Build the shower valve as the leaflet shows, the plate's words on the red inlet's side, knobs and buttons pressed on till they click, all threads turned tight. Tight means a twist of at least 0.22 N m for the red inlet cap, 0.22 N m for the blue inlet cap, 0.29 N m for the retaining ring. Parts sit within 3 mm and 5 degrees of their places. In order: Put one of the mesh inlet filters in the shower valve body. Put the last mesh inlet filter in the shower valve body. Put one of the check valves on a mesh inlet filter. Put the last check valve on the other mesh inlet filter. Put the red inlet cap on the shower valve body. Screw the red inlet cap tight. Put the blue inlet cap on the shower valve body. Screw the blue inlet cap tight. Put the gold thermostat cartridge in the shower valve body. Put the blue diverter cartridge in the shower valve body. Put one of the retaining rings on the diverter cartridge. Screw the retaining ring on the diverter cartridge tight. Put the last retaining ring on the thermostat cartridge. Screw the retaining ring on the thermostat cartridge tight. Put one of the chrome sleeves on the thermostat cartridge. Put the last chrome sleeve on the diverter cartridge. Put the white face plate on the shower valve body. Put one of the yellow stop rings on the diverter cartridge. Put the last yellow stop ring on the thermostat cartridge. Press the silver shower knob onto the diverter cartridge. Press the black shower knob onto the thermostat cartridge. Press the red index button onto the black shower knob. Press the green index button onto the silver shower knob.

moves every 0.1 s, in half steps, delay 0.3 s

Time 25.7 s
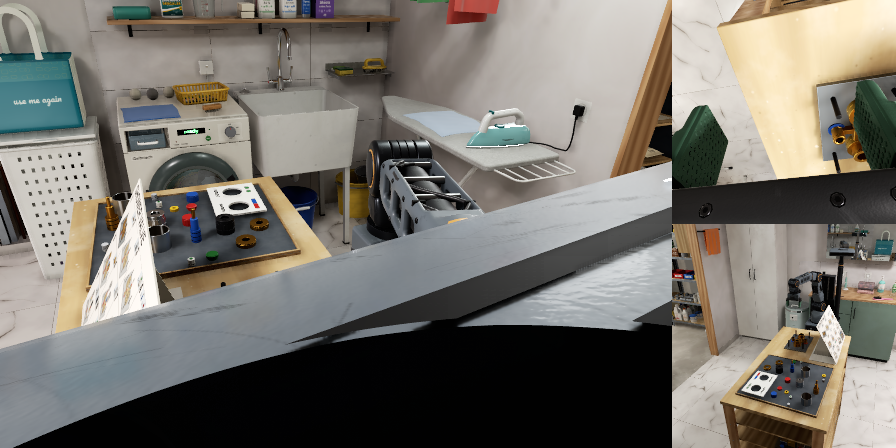C528 R522604384500600499408500461094e530559300

hold
R500496500
R500486500e500486500
R500474500e500470500
R500462500e500460500
R500452500e500460500
R500448500e500460500
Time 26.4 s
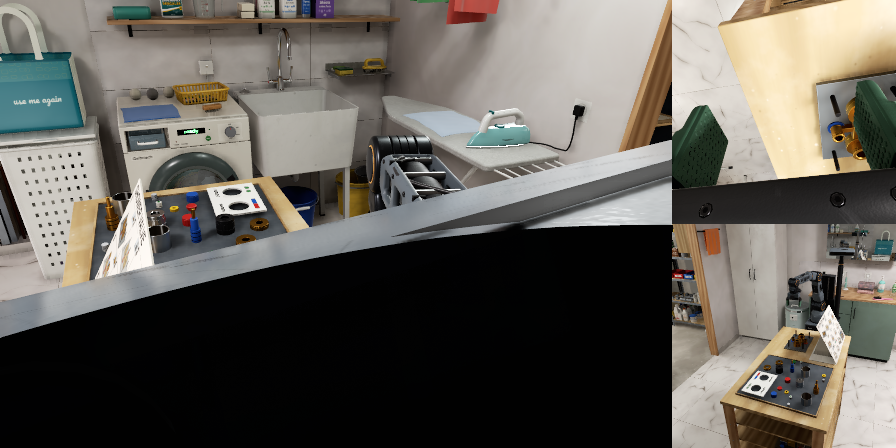C528 R522602384500600499408500461094e530558300

R500454500e500460500
R500460500e500460500
R500462500e500460500
R500460500e500460500
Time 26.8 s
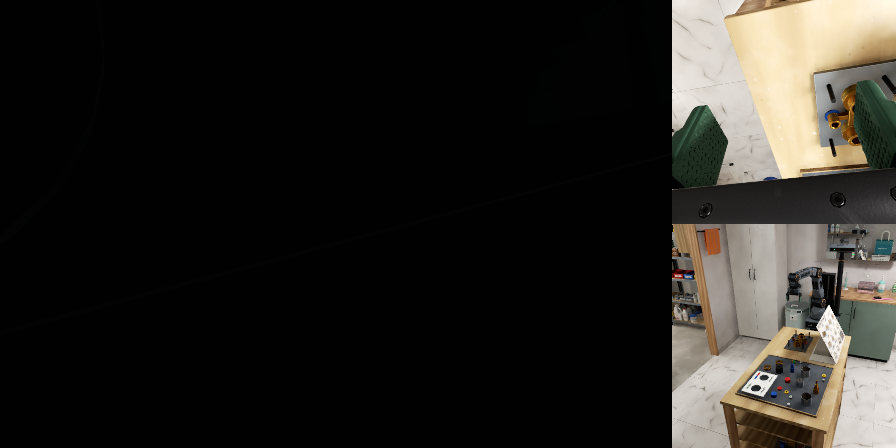C528 R522591384500600499408500461094e530549301

R500460500e500460500
R500460500e500460500
R500462500e500460500
R500462500e500460500
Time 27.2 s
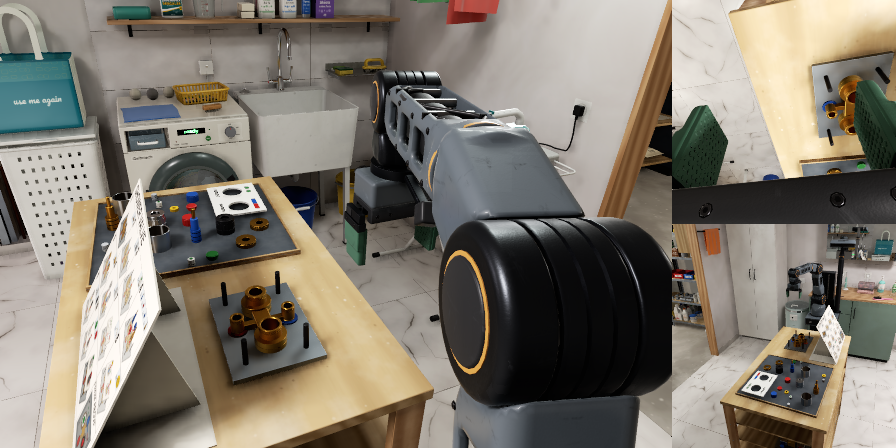C528 R522582384500600499408500461094e530540301

R500460500e500460500
R500460500e500460500
R500464500e500460500
R500476500e500462500
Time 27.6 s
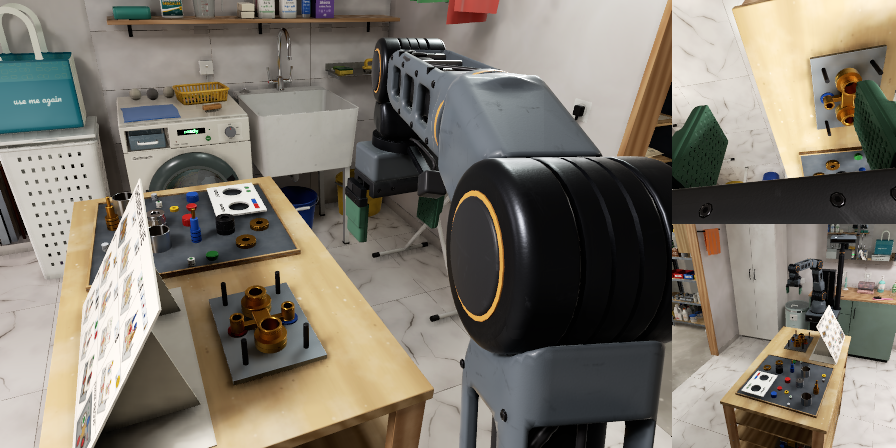C528 R522574384500600499408500461094e530532300

R500490500e500478500
hold
hold
hold
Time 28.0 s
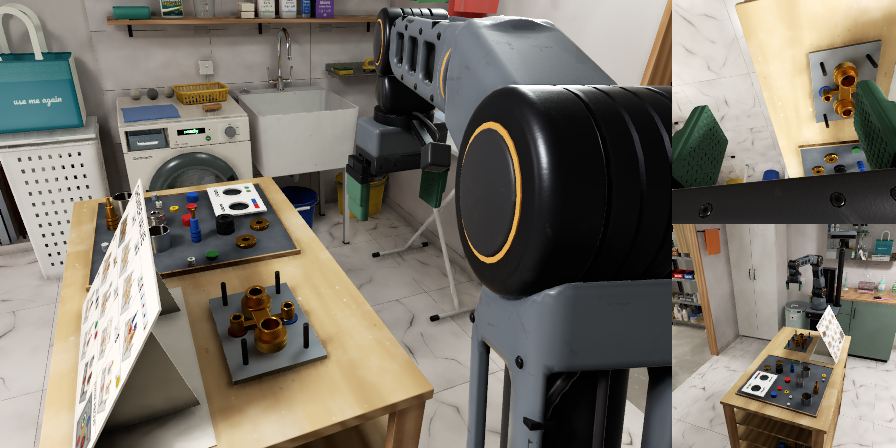C528 R522567384500600499408500461094e530523300

hold
R498494499498512499500
R495490497495530497500
R486492491489556499500
R479500488485580500500
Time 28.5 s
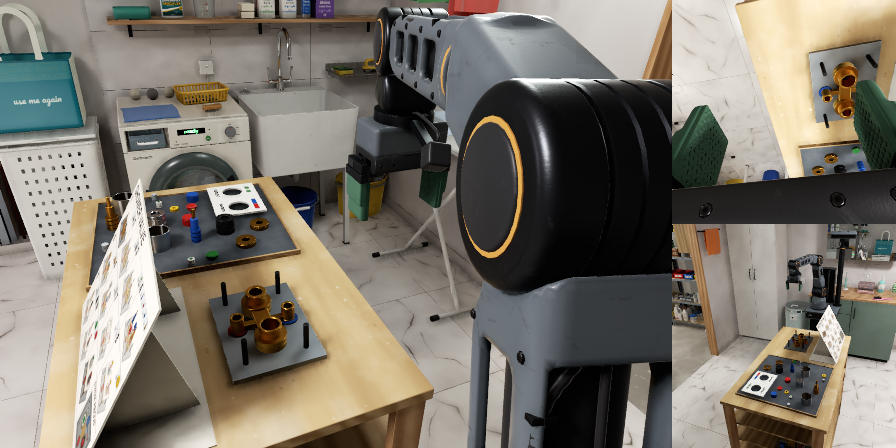C528 R522568384500600499408500461094e530522300

R479508488481594502500
R482514492480602506500
R487516494481606509500
R488518497483608512500
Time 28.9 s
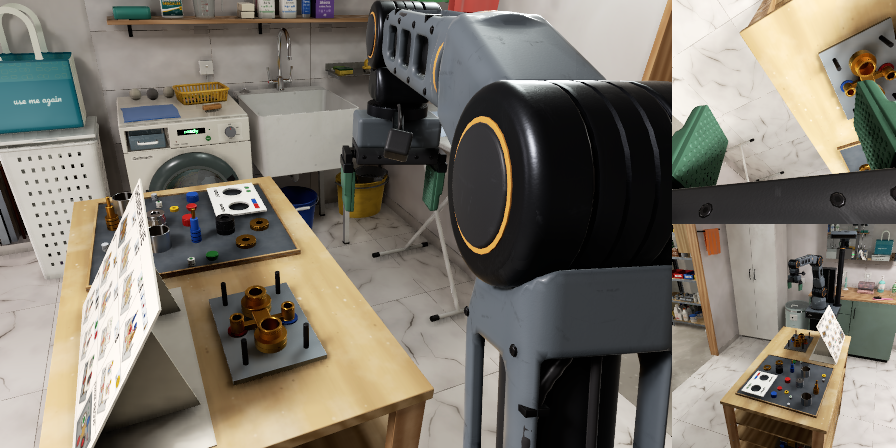C528 R519566382500600492400500500094e529523303

R489518499486608516500
R491516500489606519500
R494518504493606519500
R495518506497606521500
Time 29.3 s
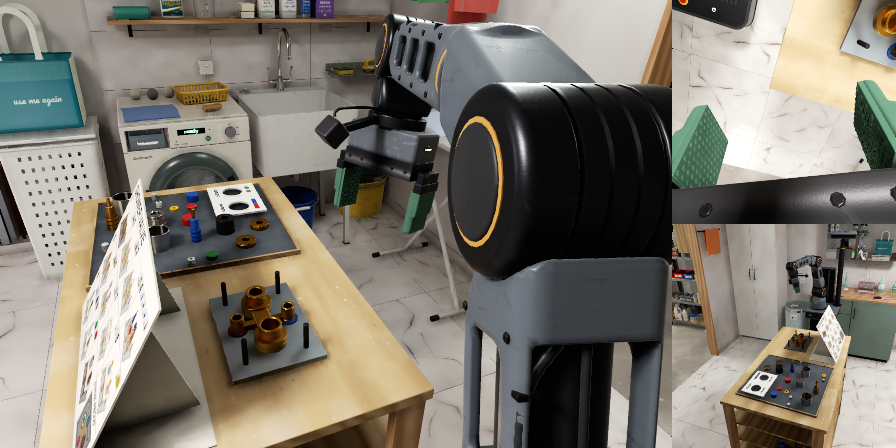C528 R516570381484597484430500571094e530524305

R495518506501604521500
R498518508505598518500
R501518507505584513500
R502516505506568511500
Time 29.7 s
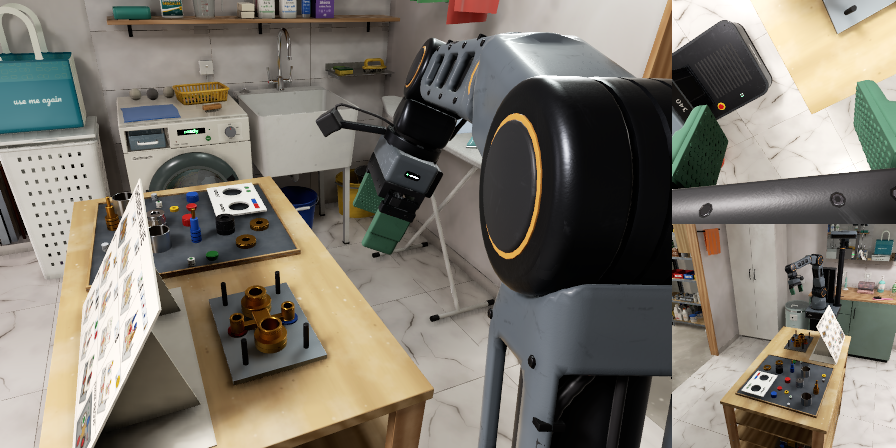C528 R514574382463593501503500600094e532521297

R500514504506548507500
R501510503505530504500
R502506501501514503500
R502502501500504500500
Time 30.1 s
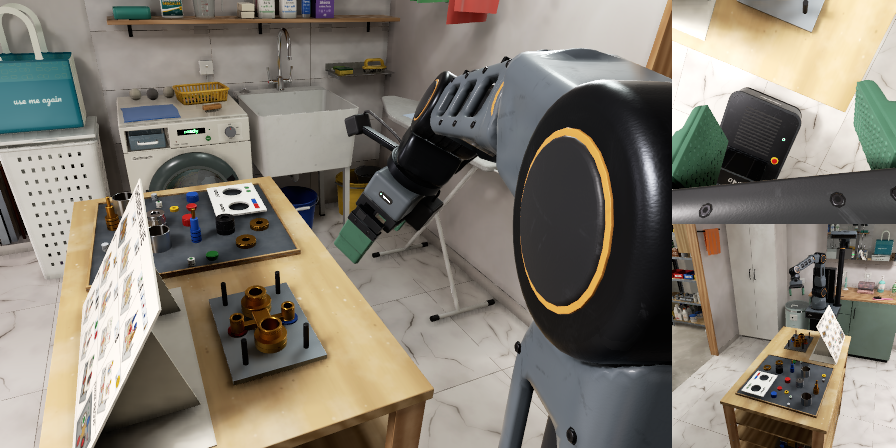C528 R514578383463588530563500578094e532520285

R500500500
hold
hold
B500500497
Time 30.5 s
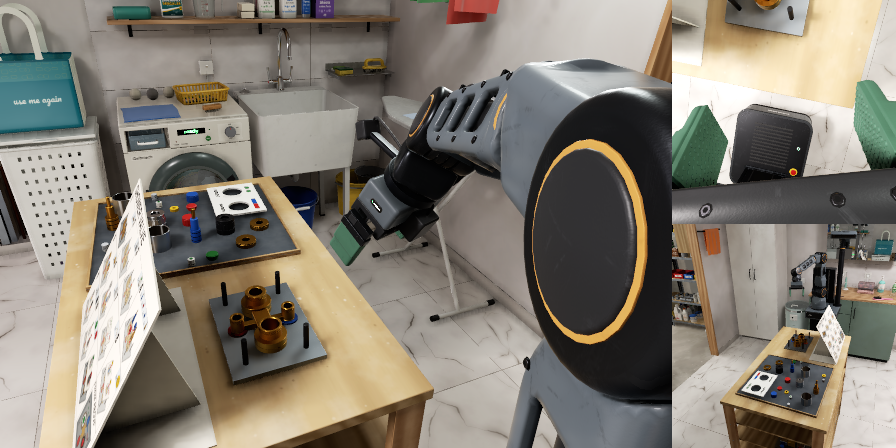C528 R514580384466587536573500568094e532520283

B500500490
B501500482
B501500475
R502500501 B501500469
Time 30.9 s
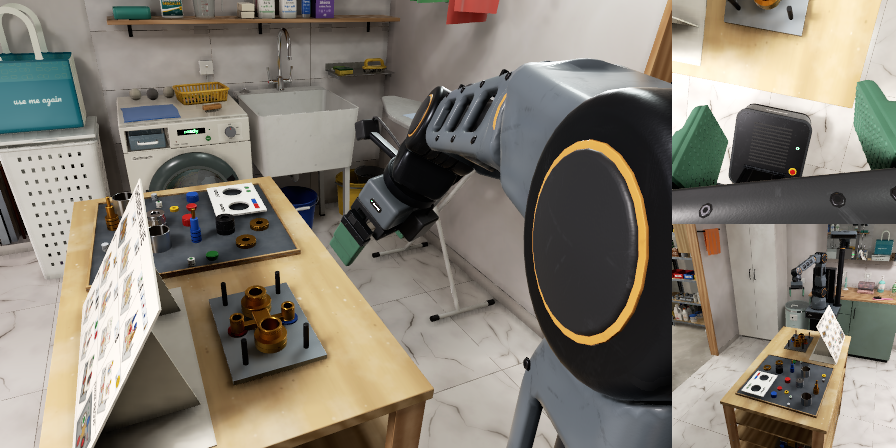C528 R514580384466587536573500568094e532520283

B501500462
R502500501 B501500456
B501500450
B502500445
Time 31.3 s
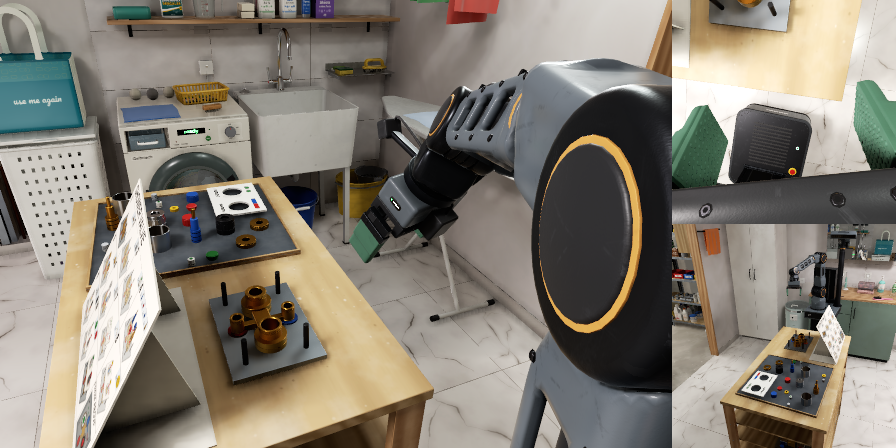C528 R522580385469587539578500563094e533520283

B502500440
B502500435
B502500431
B502500427
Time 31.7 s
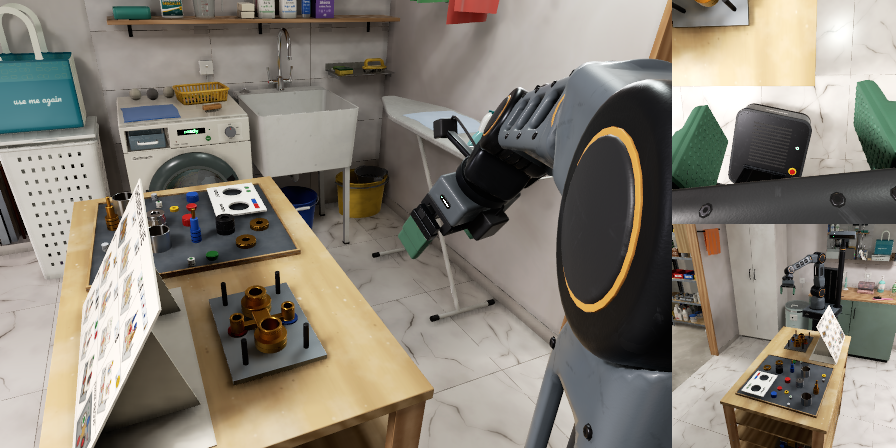C528 R540580387475587543586500551094e536520284

R502500501500502500500 B502500424
B502500420
B503500418
B503500416
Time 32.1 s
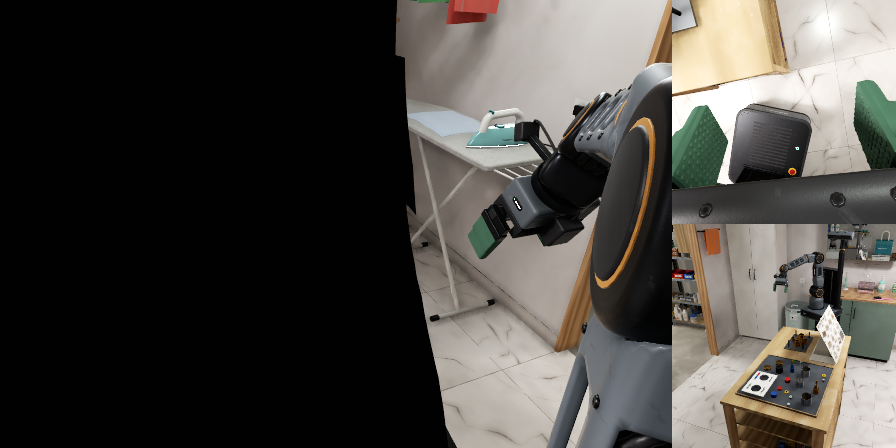C528 R565580385484587547595500532094e539520285

R500500500 B502500415
B502500414
B503500415
B503500416
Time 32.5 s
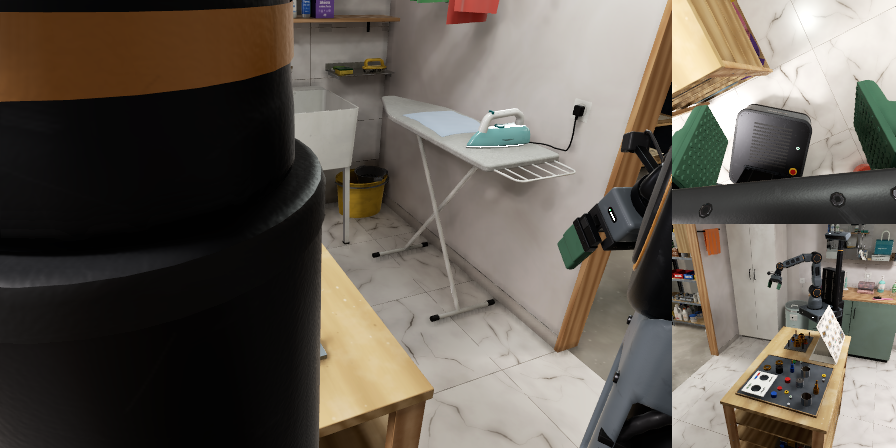C528 R593580376496587550600500507094e544520286

B502500417
B502500420
B503500422
B503500425
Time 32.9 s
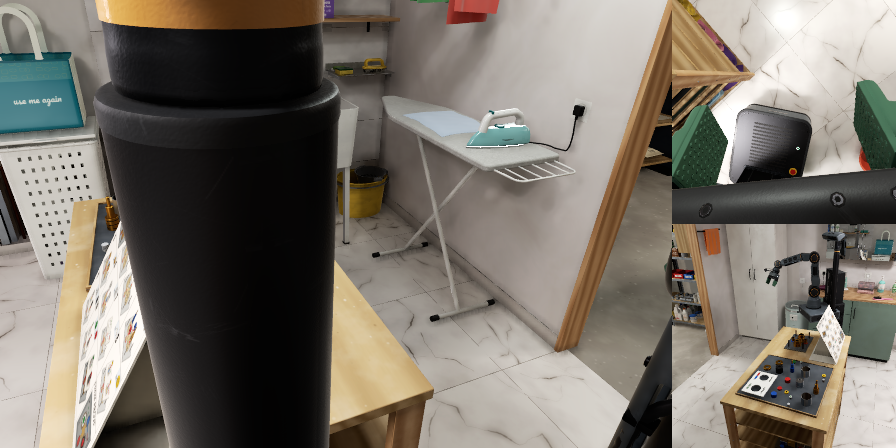C528 R619580360509587549598500482094e548520284

B502500428
B502500433
B502500438
B502500443
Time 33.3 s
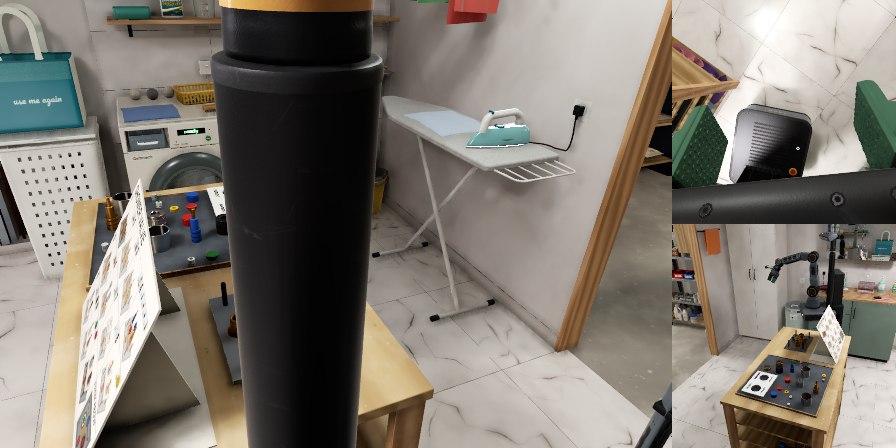C528 R638580339520587546591500459094e552520283

B501500448
B501500454
R499500502 B501500460
B501500467
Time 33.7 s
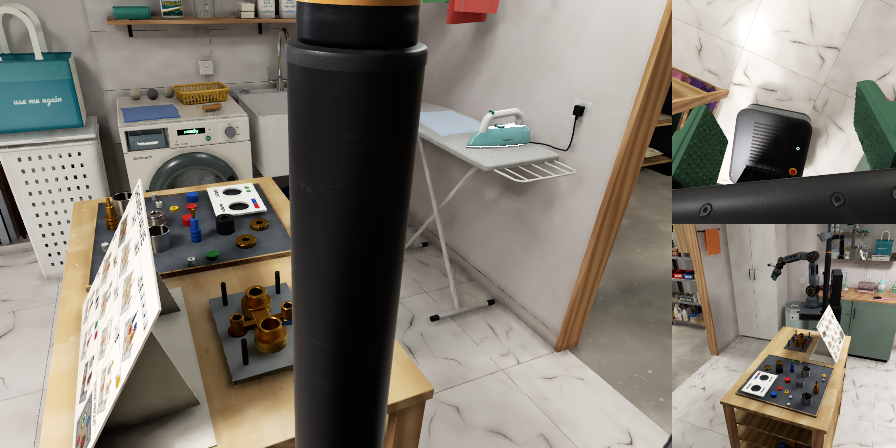C528 R650580319528587541582500443094e555520280

B501500474
B501500480
R499500502 B501500487
R499500502500498500500
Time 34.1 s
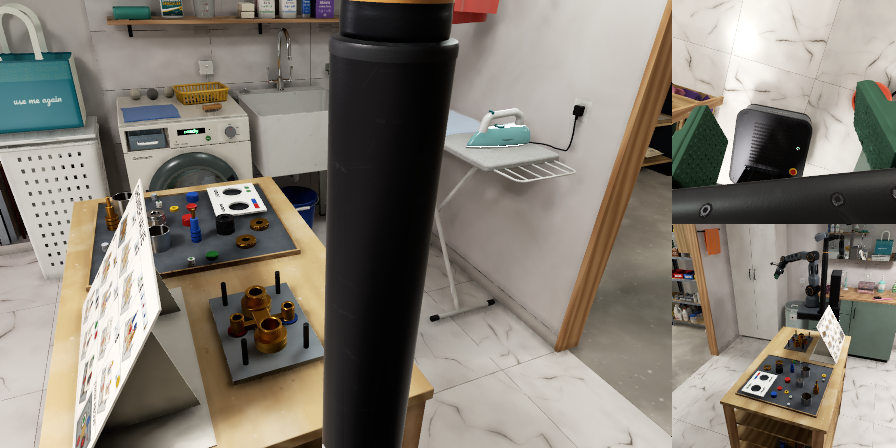C528 R655580306533587537574500433094e556520279

B501500500
B504500504
B508500507
B512500511
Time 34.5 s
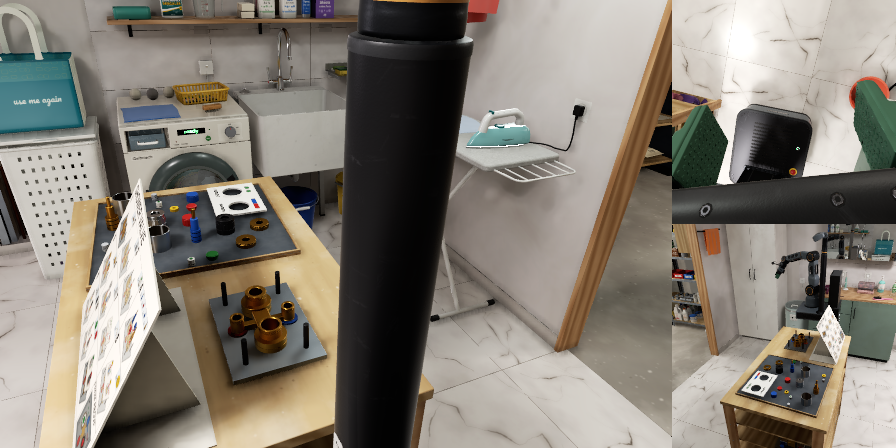C528 R657580301535587536571500430094e557520278

B515500513
B518500516
B521500518
B525501521
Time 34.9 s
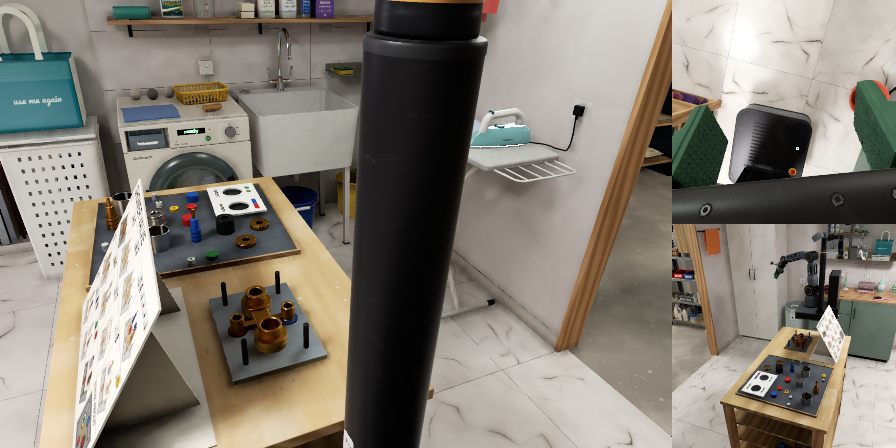C528 R659580304534587537573500432094e559520280

R501500503 B529501524
B532501526
B535501527
B539501531
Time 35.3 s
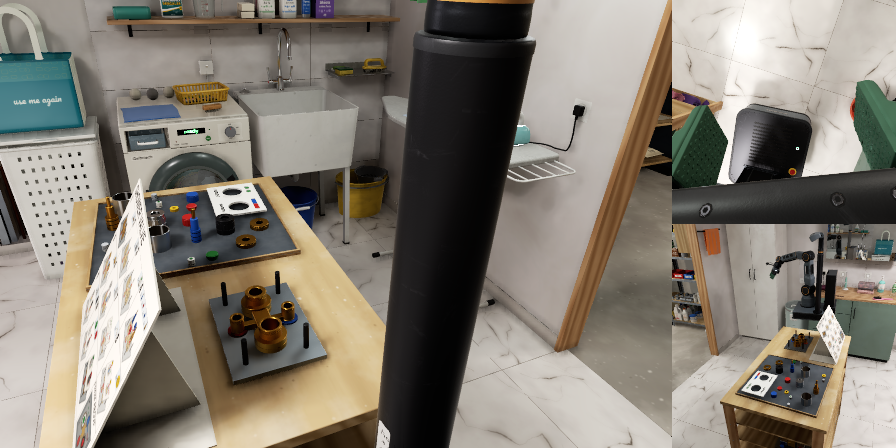C528 R665580315532587538577500436094e567520285

B542501534
B544501537
B547502539
B550502542
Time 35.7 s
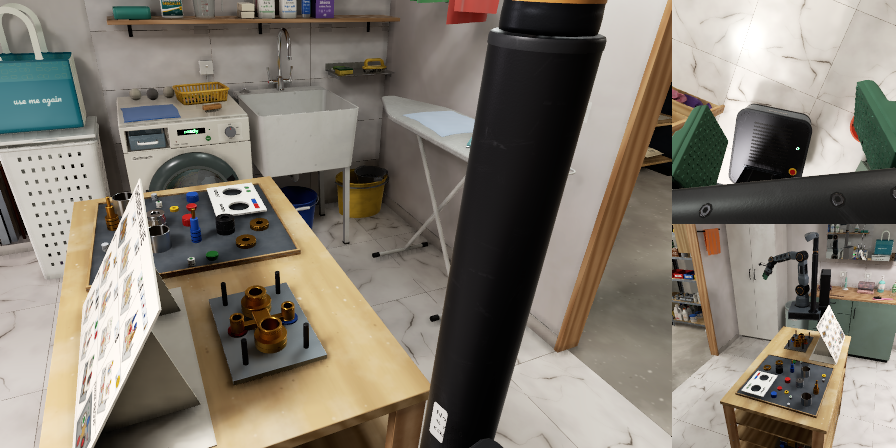C528 R674579333529587541582500443094e579520295

B552502543
B555502545
B558503548
B560503550
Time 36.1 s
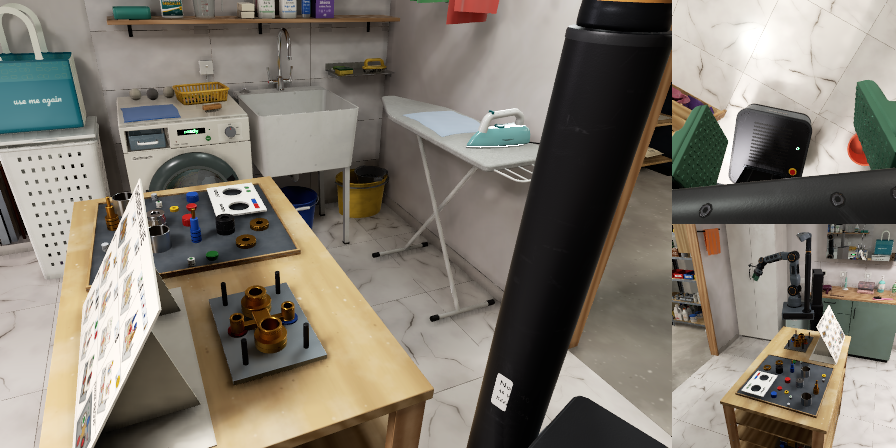C528 R684580359523587544588500453094e594520309

B562503550
B564503551
R499500502 B566504554
B567504556
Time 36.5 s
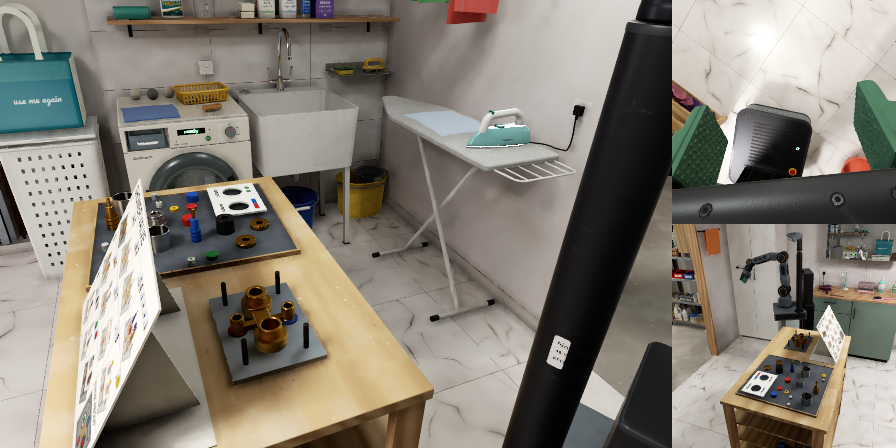C528 R691580391517587547594500466094e610520329

B569504556
B570504556
B572504558
B573504559
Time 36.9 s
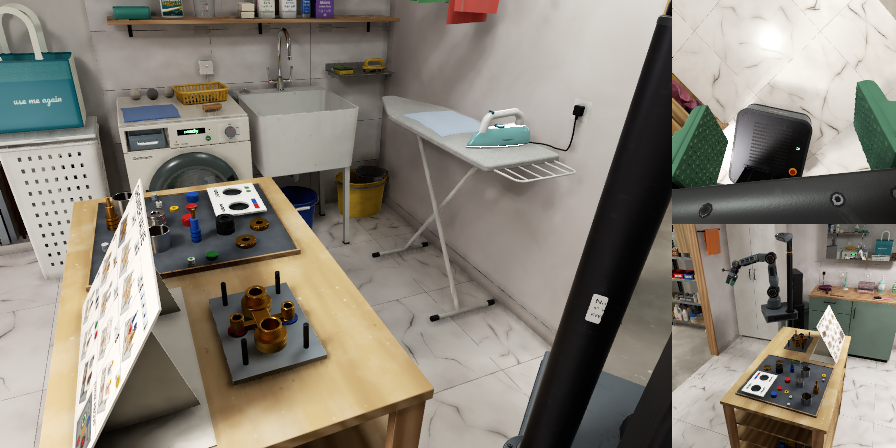C528 R694580429509587549598500482094e624520354

B574505561
B575505562
B575505560
B575505560
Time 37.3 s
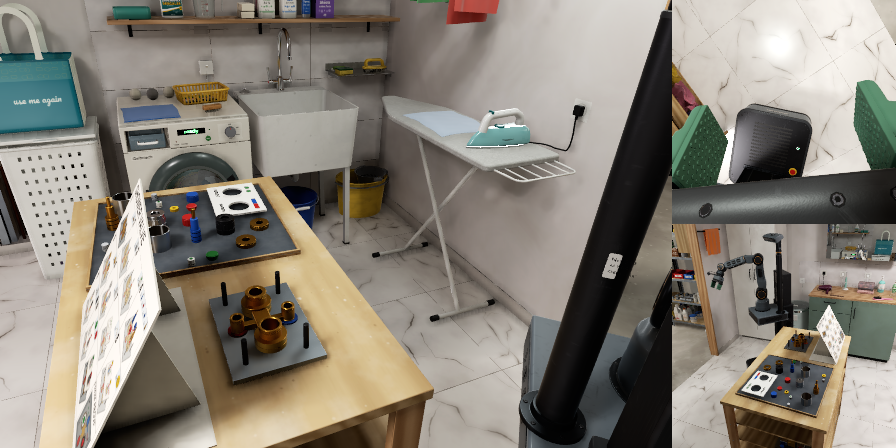C528 R690580470500587550600500500094e634520384

B576505562
B576505561
B577505561
B576505561
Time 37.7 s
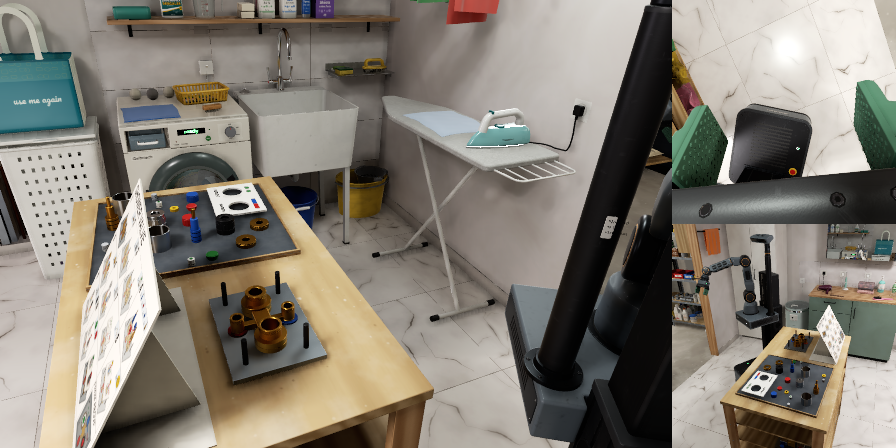C528 R678580512490587549598500519094e640520417

B575505560
B574504559
B574504558
B573504559
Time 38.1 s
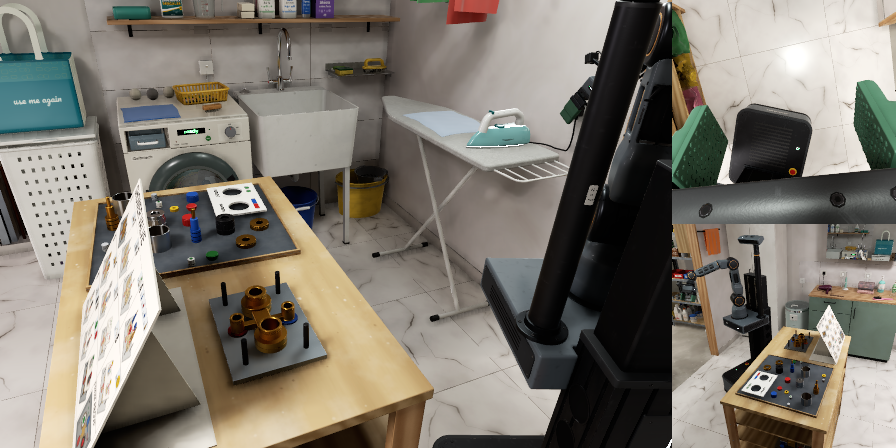C528 R657580552481587546593500538094e638520451

B572504559
B571504557
B570504556
B569504554
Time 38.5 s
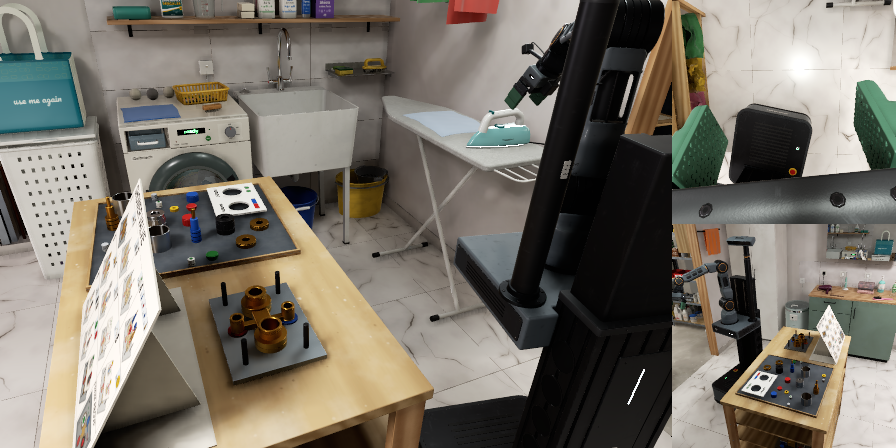C528 R631580586473587542584500554094e631520482

B566504552
B564503551
B563503549
B560503547
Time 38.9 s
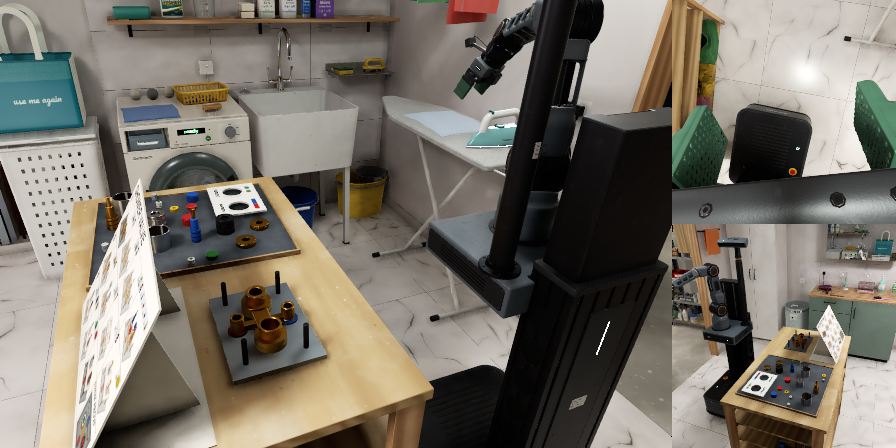C528 R600580613466587536573500568094e618520511

B558503546
B556503544
B554502541
B551502538
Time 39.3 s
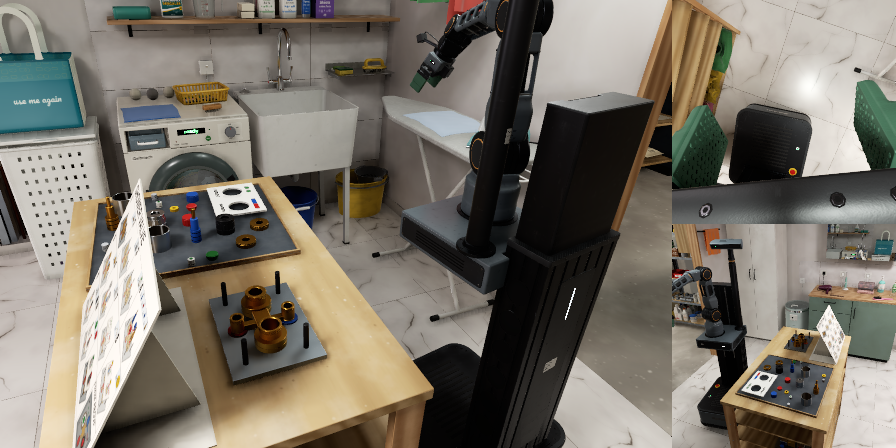C528 R568580632460587530561500579094e603520534

B549502538
R500500500 B546502536
B542501532
B539501529
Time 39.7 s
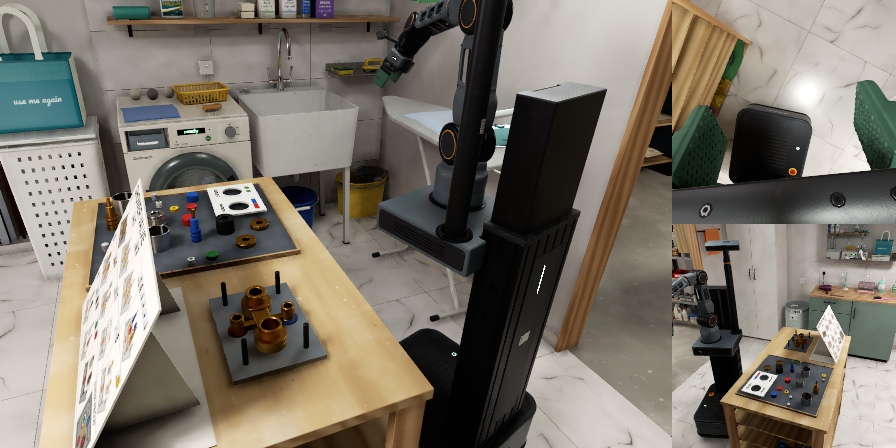C528 R540580644457587525550500587094e587520552

B537501528
R500500500 B534501526
B531501523
B527500520
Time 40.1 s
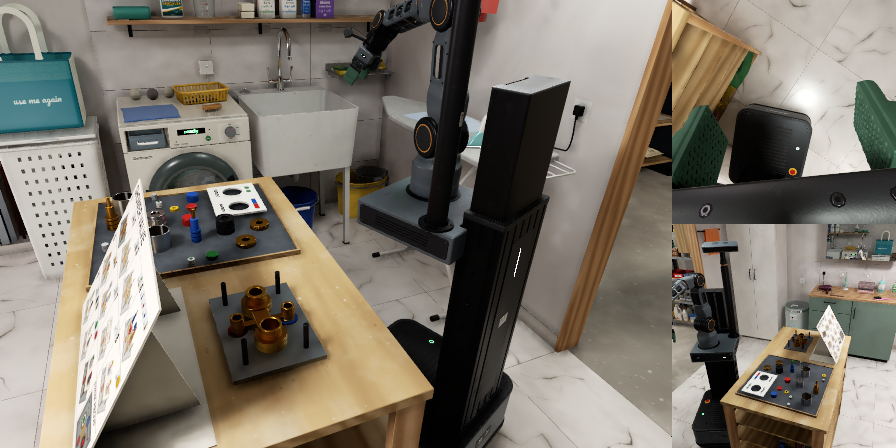C528 R515580651454587520540500592094e572520565

B523500516
R502500501 B520500515
B517500514
B513500512
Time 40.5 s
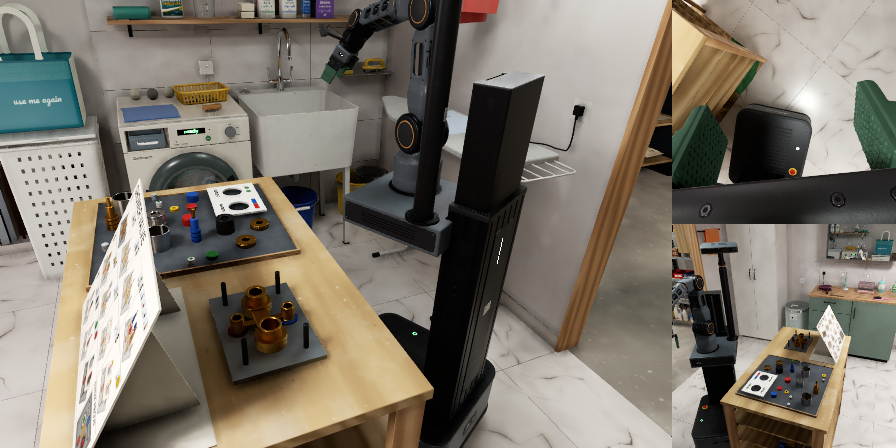C528 R497580654453587516533500595094e561520573

B510500509
B506500507
B503500504
B501500507
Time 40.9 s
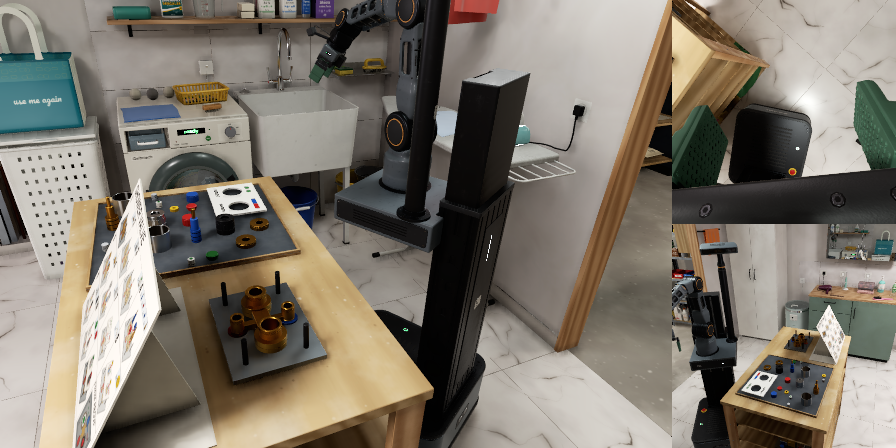C528 R488580656452587514529500596094e555520577

B501500516
R500500500 B502500528
B504500539
R498500499 B505500549
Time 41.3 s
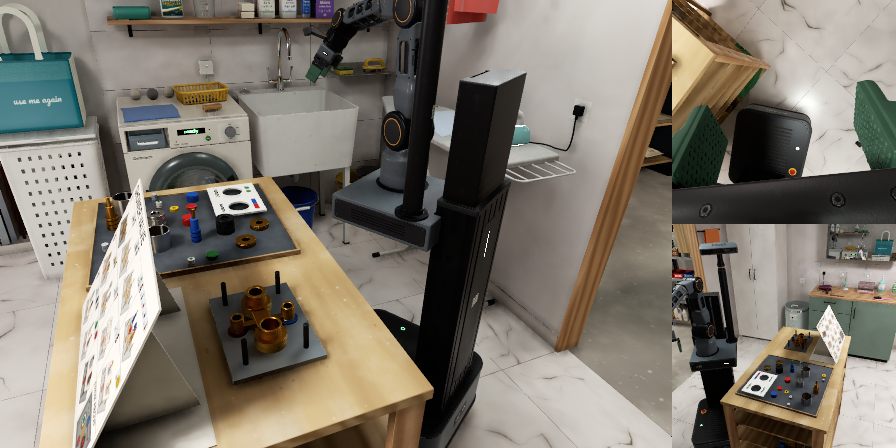C528 R486580656452587514528500596094e553520578

B506500557
R499500497 B507500564
B508500570
B508501574
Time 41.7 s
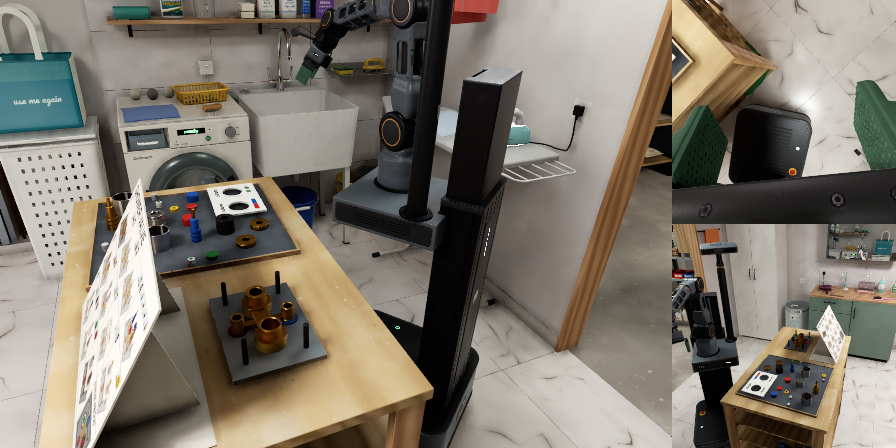C528 R475580647451587508517500599094e550520578

B508501577
B508501577
B508501576
B508501573
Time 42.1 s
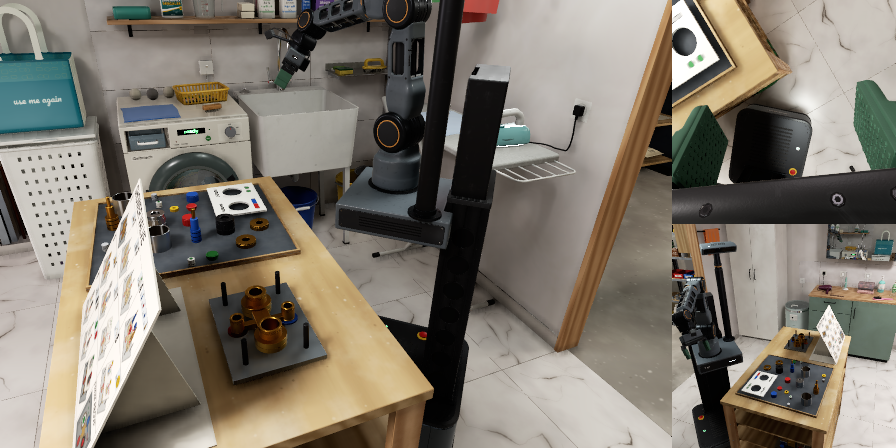C528 R457580628450587498496500600094e546520576

B507501568
B506501562
B505501554
B505501544
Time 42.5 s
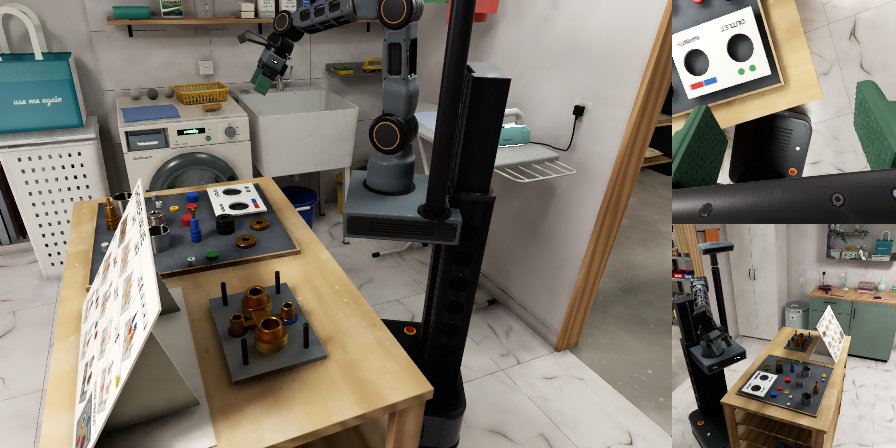C528 R443580603452587486473500596094e541520572

B504500534
R499500502 B502500522
B500500511
R501500503
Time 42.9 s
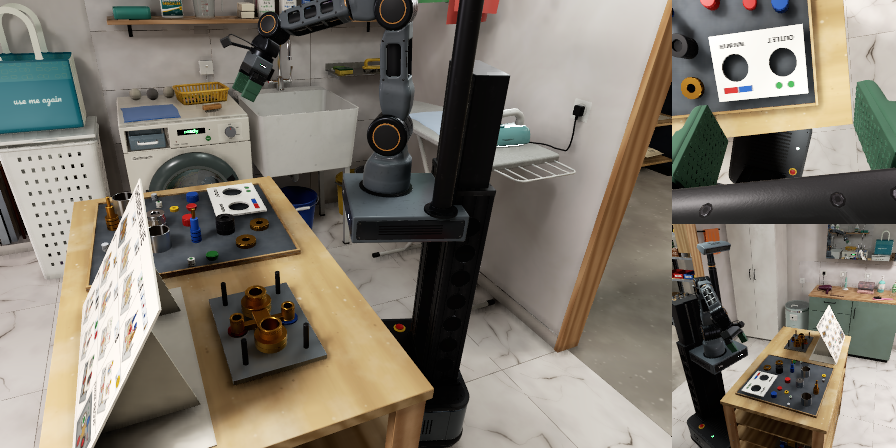C528 R437580583455587479458500591094e538520569

hold
hold
hold
B502500507
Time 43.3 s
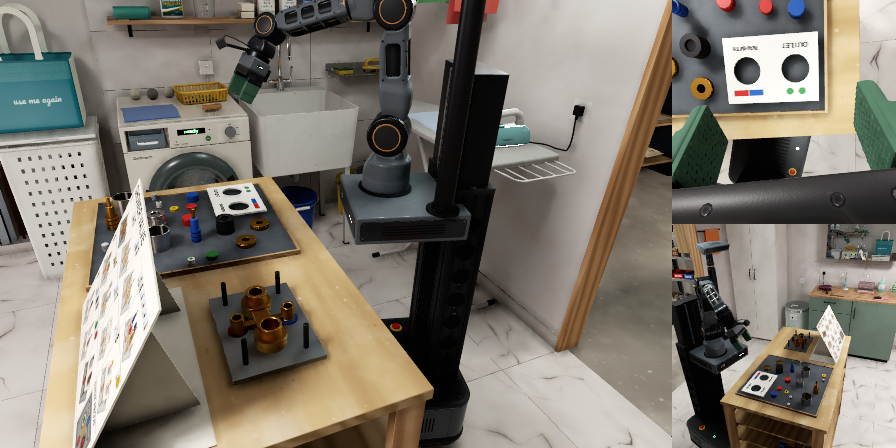C528 R436580578456587477454500589094e538520569

B506500521
B510500540
R499500497 B514501553
B516501560
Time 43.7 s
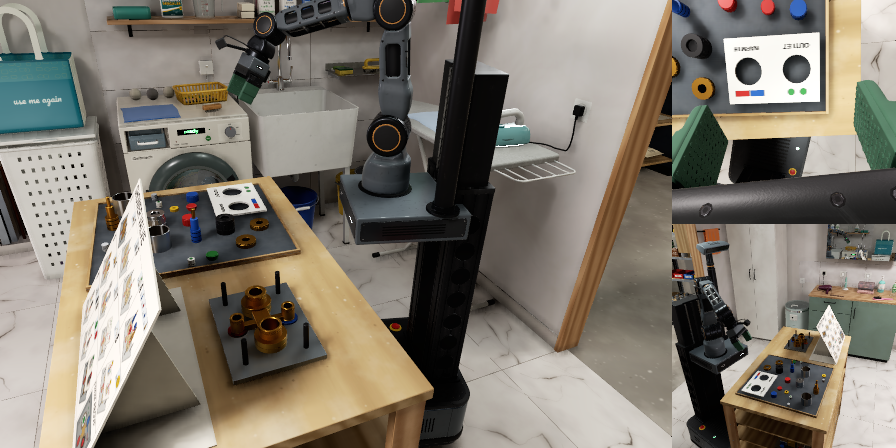C528 R435580577456587476452500588094e538520569

R499500497 B515501558
B513501549
B510500536
R499500502 B505500518
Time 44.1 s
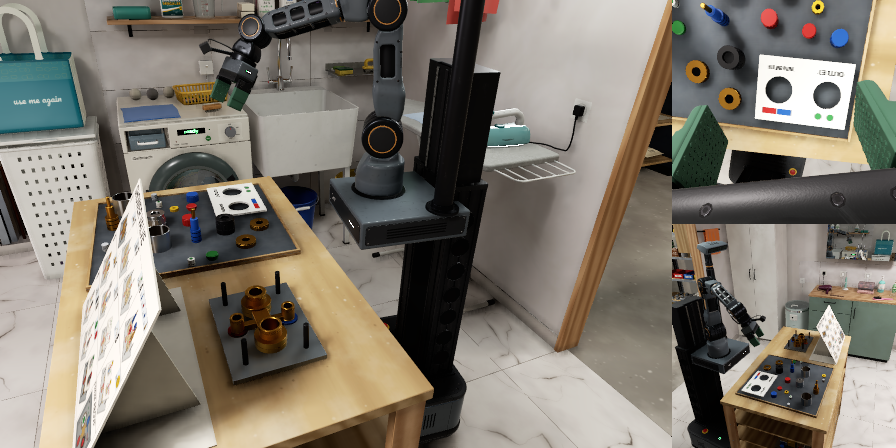C528 R429580555461587469439500579094e533520565

hold
R503498503
hold
hold
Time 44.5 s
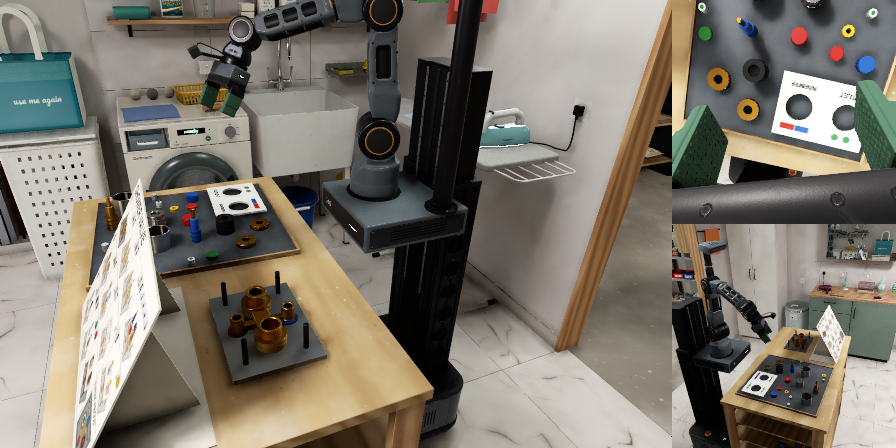C528 R428580543464587466432500573094e529520561

hold
R487498490500498500460
R472500476500496500460
R446514455500496500460
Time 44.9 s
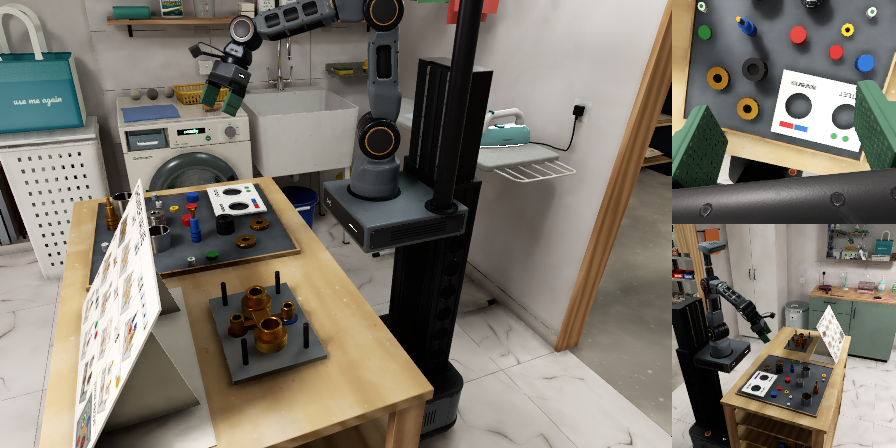C528 R428580544464587466432500573094e529520561

R425528439500496500500
R410544427500496500460
R407556426499498502460
R408566427499502502460
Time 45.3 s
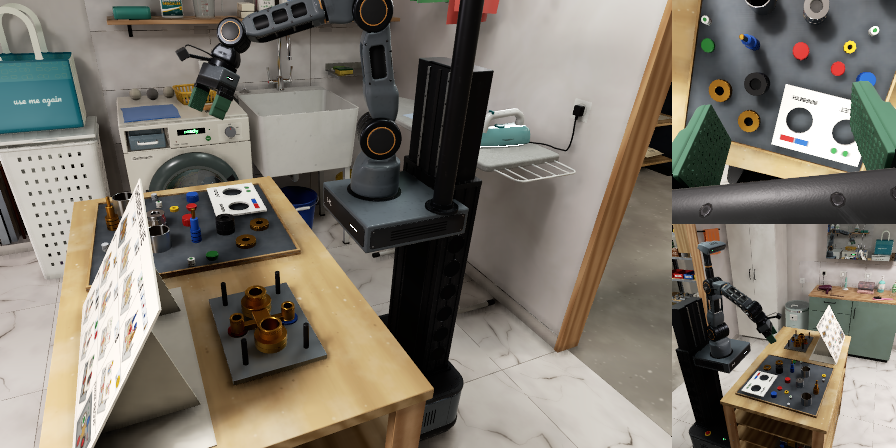C528 R420581537465587465430500572084e522520561

R410570427499504502467
R411576430499506502500
R414582434499506502500
R418586435499506502500
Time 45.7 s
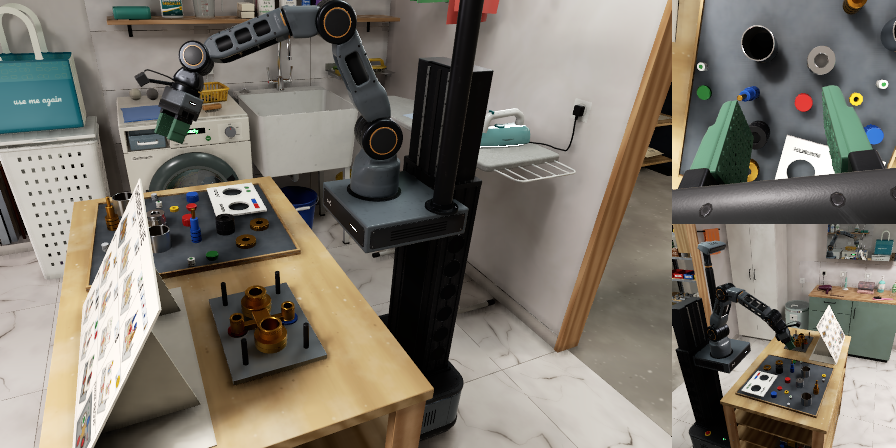C528 R400594521465587465430500571048e500527555

R422590440499506502500
R428594442499506502500
R434596447499506502500
R449588459499506502500
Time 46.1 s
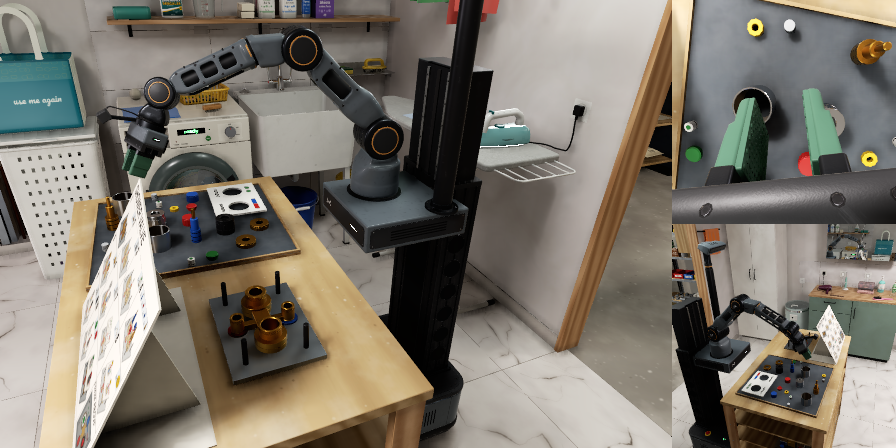C528 R382612506464587467433500574029e480541547

R464576472
R480554486
R491536496499502502500
R496516498
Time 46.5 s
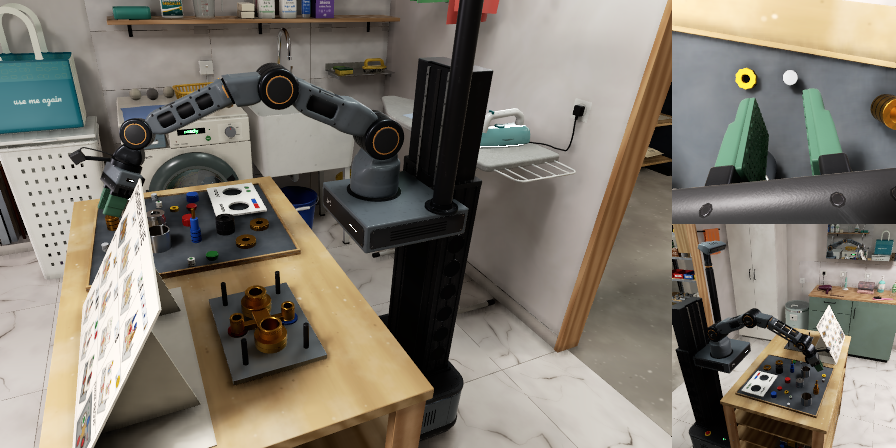C528 R369632496463587468436500577029e466562539

R500504500
hold
hold
R490508493
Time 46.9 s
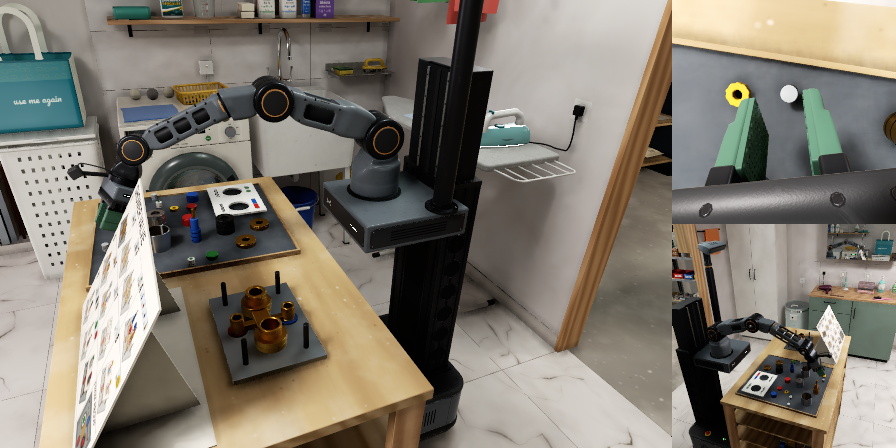C528 R367638495462587468436500577029e463570537

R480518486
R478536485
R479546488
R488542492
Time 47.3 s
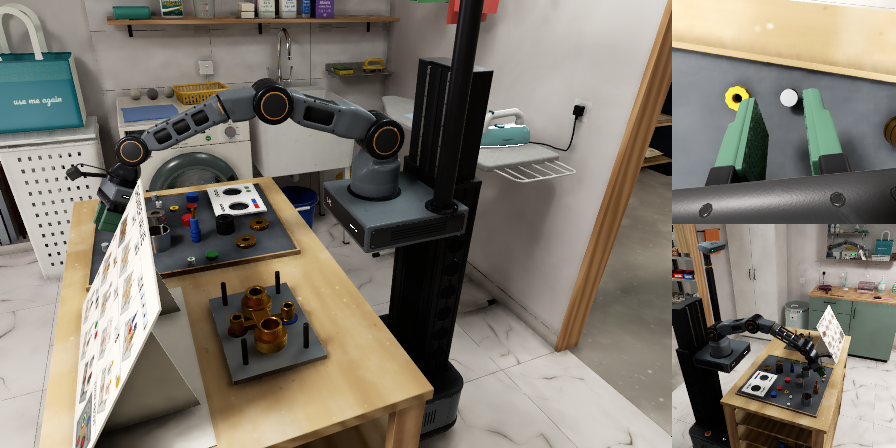C528 R366639494462587468436500577029e462571537

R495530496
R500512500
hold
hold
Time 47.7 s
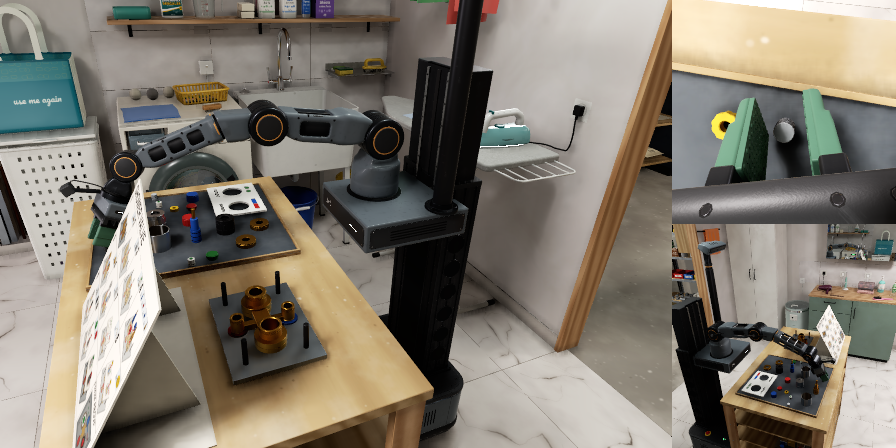C528 R362648492462587468436500577029e459584535

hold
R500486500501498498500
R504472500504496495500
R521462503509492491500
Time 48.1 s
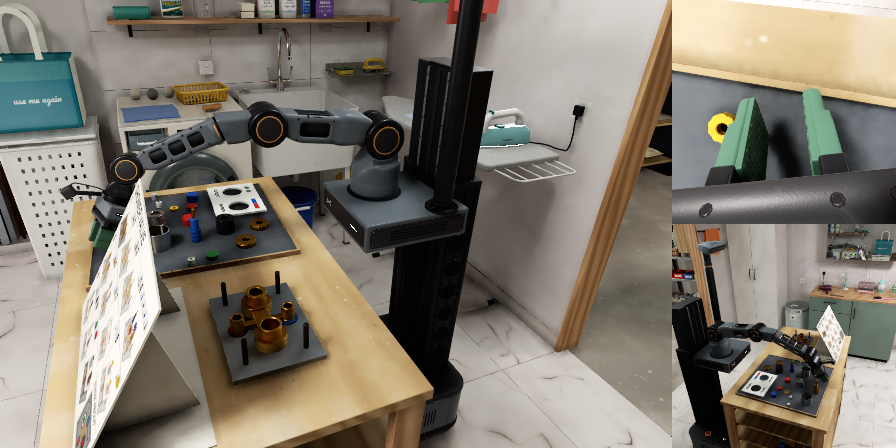C528 R362649492462587468436500577029e459585535

R539460502513488486500
R554474503515486483500
R560492504515486483500
R547506502511488490500
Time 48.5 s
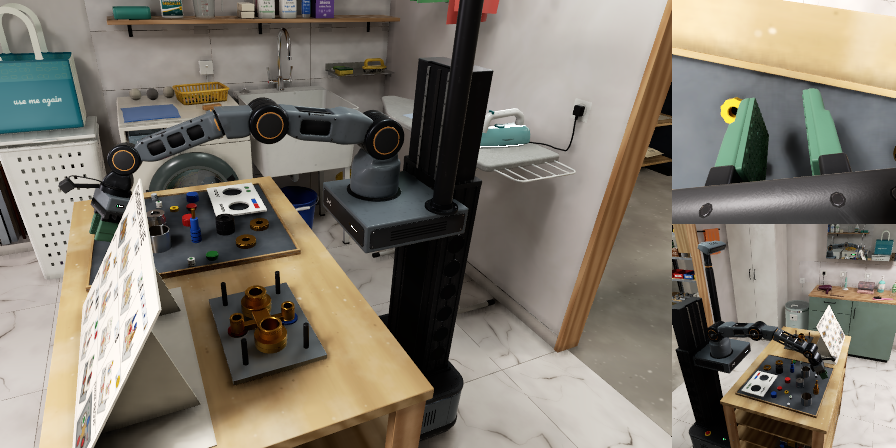C528 R365643492467590471433500574029e460583535

R526512501507494494500
hold
R502506501
hold
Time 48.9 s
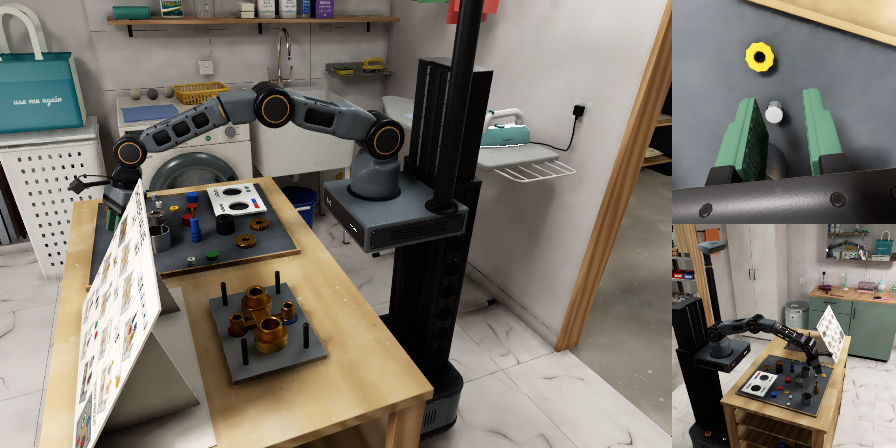C528 R376641493478595477427500568029e463573534

hold
R503506495
R505514489
R506526487
R507534490
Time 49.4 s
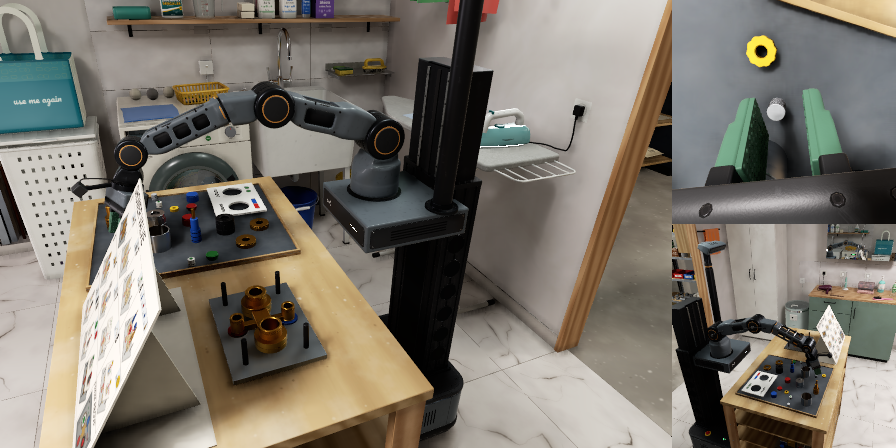C528 R377642493479595478426500568029e463573534

R504530495
R501520498
hold
hold
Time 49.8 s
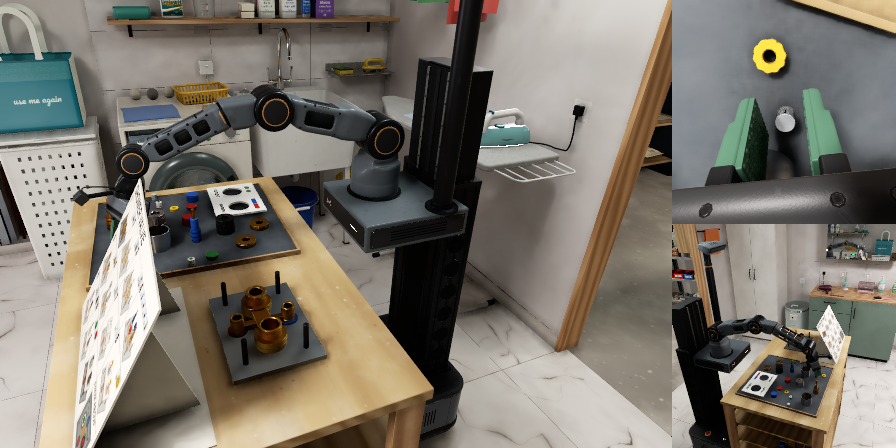C528 R378647491479595478426500568029e463575533

hold
R500500500500500500480
hold
hold
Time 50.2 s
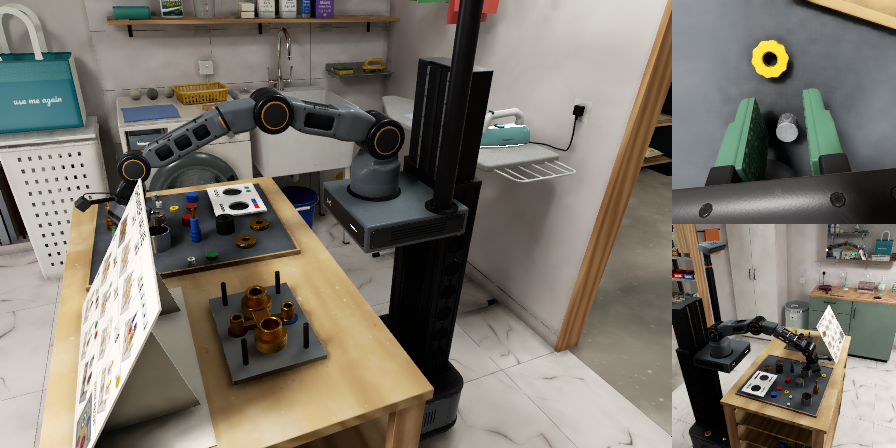C528 R378650490479595478426500568029e463576532

hold
hold
hold
R500492500
R500476500
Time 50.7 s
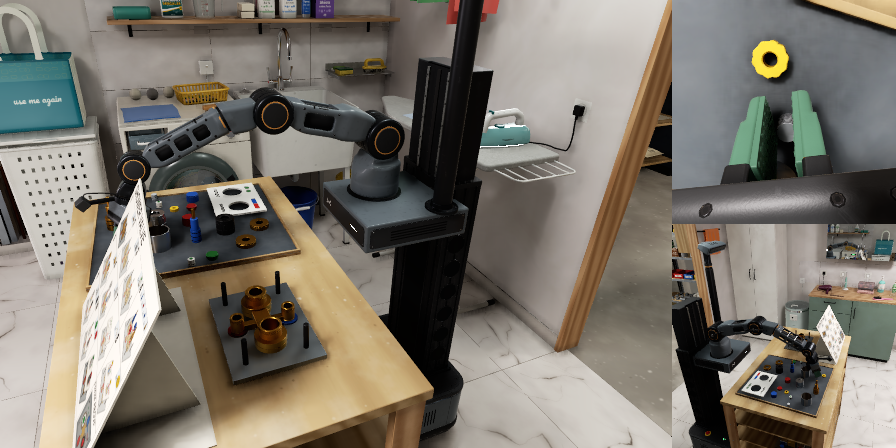C528 R378650490479595478426500568015e463576532

R504448500500498500500
R507418499
R518398495500498500500
R534386489500494500500
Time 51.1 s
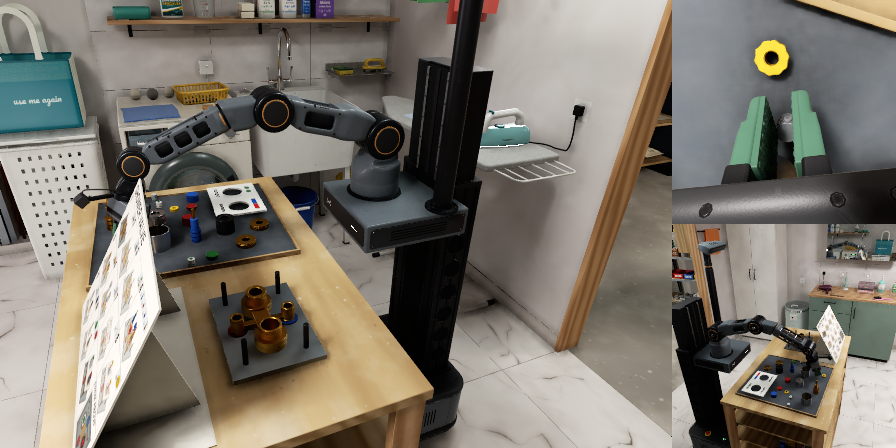C528 R378646490479595477426500568015e463575532

R554390479500492500500
R572402467500488500500
R587420454501484498500
R596438445499482497500
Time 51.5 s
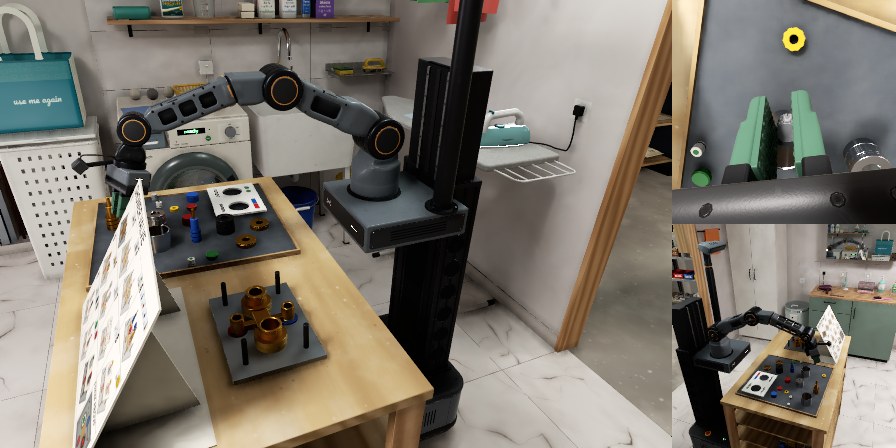C528 R383624489479595477424499565015e468562533

R602456437499478497500
R605470430500476500500
R604480423500474500500
R601488419501474498500
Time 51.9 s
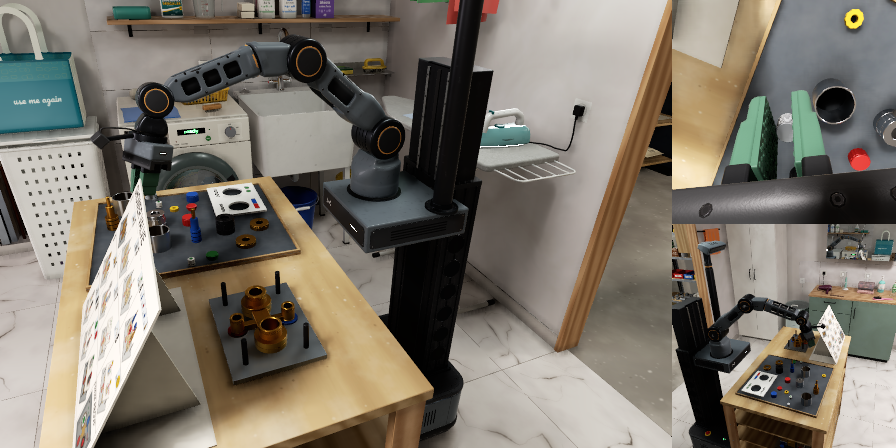C528 R402608478483595474417500556015e481545533

R599496416501474498500
R596504412500472500500
R591510408498472499500
R586518405498474499500
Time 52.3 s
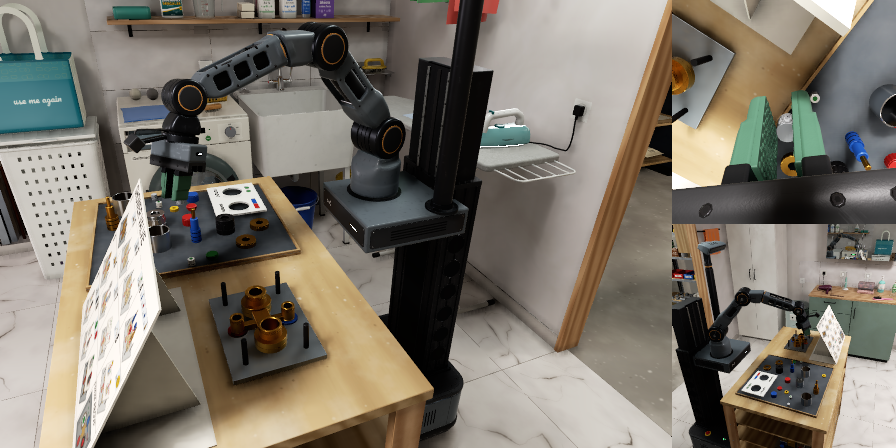C528 R425604462488595472408500539015e493538530

R582530404500476500500
R575542405500476500500
R562560410498478499500
R547578423498484499500
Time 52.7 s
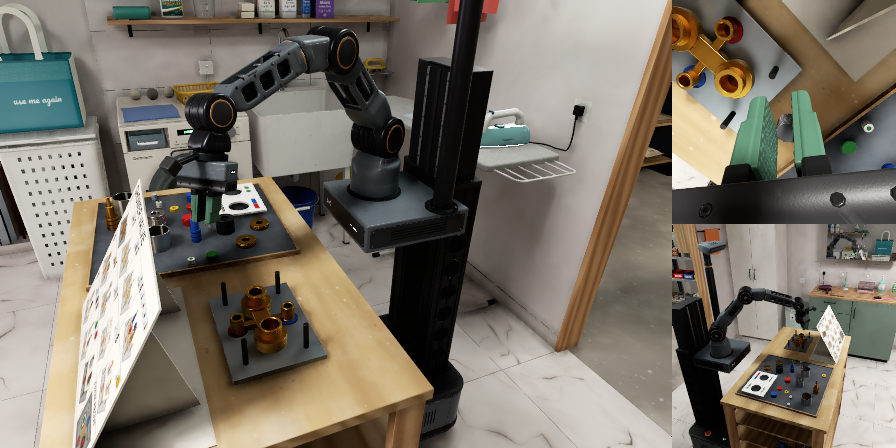C528 R444607441494595470402500520015e499539522

R531586444498490499500
R515582467498494499500
R504566486
R500544496
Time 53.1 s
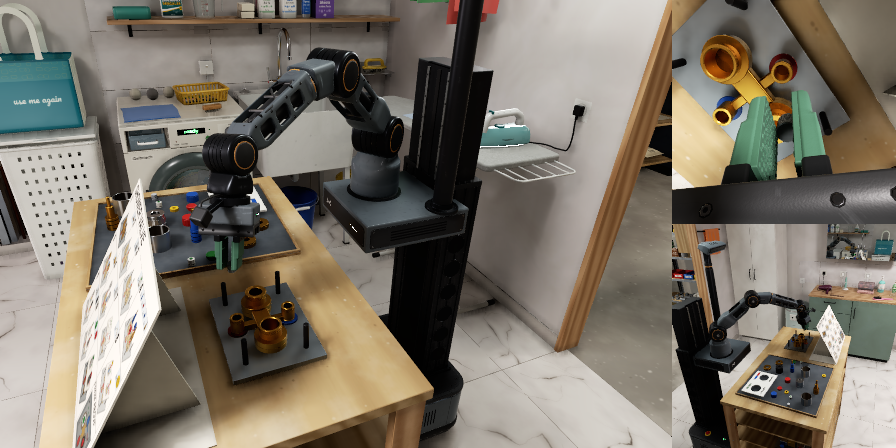C528 R457621423498595470400500506015e500549510

R500524500500500500500
hold
R499502502
hold
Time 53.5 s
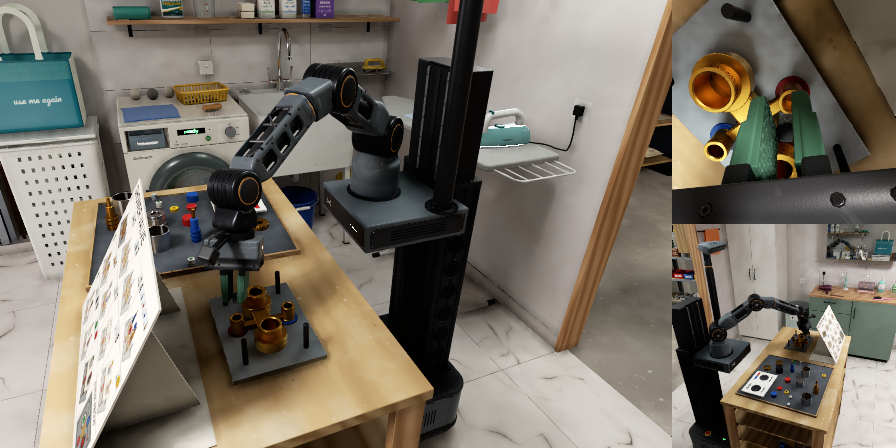C528 R458633420499595469400500504015e499556504

hold
R497510497
R495520496
R495526496
R497524497
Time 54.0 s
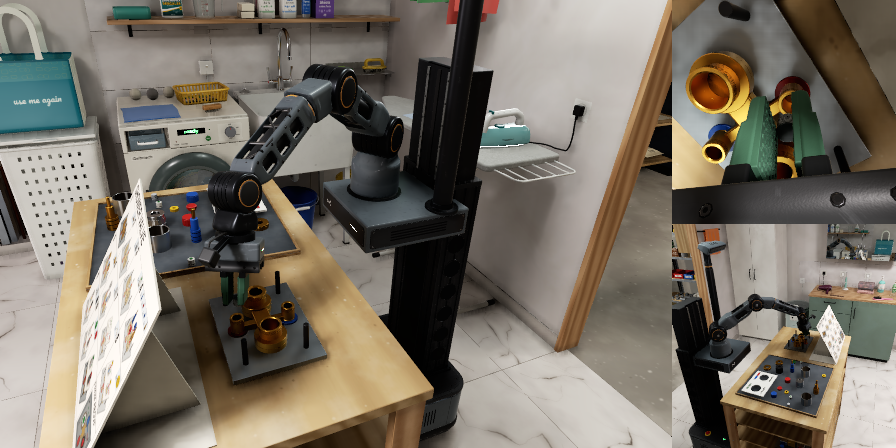C528 R458634420499595469400500504015e499556504

R498524499
R500524500
R500518500
R500512500
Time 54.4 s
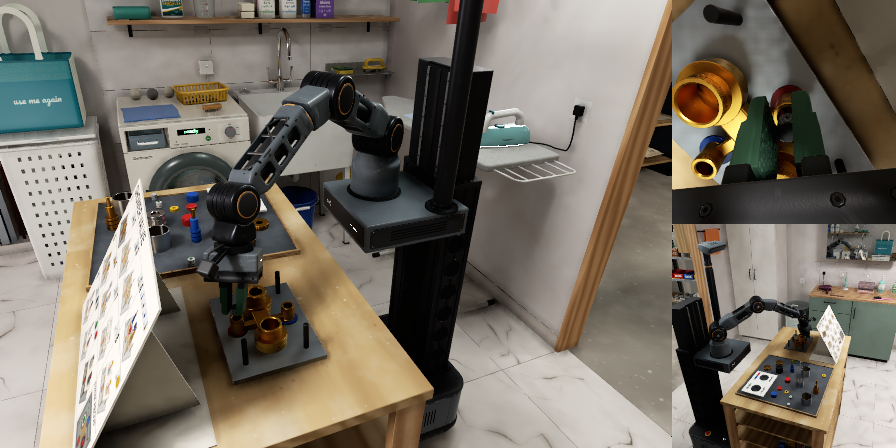C528 R457639419499595469400500504015e498559502

R500506500
hold
hold
R500500500500500500514
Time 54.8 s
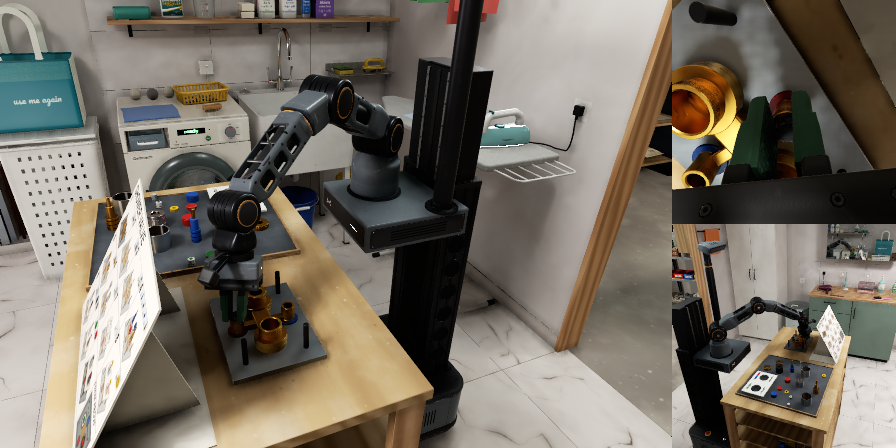C528 R457643419499595469400500504015e497561502

hold
hold
hold
hold
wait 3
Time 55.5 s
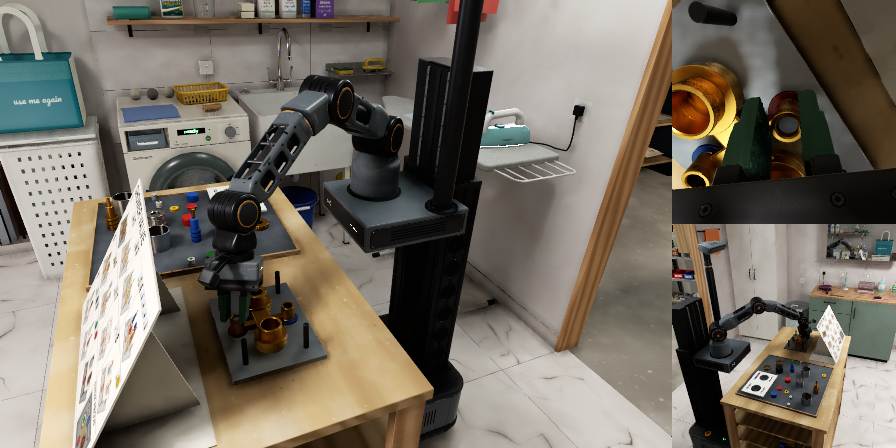C528 R457643419499595469400500504027e497561502

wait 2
R499484502
R498468508
R489454537502504501500
R478448567502508501500
R467454595503514499500
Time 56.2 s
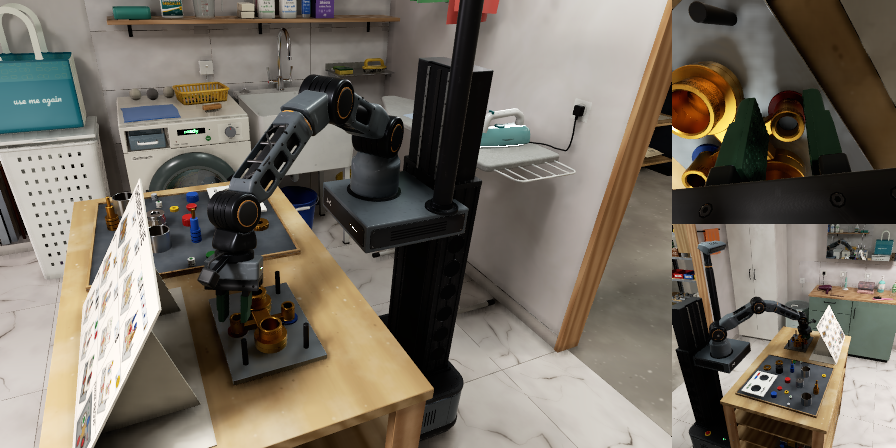C528 R457642419499595469400500504029e497561502

R459468613504518500500
R451480620504520500500
R448486621505520498500
R444490622505522498500
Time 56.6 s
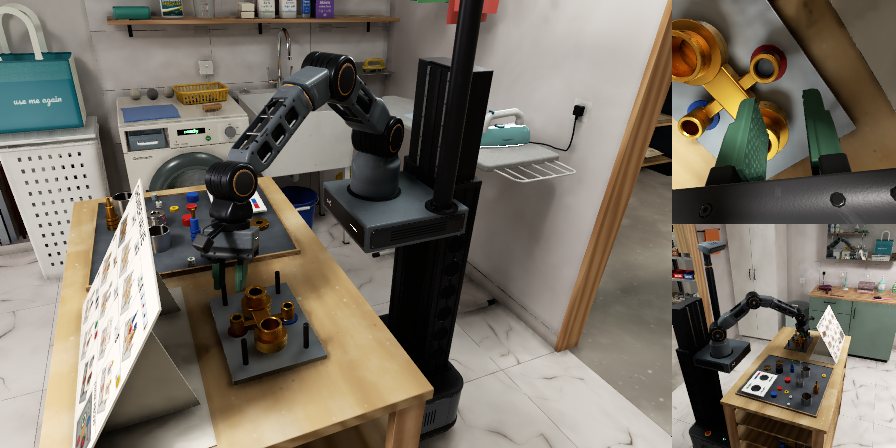C528 R453632432497595470400500510029e498549511

R442494621505524498500
R440496620507524499500
R438496619507526499500
R436498618505526498500
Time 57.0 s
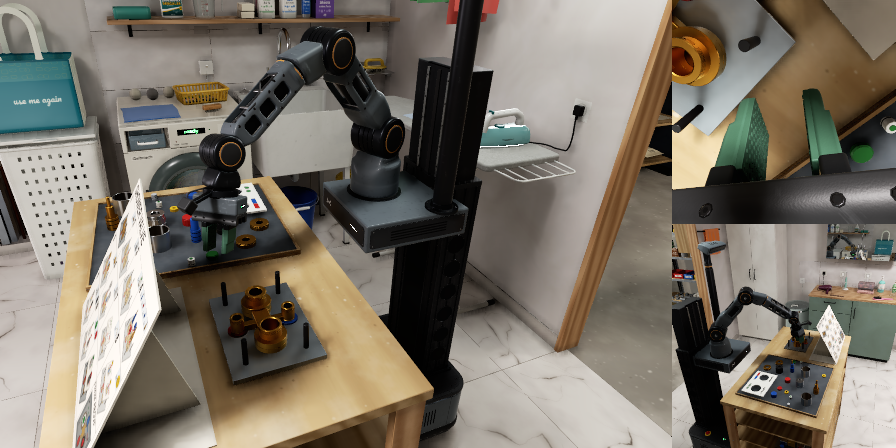C528 R442628458493596473403500525029e497538525

R434498619506526496500
R433500617506528496500
R429502615505528498500
R429504615505526498500
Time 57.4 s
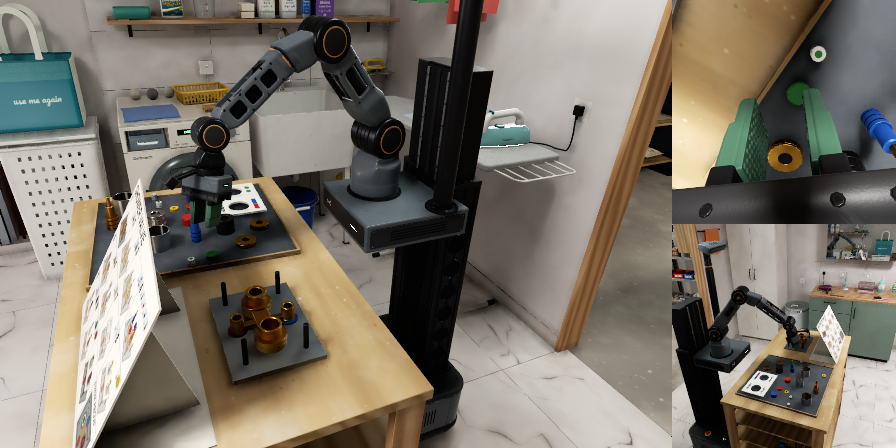C528 R429627484490597478409500542029e494535535

R427504614506526496500
R426504611506526496500
R425506610506526496500
R423510610505524498500
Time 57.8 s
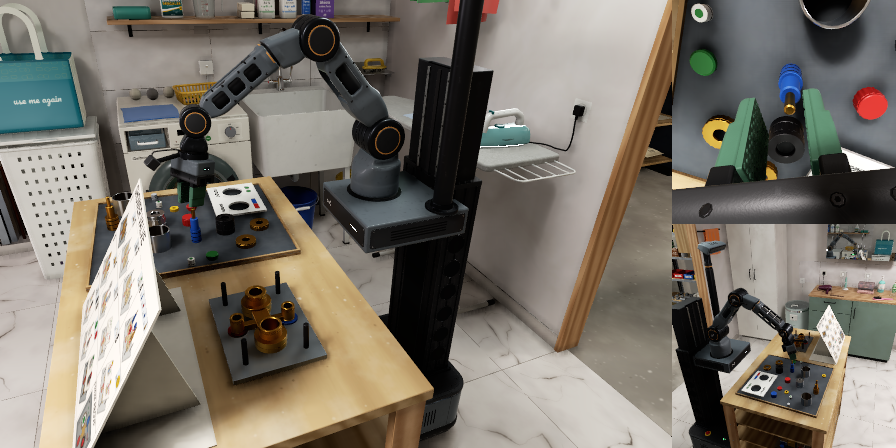C528 R414627509489598484420501560029e488536544

R420512606503522497500
R418514605503522497500
R419518603503520497500
R420526597503518497500
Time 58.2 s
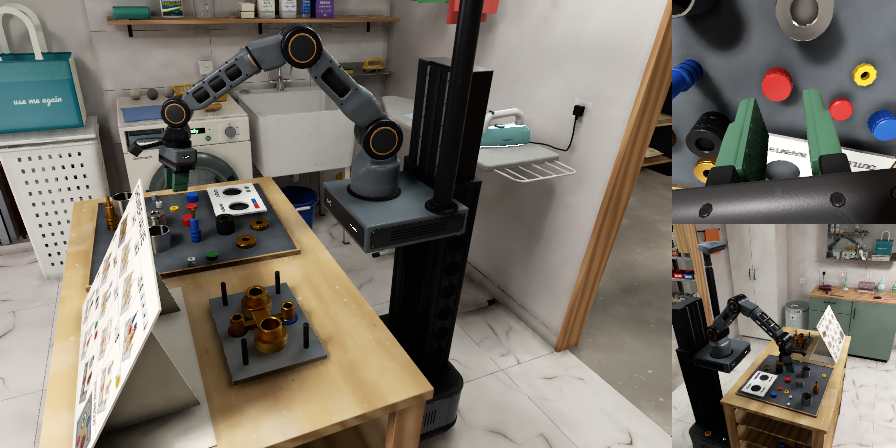C528 R398628533489599489432501574029e478542551

R422532587503516499500
R435542569503512499500
R451548548502508501500
R473542525502504501500
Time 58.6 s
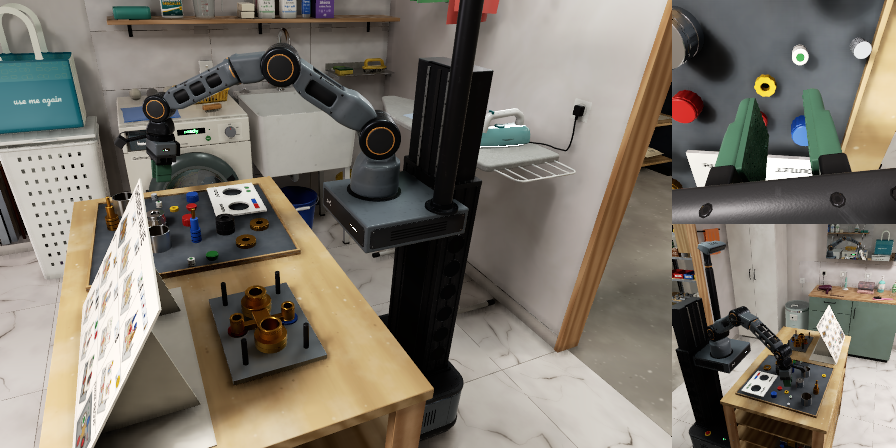C528 R381632555491599493444501583029e466556560

R487530509
R496516500
hold
hold
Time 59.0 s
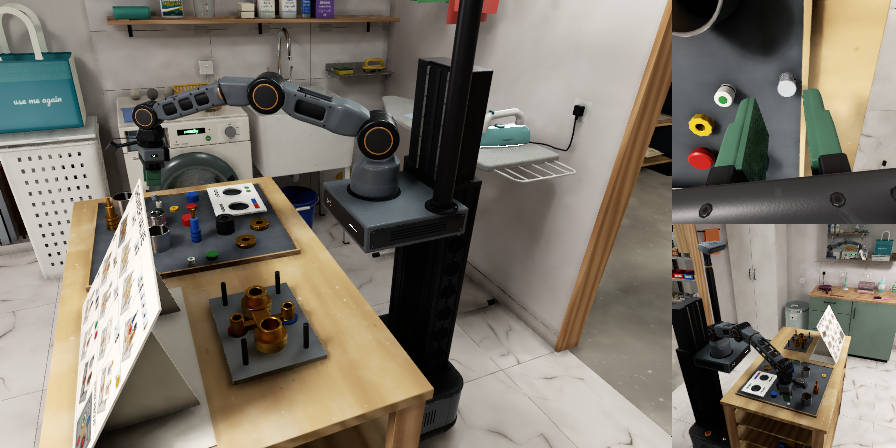C528 R370641566491599495450500587029e457574565

hold
R499516497
R498532495
R497536497
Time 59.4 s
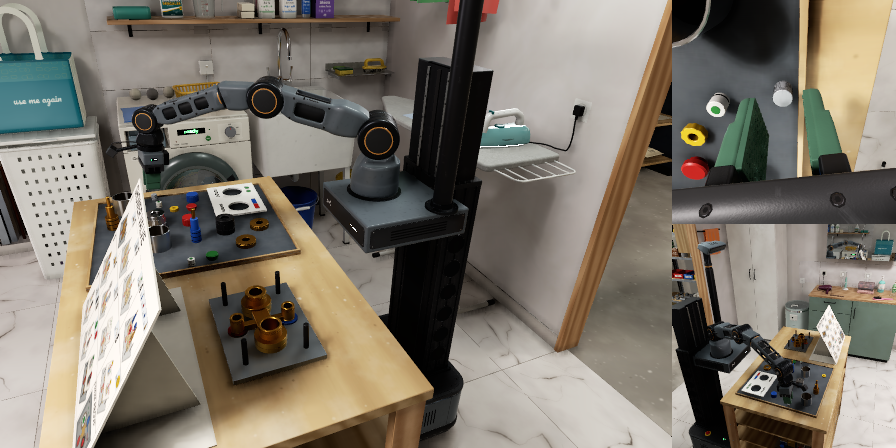C528 R370643566491599495450500587029e457575565

R498528499
R500516500
hold
hold
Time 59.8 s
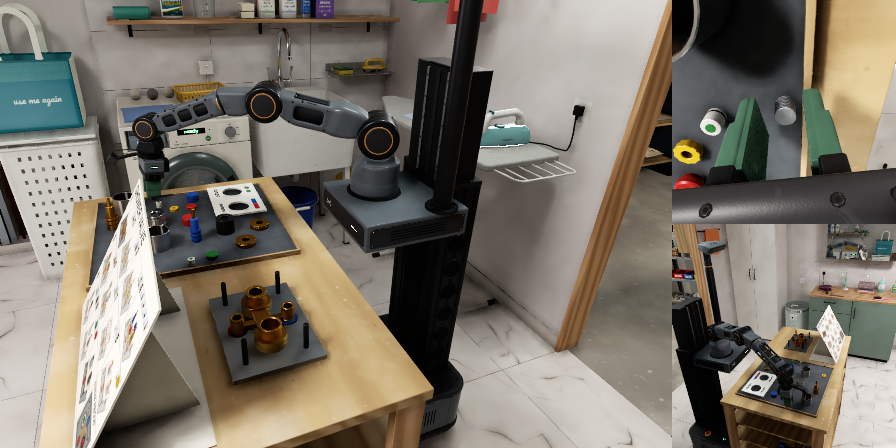C528 R369649566491599495450500587029e456578564

hold
R500500500500500500480
hold
hold
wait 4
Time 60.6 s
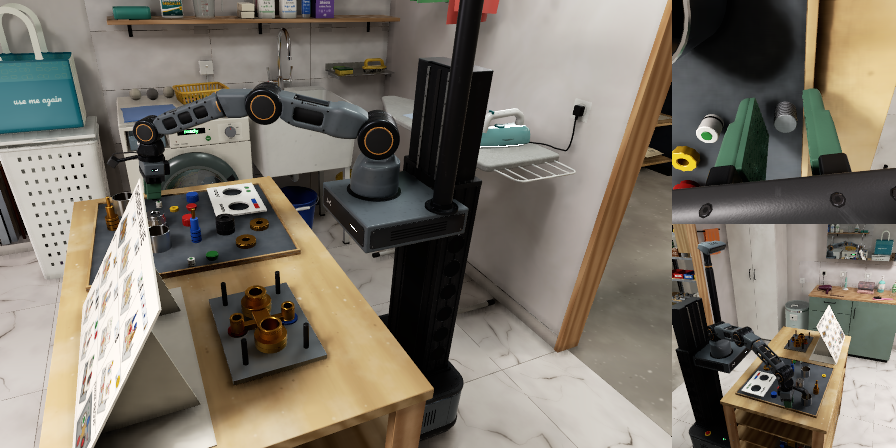C528 R369651566491599495450500587029e456579564

hold
R500490500
R501476498
R508460484500498500500
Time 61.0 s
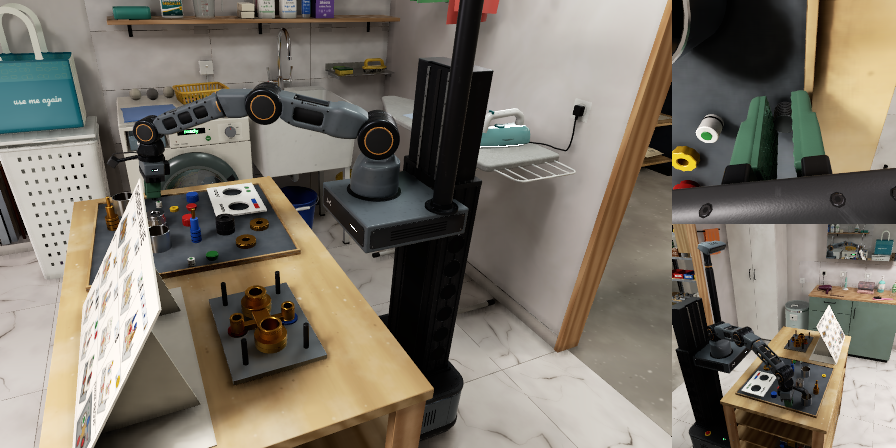C528 R369651566491599495450500587014e456579564

R520448456500492500500
R535446428500488500500
R551456405500482500500
R563470393499480497500
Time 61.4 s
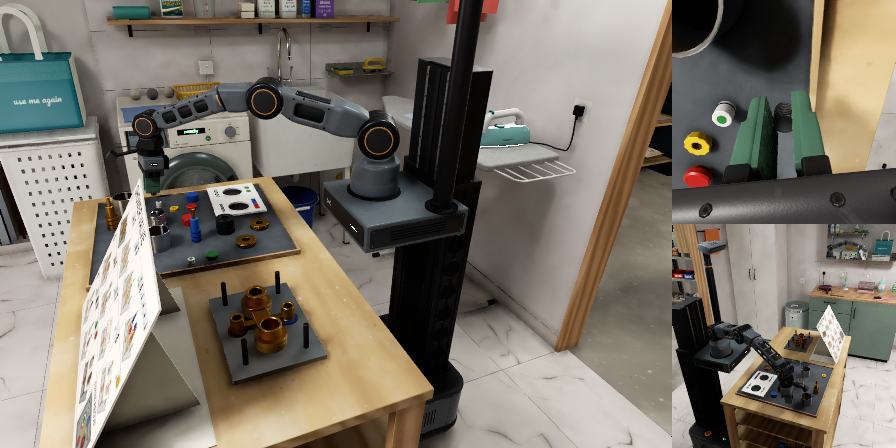C528 R370645563491599495449500586014e457576564

R567480388499478497500
R568486391500478500500
R573490390500478500500
R575490391498476499500
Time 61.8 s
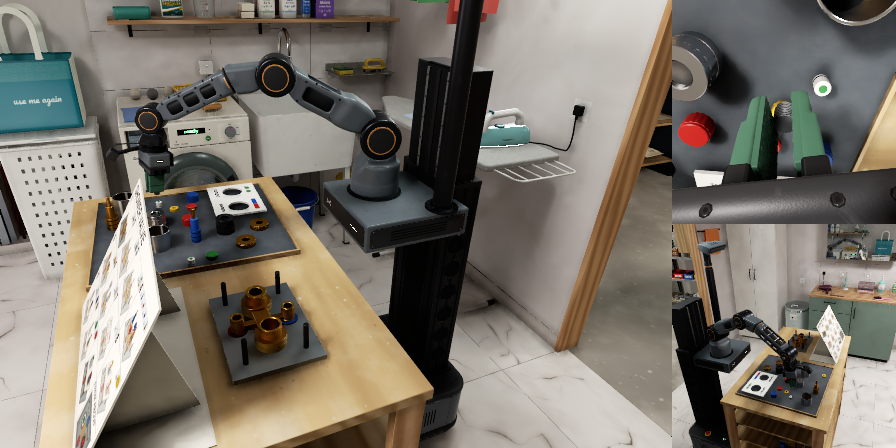C528 R382636542492599494438500578014e464559555

R576492392498474499500
R577494395501474498500
R579496396501476498500
R579498396498474499500
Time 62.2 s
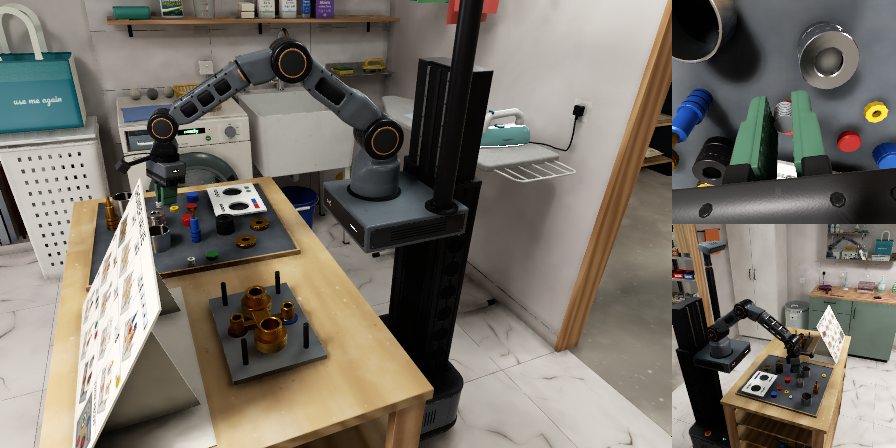C528 R398634518493599492425500566014e474548545

R580498398498474499500
R584498400500474500500
R586498401500472500500
R587498402498472499500
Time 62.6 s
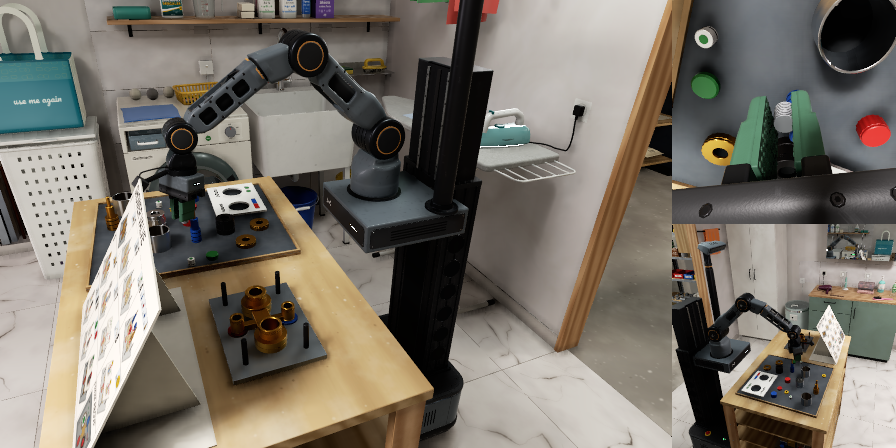C528 R415633496495599491413500550014e482543536

R589500403499472497500
R591500403501472498500
R590502405500472500500
R591502408498472499500
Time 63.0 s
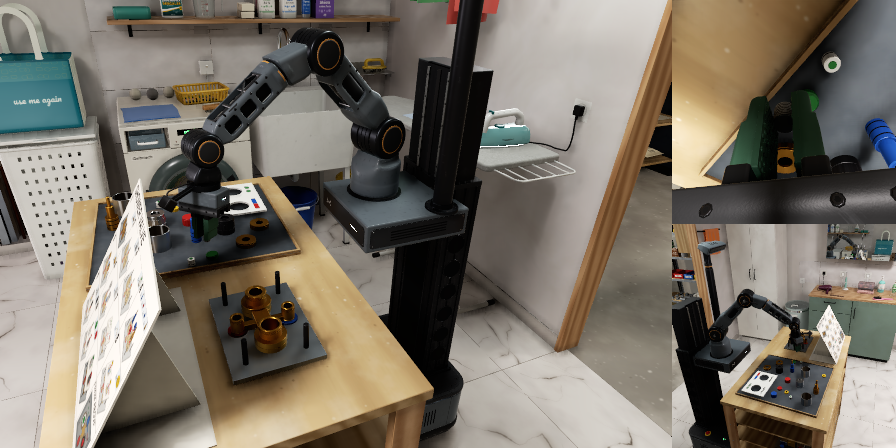C528 R434633474496599490405500531014e491541528

R595502410498474499500
R596504412498474499500
R596504417500474500500
R586506428500476500500
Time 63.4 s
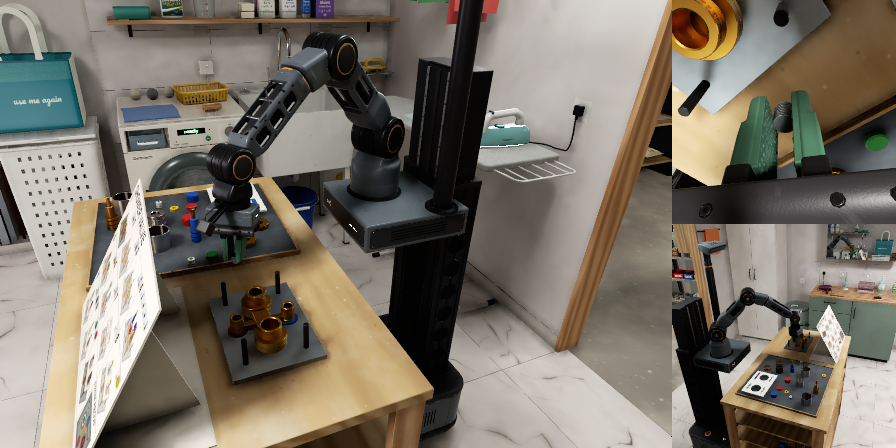C528 R454633454499599490401500510014e498542519

R574508440498480499500
R554510459499486497500
R533510476498492499500
R518508489500496500500
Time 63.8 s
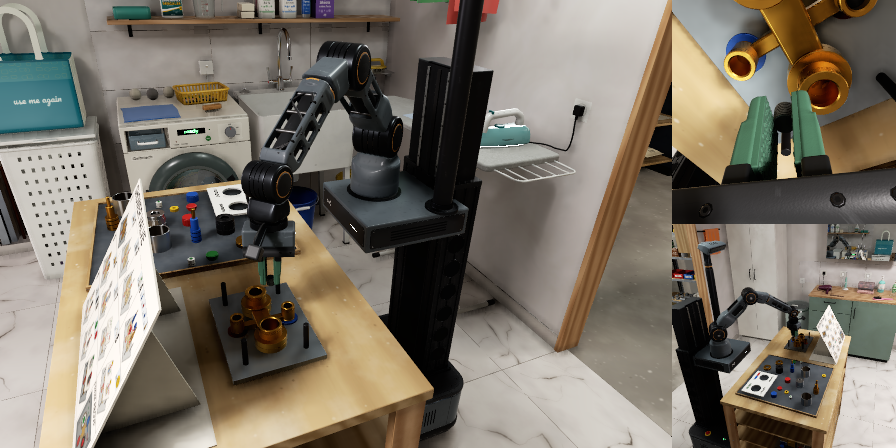C528 R474634436500599490400499492014e506545510

hold
hold
hold
hold
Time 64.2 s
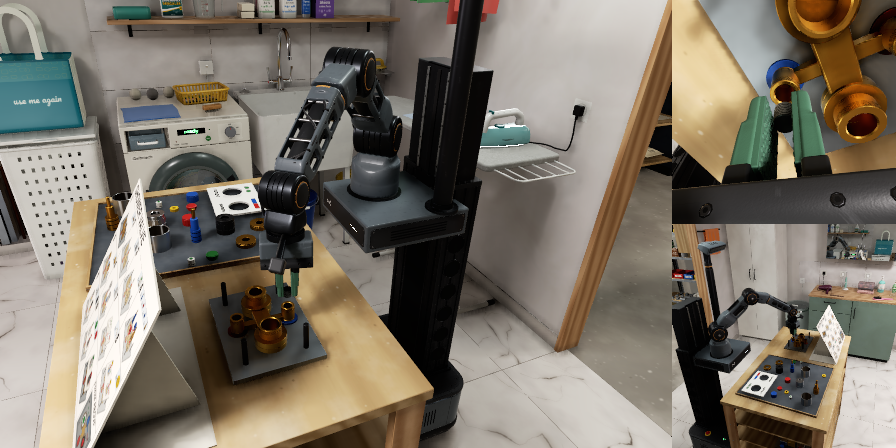C528 R481636432501599490401500486014e509547506

R500516500
R498530499
R499532497
R500526500
R500518500
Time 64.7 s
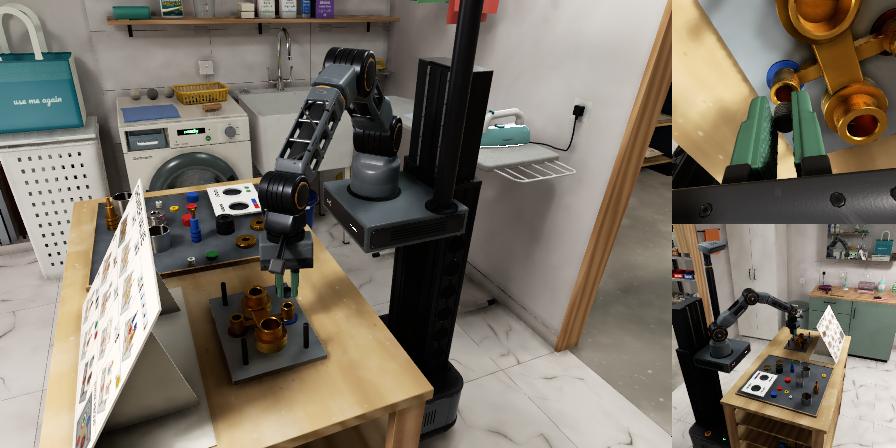C528 R481637432501599490401500486014e509548506

R500512500
R500506500
hold
hold
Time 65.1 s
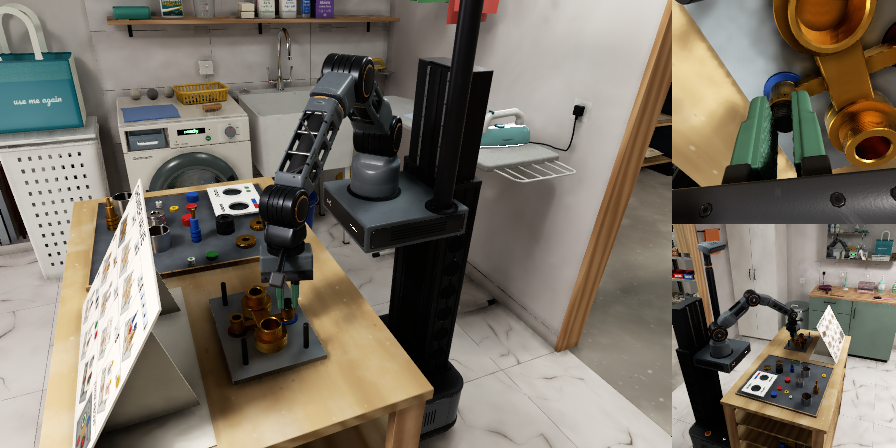C528 R481643431501599490401500486014e508550504

R500500500500500500515
hold
hold
hold
hold
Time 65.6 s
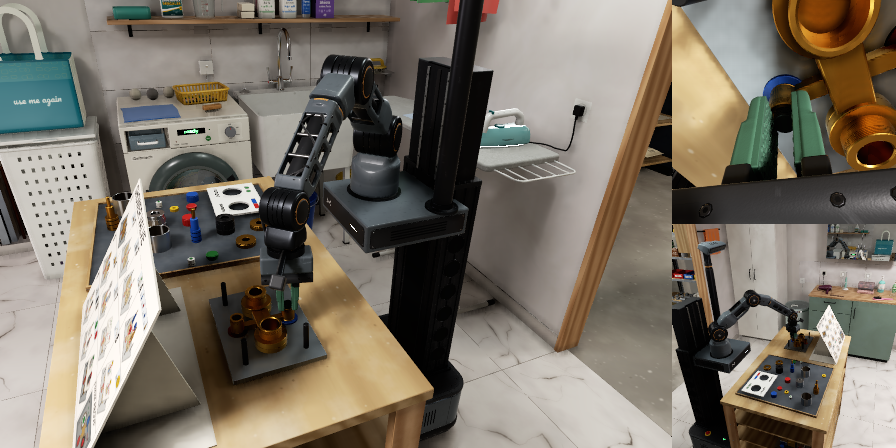C528 R481644431501599490401500486014e508551504

hold
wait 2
R498484504
R492468507
R468460527
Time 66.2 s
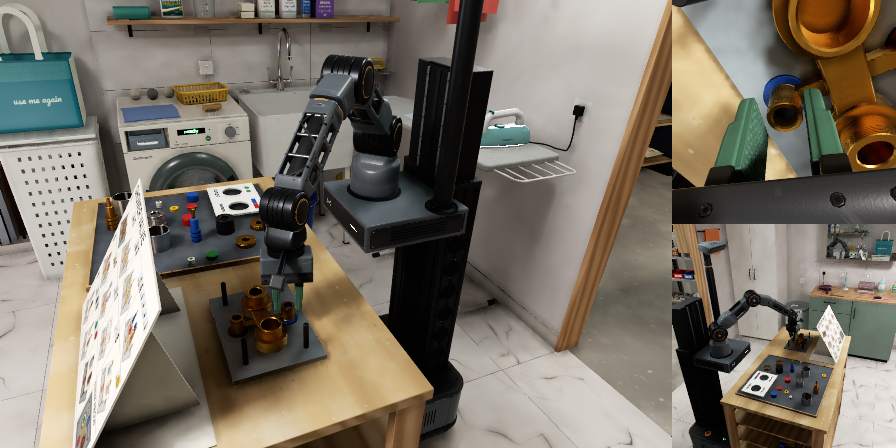C528 R481644431501599490401500486029e508551503

R441462547
R416472567500498500500
R401482580500496500500
R394490585500494500500
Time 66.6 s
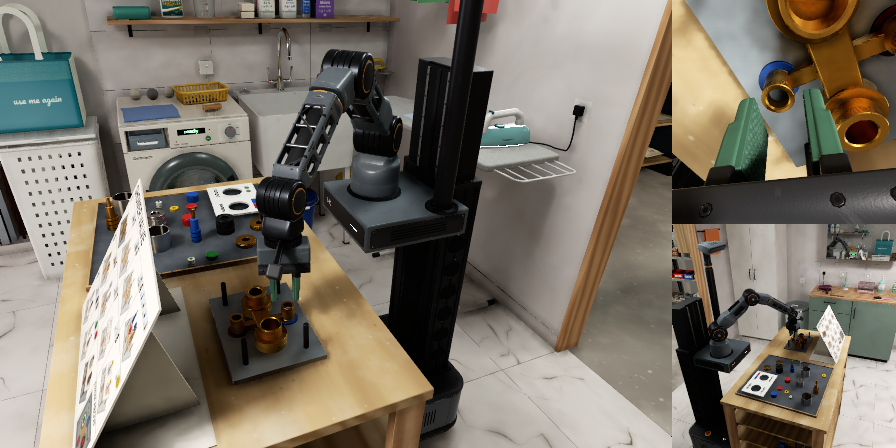C528 R478638434501599490401500486029e508548507

R394496585500492500500
R394500585502490501500
R396506586502492501500
R397512584502494501500
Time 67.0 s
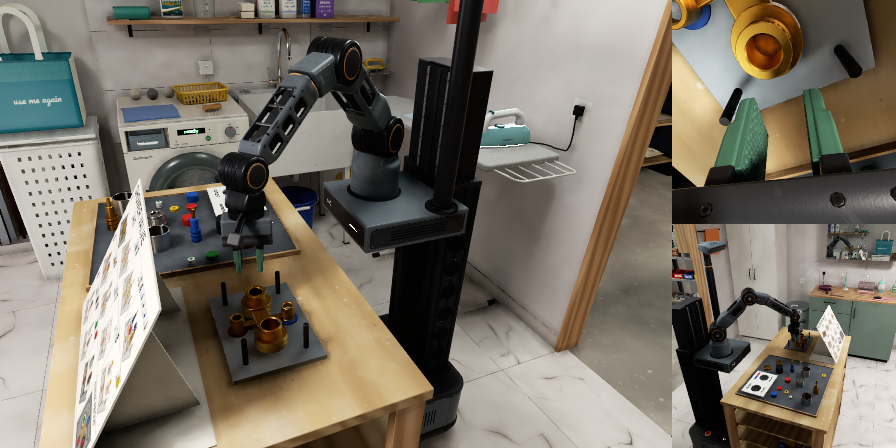C528 R458634450502599489401500483029e500543516

R401516580
R419526566500498500500
R440534549
R465536528
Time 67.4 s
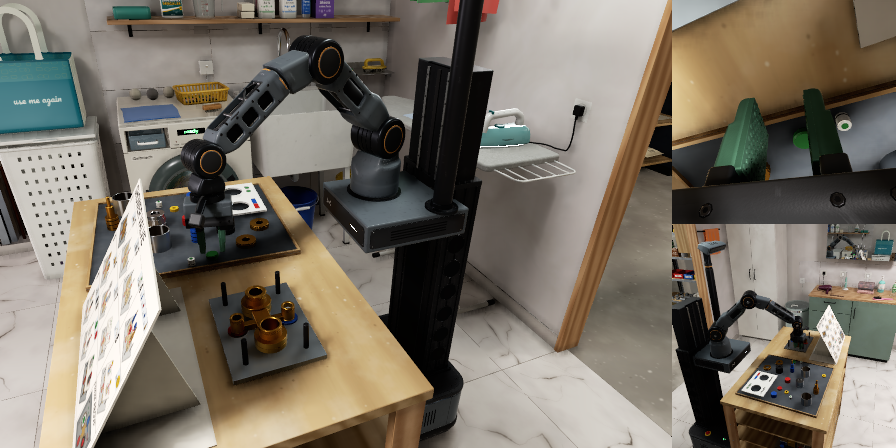C528 R435635469503599490403500477029e489545523

R484528510501500503500
R497514503
hold
R500500500
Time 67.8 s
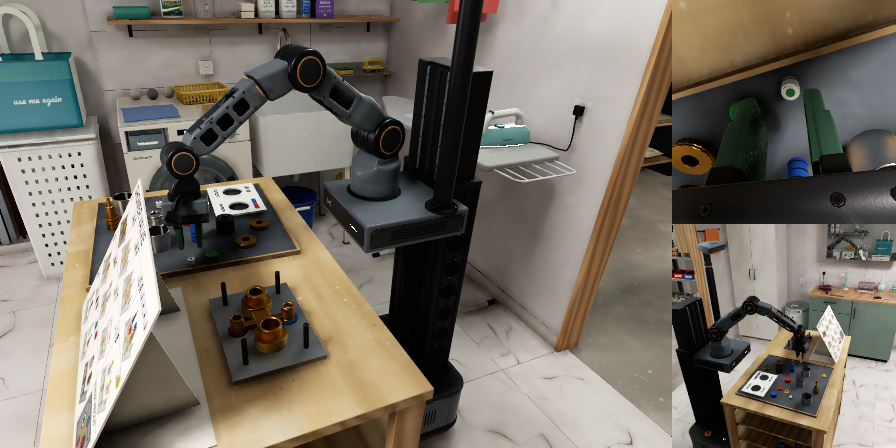C528 R421642480504599490403501476029e481550526

hold
R501504498
R500516496
R499530493
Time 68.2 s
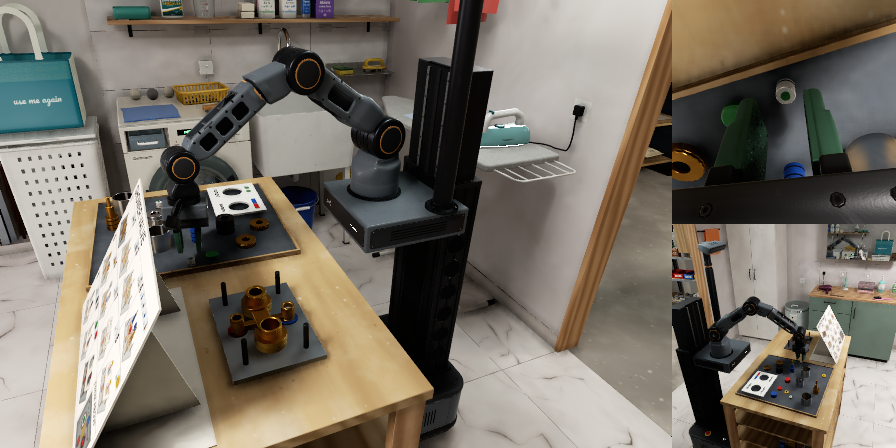C528 R421643480502599490403500476029e480551526

R498536495
R501532498
R500516500
hold
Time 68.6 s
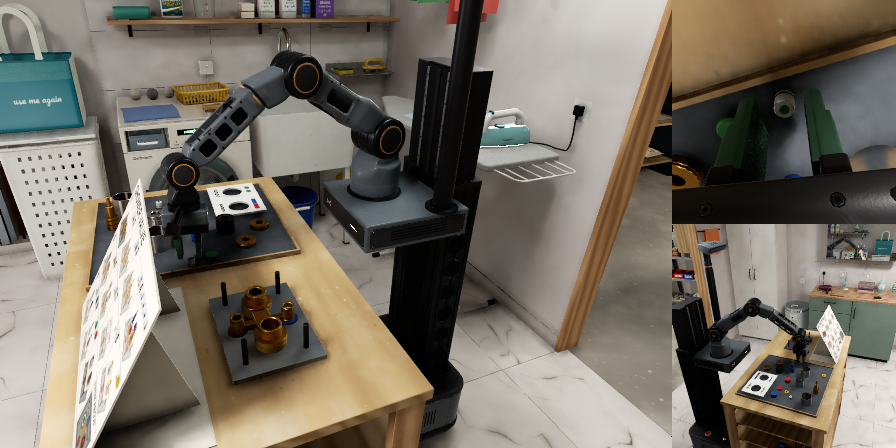C528 R421648479502599490403500476029e479553525

R500500500
hold
R500500500500500500479
hold
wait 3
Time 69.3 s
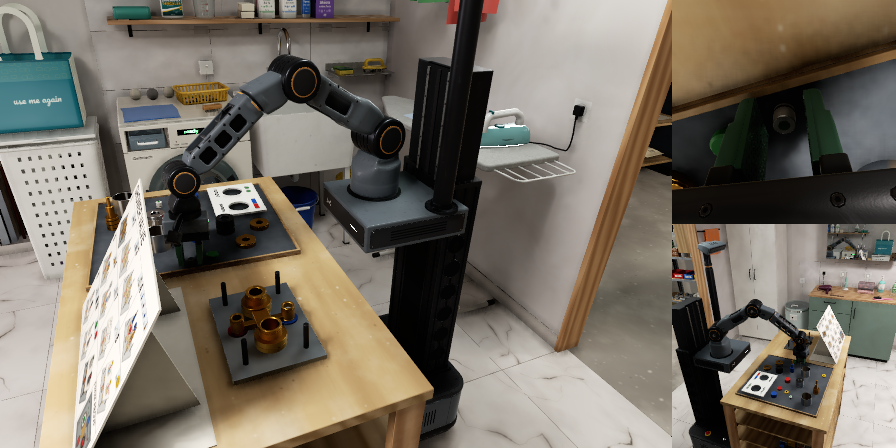C528 R421651479502599490403500476029e478555524

hold
R500496500
R500484500
R503468497500498500500
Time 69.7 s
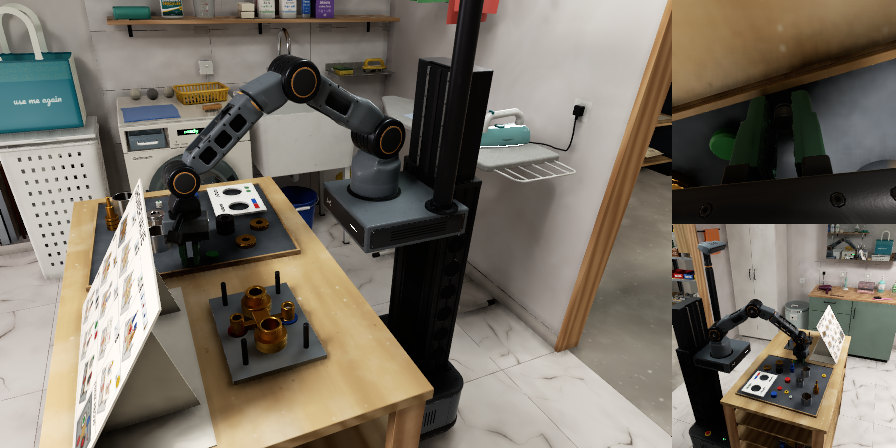C528 R421651479502599490403500476015e478555524

R512448484500494500500
R523434464500490500500
R540442437500484500500
R557456414500476500500
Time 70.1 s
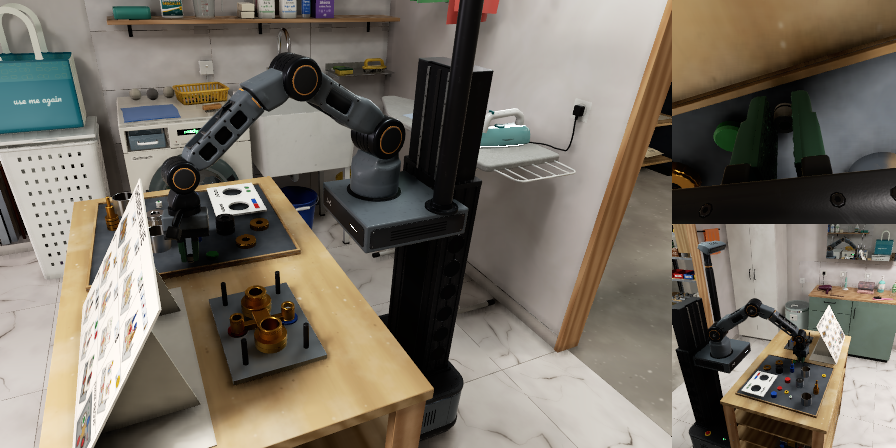C528 R421648479502599490403500476015e479553525

R567474399501472498500
R569484393500472500500
R569492395498472499500
R570496396498472499500
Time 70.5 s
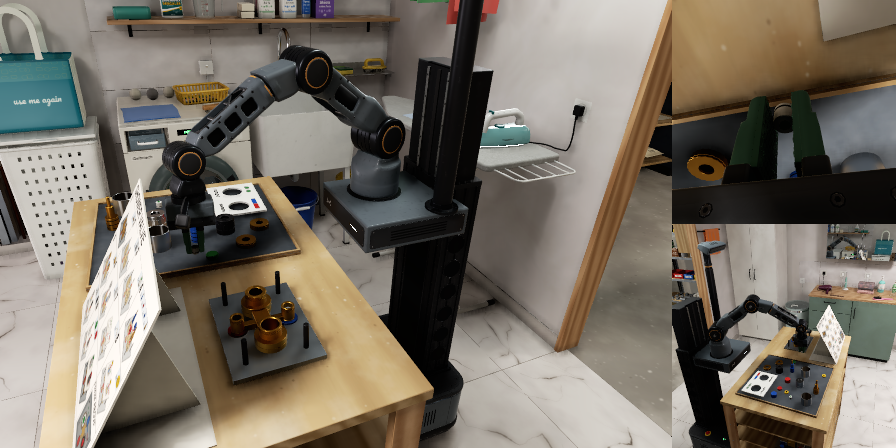C528 R429636466503599490407500464015e486550521

R569502398500474500500
R565504402500478500500
R554506417498482499500
R544510434498486499500
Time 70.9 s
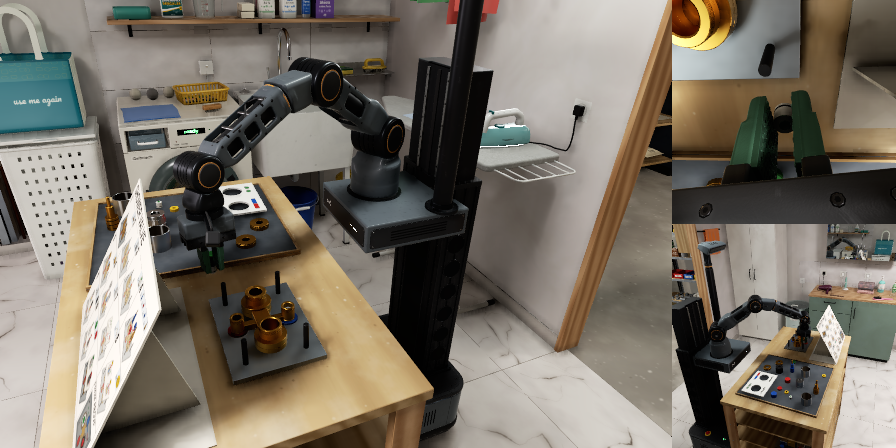C528 R444633443506599491416500445015e491555510

R528514458498490499500
R515514478
R503508493500498500500
R501502498
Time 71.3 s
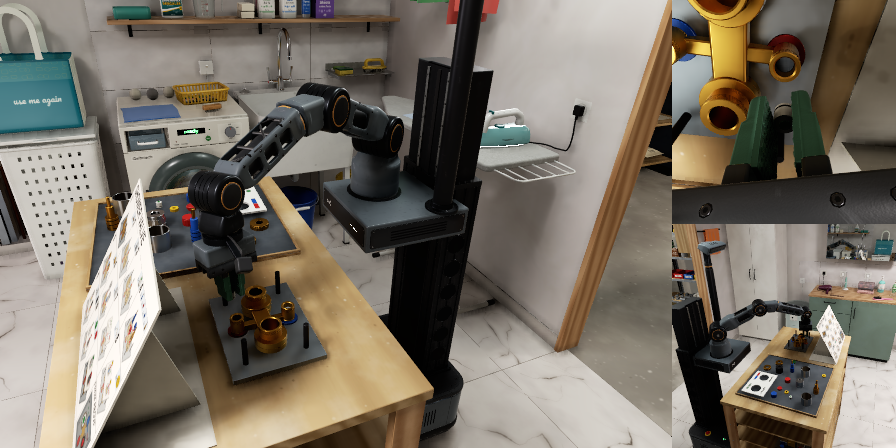C528 R456635425507599493425500434015e496566500

hold
R500500500
hold
R500502500
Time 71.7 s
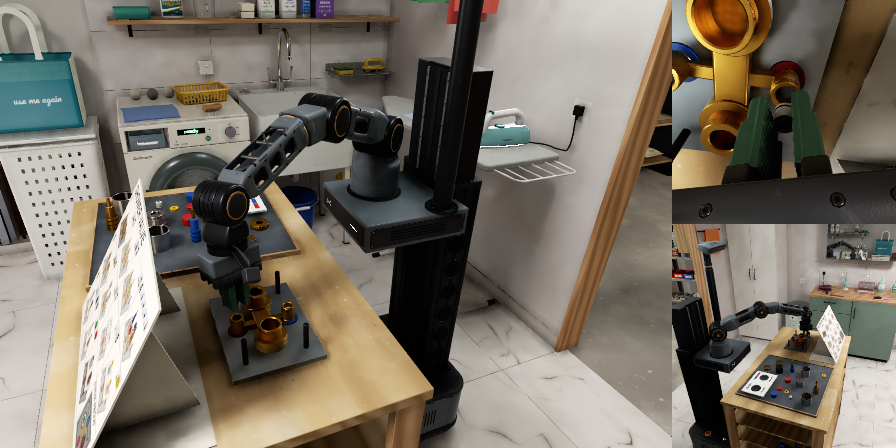C528 R458637422507599493427500432015e496570498

R500514500
R497528501
R497532501
R500526500
R500516500
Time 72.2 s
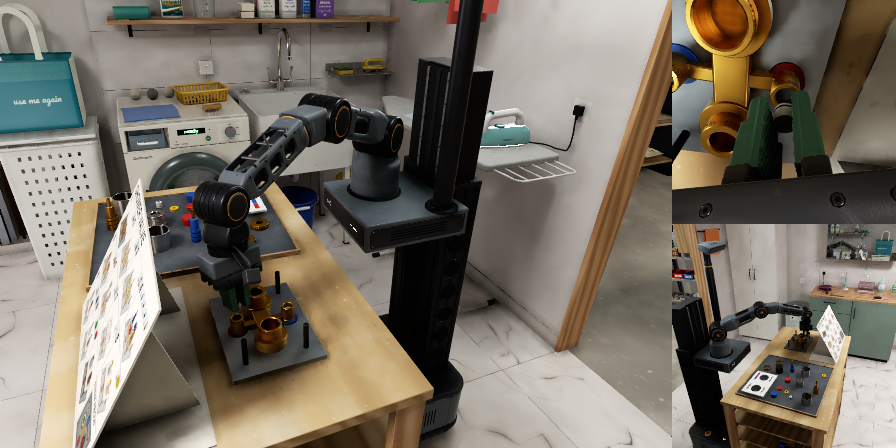C528 R458638422507599493427500432015e496570497

R500508500
hold
hold
R500500500
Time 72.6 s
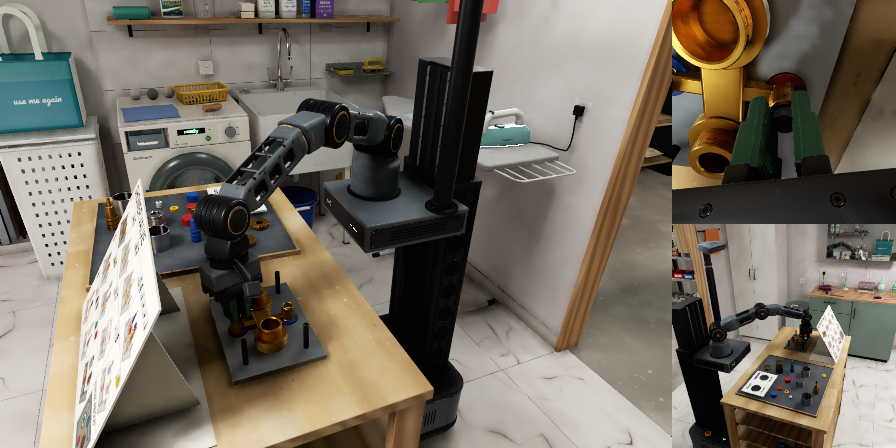C528 R458643422507599493427500432015e496573497

hold
R500500500500500500514
hold
hold
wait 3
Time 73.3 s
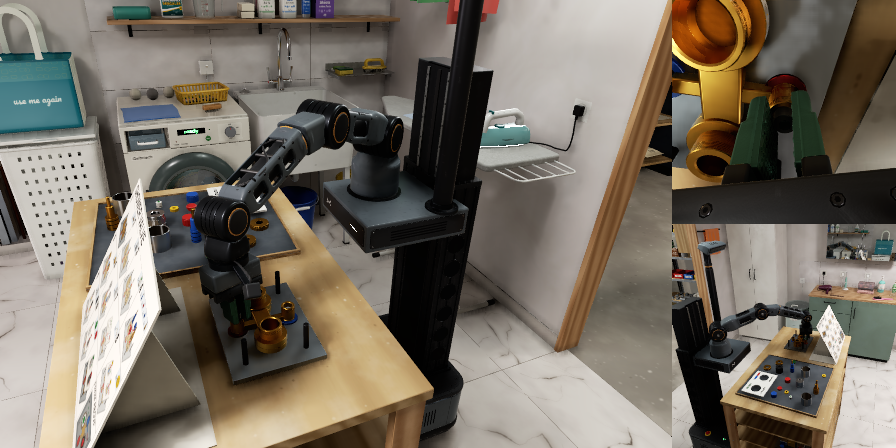C528 R458644422507599493427500432015e495573497

R500498500
R500484500
R498466504
R488448521500504500500
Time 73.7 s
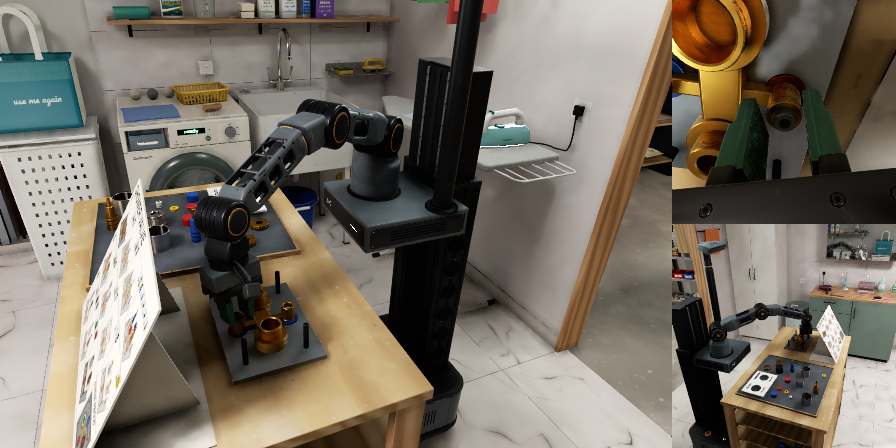C528 R458644422507599493427500432029e495573497

R473442545500508500500
R453448573500512500500
R439462598502518501500
R433474610504522502500
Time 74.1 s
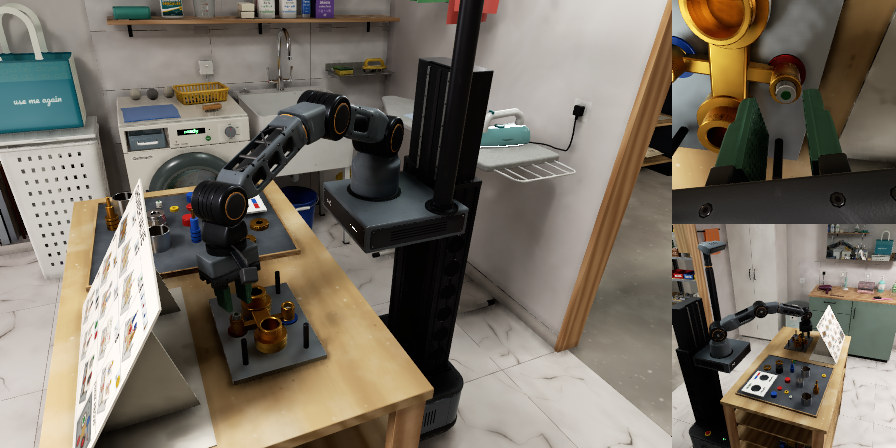C528 R456636425507599492426500433029e496569498

R432482614504522502500
R430488613502522501500
R430490613502524501500
R430494613504524502500
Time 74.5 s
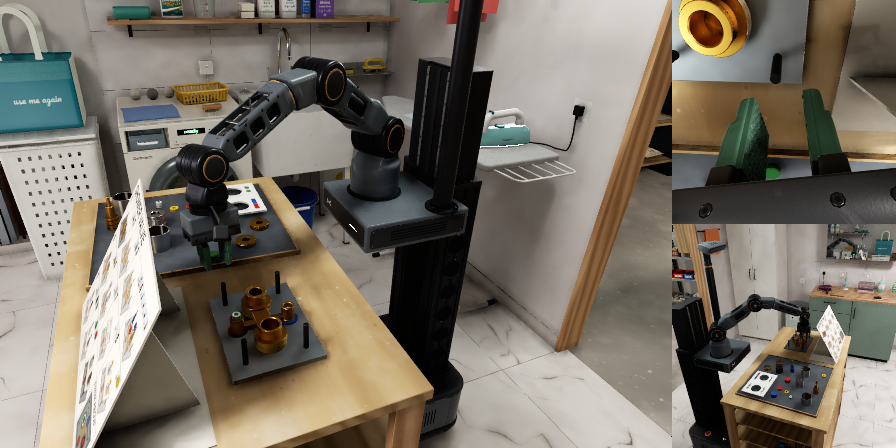C528 R443628446505600492417500444029e493553510

R430496613504524502500
R430498613504526500500
R430498613504526500500
R430500613504526502500
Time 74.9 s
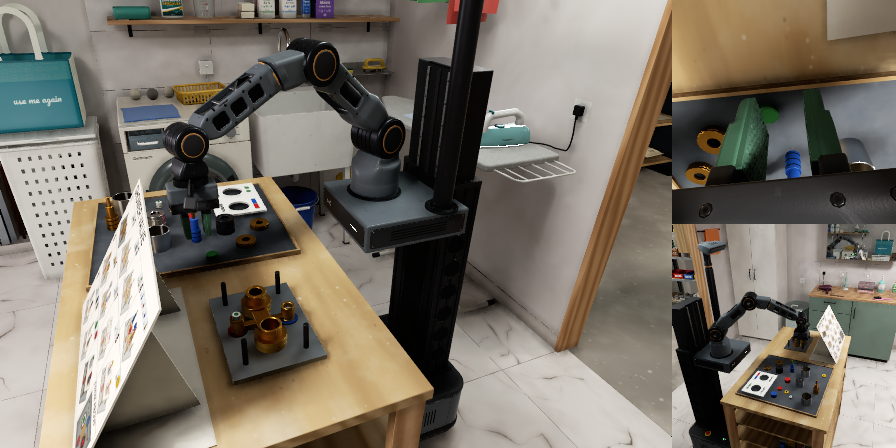C528 R428626471503600493409500460029e488546523

R429502615504524502500
R430504613504524502500
R430506613504526500500
R430508613504526500500
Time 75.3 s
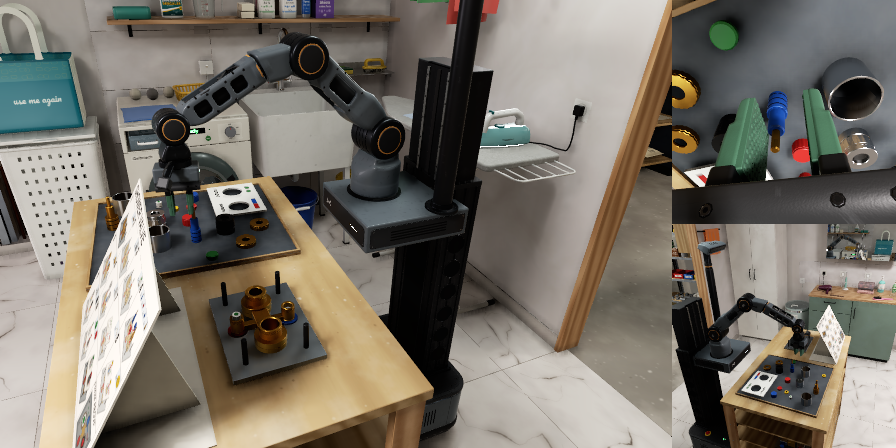C528 R413626495501600495402500478029e483544533

R430510613504524502500
R433514612504522502500
R433520612504522502500
R434530608503522499500
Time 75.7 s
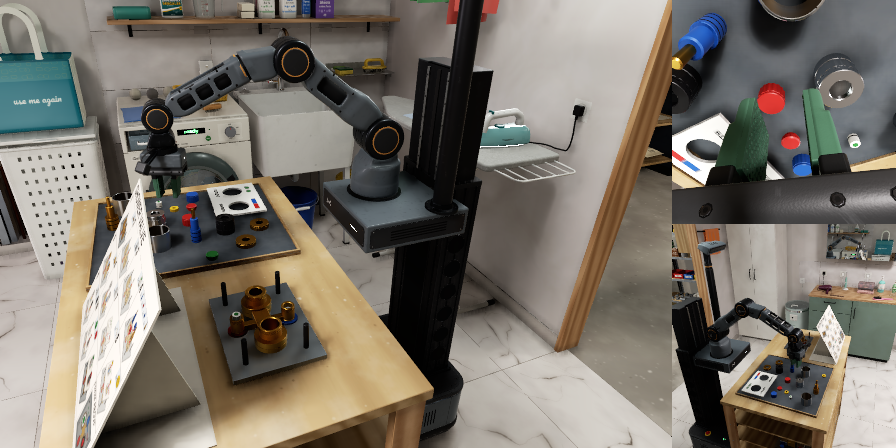C528 R398627520501600497400501497029e475547543

R438538599503520499500
R451548577502514501500
R467554551502510501500
R483546527
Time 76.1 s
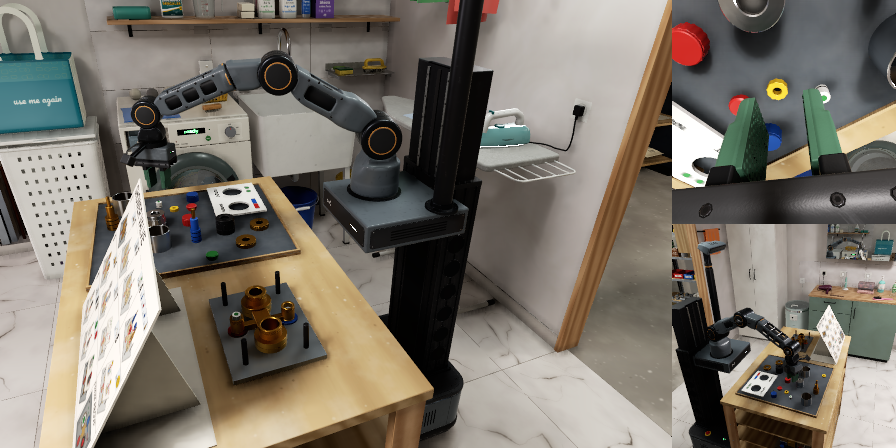C528 R384632544501600499401501514029e466557552

R493532510
R497514501
hold
hold
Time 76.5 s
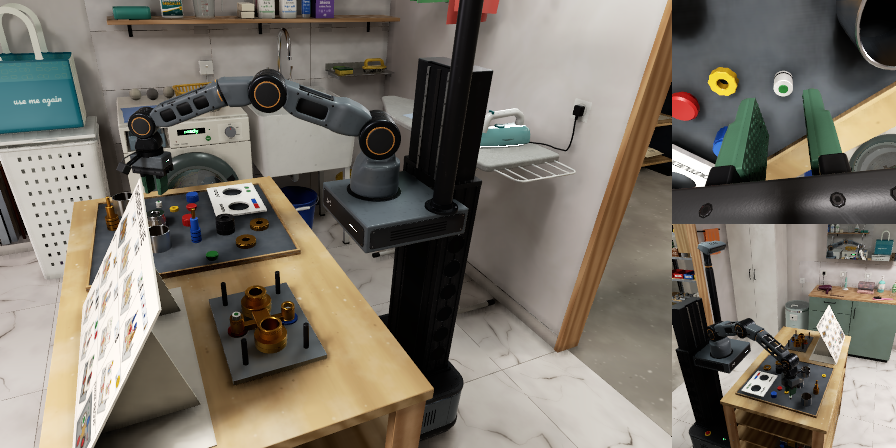C528 R377643554501600500402501520029e459570558

R501500498
hold
hold
R503516499
R503532497
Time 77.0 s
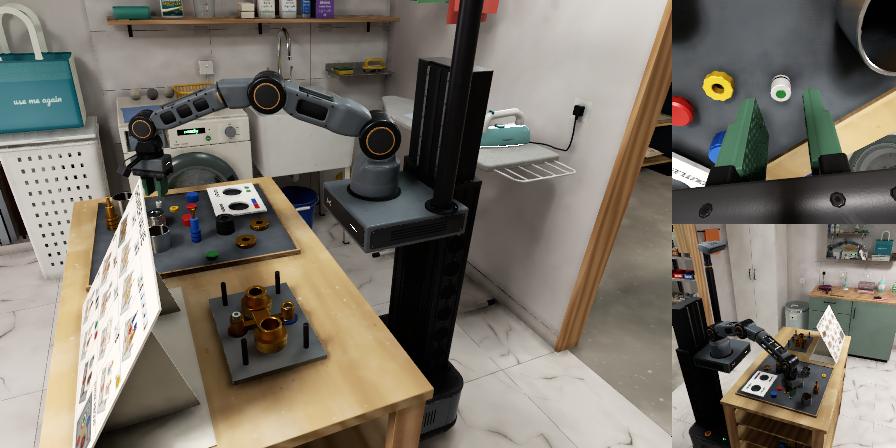C528 R377644554500600500402500520029e459571558

R502536496
R501530498
R500518500
hold
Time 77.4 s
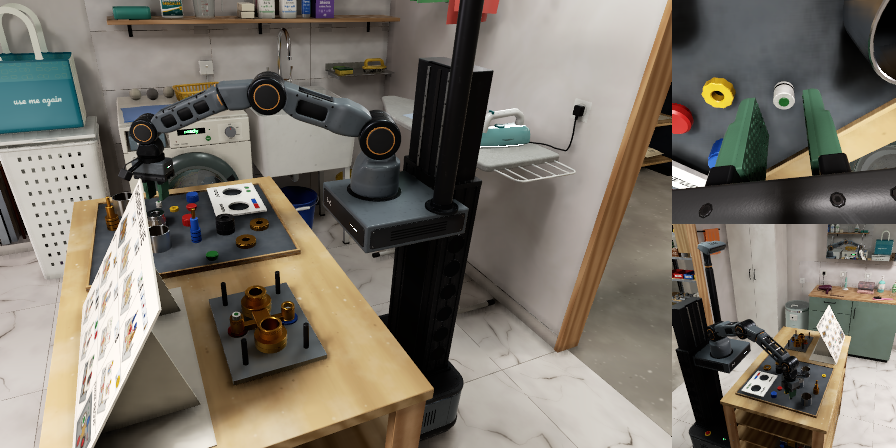C528 R378647554501600500402501520029e458572558

hold
hold
R500500500500500500480
hold
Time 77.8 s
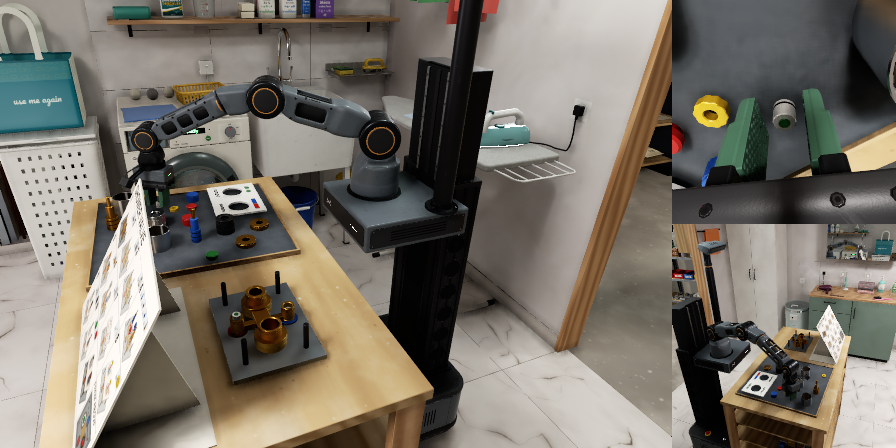C528 R378651554500600500402500520029e458574557

hold
hold
hold
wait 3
R500492500
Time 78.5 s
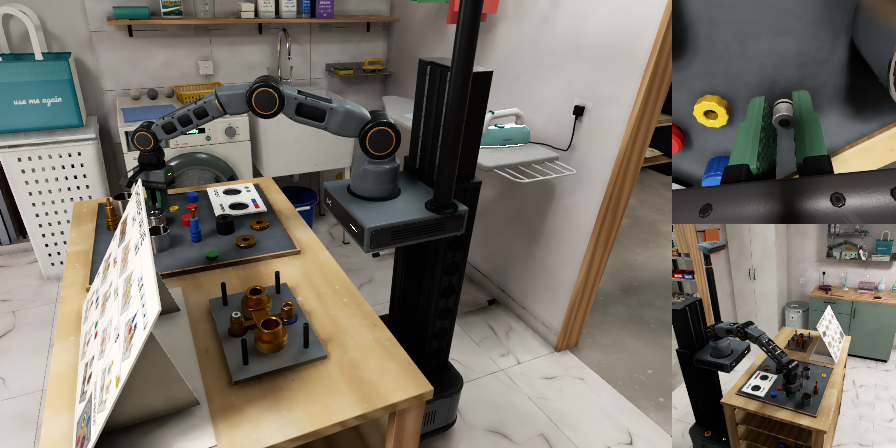C528 R378651554500600500402500520015e458574557

R500476500
R507452494
R517428482500496500500
R534418461500492500500
R554424437500488500500
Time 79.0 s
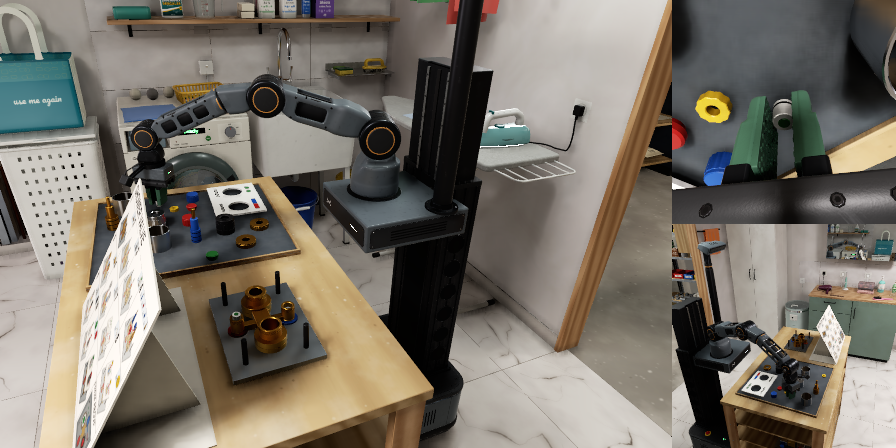C528 R378649554500600500402500520015e458572557

R568440419500484500500
R577456410501480498500
R581470405501478498500
R580478403498476499500
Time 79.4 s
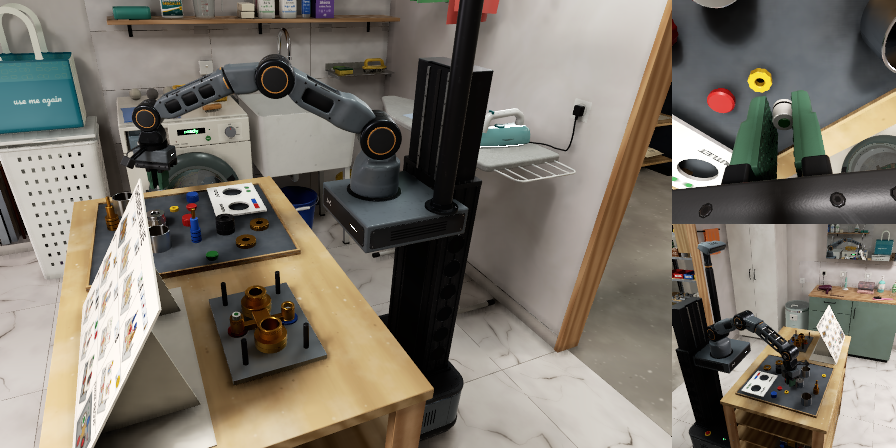C528 R385633545500600500401500514015e465557554

R582484404498476499500
R582488404501476498500
R582490404501474498500
R583492402498472499500
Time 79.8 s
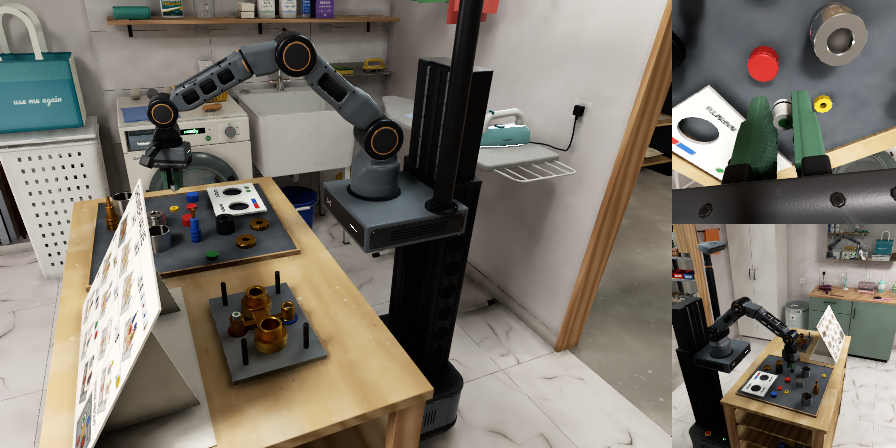C528 R402626525499600500400499498015e478544546

R583496402498472499500
R583498402500472500500
R583500402501472498500
R583500402499470497500
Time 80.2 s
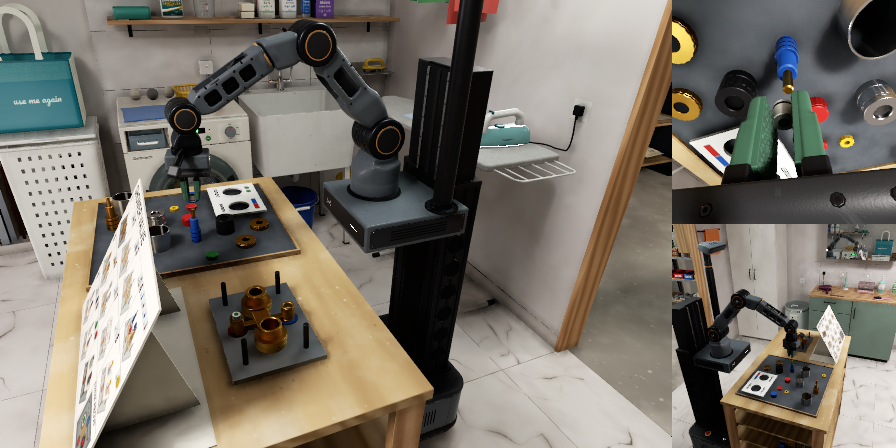C528 R420623505500600500402500479015e488537539

R582502404498470499500
R583502402498470499500
R583504402500472500500
R580508403500472500500
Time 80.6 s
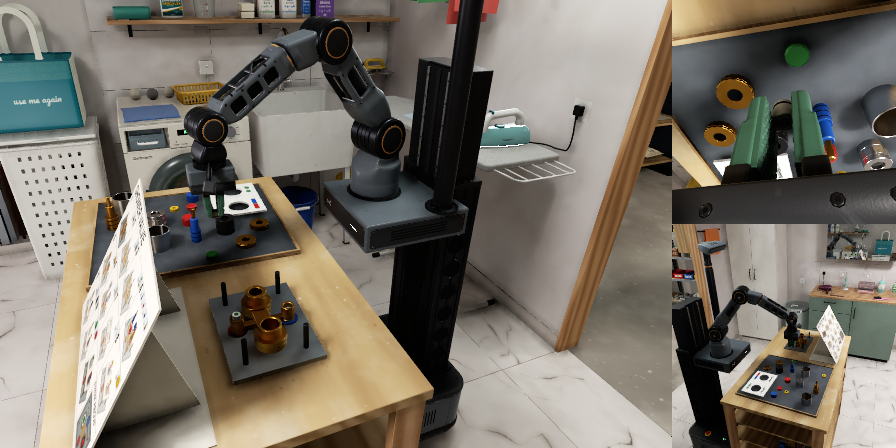C528 R438623483500600500409500458015e496535531

R580510403498472499500
R582512404499474497500
R581518405500474500500
R578526408500476500500
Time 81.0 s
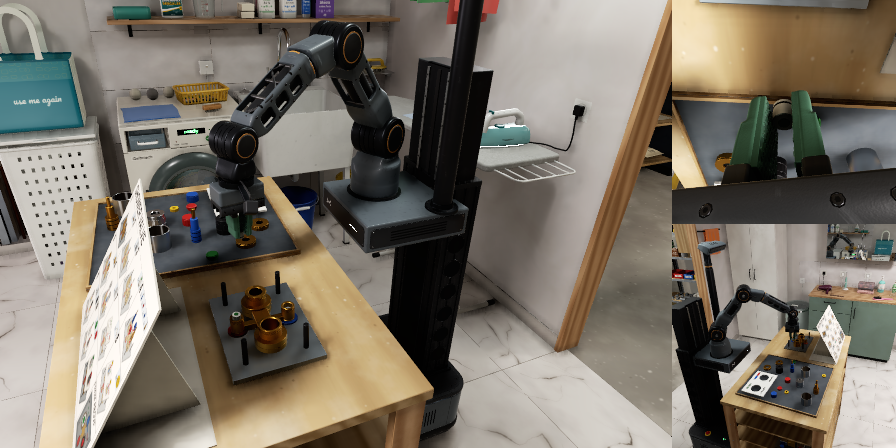C528 R455624462499600501420500439015e502537522

R566532420498480499500
R550540439498486499500
R531540462498492499500
R513532482498496499500
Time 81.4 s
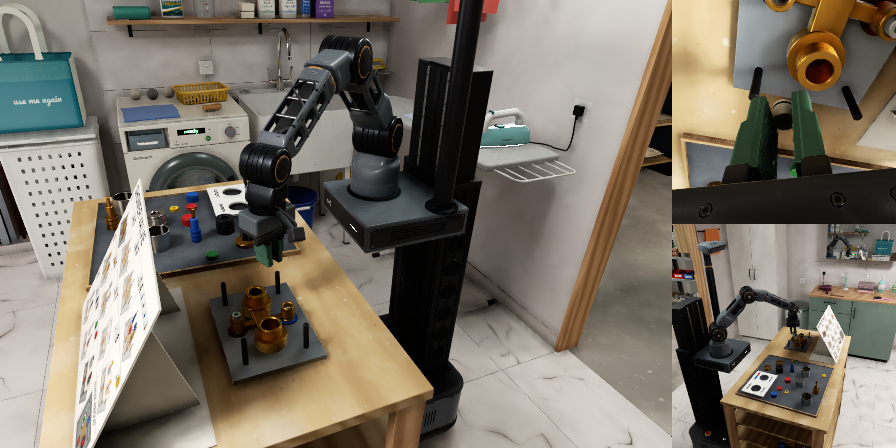C528 R473627442500600501434500425015e508543511

R503520495
R500508500
hold
hold
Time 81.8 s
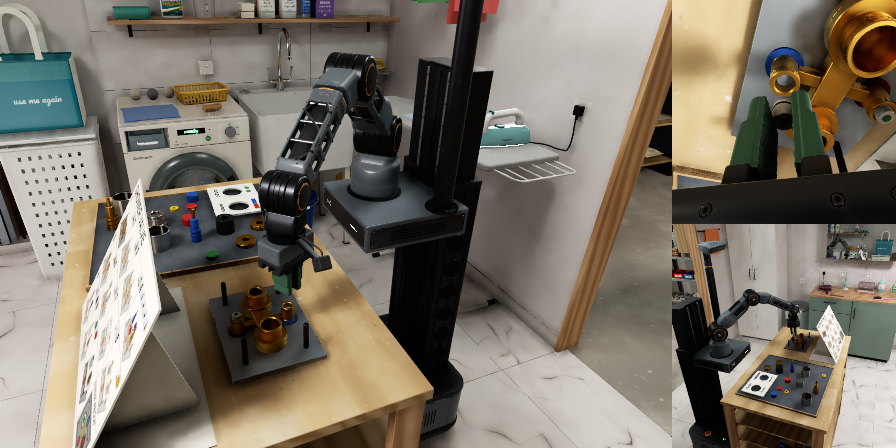C528 R481635432500600500440500420015e509550504

R499516502
R499532502
R497534501
R497526501
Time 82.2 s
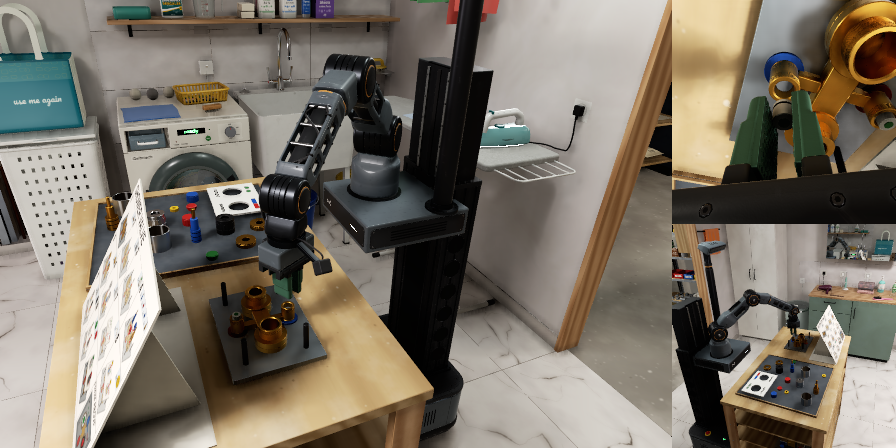C528 R481636432500600500440500420015e509550503

R500518500
R499512502
R500506500
hold
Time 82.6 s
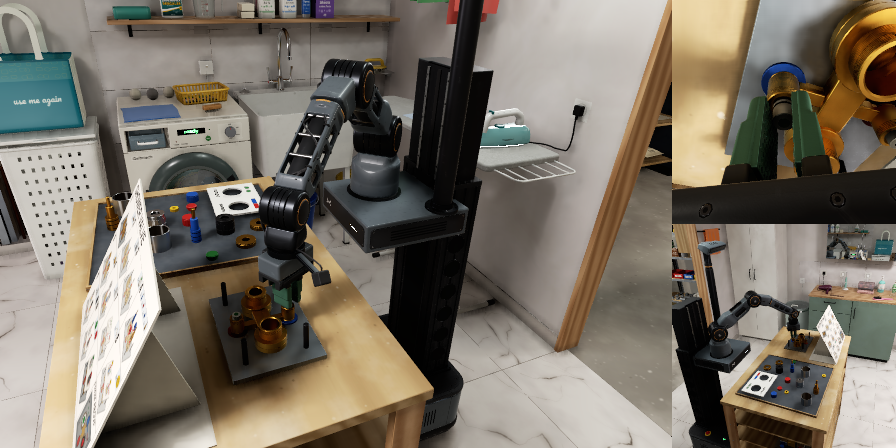C528 R481643432500600500440500420015e508553502

hold
R500500500500500500533
hold
hold
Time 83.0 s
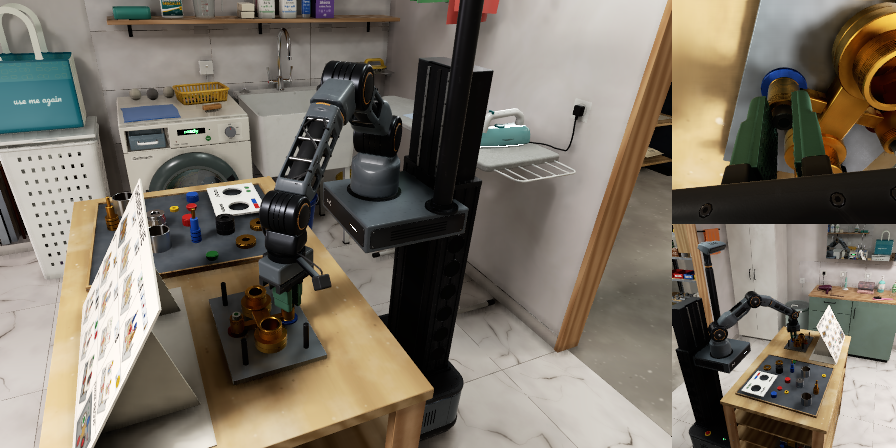C528 R481644432500600500440500420015e508554501

hold
hold
hold
hold
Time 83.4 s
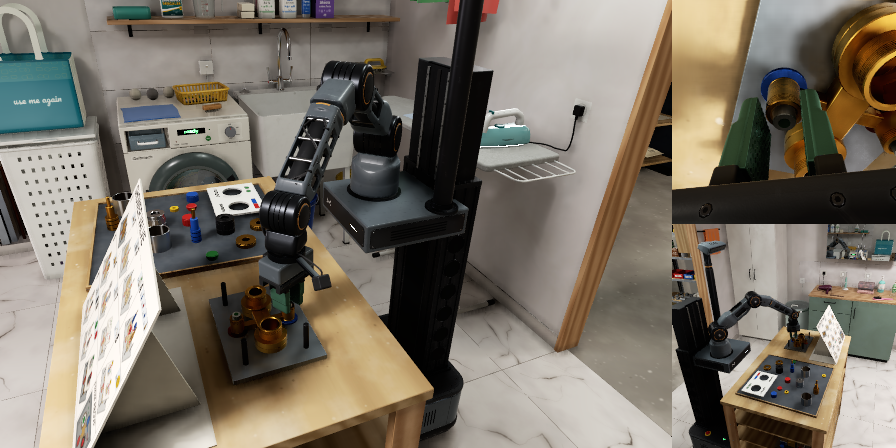C528 R481644432500600500440500420030e508554501

hold
R500496500
R500484500
R499468502500498500500
R492442512500494500500
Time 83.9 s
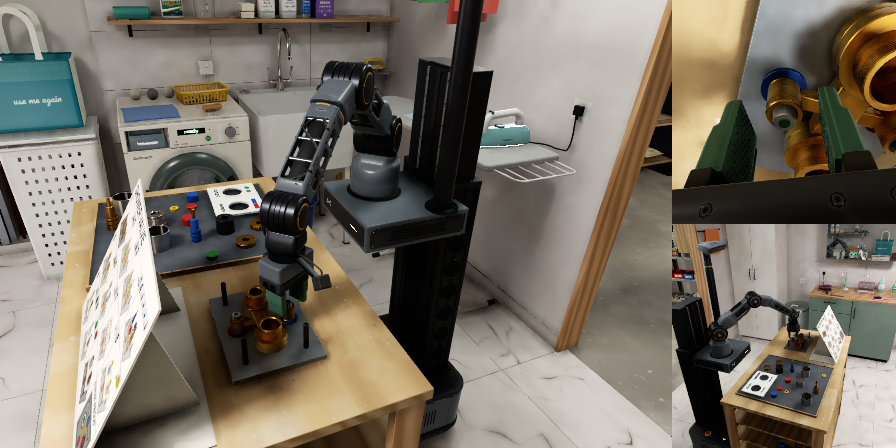C528 R481644432500600500440500420048e508554501

R481424527500490500500
R461422550500488500500
R442436572502488501500
R430454589502488501500
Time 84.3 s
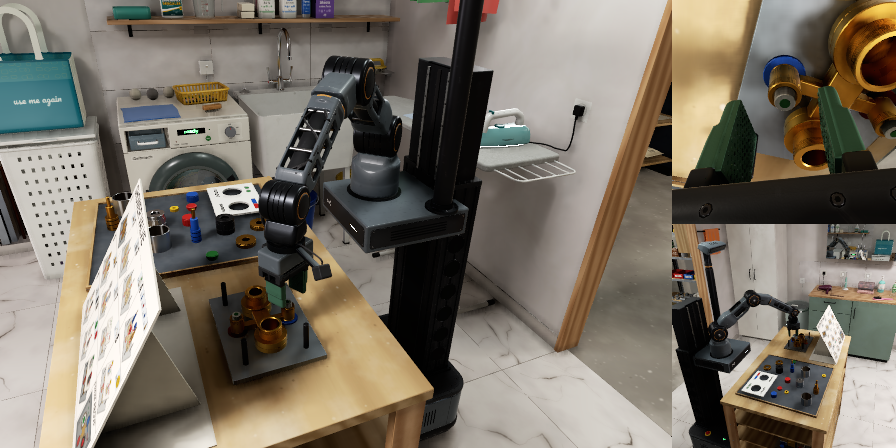C528 R480637433500600500441500419048e509550504

R427468596500486500500
R424480597500482500500
R423486599502480501500
R422492601502480501500
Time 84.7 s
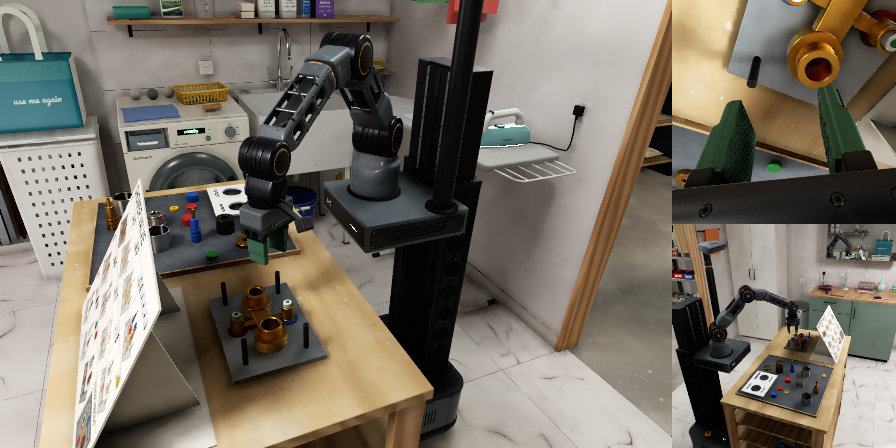C528 R469623448500600500449500414048e507540516

R422494601502480501500
R420498602502478501500
R421502600502478501500
R421504600502478501500
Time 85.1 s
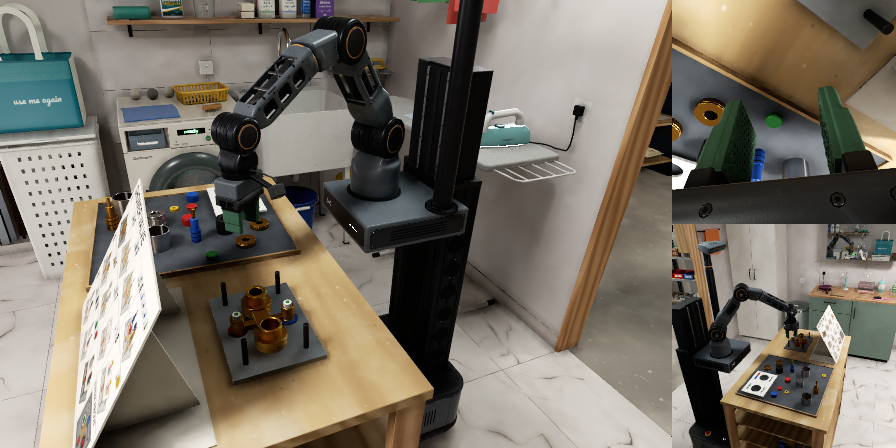C528 R453620469500600500461500408048e503534527

R422506601500480500500
R422512601500480500500
R422516601502482501500
R423524599502484501500
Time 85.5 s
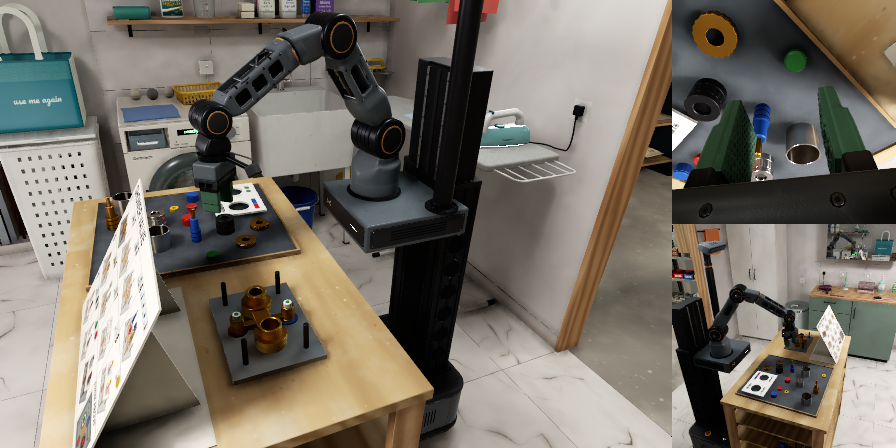C528 R436620491500600500477500403048e497533536

R425532595501486503500
R430548589501488503500
R440560576502490501500
R458568553502490501500
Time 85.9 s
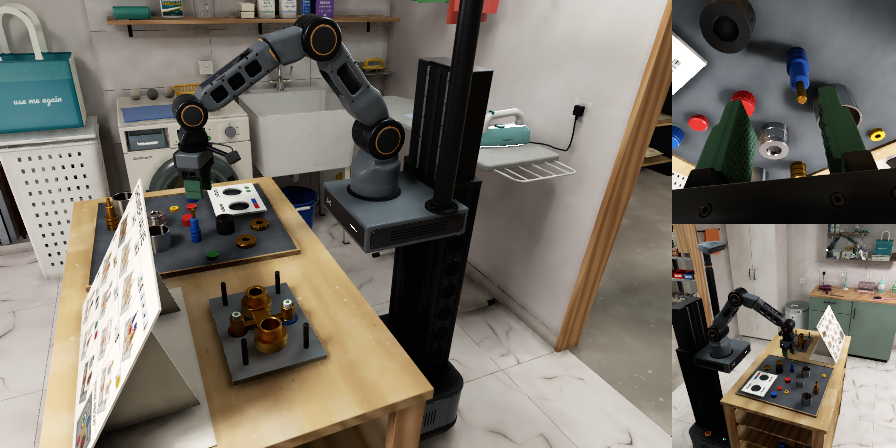C528 R419623513501600500491500400048e489535543

R475566530502492501500
R490552513500494500500
R497532503500496500500
R500514500
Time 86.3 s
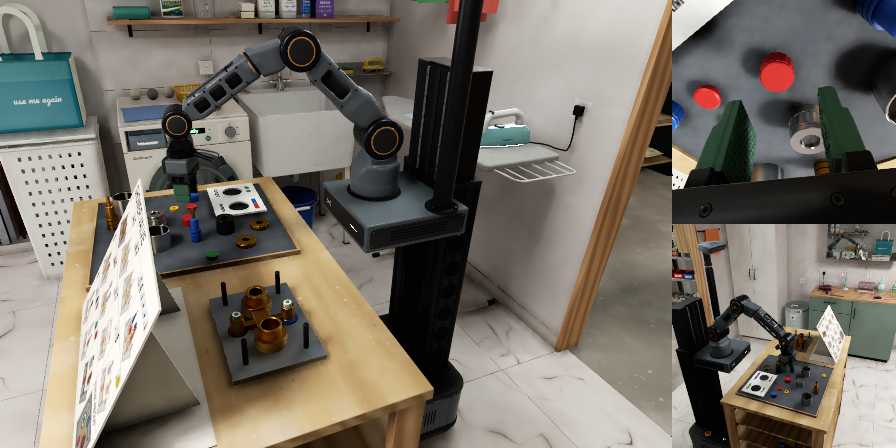C528 R407635529500600500499500400048e478543547

hold
hold
hold
R500510496
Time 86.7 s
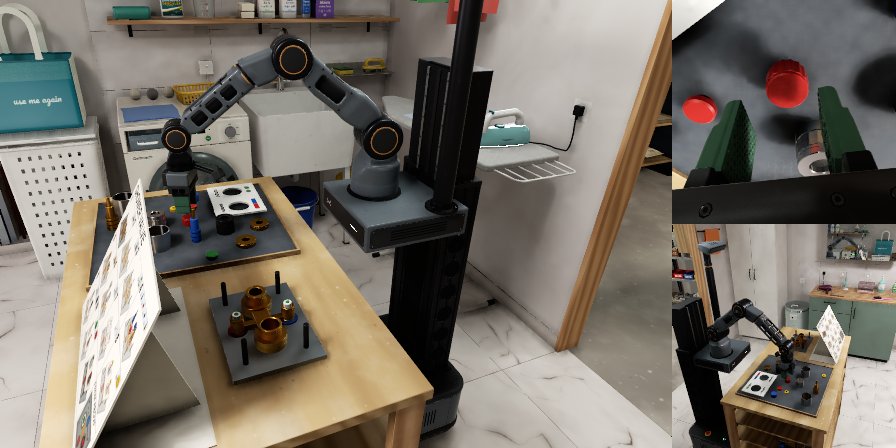C528 R405643531501600500503500400048e474547547

R500522496
R502536496
R501542498
R500536500
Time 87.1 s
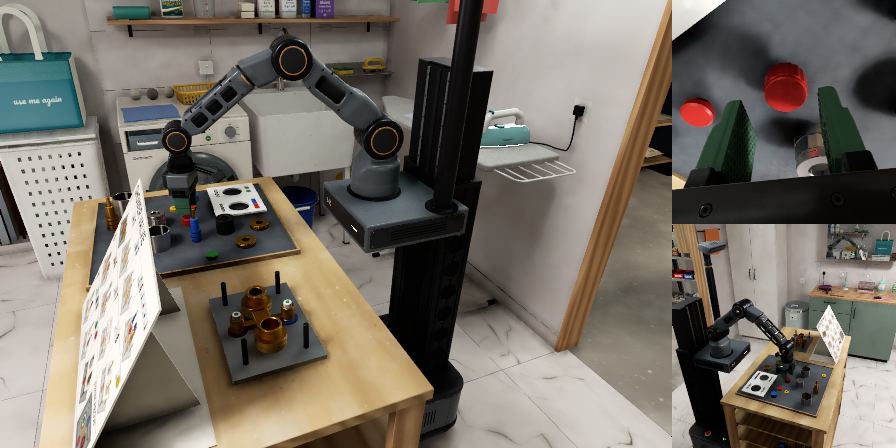C528 R405644530501600500503500400048e474547547

R500520500
R500508500
R500502500
hold
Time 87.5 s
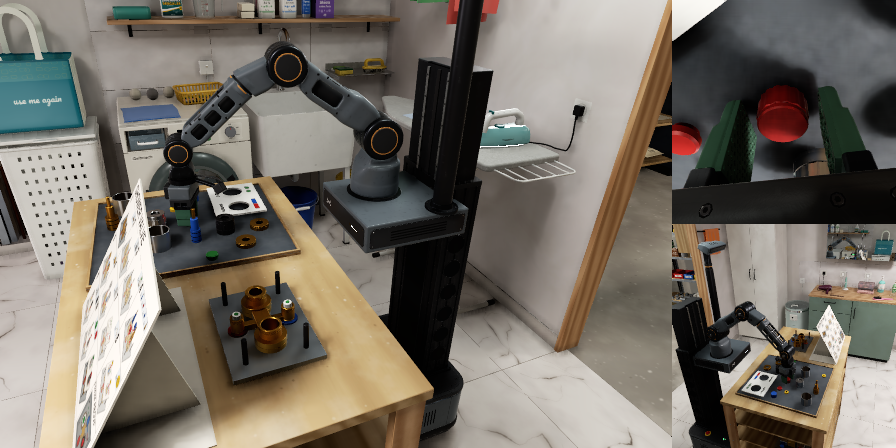C528 R405652530501600500503500400048e471551546

hold
R500500500499500502478
hold
R500500500500500500500
hold
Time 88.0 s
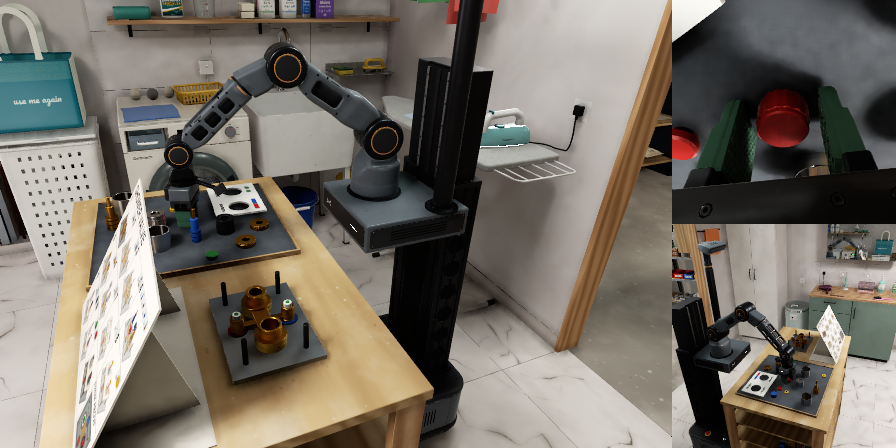C528 R405652530500600500503500400048e471551546

hold
hold
hold
hold
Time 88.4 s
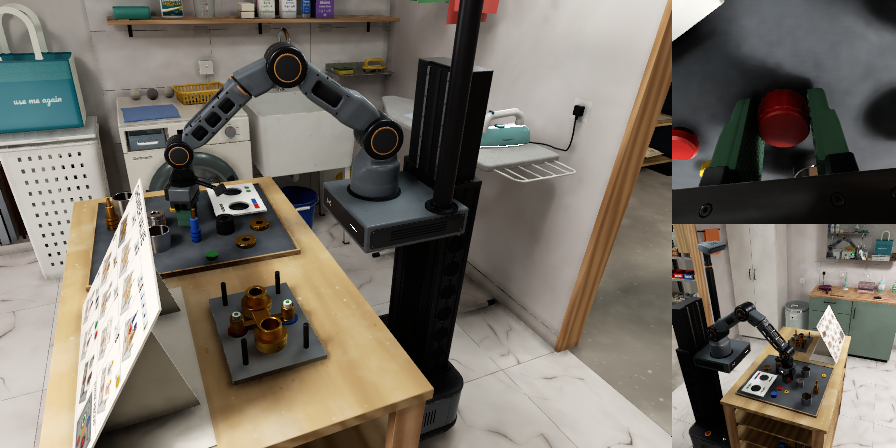C528 R405652530500600500503500400034e471551546

R502490501500498500490
R502474501500496500500
R503448493500486500500
R509420480500470500500
R521406455500448500500
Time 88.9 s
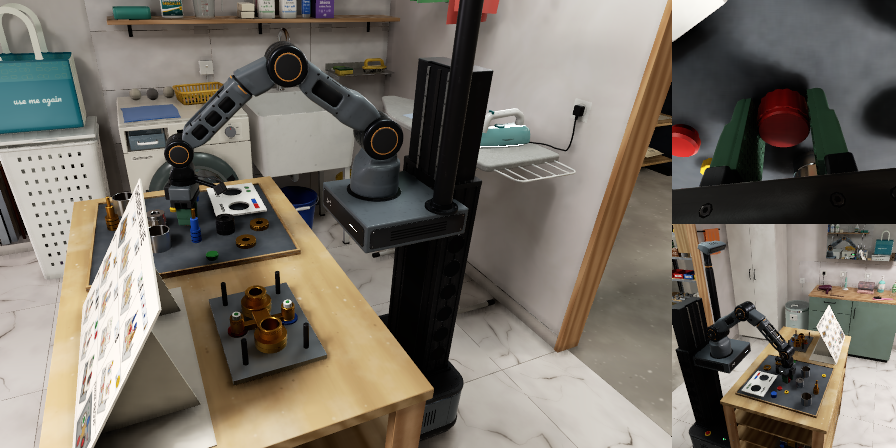C528 R406651530500600500504500400034e471551546

R537414425501426498500
R547434403503410499500
R553452390502398501500
R556468385500392500500
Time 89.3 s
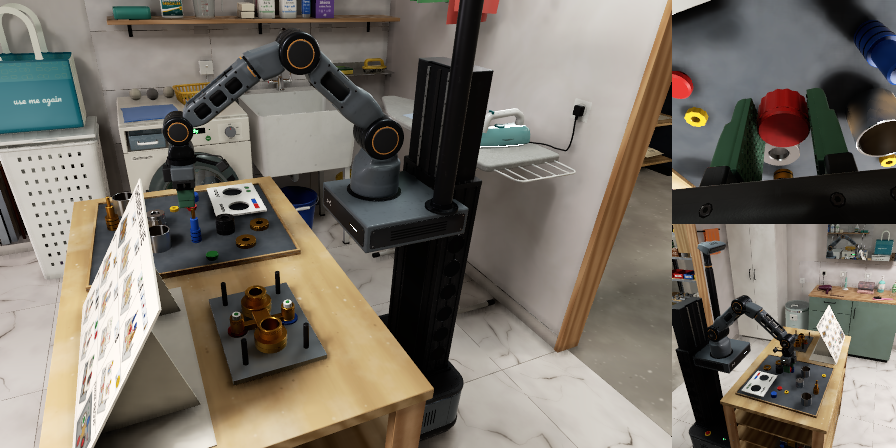C528 R409634523500600500533500406033e478543545

R555478387500390500500
R553486390498388499500
R554490393498388499500
R552494392500390500500
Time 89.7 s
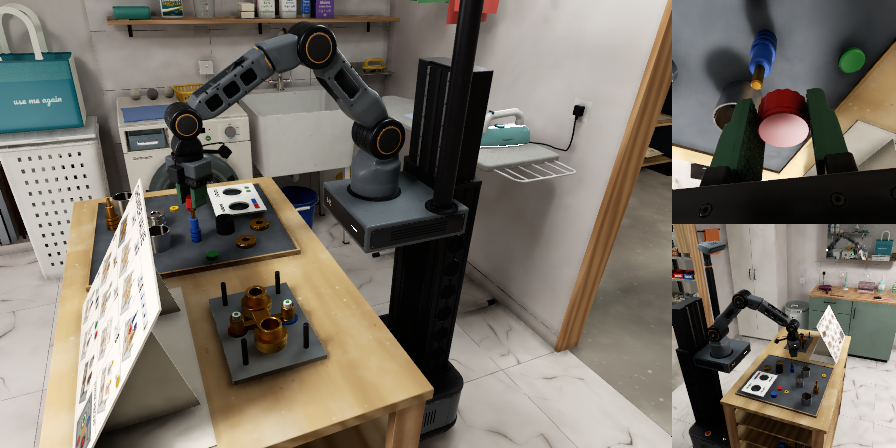C528 R420624499500600501590501456033e487539537

R553498390500388500500
R554500388500388500500
R555502387500388500500
R558506384500390500500
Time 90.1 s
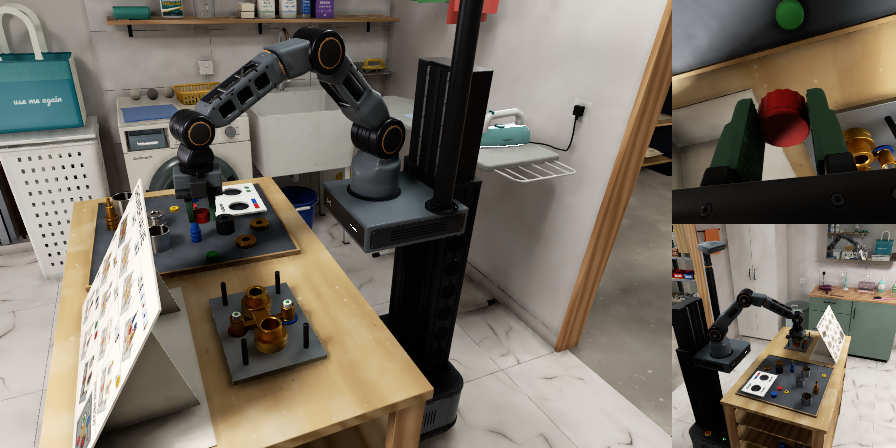C528 R432622476500600501593500537033e491540528

R559510382498394499500
R557516381497402501500
R556524385497410501500
R548536401500428500500
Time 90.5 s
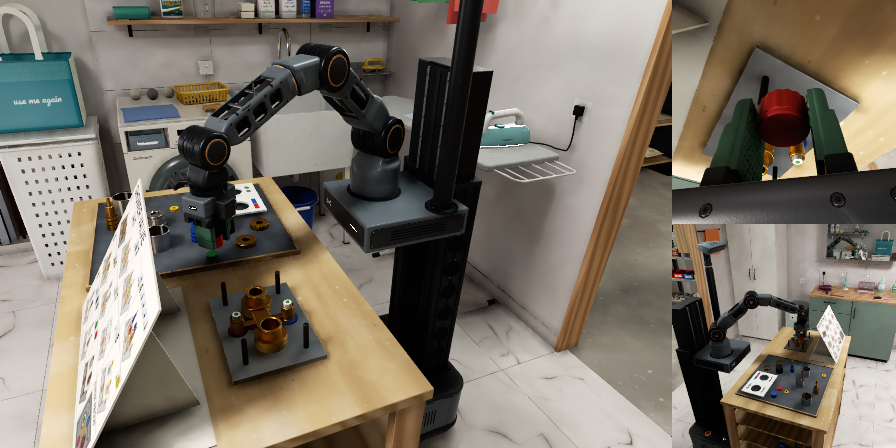C528 R444623450500600501534499594033e494547515

R537546425500446500500
R522546453498466499500
R508536477498482499500
R501524494497492501500
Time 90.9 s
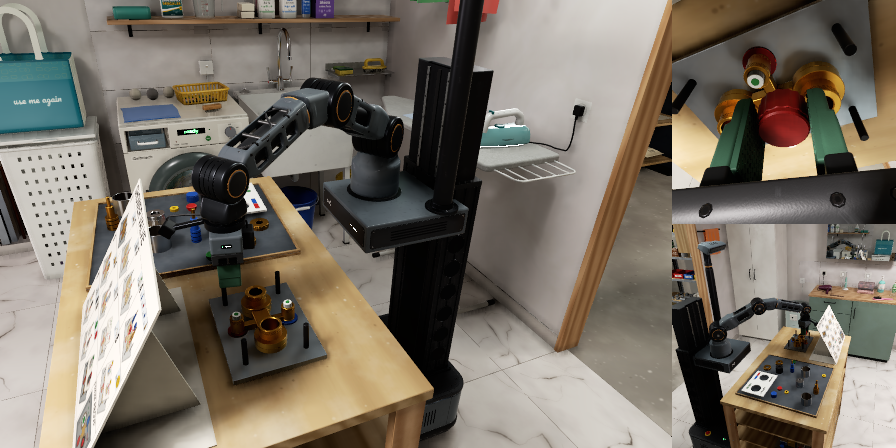C528 R456629427500600501474499596033e497563501

hold
R499500502500500500500
hold
hold
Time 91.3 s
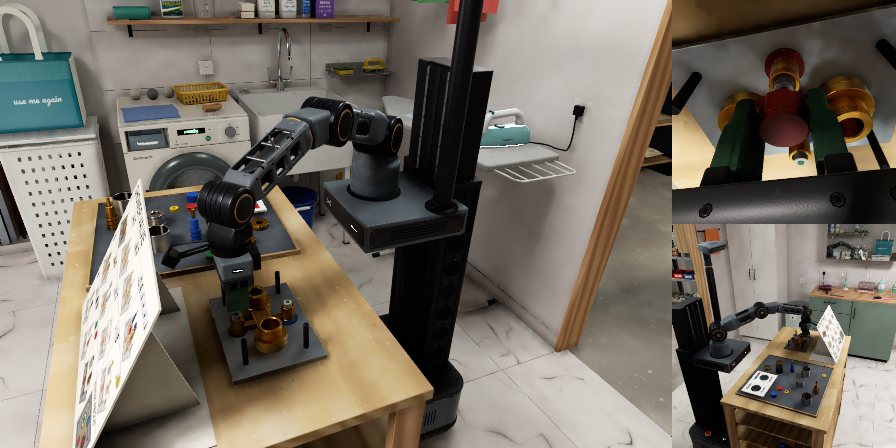C528 R458636423500600500461500592033e497571496

R498516499
R498530499
R498532499
R499526502
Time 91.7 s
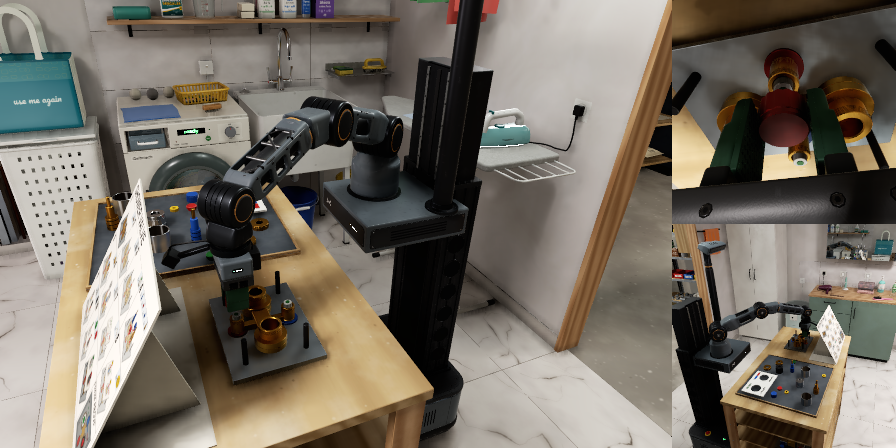C528 R458636423500600500461500592033e497571496

R499524502
R500524500
hold
hold
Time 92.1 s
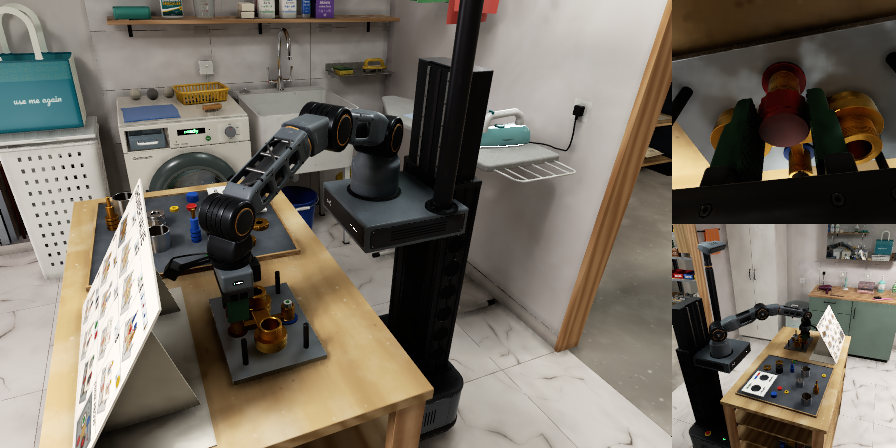C528 R457643423500600500461500592033e497574496

hold
R503484499
R503460499
R500460500
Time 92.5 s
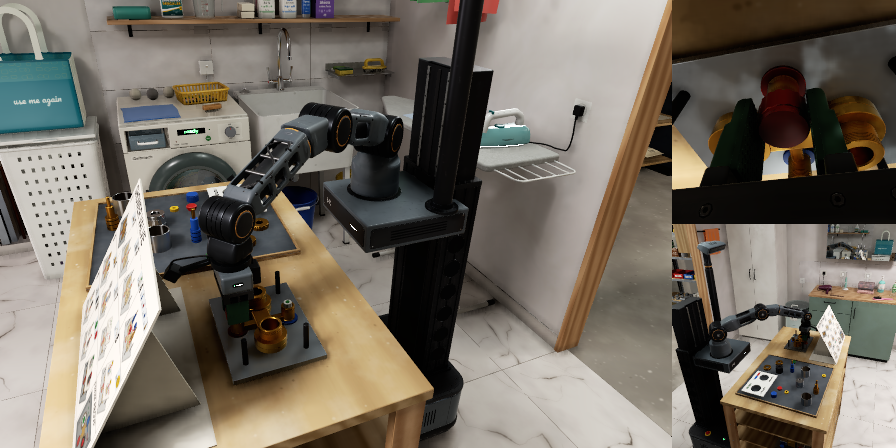C528 R457643423500600499461501592033e497575495

hold
hold
hold
R499508502498500510500
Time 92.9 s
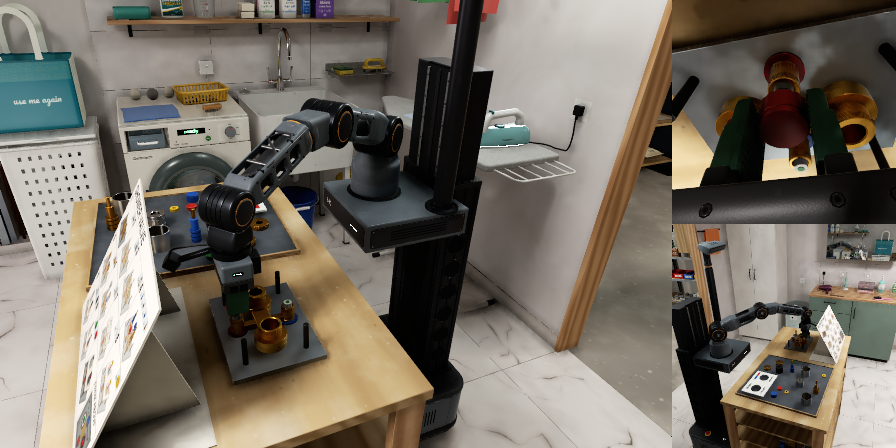C528 R458637423500600500461500592033e497572496

R499516502498500519500
R502522501498500514500
R500524500
R499524502
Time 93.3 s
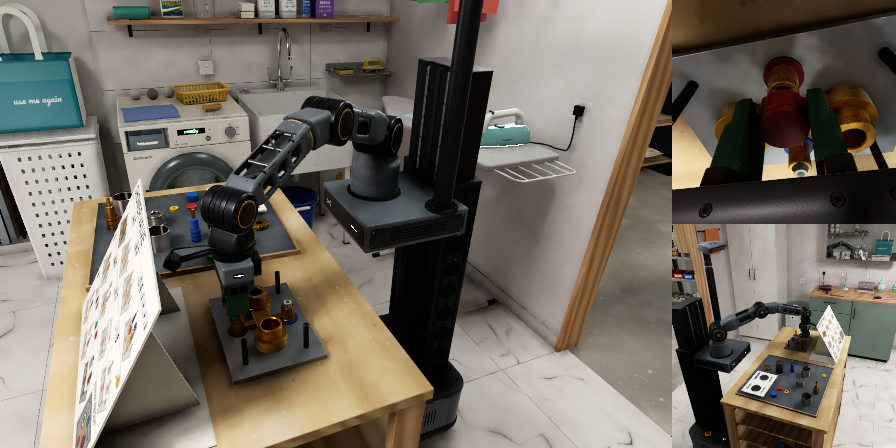C528 R457639423495600499461499592033e498571496

R500522500
R500514500
hold
hold
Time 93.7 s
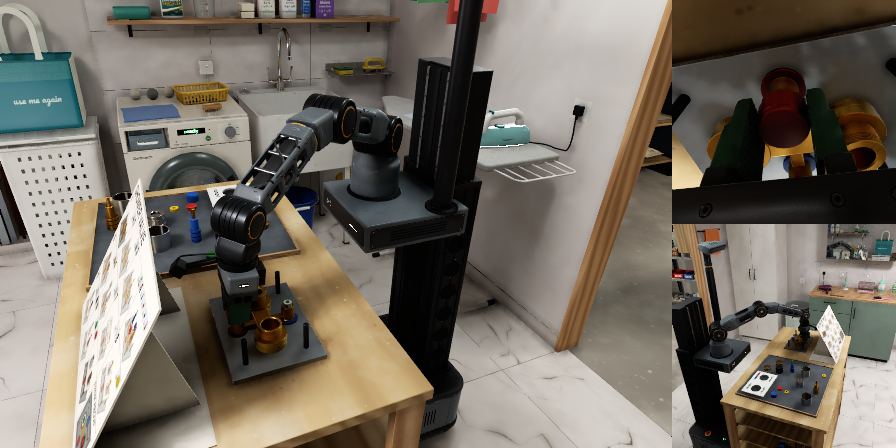C528 R458644423491600498461498592033e499570496

R499504502502500501513
hold
hold
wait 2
R498500499500500500500
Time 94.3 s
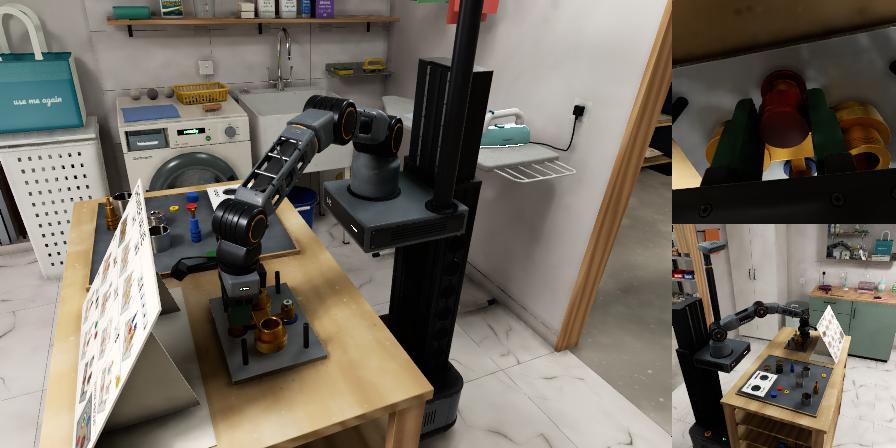C528 R458645423491600498461498592033e499571496

hold
R500498500
R500492500
R500478500
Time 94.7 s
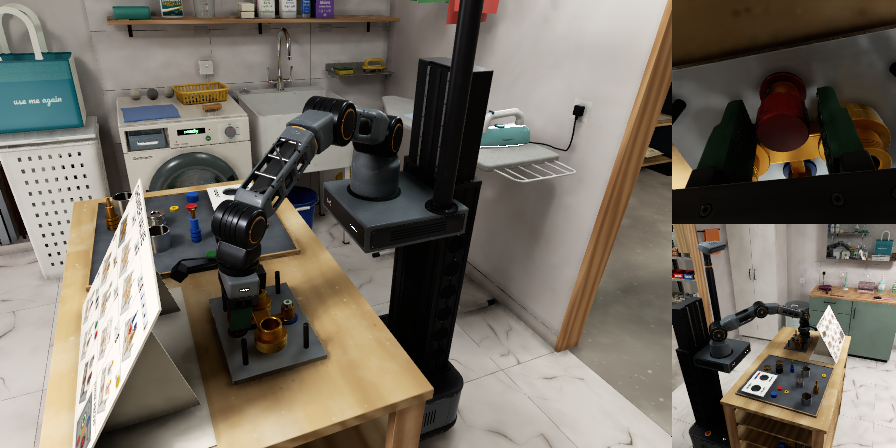C528 R457645423491600499461498592046e499571496

R500466500501494498500
R502458501500486496500
R502462501501474494500
R502470501504460491500
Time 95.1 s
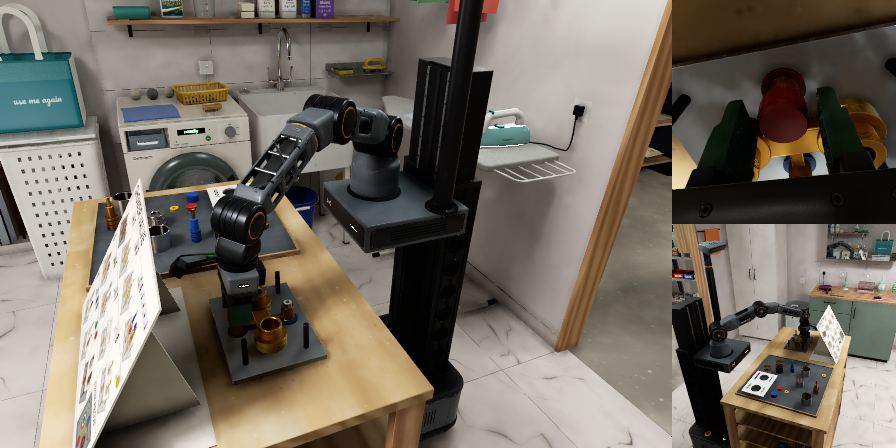C528 R457642423491600499461498592046e499570496

R500482500505460489500
R498496499504470491500
R497504501502482496500
R500504500
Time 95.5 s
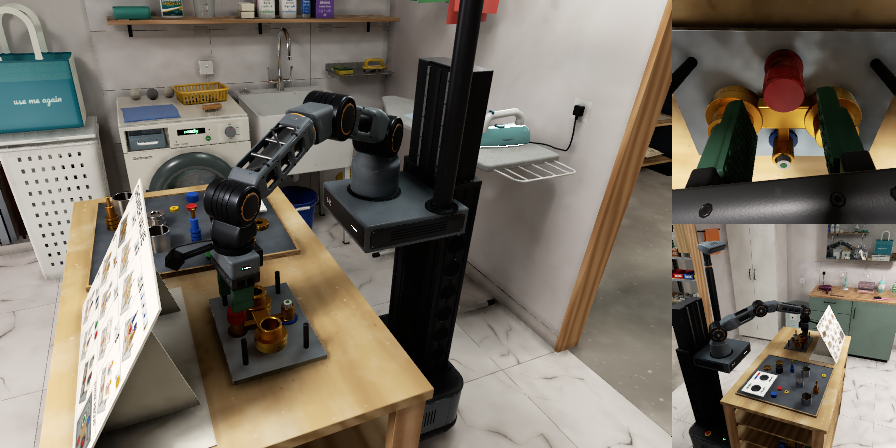C528 R458635423497600499441499581046e499569497

hold
hold
hold
R500510500
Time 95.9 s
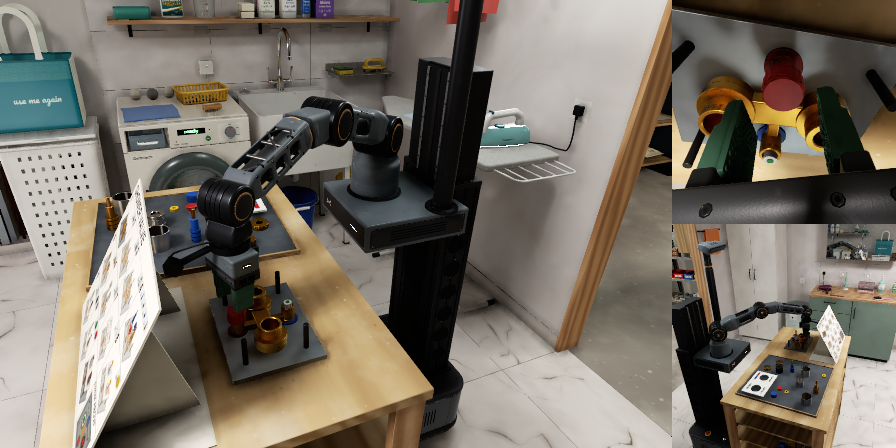C528 R458635423500600500432500573046e497571496

R500522500
R500534500
R500540500
R500534500
R500522500
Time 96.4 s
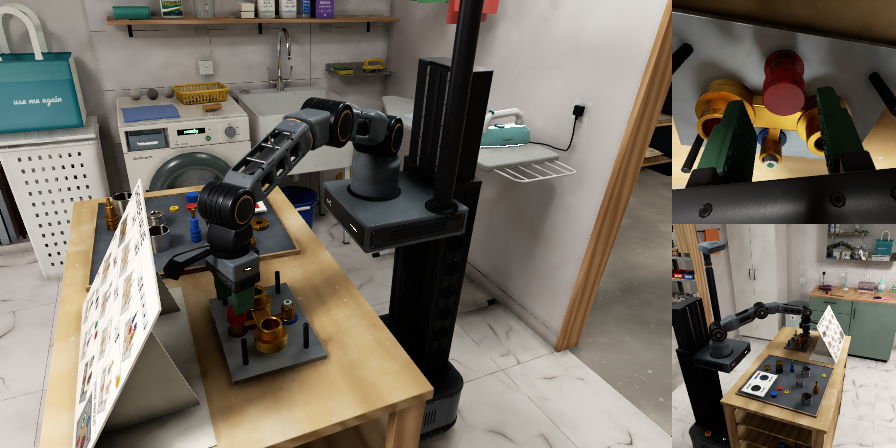C528 R458637423500600500432500573046e497572496

hold
R499502502
hold
hold
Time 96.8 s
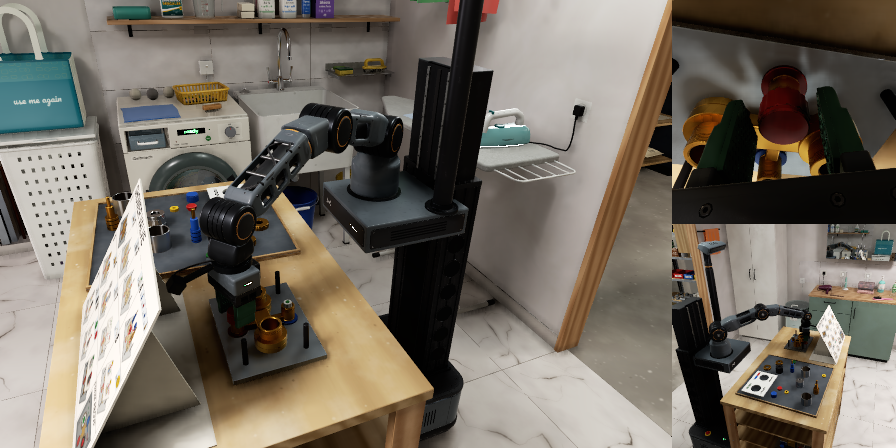C528 R458644423500600500432500574046e497575495

R500500500500500500480
hold
hold
hold
hold
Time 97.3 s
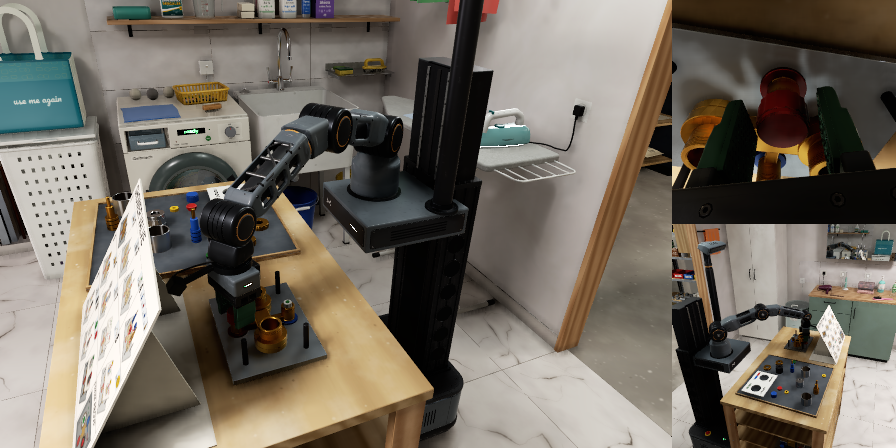C528 R457644423500600500432500574046e497575495

hold
R500500500500508500500
R500500500501548498500
R500500500501592498490
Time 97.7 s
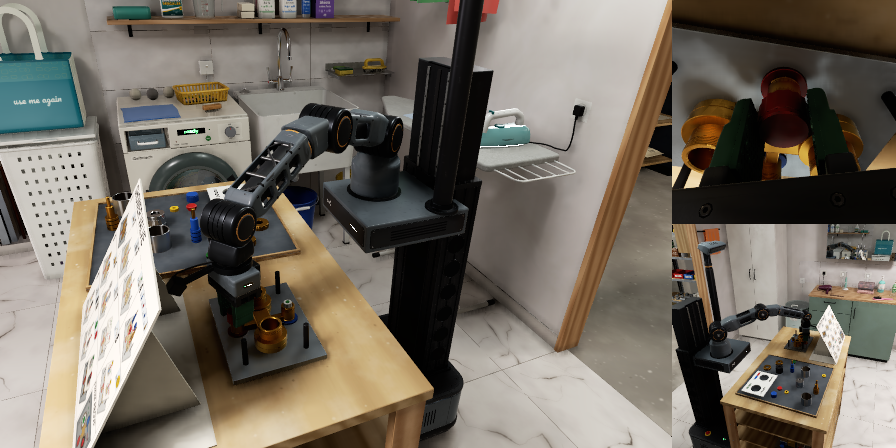C528 R458644423500600500432500574034e497575495

R500500500498612499500
R500500500498616499500
R499500502498616499500
R499500502498614499500
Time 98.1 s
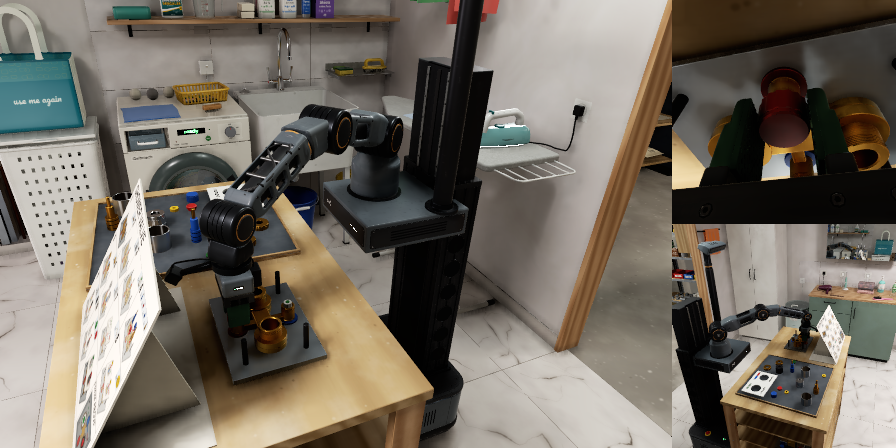C528 R458645423500600500472500596034e497575495

R499500502498614499500
R499500502498616499500
R499500502498616499500
R499500502498616499500
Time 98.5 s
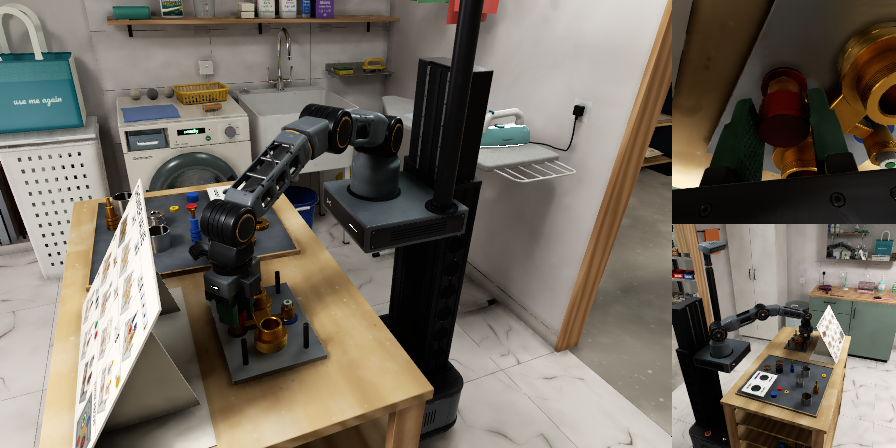C528 R458645423500600500555500583034e497575495

R499500502499616497500
R501500503499616497500
R501500503501616498500
R501500503501616498500
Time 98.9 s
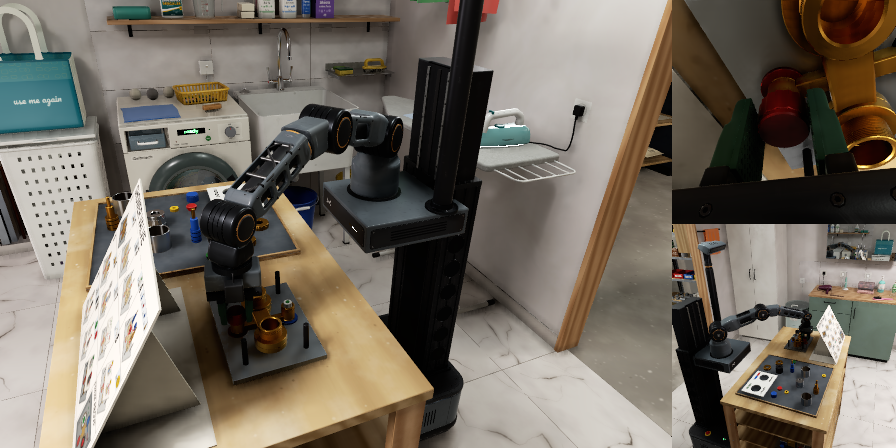C528 R457645422500600500599500512034e497575495

R501500503499616497500
R501500503499614497500
R501500503499614497500
R502500501499616497500
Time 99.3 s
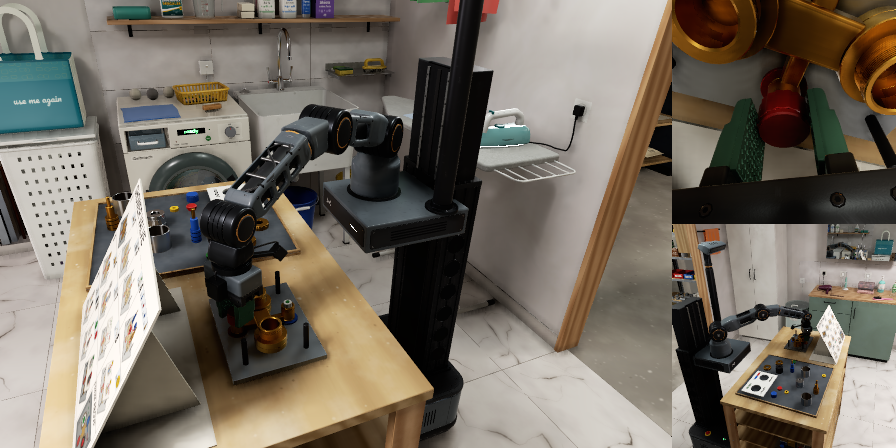C528 R457645423499600500573501431034e497575495

R502500501498616499500
R502500501498616499500
R502500501498614499500
R502500501498614499500
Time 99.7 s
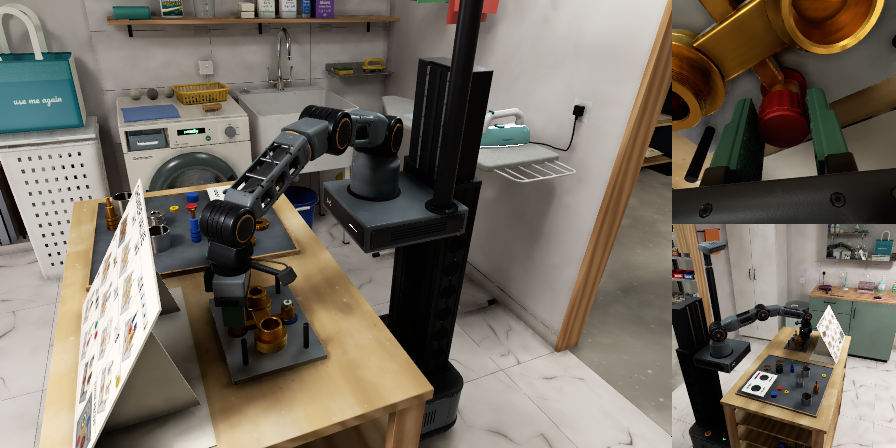C528 R457645423500600501494501400034e497576495

R502500501498616499500
R502500501498616499500
R502500501498616499500
R502500501498608499500
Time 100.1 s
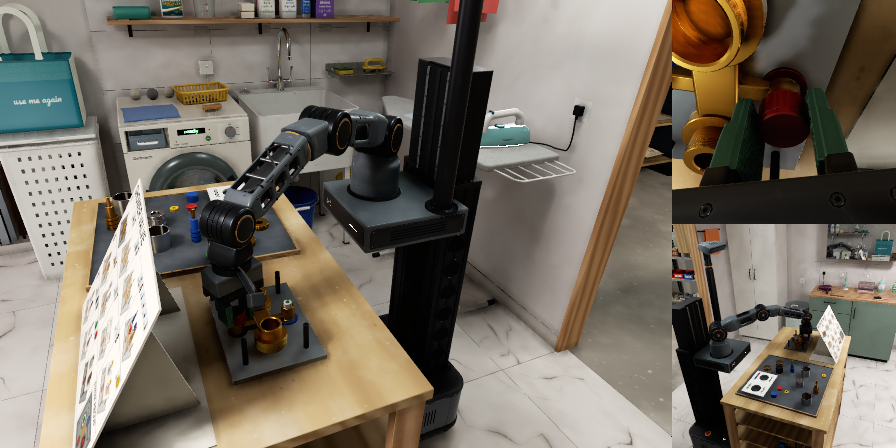C528 R457645423500600501421501439034e497576495

R502500501498568499500
hold
R502500501500504500500
R500500500
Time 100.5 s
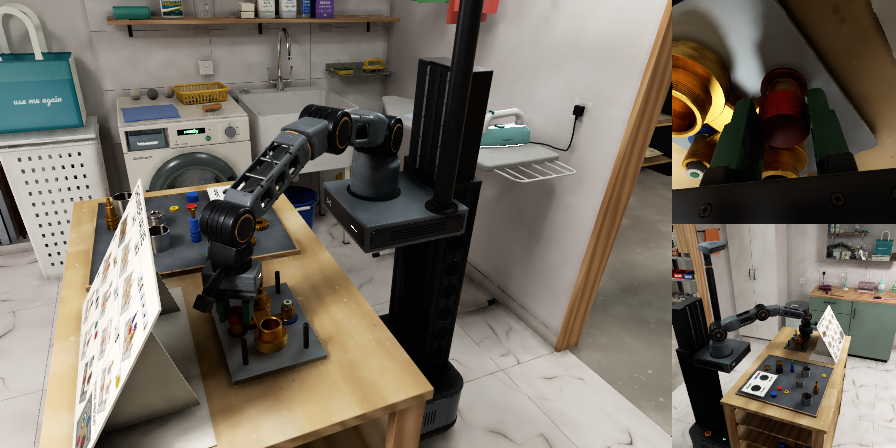C528 R457645423500600500401500515034e497575495

hold
hold
R500500500500500500510
R500500500500500500509
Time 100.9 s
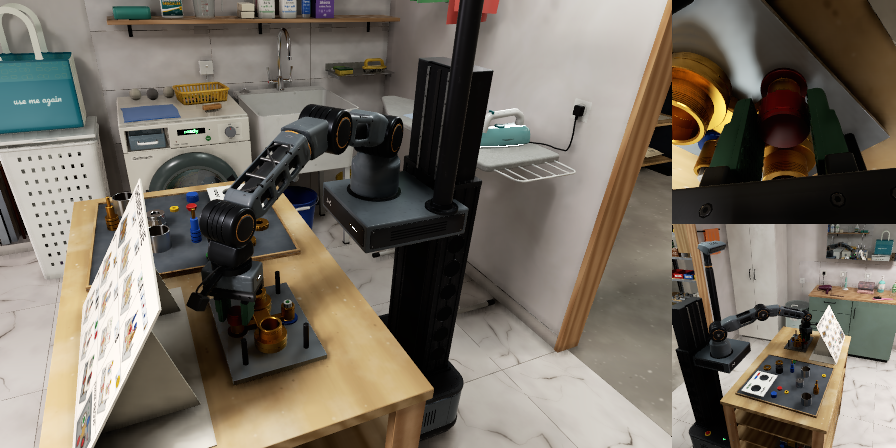C528 R458645423500600500402500520034e497575495

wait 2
R500498500500492500500
R500498500500452500500
R500500500500410500500
R500500500499392502500
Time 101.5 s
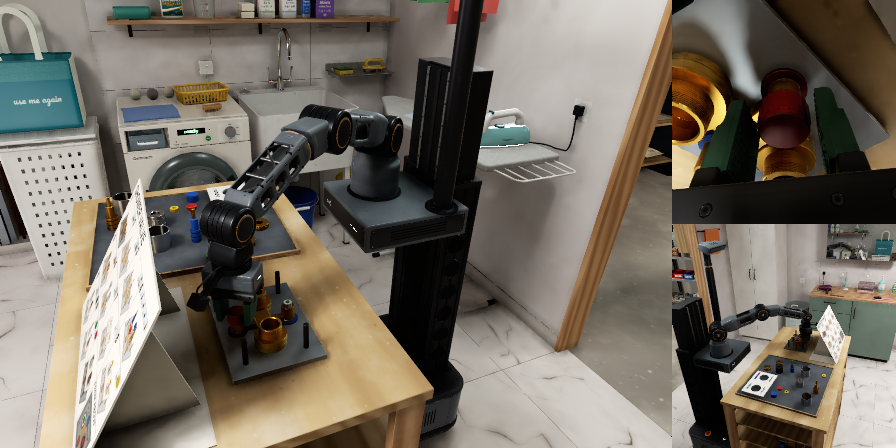C528 R458645423500600500402500520043e497575495

R500500500499386502500
R500498500500386500500
R499500502502388501500
R499500502500388500500
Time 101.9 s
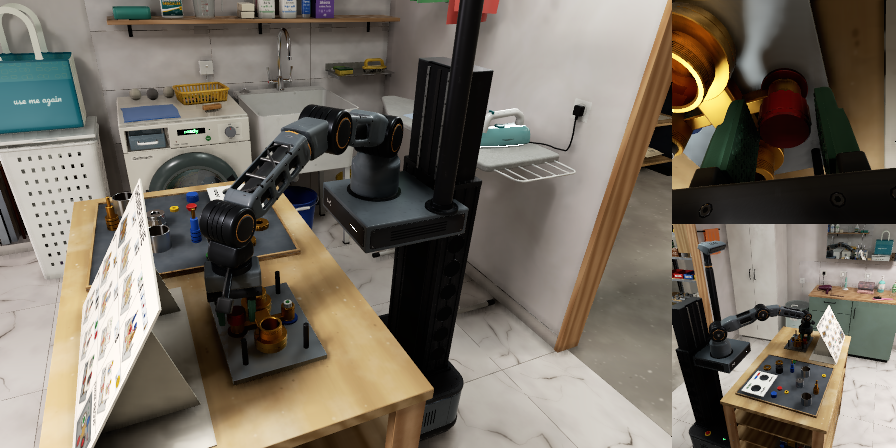C528 R458645423500600500406500465043e497575495

R502500501500386500500
R500500500500386500500
R500500500499388502500
R500500500499388502500
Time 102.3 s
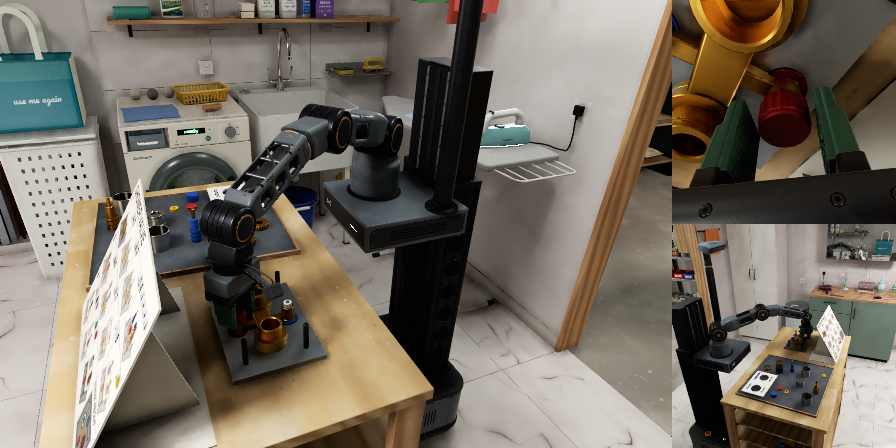C528 R458645423500600500465500406043e497575495

R500500500502388501500
R500502500502386501500
R500500500500388500500
R500498500499388502500
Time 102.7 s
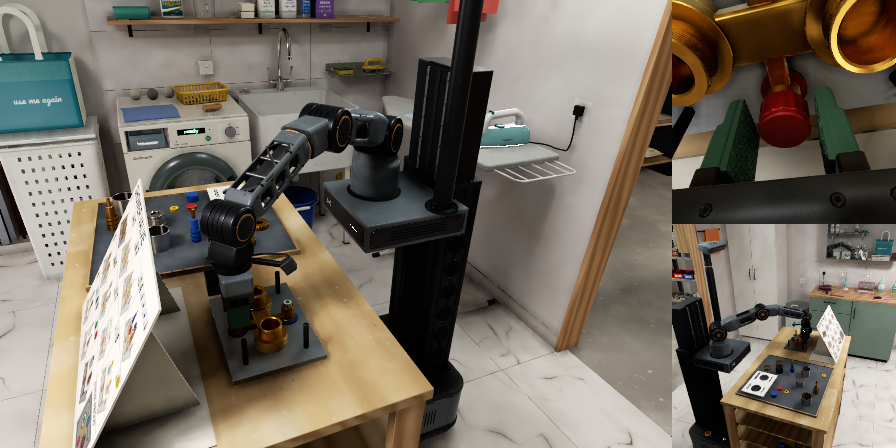C528 R458645423500600499547500412043e497575495

R499498502499388502500
R500500500500386500500
R500500500502386501500
R500502500501388503500
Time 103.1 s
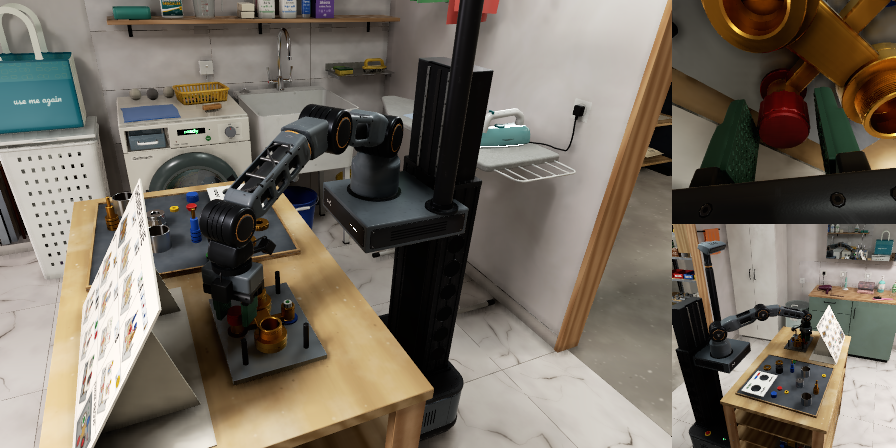C528 R458645423500600500597500477043e497575495

R500500500499386502500
R500498500500388500500
R499498502500388500500
R500500500500386500500
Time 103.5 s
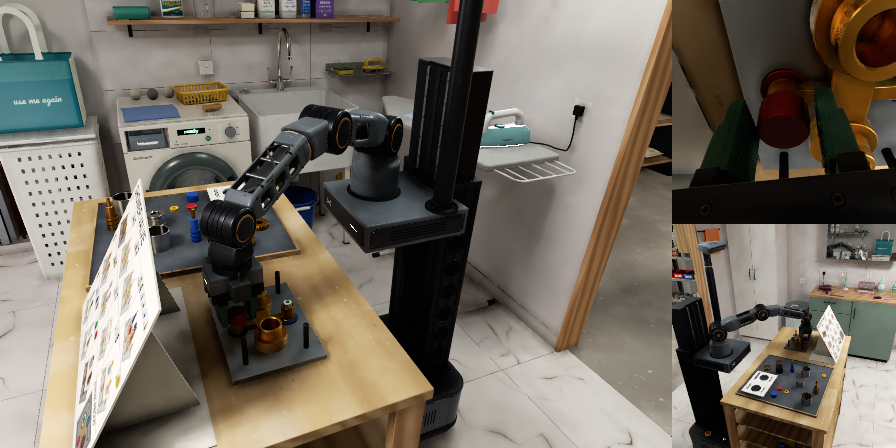C528 R458645423500600500581500558043e497575495

R500500500499394502500
R500502500499434502500
hold
hold
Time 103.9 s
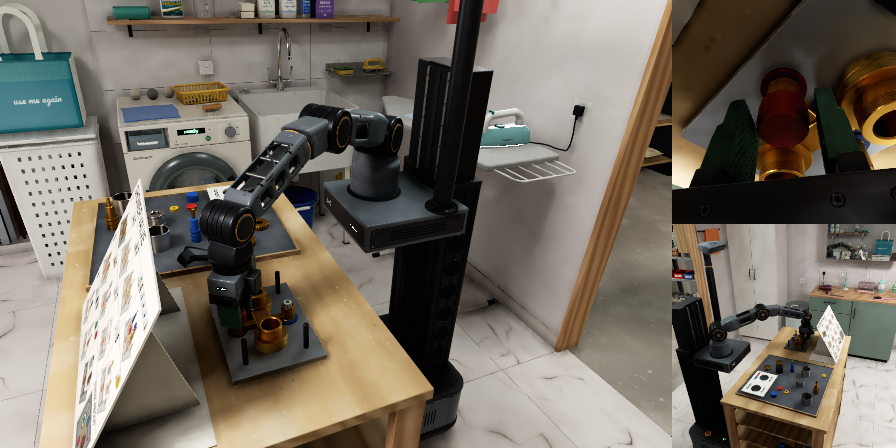C528 R458645423500600500509500600043e497575495

hold
R500498500500500500483
hold
hold
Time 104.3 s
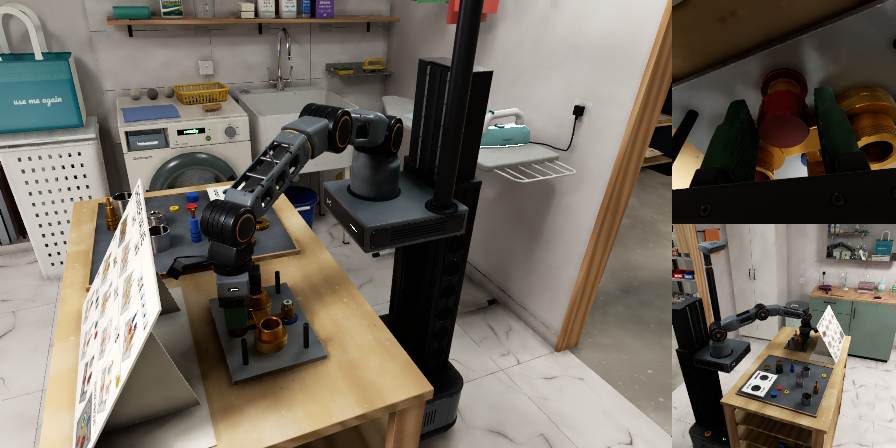C528 R458645423500600500480500598043e497575495

hold
hold
hold
hold
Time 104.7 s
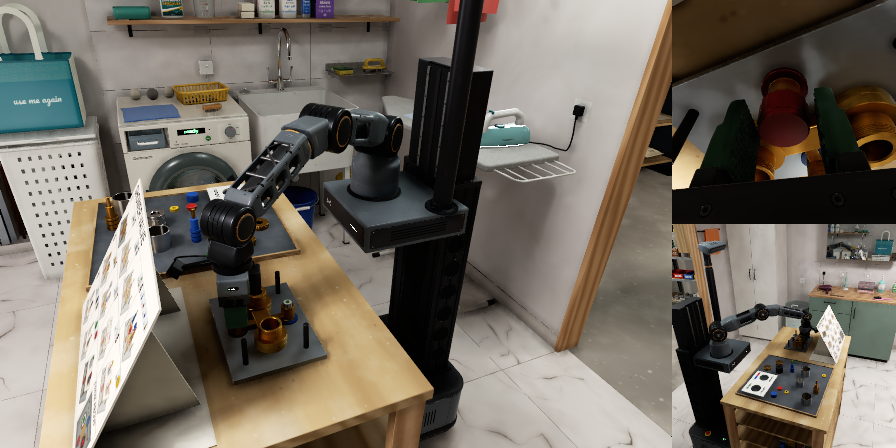C528 R458645423500600500480500598040e497575495

hold
R499502502500526500500
R499502502501570498490
R499502502501602498500
R499502502501612498500
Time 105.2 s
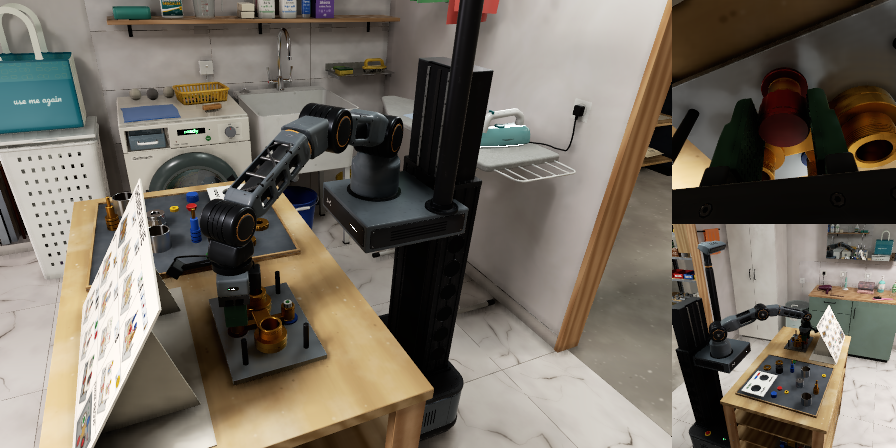C528 R458645423500600499483500598034e497575495

R499502502501614498500
R499502502501614498500
R499502502501612498500
R499502502499612497500
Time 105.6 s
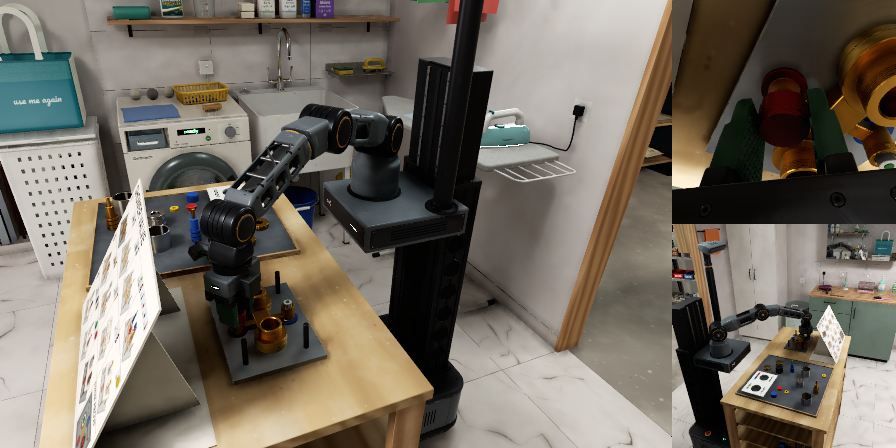C528 R458645423500600500554500584034e497575495

R501502503499614497500
R501502503501614498500
R501502503501612498500
R501502503501612498500
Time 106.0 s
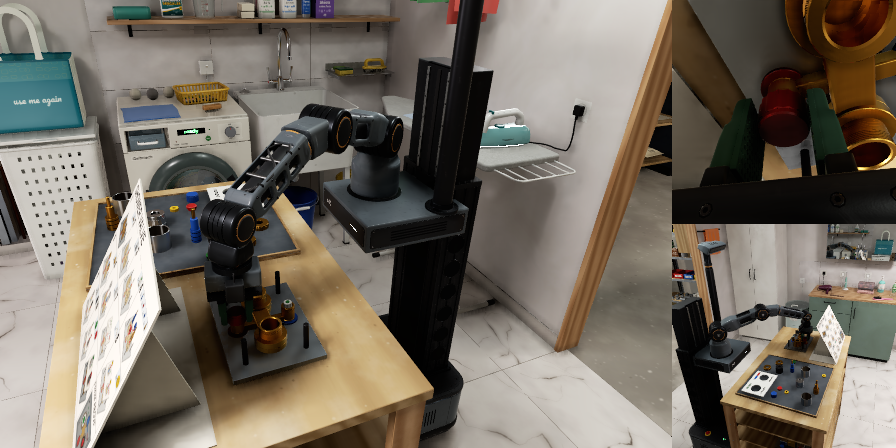C528 R457645423500600500599500515034e497575495

R501502503499614497500
R501502503499612497500
R501502503499612497500
R502502501499612497500
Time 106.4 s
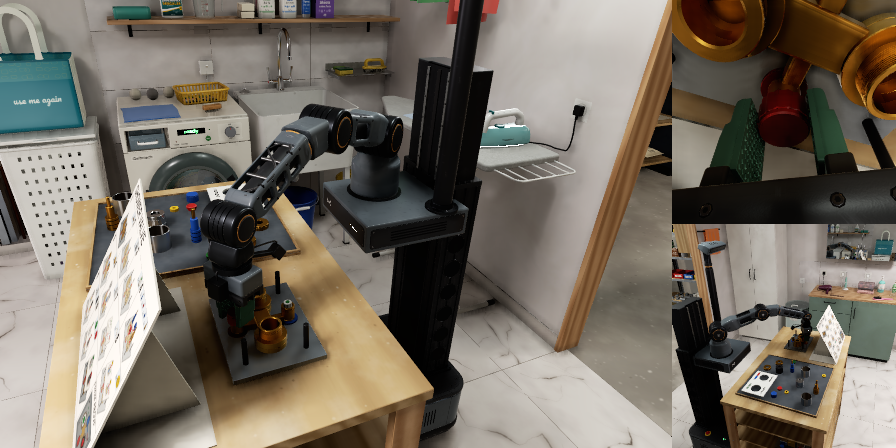C528 R457645423499600500576501435034e497575495

R502500501499612497500
R502500501499612497500
R502500501498614499500
R502500501498614499500
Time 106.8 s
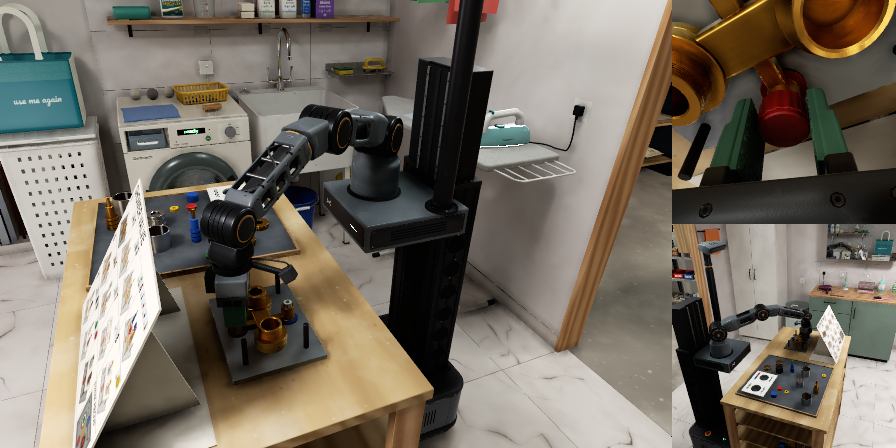C528 R457645423499600501502501400034e497575495

R502500501498612499500
R502500501498614499500
R502500501498612499500
R502500501498612499500
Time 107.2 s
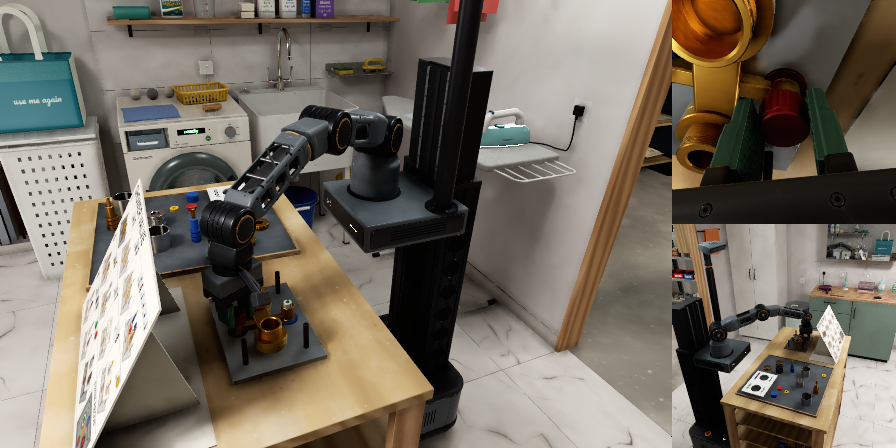C528 R457645423500600501426500433034e497576495

R502500501498588499500
R502500501500542500500
R502500501500510500500
hold
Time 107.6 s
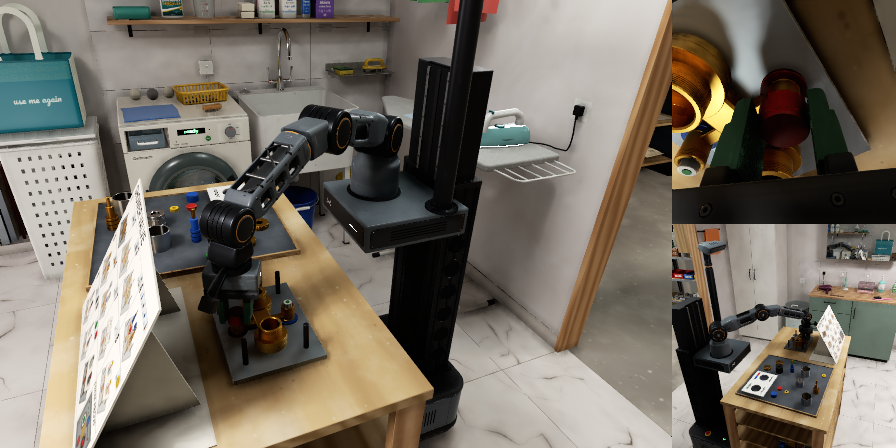C528 R457645423500600500400500509034e497575495

hold
R500500500500500500510
hold
hold
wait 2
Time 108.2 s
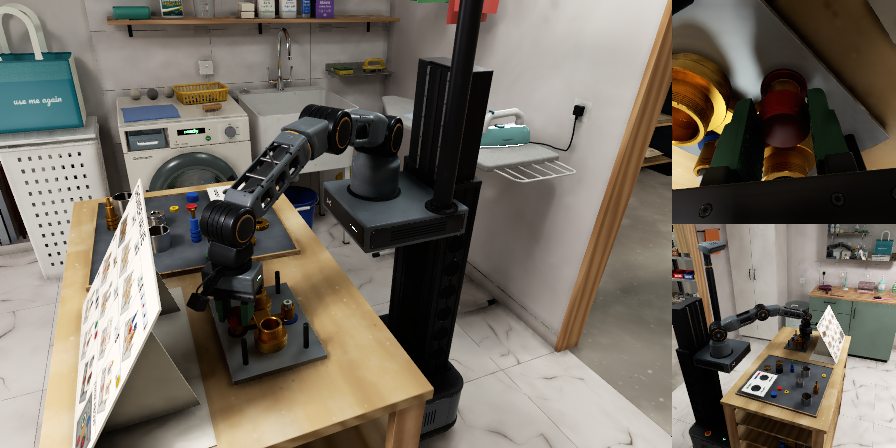C528 R457645423500600500402500520034e497575495

hold
R499500502500474500500
R499500502500428500500
R500500500500398500500
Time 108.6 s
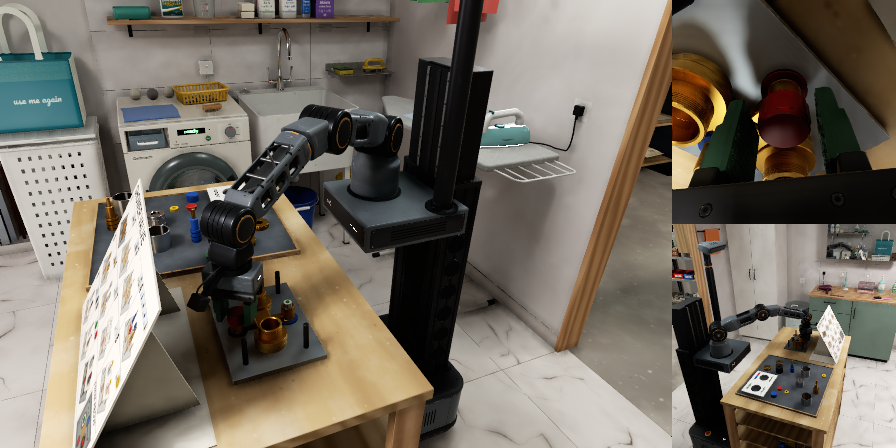C528 R458645423500600500402500520044e497575495

R500500500500388500500
R500500500499386502500
R500498500499386502500
R500498500502386501500
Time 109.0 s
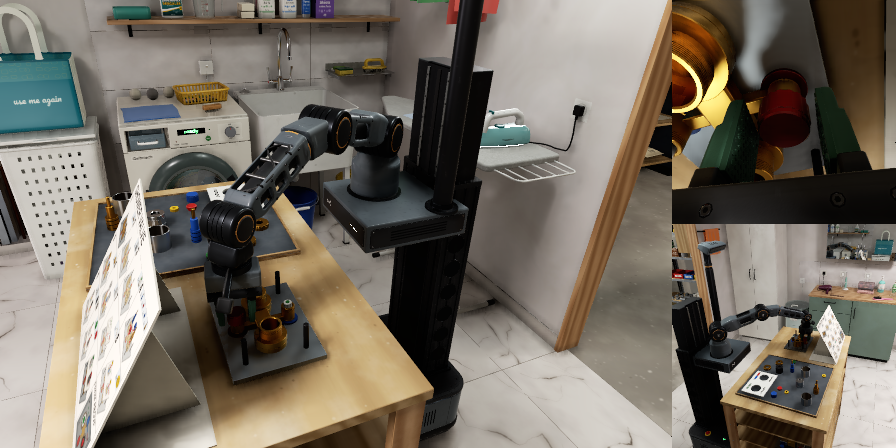C528 R458645423500600500407500464044e497575495

R500500500502386501500
R500502500500386500500
R500500500500386500500
R500500500500388500500
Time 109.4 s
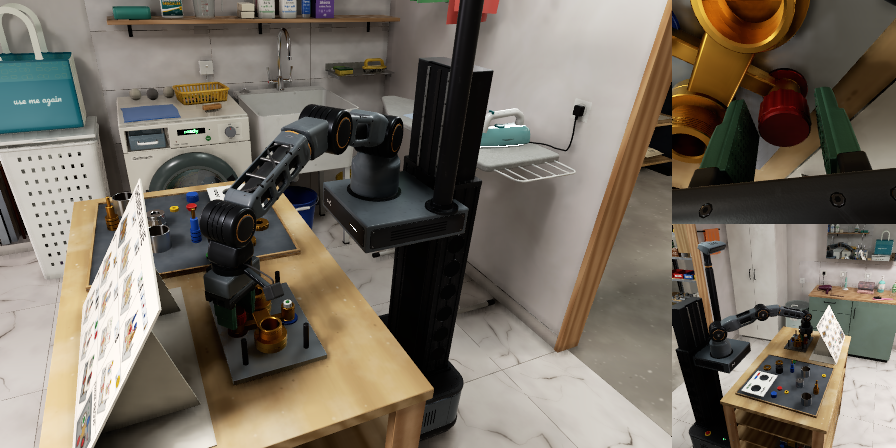C528 R457645423500600500466500406044e497575495

R500500500499386502500
R499500502499388502500
R500498500502386501500
R500500500502386501500
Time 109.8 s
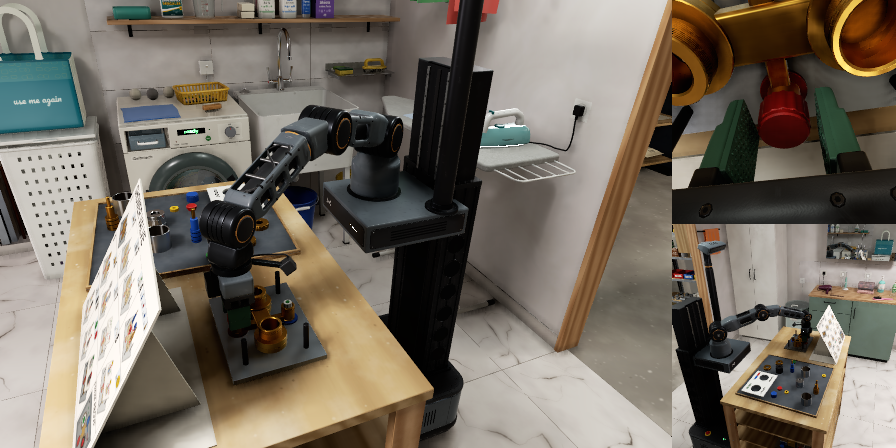C528 R458645423500600500549500413044e497576495

R502500501500386500500
R500498500500386500500
R500500500499386502500
R500502500499388502500
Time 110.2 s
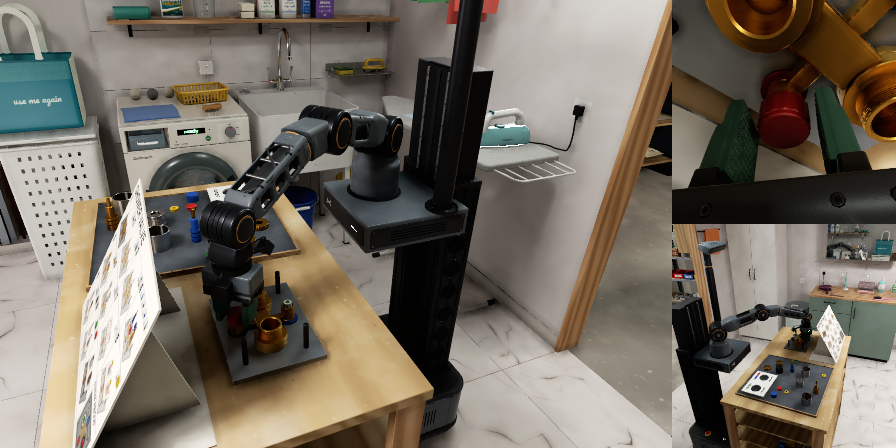C528 R458645423500600500598500480044e497576495

R500498500500386500500
R499500502502386501500
R499500502501388503500
R500498500499412502500
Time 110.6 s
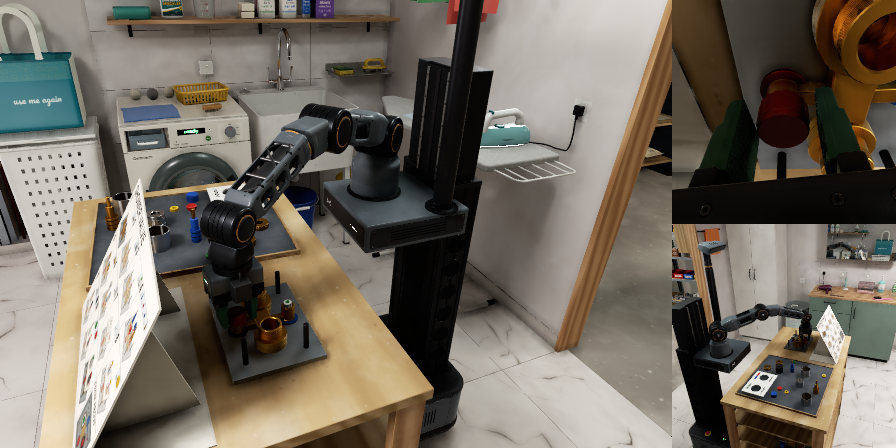C528 R458645423500600500579500561044e497575495

R500500500500456500500
R500502500
hold
hold
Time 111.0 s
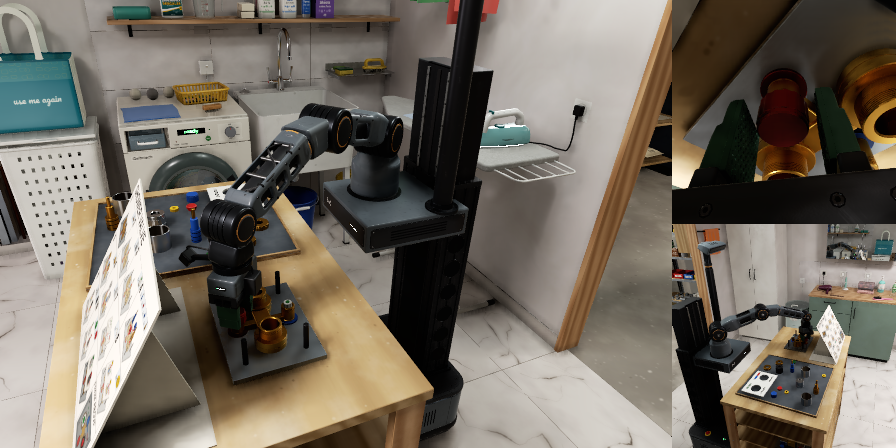C528 R458645423500600500521500598044e497575495

R500498500500502500482
hold
R500500500
hold
hold
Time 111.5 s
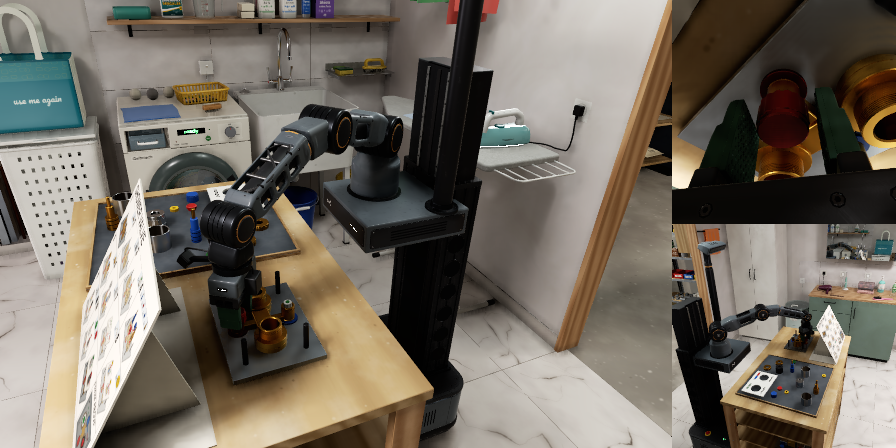C528 R458645423500600500519500598044e497575495

hold
R499500502500524500500
R499500502500570500500
R499500502498604499500
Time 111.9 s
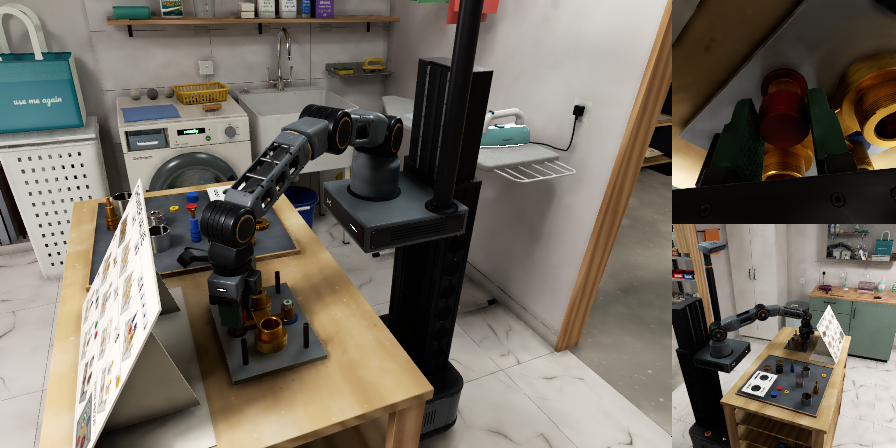C528 R458645423500600500520500598034e497575495

R499500502499612497500
R499500502499614497500
R499500502500614500500
R499500502501614498500
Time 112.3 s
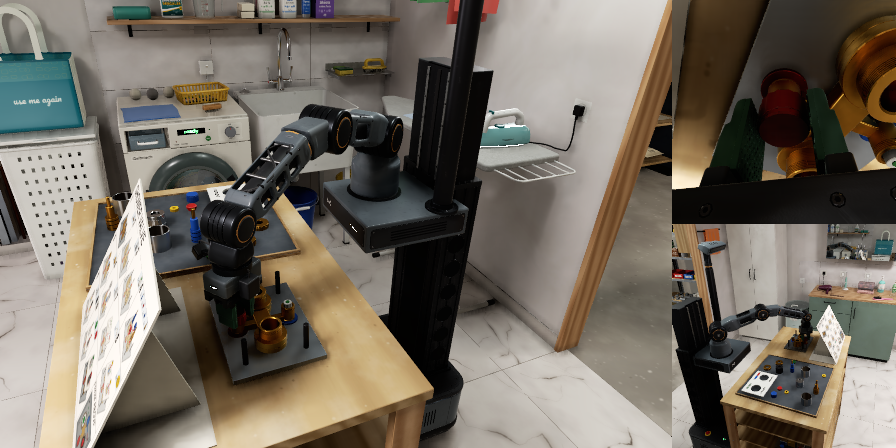C528 R458645423500600500560500580034e497575495

R501500503501614498500
R501500503501614498500
R501500503499614497500
R501500503499614497500
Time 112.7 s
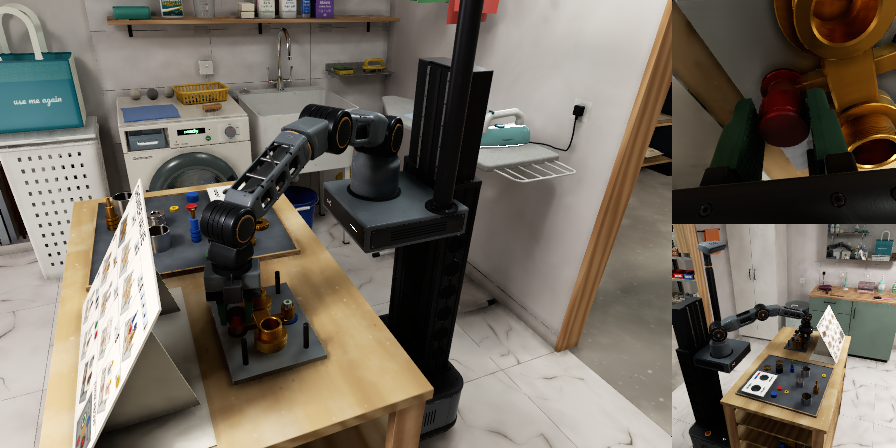C528 R457645423500600500600500507034e497575495

R501500503499614497500
R501500503499612497500
R502500501499612497500
R502500501499614497500
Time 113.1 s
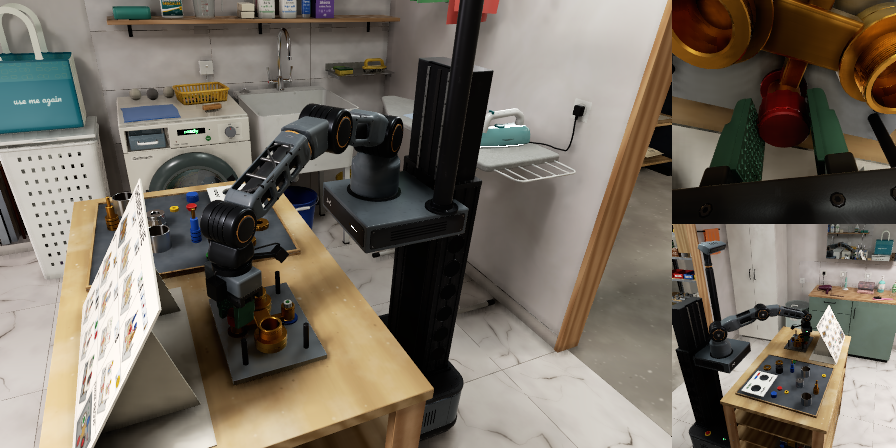C528 R457645423499600500570500429034e497575495

R502500501499614497500
R502500501499614497500
R502500501498614499500
R502500501498614499500
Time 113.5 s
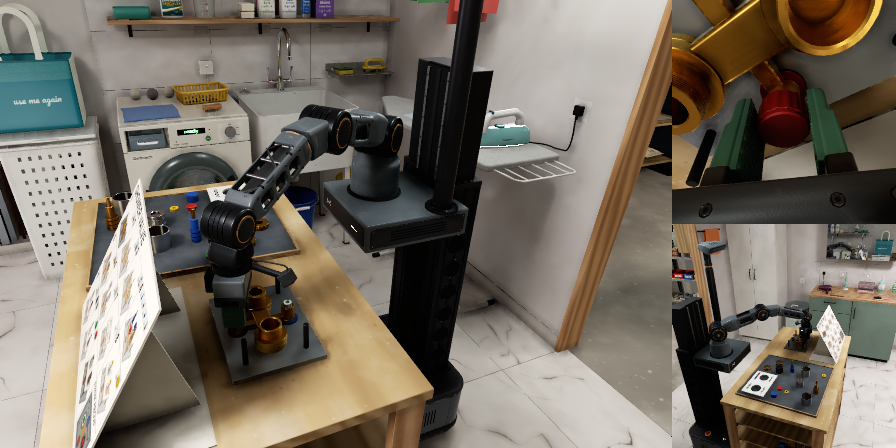C528 R457645423499600500492500400034e497575495

R502500501498614499500
R502500501498614499500
R502500501500614500500
R502500501500588500500
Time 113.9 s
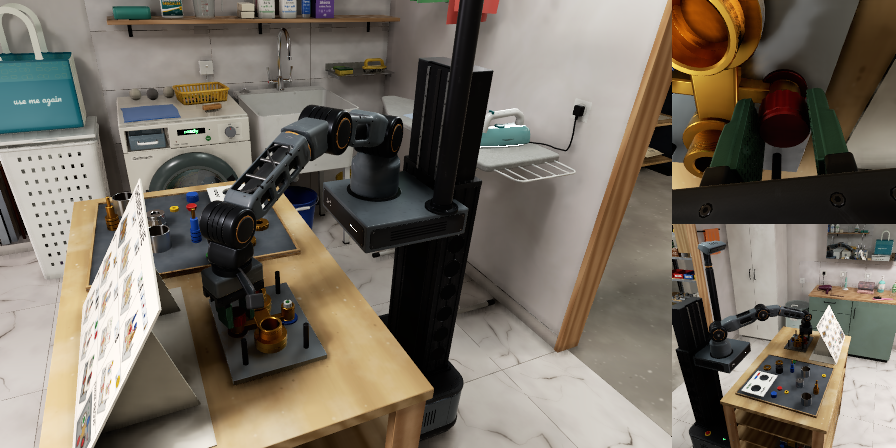C528 R457645423500600500420500441034e497576495

R502500501500542500500
hold
hold
R502500501500500500510
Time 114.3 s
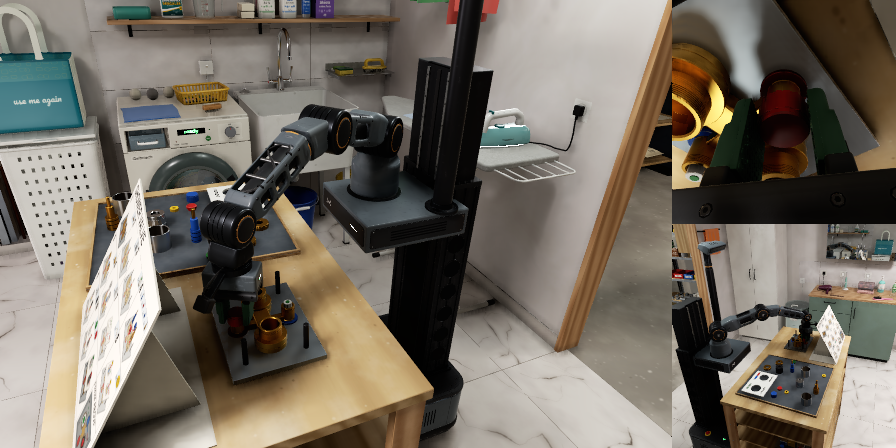C528 R457645423500600500401500515034e497575495

R500500500500500500509
hold
hold
R500500500500492500500
R500500500500452500500
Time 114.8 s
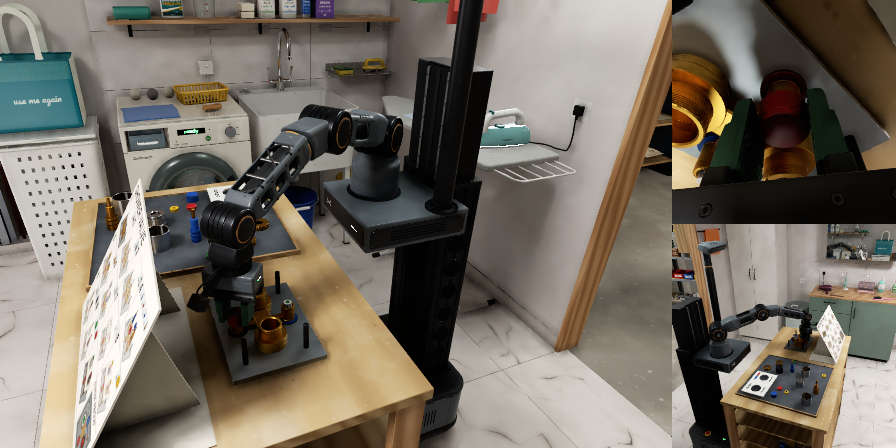C528 R458645423500600500402500520037e497575495

R500500500500410500500
R499498502500390500500
R499498502500386500500
R500500500500386500500
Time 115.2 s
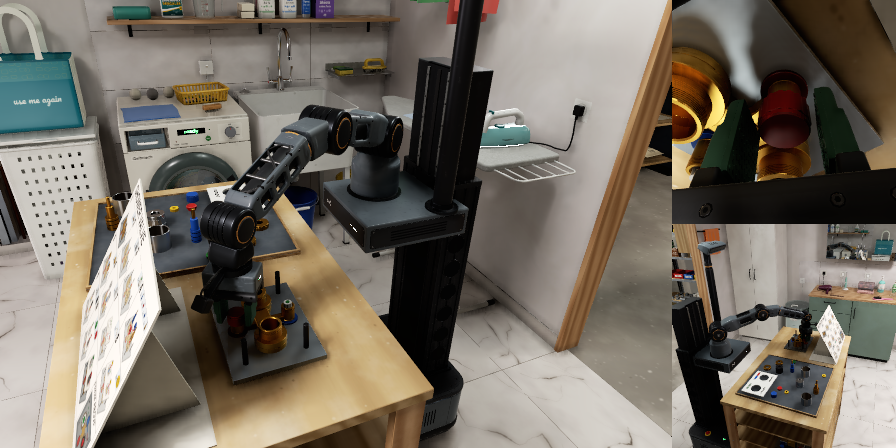C528 R458645423500600500400500505043e497576495

R500500500500388500500
R500500500499386502500
R500500500499386502500
R500500500502386501500
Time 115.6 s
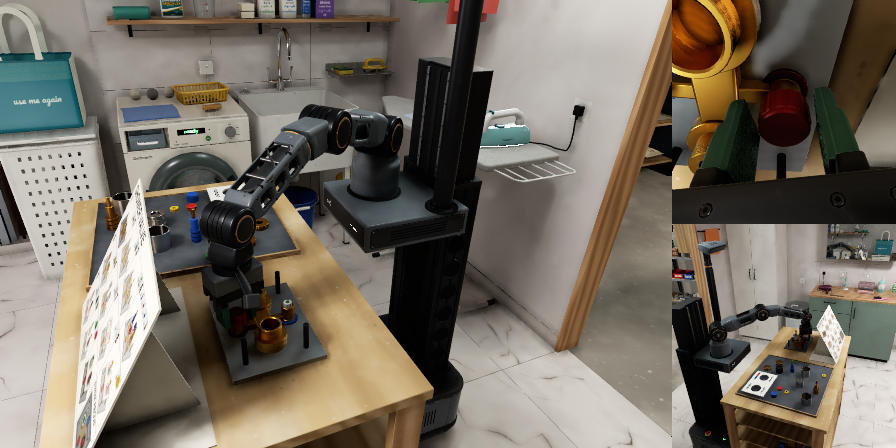C528 R457645423500600500430500429043e497576495

R500500500502386501500
R500500500500386500500
R502500501500386500500
R500500500499386502500
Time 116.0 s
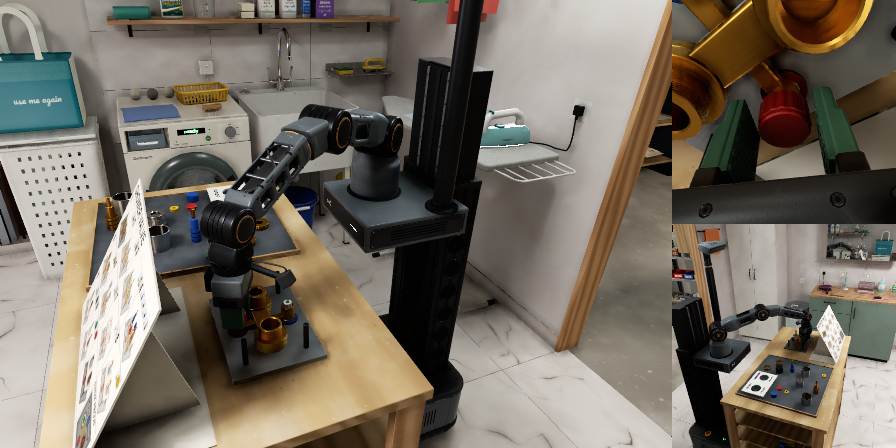C528 R457645423500600500508500400043e497576495

R500498500499386502500
R499498502500386500500
R500500500502386501500
R500502500501388503500
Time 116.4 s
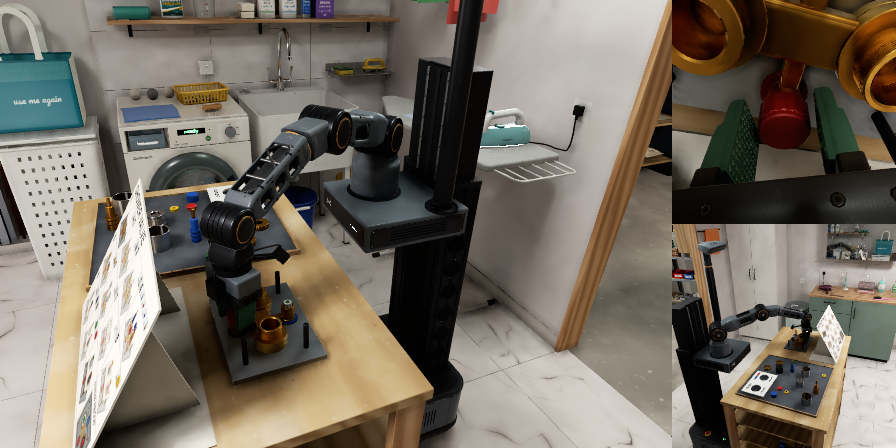C528 R458646423500600500580500441043e497575495

R500500500499386502500
R500498500500386500500
R500500500502386501500
R500502500502386501500
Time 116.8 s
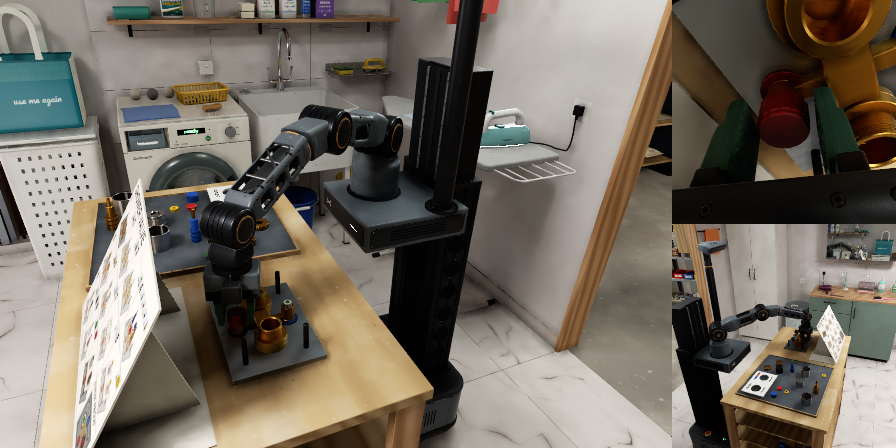C528 R458645423500600500598500522043e497575495

R500500500500394500500
R499498502500436500500
R500500500499476502500
R500500500
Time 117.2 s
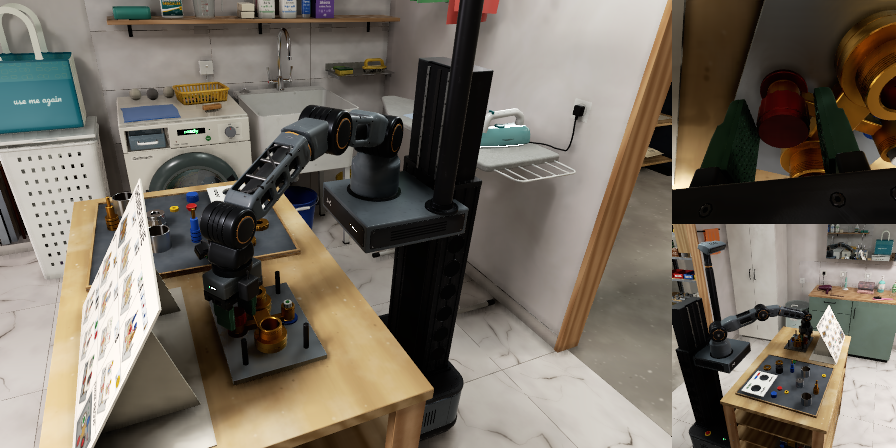C528 R458645423500600501547500588043e497576495

hold
R500498500500502500483
R500500500
hold
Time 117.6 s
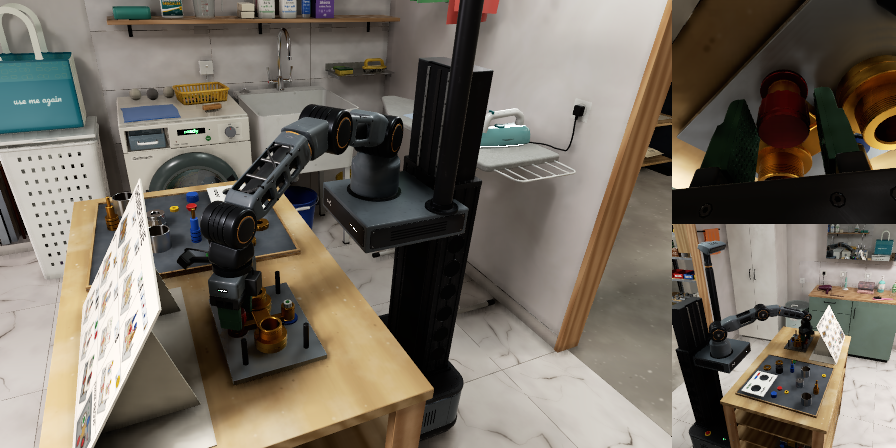C528 R458645423499600500519500598043e497575495

hold
hold
hold
R499500502501508498500
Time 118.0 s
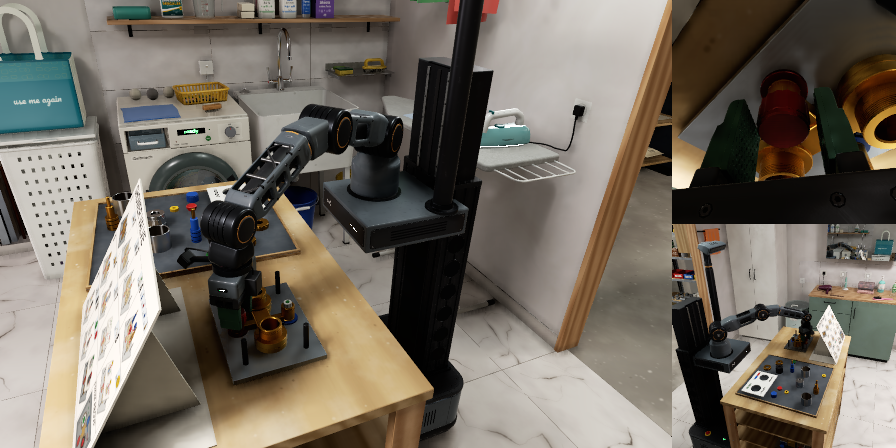C528 R458645423499600500519500598041e497575495

R499500502501548498500
R499500502500592500500
R499500502500612500500
R499500502498616499500
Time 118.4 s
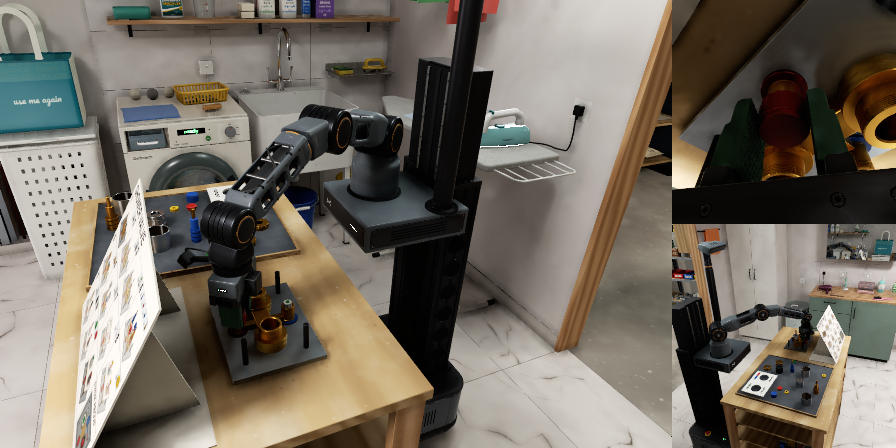C528 R458645423500600500522500598034e497575495

R499502502498616499500
R499502502499616497500
R499502502501616498500
R501502503501616498500
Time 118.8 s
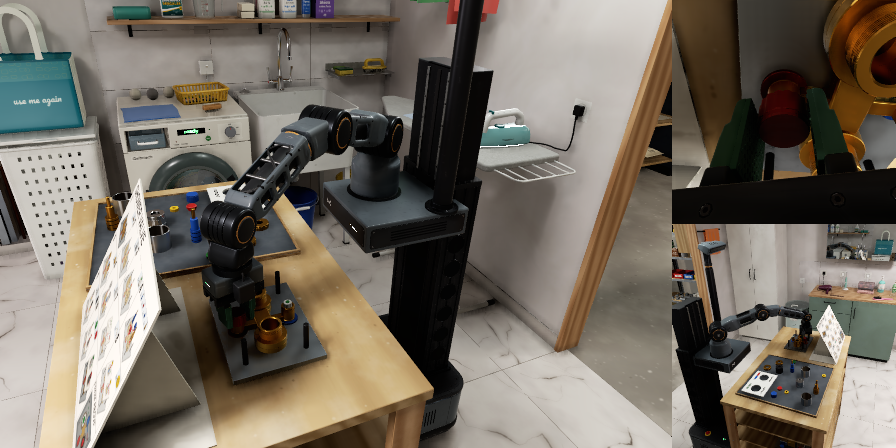C528 R457645423500600500583500555034e497575495

R501502503501616498500
R501502503499616497500
R501502503499616497490
R501504503499616497500
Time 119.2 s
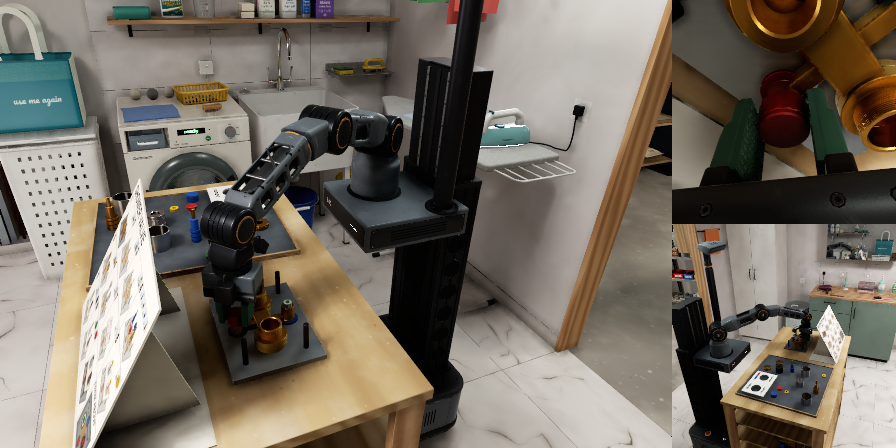C528 R457646423499600500596500472034e497575495

R502504501499618497500
R502504501499616497500
R502504501499616497500
R500504500499616497500
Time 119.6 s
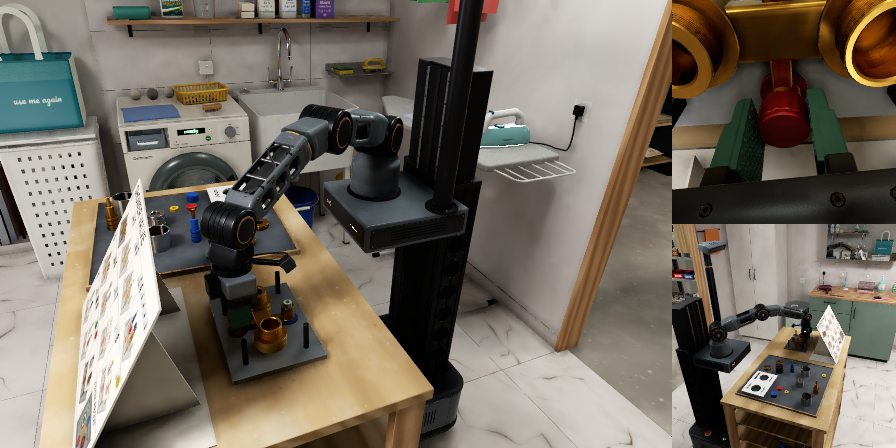C528 R457646423499600500540500408034e497575495

R500504500499616497500
R502504501498616499500
R502506501498616499500
R502504501501610498500
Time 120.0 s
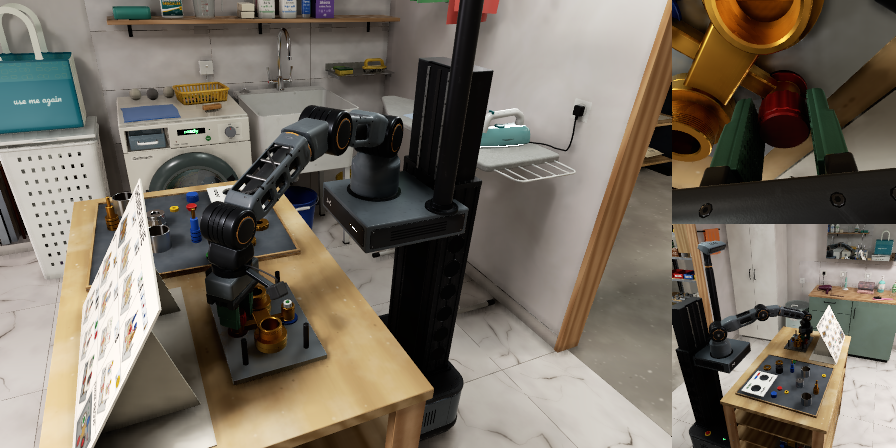C528 R457646423500600501455500411034e497576495

R502504501501570498500
hold
R502504501500508500500
hold
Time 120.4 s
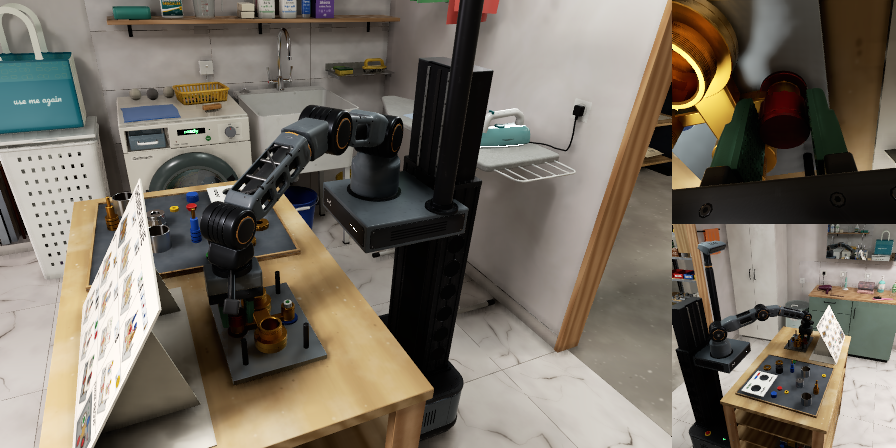C528 R457646423500600500403500474033e497576495

hold
R501504503500504500515
hold
hold
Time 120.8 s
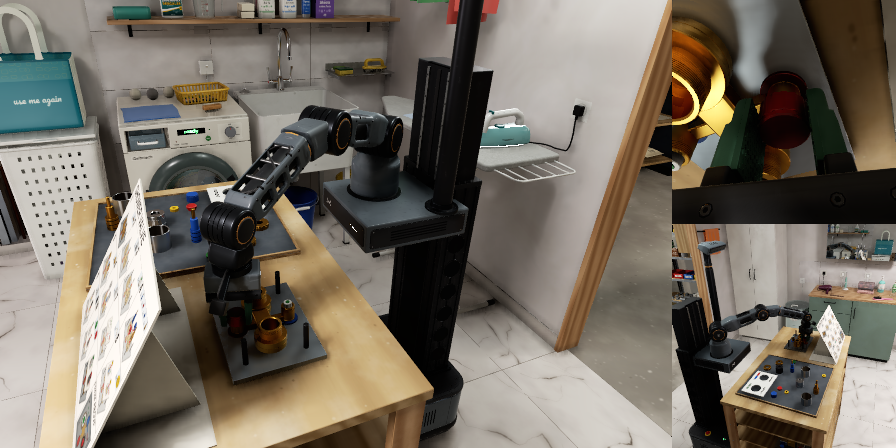C528 R457646423500600500401500485033e497576495

hold
hold
hold
R498498499
R498486499
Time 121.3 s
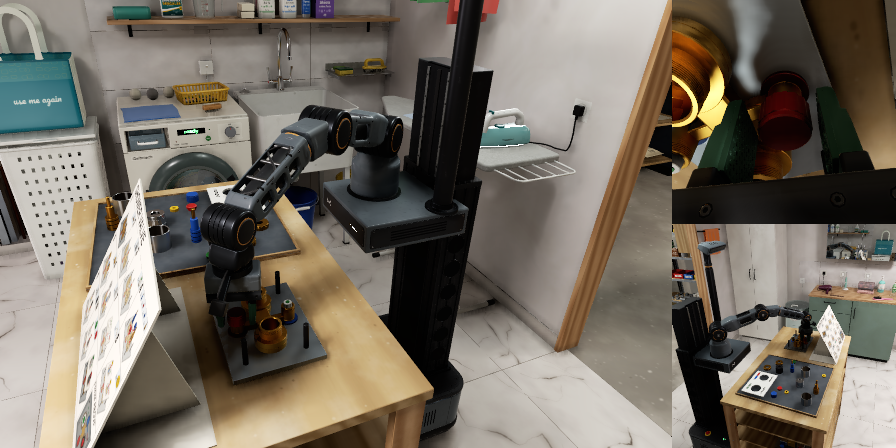C528 R458646423500600500401500486048e497576495

R500472500
R501462507
R499464517500498500500
R492472545500494500500
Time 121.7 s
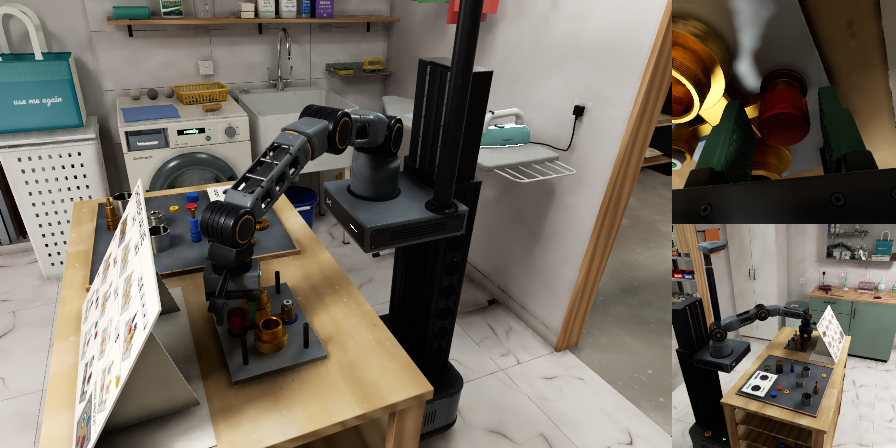C528 R457644423500600500401500486048e497575495

R487484576500490500500
R481490603500486500500
R477492617500482500500
R471494623501478498500
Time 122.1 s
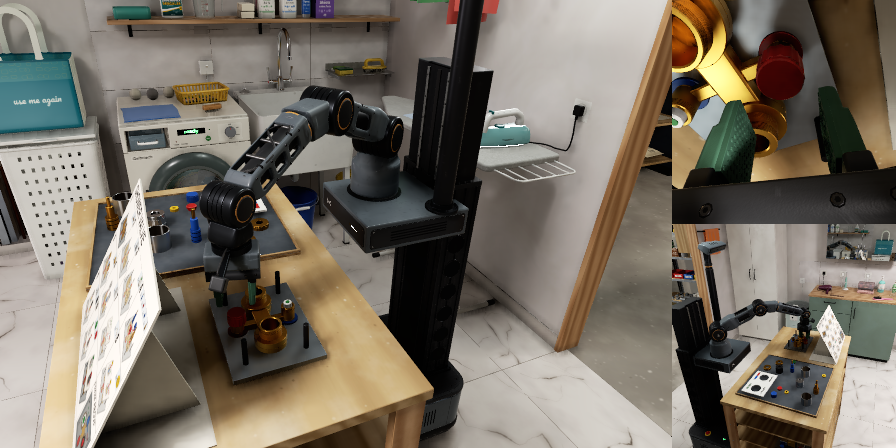C528 R457638430500600500401500483048e497566499

R470496623503476499500
R464498620502474501500
R462498621502472501500
R459500622500470500500
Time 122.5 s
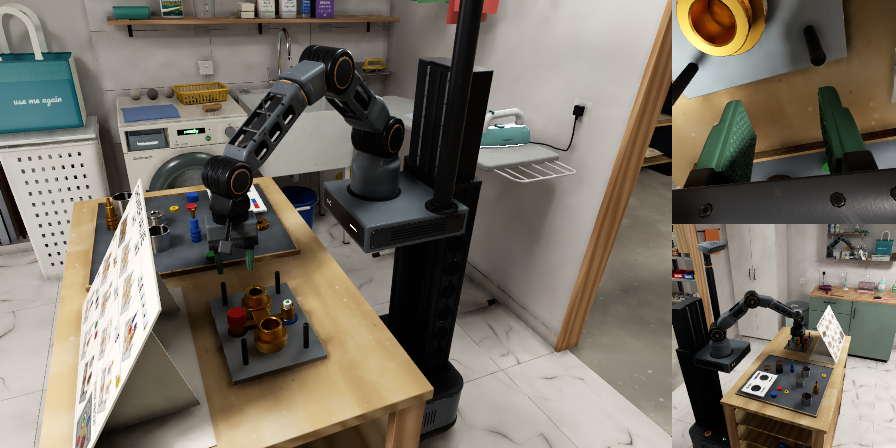C528 R451636455500600499405500469048e497548513

R455500620500470500500
R453500619502470501500
R452500619502470501500
R451500616502470501500
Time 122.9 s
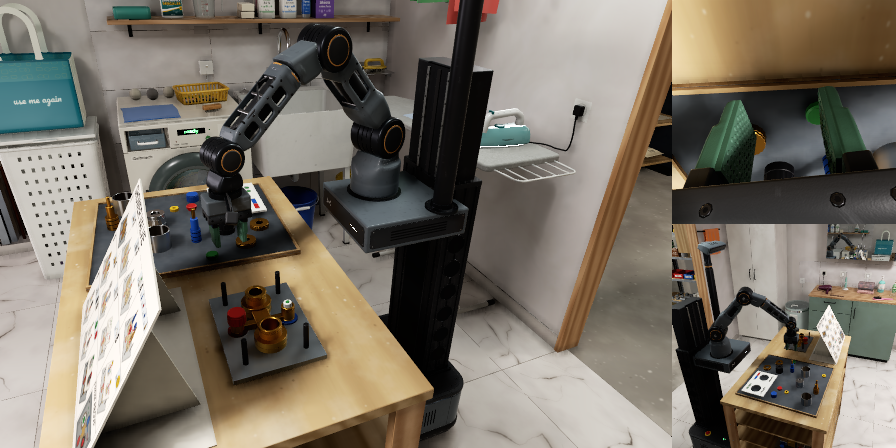C528 R443636481500600499414500450048e495538526

R448500617502470501500
R444502615502472501500
R443502614502474501500
R442504612503476499500
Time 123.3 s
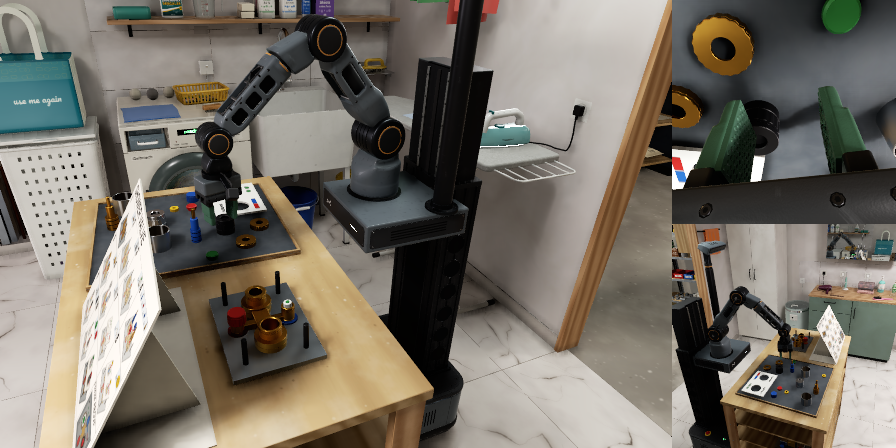C528 R433636507500600499427499431048e492535538

R439504613503478499500
R435506611502480501500
R433506610501482503500
R433508606502486501500
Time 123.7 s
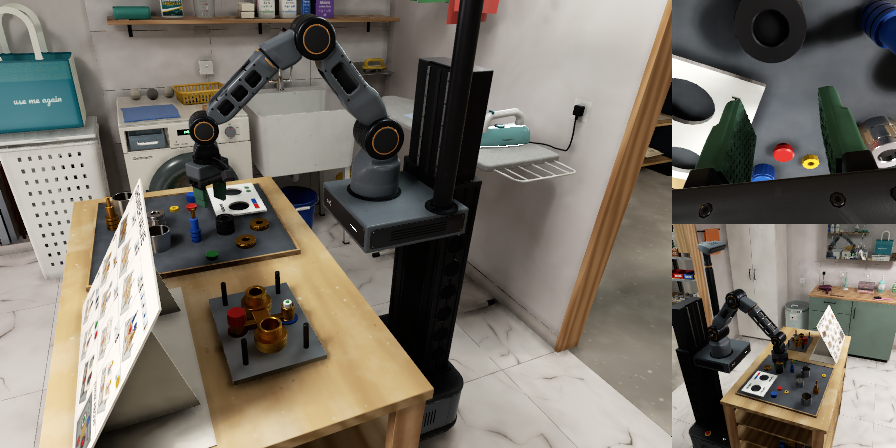C528 R421637531501600499442500419048e487535548

R432512599502488501500
R440516582502492501500
R452518561502496501500
R467518538502498501500
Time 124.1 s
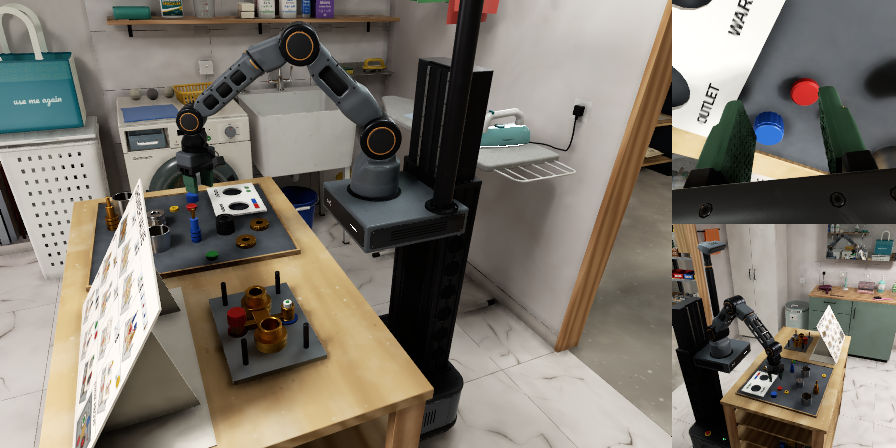C528 R407638554500600499452500412048e479540557

R483518518502498501500
R493510506
R497504501
hold
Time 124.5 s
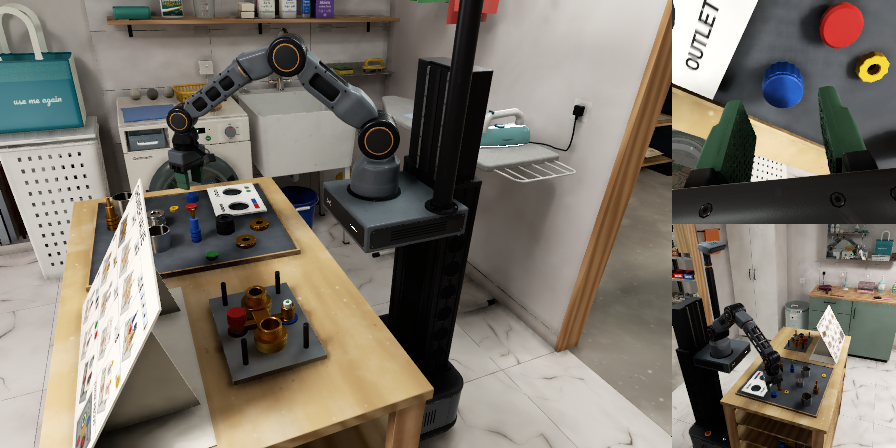C528 R398642566500600500455500411048e472548563

hold
R501510498
R503520499
R503534499
R502542501
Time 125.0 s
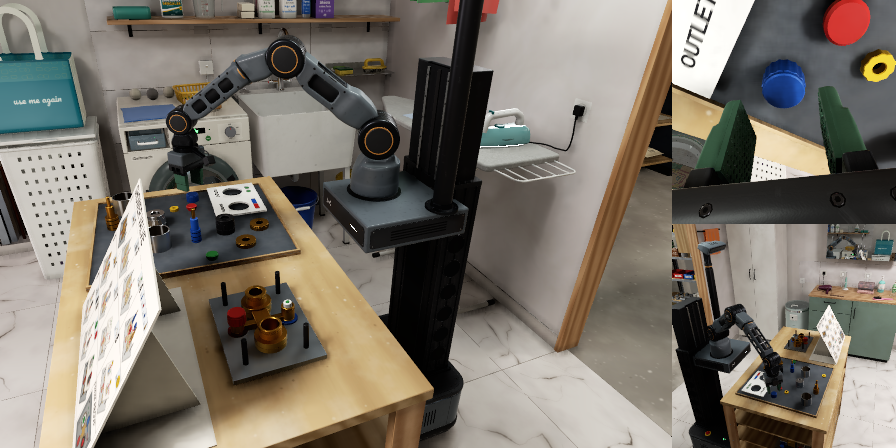C528 R398643566500600500456500410048e471549563

R500536500
R500520500
R500508500
hold
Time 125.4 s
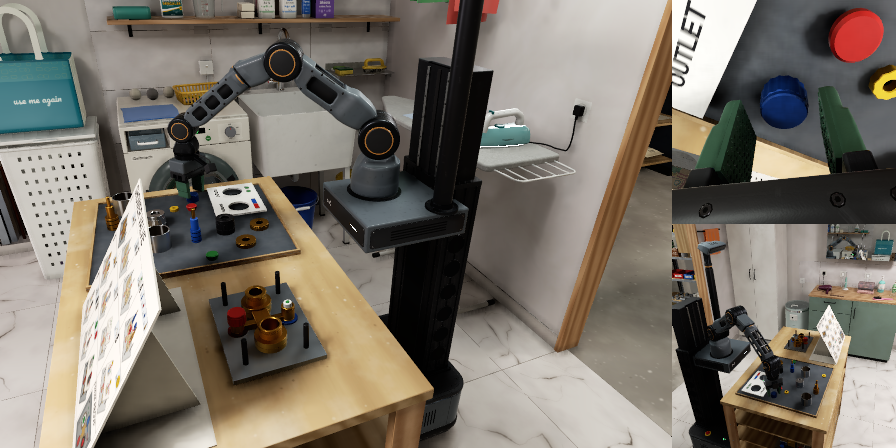C528 R398649566500600500455500410048e469552563

R500500500
hold
R500500500500500500478
hold
hold
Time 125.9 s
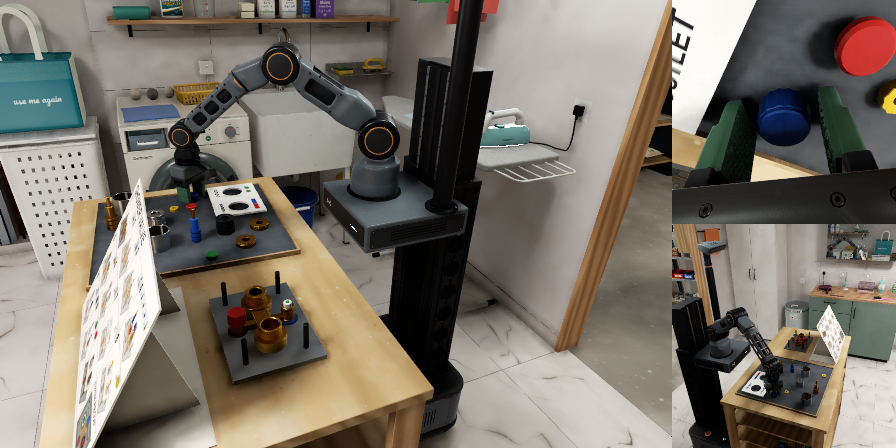C528 R398652566500600500455500410048e468553563

hold
hold
hold
hold
hold
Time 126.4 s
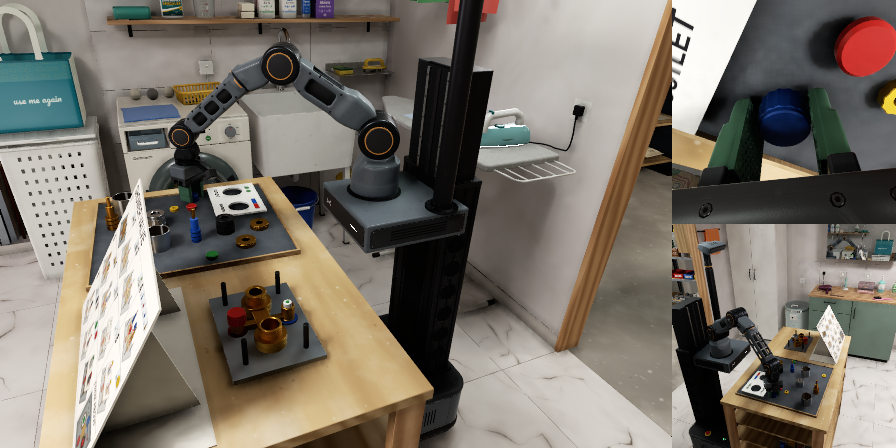C528 R398652566500600500455500410034e468553563

R500498500
R501484498500498500490
R503468495500494500500
R515450478500480500500
R526440457500464500500
R544444428500444500500
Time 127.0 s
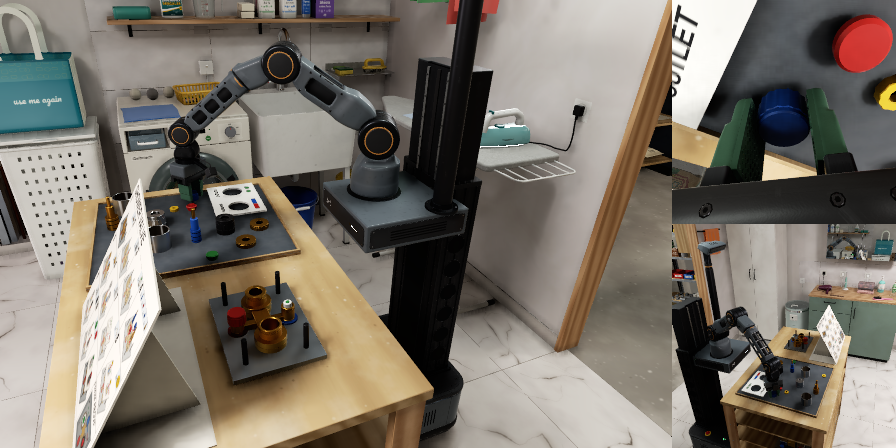C528 R398650566500600500457500410033e468553563

R556458407501428498500
R563472397501416498500
R565480393501406498500
R567486394500400500500
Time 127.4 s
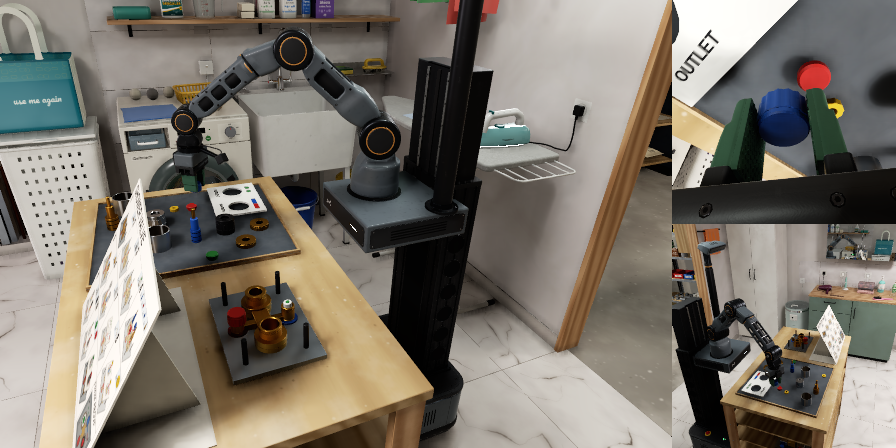C528 R406639554499600500488500401033e476544559

R564490395498396499500
R562492401499394497500
R561494402501394498500
R560496404500394500500
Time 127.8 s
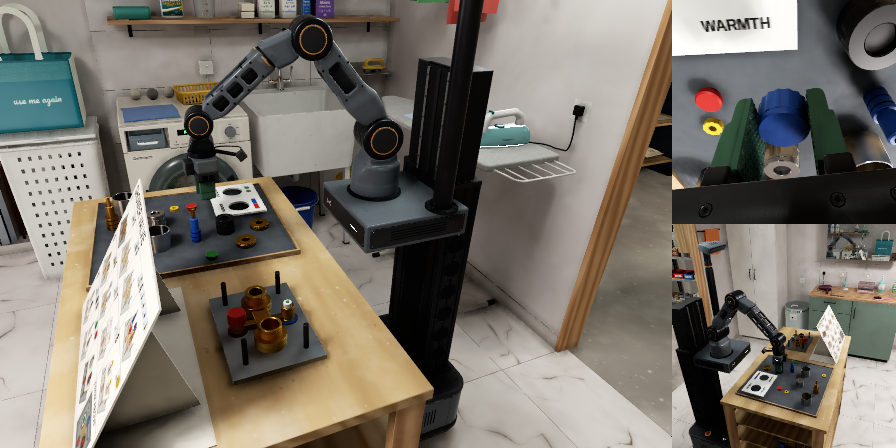C528 R420634532499600501556501417033e486536550

R557498405500394500500
R556498407500396500500
R556498407500396500500
R557498405498394499500
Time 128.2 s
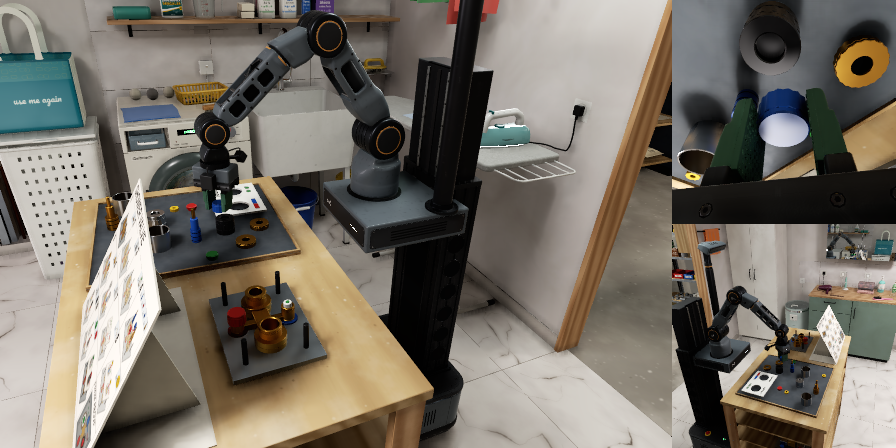C528 R433633511500600501598500483033e493533542

R557498405498394499500
R557500405500396500500
R561500402500394500500
R562500399500394500500
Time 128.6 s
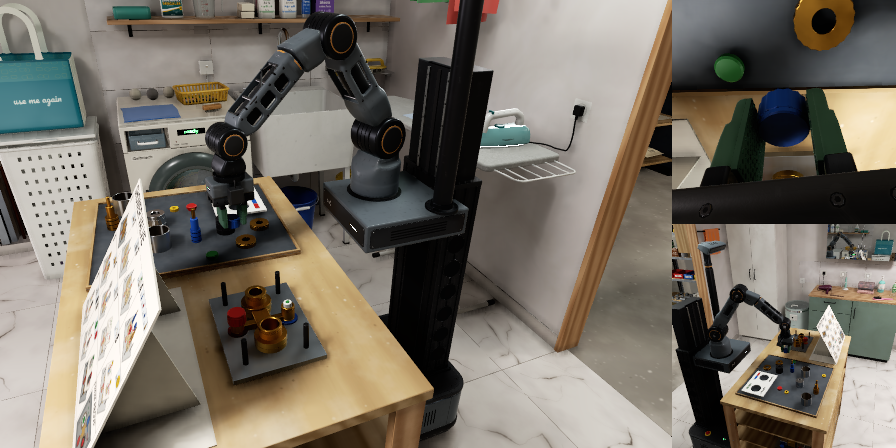C528 R445632490500600500581500558033e498533535

R563500397498396499500
R564502395498402499500
R565504393500406500500
R566506396500414500500
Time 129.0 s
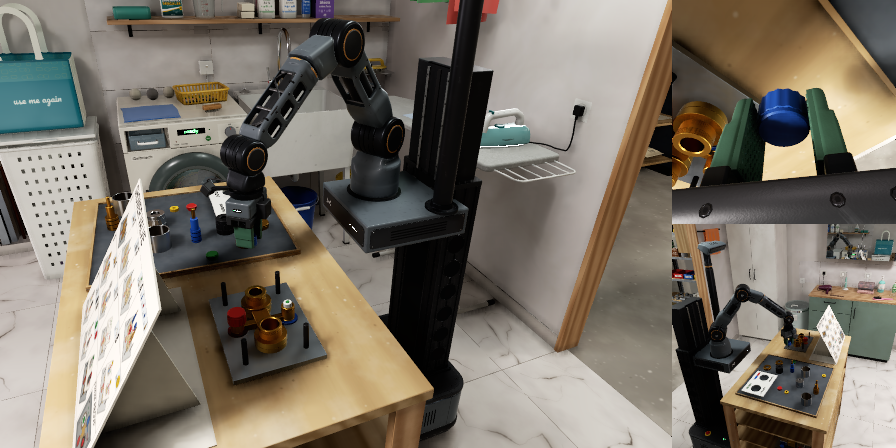C528 R458632469500600501515499599033e502535525

R562506399498424499500
R550508415498442499500
R540510433498458499500
R526510457498474499500
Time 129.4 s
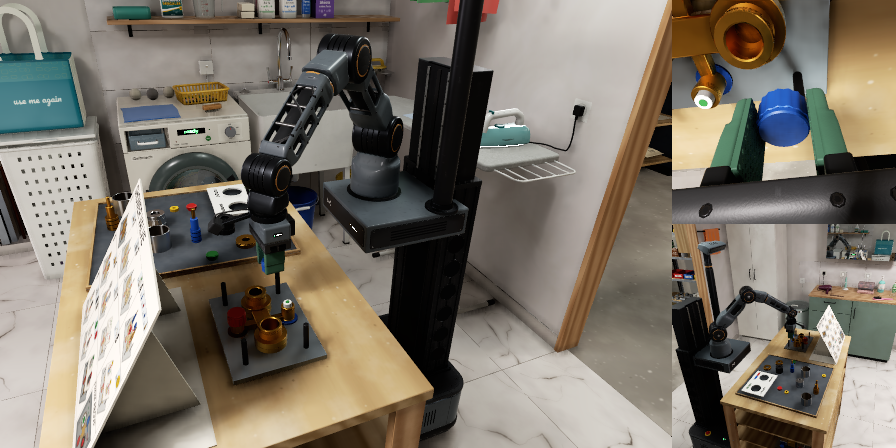C528 R473633446500600501449499586033e506542513

R514510475500486500500
R505506489
hold
hold
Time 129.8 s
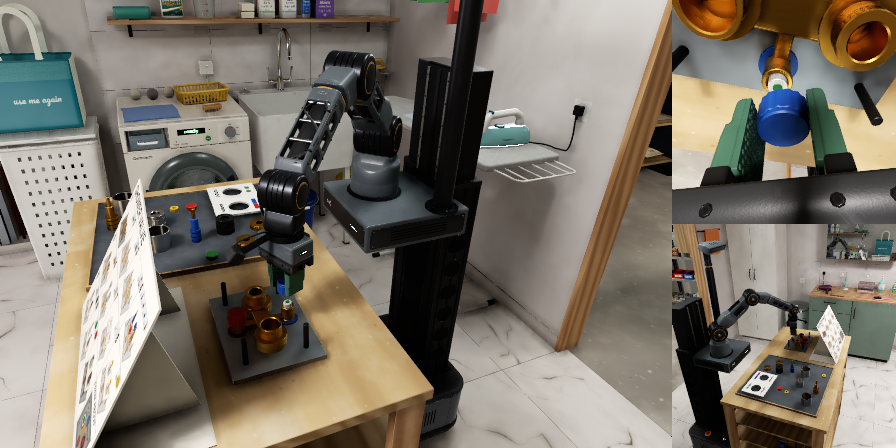C528 R480635433500600500427500568033e509549505

hold
hold
R499514502
R499528502
R498532499
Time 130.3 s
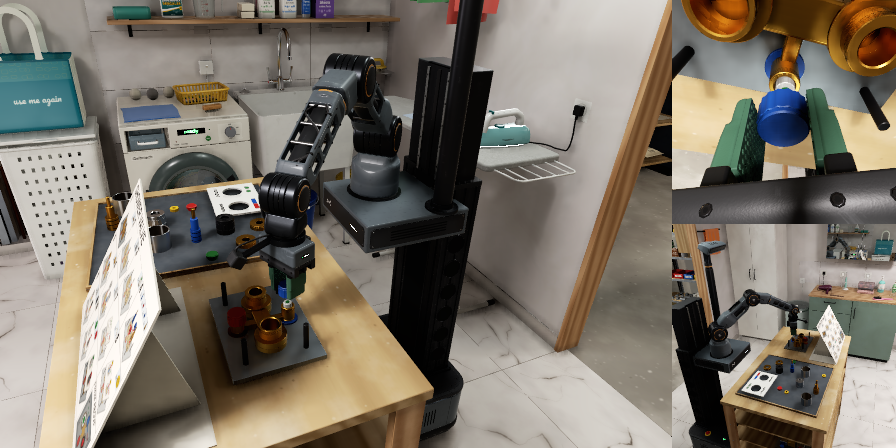C528 R481636432500600500426500567033e509550504

R498526499
R499524502
R499524502
R500514500
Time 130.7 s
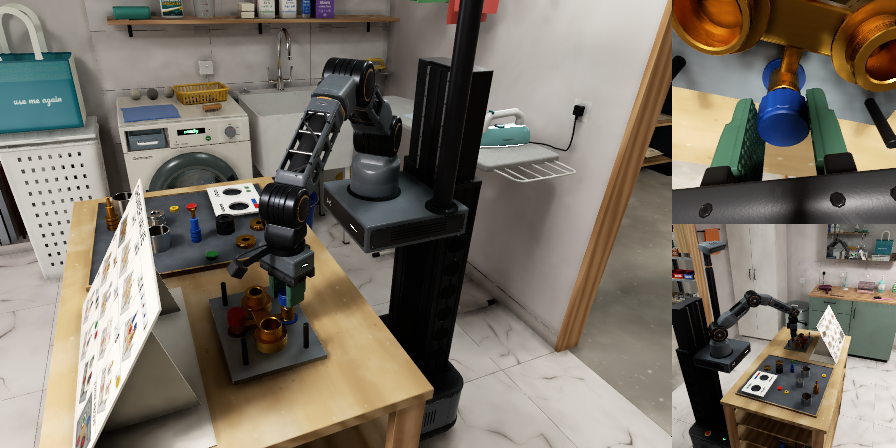C528 R481641432500600501426500567033e509552502

hold
hold
R498504499499548502500
R498504499498596499500
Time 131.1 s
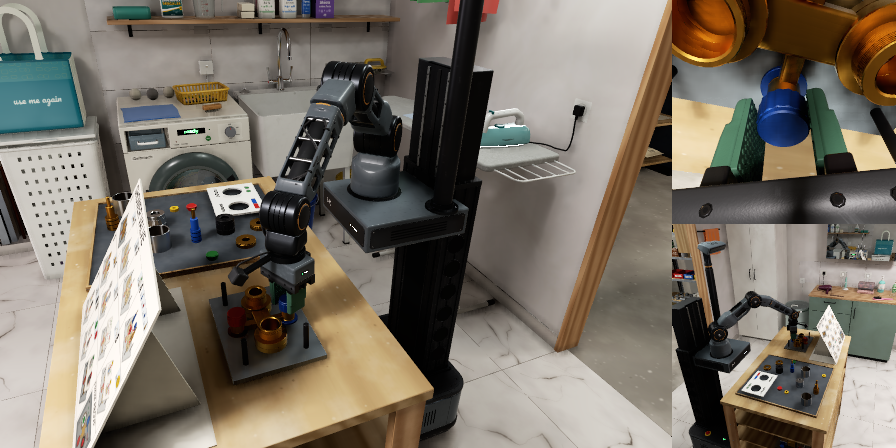C528 R481644433500600501426500567033e508554501

R498504499498612499500
R498504499500614500500
R498504499500616500500
R497504501498618499500
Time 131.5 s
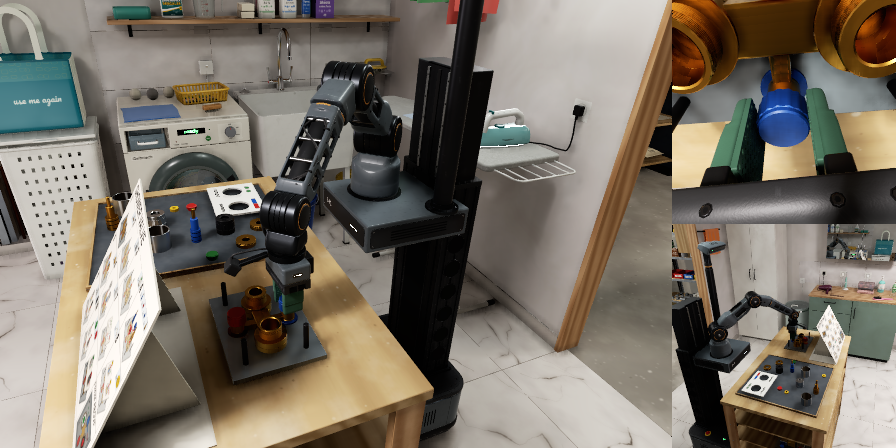C528 R481644433500600500463500593033e508554501

R497504501498616499500
R497504501498616499500
R497504501498618499500
R497502501498618499500
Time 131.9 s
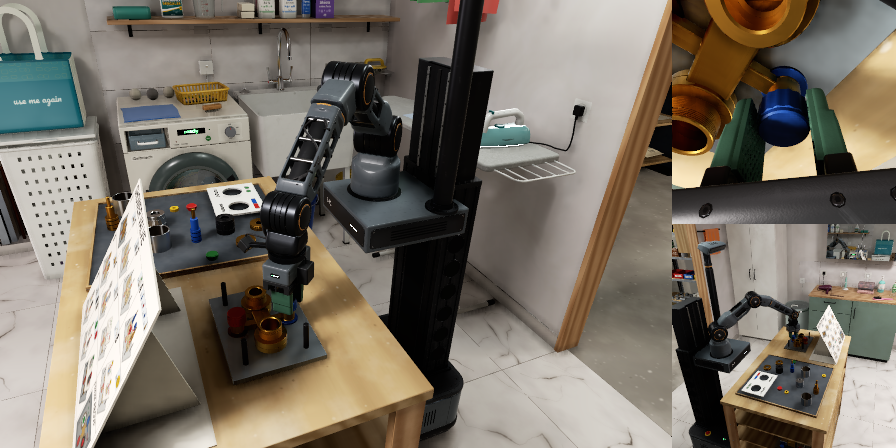C528 R481645432500600500546500589033e508554501

R499502502498616499500
R499502502498616499500
R499502502498618499500
R499502502499616497500
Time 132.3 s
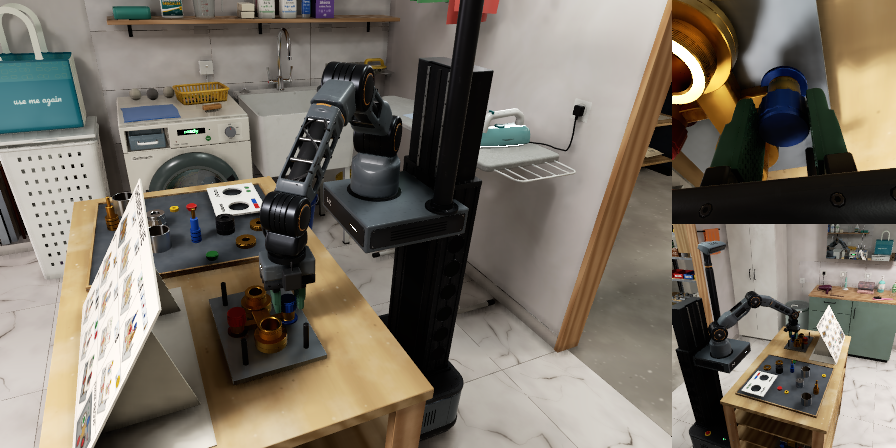C528 R481645432500600500598500522033e508554501

R499502502499616497500
R501502503499616497500
R501502503499616497500
R502502501499616497500
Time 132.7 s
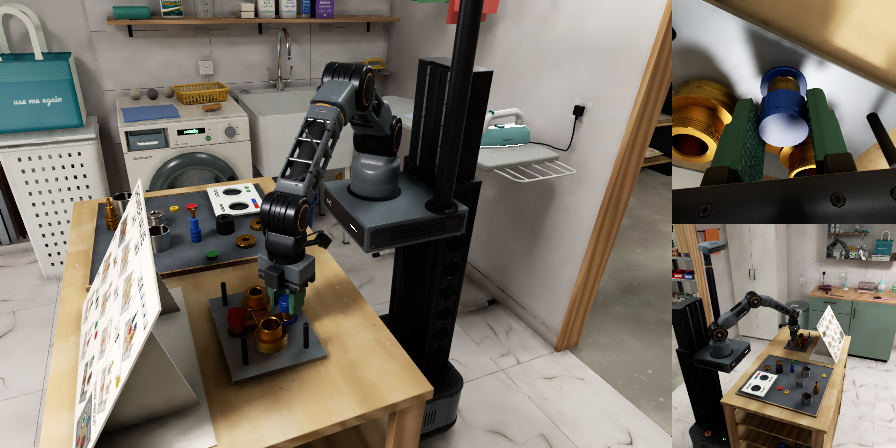C528 R480645432499600500580501440033e508554501

R502502501498616499500
R502502501498618499500
R502502501496618498500
R502502501496616498500
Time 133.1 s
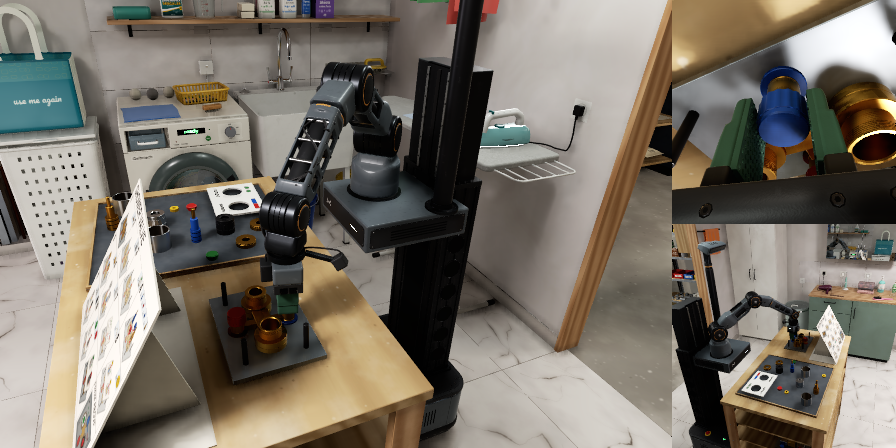C528 R480645432499600501506501400033e508554501

R502502501496616498500
R502502501498616499500
R501502498498616499500
R501502498498608499500
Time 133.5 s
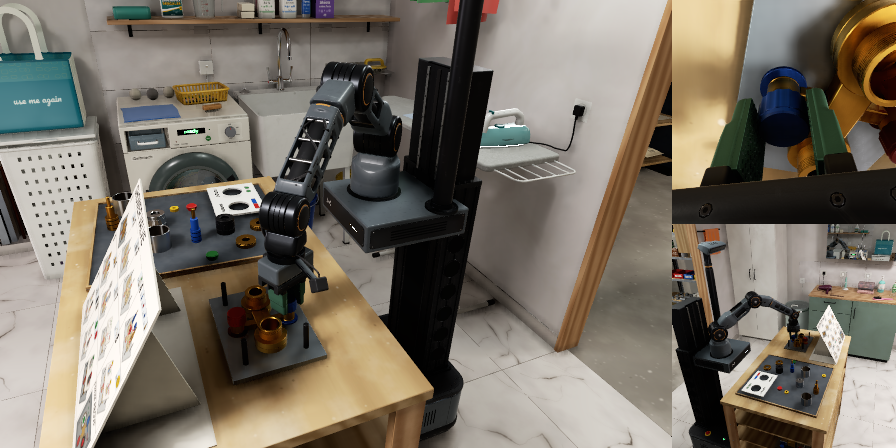C528 R480645433500600501428501431033e508554501

R501502498498568499500
R500502500498526499500
hold
hold
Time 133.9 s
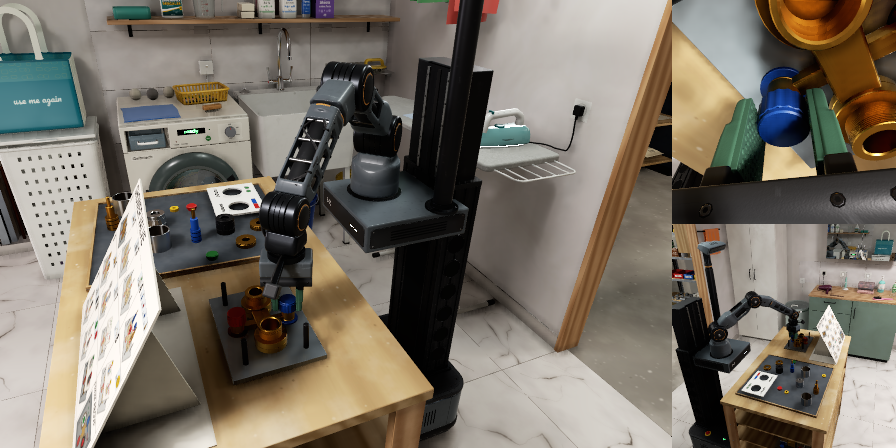C528 R481645433500600501400500503033e508554501

R500502500500500500510
hold
hold
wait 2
R500498500
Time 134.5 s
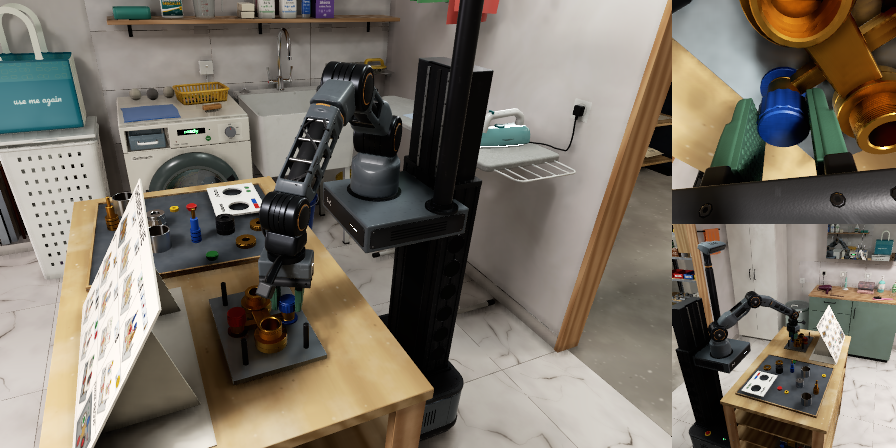C528 R481645433500600501400500508033e508554501

R498498499498492499500
R498498499499454502500
R500500500499412502500
R502500501500390500500
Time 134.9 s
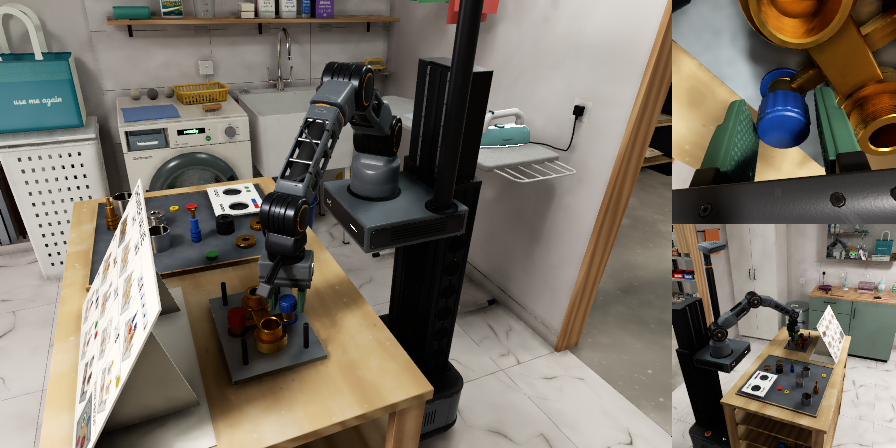C528 R481645433500600501400500508043e508554501

R500500500500386500500
R498500499500388500500
R498500499499388502500
R500500500499388502500
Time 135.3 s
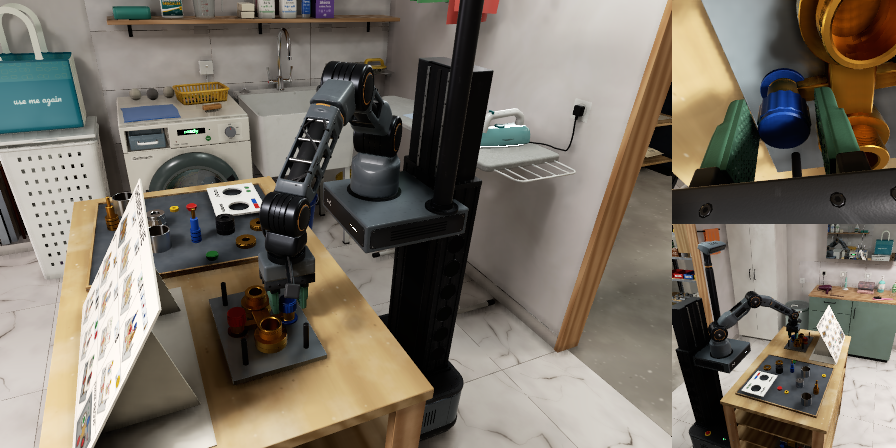C528 R481645433500600500411500454043e508554501

R500500500502388501500
R500500500502386501500
R500500500500386500500
R500498500500388500500
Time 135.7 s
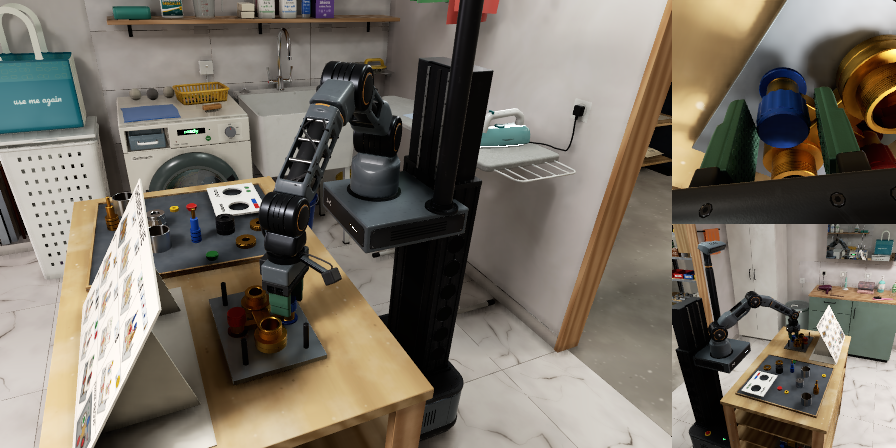C528 R480645432500600500475500403043e508554501

R500500500499388502500
R500500500499386502500
R502500501500388500500
R500500500502388501500
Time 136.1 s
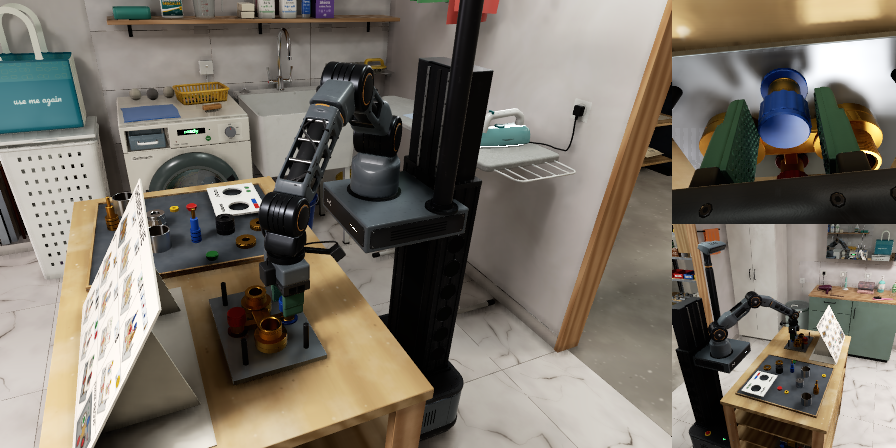C528 R480645432500600500557500418043e508554501

R500500500501388503500
R500500500499388502500
R502500501500386500500
R500500500500386500500
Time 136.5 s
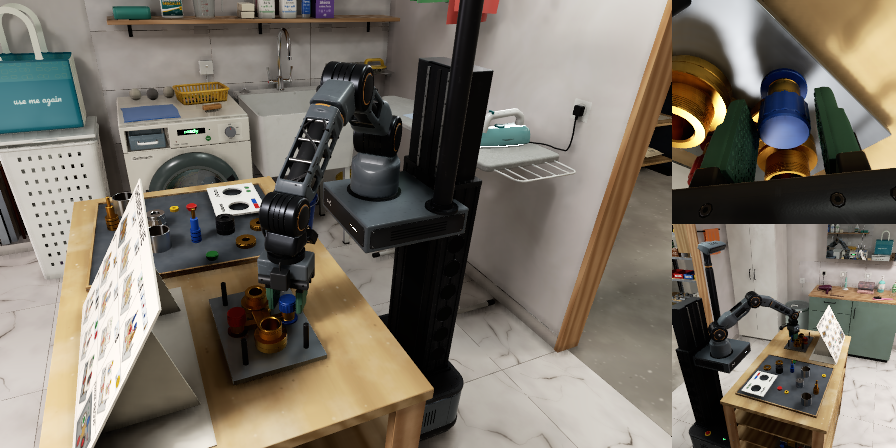C528 R480645432500600500599500488043e508554501

R500500500500388500500
R499500502499388502500
R499500502499388502500
R500498500501388503500
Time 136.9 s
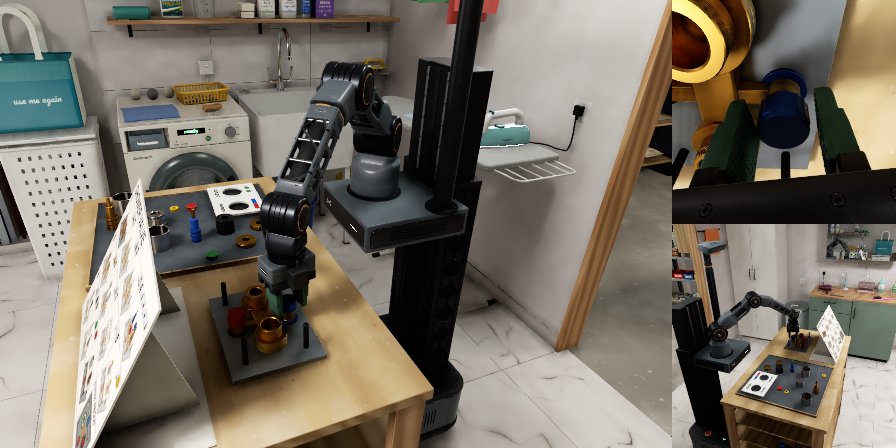C528 R481645432500600500574500567043e508554501

R500498500502396501500
R500500500500432500500
hold
hold
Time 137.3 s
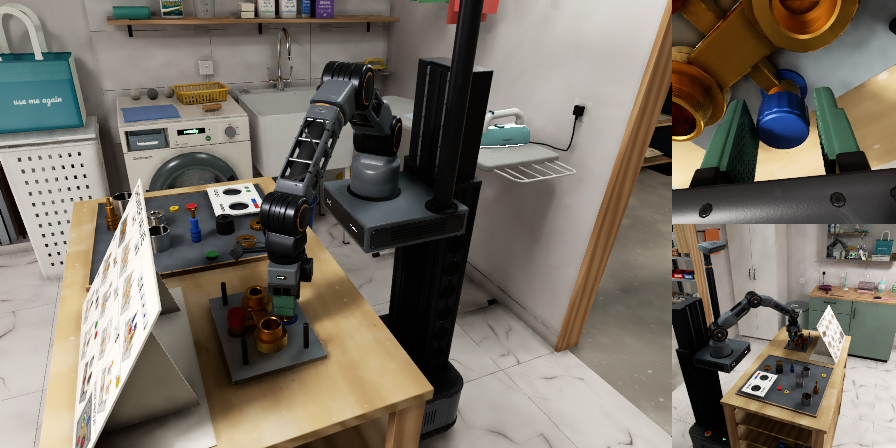C528 R480645432500600500499500600043e508554501

hold
R500500500500500500483
hold
hold
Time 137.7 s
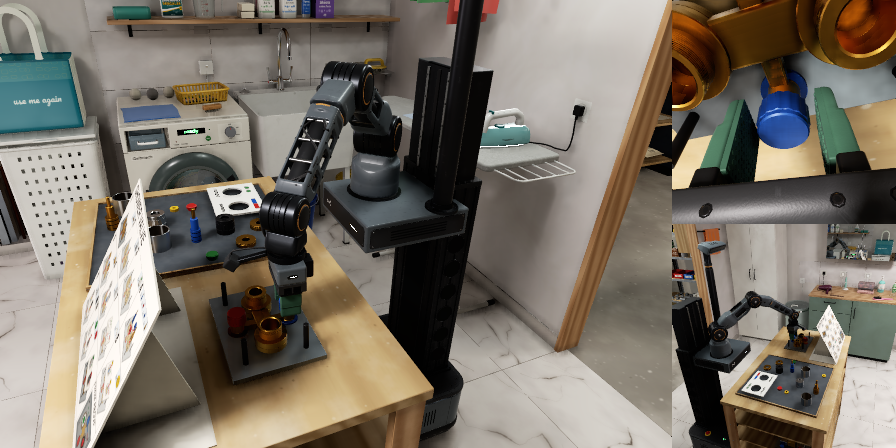C528 R480645432500600500470500595043e508554501

hold
hold
hold
R500500500500526500500
R500500500500570500500
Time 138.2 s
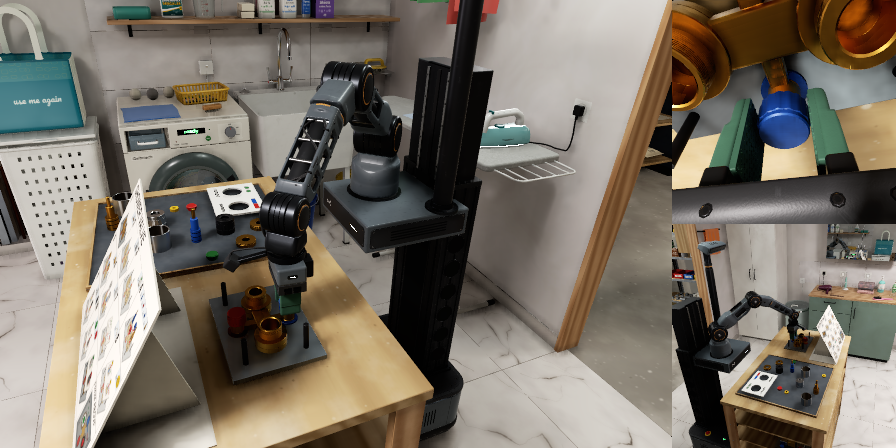C528 R480645432500600500469500595034e508554501

R500500500500602500490
R500500500501612498500
R500500500499614497500
R500500500498614499500
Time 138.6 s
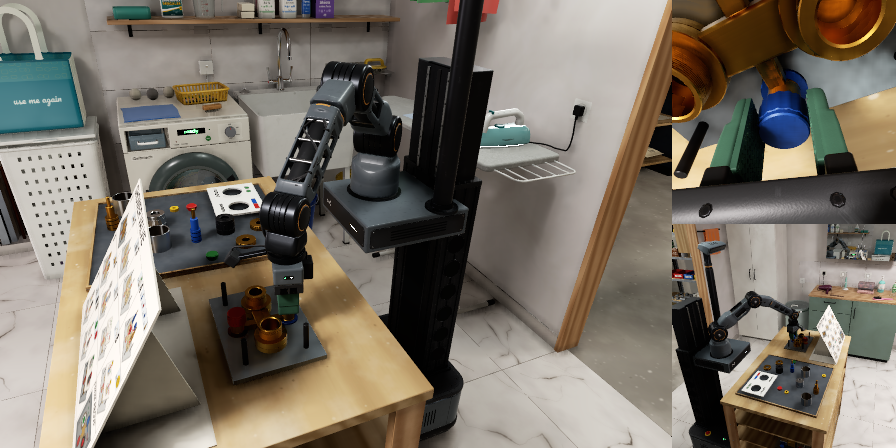C528 R480645432500600500493500600034e508554501

R500500500501614498500
R500500500501612498500
R500500500498614499500
R500500500498612499500
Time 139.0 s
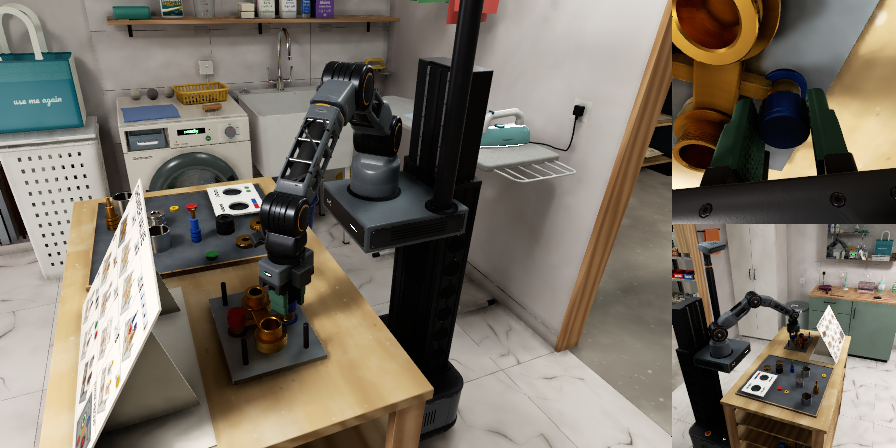C528 R480645432500600500571500571033e508554501

R500500500499612497500
R500500500499614497500
R498500499499614497500
R498500499499612497500
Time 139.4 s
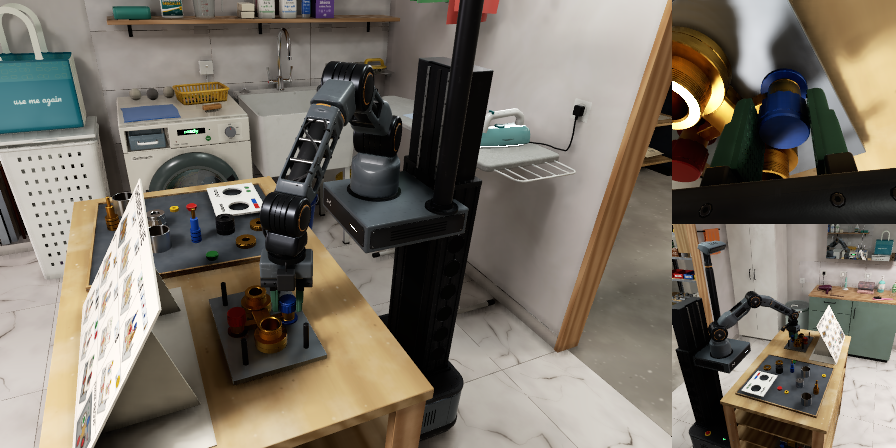C528 R480645432499600500600501494033e508554501

R498500499499614497500
R497500501498614499500
R497500501498614499500
R497500501498612499500
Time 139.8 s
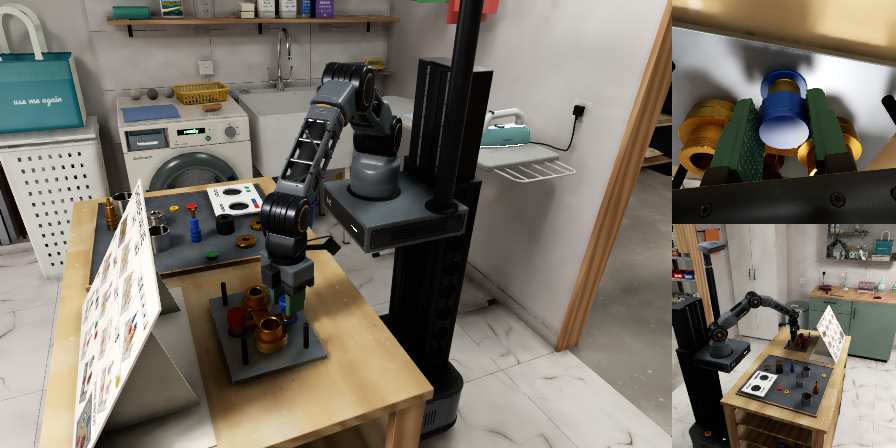C528 R480645432500600501562501421033e508554501

R499500502498612499500
R499500502498614499500
R499500502498614499500
R499500502498614499500
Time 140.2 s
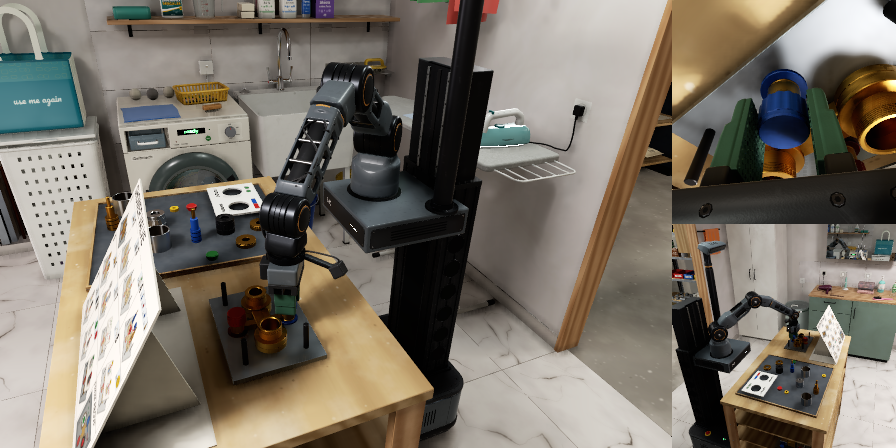C528 R481645432500600501481501402033e508554501

R499500502500612500500
R499500502500612500500
R499500502500588500500
R499500502500542500500
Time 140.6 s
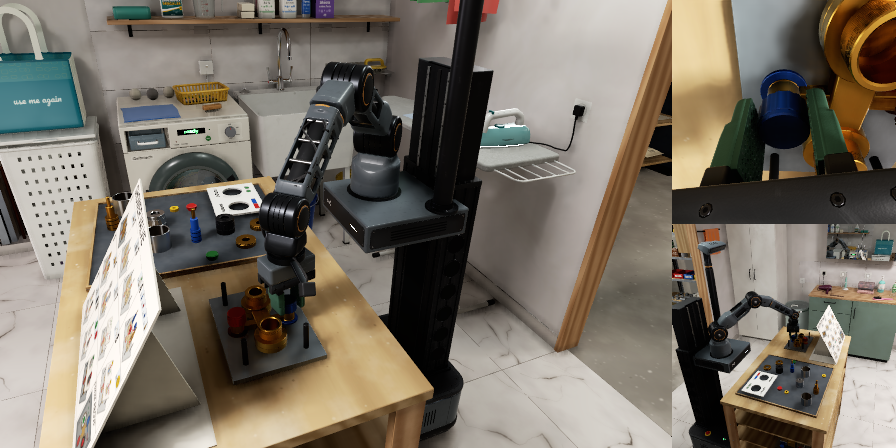C528 R481645432500600500414500450033e508554501

hold
hold
R499500502500500500510
hold
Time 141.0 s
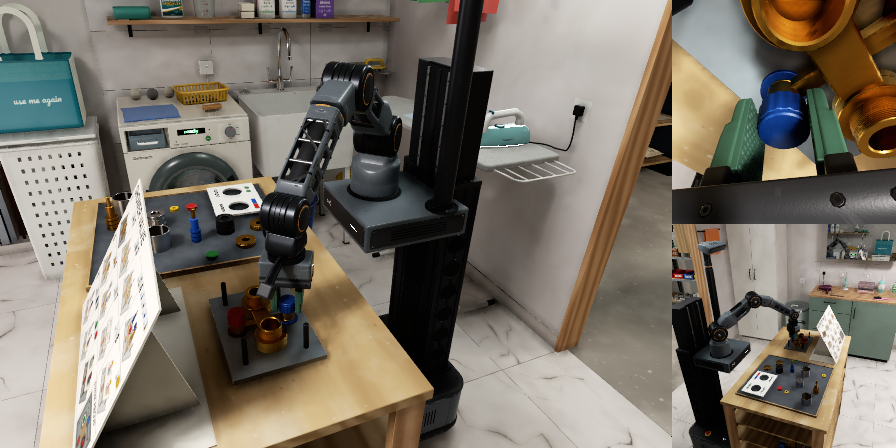C528 R481645432500600500400500508033e508554501

hold
hold
R500500500500492500500
R503500499500452500500
R500500500500410500500
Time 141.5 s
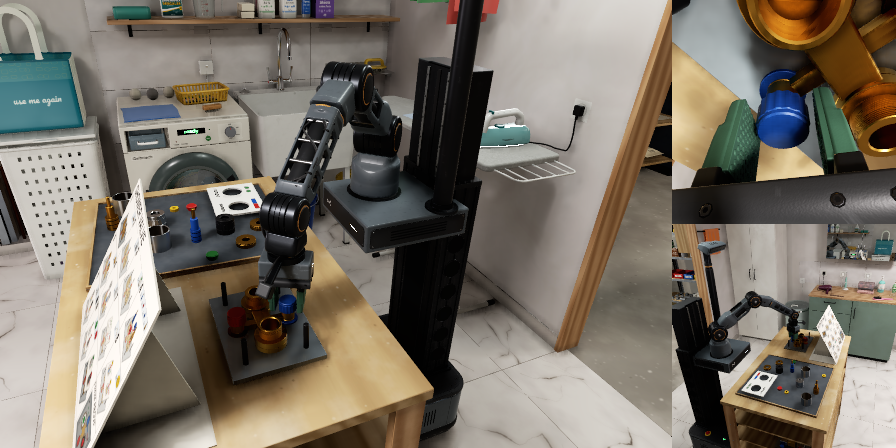C528 R480645433500600500400500509043e508554501

R500498500500390500500
R500500500500386500500
R500500500499386502500
R500500500499386502500
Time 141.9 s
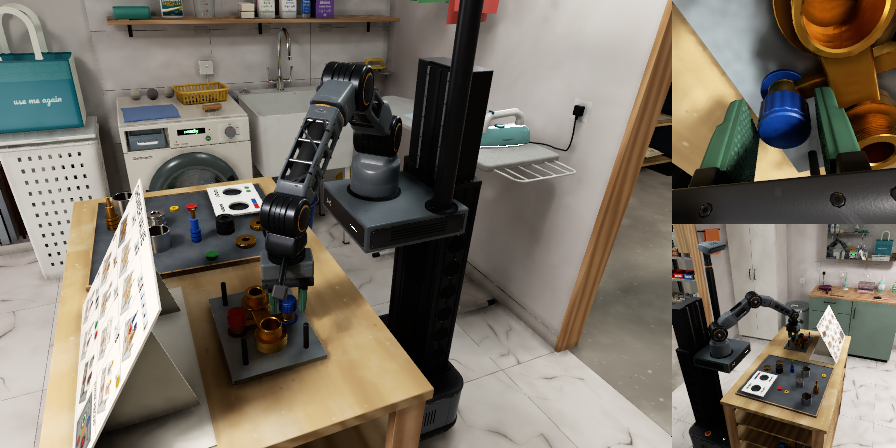C528 R481645433500600500403500474043e508554501

R500498500500386500500
R500500500502386501500
R498500499501388503500
R498500499500386500500
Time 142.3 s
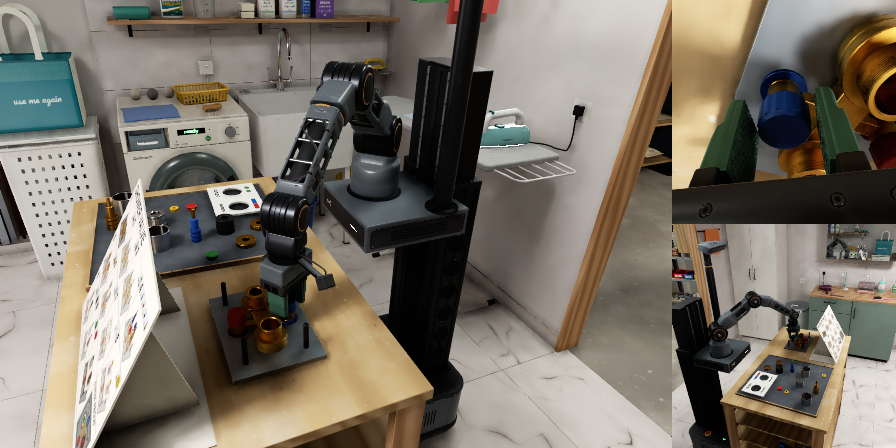C528 R481645433500600500457500410043e508554501

R500500500500386500500
R499500502500388500500
R500500500499388502500
R500500500499386502500
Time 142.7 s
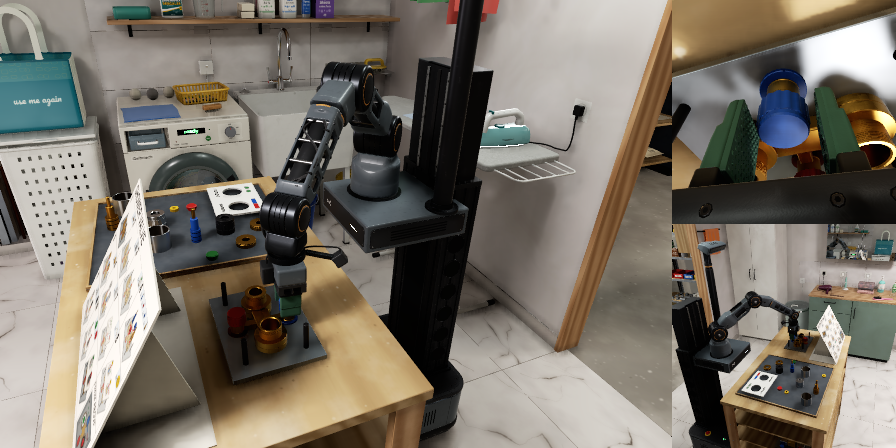C528 R480645432500600500540500408043e508554501

R500500500502386501500
R500500500502386501500
R500500500500388500500
R502500501499386502500
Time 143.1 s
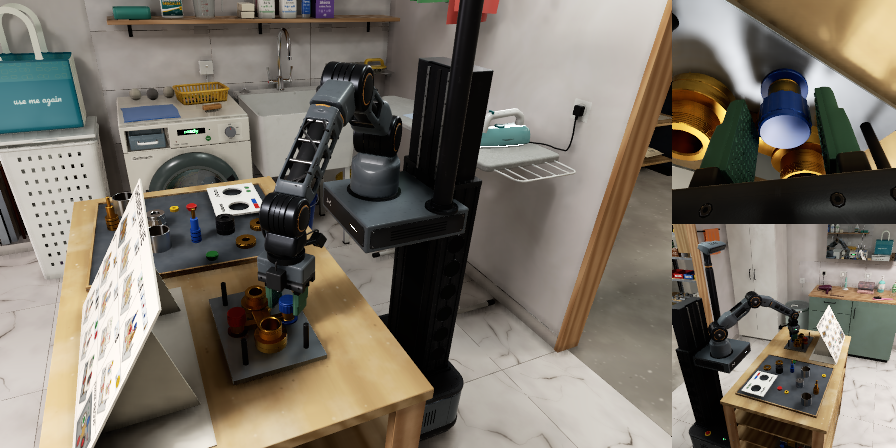C528 R480645432500600500595500470043e508554501

R502498501499386502500
R500500500500388500500
R500500500500386500500
R499500502499394502500
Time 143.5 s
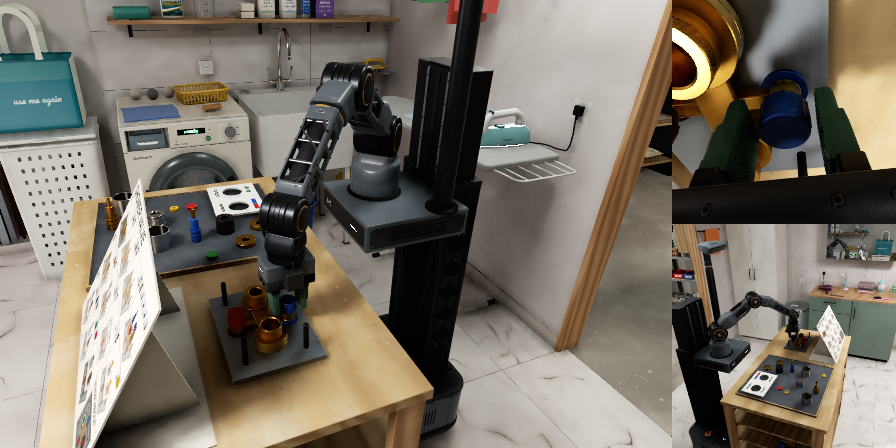C528 R480645432500600500585500552043e508554501

R500498500499434502500
R500500500
R500500500500496500500
hold
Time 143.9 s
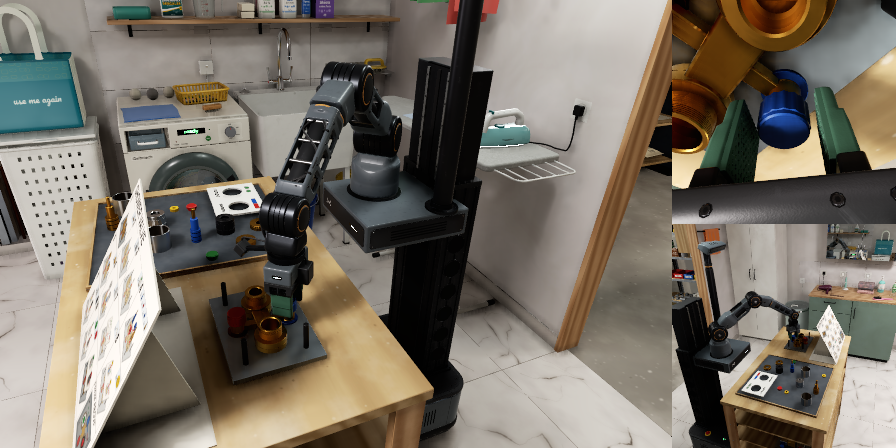C528 R481645432500600500518500598043e508554501

hold
R500500500500502500483
hold
hold
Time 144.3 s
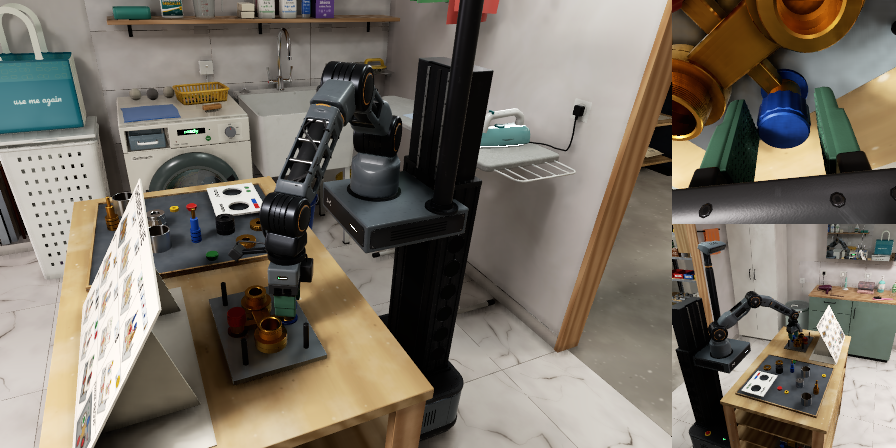C528 R481645432500600500508500600043e508554501

hold
hold
hold
R500500500500508500500
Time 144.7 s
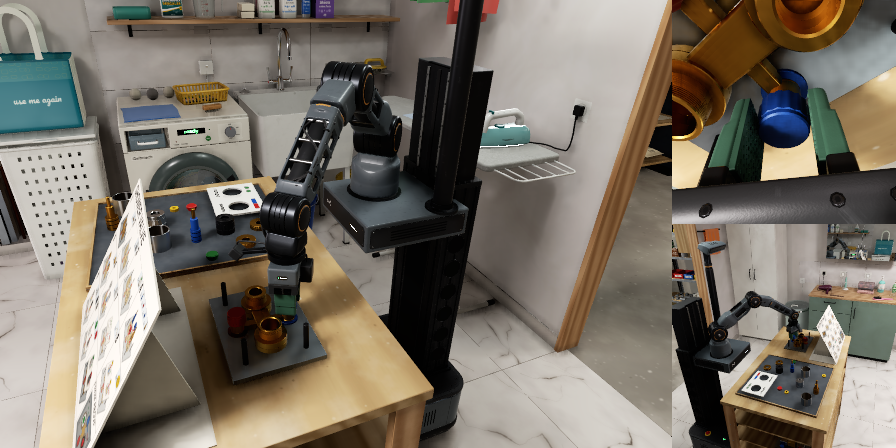C528 R481645432500600500508500600034e508554501

R500500500500548500490
R500500500501590498500
R500500500501608498500
R500500500501614498500
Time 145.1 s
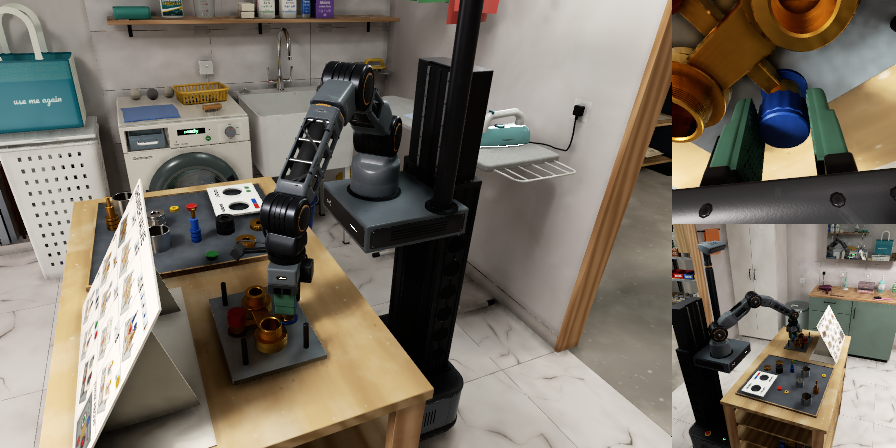C528 R481645432500600500515500599033e508554501

R500500500501614498500
R500500500499612497500
R500500500499612497500
R499500502499614497500
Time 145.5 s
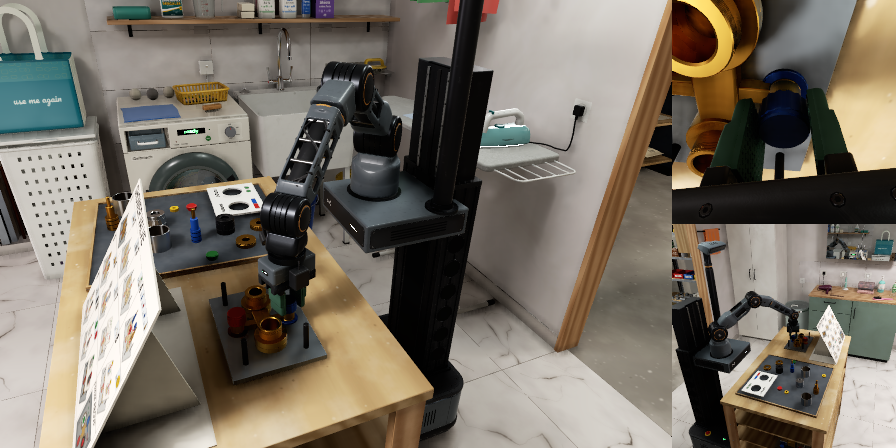C528 R481645432499600500582501557033e508554501

R499500502499614497500
R499500502499614497500
R499500502499614497500
R499500502499614497500
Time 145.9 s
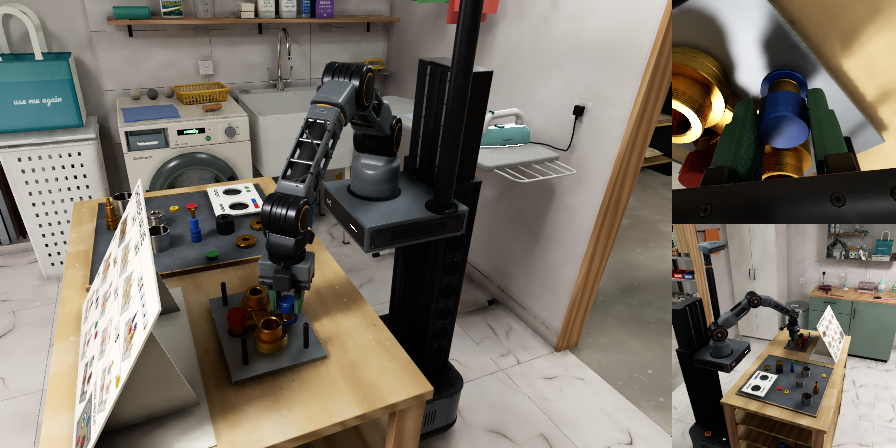C528 R480645432499600500597501476033e508554501

R499500502499614497500
R499500502499614497500
R499500502498616499500
R499500502498614499500
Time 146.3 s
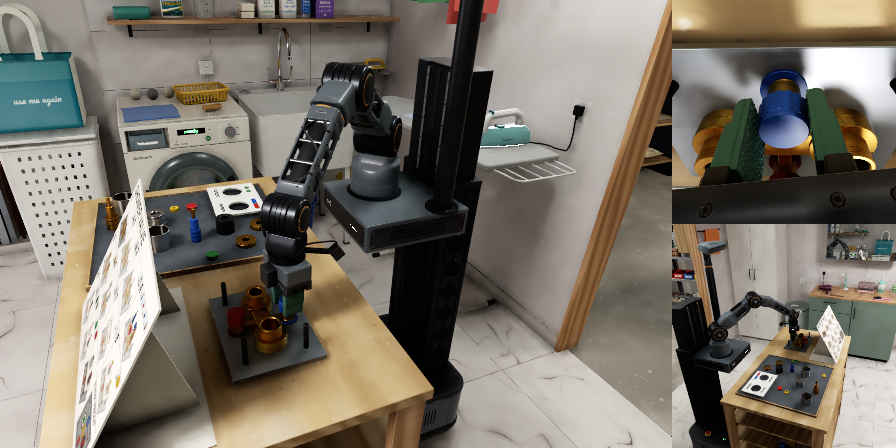C528 R480645432499600501545501411033e508554501

R499500502498614499500
R499500502498614499500
R499500502498614499500
R499500502498614499500
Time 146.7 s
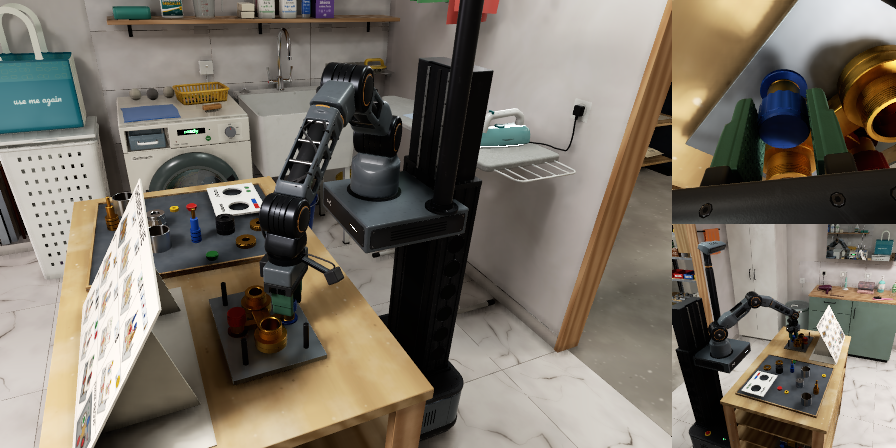C528 R480645432500600501462501408033e508554501

R499500502500614500500
R499500502500606500500
R499500502500566500500
R499500502500524500500
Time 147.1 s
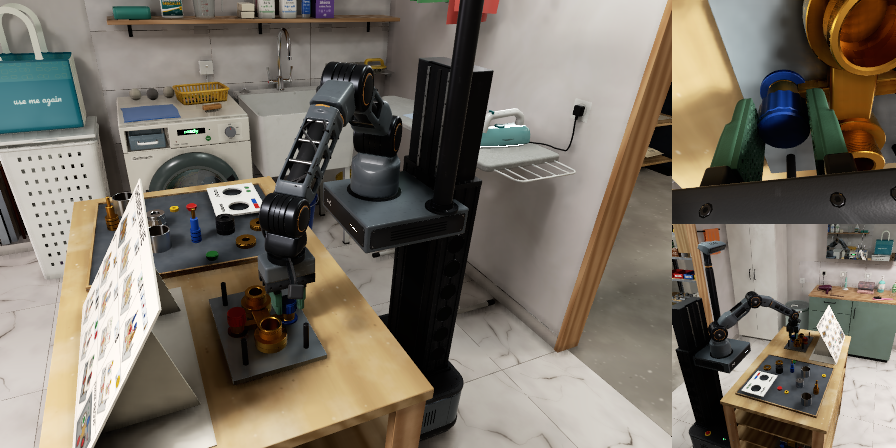C528 R480645432500600500405500468033e508554501

hold
hold
R499500502500500500510
hold
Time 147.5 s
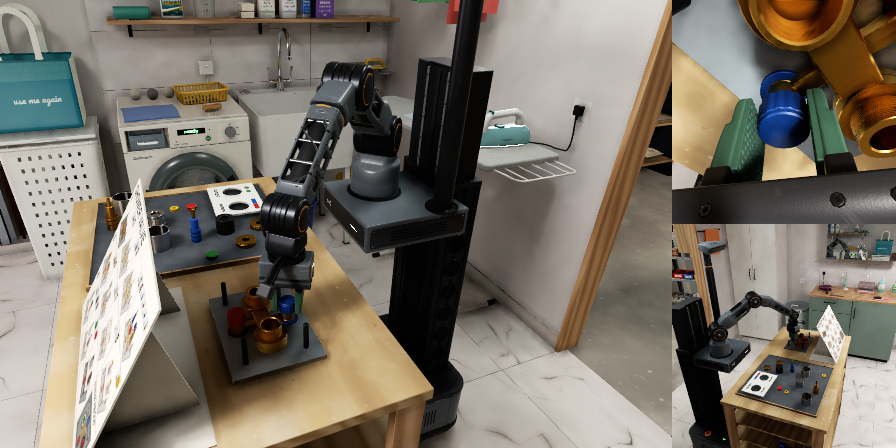C528 R481646432500600500400500508033e508554501

hold
hold
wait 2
R501500498500490500500
R501500498500452500500
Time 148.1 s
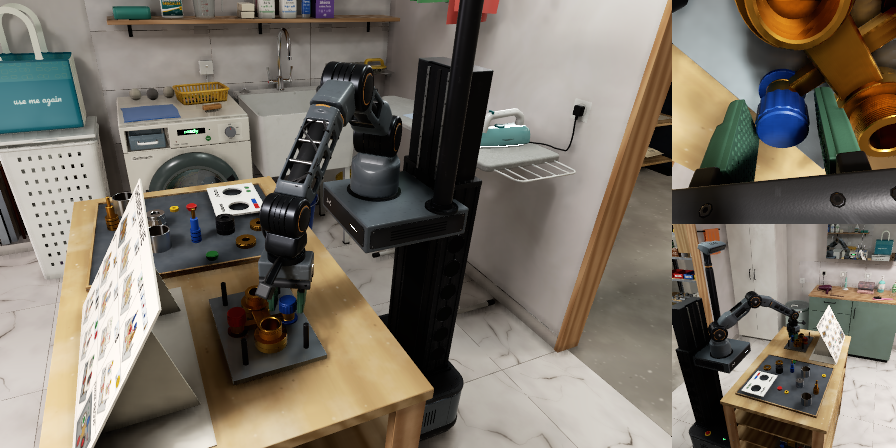C528 R480646433500600500400500509043e508554501

R500500500500410500500
R500500500500390500500
R500500500500386500500
R500500500500386500500
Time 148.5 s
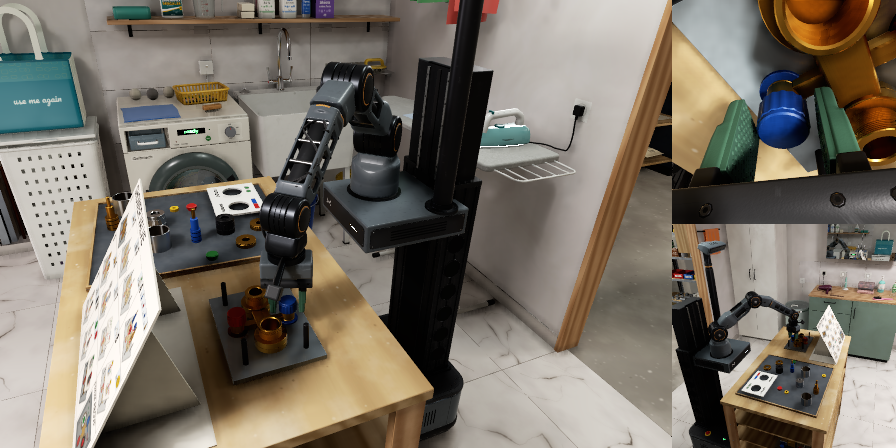C528 R480646432500600500401500484043e508554501

R500500500500386500500
R500500500499386502500
R497500501499386502500
R497498501502386501500
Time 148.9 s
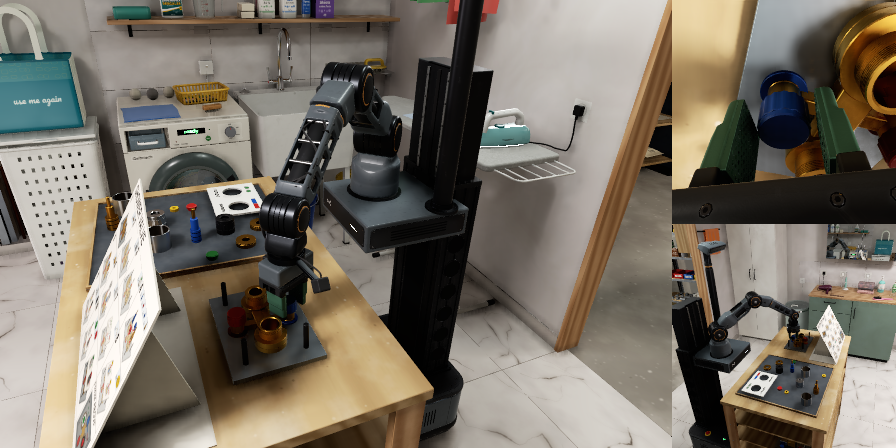C528 R481646432500600500447500415043e508554501

R500498500502386501500
R501500498500386500500
R500500500500388500500
R500500500499388502500
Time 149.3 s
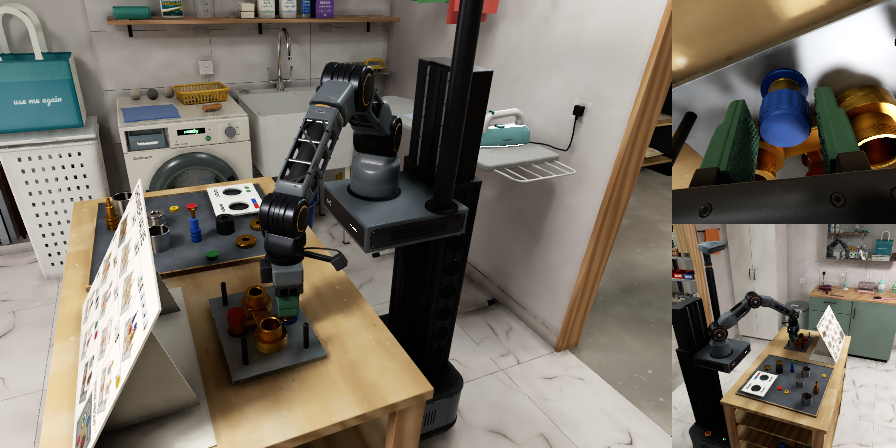C528 R480645432500600500530500405043e508554501

R500500500499386502500
R502500501500386500500
R500500500502386501500
R500500500499386502500
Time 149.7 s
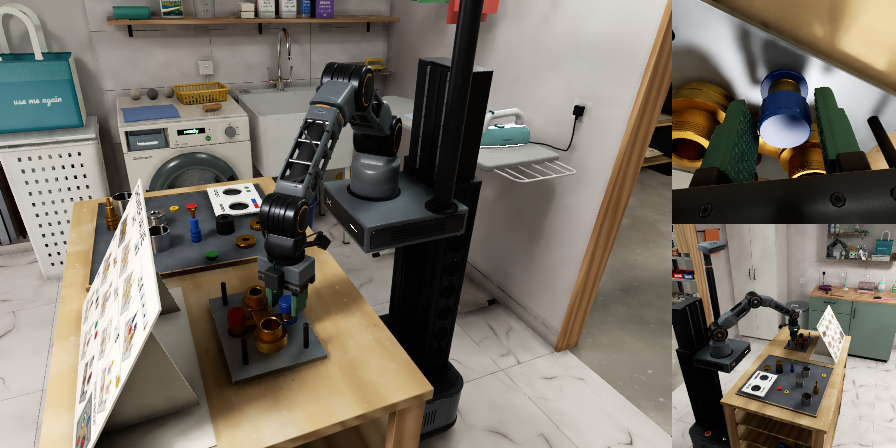C528 R480645432500600500592500460043e508554501

R502500501499386502500
R499500502500386500500
R500500500502386501500
R500500500499386502500
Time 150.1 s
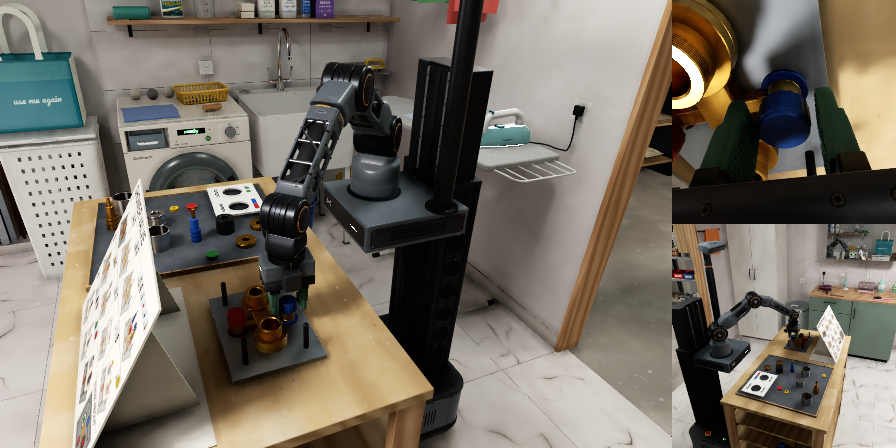C528 R481646432500600500590500543043e508554501

R502500501499396502500
R499498502500434500500
hold
R500500500
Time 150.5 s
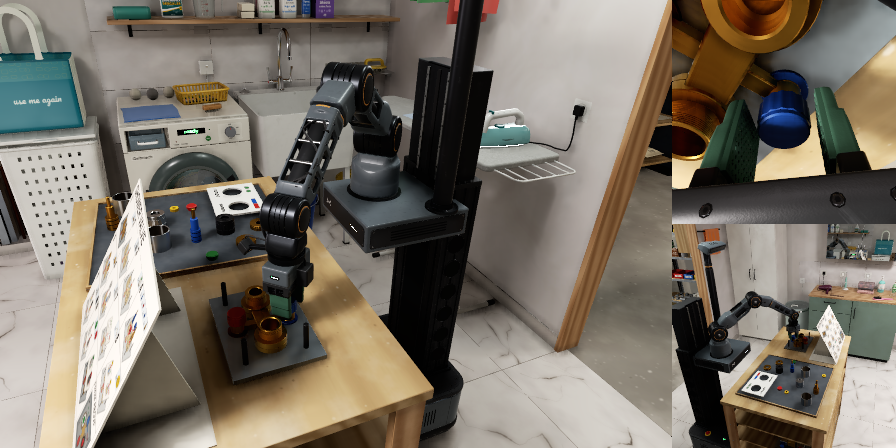C528 R481646432500600500527500596043e508554501

hold
R500500500500500500483
hold
hold
hold
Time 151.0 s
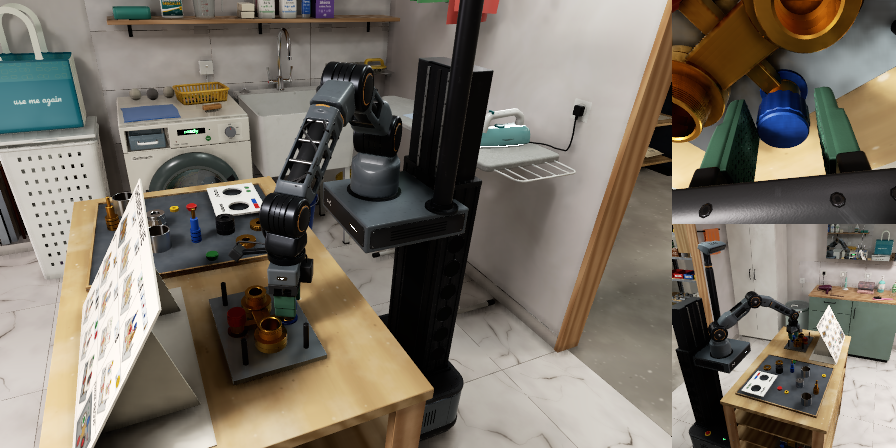C528 R481645432500600500508500600043e508554501

hold
hold
R500500500500508500500
R500500500500548500490
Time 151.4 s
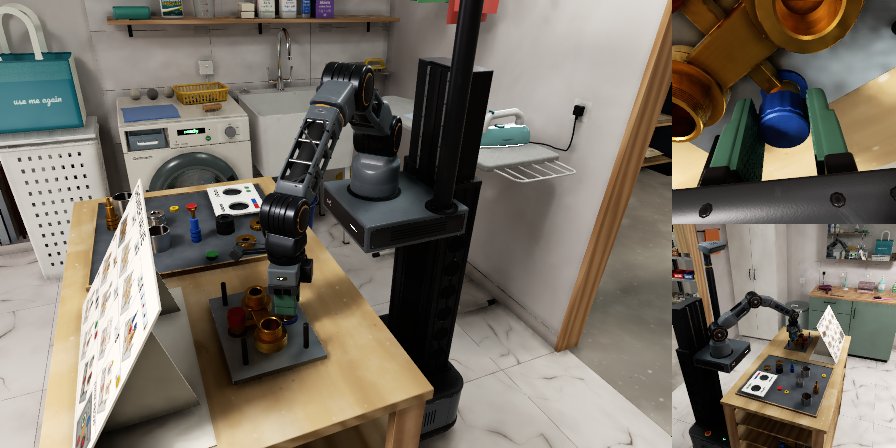C528 R481645432500600500508500600033e508554501

R500500500500592500500
R500502500500612500500
R500502500501618498500
R500502500501618498500
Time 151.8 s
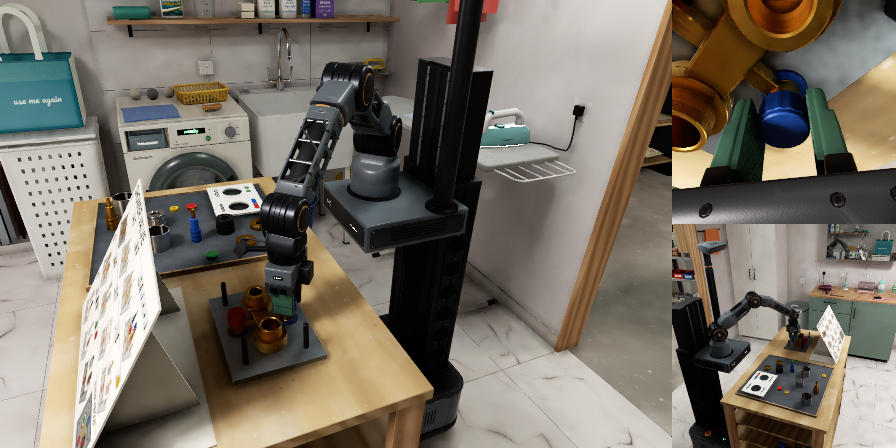C528 R481645432500600500532500595033e508554501

R500502500499616497500
R500502500499616497500
R500502500499618497500
R500504500499618497500
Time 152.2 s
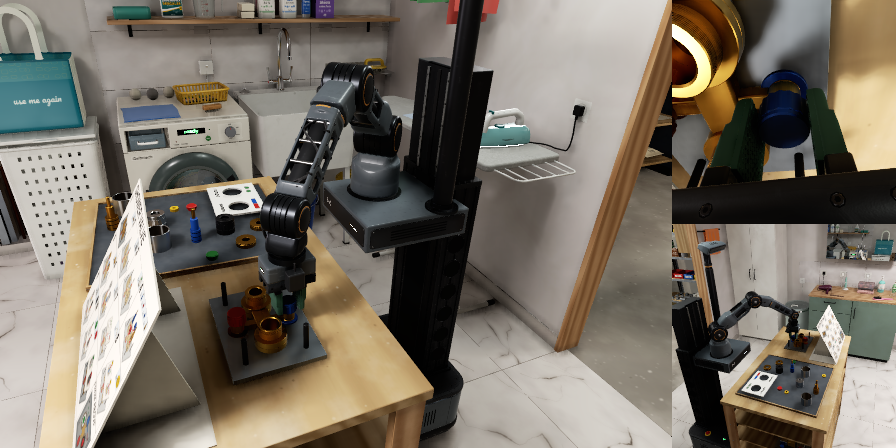C528 R481646432499600500593501536033e508554501

R500504500499616497500
R500504500499616497500
R499504502497618497500
R499504502496618498500
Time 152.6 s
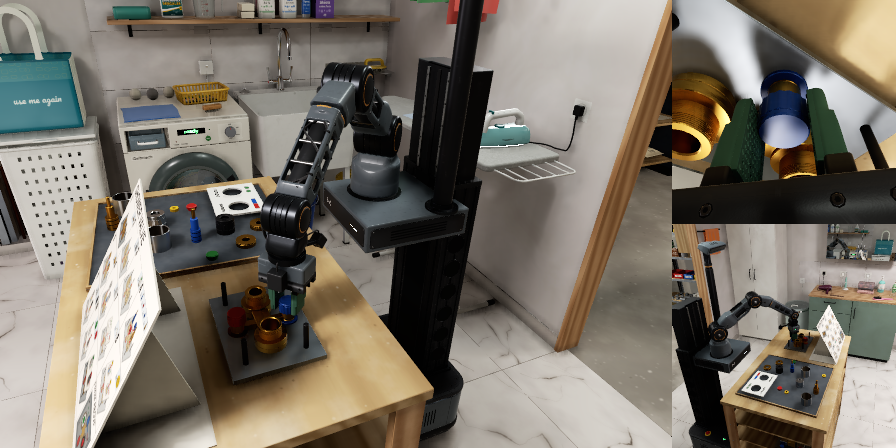C528 R480646432499600501587501451033e508554501

R499504502498616499500
R499504502498616499500
R499504502496618498500
R499506502496618498500
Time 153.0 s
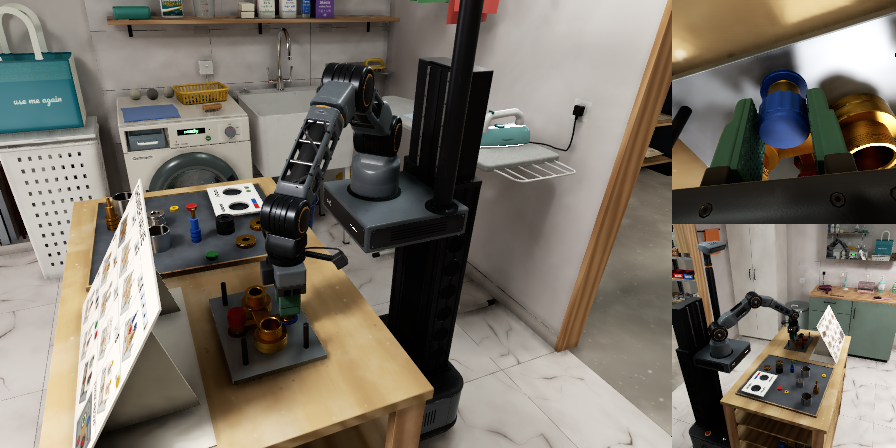C528 R480646432499600501518501402033e508554501

R499506502498616499500
R499506502498618499500
R499506502498612499500
R499506502500572500500
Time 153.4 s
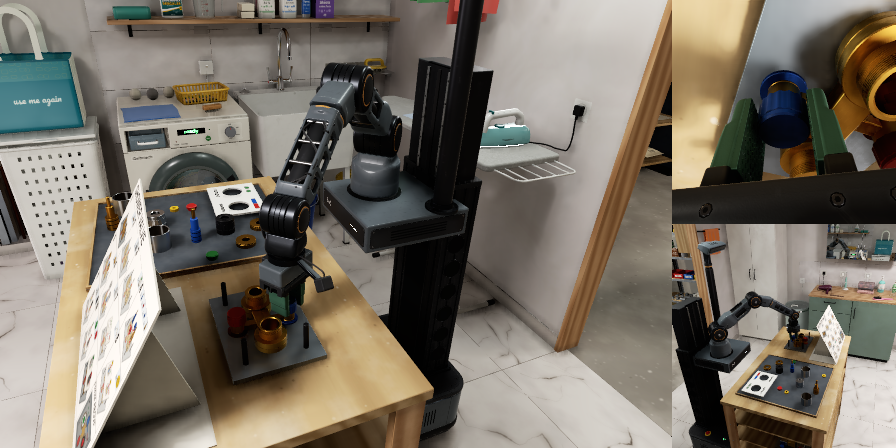C528 R480646432500600501436501423033e508554501

R499506502500530500500
hold
hold
R499506502500504500511
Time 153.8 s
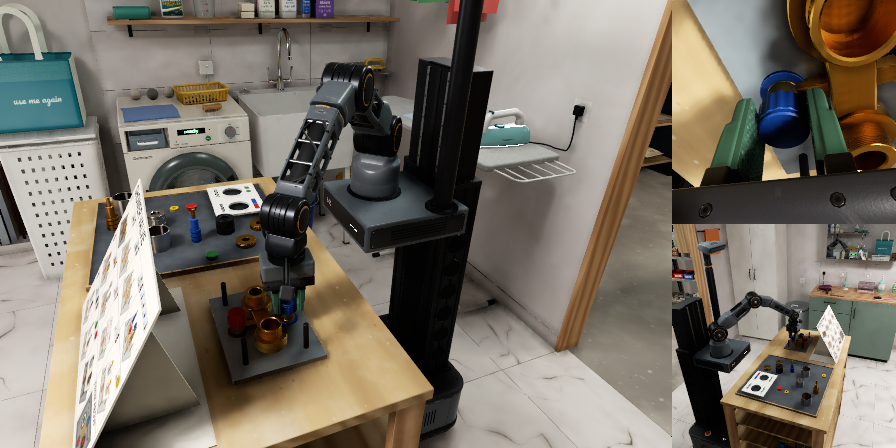C528 R480646432500600500403500474033e508554501

hold
hold
hold
hold
R500498500500500500500
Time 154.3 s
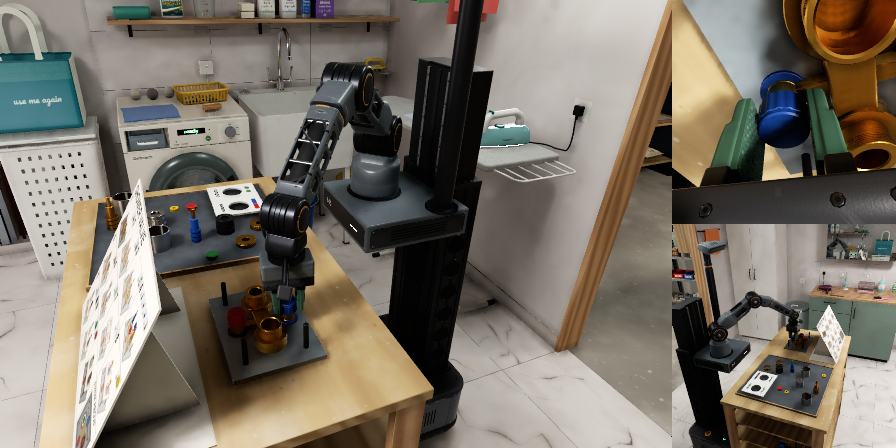C528 R480646432500600500403500476033e508554501

R501496498
R501484498
R500468500
R493446506498502499500
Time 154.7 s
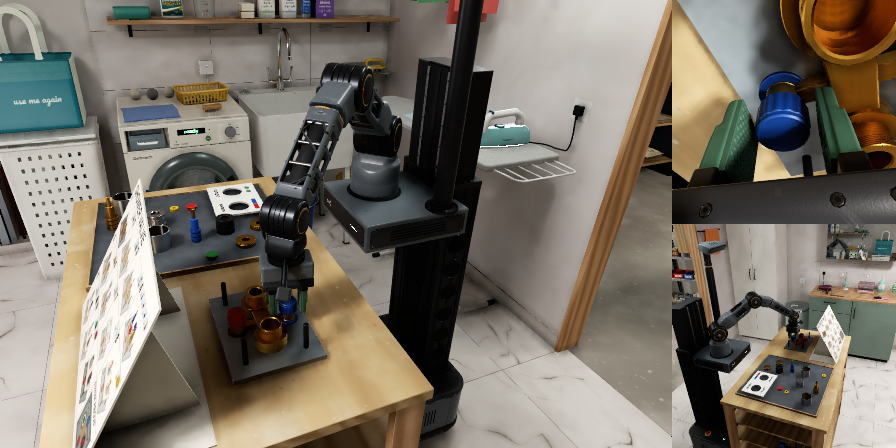C528 R480646433500600500403500477044e508554501

R483430514496504500500
R455432534492512498500
R428444555488518497500
R409462568484522497500
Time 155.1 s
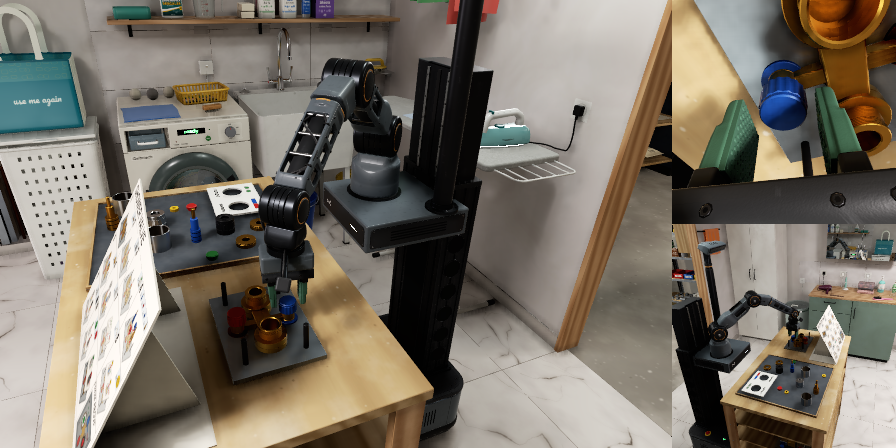C528 R480640433500600500403500477044e509551503

R403474572481526498500
R399480575480528500500
R398486576479528501500
R398490576479528503500
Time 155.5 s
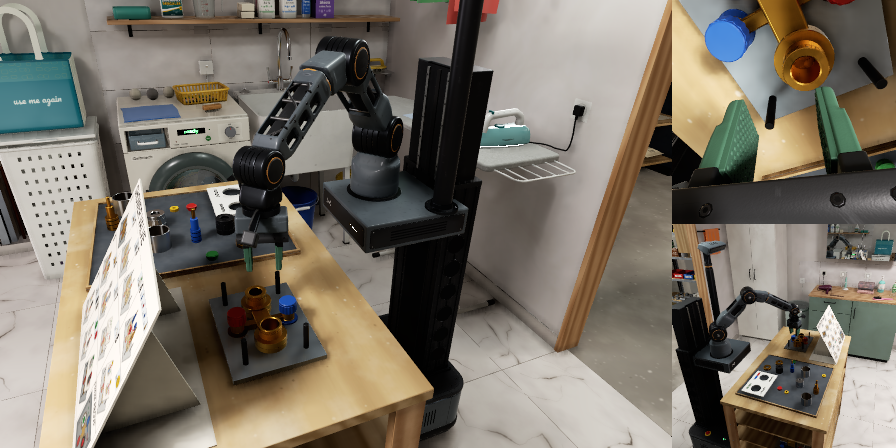C528 R466628443501600490401500489044e505542514

R397492576479528503500
R397492576479530503500
R398494576480532504500
R398494578484534506500
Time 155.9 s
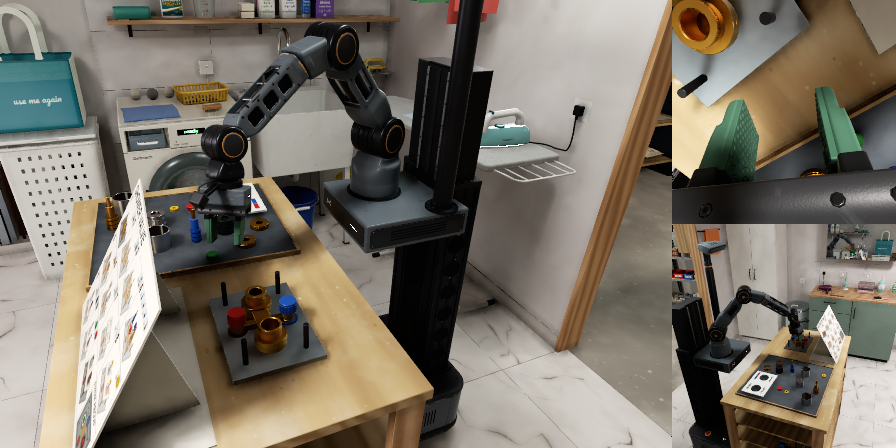C528 R444624460497597475401500510044e498537526

R395498579489534506500
R396500577491536505500
R397500580497536503500
R399498581499536502500
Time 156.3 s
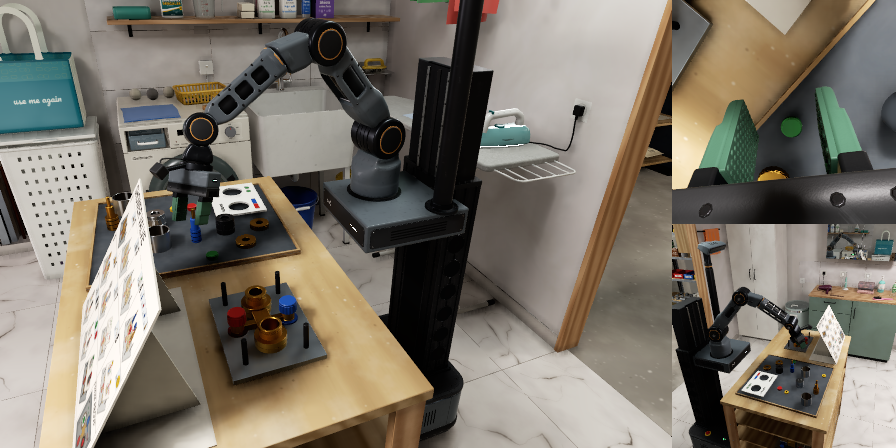C528 R422623477487592462406501534044e491536535

R399500581500536500500
R397502580500534500500
R398502578502532501500
R401504580502530501500
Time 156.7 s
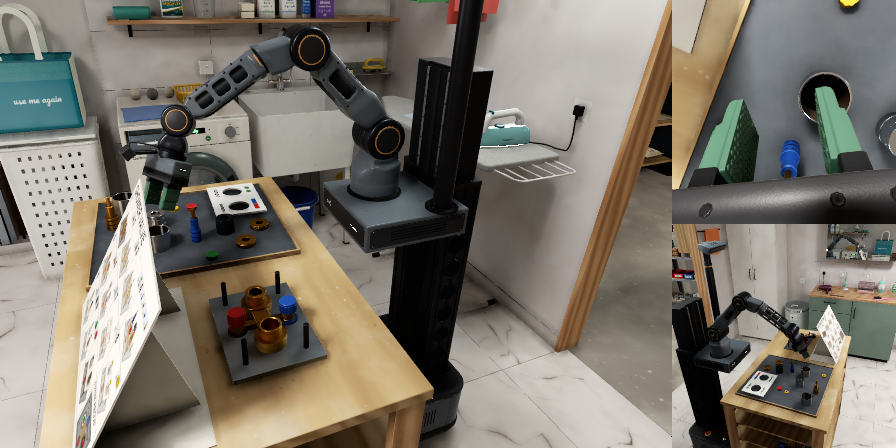C528 R399623494475590464418501558044e482541541

R407506576500528500500
R420508564499522502500
R436510548501516503500
R460510530502510501500
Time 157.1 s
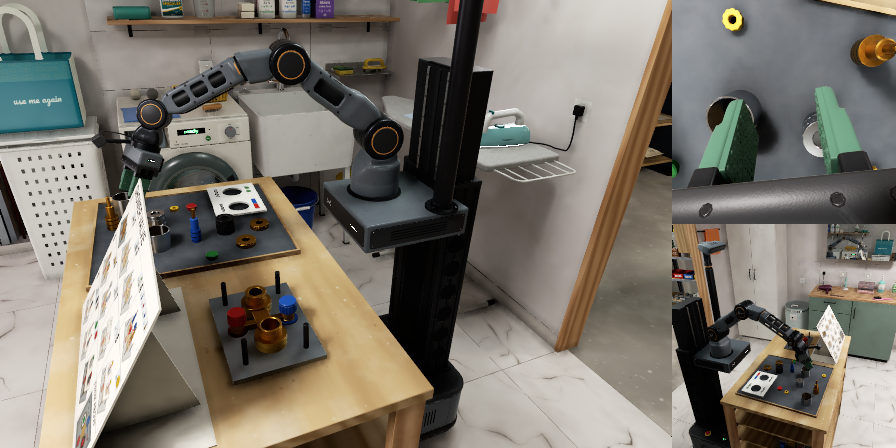C528 R377623512468590471435501576044e471551546

R477510516500506500500
R490506507
hold
hold
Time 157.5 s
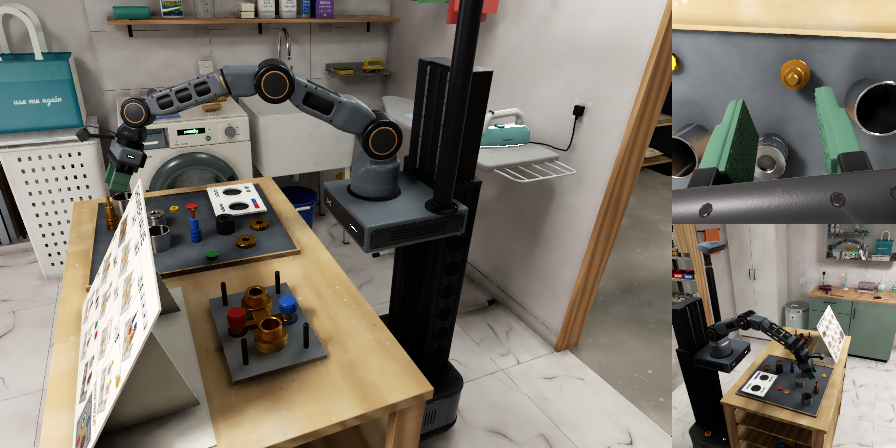C528 R363625523464590476445501583044e463562549

hold
hold
R487502490502500501488
R475506482
R475522482
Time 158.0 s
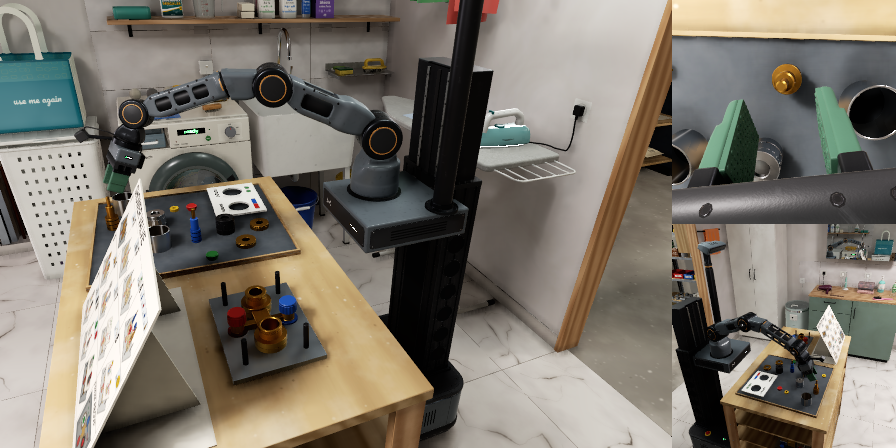C528 R362626524463590476446501584044e462564550

R482534487
R490550493
R495562497
R498552499
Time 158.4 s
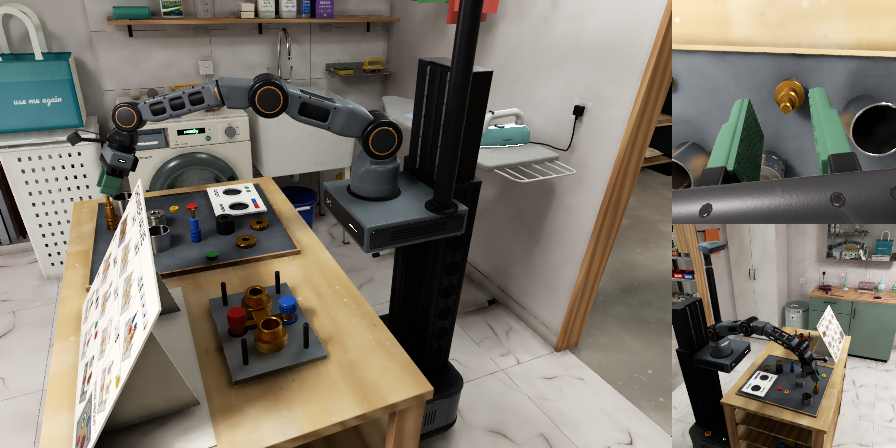C528 R358628521463590477446500584032e459572548

R500532500
R502516501
hold
hold
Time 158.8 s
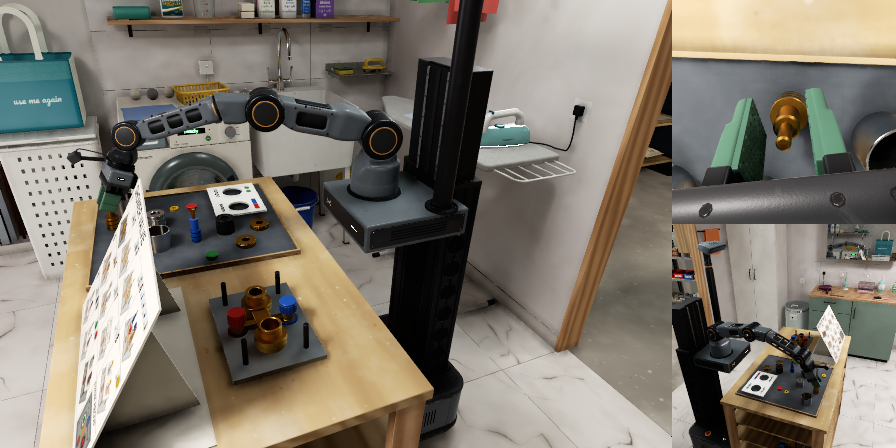C528 R357639520463590476446500584032e457579547

hold
R500498500500500500478
hold
hold
hold
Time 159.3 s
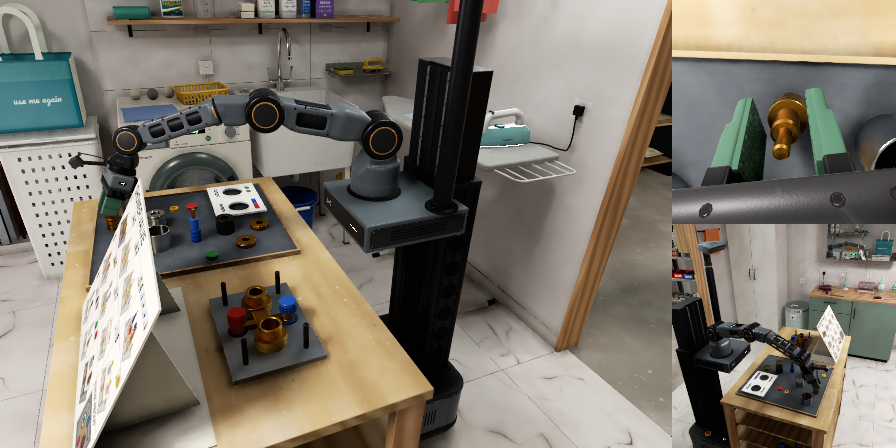C528 R357641520463590476446500584032e457580547

hold
hold
R500498500
R500486500
R505468498500498500500
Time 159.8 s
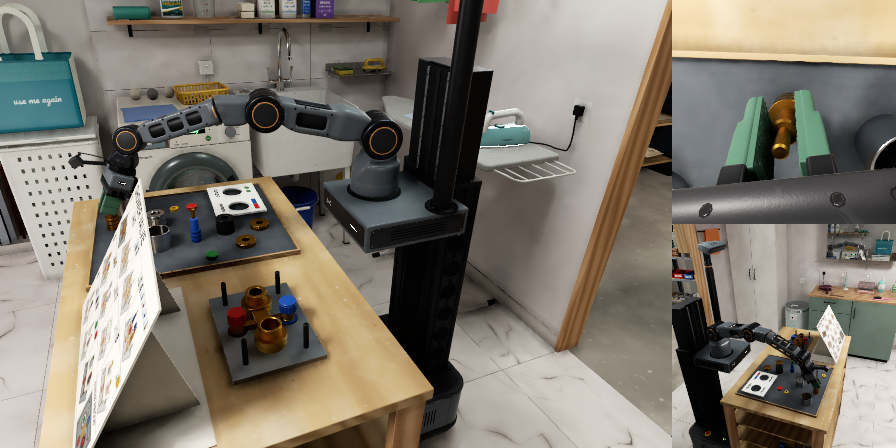C528 R357641520463590476446500584018e457580547

R526446488500490500500
R549434474500482500500
R577438457500474500500
R598454440501466498500
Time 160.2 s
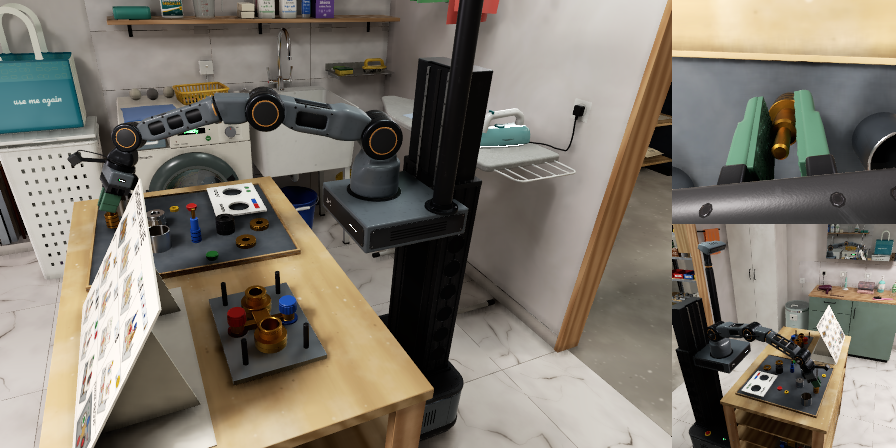C528 R357638520463590476445500584018e458578547

R608470429501458498500
R610478425500454500500
R609484423499450497500
R610488421501448498500
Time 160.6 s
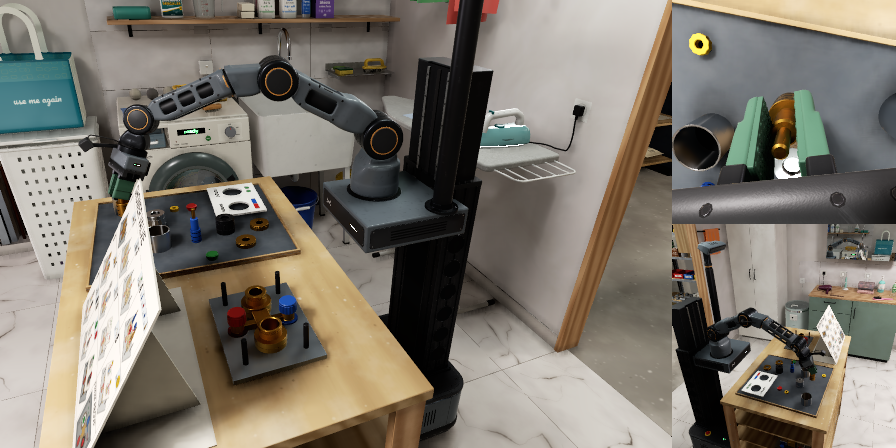C528 R372626511468590470431500572018e467557545

R607492417500444500500
R608494415500440500500
R606496415501440498500
R602496413501440498500
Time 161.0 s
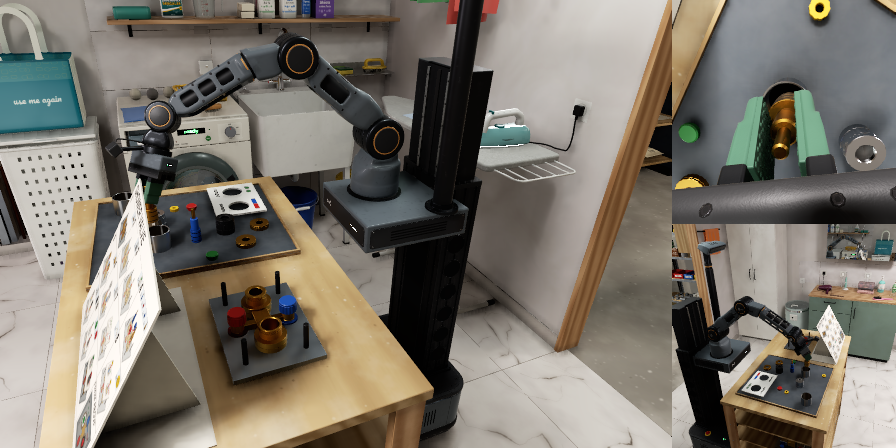C528 R396622495481590461410500543018e479544541

R601496410499436497500
R601498410498436499500
R599498409500438500500
R598498407500438500500
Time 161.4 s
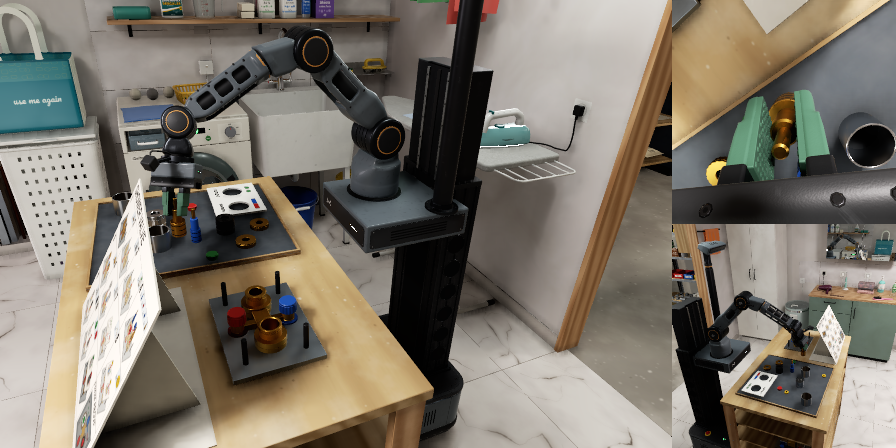C528 R418621476500590457400500500018e486540535

R595500405500438500500
R592502406501442498500
R590502405501444498500
R587502403498448499500
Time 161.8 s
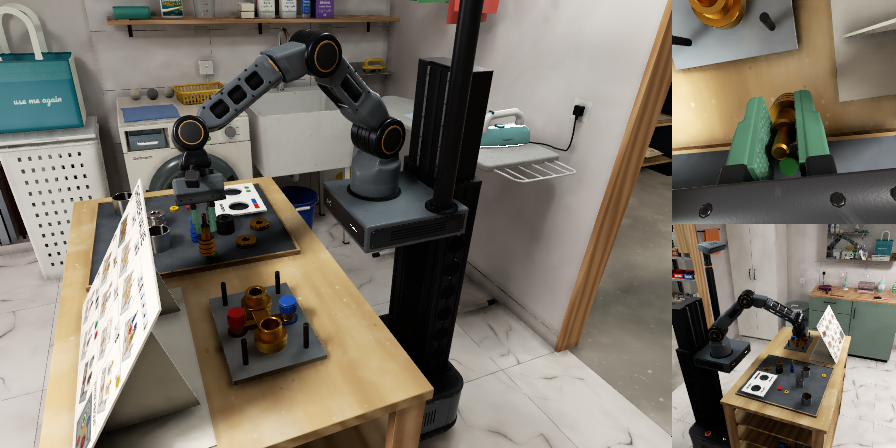C528 R440621457520590461411500455018e490542526

R580504403498452499500
R574506407500458500500
R562508419500466500500
R546508435498476499500
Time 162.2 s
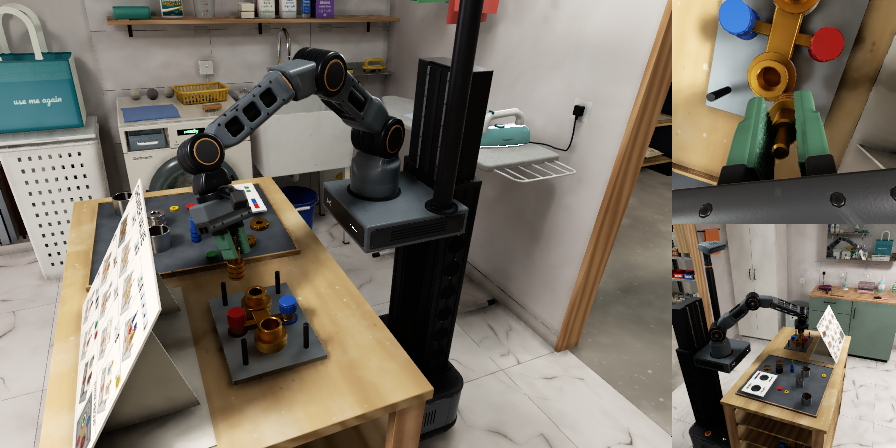C528 R459621436534590473437500422018e493551513

R526508459498486499500
R515510478
R506506492500498500500
R501500498
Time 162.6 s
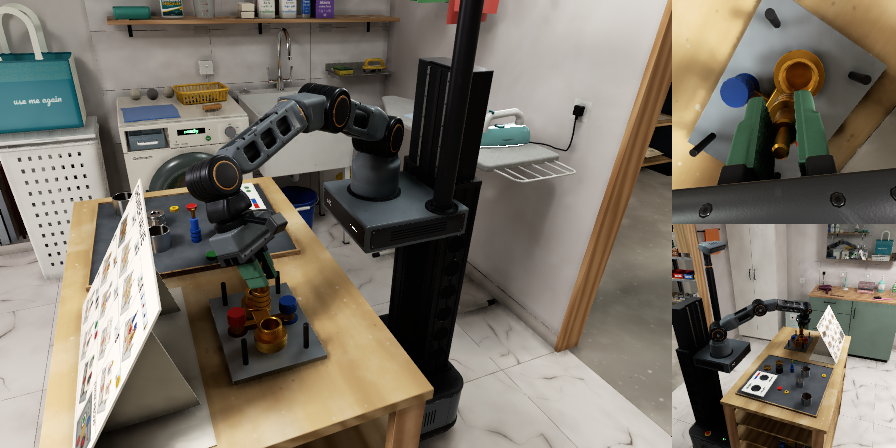C528 R473623418540590483460501408018e496567499

hold
hold
hold
R505512498
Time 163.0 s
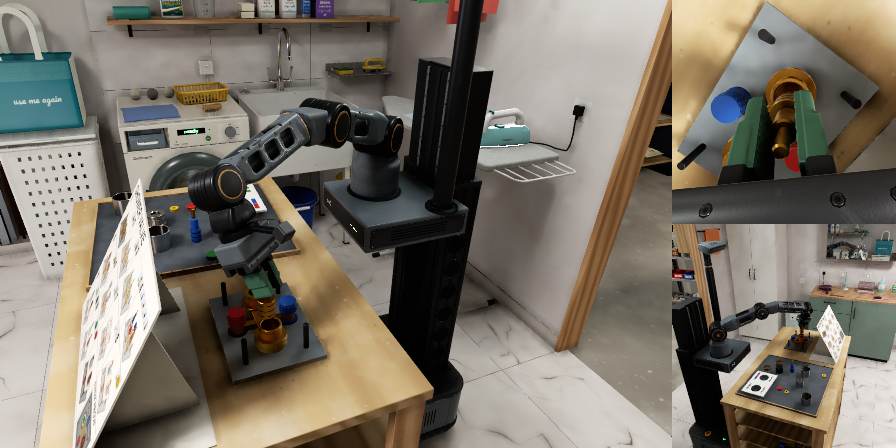C528 R475624415541590484463501407018e496572497

R511526496
R508530497
R503526499
R499528502
R500530500
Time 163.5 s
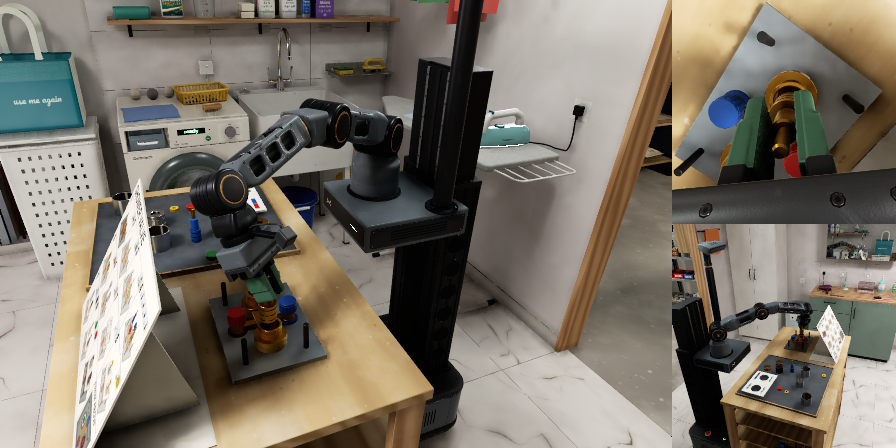C528 R476627415541590484463501407018e496573496

R500532500
R499530502
R499516502
R500504500
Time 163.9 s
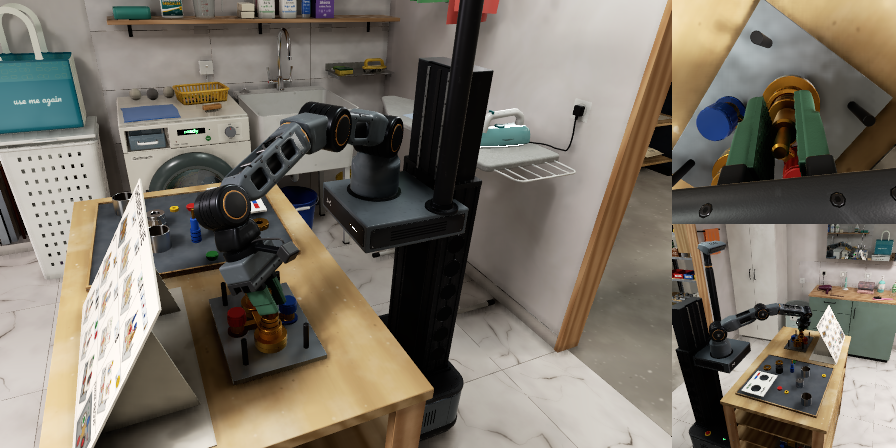C528 R476634415541590484463501407018e496575496

hold
hold
R500502500500500500514
hold
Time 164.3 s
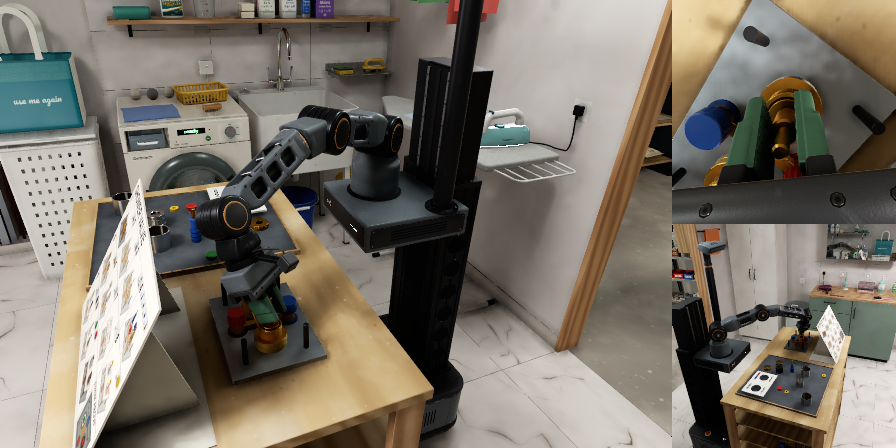C528 R476637415541590484463501407018e496576495

hold
hold
hold
hold
R500492500
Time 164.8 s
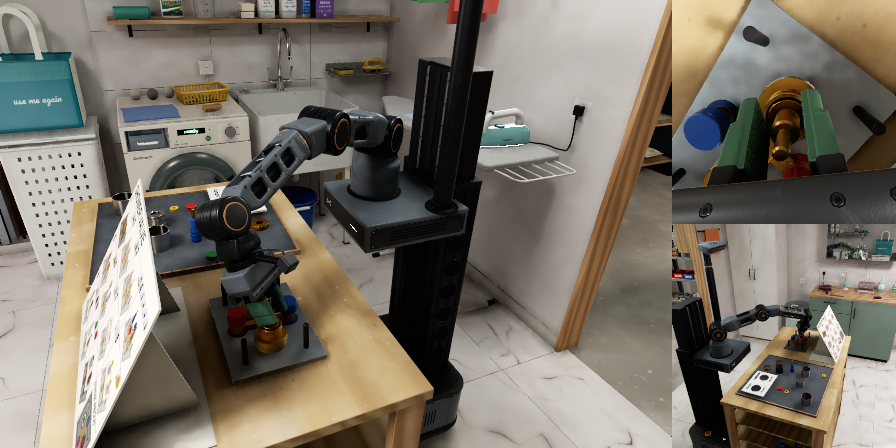C528 R476638415541590484463501407031e496576495

R500476500
R500456500
R500436500
R497436507
R489452519499502502500
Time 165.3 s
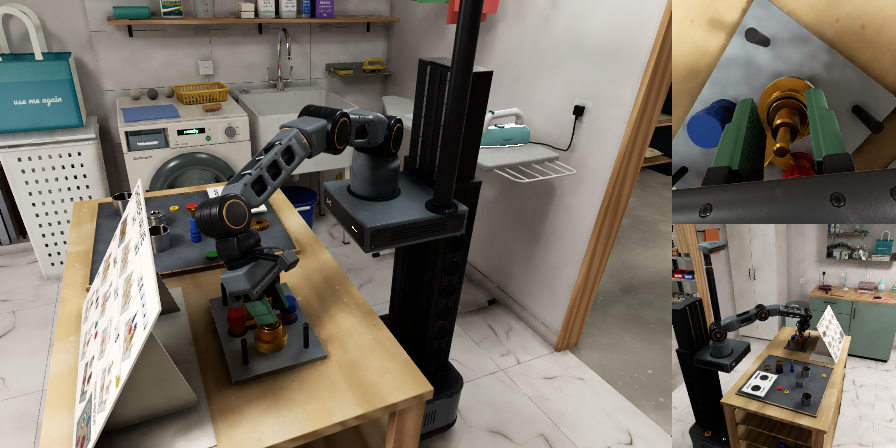C528 R476636415541590484463501407032e496575495

R472472542501506503500
R452482570504510506500
R439490593505512509500
R433494606506514511500
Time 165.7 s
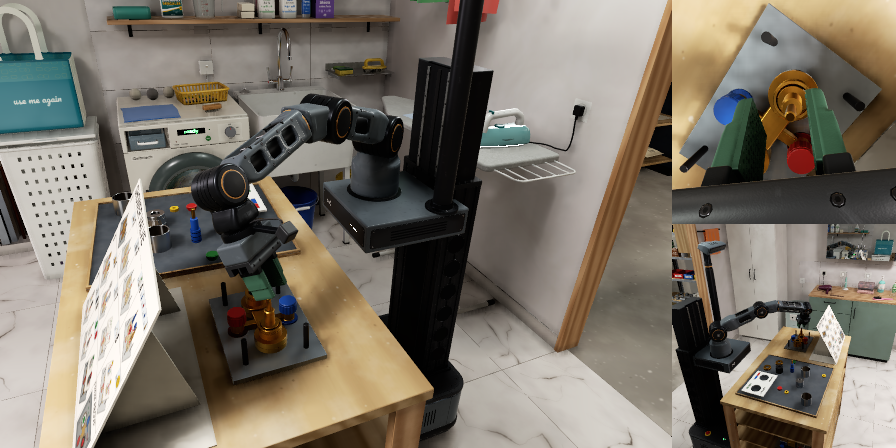C528 R475624416540590484462500408032e497569498

R430496609507514514500
R427498610508514515500
R427500610510514516500
R427502610512514517500
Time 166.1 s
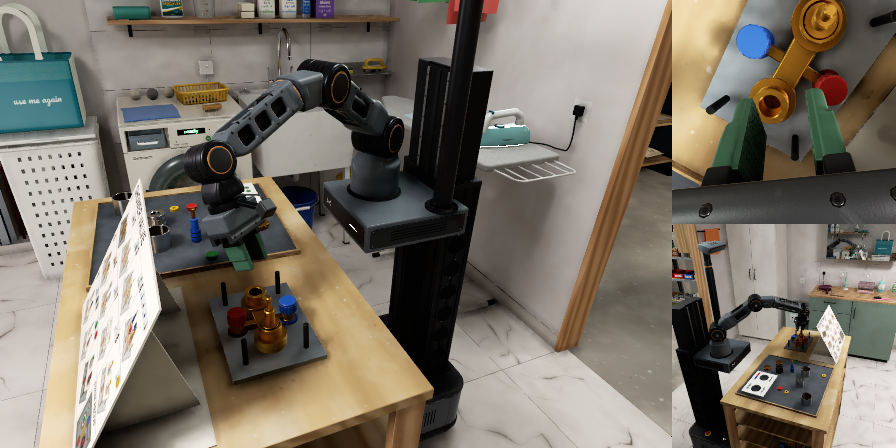C528 R463621435533593483454500411032e495552510

R428502612512516517500
R426502611512518517500
R427502610513518515500
R426504611514518513500
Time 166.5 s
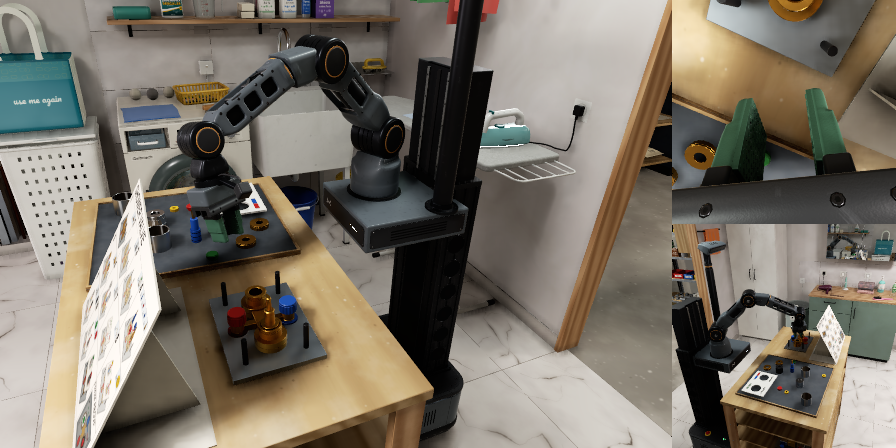C528 R447621459520597486445500417032e493543522

R429508610512520512500
R431510607510522511500
R438514595509520509500
R447518577508516506500
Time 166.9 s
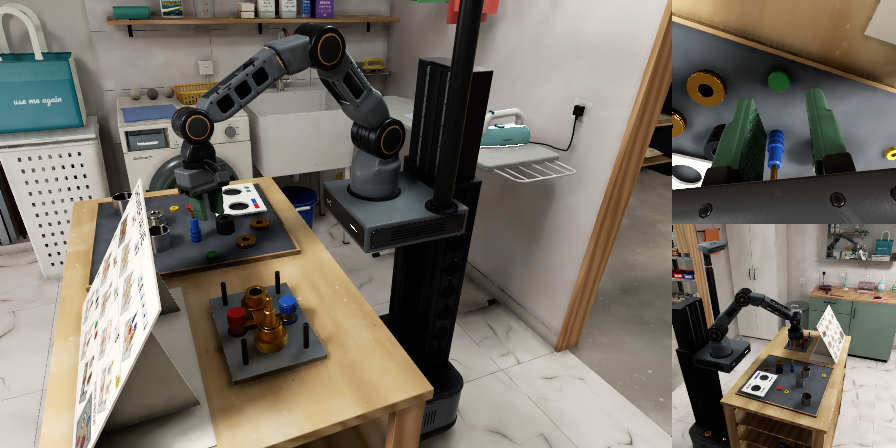C528 R432621483508599493434500425032e491538532

R463522556506512505500
R479524530
R490516511
R497508503
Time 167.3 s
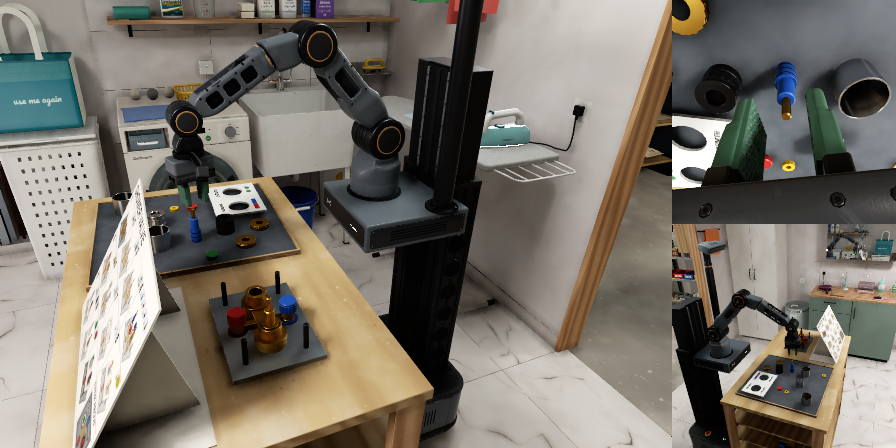C528 R419624504502600499424500435032e487538539

hold
hold
hold
R501516498
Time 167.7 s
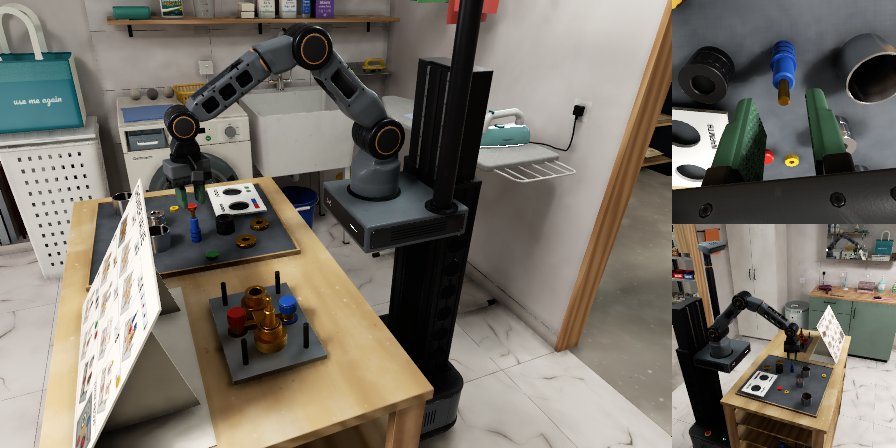C528 R416628508500600500422500437032e485539539

R501534498
R499554497
R500564500
R502554501
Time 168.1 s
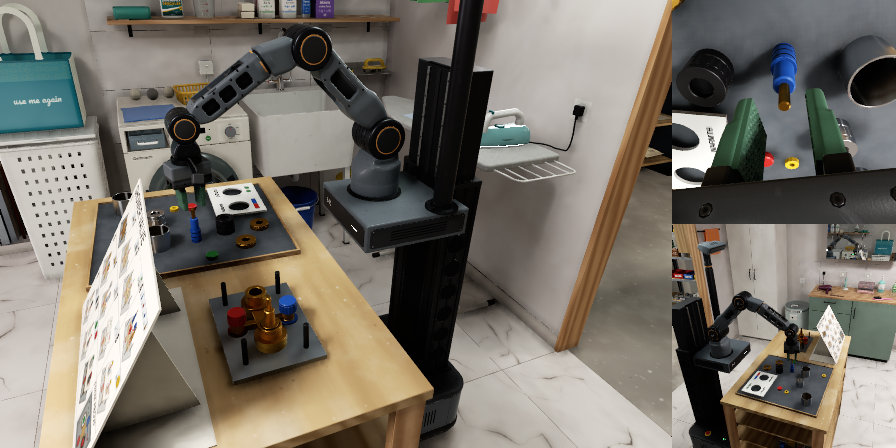C528 R416630508500600500422500437032e484540539

R500532500
R500514500
hold
hold
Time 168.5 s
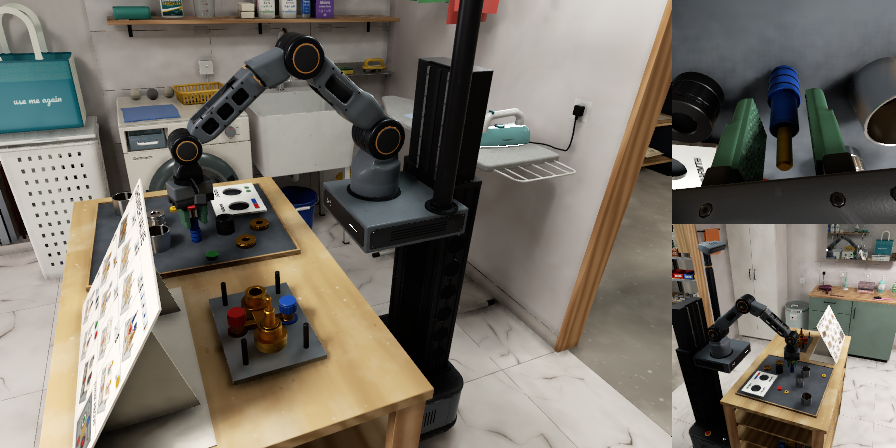C528 R416642507500600500422500437032e480544537

hold
R500500500500500500478
hold
hold
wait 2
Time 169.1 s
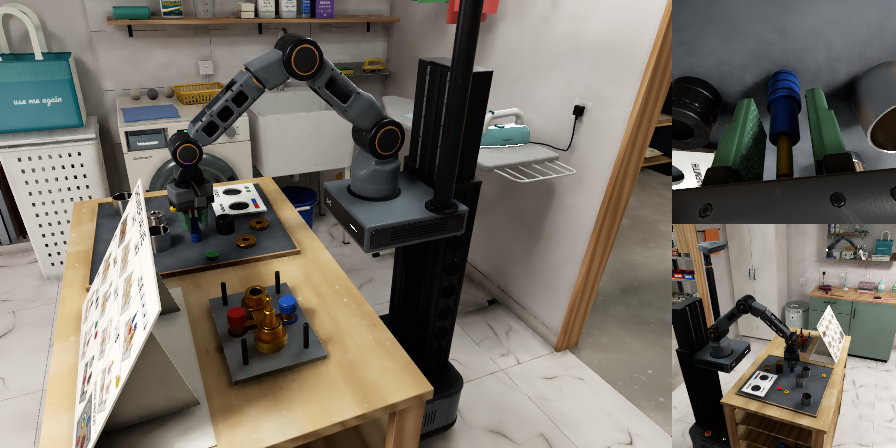C528 R417643507500600500422500437032e480545537

hold
hold
hold
R500492500
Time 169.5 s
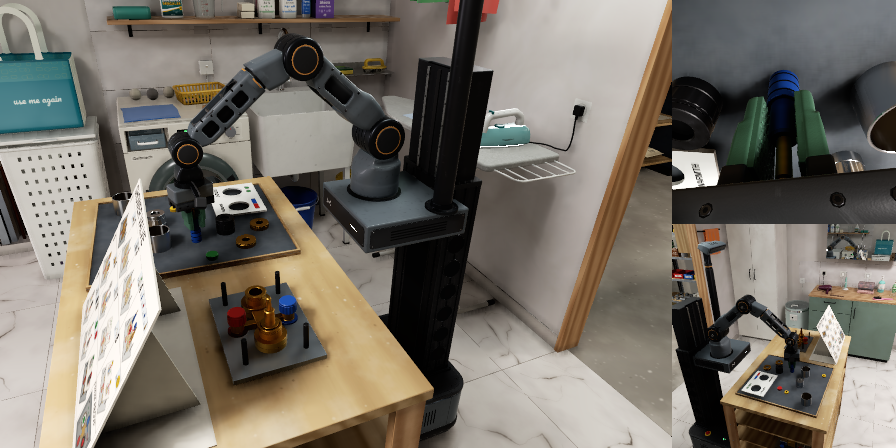C528 R417643507500600500422500437018e480545537

R500476500
R506454492500494500500
R515434476500486500500
R533430453500472500500
R552440425500458500500
R565458407500448500500
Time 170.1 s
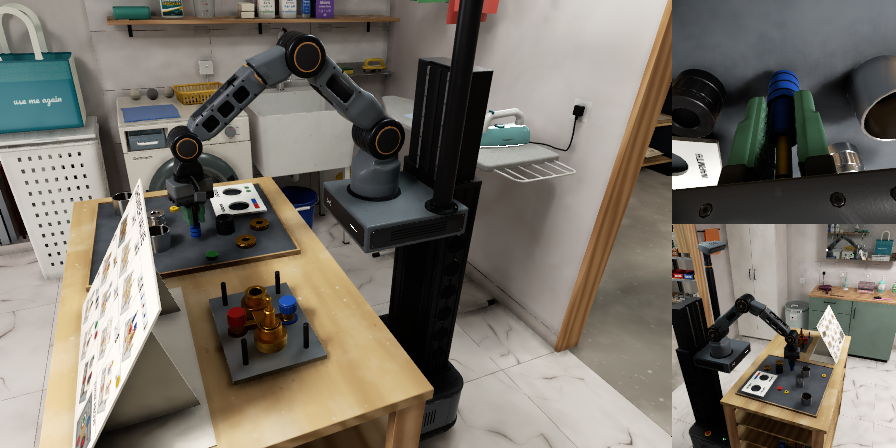C528 R417638507500600500423500436018e482543537

R572472397500442500500
R573484395500440500500
R573490395500438500500
R573496395500438500500
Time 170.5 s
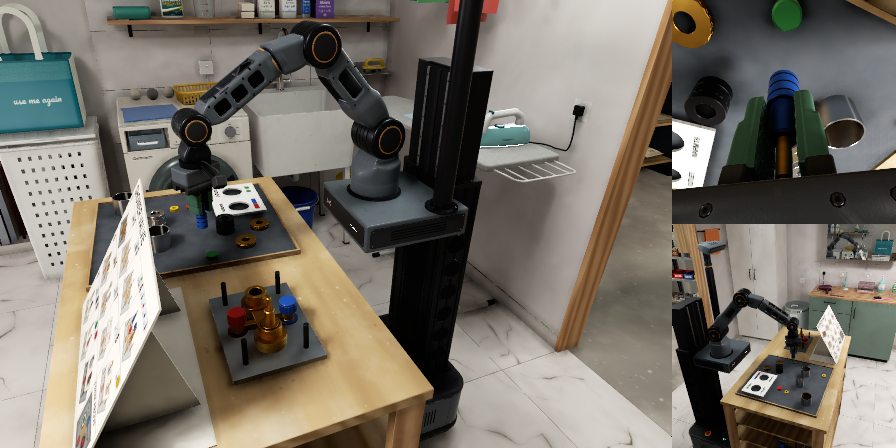C528 R427625492500600500445500416018e491537534

R573498395500438500500
R575502396501442498500
R571504399499448497500
R564506410498456499500
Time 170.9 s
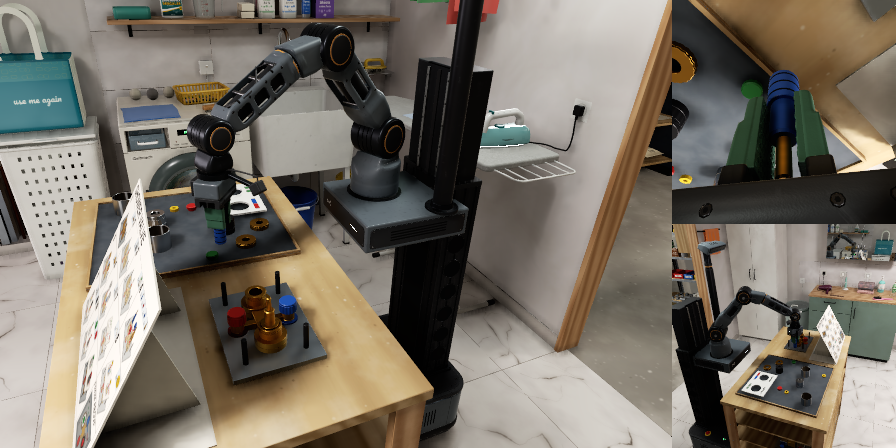C528 R443623469499600500488500401018e497538525

R552508425498466499500
R539512445500478500500
R522514466500488500500
R509510485498494499500
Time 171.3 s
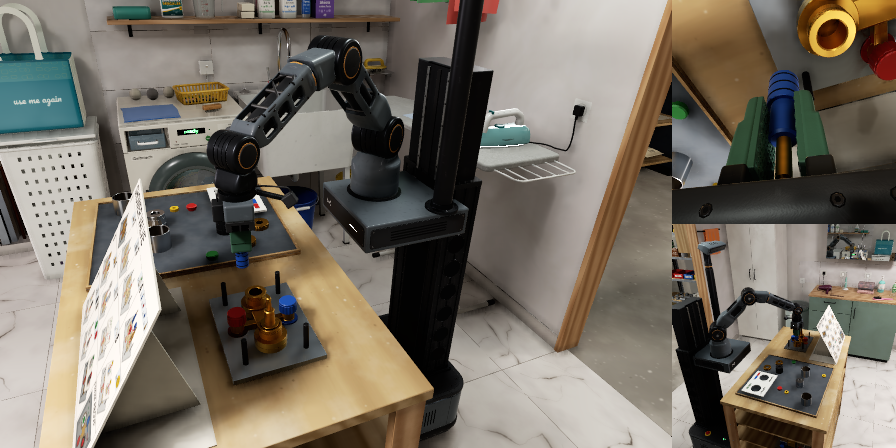C528 R458623448500600501528500404018e501544514

hold
R500500500
hold
hold
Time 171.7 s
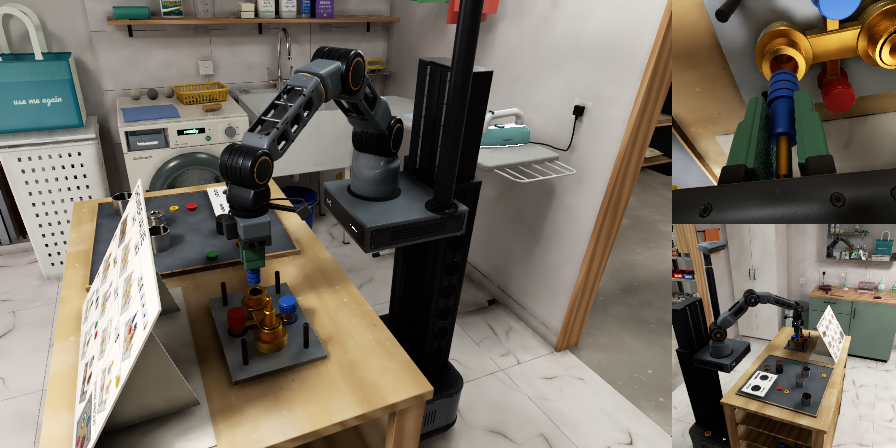C528 R464626439500600500539500408018e503548509

R501516503
R502530505
R503532503
R501528503
R500530500
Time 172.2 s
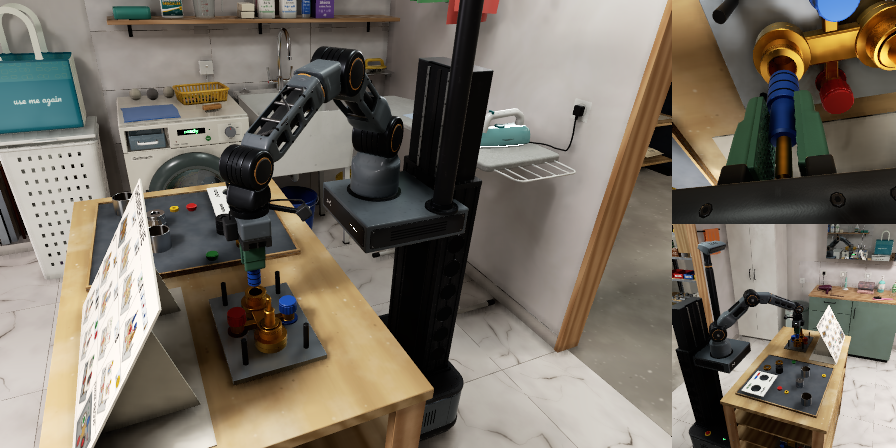C528 R464627439500600500539500408018e503548509

R500534500
R500534500
R501528503
R501518503
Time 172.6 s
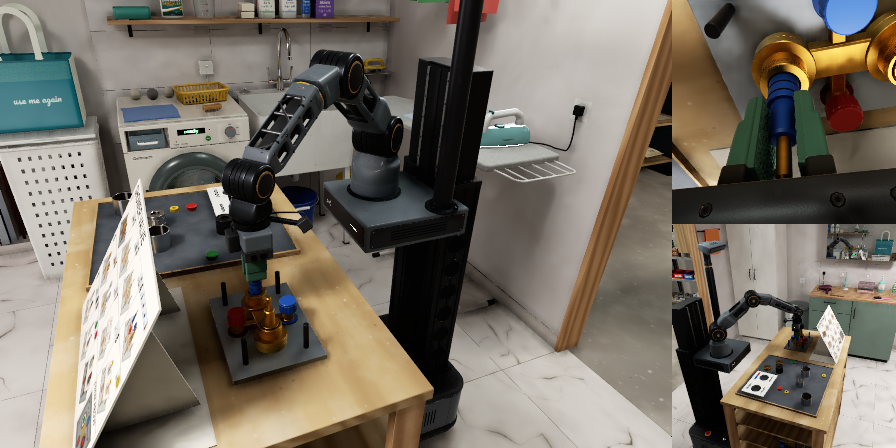C528 R464634440500600500539500408018e502550507

hold
hold
R502502501502500501540
R502502501502500501540
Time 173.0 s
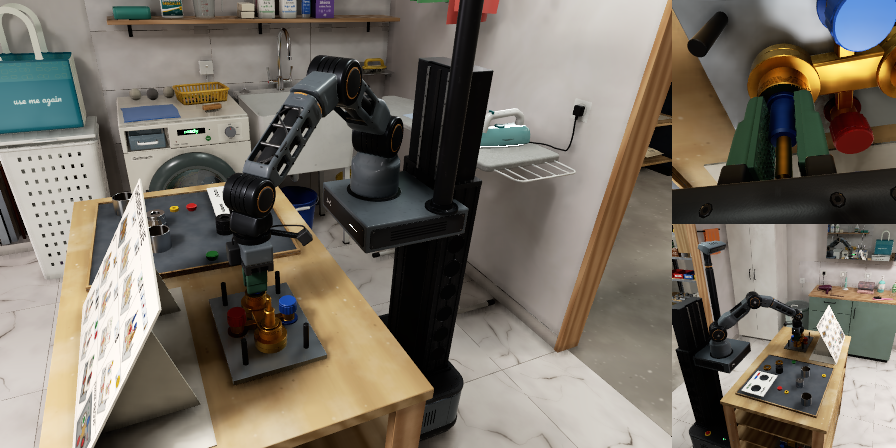C528 R464640440500600500539500408018e501552506

R501502503500500500540
R501502503500500500540
R500498500500500500536
hold
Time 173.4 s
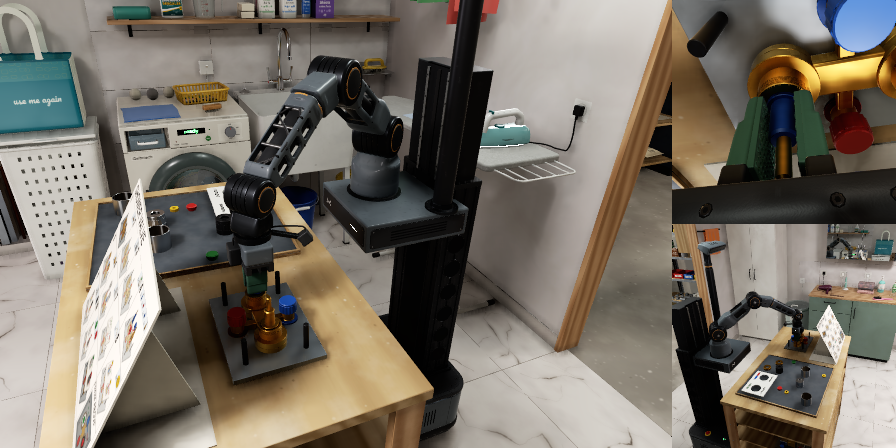C528 R464640440500600500539500408018e501552506

hold
hold
hold
hold
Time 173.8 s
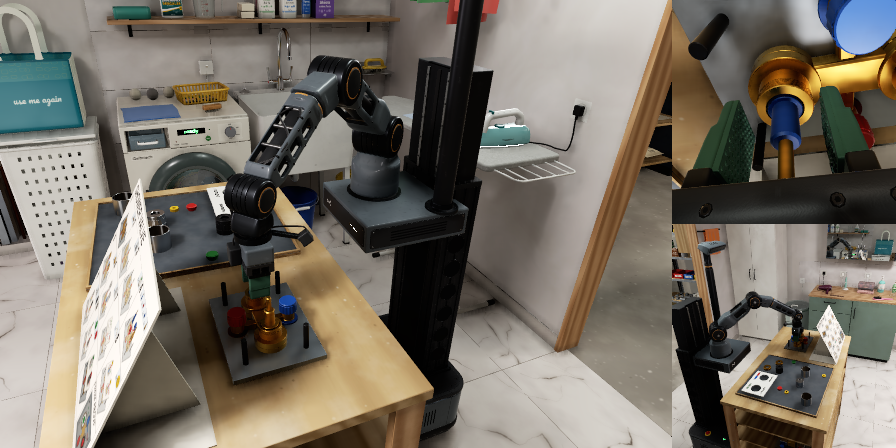C528 R464640440500600500539500408055e501552506

R498492499
R500476500
R499454502
R500434500
R499432506500498500500
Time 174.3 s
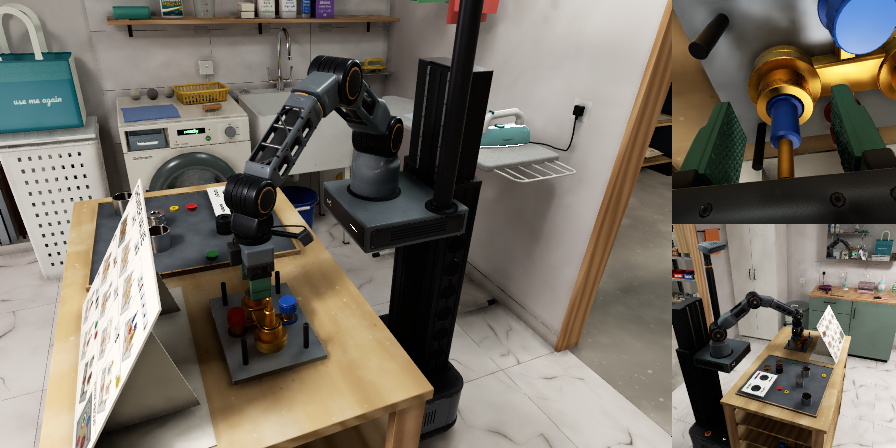C528 R464639440500600500539500408064e502552506

R497448516500496500500
R489466543501488498500
R480480577501476498500
R474490605500462500500
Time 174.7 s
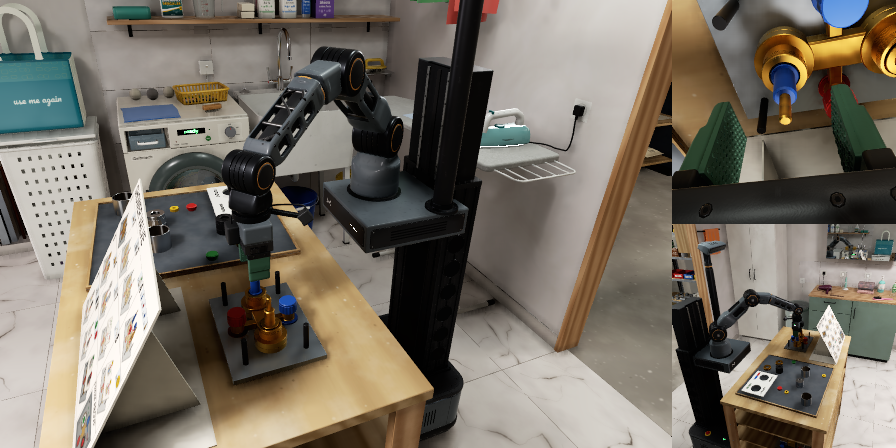C528 R464627440500600500540500408064e503547509

R471496619499448502500
R469500624502438501500
R468504626502432501500
R468512626502430501500
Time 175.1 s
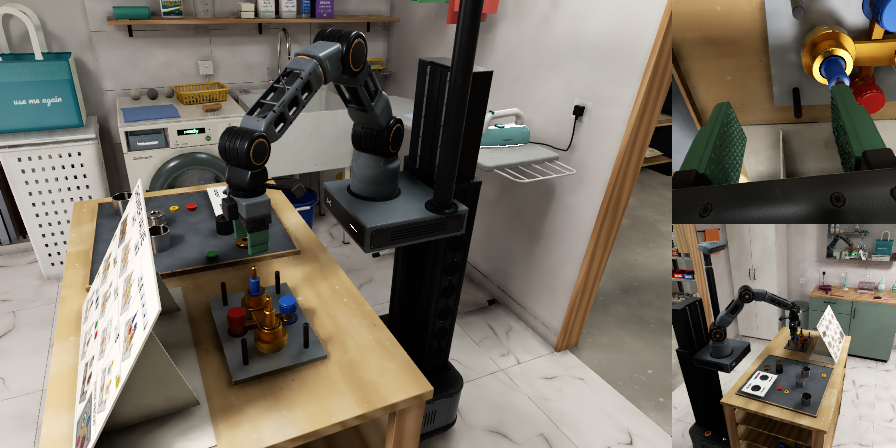C528 R460622455500600500555500417064e504538520

R471522625502432501500
R472538617502436501500
R474558605502444501500
R479570578502454501500
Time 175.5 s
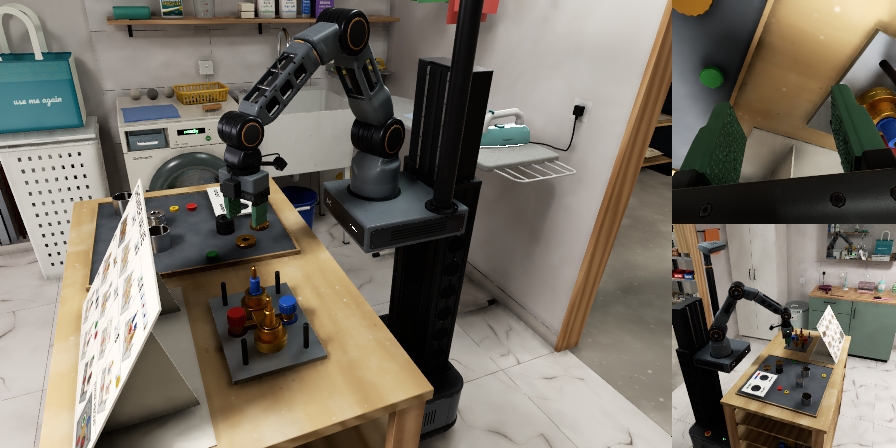C528 R454623482500600499588500452064e505530534

R487574547502464501500
R493564521502476501500
R497546507502486501500
R499526502499492502500
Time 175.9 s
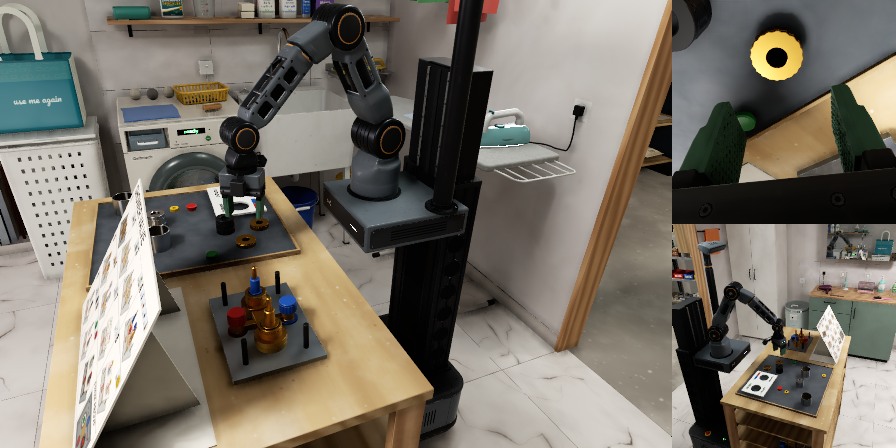C528 R449634505501600499600499493064e502529541

hold
hold
hold
R501506494
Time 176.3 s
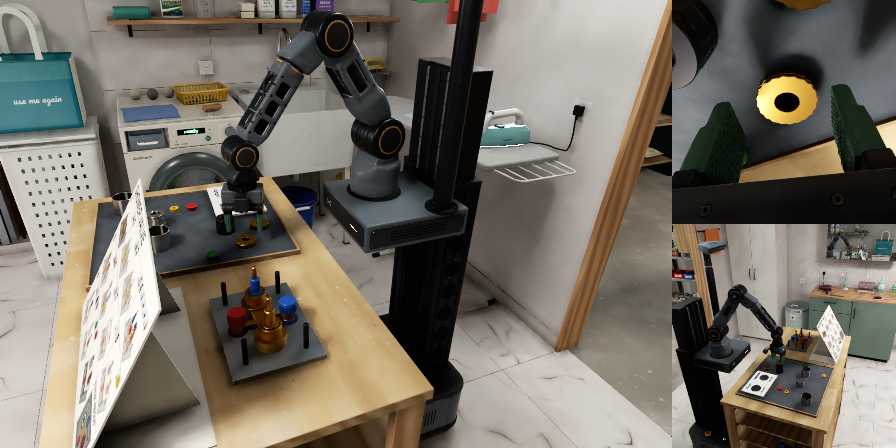C528 R448645507500600500600500506064e496532538

R503514488
R501526487
R500534491
R499530497
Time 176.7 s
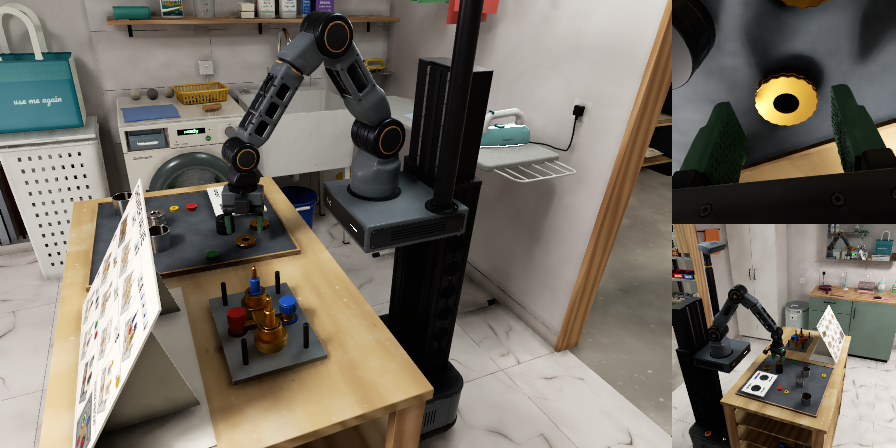C528 R448646506500600500600500506064e496533538

R500518500
R500508500
hold
hold
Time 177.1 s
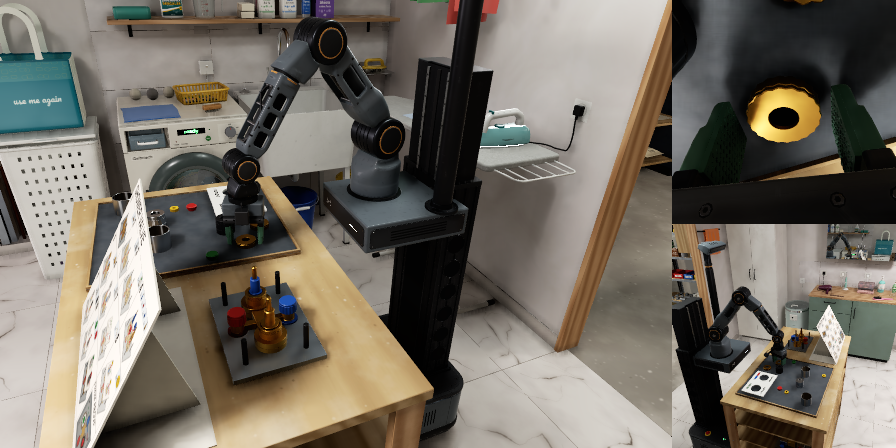C528 R448652505500600500600500506064e493536535

hold
R500500500500500500478
hold
hold
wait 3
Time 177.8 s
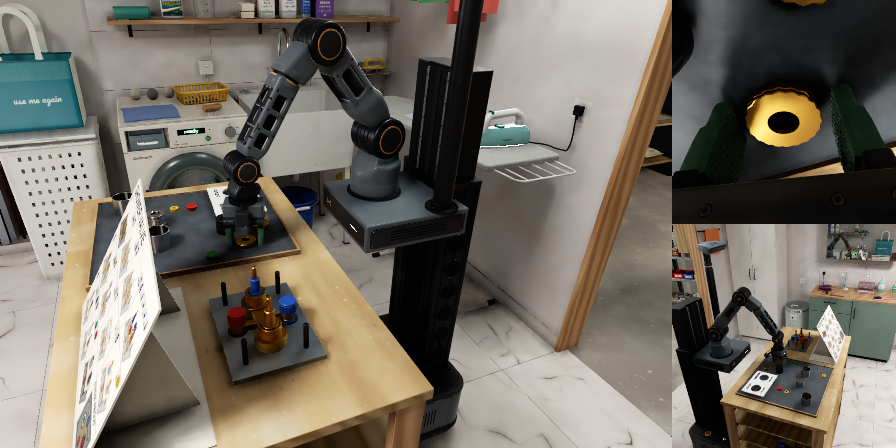C528 R448653505500600500600500506064e492536534

R500492500
R500478500500498500500
R501452498500488500500
R502422492502472501500
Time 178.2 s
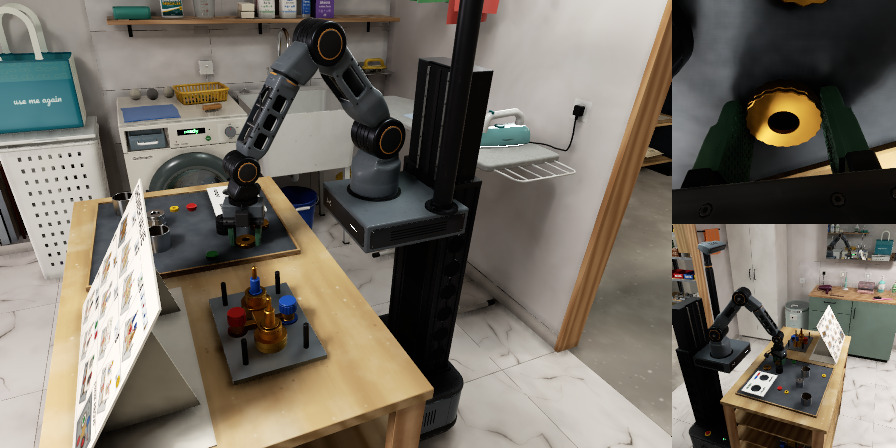C528 R448653505500600500600500506050e492536534

R507404475502450501500
R513400453500428500500
R518414429501412498500
R522436411501402498500
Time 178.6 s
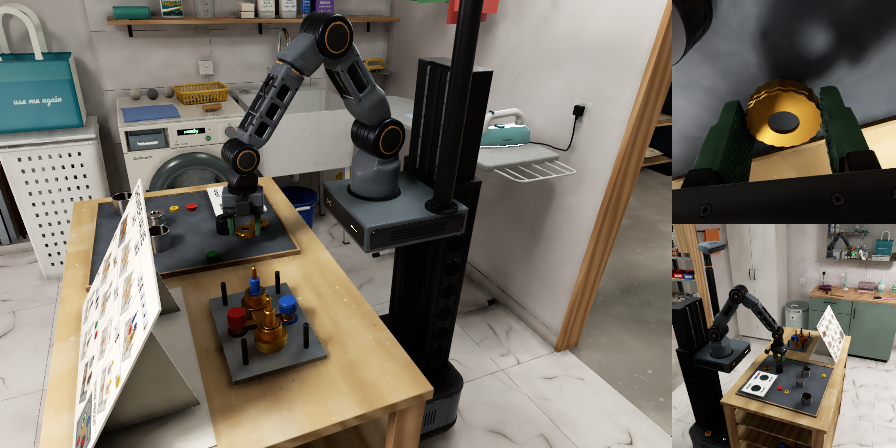C528 R448643504500600500599500516050e497532538

R525460399500398500500
R525474395500398500500
R525484393500398500500
R526490386498398499500
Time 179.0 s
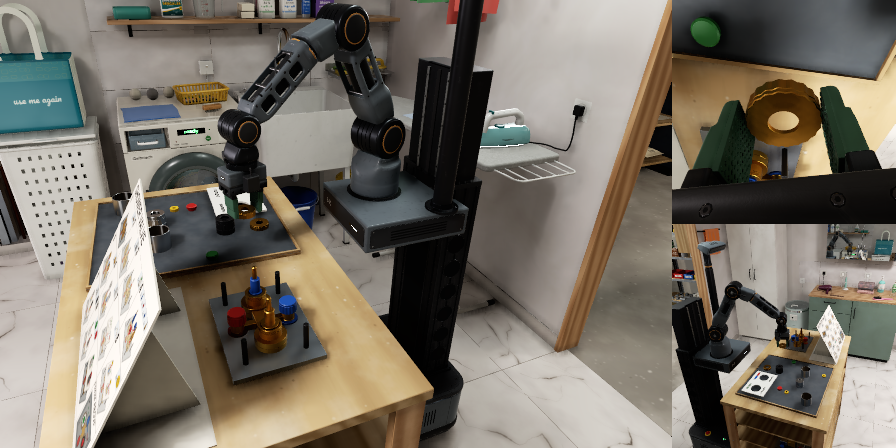C528 R452624490500600500570500572050e505529537

R527496385497402501500
R529500386497410501500
R526506397498426499500
R519510416500446500500
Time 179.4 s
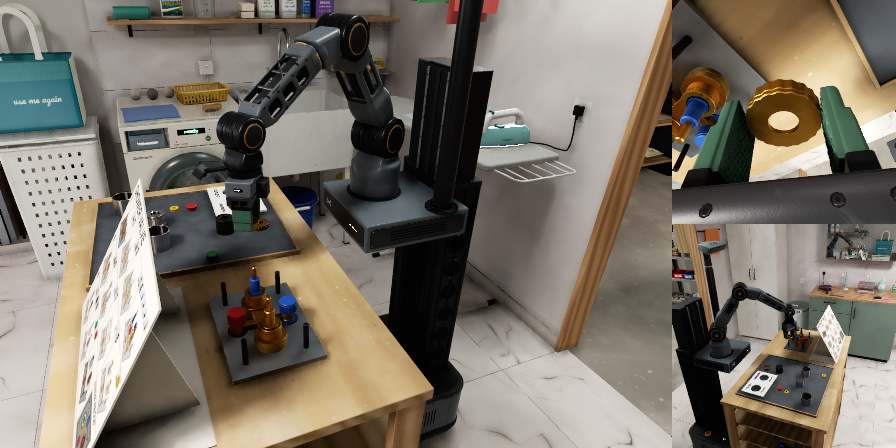C528 R457620466500600501500499600050e505534526

R513512440499464502500
R507514466497480501500
R503512484498492499500
hold
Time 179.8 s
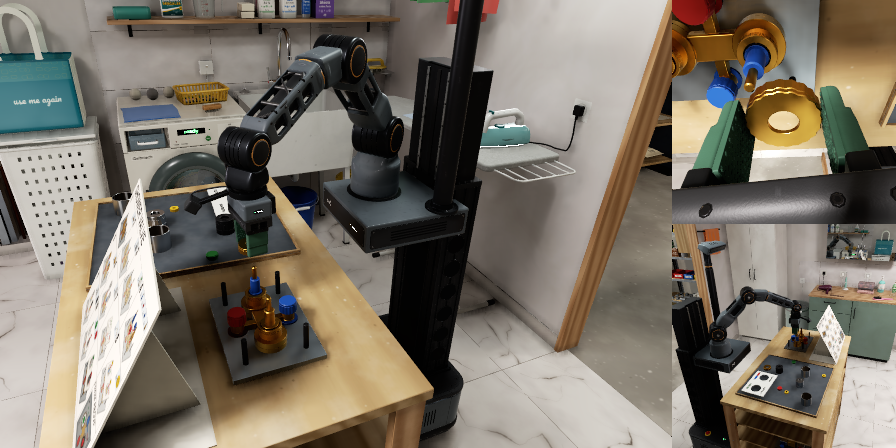C528 R463621444500600501446499584050e504543513

hold
hold
hold
hold
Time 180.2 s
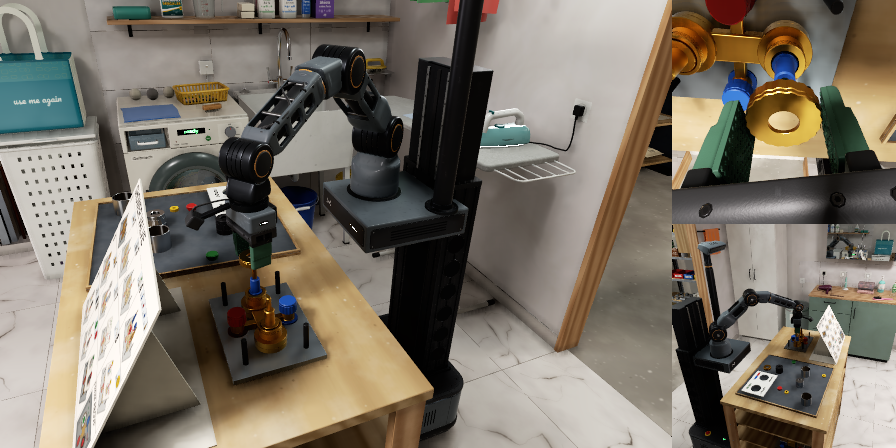C528 R464623439500600500438500579050e503547509

R501508503
R503516503
R501522503
R499526502
R500530500
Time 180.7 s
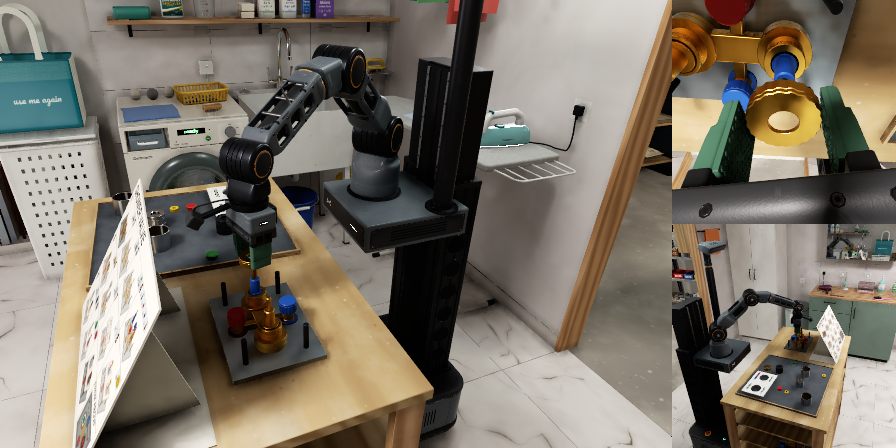C528 R464624440500600500439500579050e503547510

R500536500
R500544500
R500546500
R500544500
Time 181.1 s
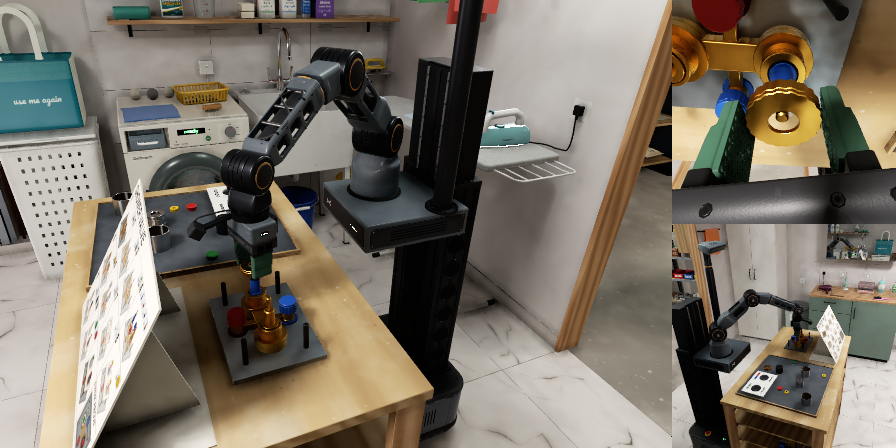C528 R464629440500600500439500579050e503548508

R500538500
R498522499
hold
hold
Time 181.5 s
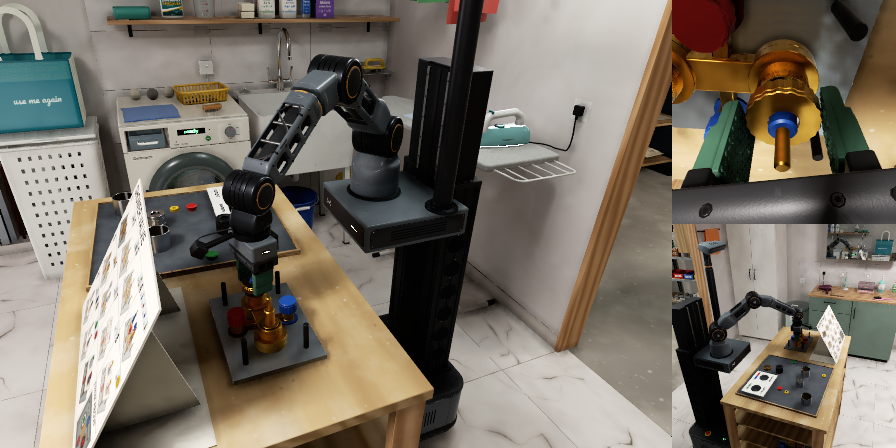C528 R464639440500600500439500579050e501552506

R497504501500548500500
R497504501500596500500
R497504501500612500500
R497504501500614500500
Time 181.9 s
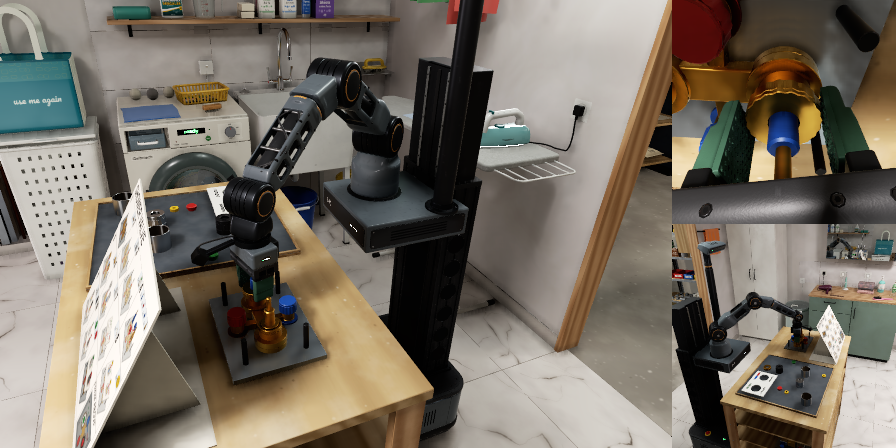C528 R464642440500600500439500579050e501553505

R497502501498616499500
R497502501498616499500
R497502501498616499500
R497502503498616499500
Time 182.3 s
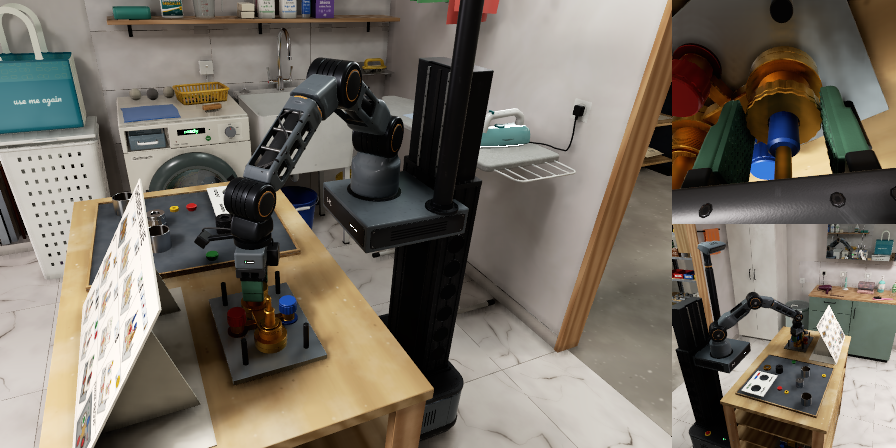C528 R464642439500600500511500599050e501553505

R498502504498616499500
R498502504500616500500
R498502504501616498500
R498502504501616498500
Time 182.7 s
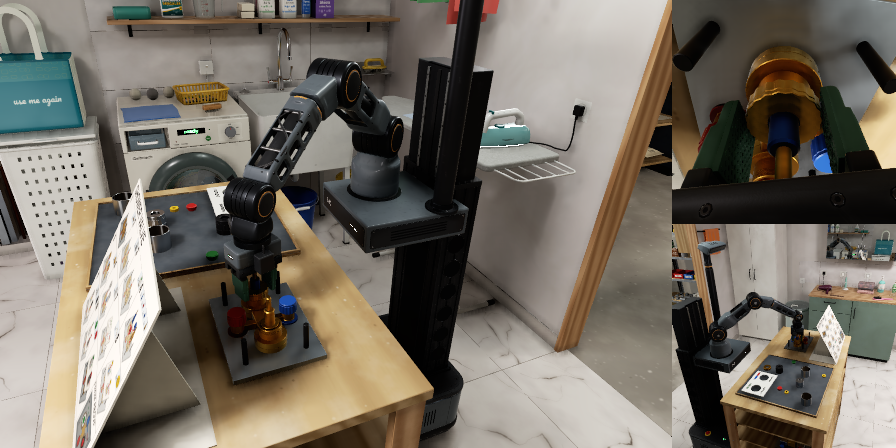C528 R464642439500600500582500557050e501553505

R498502504501616498500
R498502504501614498500
R498502504499616497500
R499502502499616497500
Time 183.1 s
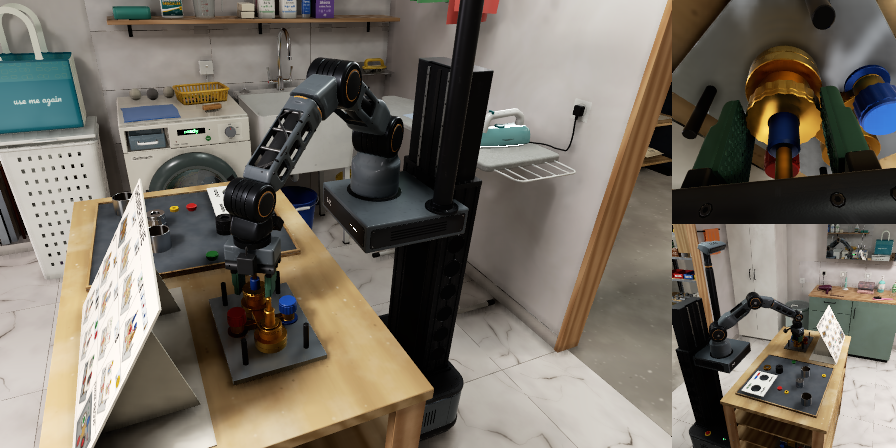C528 R464642439499600500597501474050e501553505

R499502502499616497500
R499502502499616497500
R499502502498616499500
R501502503498616499500
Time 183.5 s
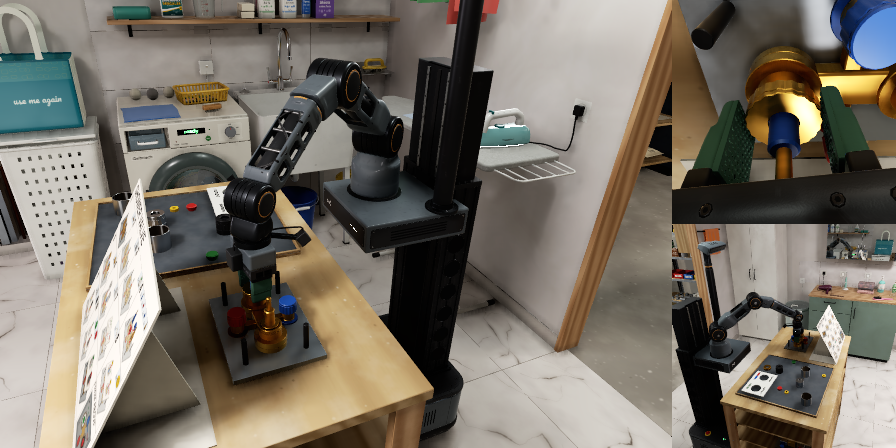C528 R464642439499600500544501410050e501553505

R502500501498614499500
R502500501498616499500
R500500500498616499500
R500500500498614499500
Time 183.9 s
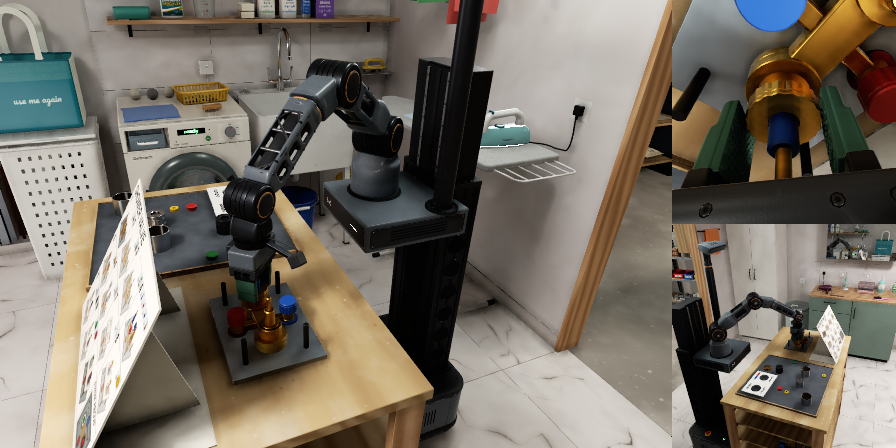C528 R464642440500600501461501408050e501553505

R500500500498614499500
R500500500500606500500
R500500500500566500500
R500500500500524500500
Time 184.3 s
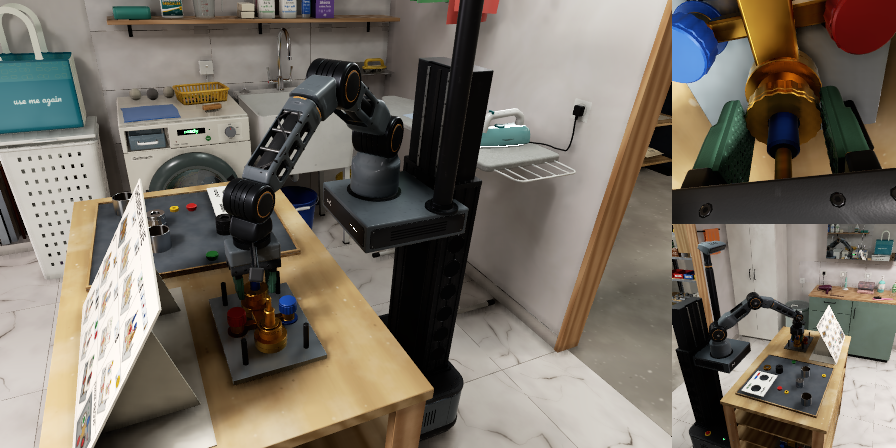C528 R464642440500600500404500470050e501553505

hold
R499500502
R499500502500500500510
R499500502500500500508
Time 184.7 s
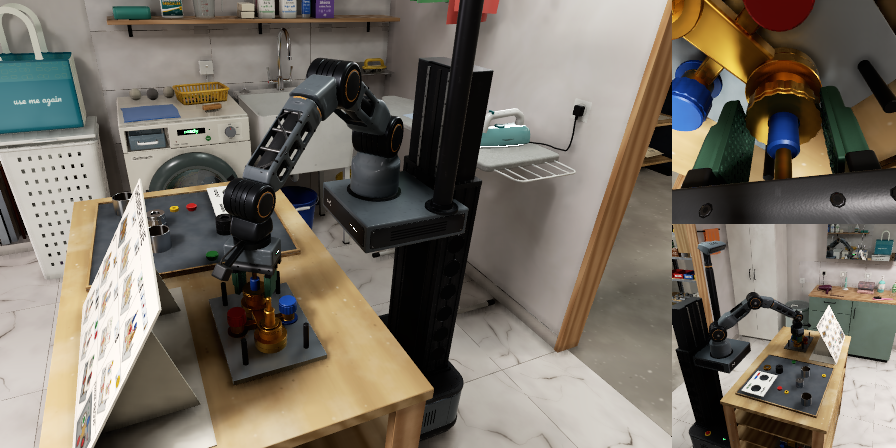C528 R464642440500600500402500521050e501553505

hold
hold
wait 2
R500500500500492500500
R500500500500452500500
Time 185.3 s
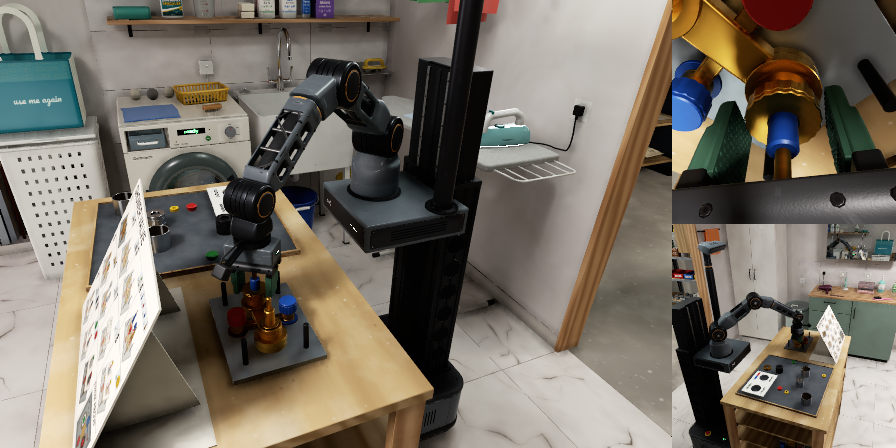C528 R464642440500600500402500521058e501553505

R500500500500410500500
R498500499500390500500
R498500499499386502500
R500500500499386502500
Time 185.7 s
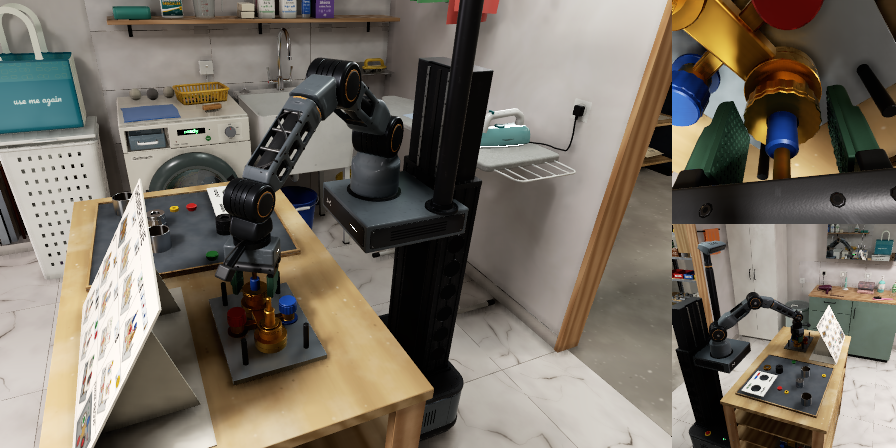C528 R464642440500600500400500506058e501553505

R502500501500388500500
R500500500502386501500
R498500499502386501500
R500500500500386500500
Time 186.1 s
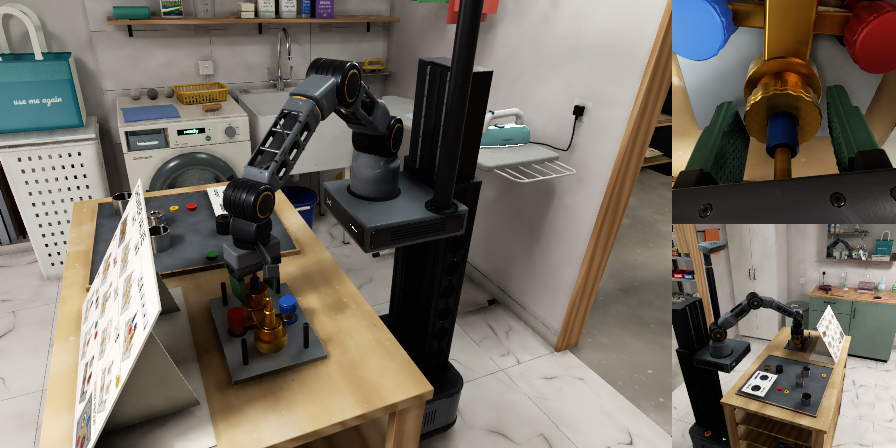C528 R464642440500600500429500430058e501553505

R500500500500386500500
R500498500499386502500
R500500500499386502500
R500500500500388500500
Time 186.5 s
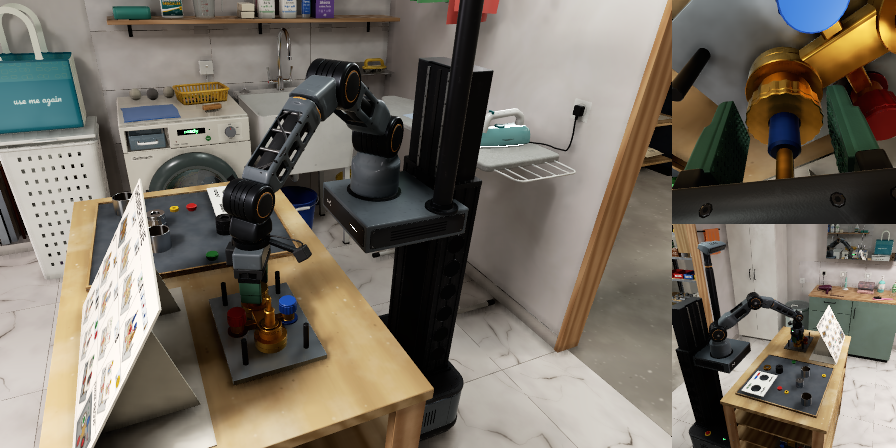C528 R464642440500600500506500400058e501553505

R500500500502386501500
R500500500502386501500
R502500501500386500500
R500500500500386500500
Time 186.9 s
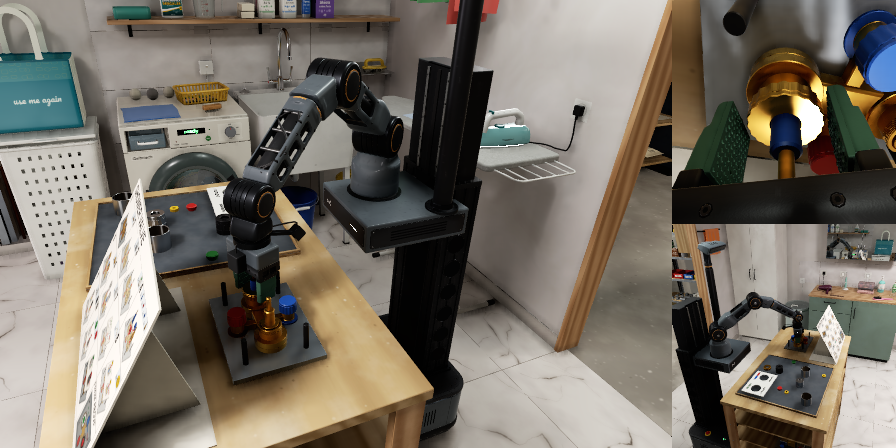C528 R464642440500600500580500440058e501553505

R500500500499388502500
R500500500499386502500
R500498500499386502500
R500498500502386501500
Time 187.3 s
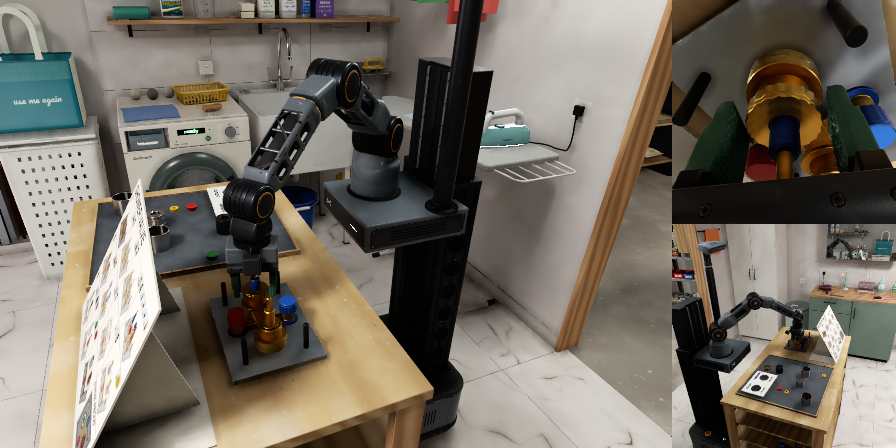C528 R464642440500600500598500520058e501553505

R500500500502394501500
R500502500500434500500
R499500502500478500500
hold
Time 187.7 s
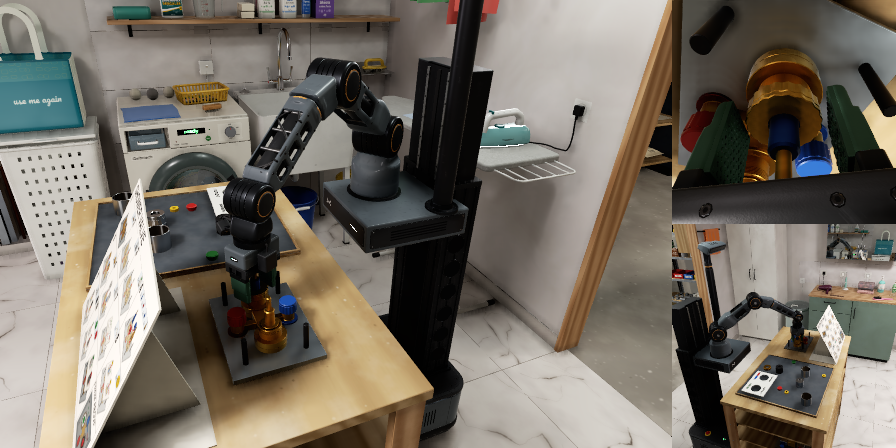C528 R464642440500600500549500587058e501553505

hold
R500500500500500500483
hold
hold
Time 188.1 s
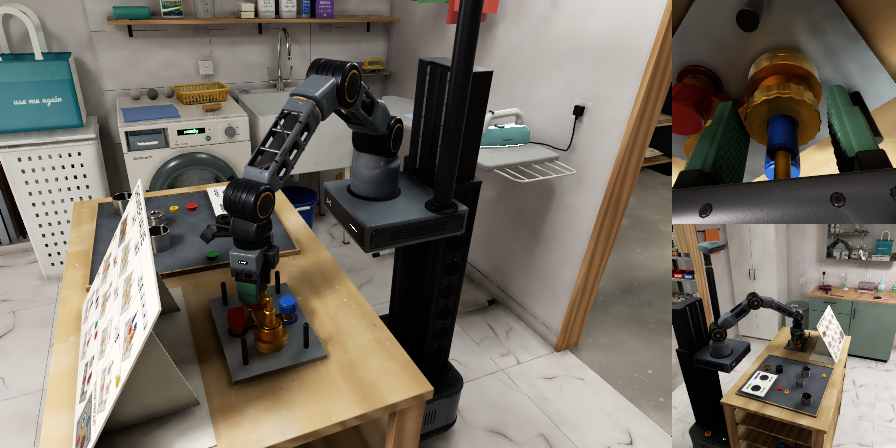C528 R464642440500600500521500598058e501553505

hold
hold
hold
R501500503500508500500
R502500501500548500500
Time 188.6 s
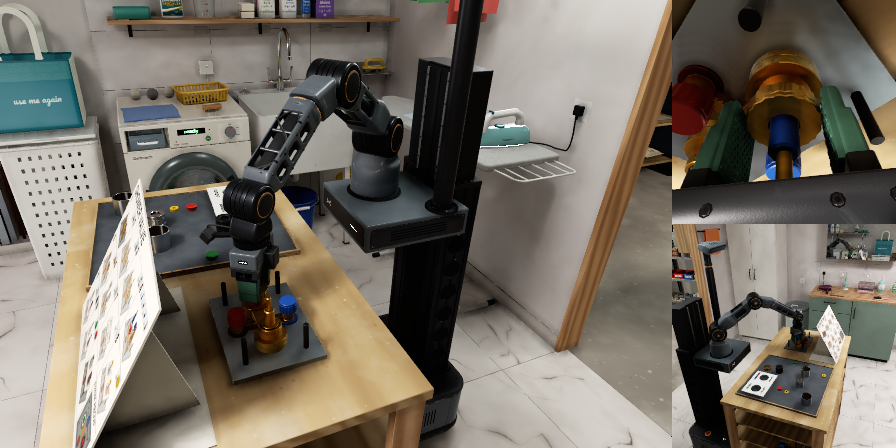C528 R464642440500600500521500598050e501553505

R500500500498590499500
R500500500498610499500
R500500500498614499500
R500500500500614500500
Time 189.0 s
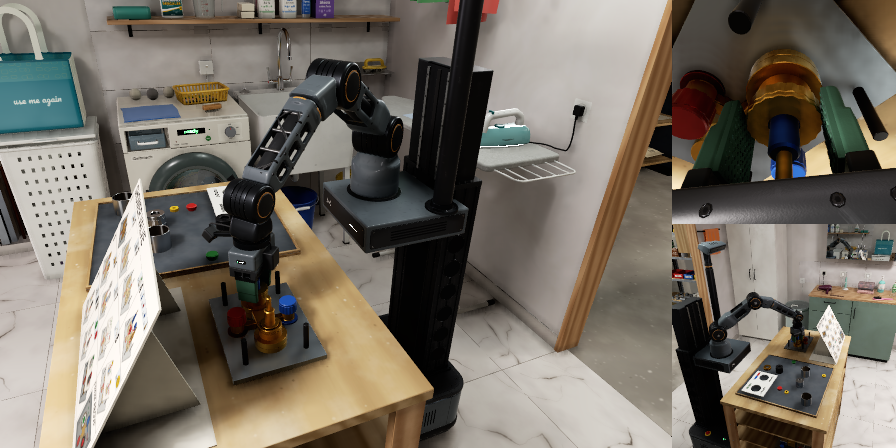C528 R464642440500600500535500594050e501553505

R500500500500614500500
R500500500498614499500
R500500500498614499500
R498500499498614499500
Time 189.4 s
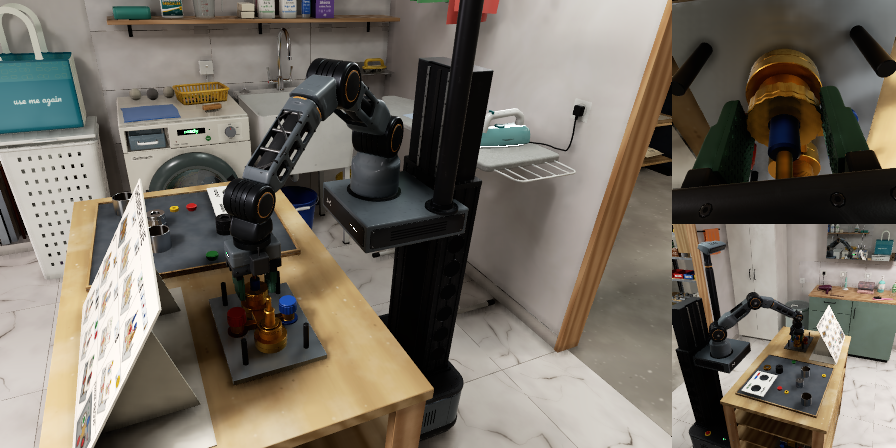C528 R464642440500600500593500536050e501553505

R497500501499614497500
R497500501499614497500
R497500501499614497500
R497500501499614497500
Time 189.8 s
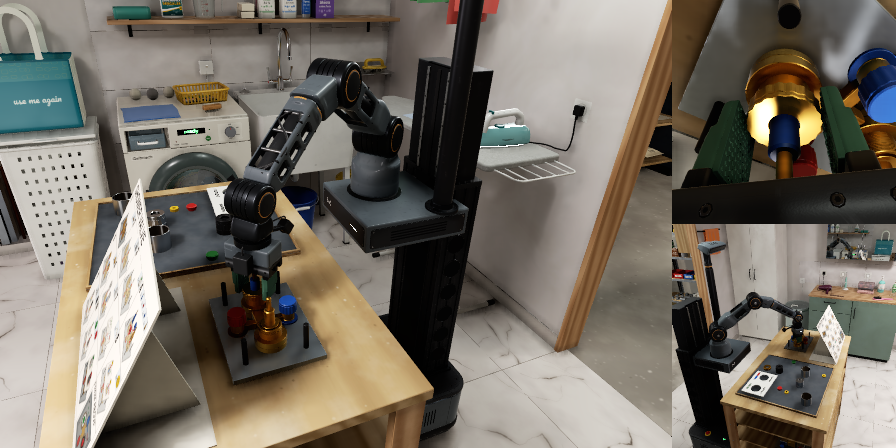C528 R464642440499600500588501453050e501553505

R497500501498614499500
R497500501498614499500
R497500503498614499500
R497500503498614499500
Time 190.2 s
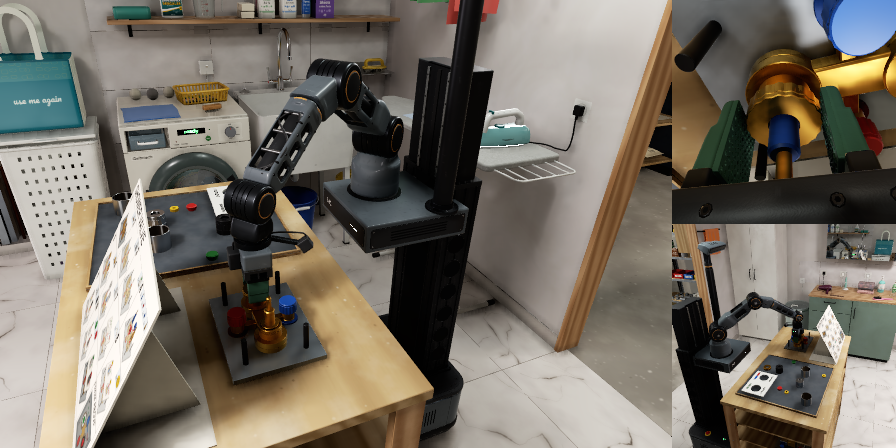C528 R464642440500600501523501403050e501553505

R497500503498614499500
R498500504497614501500
R498500504499614502500
R498500504500614500500
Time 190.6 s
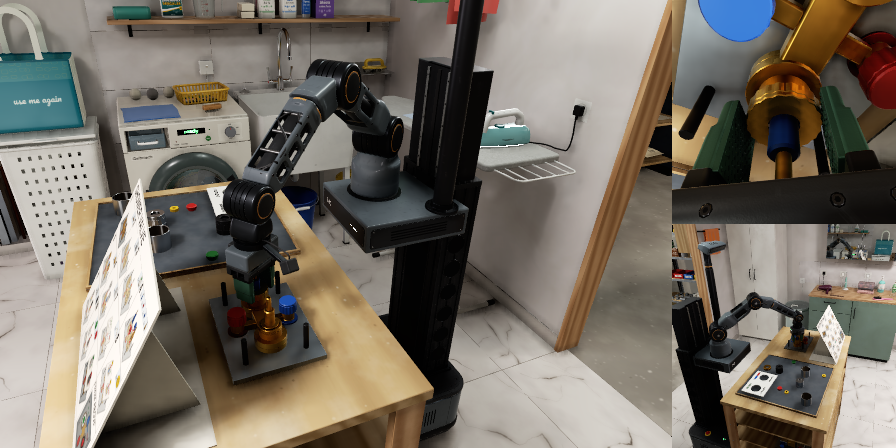C528 R464642439501600501441501419050e501554505

R498500504500606500500
R498500504500566500500
R498500504500524500500
hold
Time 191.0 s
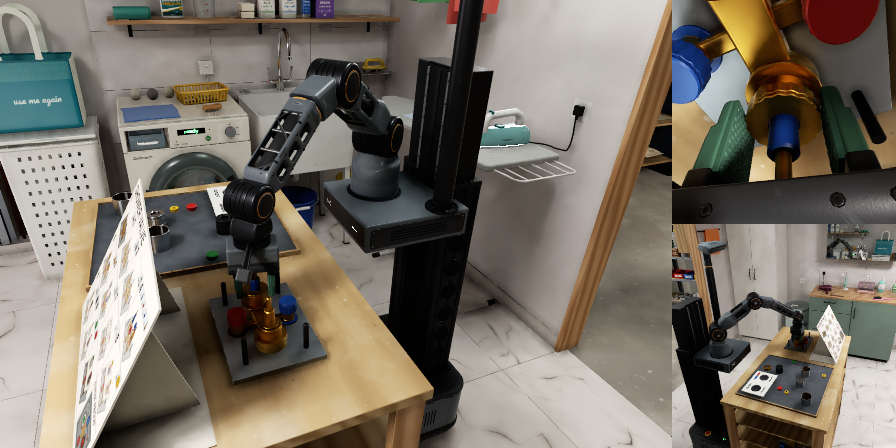C528 R464642439500600500400500492050e501553505

hold
R498500504503500499510
R498500504503500499508
hold
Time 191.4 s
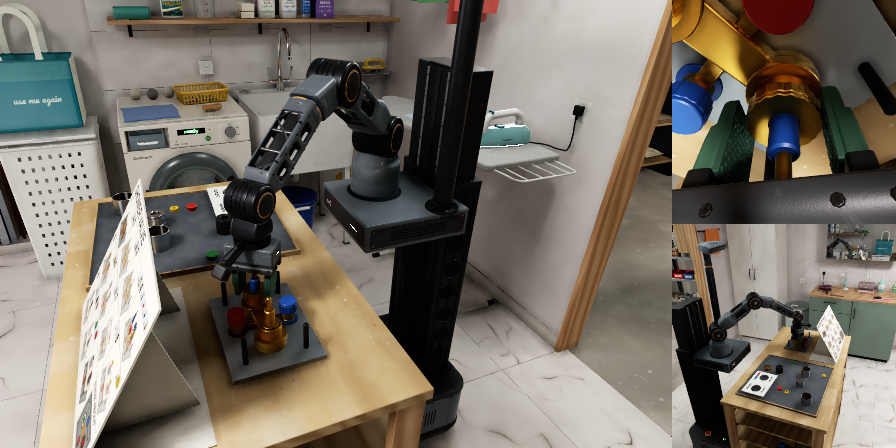C528 R464642439500600499402500522050e501553505

R498500504500498500500
hold
hold
R503500499500492500500
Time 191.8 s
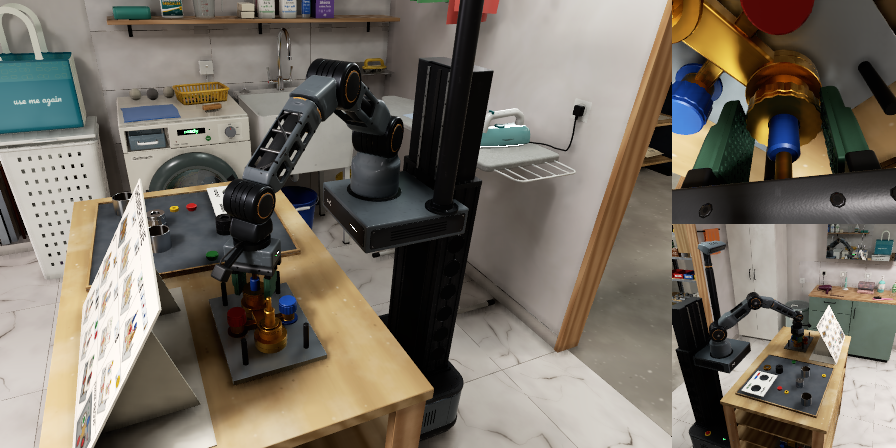C528 R464642439500600500402500522053e501553505

R503500499500452500500
R500500500500410500500
R500500500500390500500
R500500500500386500500
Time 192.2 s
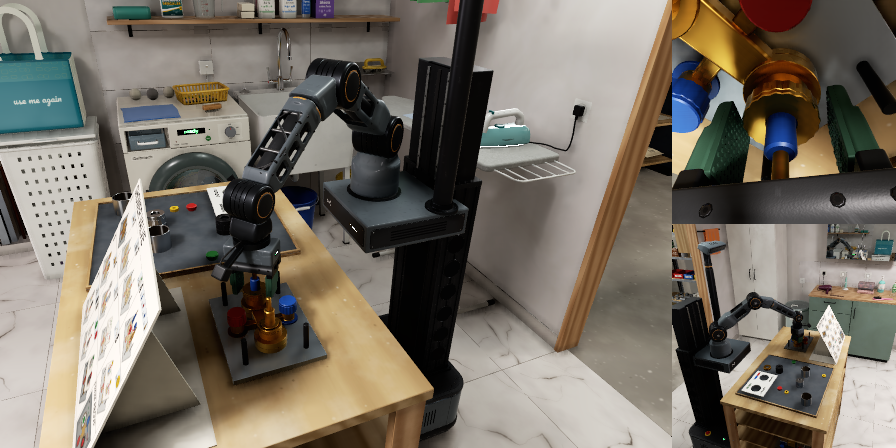C528 R464642440500600500402500519058e501553505

R500498500499386502500
R500498500499386502500
R500500500502386501500
R500500500502386501500
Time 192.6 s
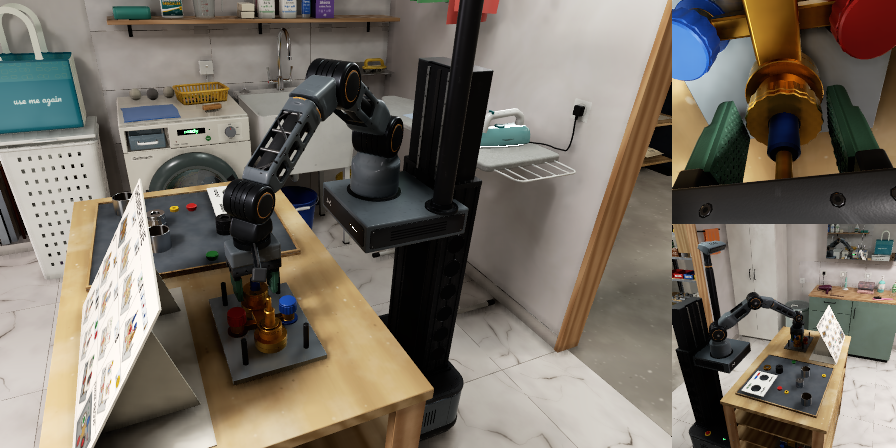C528 R464642440500600500415500447058e501553505

R497500501500388500500
R497500501500388500500
R500500500499386502500
R500500500499386502500
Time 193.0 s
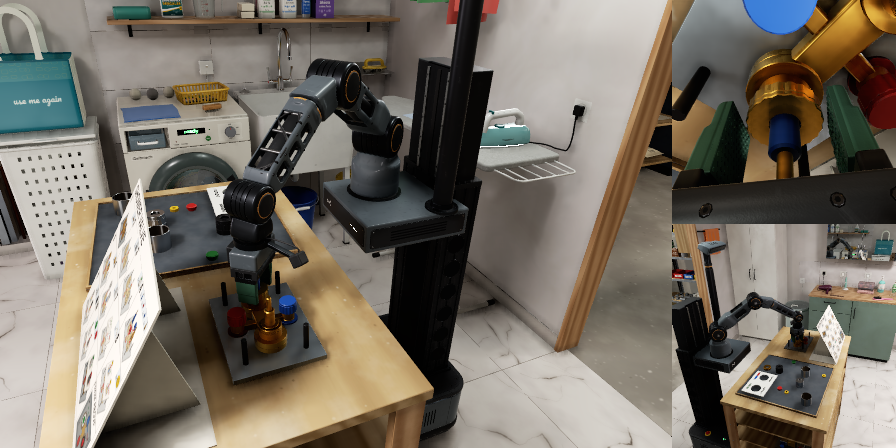C528 R464642440500600500486500401058e501553505

R500500500500386500500
R500500500502386501500
R500500500501388503500
R500498500499386502500
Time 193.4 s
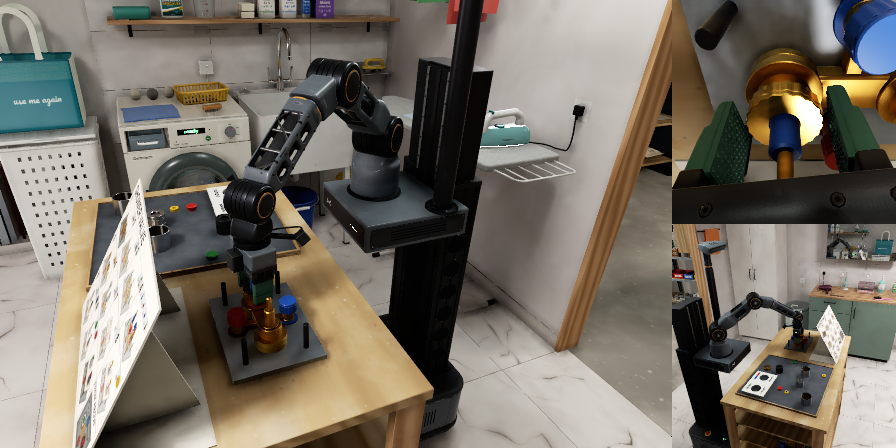C528 R464642440500600500565500424058e501553505

R500500500500386500500
R500500500502388501500
R500500500502386501500
R500500500500386500500
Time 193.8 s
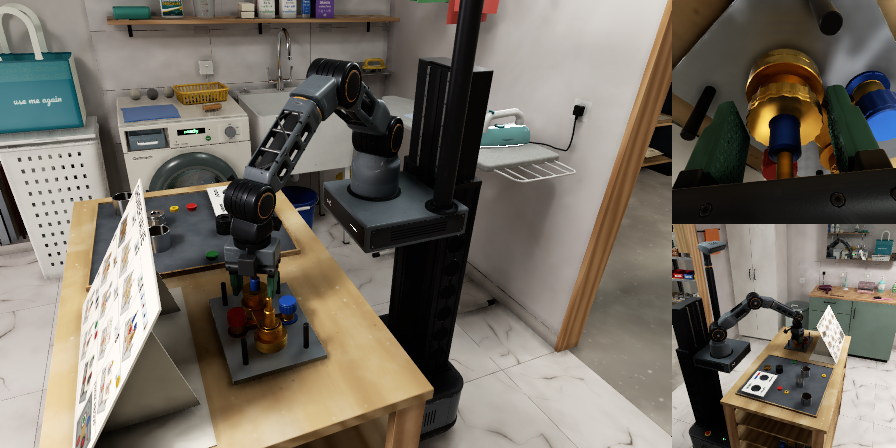C528 R464642440500600500600500500058e501553505

R499500502500386500500
R501500503499394502500
R502500501499434502500
hold
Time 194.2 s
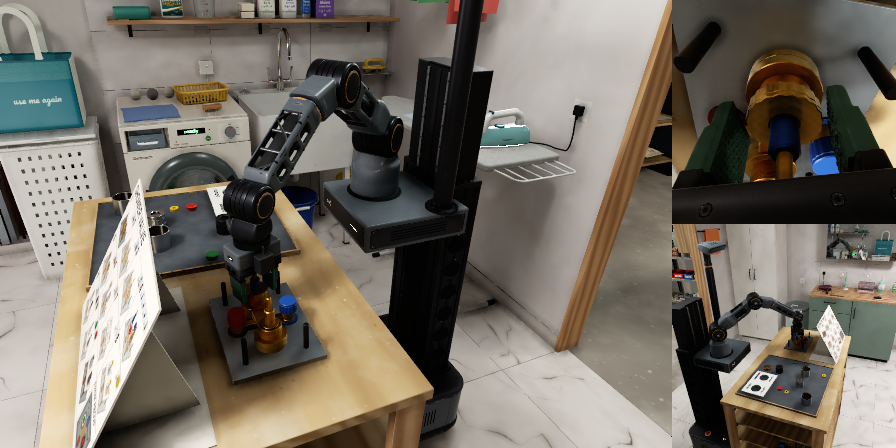C528 R464642440500600500566500575058e501553505

R498500499500496500500
hold
hold
R500500500500502500483
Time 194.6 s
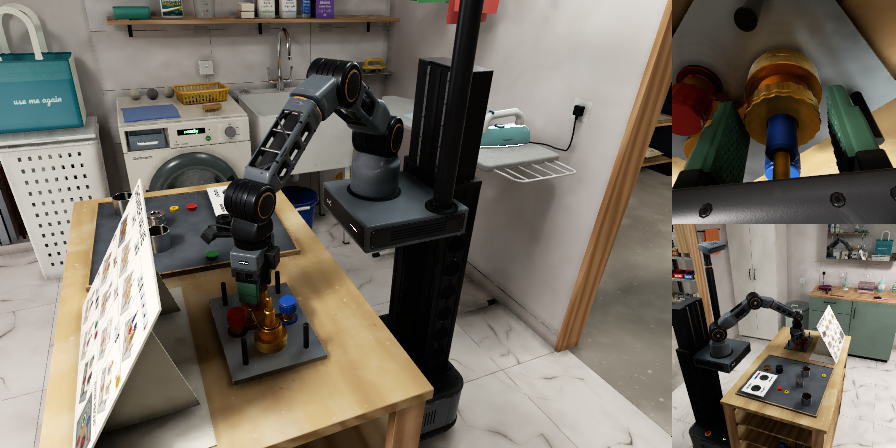C528 R464642440500600500521500598058e501553505

hold
hold
hold
hold
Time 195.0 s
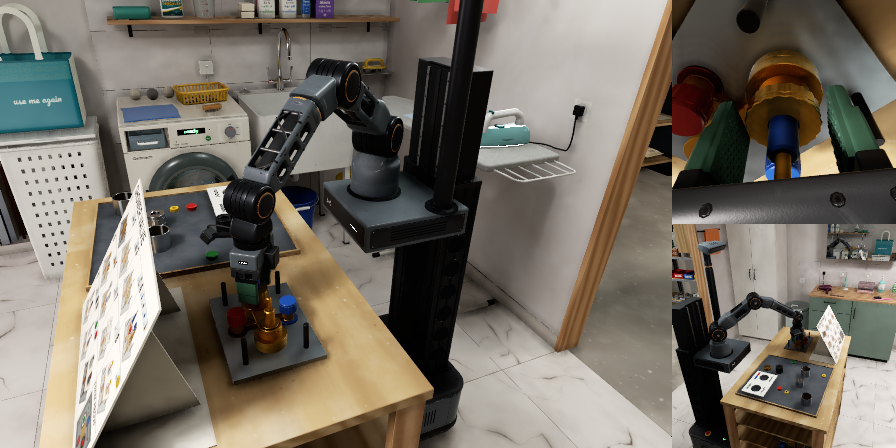C528 R464642440500600500521500598058e501553505

hold
R502498501500508500500
R502500501501546498500
R502500501501590498500
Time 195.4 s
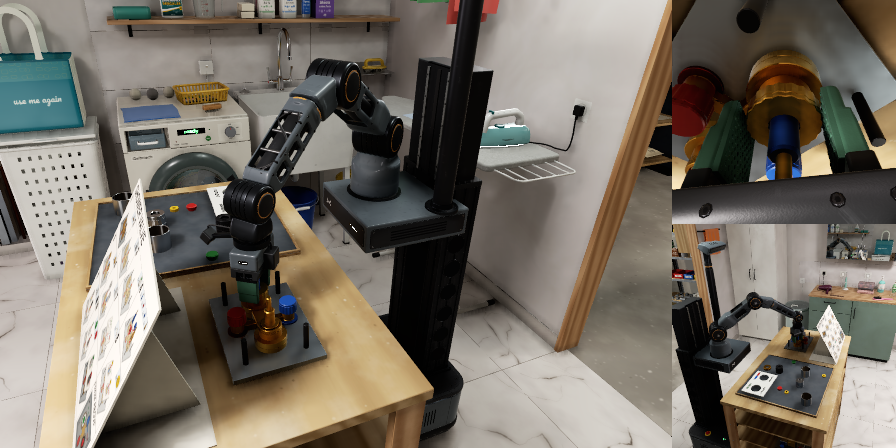C528 R464643440500600500521500598050e501553505

R500500500501610498500
R500500500501612498500
R500500500501614498500
R500500500501614498500
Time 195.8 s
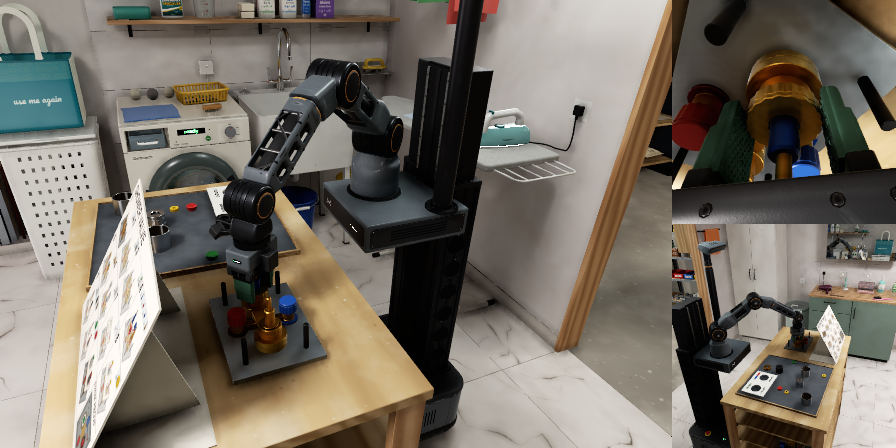C528 R464643440500600500554500584050e501553505

R500500500499614497500
R500500500499614497500
R498500499499614497500
R498500499499614497500
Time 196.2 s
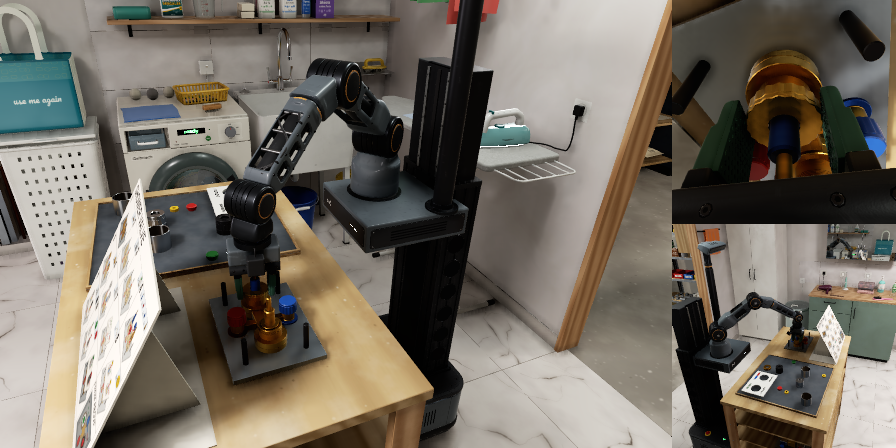C528 R464643440499600500599501516050e501553505

R497500501499614497500
R497500501499614497500
R497500501498614499500
R497500501498614499500
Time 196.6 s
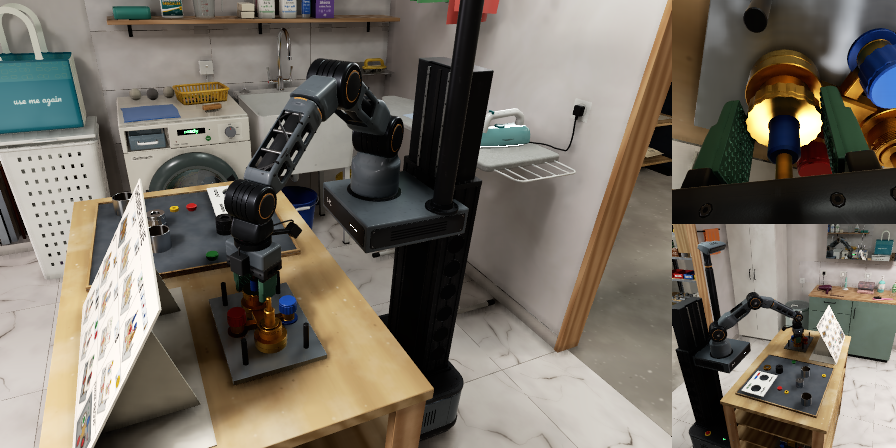C528 R464643440499600501576501435050e501553505

R497500501496614498500
R497500503496614498500
R497500503498614499500
R497500503500614500500
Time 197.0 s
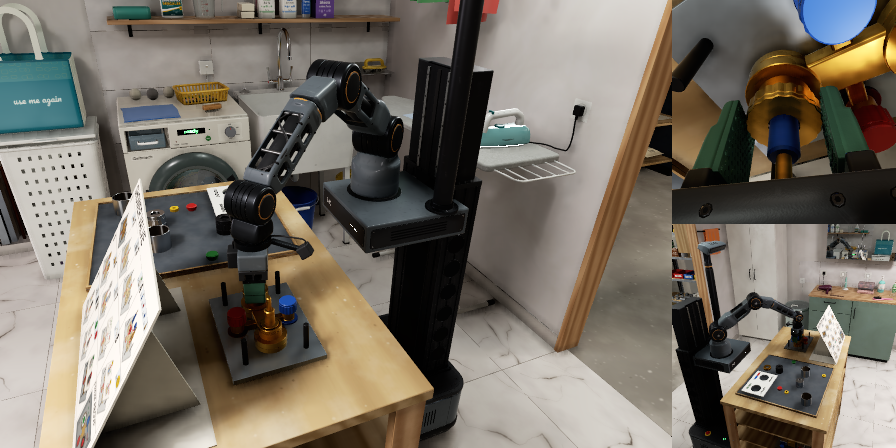C528 R464643440500600501501501400050e501554505

R498500504500614500500
R498500504500614500500
R498500504500612500500
R498500504500606500500
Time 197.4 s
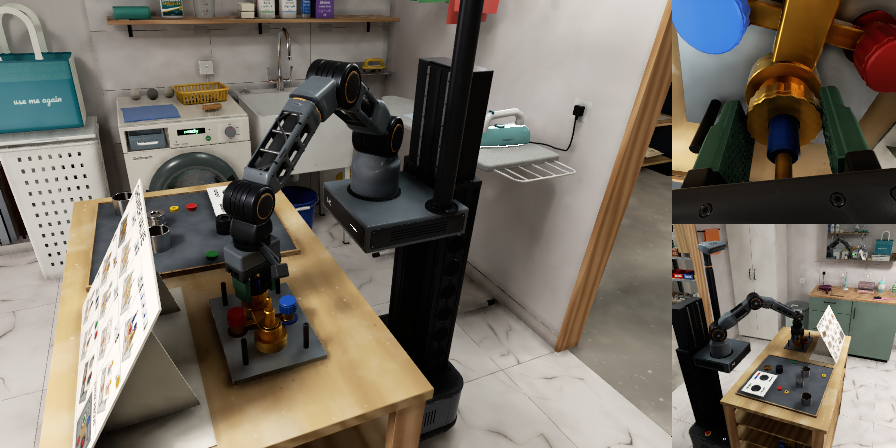C528 R464643439501600500425501434050e501554505

R498500504500568500500
hold
hold
hold
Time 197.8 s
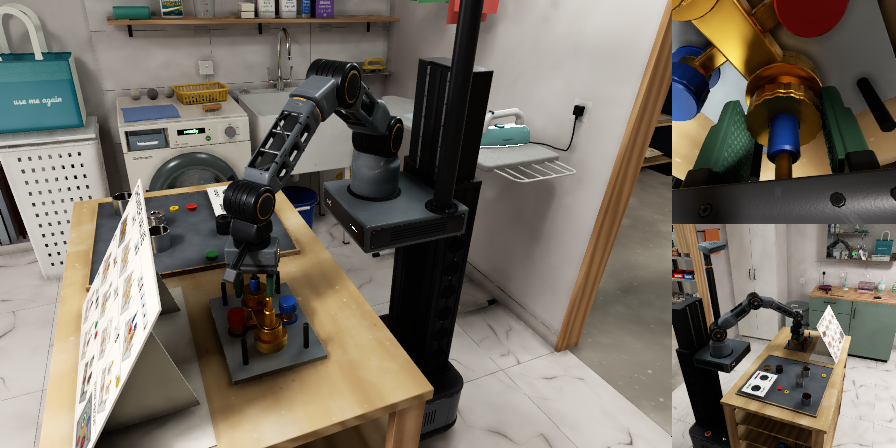C528 R464643439500600500401500511050e501553505

R498500504500500500510
R498500504500500500508
hold
hold
R503500499500474500500
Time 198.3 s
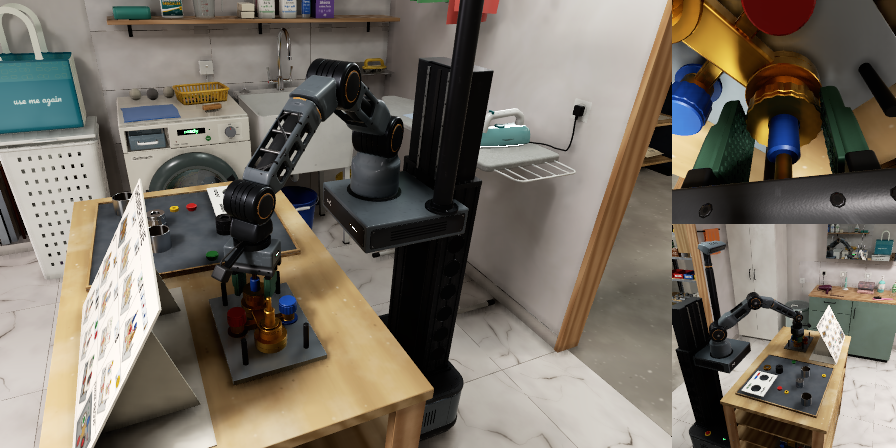C528 R464643439500600500402500521050e501553505

R503500499502428501500
R500498500502396501500
R500500500500388500500
R500500500500388500500
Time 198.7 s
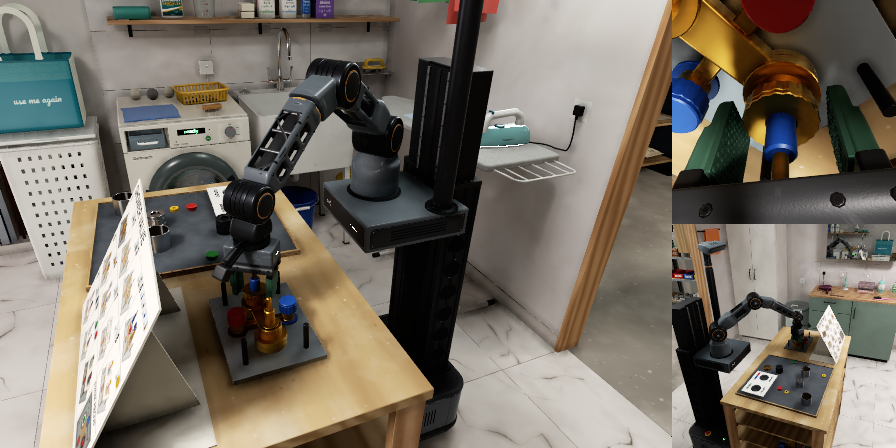C528 R464643440500600500401500514058e501553505

R500500500500386500500
R500500500500386500500
R497500501499386502500
R498500499499386502500
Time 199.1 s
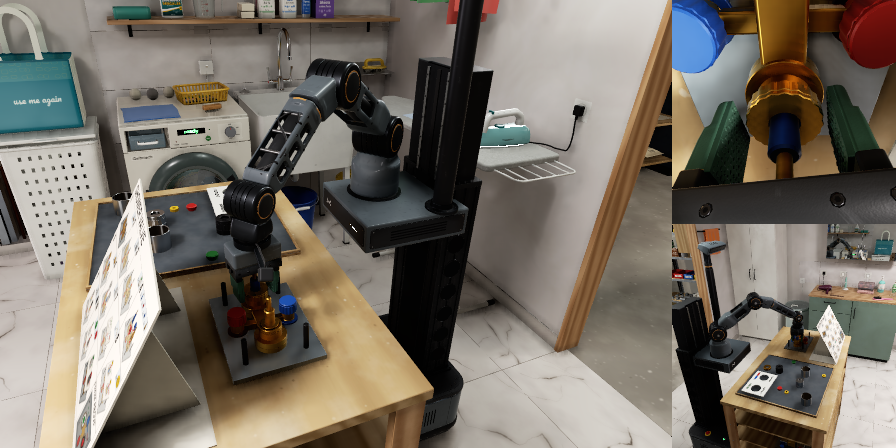C528 R464643440500600500421500438058e501553505

R500498500500388500500
R499500502502388501500
R499500502501386503500
R500500500500386500500
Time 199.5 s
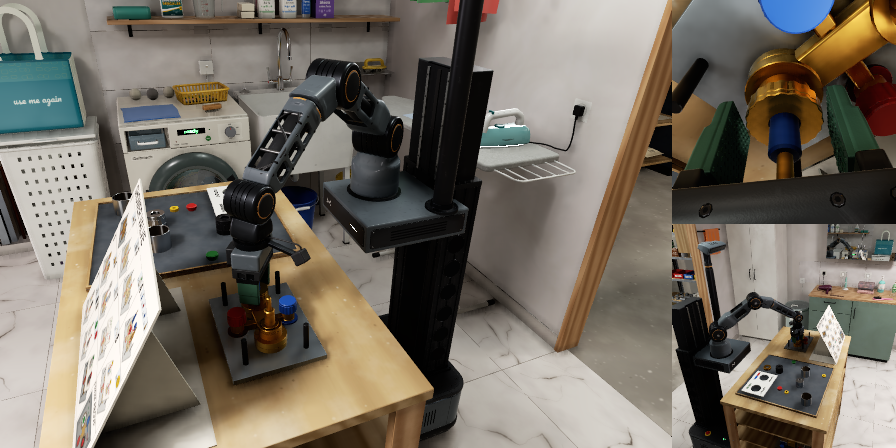C528 R464643440500600500496500400058e501553505

R500500500500386500500
R500500500500386500500
R500500500499386502500
R500500500501386503500
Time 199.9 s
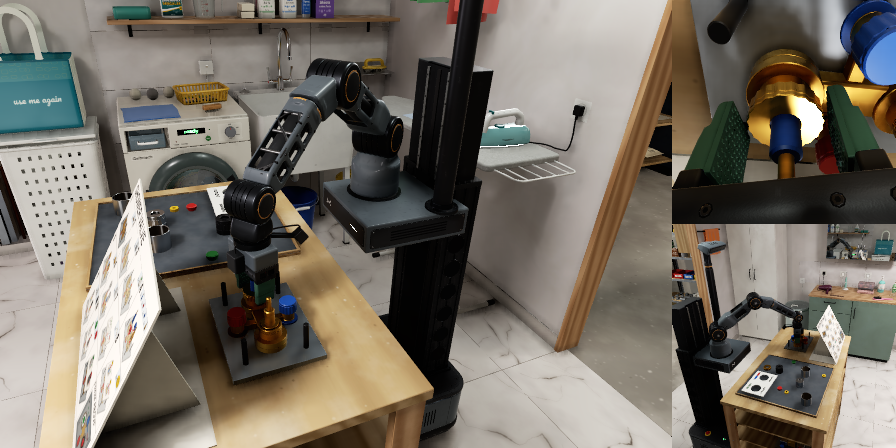C528 R464643440500600500573500431058e501553505

R500500500502386501500
R500500500500386500500
R500500500500388500500
R500498500499388502500
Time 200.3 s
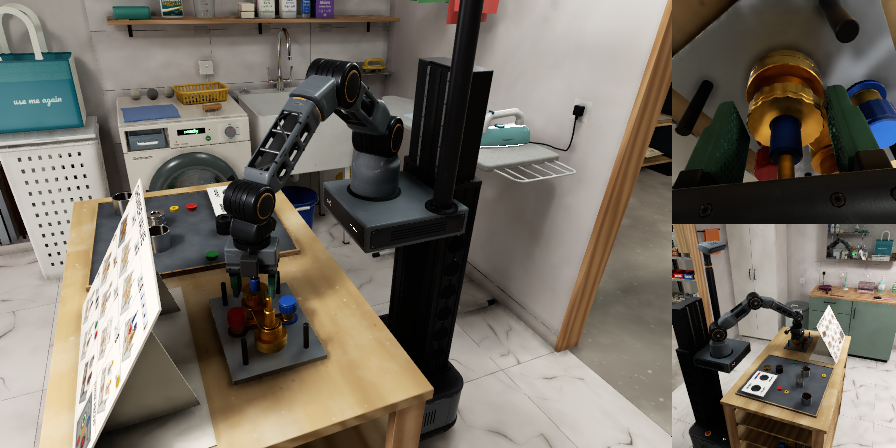C528 R464643440500600500599500510058e501553505

R500498500499386502500
R500500500500412500500
R500500500500458500500
R500500500
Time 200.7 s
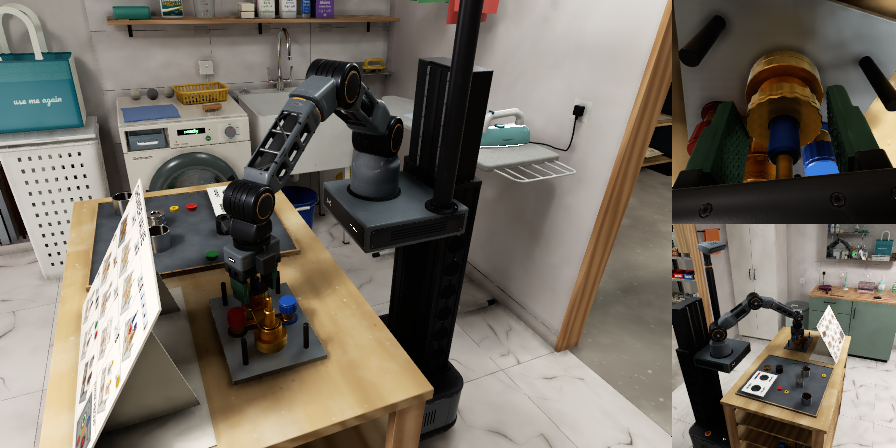C528 R464643440500600500558500581058e501553505

hold
hold
R500500500500500500483
hold
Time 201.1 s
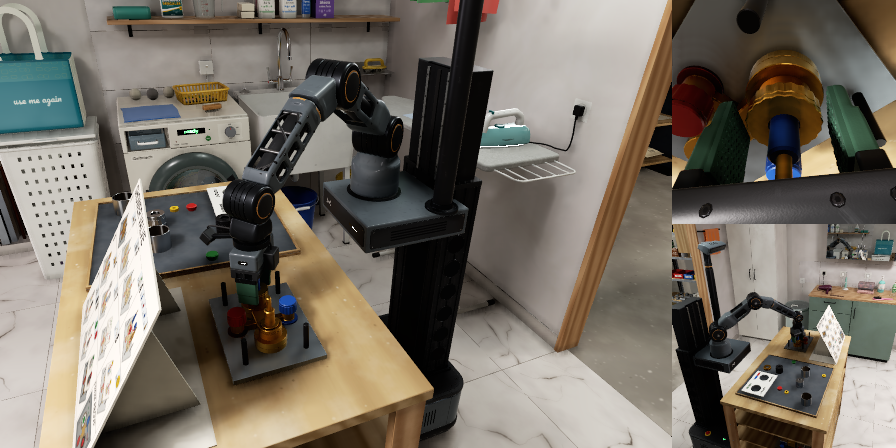C528 R464643440500600500521500598058e501553505

hold
hold
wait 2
R499500502500526500500
R499500502500572500500
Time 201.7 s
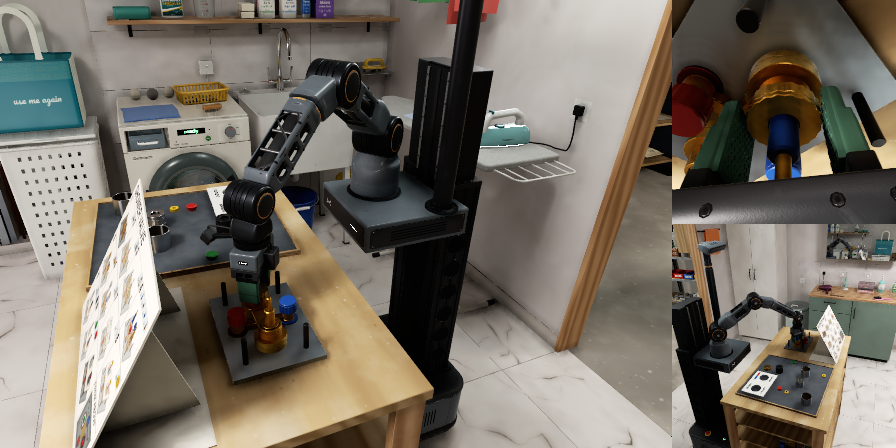C528 R464643440500600500521500598050e501553505

R499500502500606500500
R499502502501616498500
R500502500501616498500
R500502500501616498500
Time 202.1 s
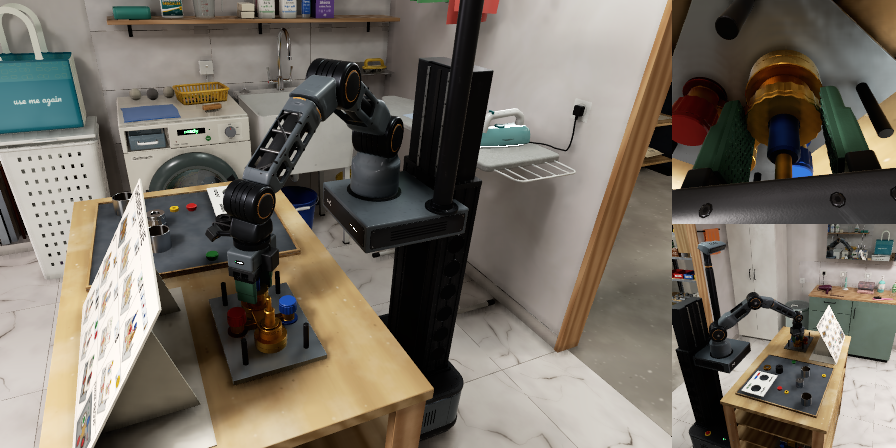C528 R464643440500600500544500590050e501553505

R499502502501616498500
R499502502499616497500
R499502502499616497500
R497502501499616497500
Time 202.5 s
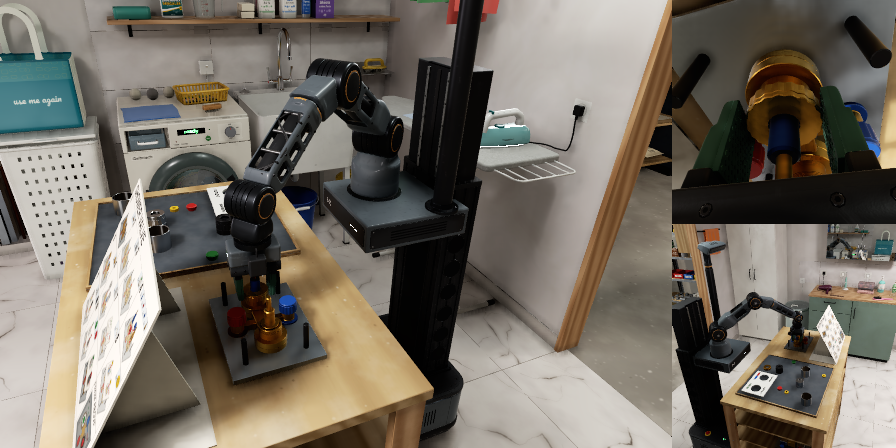C528 R464643440499600500597501524050e501553505

R497502501499616497500
R497504501499616497500
R497504501499616497500
R497504501499618497500
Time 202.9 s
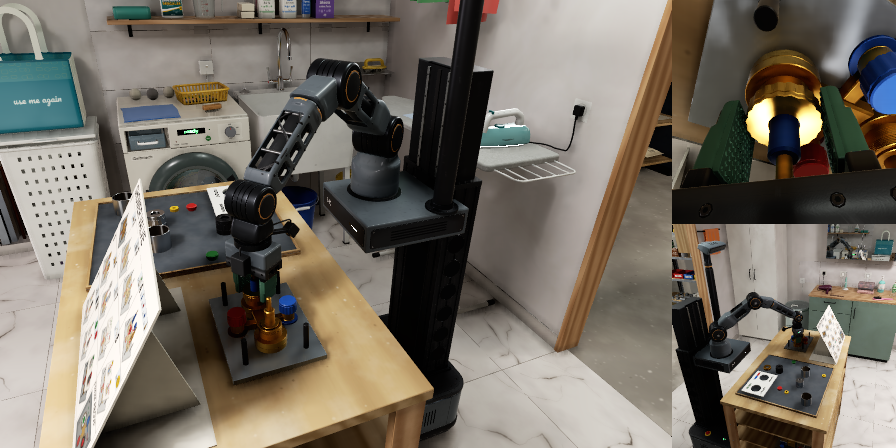C528 R464643440499600500581501441050e501553505

R497504501498616499500
R497504501498616499500
R497504503498618499500
R498504504498616499500
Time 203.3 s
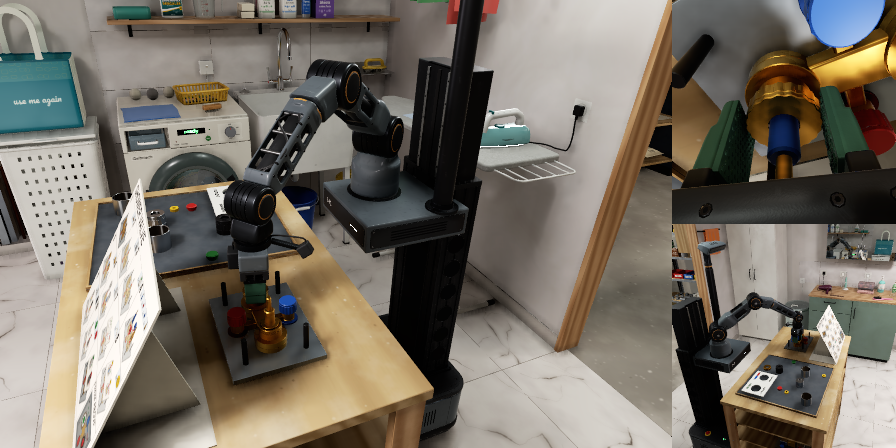C528 R464643440500600501506501400050e501554505

R498506504500616500500
R498506504500616500500
R498506504500590500500
R499506502500546500500
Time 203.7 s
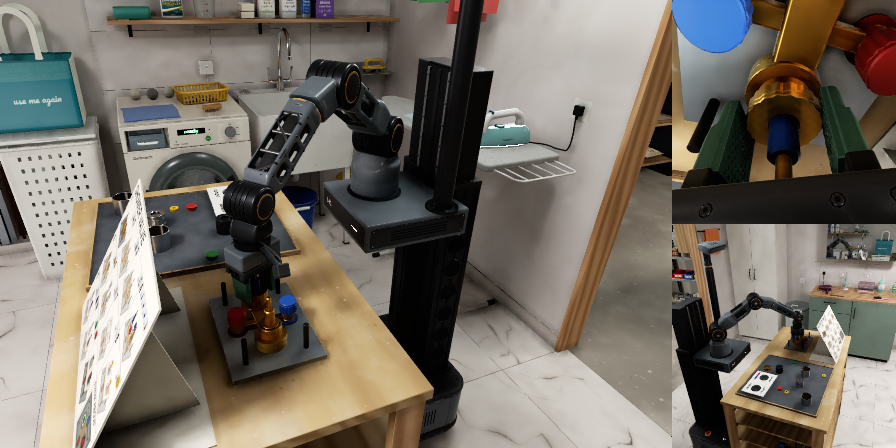C528 R464643439500600500427500431050e501554505

hold
R499506502500506500500
hold
hold
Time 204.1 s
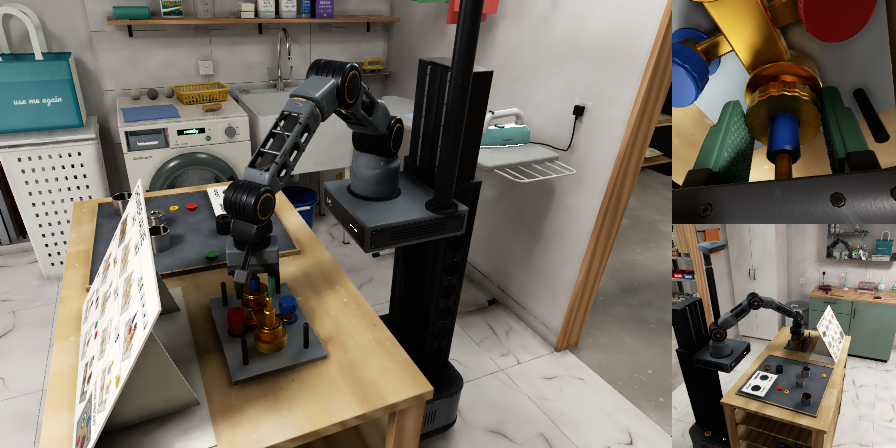C528 R464643440500600500401500485050e501554505

R500506500500502500513
hold
hold
hold
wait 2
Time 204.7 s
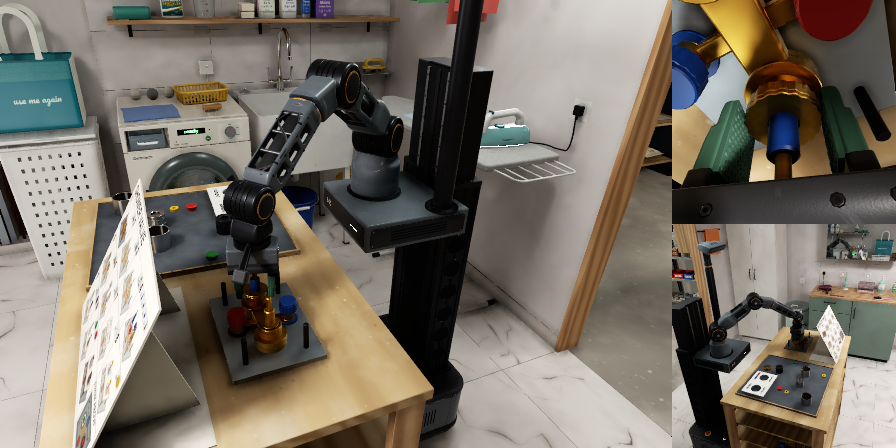C528 R464643440500600500401500487050e501554505

R500498500
R500484500
R500458500
R500430500
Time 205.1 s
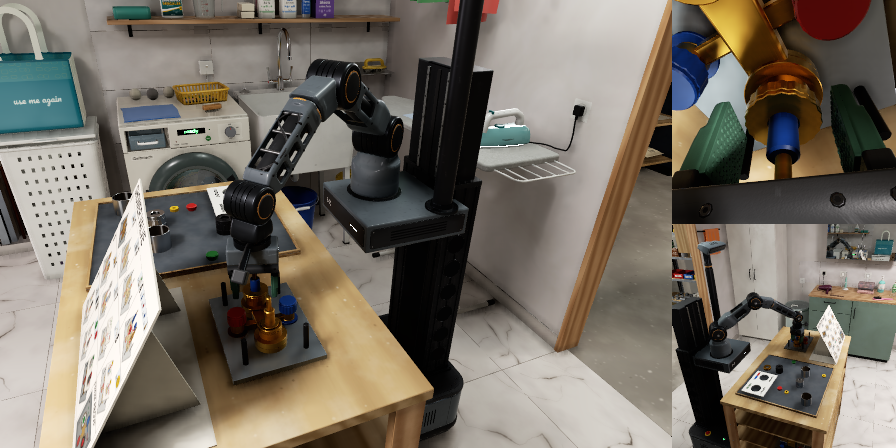C528 R464643440500600500401500488063e501554505

R501424503
R500436504
R497454521500496500500
R493472549500490500500
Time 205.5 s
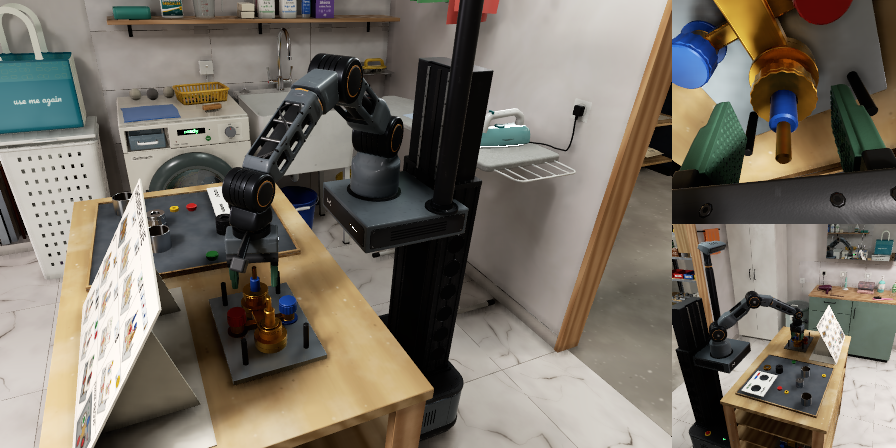C528 R464634440500600500401500488063e502550507

R490484579500482500500
R487490604500474500500
R487494619500466500500
R487498624502458501500
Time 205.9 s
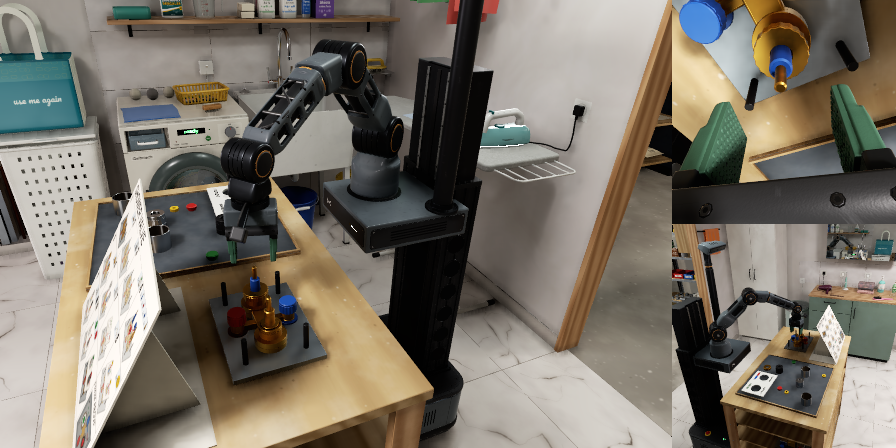C528 R463624445500600500401500484063e504543513

R487502624502454501500
R487504624502452501500
R486506626503452499500
R486510626503454499500
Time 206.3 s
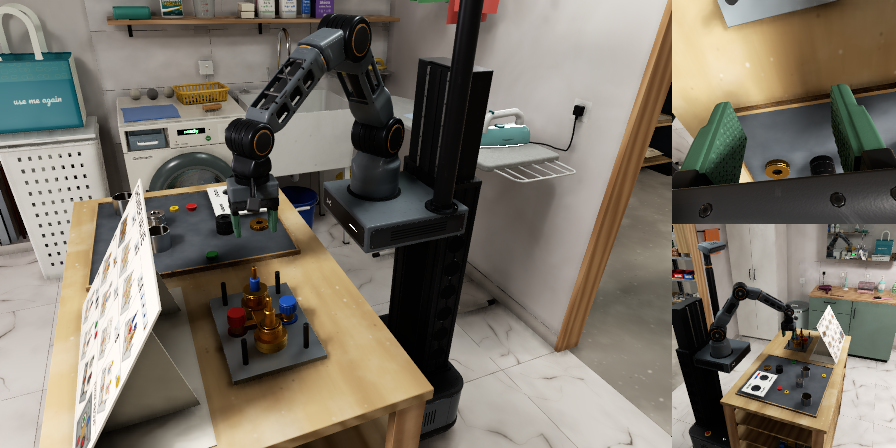C528 R461622469500600499408499460063e506532528

R485516623502456501500
R486522621502460501500
R486536615502468501500
R486554602502474501500
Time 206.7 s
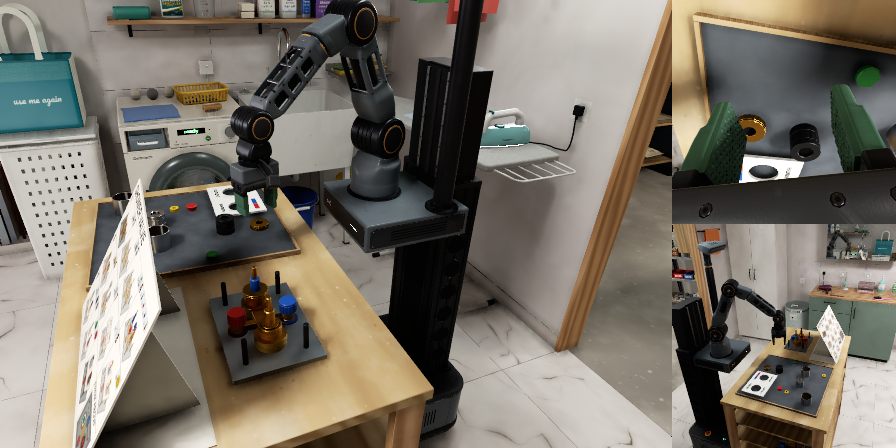C528 R458624497500600500428500431063e510525542

R490564579502478501500
R493568548502482501500
R496558522502488501500
R498542508502492501500
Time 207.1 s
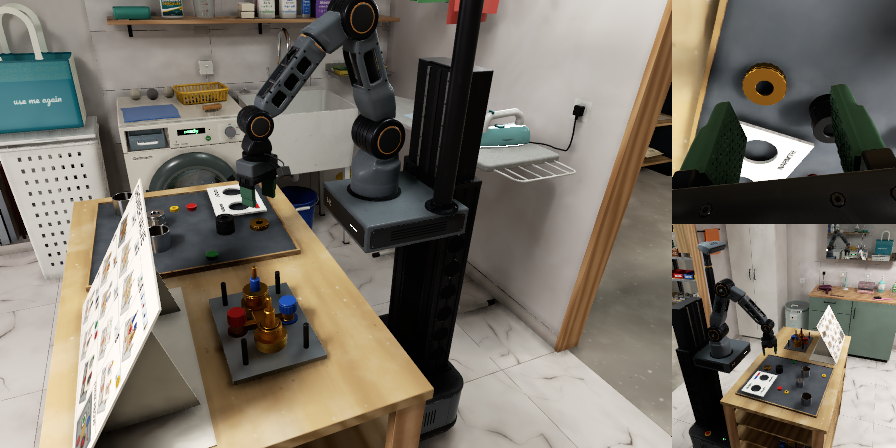C528 R455632521500600499447499415063e510524550

R498522504500494500500
R499508502500498500500
hold
hold
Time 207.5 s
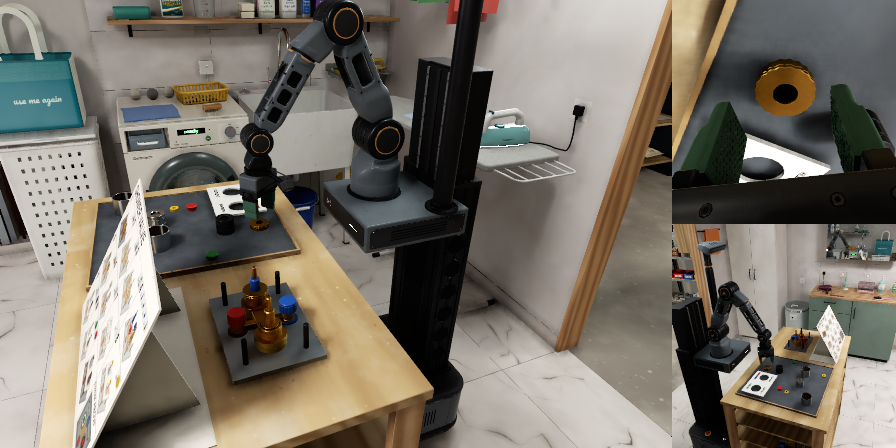C528 R455644528500600500456500410063e502527548

R496518500
R493534501
R493538501
R498530499
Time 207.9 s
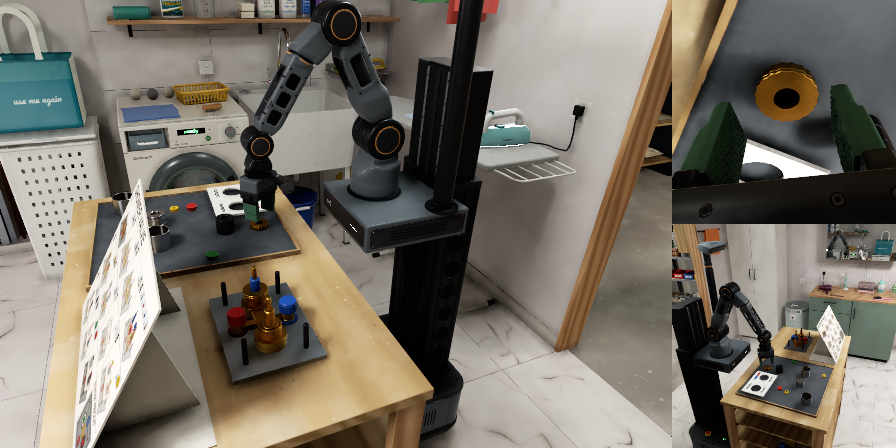C528 R454645528500600500457500410063e501527548

R500516500
R500506500
hold
hold
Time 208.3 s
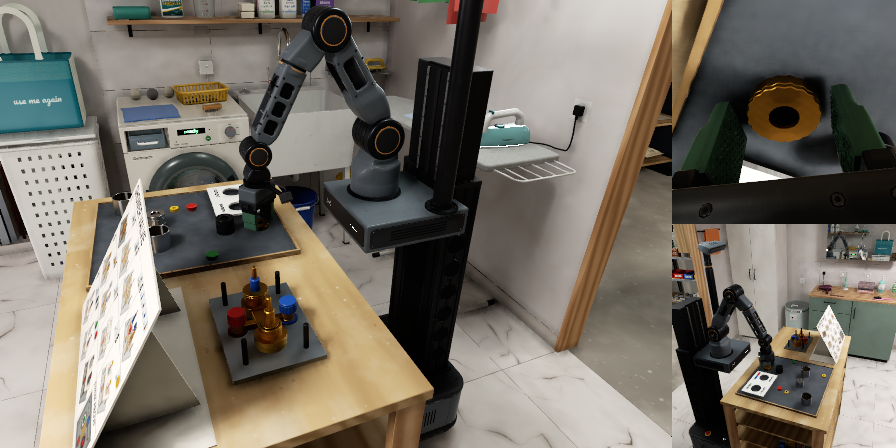C528 R453652528500600500457500410063e495531546

R500498500500500500478
hold
R500500500
hold
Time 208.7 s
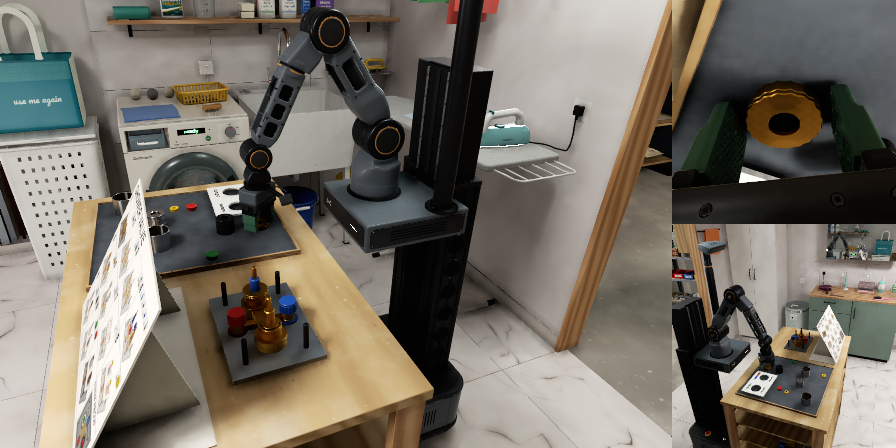C528 R453653528500600500457500410063e495531545

hold
hold
R500498500
R500484500500498500500
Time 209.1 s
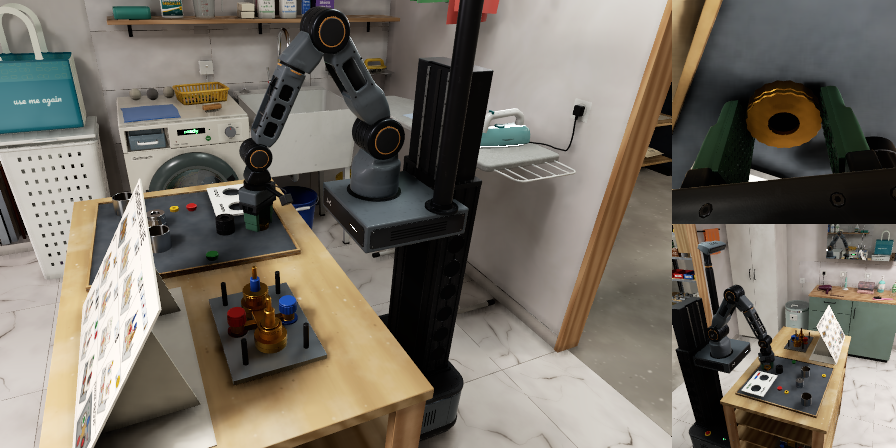C528 R453653528500600500457500410051e495531545

R501464498500492500500
R502434490500470500500
R505412476500446500500
R509408451500422500500
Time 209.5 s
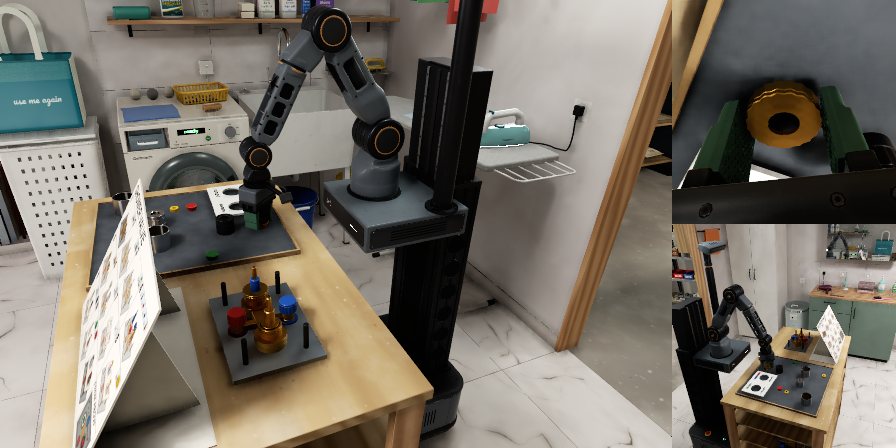C528 R453650528500600500458500409050e496530546

R513420429502404501500
R515440415502394501500
R517458411501392498500
R516472413501394498500
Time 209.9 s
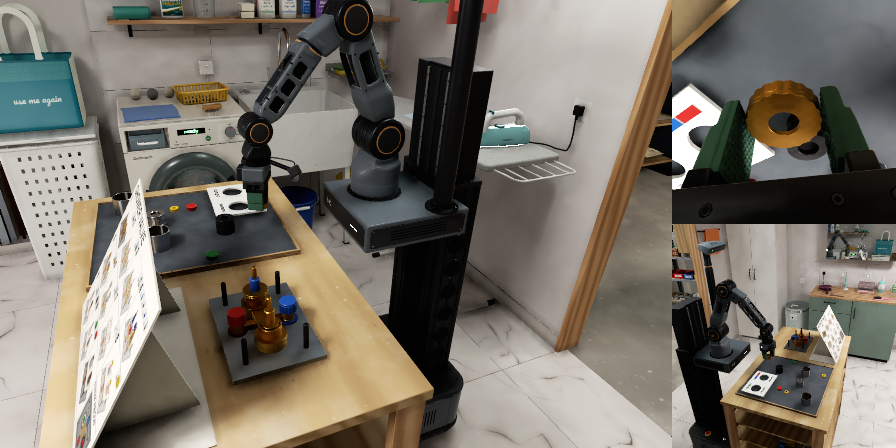C528 R455633520500600500503500400050e508524549

R516480413500392500500
R516484413500392500500
R515488415500394500500
R515490415498394499500
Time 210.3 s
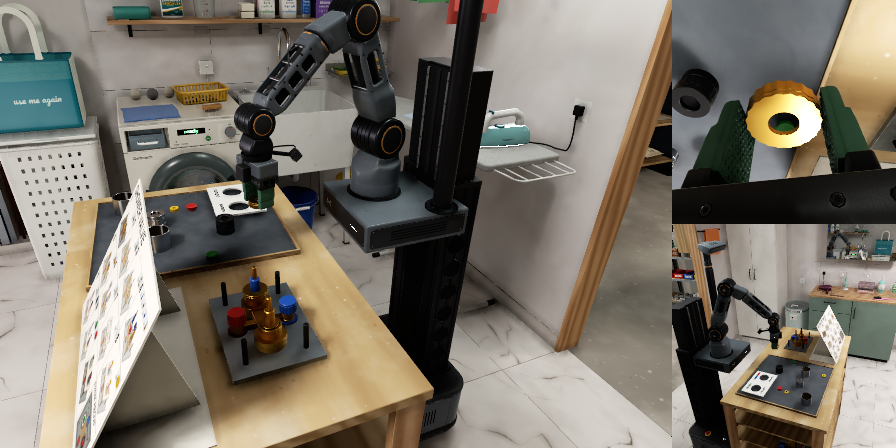C528 R458624502500600501575501434050e512524545

R516492417498394499500
R516494417500394500500
R515496415499394502500
R516496413499394502500
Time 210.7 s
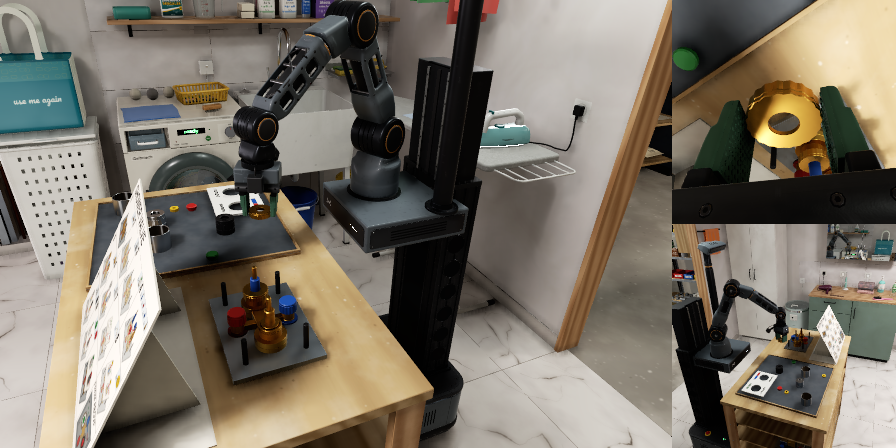C528 R462621483500600500600500508050e510527538

R517496411500394500500
R519498407500394500500
R518500405498394499500
R518500400498394499500
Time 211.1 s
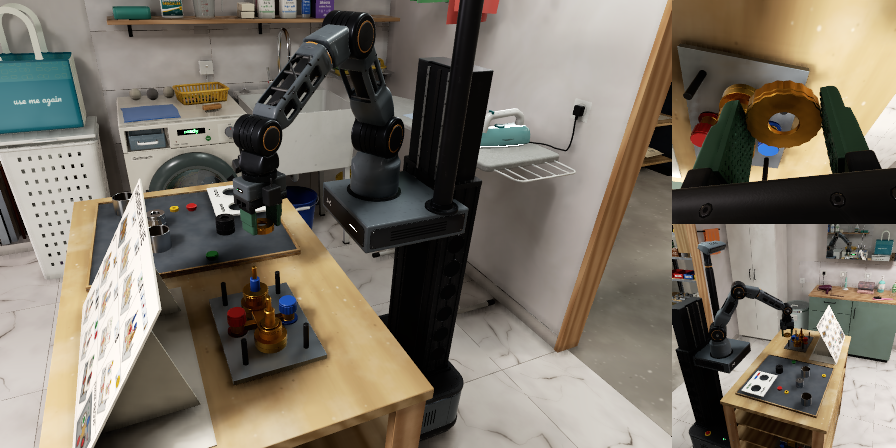C528 R465620464500600501563500578050e508531528

R519500392499394502500
R522504387499398502500
R522506387498408499500
R517508406498430499500
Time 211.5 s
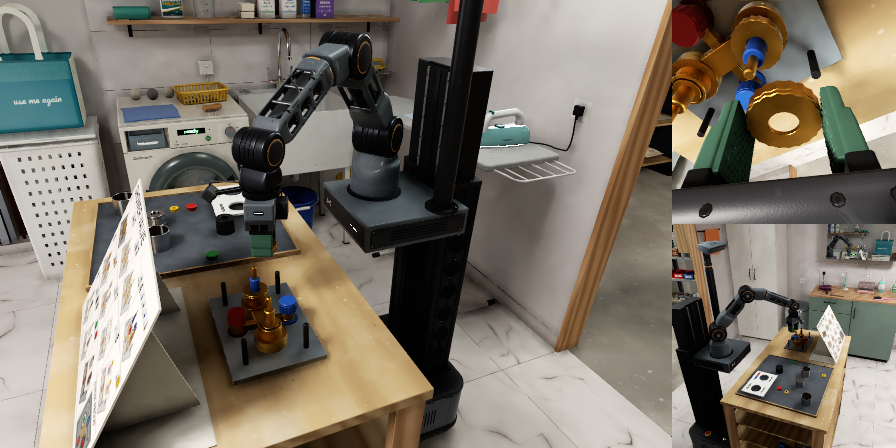C528 R469620443500600500488500599050e507540515

R513510429497452501500
R507510457497472501500
R504510478500486500500
R502506492
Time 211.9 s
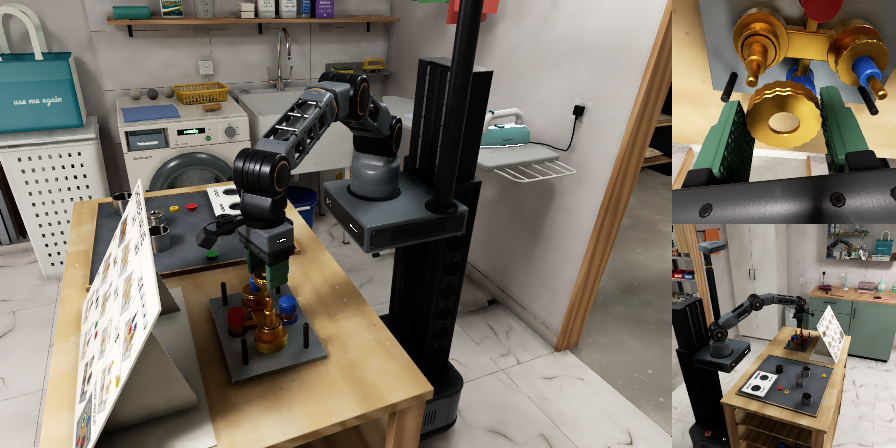C528 R473622420500600500433500574050e506558499

hold
hold
hold
hold
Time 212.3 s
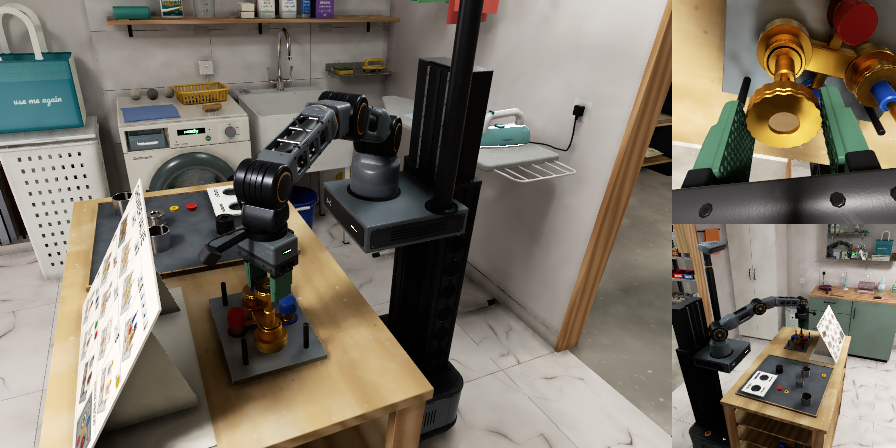C528 R474623416500600500426500567050e506568494

hold
R498506499
R496514500
R496520500
R498522499
R500530500
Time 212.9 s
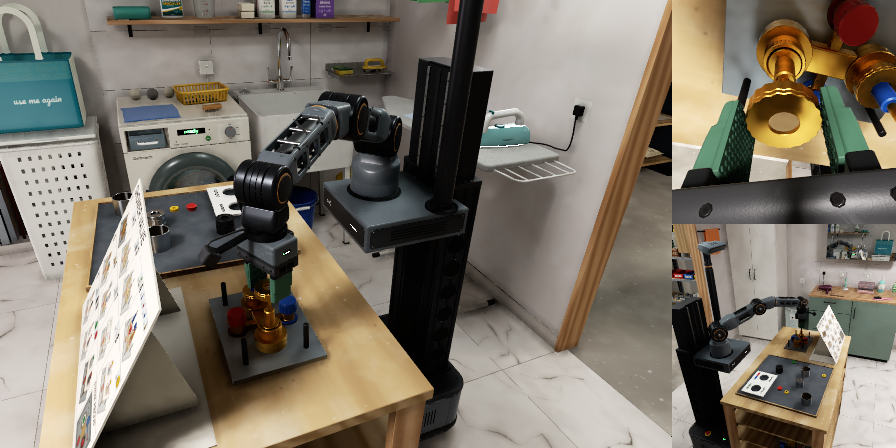C528 R474624416500600500426500567050e506568494

R502538501
R500544500
R500546500
R500544500
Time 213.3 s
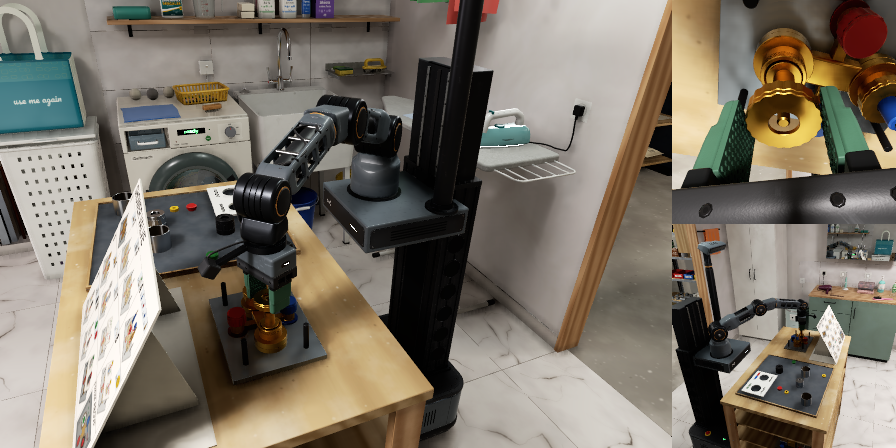C528 R474630416500600500426500567050e505569493

R500538500
R500522500
hold
hold
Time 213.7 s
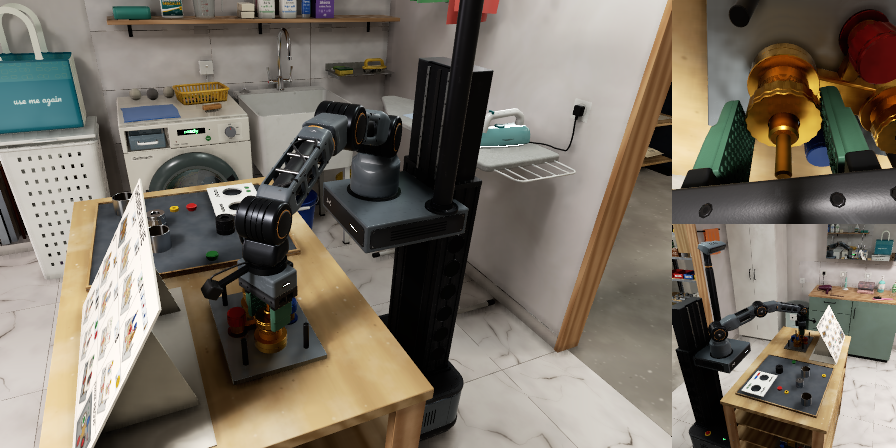C528 R474640415500600500426500567050e505572492

R497502501500548500500
R497502501498596499500
R497502501498614499500
R497502501498614499500
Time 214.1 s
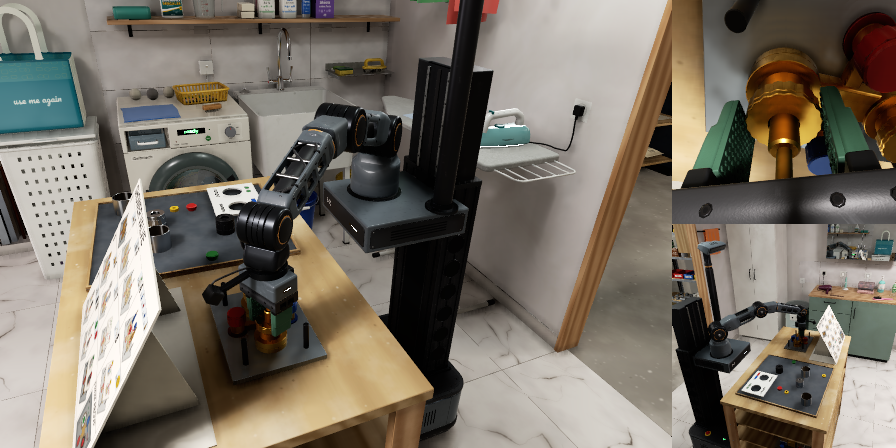C528 R474642415500600500429500570050e505573492

R497502501499616497500
R497502501499616497500
R497502501498616499500
R499502502500616500500
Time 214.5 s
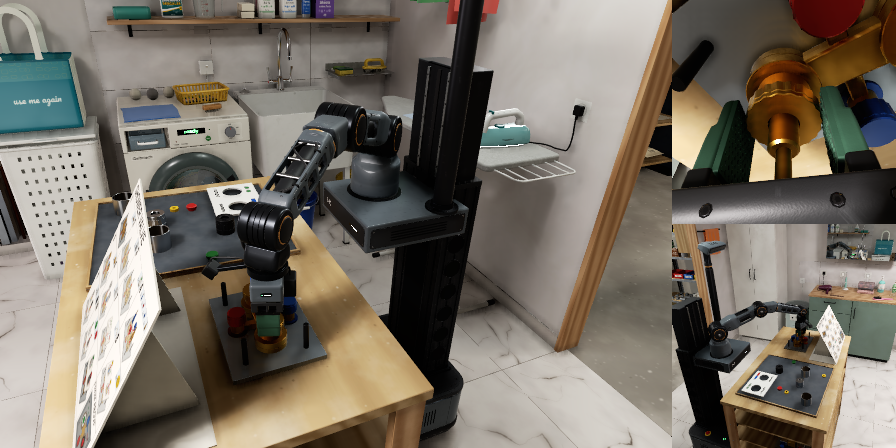C528 R474642416500600500505500600050e505573492

R499502502500616500500
R499500502500616500500
R499500502501616498500
R499500502499616497500
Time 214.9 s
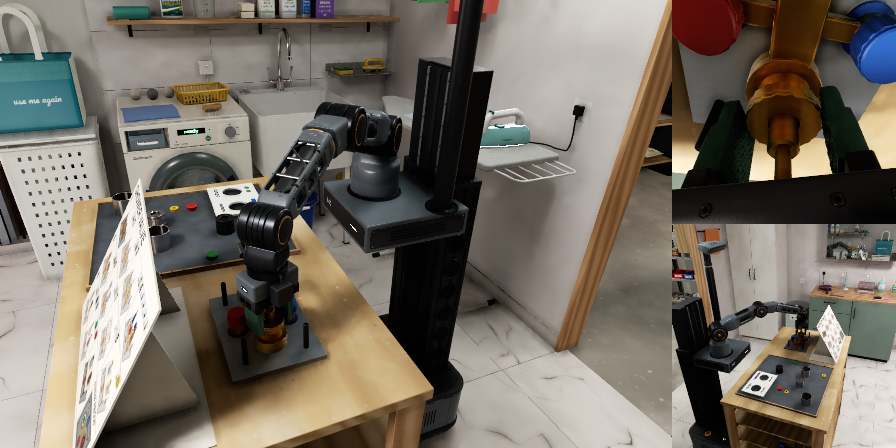C528 R474642415500600500579500561050e505573492

R499500502499616497500
R499500502501616498500
R499500502501616498500
R499500502499616497500
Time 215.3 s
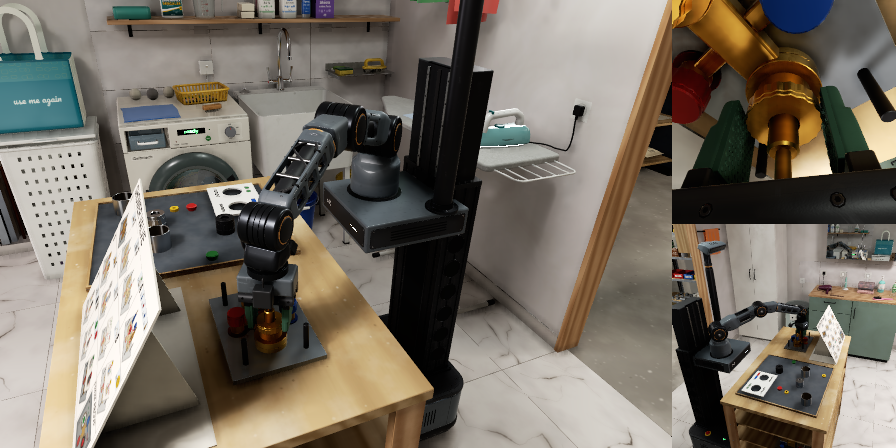C528 R474642415499600500598501479050e505573492

R499500502499616497500
R500500500499616497500
R500500500498616499500
R500500500498616499500
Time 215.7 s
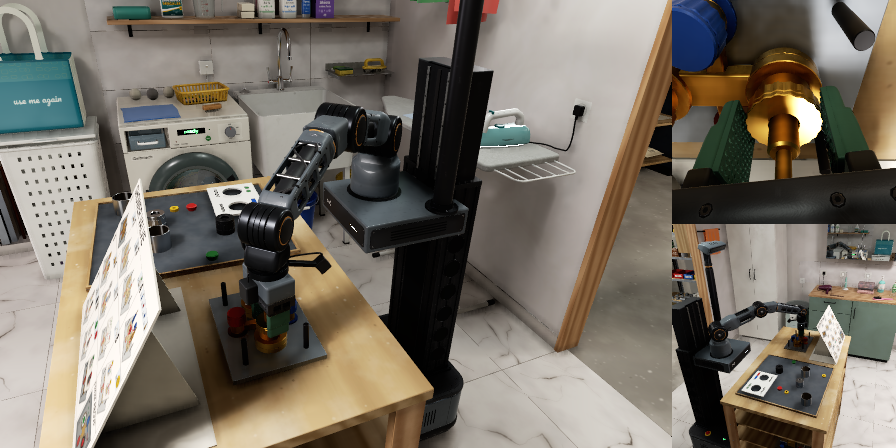C528 R474642416499600501547501412050e505573492

R500500500498614499500
R500500500498614499500
R500500500498616499500
R500500500498616499500
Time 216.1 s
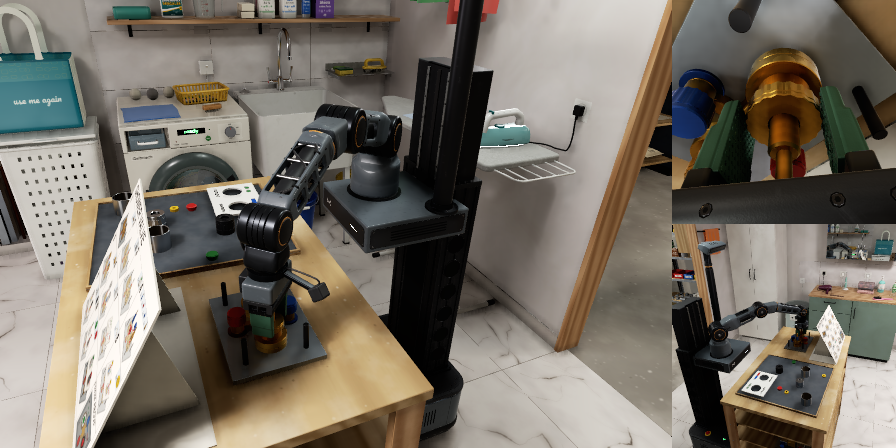C528 R474642415500600501463501407050e505574492

R500500500498614499500
R500500500500606500500
R500500500500566500500
R500498500500524500500
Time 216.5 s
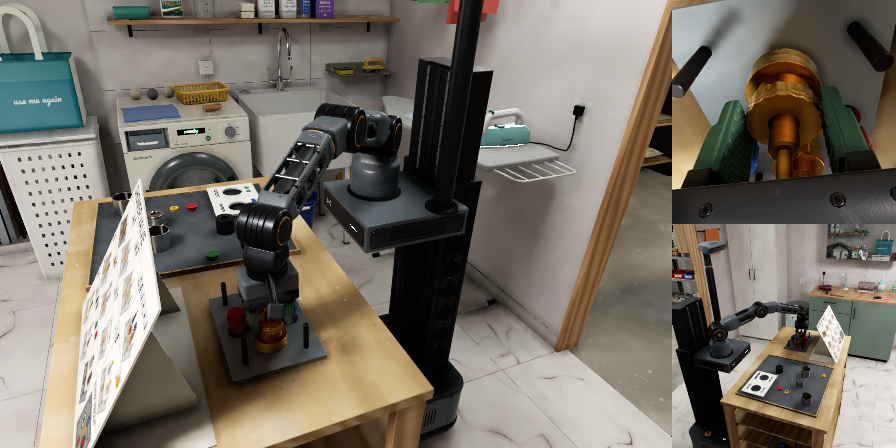C528 R474642415501600500405501468050e505574492

hold
hold
hold
hold
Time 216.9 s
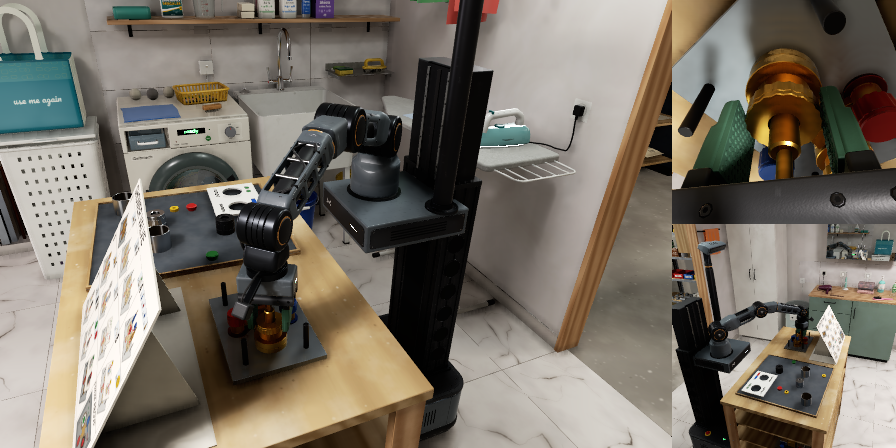C528 R474642415500600500400500508050e505573492

R498500499500500500510
R498500499500500500508
hold
R499500502
R501500503500474500500
R500500500500430500500
R500500500499398502500
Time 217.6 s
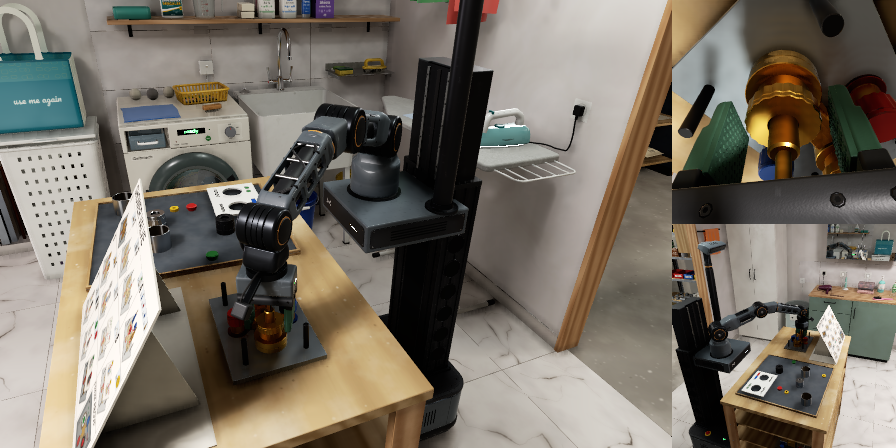C528 R474642415500600500400500508060e505574492

R500500500499388502500
R502498501500386500500
R500500500502386501500
R499500502501386503500
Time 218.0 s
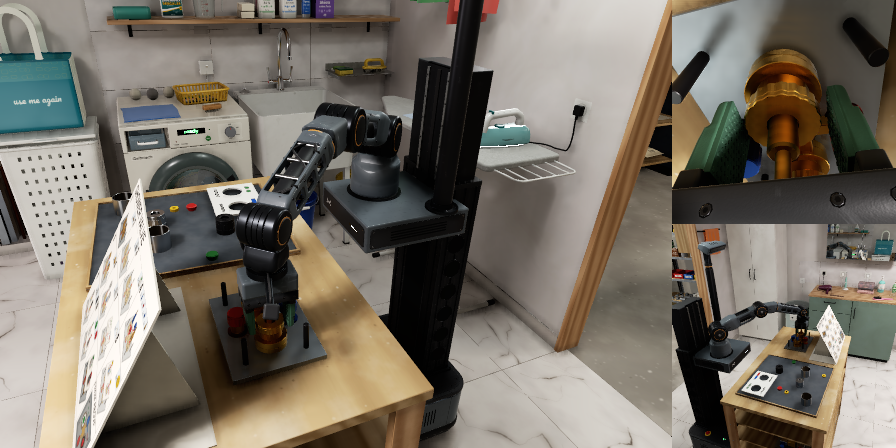C528 R474642415500600500411500454058e505573492

R501500503500386500500
R500500500500386500500
R498500499500386500500
R500500500500386500500
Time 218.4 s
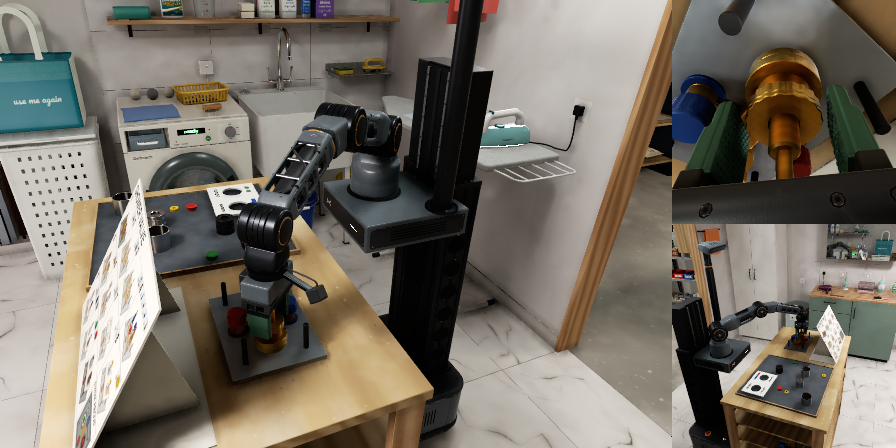C528 R474642416500600500477500403058e505573492

R499500502499386502500
R499500502499388502500
R500498500500388500500
R500500500502386501500
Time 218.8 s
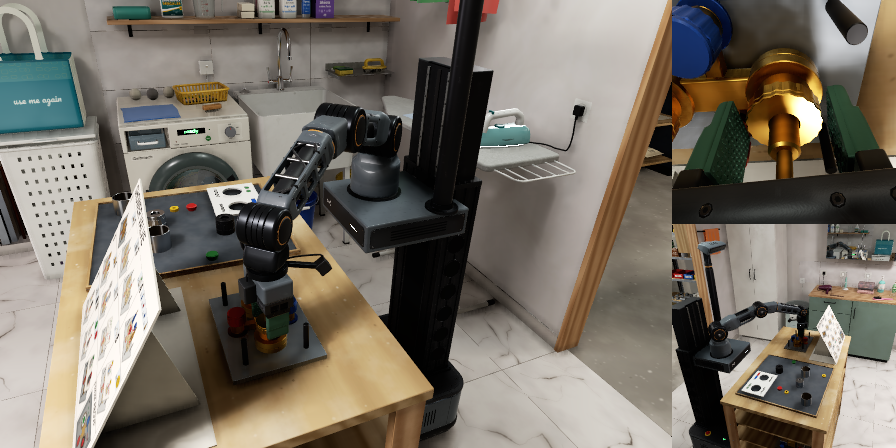C528 R474642416500600500559500419058e505573492

R500500500501386503500
R500500500499388502500
R500498500500386500500
R497500501500386500500
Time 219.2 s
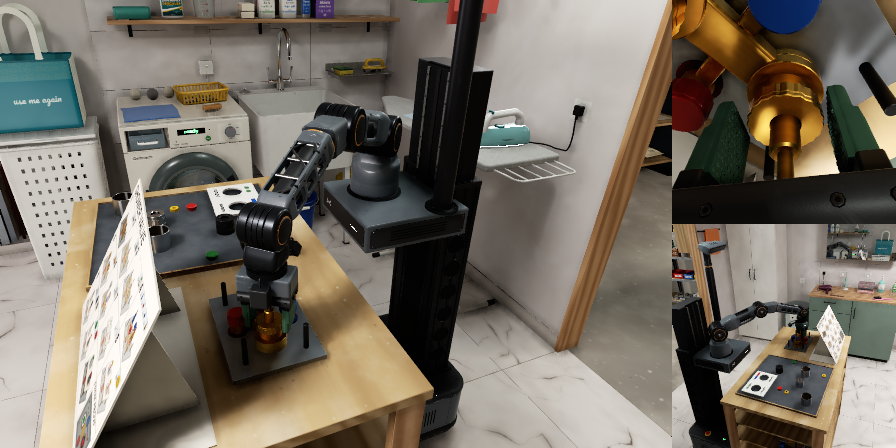C528 R474642416500600500600500491058e505573492

R500500500500386500500
R500500500499386502500
R500500500499388502500
R500500500499412502500
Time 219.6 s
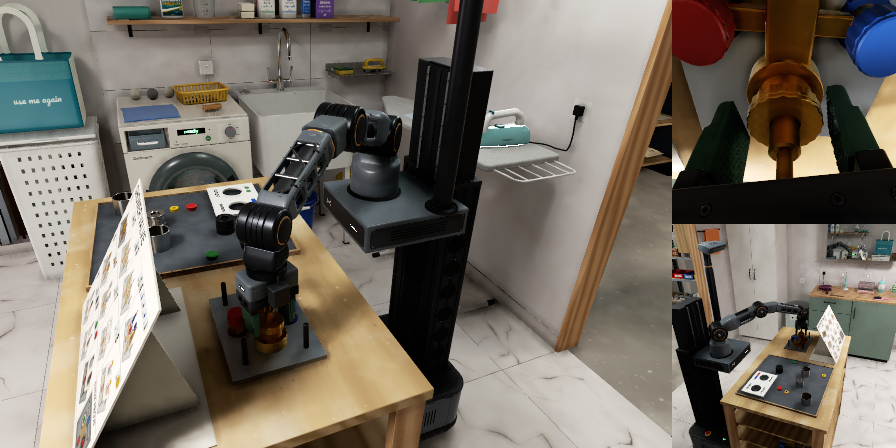C528 R474642416500600500572500569058e505573492

R500500500500458500500
hold
R500500500500500500500
hold
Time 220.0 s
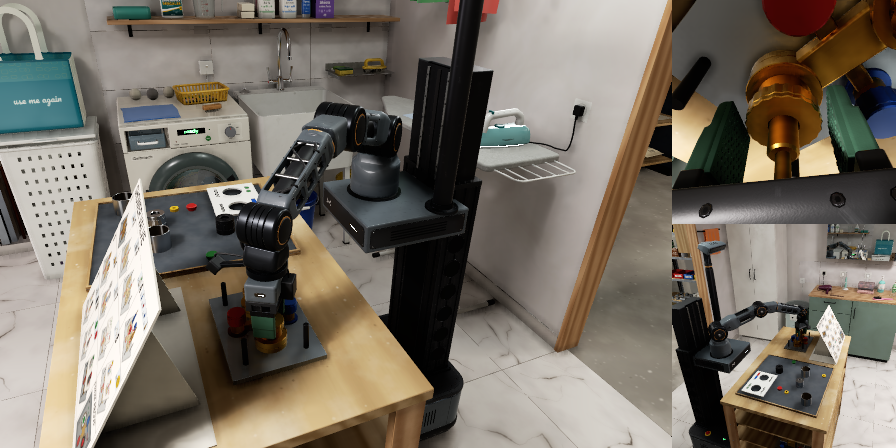C528 R474642416500600500509500600058e505573492

R500498500500500500483
hold
hold
hold
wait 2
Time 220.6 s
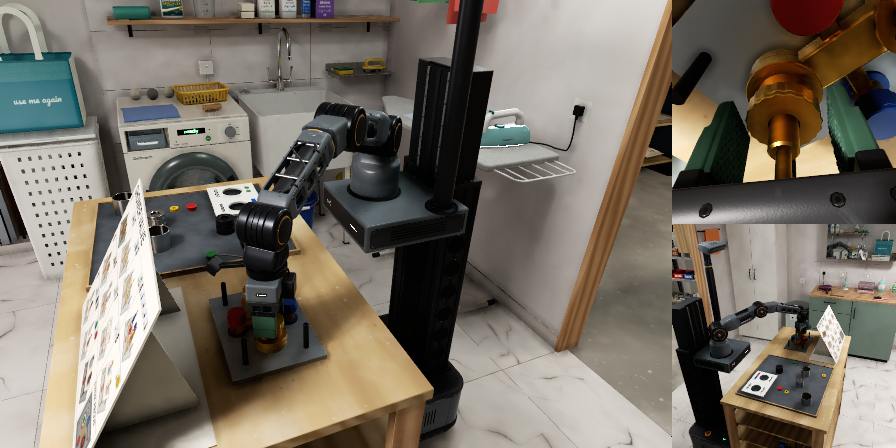C528 R474642416500600500508500600058e505573492

R499500502500526500500
R499500502500572500500
R499500502500602500500
R499500502501612498500
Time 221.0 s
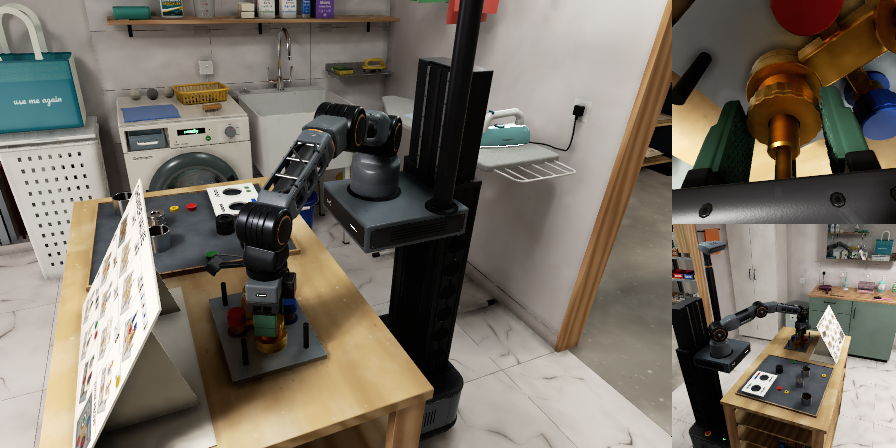C528 R474642416500600500508500600050e505573492

R499500502501614498500
R499500502501614498500
R500500500501614498500
R500500500501614498500
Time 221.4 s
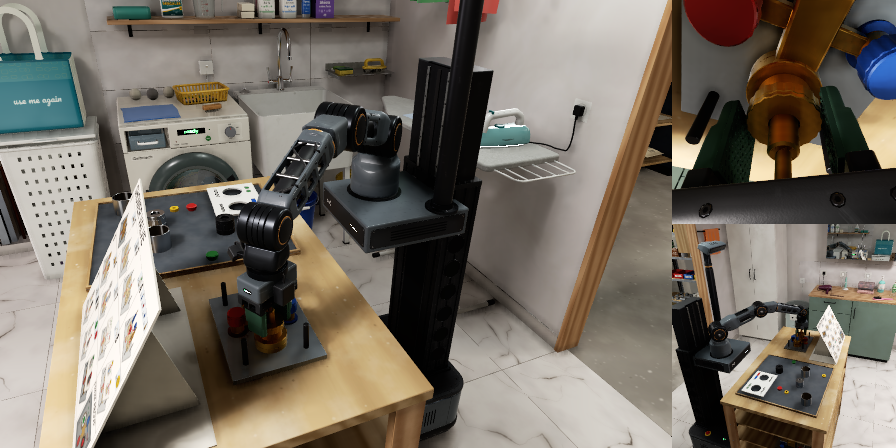C528 R474642416500600500568500573050e505573492

R500500500499612497500
R500500500499614497500
R500500500499614497500
R500500500499614497500
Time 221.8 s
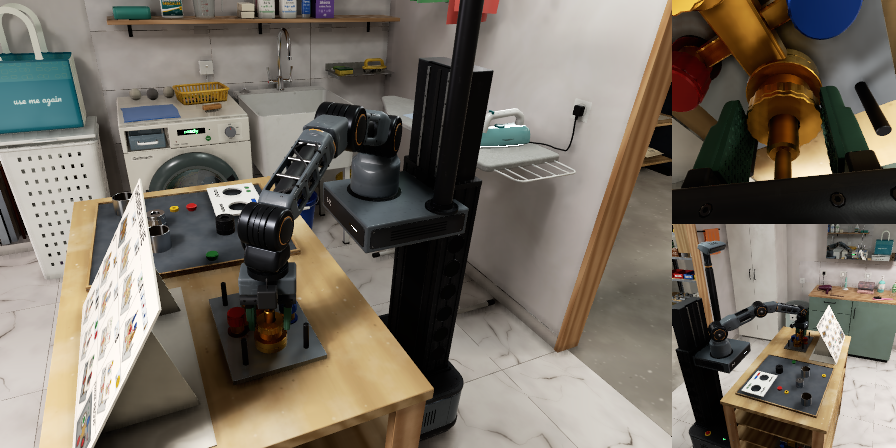C528 R474642416499600500600501497050e505573492

R500500500499614497500
R498500499497614497500
R498500499496614498500
R498500499498614499500
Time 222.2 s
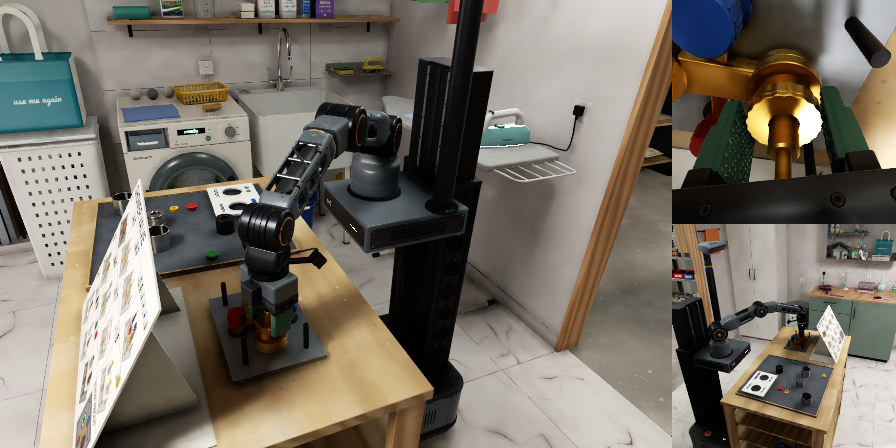C528 R474642416499600501563501422050e505573492

R498500499498614499500
R497500501498612499500
R497500501498612499500
R497500501497614501500
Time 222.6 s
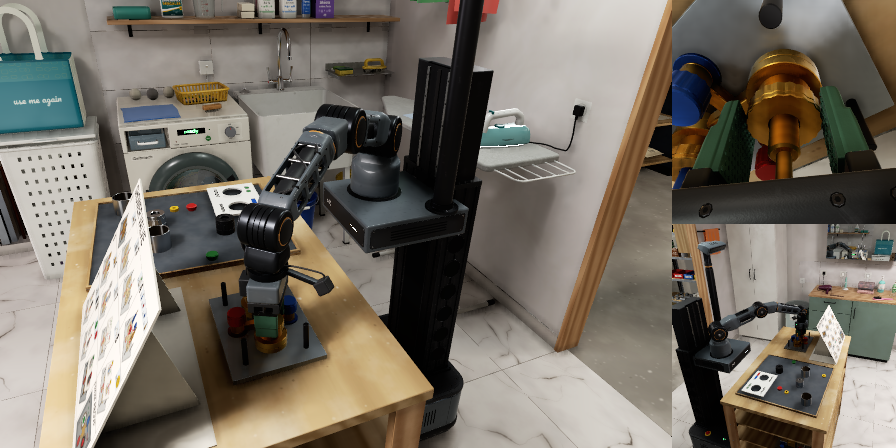C528 R474642415500600501482501402050e505574492

R497500501500616500500
R497500501500614500500
R499500502500588500500
R499500502500542500500
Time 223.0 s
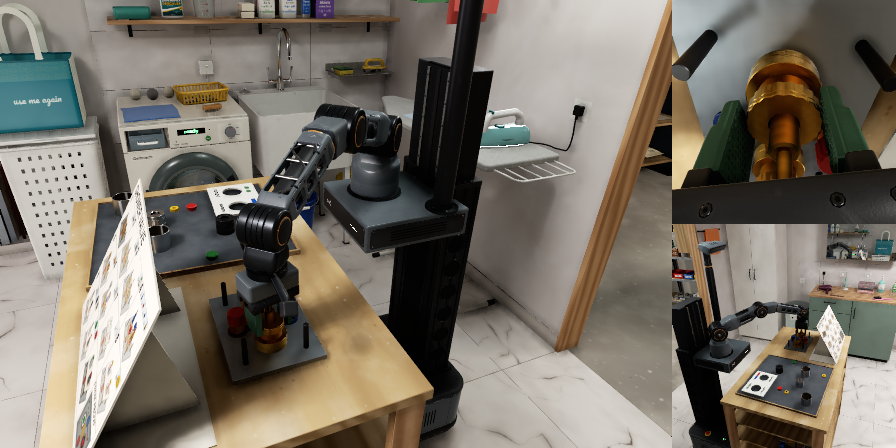C528 R474642415501600500414501449050e505574492

hold
hold
R499500502500500500510
R499500502500500500508
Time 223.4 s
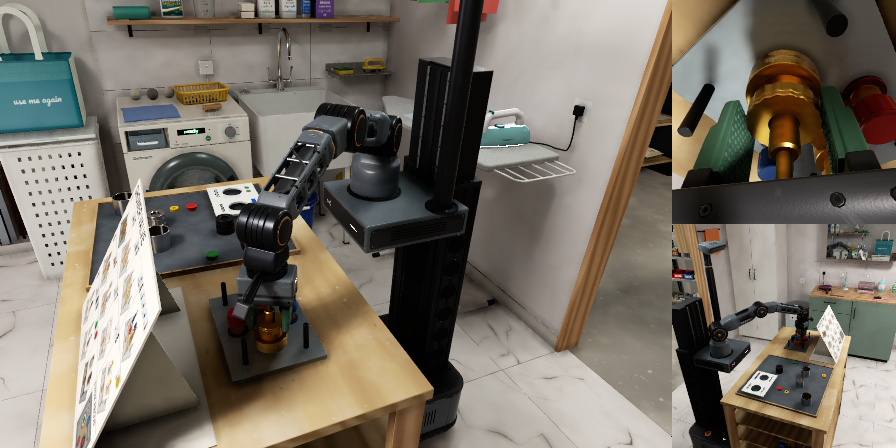C528 R474642415500600500400500508050e505573492

hold
hold
hold
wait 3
R500500500500490500500
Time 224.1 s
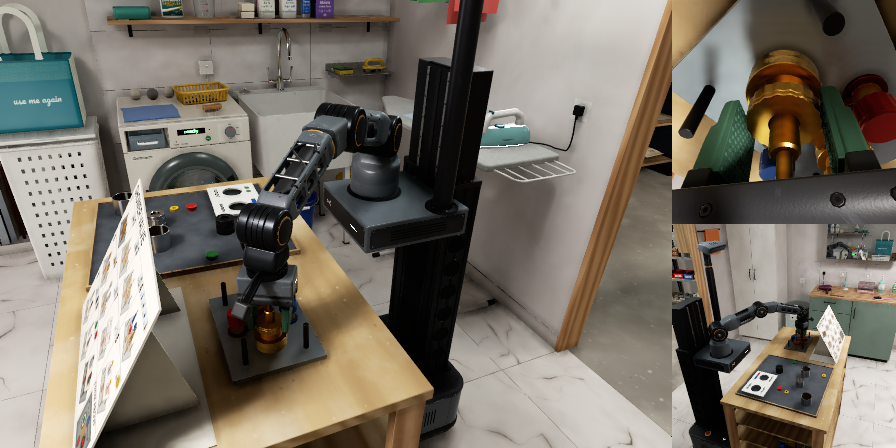C528 R474642415500600500400500509050e505573492

R503500499500452500500
R503500499499410502500
R501500498499390502500
R500500500502386501500
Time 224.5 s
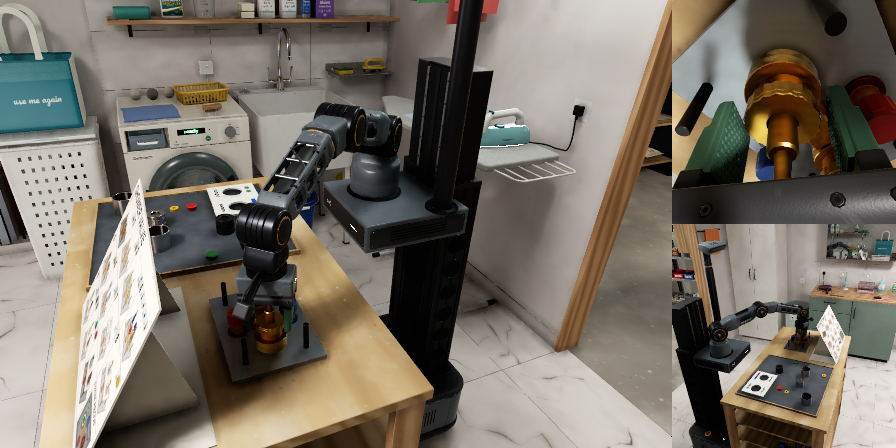C528 R474642416500600500400500501058e505573492

R499500502502386501500
R502500501500386500500
R502500501500386500500
R499500502499386502500
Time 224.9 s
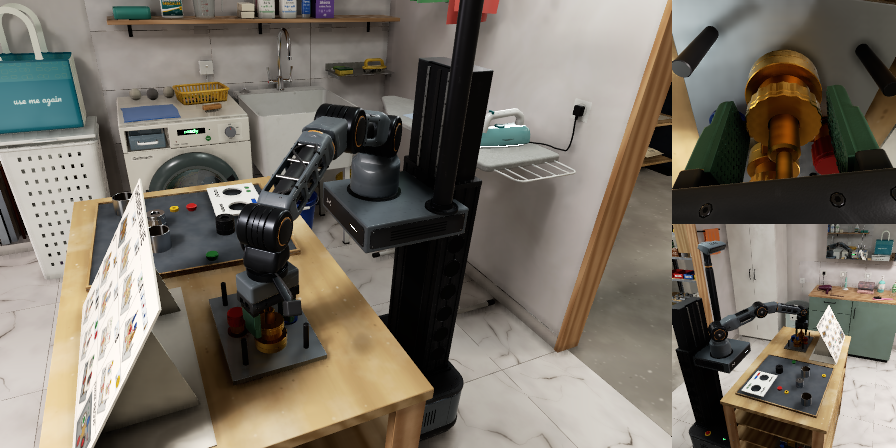C528 R474642415500600500431500428058e505574492

R497500501499388502500
R497498501500388500500
R499500502502386501500
R500500500500386500500
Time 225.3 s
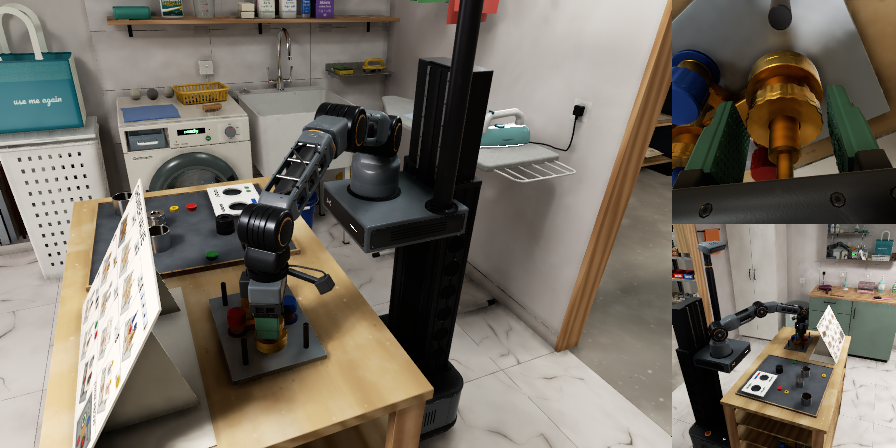C528 R474643416500600500509500400058e505573492

R500498500500388500500
R497500501499388502500
R499500502499386502500
R500500500500386500500
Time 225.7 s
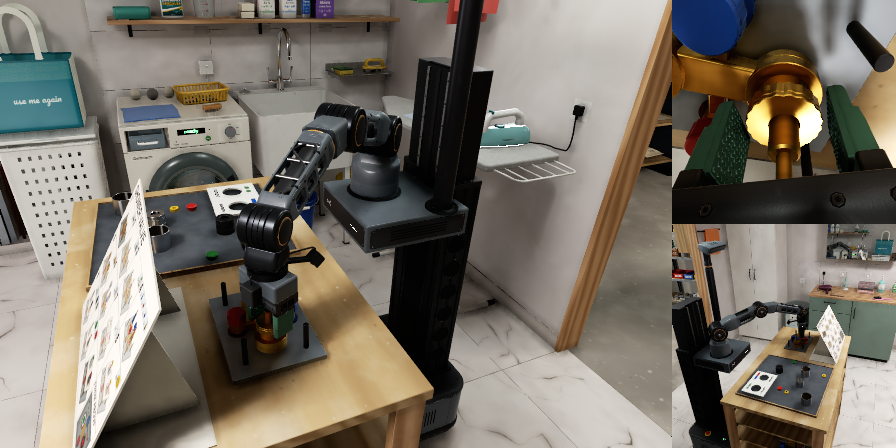C528 R474642416500600500581500441058e505573492

R500500500502386501500
R500500500499386502500
R500498500499386502500
R500498500499388502500
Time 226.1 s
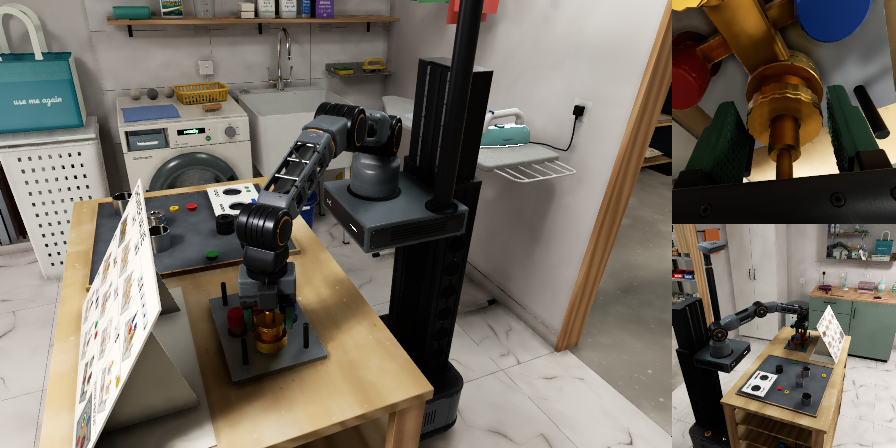C528 R474642416500600500597500523058e505573492

R500500500500386500500
R500500500500394500500
R498500499500434500500
hold
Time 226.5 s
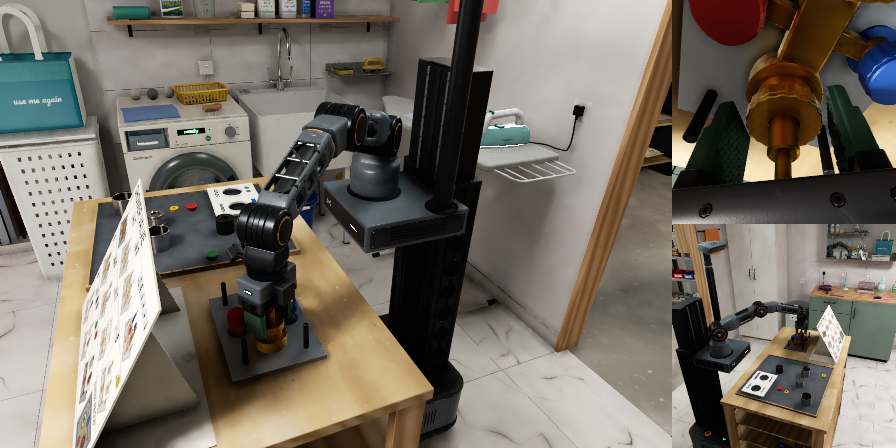C528 R474642416500600500547500589058e505573492

R500500500499496502500
hold
hold
R500500500500502500483
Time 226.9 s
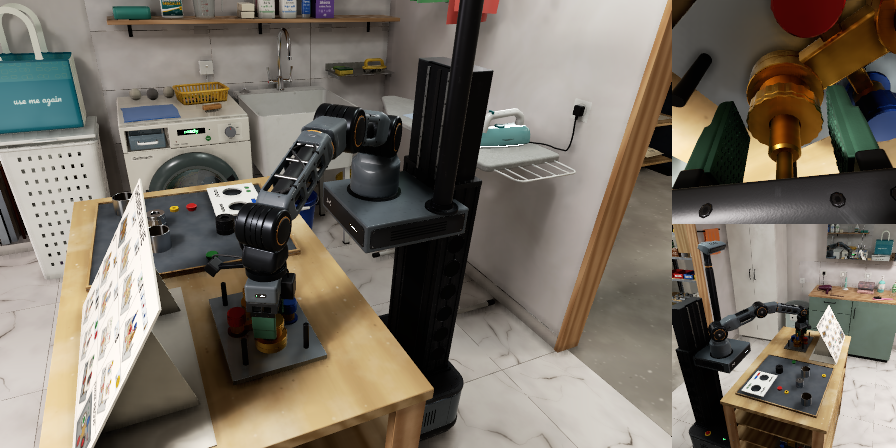C528 R474642415500600500508500600058e505574492

hold
hold
hold
hold
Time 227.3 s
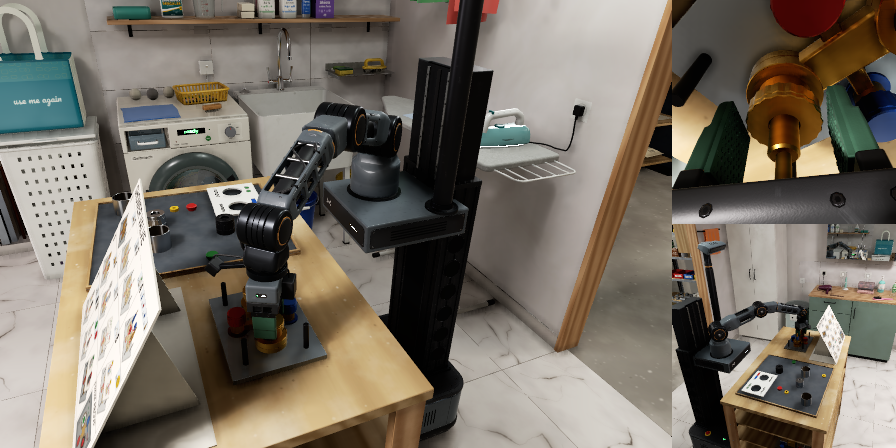C528 R474642415500600499508501600058e505573492

hold
R499500502501508498500
R499500502501548498500
R499500502500590500500
R499500502500608500500
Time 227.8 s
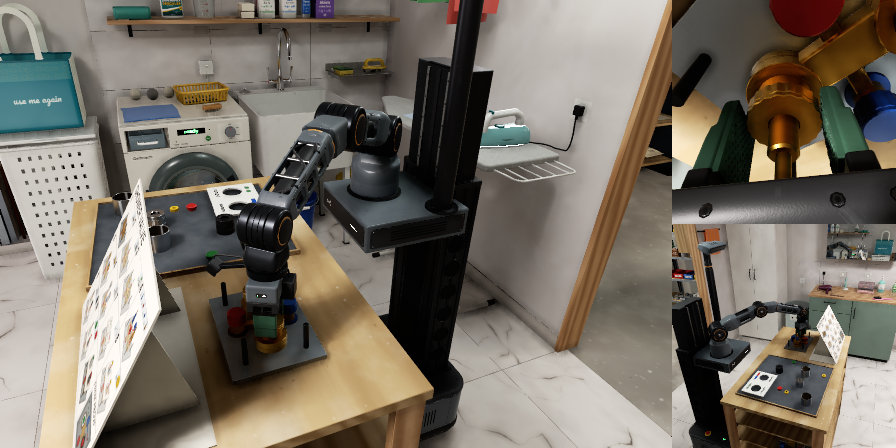C528 R474642416500600500508500600050e505573492

R499500502501612498500
R500500500501614498500
R500500500501614498500
R500500500501614498500
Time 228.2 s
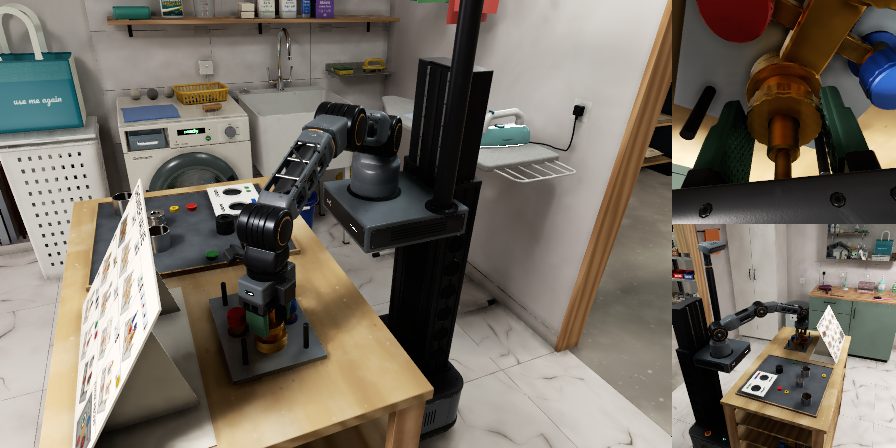C528 R474642416500600500560501580050e505573492

R500500500499614497500
R500500500499614497500
R500500500499614497500
R500500500499612497500
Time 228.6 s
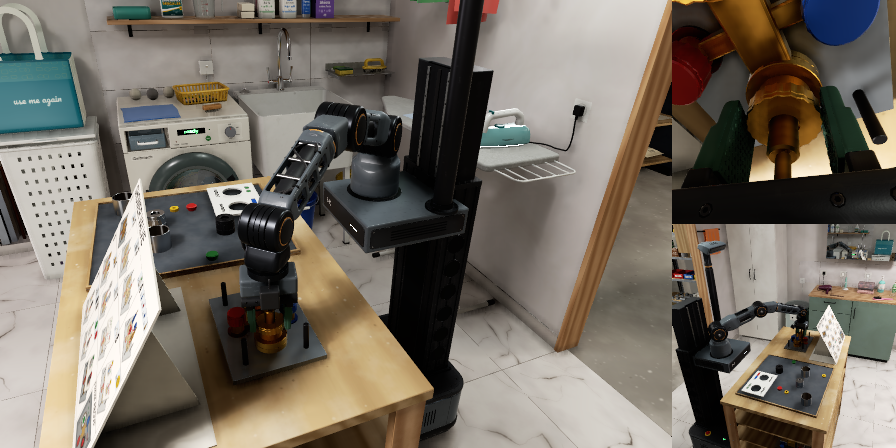C528 R474643416499600500600501507050e505573492

R500500500499614497500
R498500499497614497500
R498500499497612497500
R498500499496614498500
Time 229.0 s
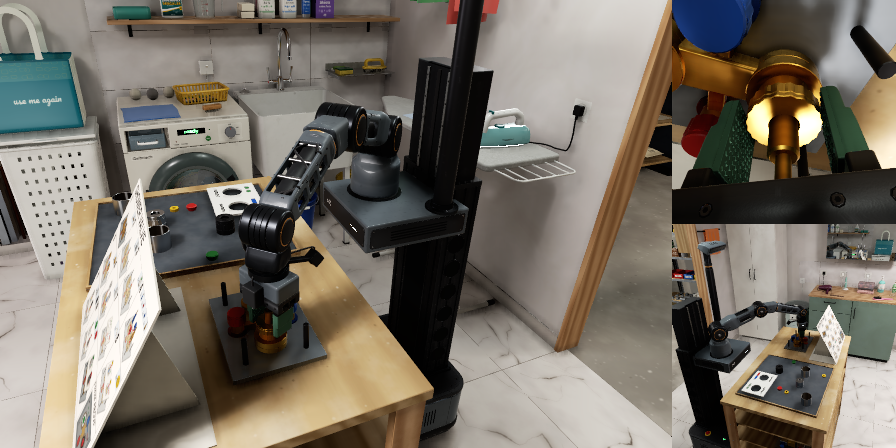C528 R474643416499600501571501430050e505573492

R498500499498614499500
R497500501498614499500
R497500501498614499500
R497500501498614499500
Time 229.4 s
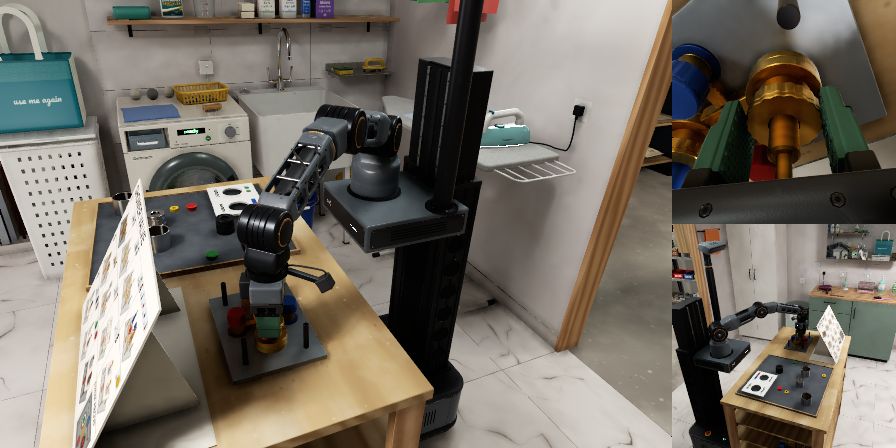C528 R474643415500600501493501400050e505574492

R497500501500614500500
R497500501500614500500
R497500501500606500500
R499500502500568500500
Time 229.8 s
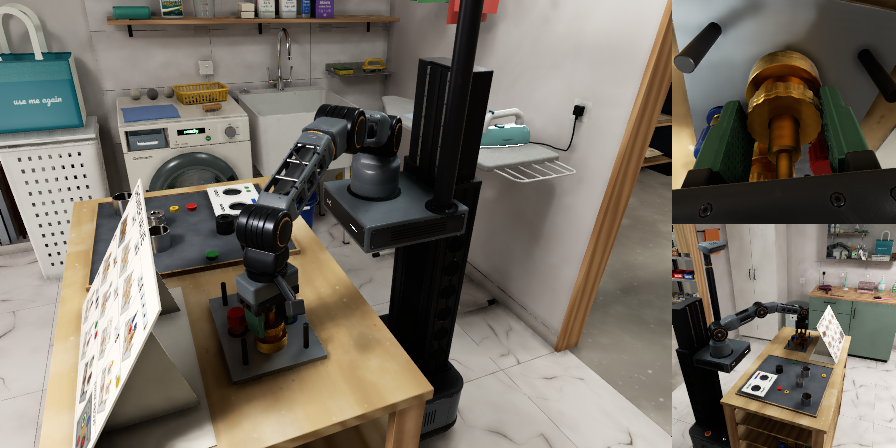C528 R474643415501600500420501440050e505574492

hold
hold
hold
R499500502500500500510
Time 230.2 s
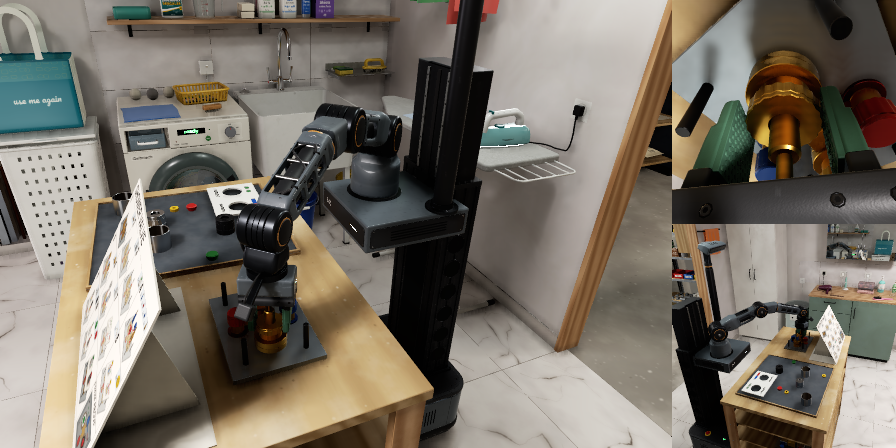C528 R474643415500600500400500506050e505574492

R499500502500500500508
hold
hold
hold
hold
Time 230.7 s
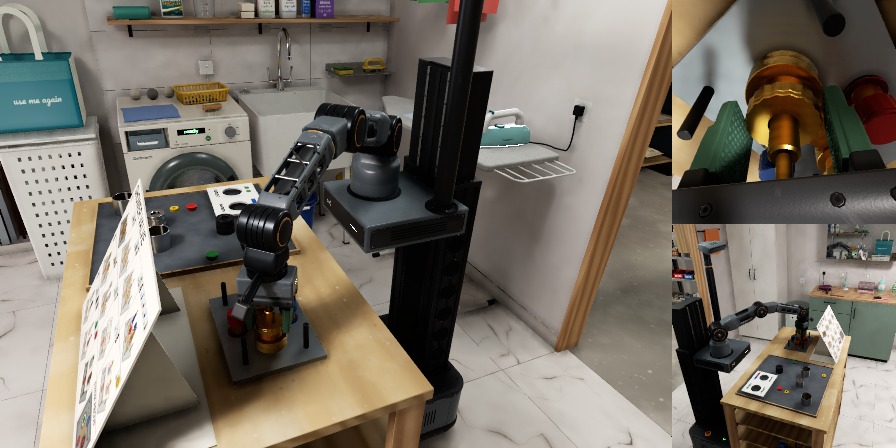C528 R474643416500600500400500509058e505573492

R501500498500474500500
R503500499500428500500
R502500501502396501500
R500500500499388502500
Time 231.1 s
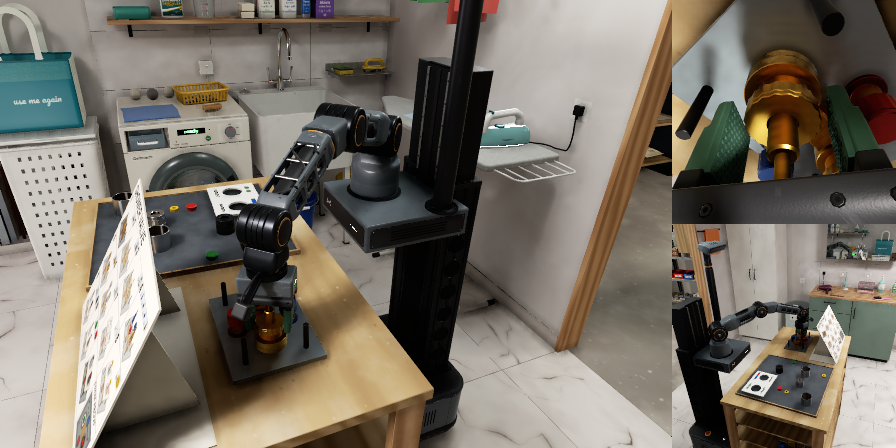C528 R474643416500600500400500506058e505573492

R500500500499388502500
R499500502500386500500
R500498500500386500500
R499500502500386500500
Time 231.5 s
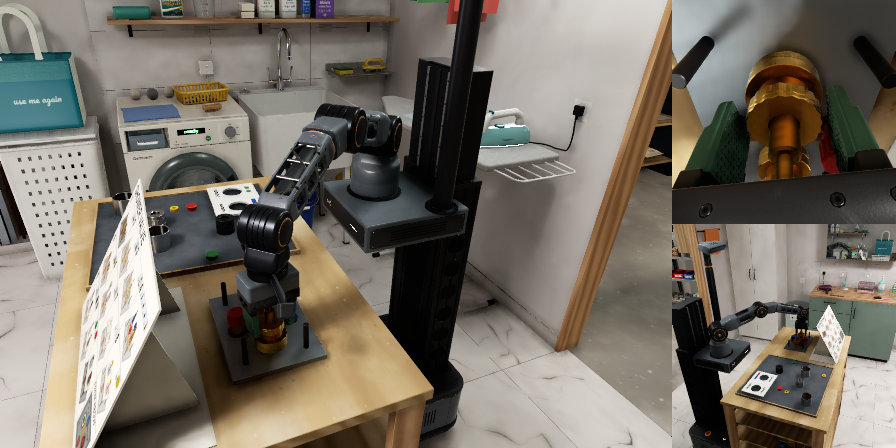C528 R474643415500600500423500436058e505574492

R499500502499386502500
R499500502499386502500
R499498502501388503500
R500500500502386501500
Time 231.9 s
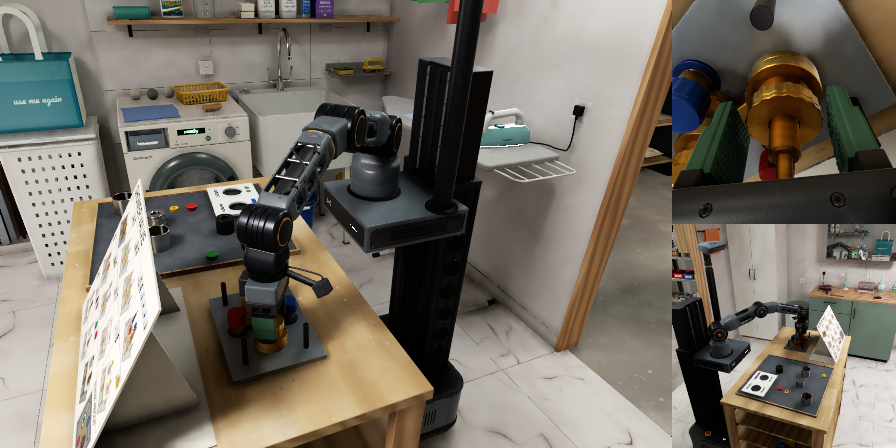C528 R474643416500600500499500400058e505574492

R500500500500386500500
R498500499500386500500
R499498502499386502500
R499500502499388502500
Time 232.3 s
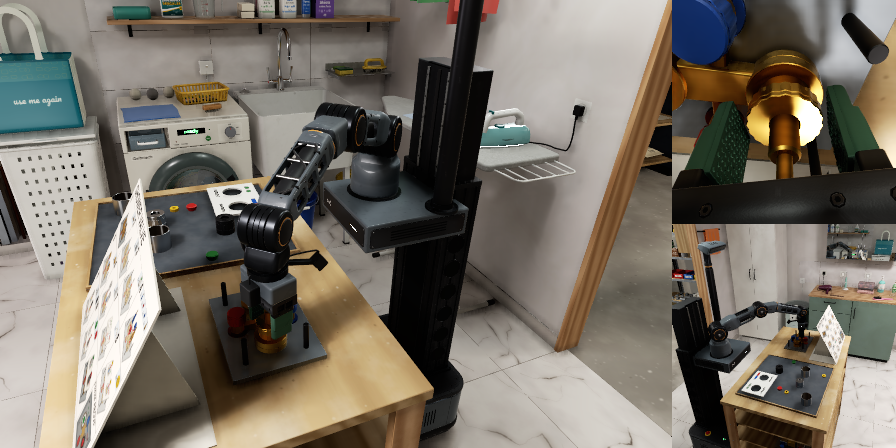C528 R474643416500600500575500433058e505573492

R500500500502388501500
R500500500502386501500
R500500500499386502500
R500500500499386502500
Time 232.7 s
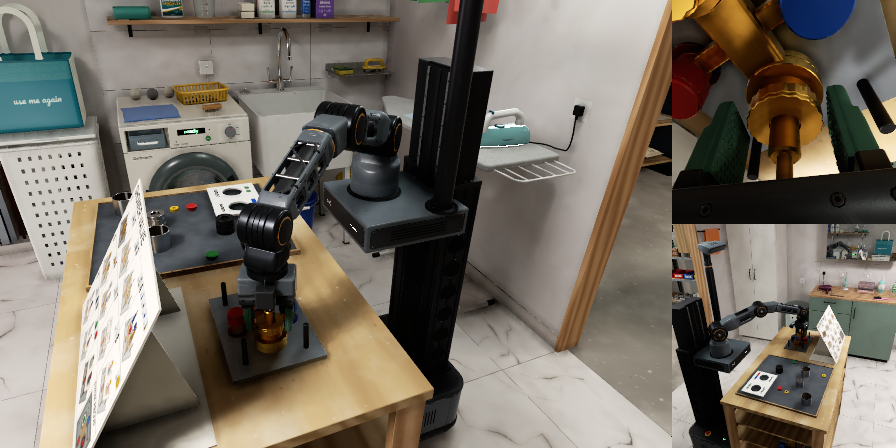C528 R474643416500600500599500512058e505573492

R498500499500386500500
R500500500500388500500
R500498500500412500500
R500498500499458502500
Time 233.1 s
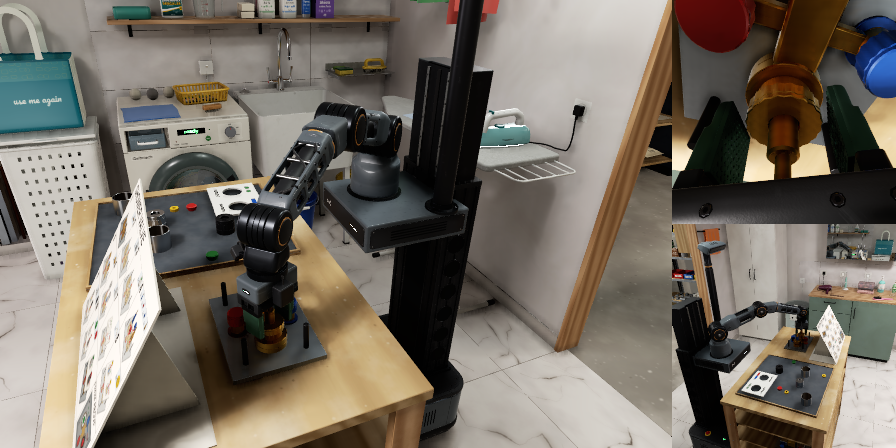C528 R474643416500600500555500583058e505573492

R500500500499490502500
hold
R500500500
R500500500501500498483
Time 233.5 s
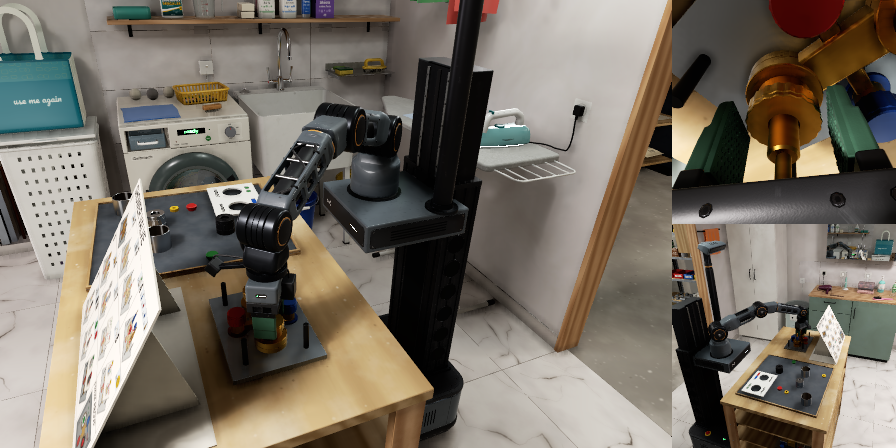C528 R474643416500600500508500600058e505573492

hold
hold
hold
hold
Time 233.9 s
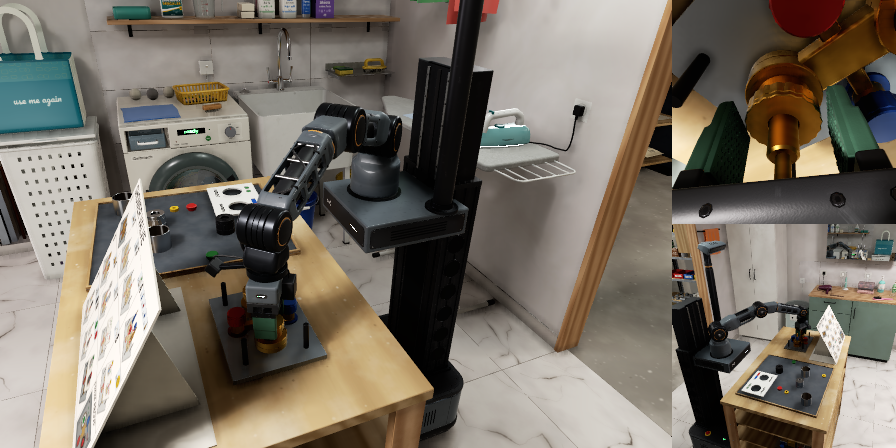C528 R474643416500600500508500600058e505573492

hold
hold
hold
R499500502500526500500
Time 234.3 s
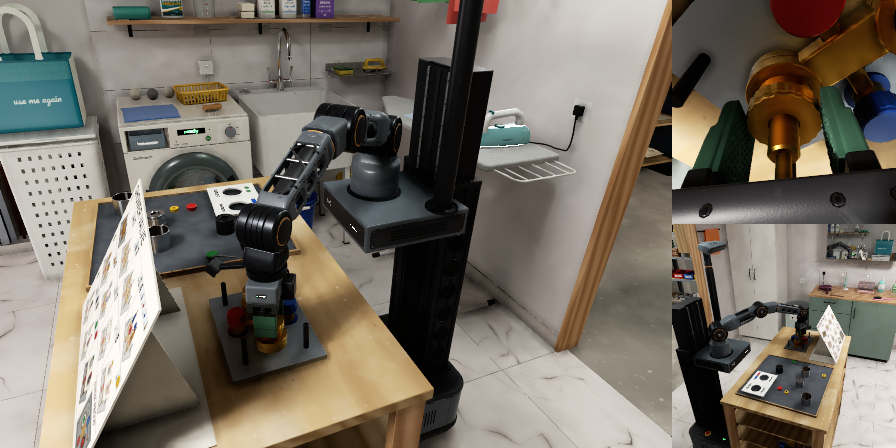C528 R474643416500600500508500600050e505573492

R499500502500572500500
R499502502500604500500
R499502502500614500500
R499502502501616498500
R499502502501616498500
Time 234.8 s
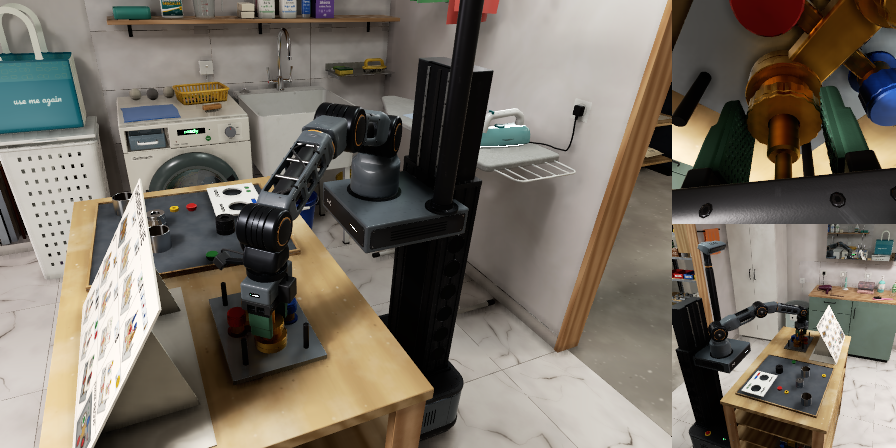C528 R474643416500600500542500591050e505573492

R499502502501614498500
R500502500501614498500
R500504500501616498500
R500504500499616497500
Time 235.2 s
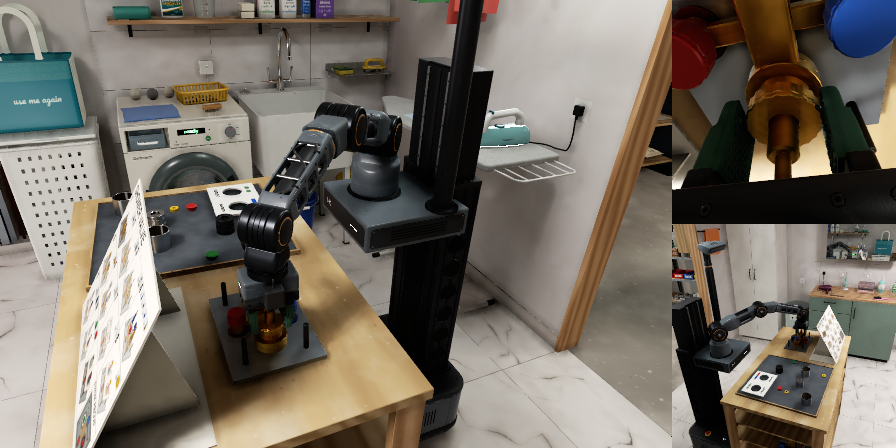C528 R474643416499600500596501527050e505573492

R500504500499614497500
R500504500499616497500
R500504500499616497500
R498504499499616497500
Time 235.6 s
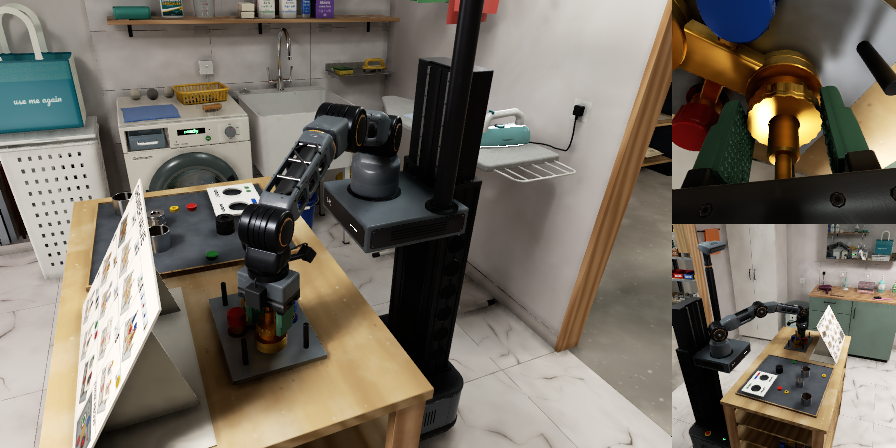C528 R474643416499600500583501444050e505573492

R498504499499614497500
R498504499498614499500
R497506501498616499500
R497506501498616499500
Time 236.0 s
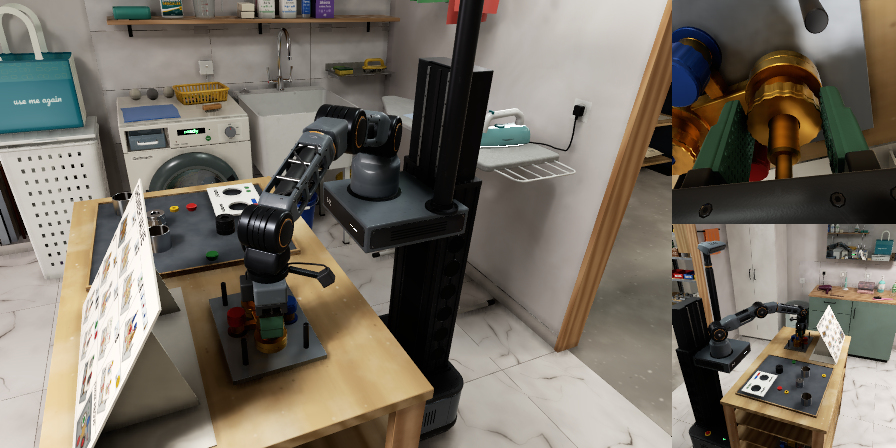C528 R474643416500600501511501401050e505574492

R497506501498616499500
R497506501500616500500
R497506501500590500500
R500506500499544502500
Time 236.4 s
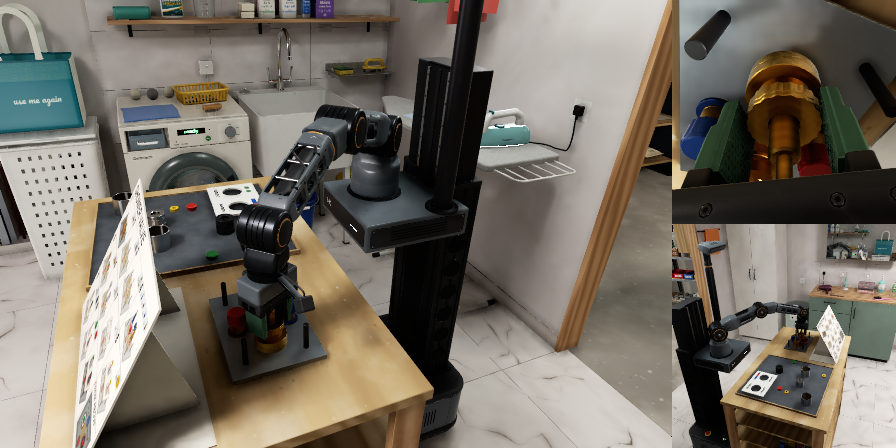C528 R474643415501600500431501427050e505574492

hold
R500506500500506500500
hold
R501506498
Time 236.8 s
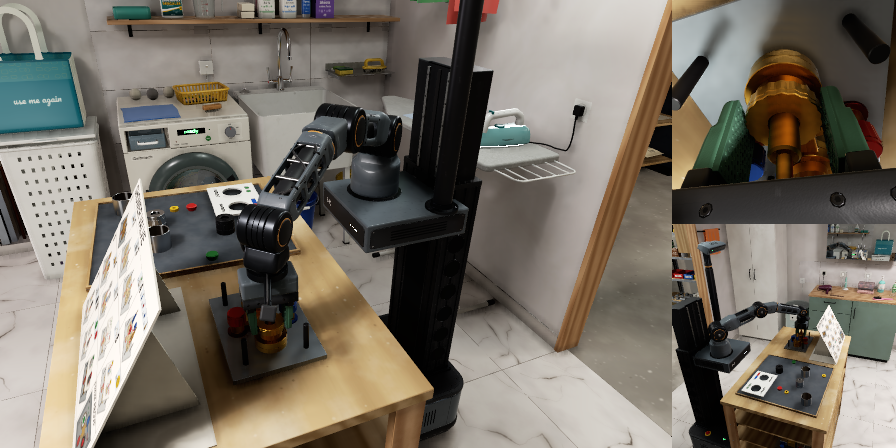C528 R474643416500600500405500469050e505574492

hold
hold
R501506498500502500521
hold
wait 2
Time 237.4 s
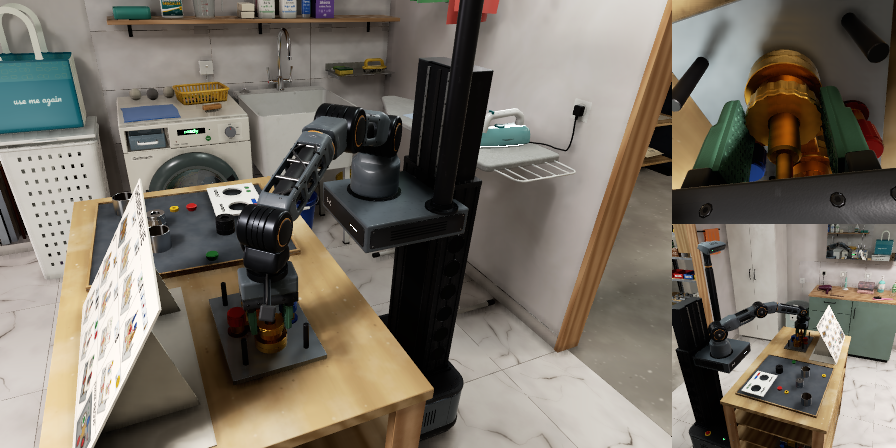C528 R474643416500600500405500470050e505574492

hold
hold
R500496500
R500482500
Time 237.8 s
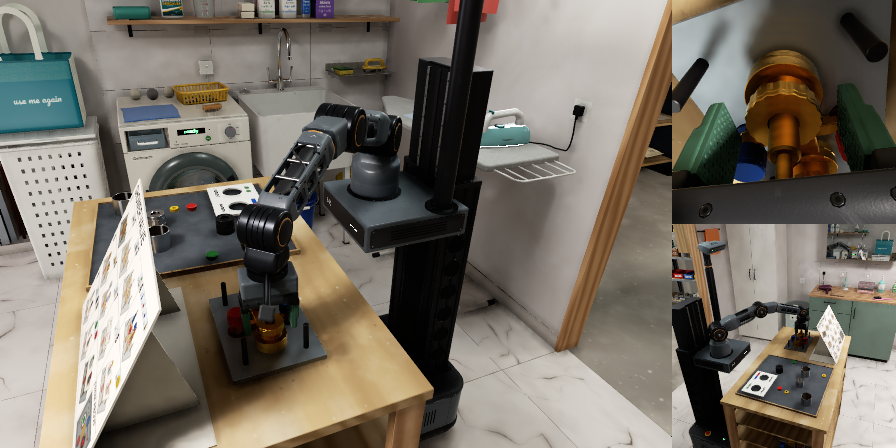C528 R474643416500600500404500471071e505574492

R500454500
R500426500
R498424504
R497438507500502500500
R486460526500506500500
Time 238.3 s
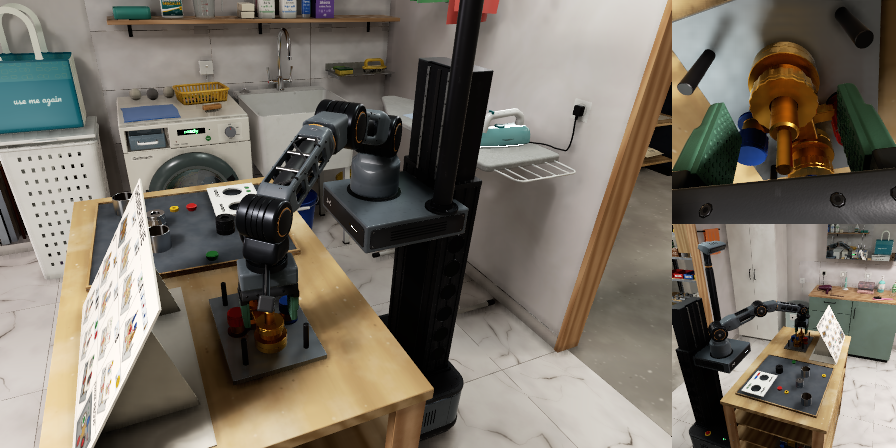C528 R474636415500600500404500471071e505572493

R470476555498512499500
R455486583496518498500
R442490601496524498500
R432494608494528499500
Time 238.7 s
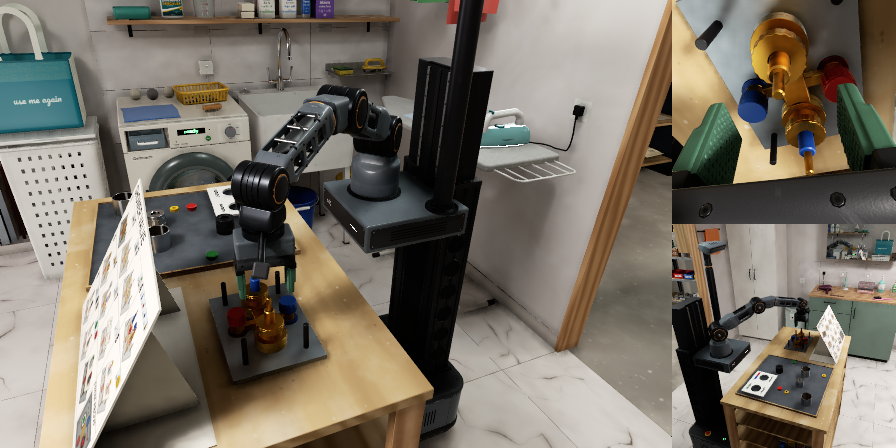C528 R472625419500600499404500474071e505565496

R428496608494530499500
R426496607494532499500
R423498603493534501500
R422498603493536501500
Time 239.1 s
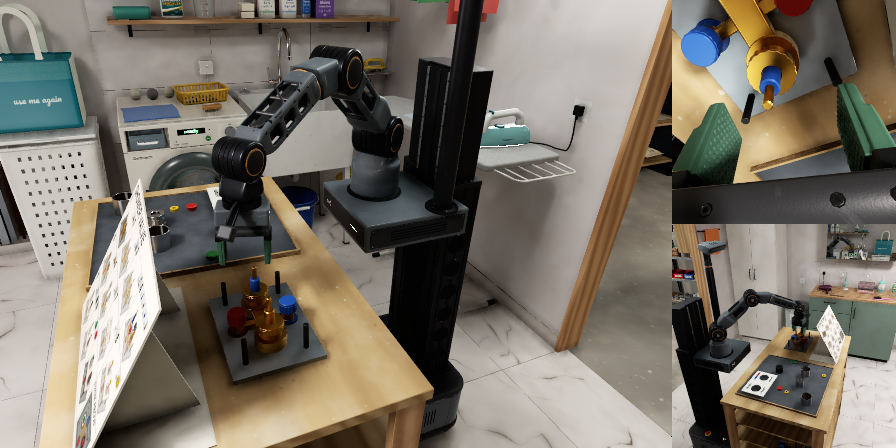C528 R459623441500600495400500492071e502547510

R419498603491538500500
R417500603490538502500
R416500600492538503500
R414500599493538506500
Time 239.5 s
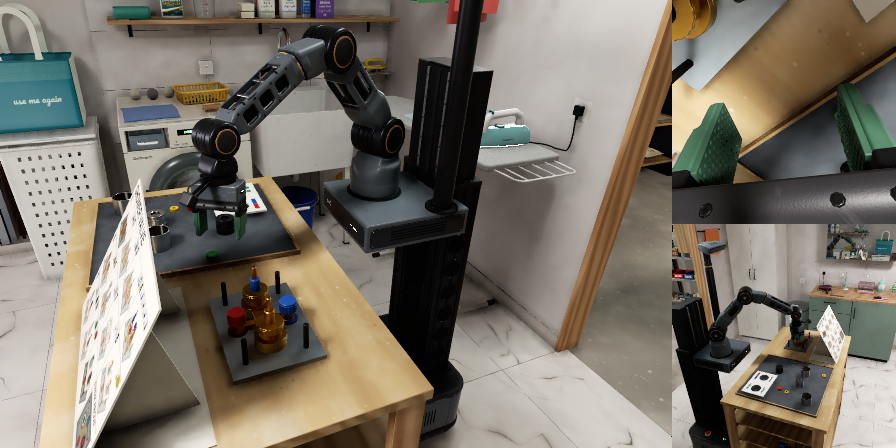C528 R442622464498599489402500519071e498539524

R413502598493538506500
R411502597491538505500
R410502595491538505500
R408502594492536507500
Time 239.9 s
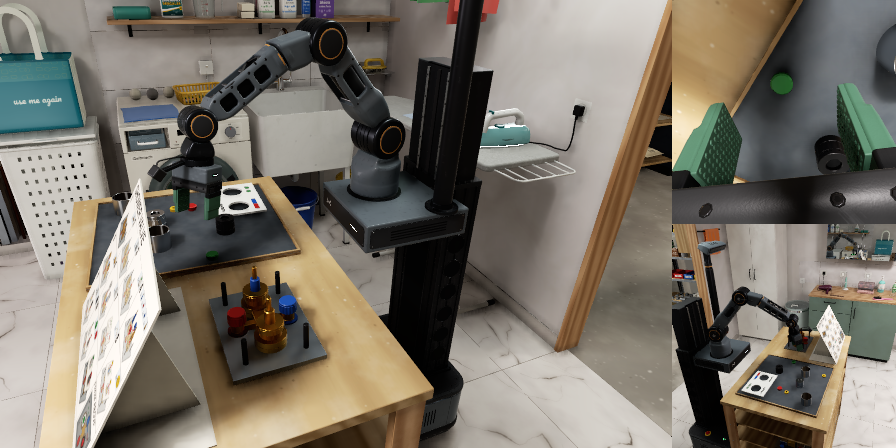C528 R424622486491598483411500546071e493536534

R406502593494536508500
R404504592495534506500
R402506591495532506500
R401508589496530509500
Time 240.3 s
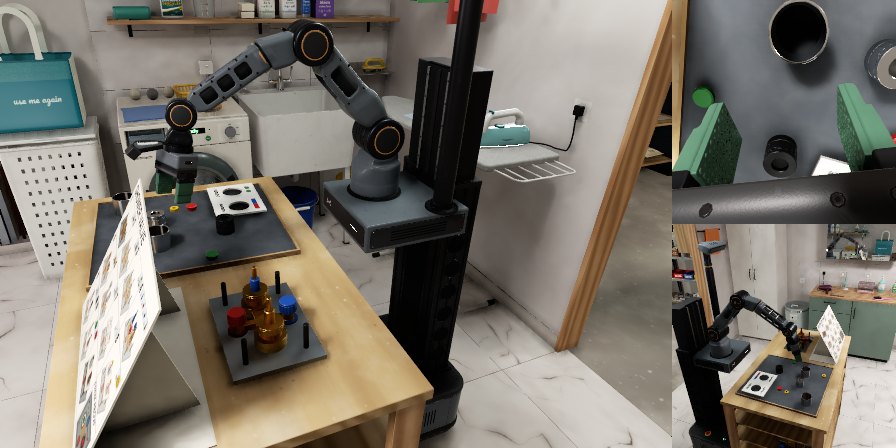C528 R404623507482596480428501569071e486538542

R401510586496530509500
R400514582497526507500
R399520579499524506500
R409526568499520506500
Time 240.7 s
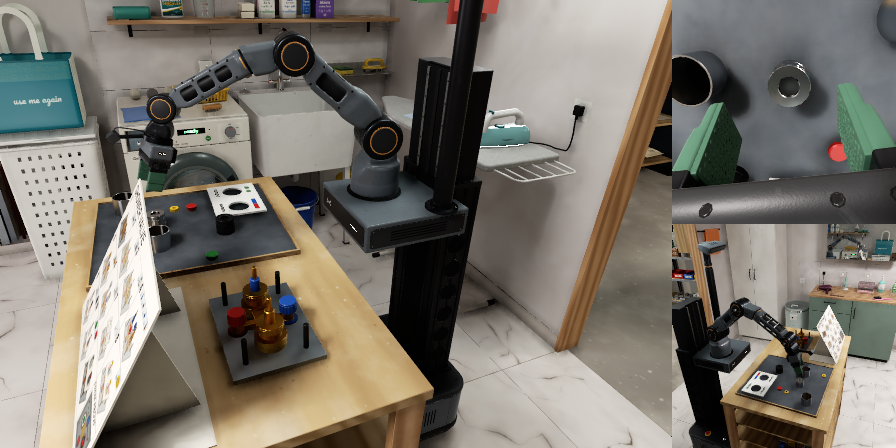C528 R383624527473595482446501584071e475545549

R427532552500514504500
R452534533498508504500
R474530514499504502500
R488520503501502503500
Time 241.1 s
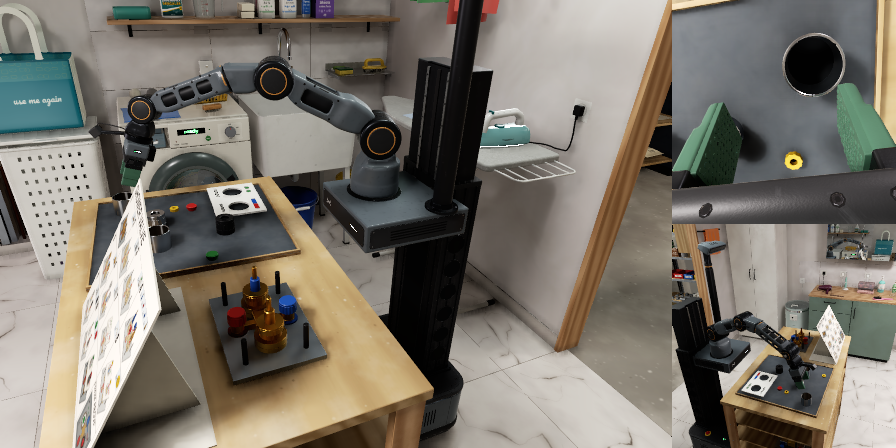C528 R363629543467593486461500592071e463561555

hold
hold
hold
R494510495
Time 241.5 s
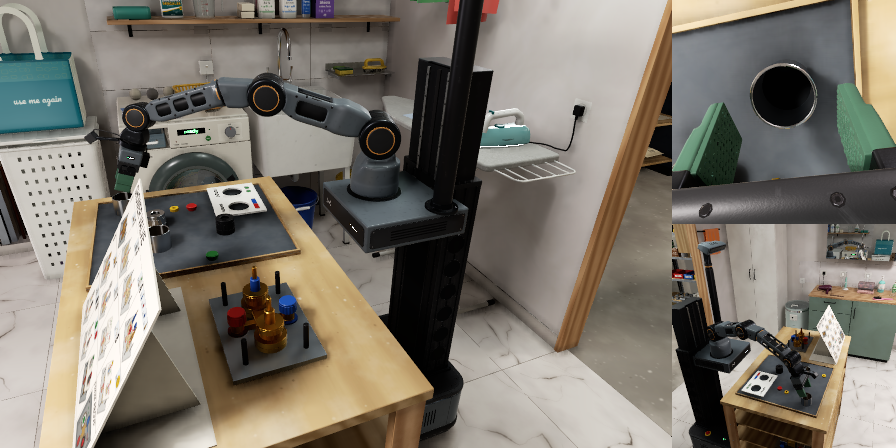C528 R358634546465593486464500593071e458572557

R488522492
R490540493
R495548496
R498540499
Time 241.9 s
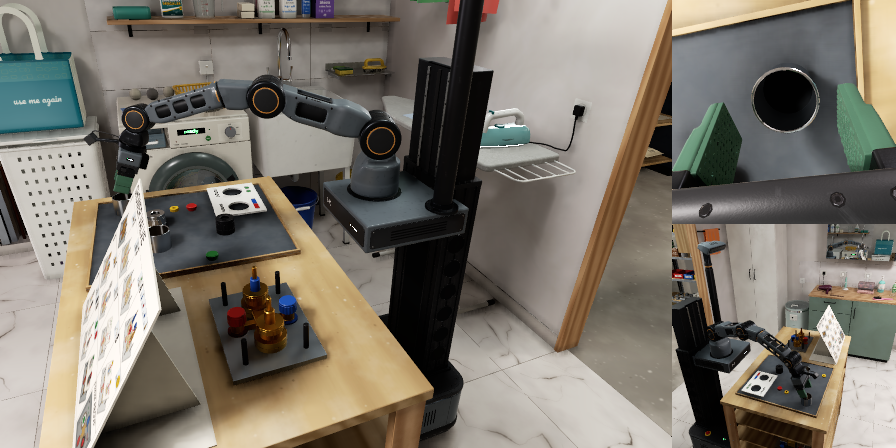C528 R357636546465593487464500593071e458573557

R498526499
R500512500
R500504500
hold
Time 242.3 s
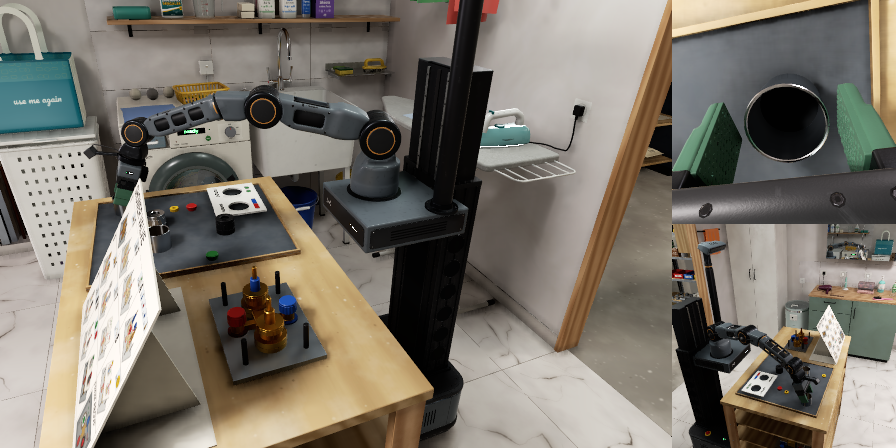C528 R356644545465593487464500593071e456580556

hold
R500500500500500500478
hold
hold
hold
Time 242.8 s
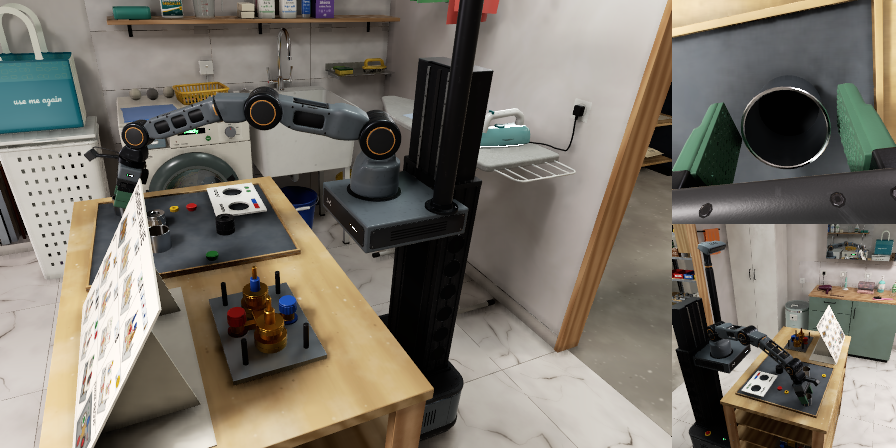C528 R356645545465593487464500593071e456581556

hold
hold
R500490500
R500474500500500500490
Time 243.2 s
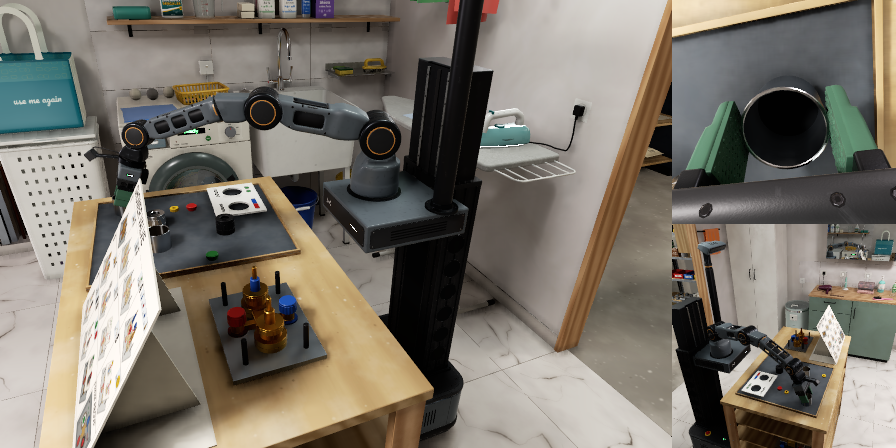C528 R356645545465593487464500593057e456581556

R508446493
R518418480500496500500
R537408458500492500500
R559416435500486500500
R576432416501482498500
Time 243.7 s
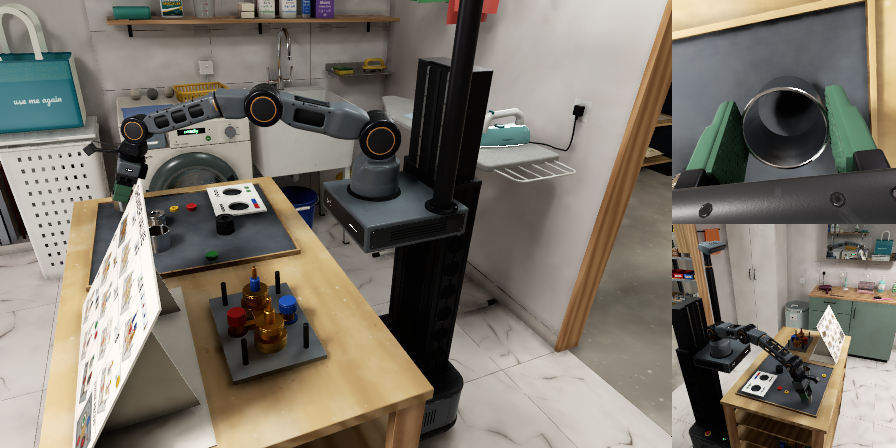C528 R356640544465593486464500593056e457577556

R585450407499480497500
R587466402499480497500
R590474401500478500500
R591480399500476500500
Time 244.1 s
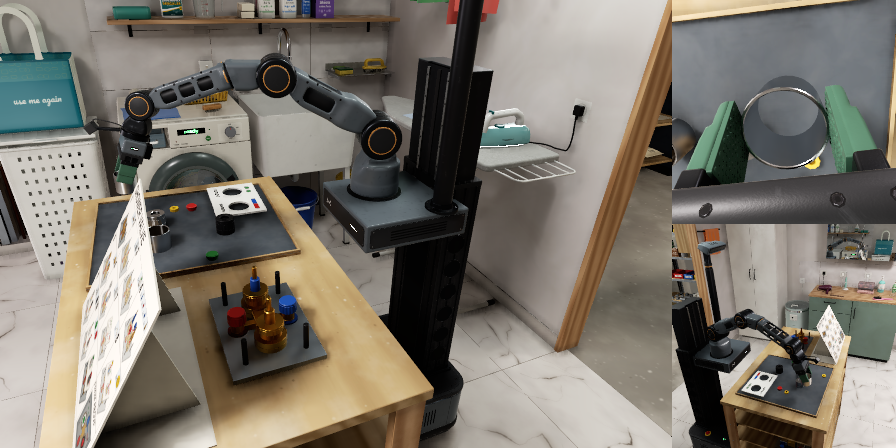C528 R368622531466593484455499589056e466556551

R591486399499476497500
R591490399499474497500
R592490397500472500500
R592492397500472500500
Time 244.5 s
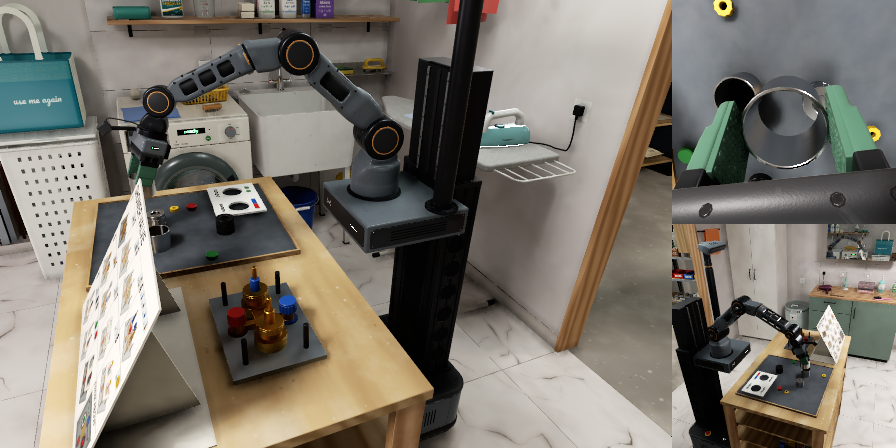C528 R387615510469593478441499581056e479542545

R592494397500472500500
R591496399499472497500
R593496400499472497500
R594498398500472500500
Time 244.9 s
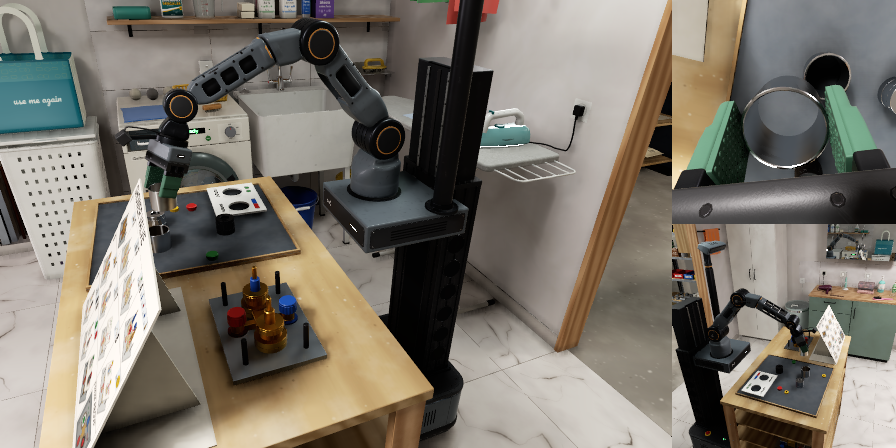C528 R407613488474593473426499568056e490536539

R594500398500470500500
R594500398498470499500
R591500399498472499500
R591500399498472499500
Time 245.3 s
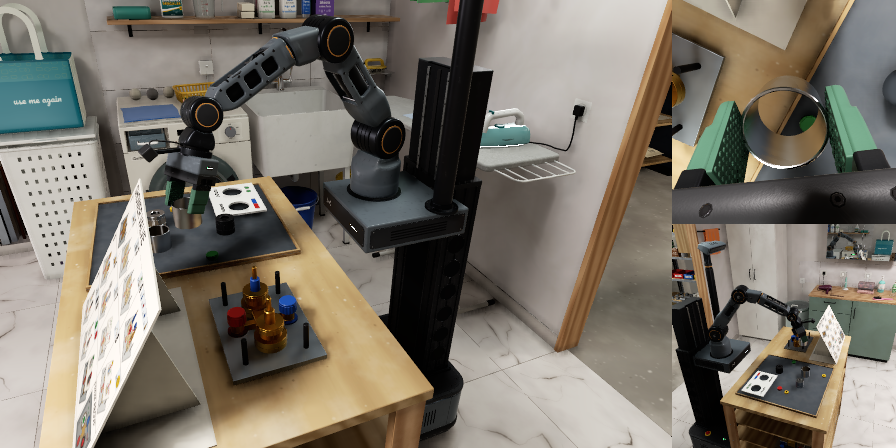C528 R427612466481593468414499551056e497534532

R594502398500472500500
R592504402500474500500
R589504403499474497500
R581506412498478499500
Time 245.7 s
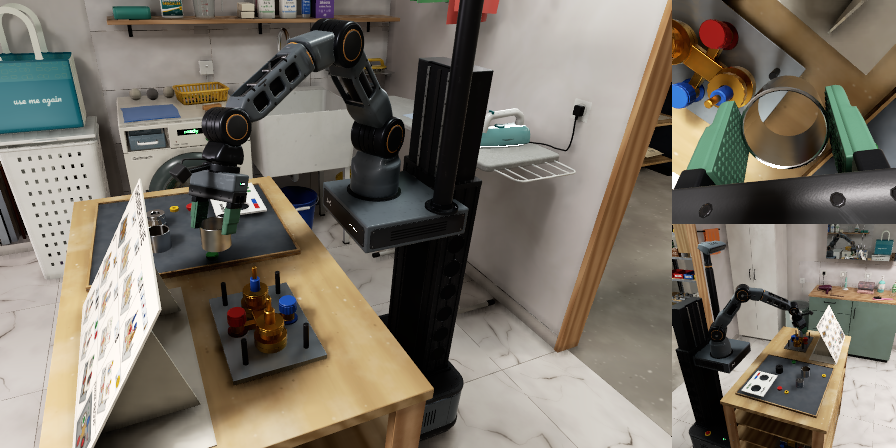C528 R447612444488593464405500531056e502536524

R568508426498482499500
R549508446498486499500
R531510466500492500500
R515508483500496500500
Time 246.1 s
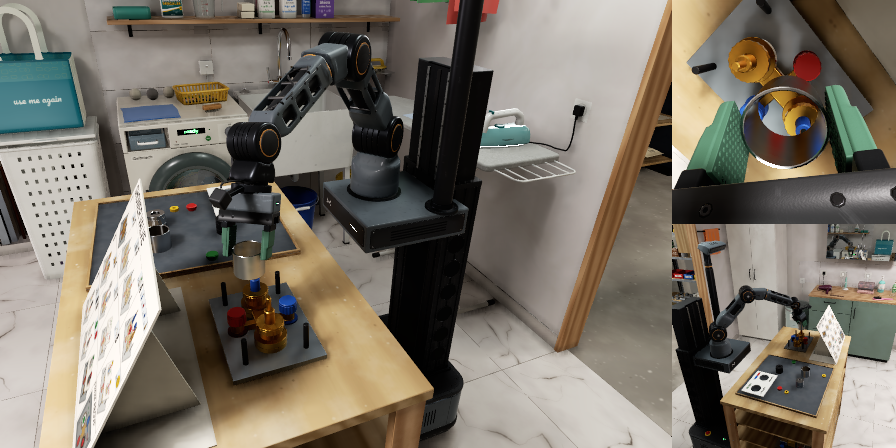C528 R466613424495593463401500513056e507542513

R505504494
hold
hold
hold
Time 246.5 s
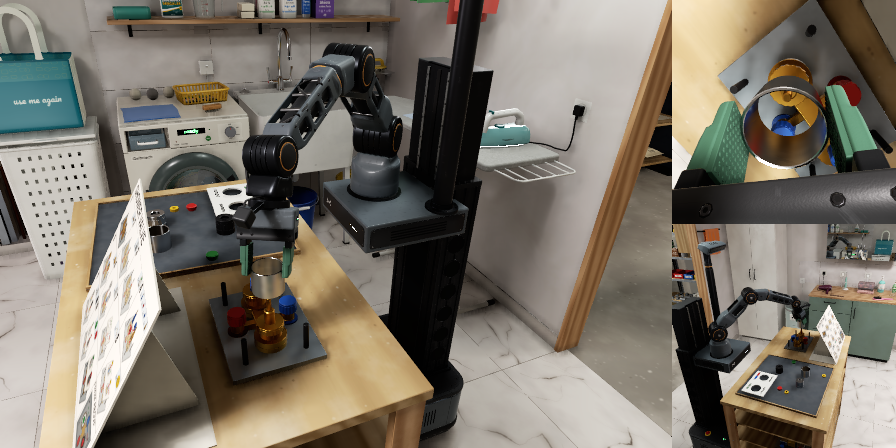C528 R474615415498593463400500506056e508546508

R499508497
R498516495
R500522496
R501526498
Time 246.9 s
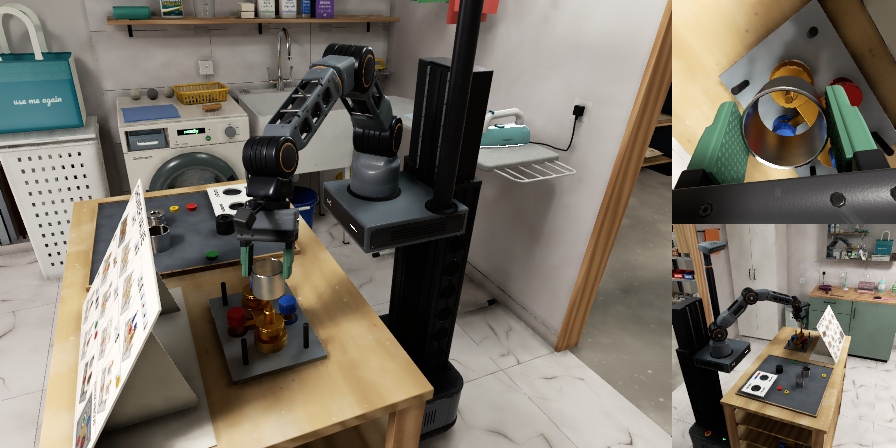C528 R474616415498593463400500506056e508546508

R500536500
R499548502
R499558502
R500560500
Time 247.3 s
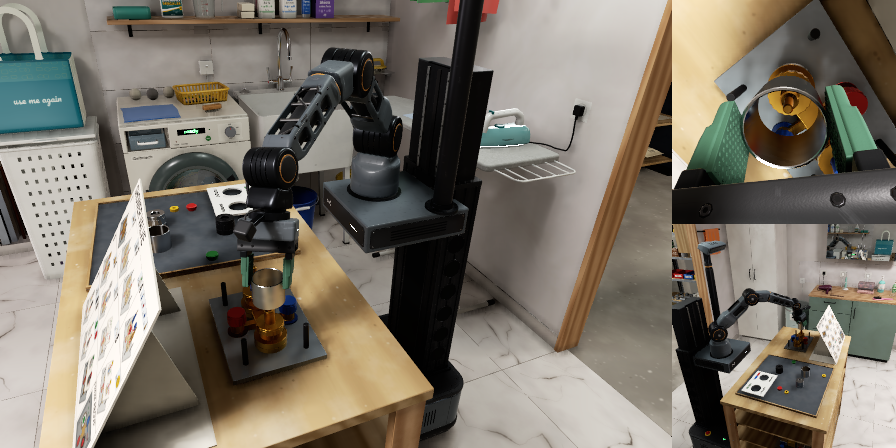C528 R474621414498593463400500506056e508548506

R500558500
R500550500
R499530502
hold
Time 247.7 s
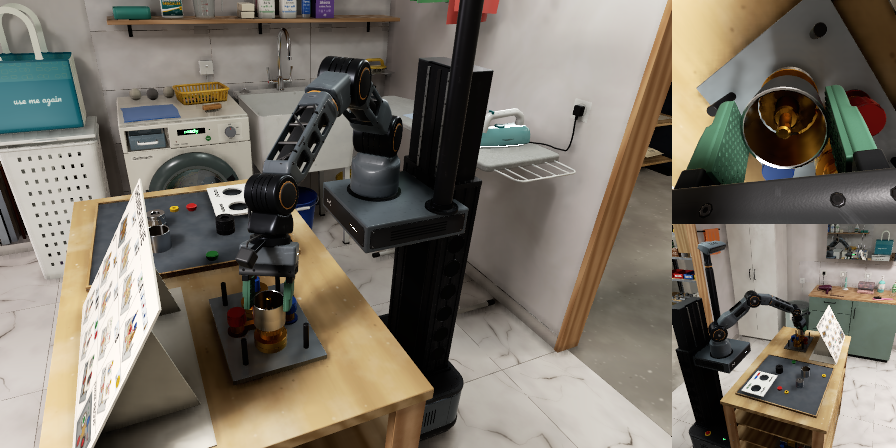C528 R474634414498593463400500506056e507552504

hold
R500502500500500500515
hold
hold
R500500500
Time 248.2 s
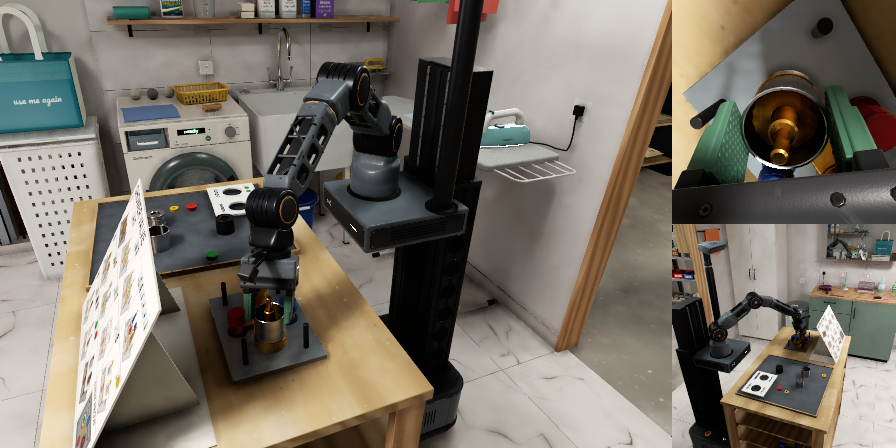C528 R474639414498593463400500506056e506554502

hold
hold
R500496500
R500482500
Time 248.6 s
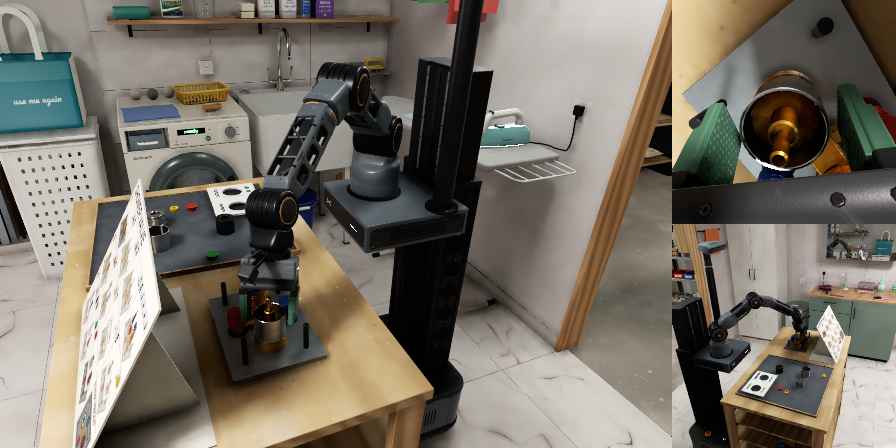C528 R474639414498593463400500506071e506554502

R500466500
R500444500
R499430502
R500440515
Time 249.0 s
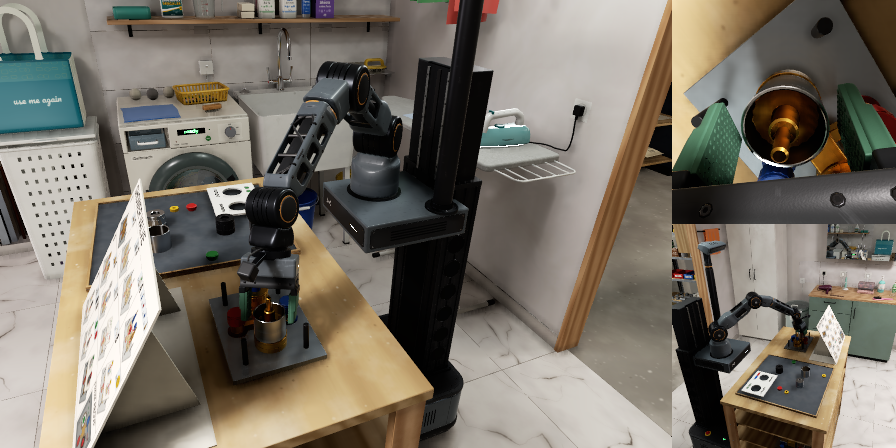C528 R474638414498593463400500506071e506554502

R497460534503502499500
R490478568504504500500
R481486599506506501500
R467492619509510500500
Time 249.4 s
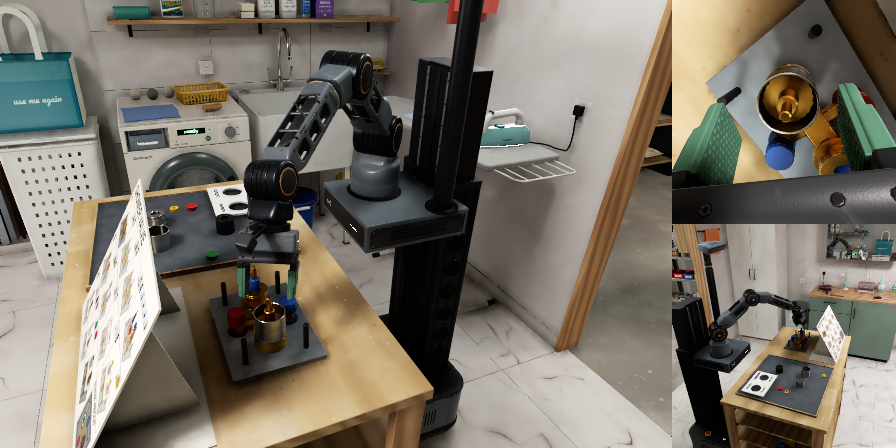C528 R474625415498593462400500506071e508548506

R455496625512512499500
R445500622512512497500
R436500620512514497500
R425502613514518498500
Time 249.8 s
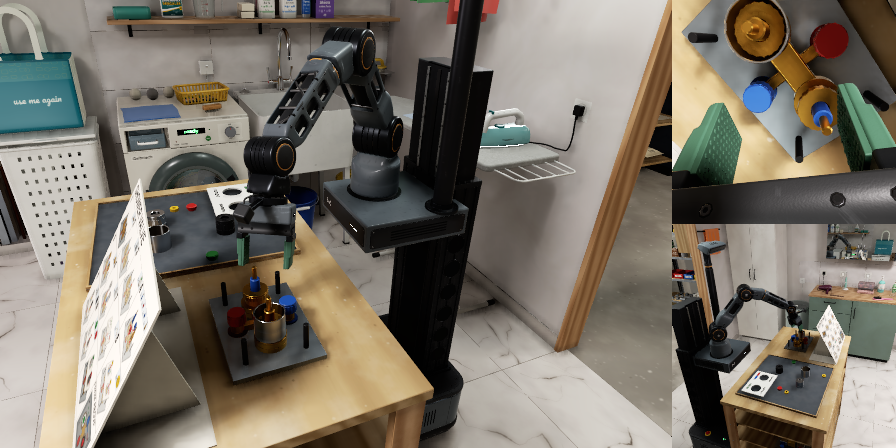C528 R470621435496594467401500511071e508537518

R418502610517520497500
R411504602515520496500
R403506596515520496500
R395508588515518496500
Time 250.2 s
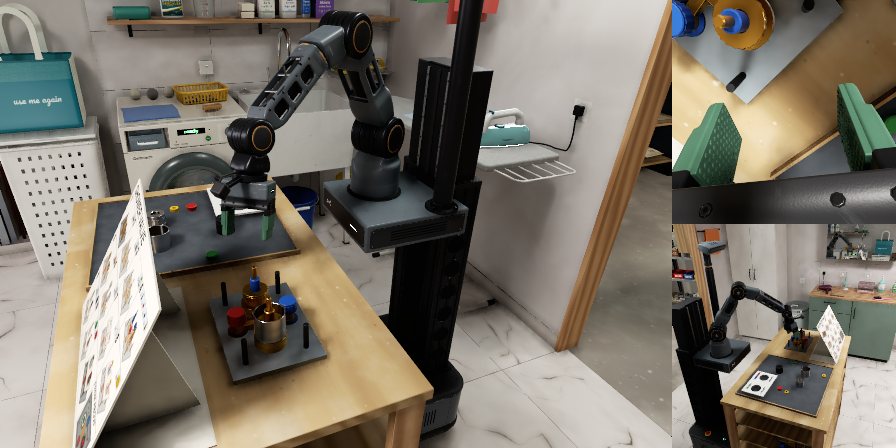C528 R457621460495597475402500522071e506531530

R390508579515518496500
R386512570513518495500
R381518562513516495500
R378526549511514496500
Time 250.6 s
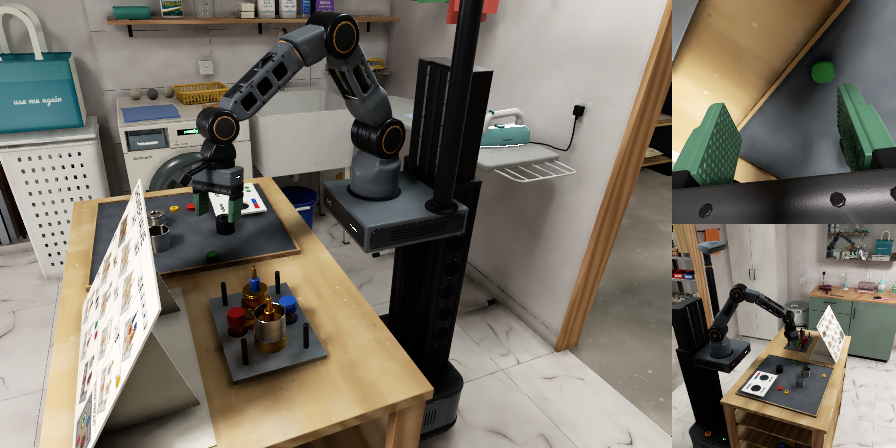C528 R436622481496599486406501535071e498533534

R383532538508510497500
R404542526507506499500
R430548514505504498500
R459542503
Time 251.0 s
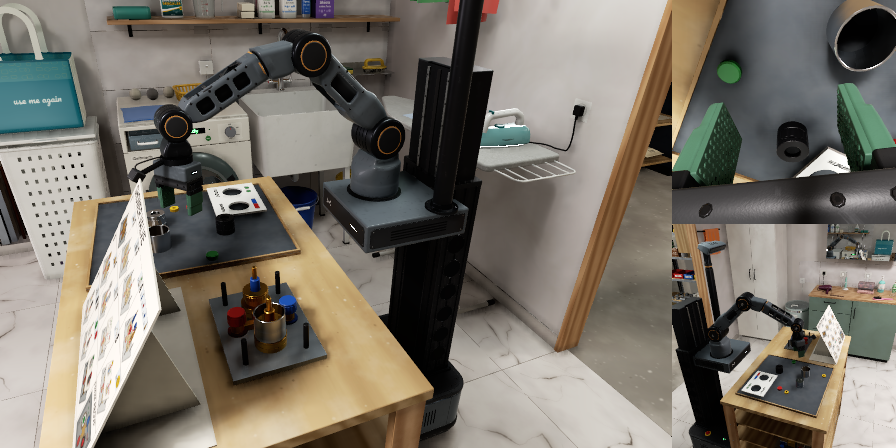C528 R411625494499600496411501546071e482545534

R482530501502500501500
R496516500
hold
hold
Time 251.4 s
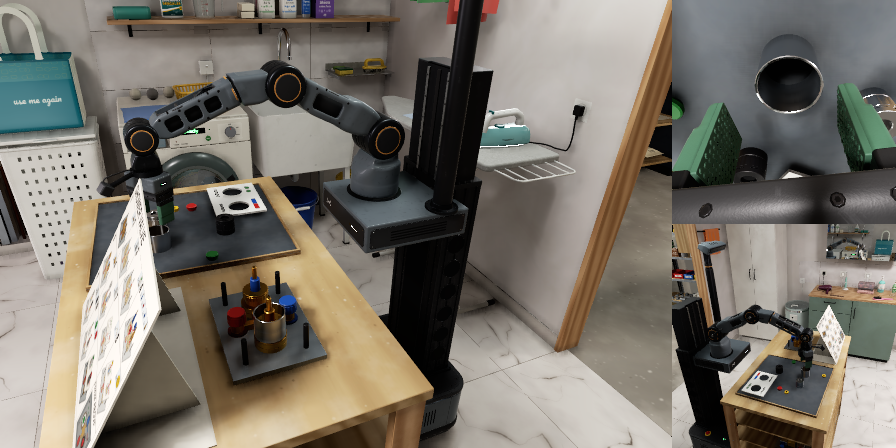C528 R396634498501600499413501549071e469561532

hold
R501510503
R504522506
R504538506
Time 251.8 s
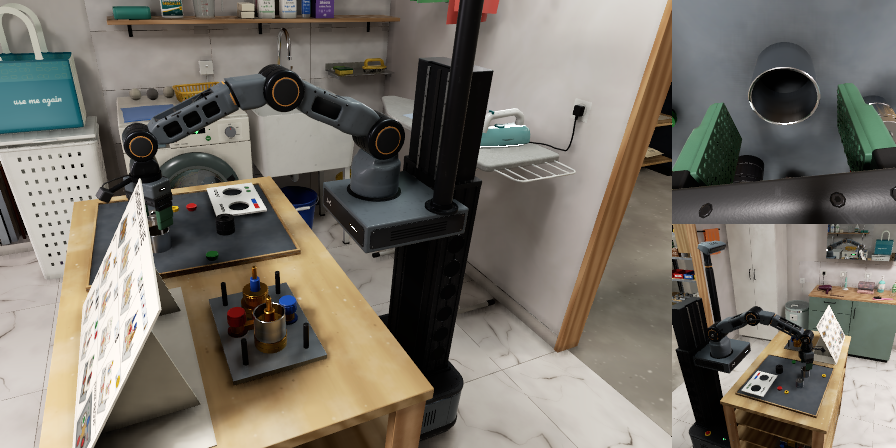C528 R395636498500600500413500549071e469562532

R501546503
R500540500
R500524500
R502510501
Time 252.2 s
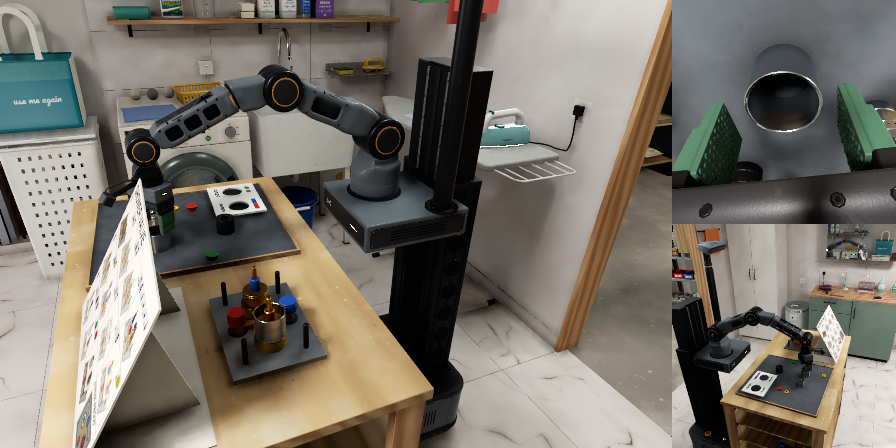C528 R396641499500600500413500549071e468563532

hold
hold
hold
R500500500500500500478
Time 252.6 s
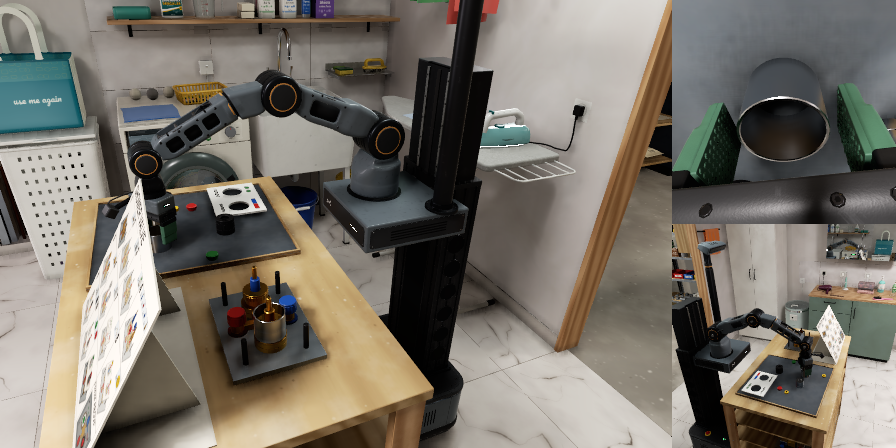C528 R396647499500600500413500549071e467565532

hold
hold
hold
hold
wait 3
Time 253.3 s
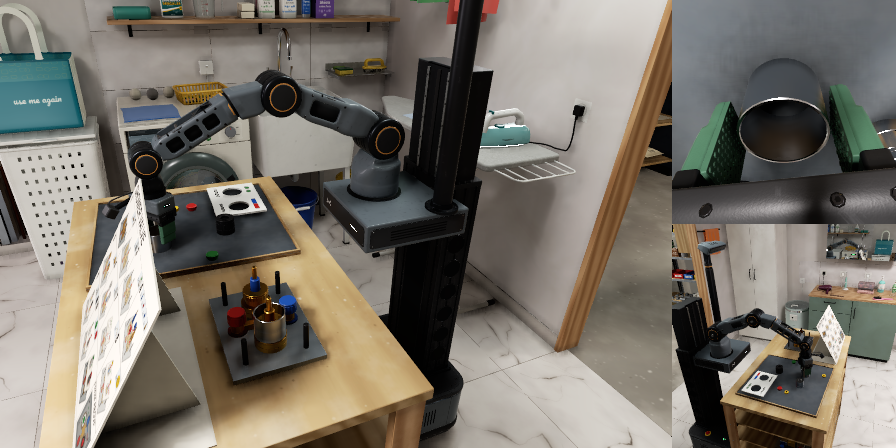C528 R396647499500600500413500549057e467565532

R500492500500500500490
R500478500500498500500
R503452497500482500500
R508424493500456500500
R519410482500432500500
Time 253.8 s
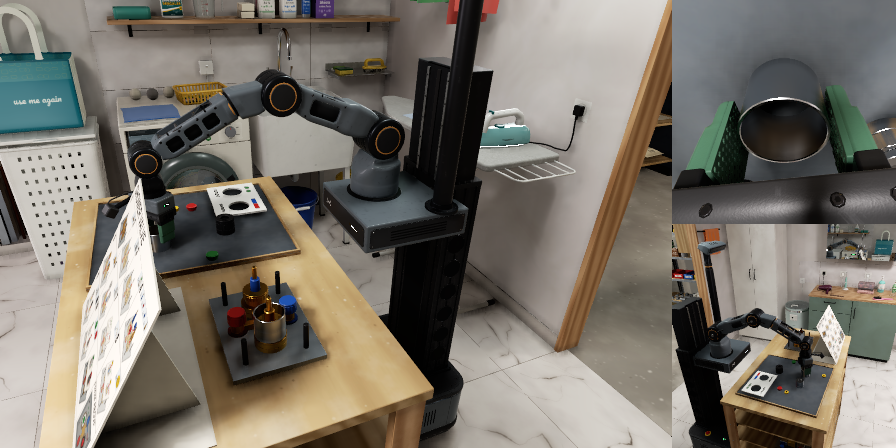C528 R396646499500600500413500549057e467565532

R533412471500412500500
R546428462502402501500
R552446454502398501500
R556462451500396500500
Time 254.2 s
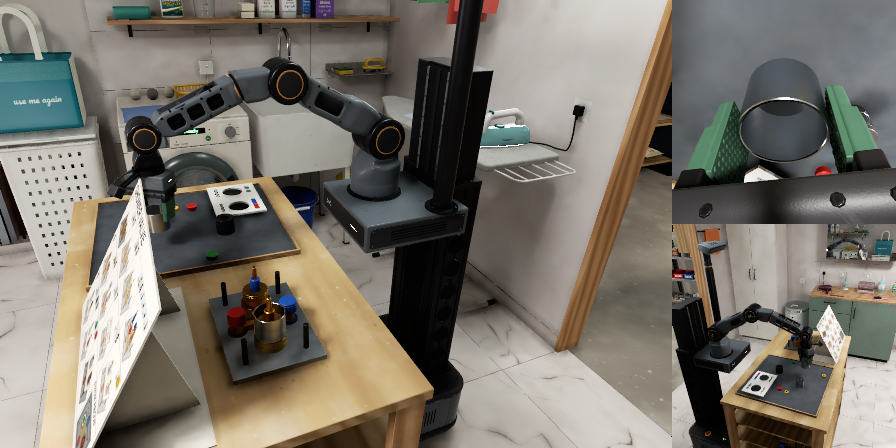C528 R399630496500600500401500512057e471558532

R556472451501398498500
R558478450501398498500
R559484448500398500500
R560488446500398500500
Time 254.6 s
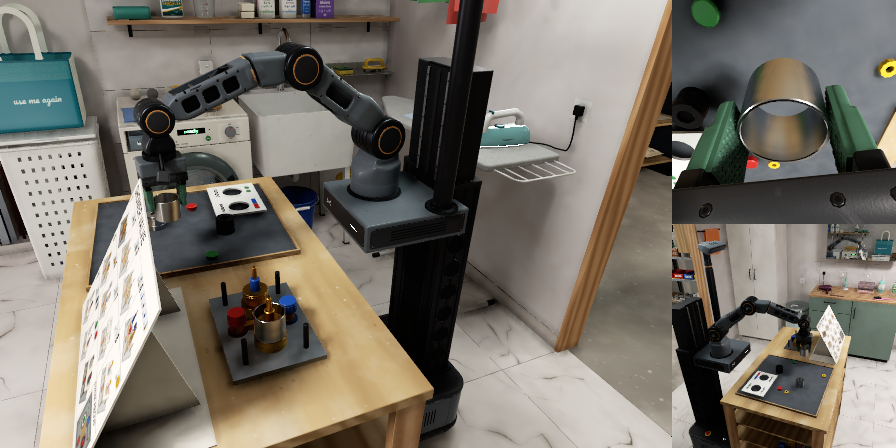C528 R410619486500600500421500439057e480549530

R563488445500396500500
R570492440500396500500
R577494434500398500500
R583494426500412500500
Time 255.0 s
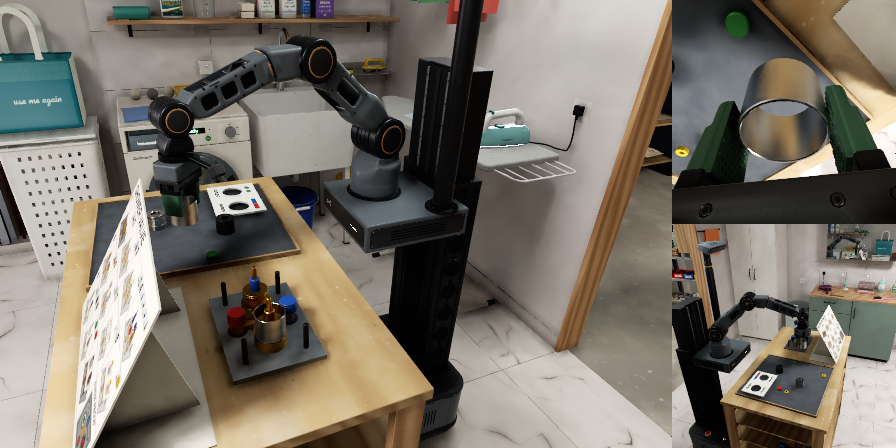C528 R423615475500600500486500401057e487545526

R589498422500434500500
R592500421500456500500
R589502422500470500500
R578504431500478500500
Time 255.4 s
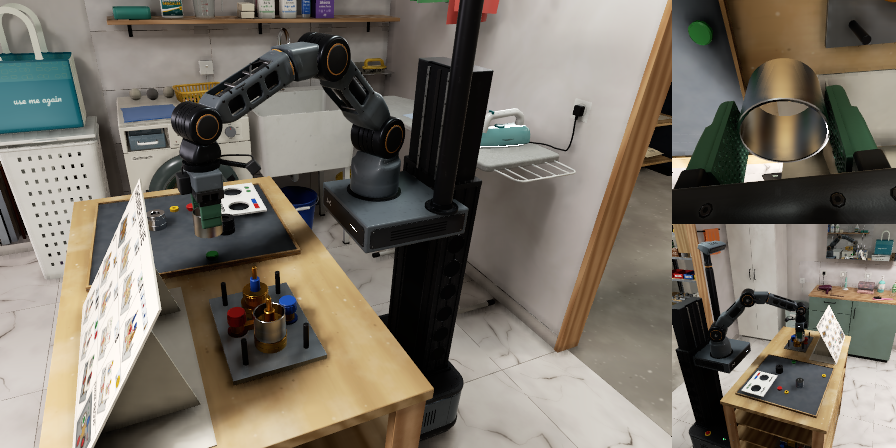C528 R440614460500600500553500415057e494542521

R564508444498482499500
R544510461498488499500
R526512477500492500500
R514510489
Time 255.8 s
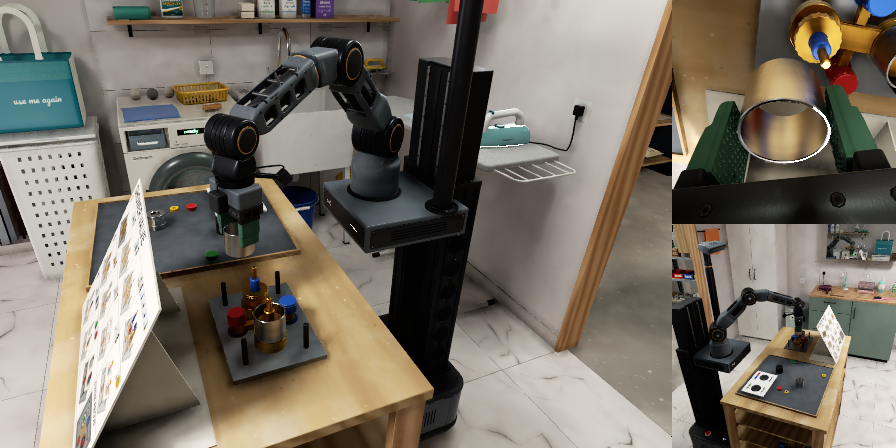C528 R459615444499600501571501429057e502543514

hold
R500500500
hold
hold
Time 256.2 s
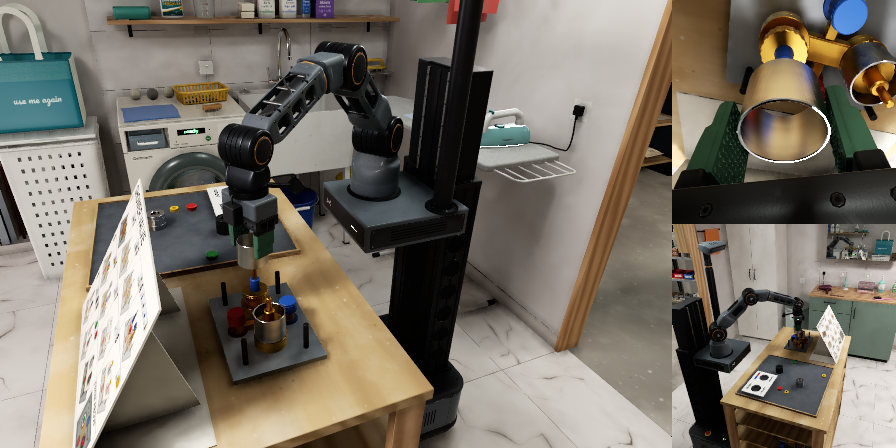C528 R464617439499600500574501433057e504545511

hold
R500508504
R500518504
R501522503
R499526502
R500536500
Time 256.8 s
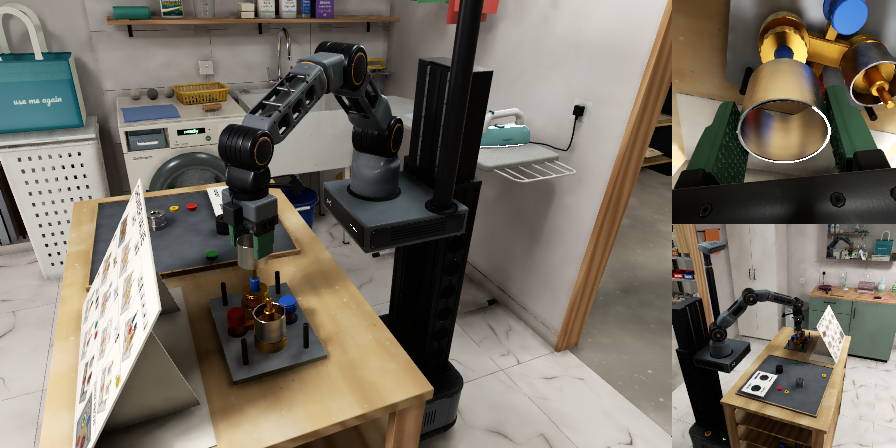C528 R464618440499600500574501433057e504545511

R500548500
R500558500
R500560500
R500558500
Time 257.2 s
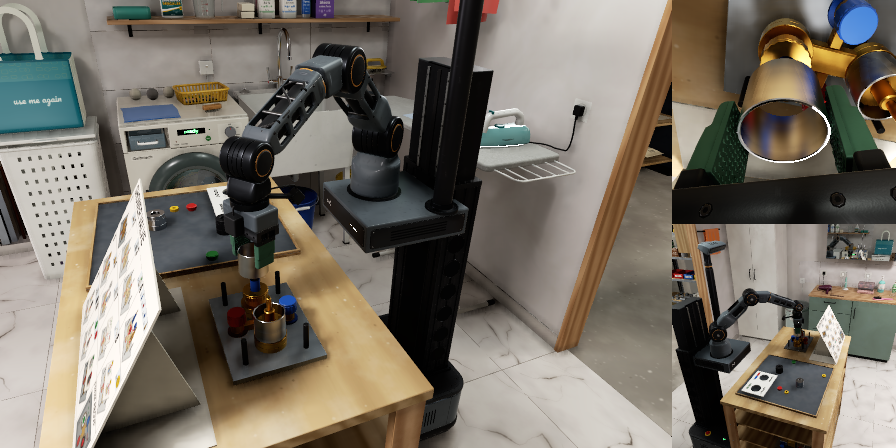C528 R464624440499600500574501433057e503547510

R500550500
R499530502
hold
hold
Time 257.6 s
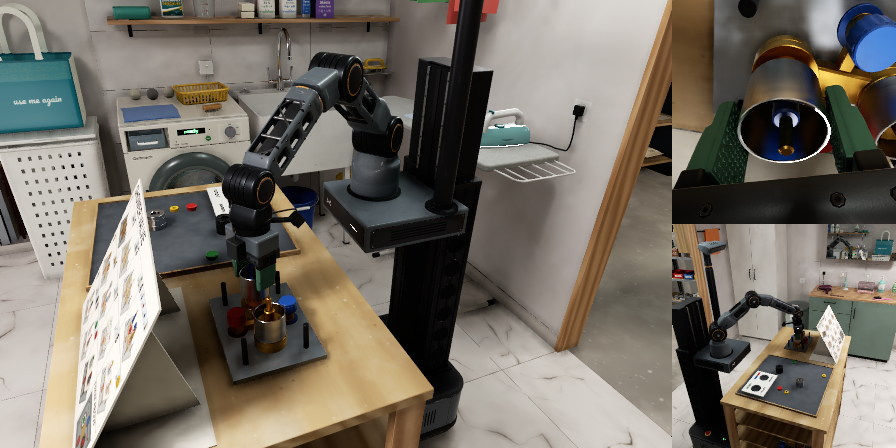C528 R464637440500600500574501433057e502551507

R499502502500500500510
hold
hold
hold
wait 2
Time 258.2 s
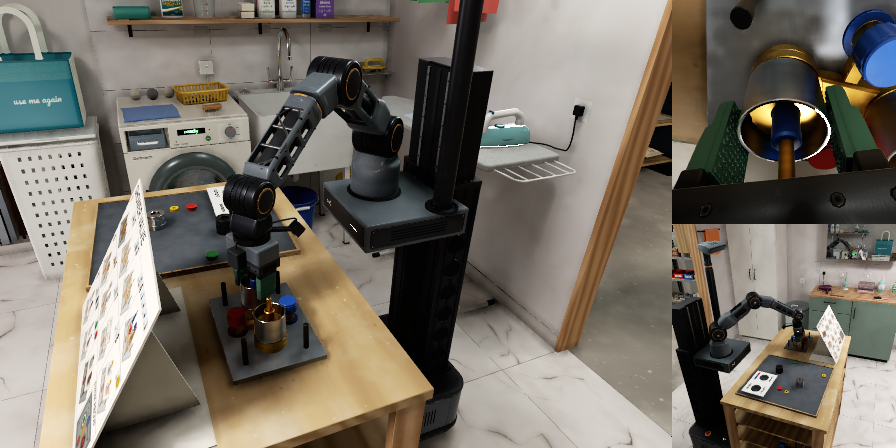C528 R464640440500600500574500433057e501552506

R500490500
R501476498
R500456500
R500436500
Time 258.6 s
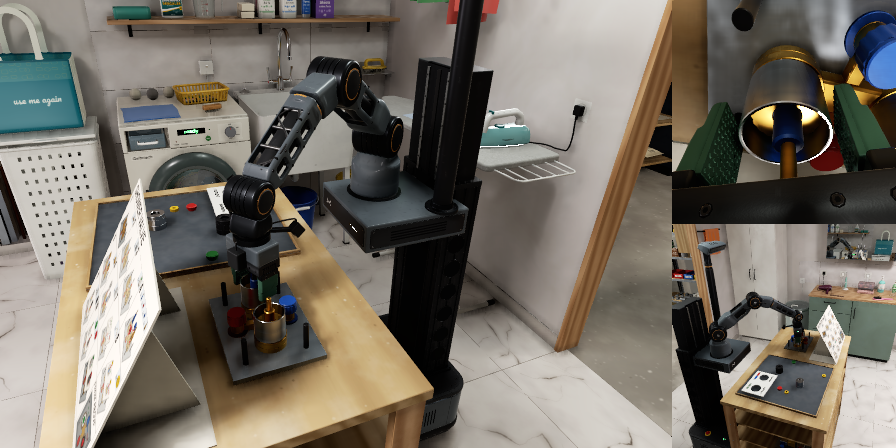C528 R464641440500600500574500433067e501552506

R499432506
R497448516
R489468543501504498500
R478482576501506498500
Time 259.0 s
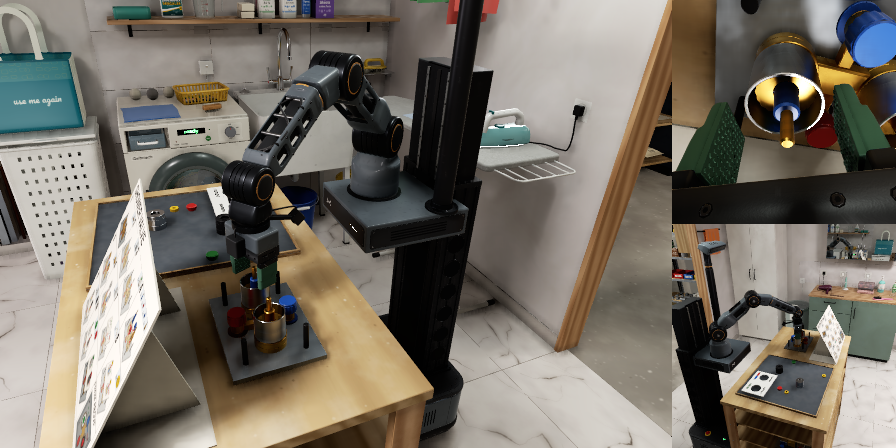C528 R464632440499600500574500433067e502549508

R470488603500508500500
R468492617500508500500
R468496622500508500500
R466498625500508500500
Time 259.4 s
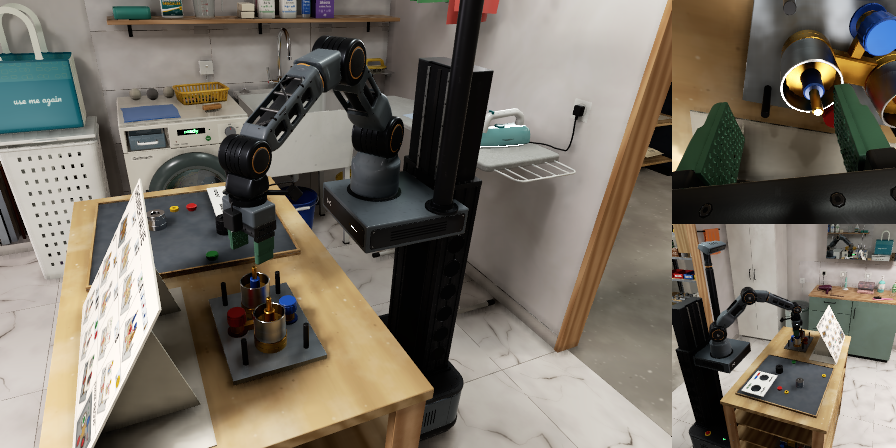C528 R461624449500600500573500431067e503541515

R464498625502510501500
R464500625502510501500
R466502625502510501500
R466504625502512501500
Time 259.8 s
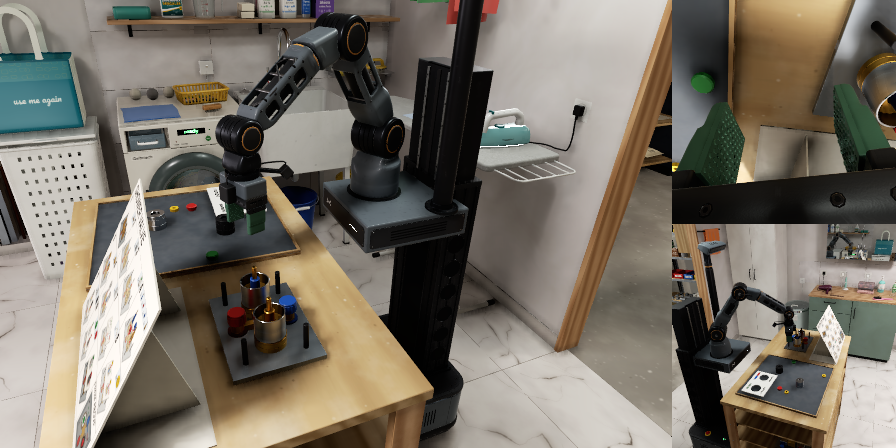C528 R454622475500600499568499427067e504532531

R464504625502512501500
R464506625503514499500
R464508625503516499500
R464510625502518501500
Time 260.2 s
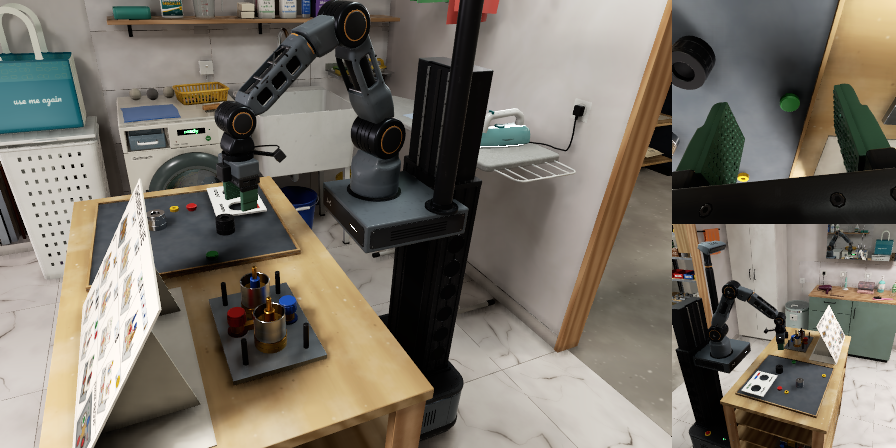C528 R447623502500600499562500422067e506527543

R464516625502518501500
R464522625502518501500
R467532619502520501500
R468544611502520501500
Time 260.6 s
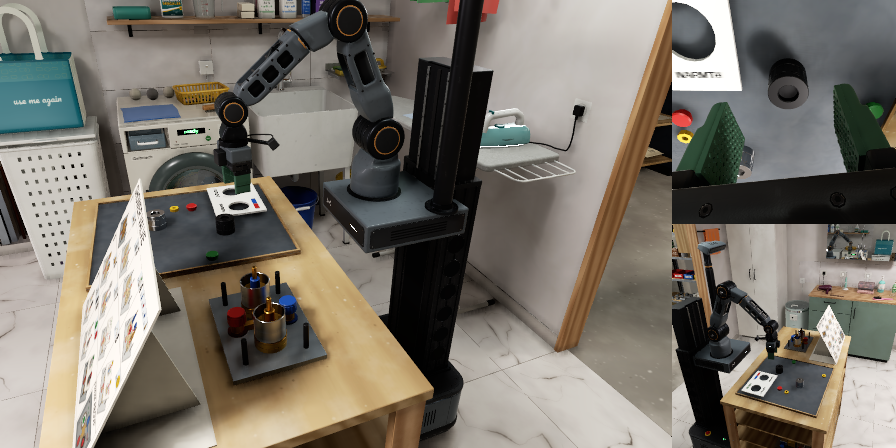C528 R440624529500600500553500415067e505525552

R473556591502514501500
R480564561500508500500
R489556533
R496542514502502501500
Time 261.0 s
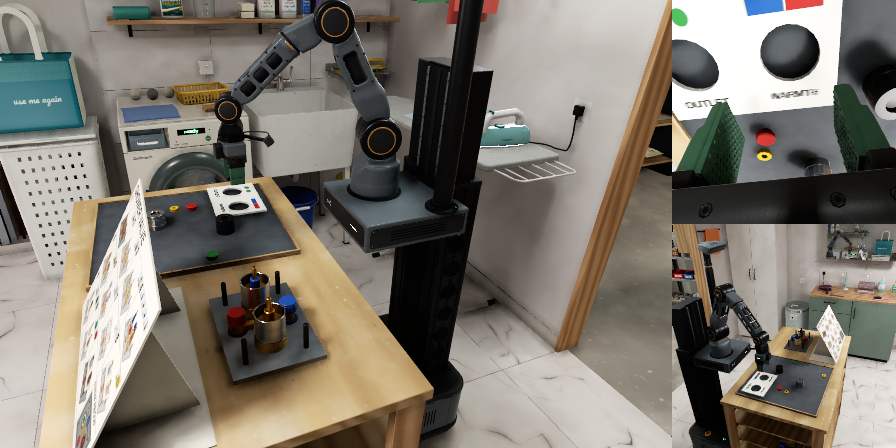C528 R433631555500600500540500408067e498527559

R498524504
hold
hold
hold
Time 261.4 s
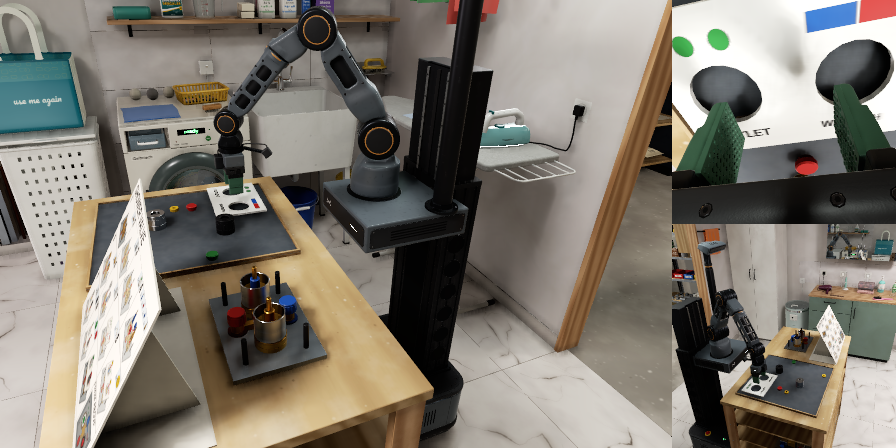C528 R431643564500600500536500407067e490532562

R502516496
R503530495
R503532495
R503526499
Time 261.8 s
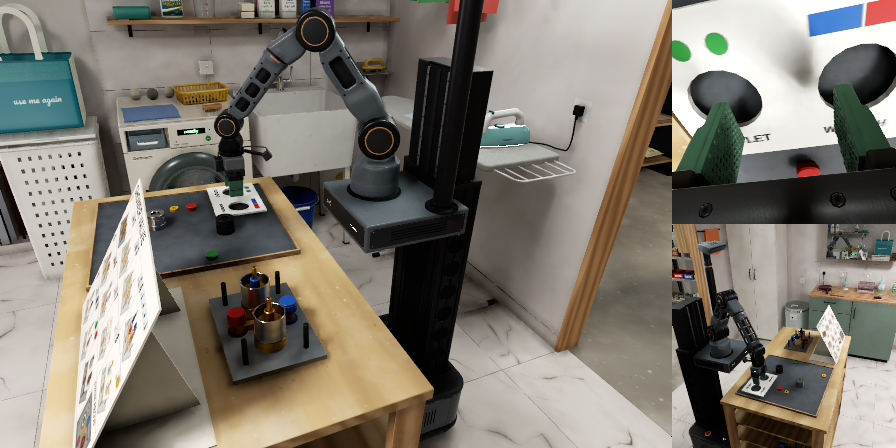C528 R431644564500600500536500407067e489532562

R500516500
R500506500
hold
hold
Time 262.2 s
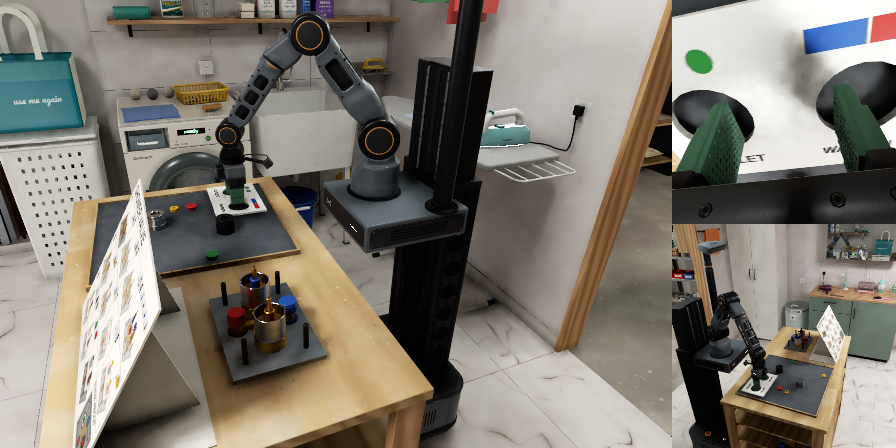C528 R431650563500600500536500407067e485535562

R500500500500500500469
hold
hold
hold
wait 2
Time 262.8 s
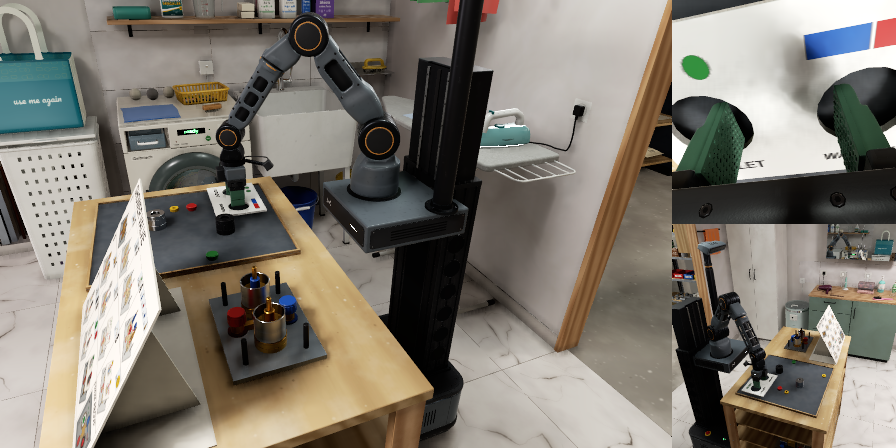C528 R431651563500600500536500407067e485535562

hold
hold
R500496500
R500484500
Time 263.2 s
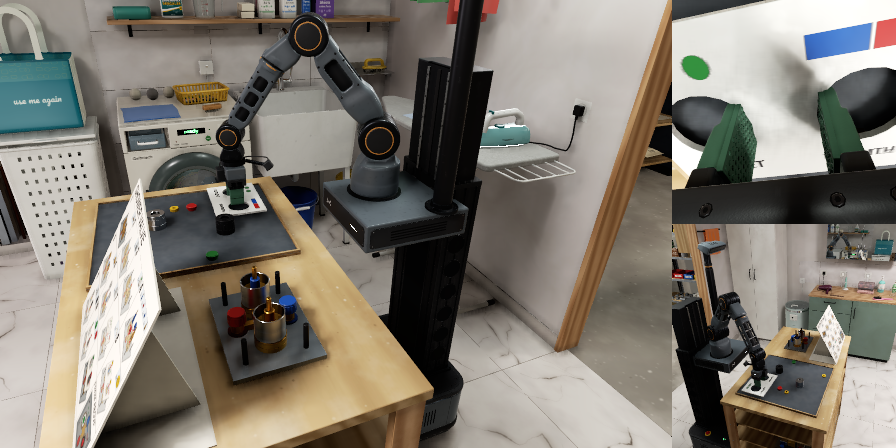C528 R431651563500600500536500407044e485535562

R501466498
R504440486500502500500
R507418470
R516416441500500500500
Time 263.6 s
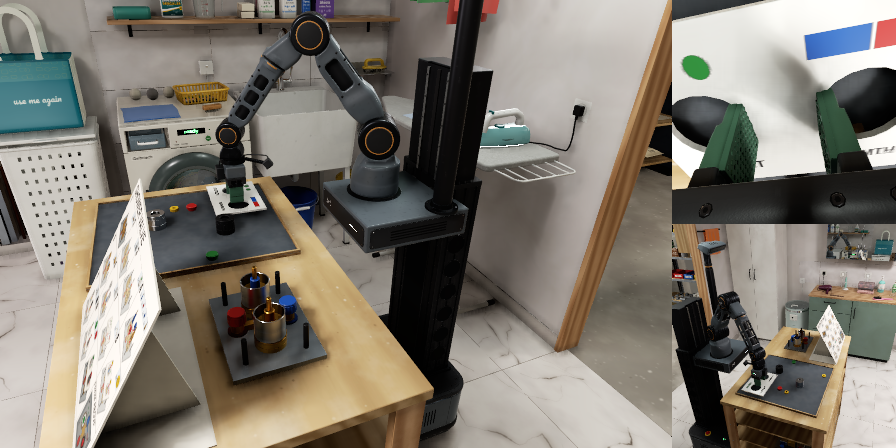C528 R431649563500600500536500407044e486535562

R524426414500494500500
R529446394499492497500
R533460385499492497500
R533472381498492499500
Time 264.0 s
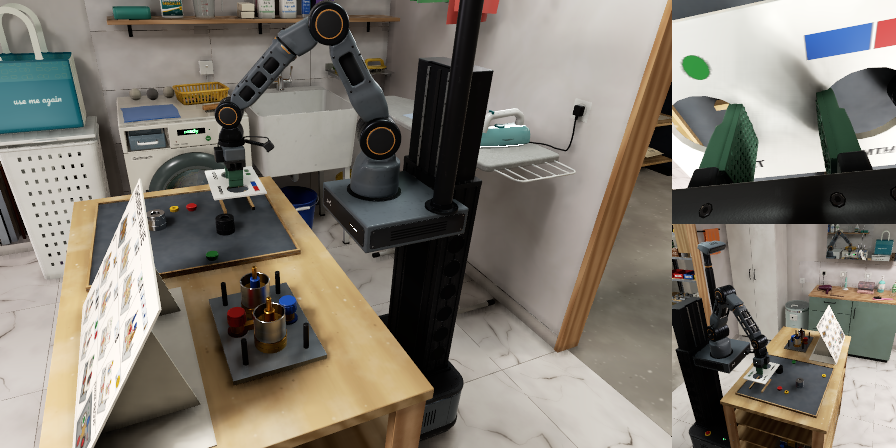C528 R434632553499600500536501407044e497528559

R534480379498492499500
R534486379498494499500
R534488379498496499500
R535490377
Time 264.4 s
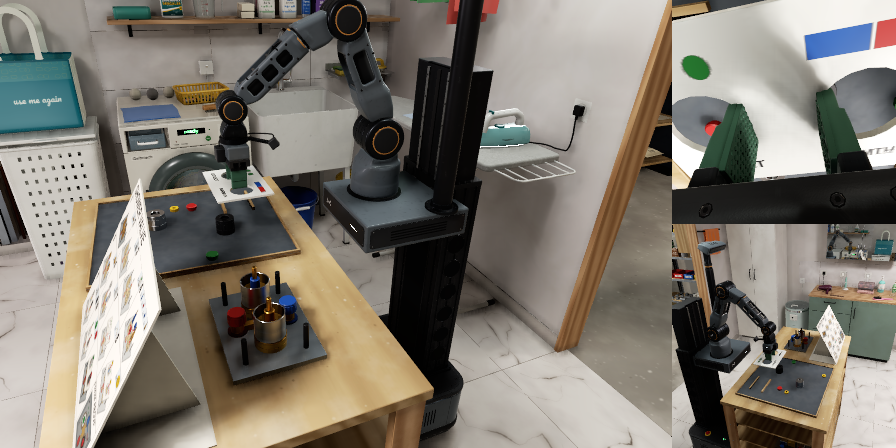C528 R441624529500600501541501409044e505525553

R535494377
R535496377
R535498377498502499500
R533498376498504499500
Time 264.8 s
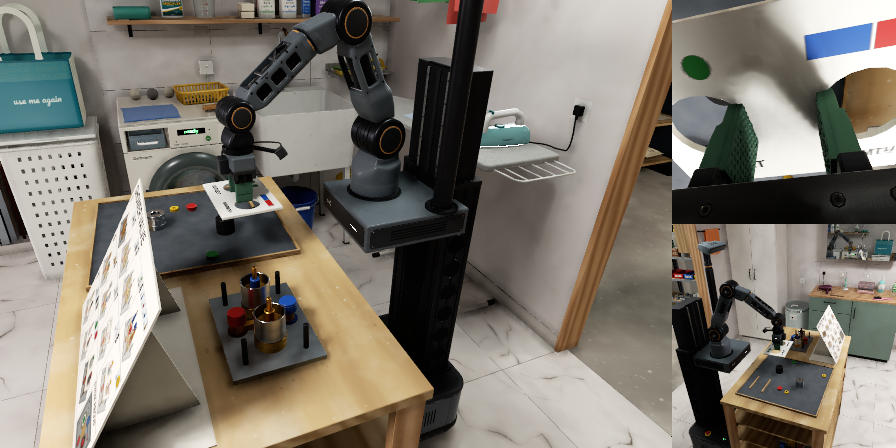C528 R448621503500600501544501410044e507526545

R533500376498504499500
R535502377500504500500
R535502377500504500500
R535504377498504499500
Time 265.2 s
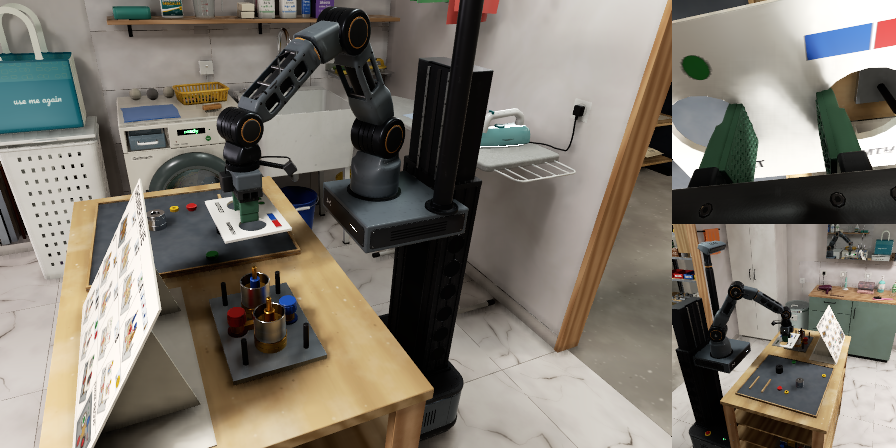C528 R455620476500600500542500409044e506530533

R534506379
R532508387
R527510398
R522514420
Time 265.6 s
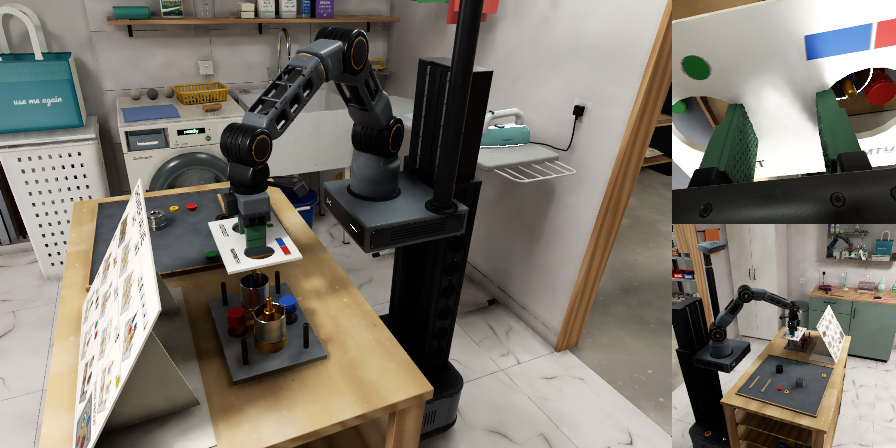C528 R463621450500600501539501408044e505539518

R515520443
R507532470
R502544490
R500540500
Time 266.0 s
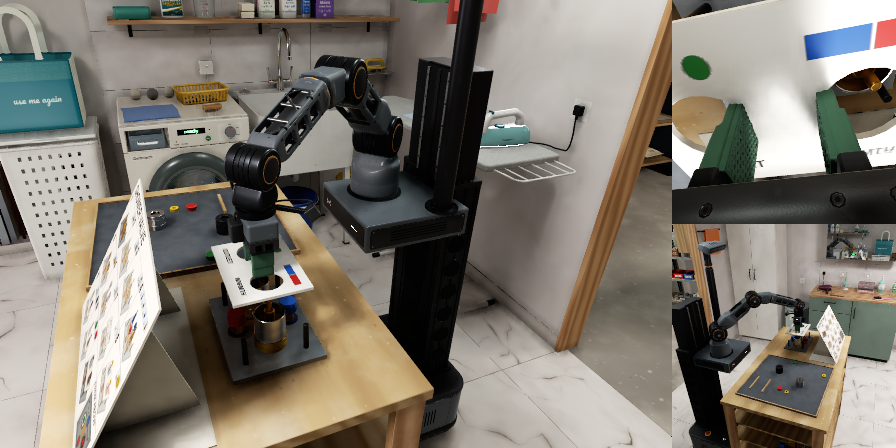C528 R468623430500600501539501408044e504551505

R500528500
R500514500
hold
R499498502
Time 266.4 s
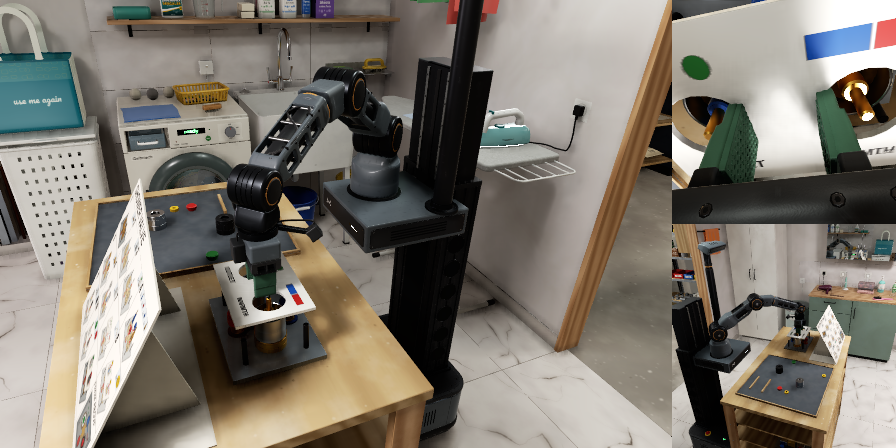C528 R469631428500600500539500408044e504557501

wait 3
R498506499
R499512497
R499516497500502500500
R500514500
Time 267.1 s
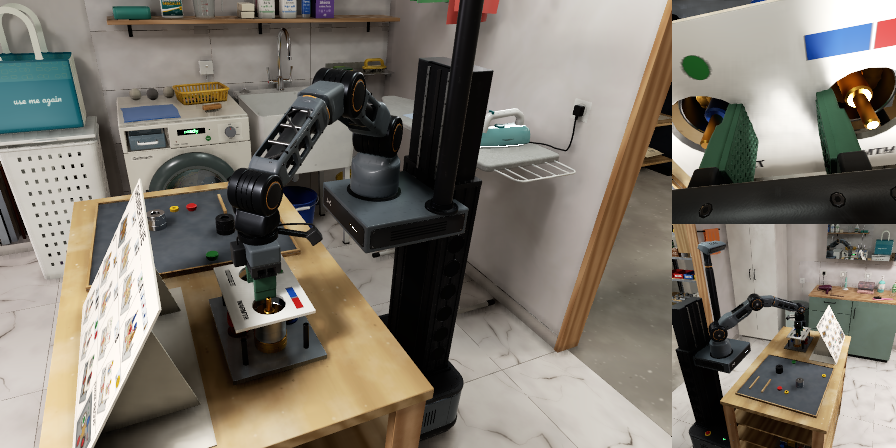C528 R469632428500600500539500408044e504557501

hold
hold
hold
R500488500
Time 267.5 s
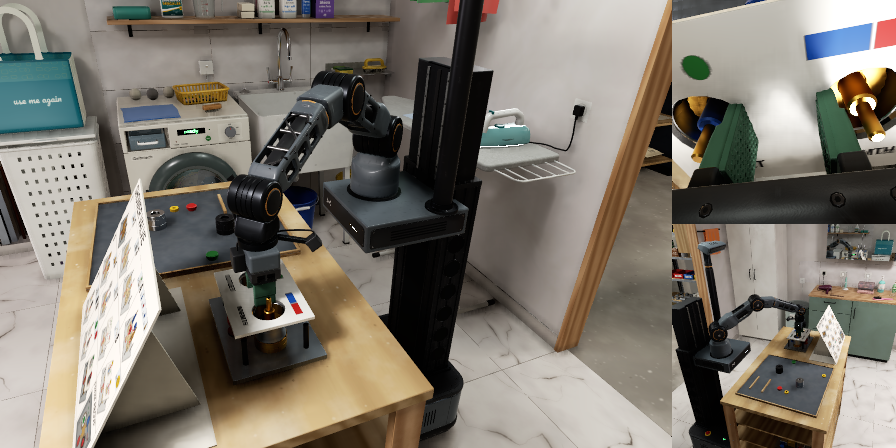C528 R469635427500600501538501408044e503559500

R500476500
R500478500
R500490500
hold
hold
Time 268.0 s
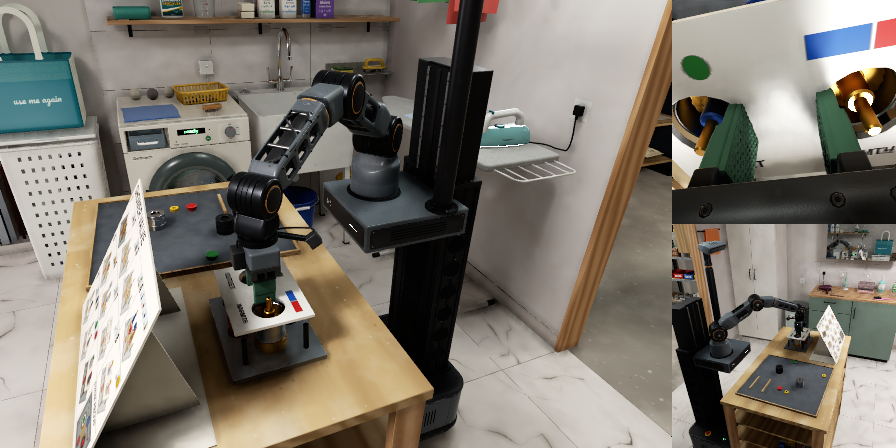C528 R469633427500600500538500408044e504558500

R501506503
R501516503500498500500
R501518503
R499514502
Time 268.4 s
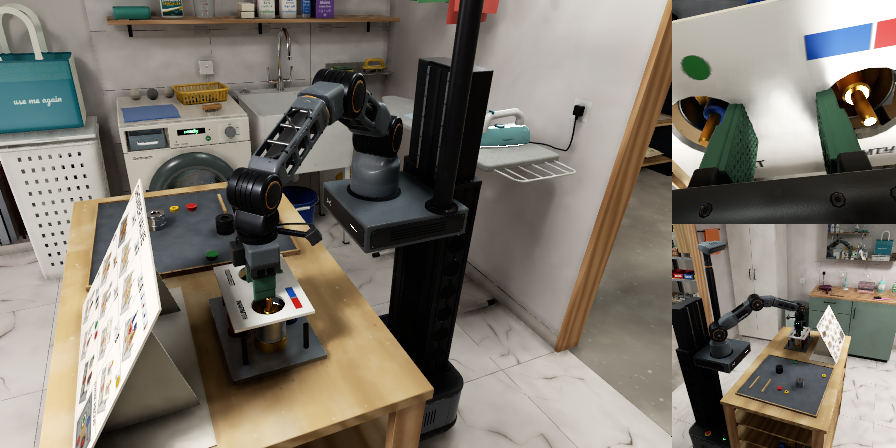C528 R469632427500600500538500408044e504558501

R500508500
R500502500
hold
hold
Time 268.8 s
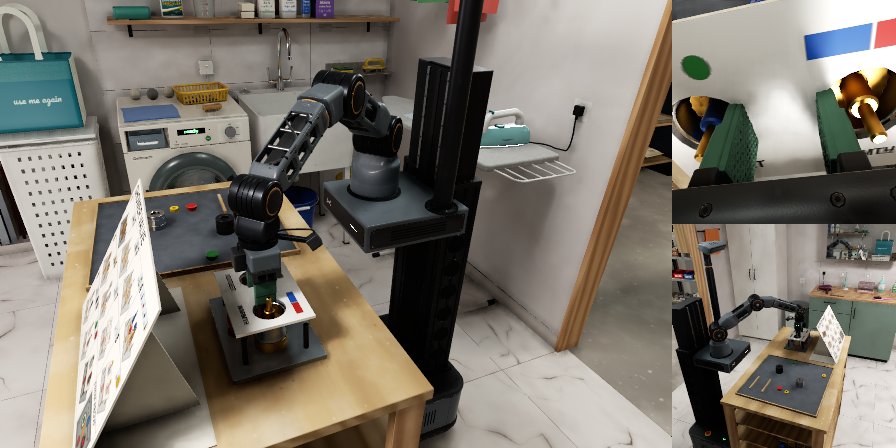C528 R469635428500600500539500408044e503558500

R500502500500500500511
hold
hold
hold
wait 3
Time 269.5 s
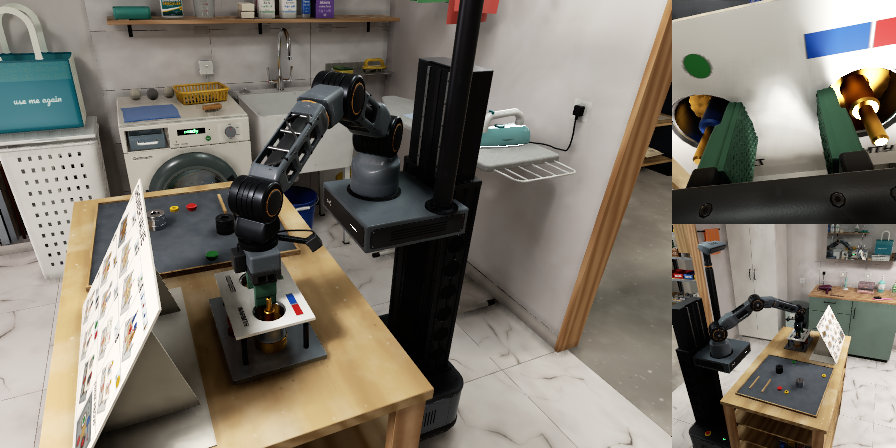C528 R469635428500600501539500408050e503559500

hold
R499488502
R498468504500502500500
R494440508499510497500
R486420520500520496500
R466418544501536494500
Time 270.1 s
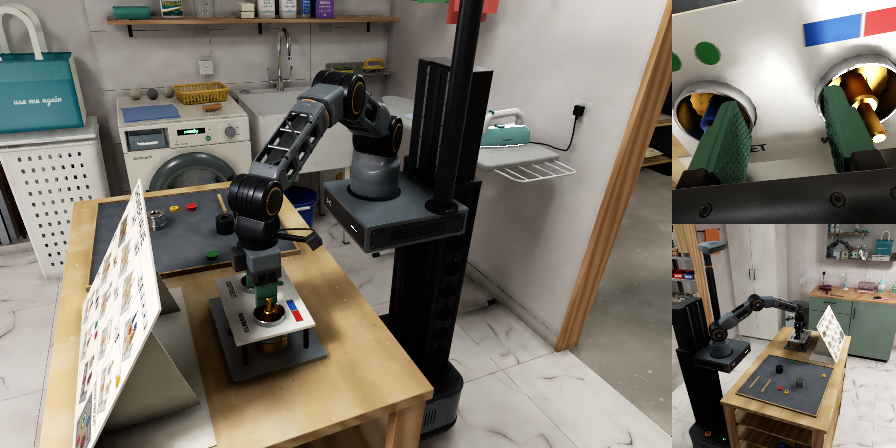C528 R469634428500600501539501408055e503558500

R446430565502550490500
R428450579501562487500
R417466583501570487500
R410478580498576486500
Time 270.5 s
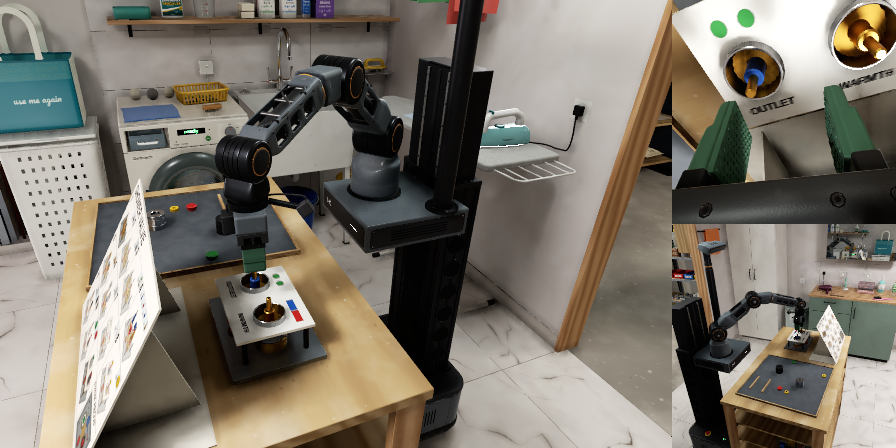C528 R464618435504600500519500402055e503551506

R406484575496578485500
R401492571494582484500
R398496567491584487500
R395500564488586488500
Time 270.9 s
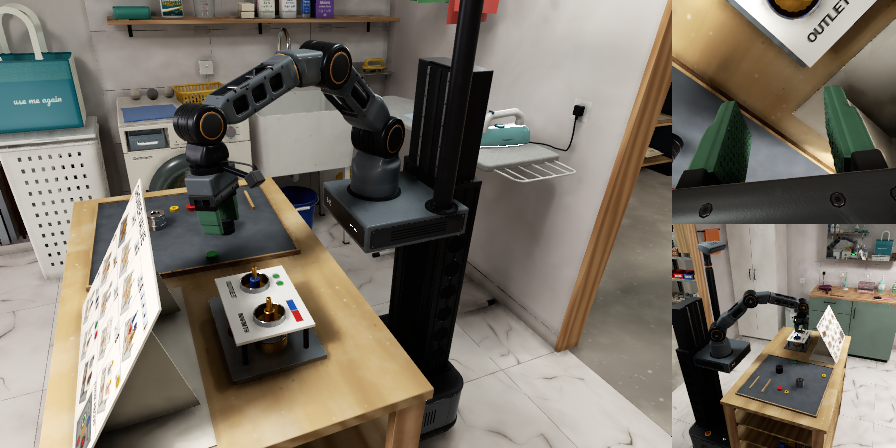C528 R445611452513599495466499406055e495546516

R393504560487586490500
R388510556485584493500
R386514551485580495500
R385522548484578497500
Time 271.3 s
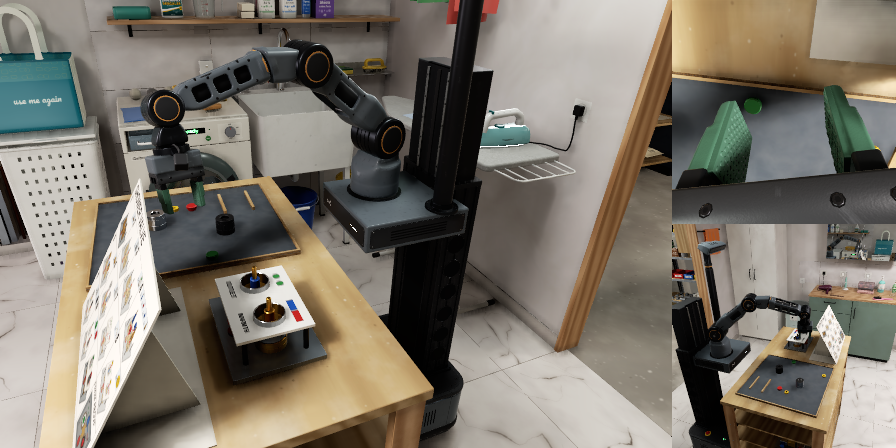C528 R423610466515596478416500446055e485547525

R383532543484574501500
R386546537485570504500
R394560530487564505500
R411578521489554506500
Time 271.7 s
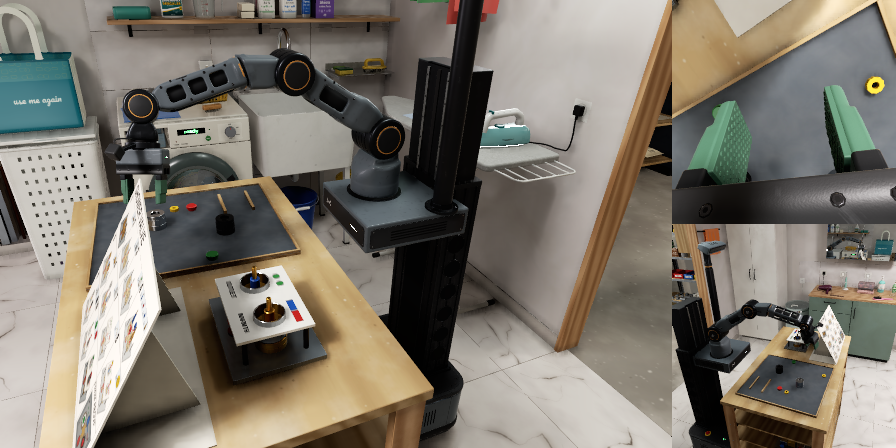C528 R398614478500593462400501503055e475553532

R432590513490544507500
R460586506493532506500
R479572501496520505500
R492552498498512504500
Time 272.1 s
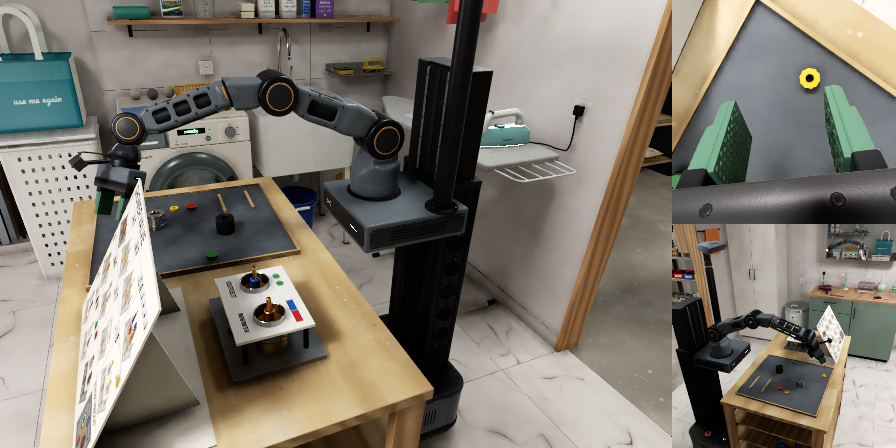C528 R377628484479589458412501547055e466566535

R499536497
R501516498501502503500
hold
hold
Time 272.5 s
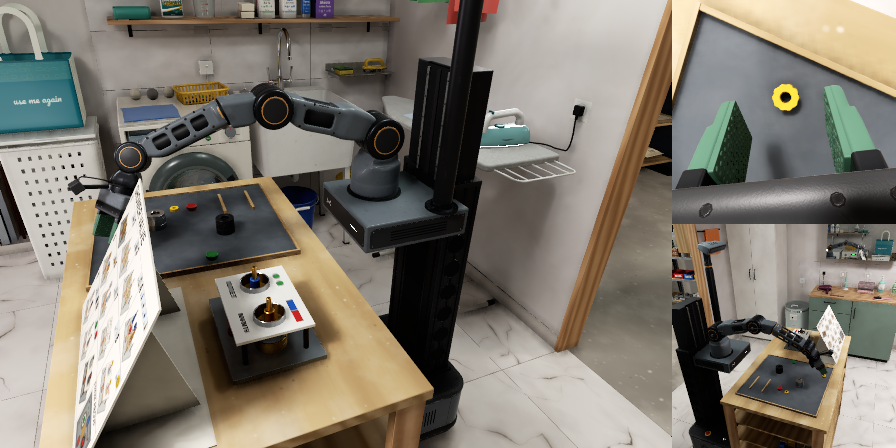C528 R373642485471587460419501559055e463574534

hold
R493506490500500500483
R489512482
R488526479
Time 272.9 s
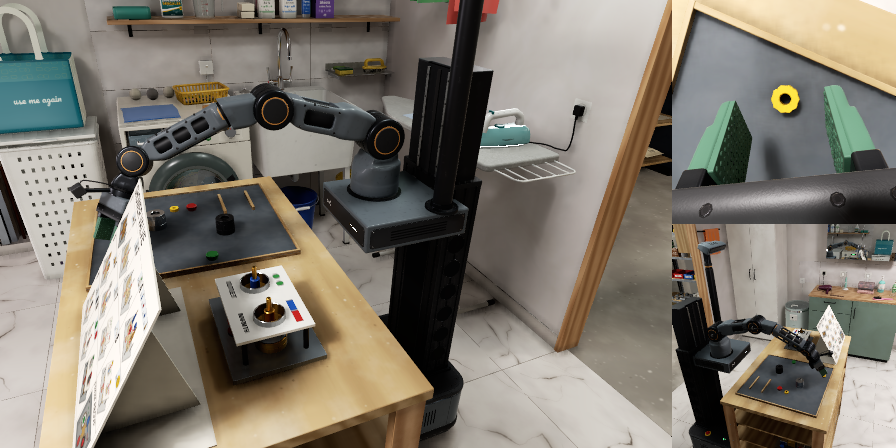C528 R373643484470587460420500559055e463574534

R489534482
R492532490
R497522497
R500510500
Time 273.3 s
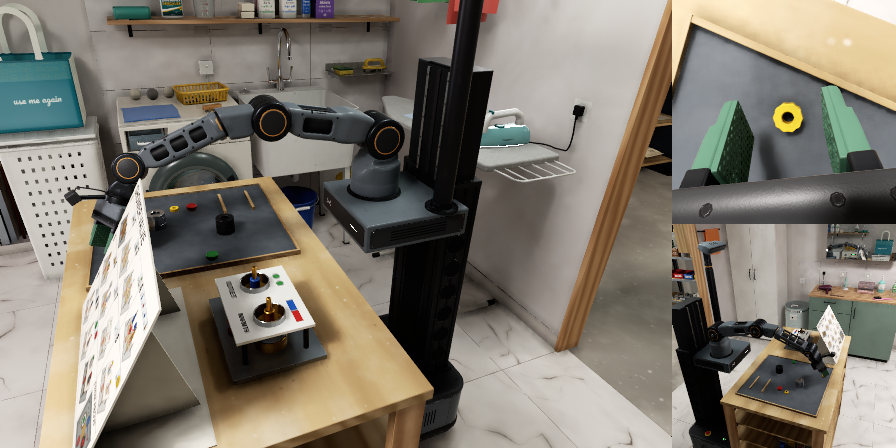C528 R371647481470587460420500560047e461580532

hold
R500502500
hold
R500500500500500500478
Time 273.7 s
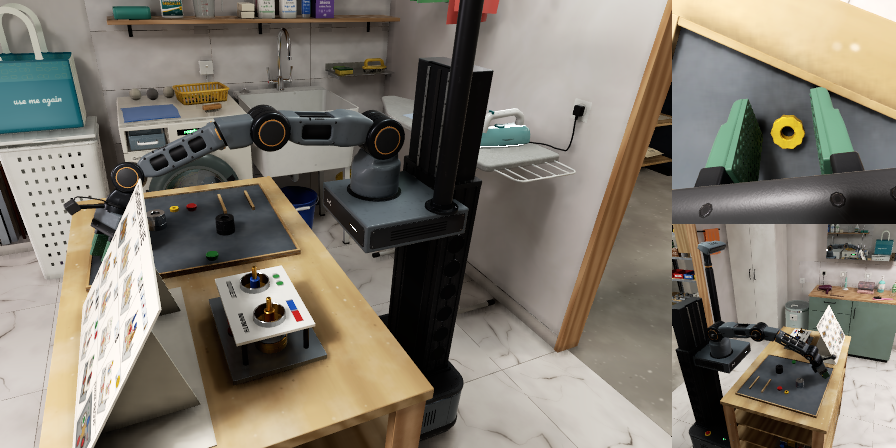C528 R370651480470587460420500560038e461586531

hold
hold
hold
hold
hold
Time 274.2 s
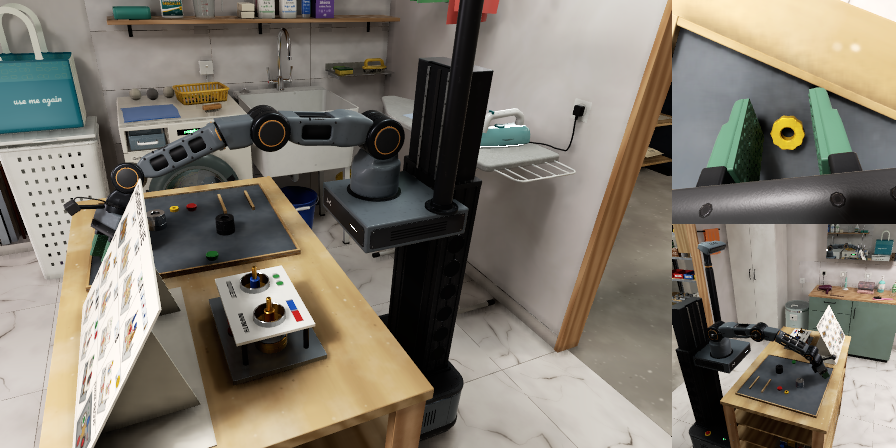C528 R370652480470587460420500560032e460586531

R500496500
R500482500500498500490
R504462502500496500500
R517432506500486500500
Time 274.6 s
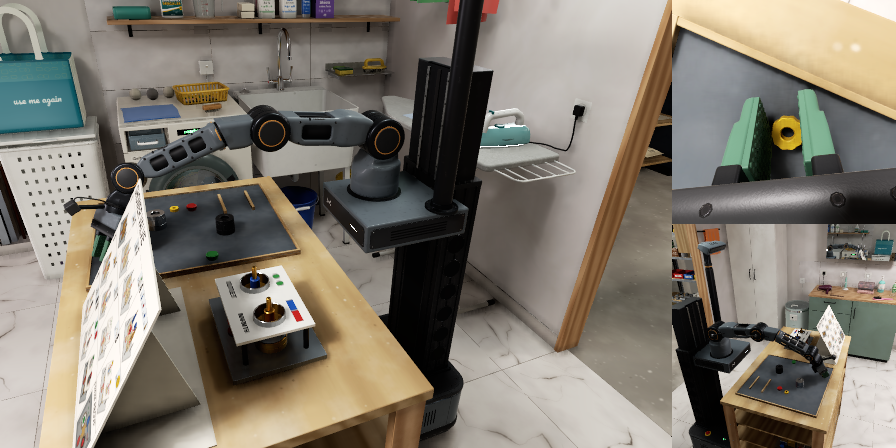C528 R370652480470587460420500559023e460586531

R535408510500472500500
R566406515500458500500
R594416517501446498500
R617432510501436498500
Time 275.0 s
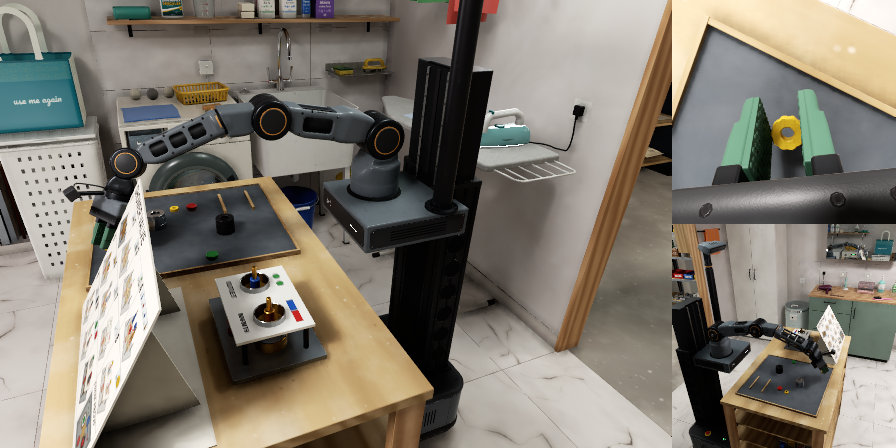C528 R372641481473587458415500553023e462580532

R630450501501428498500
R637468491501418498500
R637478480501412498500
R637484466501408498500
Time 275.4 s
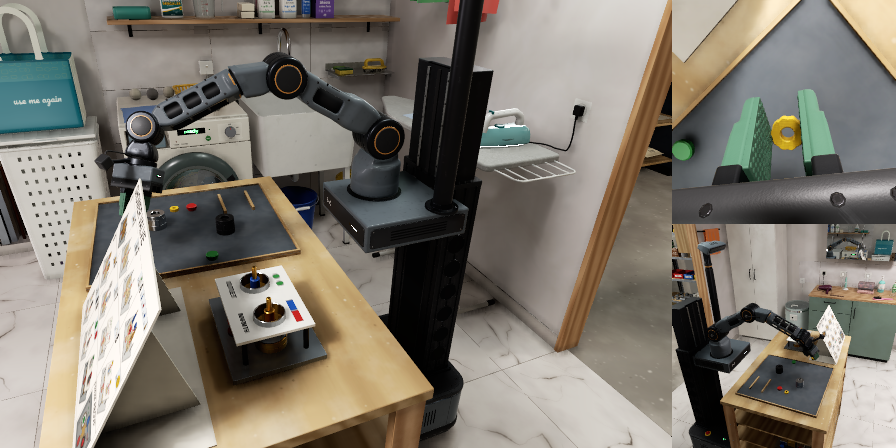C528 R394624483492587450401499514023e471556537

R635488457501404498500
R630494448501400498500
R622498437503402499500
R611500426503404499500
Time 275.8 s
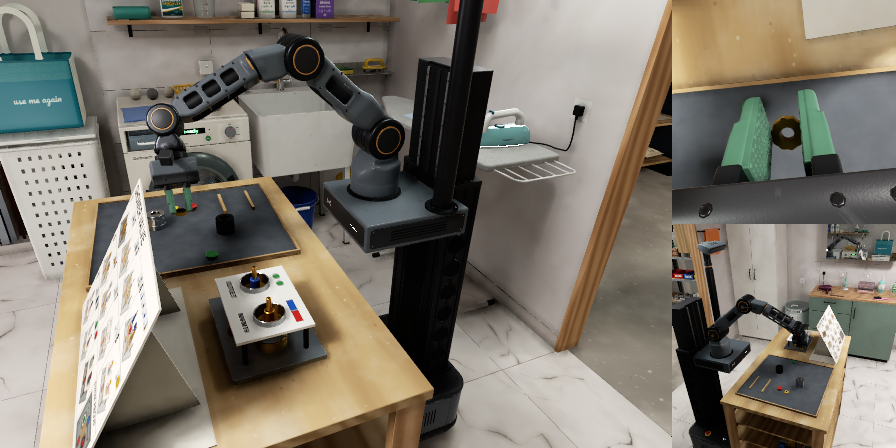C528 R423619478524587456413499450023e480545536

R605502416501406498500
R592504410501414498500
R576506407500426500500
R557508416498444499500
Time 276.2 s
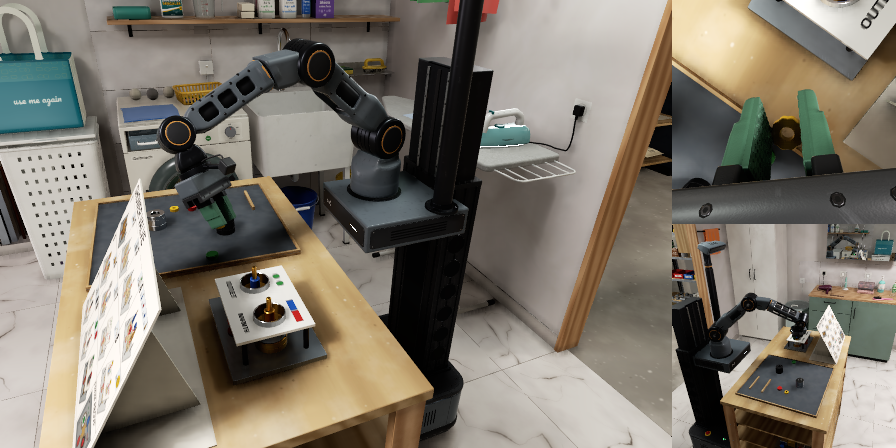C528 R448618464547587484468500405023e486546525

R540510428498460499500
R522512453500476500500
R510512474500488500500
R502506490
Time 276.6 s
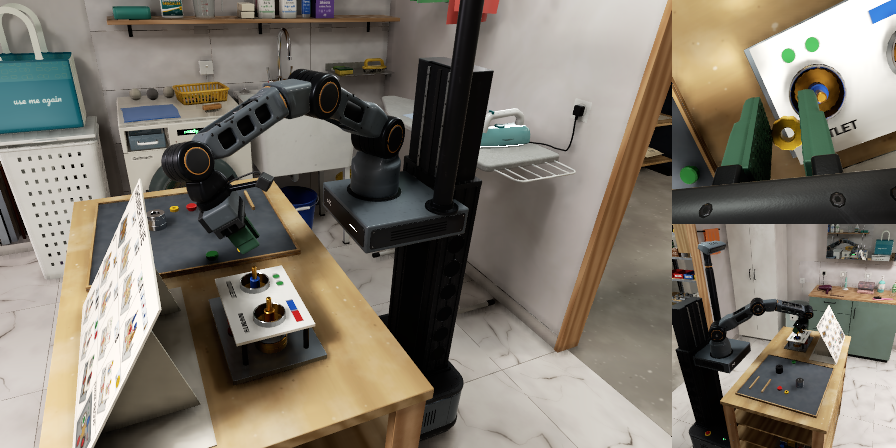C528 R463619445549587509518500402023e490560508

hold
hold
R509510504
R517520506
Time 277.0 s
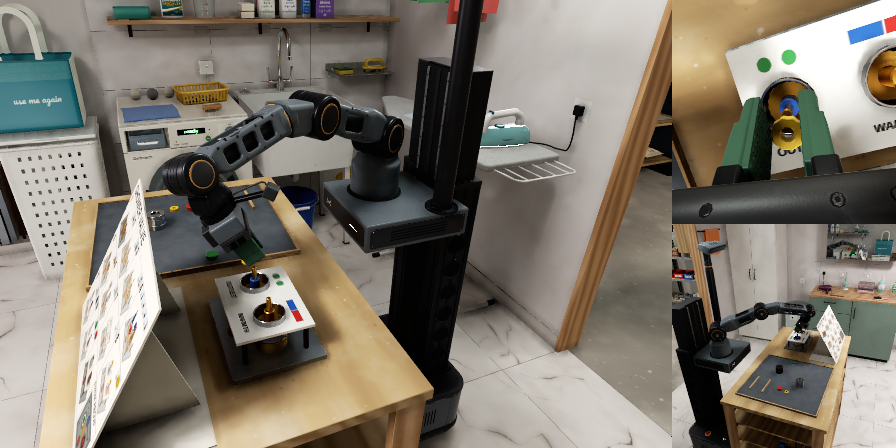C528 R465621440548587513526500404023e490570502

R514522504
R504524502
R497524501
R500524500
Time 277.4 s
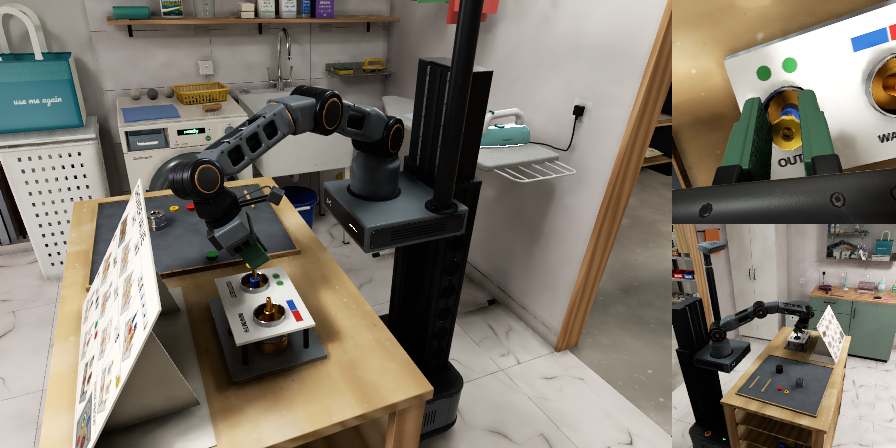C528 R468624440548587513526500404023e491567502

R500524500
R500522500
R500512500
R500504500
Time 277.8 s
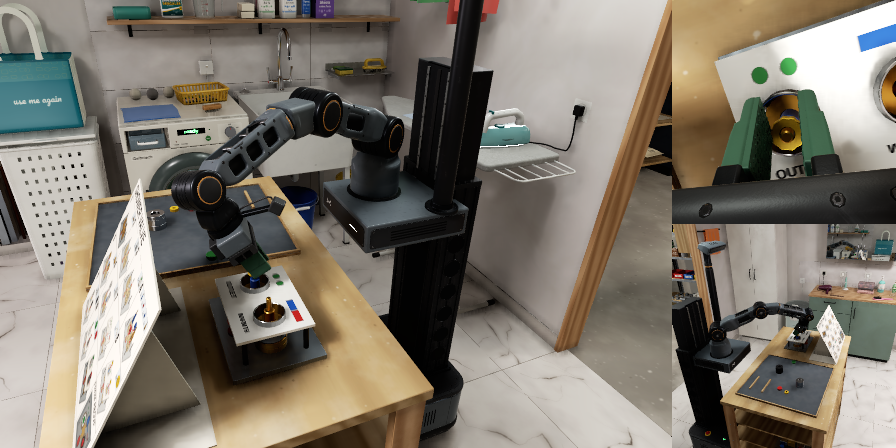C528 R468629440548587513526500403023e491568502

hold
hold
R500504500500500500515
hold
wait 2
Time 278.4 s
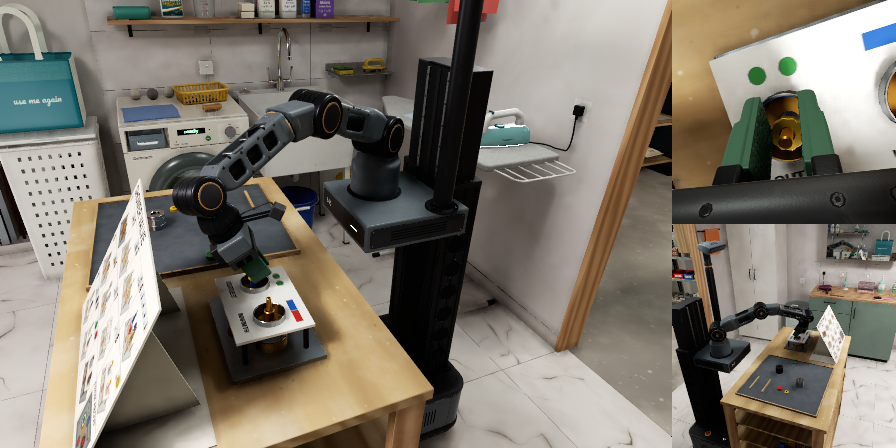C528 R468631440548587513526500403022e491569501

R500498500
hold
R500490500
R499478502
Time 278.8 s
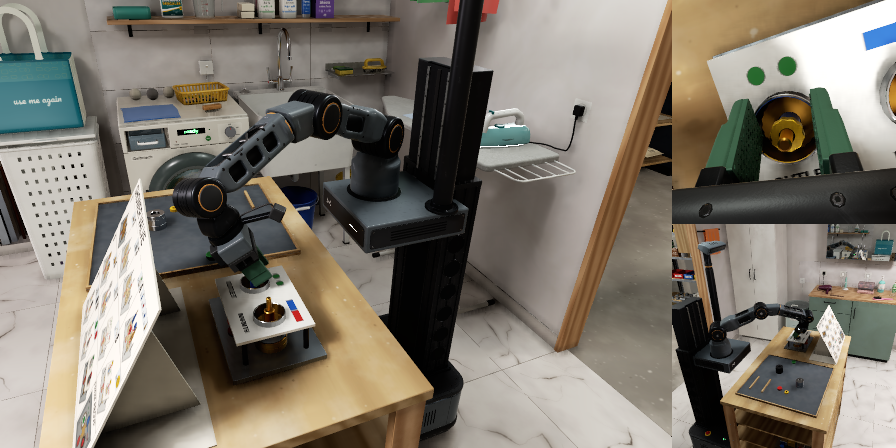C528 R468632440548587513526500404037e491569501

R499464502
R497454501
R488456516500502500500
R473470540499508502500
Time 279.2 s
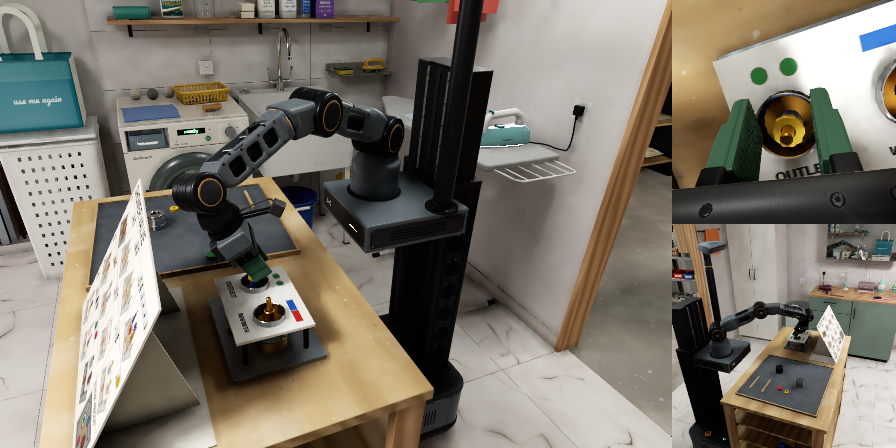C528 R468629440548587513526500403037e491568502

R454482567499512506500
R438490586498516508500
R429494597498518510500
R426500602499518513500
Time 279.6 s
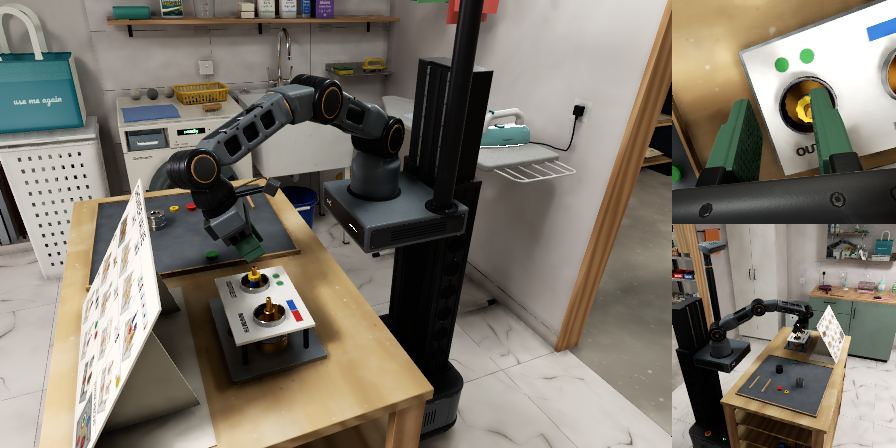C528 R463621446547587511522500403037e491562505

R426502602500520513500
R427506601500520515500
R427508601501518516500
R426510602501518516500
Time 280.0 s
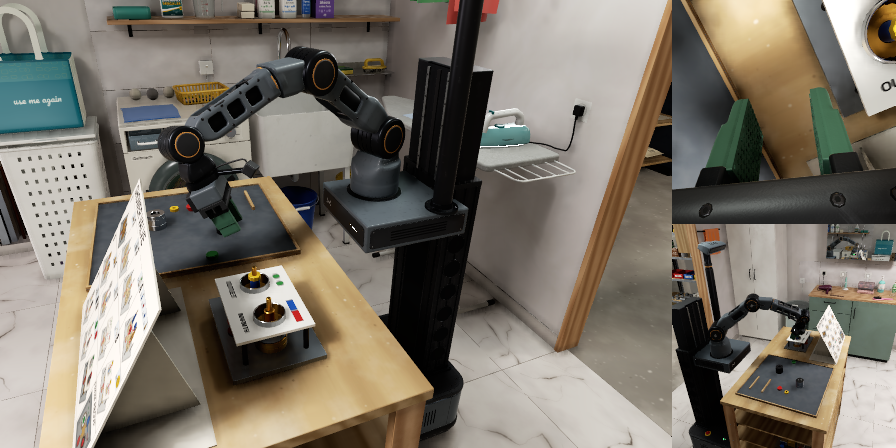C528 R448620467541591503509500400037e488550518

R425512600501518516500
R424514602502518519500
R427514601502518519500
R427516601503518517500
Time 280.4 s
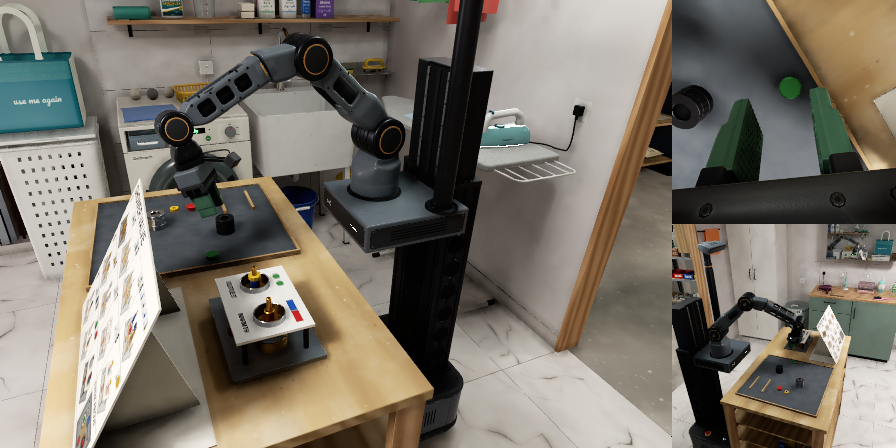C528 R432622490531595498494500400037e485544530

R426520602503518517500
R427524601504518515500
R427526601504518515500
R425530600504516515500
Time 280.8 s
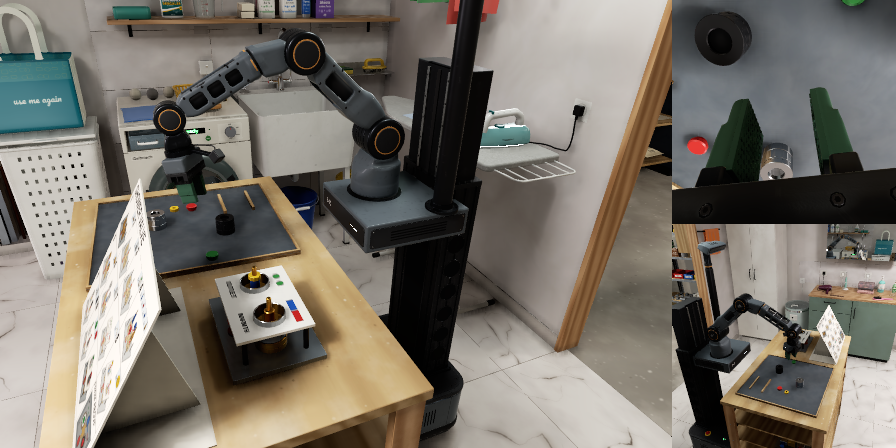C528 R416625512518598496481500402037e481543540

R430536598505516513500
R434542591506516511500
R445548576505512509500
R460554554504508506500
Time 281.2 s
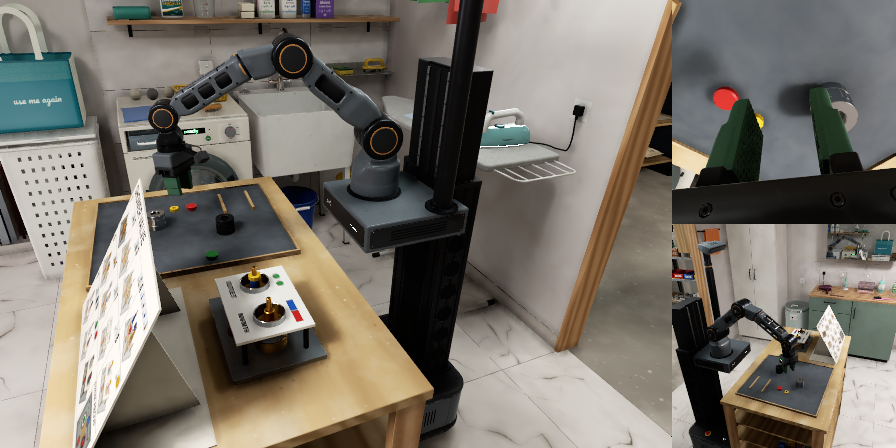C528 R401631534507600497468500405037e474546549

R476550533502504505500
R488536512
R497522503
hold
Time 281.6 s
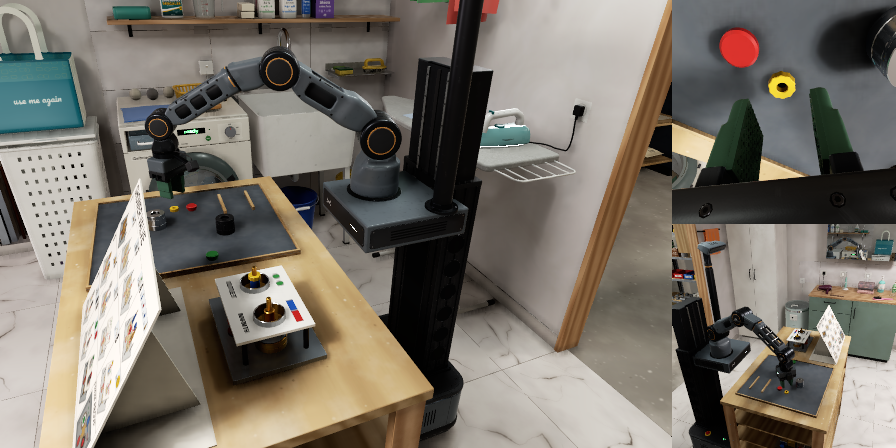C528 R390642549501600500461500408037e467555555

hold
hold
hold
R501516498
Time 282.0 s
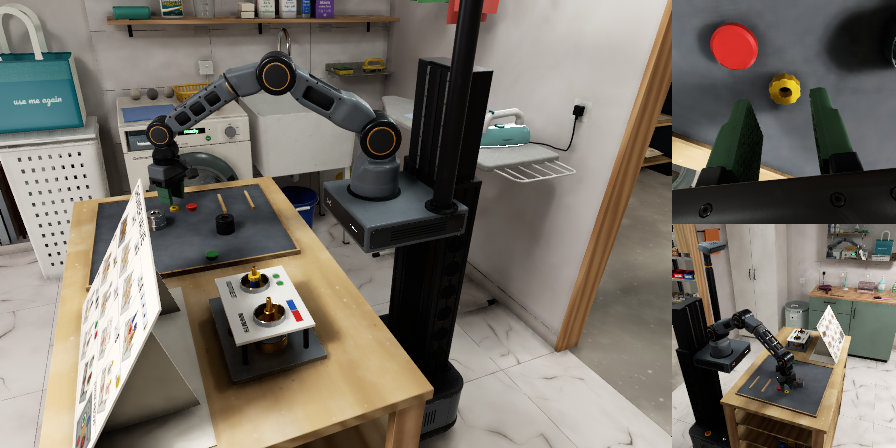C528 R389646550500600500461500408037e465558556

R502532496
R502538496
R501530498
R502518501
hold
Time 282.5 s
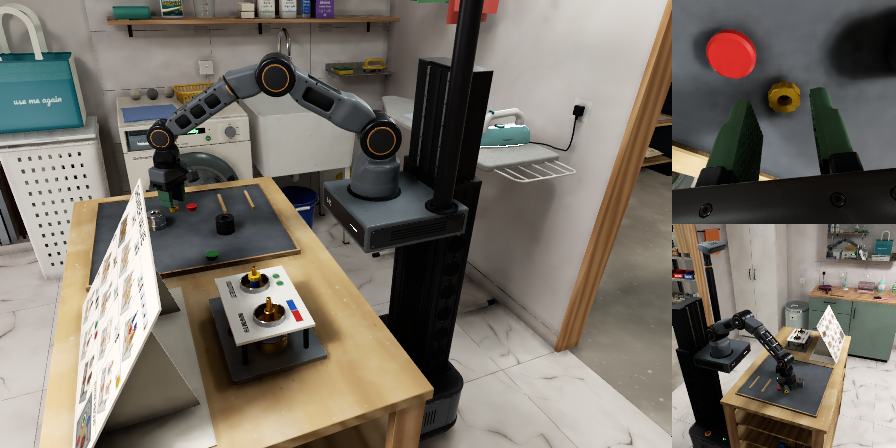C528 R390649549500600500461500408037e464559555

hold
hold
R500498500500500500478
hold
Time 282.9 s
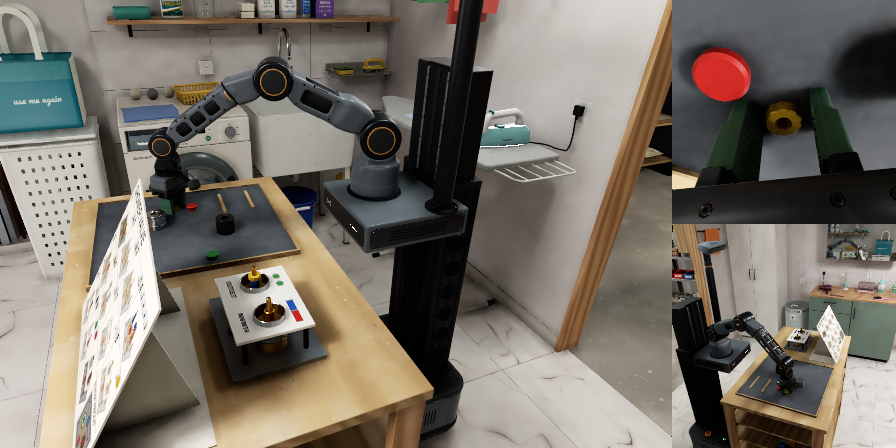C528 R390654549500600500461500408037e463561555

R500500500
hold
hold
hold
hold
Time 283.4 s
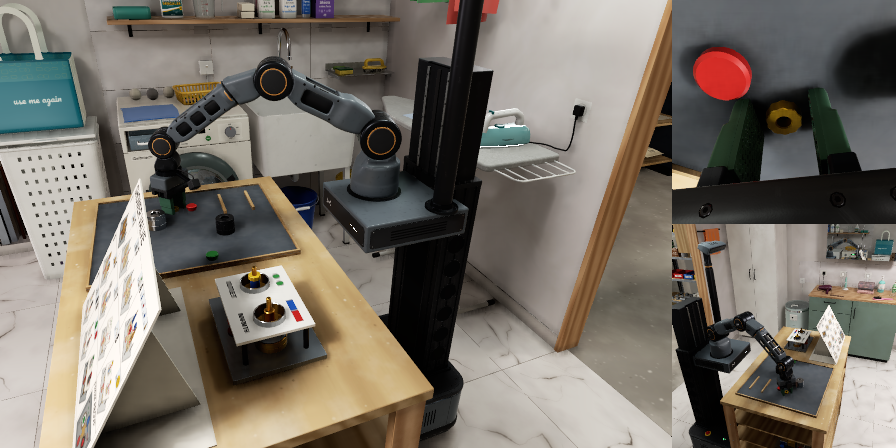C528 R390654549500600500461500408031e463561555

hold
R500490500
R500474500500500500490
R506448492
R515420478500498500500
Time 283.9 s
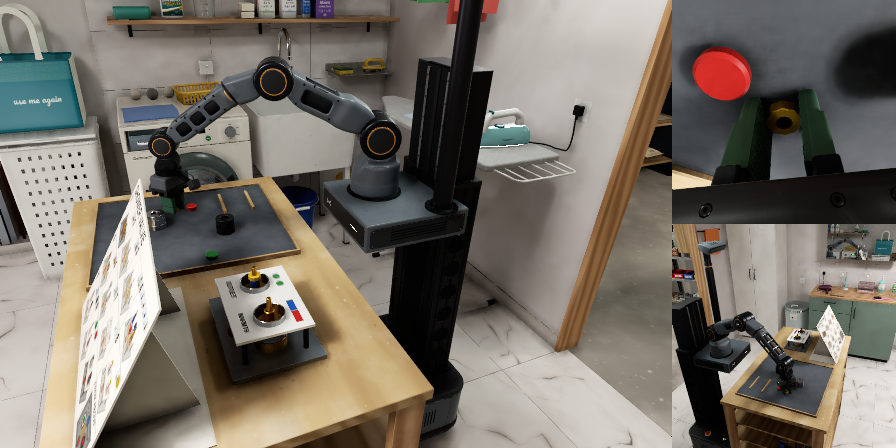C528 R390654549500600500461500408023e463561555

R528408454500492500500
R544414428500486500500
R558432408500484500500
R566450396501480498500
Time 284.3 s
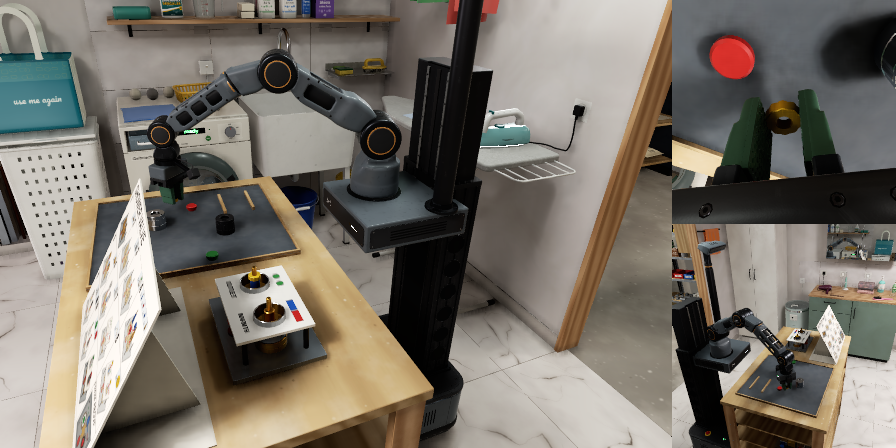C528 R391643547500600500461500408023e467555555

R571466390501478498500
R572474388500478500500
R572480388498476499500
R570486387499476497500
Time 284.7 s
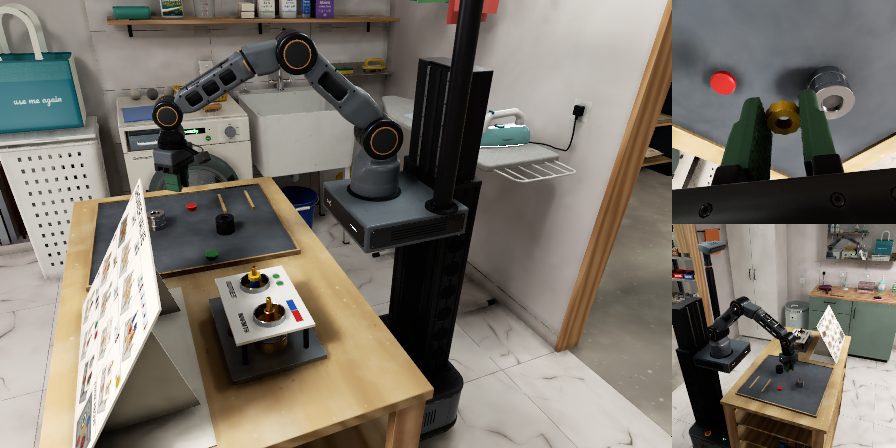C528 R403627529500600500473500404023e478543547

R572490383499476497500
R574492384500476500500
R573494386500476500500
R573496386498476499500
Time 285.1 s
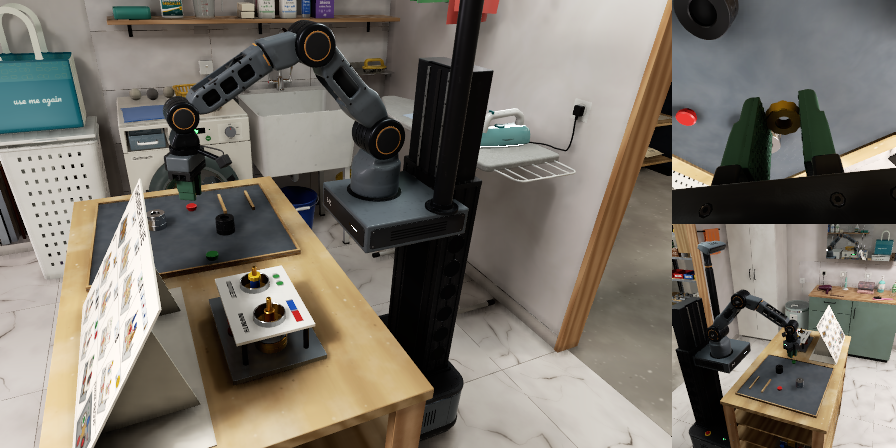C528 R418623505500600500490500401023e487538539

R571498385498476499500
R573498386498476499500
R573498386498478499500
R570500387500478500500
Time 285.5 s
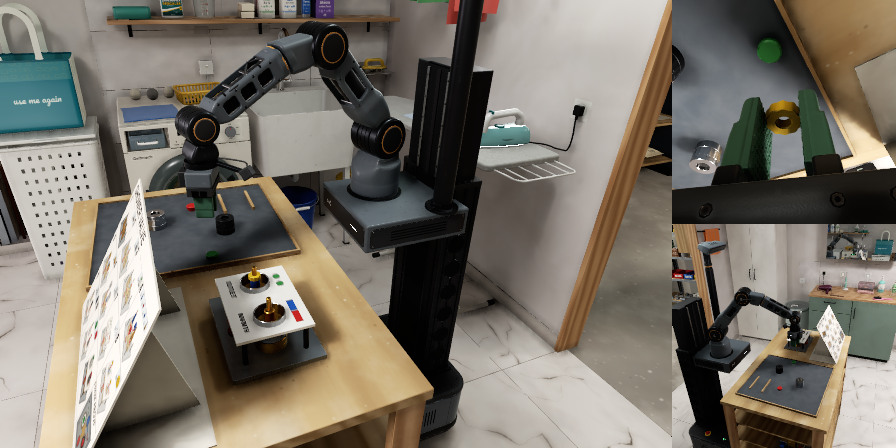C528 R434621480500600501508501400023e494538529

R570502387500478500500
R573502386498478499500
R572502388498480499500
R568504391498482499500
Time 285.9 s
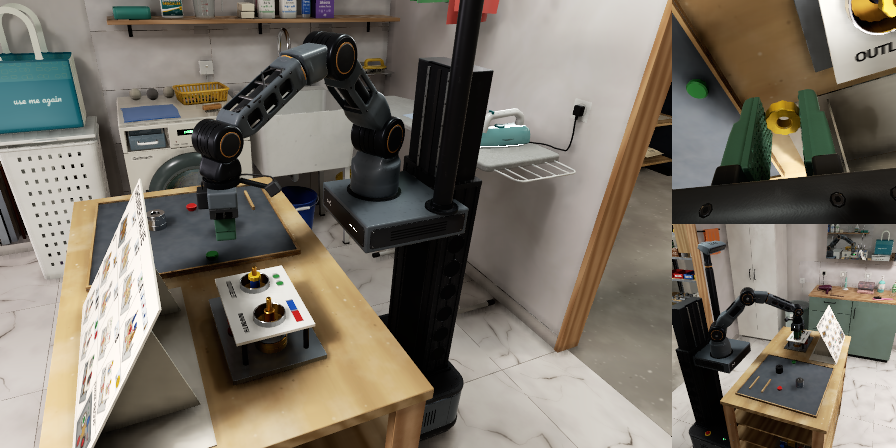C528 R450621455500600501525501403023e499542518

R562508401498484499500
R555510415500486500500
R539510439500490500500
R522512462498494499500
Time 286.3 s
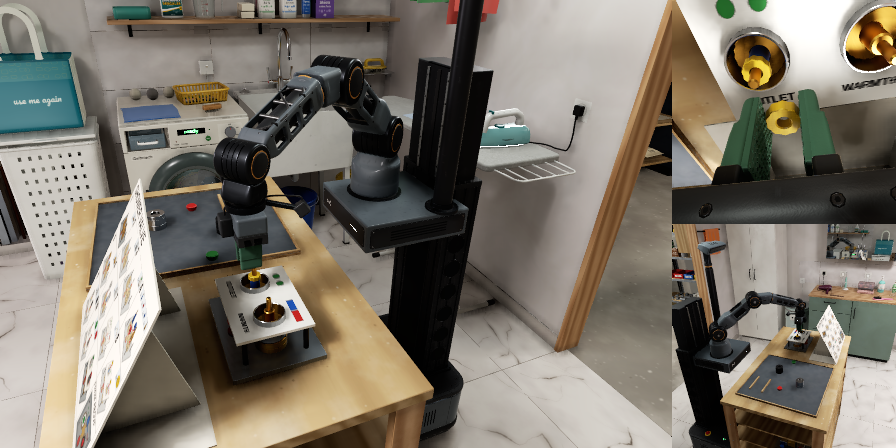C528 R465621430500600500539500408023e503553504

R511510481
hold
hold
hold
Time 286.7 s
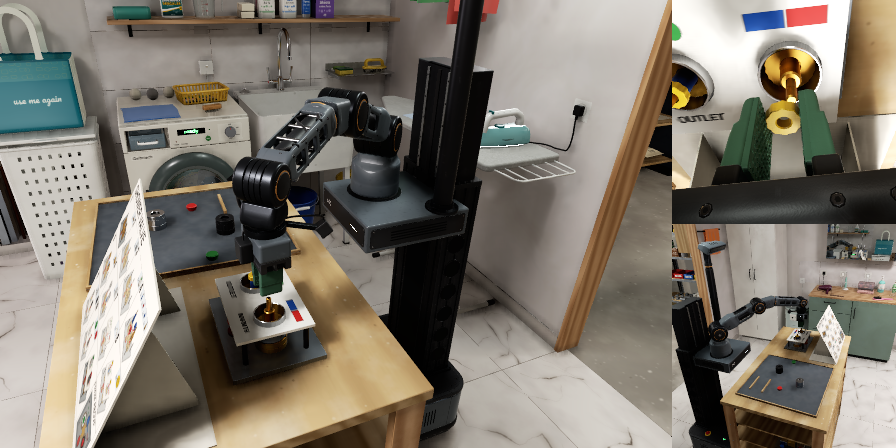C528 R474624416500600500546500411023e506567494

hold
hold
R497508501
R496516500
R496522500
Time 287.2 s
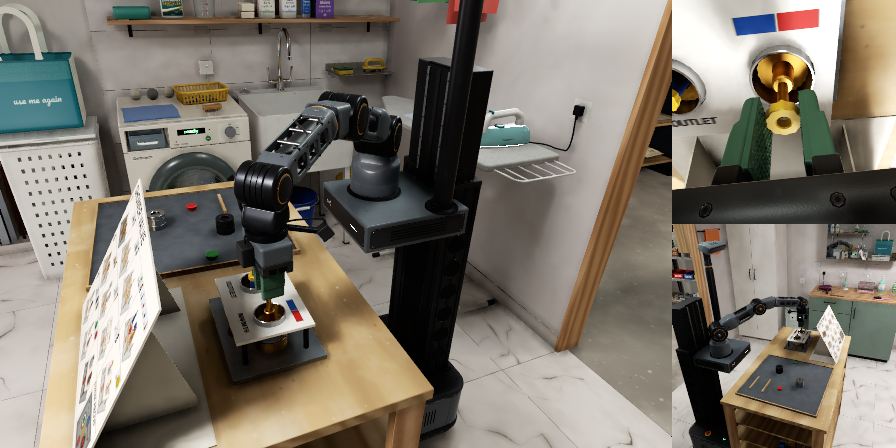C528 R474624415500600500547500411023e506568494

R497524501
R499524502
R500524500
R498522499
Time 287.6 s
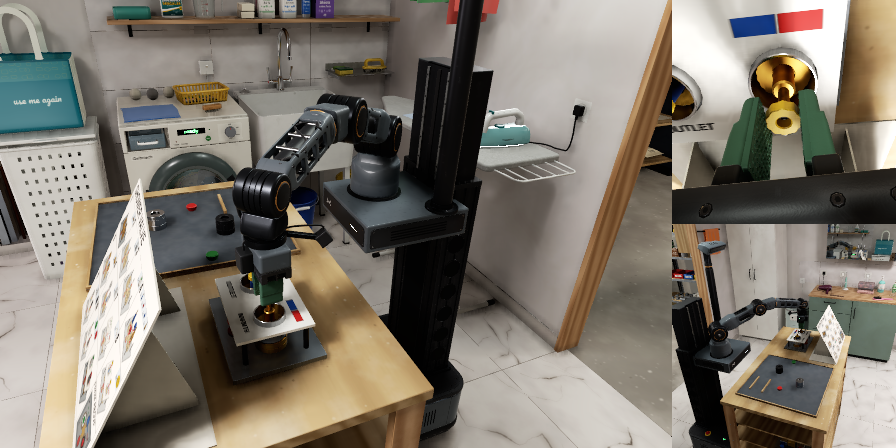C528 R474628416500600500546500411023e505569494

R500522500
hold
R499504502
hold
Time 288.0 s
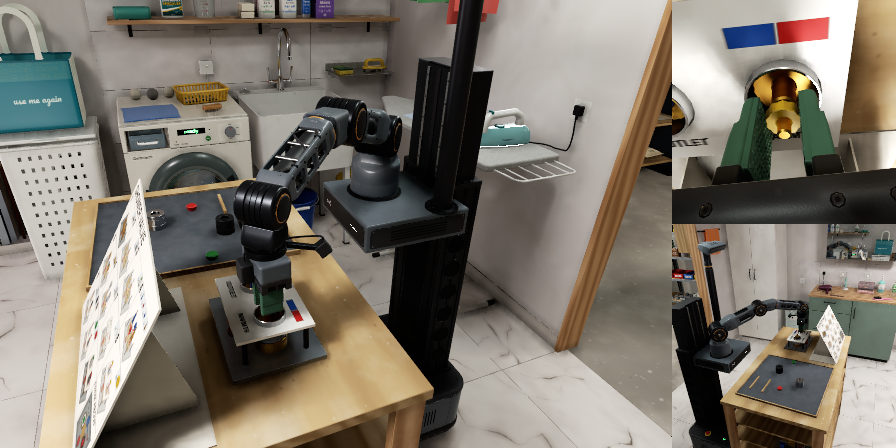C528 R474633415500600500547500411023e505570493

hold
R500502500500500500538
hold
hold
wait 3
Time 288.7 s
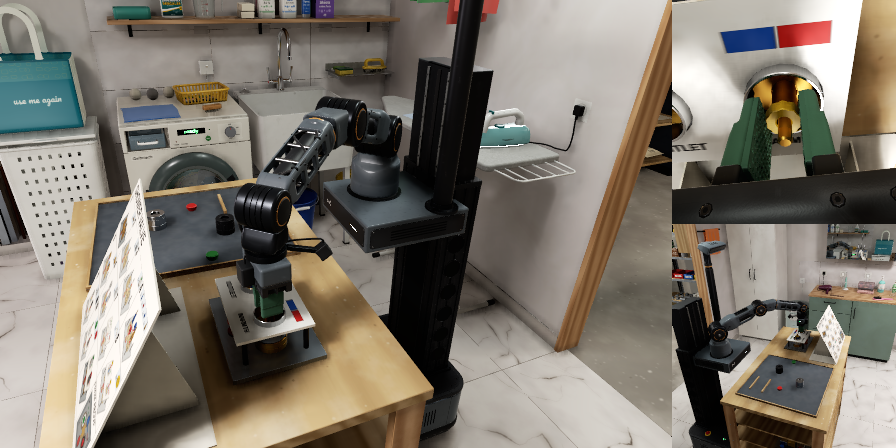C528 R474634416500600500547500411023e505570493

hold
hold
hold
hold
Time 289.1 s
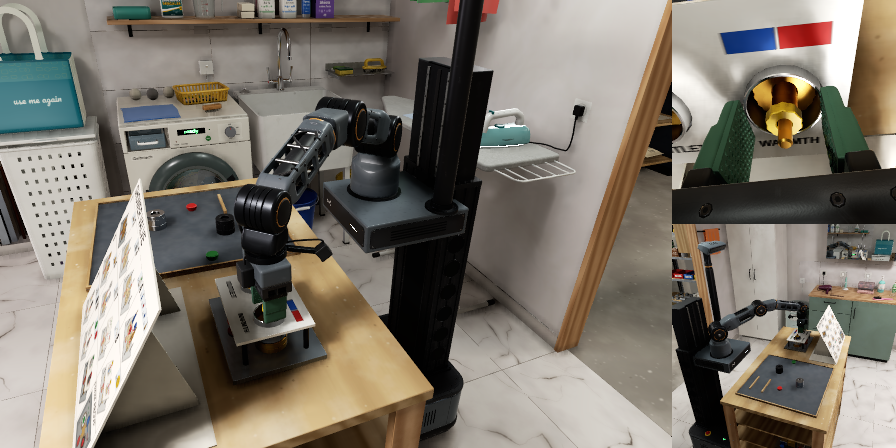C528 R474634416500600500547500411055e505570493

R500490500
R500476500
R499462502
R498454504
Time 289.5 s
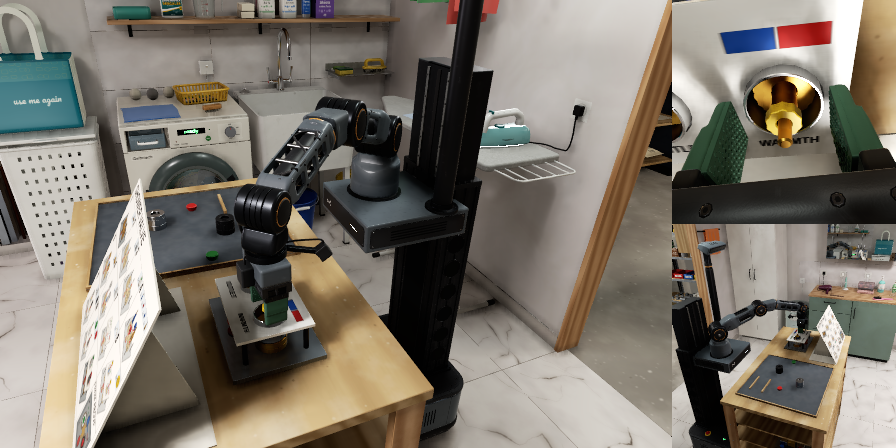C528 R474634416500600500547500411061e505570493

R485458517500504500500
R465472541500508500500
R444484569500514500500
R430490589500520500500
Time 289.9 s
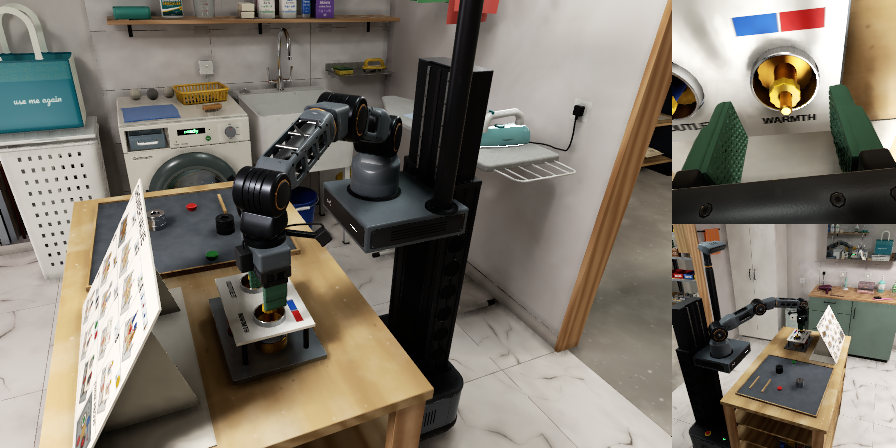C528 R473625416500600500546500411061e505568494

R422494596502522501500
R421496598502522501500
R421498600500524500500
R421498600500526500500
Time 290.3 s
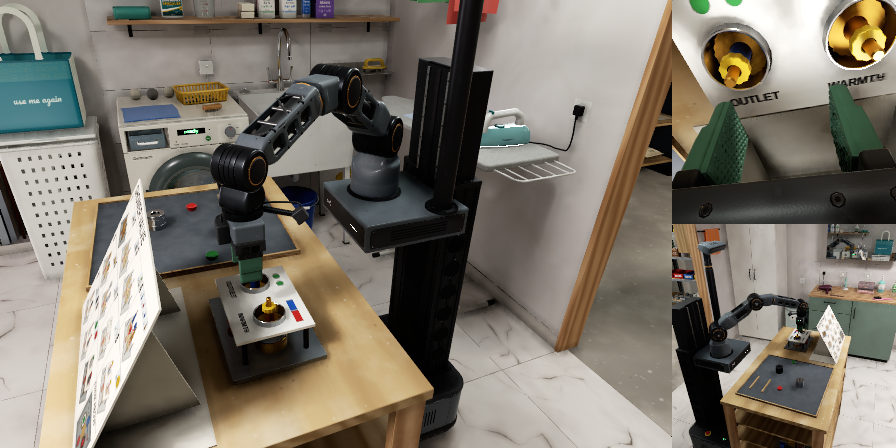C528 R461622432500600499535500406061e502556503

R419498599500526500500
R419500599502526501500
R421500600502526501500
R420502602500526500500
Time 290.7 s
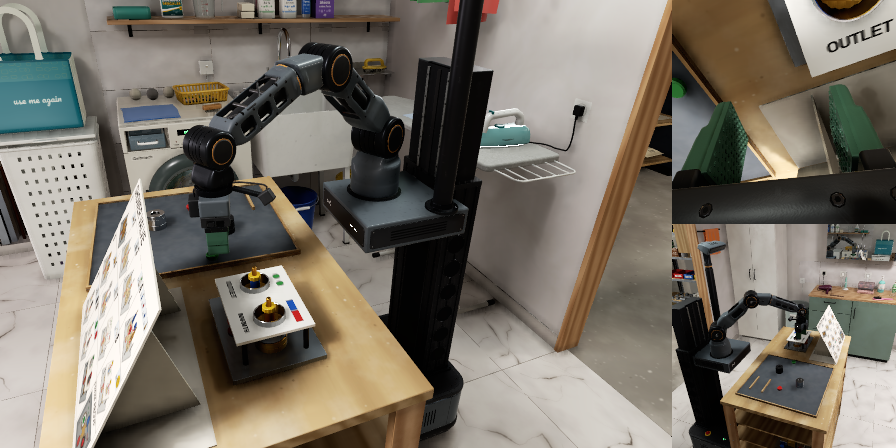C528 R443622454500600500517500402061e496547515

R421502600500526500500
R421504600502526501500
R421506600502526501500
R421508600500526500500
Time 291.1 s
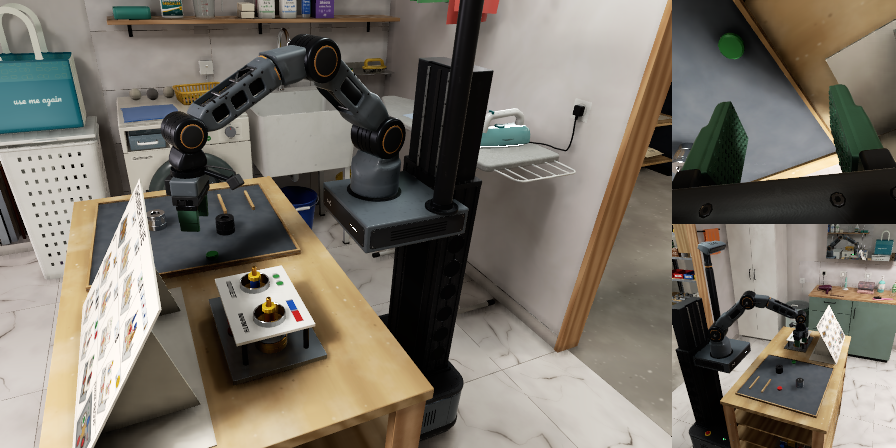C528 R426622476500600499498499400061e489544525

R421510598500526500500
R421514600502526501500
R422522596502524501500
R424530593500522500500
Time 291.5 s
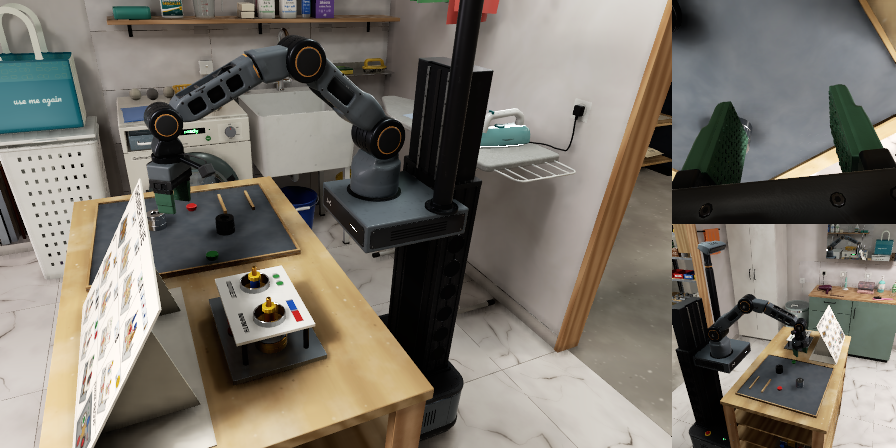C528 R409624497500600500478500402061e481546533

R437538579500518500500
R454546556502514501500
R473544534501508503500
R487536514499504502500
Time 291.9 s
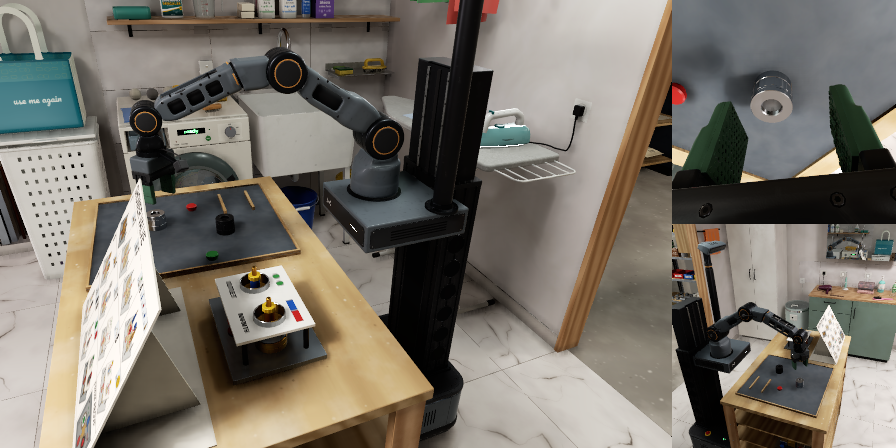C528 R392629518501600500461500408061e471553541

R496522505
hold
hold
hold
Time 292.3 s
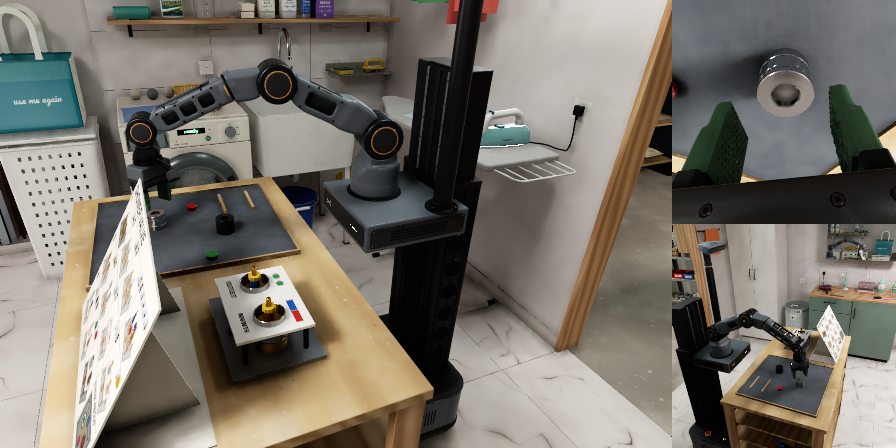C528 R387637524500600500456500410061e465561544

hold
R496512500
R493526501
R495542502
R499552502
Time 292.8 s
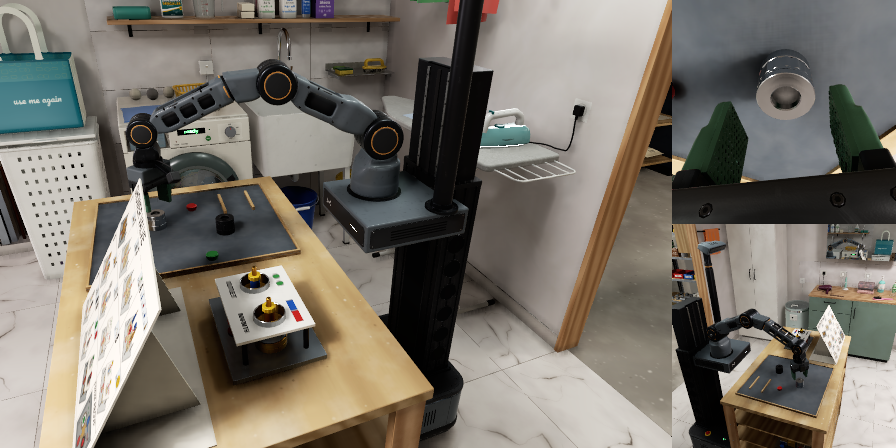C528 R387638525500600500456500410061e465561544

R500544500
R500528500
R500512500
hold
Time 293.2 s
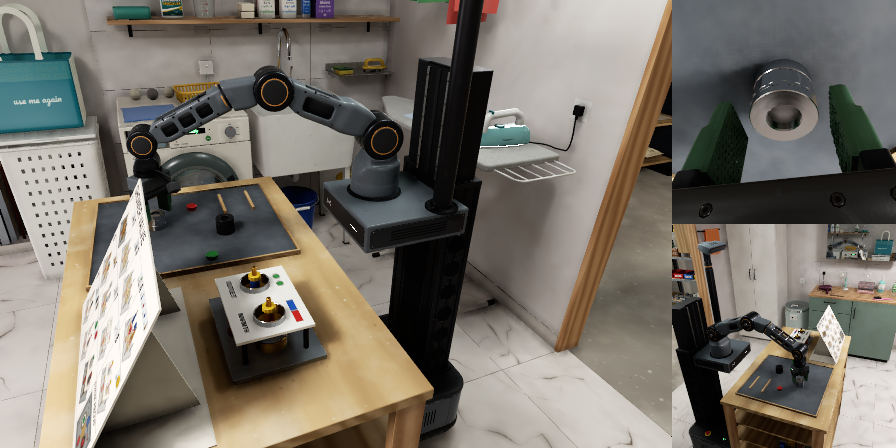C528 R386646525500600500456500410061e463566544

hold
hold
R500498500500500500478
hold
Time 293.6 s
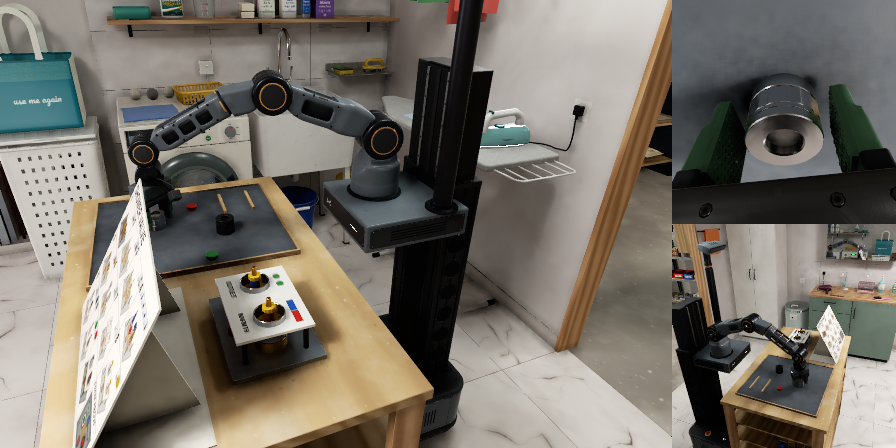C528 R386650525500600500456500410061e462568544

hold
hold
hold
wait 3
R500492500
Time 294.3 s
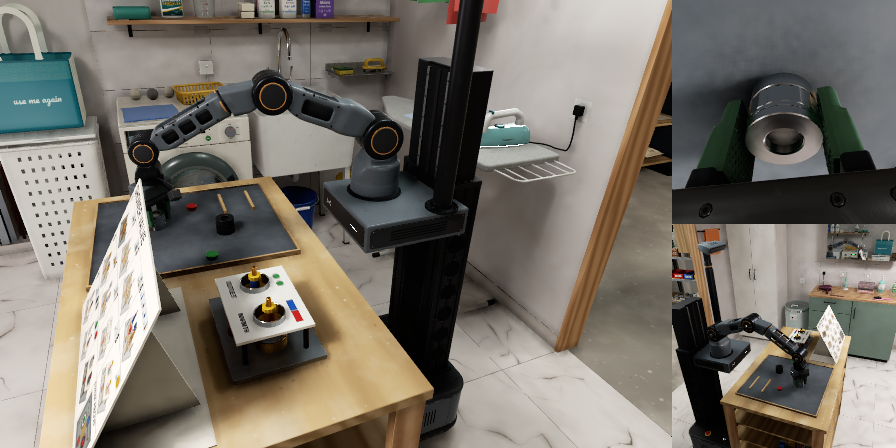C528 R386650525500600500456500410046e462567544

R500478500500500500490
R504452495500498500500
R510424489500496500500
R523408473500490500500
R544408452500484500500
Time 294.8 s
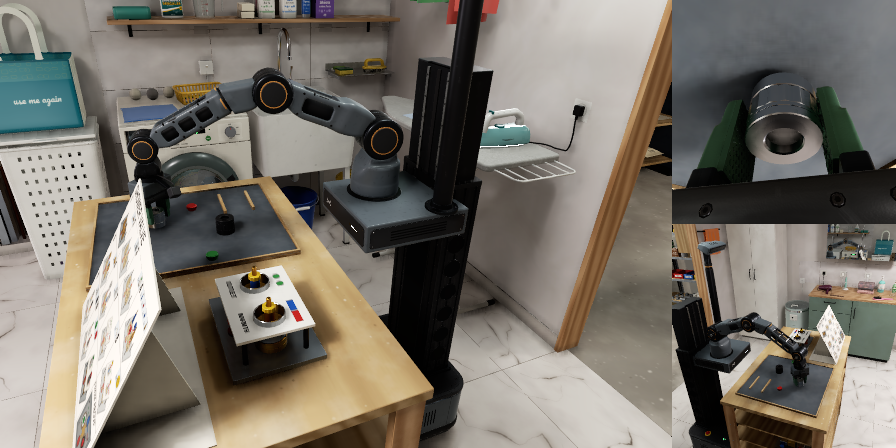C528 R386647525500600500456500410046e462566544

R562422432501480498500
R572440421501476498500
R578458413500472500500
R583472411500468500500
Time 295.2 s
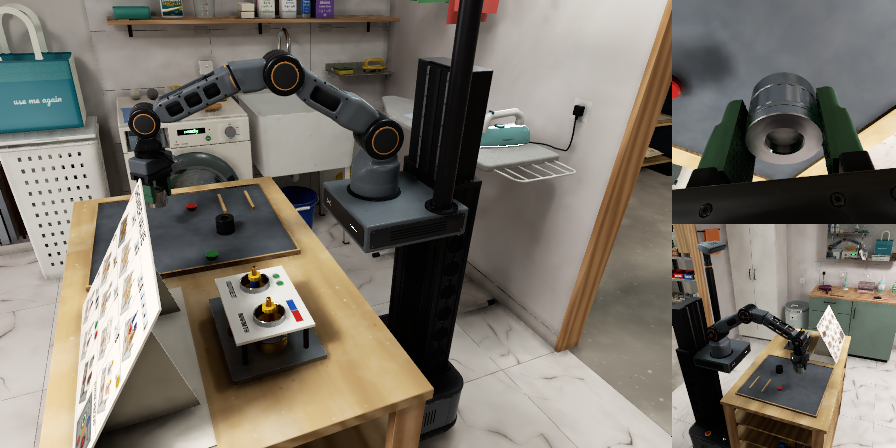C528 R393628517499600500464499407046e469555542

R584480409501468498500
R585486407501468498500
R583490406500466500500
R585492407498466499500
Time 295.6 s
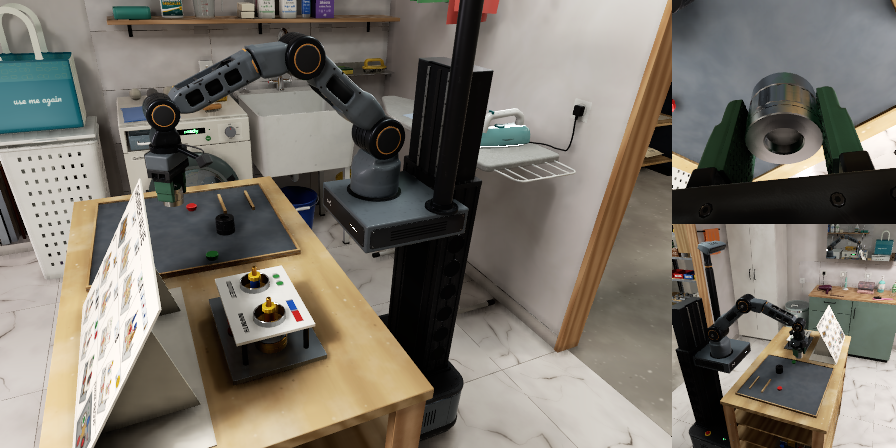C528 R410619498499600500486500401046e481544536

R584494409498466499500
R584496409500466500500
R585500407501466498500
R585502407499468497500
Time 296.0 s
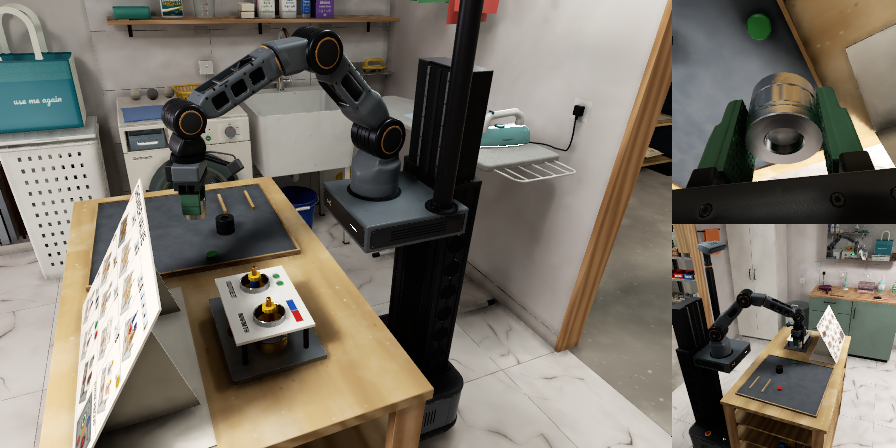C528 R429617478500600500511500401046e490540529

R582502408498468499500
R581502412500470500500
R572506421500474500500
R559508435498480499500
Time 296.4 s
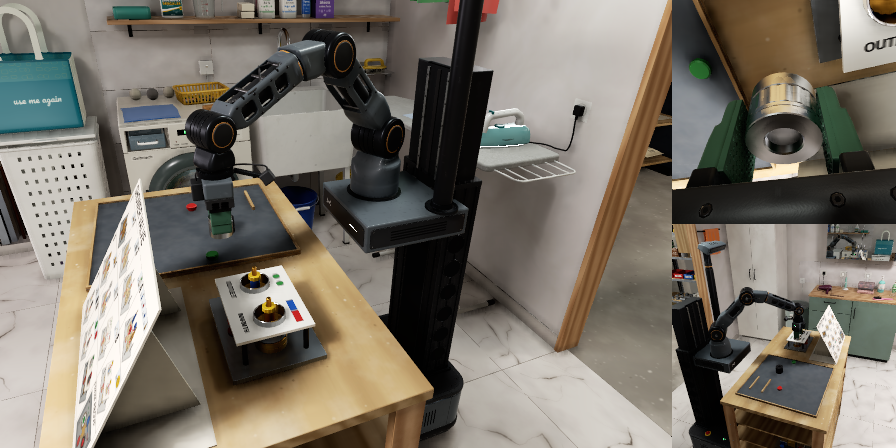C528 R447617458500600500535500406046e497541521

R541510455498486499500
R525512474500490500500
R512510488
R504504495
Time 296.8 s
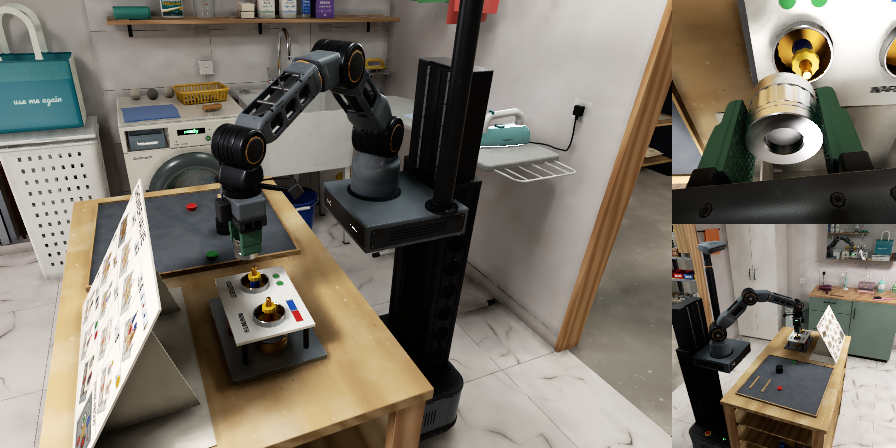C528 R461618442500600500552500414046e503544512

R500500500498500499500
hold
hold
hold
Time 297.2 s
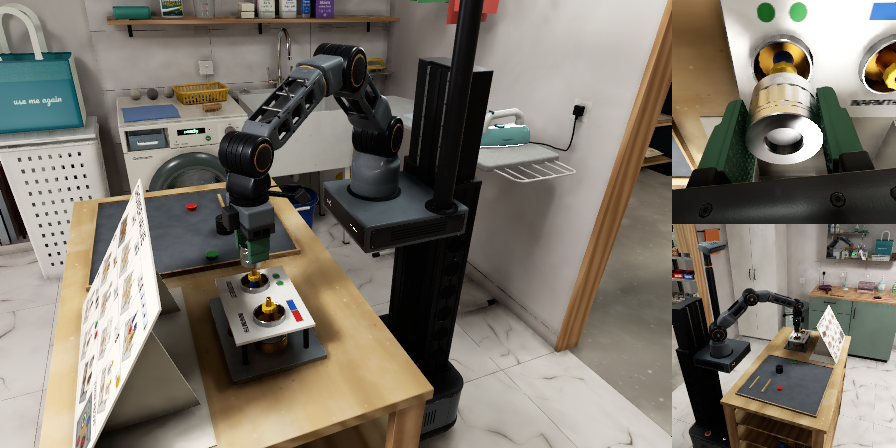C528 R464620439500600500554500416046e504546510

R500508500
R499516502
R499522502
R500524500
R500526500
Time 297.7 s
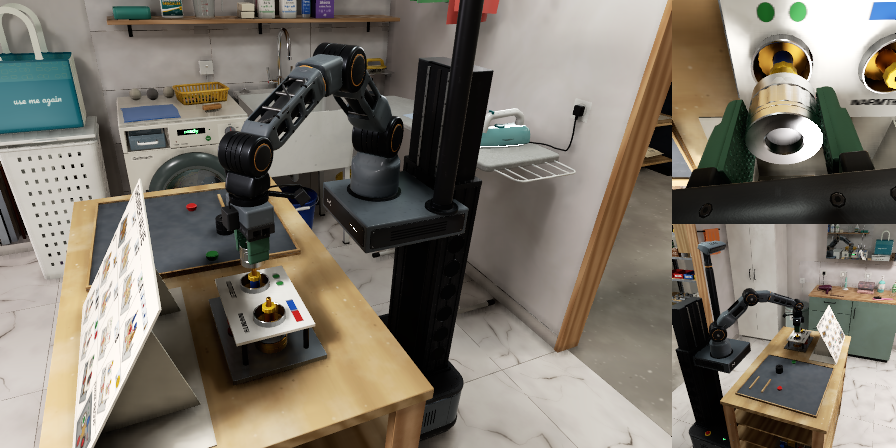C528 R464621439500600500554500416046e504546510

R502526501
R500524500
R500526500
R500532500
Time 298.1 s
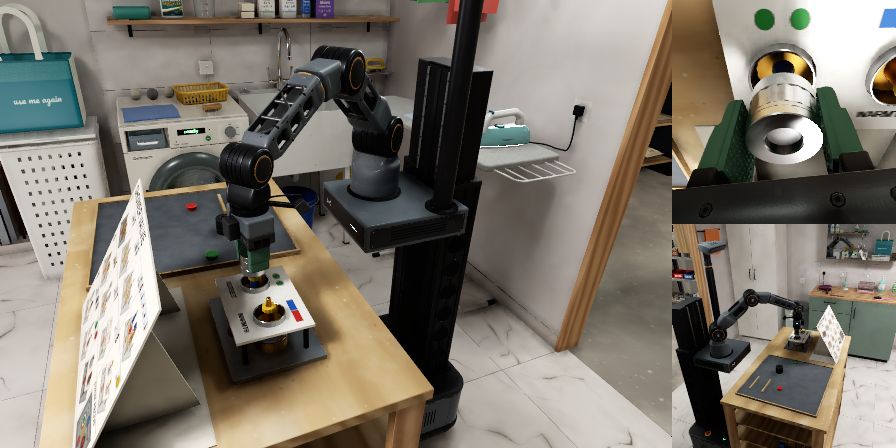C528 R464626439500600500554500416046e503548509

R500534500
R500530500
R500528500
R500512500
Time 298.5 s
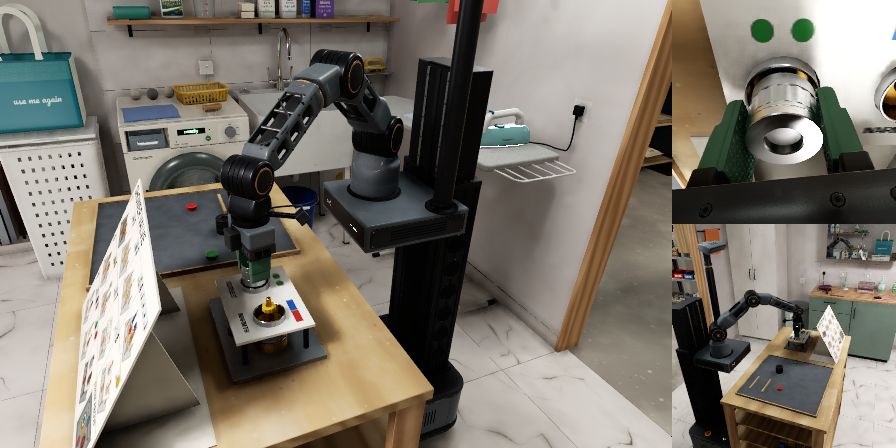C528 R464631439500600500554500416046e502549508

R500496500
R499494502
hold
hold
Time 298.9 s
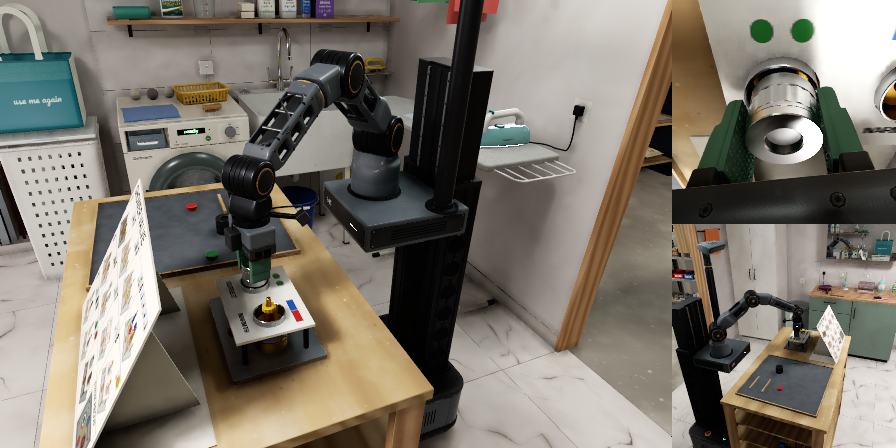C528 R464631439500600500554500416046e502549508

R500494500500500500515
hold
hold
hold
R499500502
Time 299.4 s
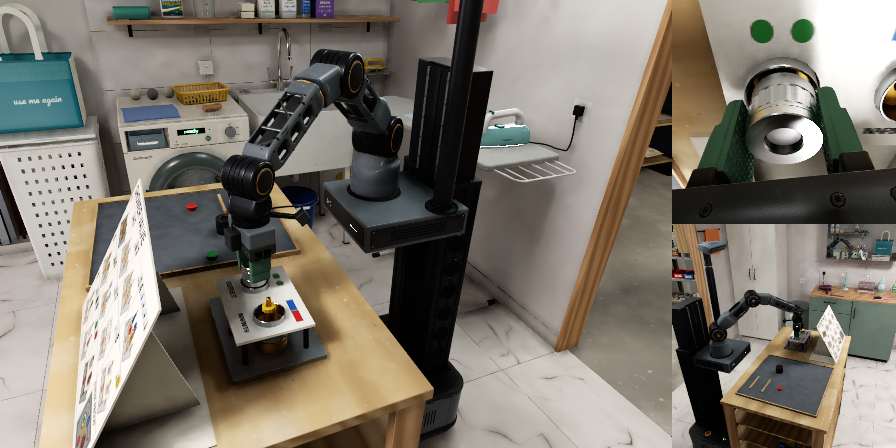C528 R464631439500600500554500416046e503549508

hold
R500492500
R500476500
R500462504
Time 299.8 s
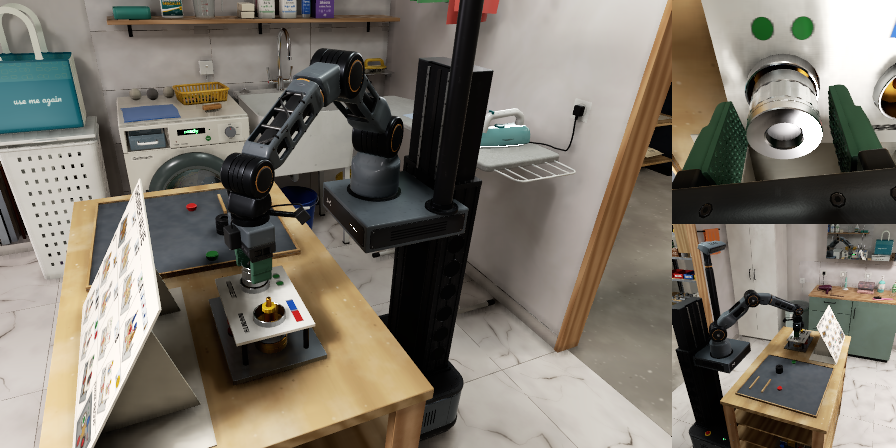C528 R464630439500600500554500416061e503549508

R498456510500502500500
R488460530500506500500
R476474562500512500500
R464486591500516500500
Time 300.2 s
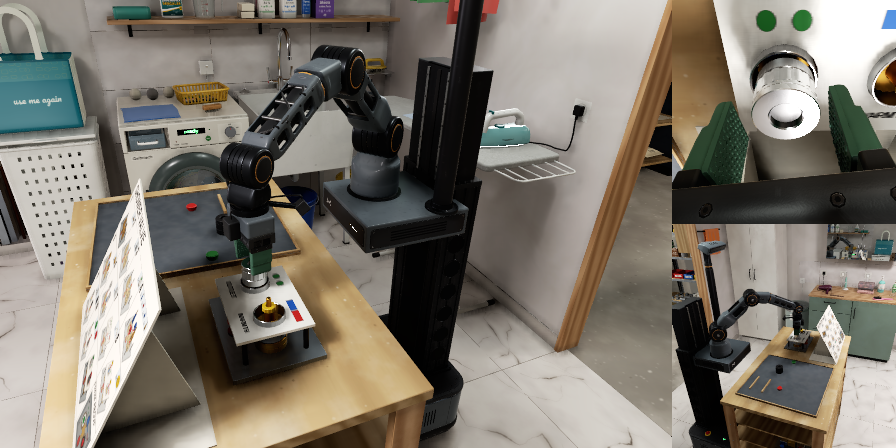C528 R464624440500600500554500416061e503547509

R456492614501522498500
R454496624503526499500
R454500624502528501500
R453502626500528500500
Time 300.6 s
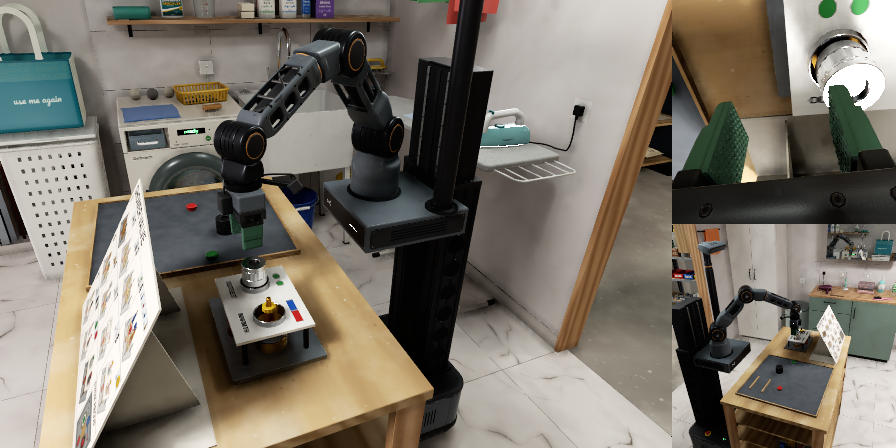C528 R458619455500600499546500411061e503539518

R453504626500530500500
R453510626502532501500
R453516626502534501500
R453526621502534501500
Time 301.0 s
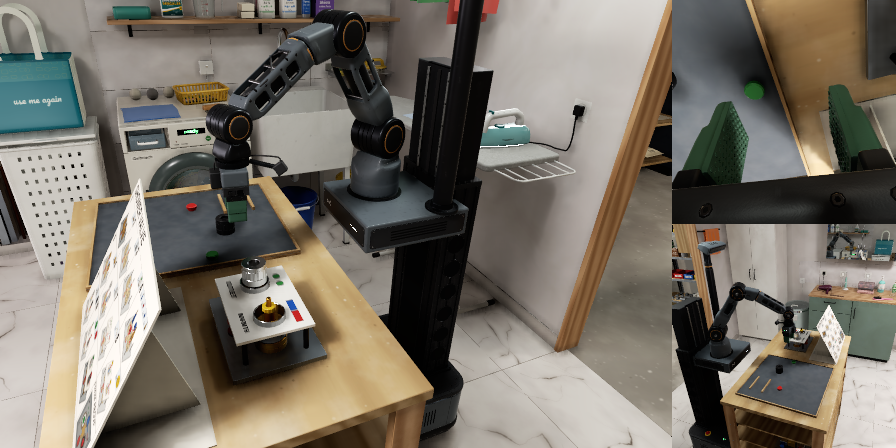C528 R448619482500600499526499403061e503531532

R455538616503532499500
R463552593503526499500
R474564565500518500500
R486560535500510500500
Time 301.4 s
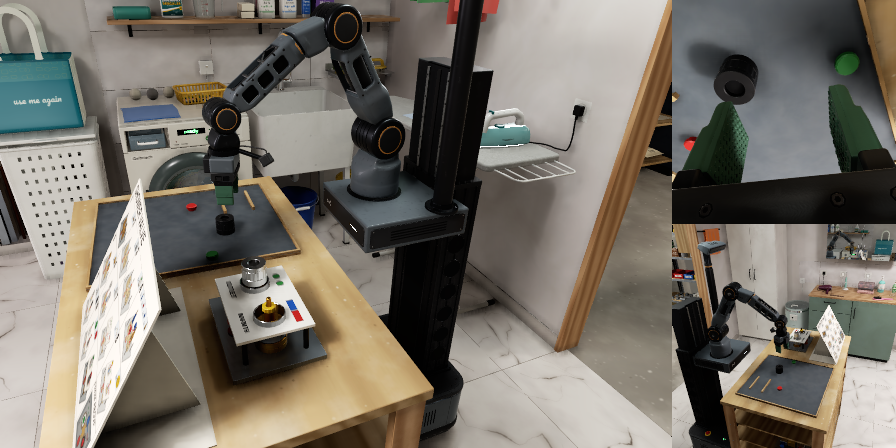C528 R438624509500600500501500400061e501528543

R493544515502504501500
R498524504
R500510500
hold
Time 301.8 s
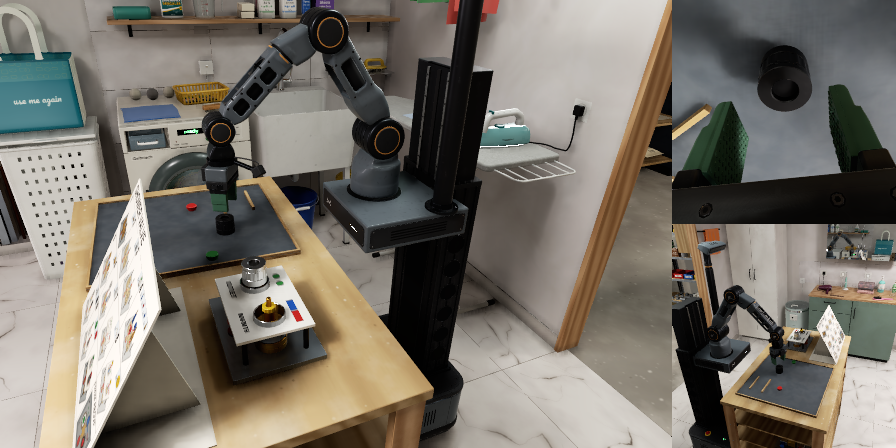C528 R433636521501600500489500401061e494531546

hold
hold
R496512500
R492526498
R494542499
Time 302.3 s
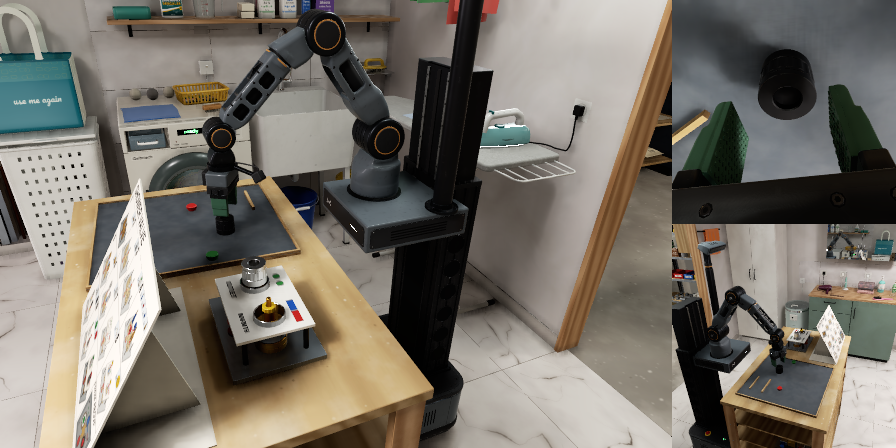C528 R433638521500600500489500401061e492532545

R498550499
R500542500
R500528500
R500512500
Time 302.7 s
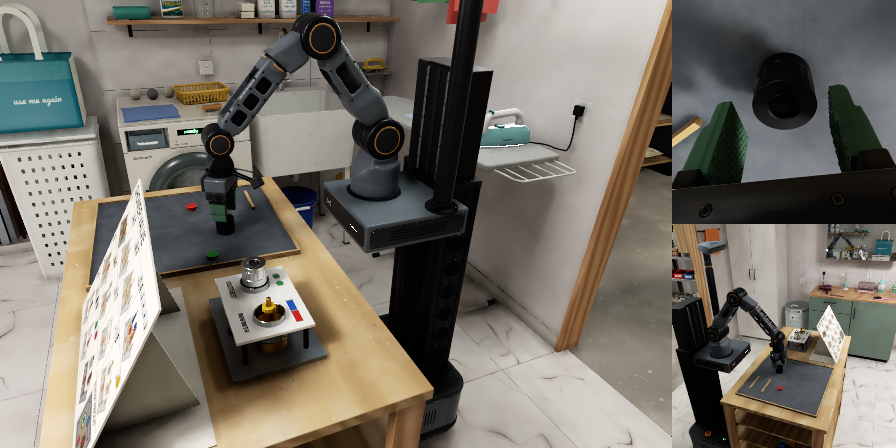C528 R432643521500600500489500401061e489535544

hold
R500500500
hold
R500500500500502500478
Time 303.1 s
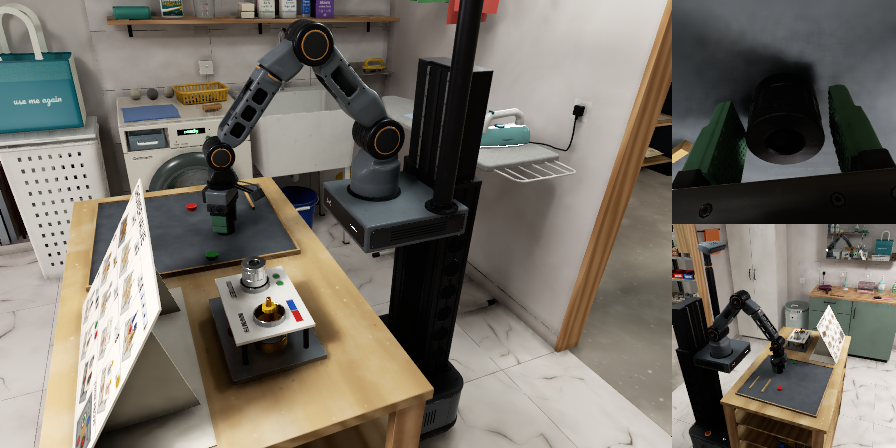C528 R432650521500600500489500401061e486538542

hold
hold
hold
hold
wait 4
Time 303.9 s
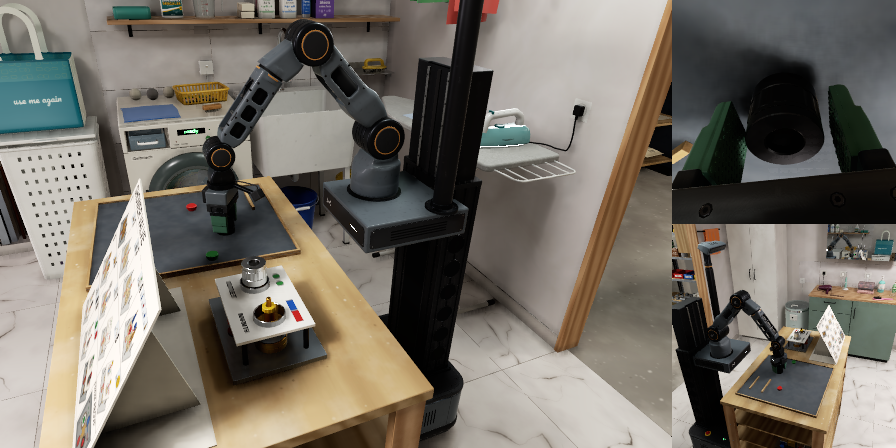C528 R432650521500600500489500401061e486538542

hold
R500498500
R500486500
R501466498500500500490
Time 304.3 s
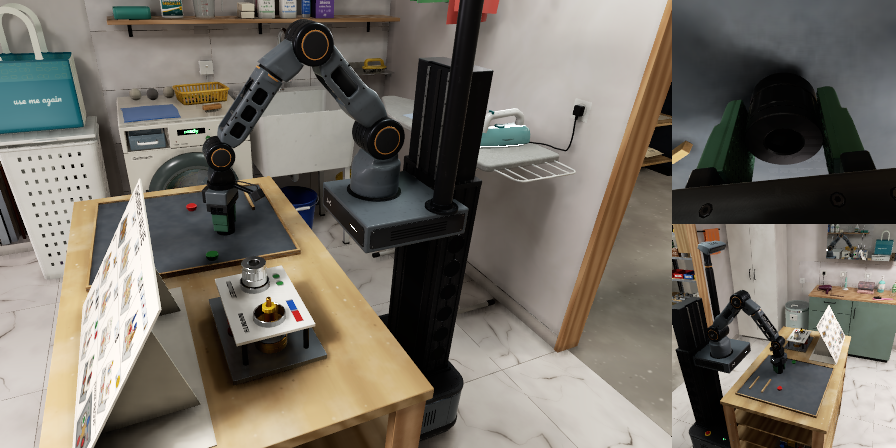C528 R432650521500600500489500401046e486538542

R504438491
R507416479500498500500
R519410454500494500500
R528416429500488500500
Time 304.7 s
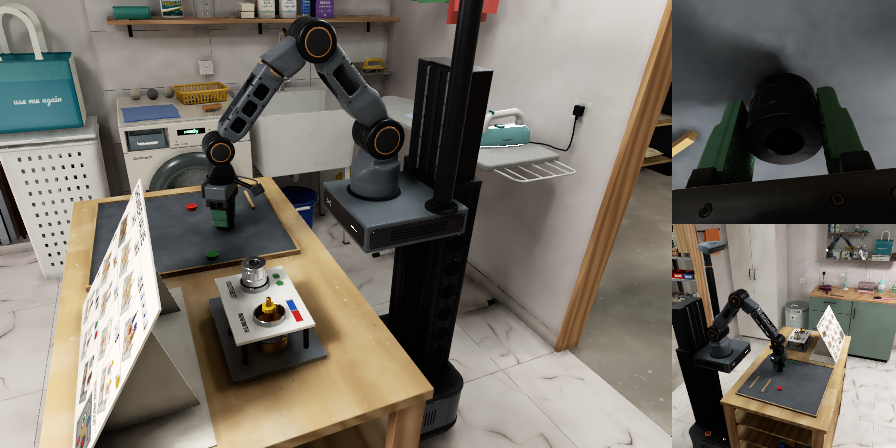C528 R432645521500600500489500401046e487536543

R536432409500484500500
R541450398498482499500
R544468390498482499500
R546478387500484500500
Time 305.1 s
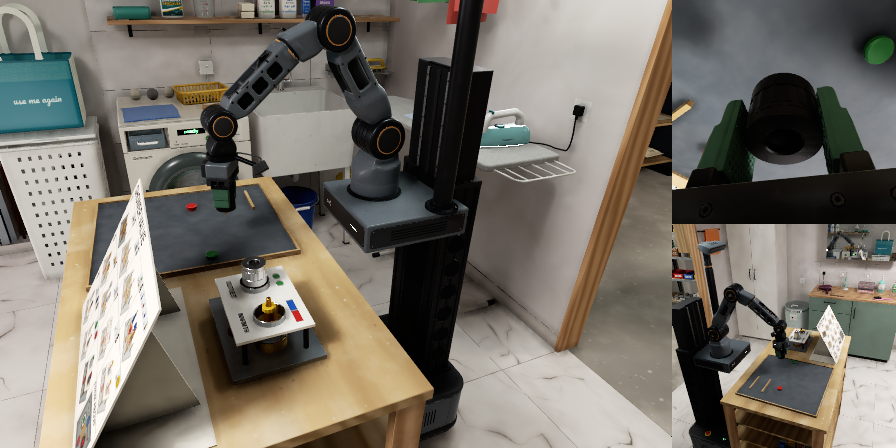C528 R437626509499600500495500400046e498530543

R547484385501484498500
R545488384499484497500
R545492384498486499500
R547496385498488499500
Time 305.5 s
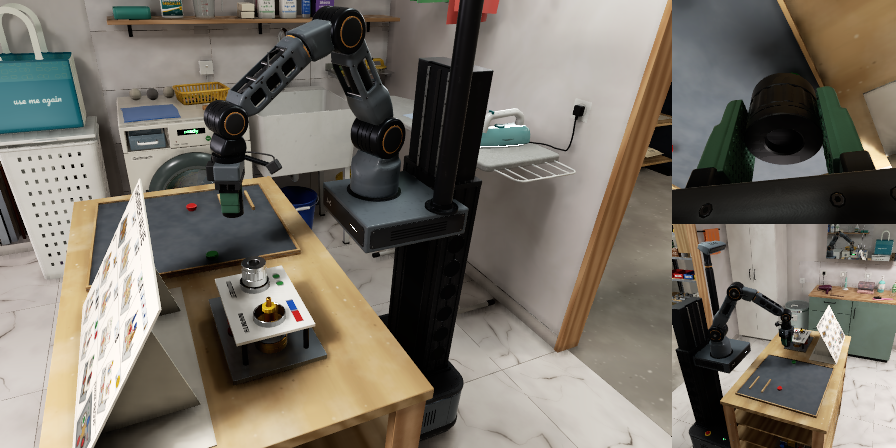C528 R447619485499600501508501400046e503530536

R547498385498488499500
R545500384498490499500
R545502384500490500500
R547504385500490500500
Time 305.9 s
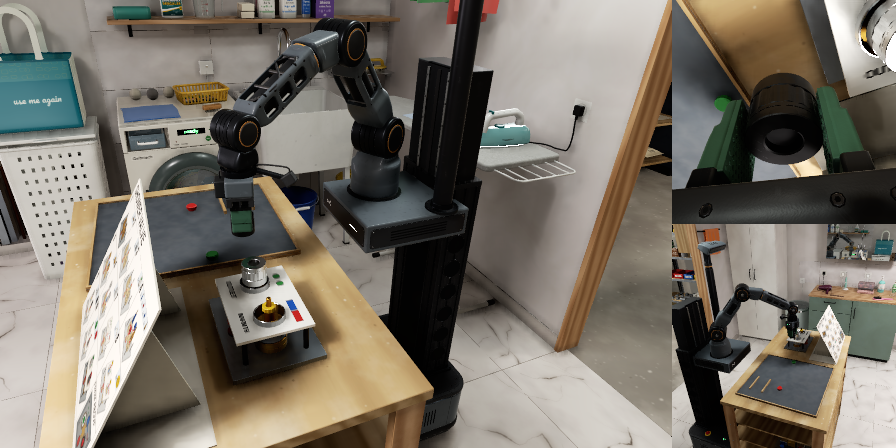C528 R457617460500600501518501402046e504535525

R546506387498492499500
R543506394497492501500
R534510412497492501500
R525512432498494499500
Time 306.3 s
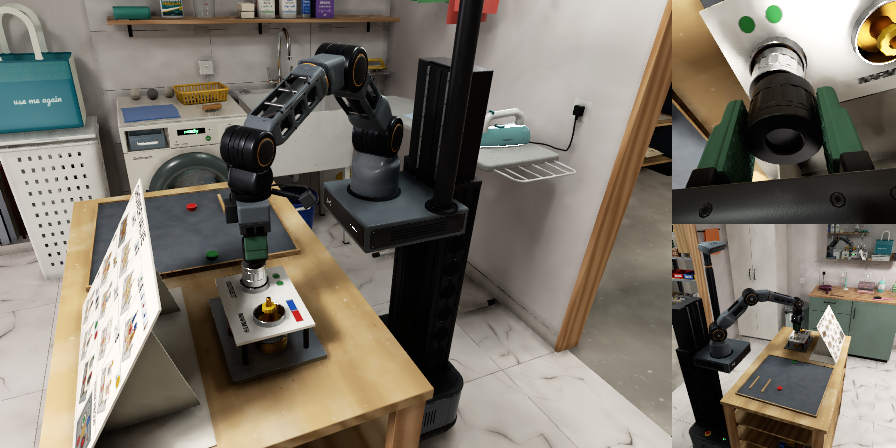C528 R467617435500600501525501403046e504546510

R516512457
R508512477500498500500
R504508491
hold
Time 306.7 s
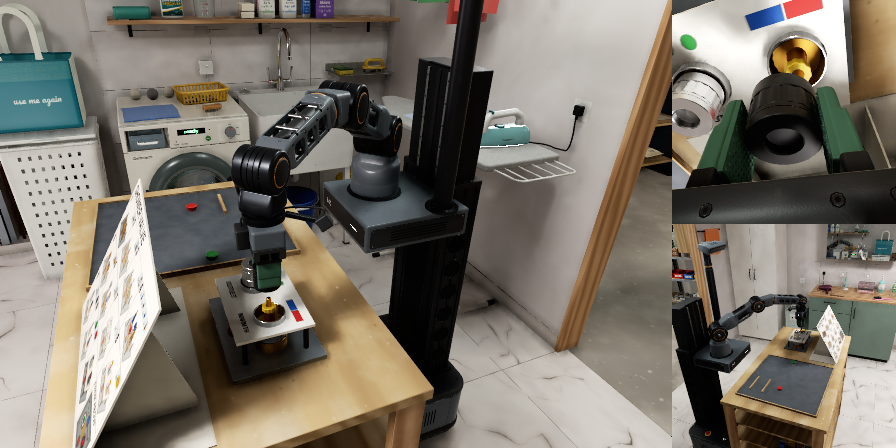C528 R473619418500600500530500405046e506563497

hold
hold
R496506500
R496512500
R496520500
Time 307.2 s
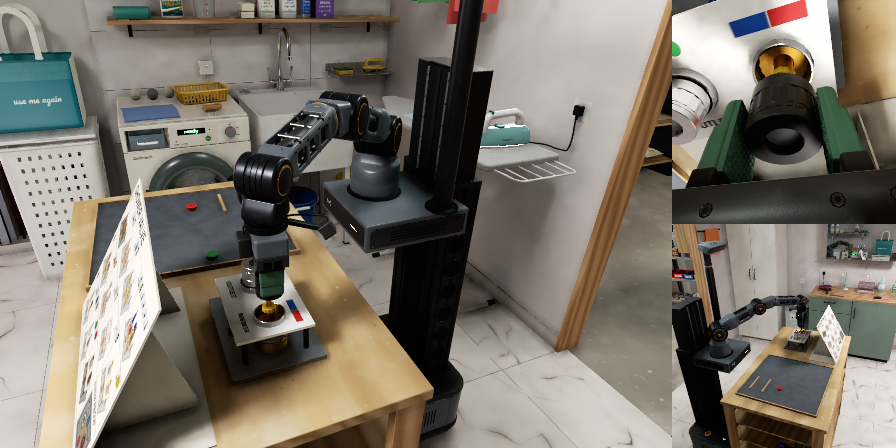C528 R474621416500600500530500405046e506568494

R499522502
R499524502
R500524500
R500526500
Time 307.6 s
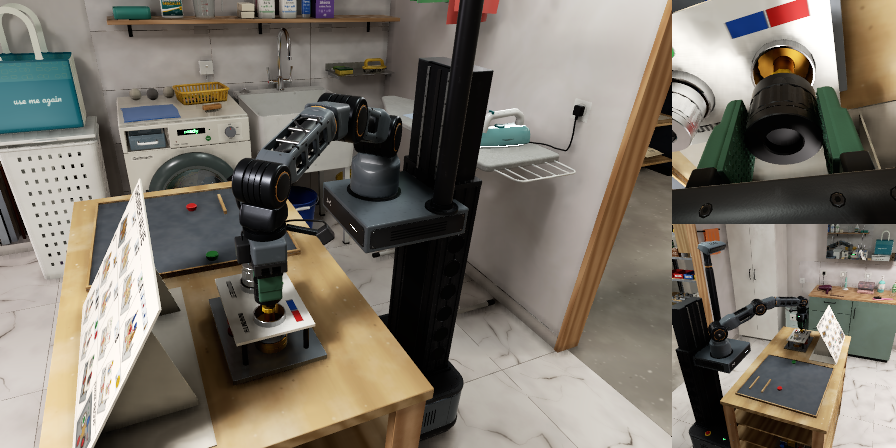C528 R474624416500600500530500405046e505569494

R500528500
R500534500
R500532500
R499530502
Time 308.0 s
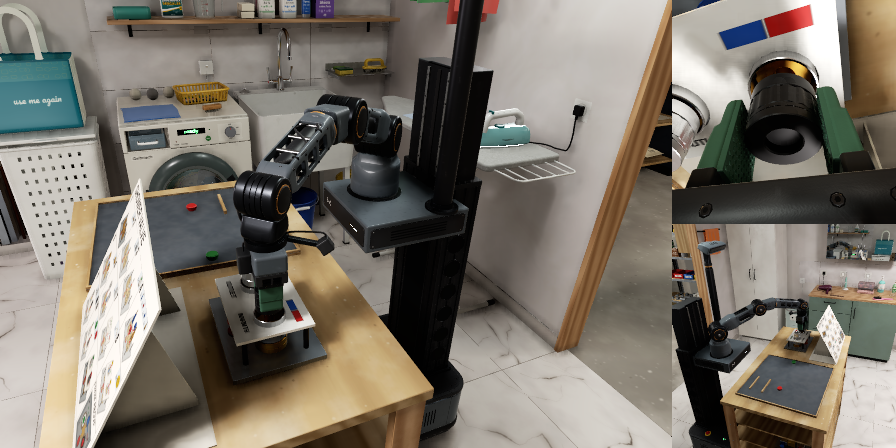C528 R474629416500600500530500405046e505569494

R499528502
R499512502
R499496502
R499492502
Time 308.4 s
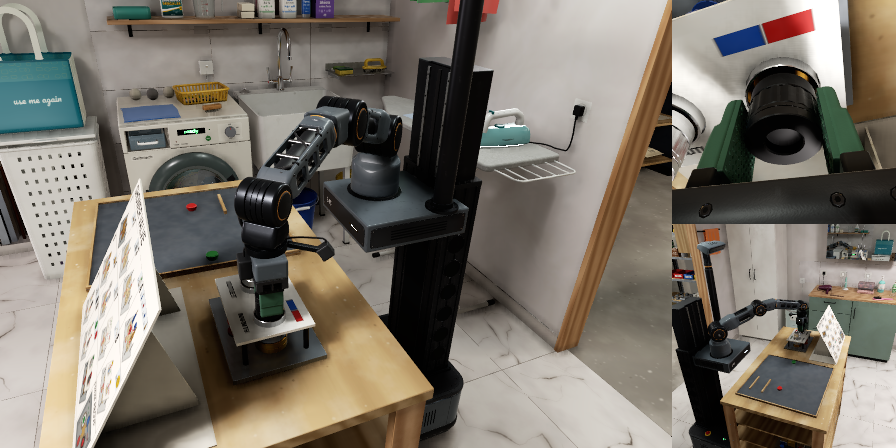C528 R474631415500600500531500405046e505570493

hold
hold
R499492502500500500511
hold
hold
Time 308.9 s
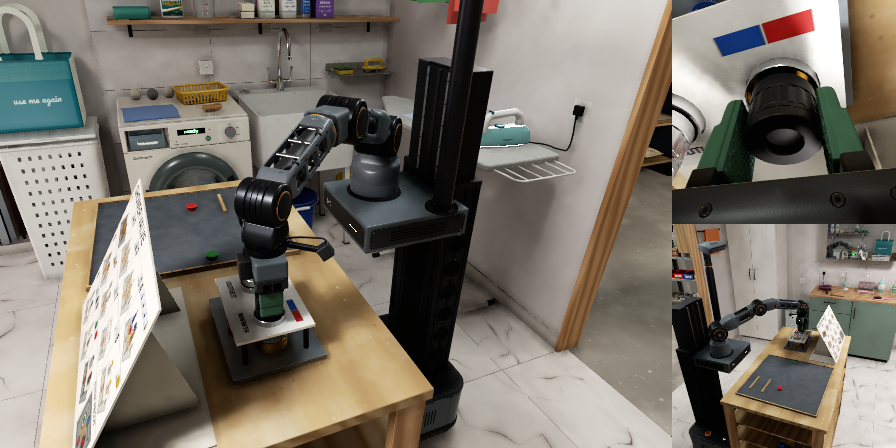C528 R474631415500600500531500405046e505569494

hold
hold
hold
R500494500
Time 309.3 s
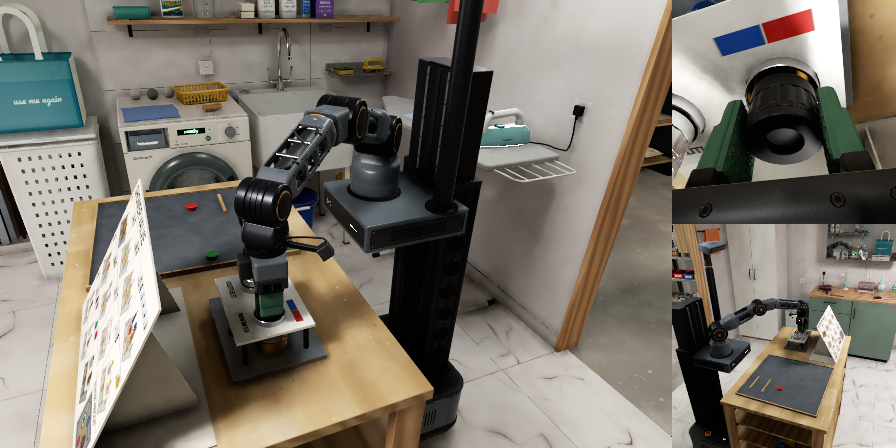C528 R474630415500600500531500405051e505569494

R502478501
R501466503
R497458505
R486462525500504500500
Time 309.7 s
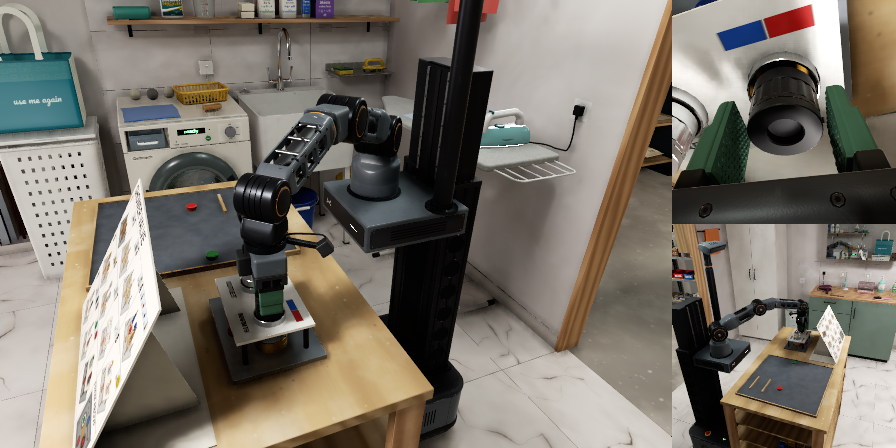C528 R474629416500600500531500405057e505569494

R470474555500510500500
R455484583500516500500
R444490602501518498500
R440494611501520498500
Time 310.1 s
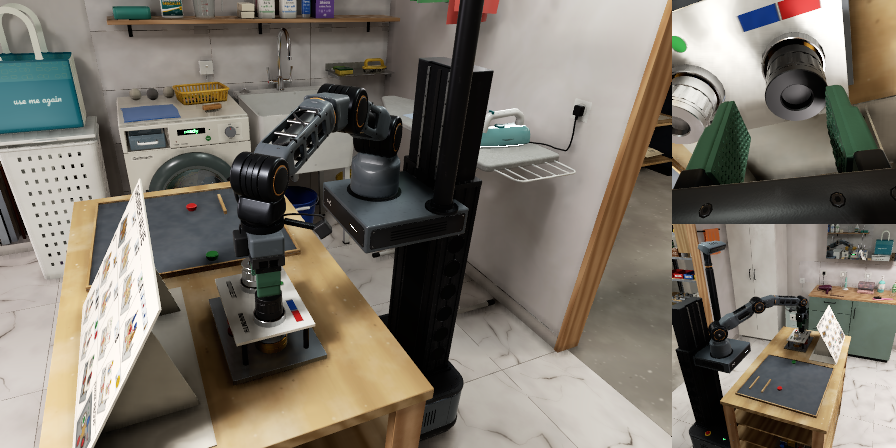C528 R472621419500600500529500404057e505564496

R438498615502524501500
R441502614502524501500
R440504611500524500500
R439504613500526500500
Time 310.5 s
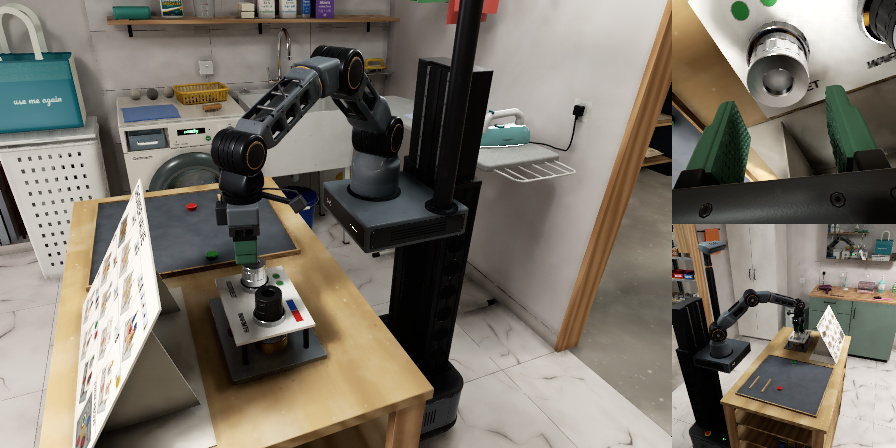C528 R460619442500600500514499401057e502547510

R439506613502528501500
R439508613502528501500
R440510611502528501500
R439510613502530501500
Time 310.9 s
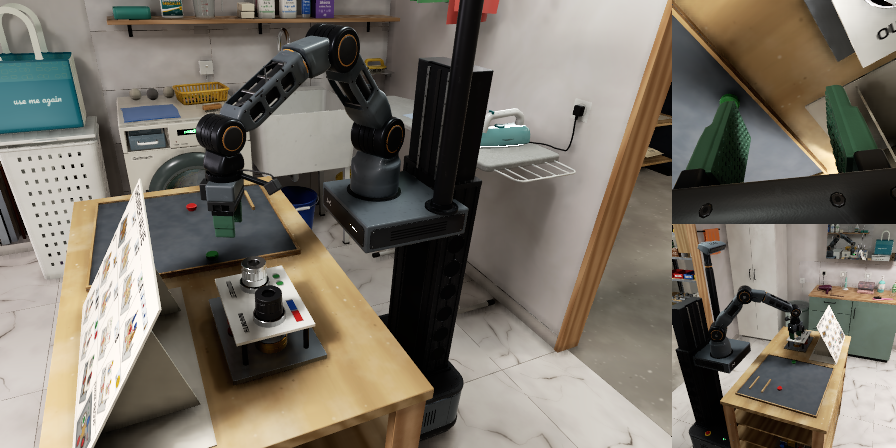C528 R447620466500600499495499400057e499538523

R440512611500532500500
R438514610500532500500
R437516612502530501500
R439518613503530499500
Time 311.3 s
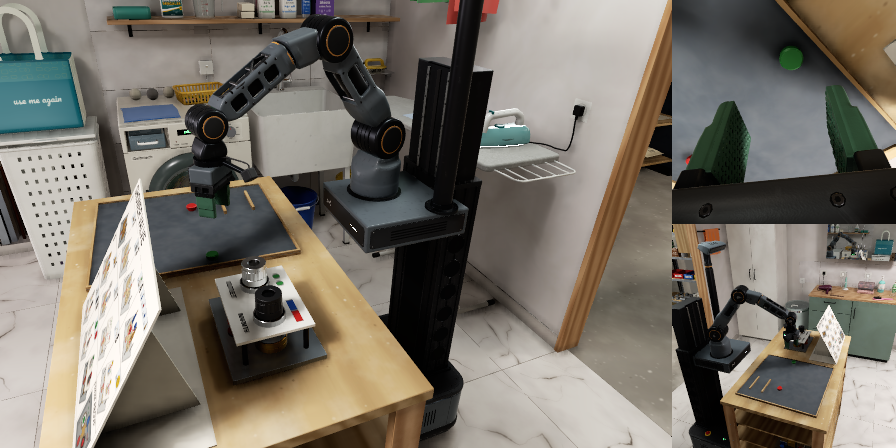C528 R434622491500600500473500404057e496534534

R440520611500530500500
R441524609500530500500
R440528611502530501500
R441534607502528501500
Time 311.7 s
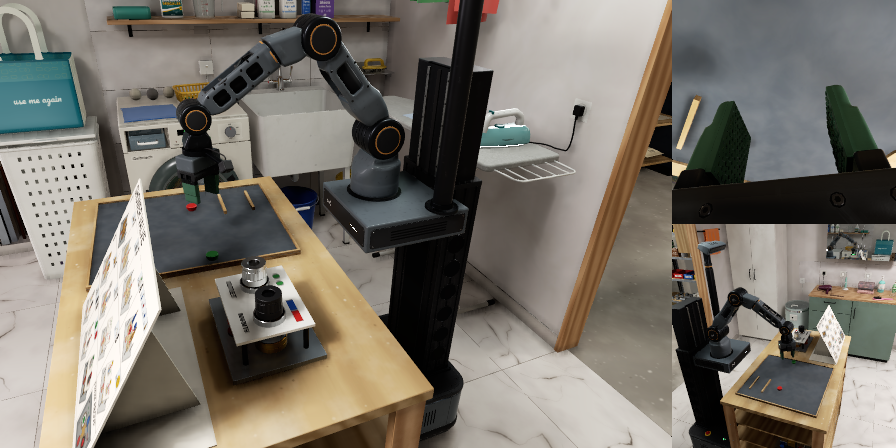C528 R421626515501600500451500413057e490535543

R444540602502526501500
R451546587502522501500
R463550565502516501500
R478546538500510500500
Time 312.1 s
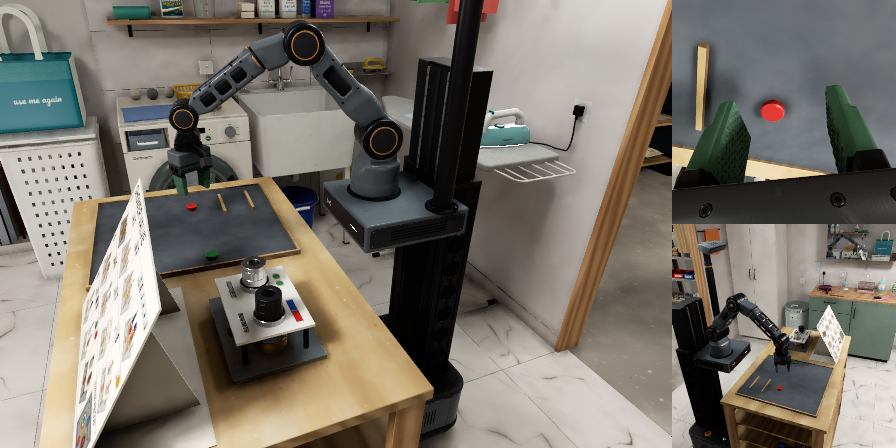C528 R408632539501600500434500425057e481539551

R490536517
R496522505
hold
hold
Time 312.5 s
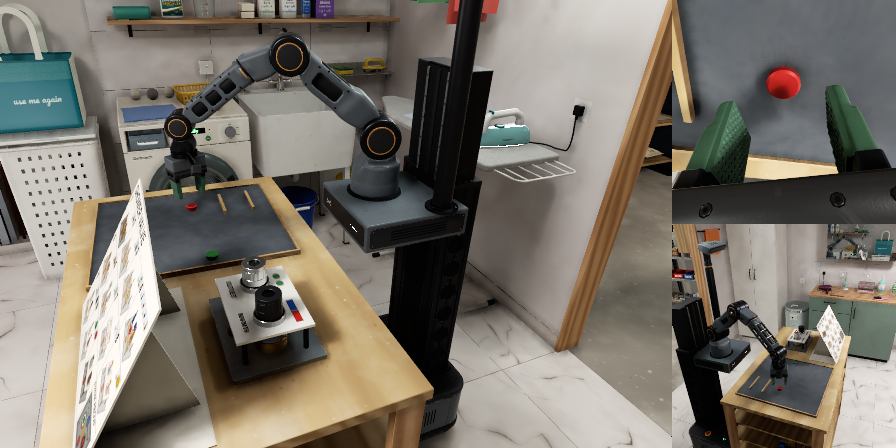C528 R402642551501600500426500433057e473547556

hold
hold
R503518497500500500485
R504534495
R503536497
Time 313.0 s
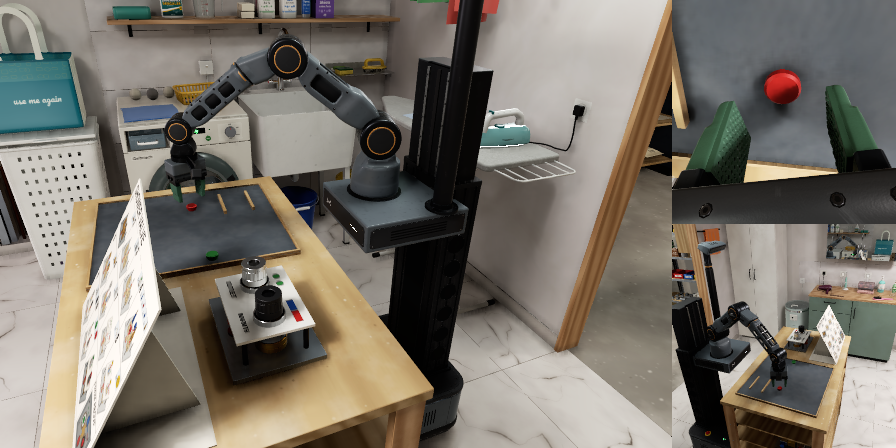C528 R401644551501600500426500433057e472548557

R501530498
hold
R500506500
hold
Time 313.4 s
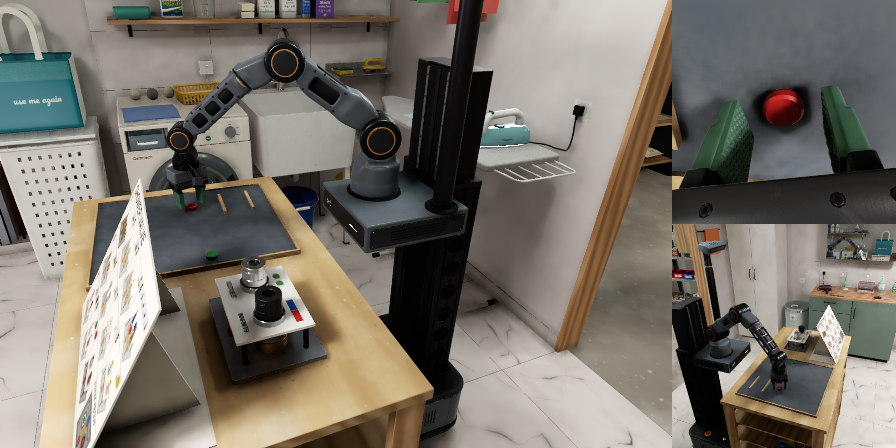C528 R402650551501600500426500433047e470550556

hold
hold
hold
R500498500500500500478
hold
R500500500
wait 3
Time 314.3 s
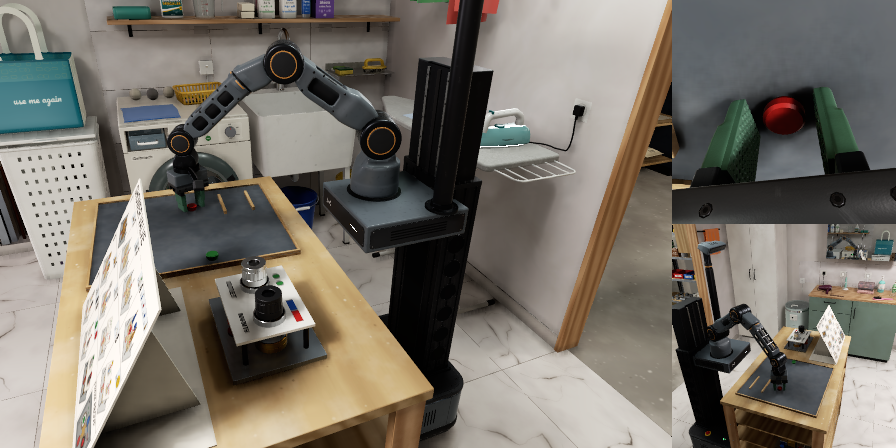C528 R402652551501600500426500433042e469551556

hold
hold
R500490500
R500474500500500500490
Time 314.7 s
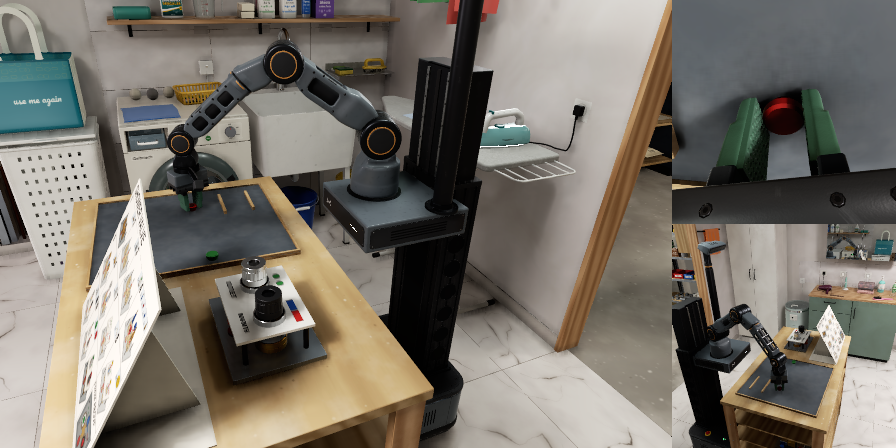C528 R402652551501600500426500433027e469551556

R503448493
R511420481500496500500
R521406459500490500500
R537408434500484500500
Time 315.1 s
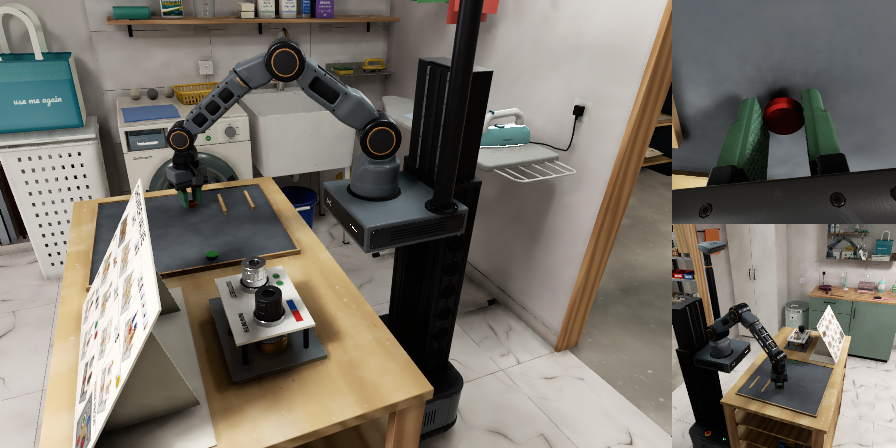C528 R402648551500600500426500433027e470550556

R548426412500478500500
R554444397500472500500
R558460390501470498500
R562470385501470498500
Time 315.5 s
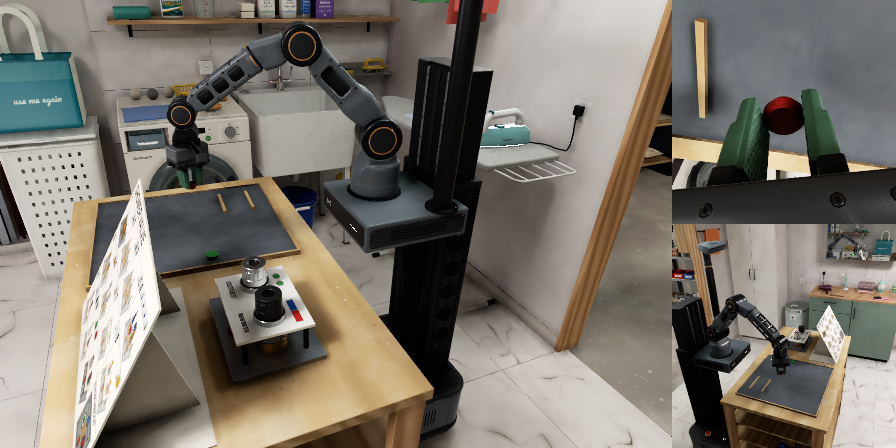C528 R408629540500600500432500426027e480540553

R562478385498470499500
R563484384498468499500
R561488383498466499500
R561490383500468500500
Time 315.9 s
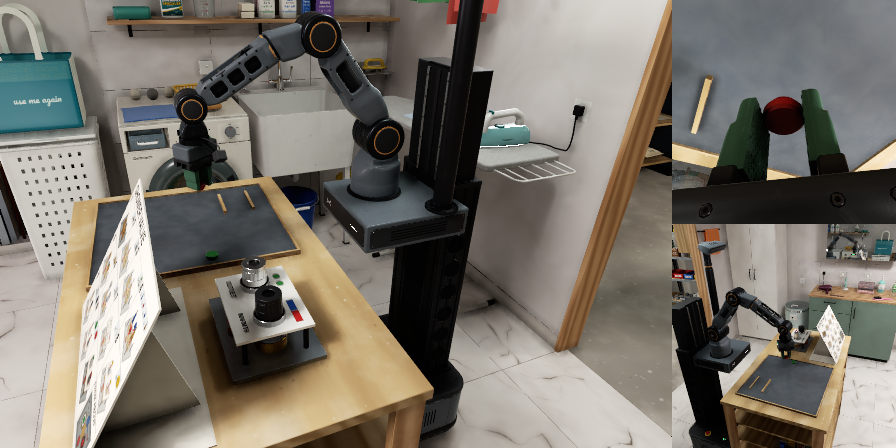C528 R421620516500600501450500413027e490534545

R562492381500468500500
R564496382498468499500
R562498381498468499500
R561498383498470499500
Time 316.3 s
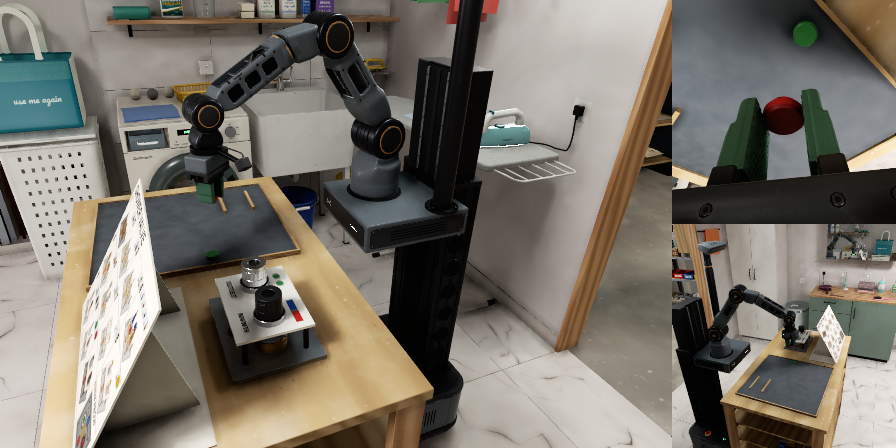C528 R434617491499600501473501404027e496533537

R563498384498472499500
R563500384500472500500
R561502383500474500500
R562504381498474499500
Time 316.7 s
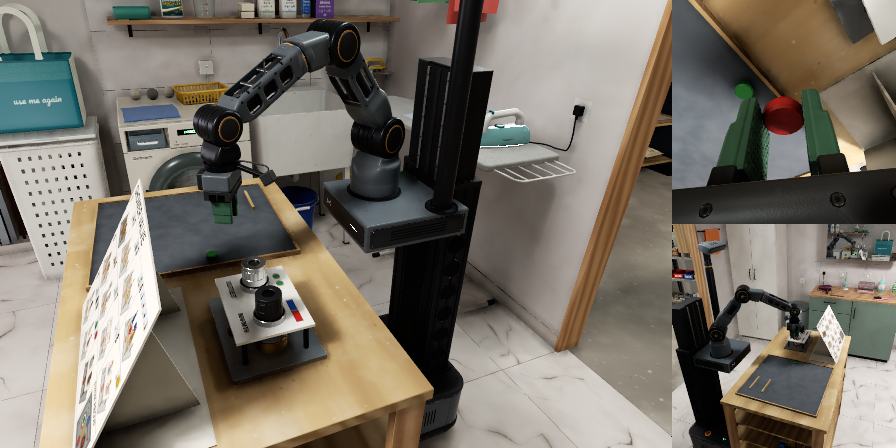C528 R448617465500600500496500400027e500536526

R562504385498476499500
R561506387500478500500
R554508397500482500500
R545510413498484499500
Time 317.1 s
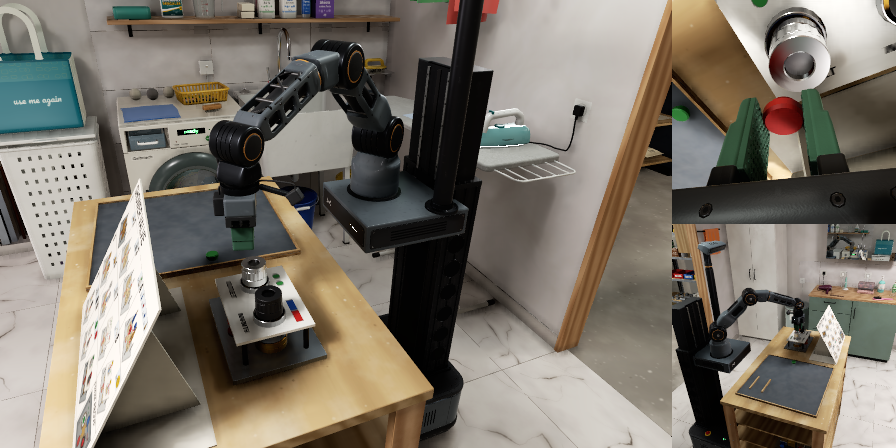C528 R461617440500600500516500401027e502545512

R531510437498488499500
R519512463
R510510483498498499500
hold
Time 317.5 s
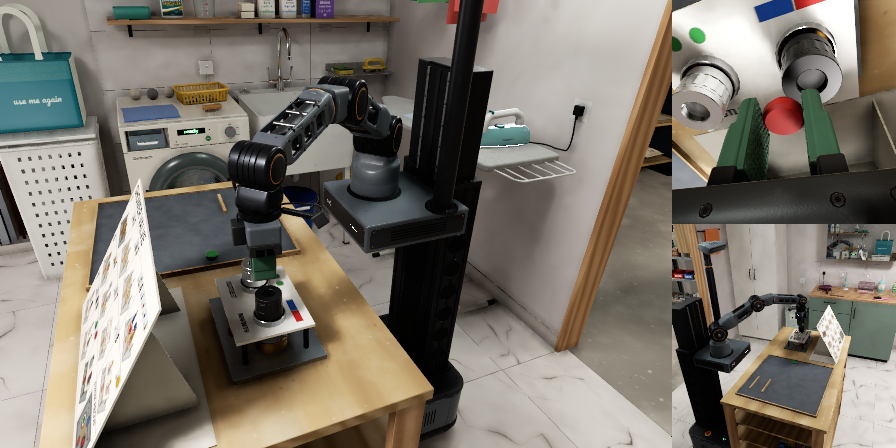C528 R472618419500600500529501404027e505561498

hold
hold
hold
hold
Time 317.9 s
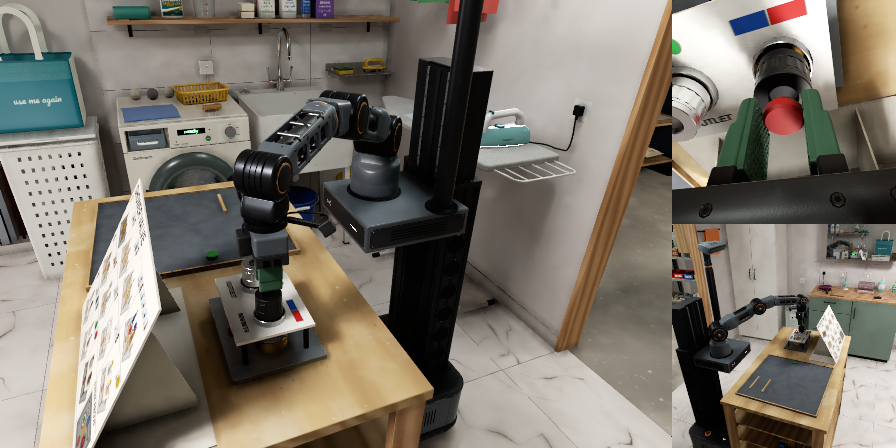C528 R474620416500600500531500405027e506567494

R498500499
hold
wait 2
R497508501
R497518501
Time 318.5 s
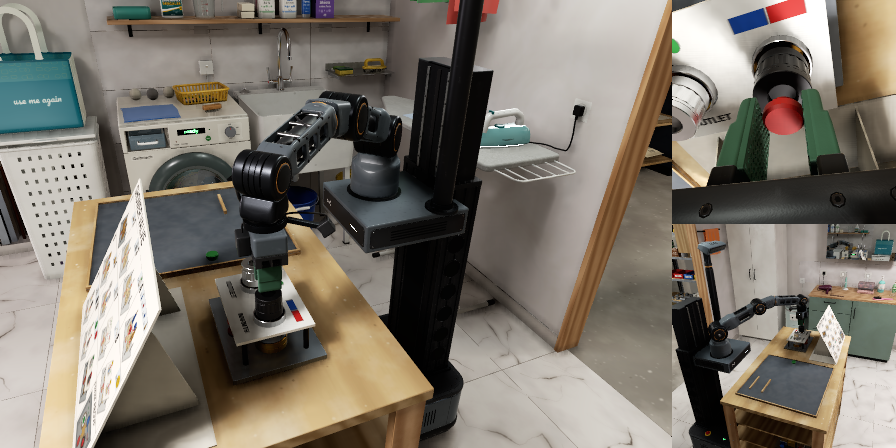C528 R474620415500600500531500405027e506568494

R499522502
R500522500
R500522500
R500524500
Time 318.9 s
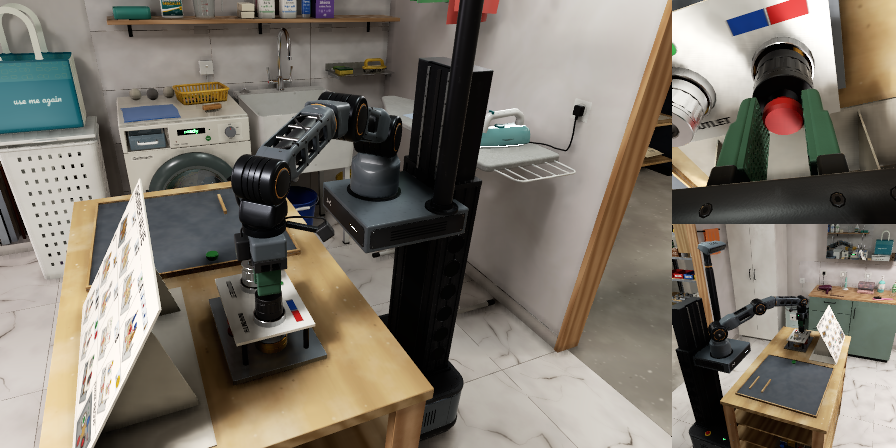C528 R474622415500600500531500405027e505568494

R497518501
R497516501
R497506501
R497496501
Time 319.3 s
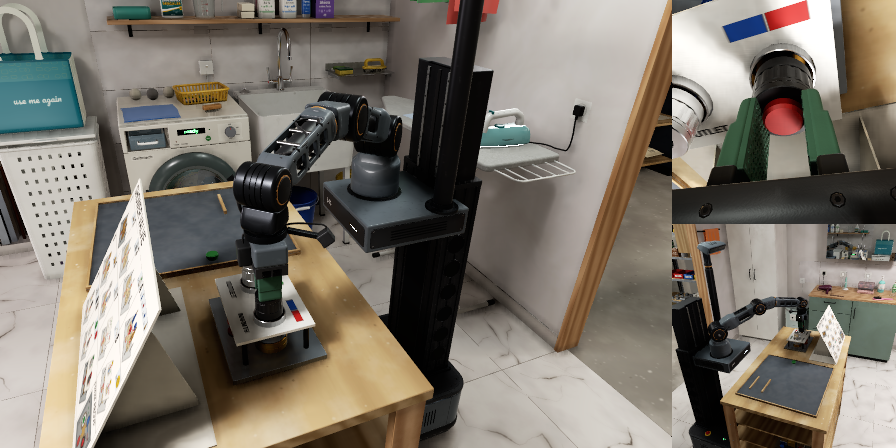C528 R474625415500600499531499405027e505568494

R497494501
hold
hold
R497494501500500500515
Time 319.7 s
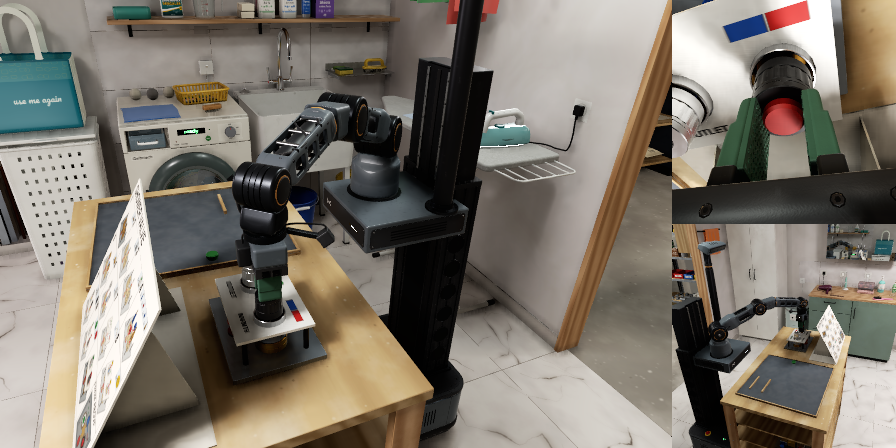C528 R474625415500600500531500405027e505568494

hold
hold
hold
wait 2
R503492499
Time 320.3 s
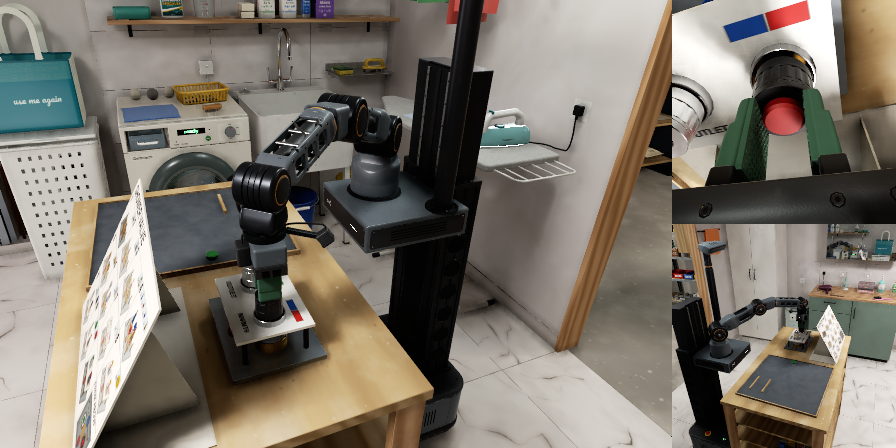C528 R474624416501600500531500405033e505569494

R502478501
R492472516500506500500
R475476544500514500500
R456482572500526500500
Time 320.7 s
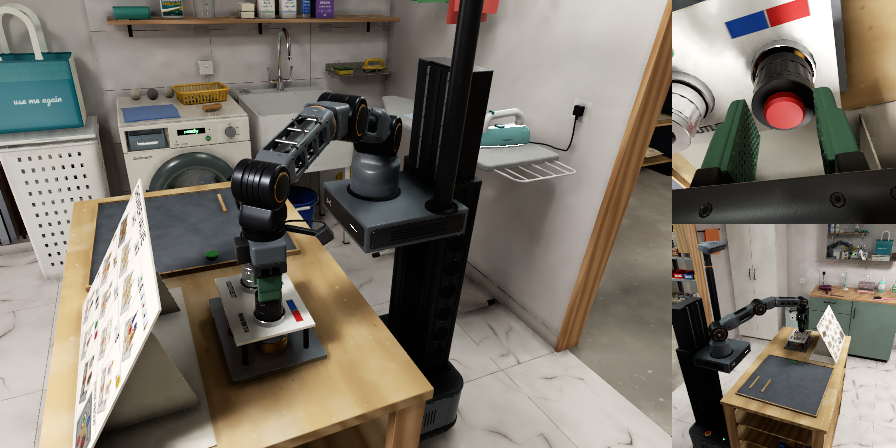C528 R474623416500600500531500405042e505568494

R441490598500540500500
R433502610500550500500
R431510616502556501500
R430516617503560499500
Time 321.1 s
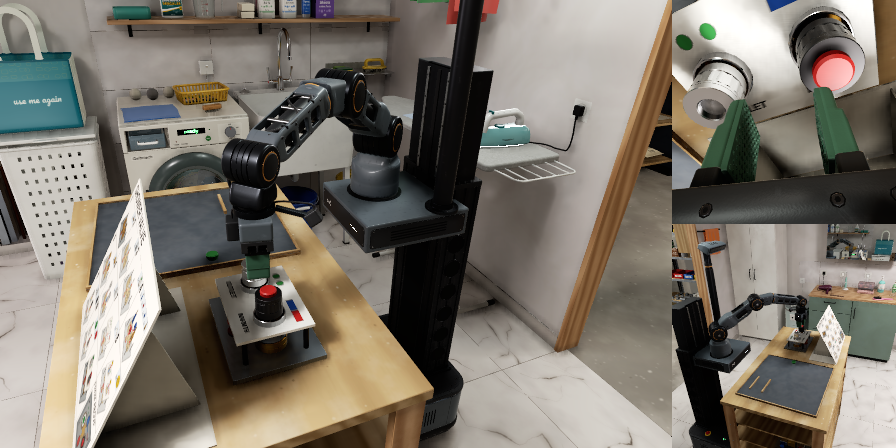C528 R467618427500600500516500401042e504557500

R431522616501562498500
R433528612500562500500
R433534612502562501500
R436544609502562501500
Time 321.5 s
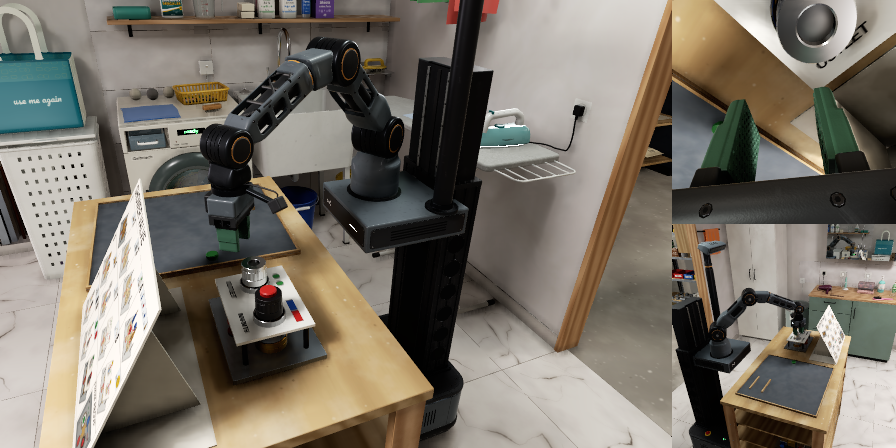C528 R452621452500600500474500404042e500544515

R439554602500558500500
R450562585500546500500
R463566560500534500500
R478558534502520501500
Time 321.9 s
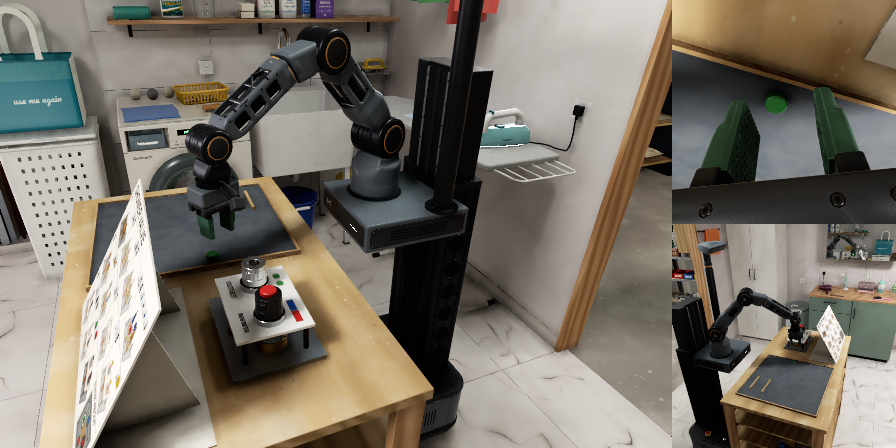C528 R438629476500600500433500426042e494540525

R491542514502510501500
R498524504
R500510500
R500502500500500500500
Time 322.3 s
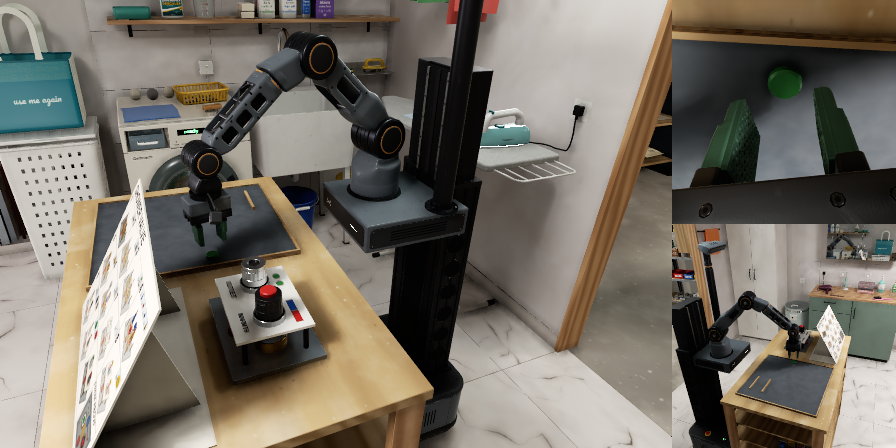C528 R431642488500600500418500443042e487543528

hold
R500500500
R499508497
R499524497
R501534498
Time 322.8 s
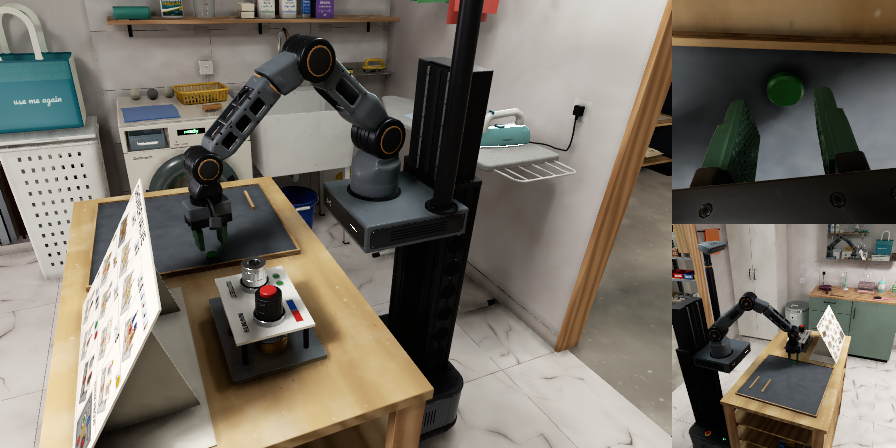C528 R431644488500600500417500444042e486544528

R501534498
R501522498
R500510500
hold
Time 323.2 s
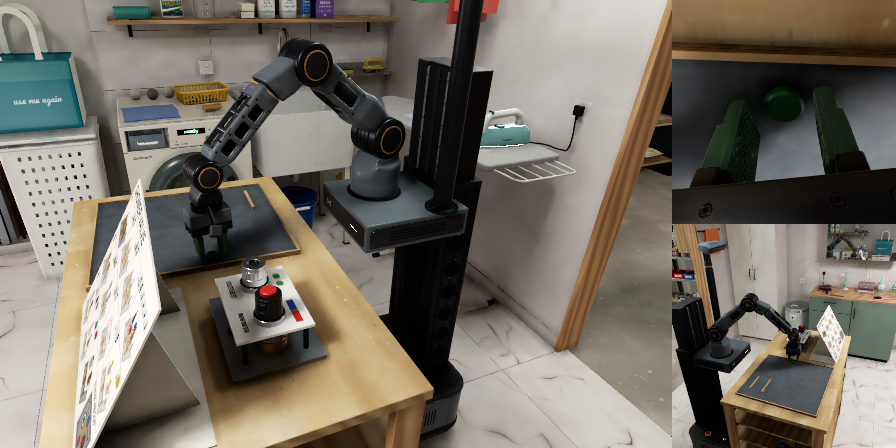C528 R431650487500600500417500444042e485546526

hold
hold
R500500500500500500478
hold
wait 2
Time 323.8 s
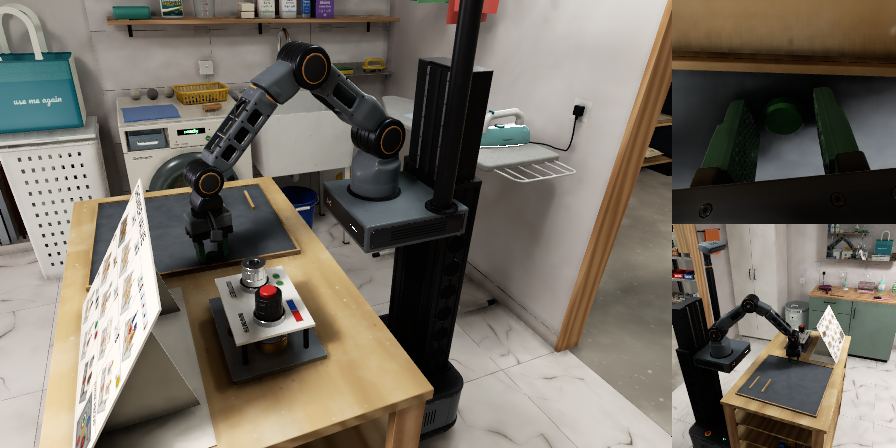C528 R431652487500600500417500444042e484548526

hold
hold
R500490500
R500476500500498500500
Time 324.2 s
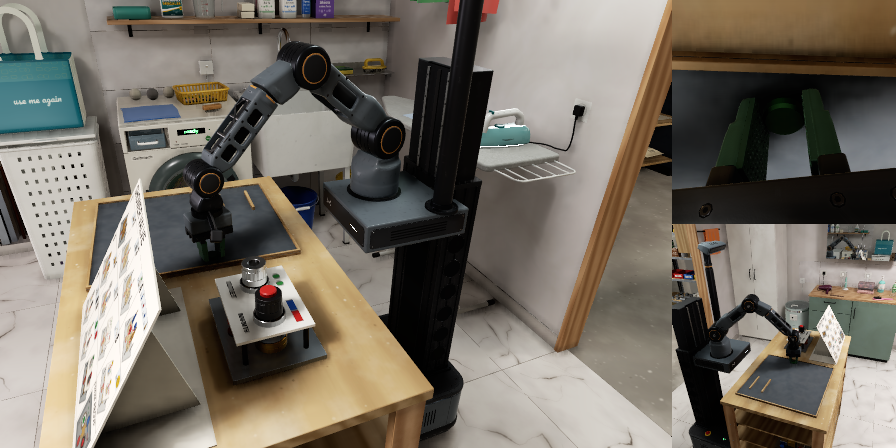C528 R431652487500600500417500444028e484548526

R503450499500490500490
R505420494500478500500
R513398482500462500500
R525390465500444500500
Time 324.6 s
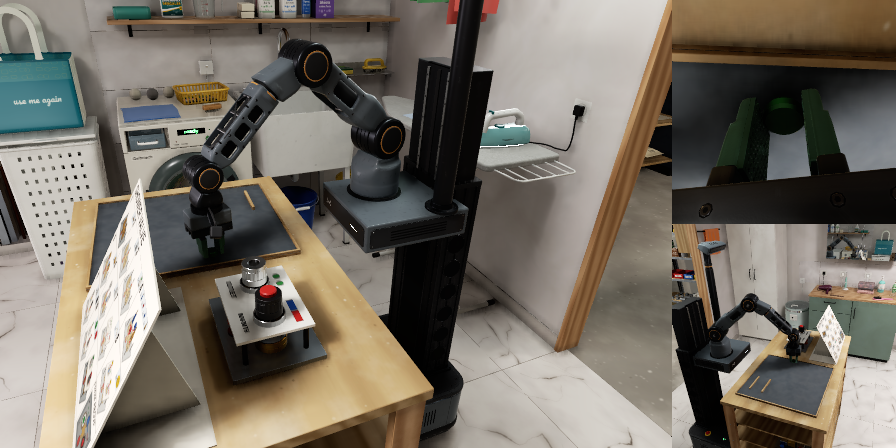C528 R431648487500600500418500443027e484547526

R540402442500428500500
R555424420500416500500
R564450404502410501500
R569472398502410501500
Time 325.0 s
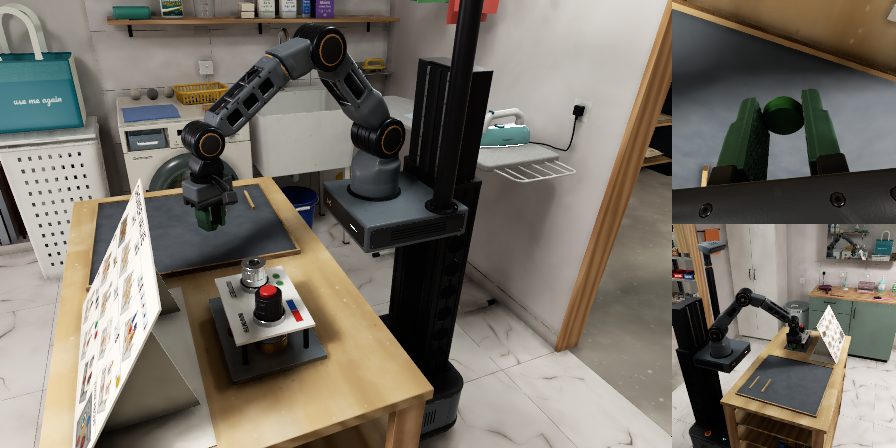C528 R435627482500600500442500419027e492539529

R572488397501414498500
R569496398499420497500
R563502408498432499500
R552508425500448500500
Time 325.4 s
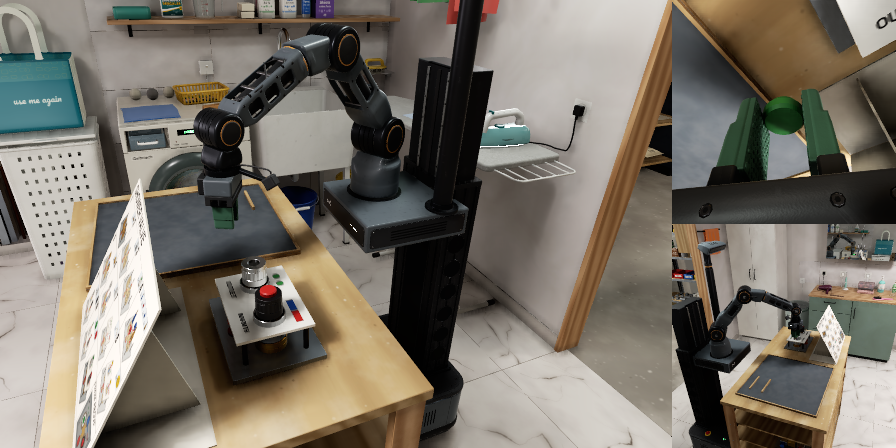C528 R449617461499600501505501400027e500538523

R538512447500466500500
R521516468498482499500
R509512485498492499500
hold
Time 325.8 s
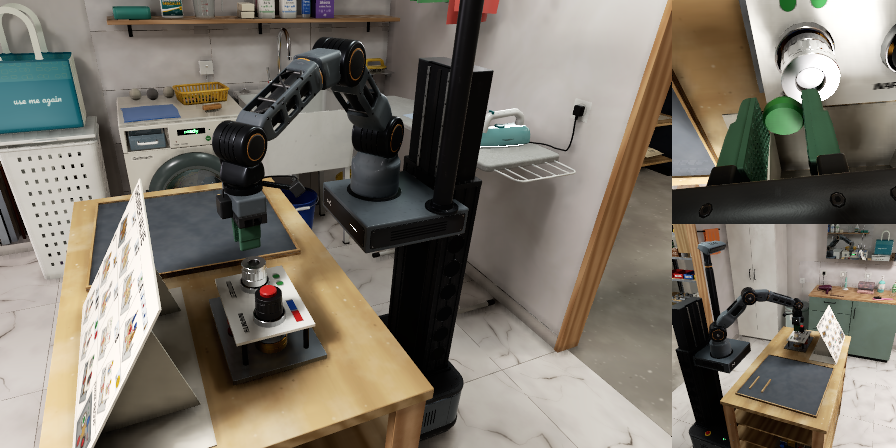C528 R462617442500600501549501413027e503544513

hold
R499500502
hold
hold
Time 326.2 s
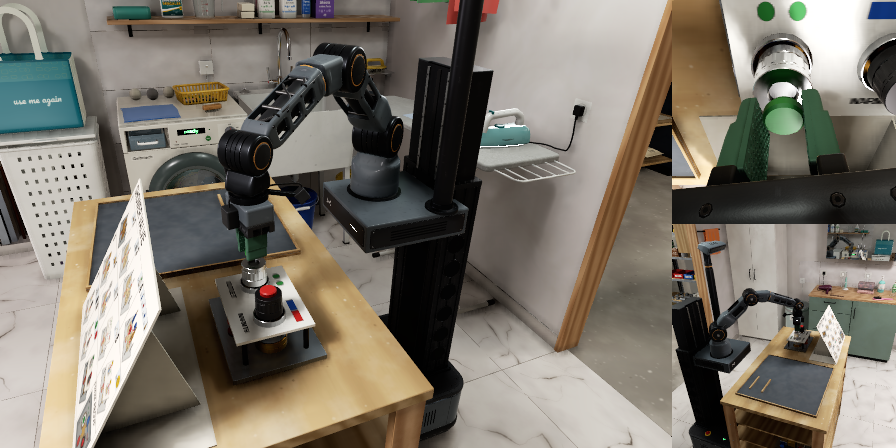C528 R464619439500600500554500416027e504546510

R500510500
R502520501
R502524501
R500522500
R500522500
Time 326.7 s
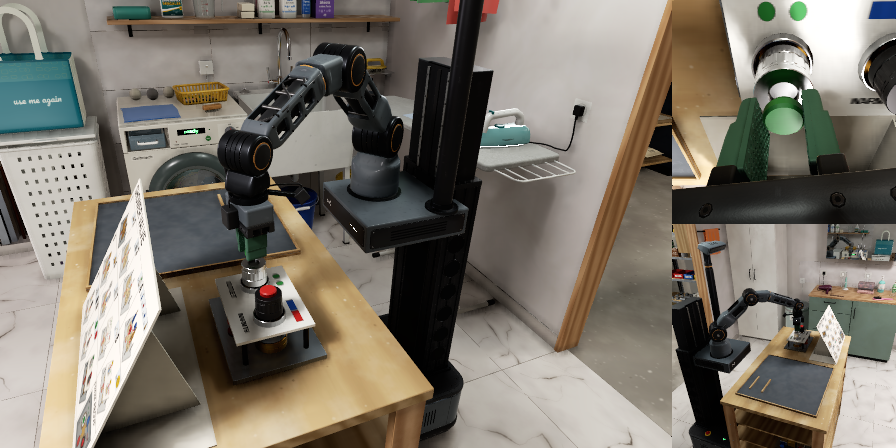C528 R464620439500600500554500416027e504546510

R499522502
R500518500
hold
R500506500
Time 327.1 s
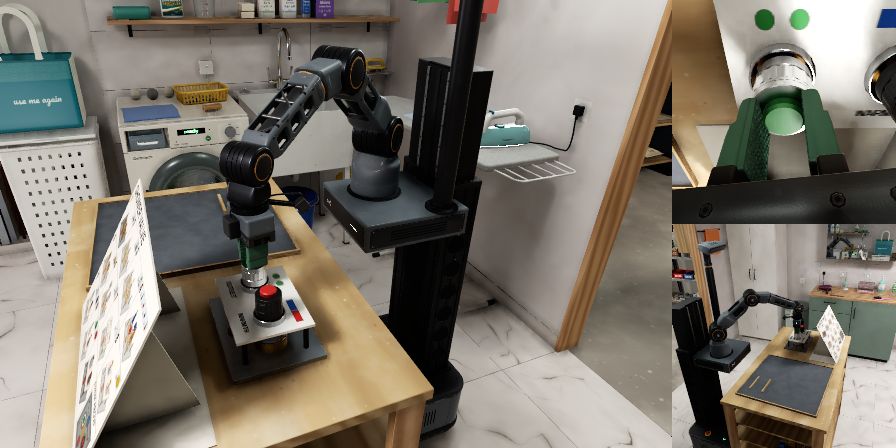C528 R464625439500600500554500416027e503547509

R500496500
R500494500500500500500
hold
hold
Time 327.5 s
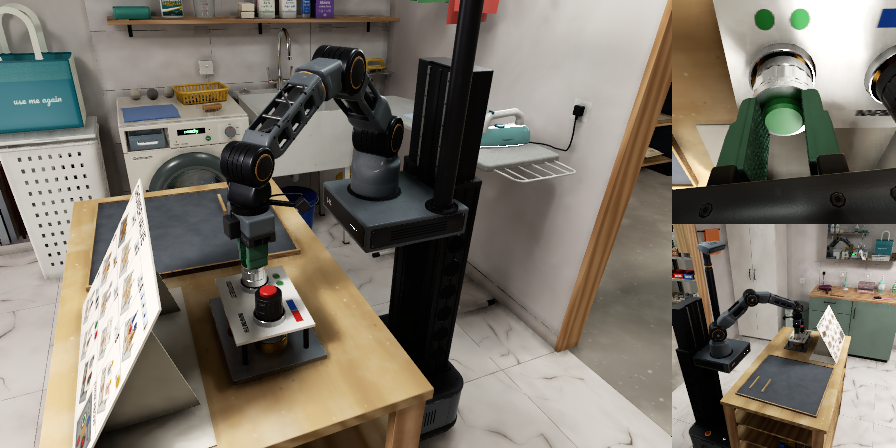C528 R464625439500600500554500416027e503547509

R500494500500500500533
hold
hold
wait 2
R499500502
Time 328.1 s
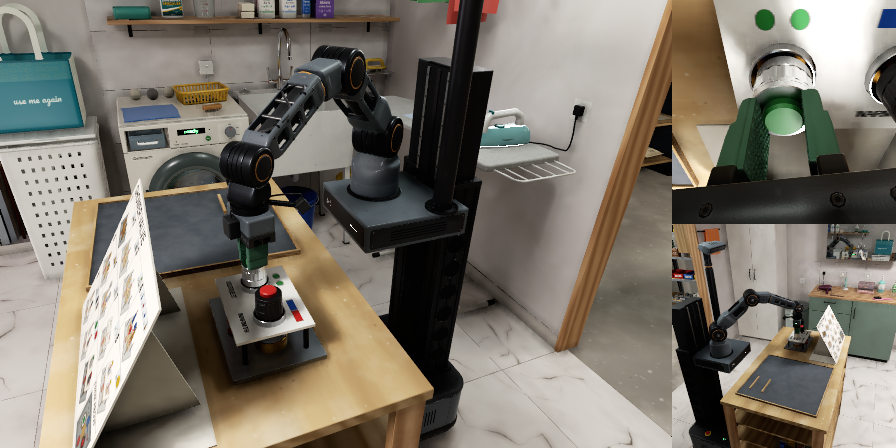C528 R464625439500600501554501416027e503547509

hold
hold
hold
hold
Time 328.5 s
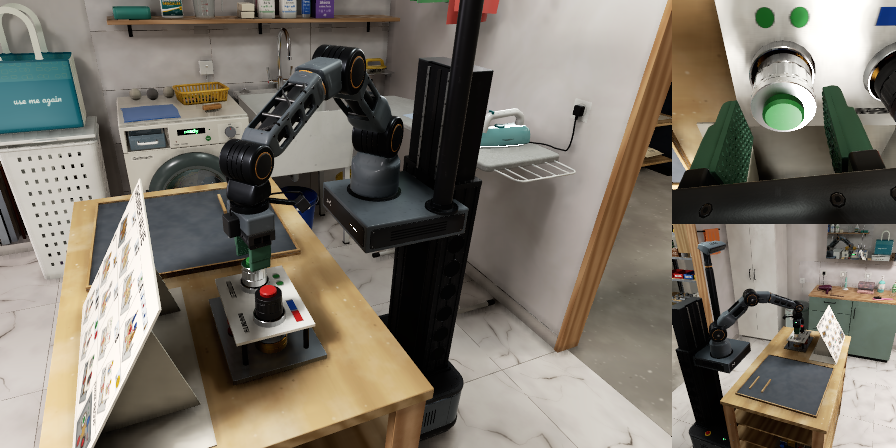C528 R464624439500600500554500416058e503547509

R500494500
R500480500
R502456501
R503428503
R506410511
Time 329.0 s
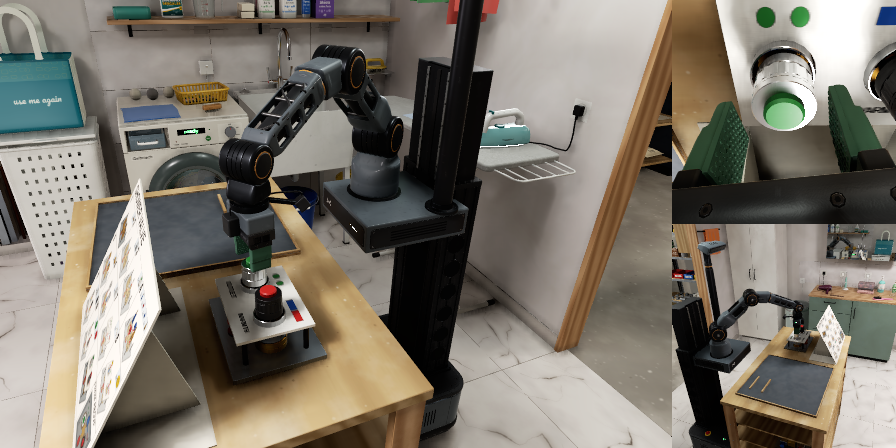C528 R464623439500600500554500416060e503547509

R513404524
R523418541
R533444562
R536472570
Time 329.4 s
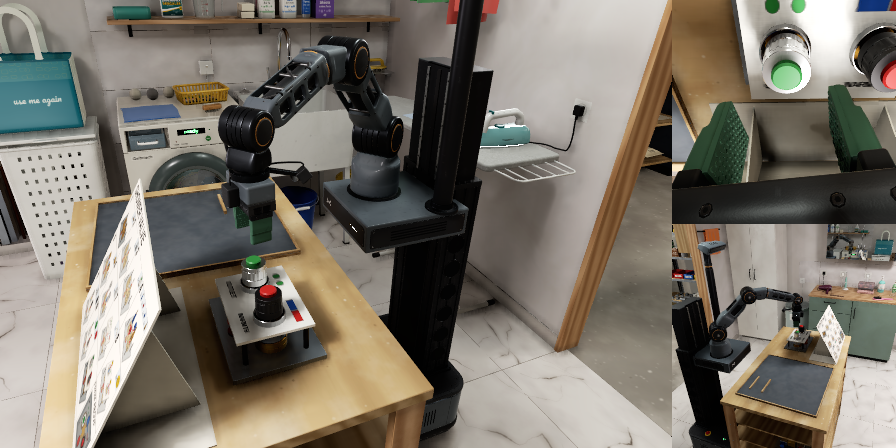C528 R465607441500600500554500416060e505543513

R534494564
R526508548
R516514527
R506512511
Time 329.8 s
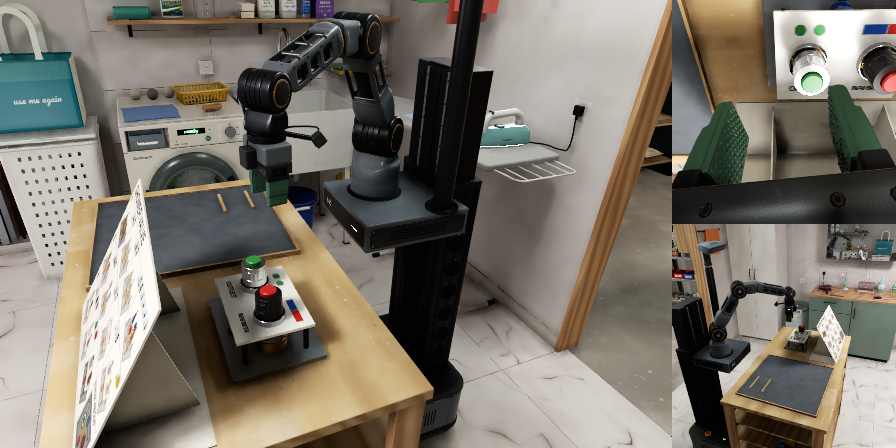C528 R472596454500600500554500416060e512532525

R501506503
R500502500
hold
hold
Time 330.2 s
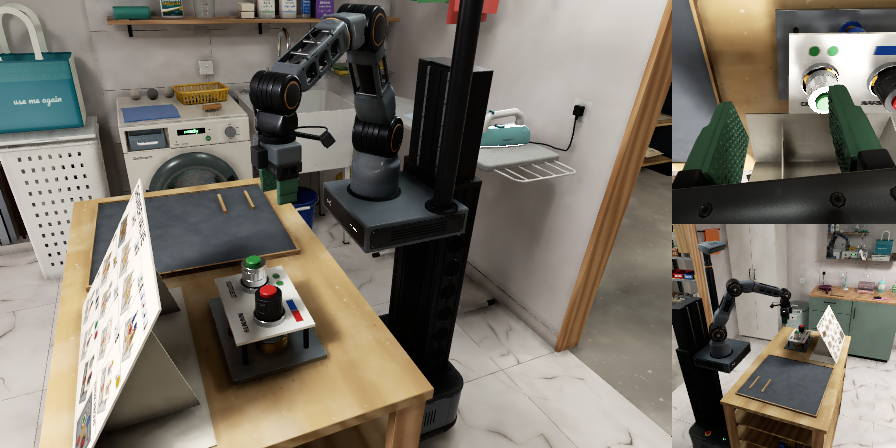C528 R475599459500600500554500416060e515528531

hold
hold
hold
hold
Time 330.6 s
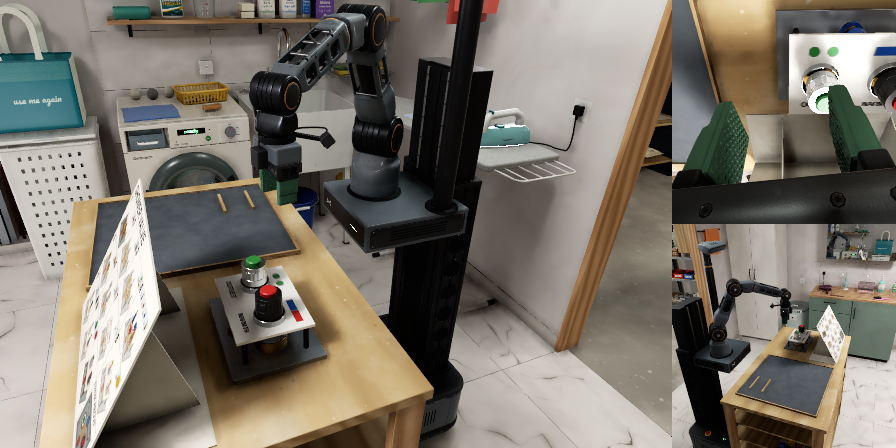C528 R475599459500600500554500416060e515528531

hold
hold
hold
hold
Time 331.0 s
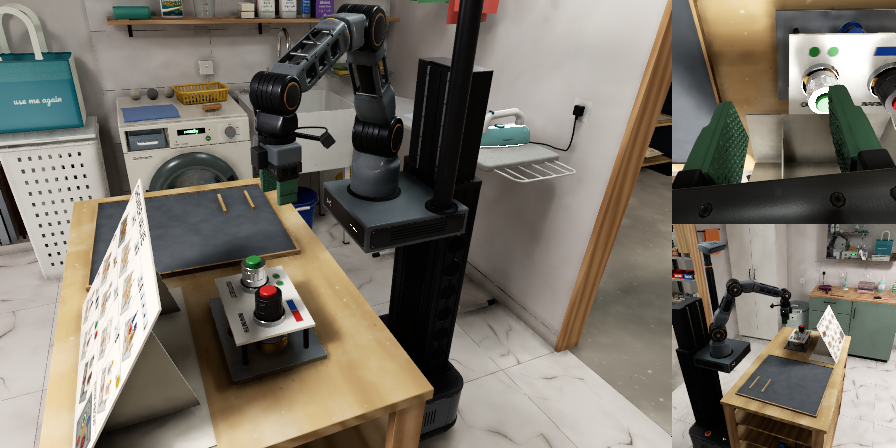C528 R475599459500600500554500416060e515528531

done
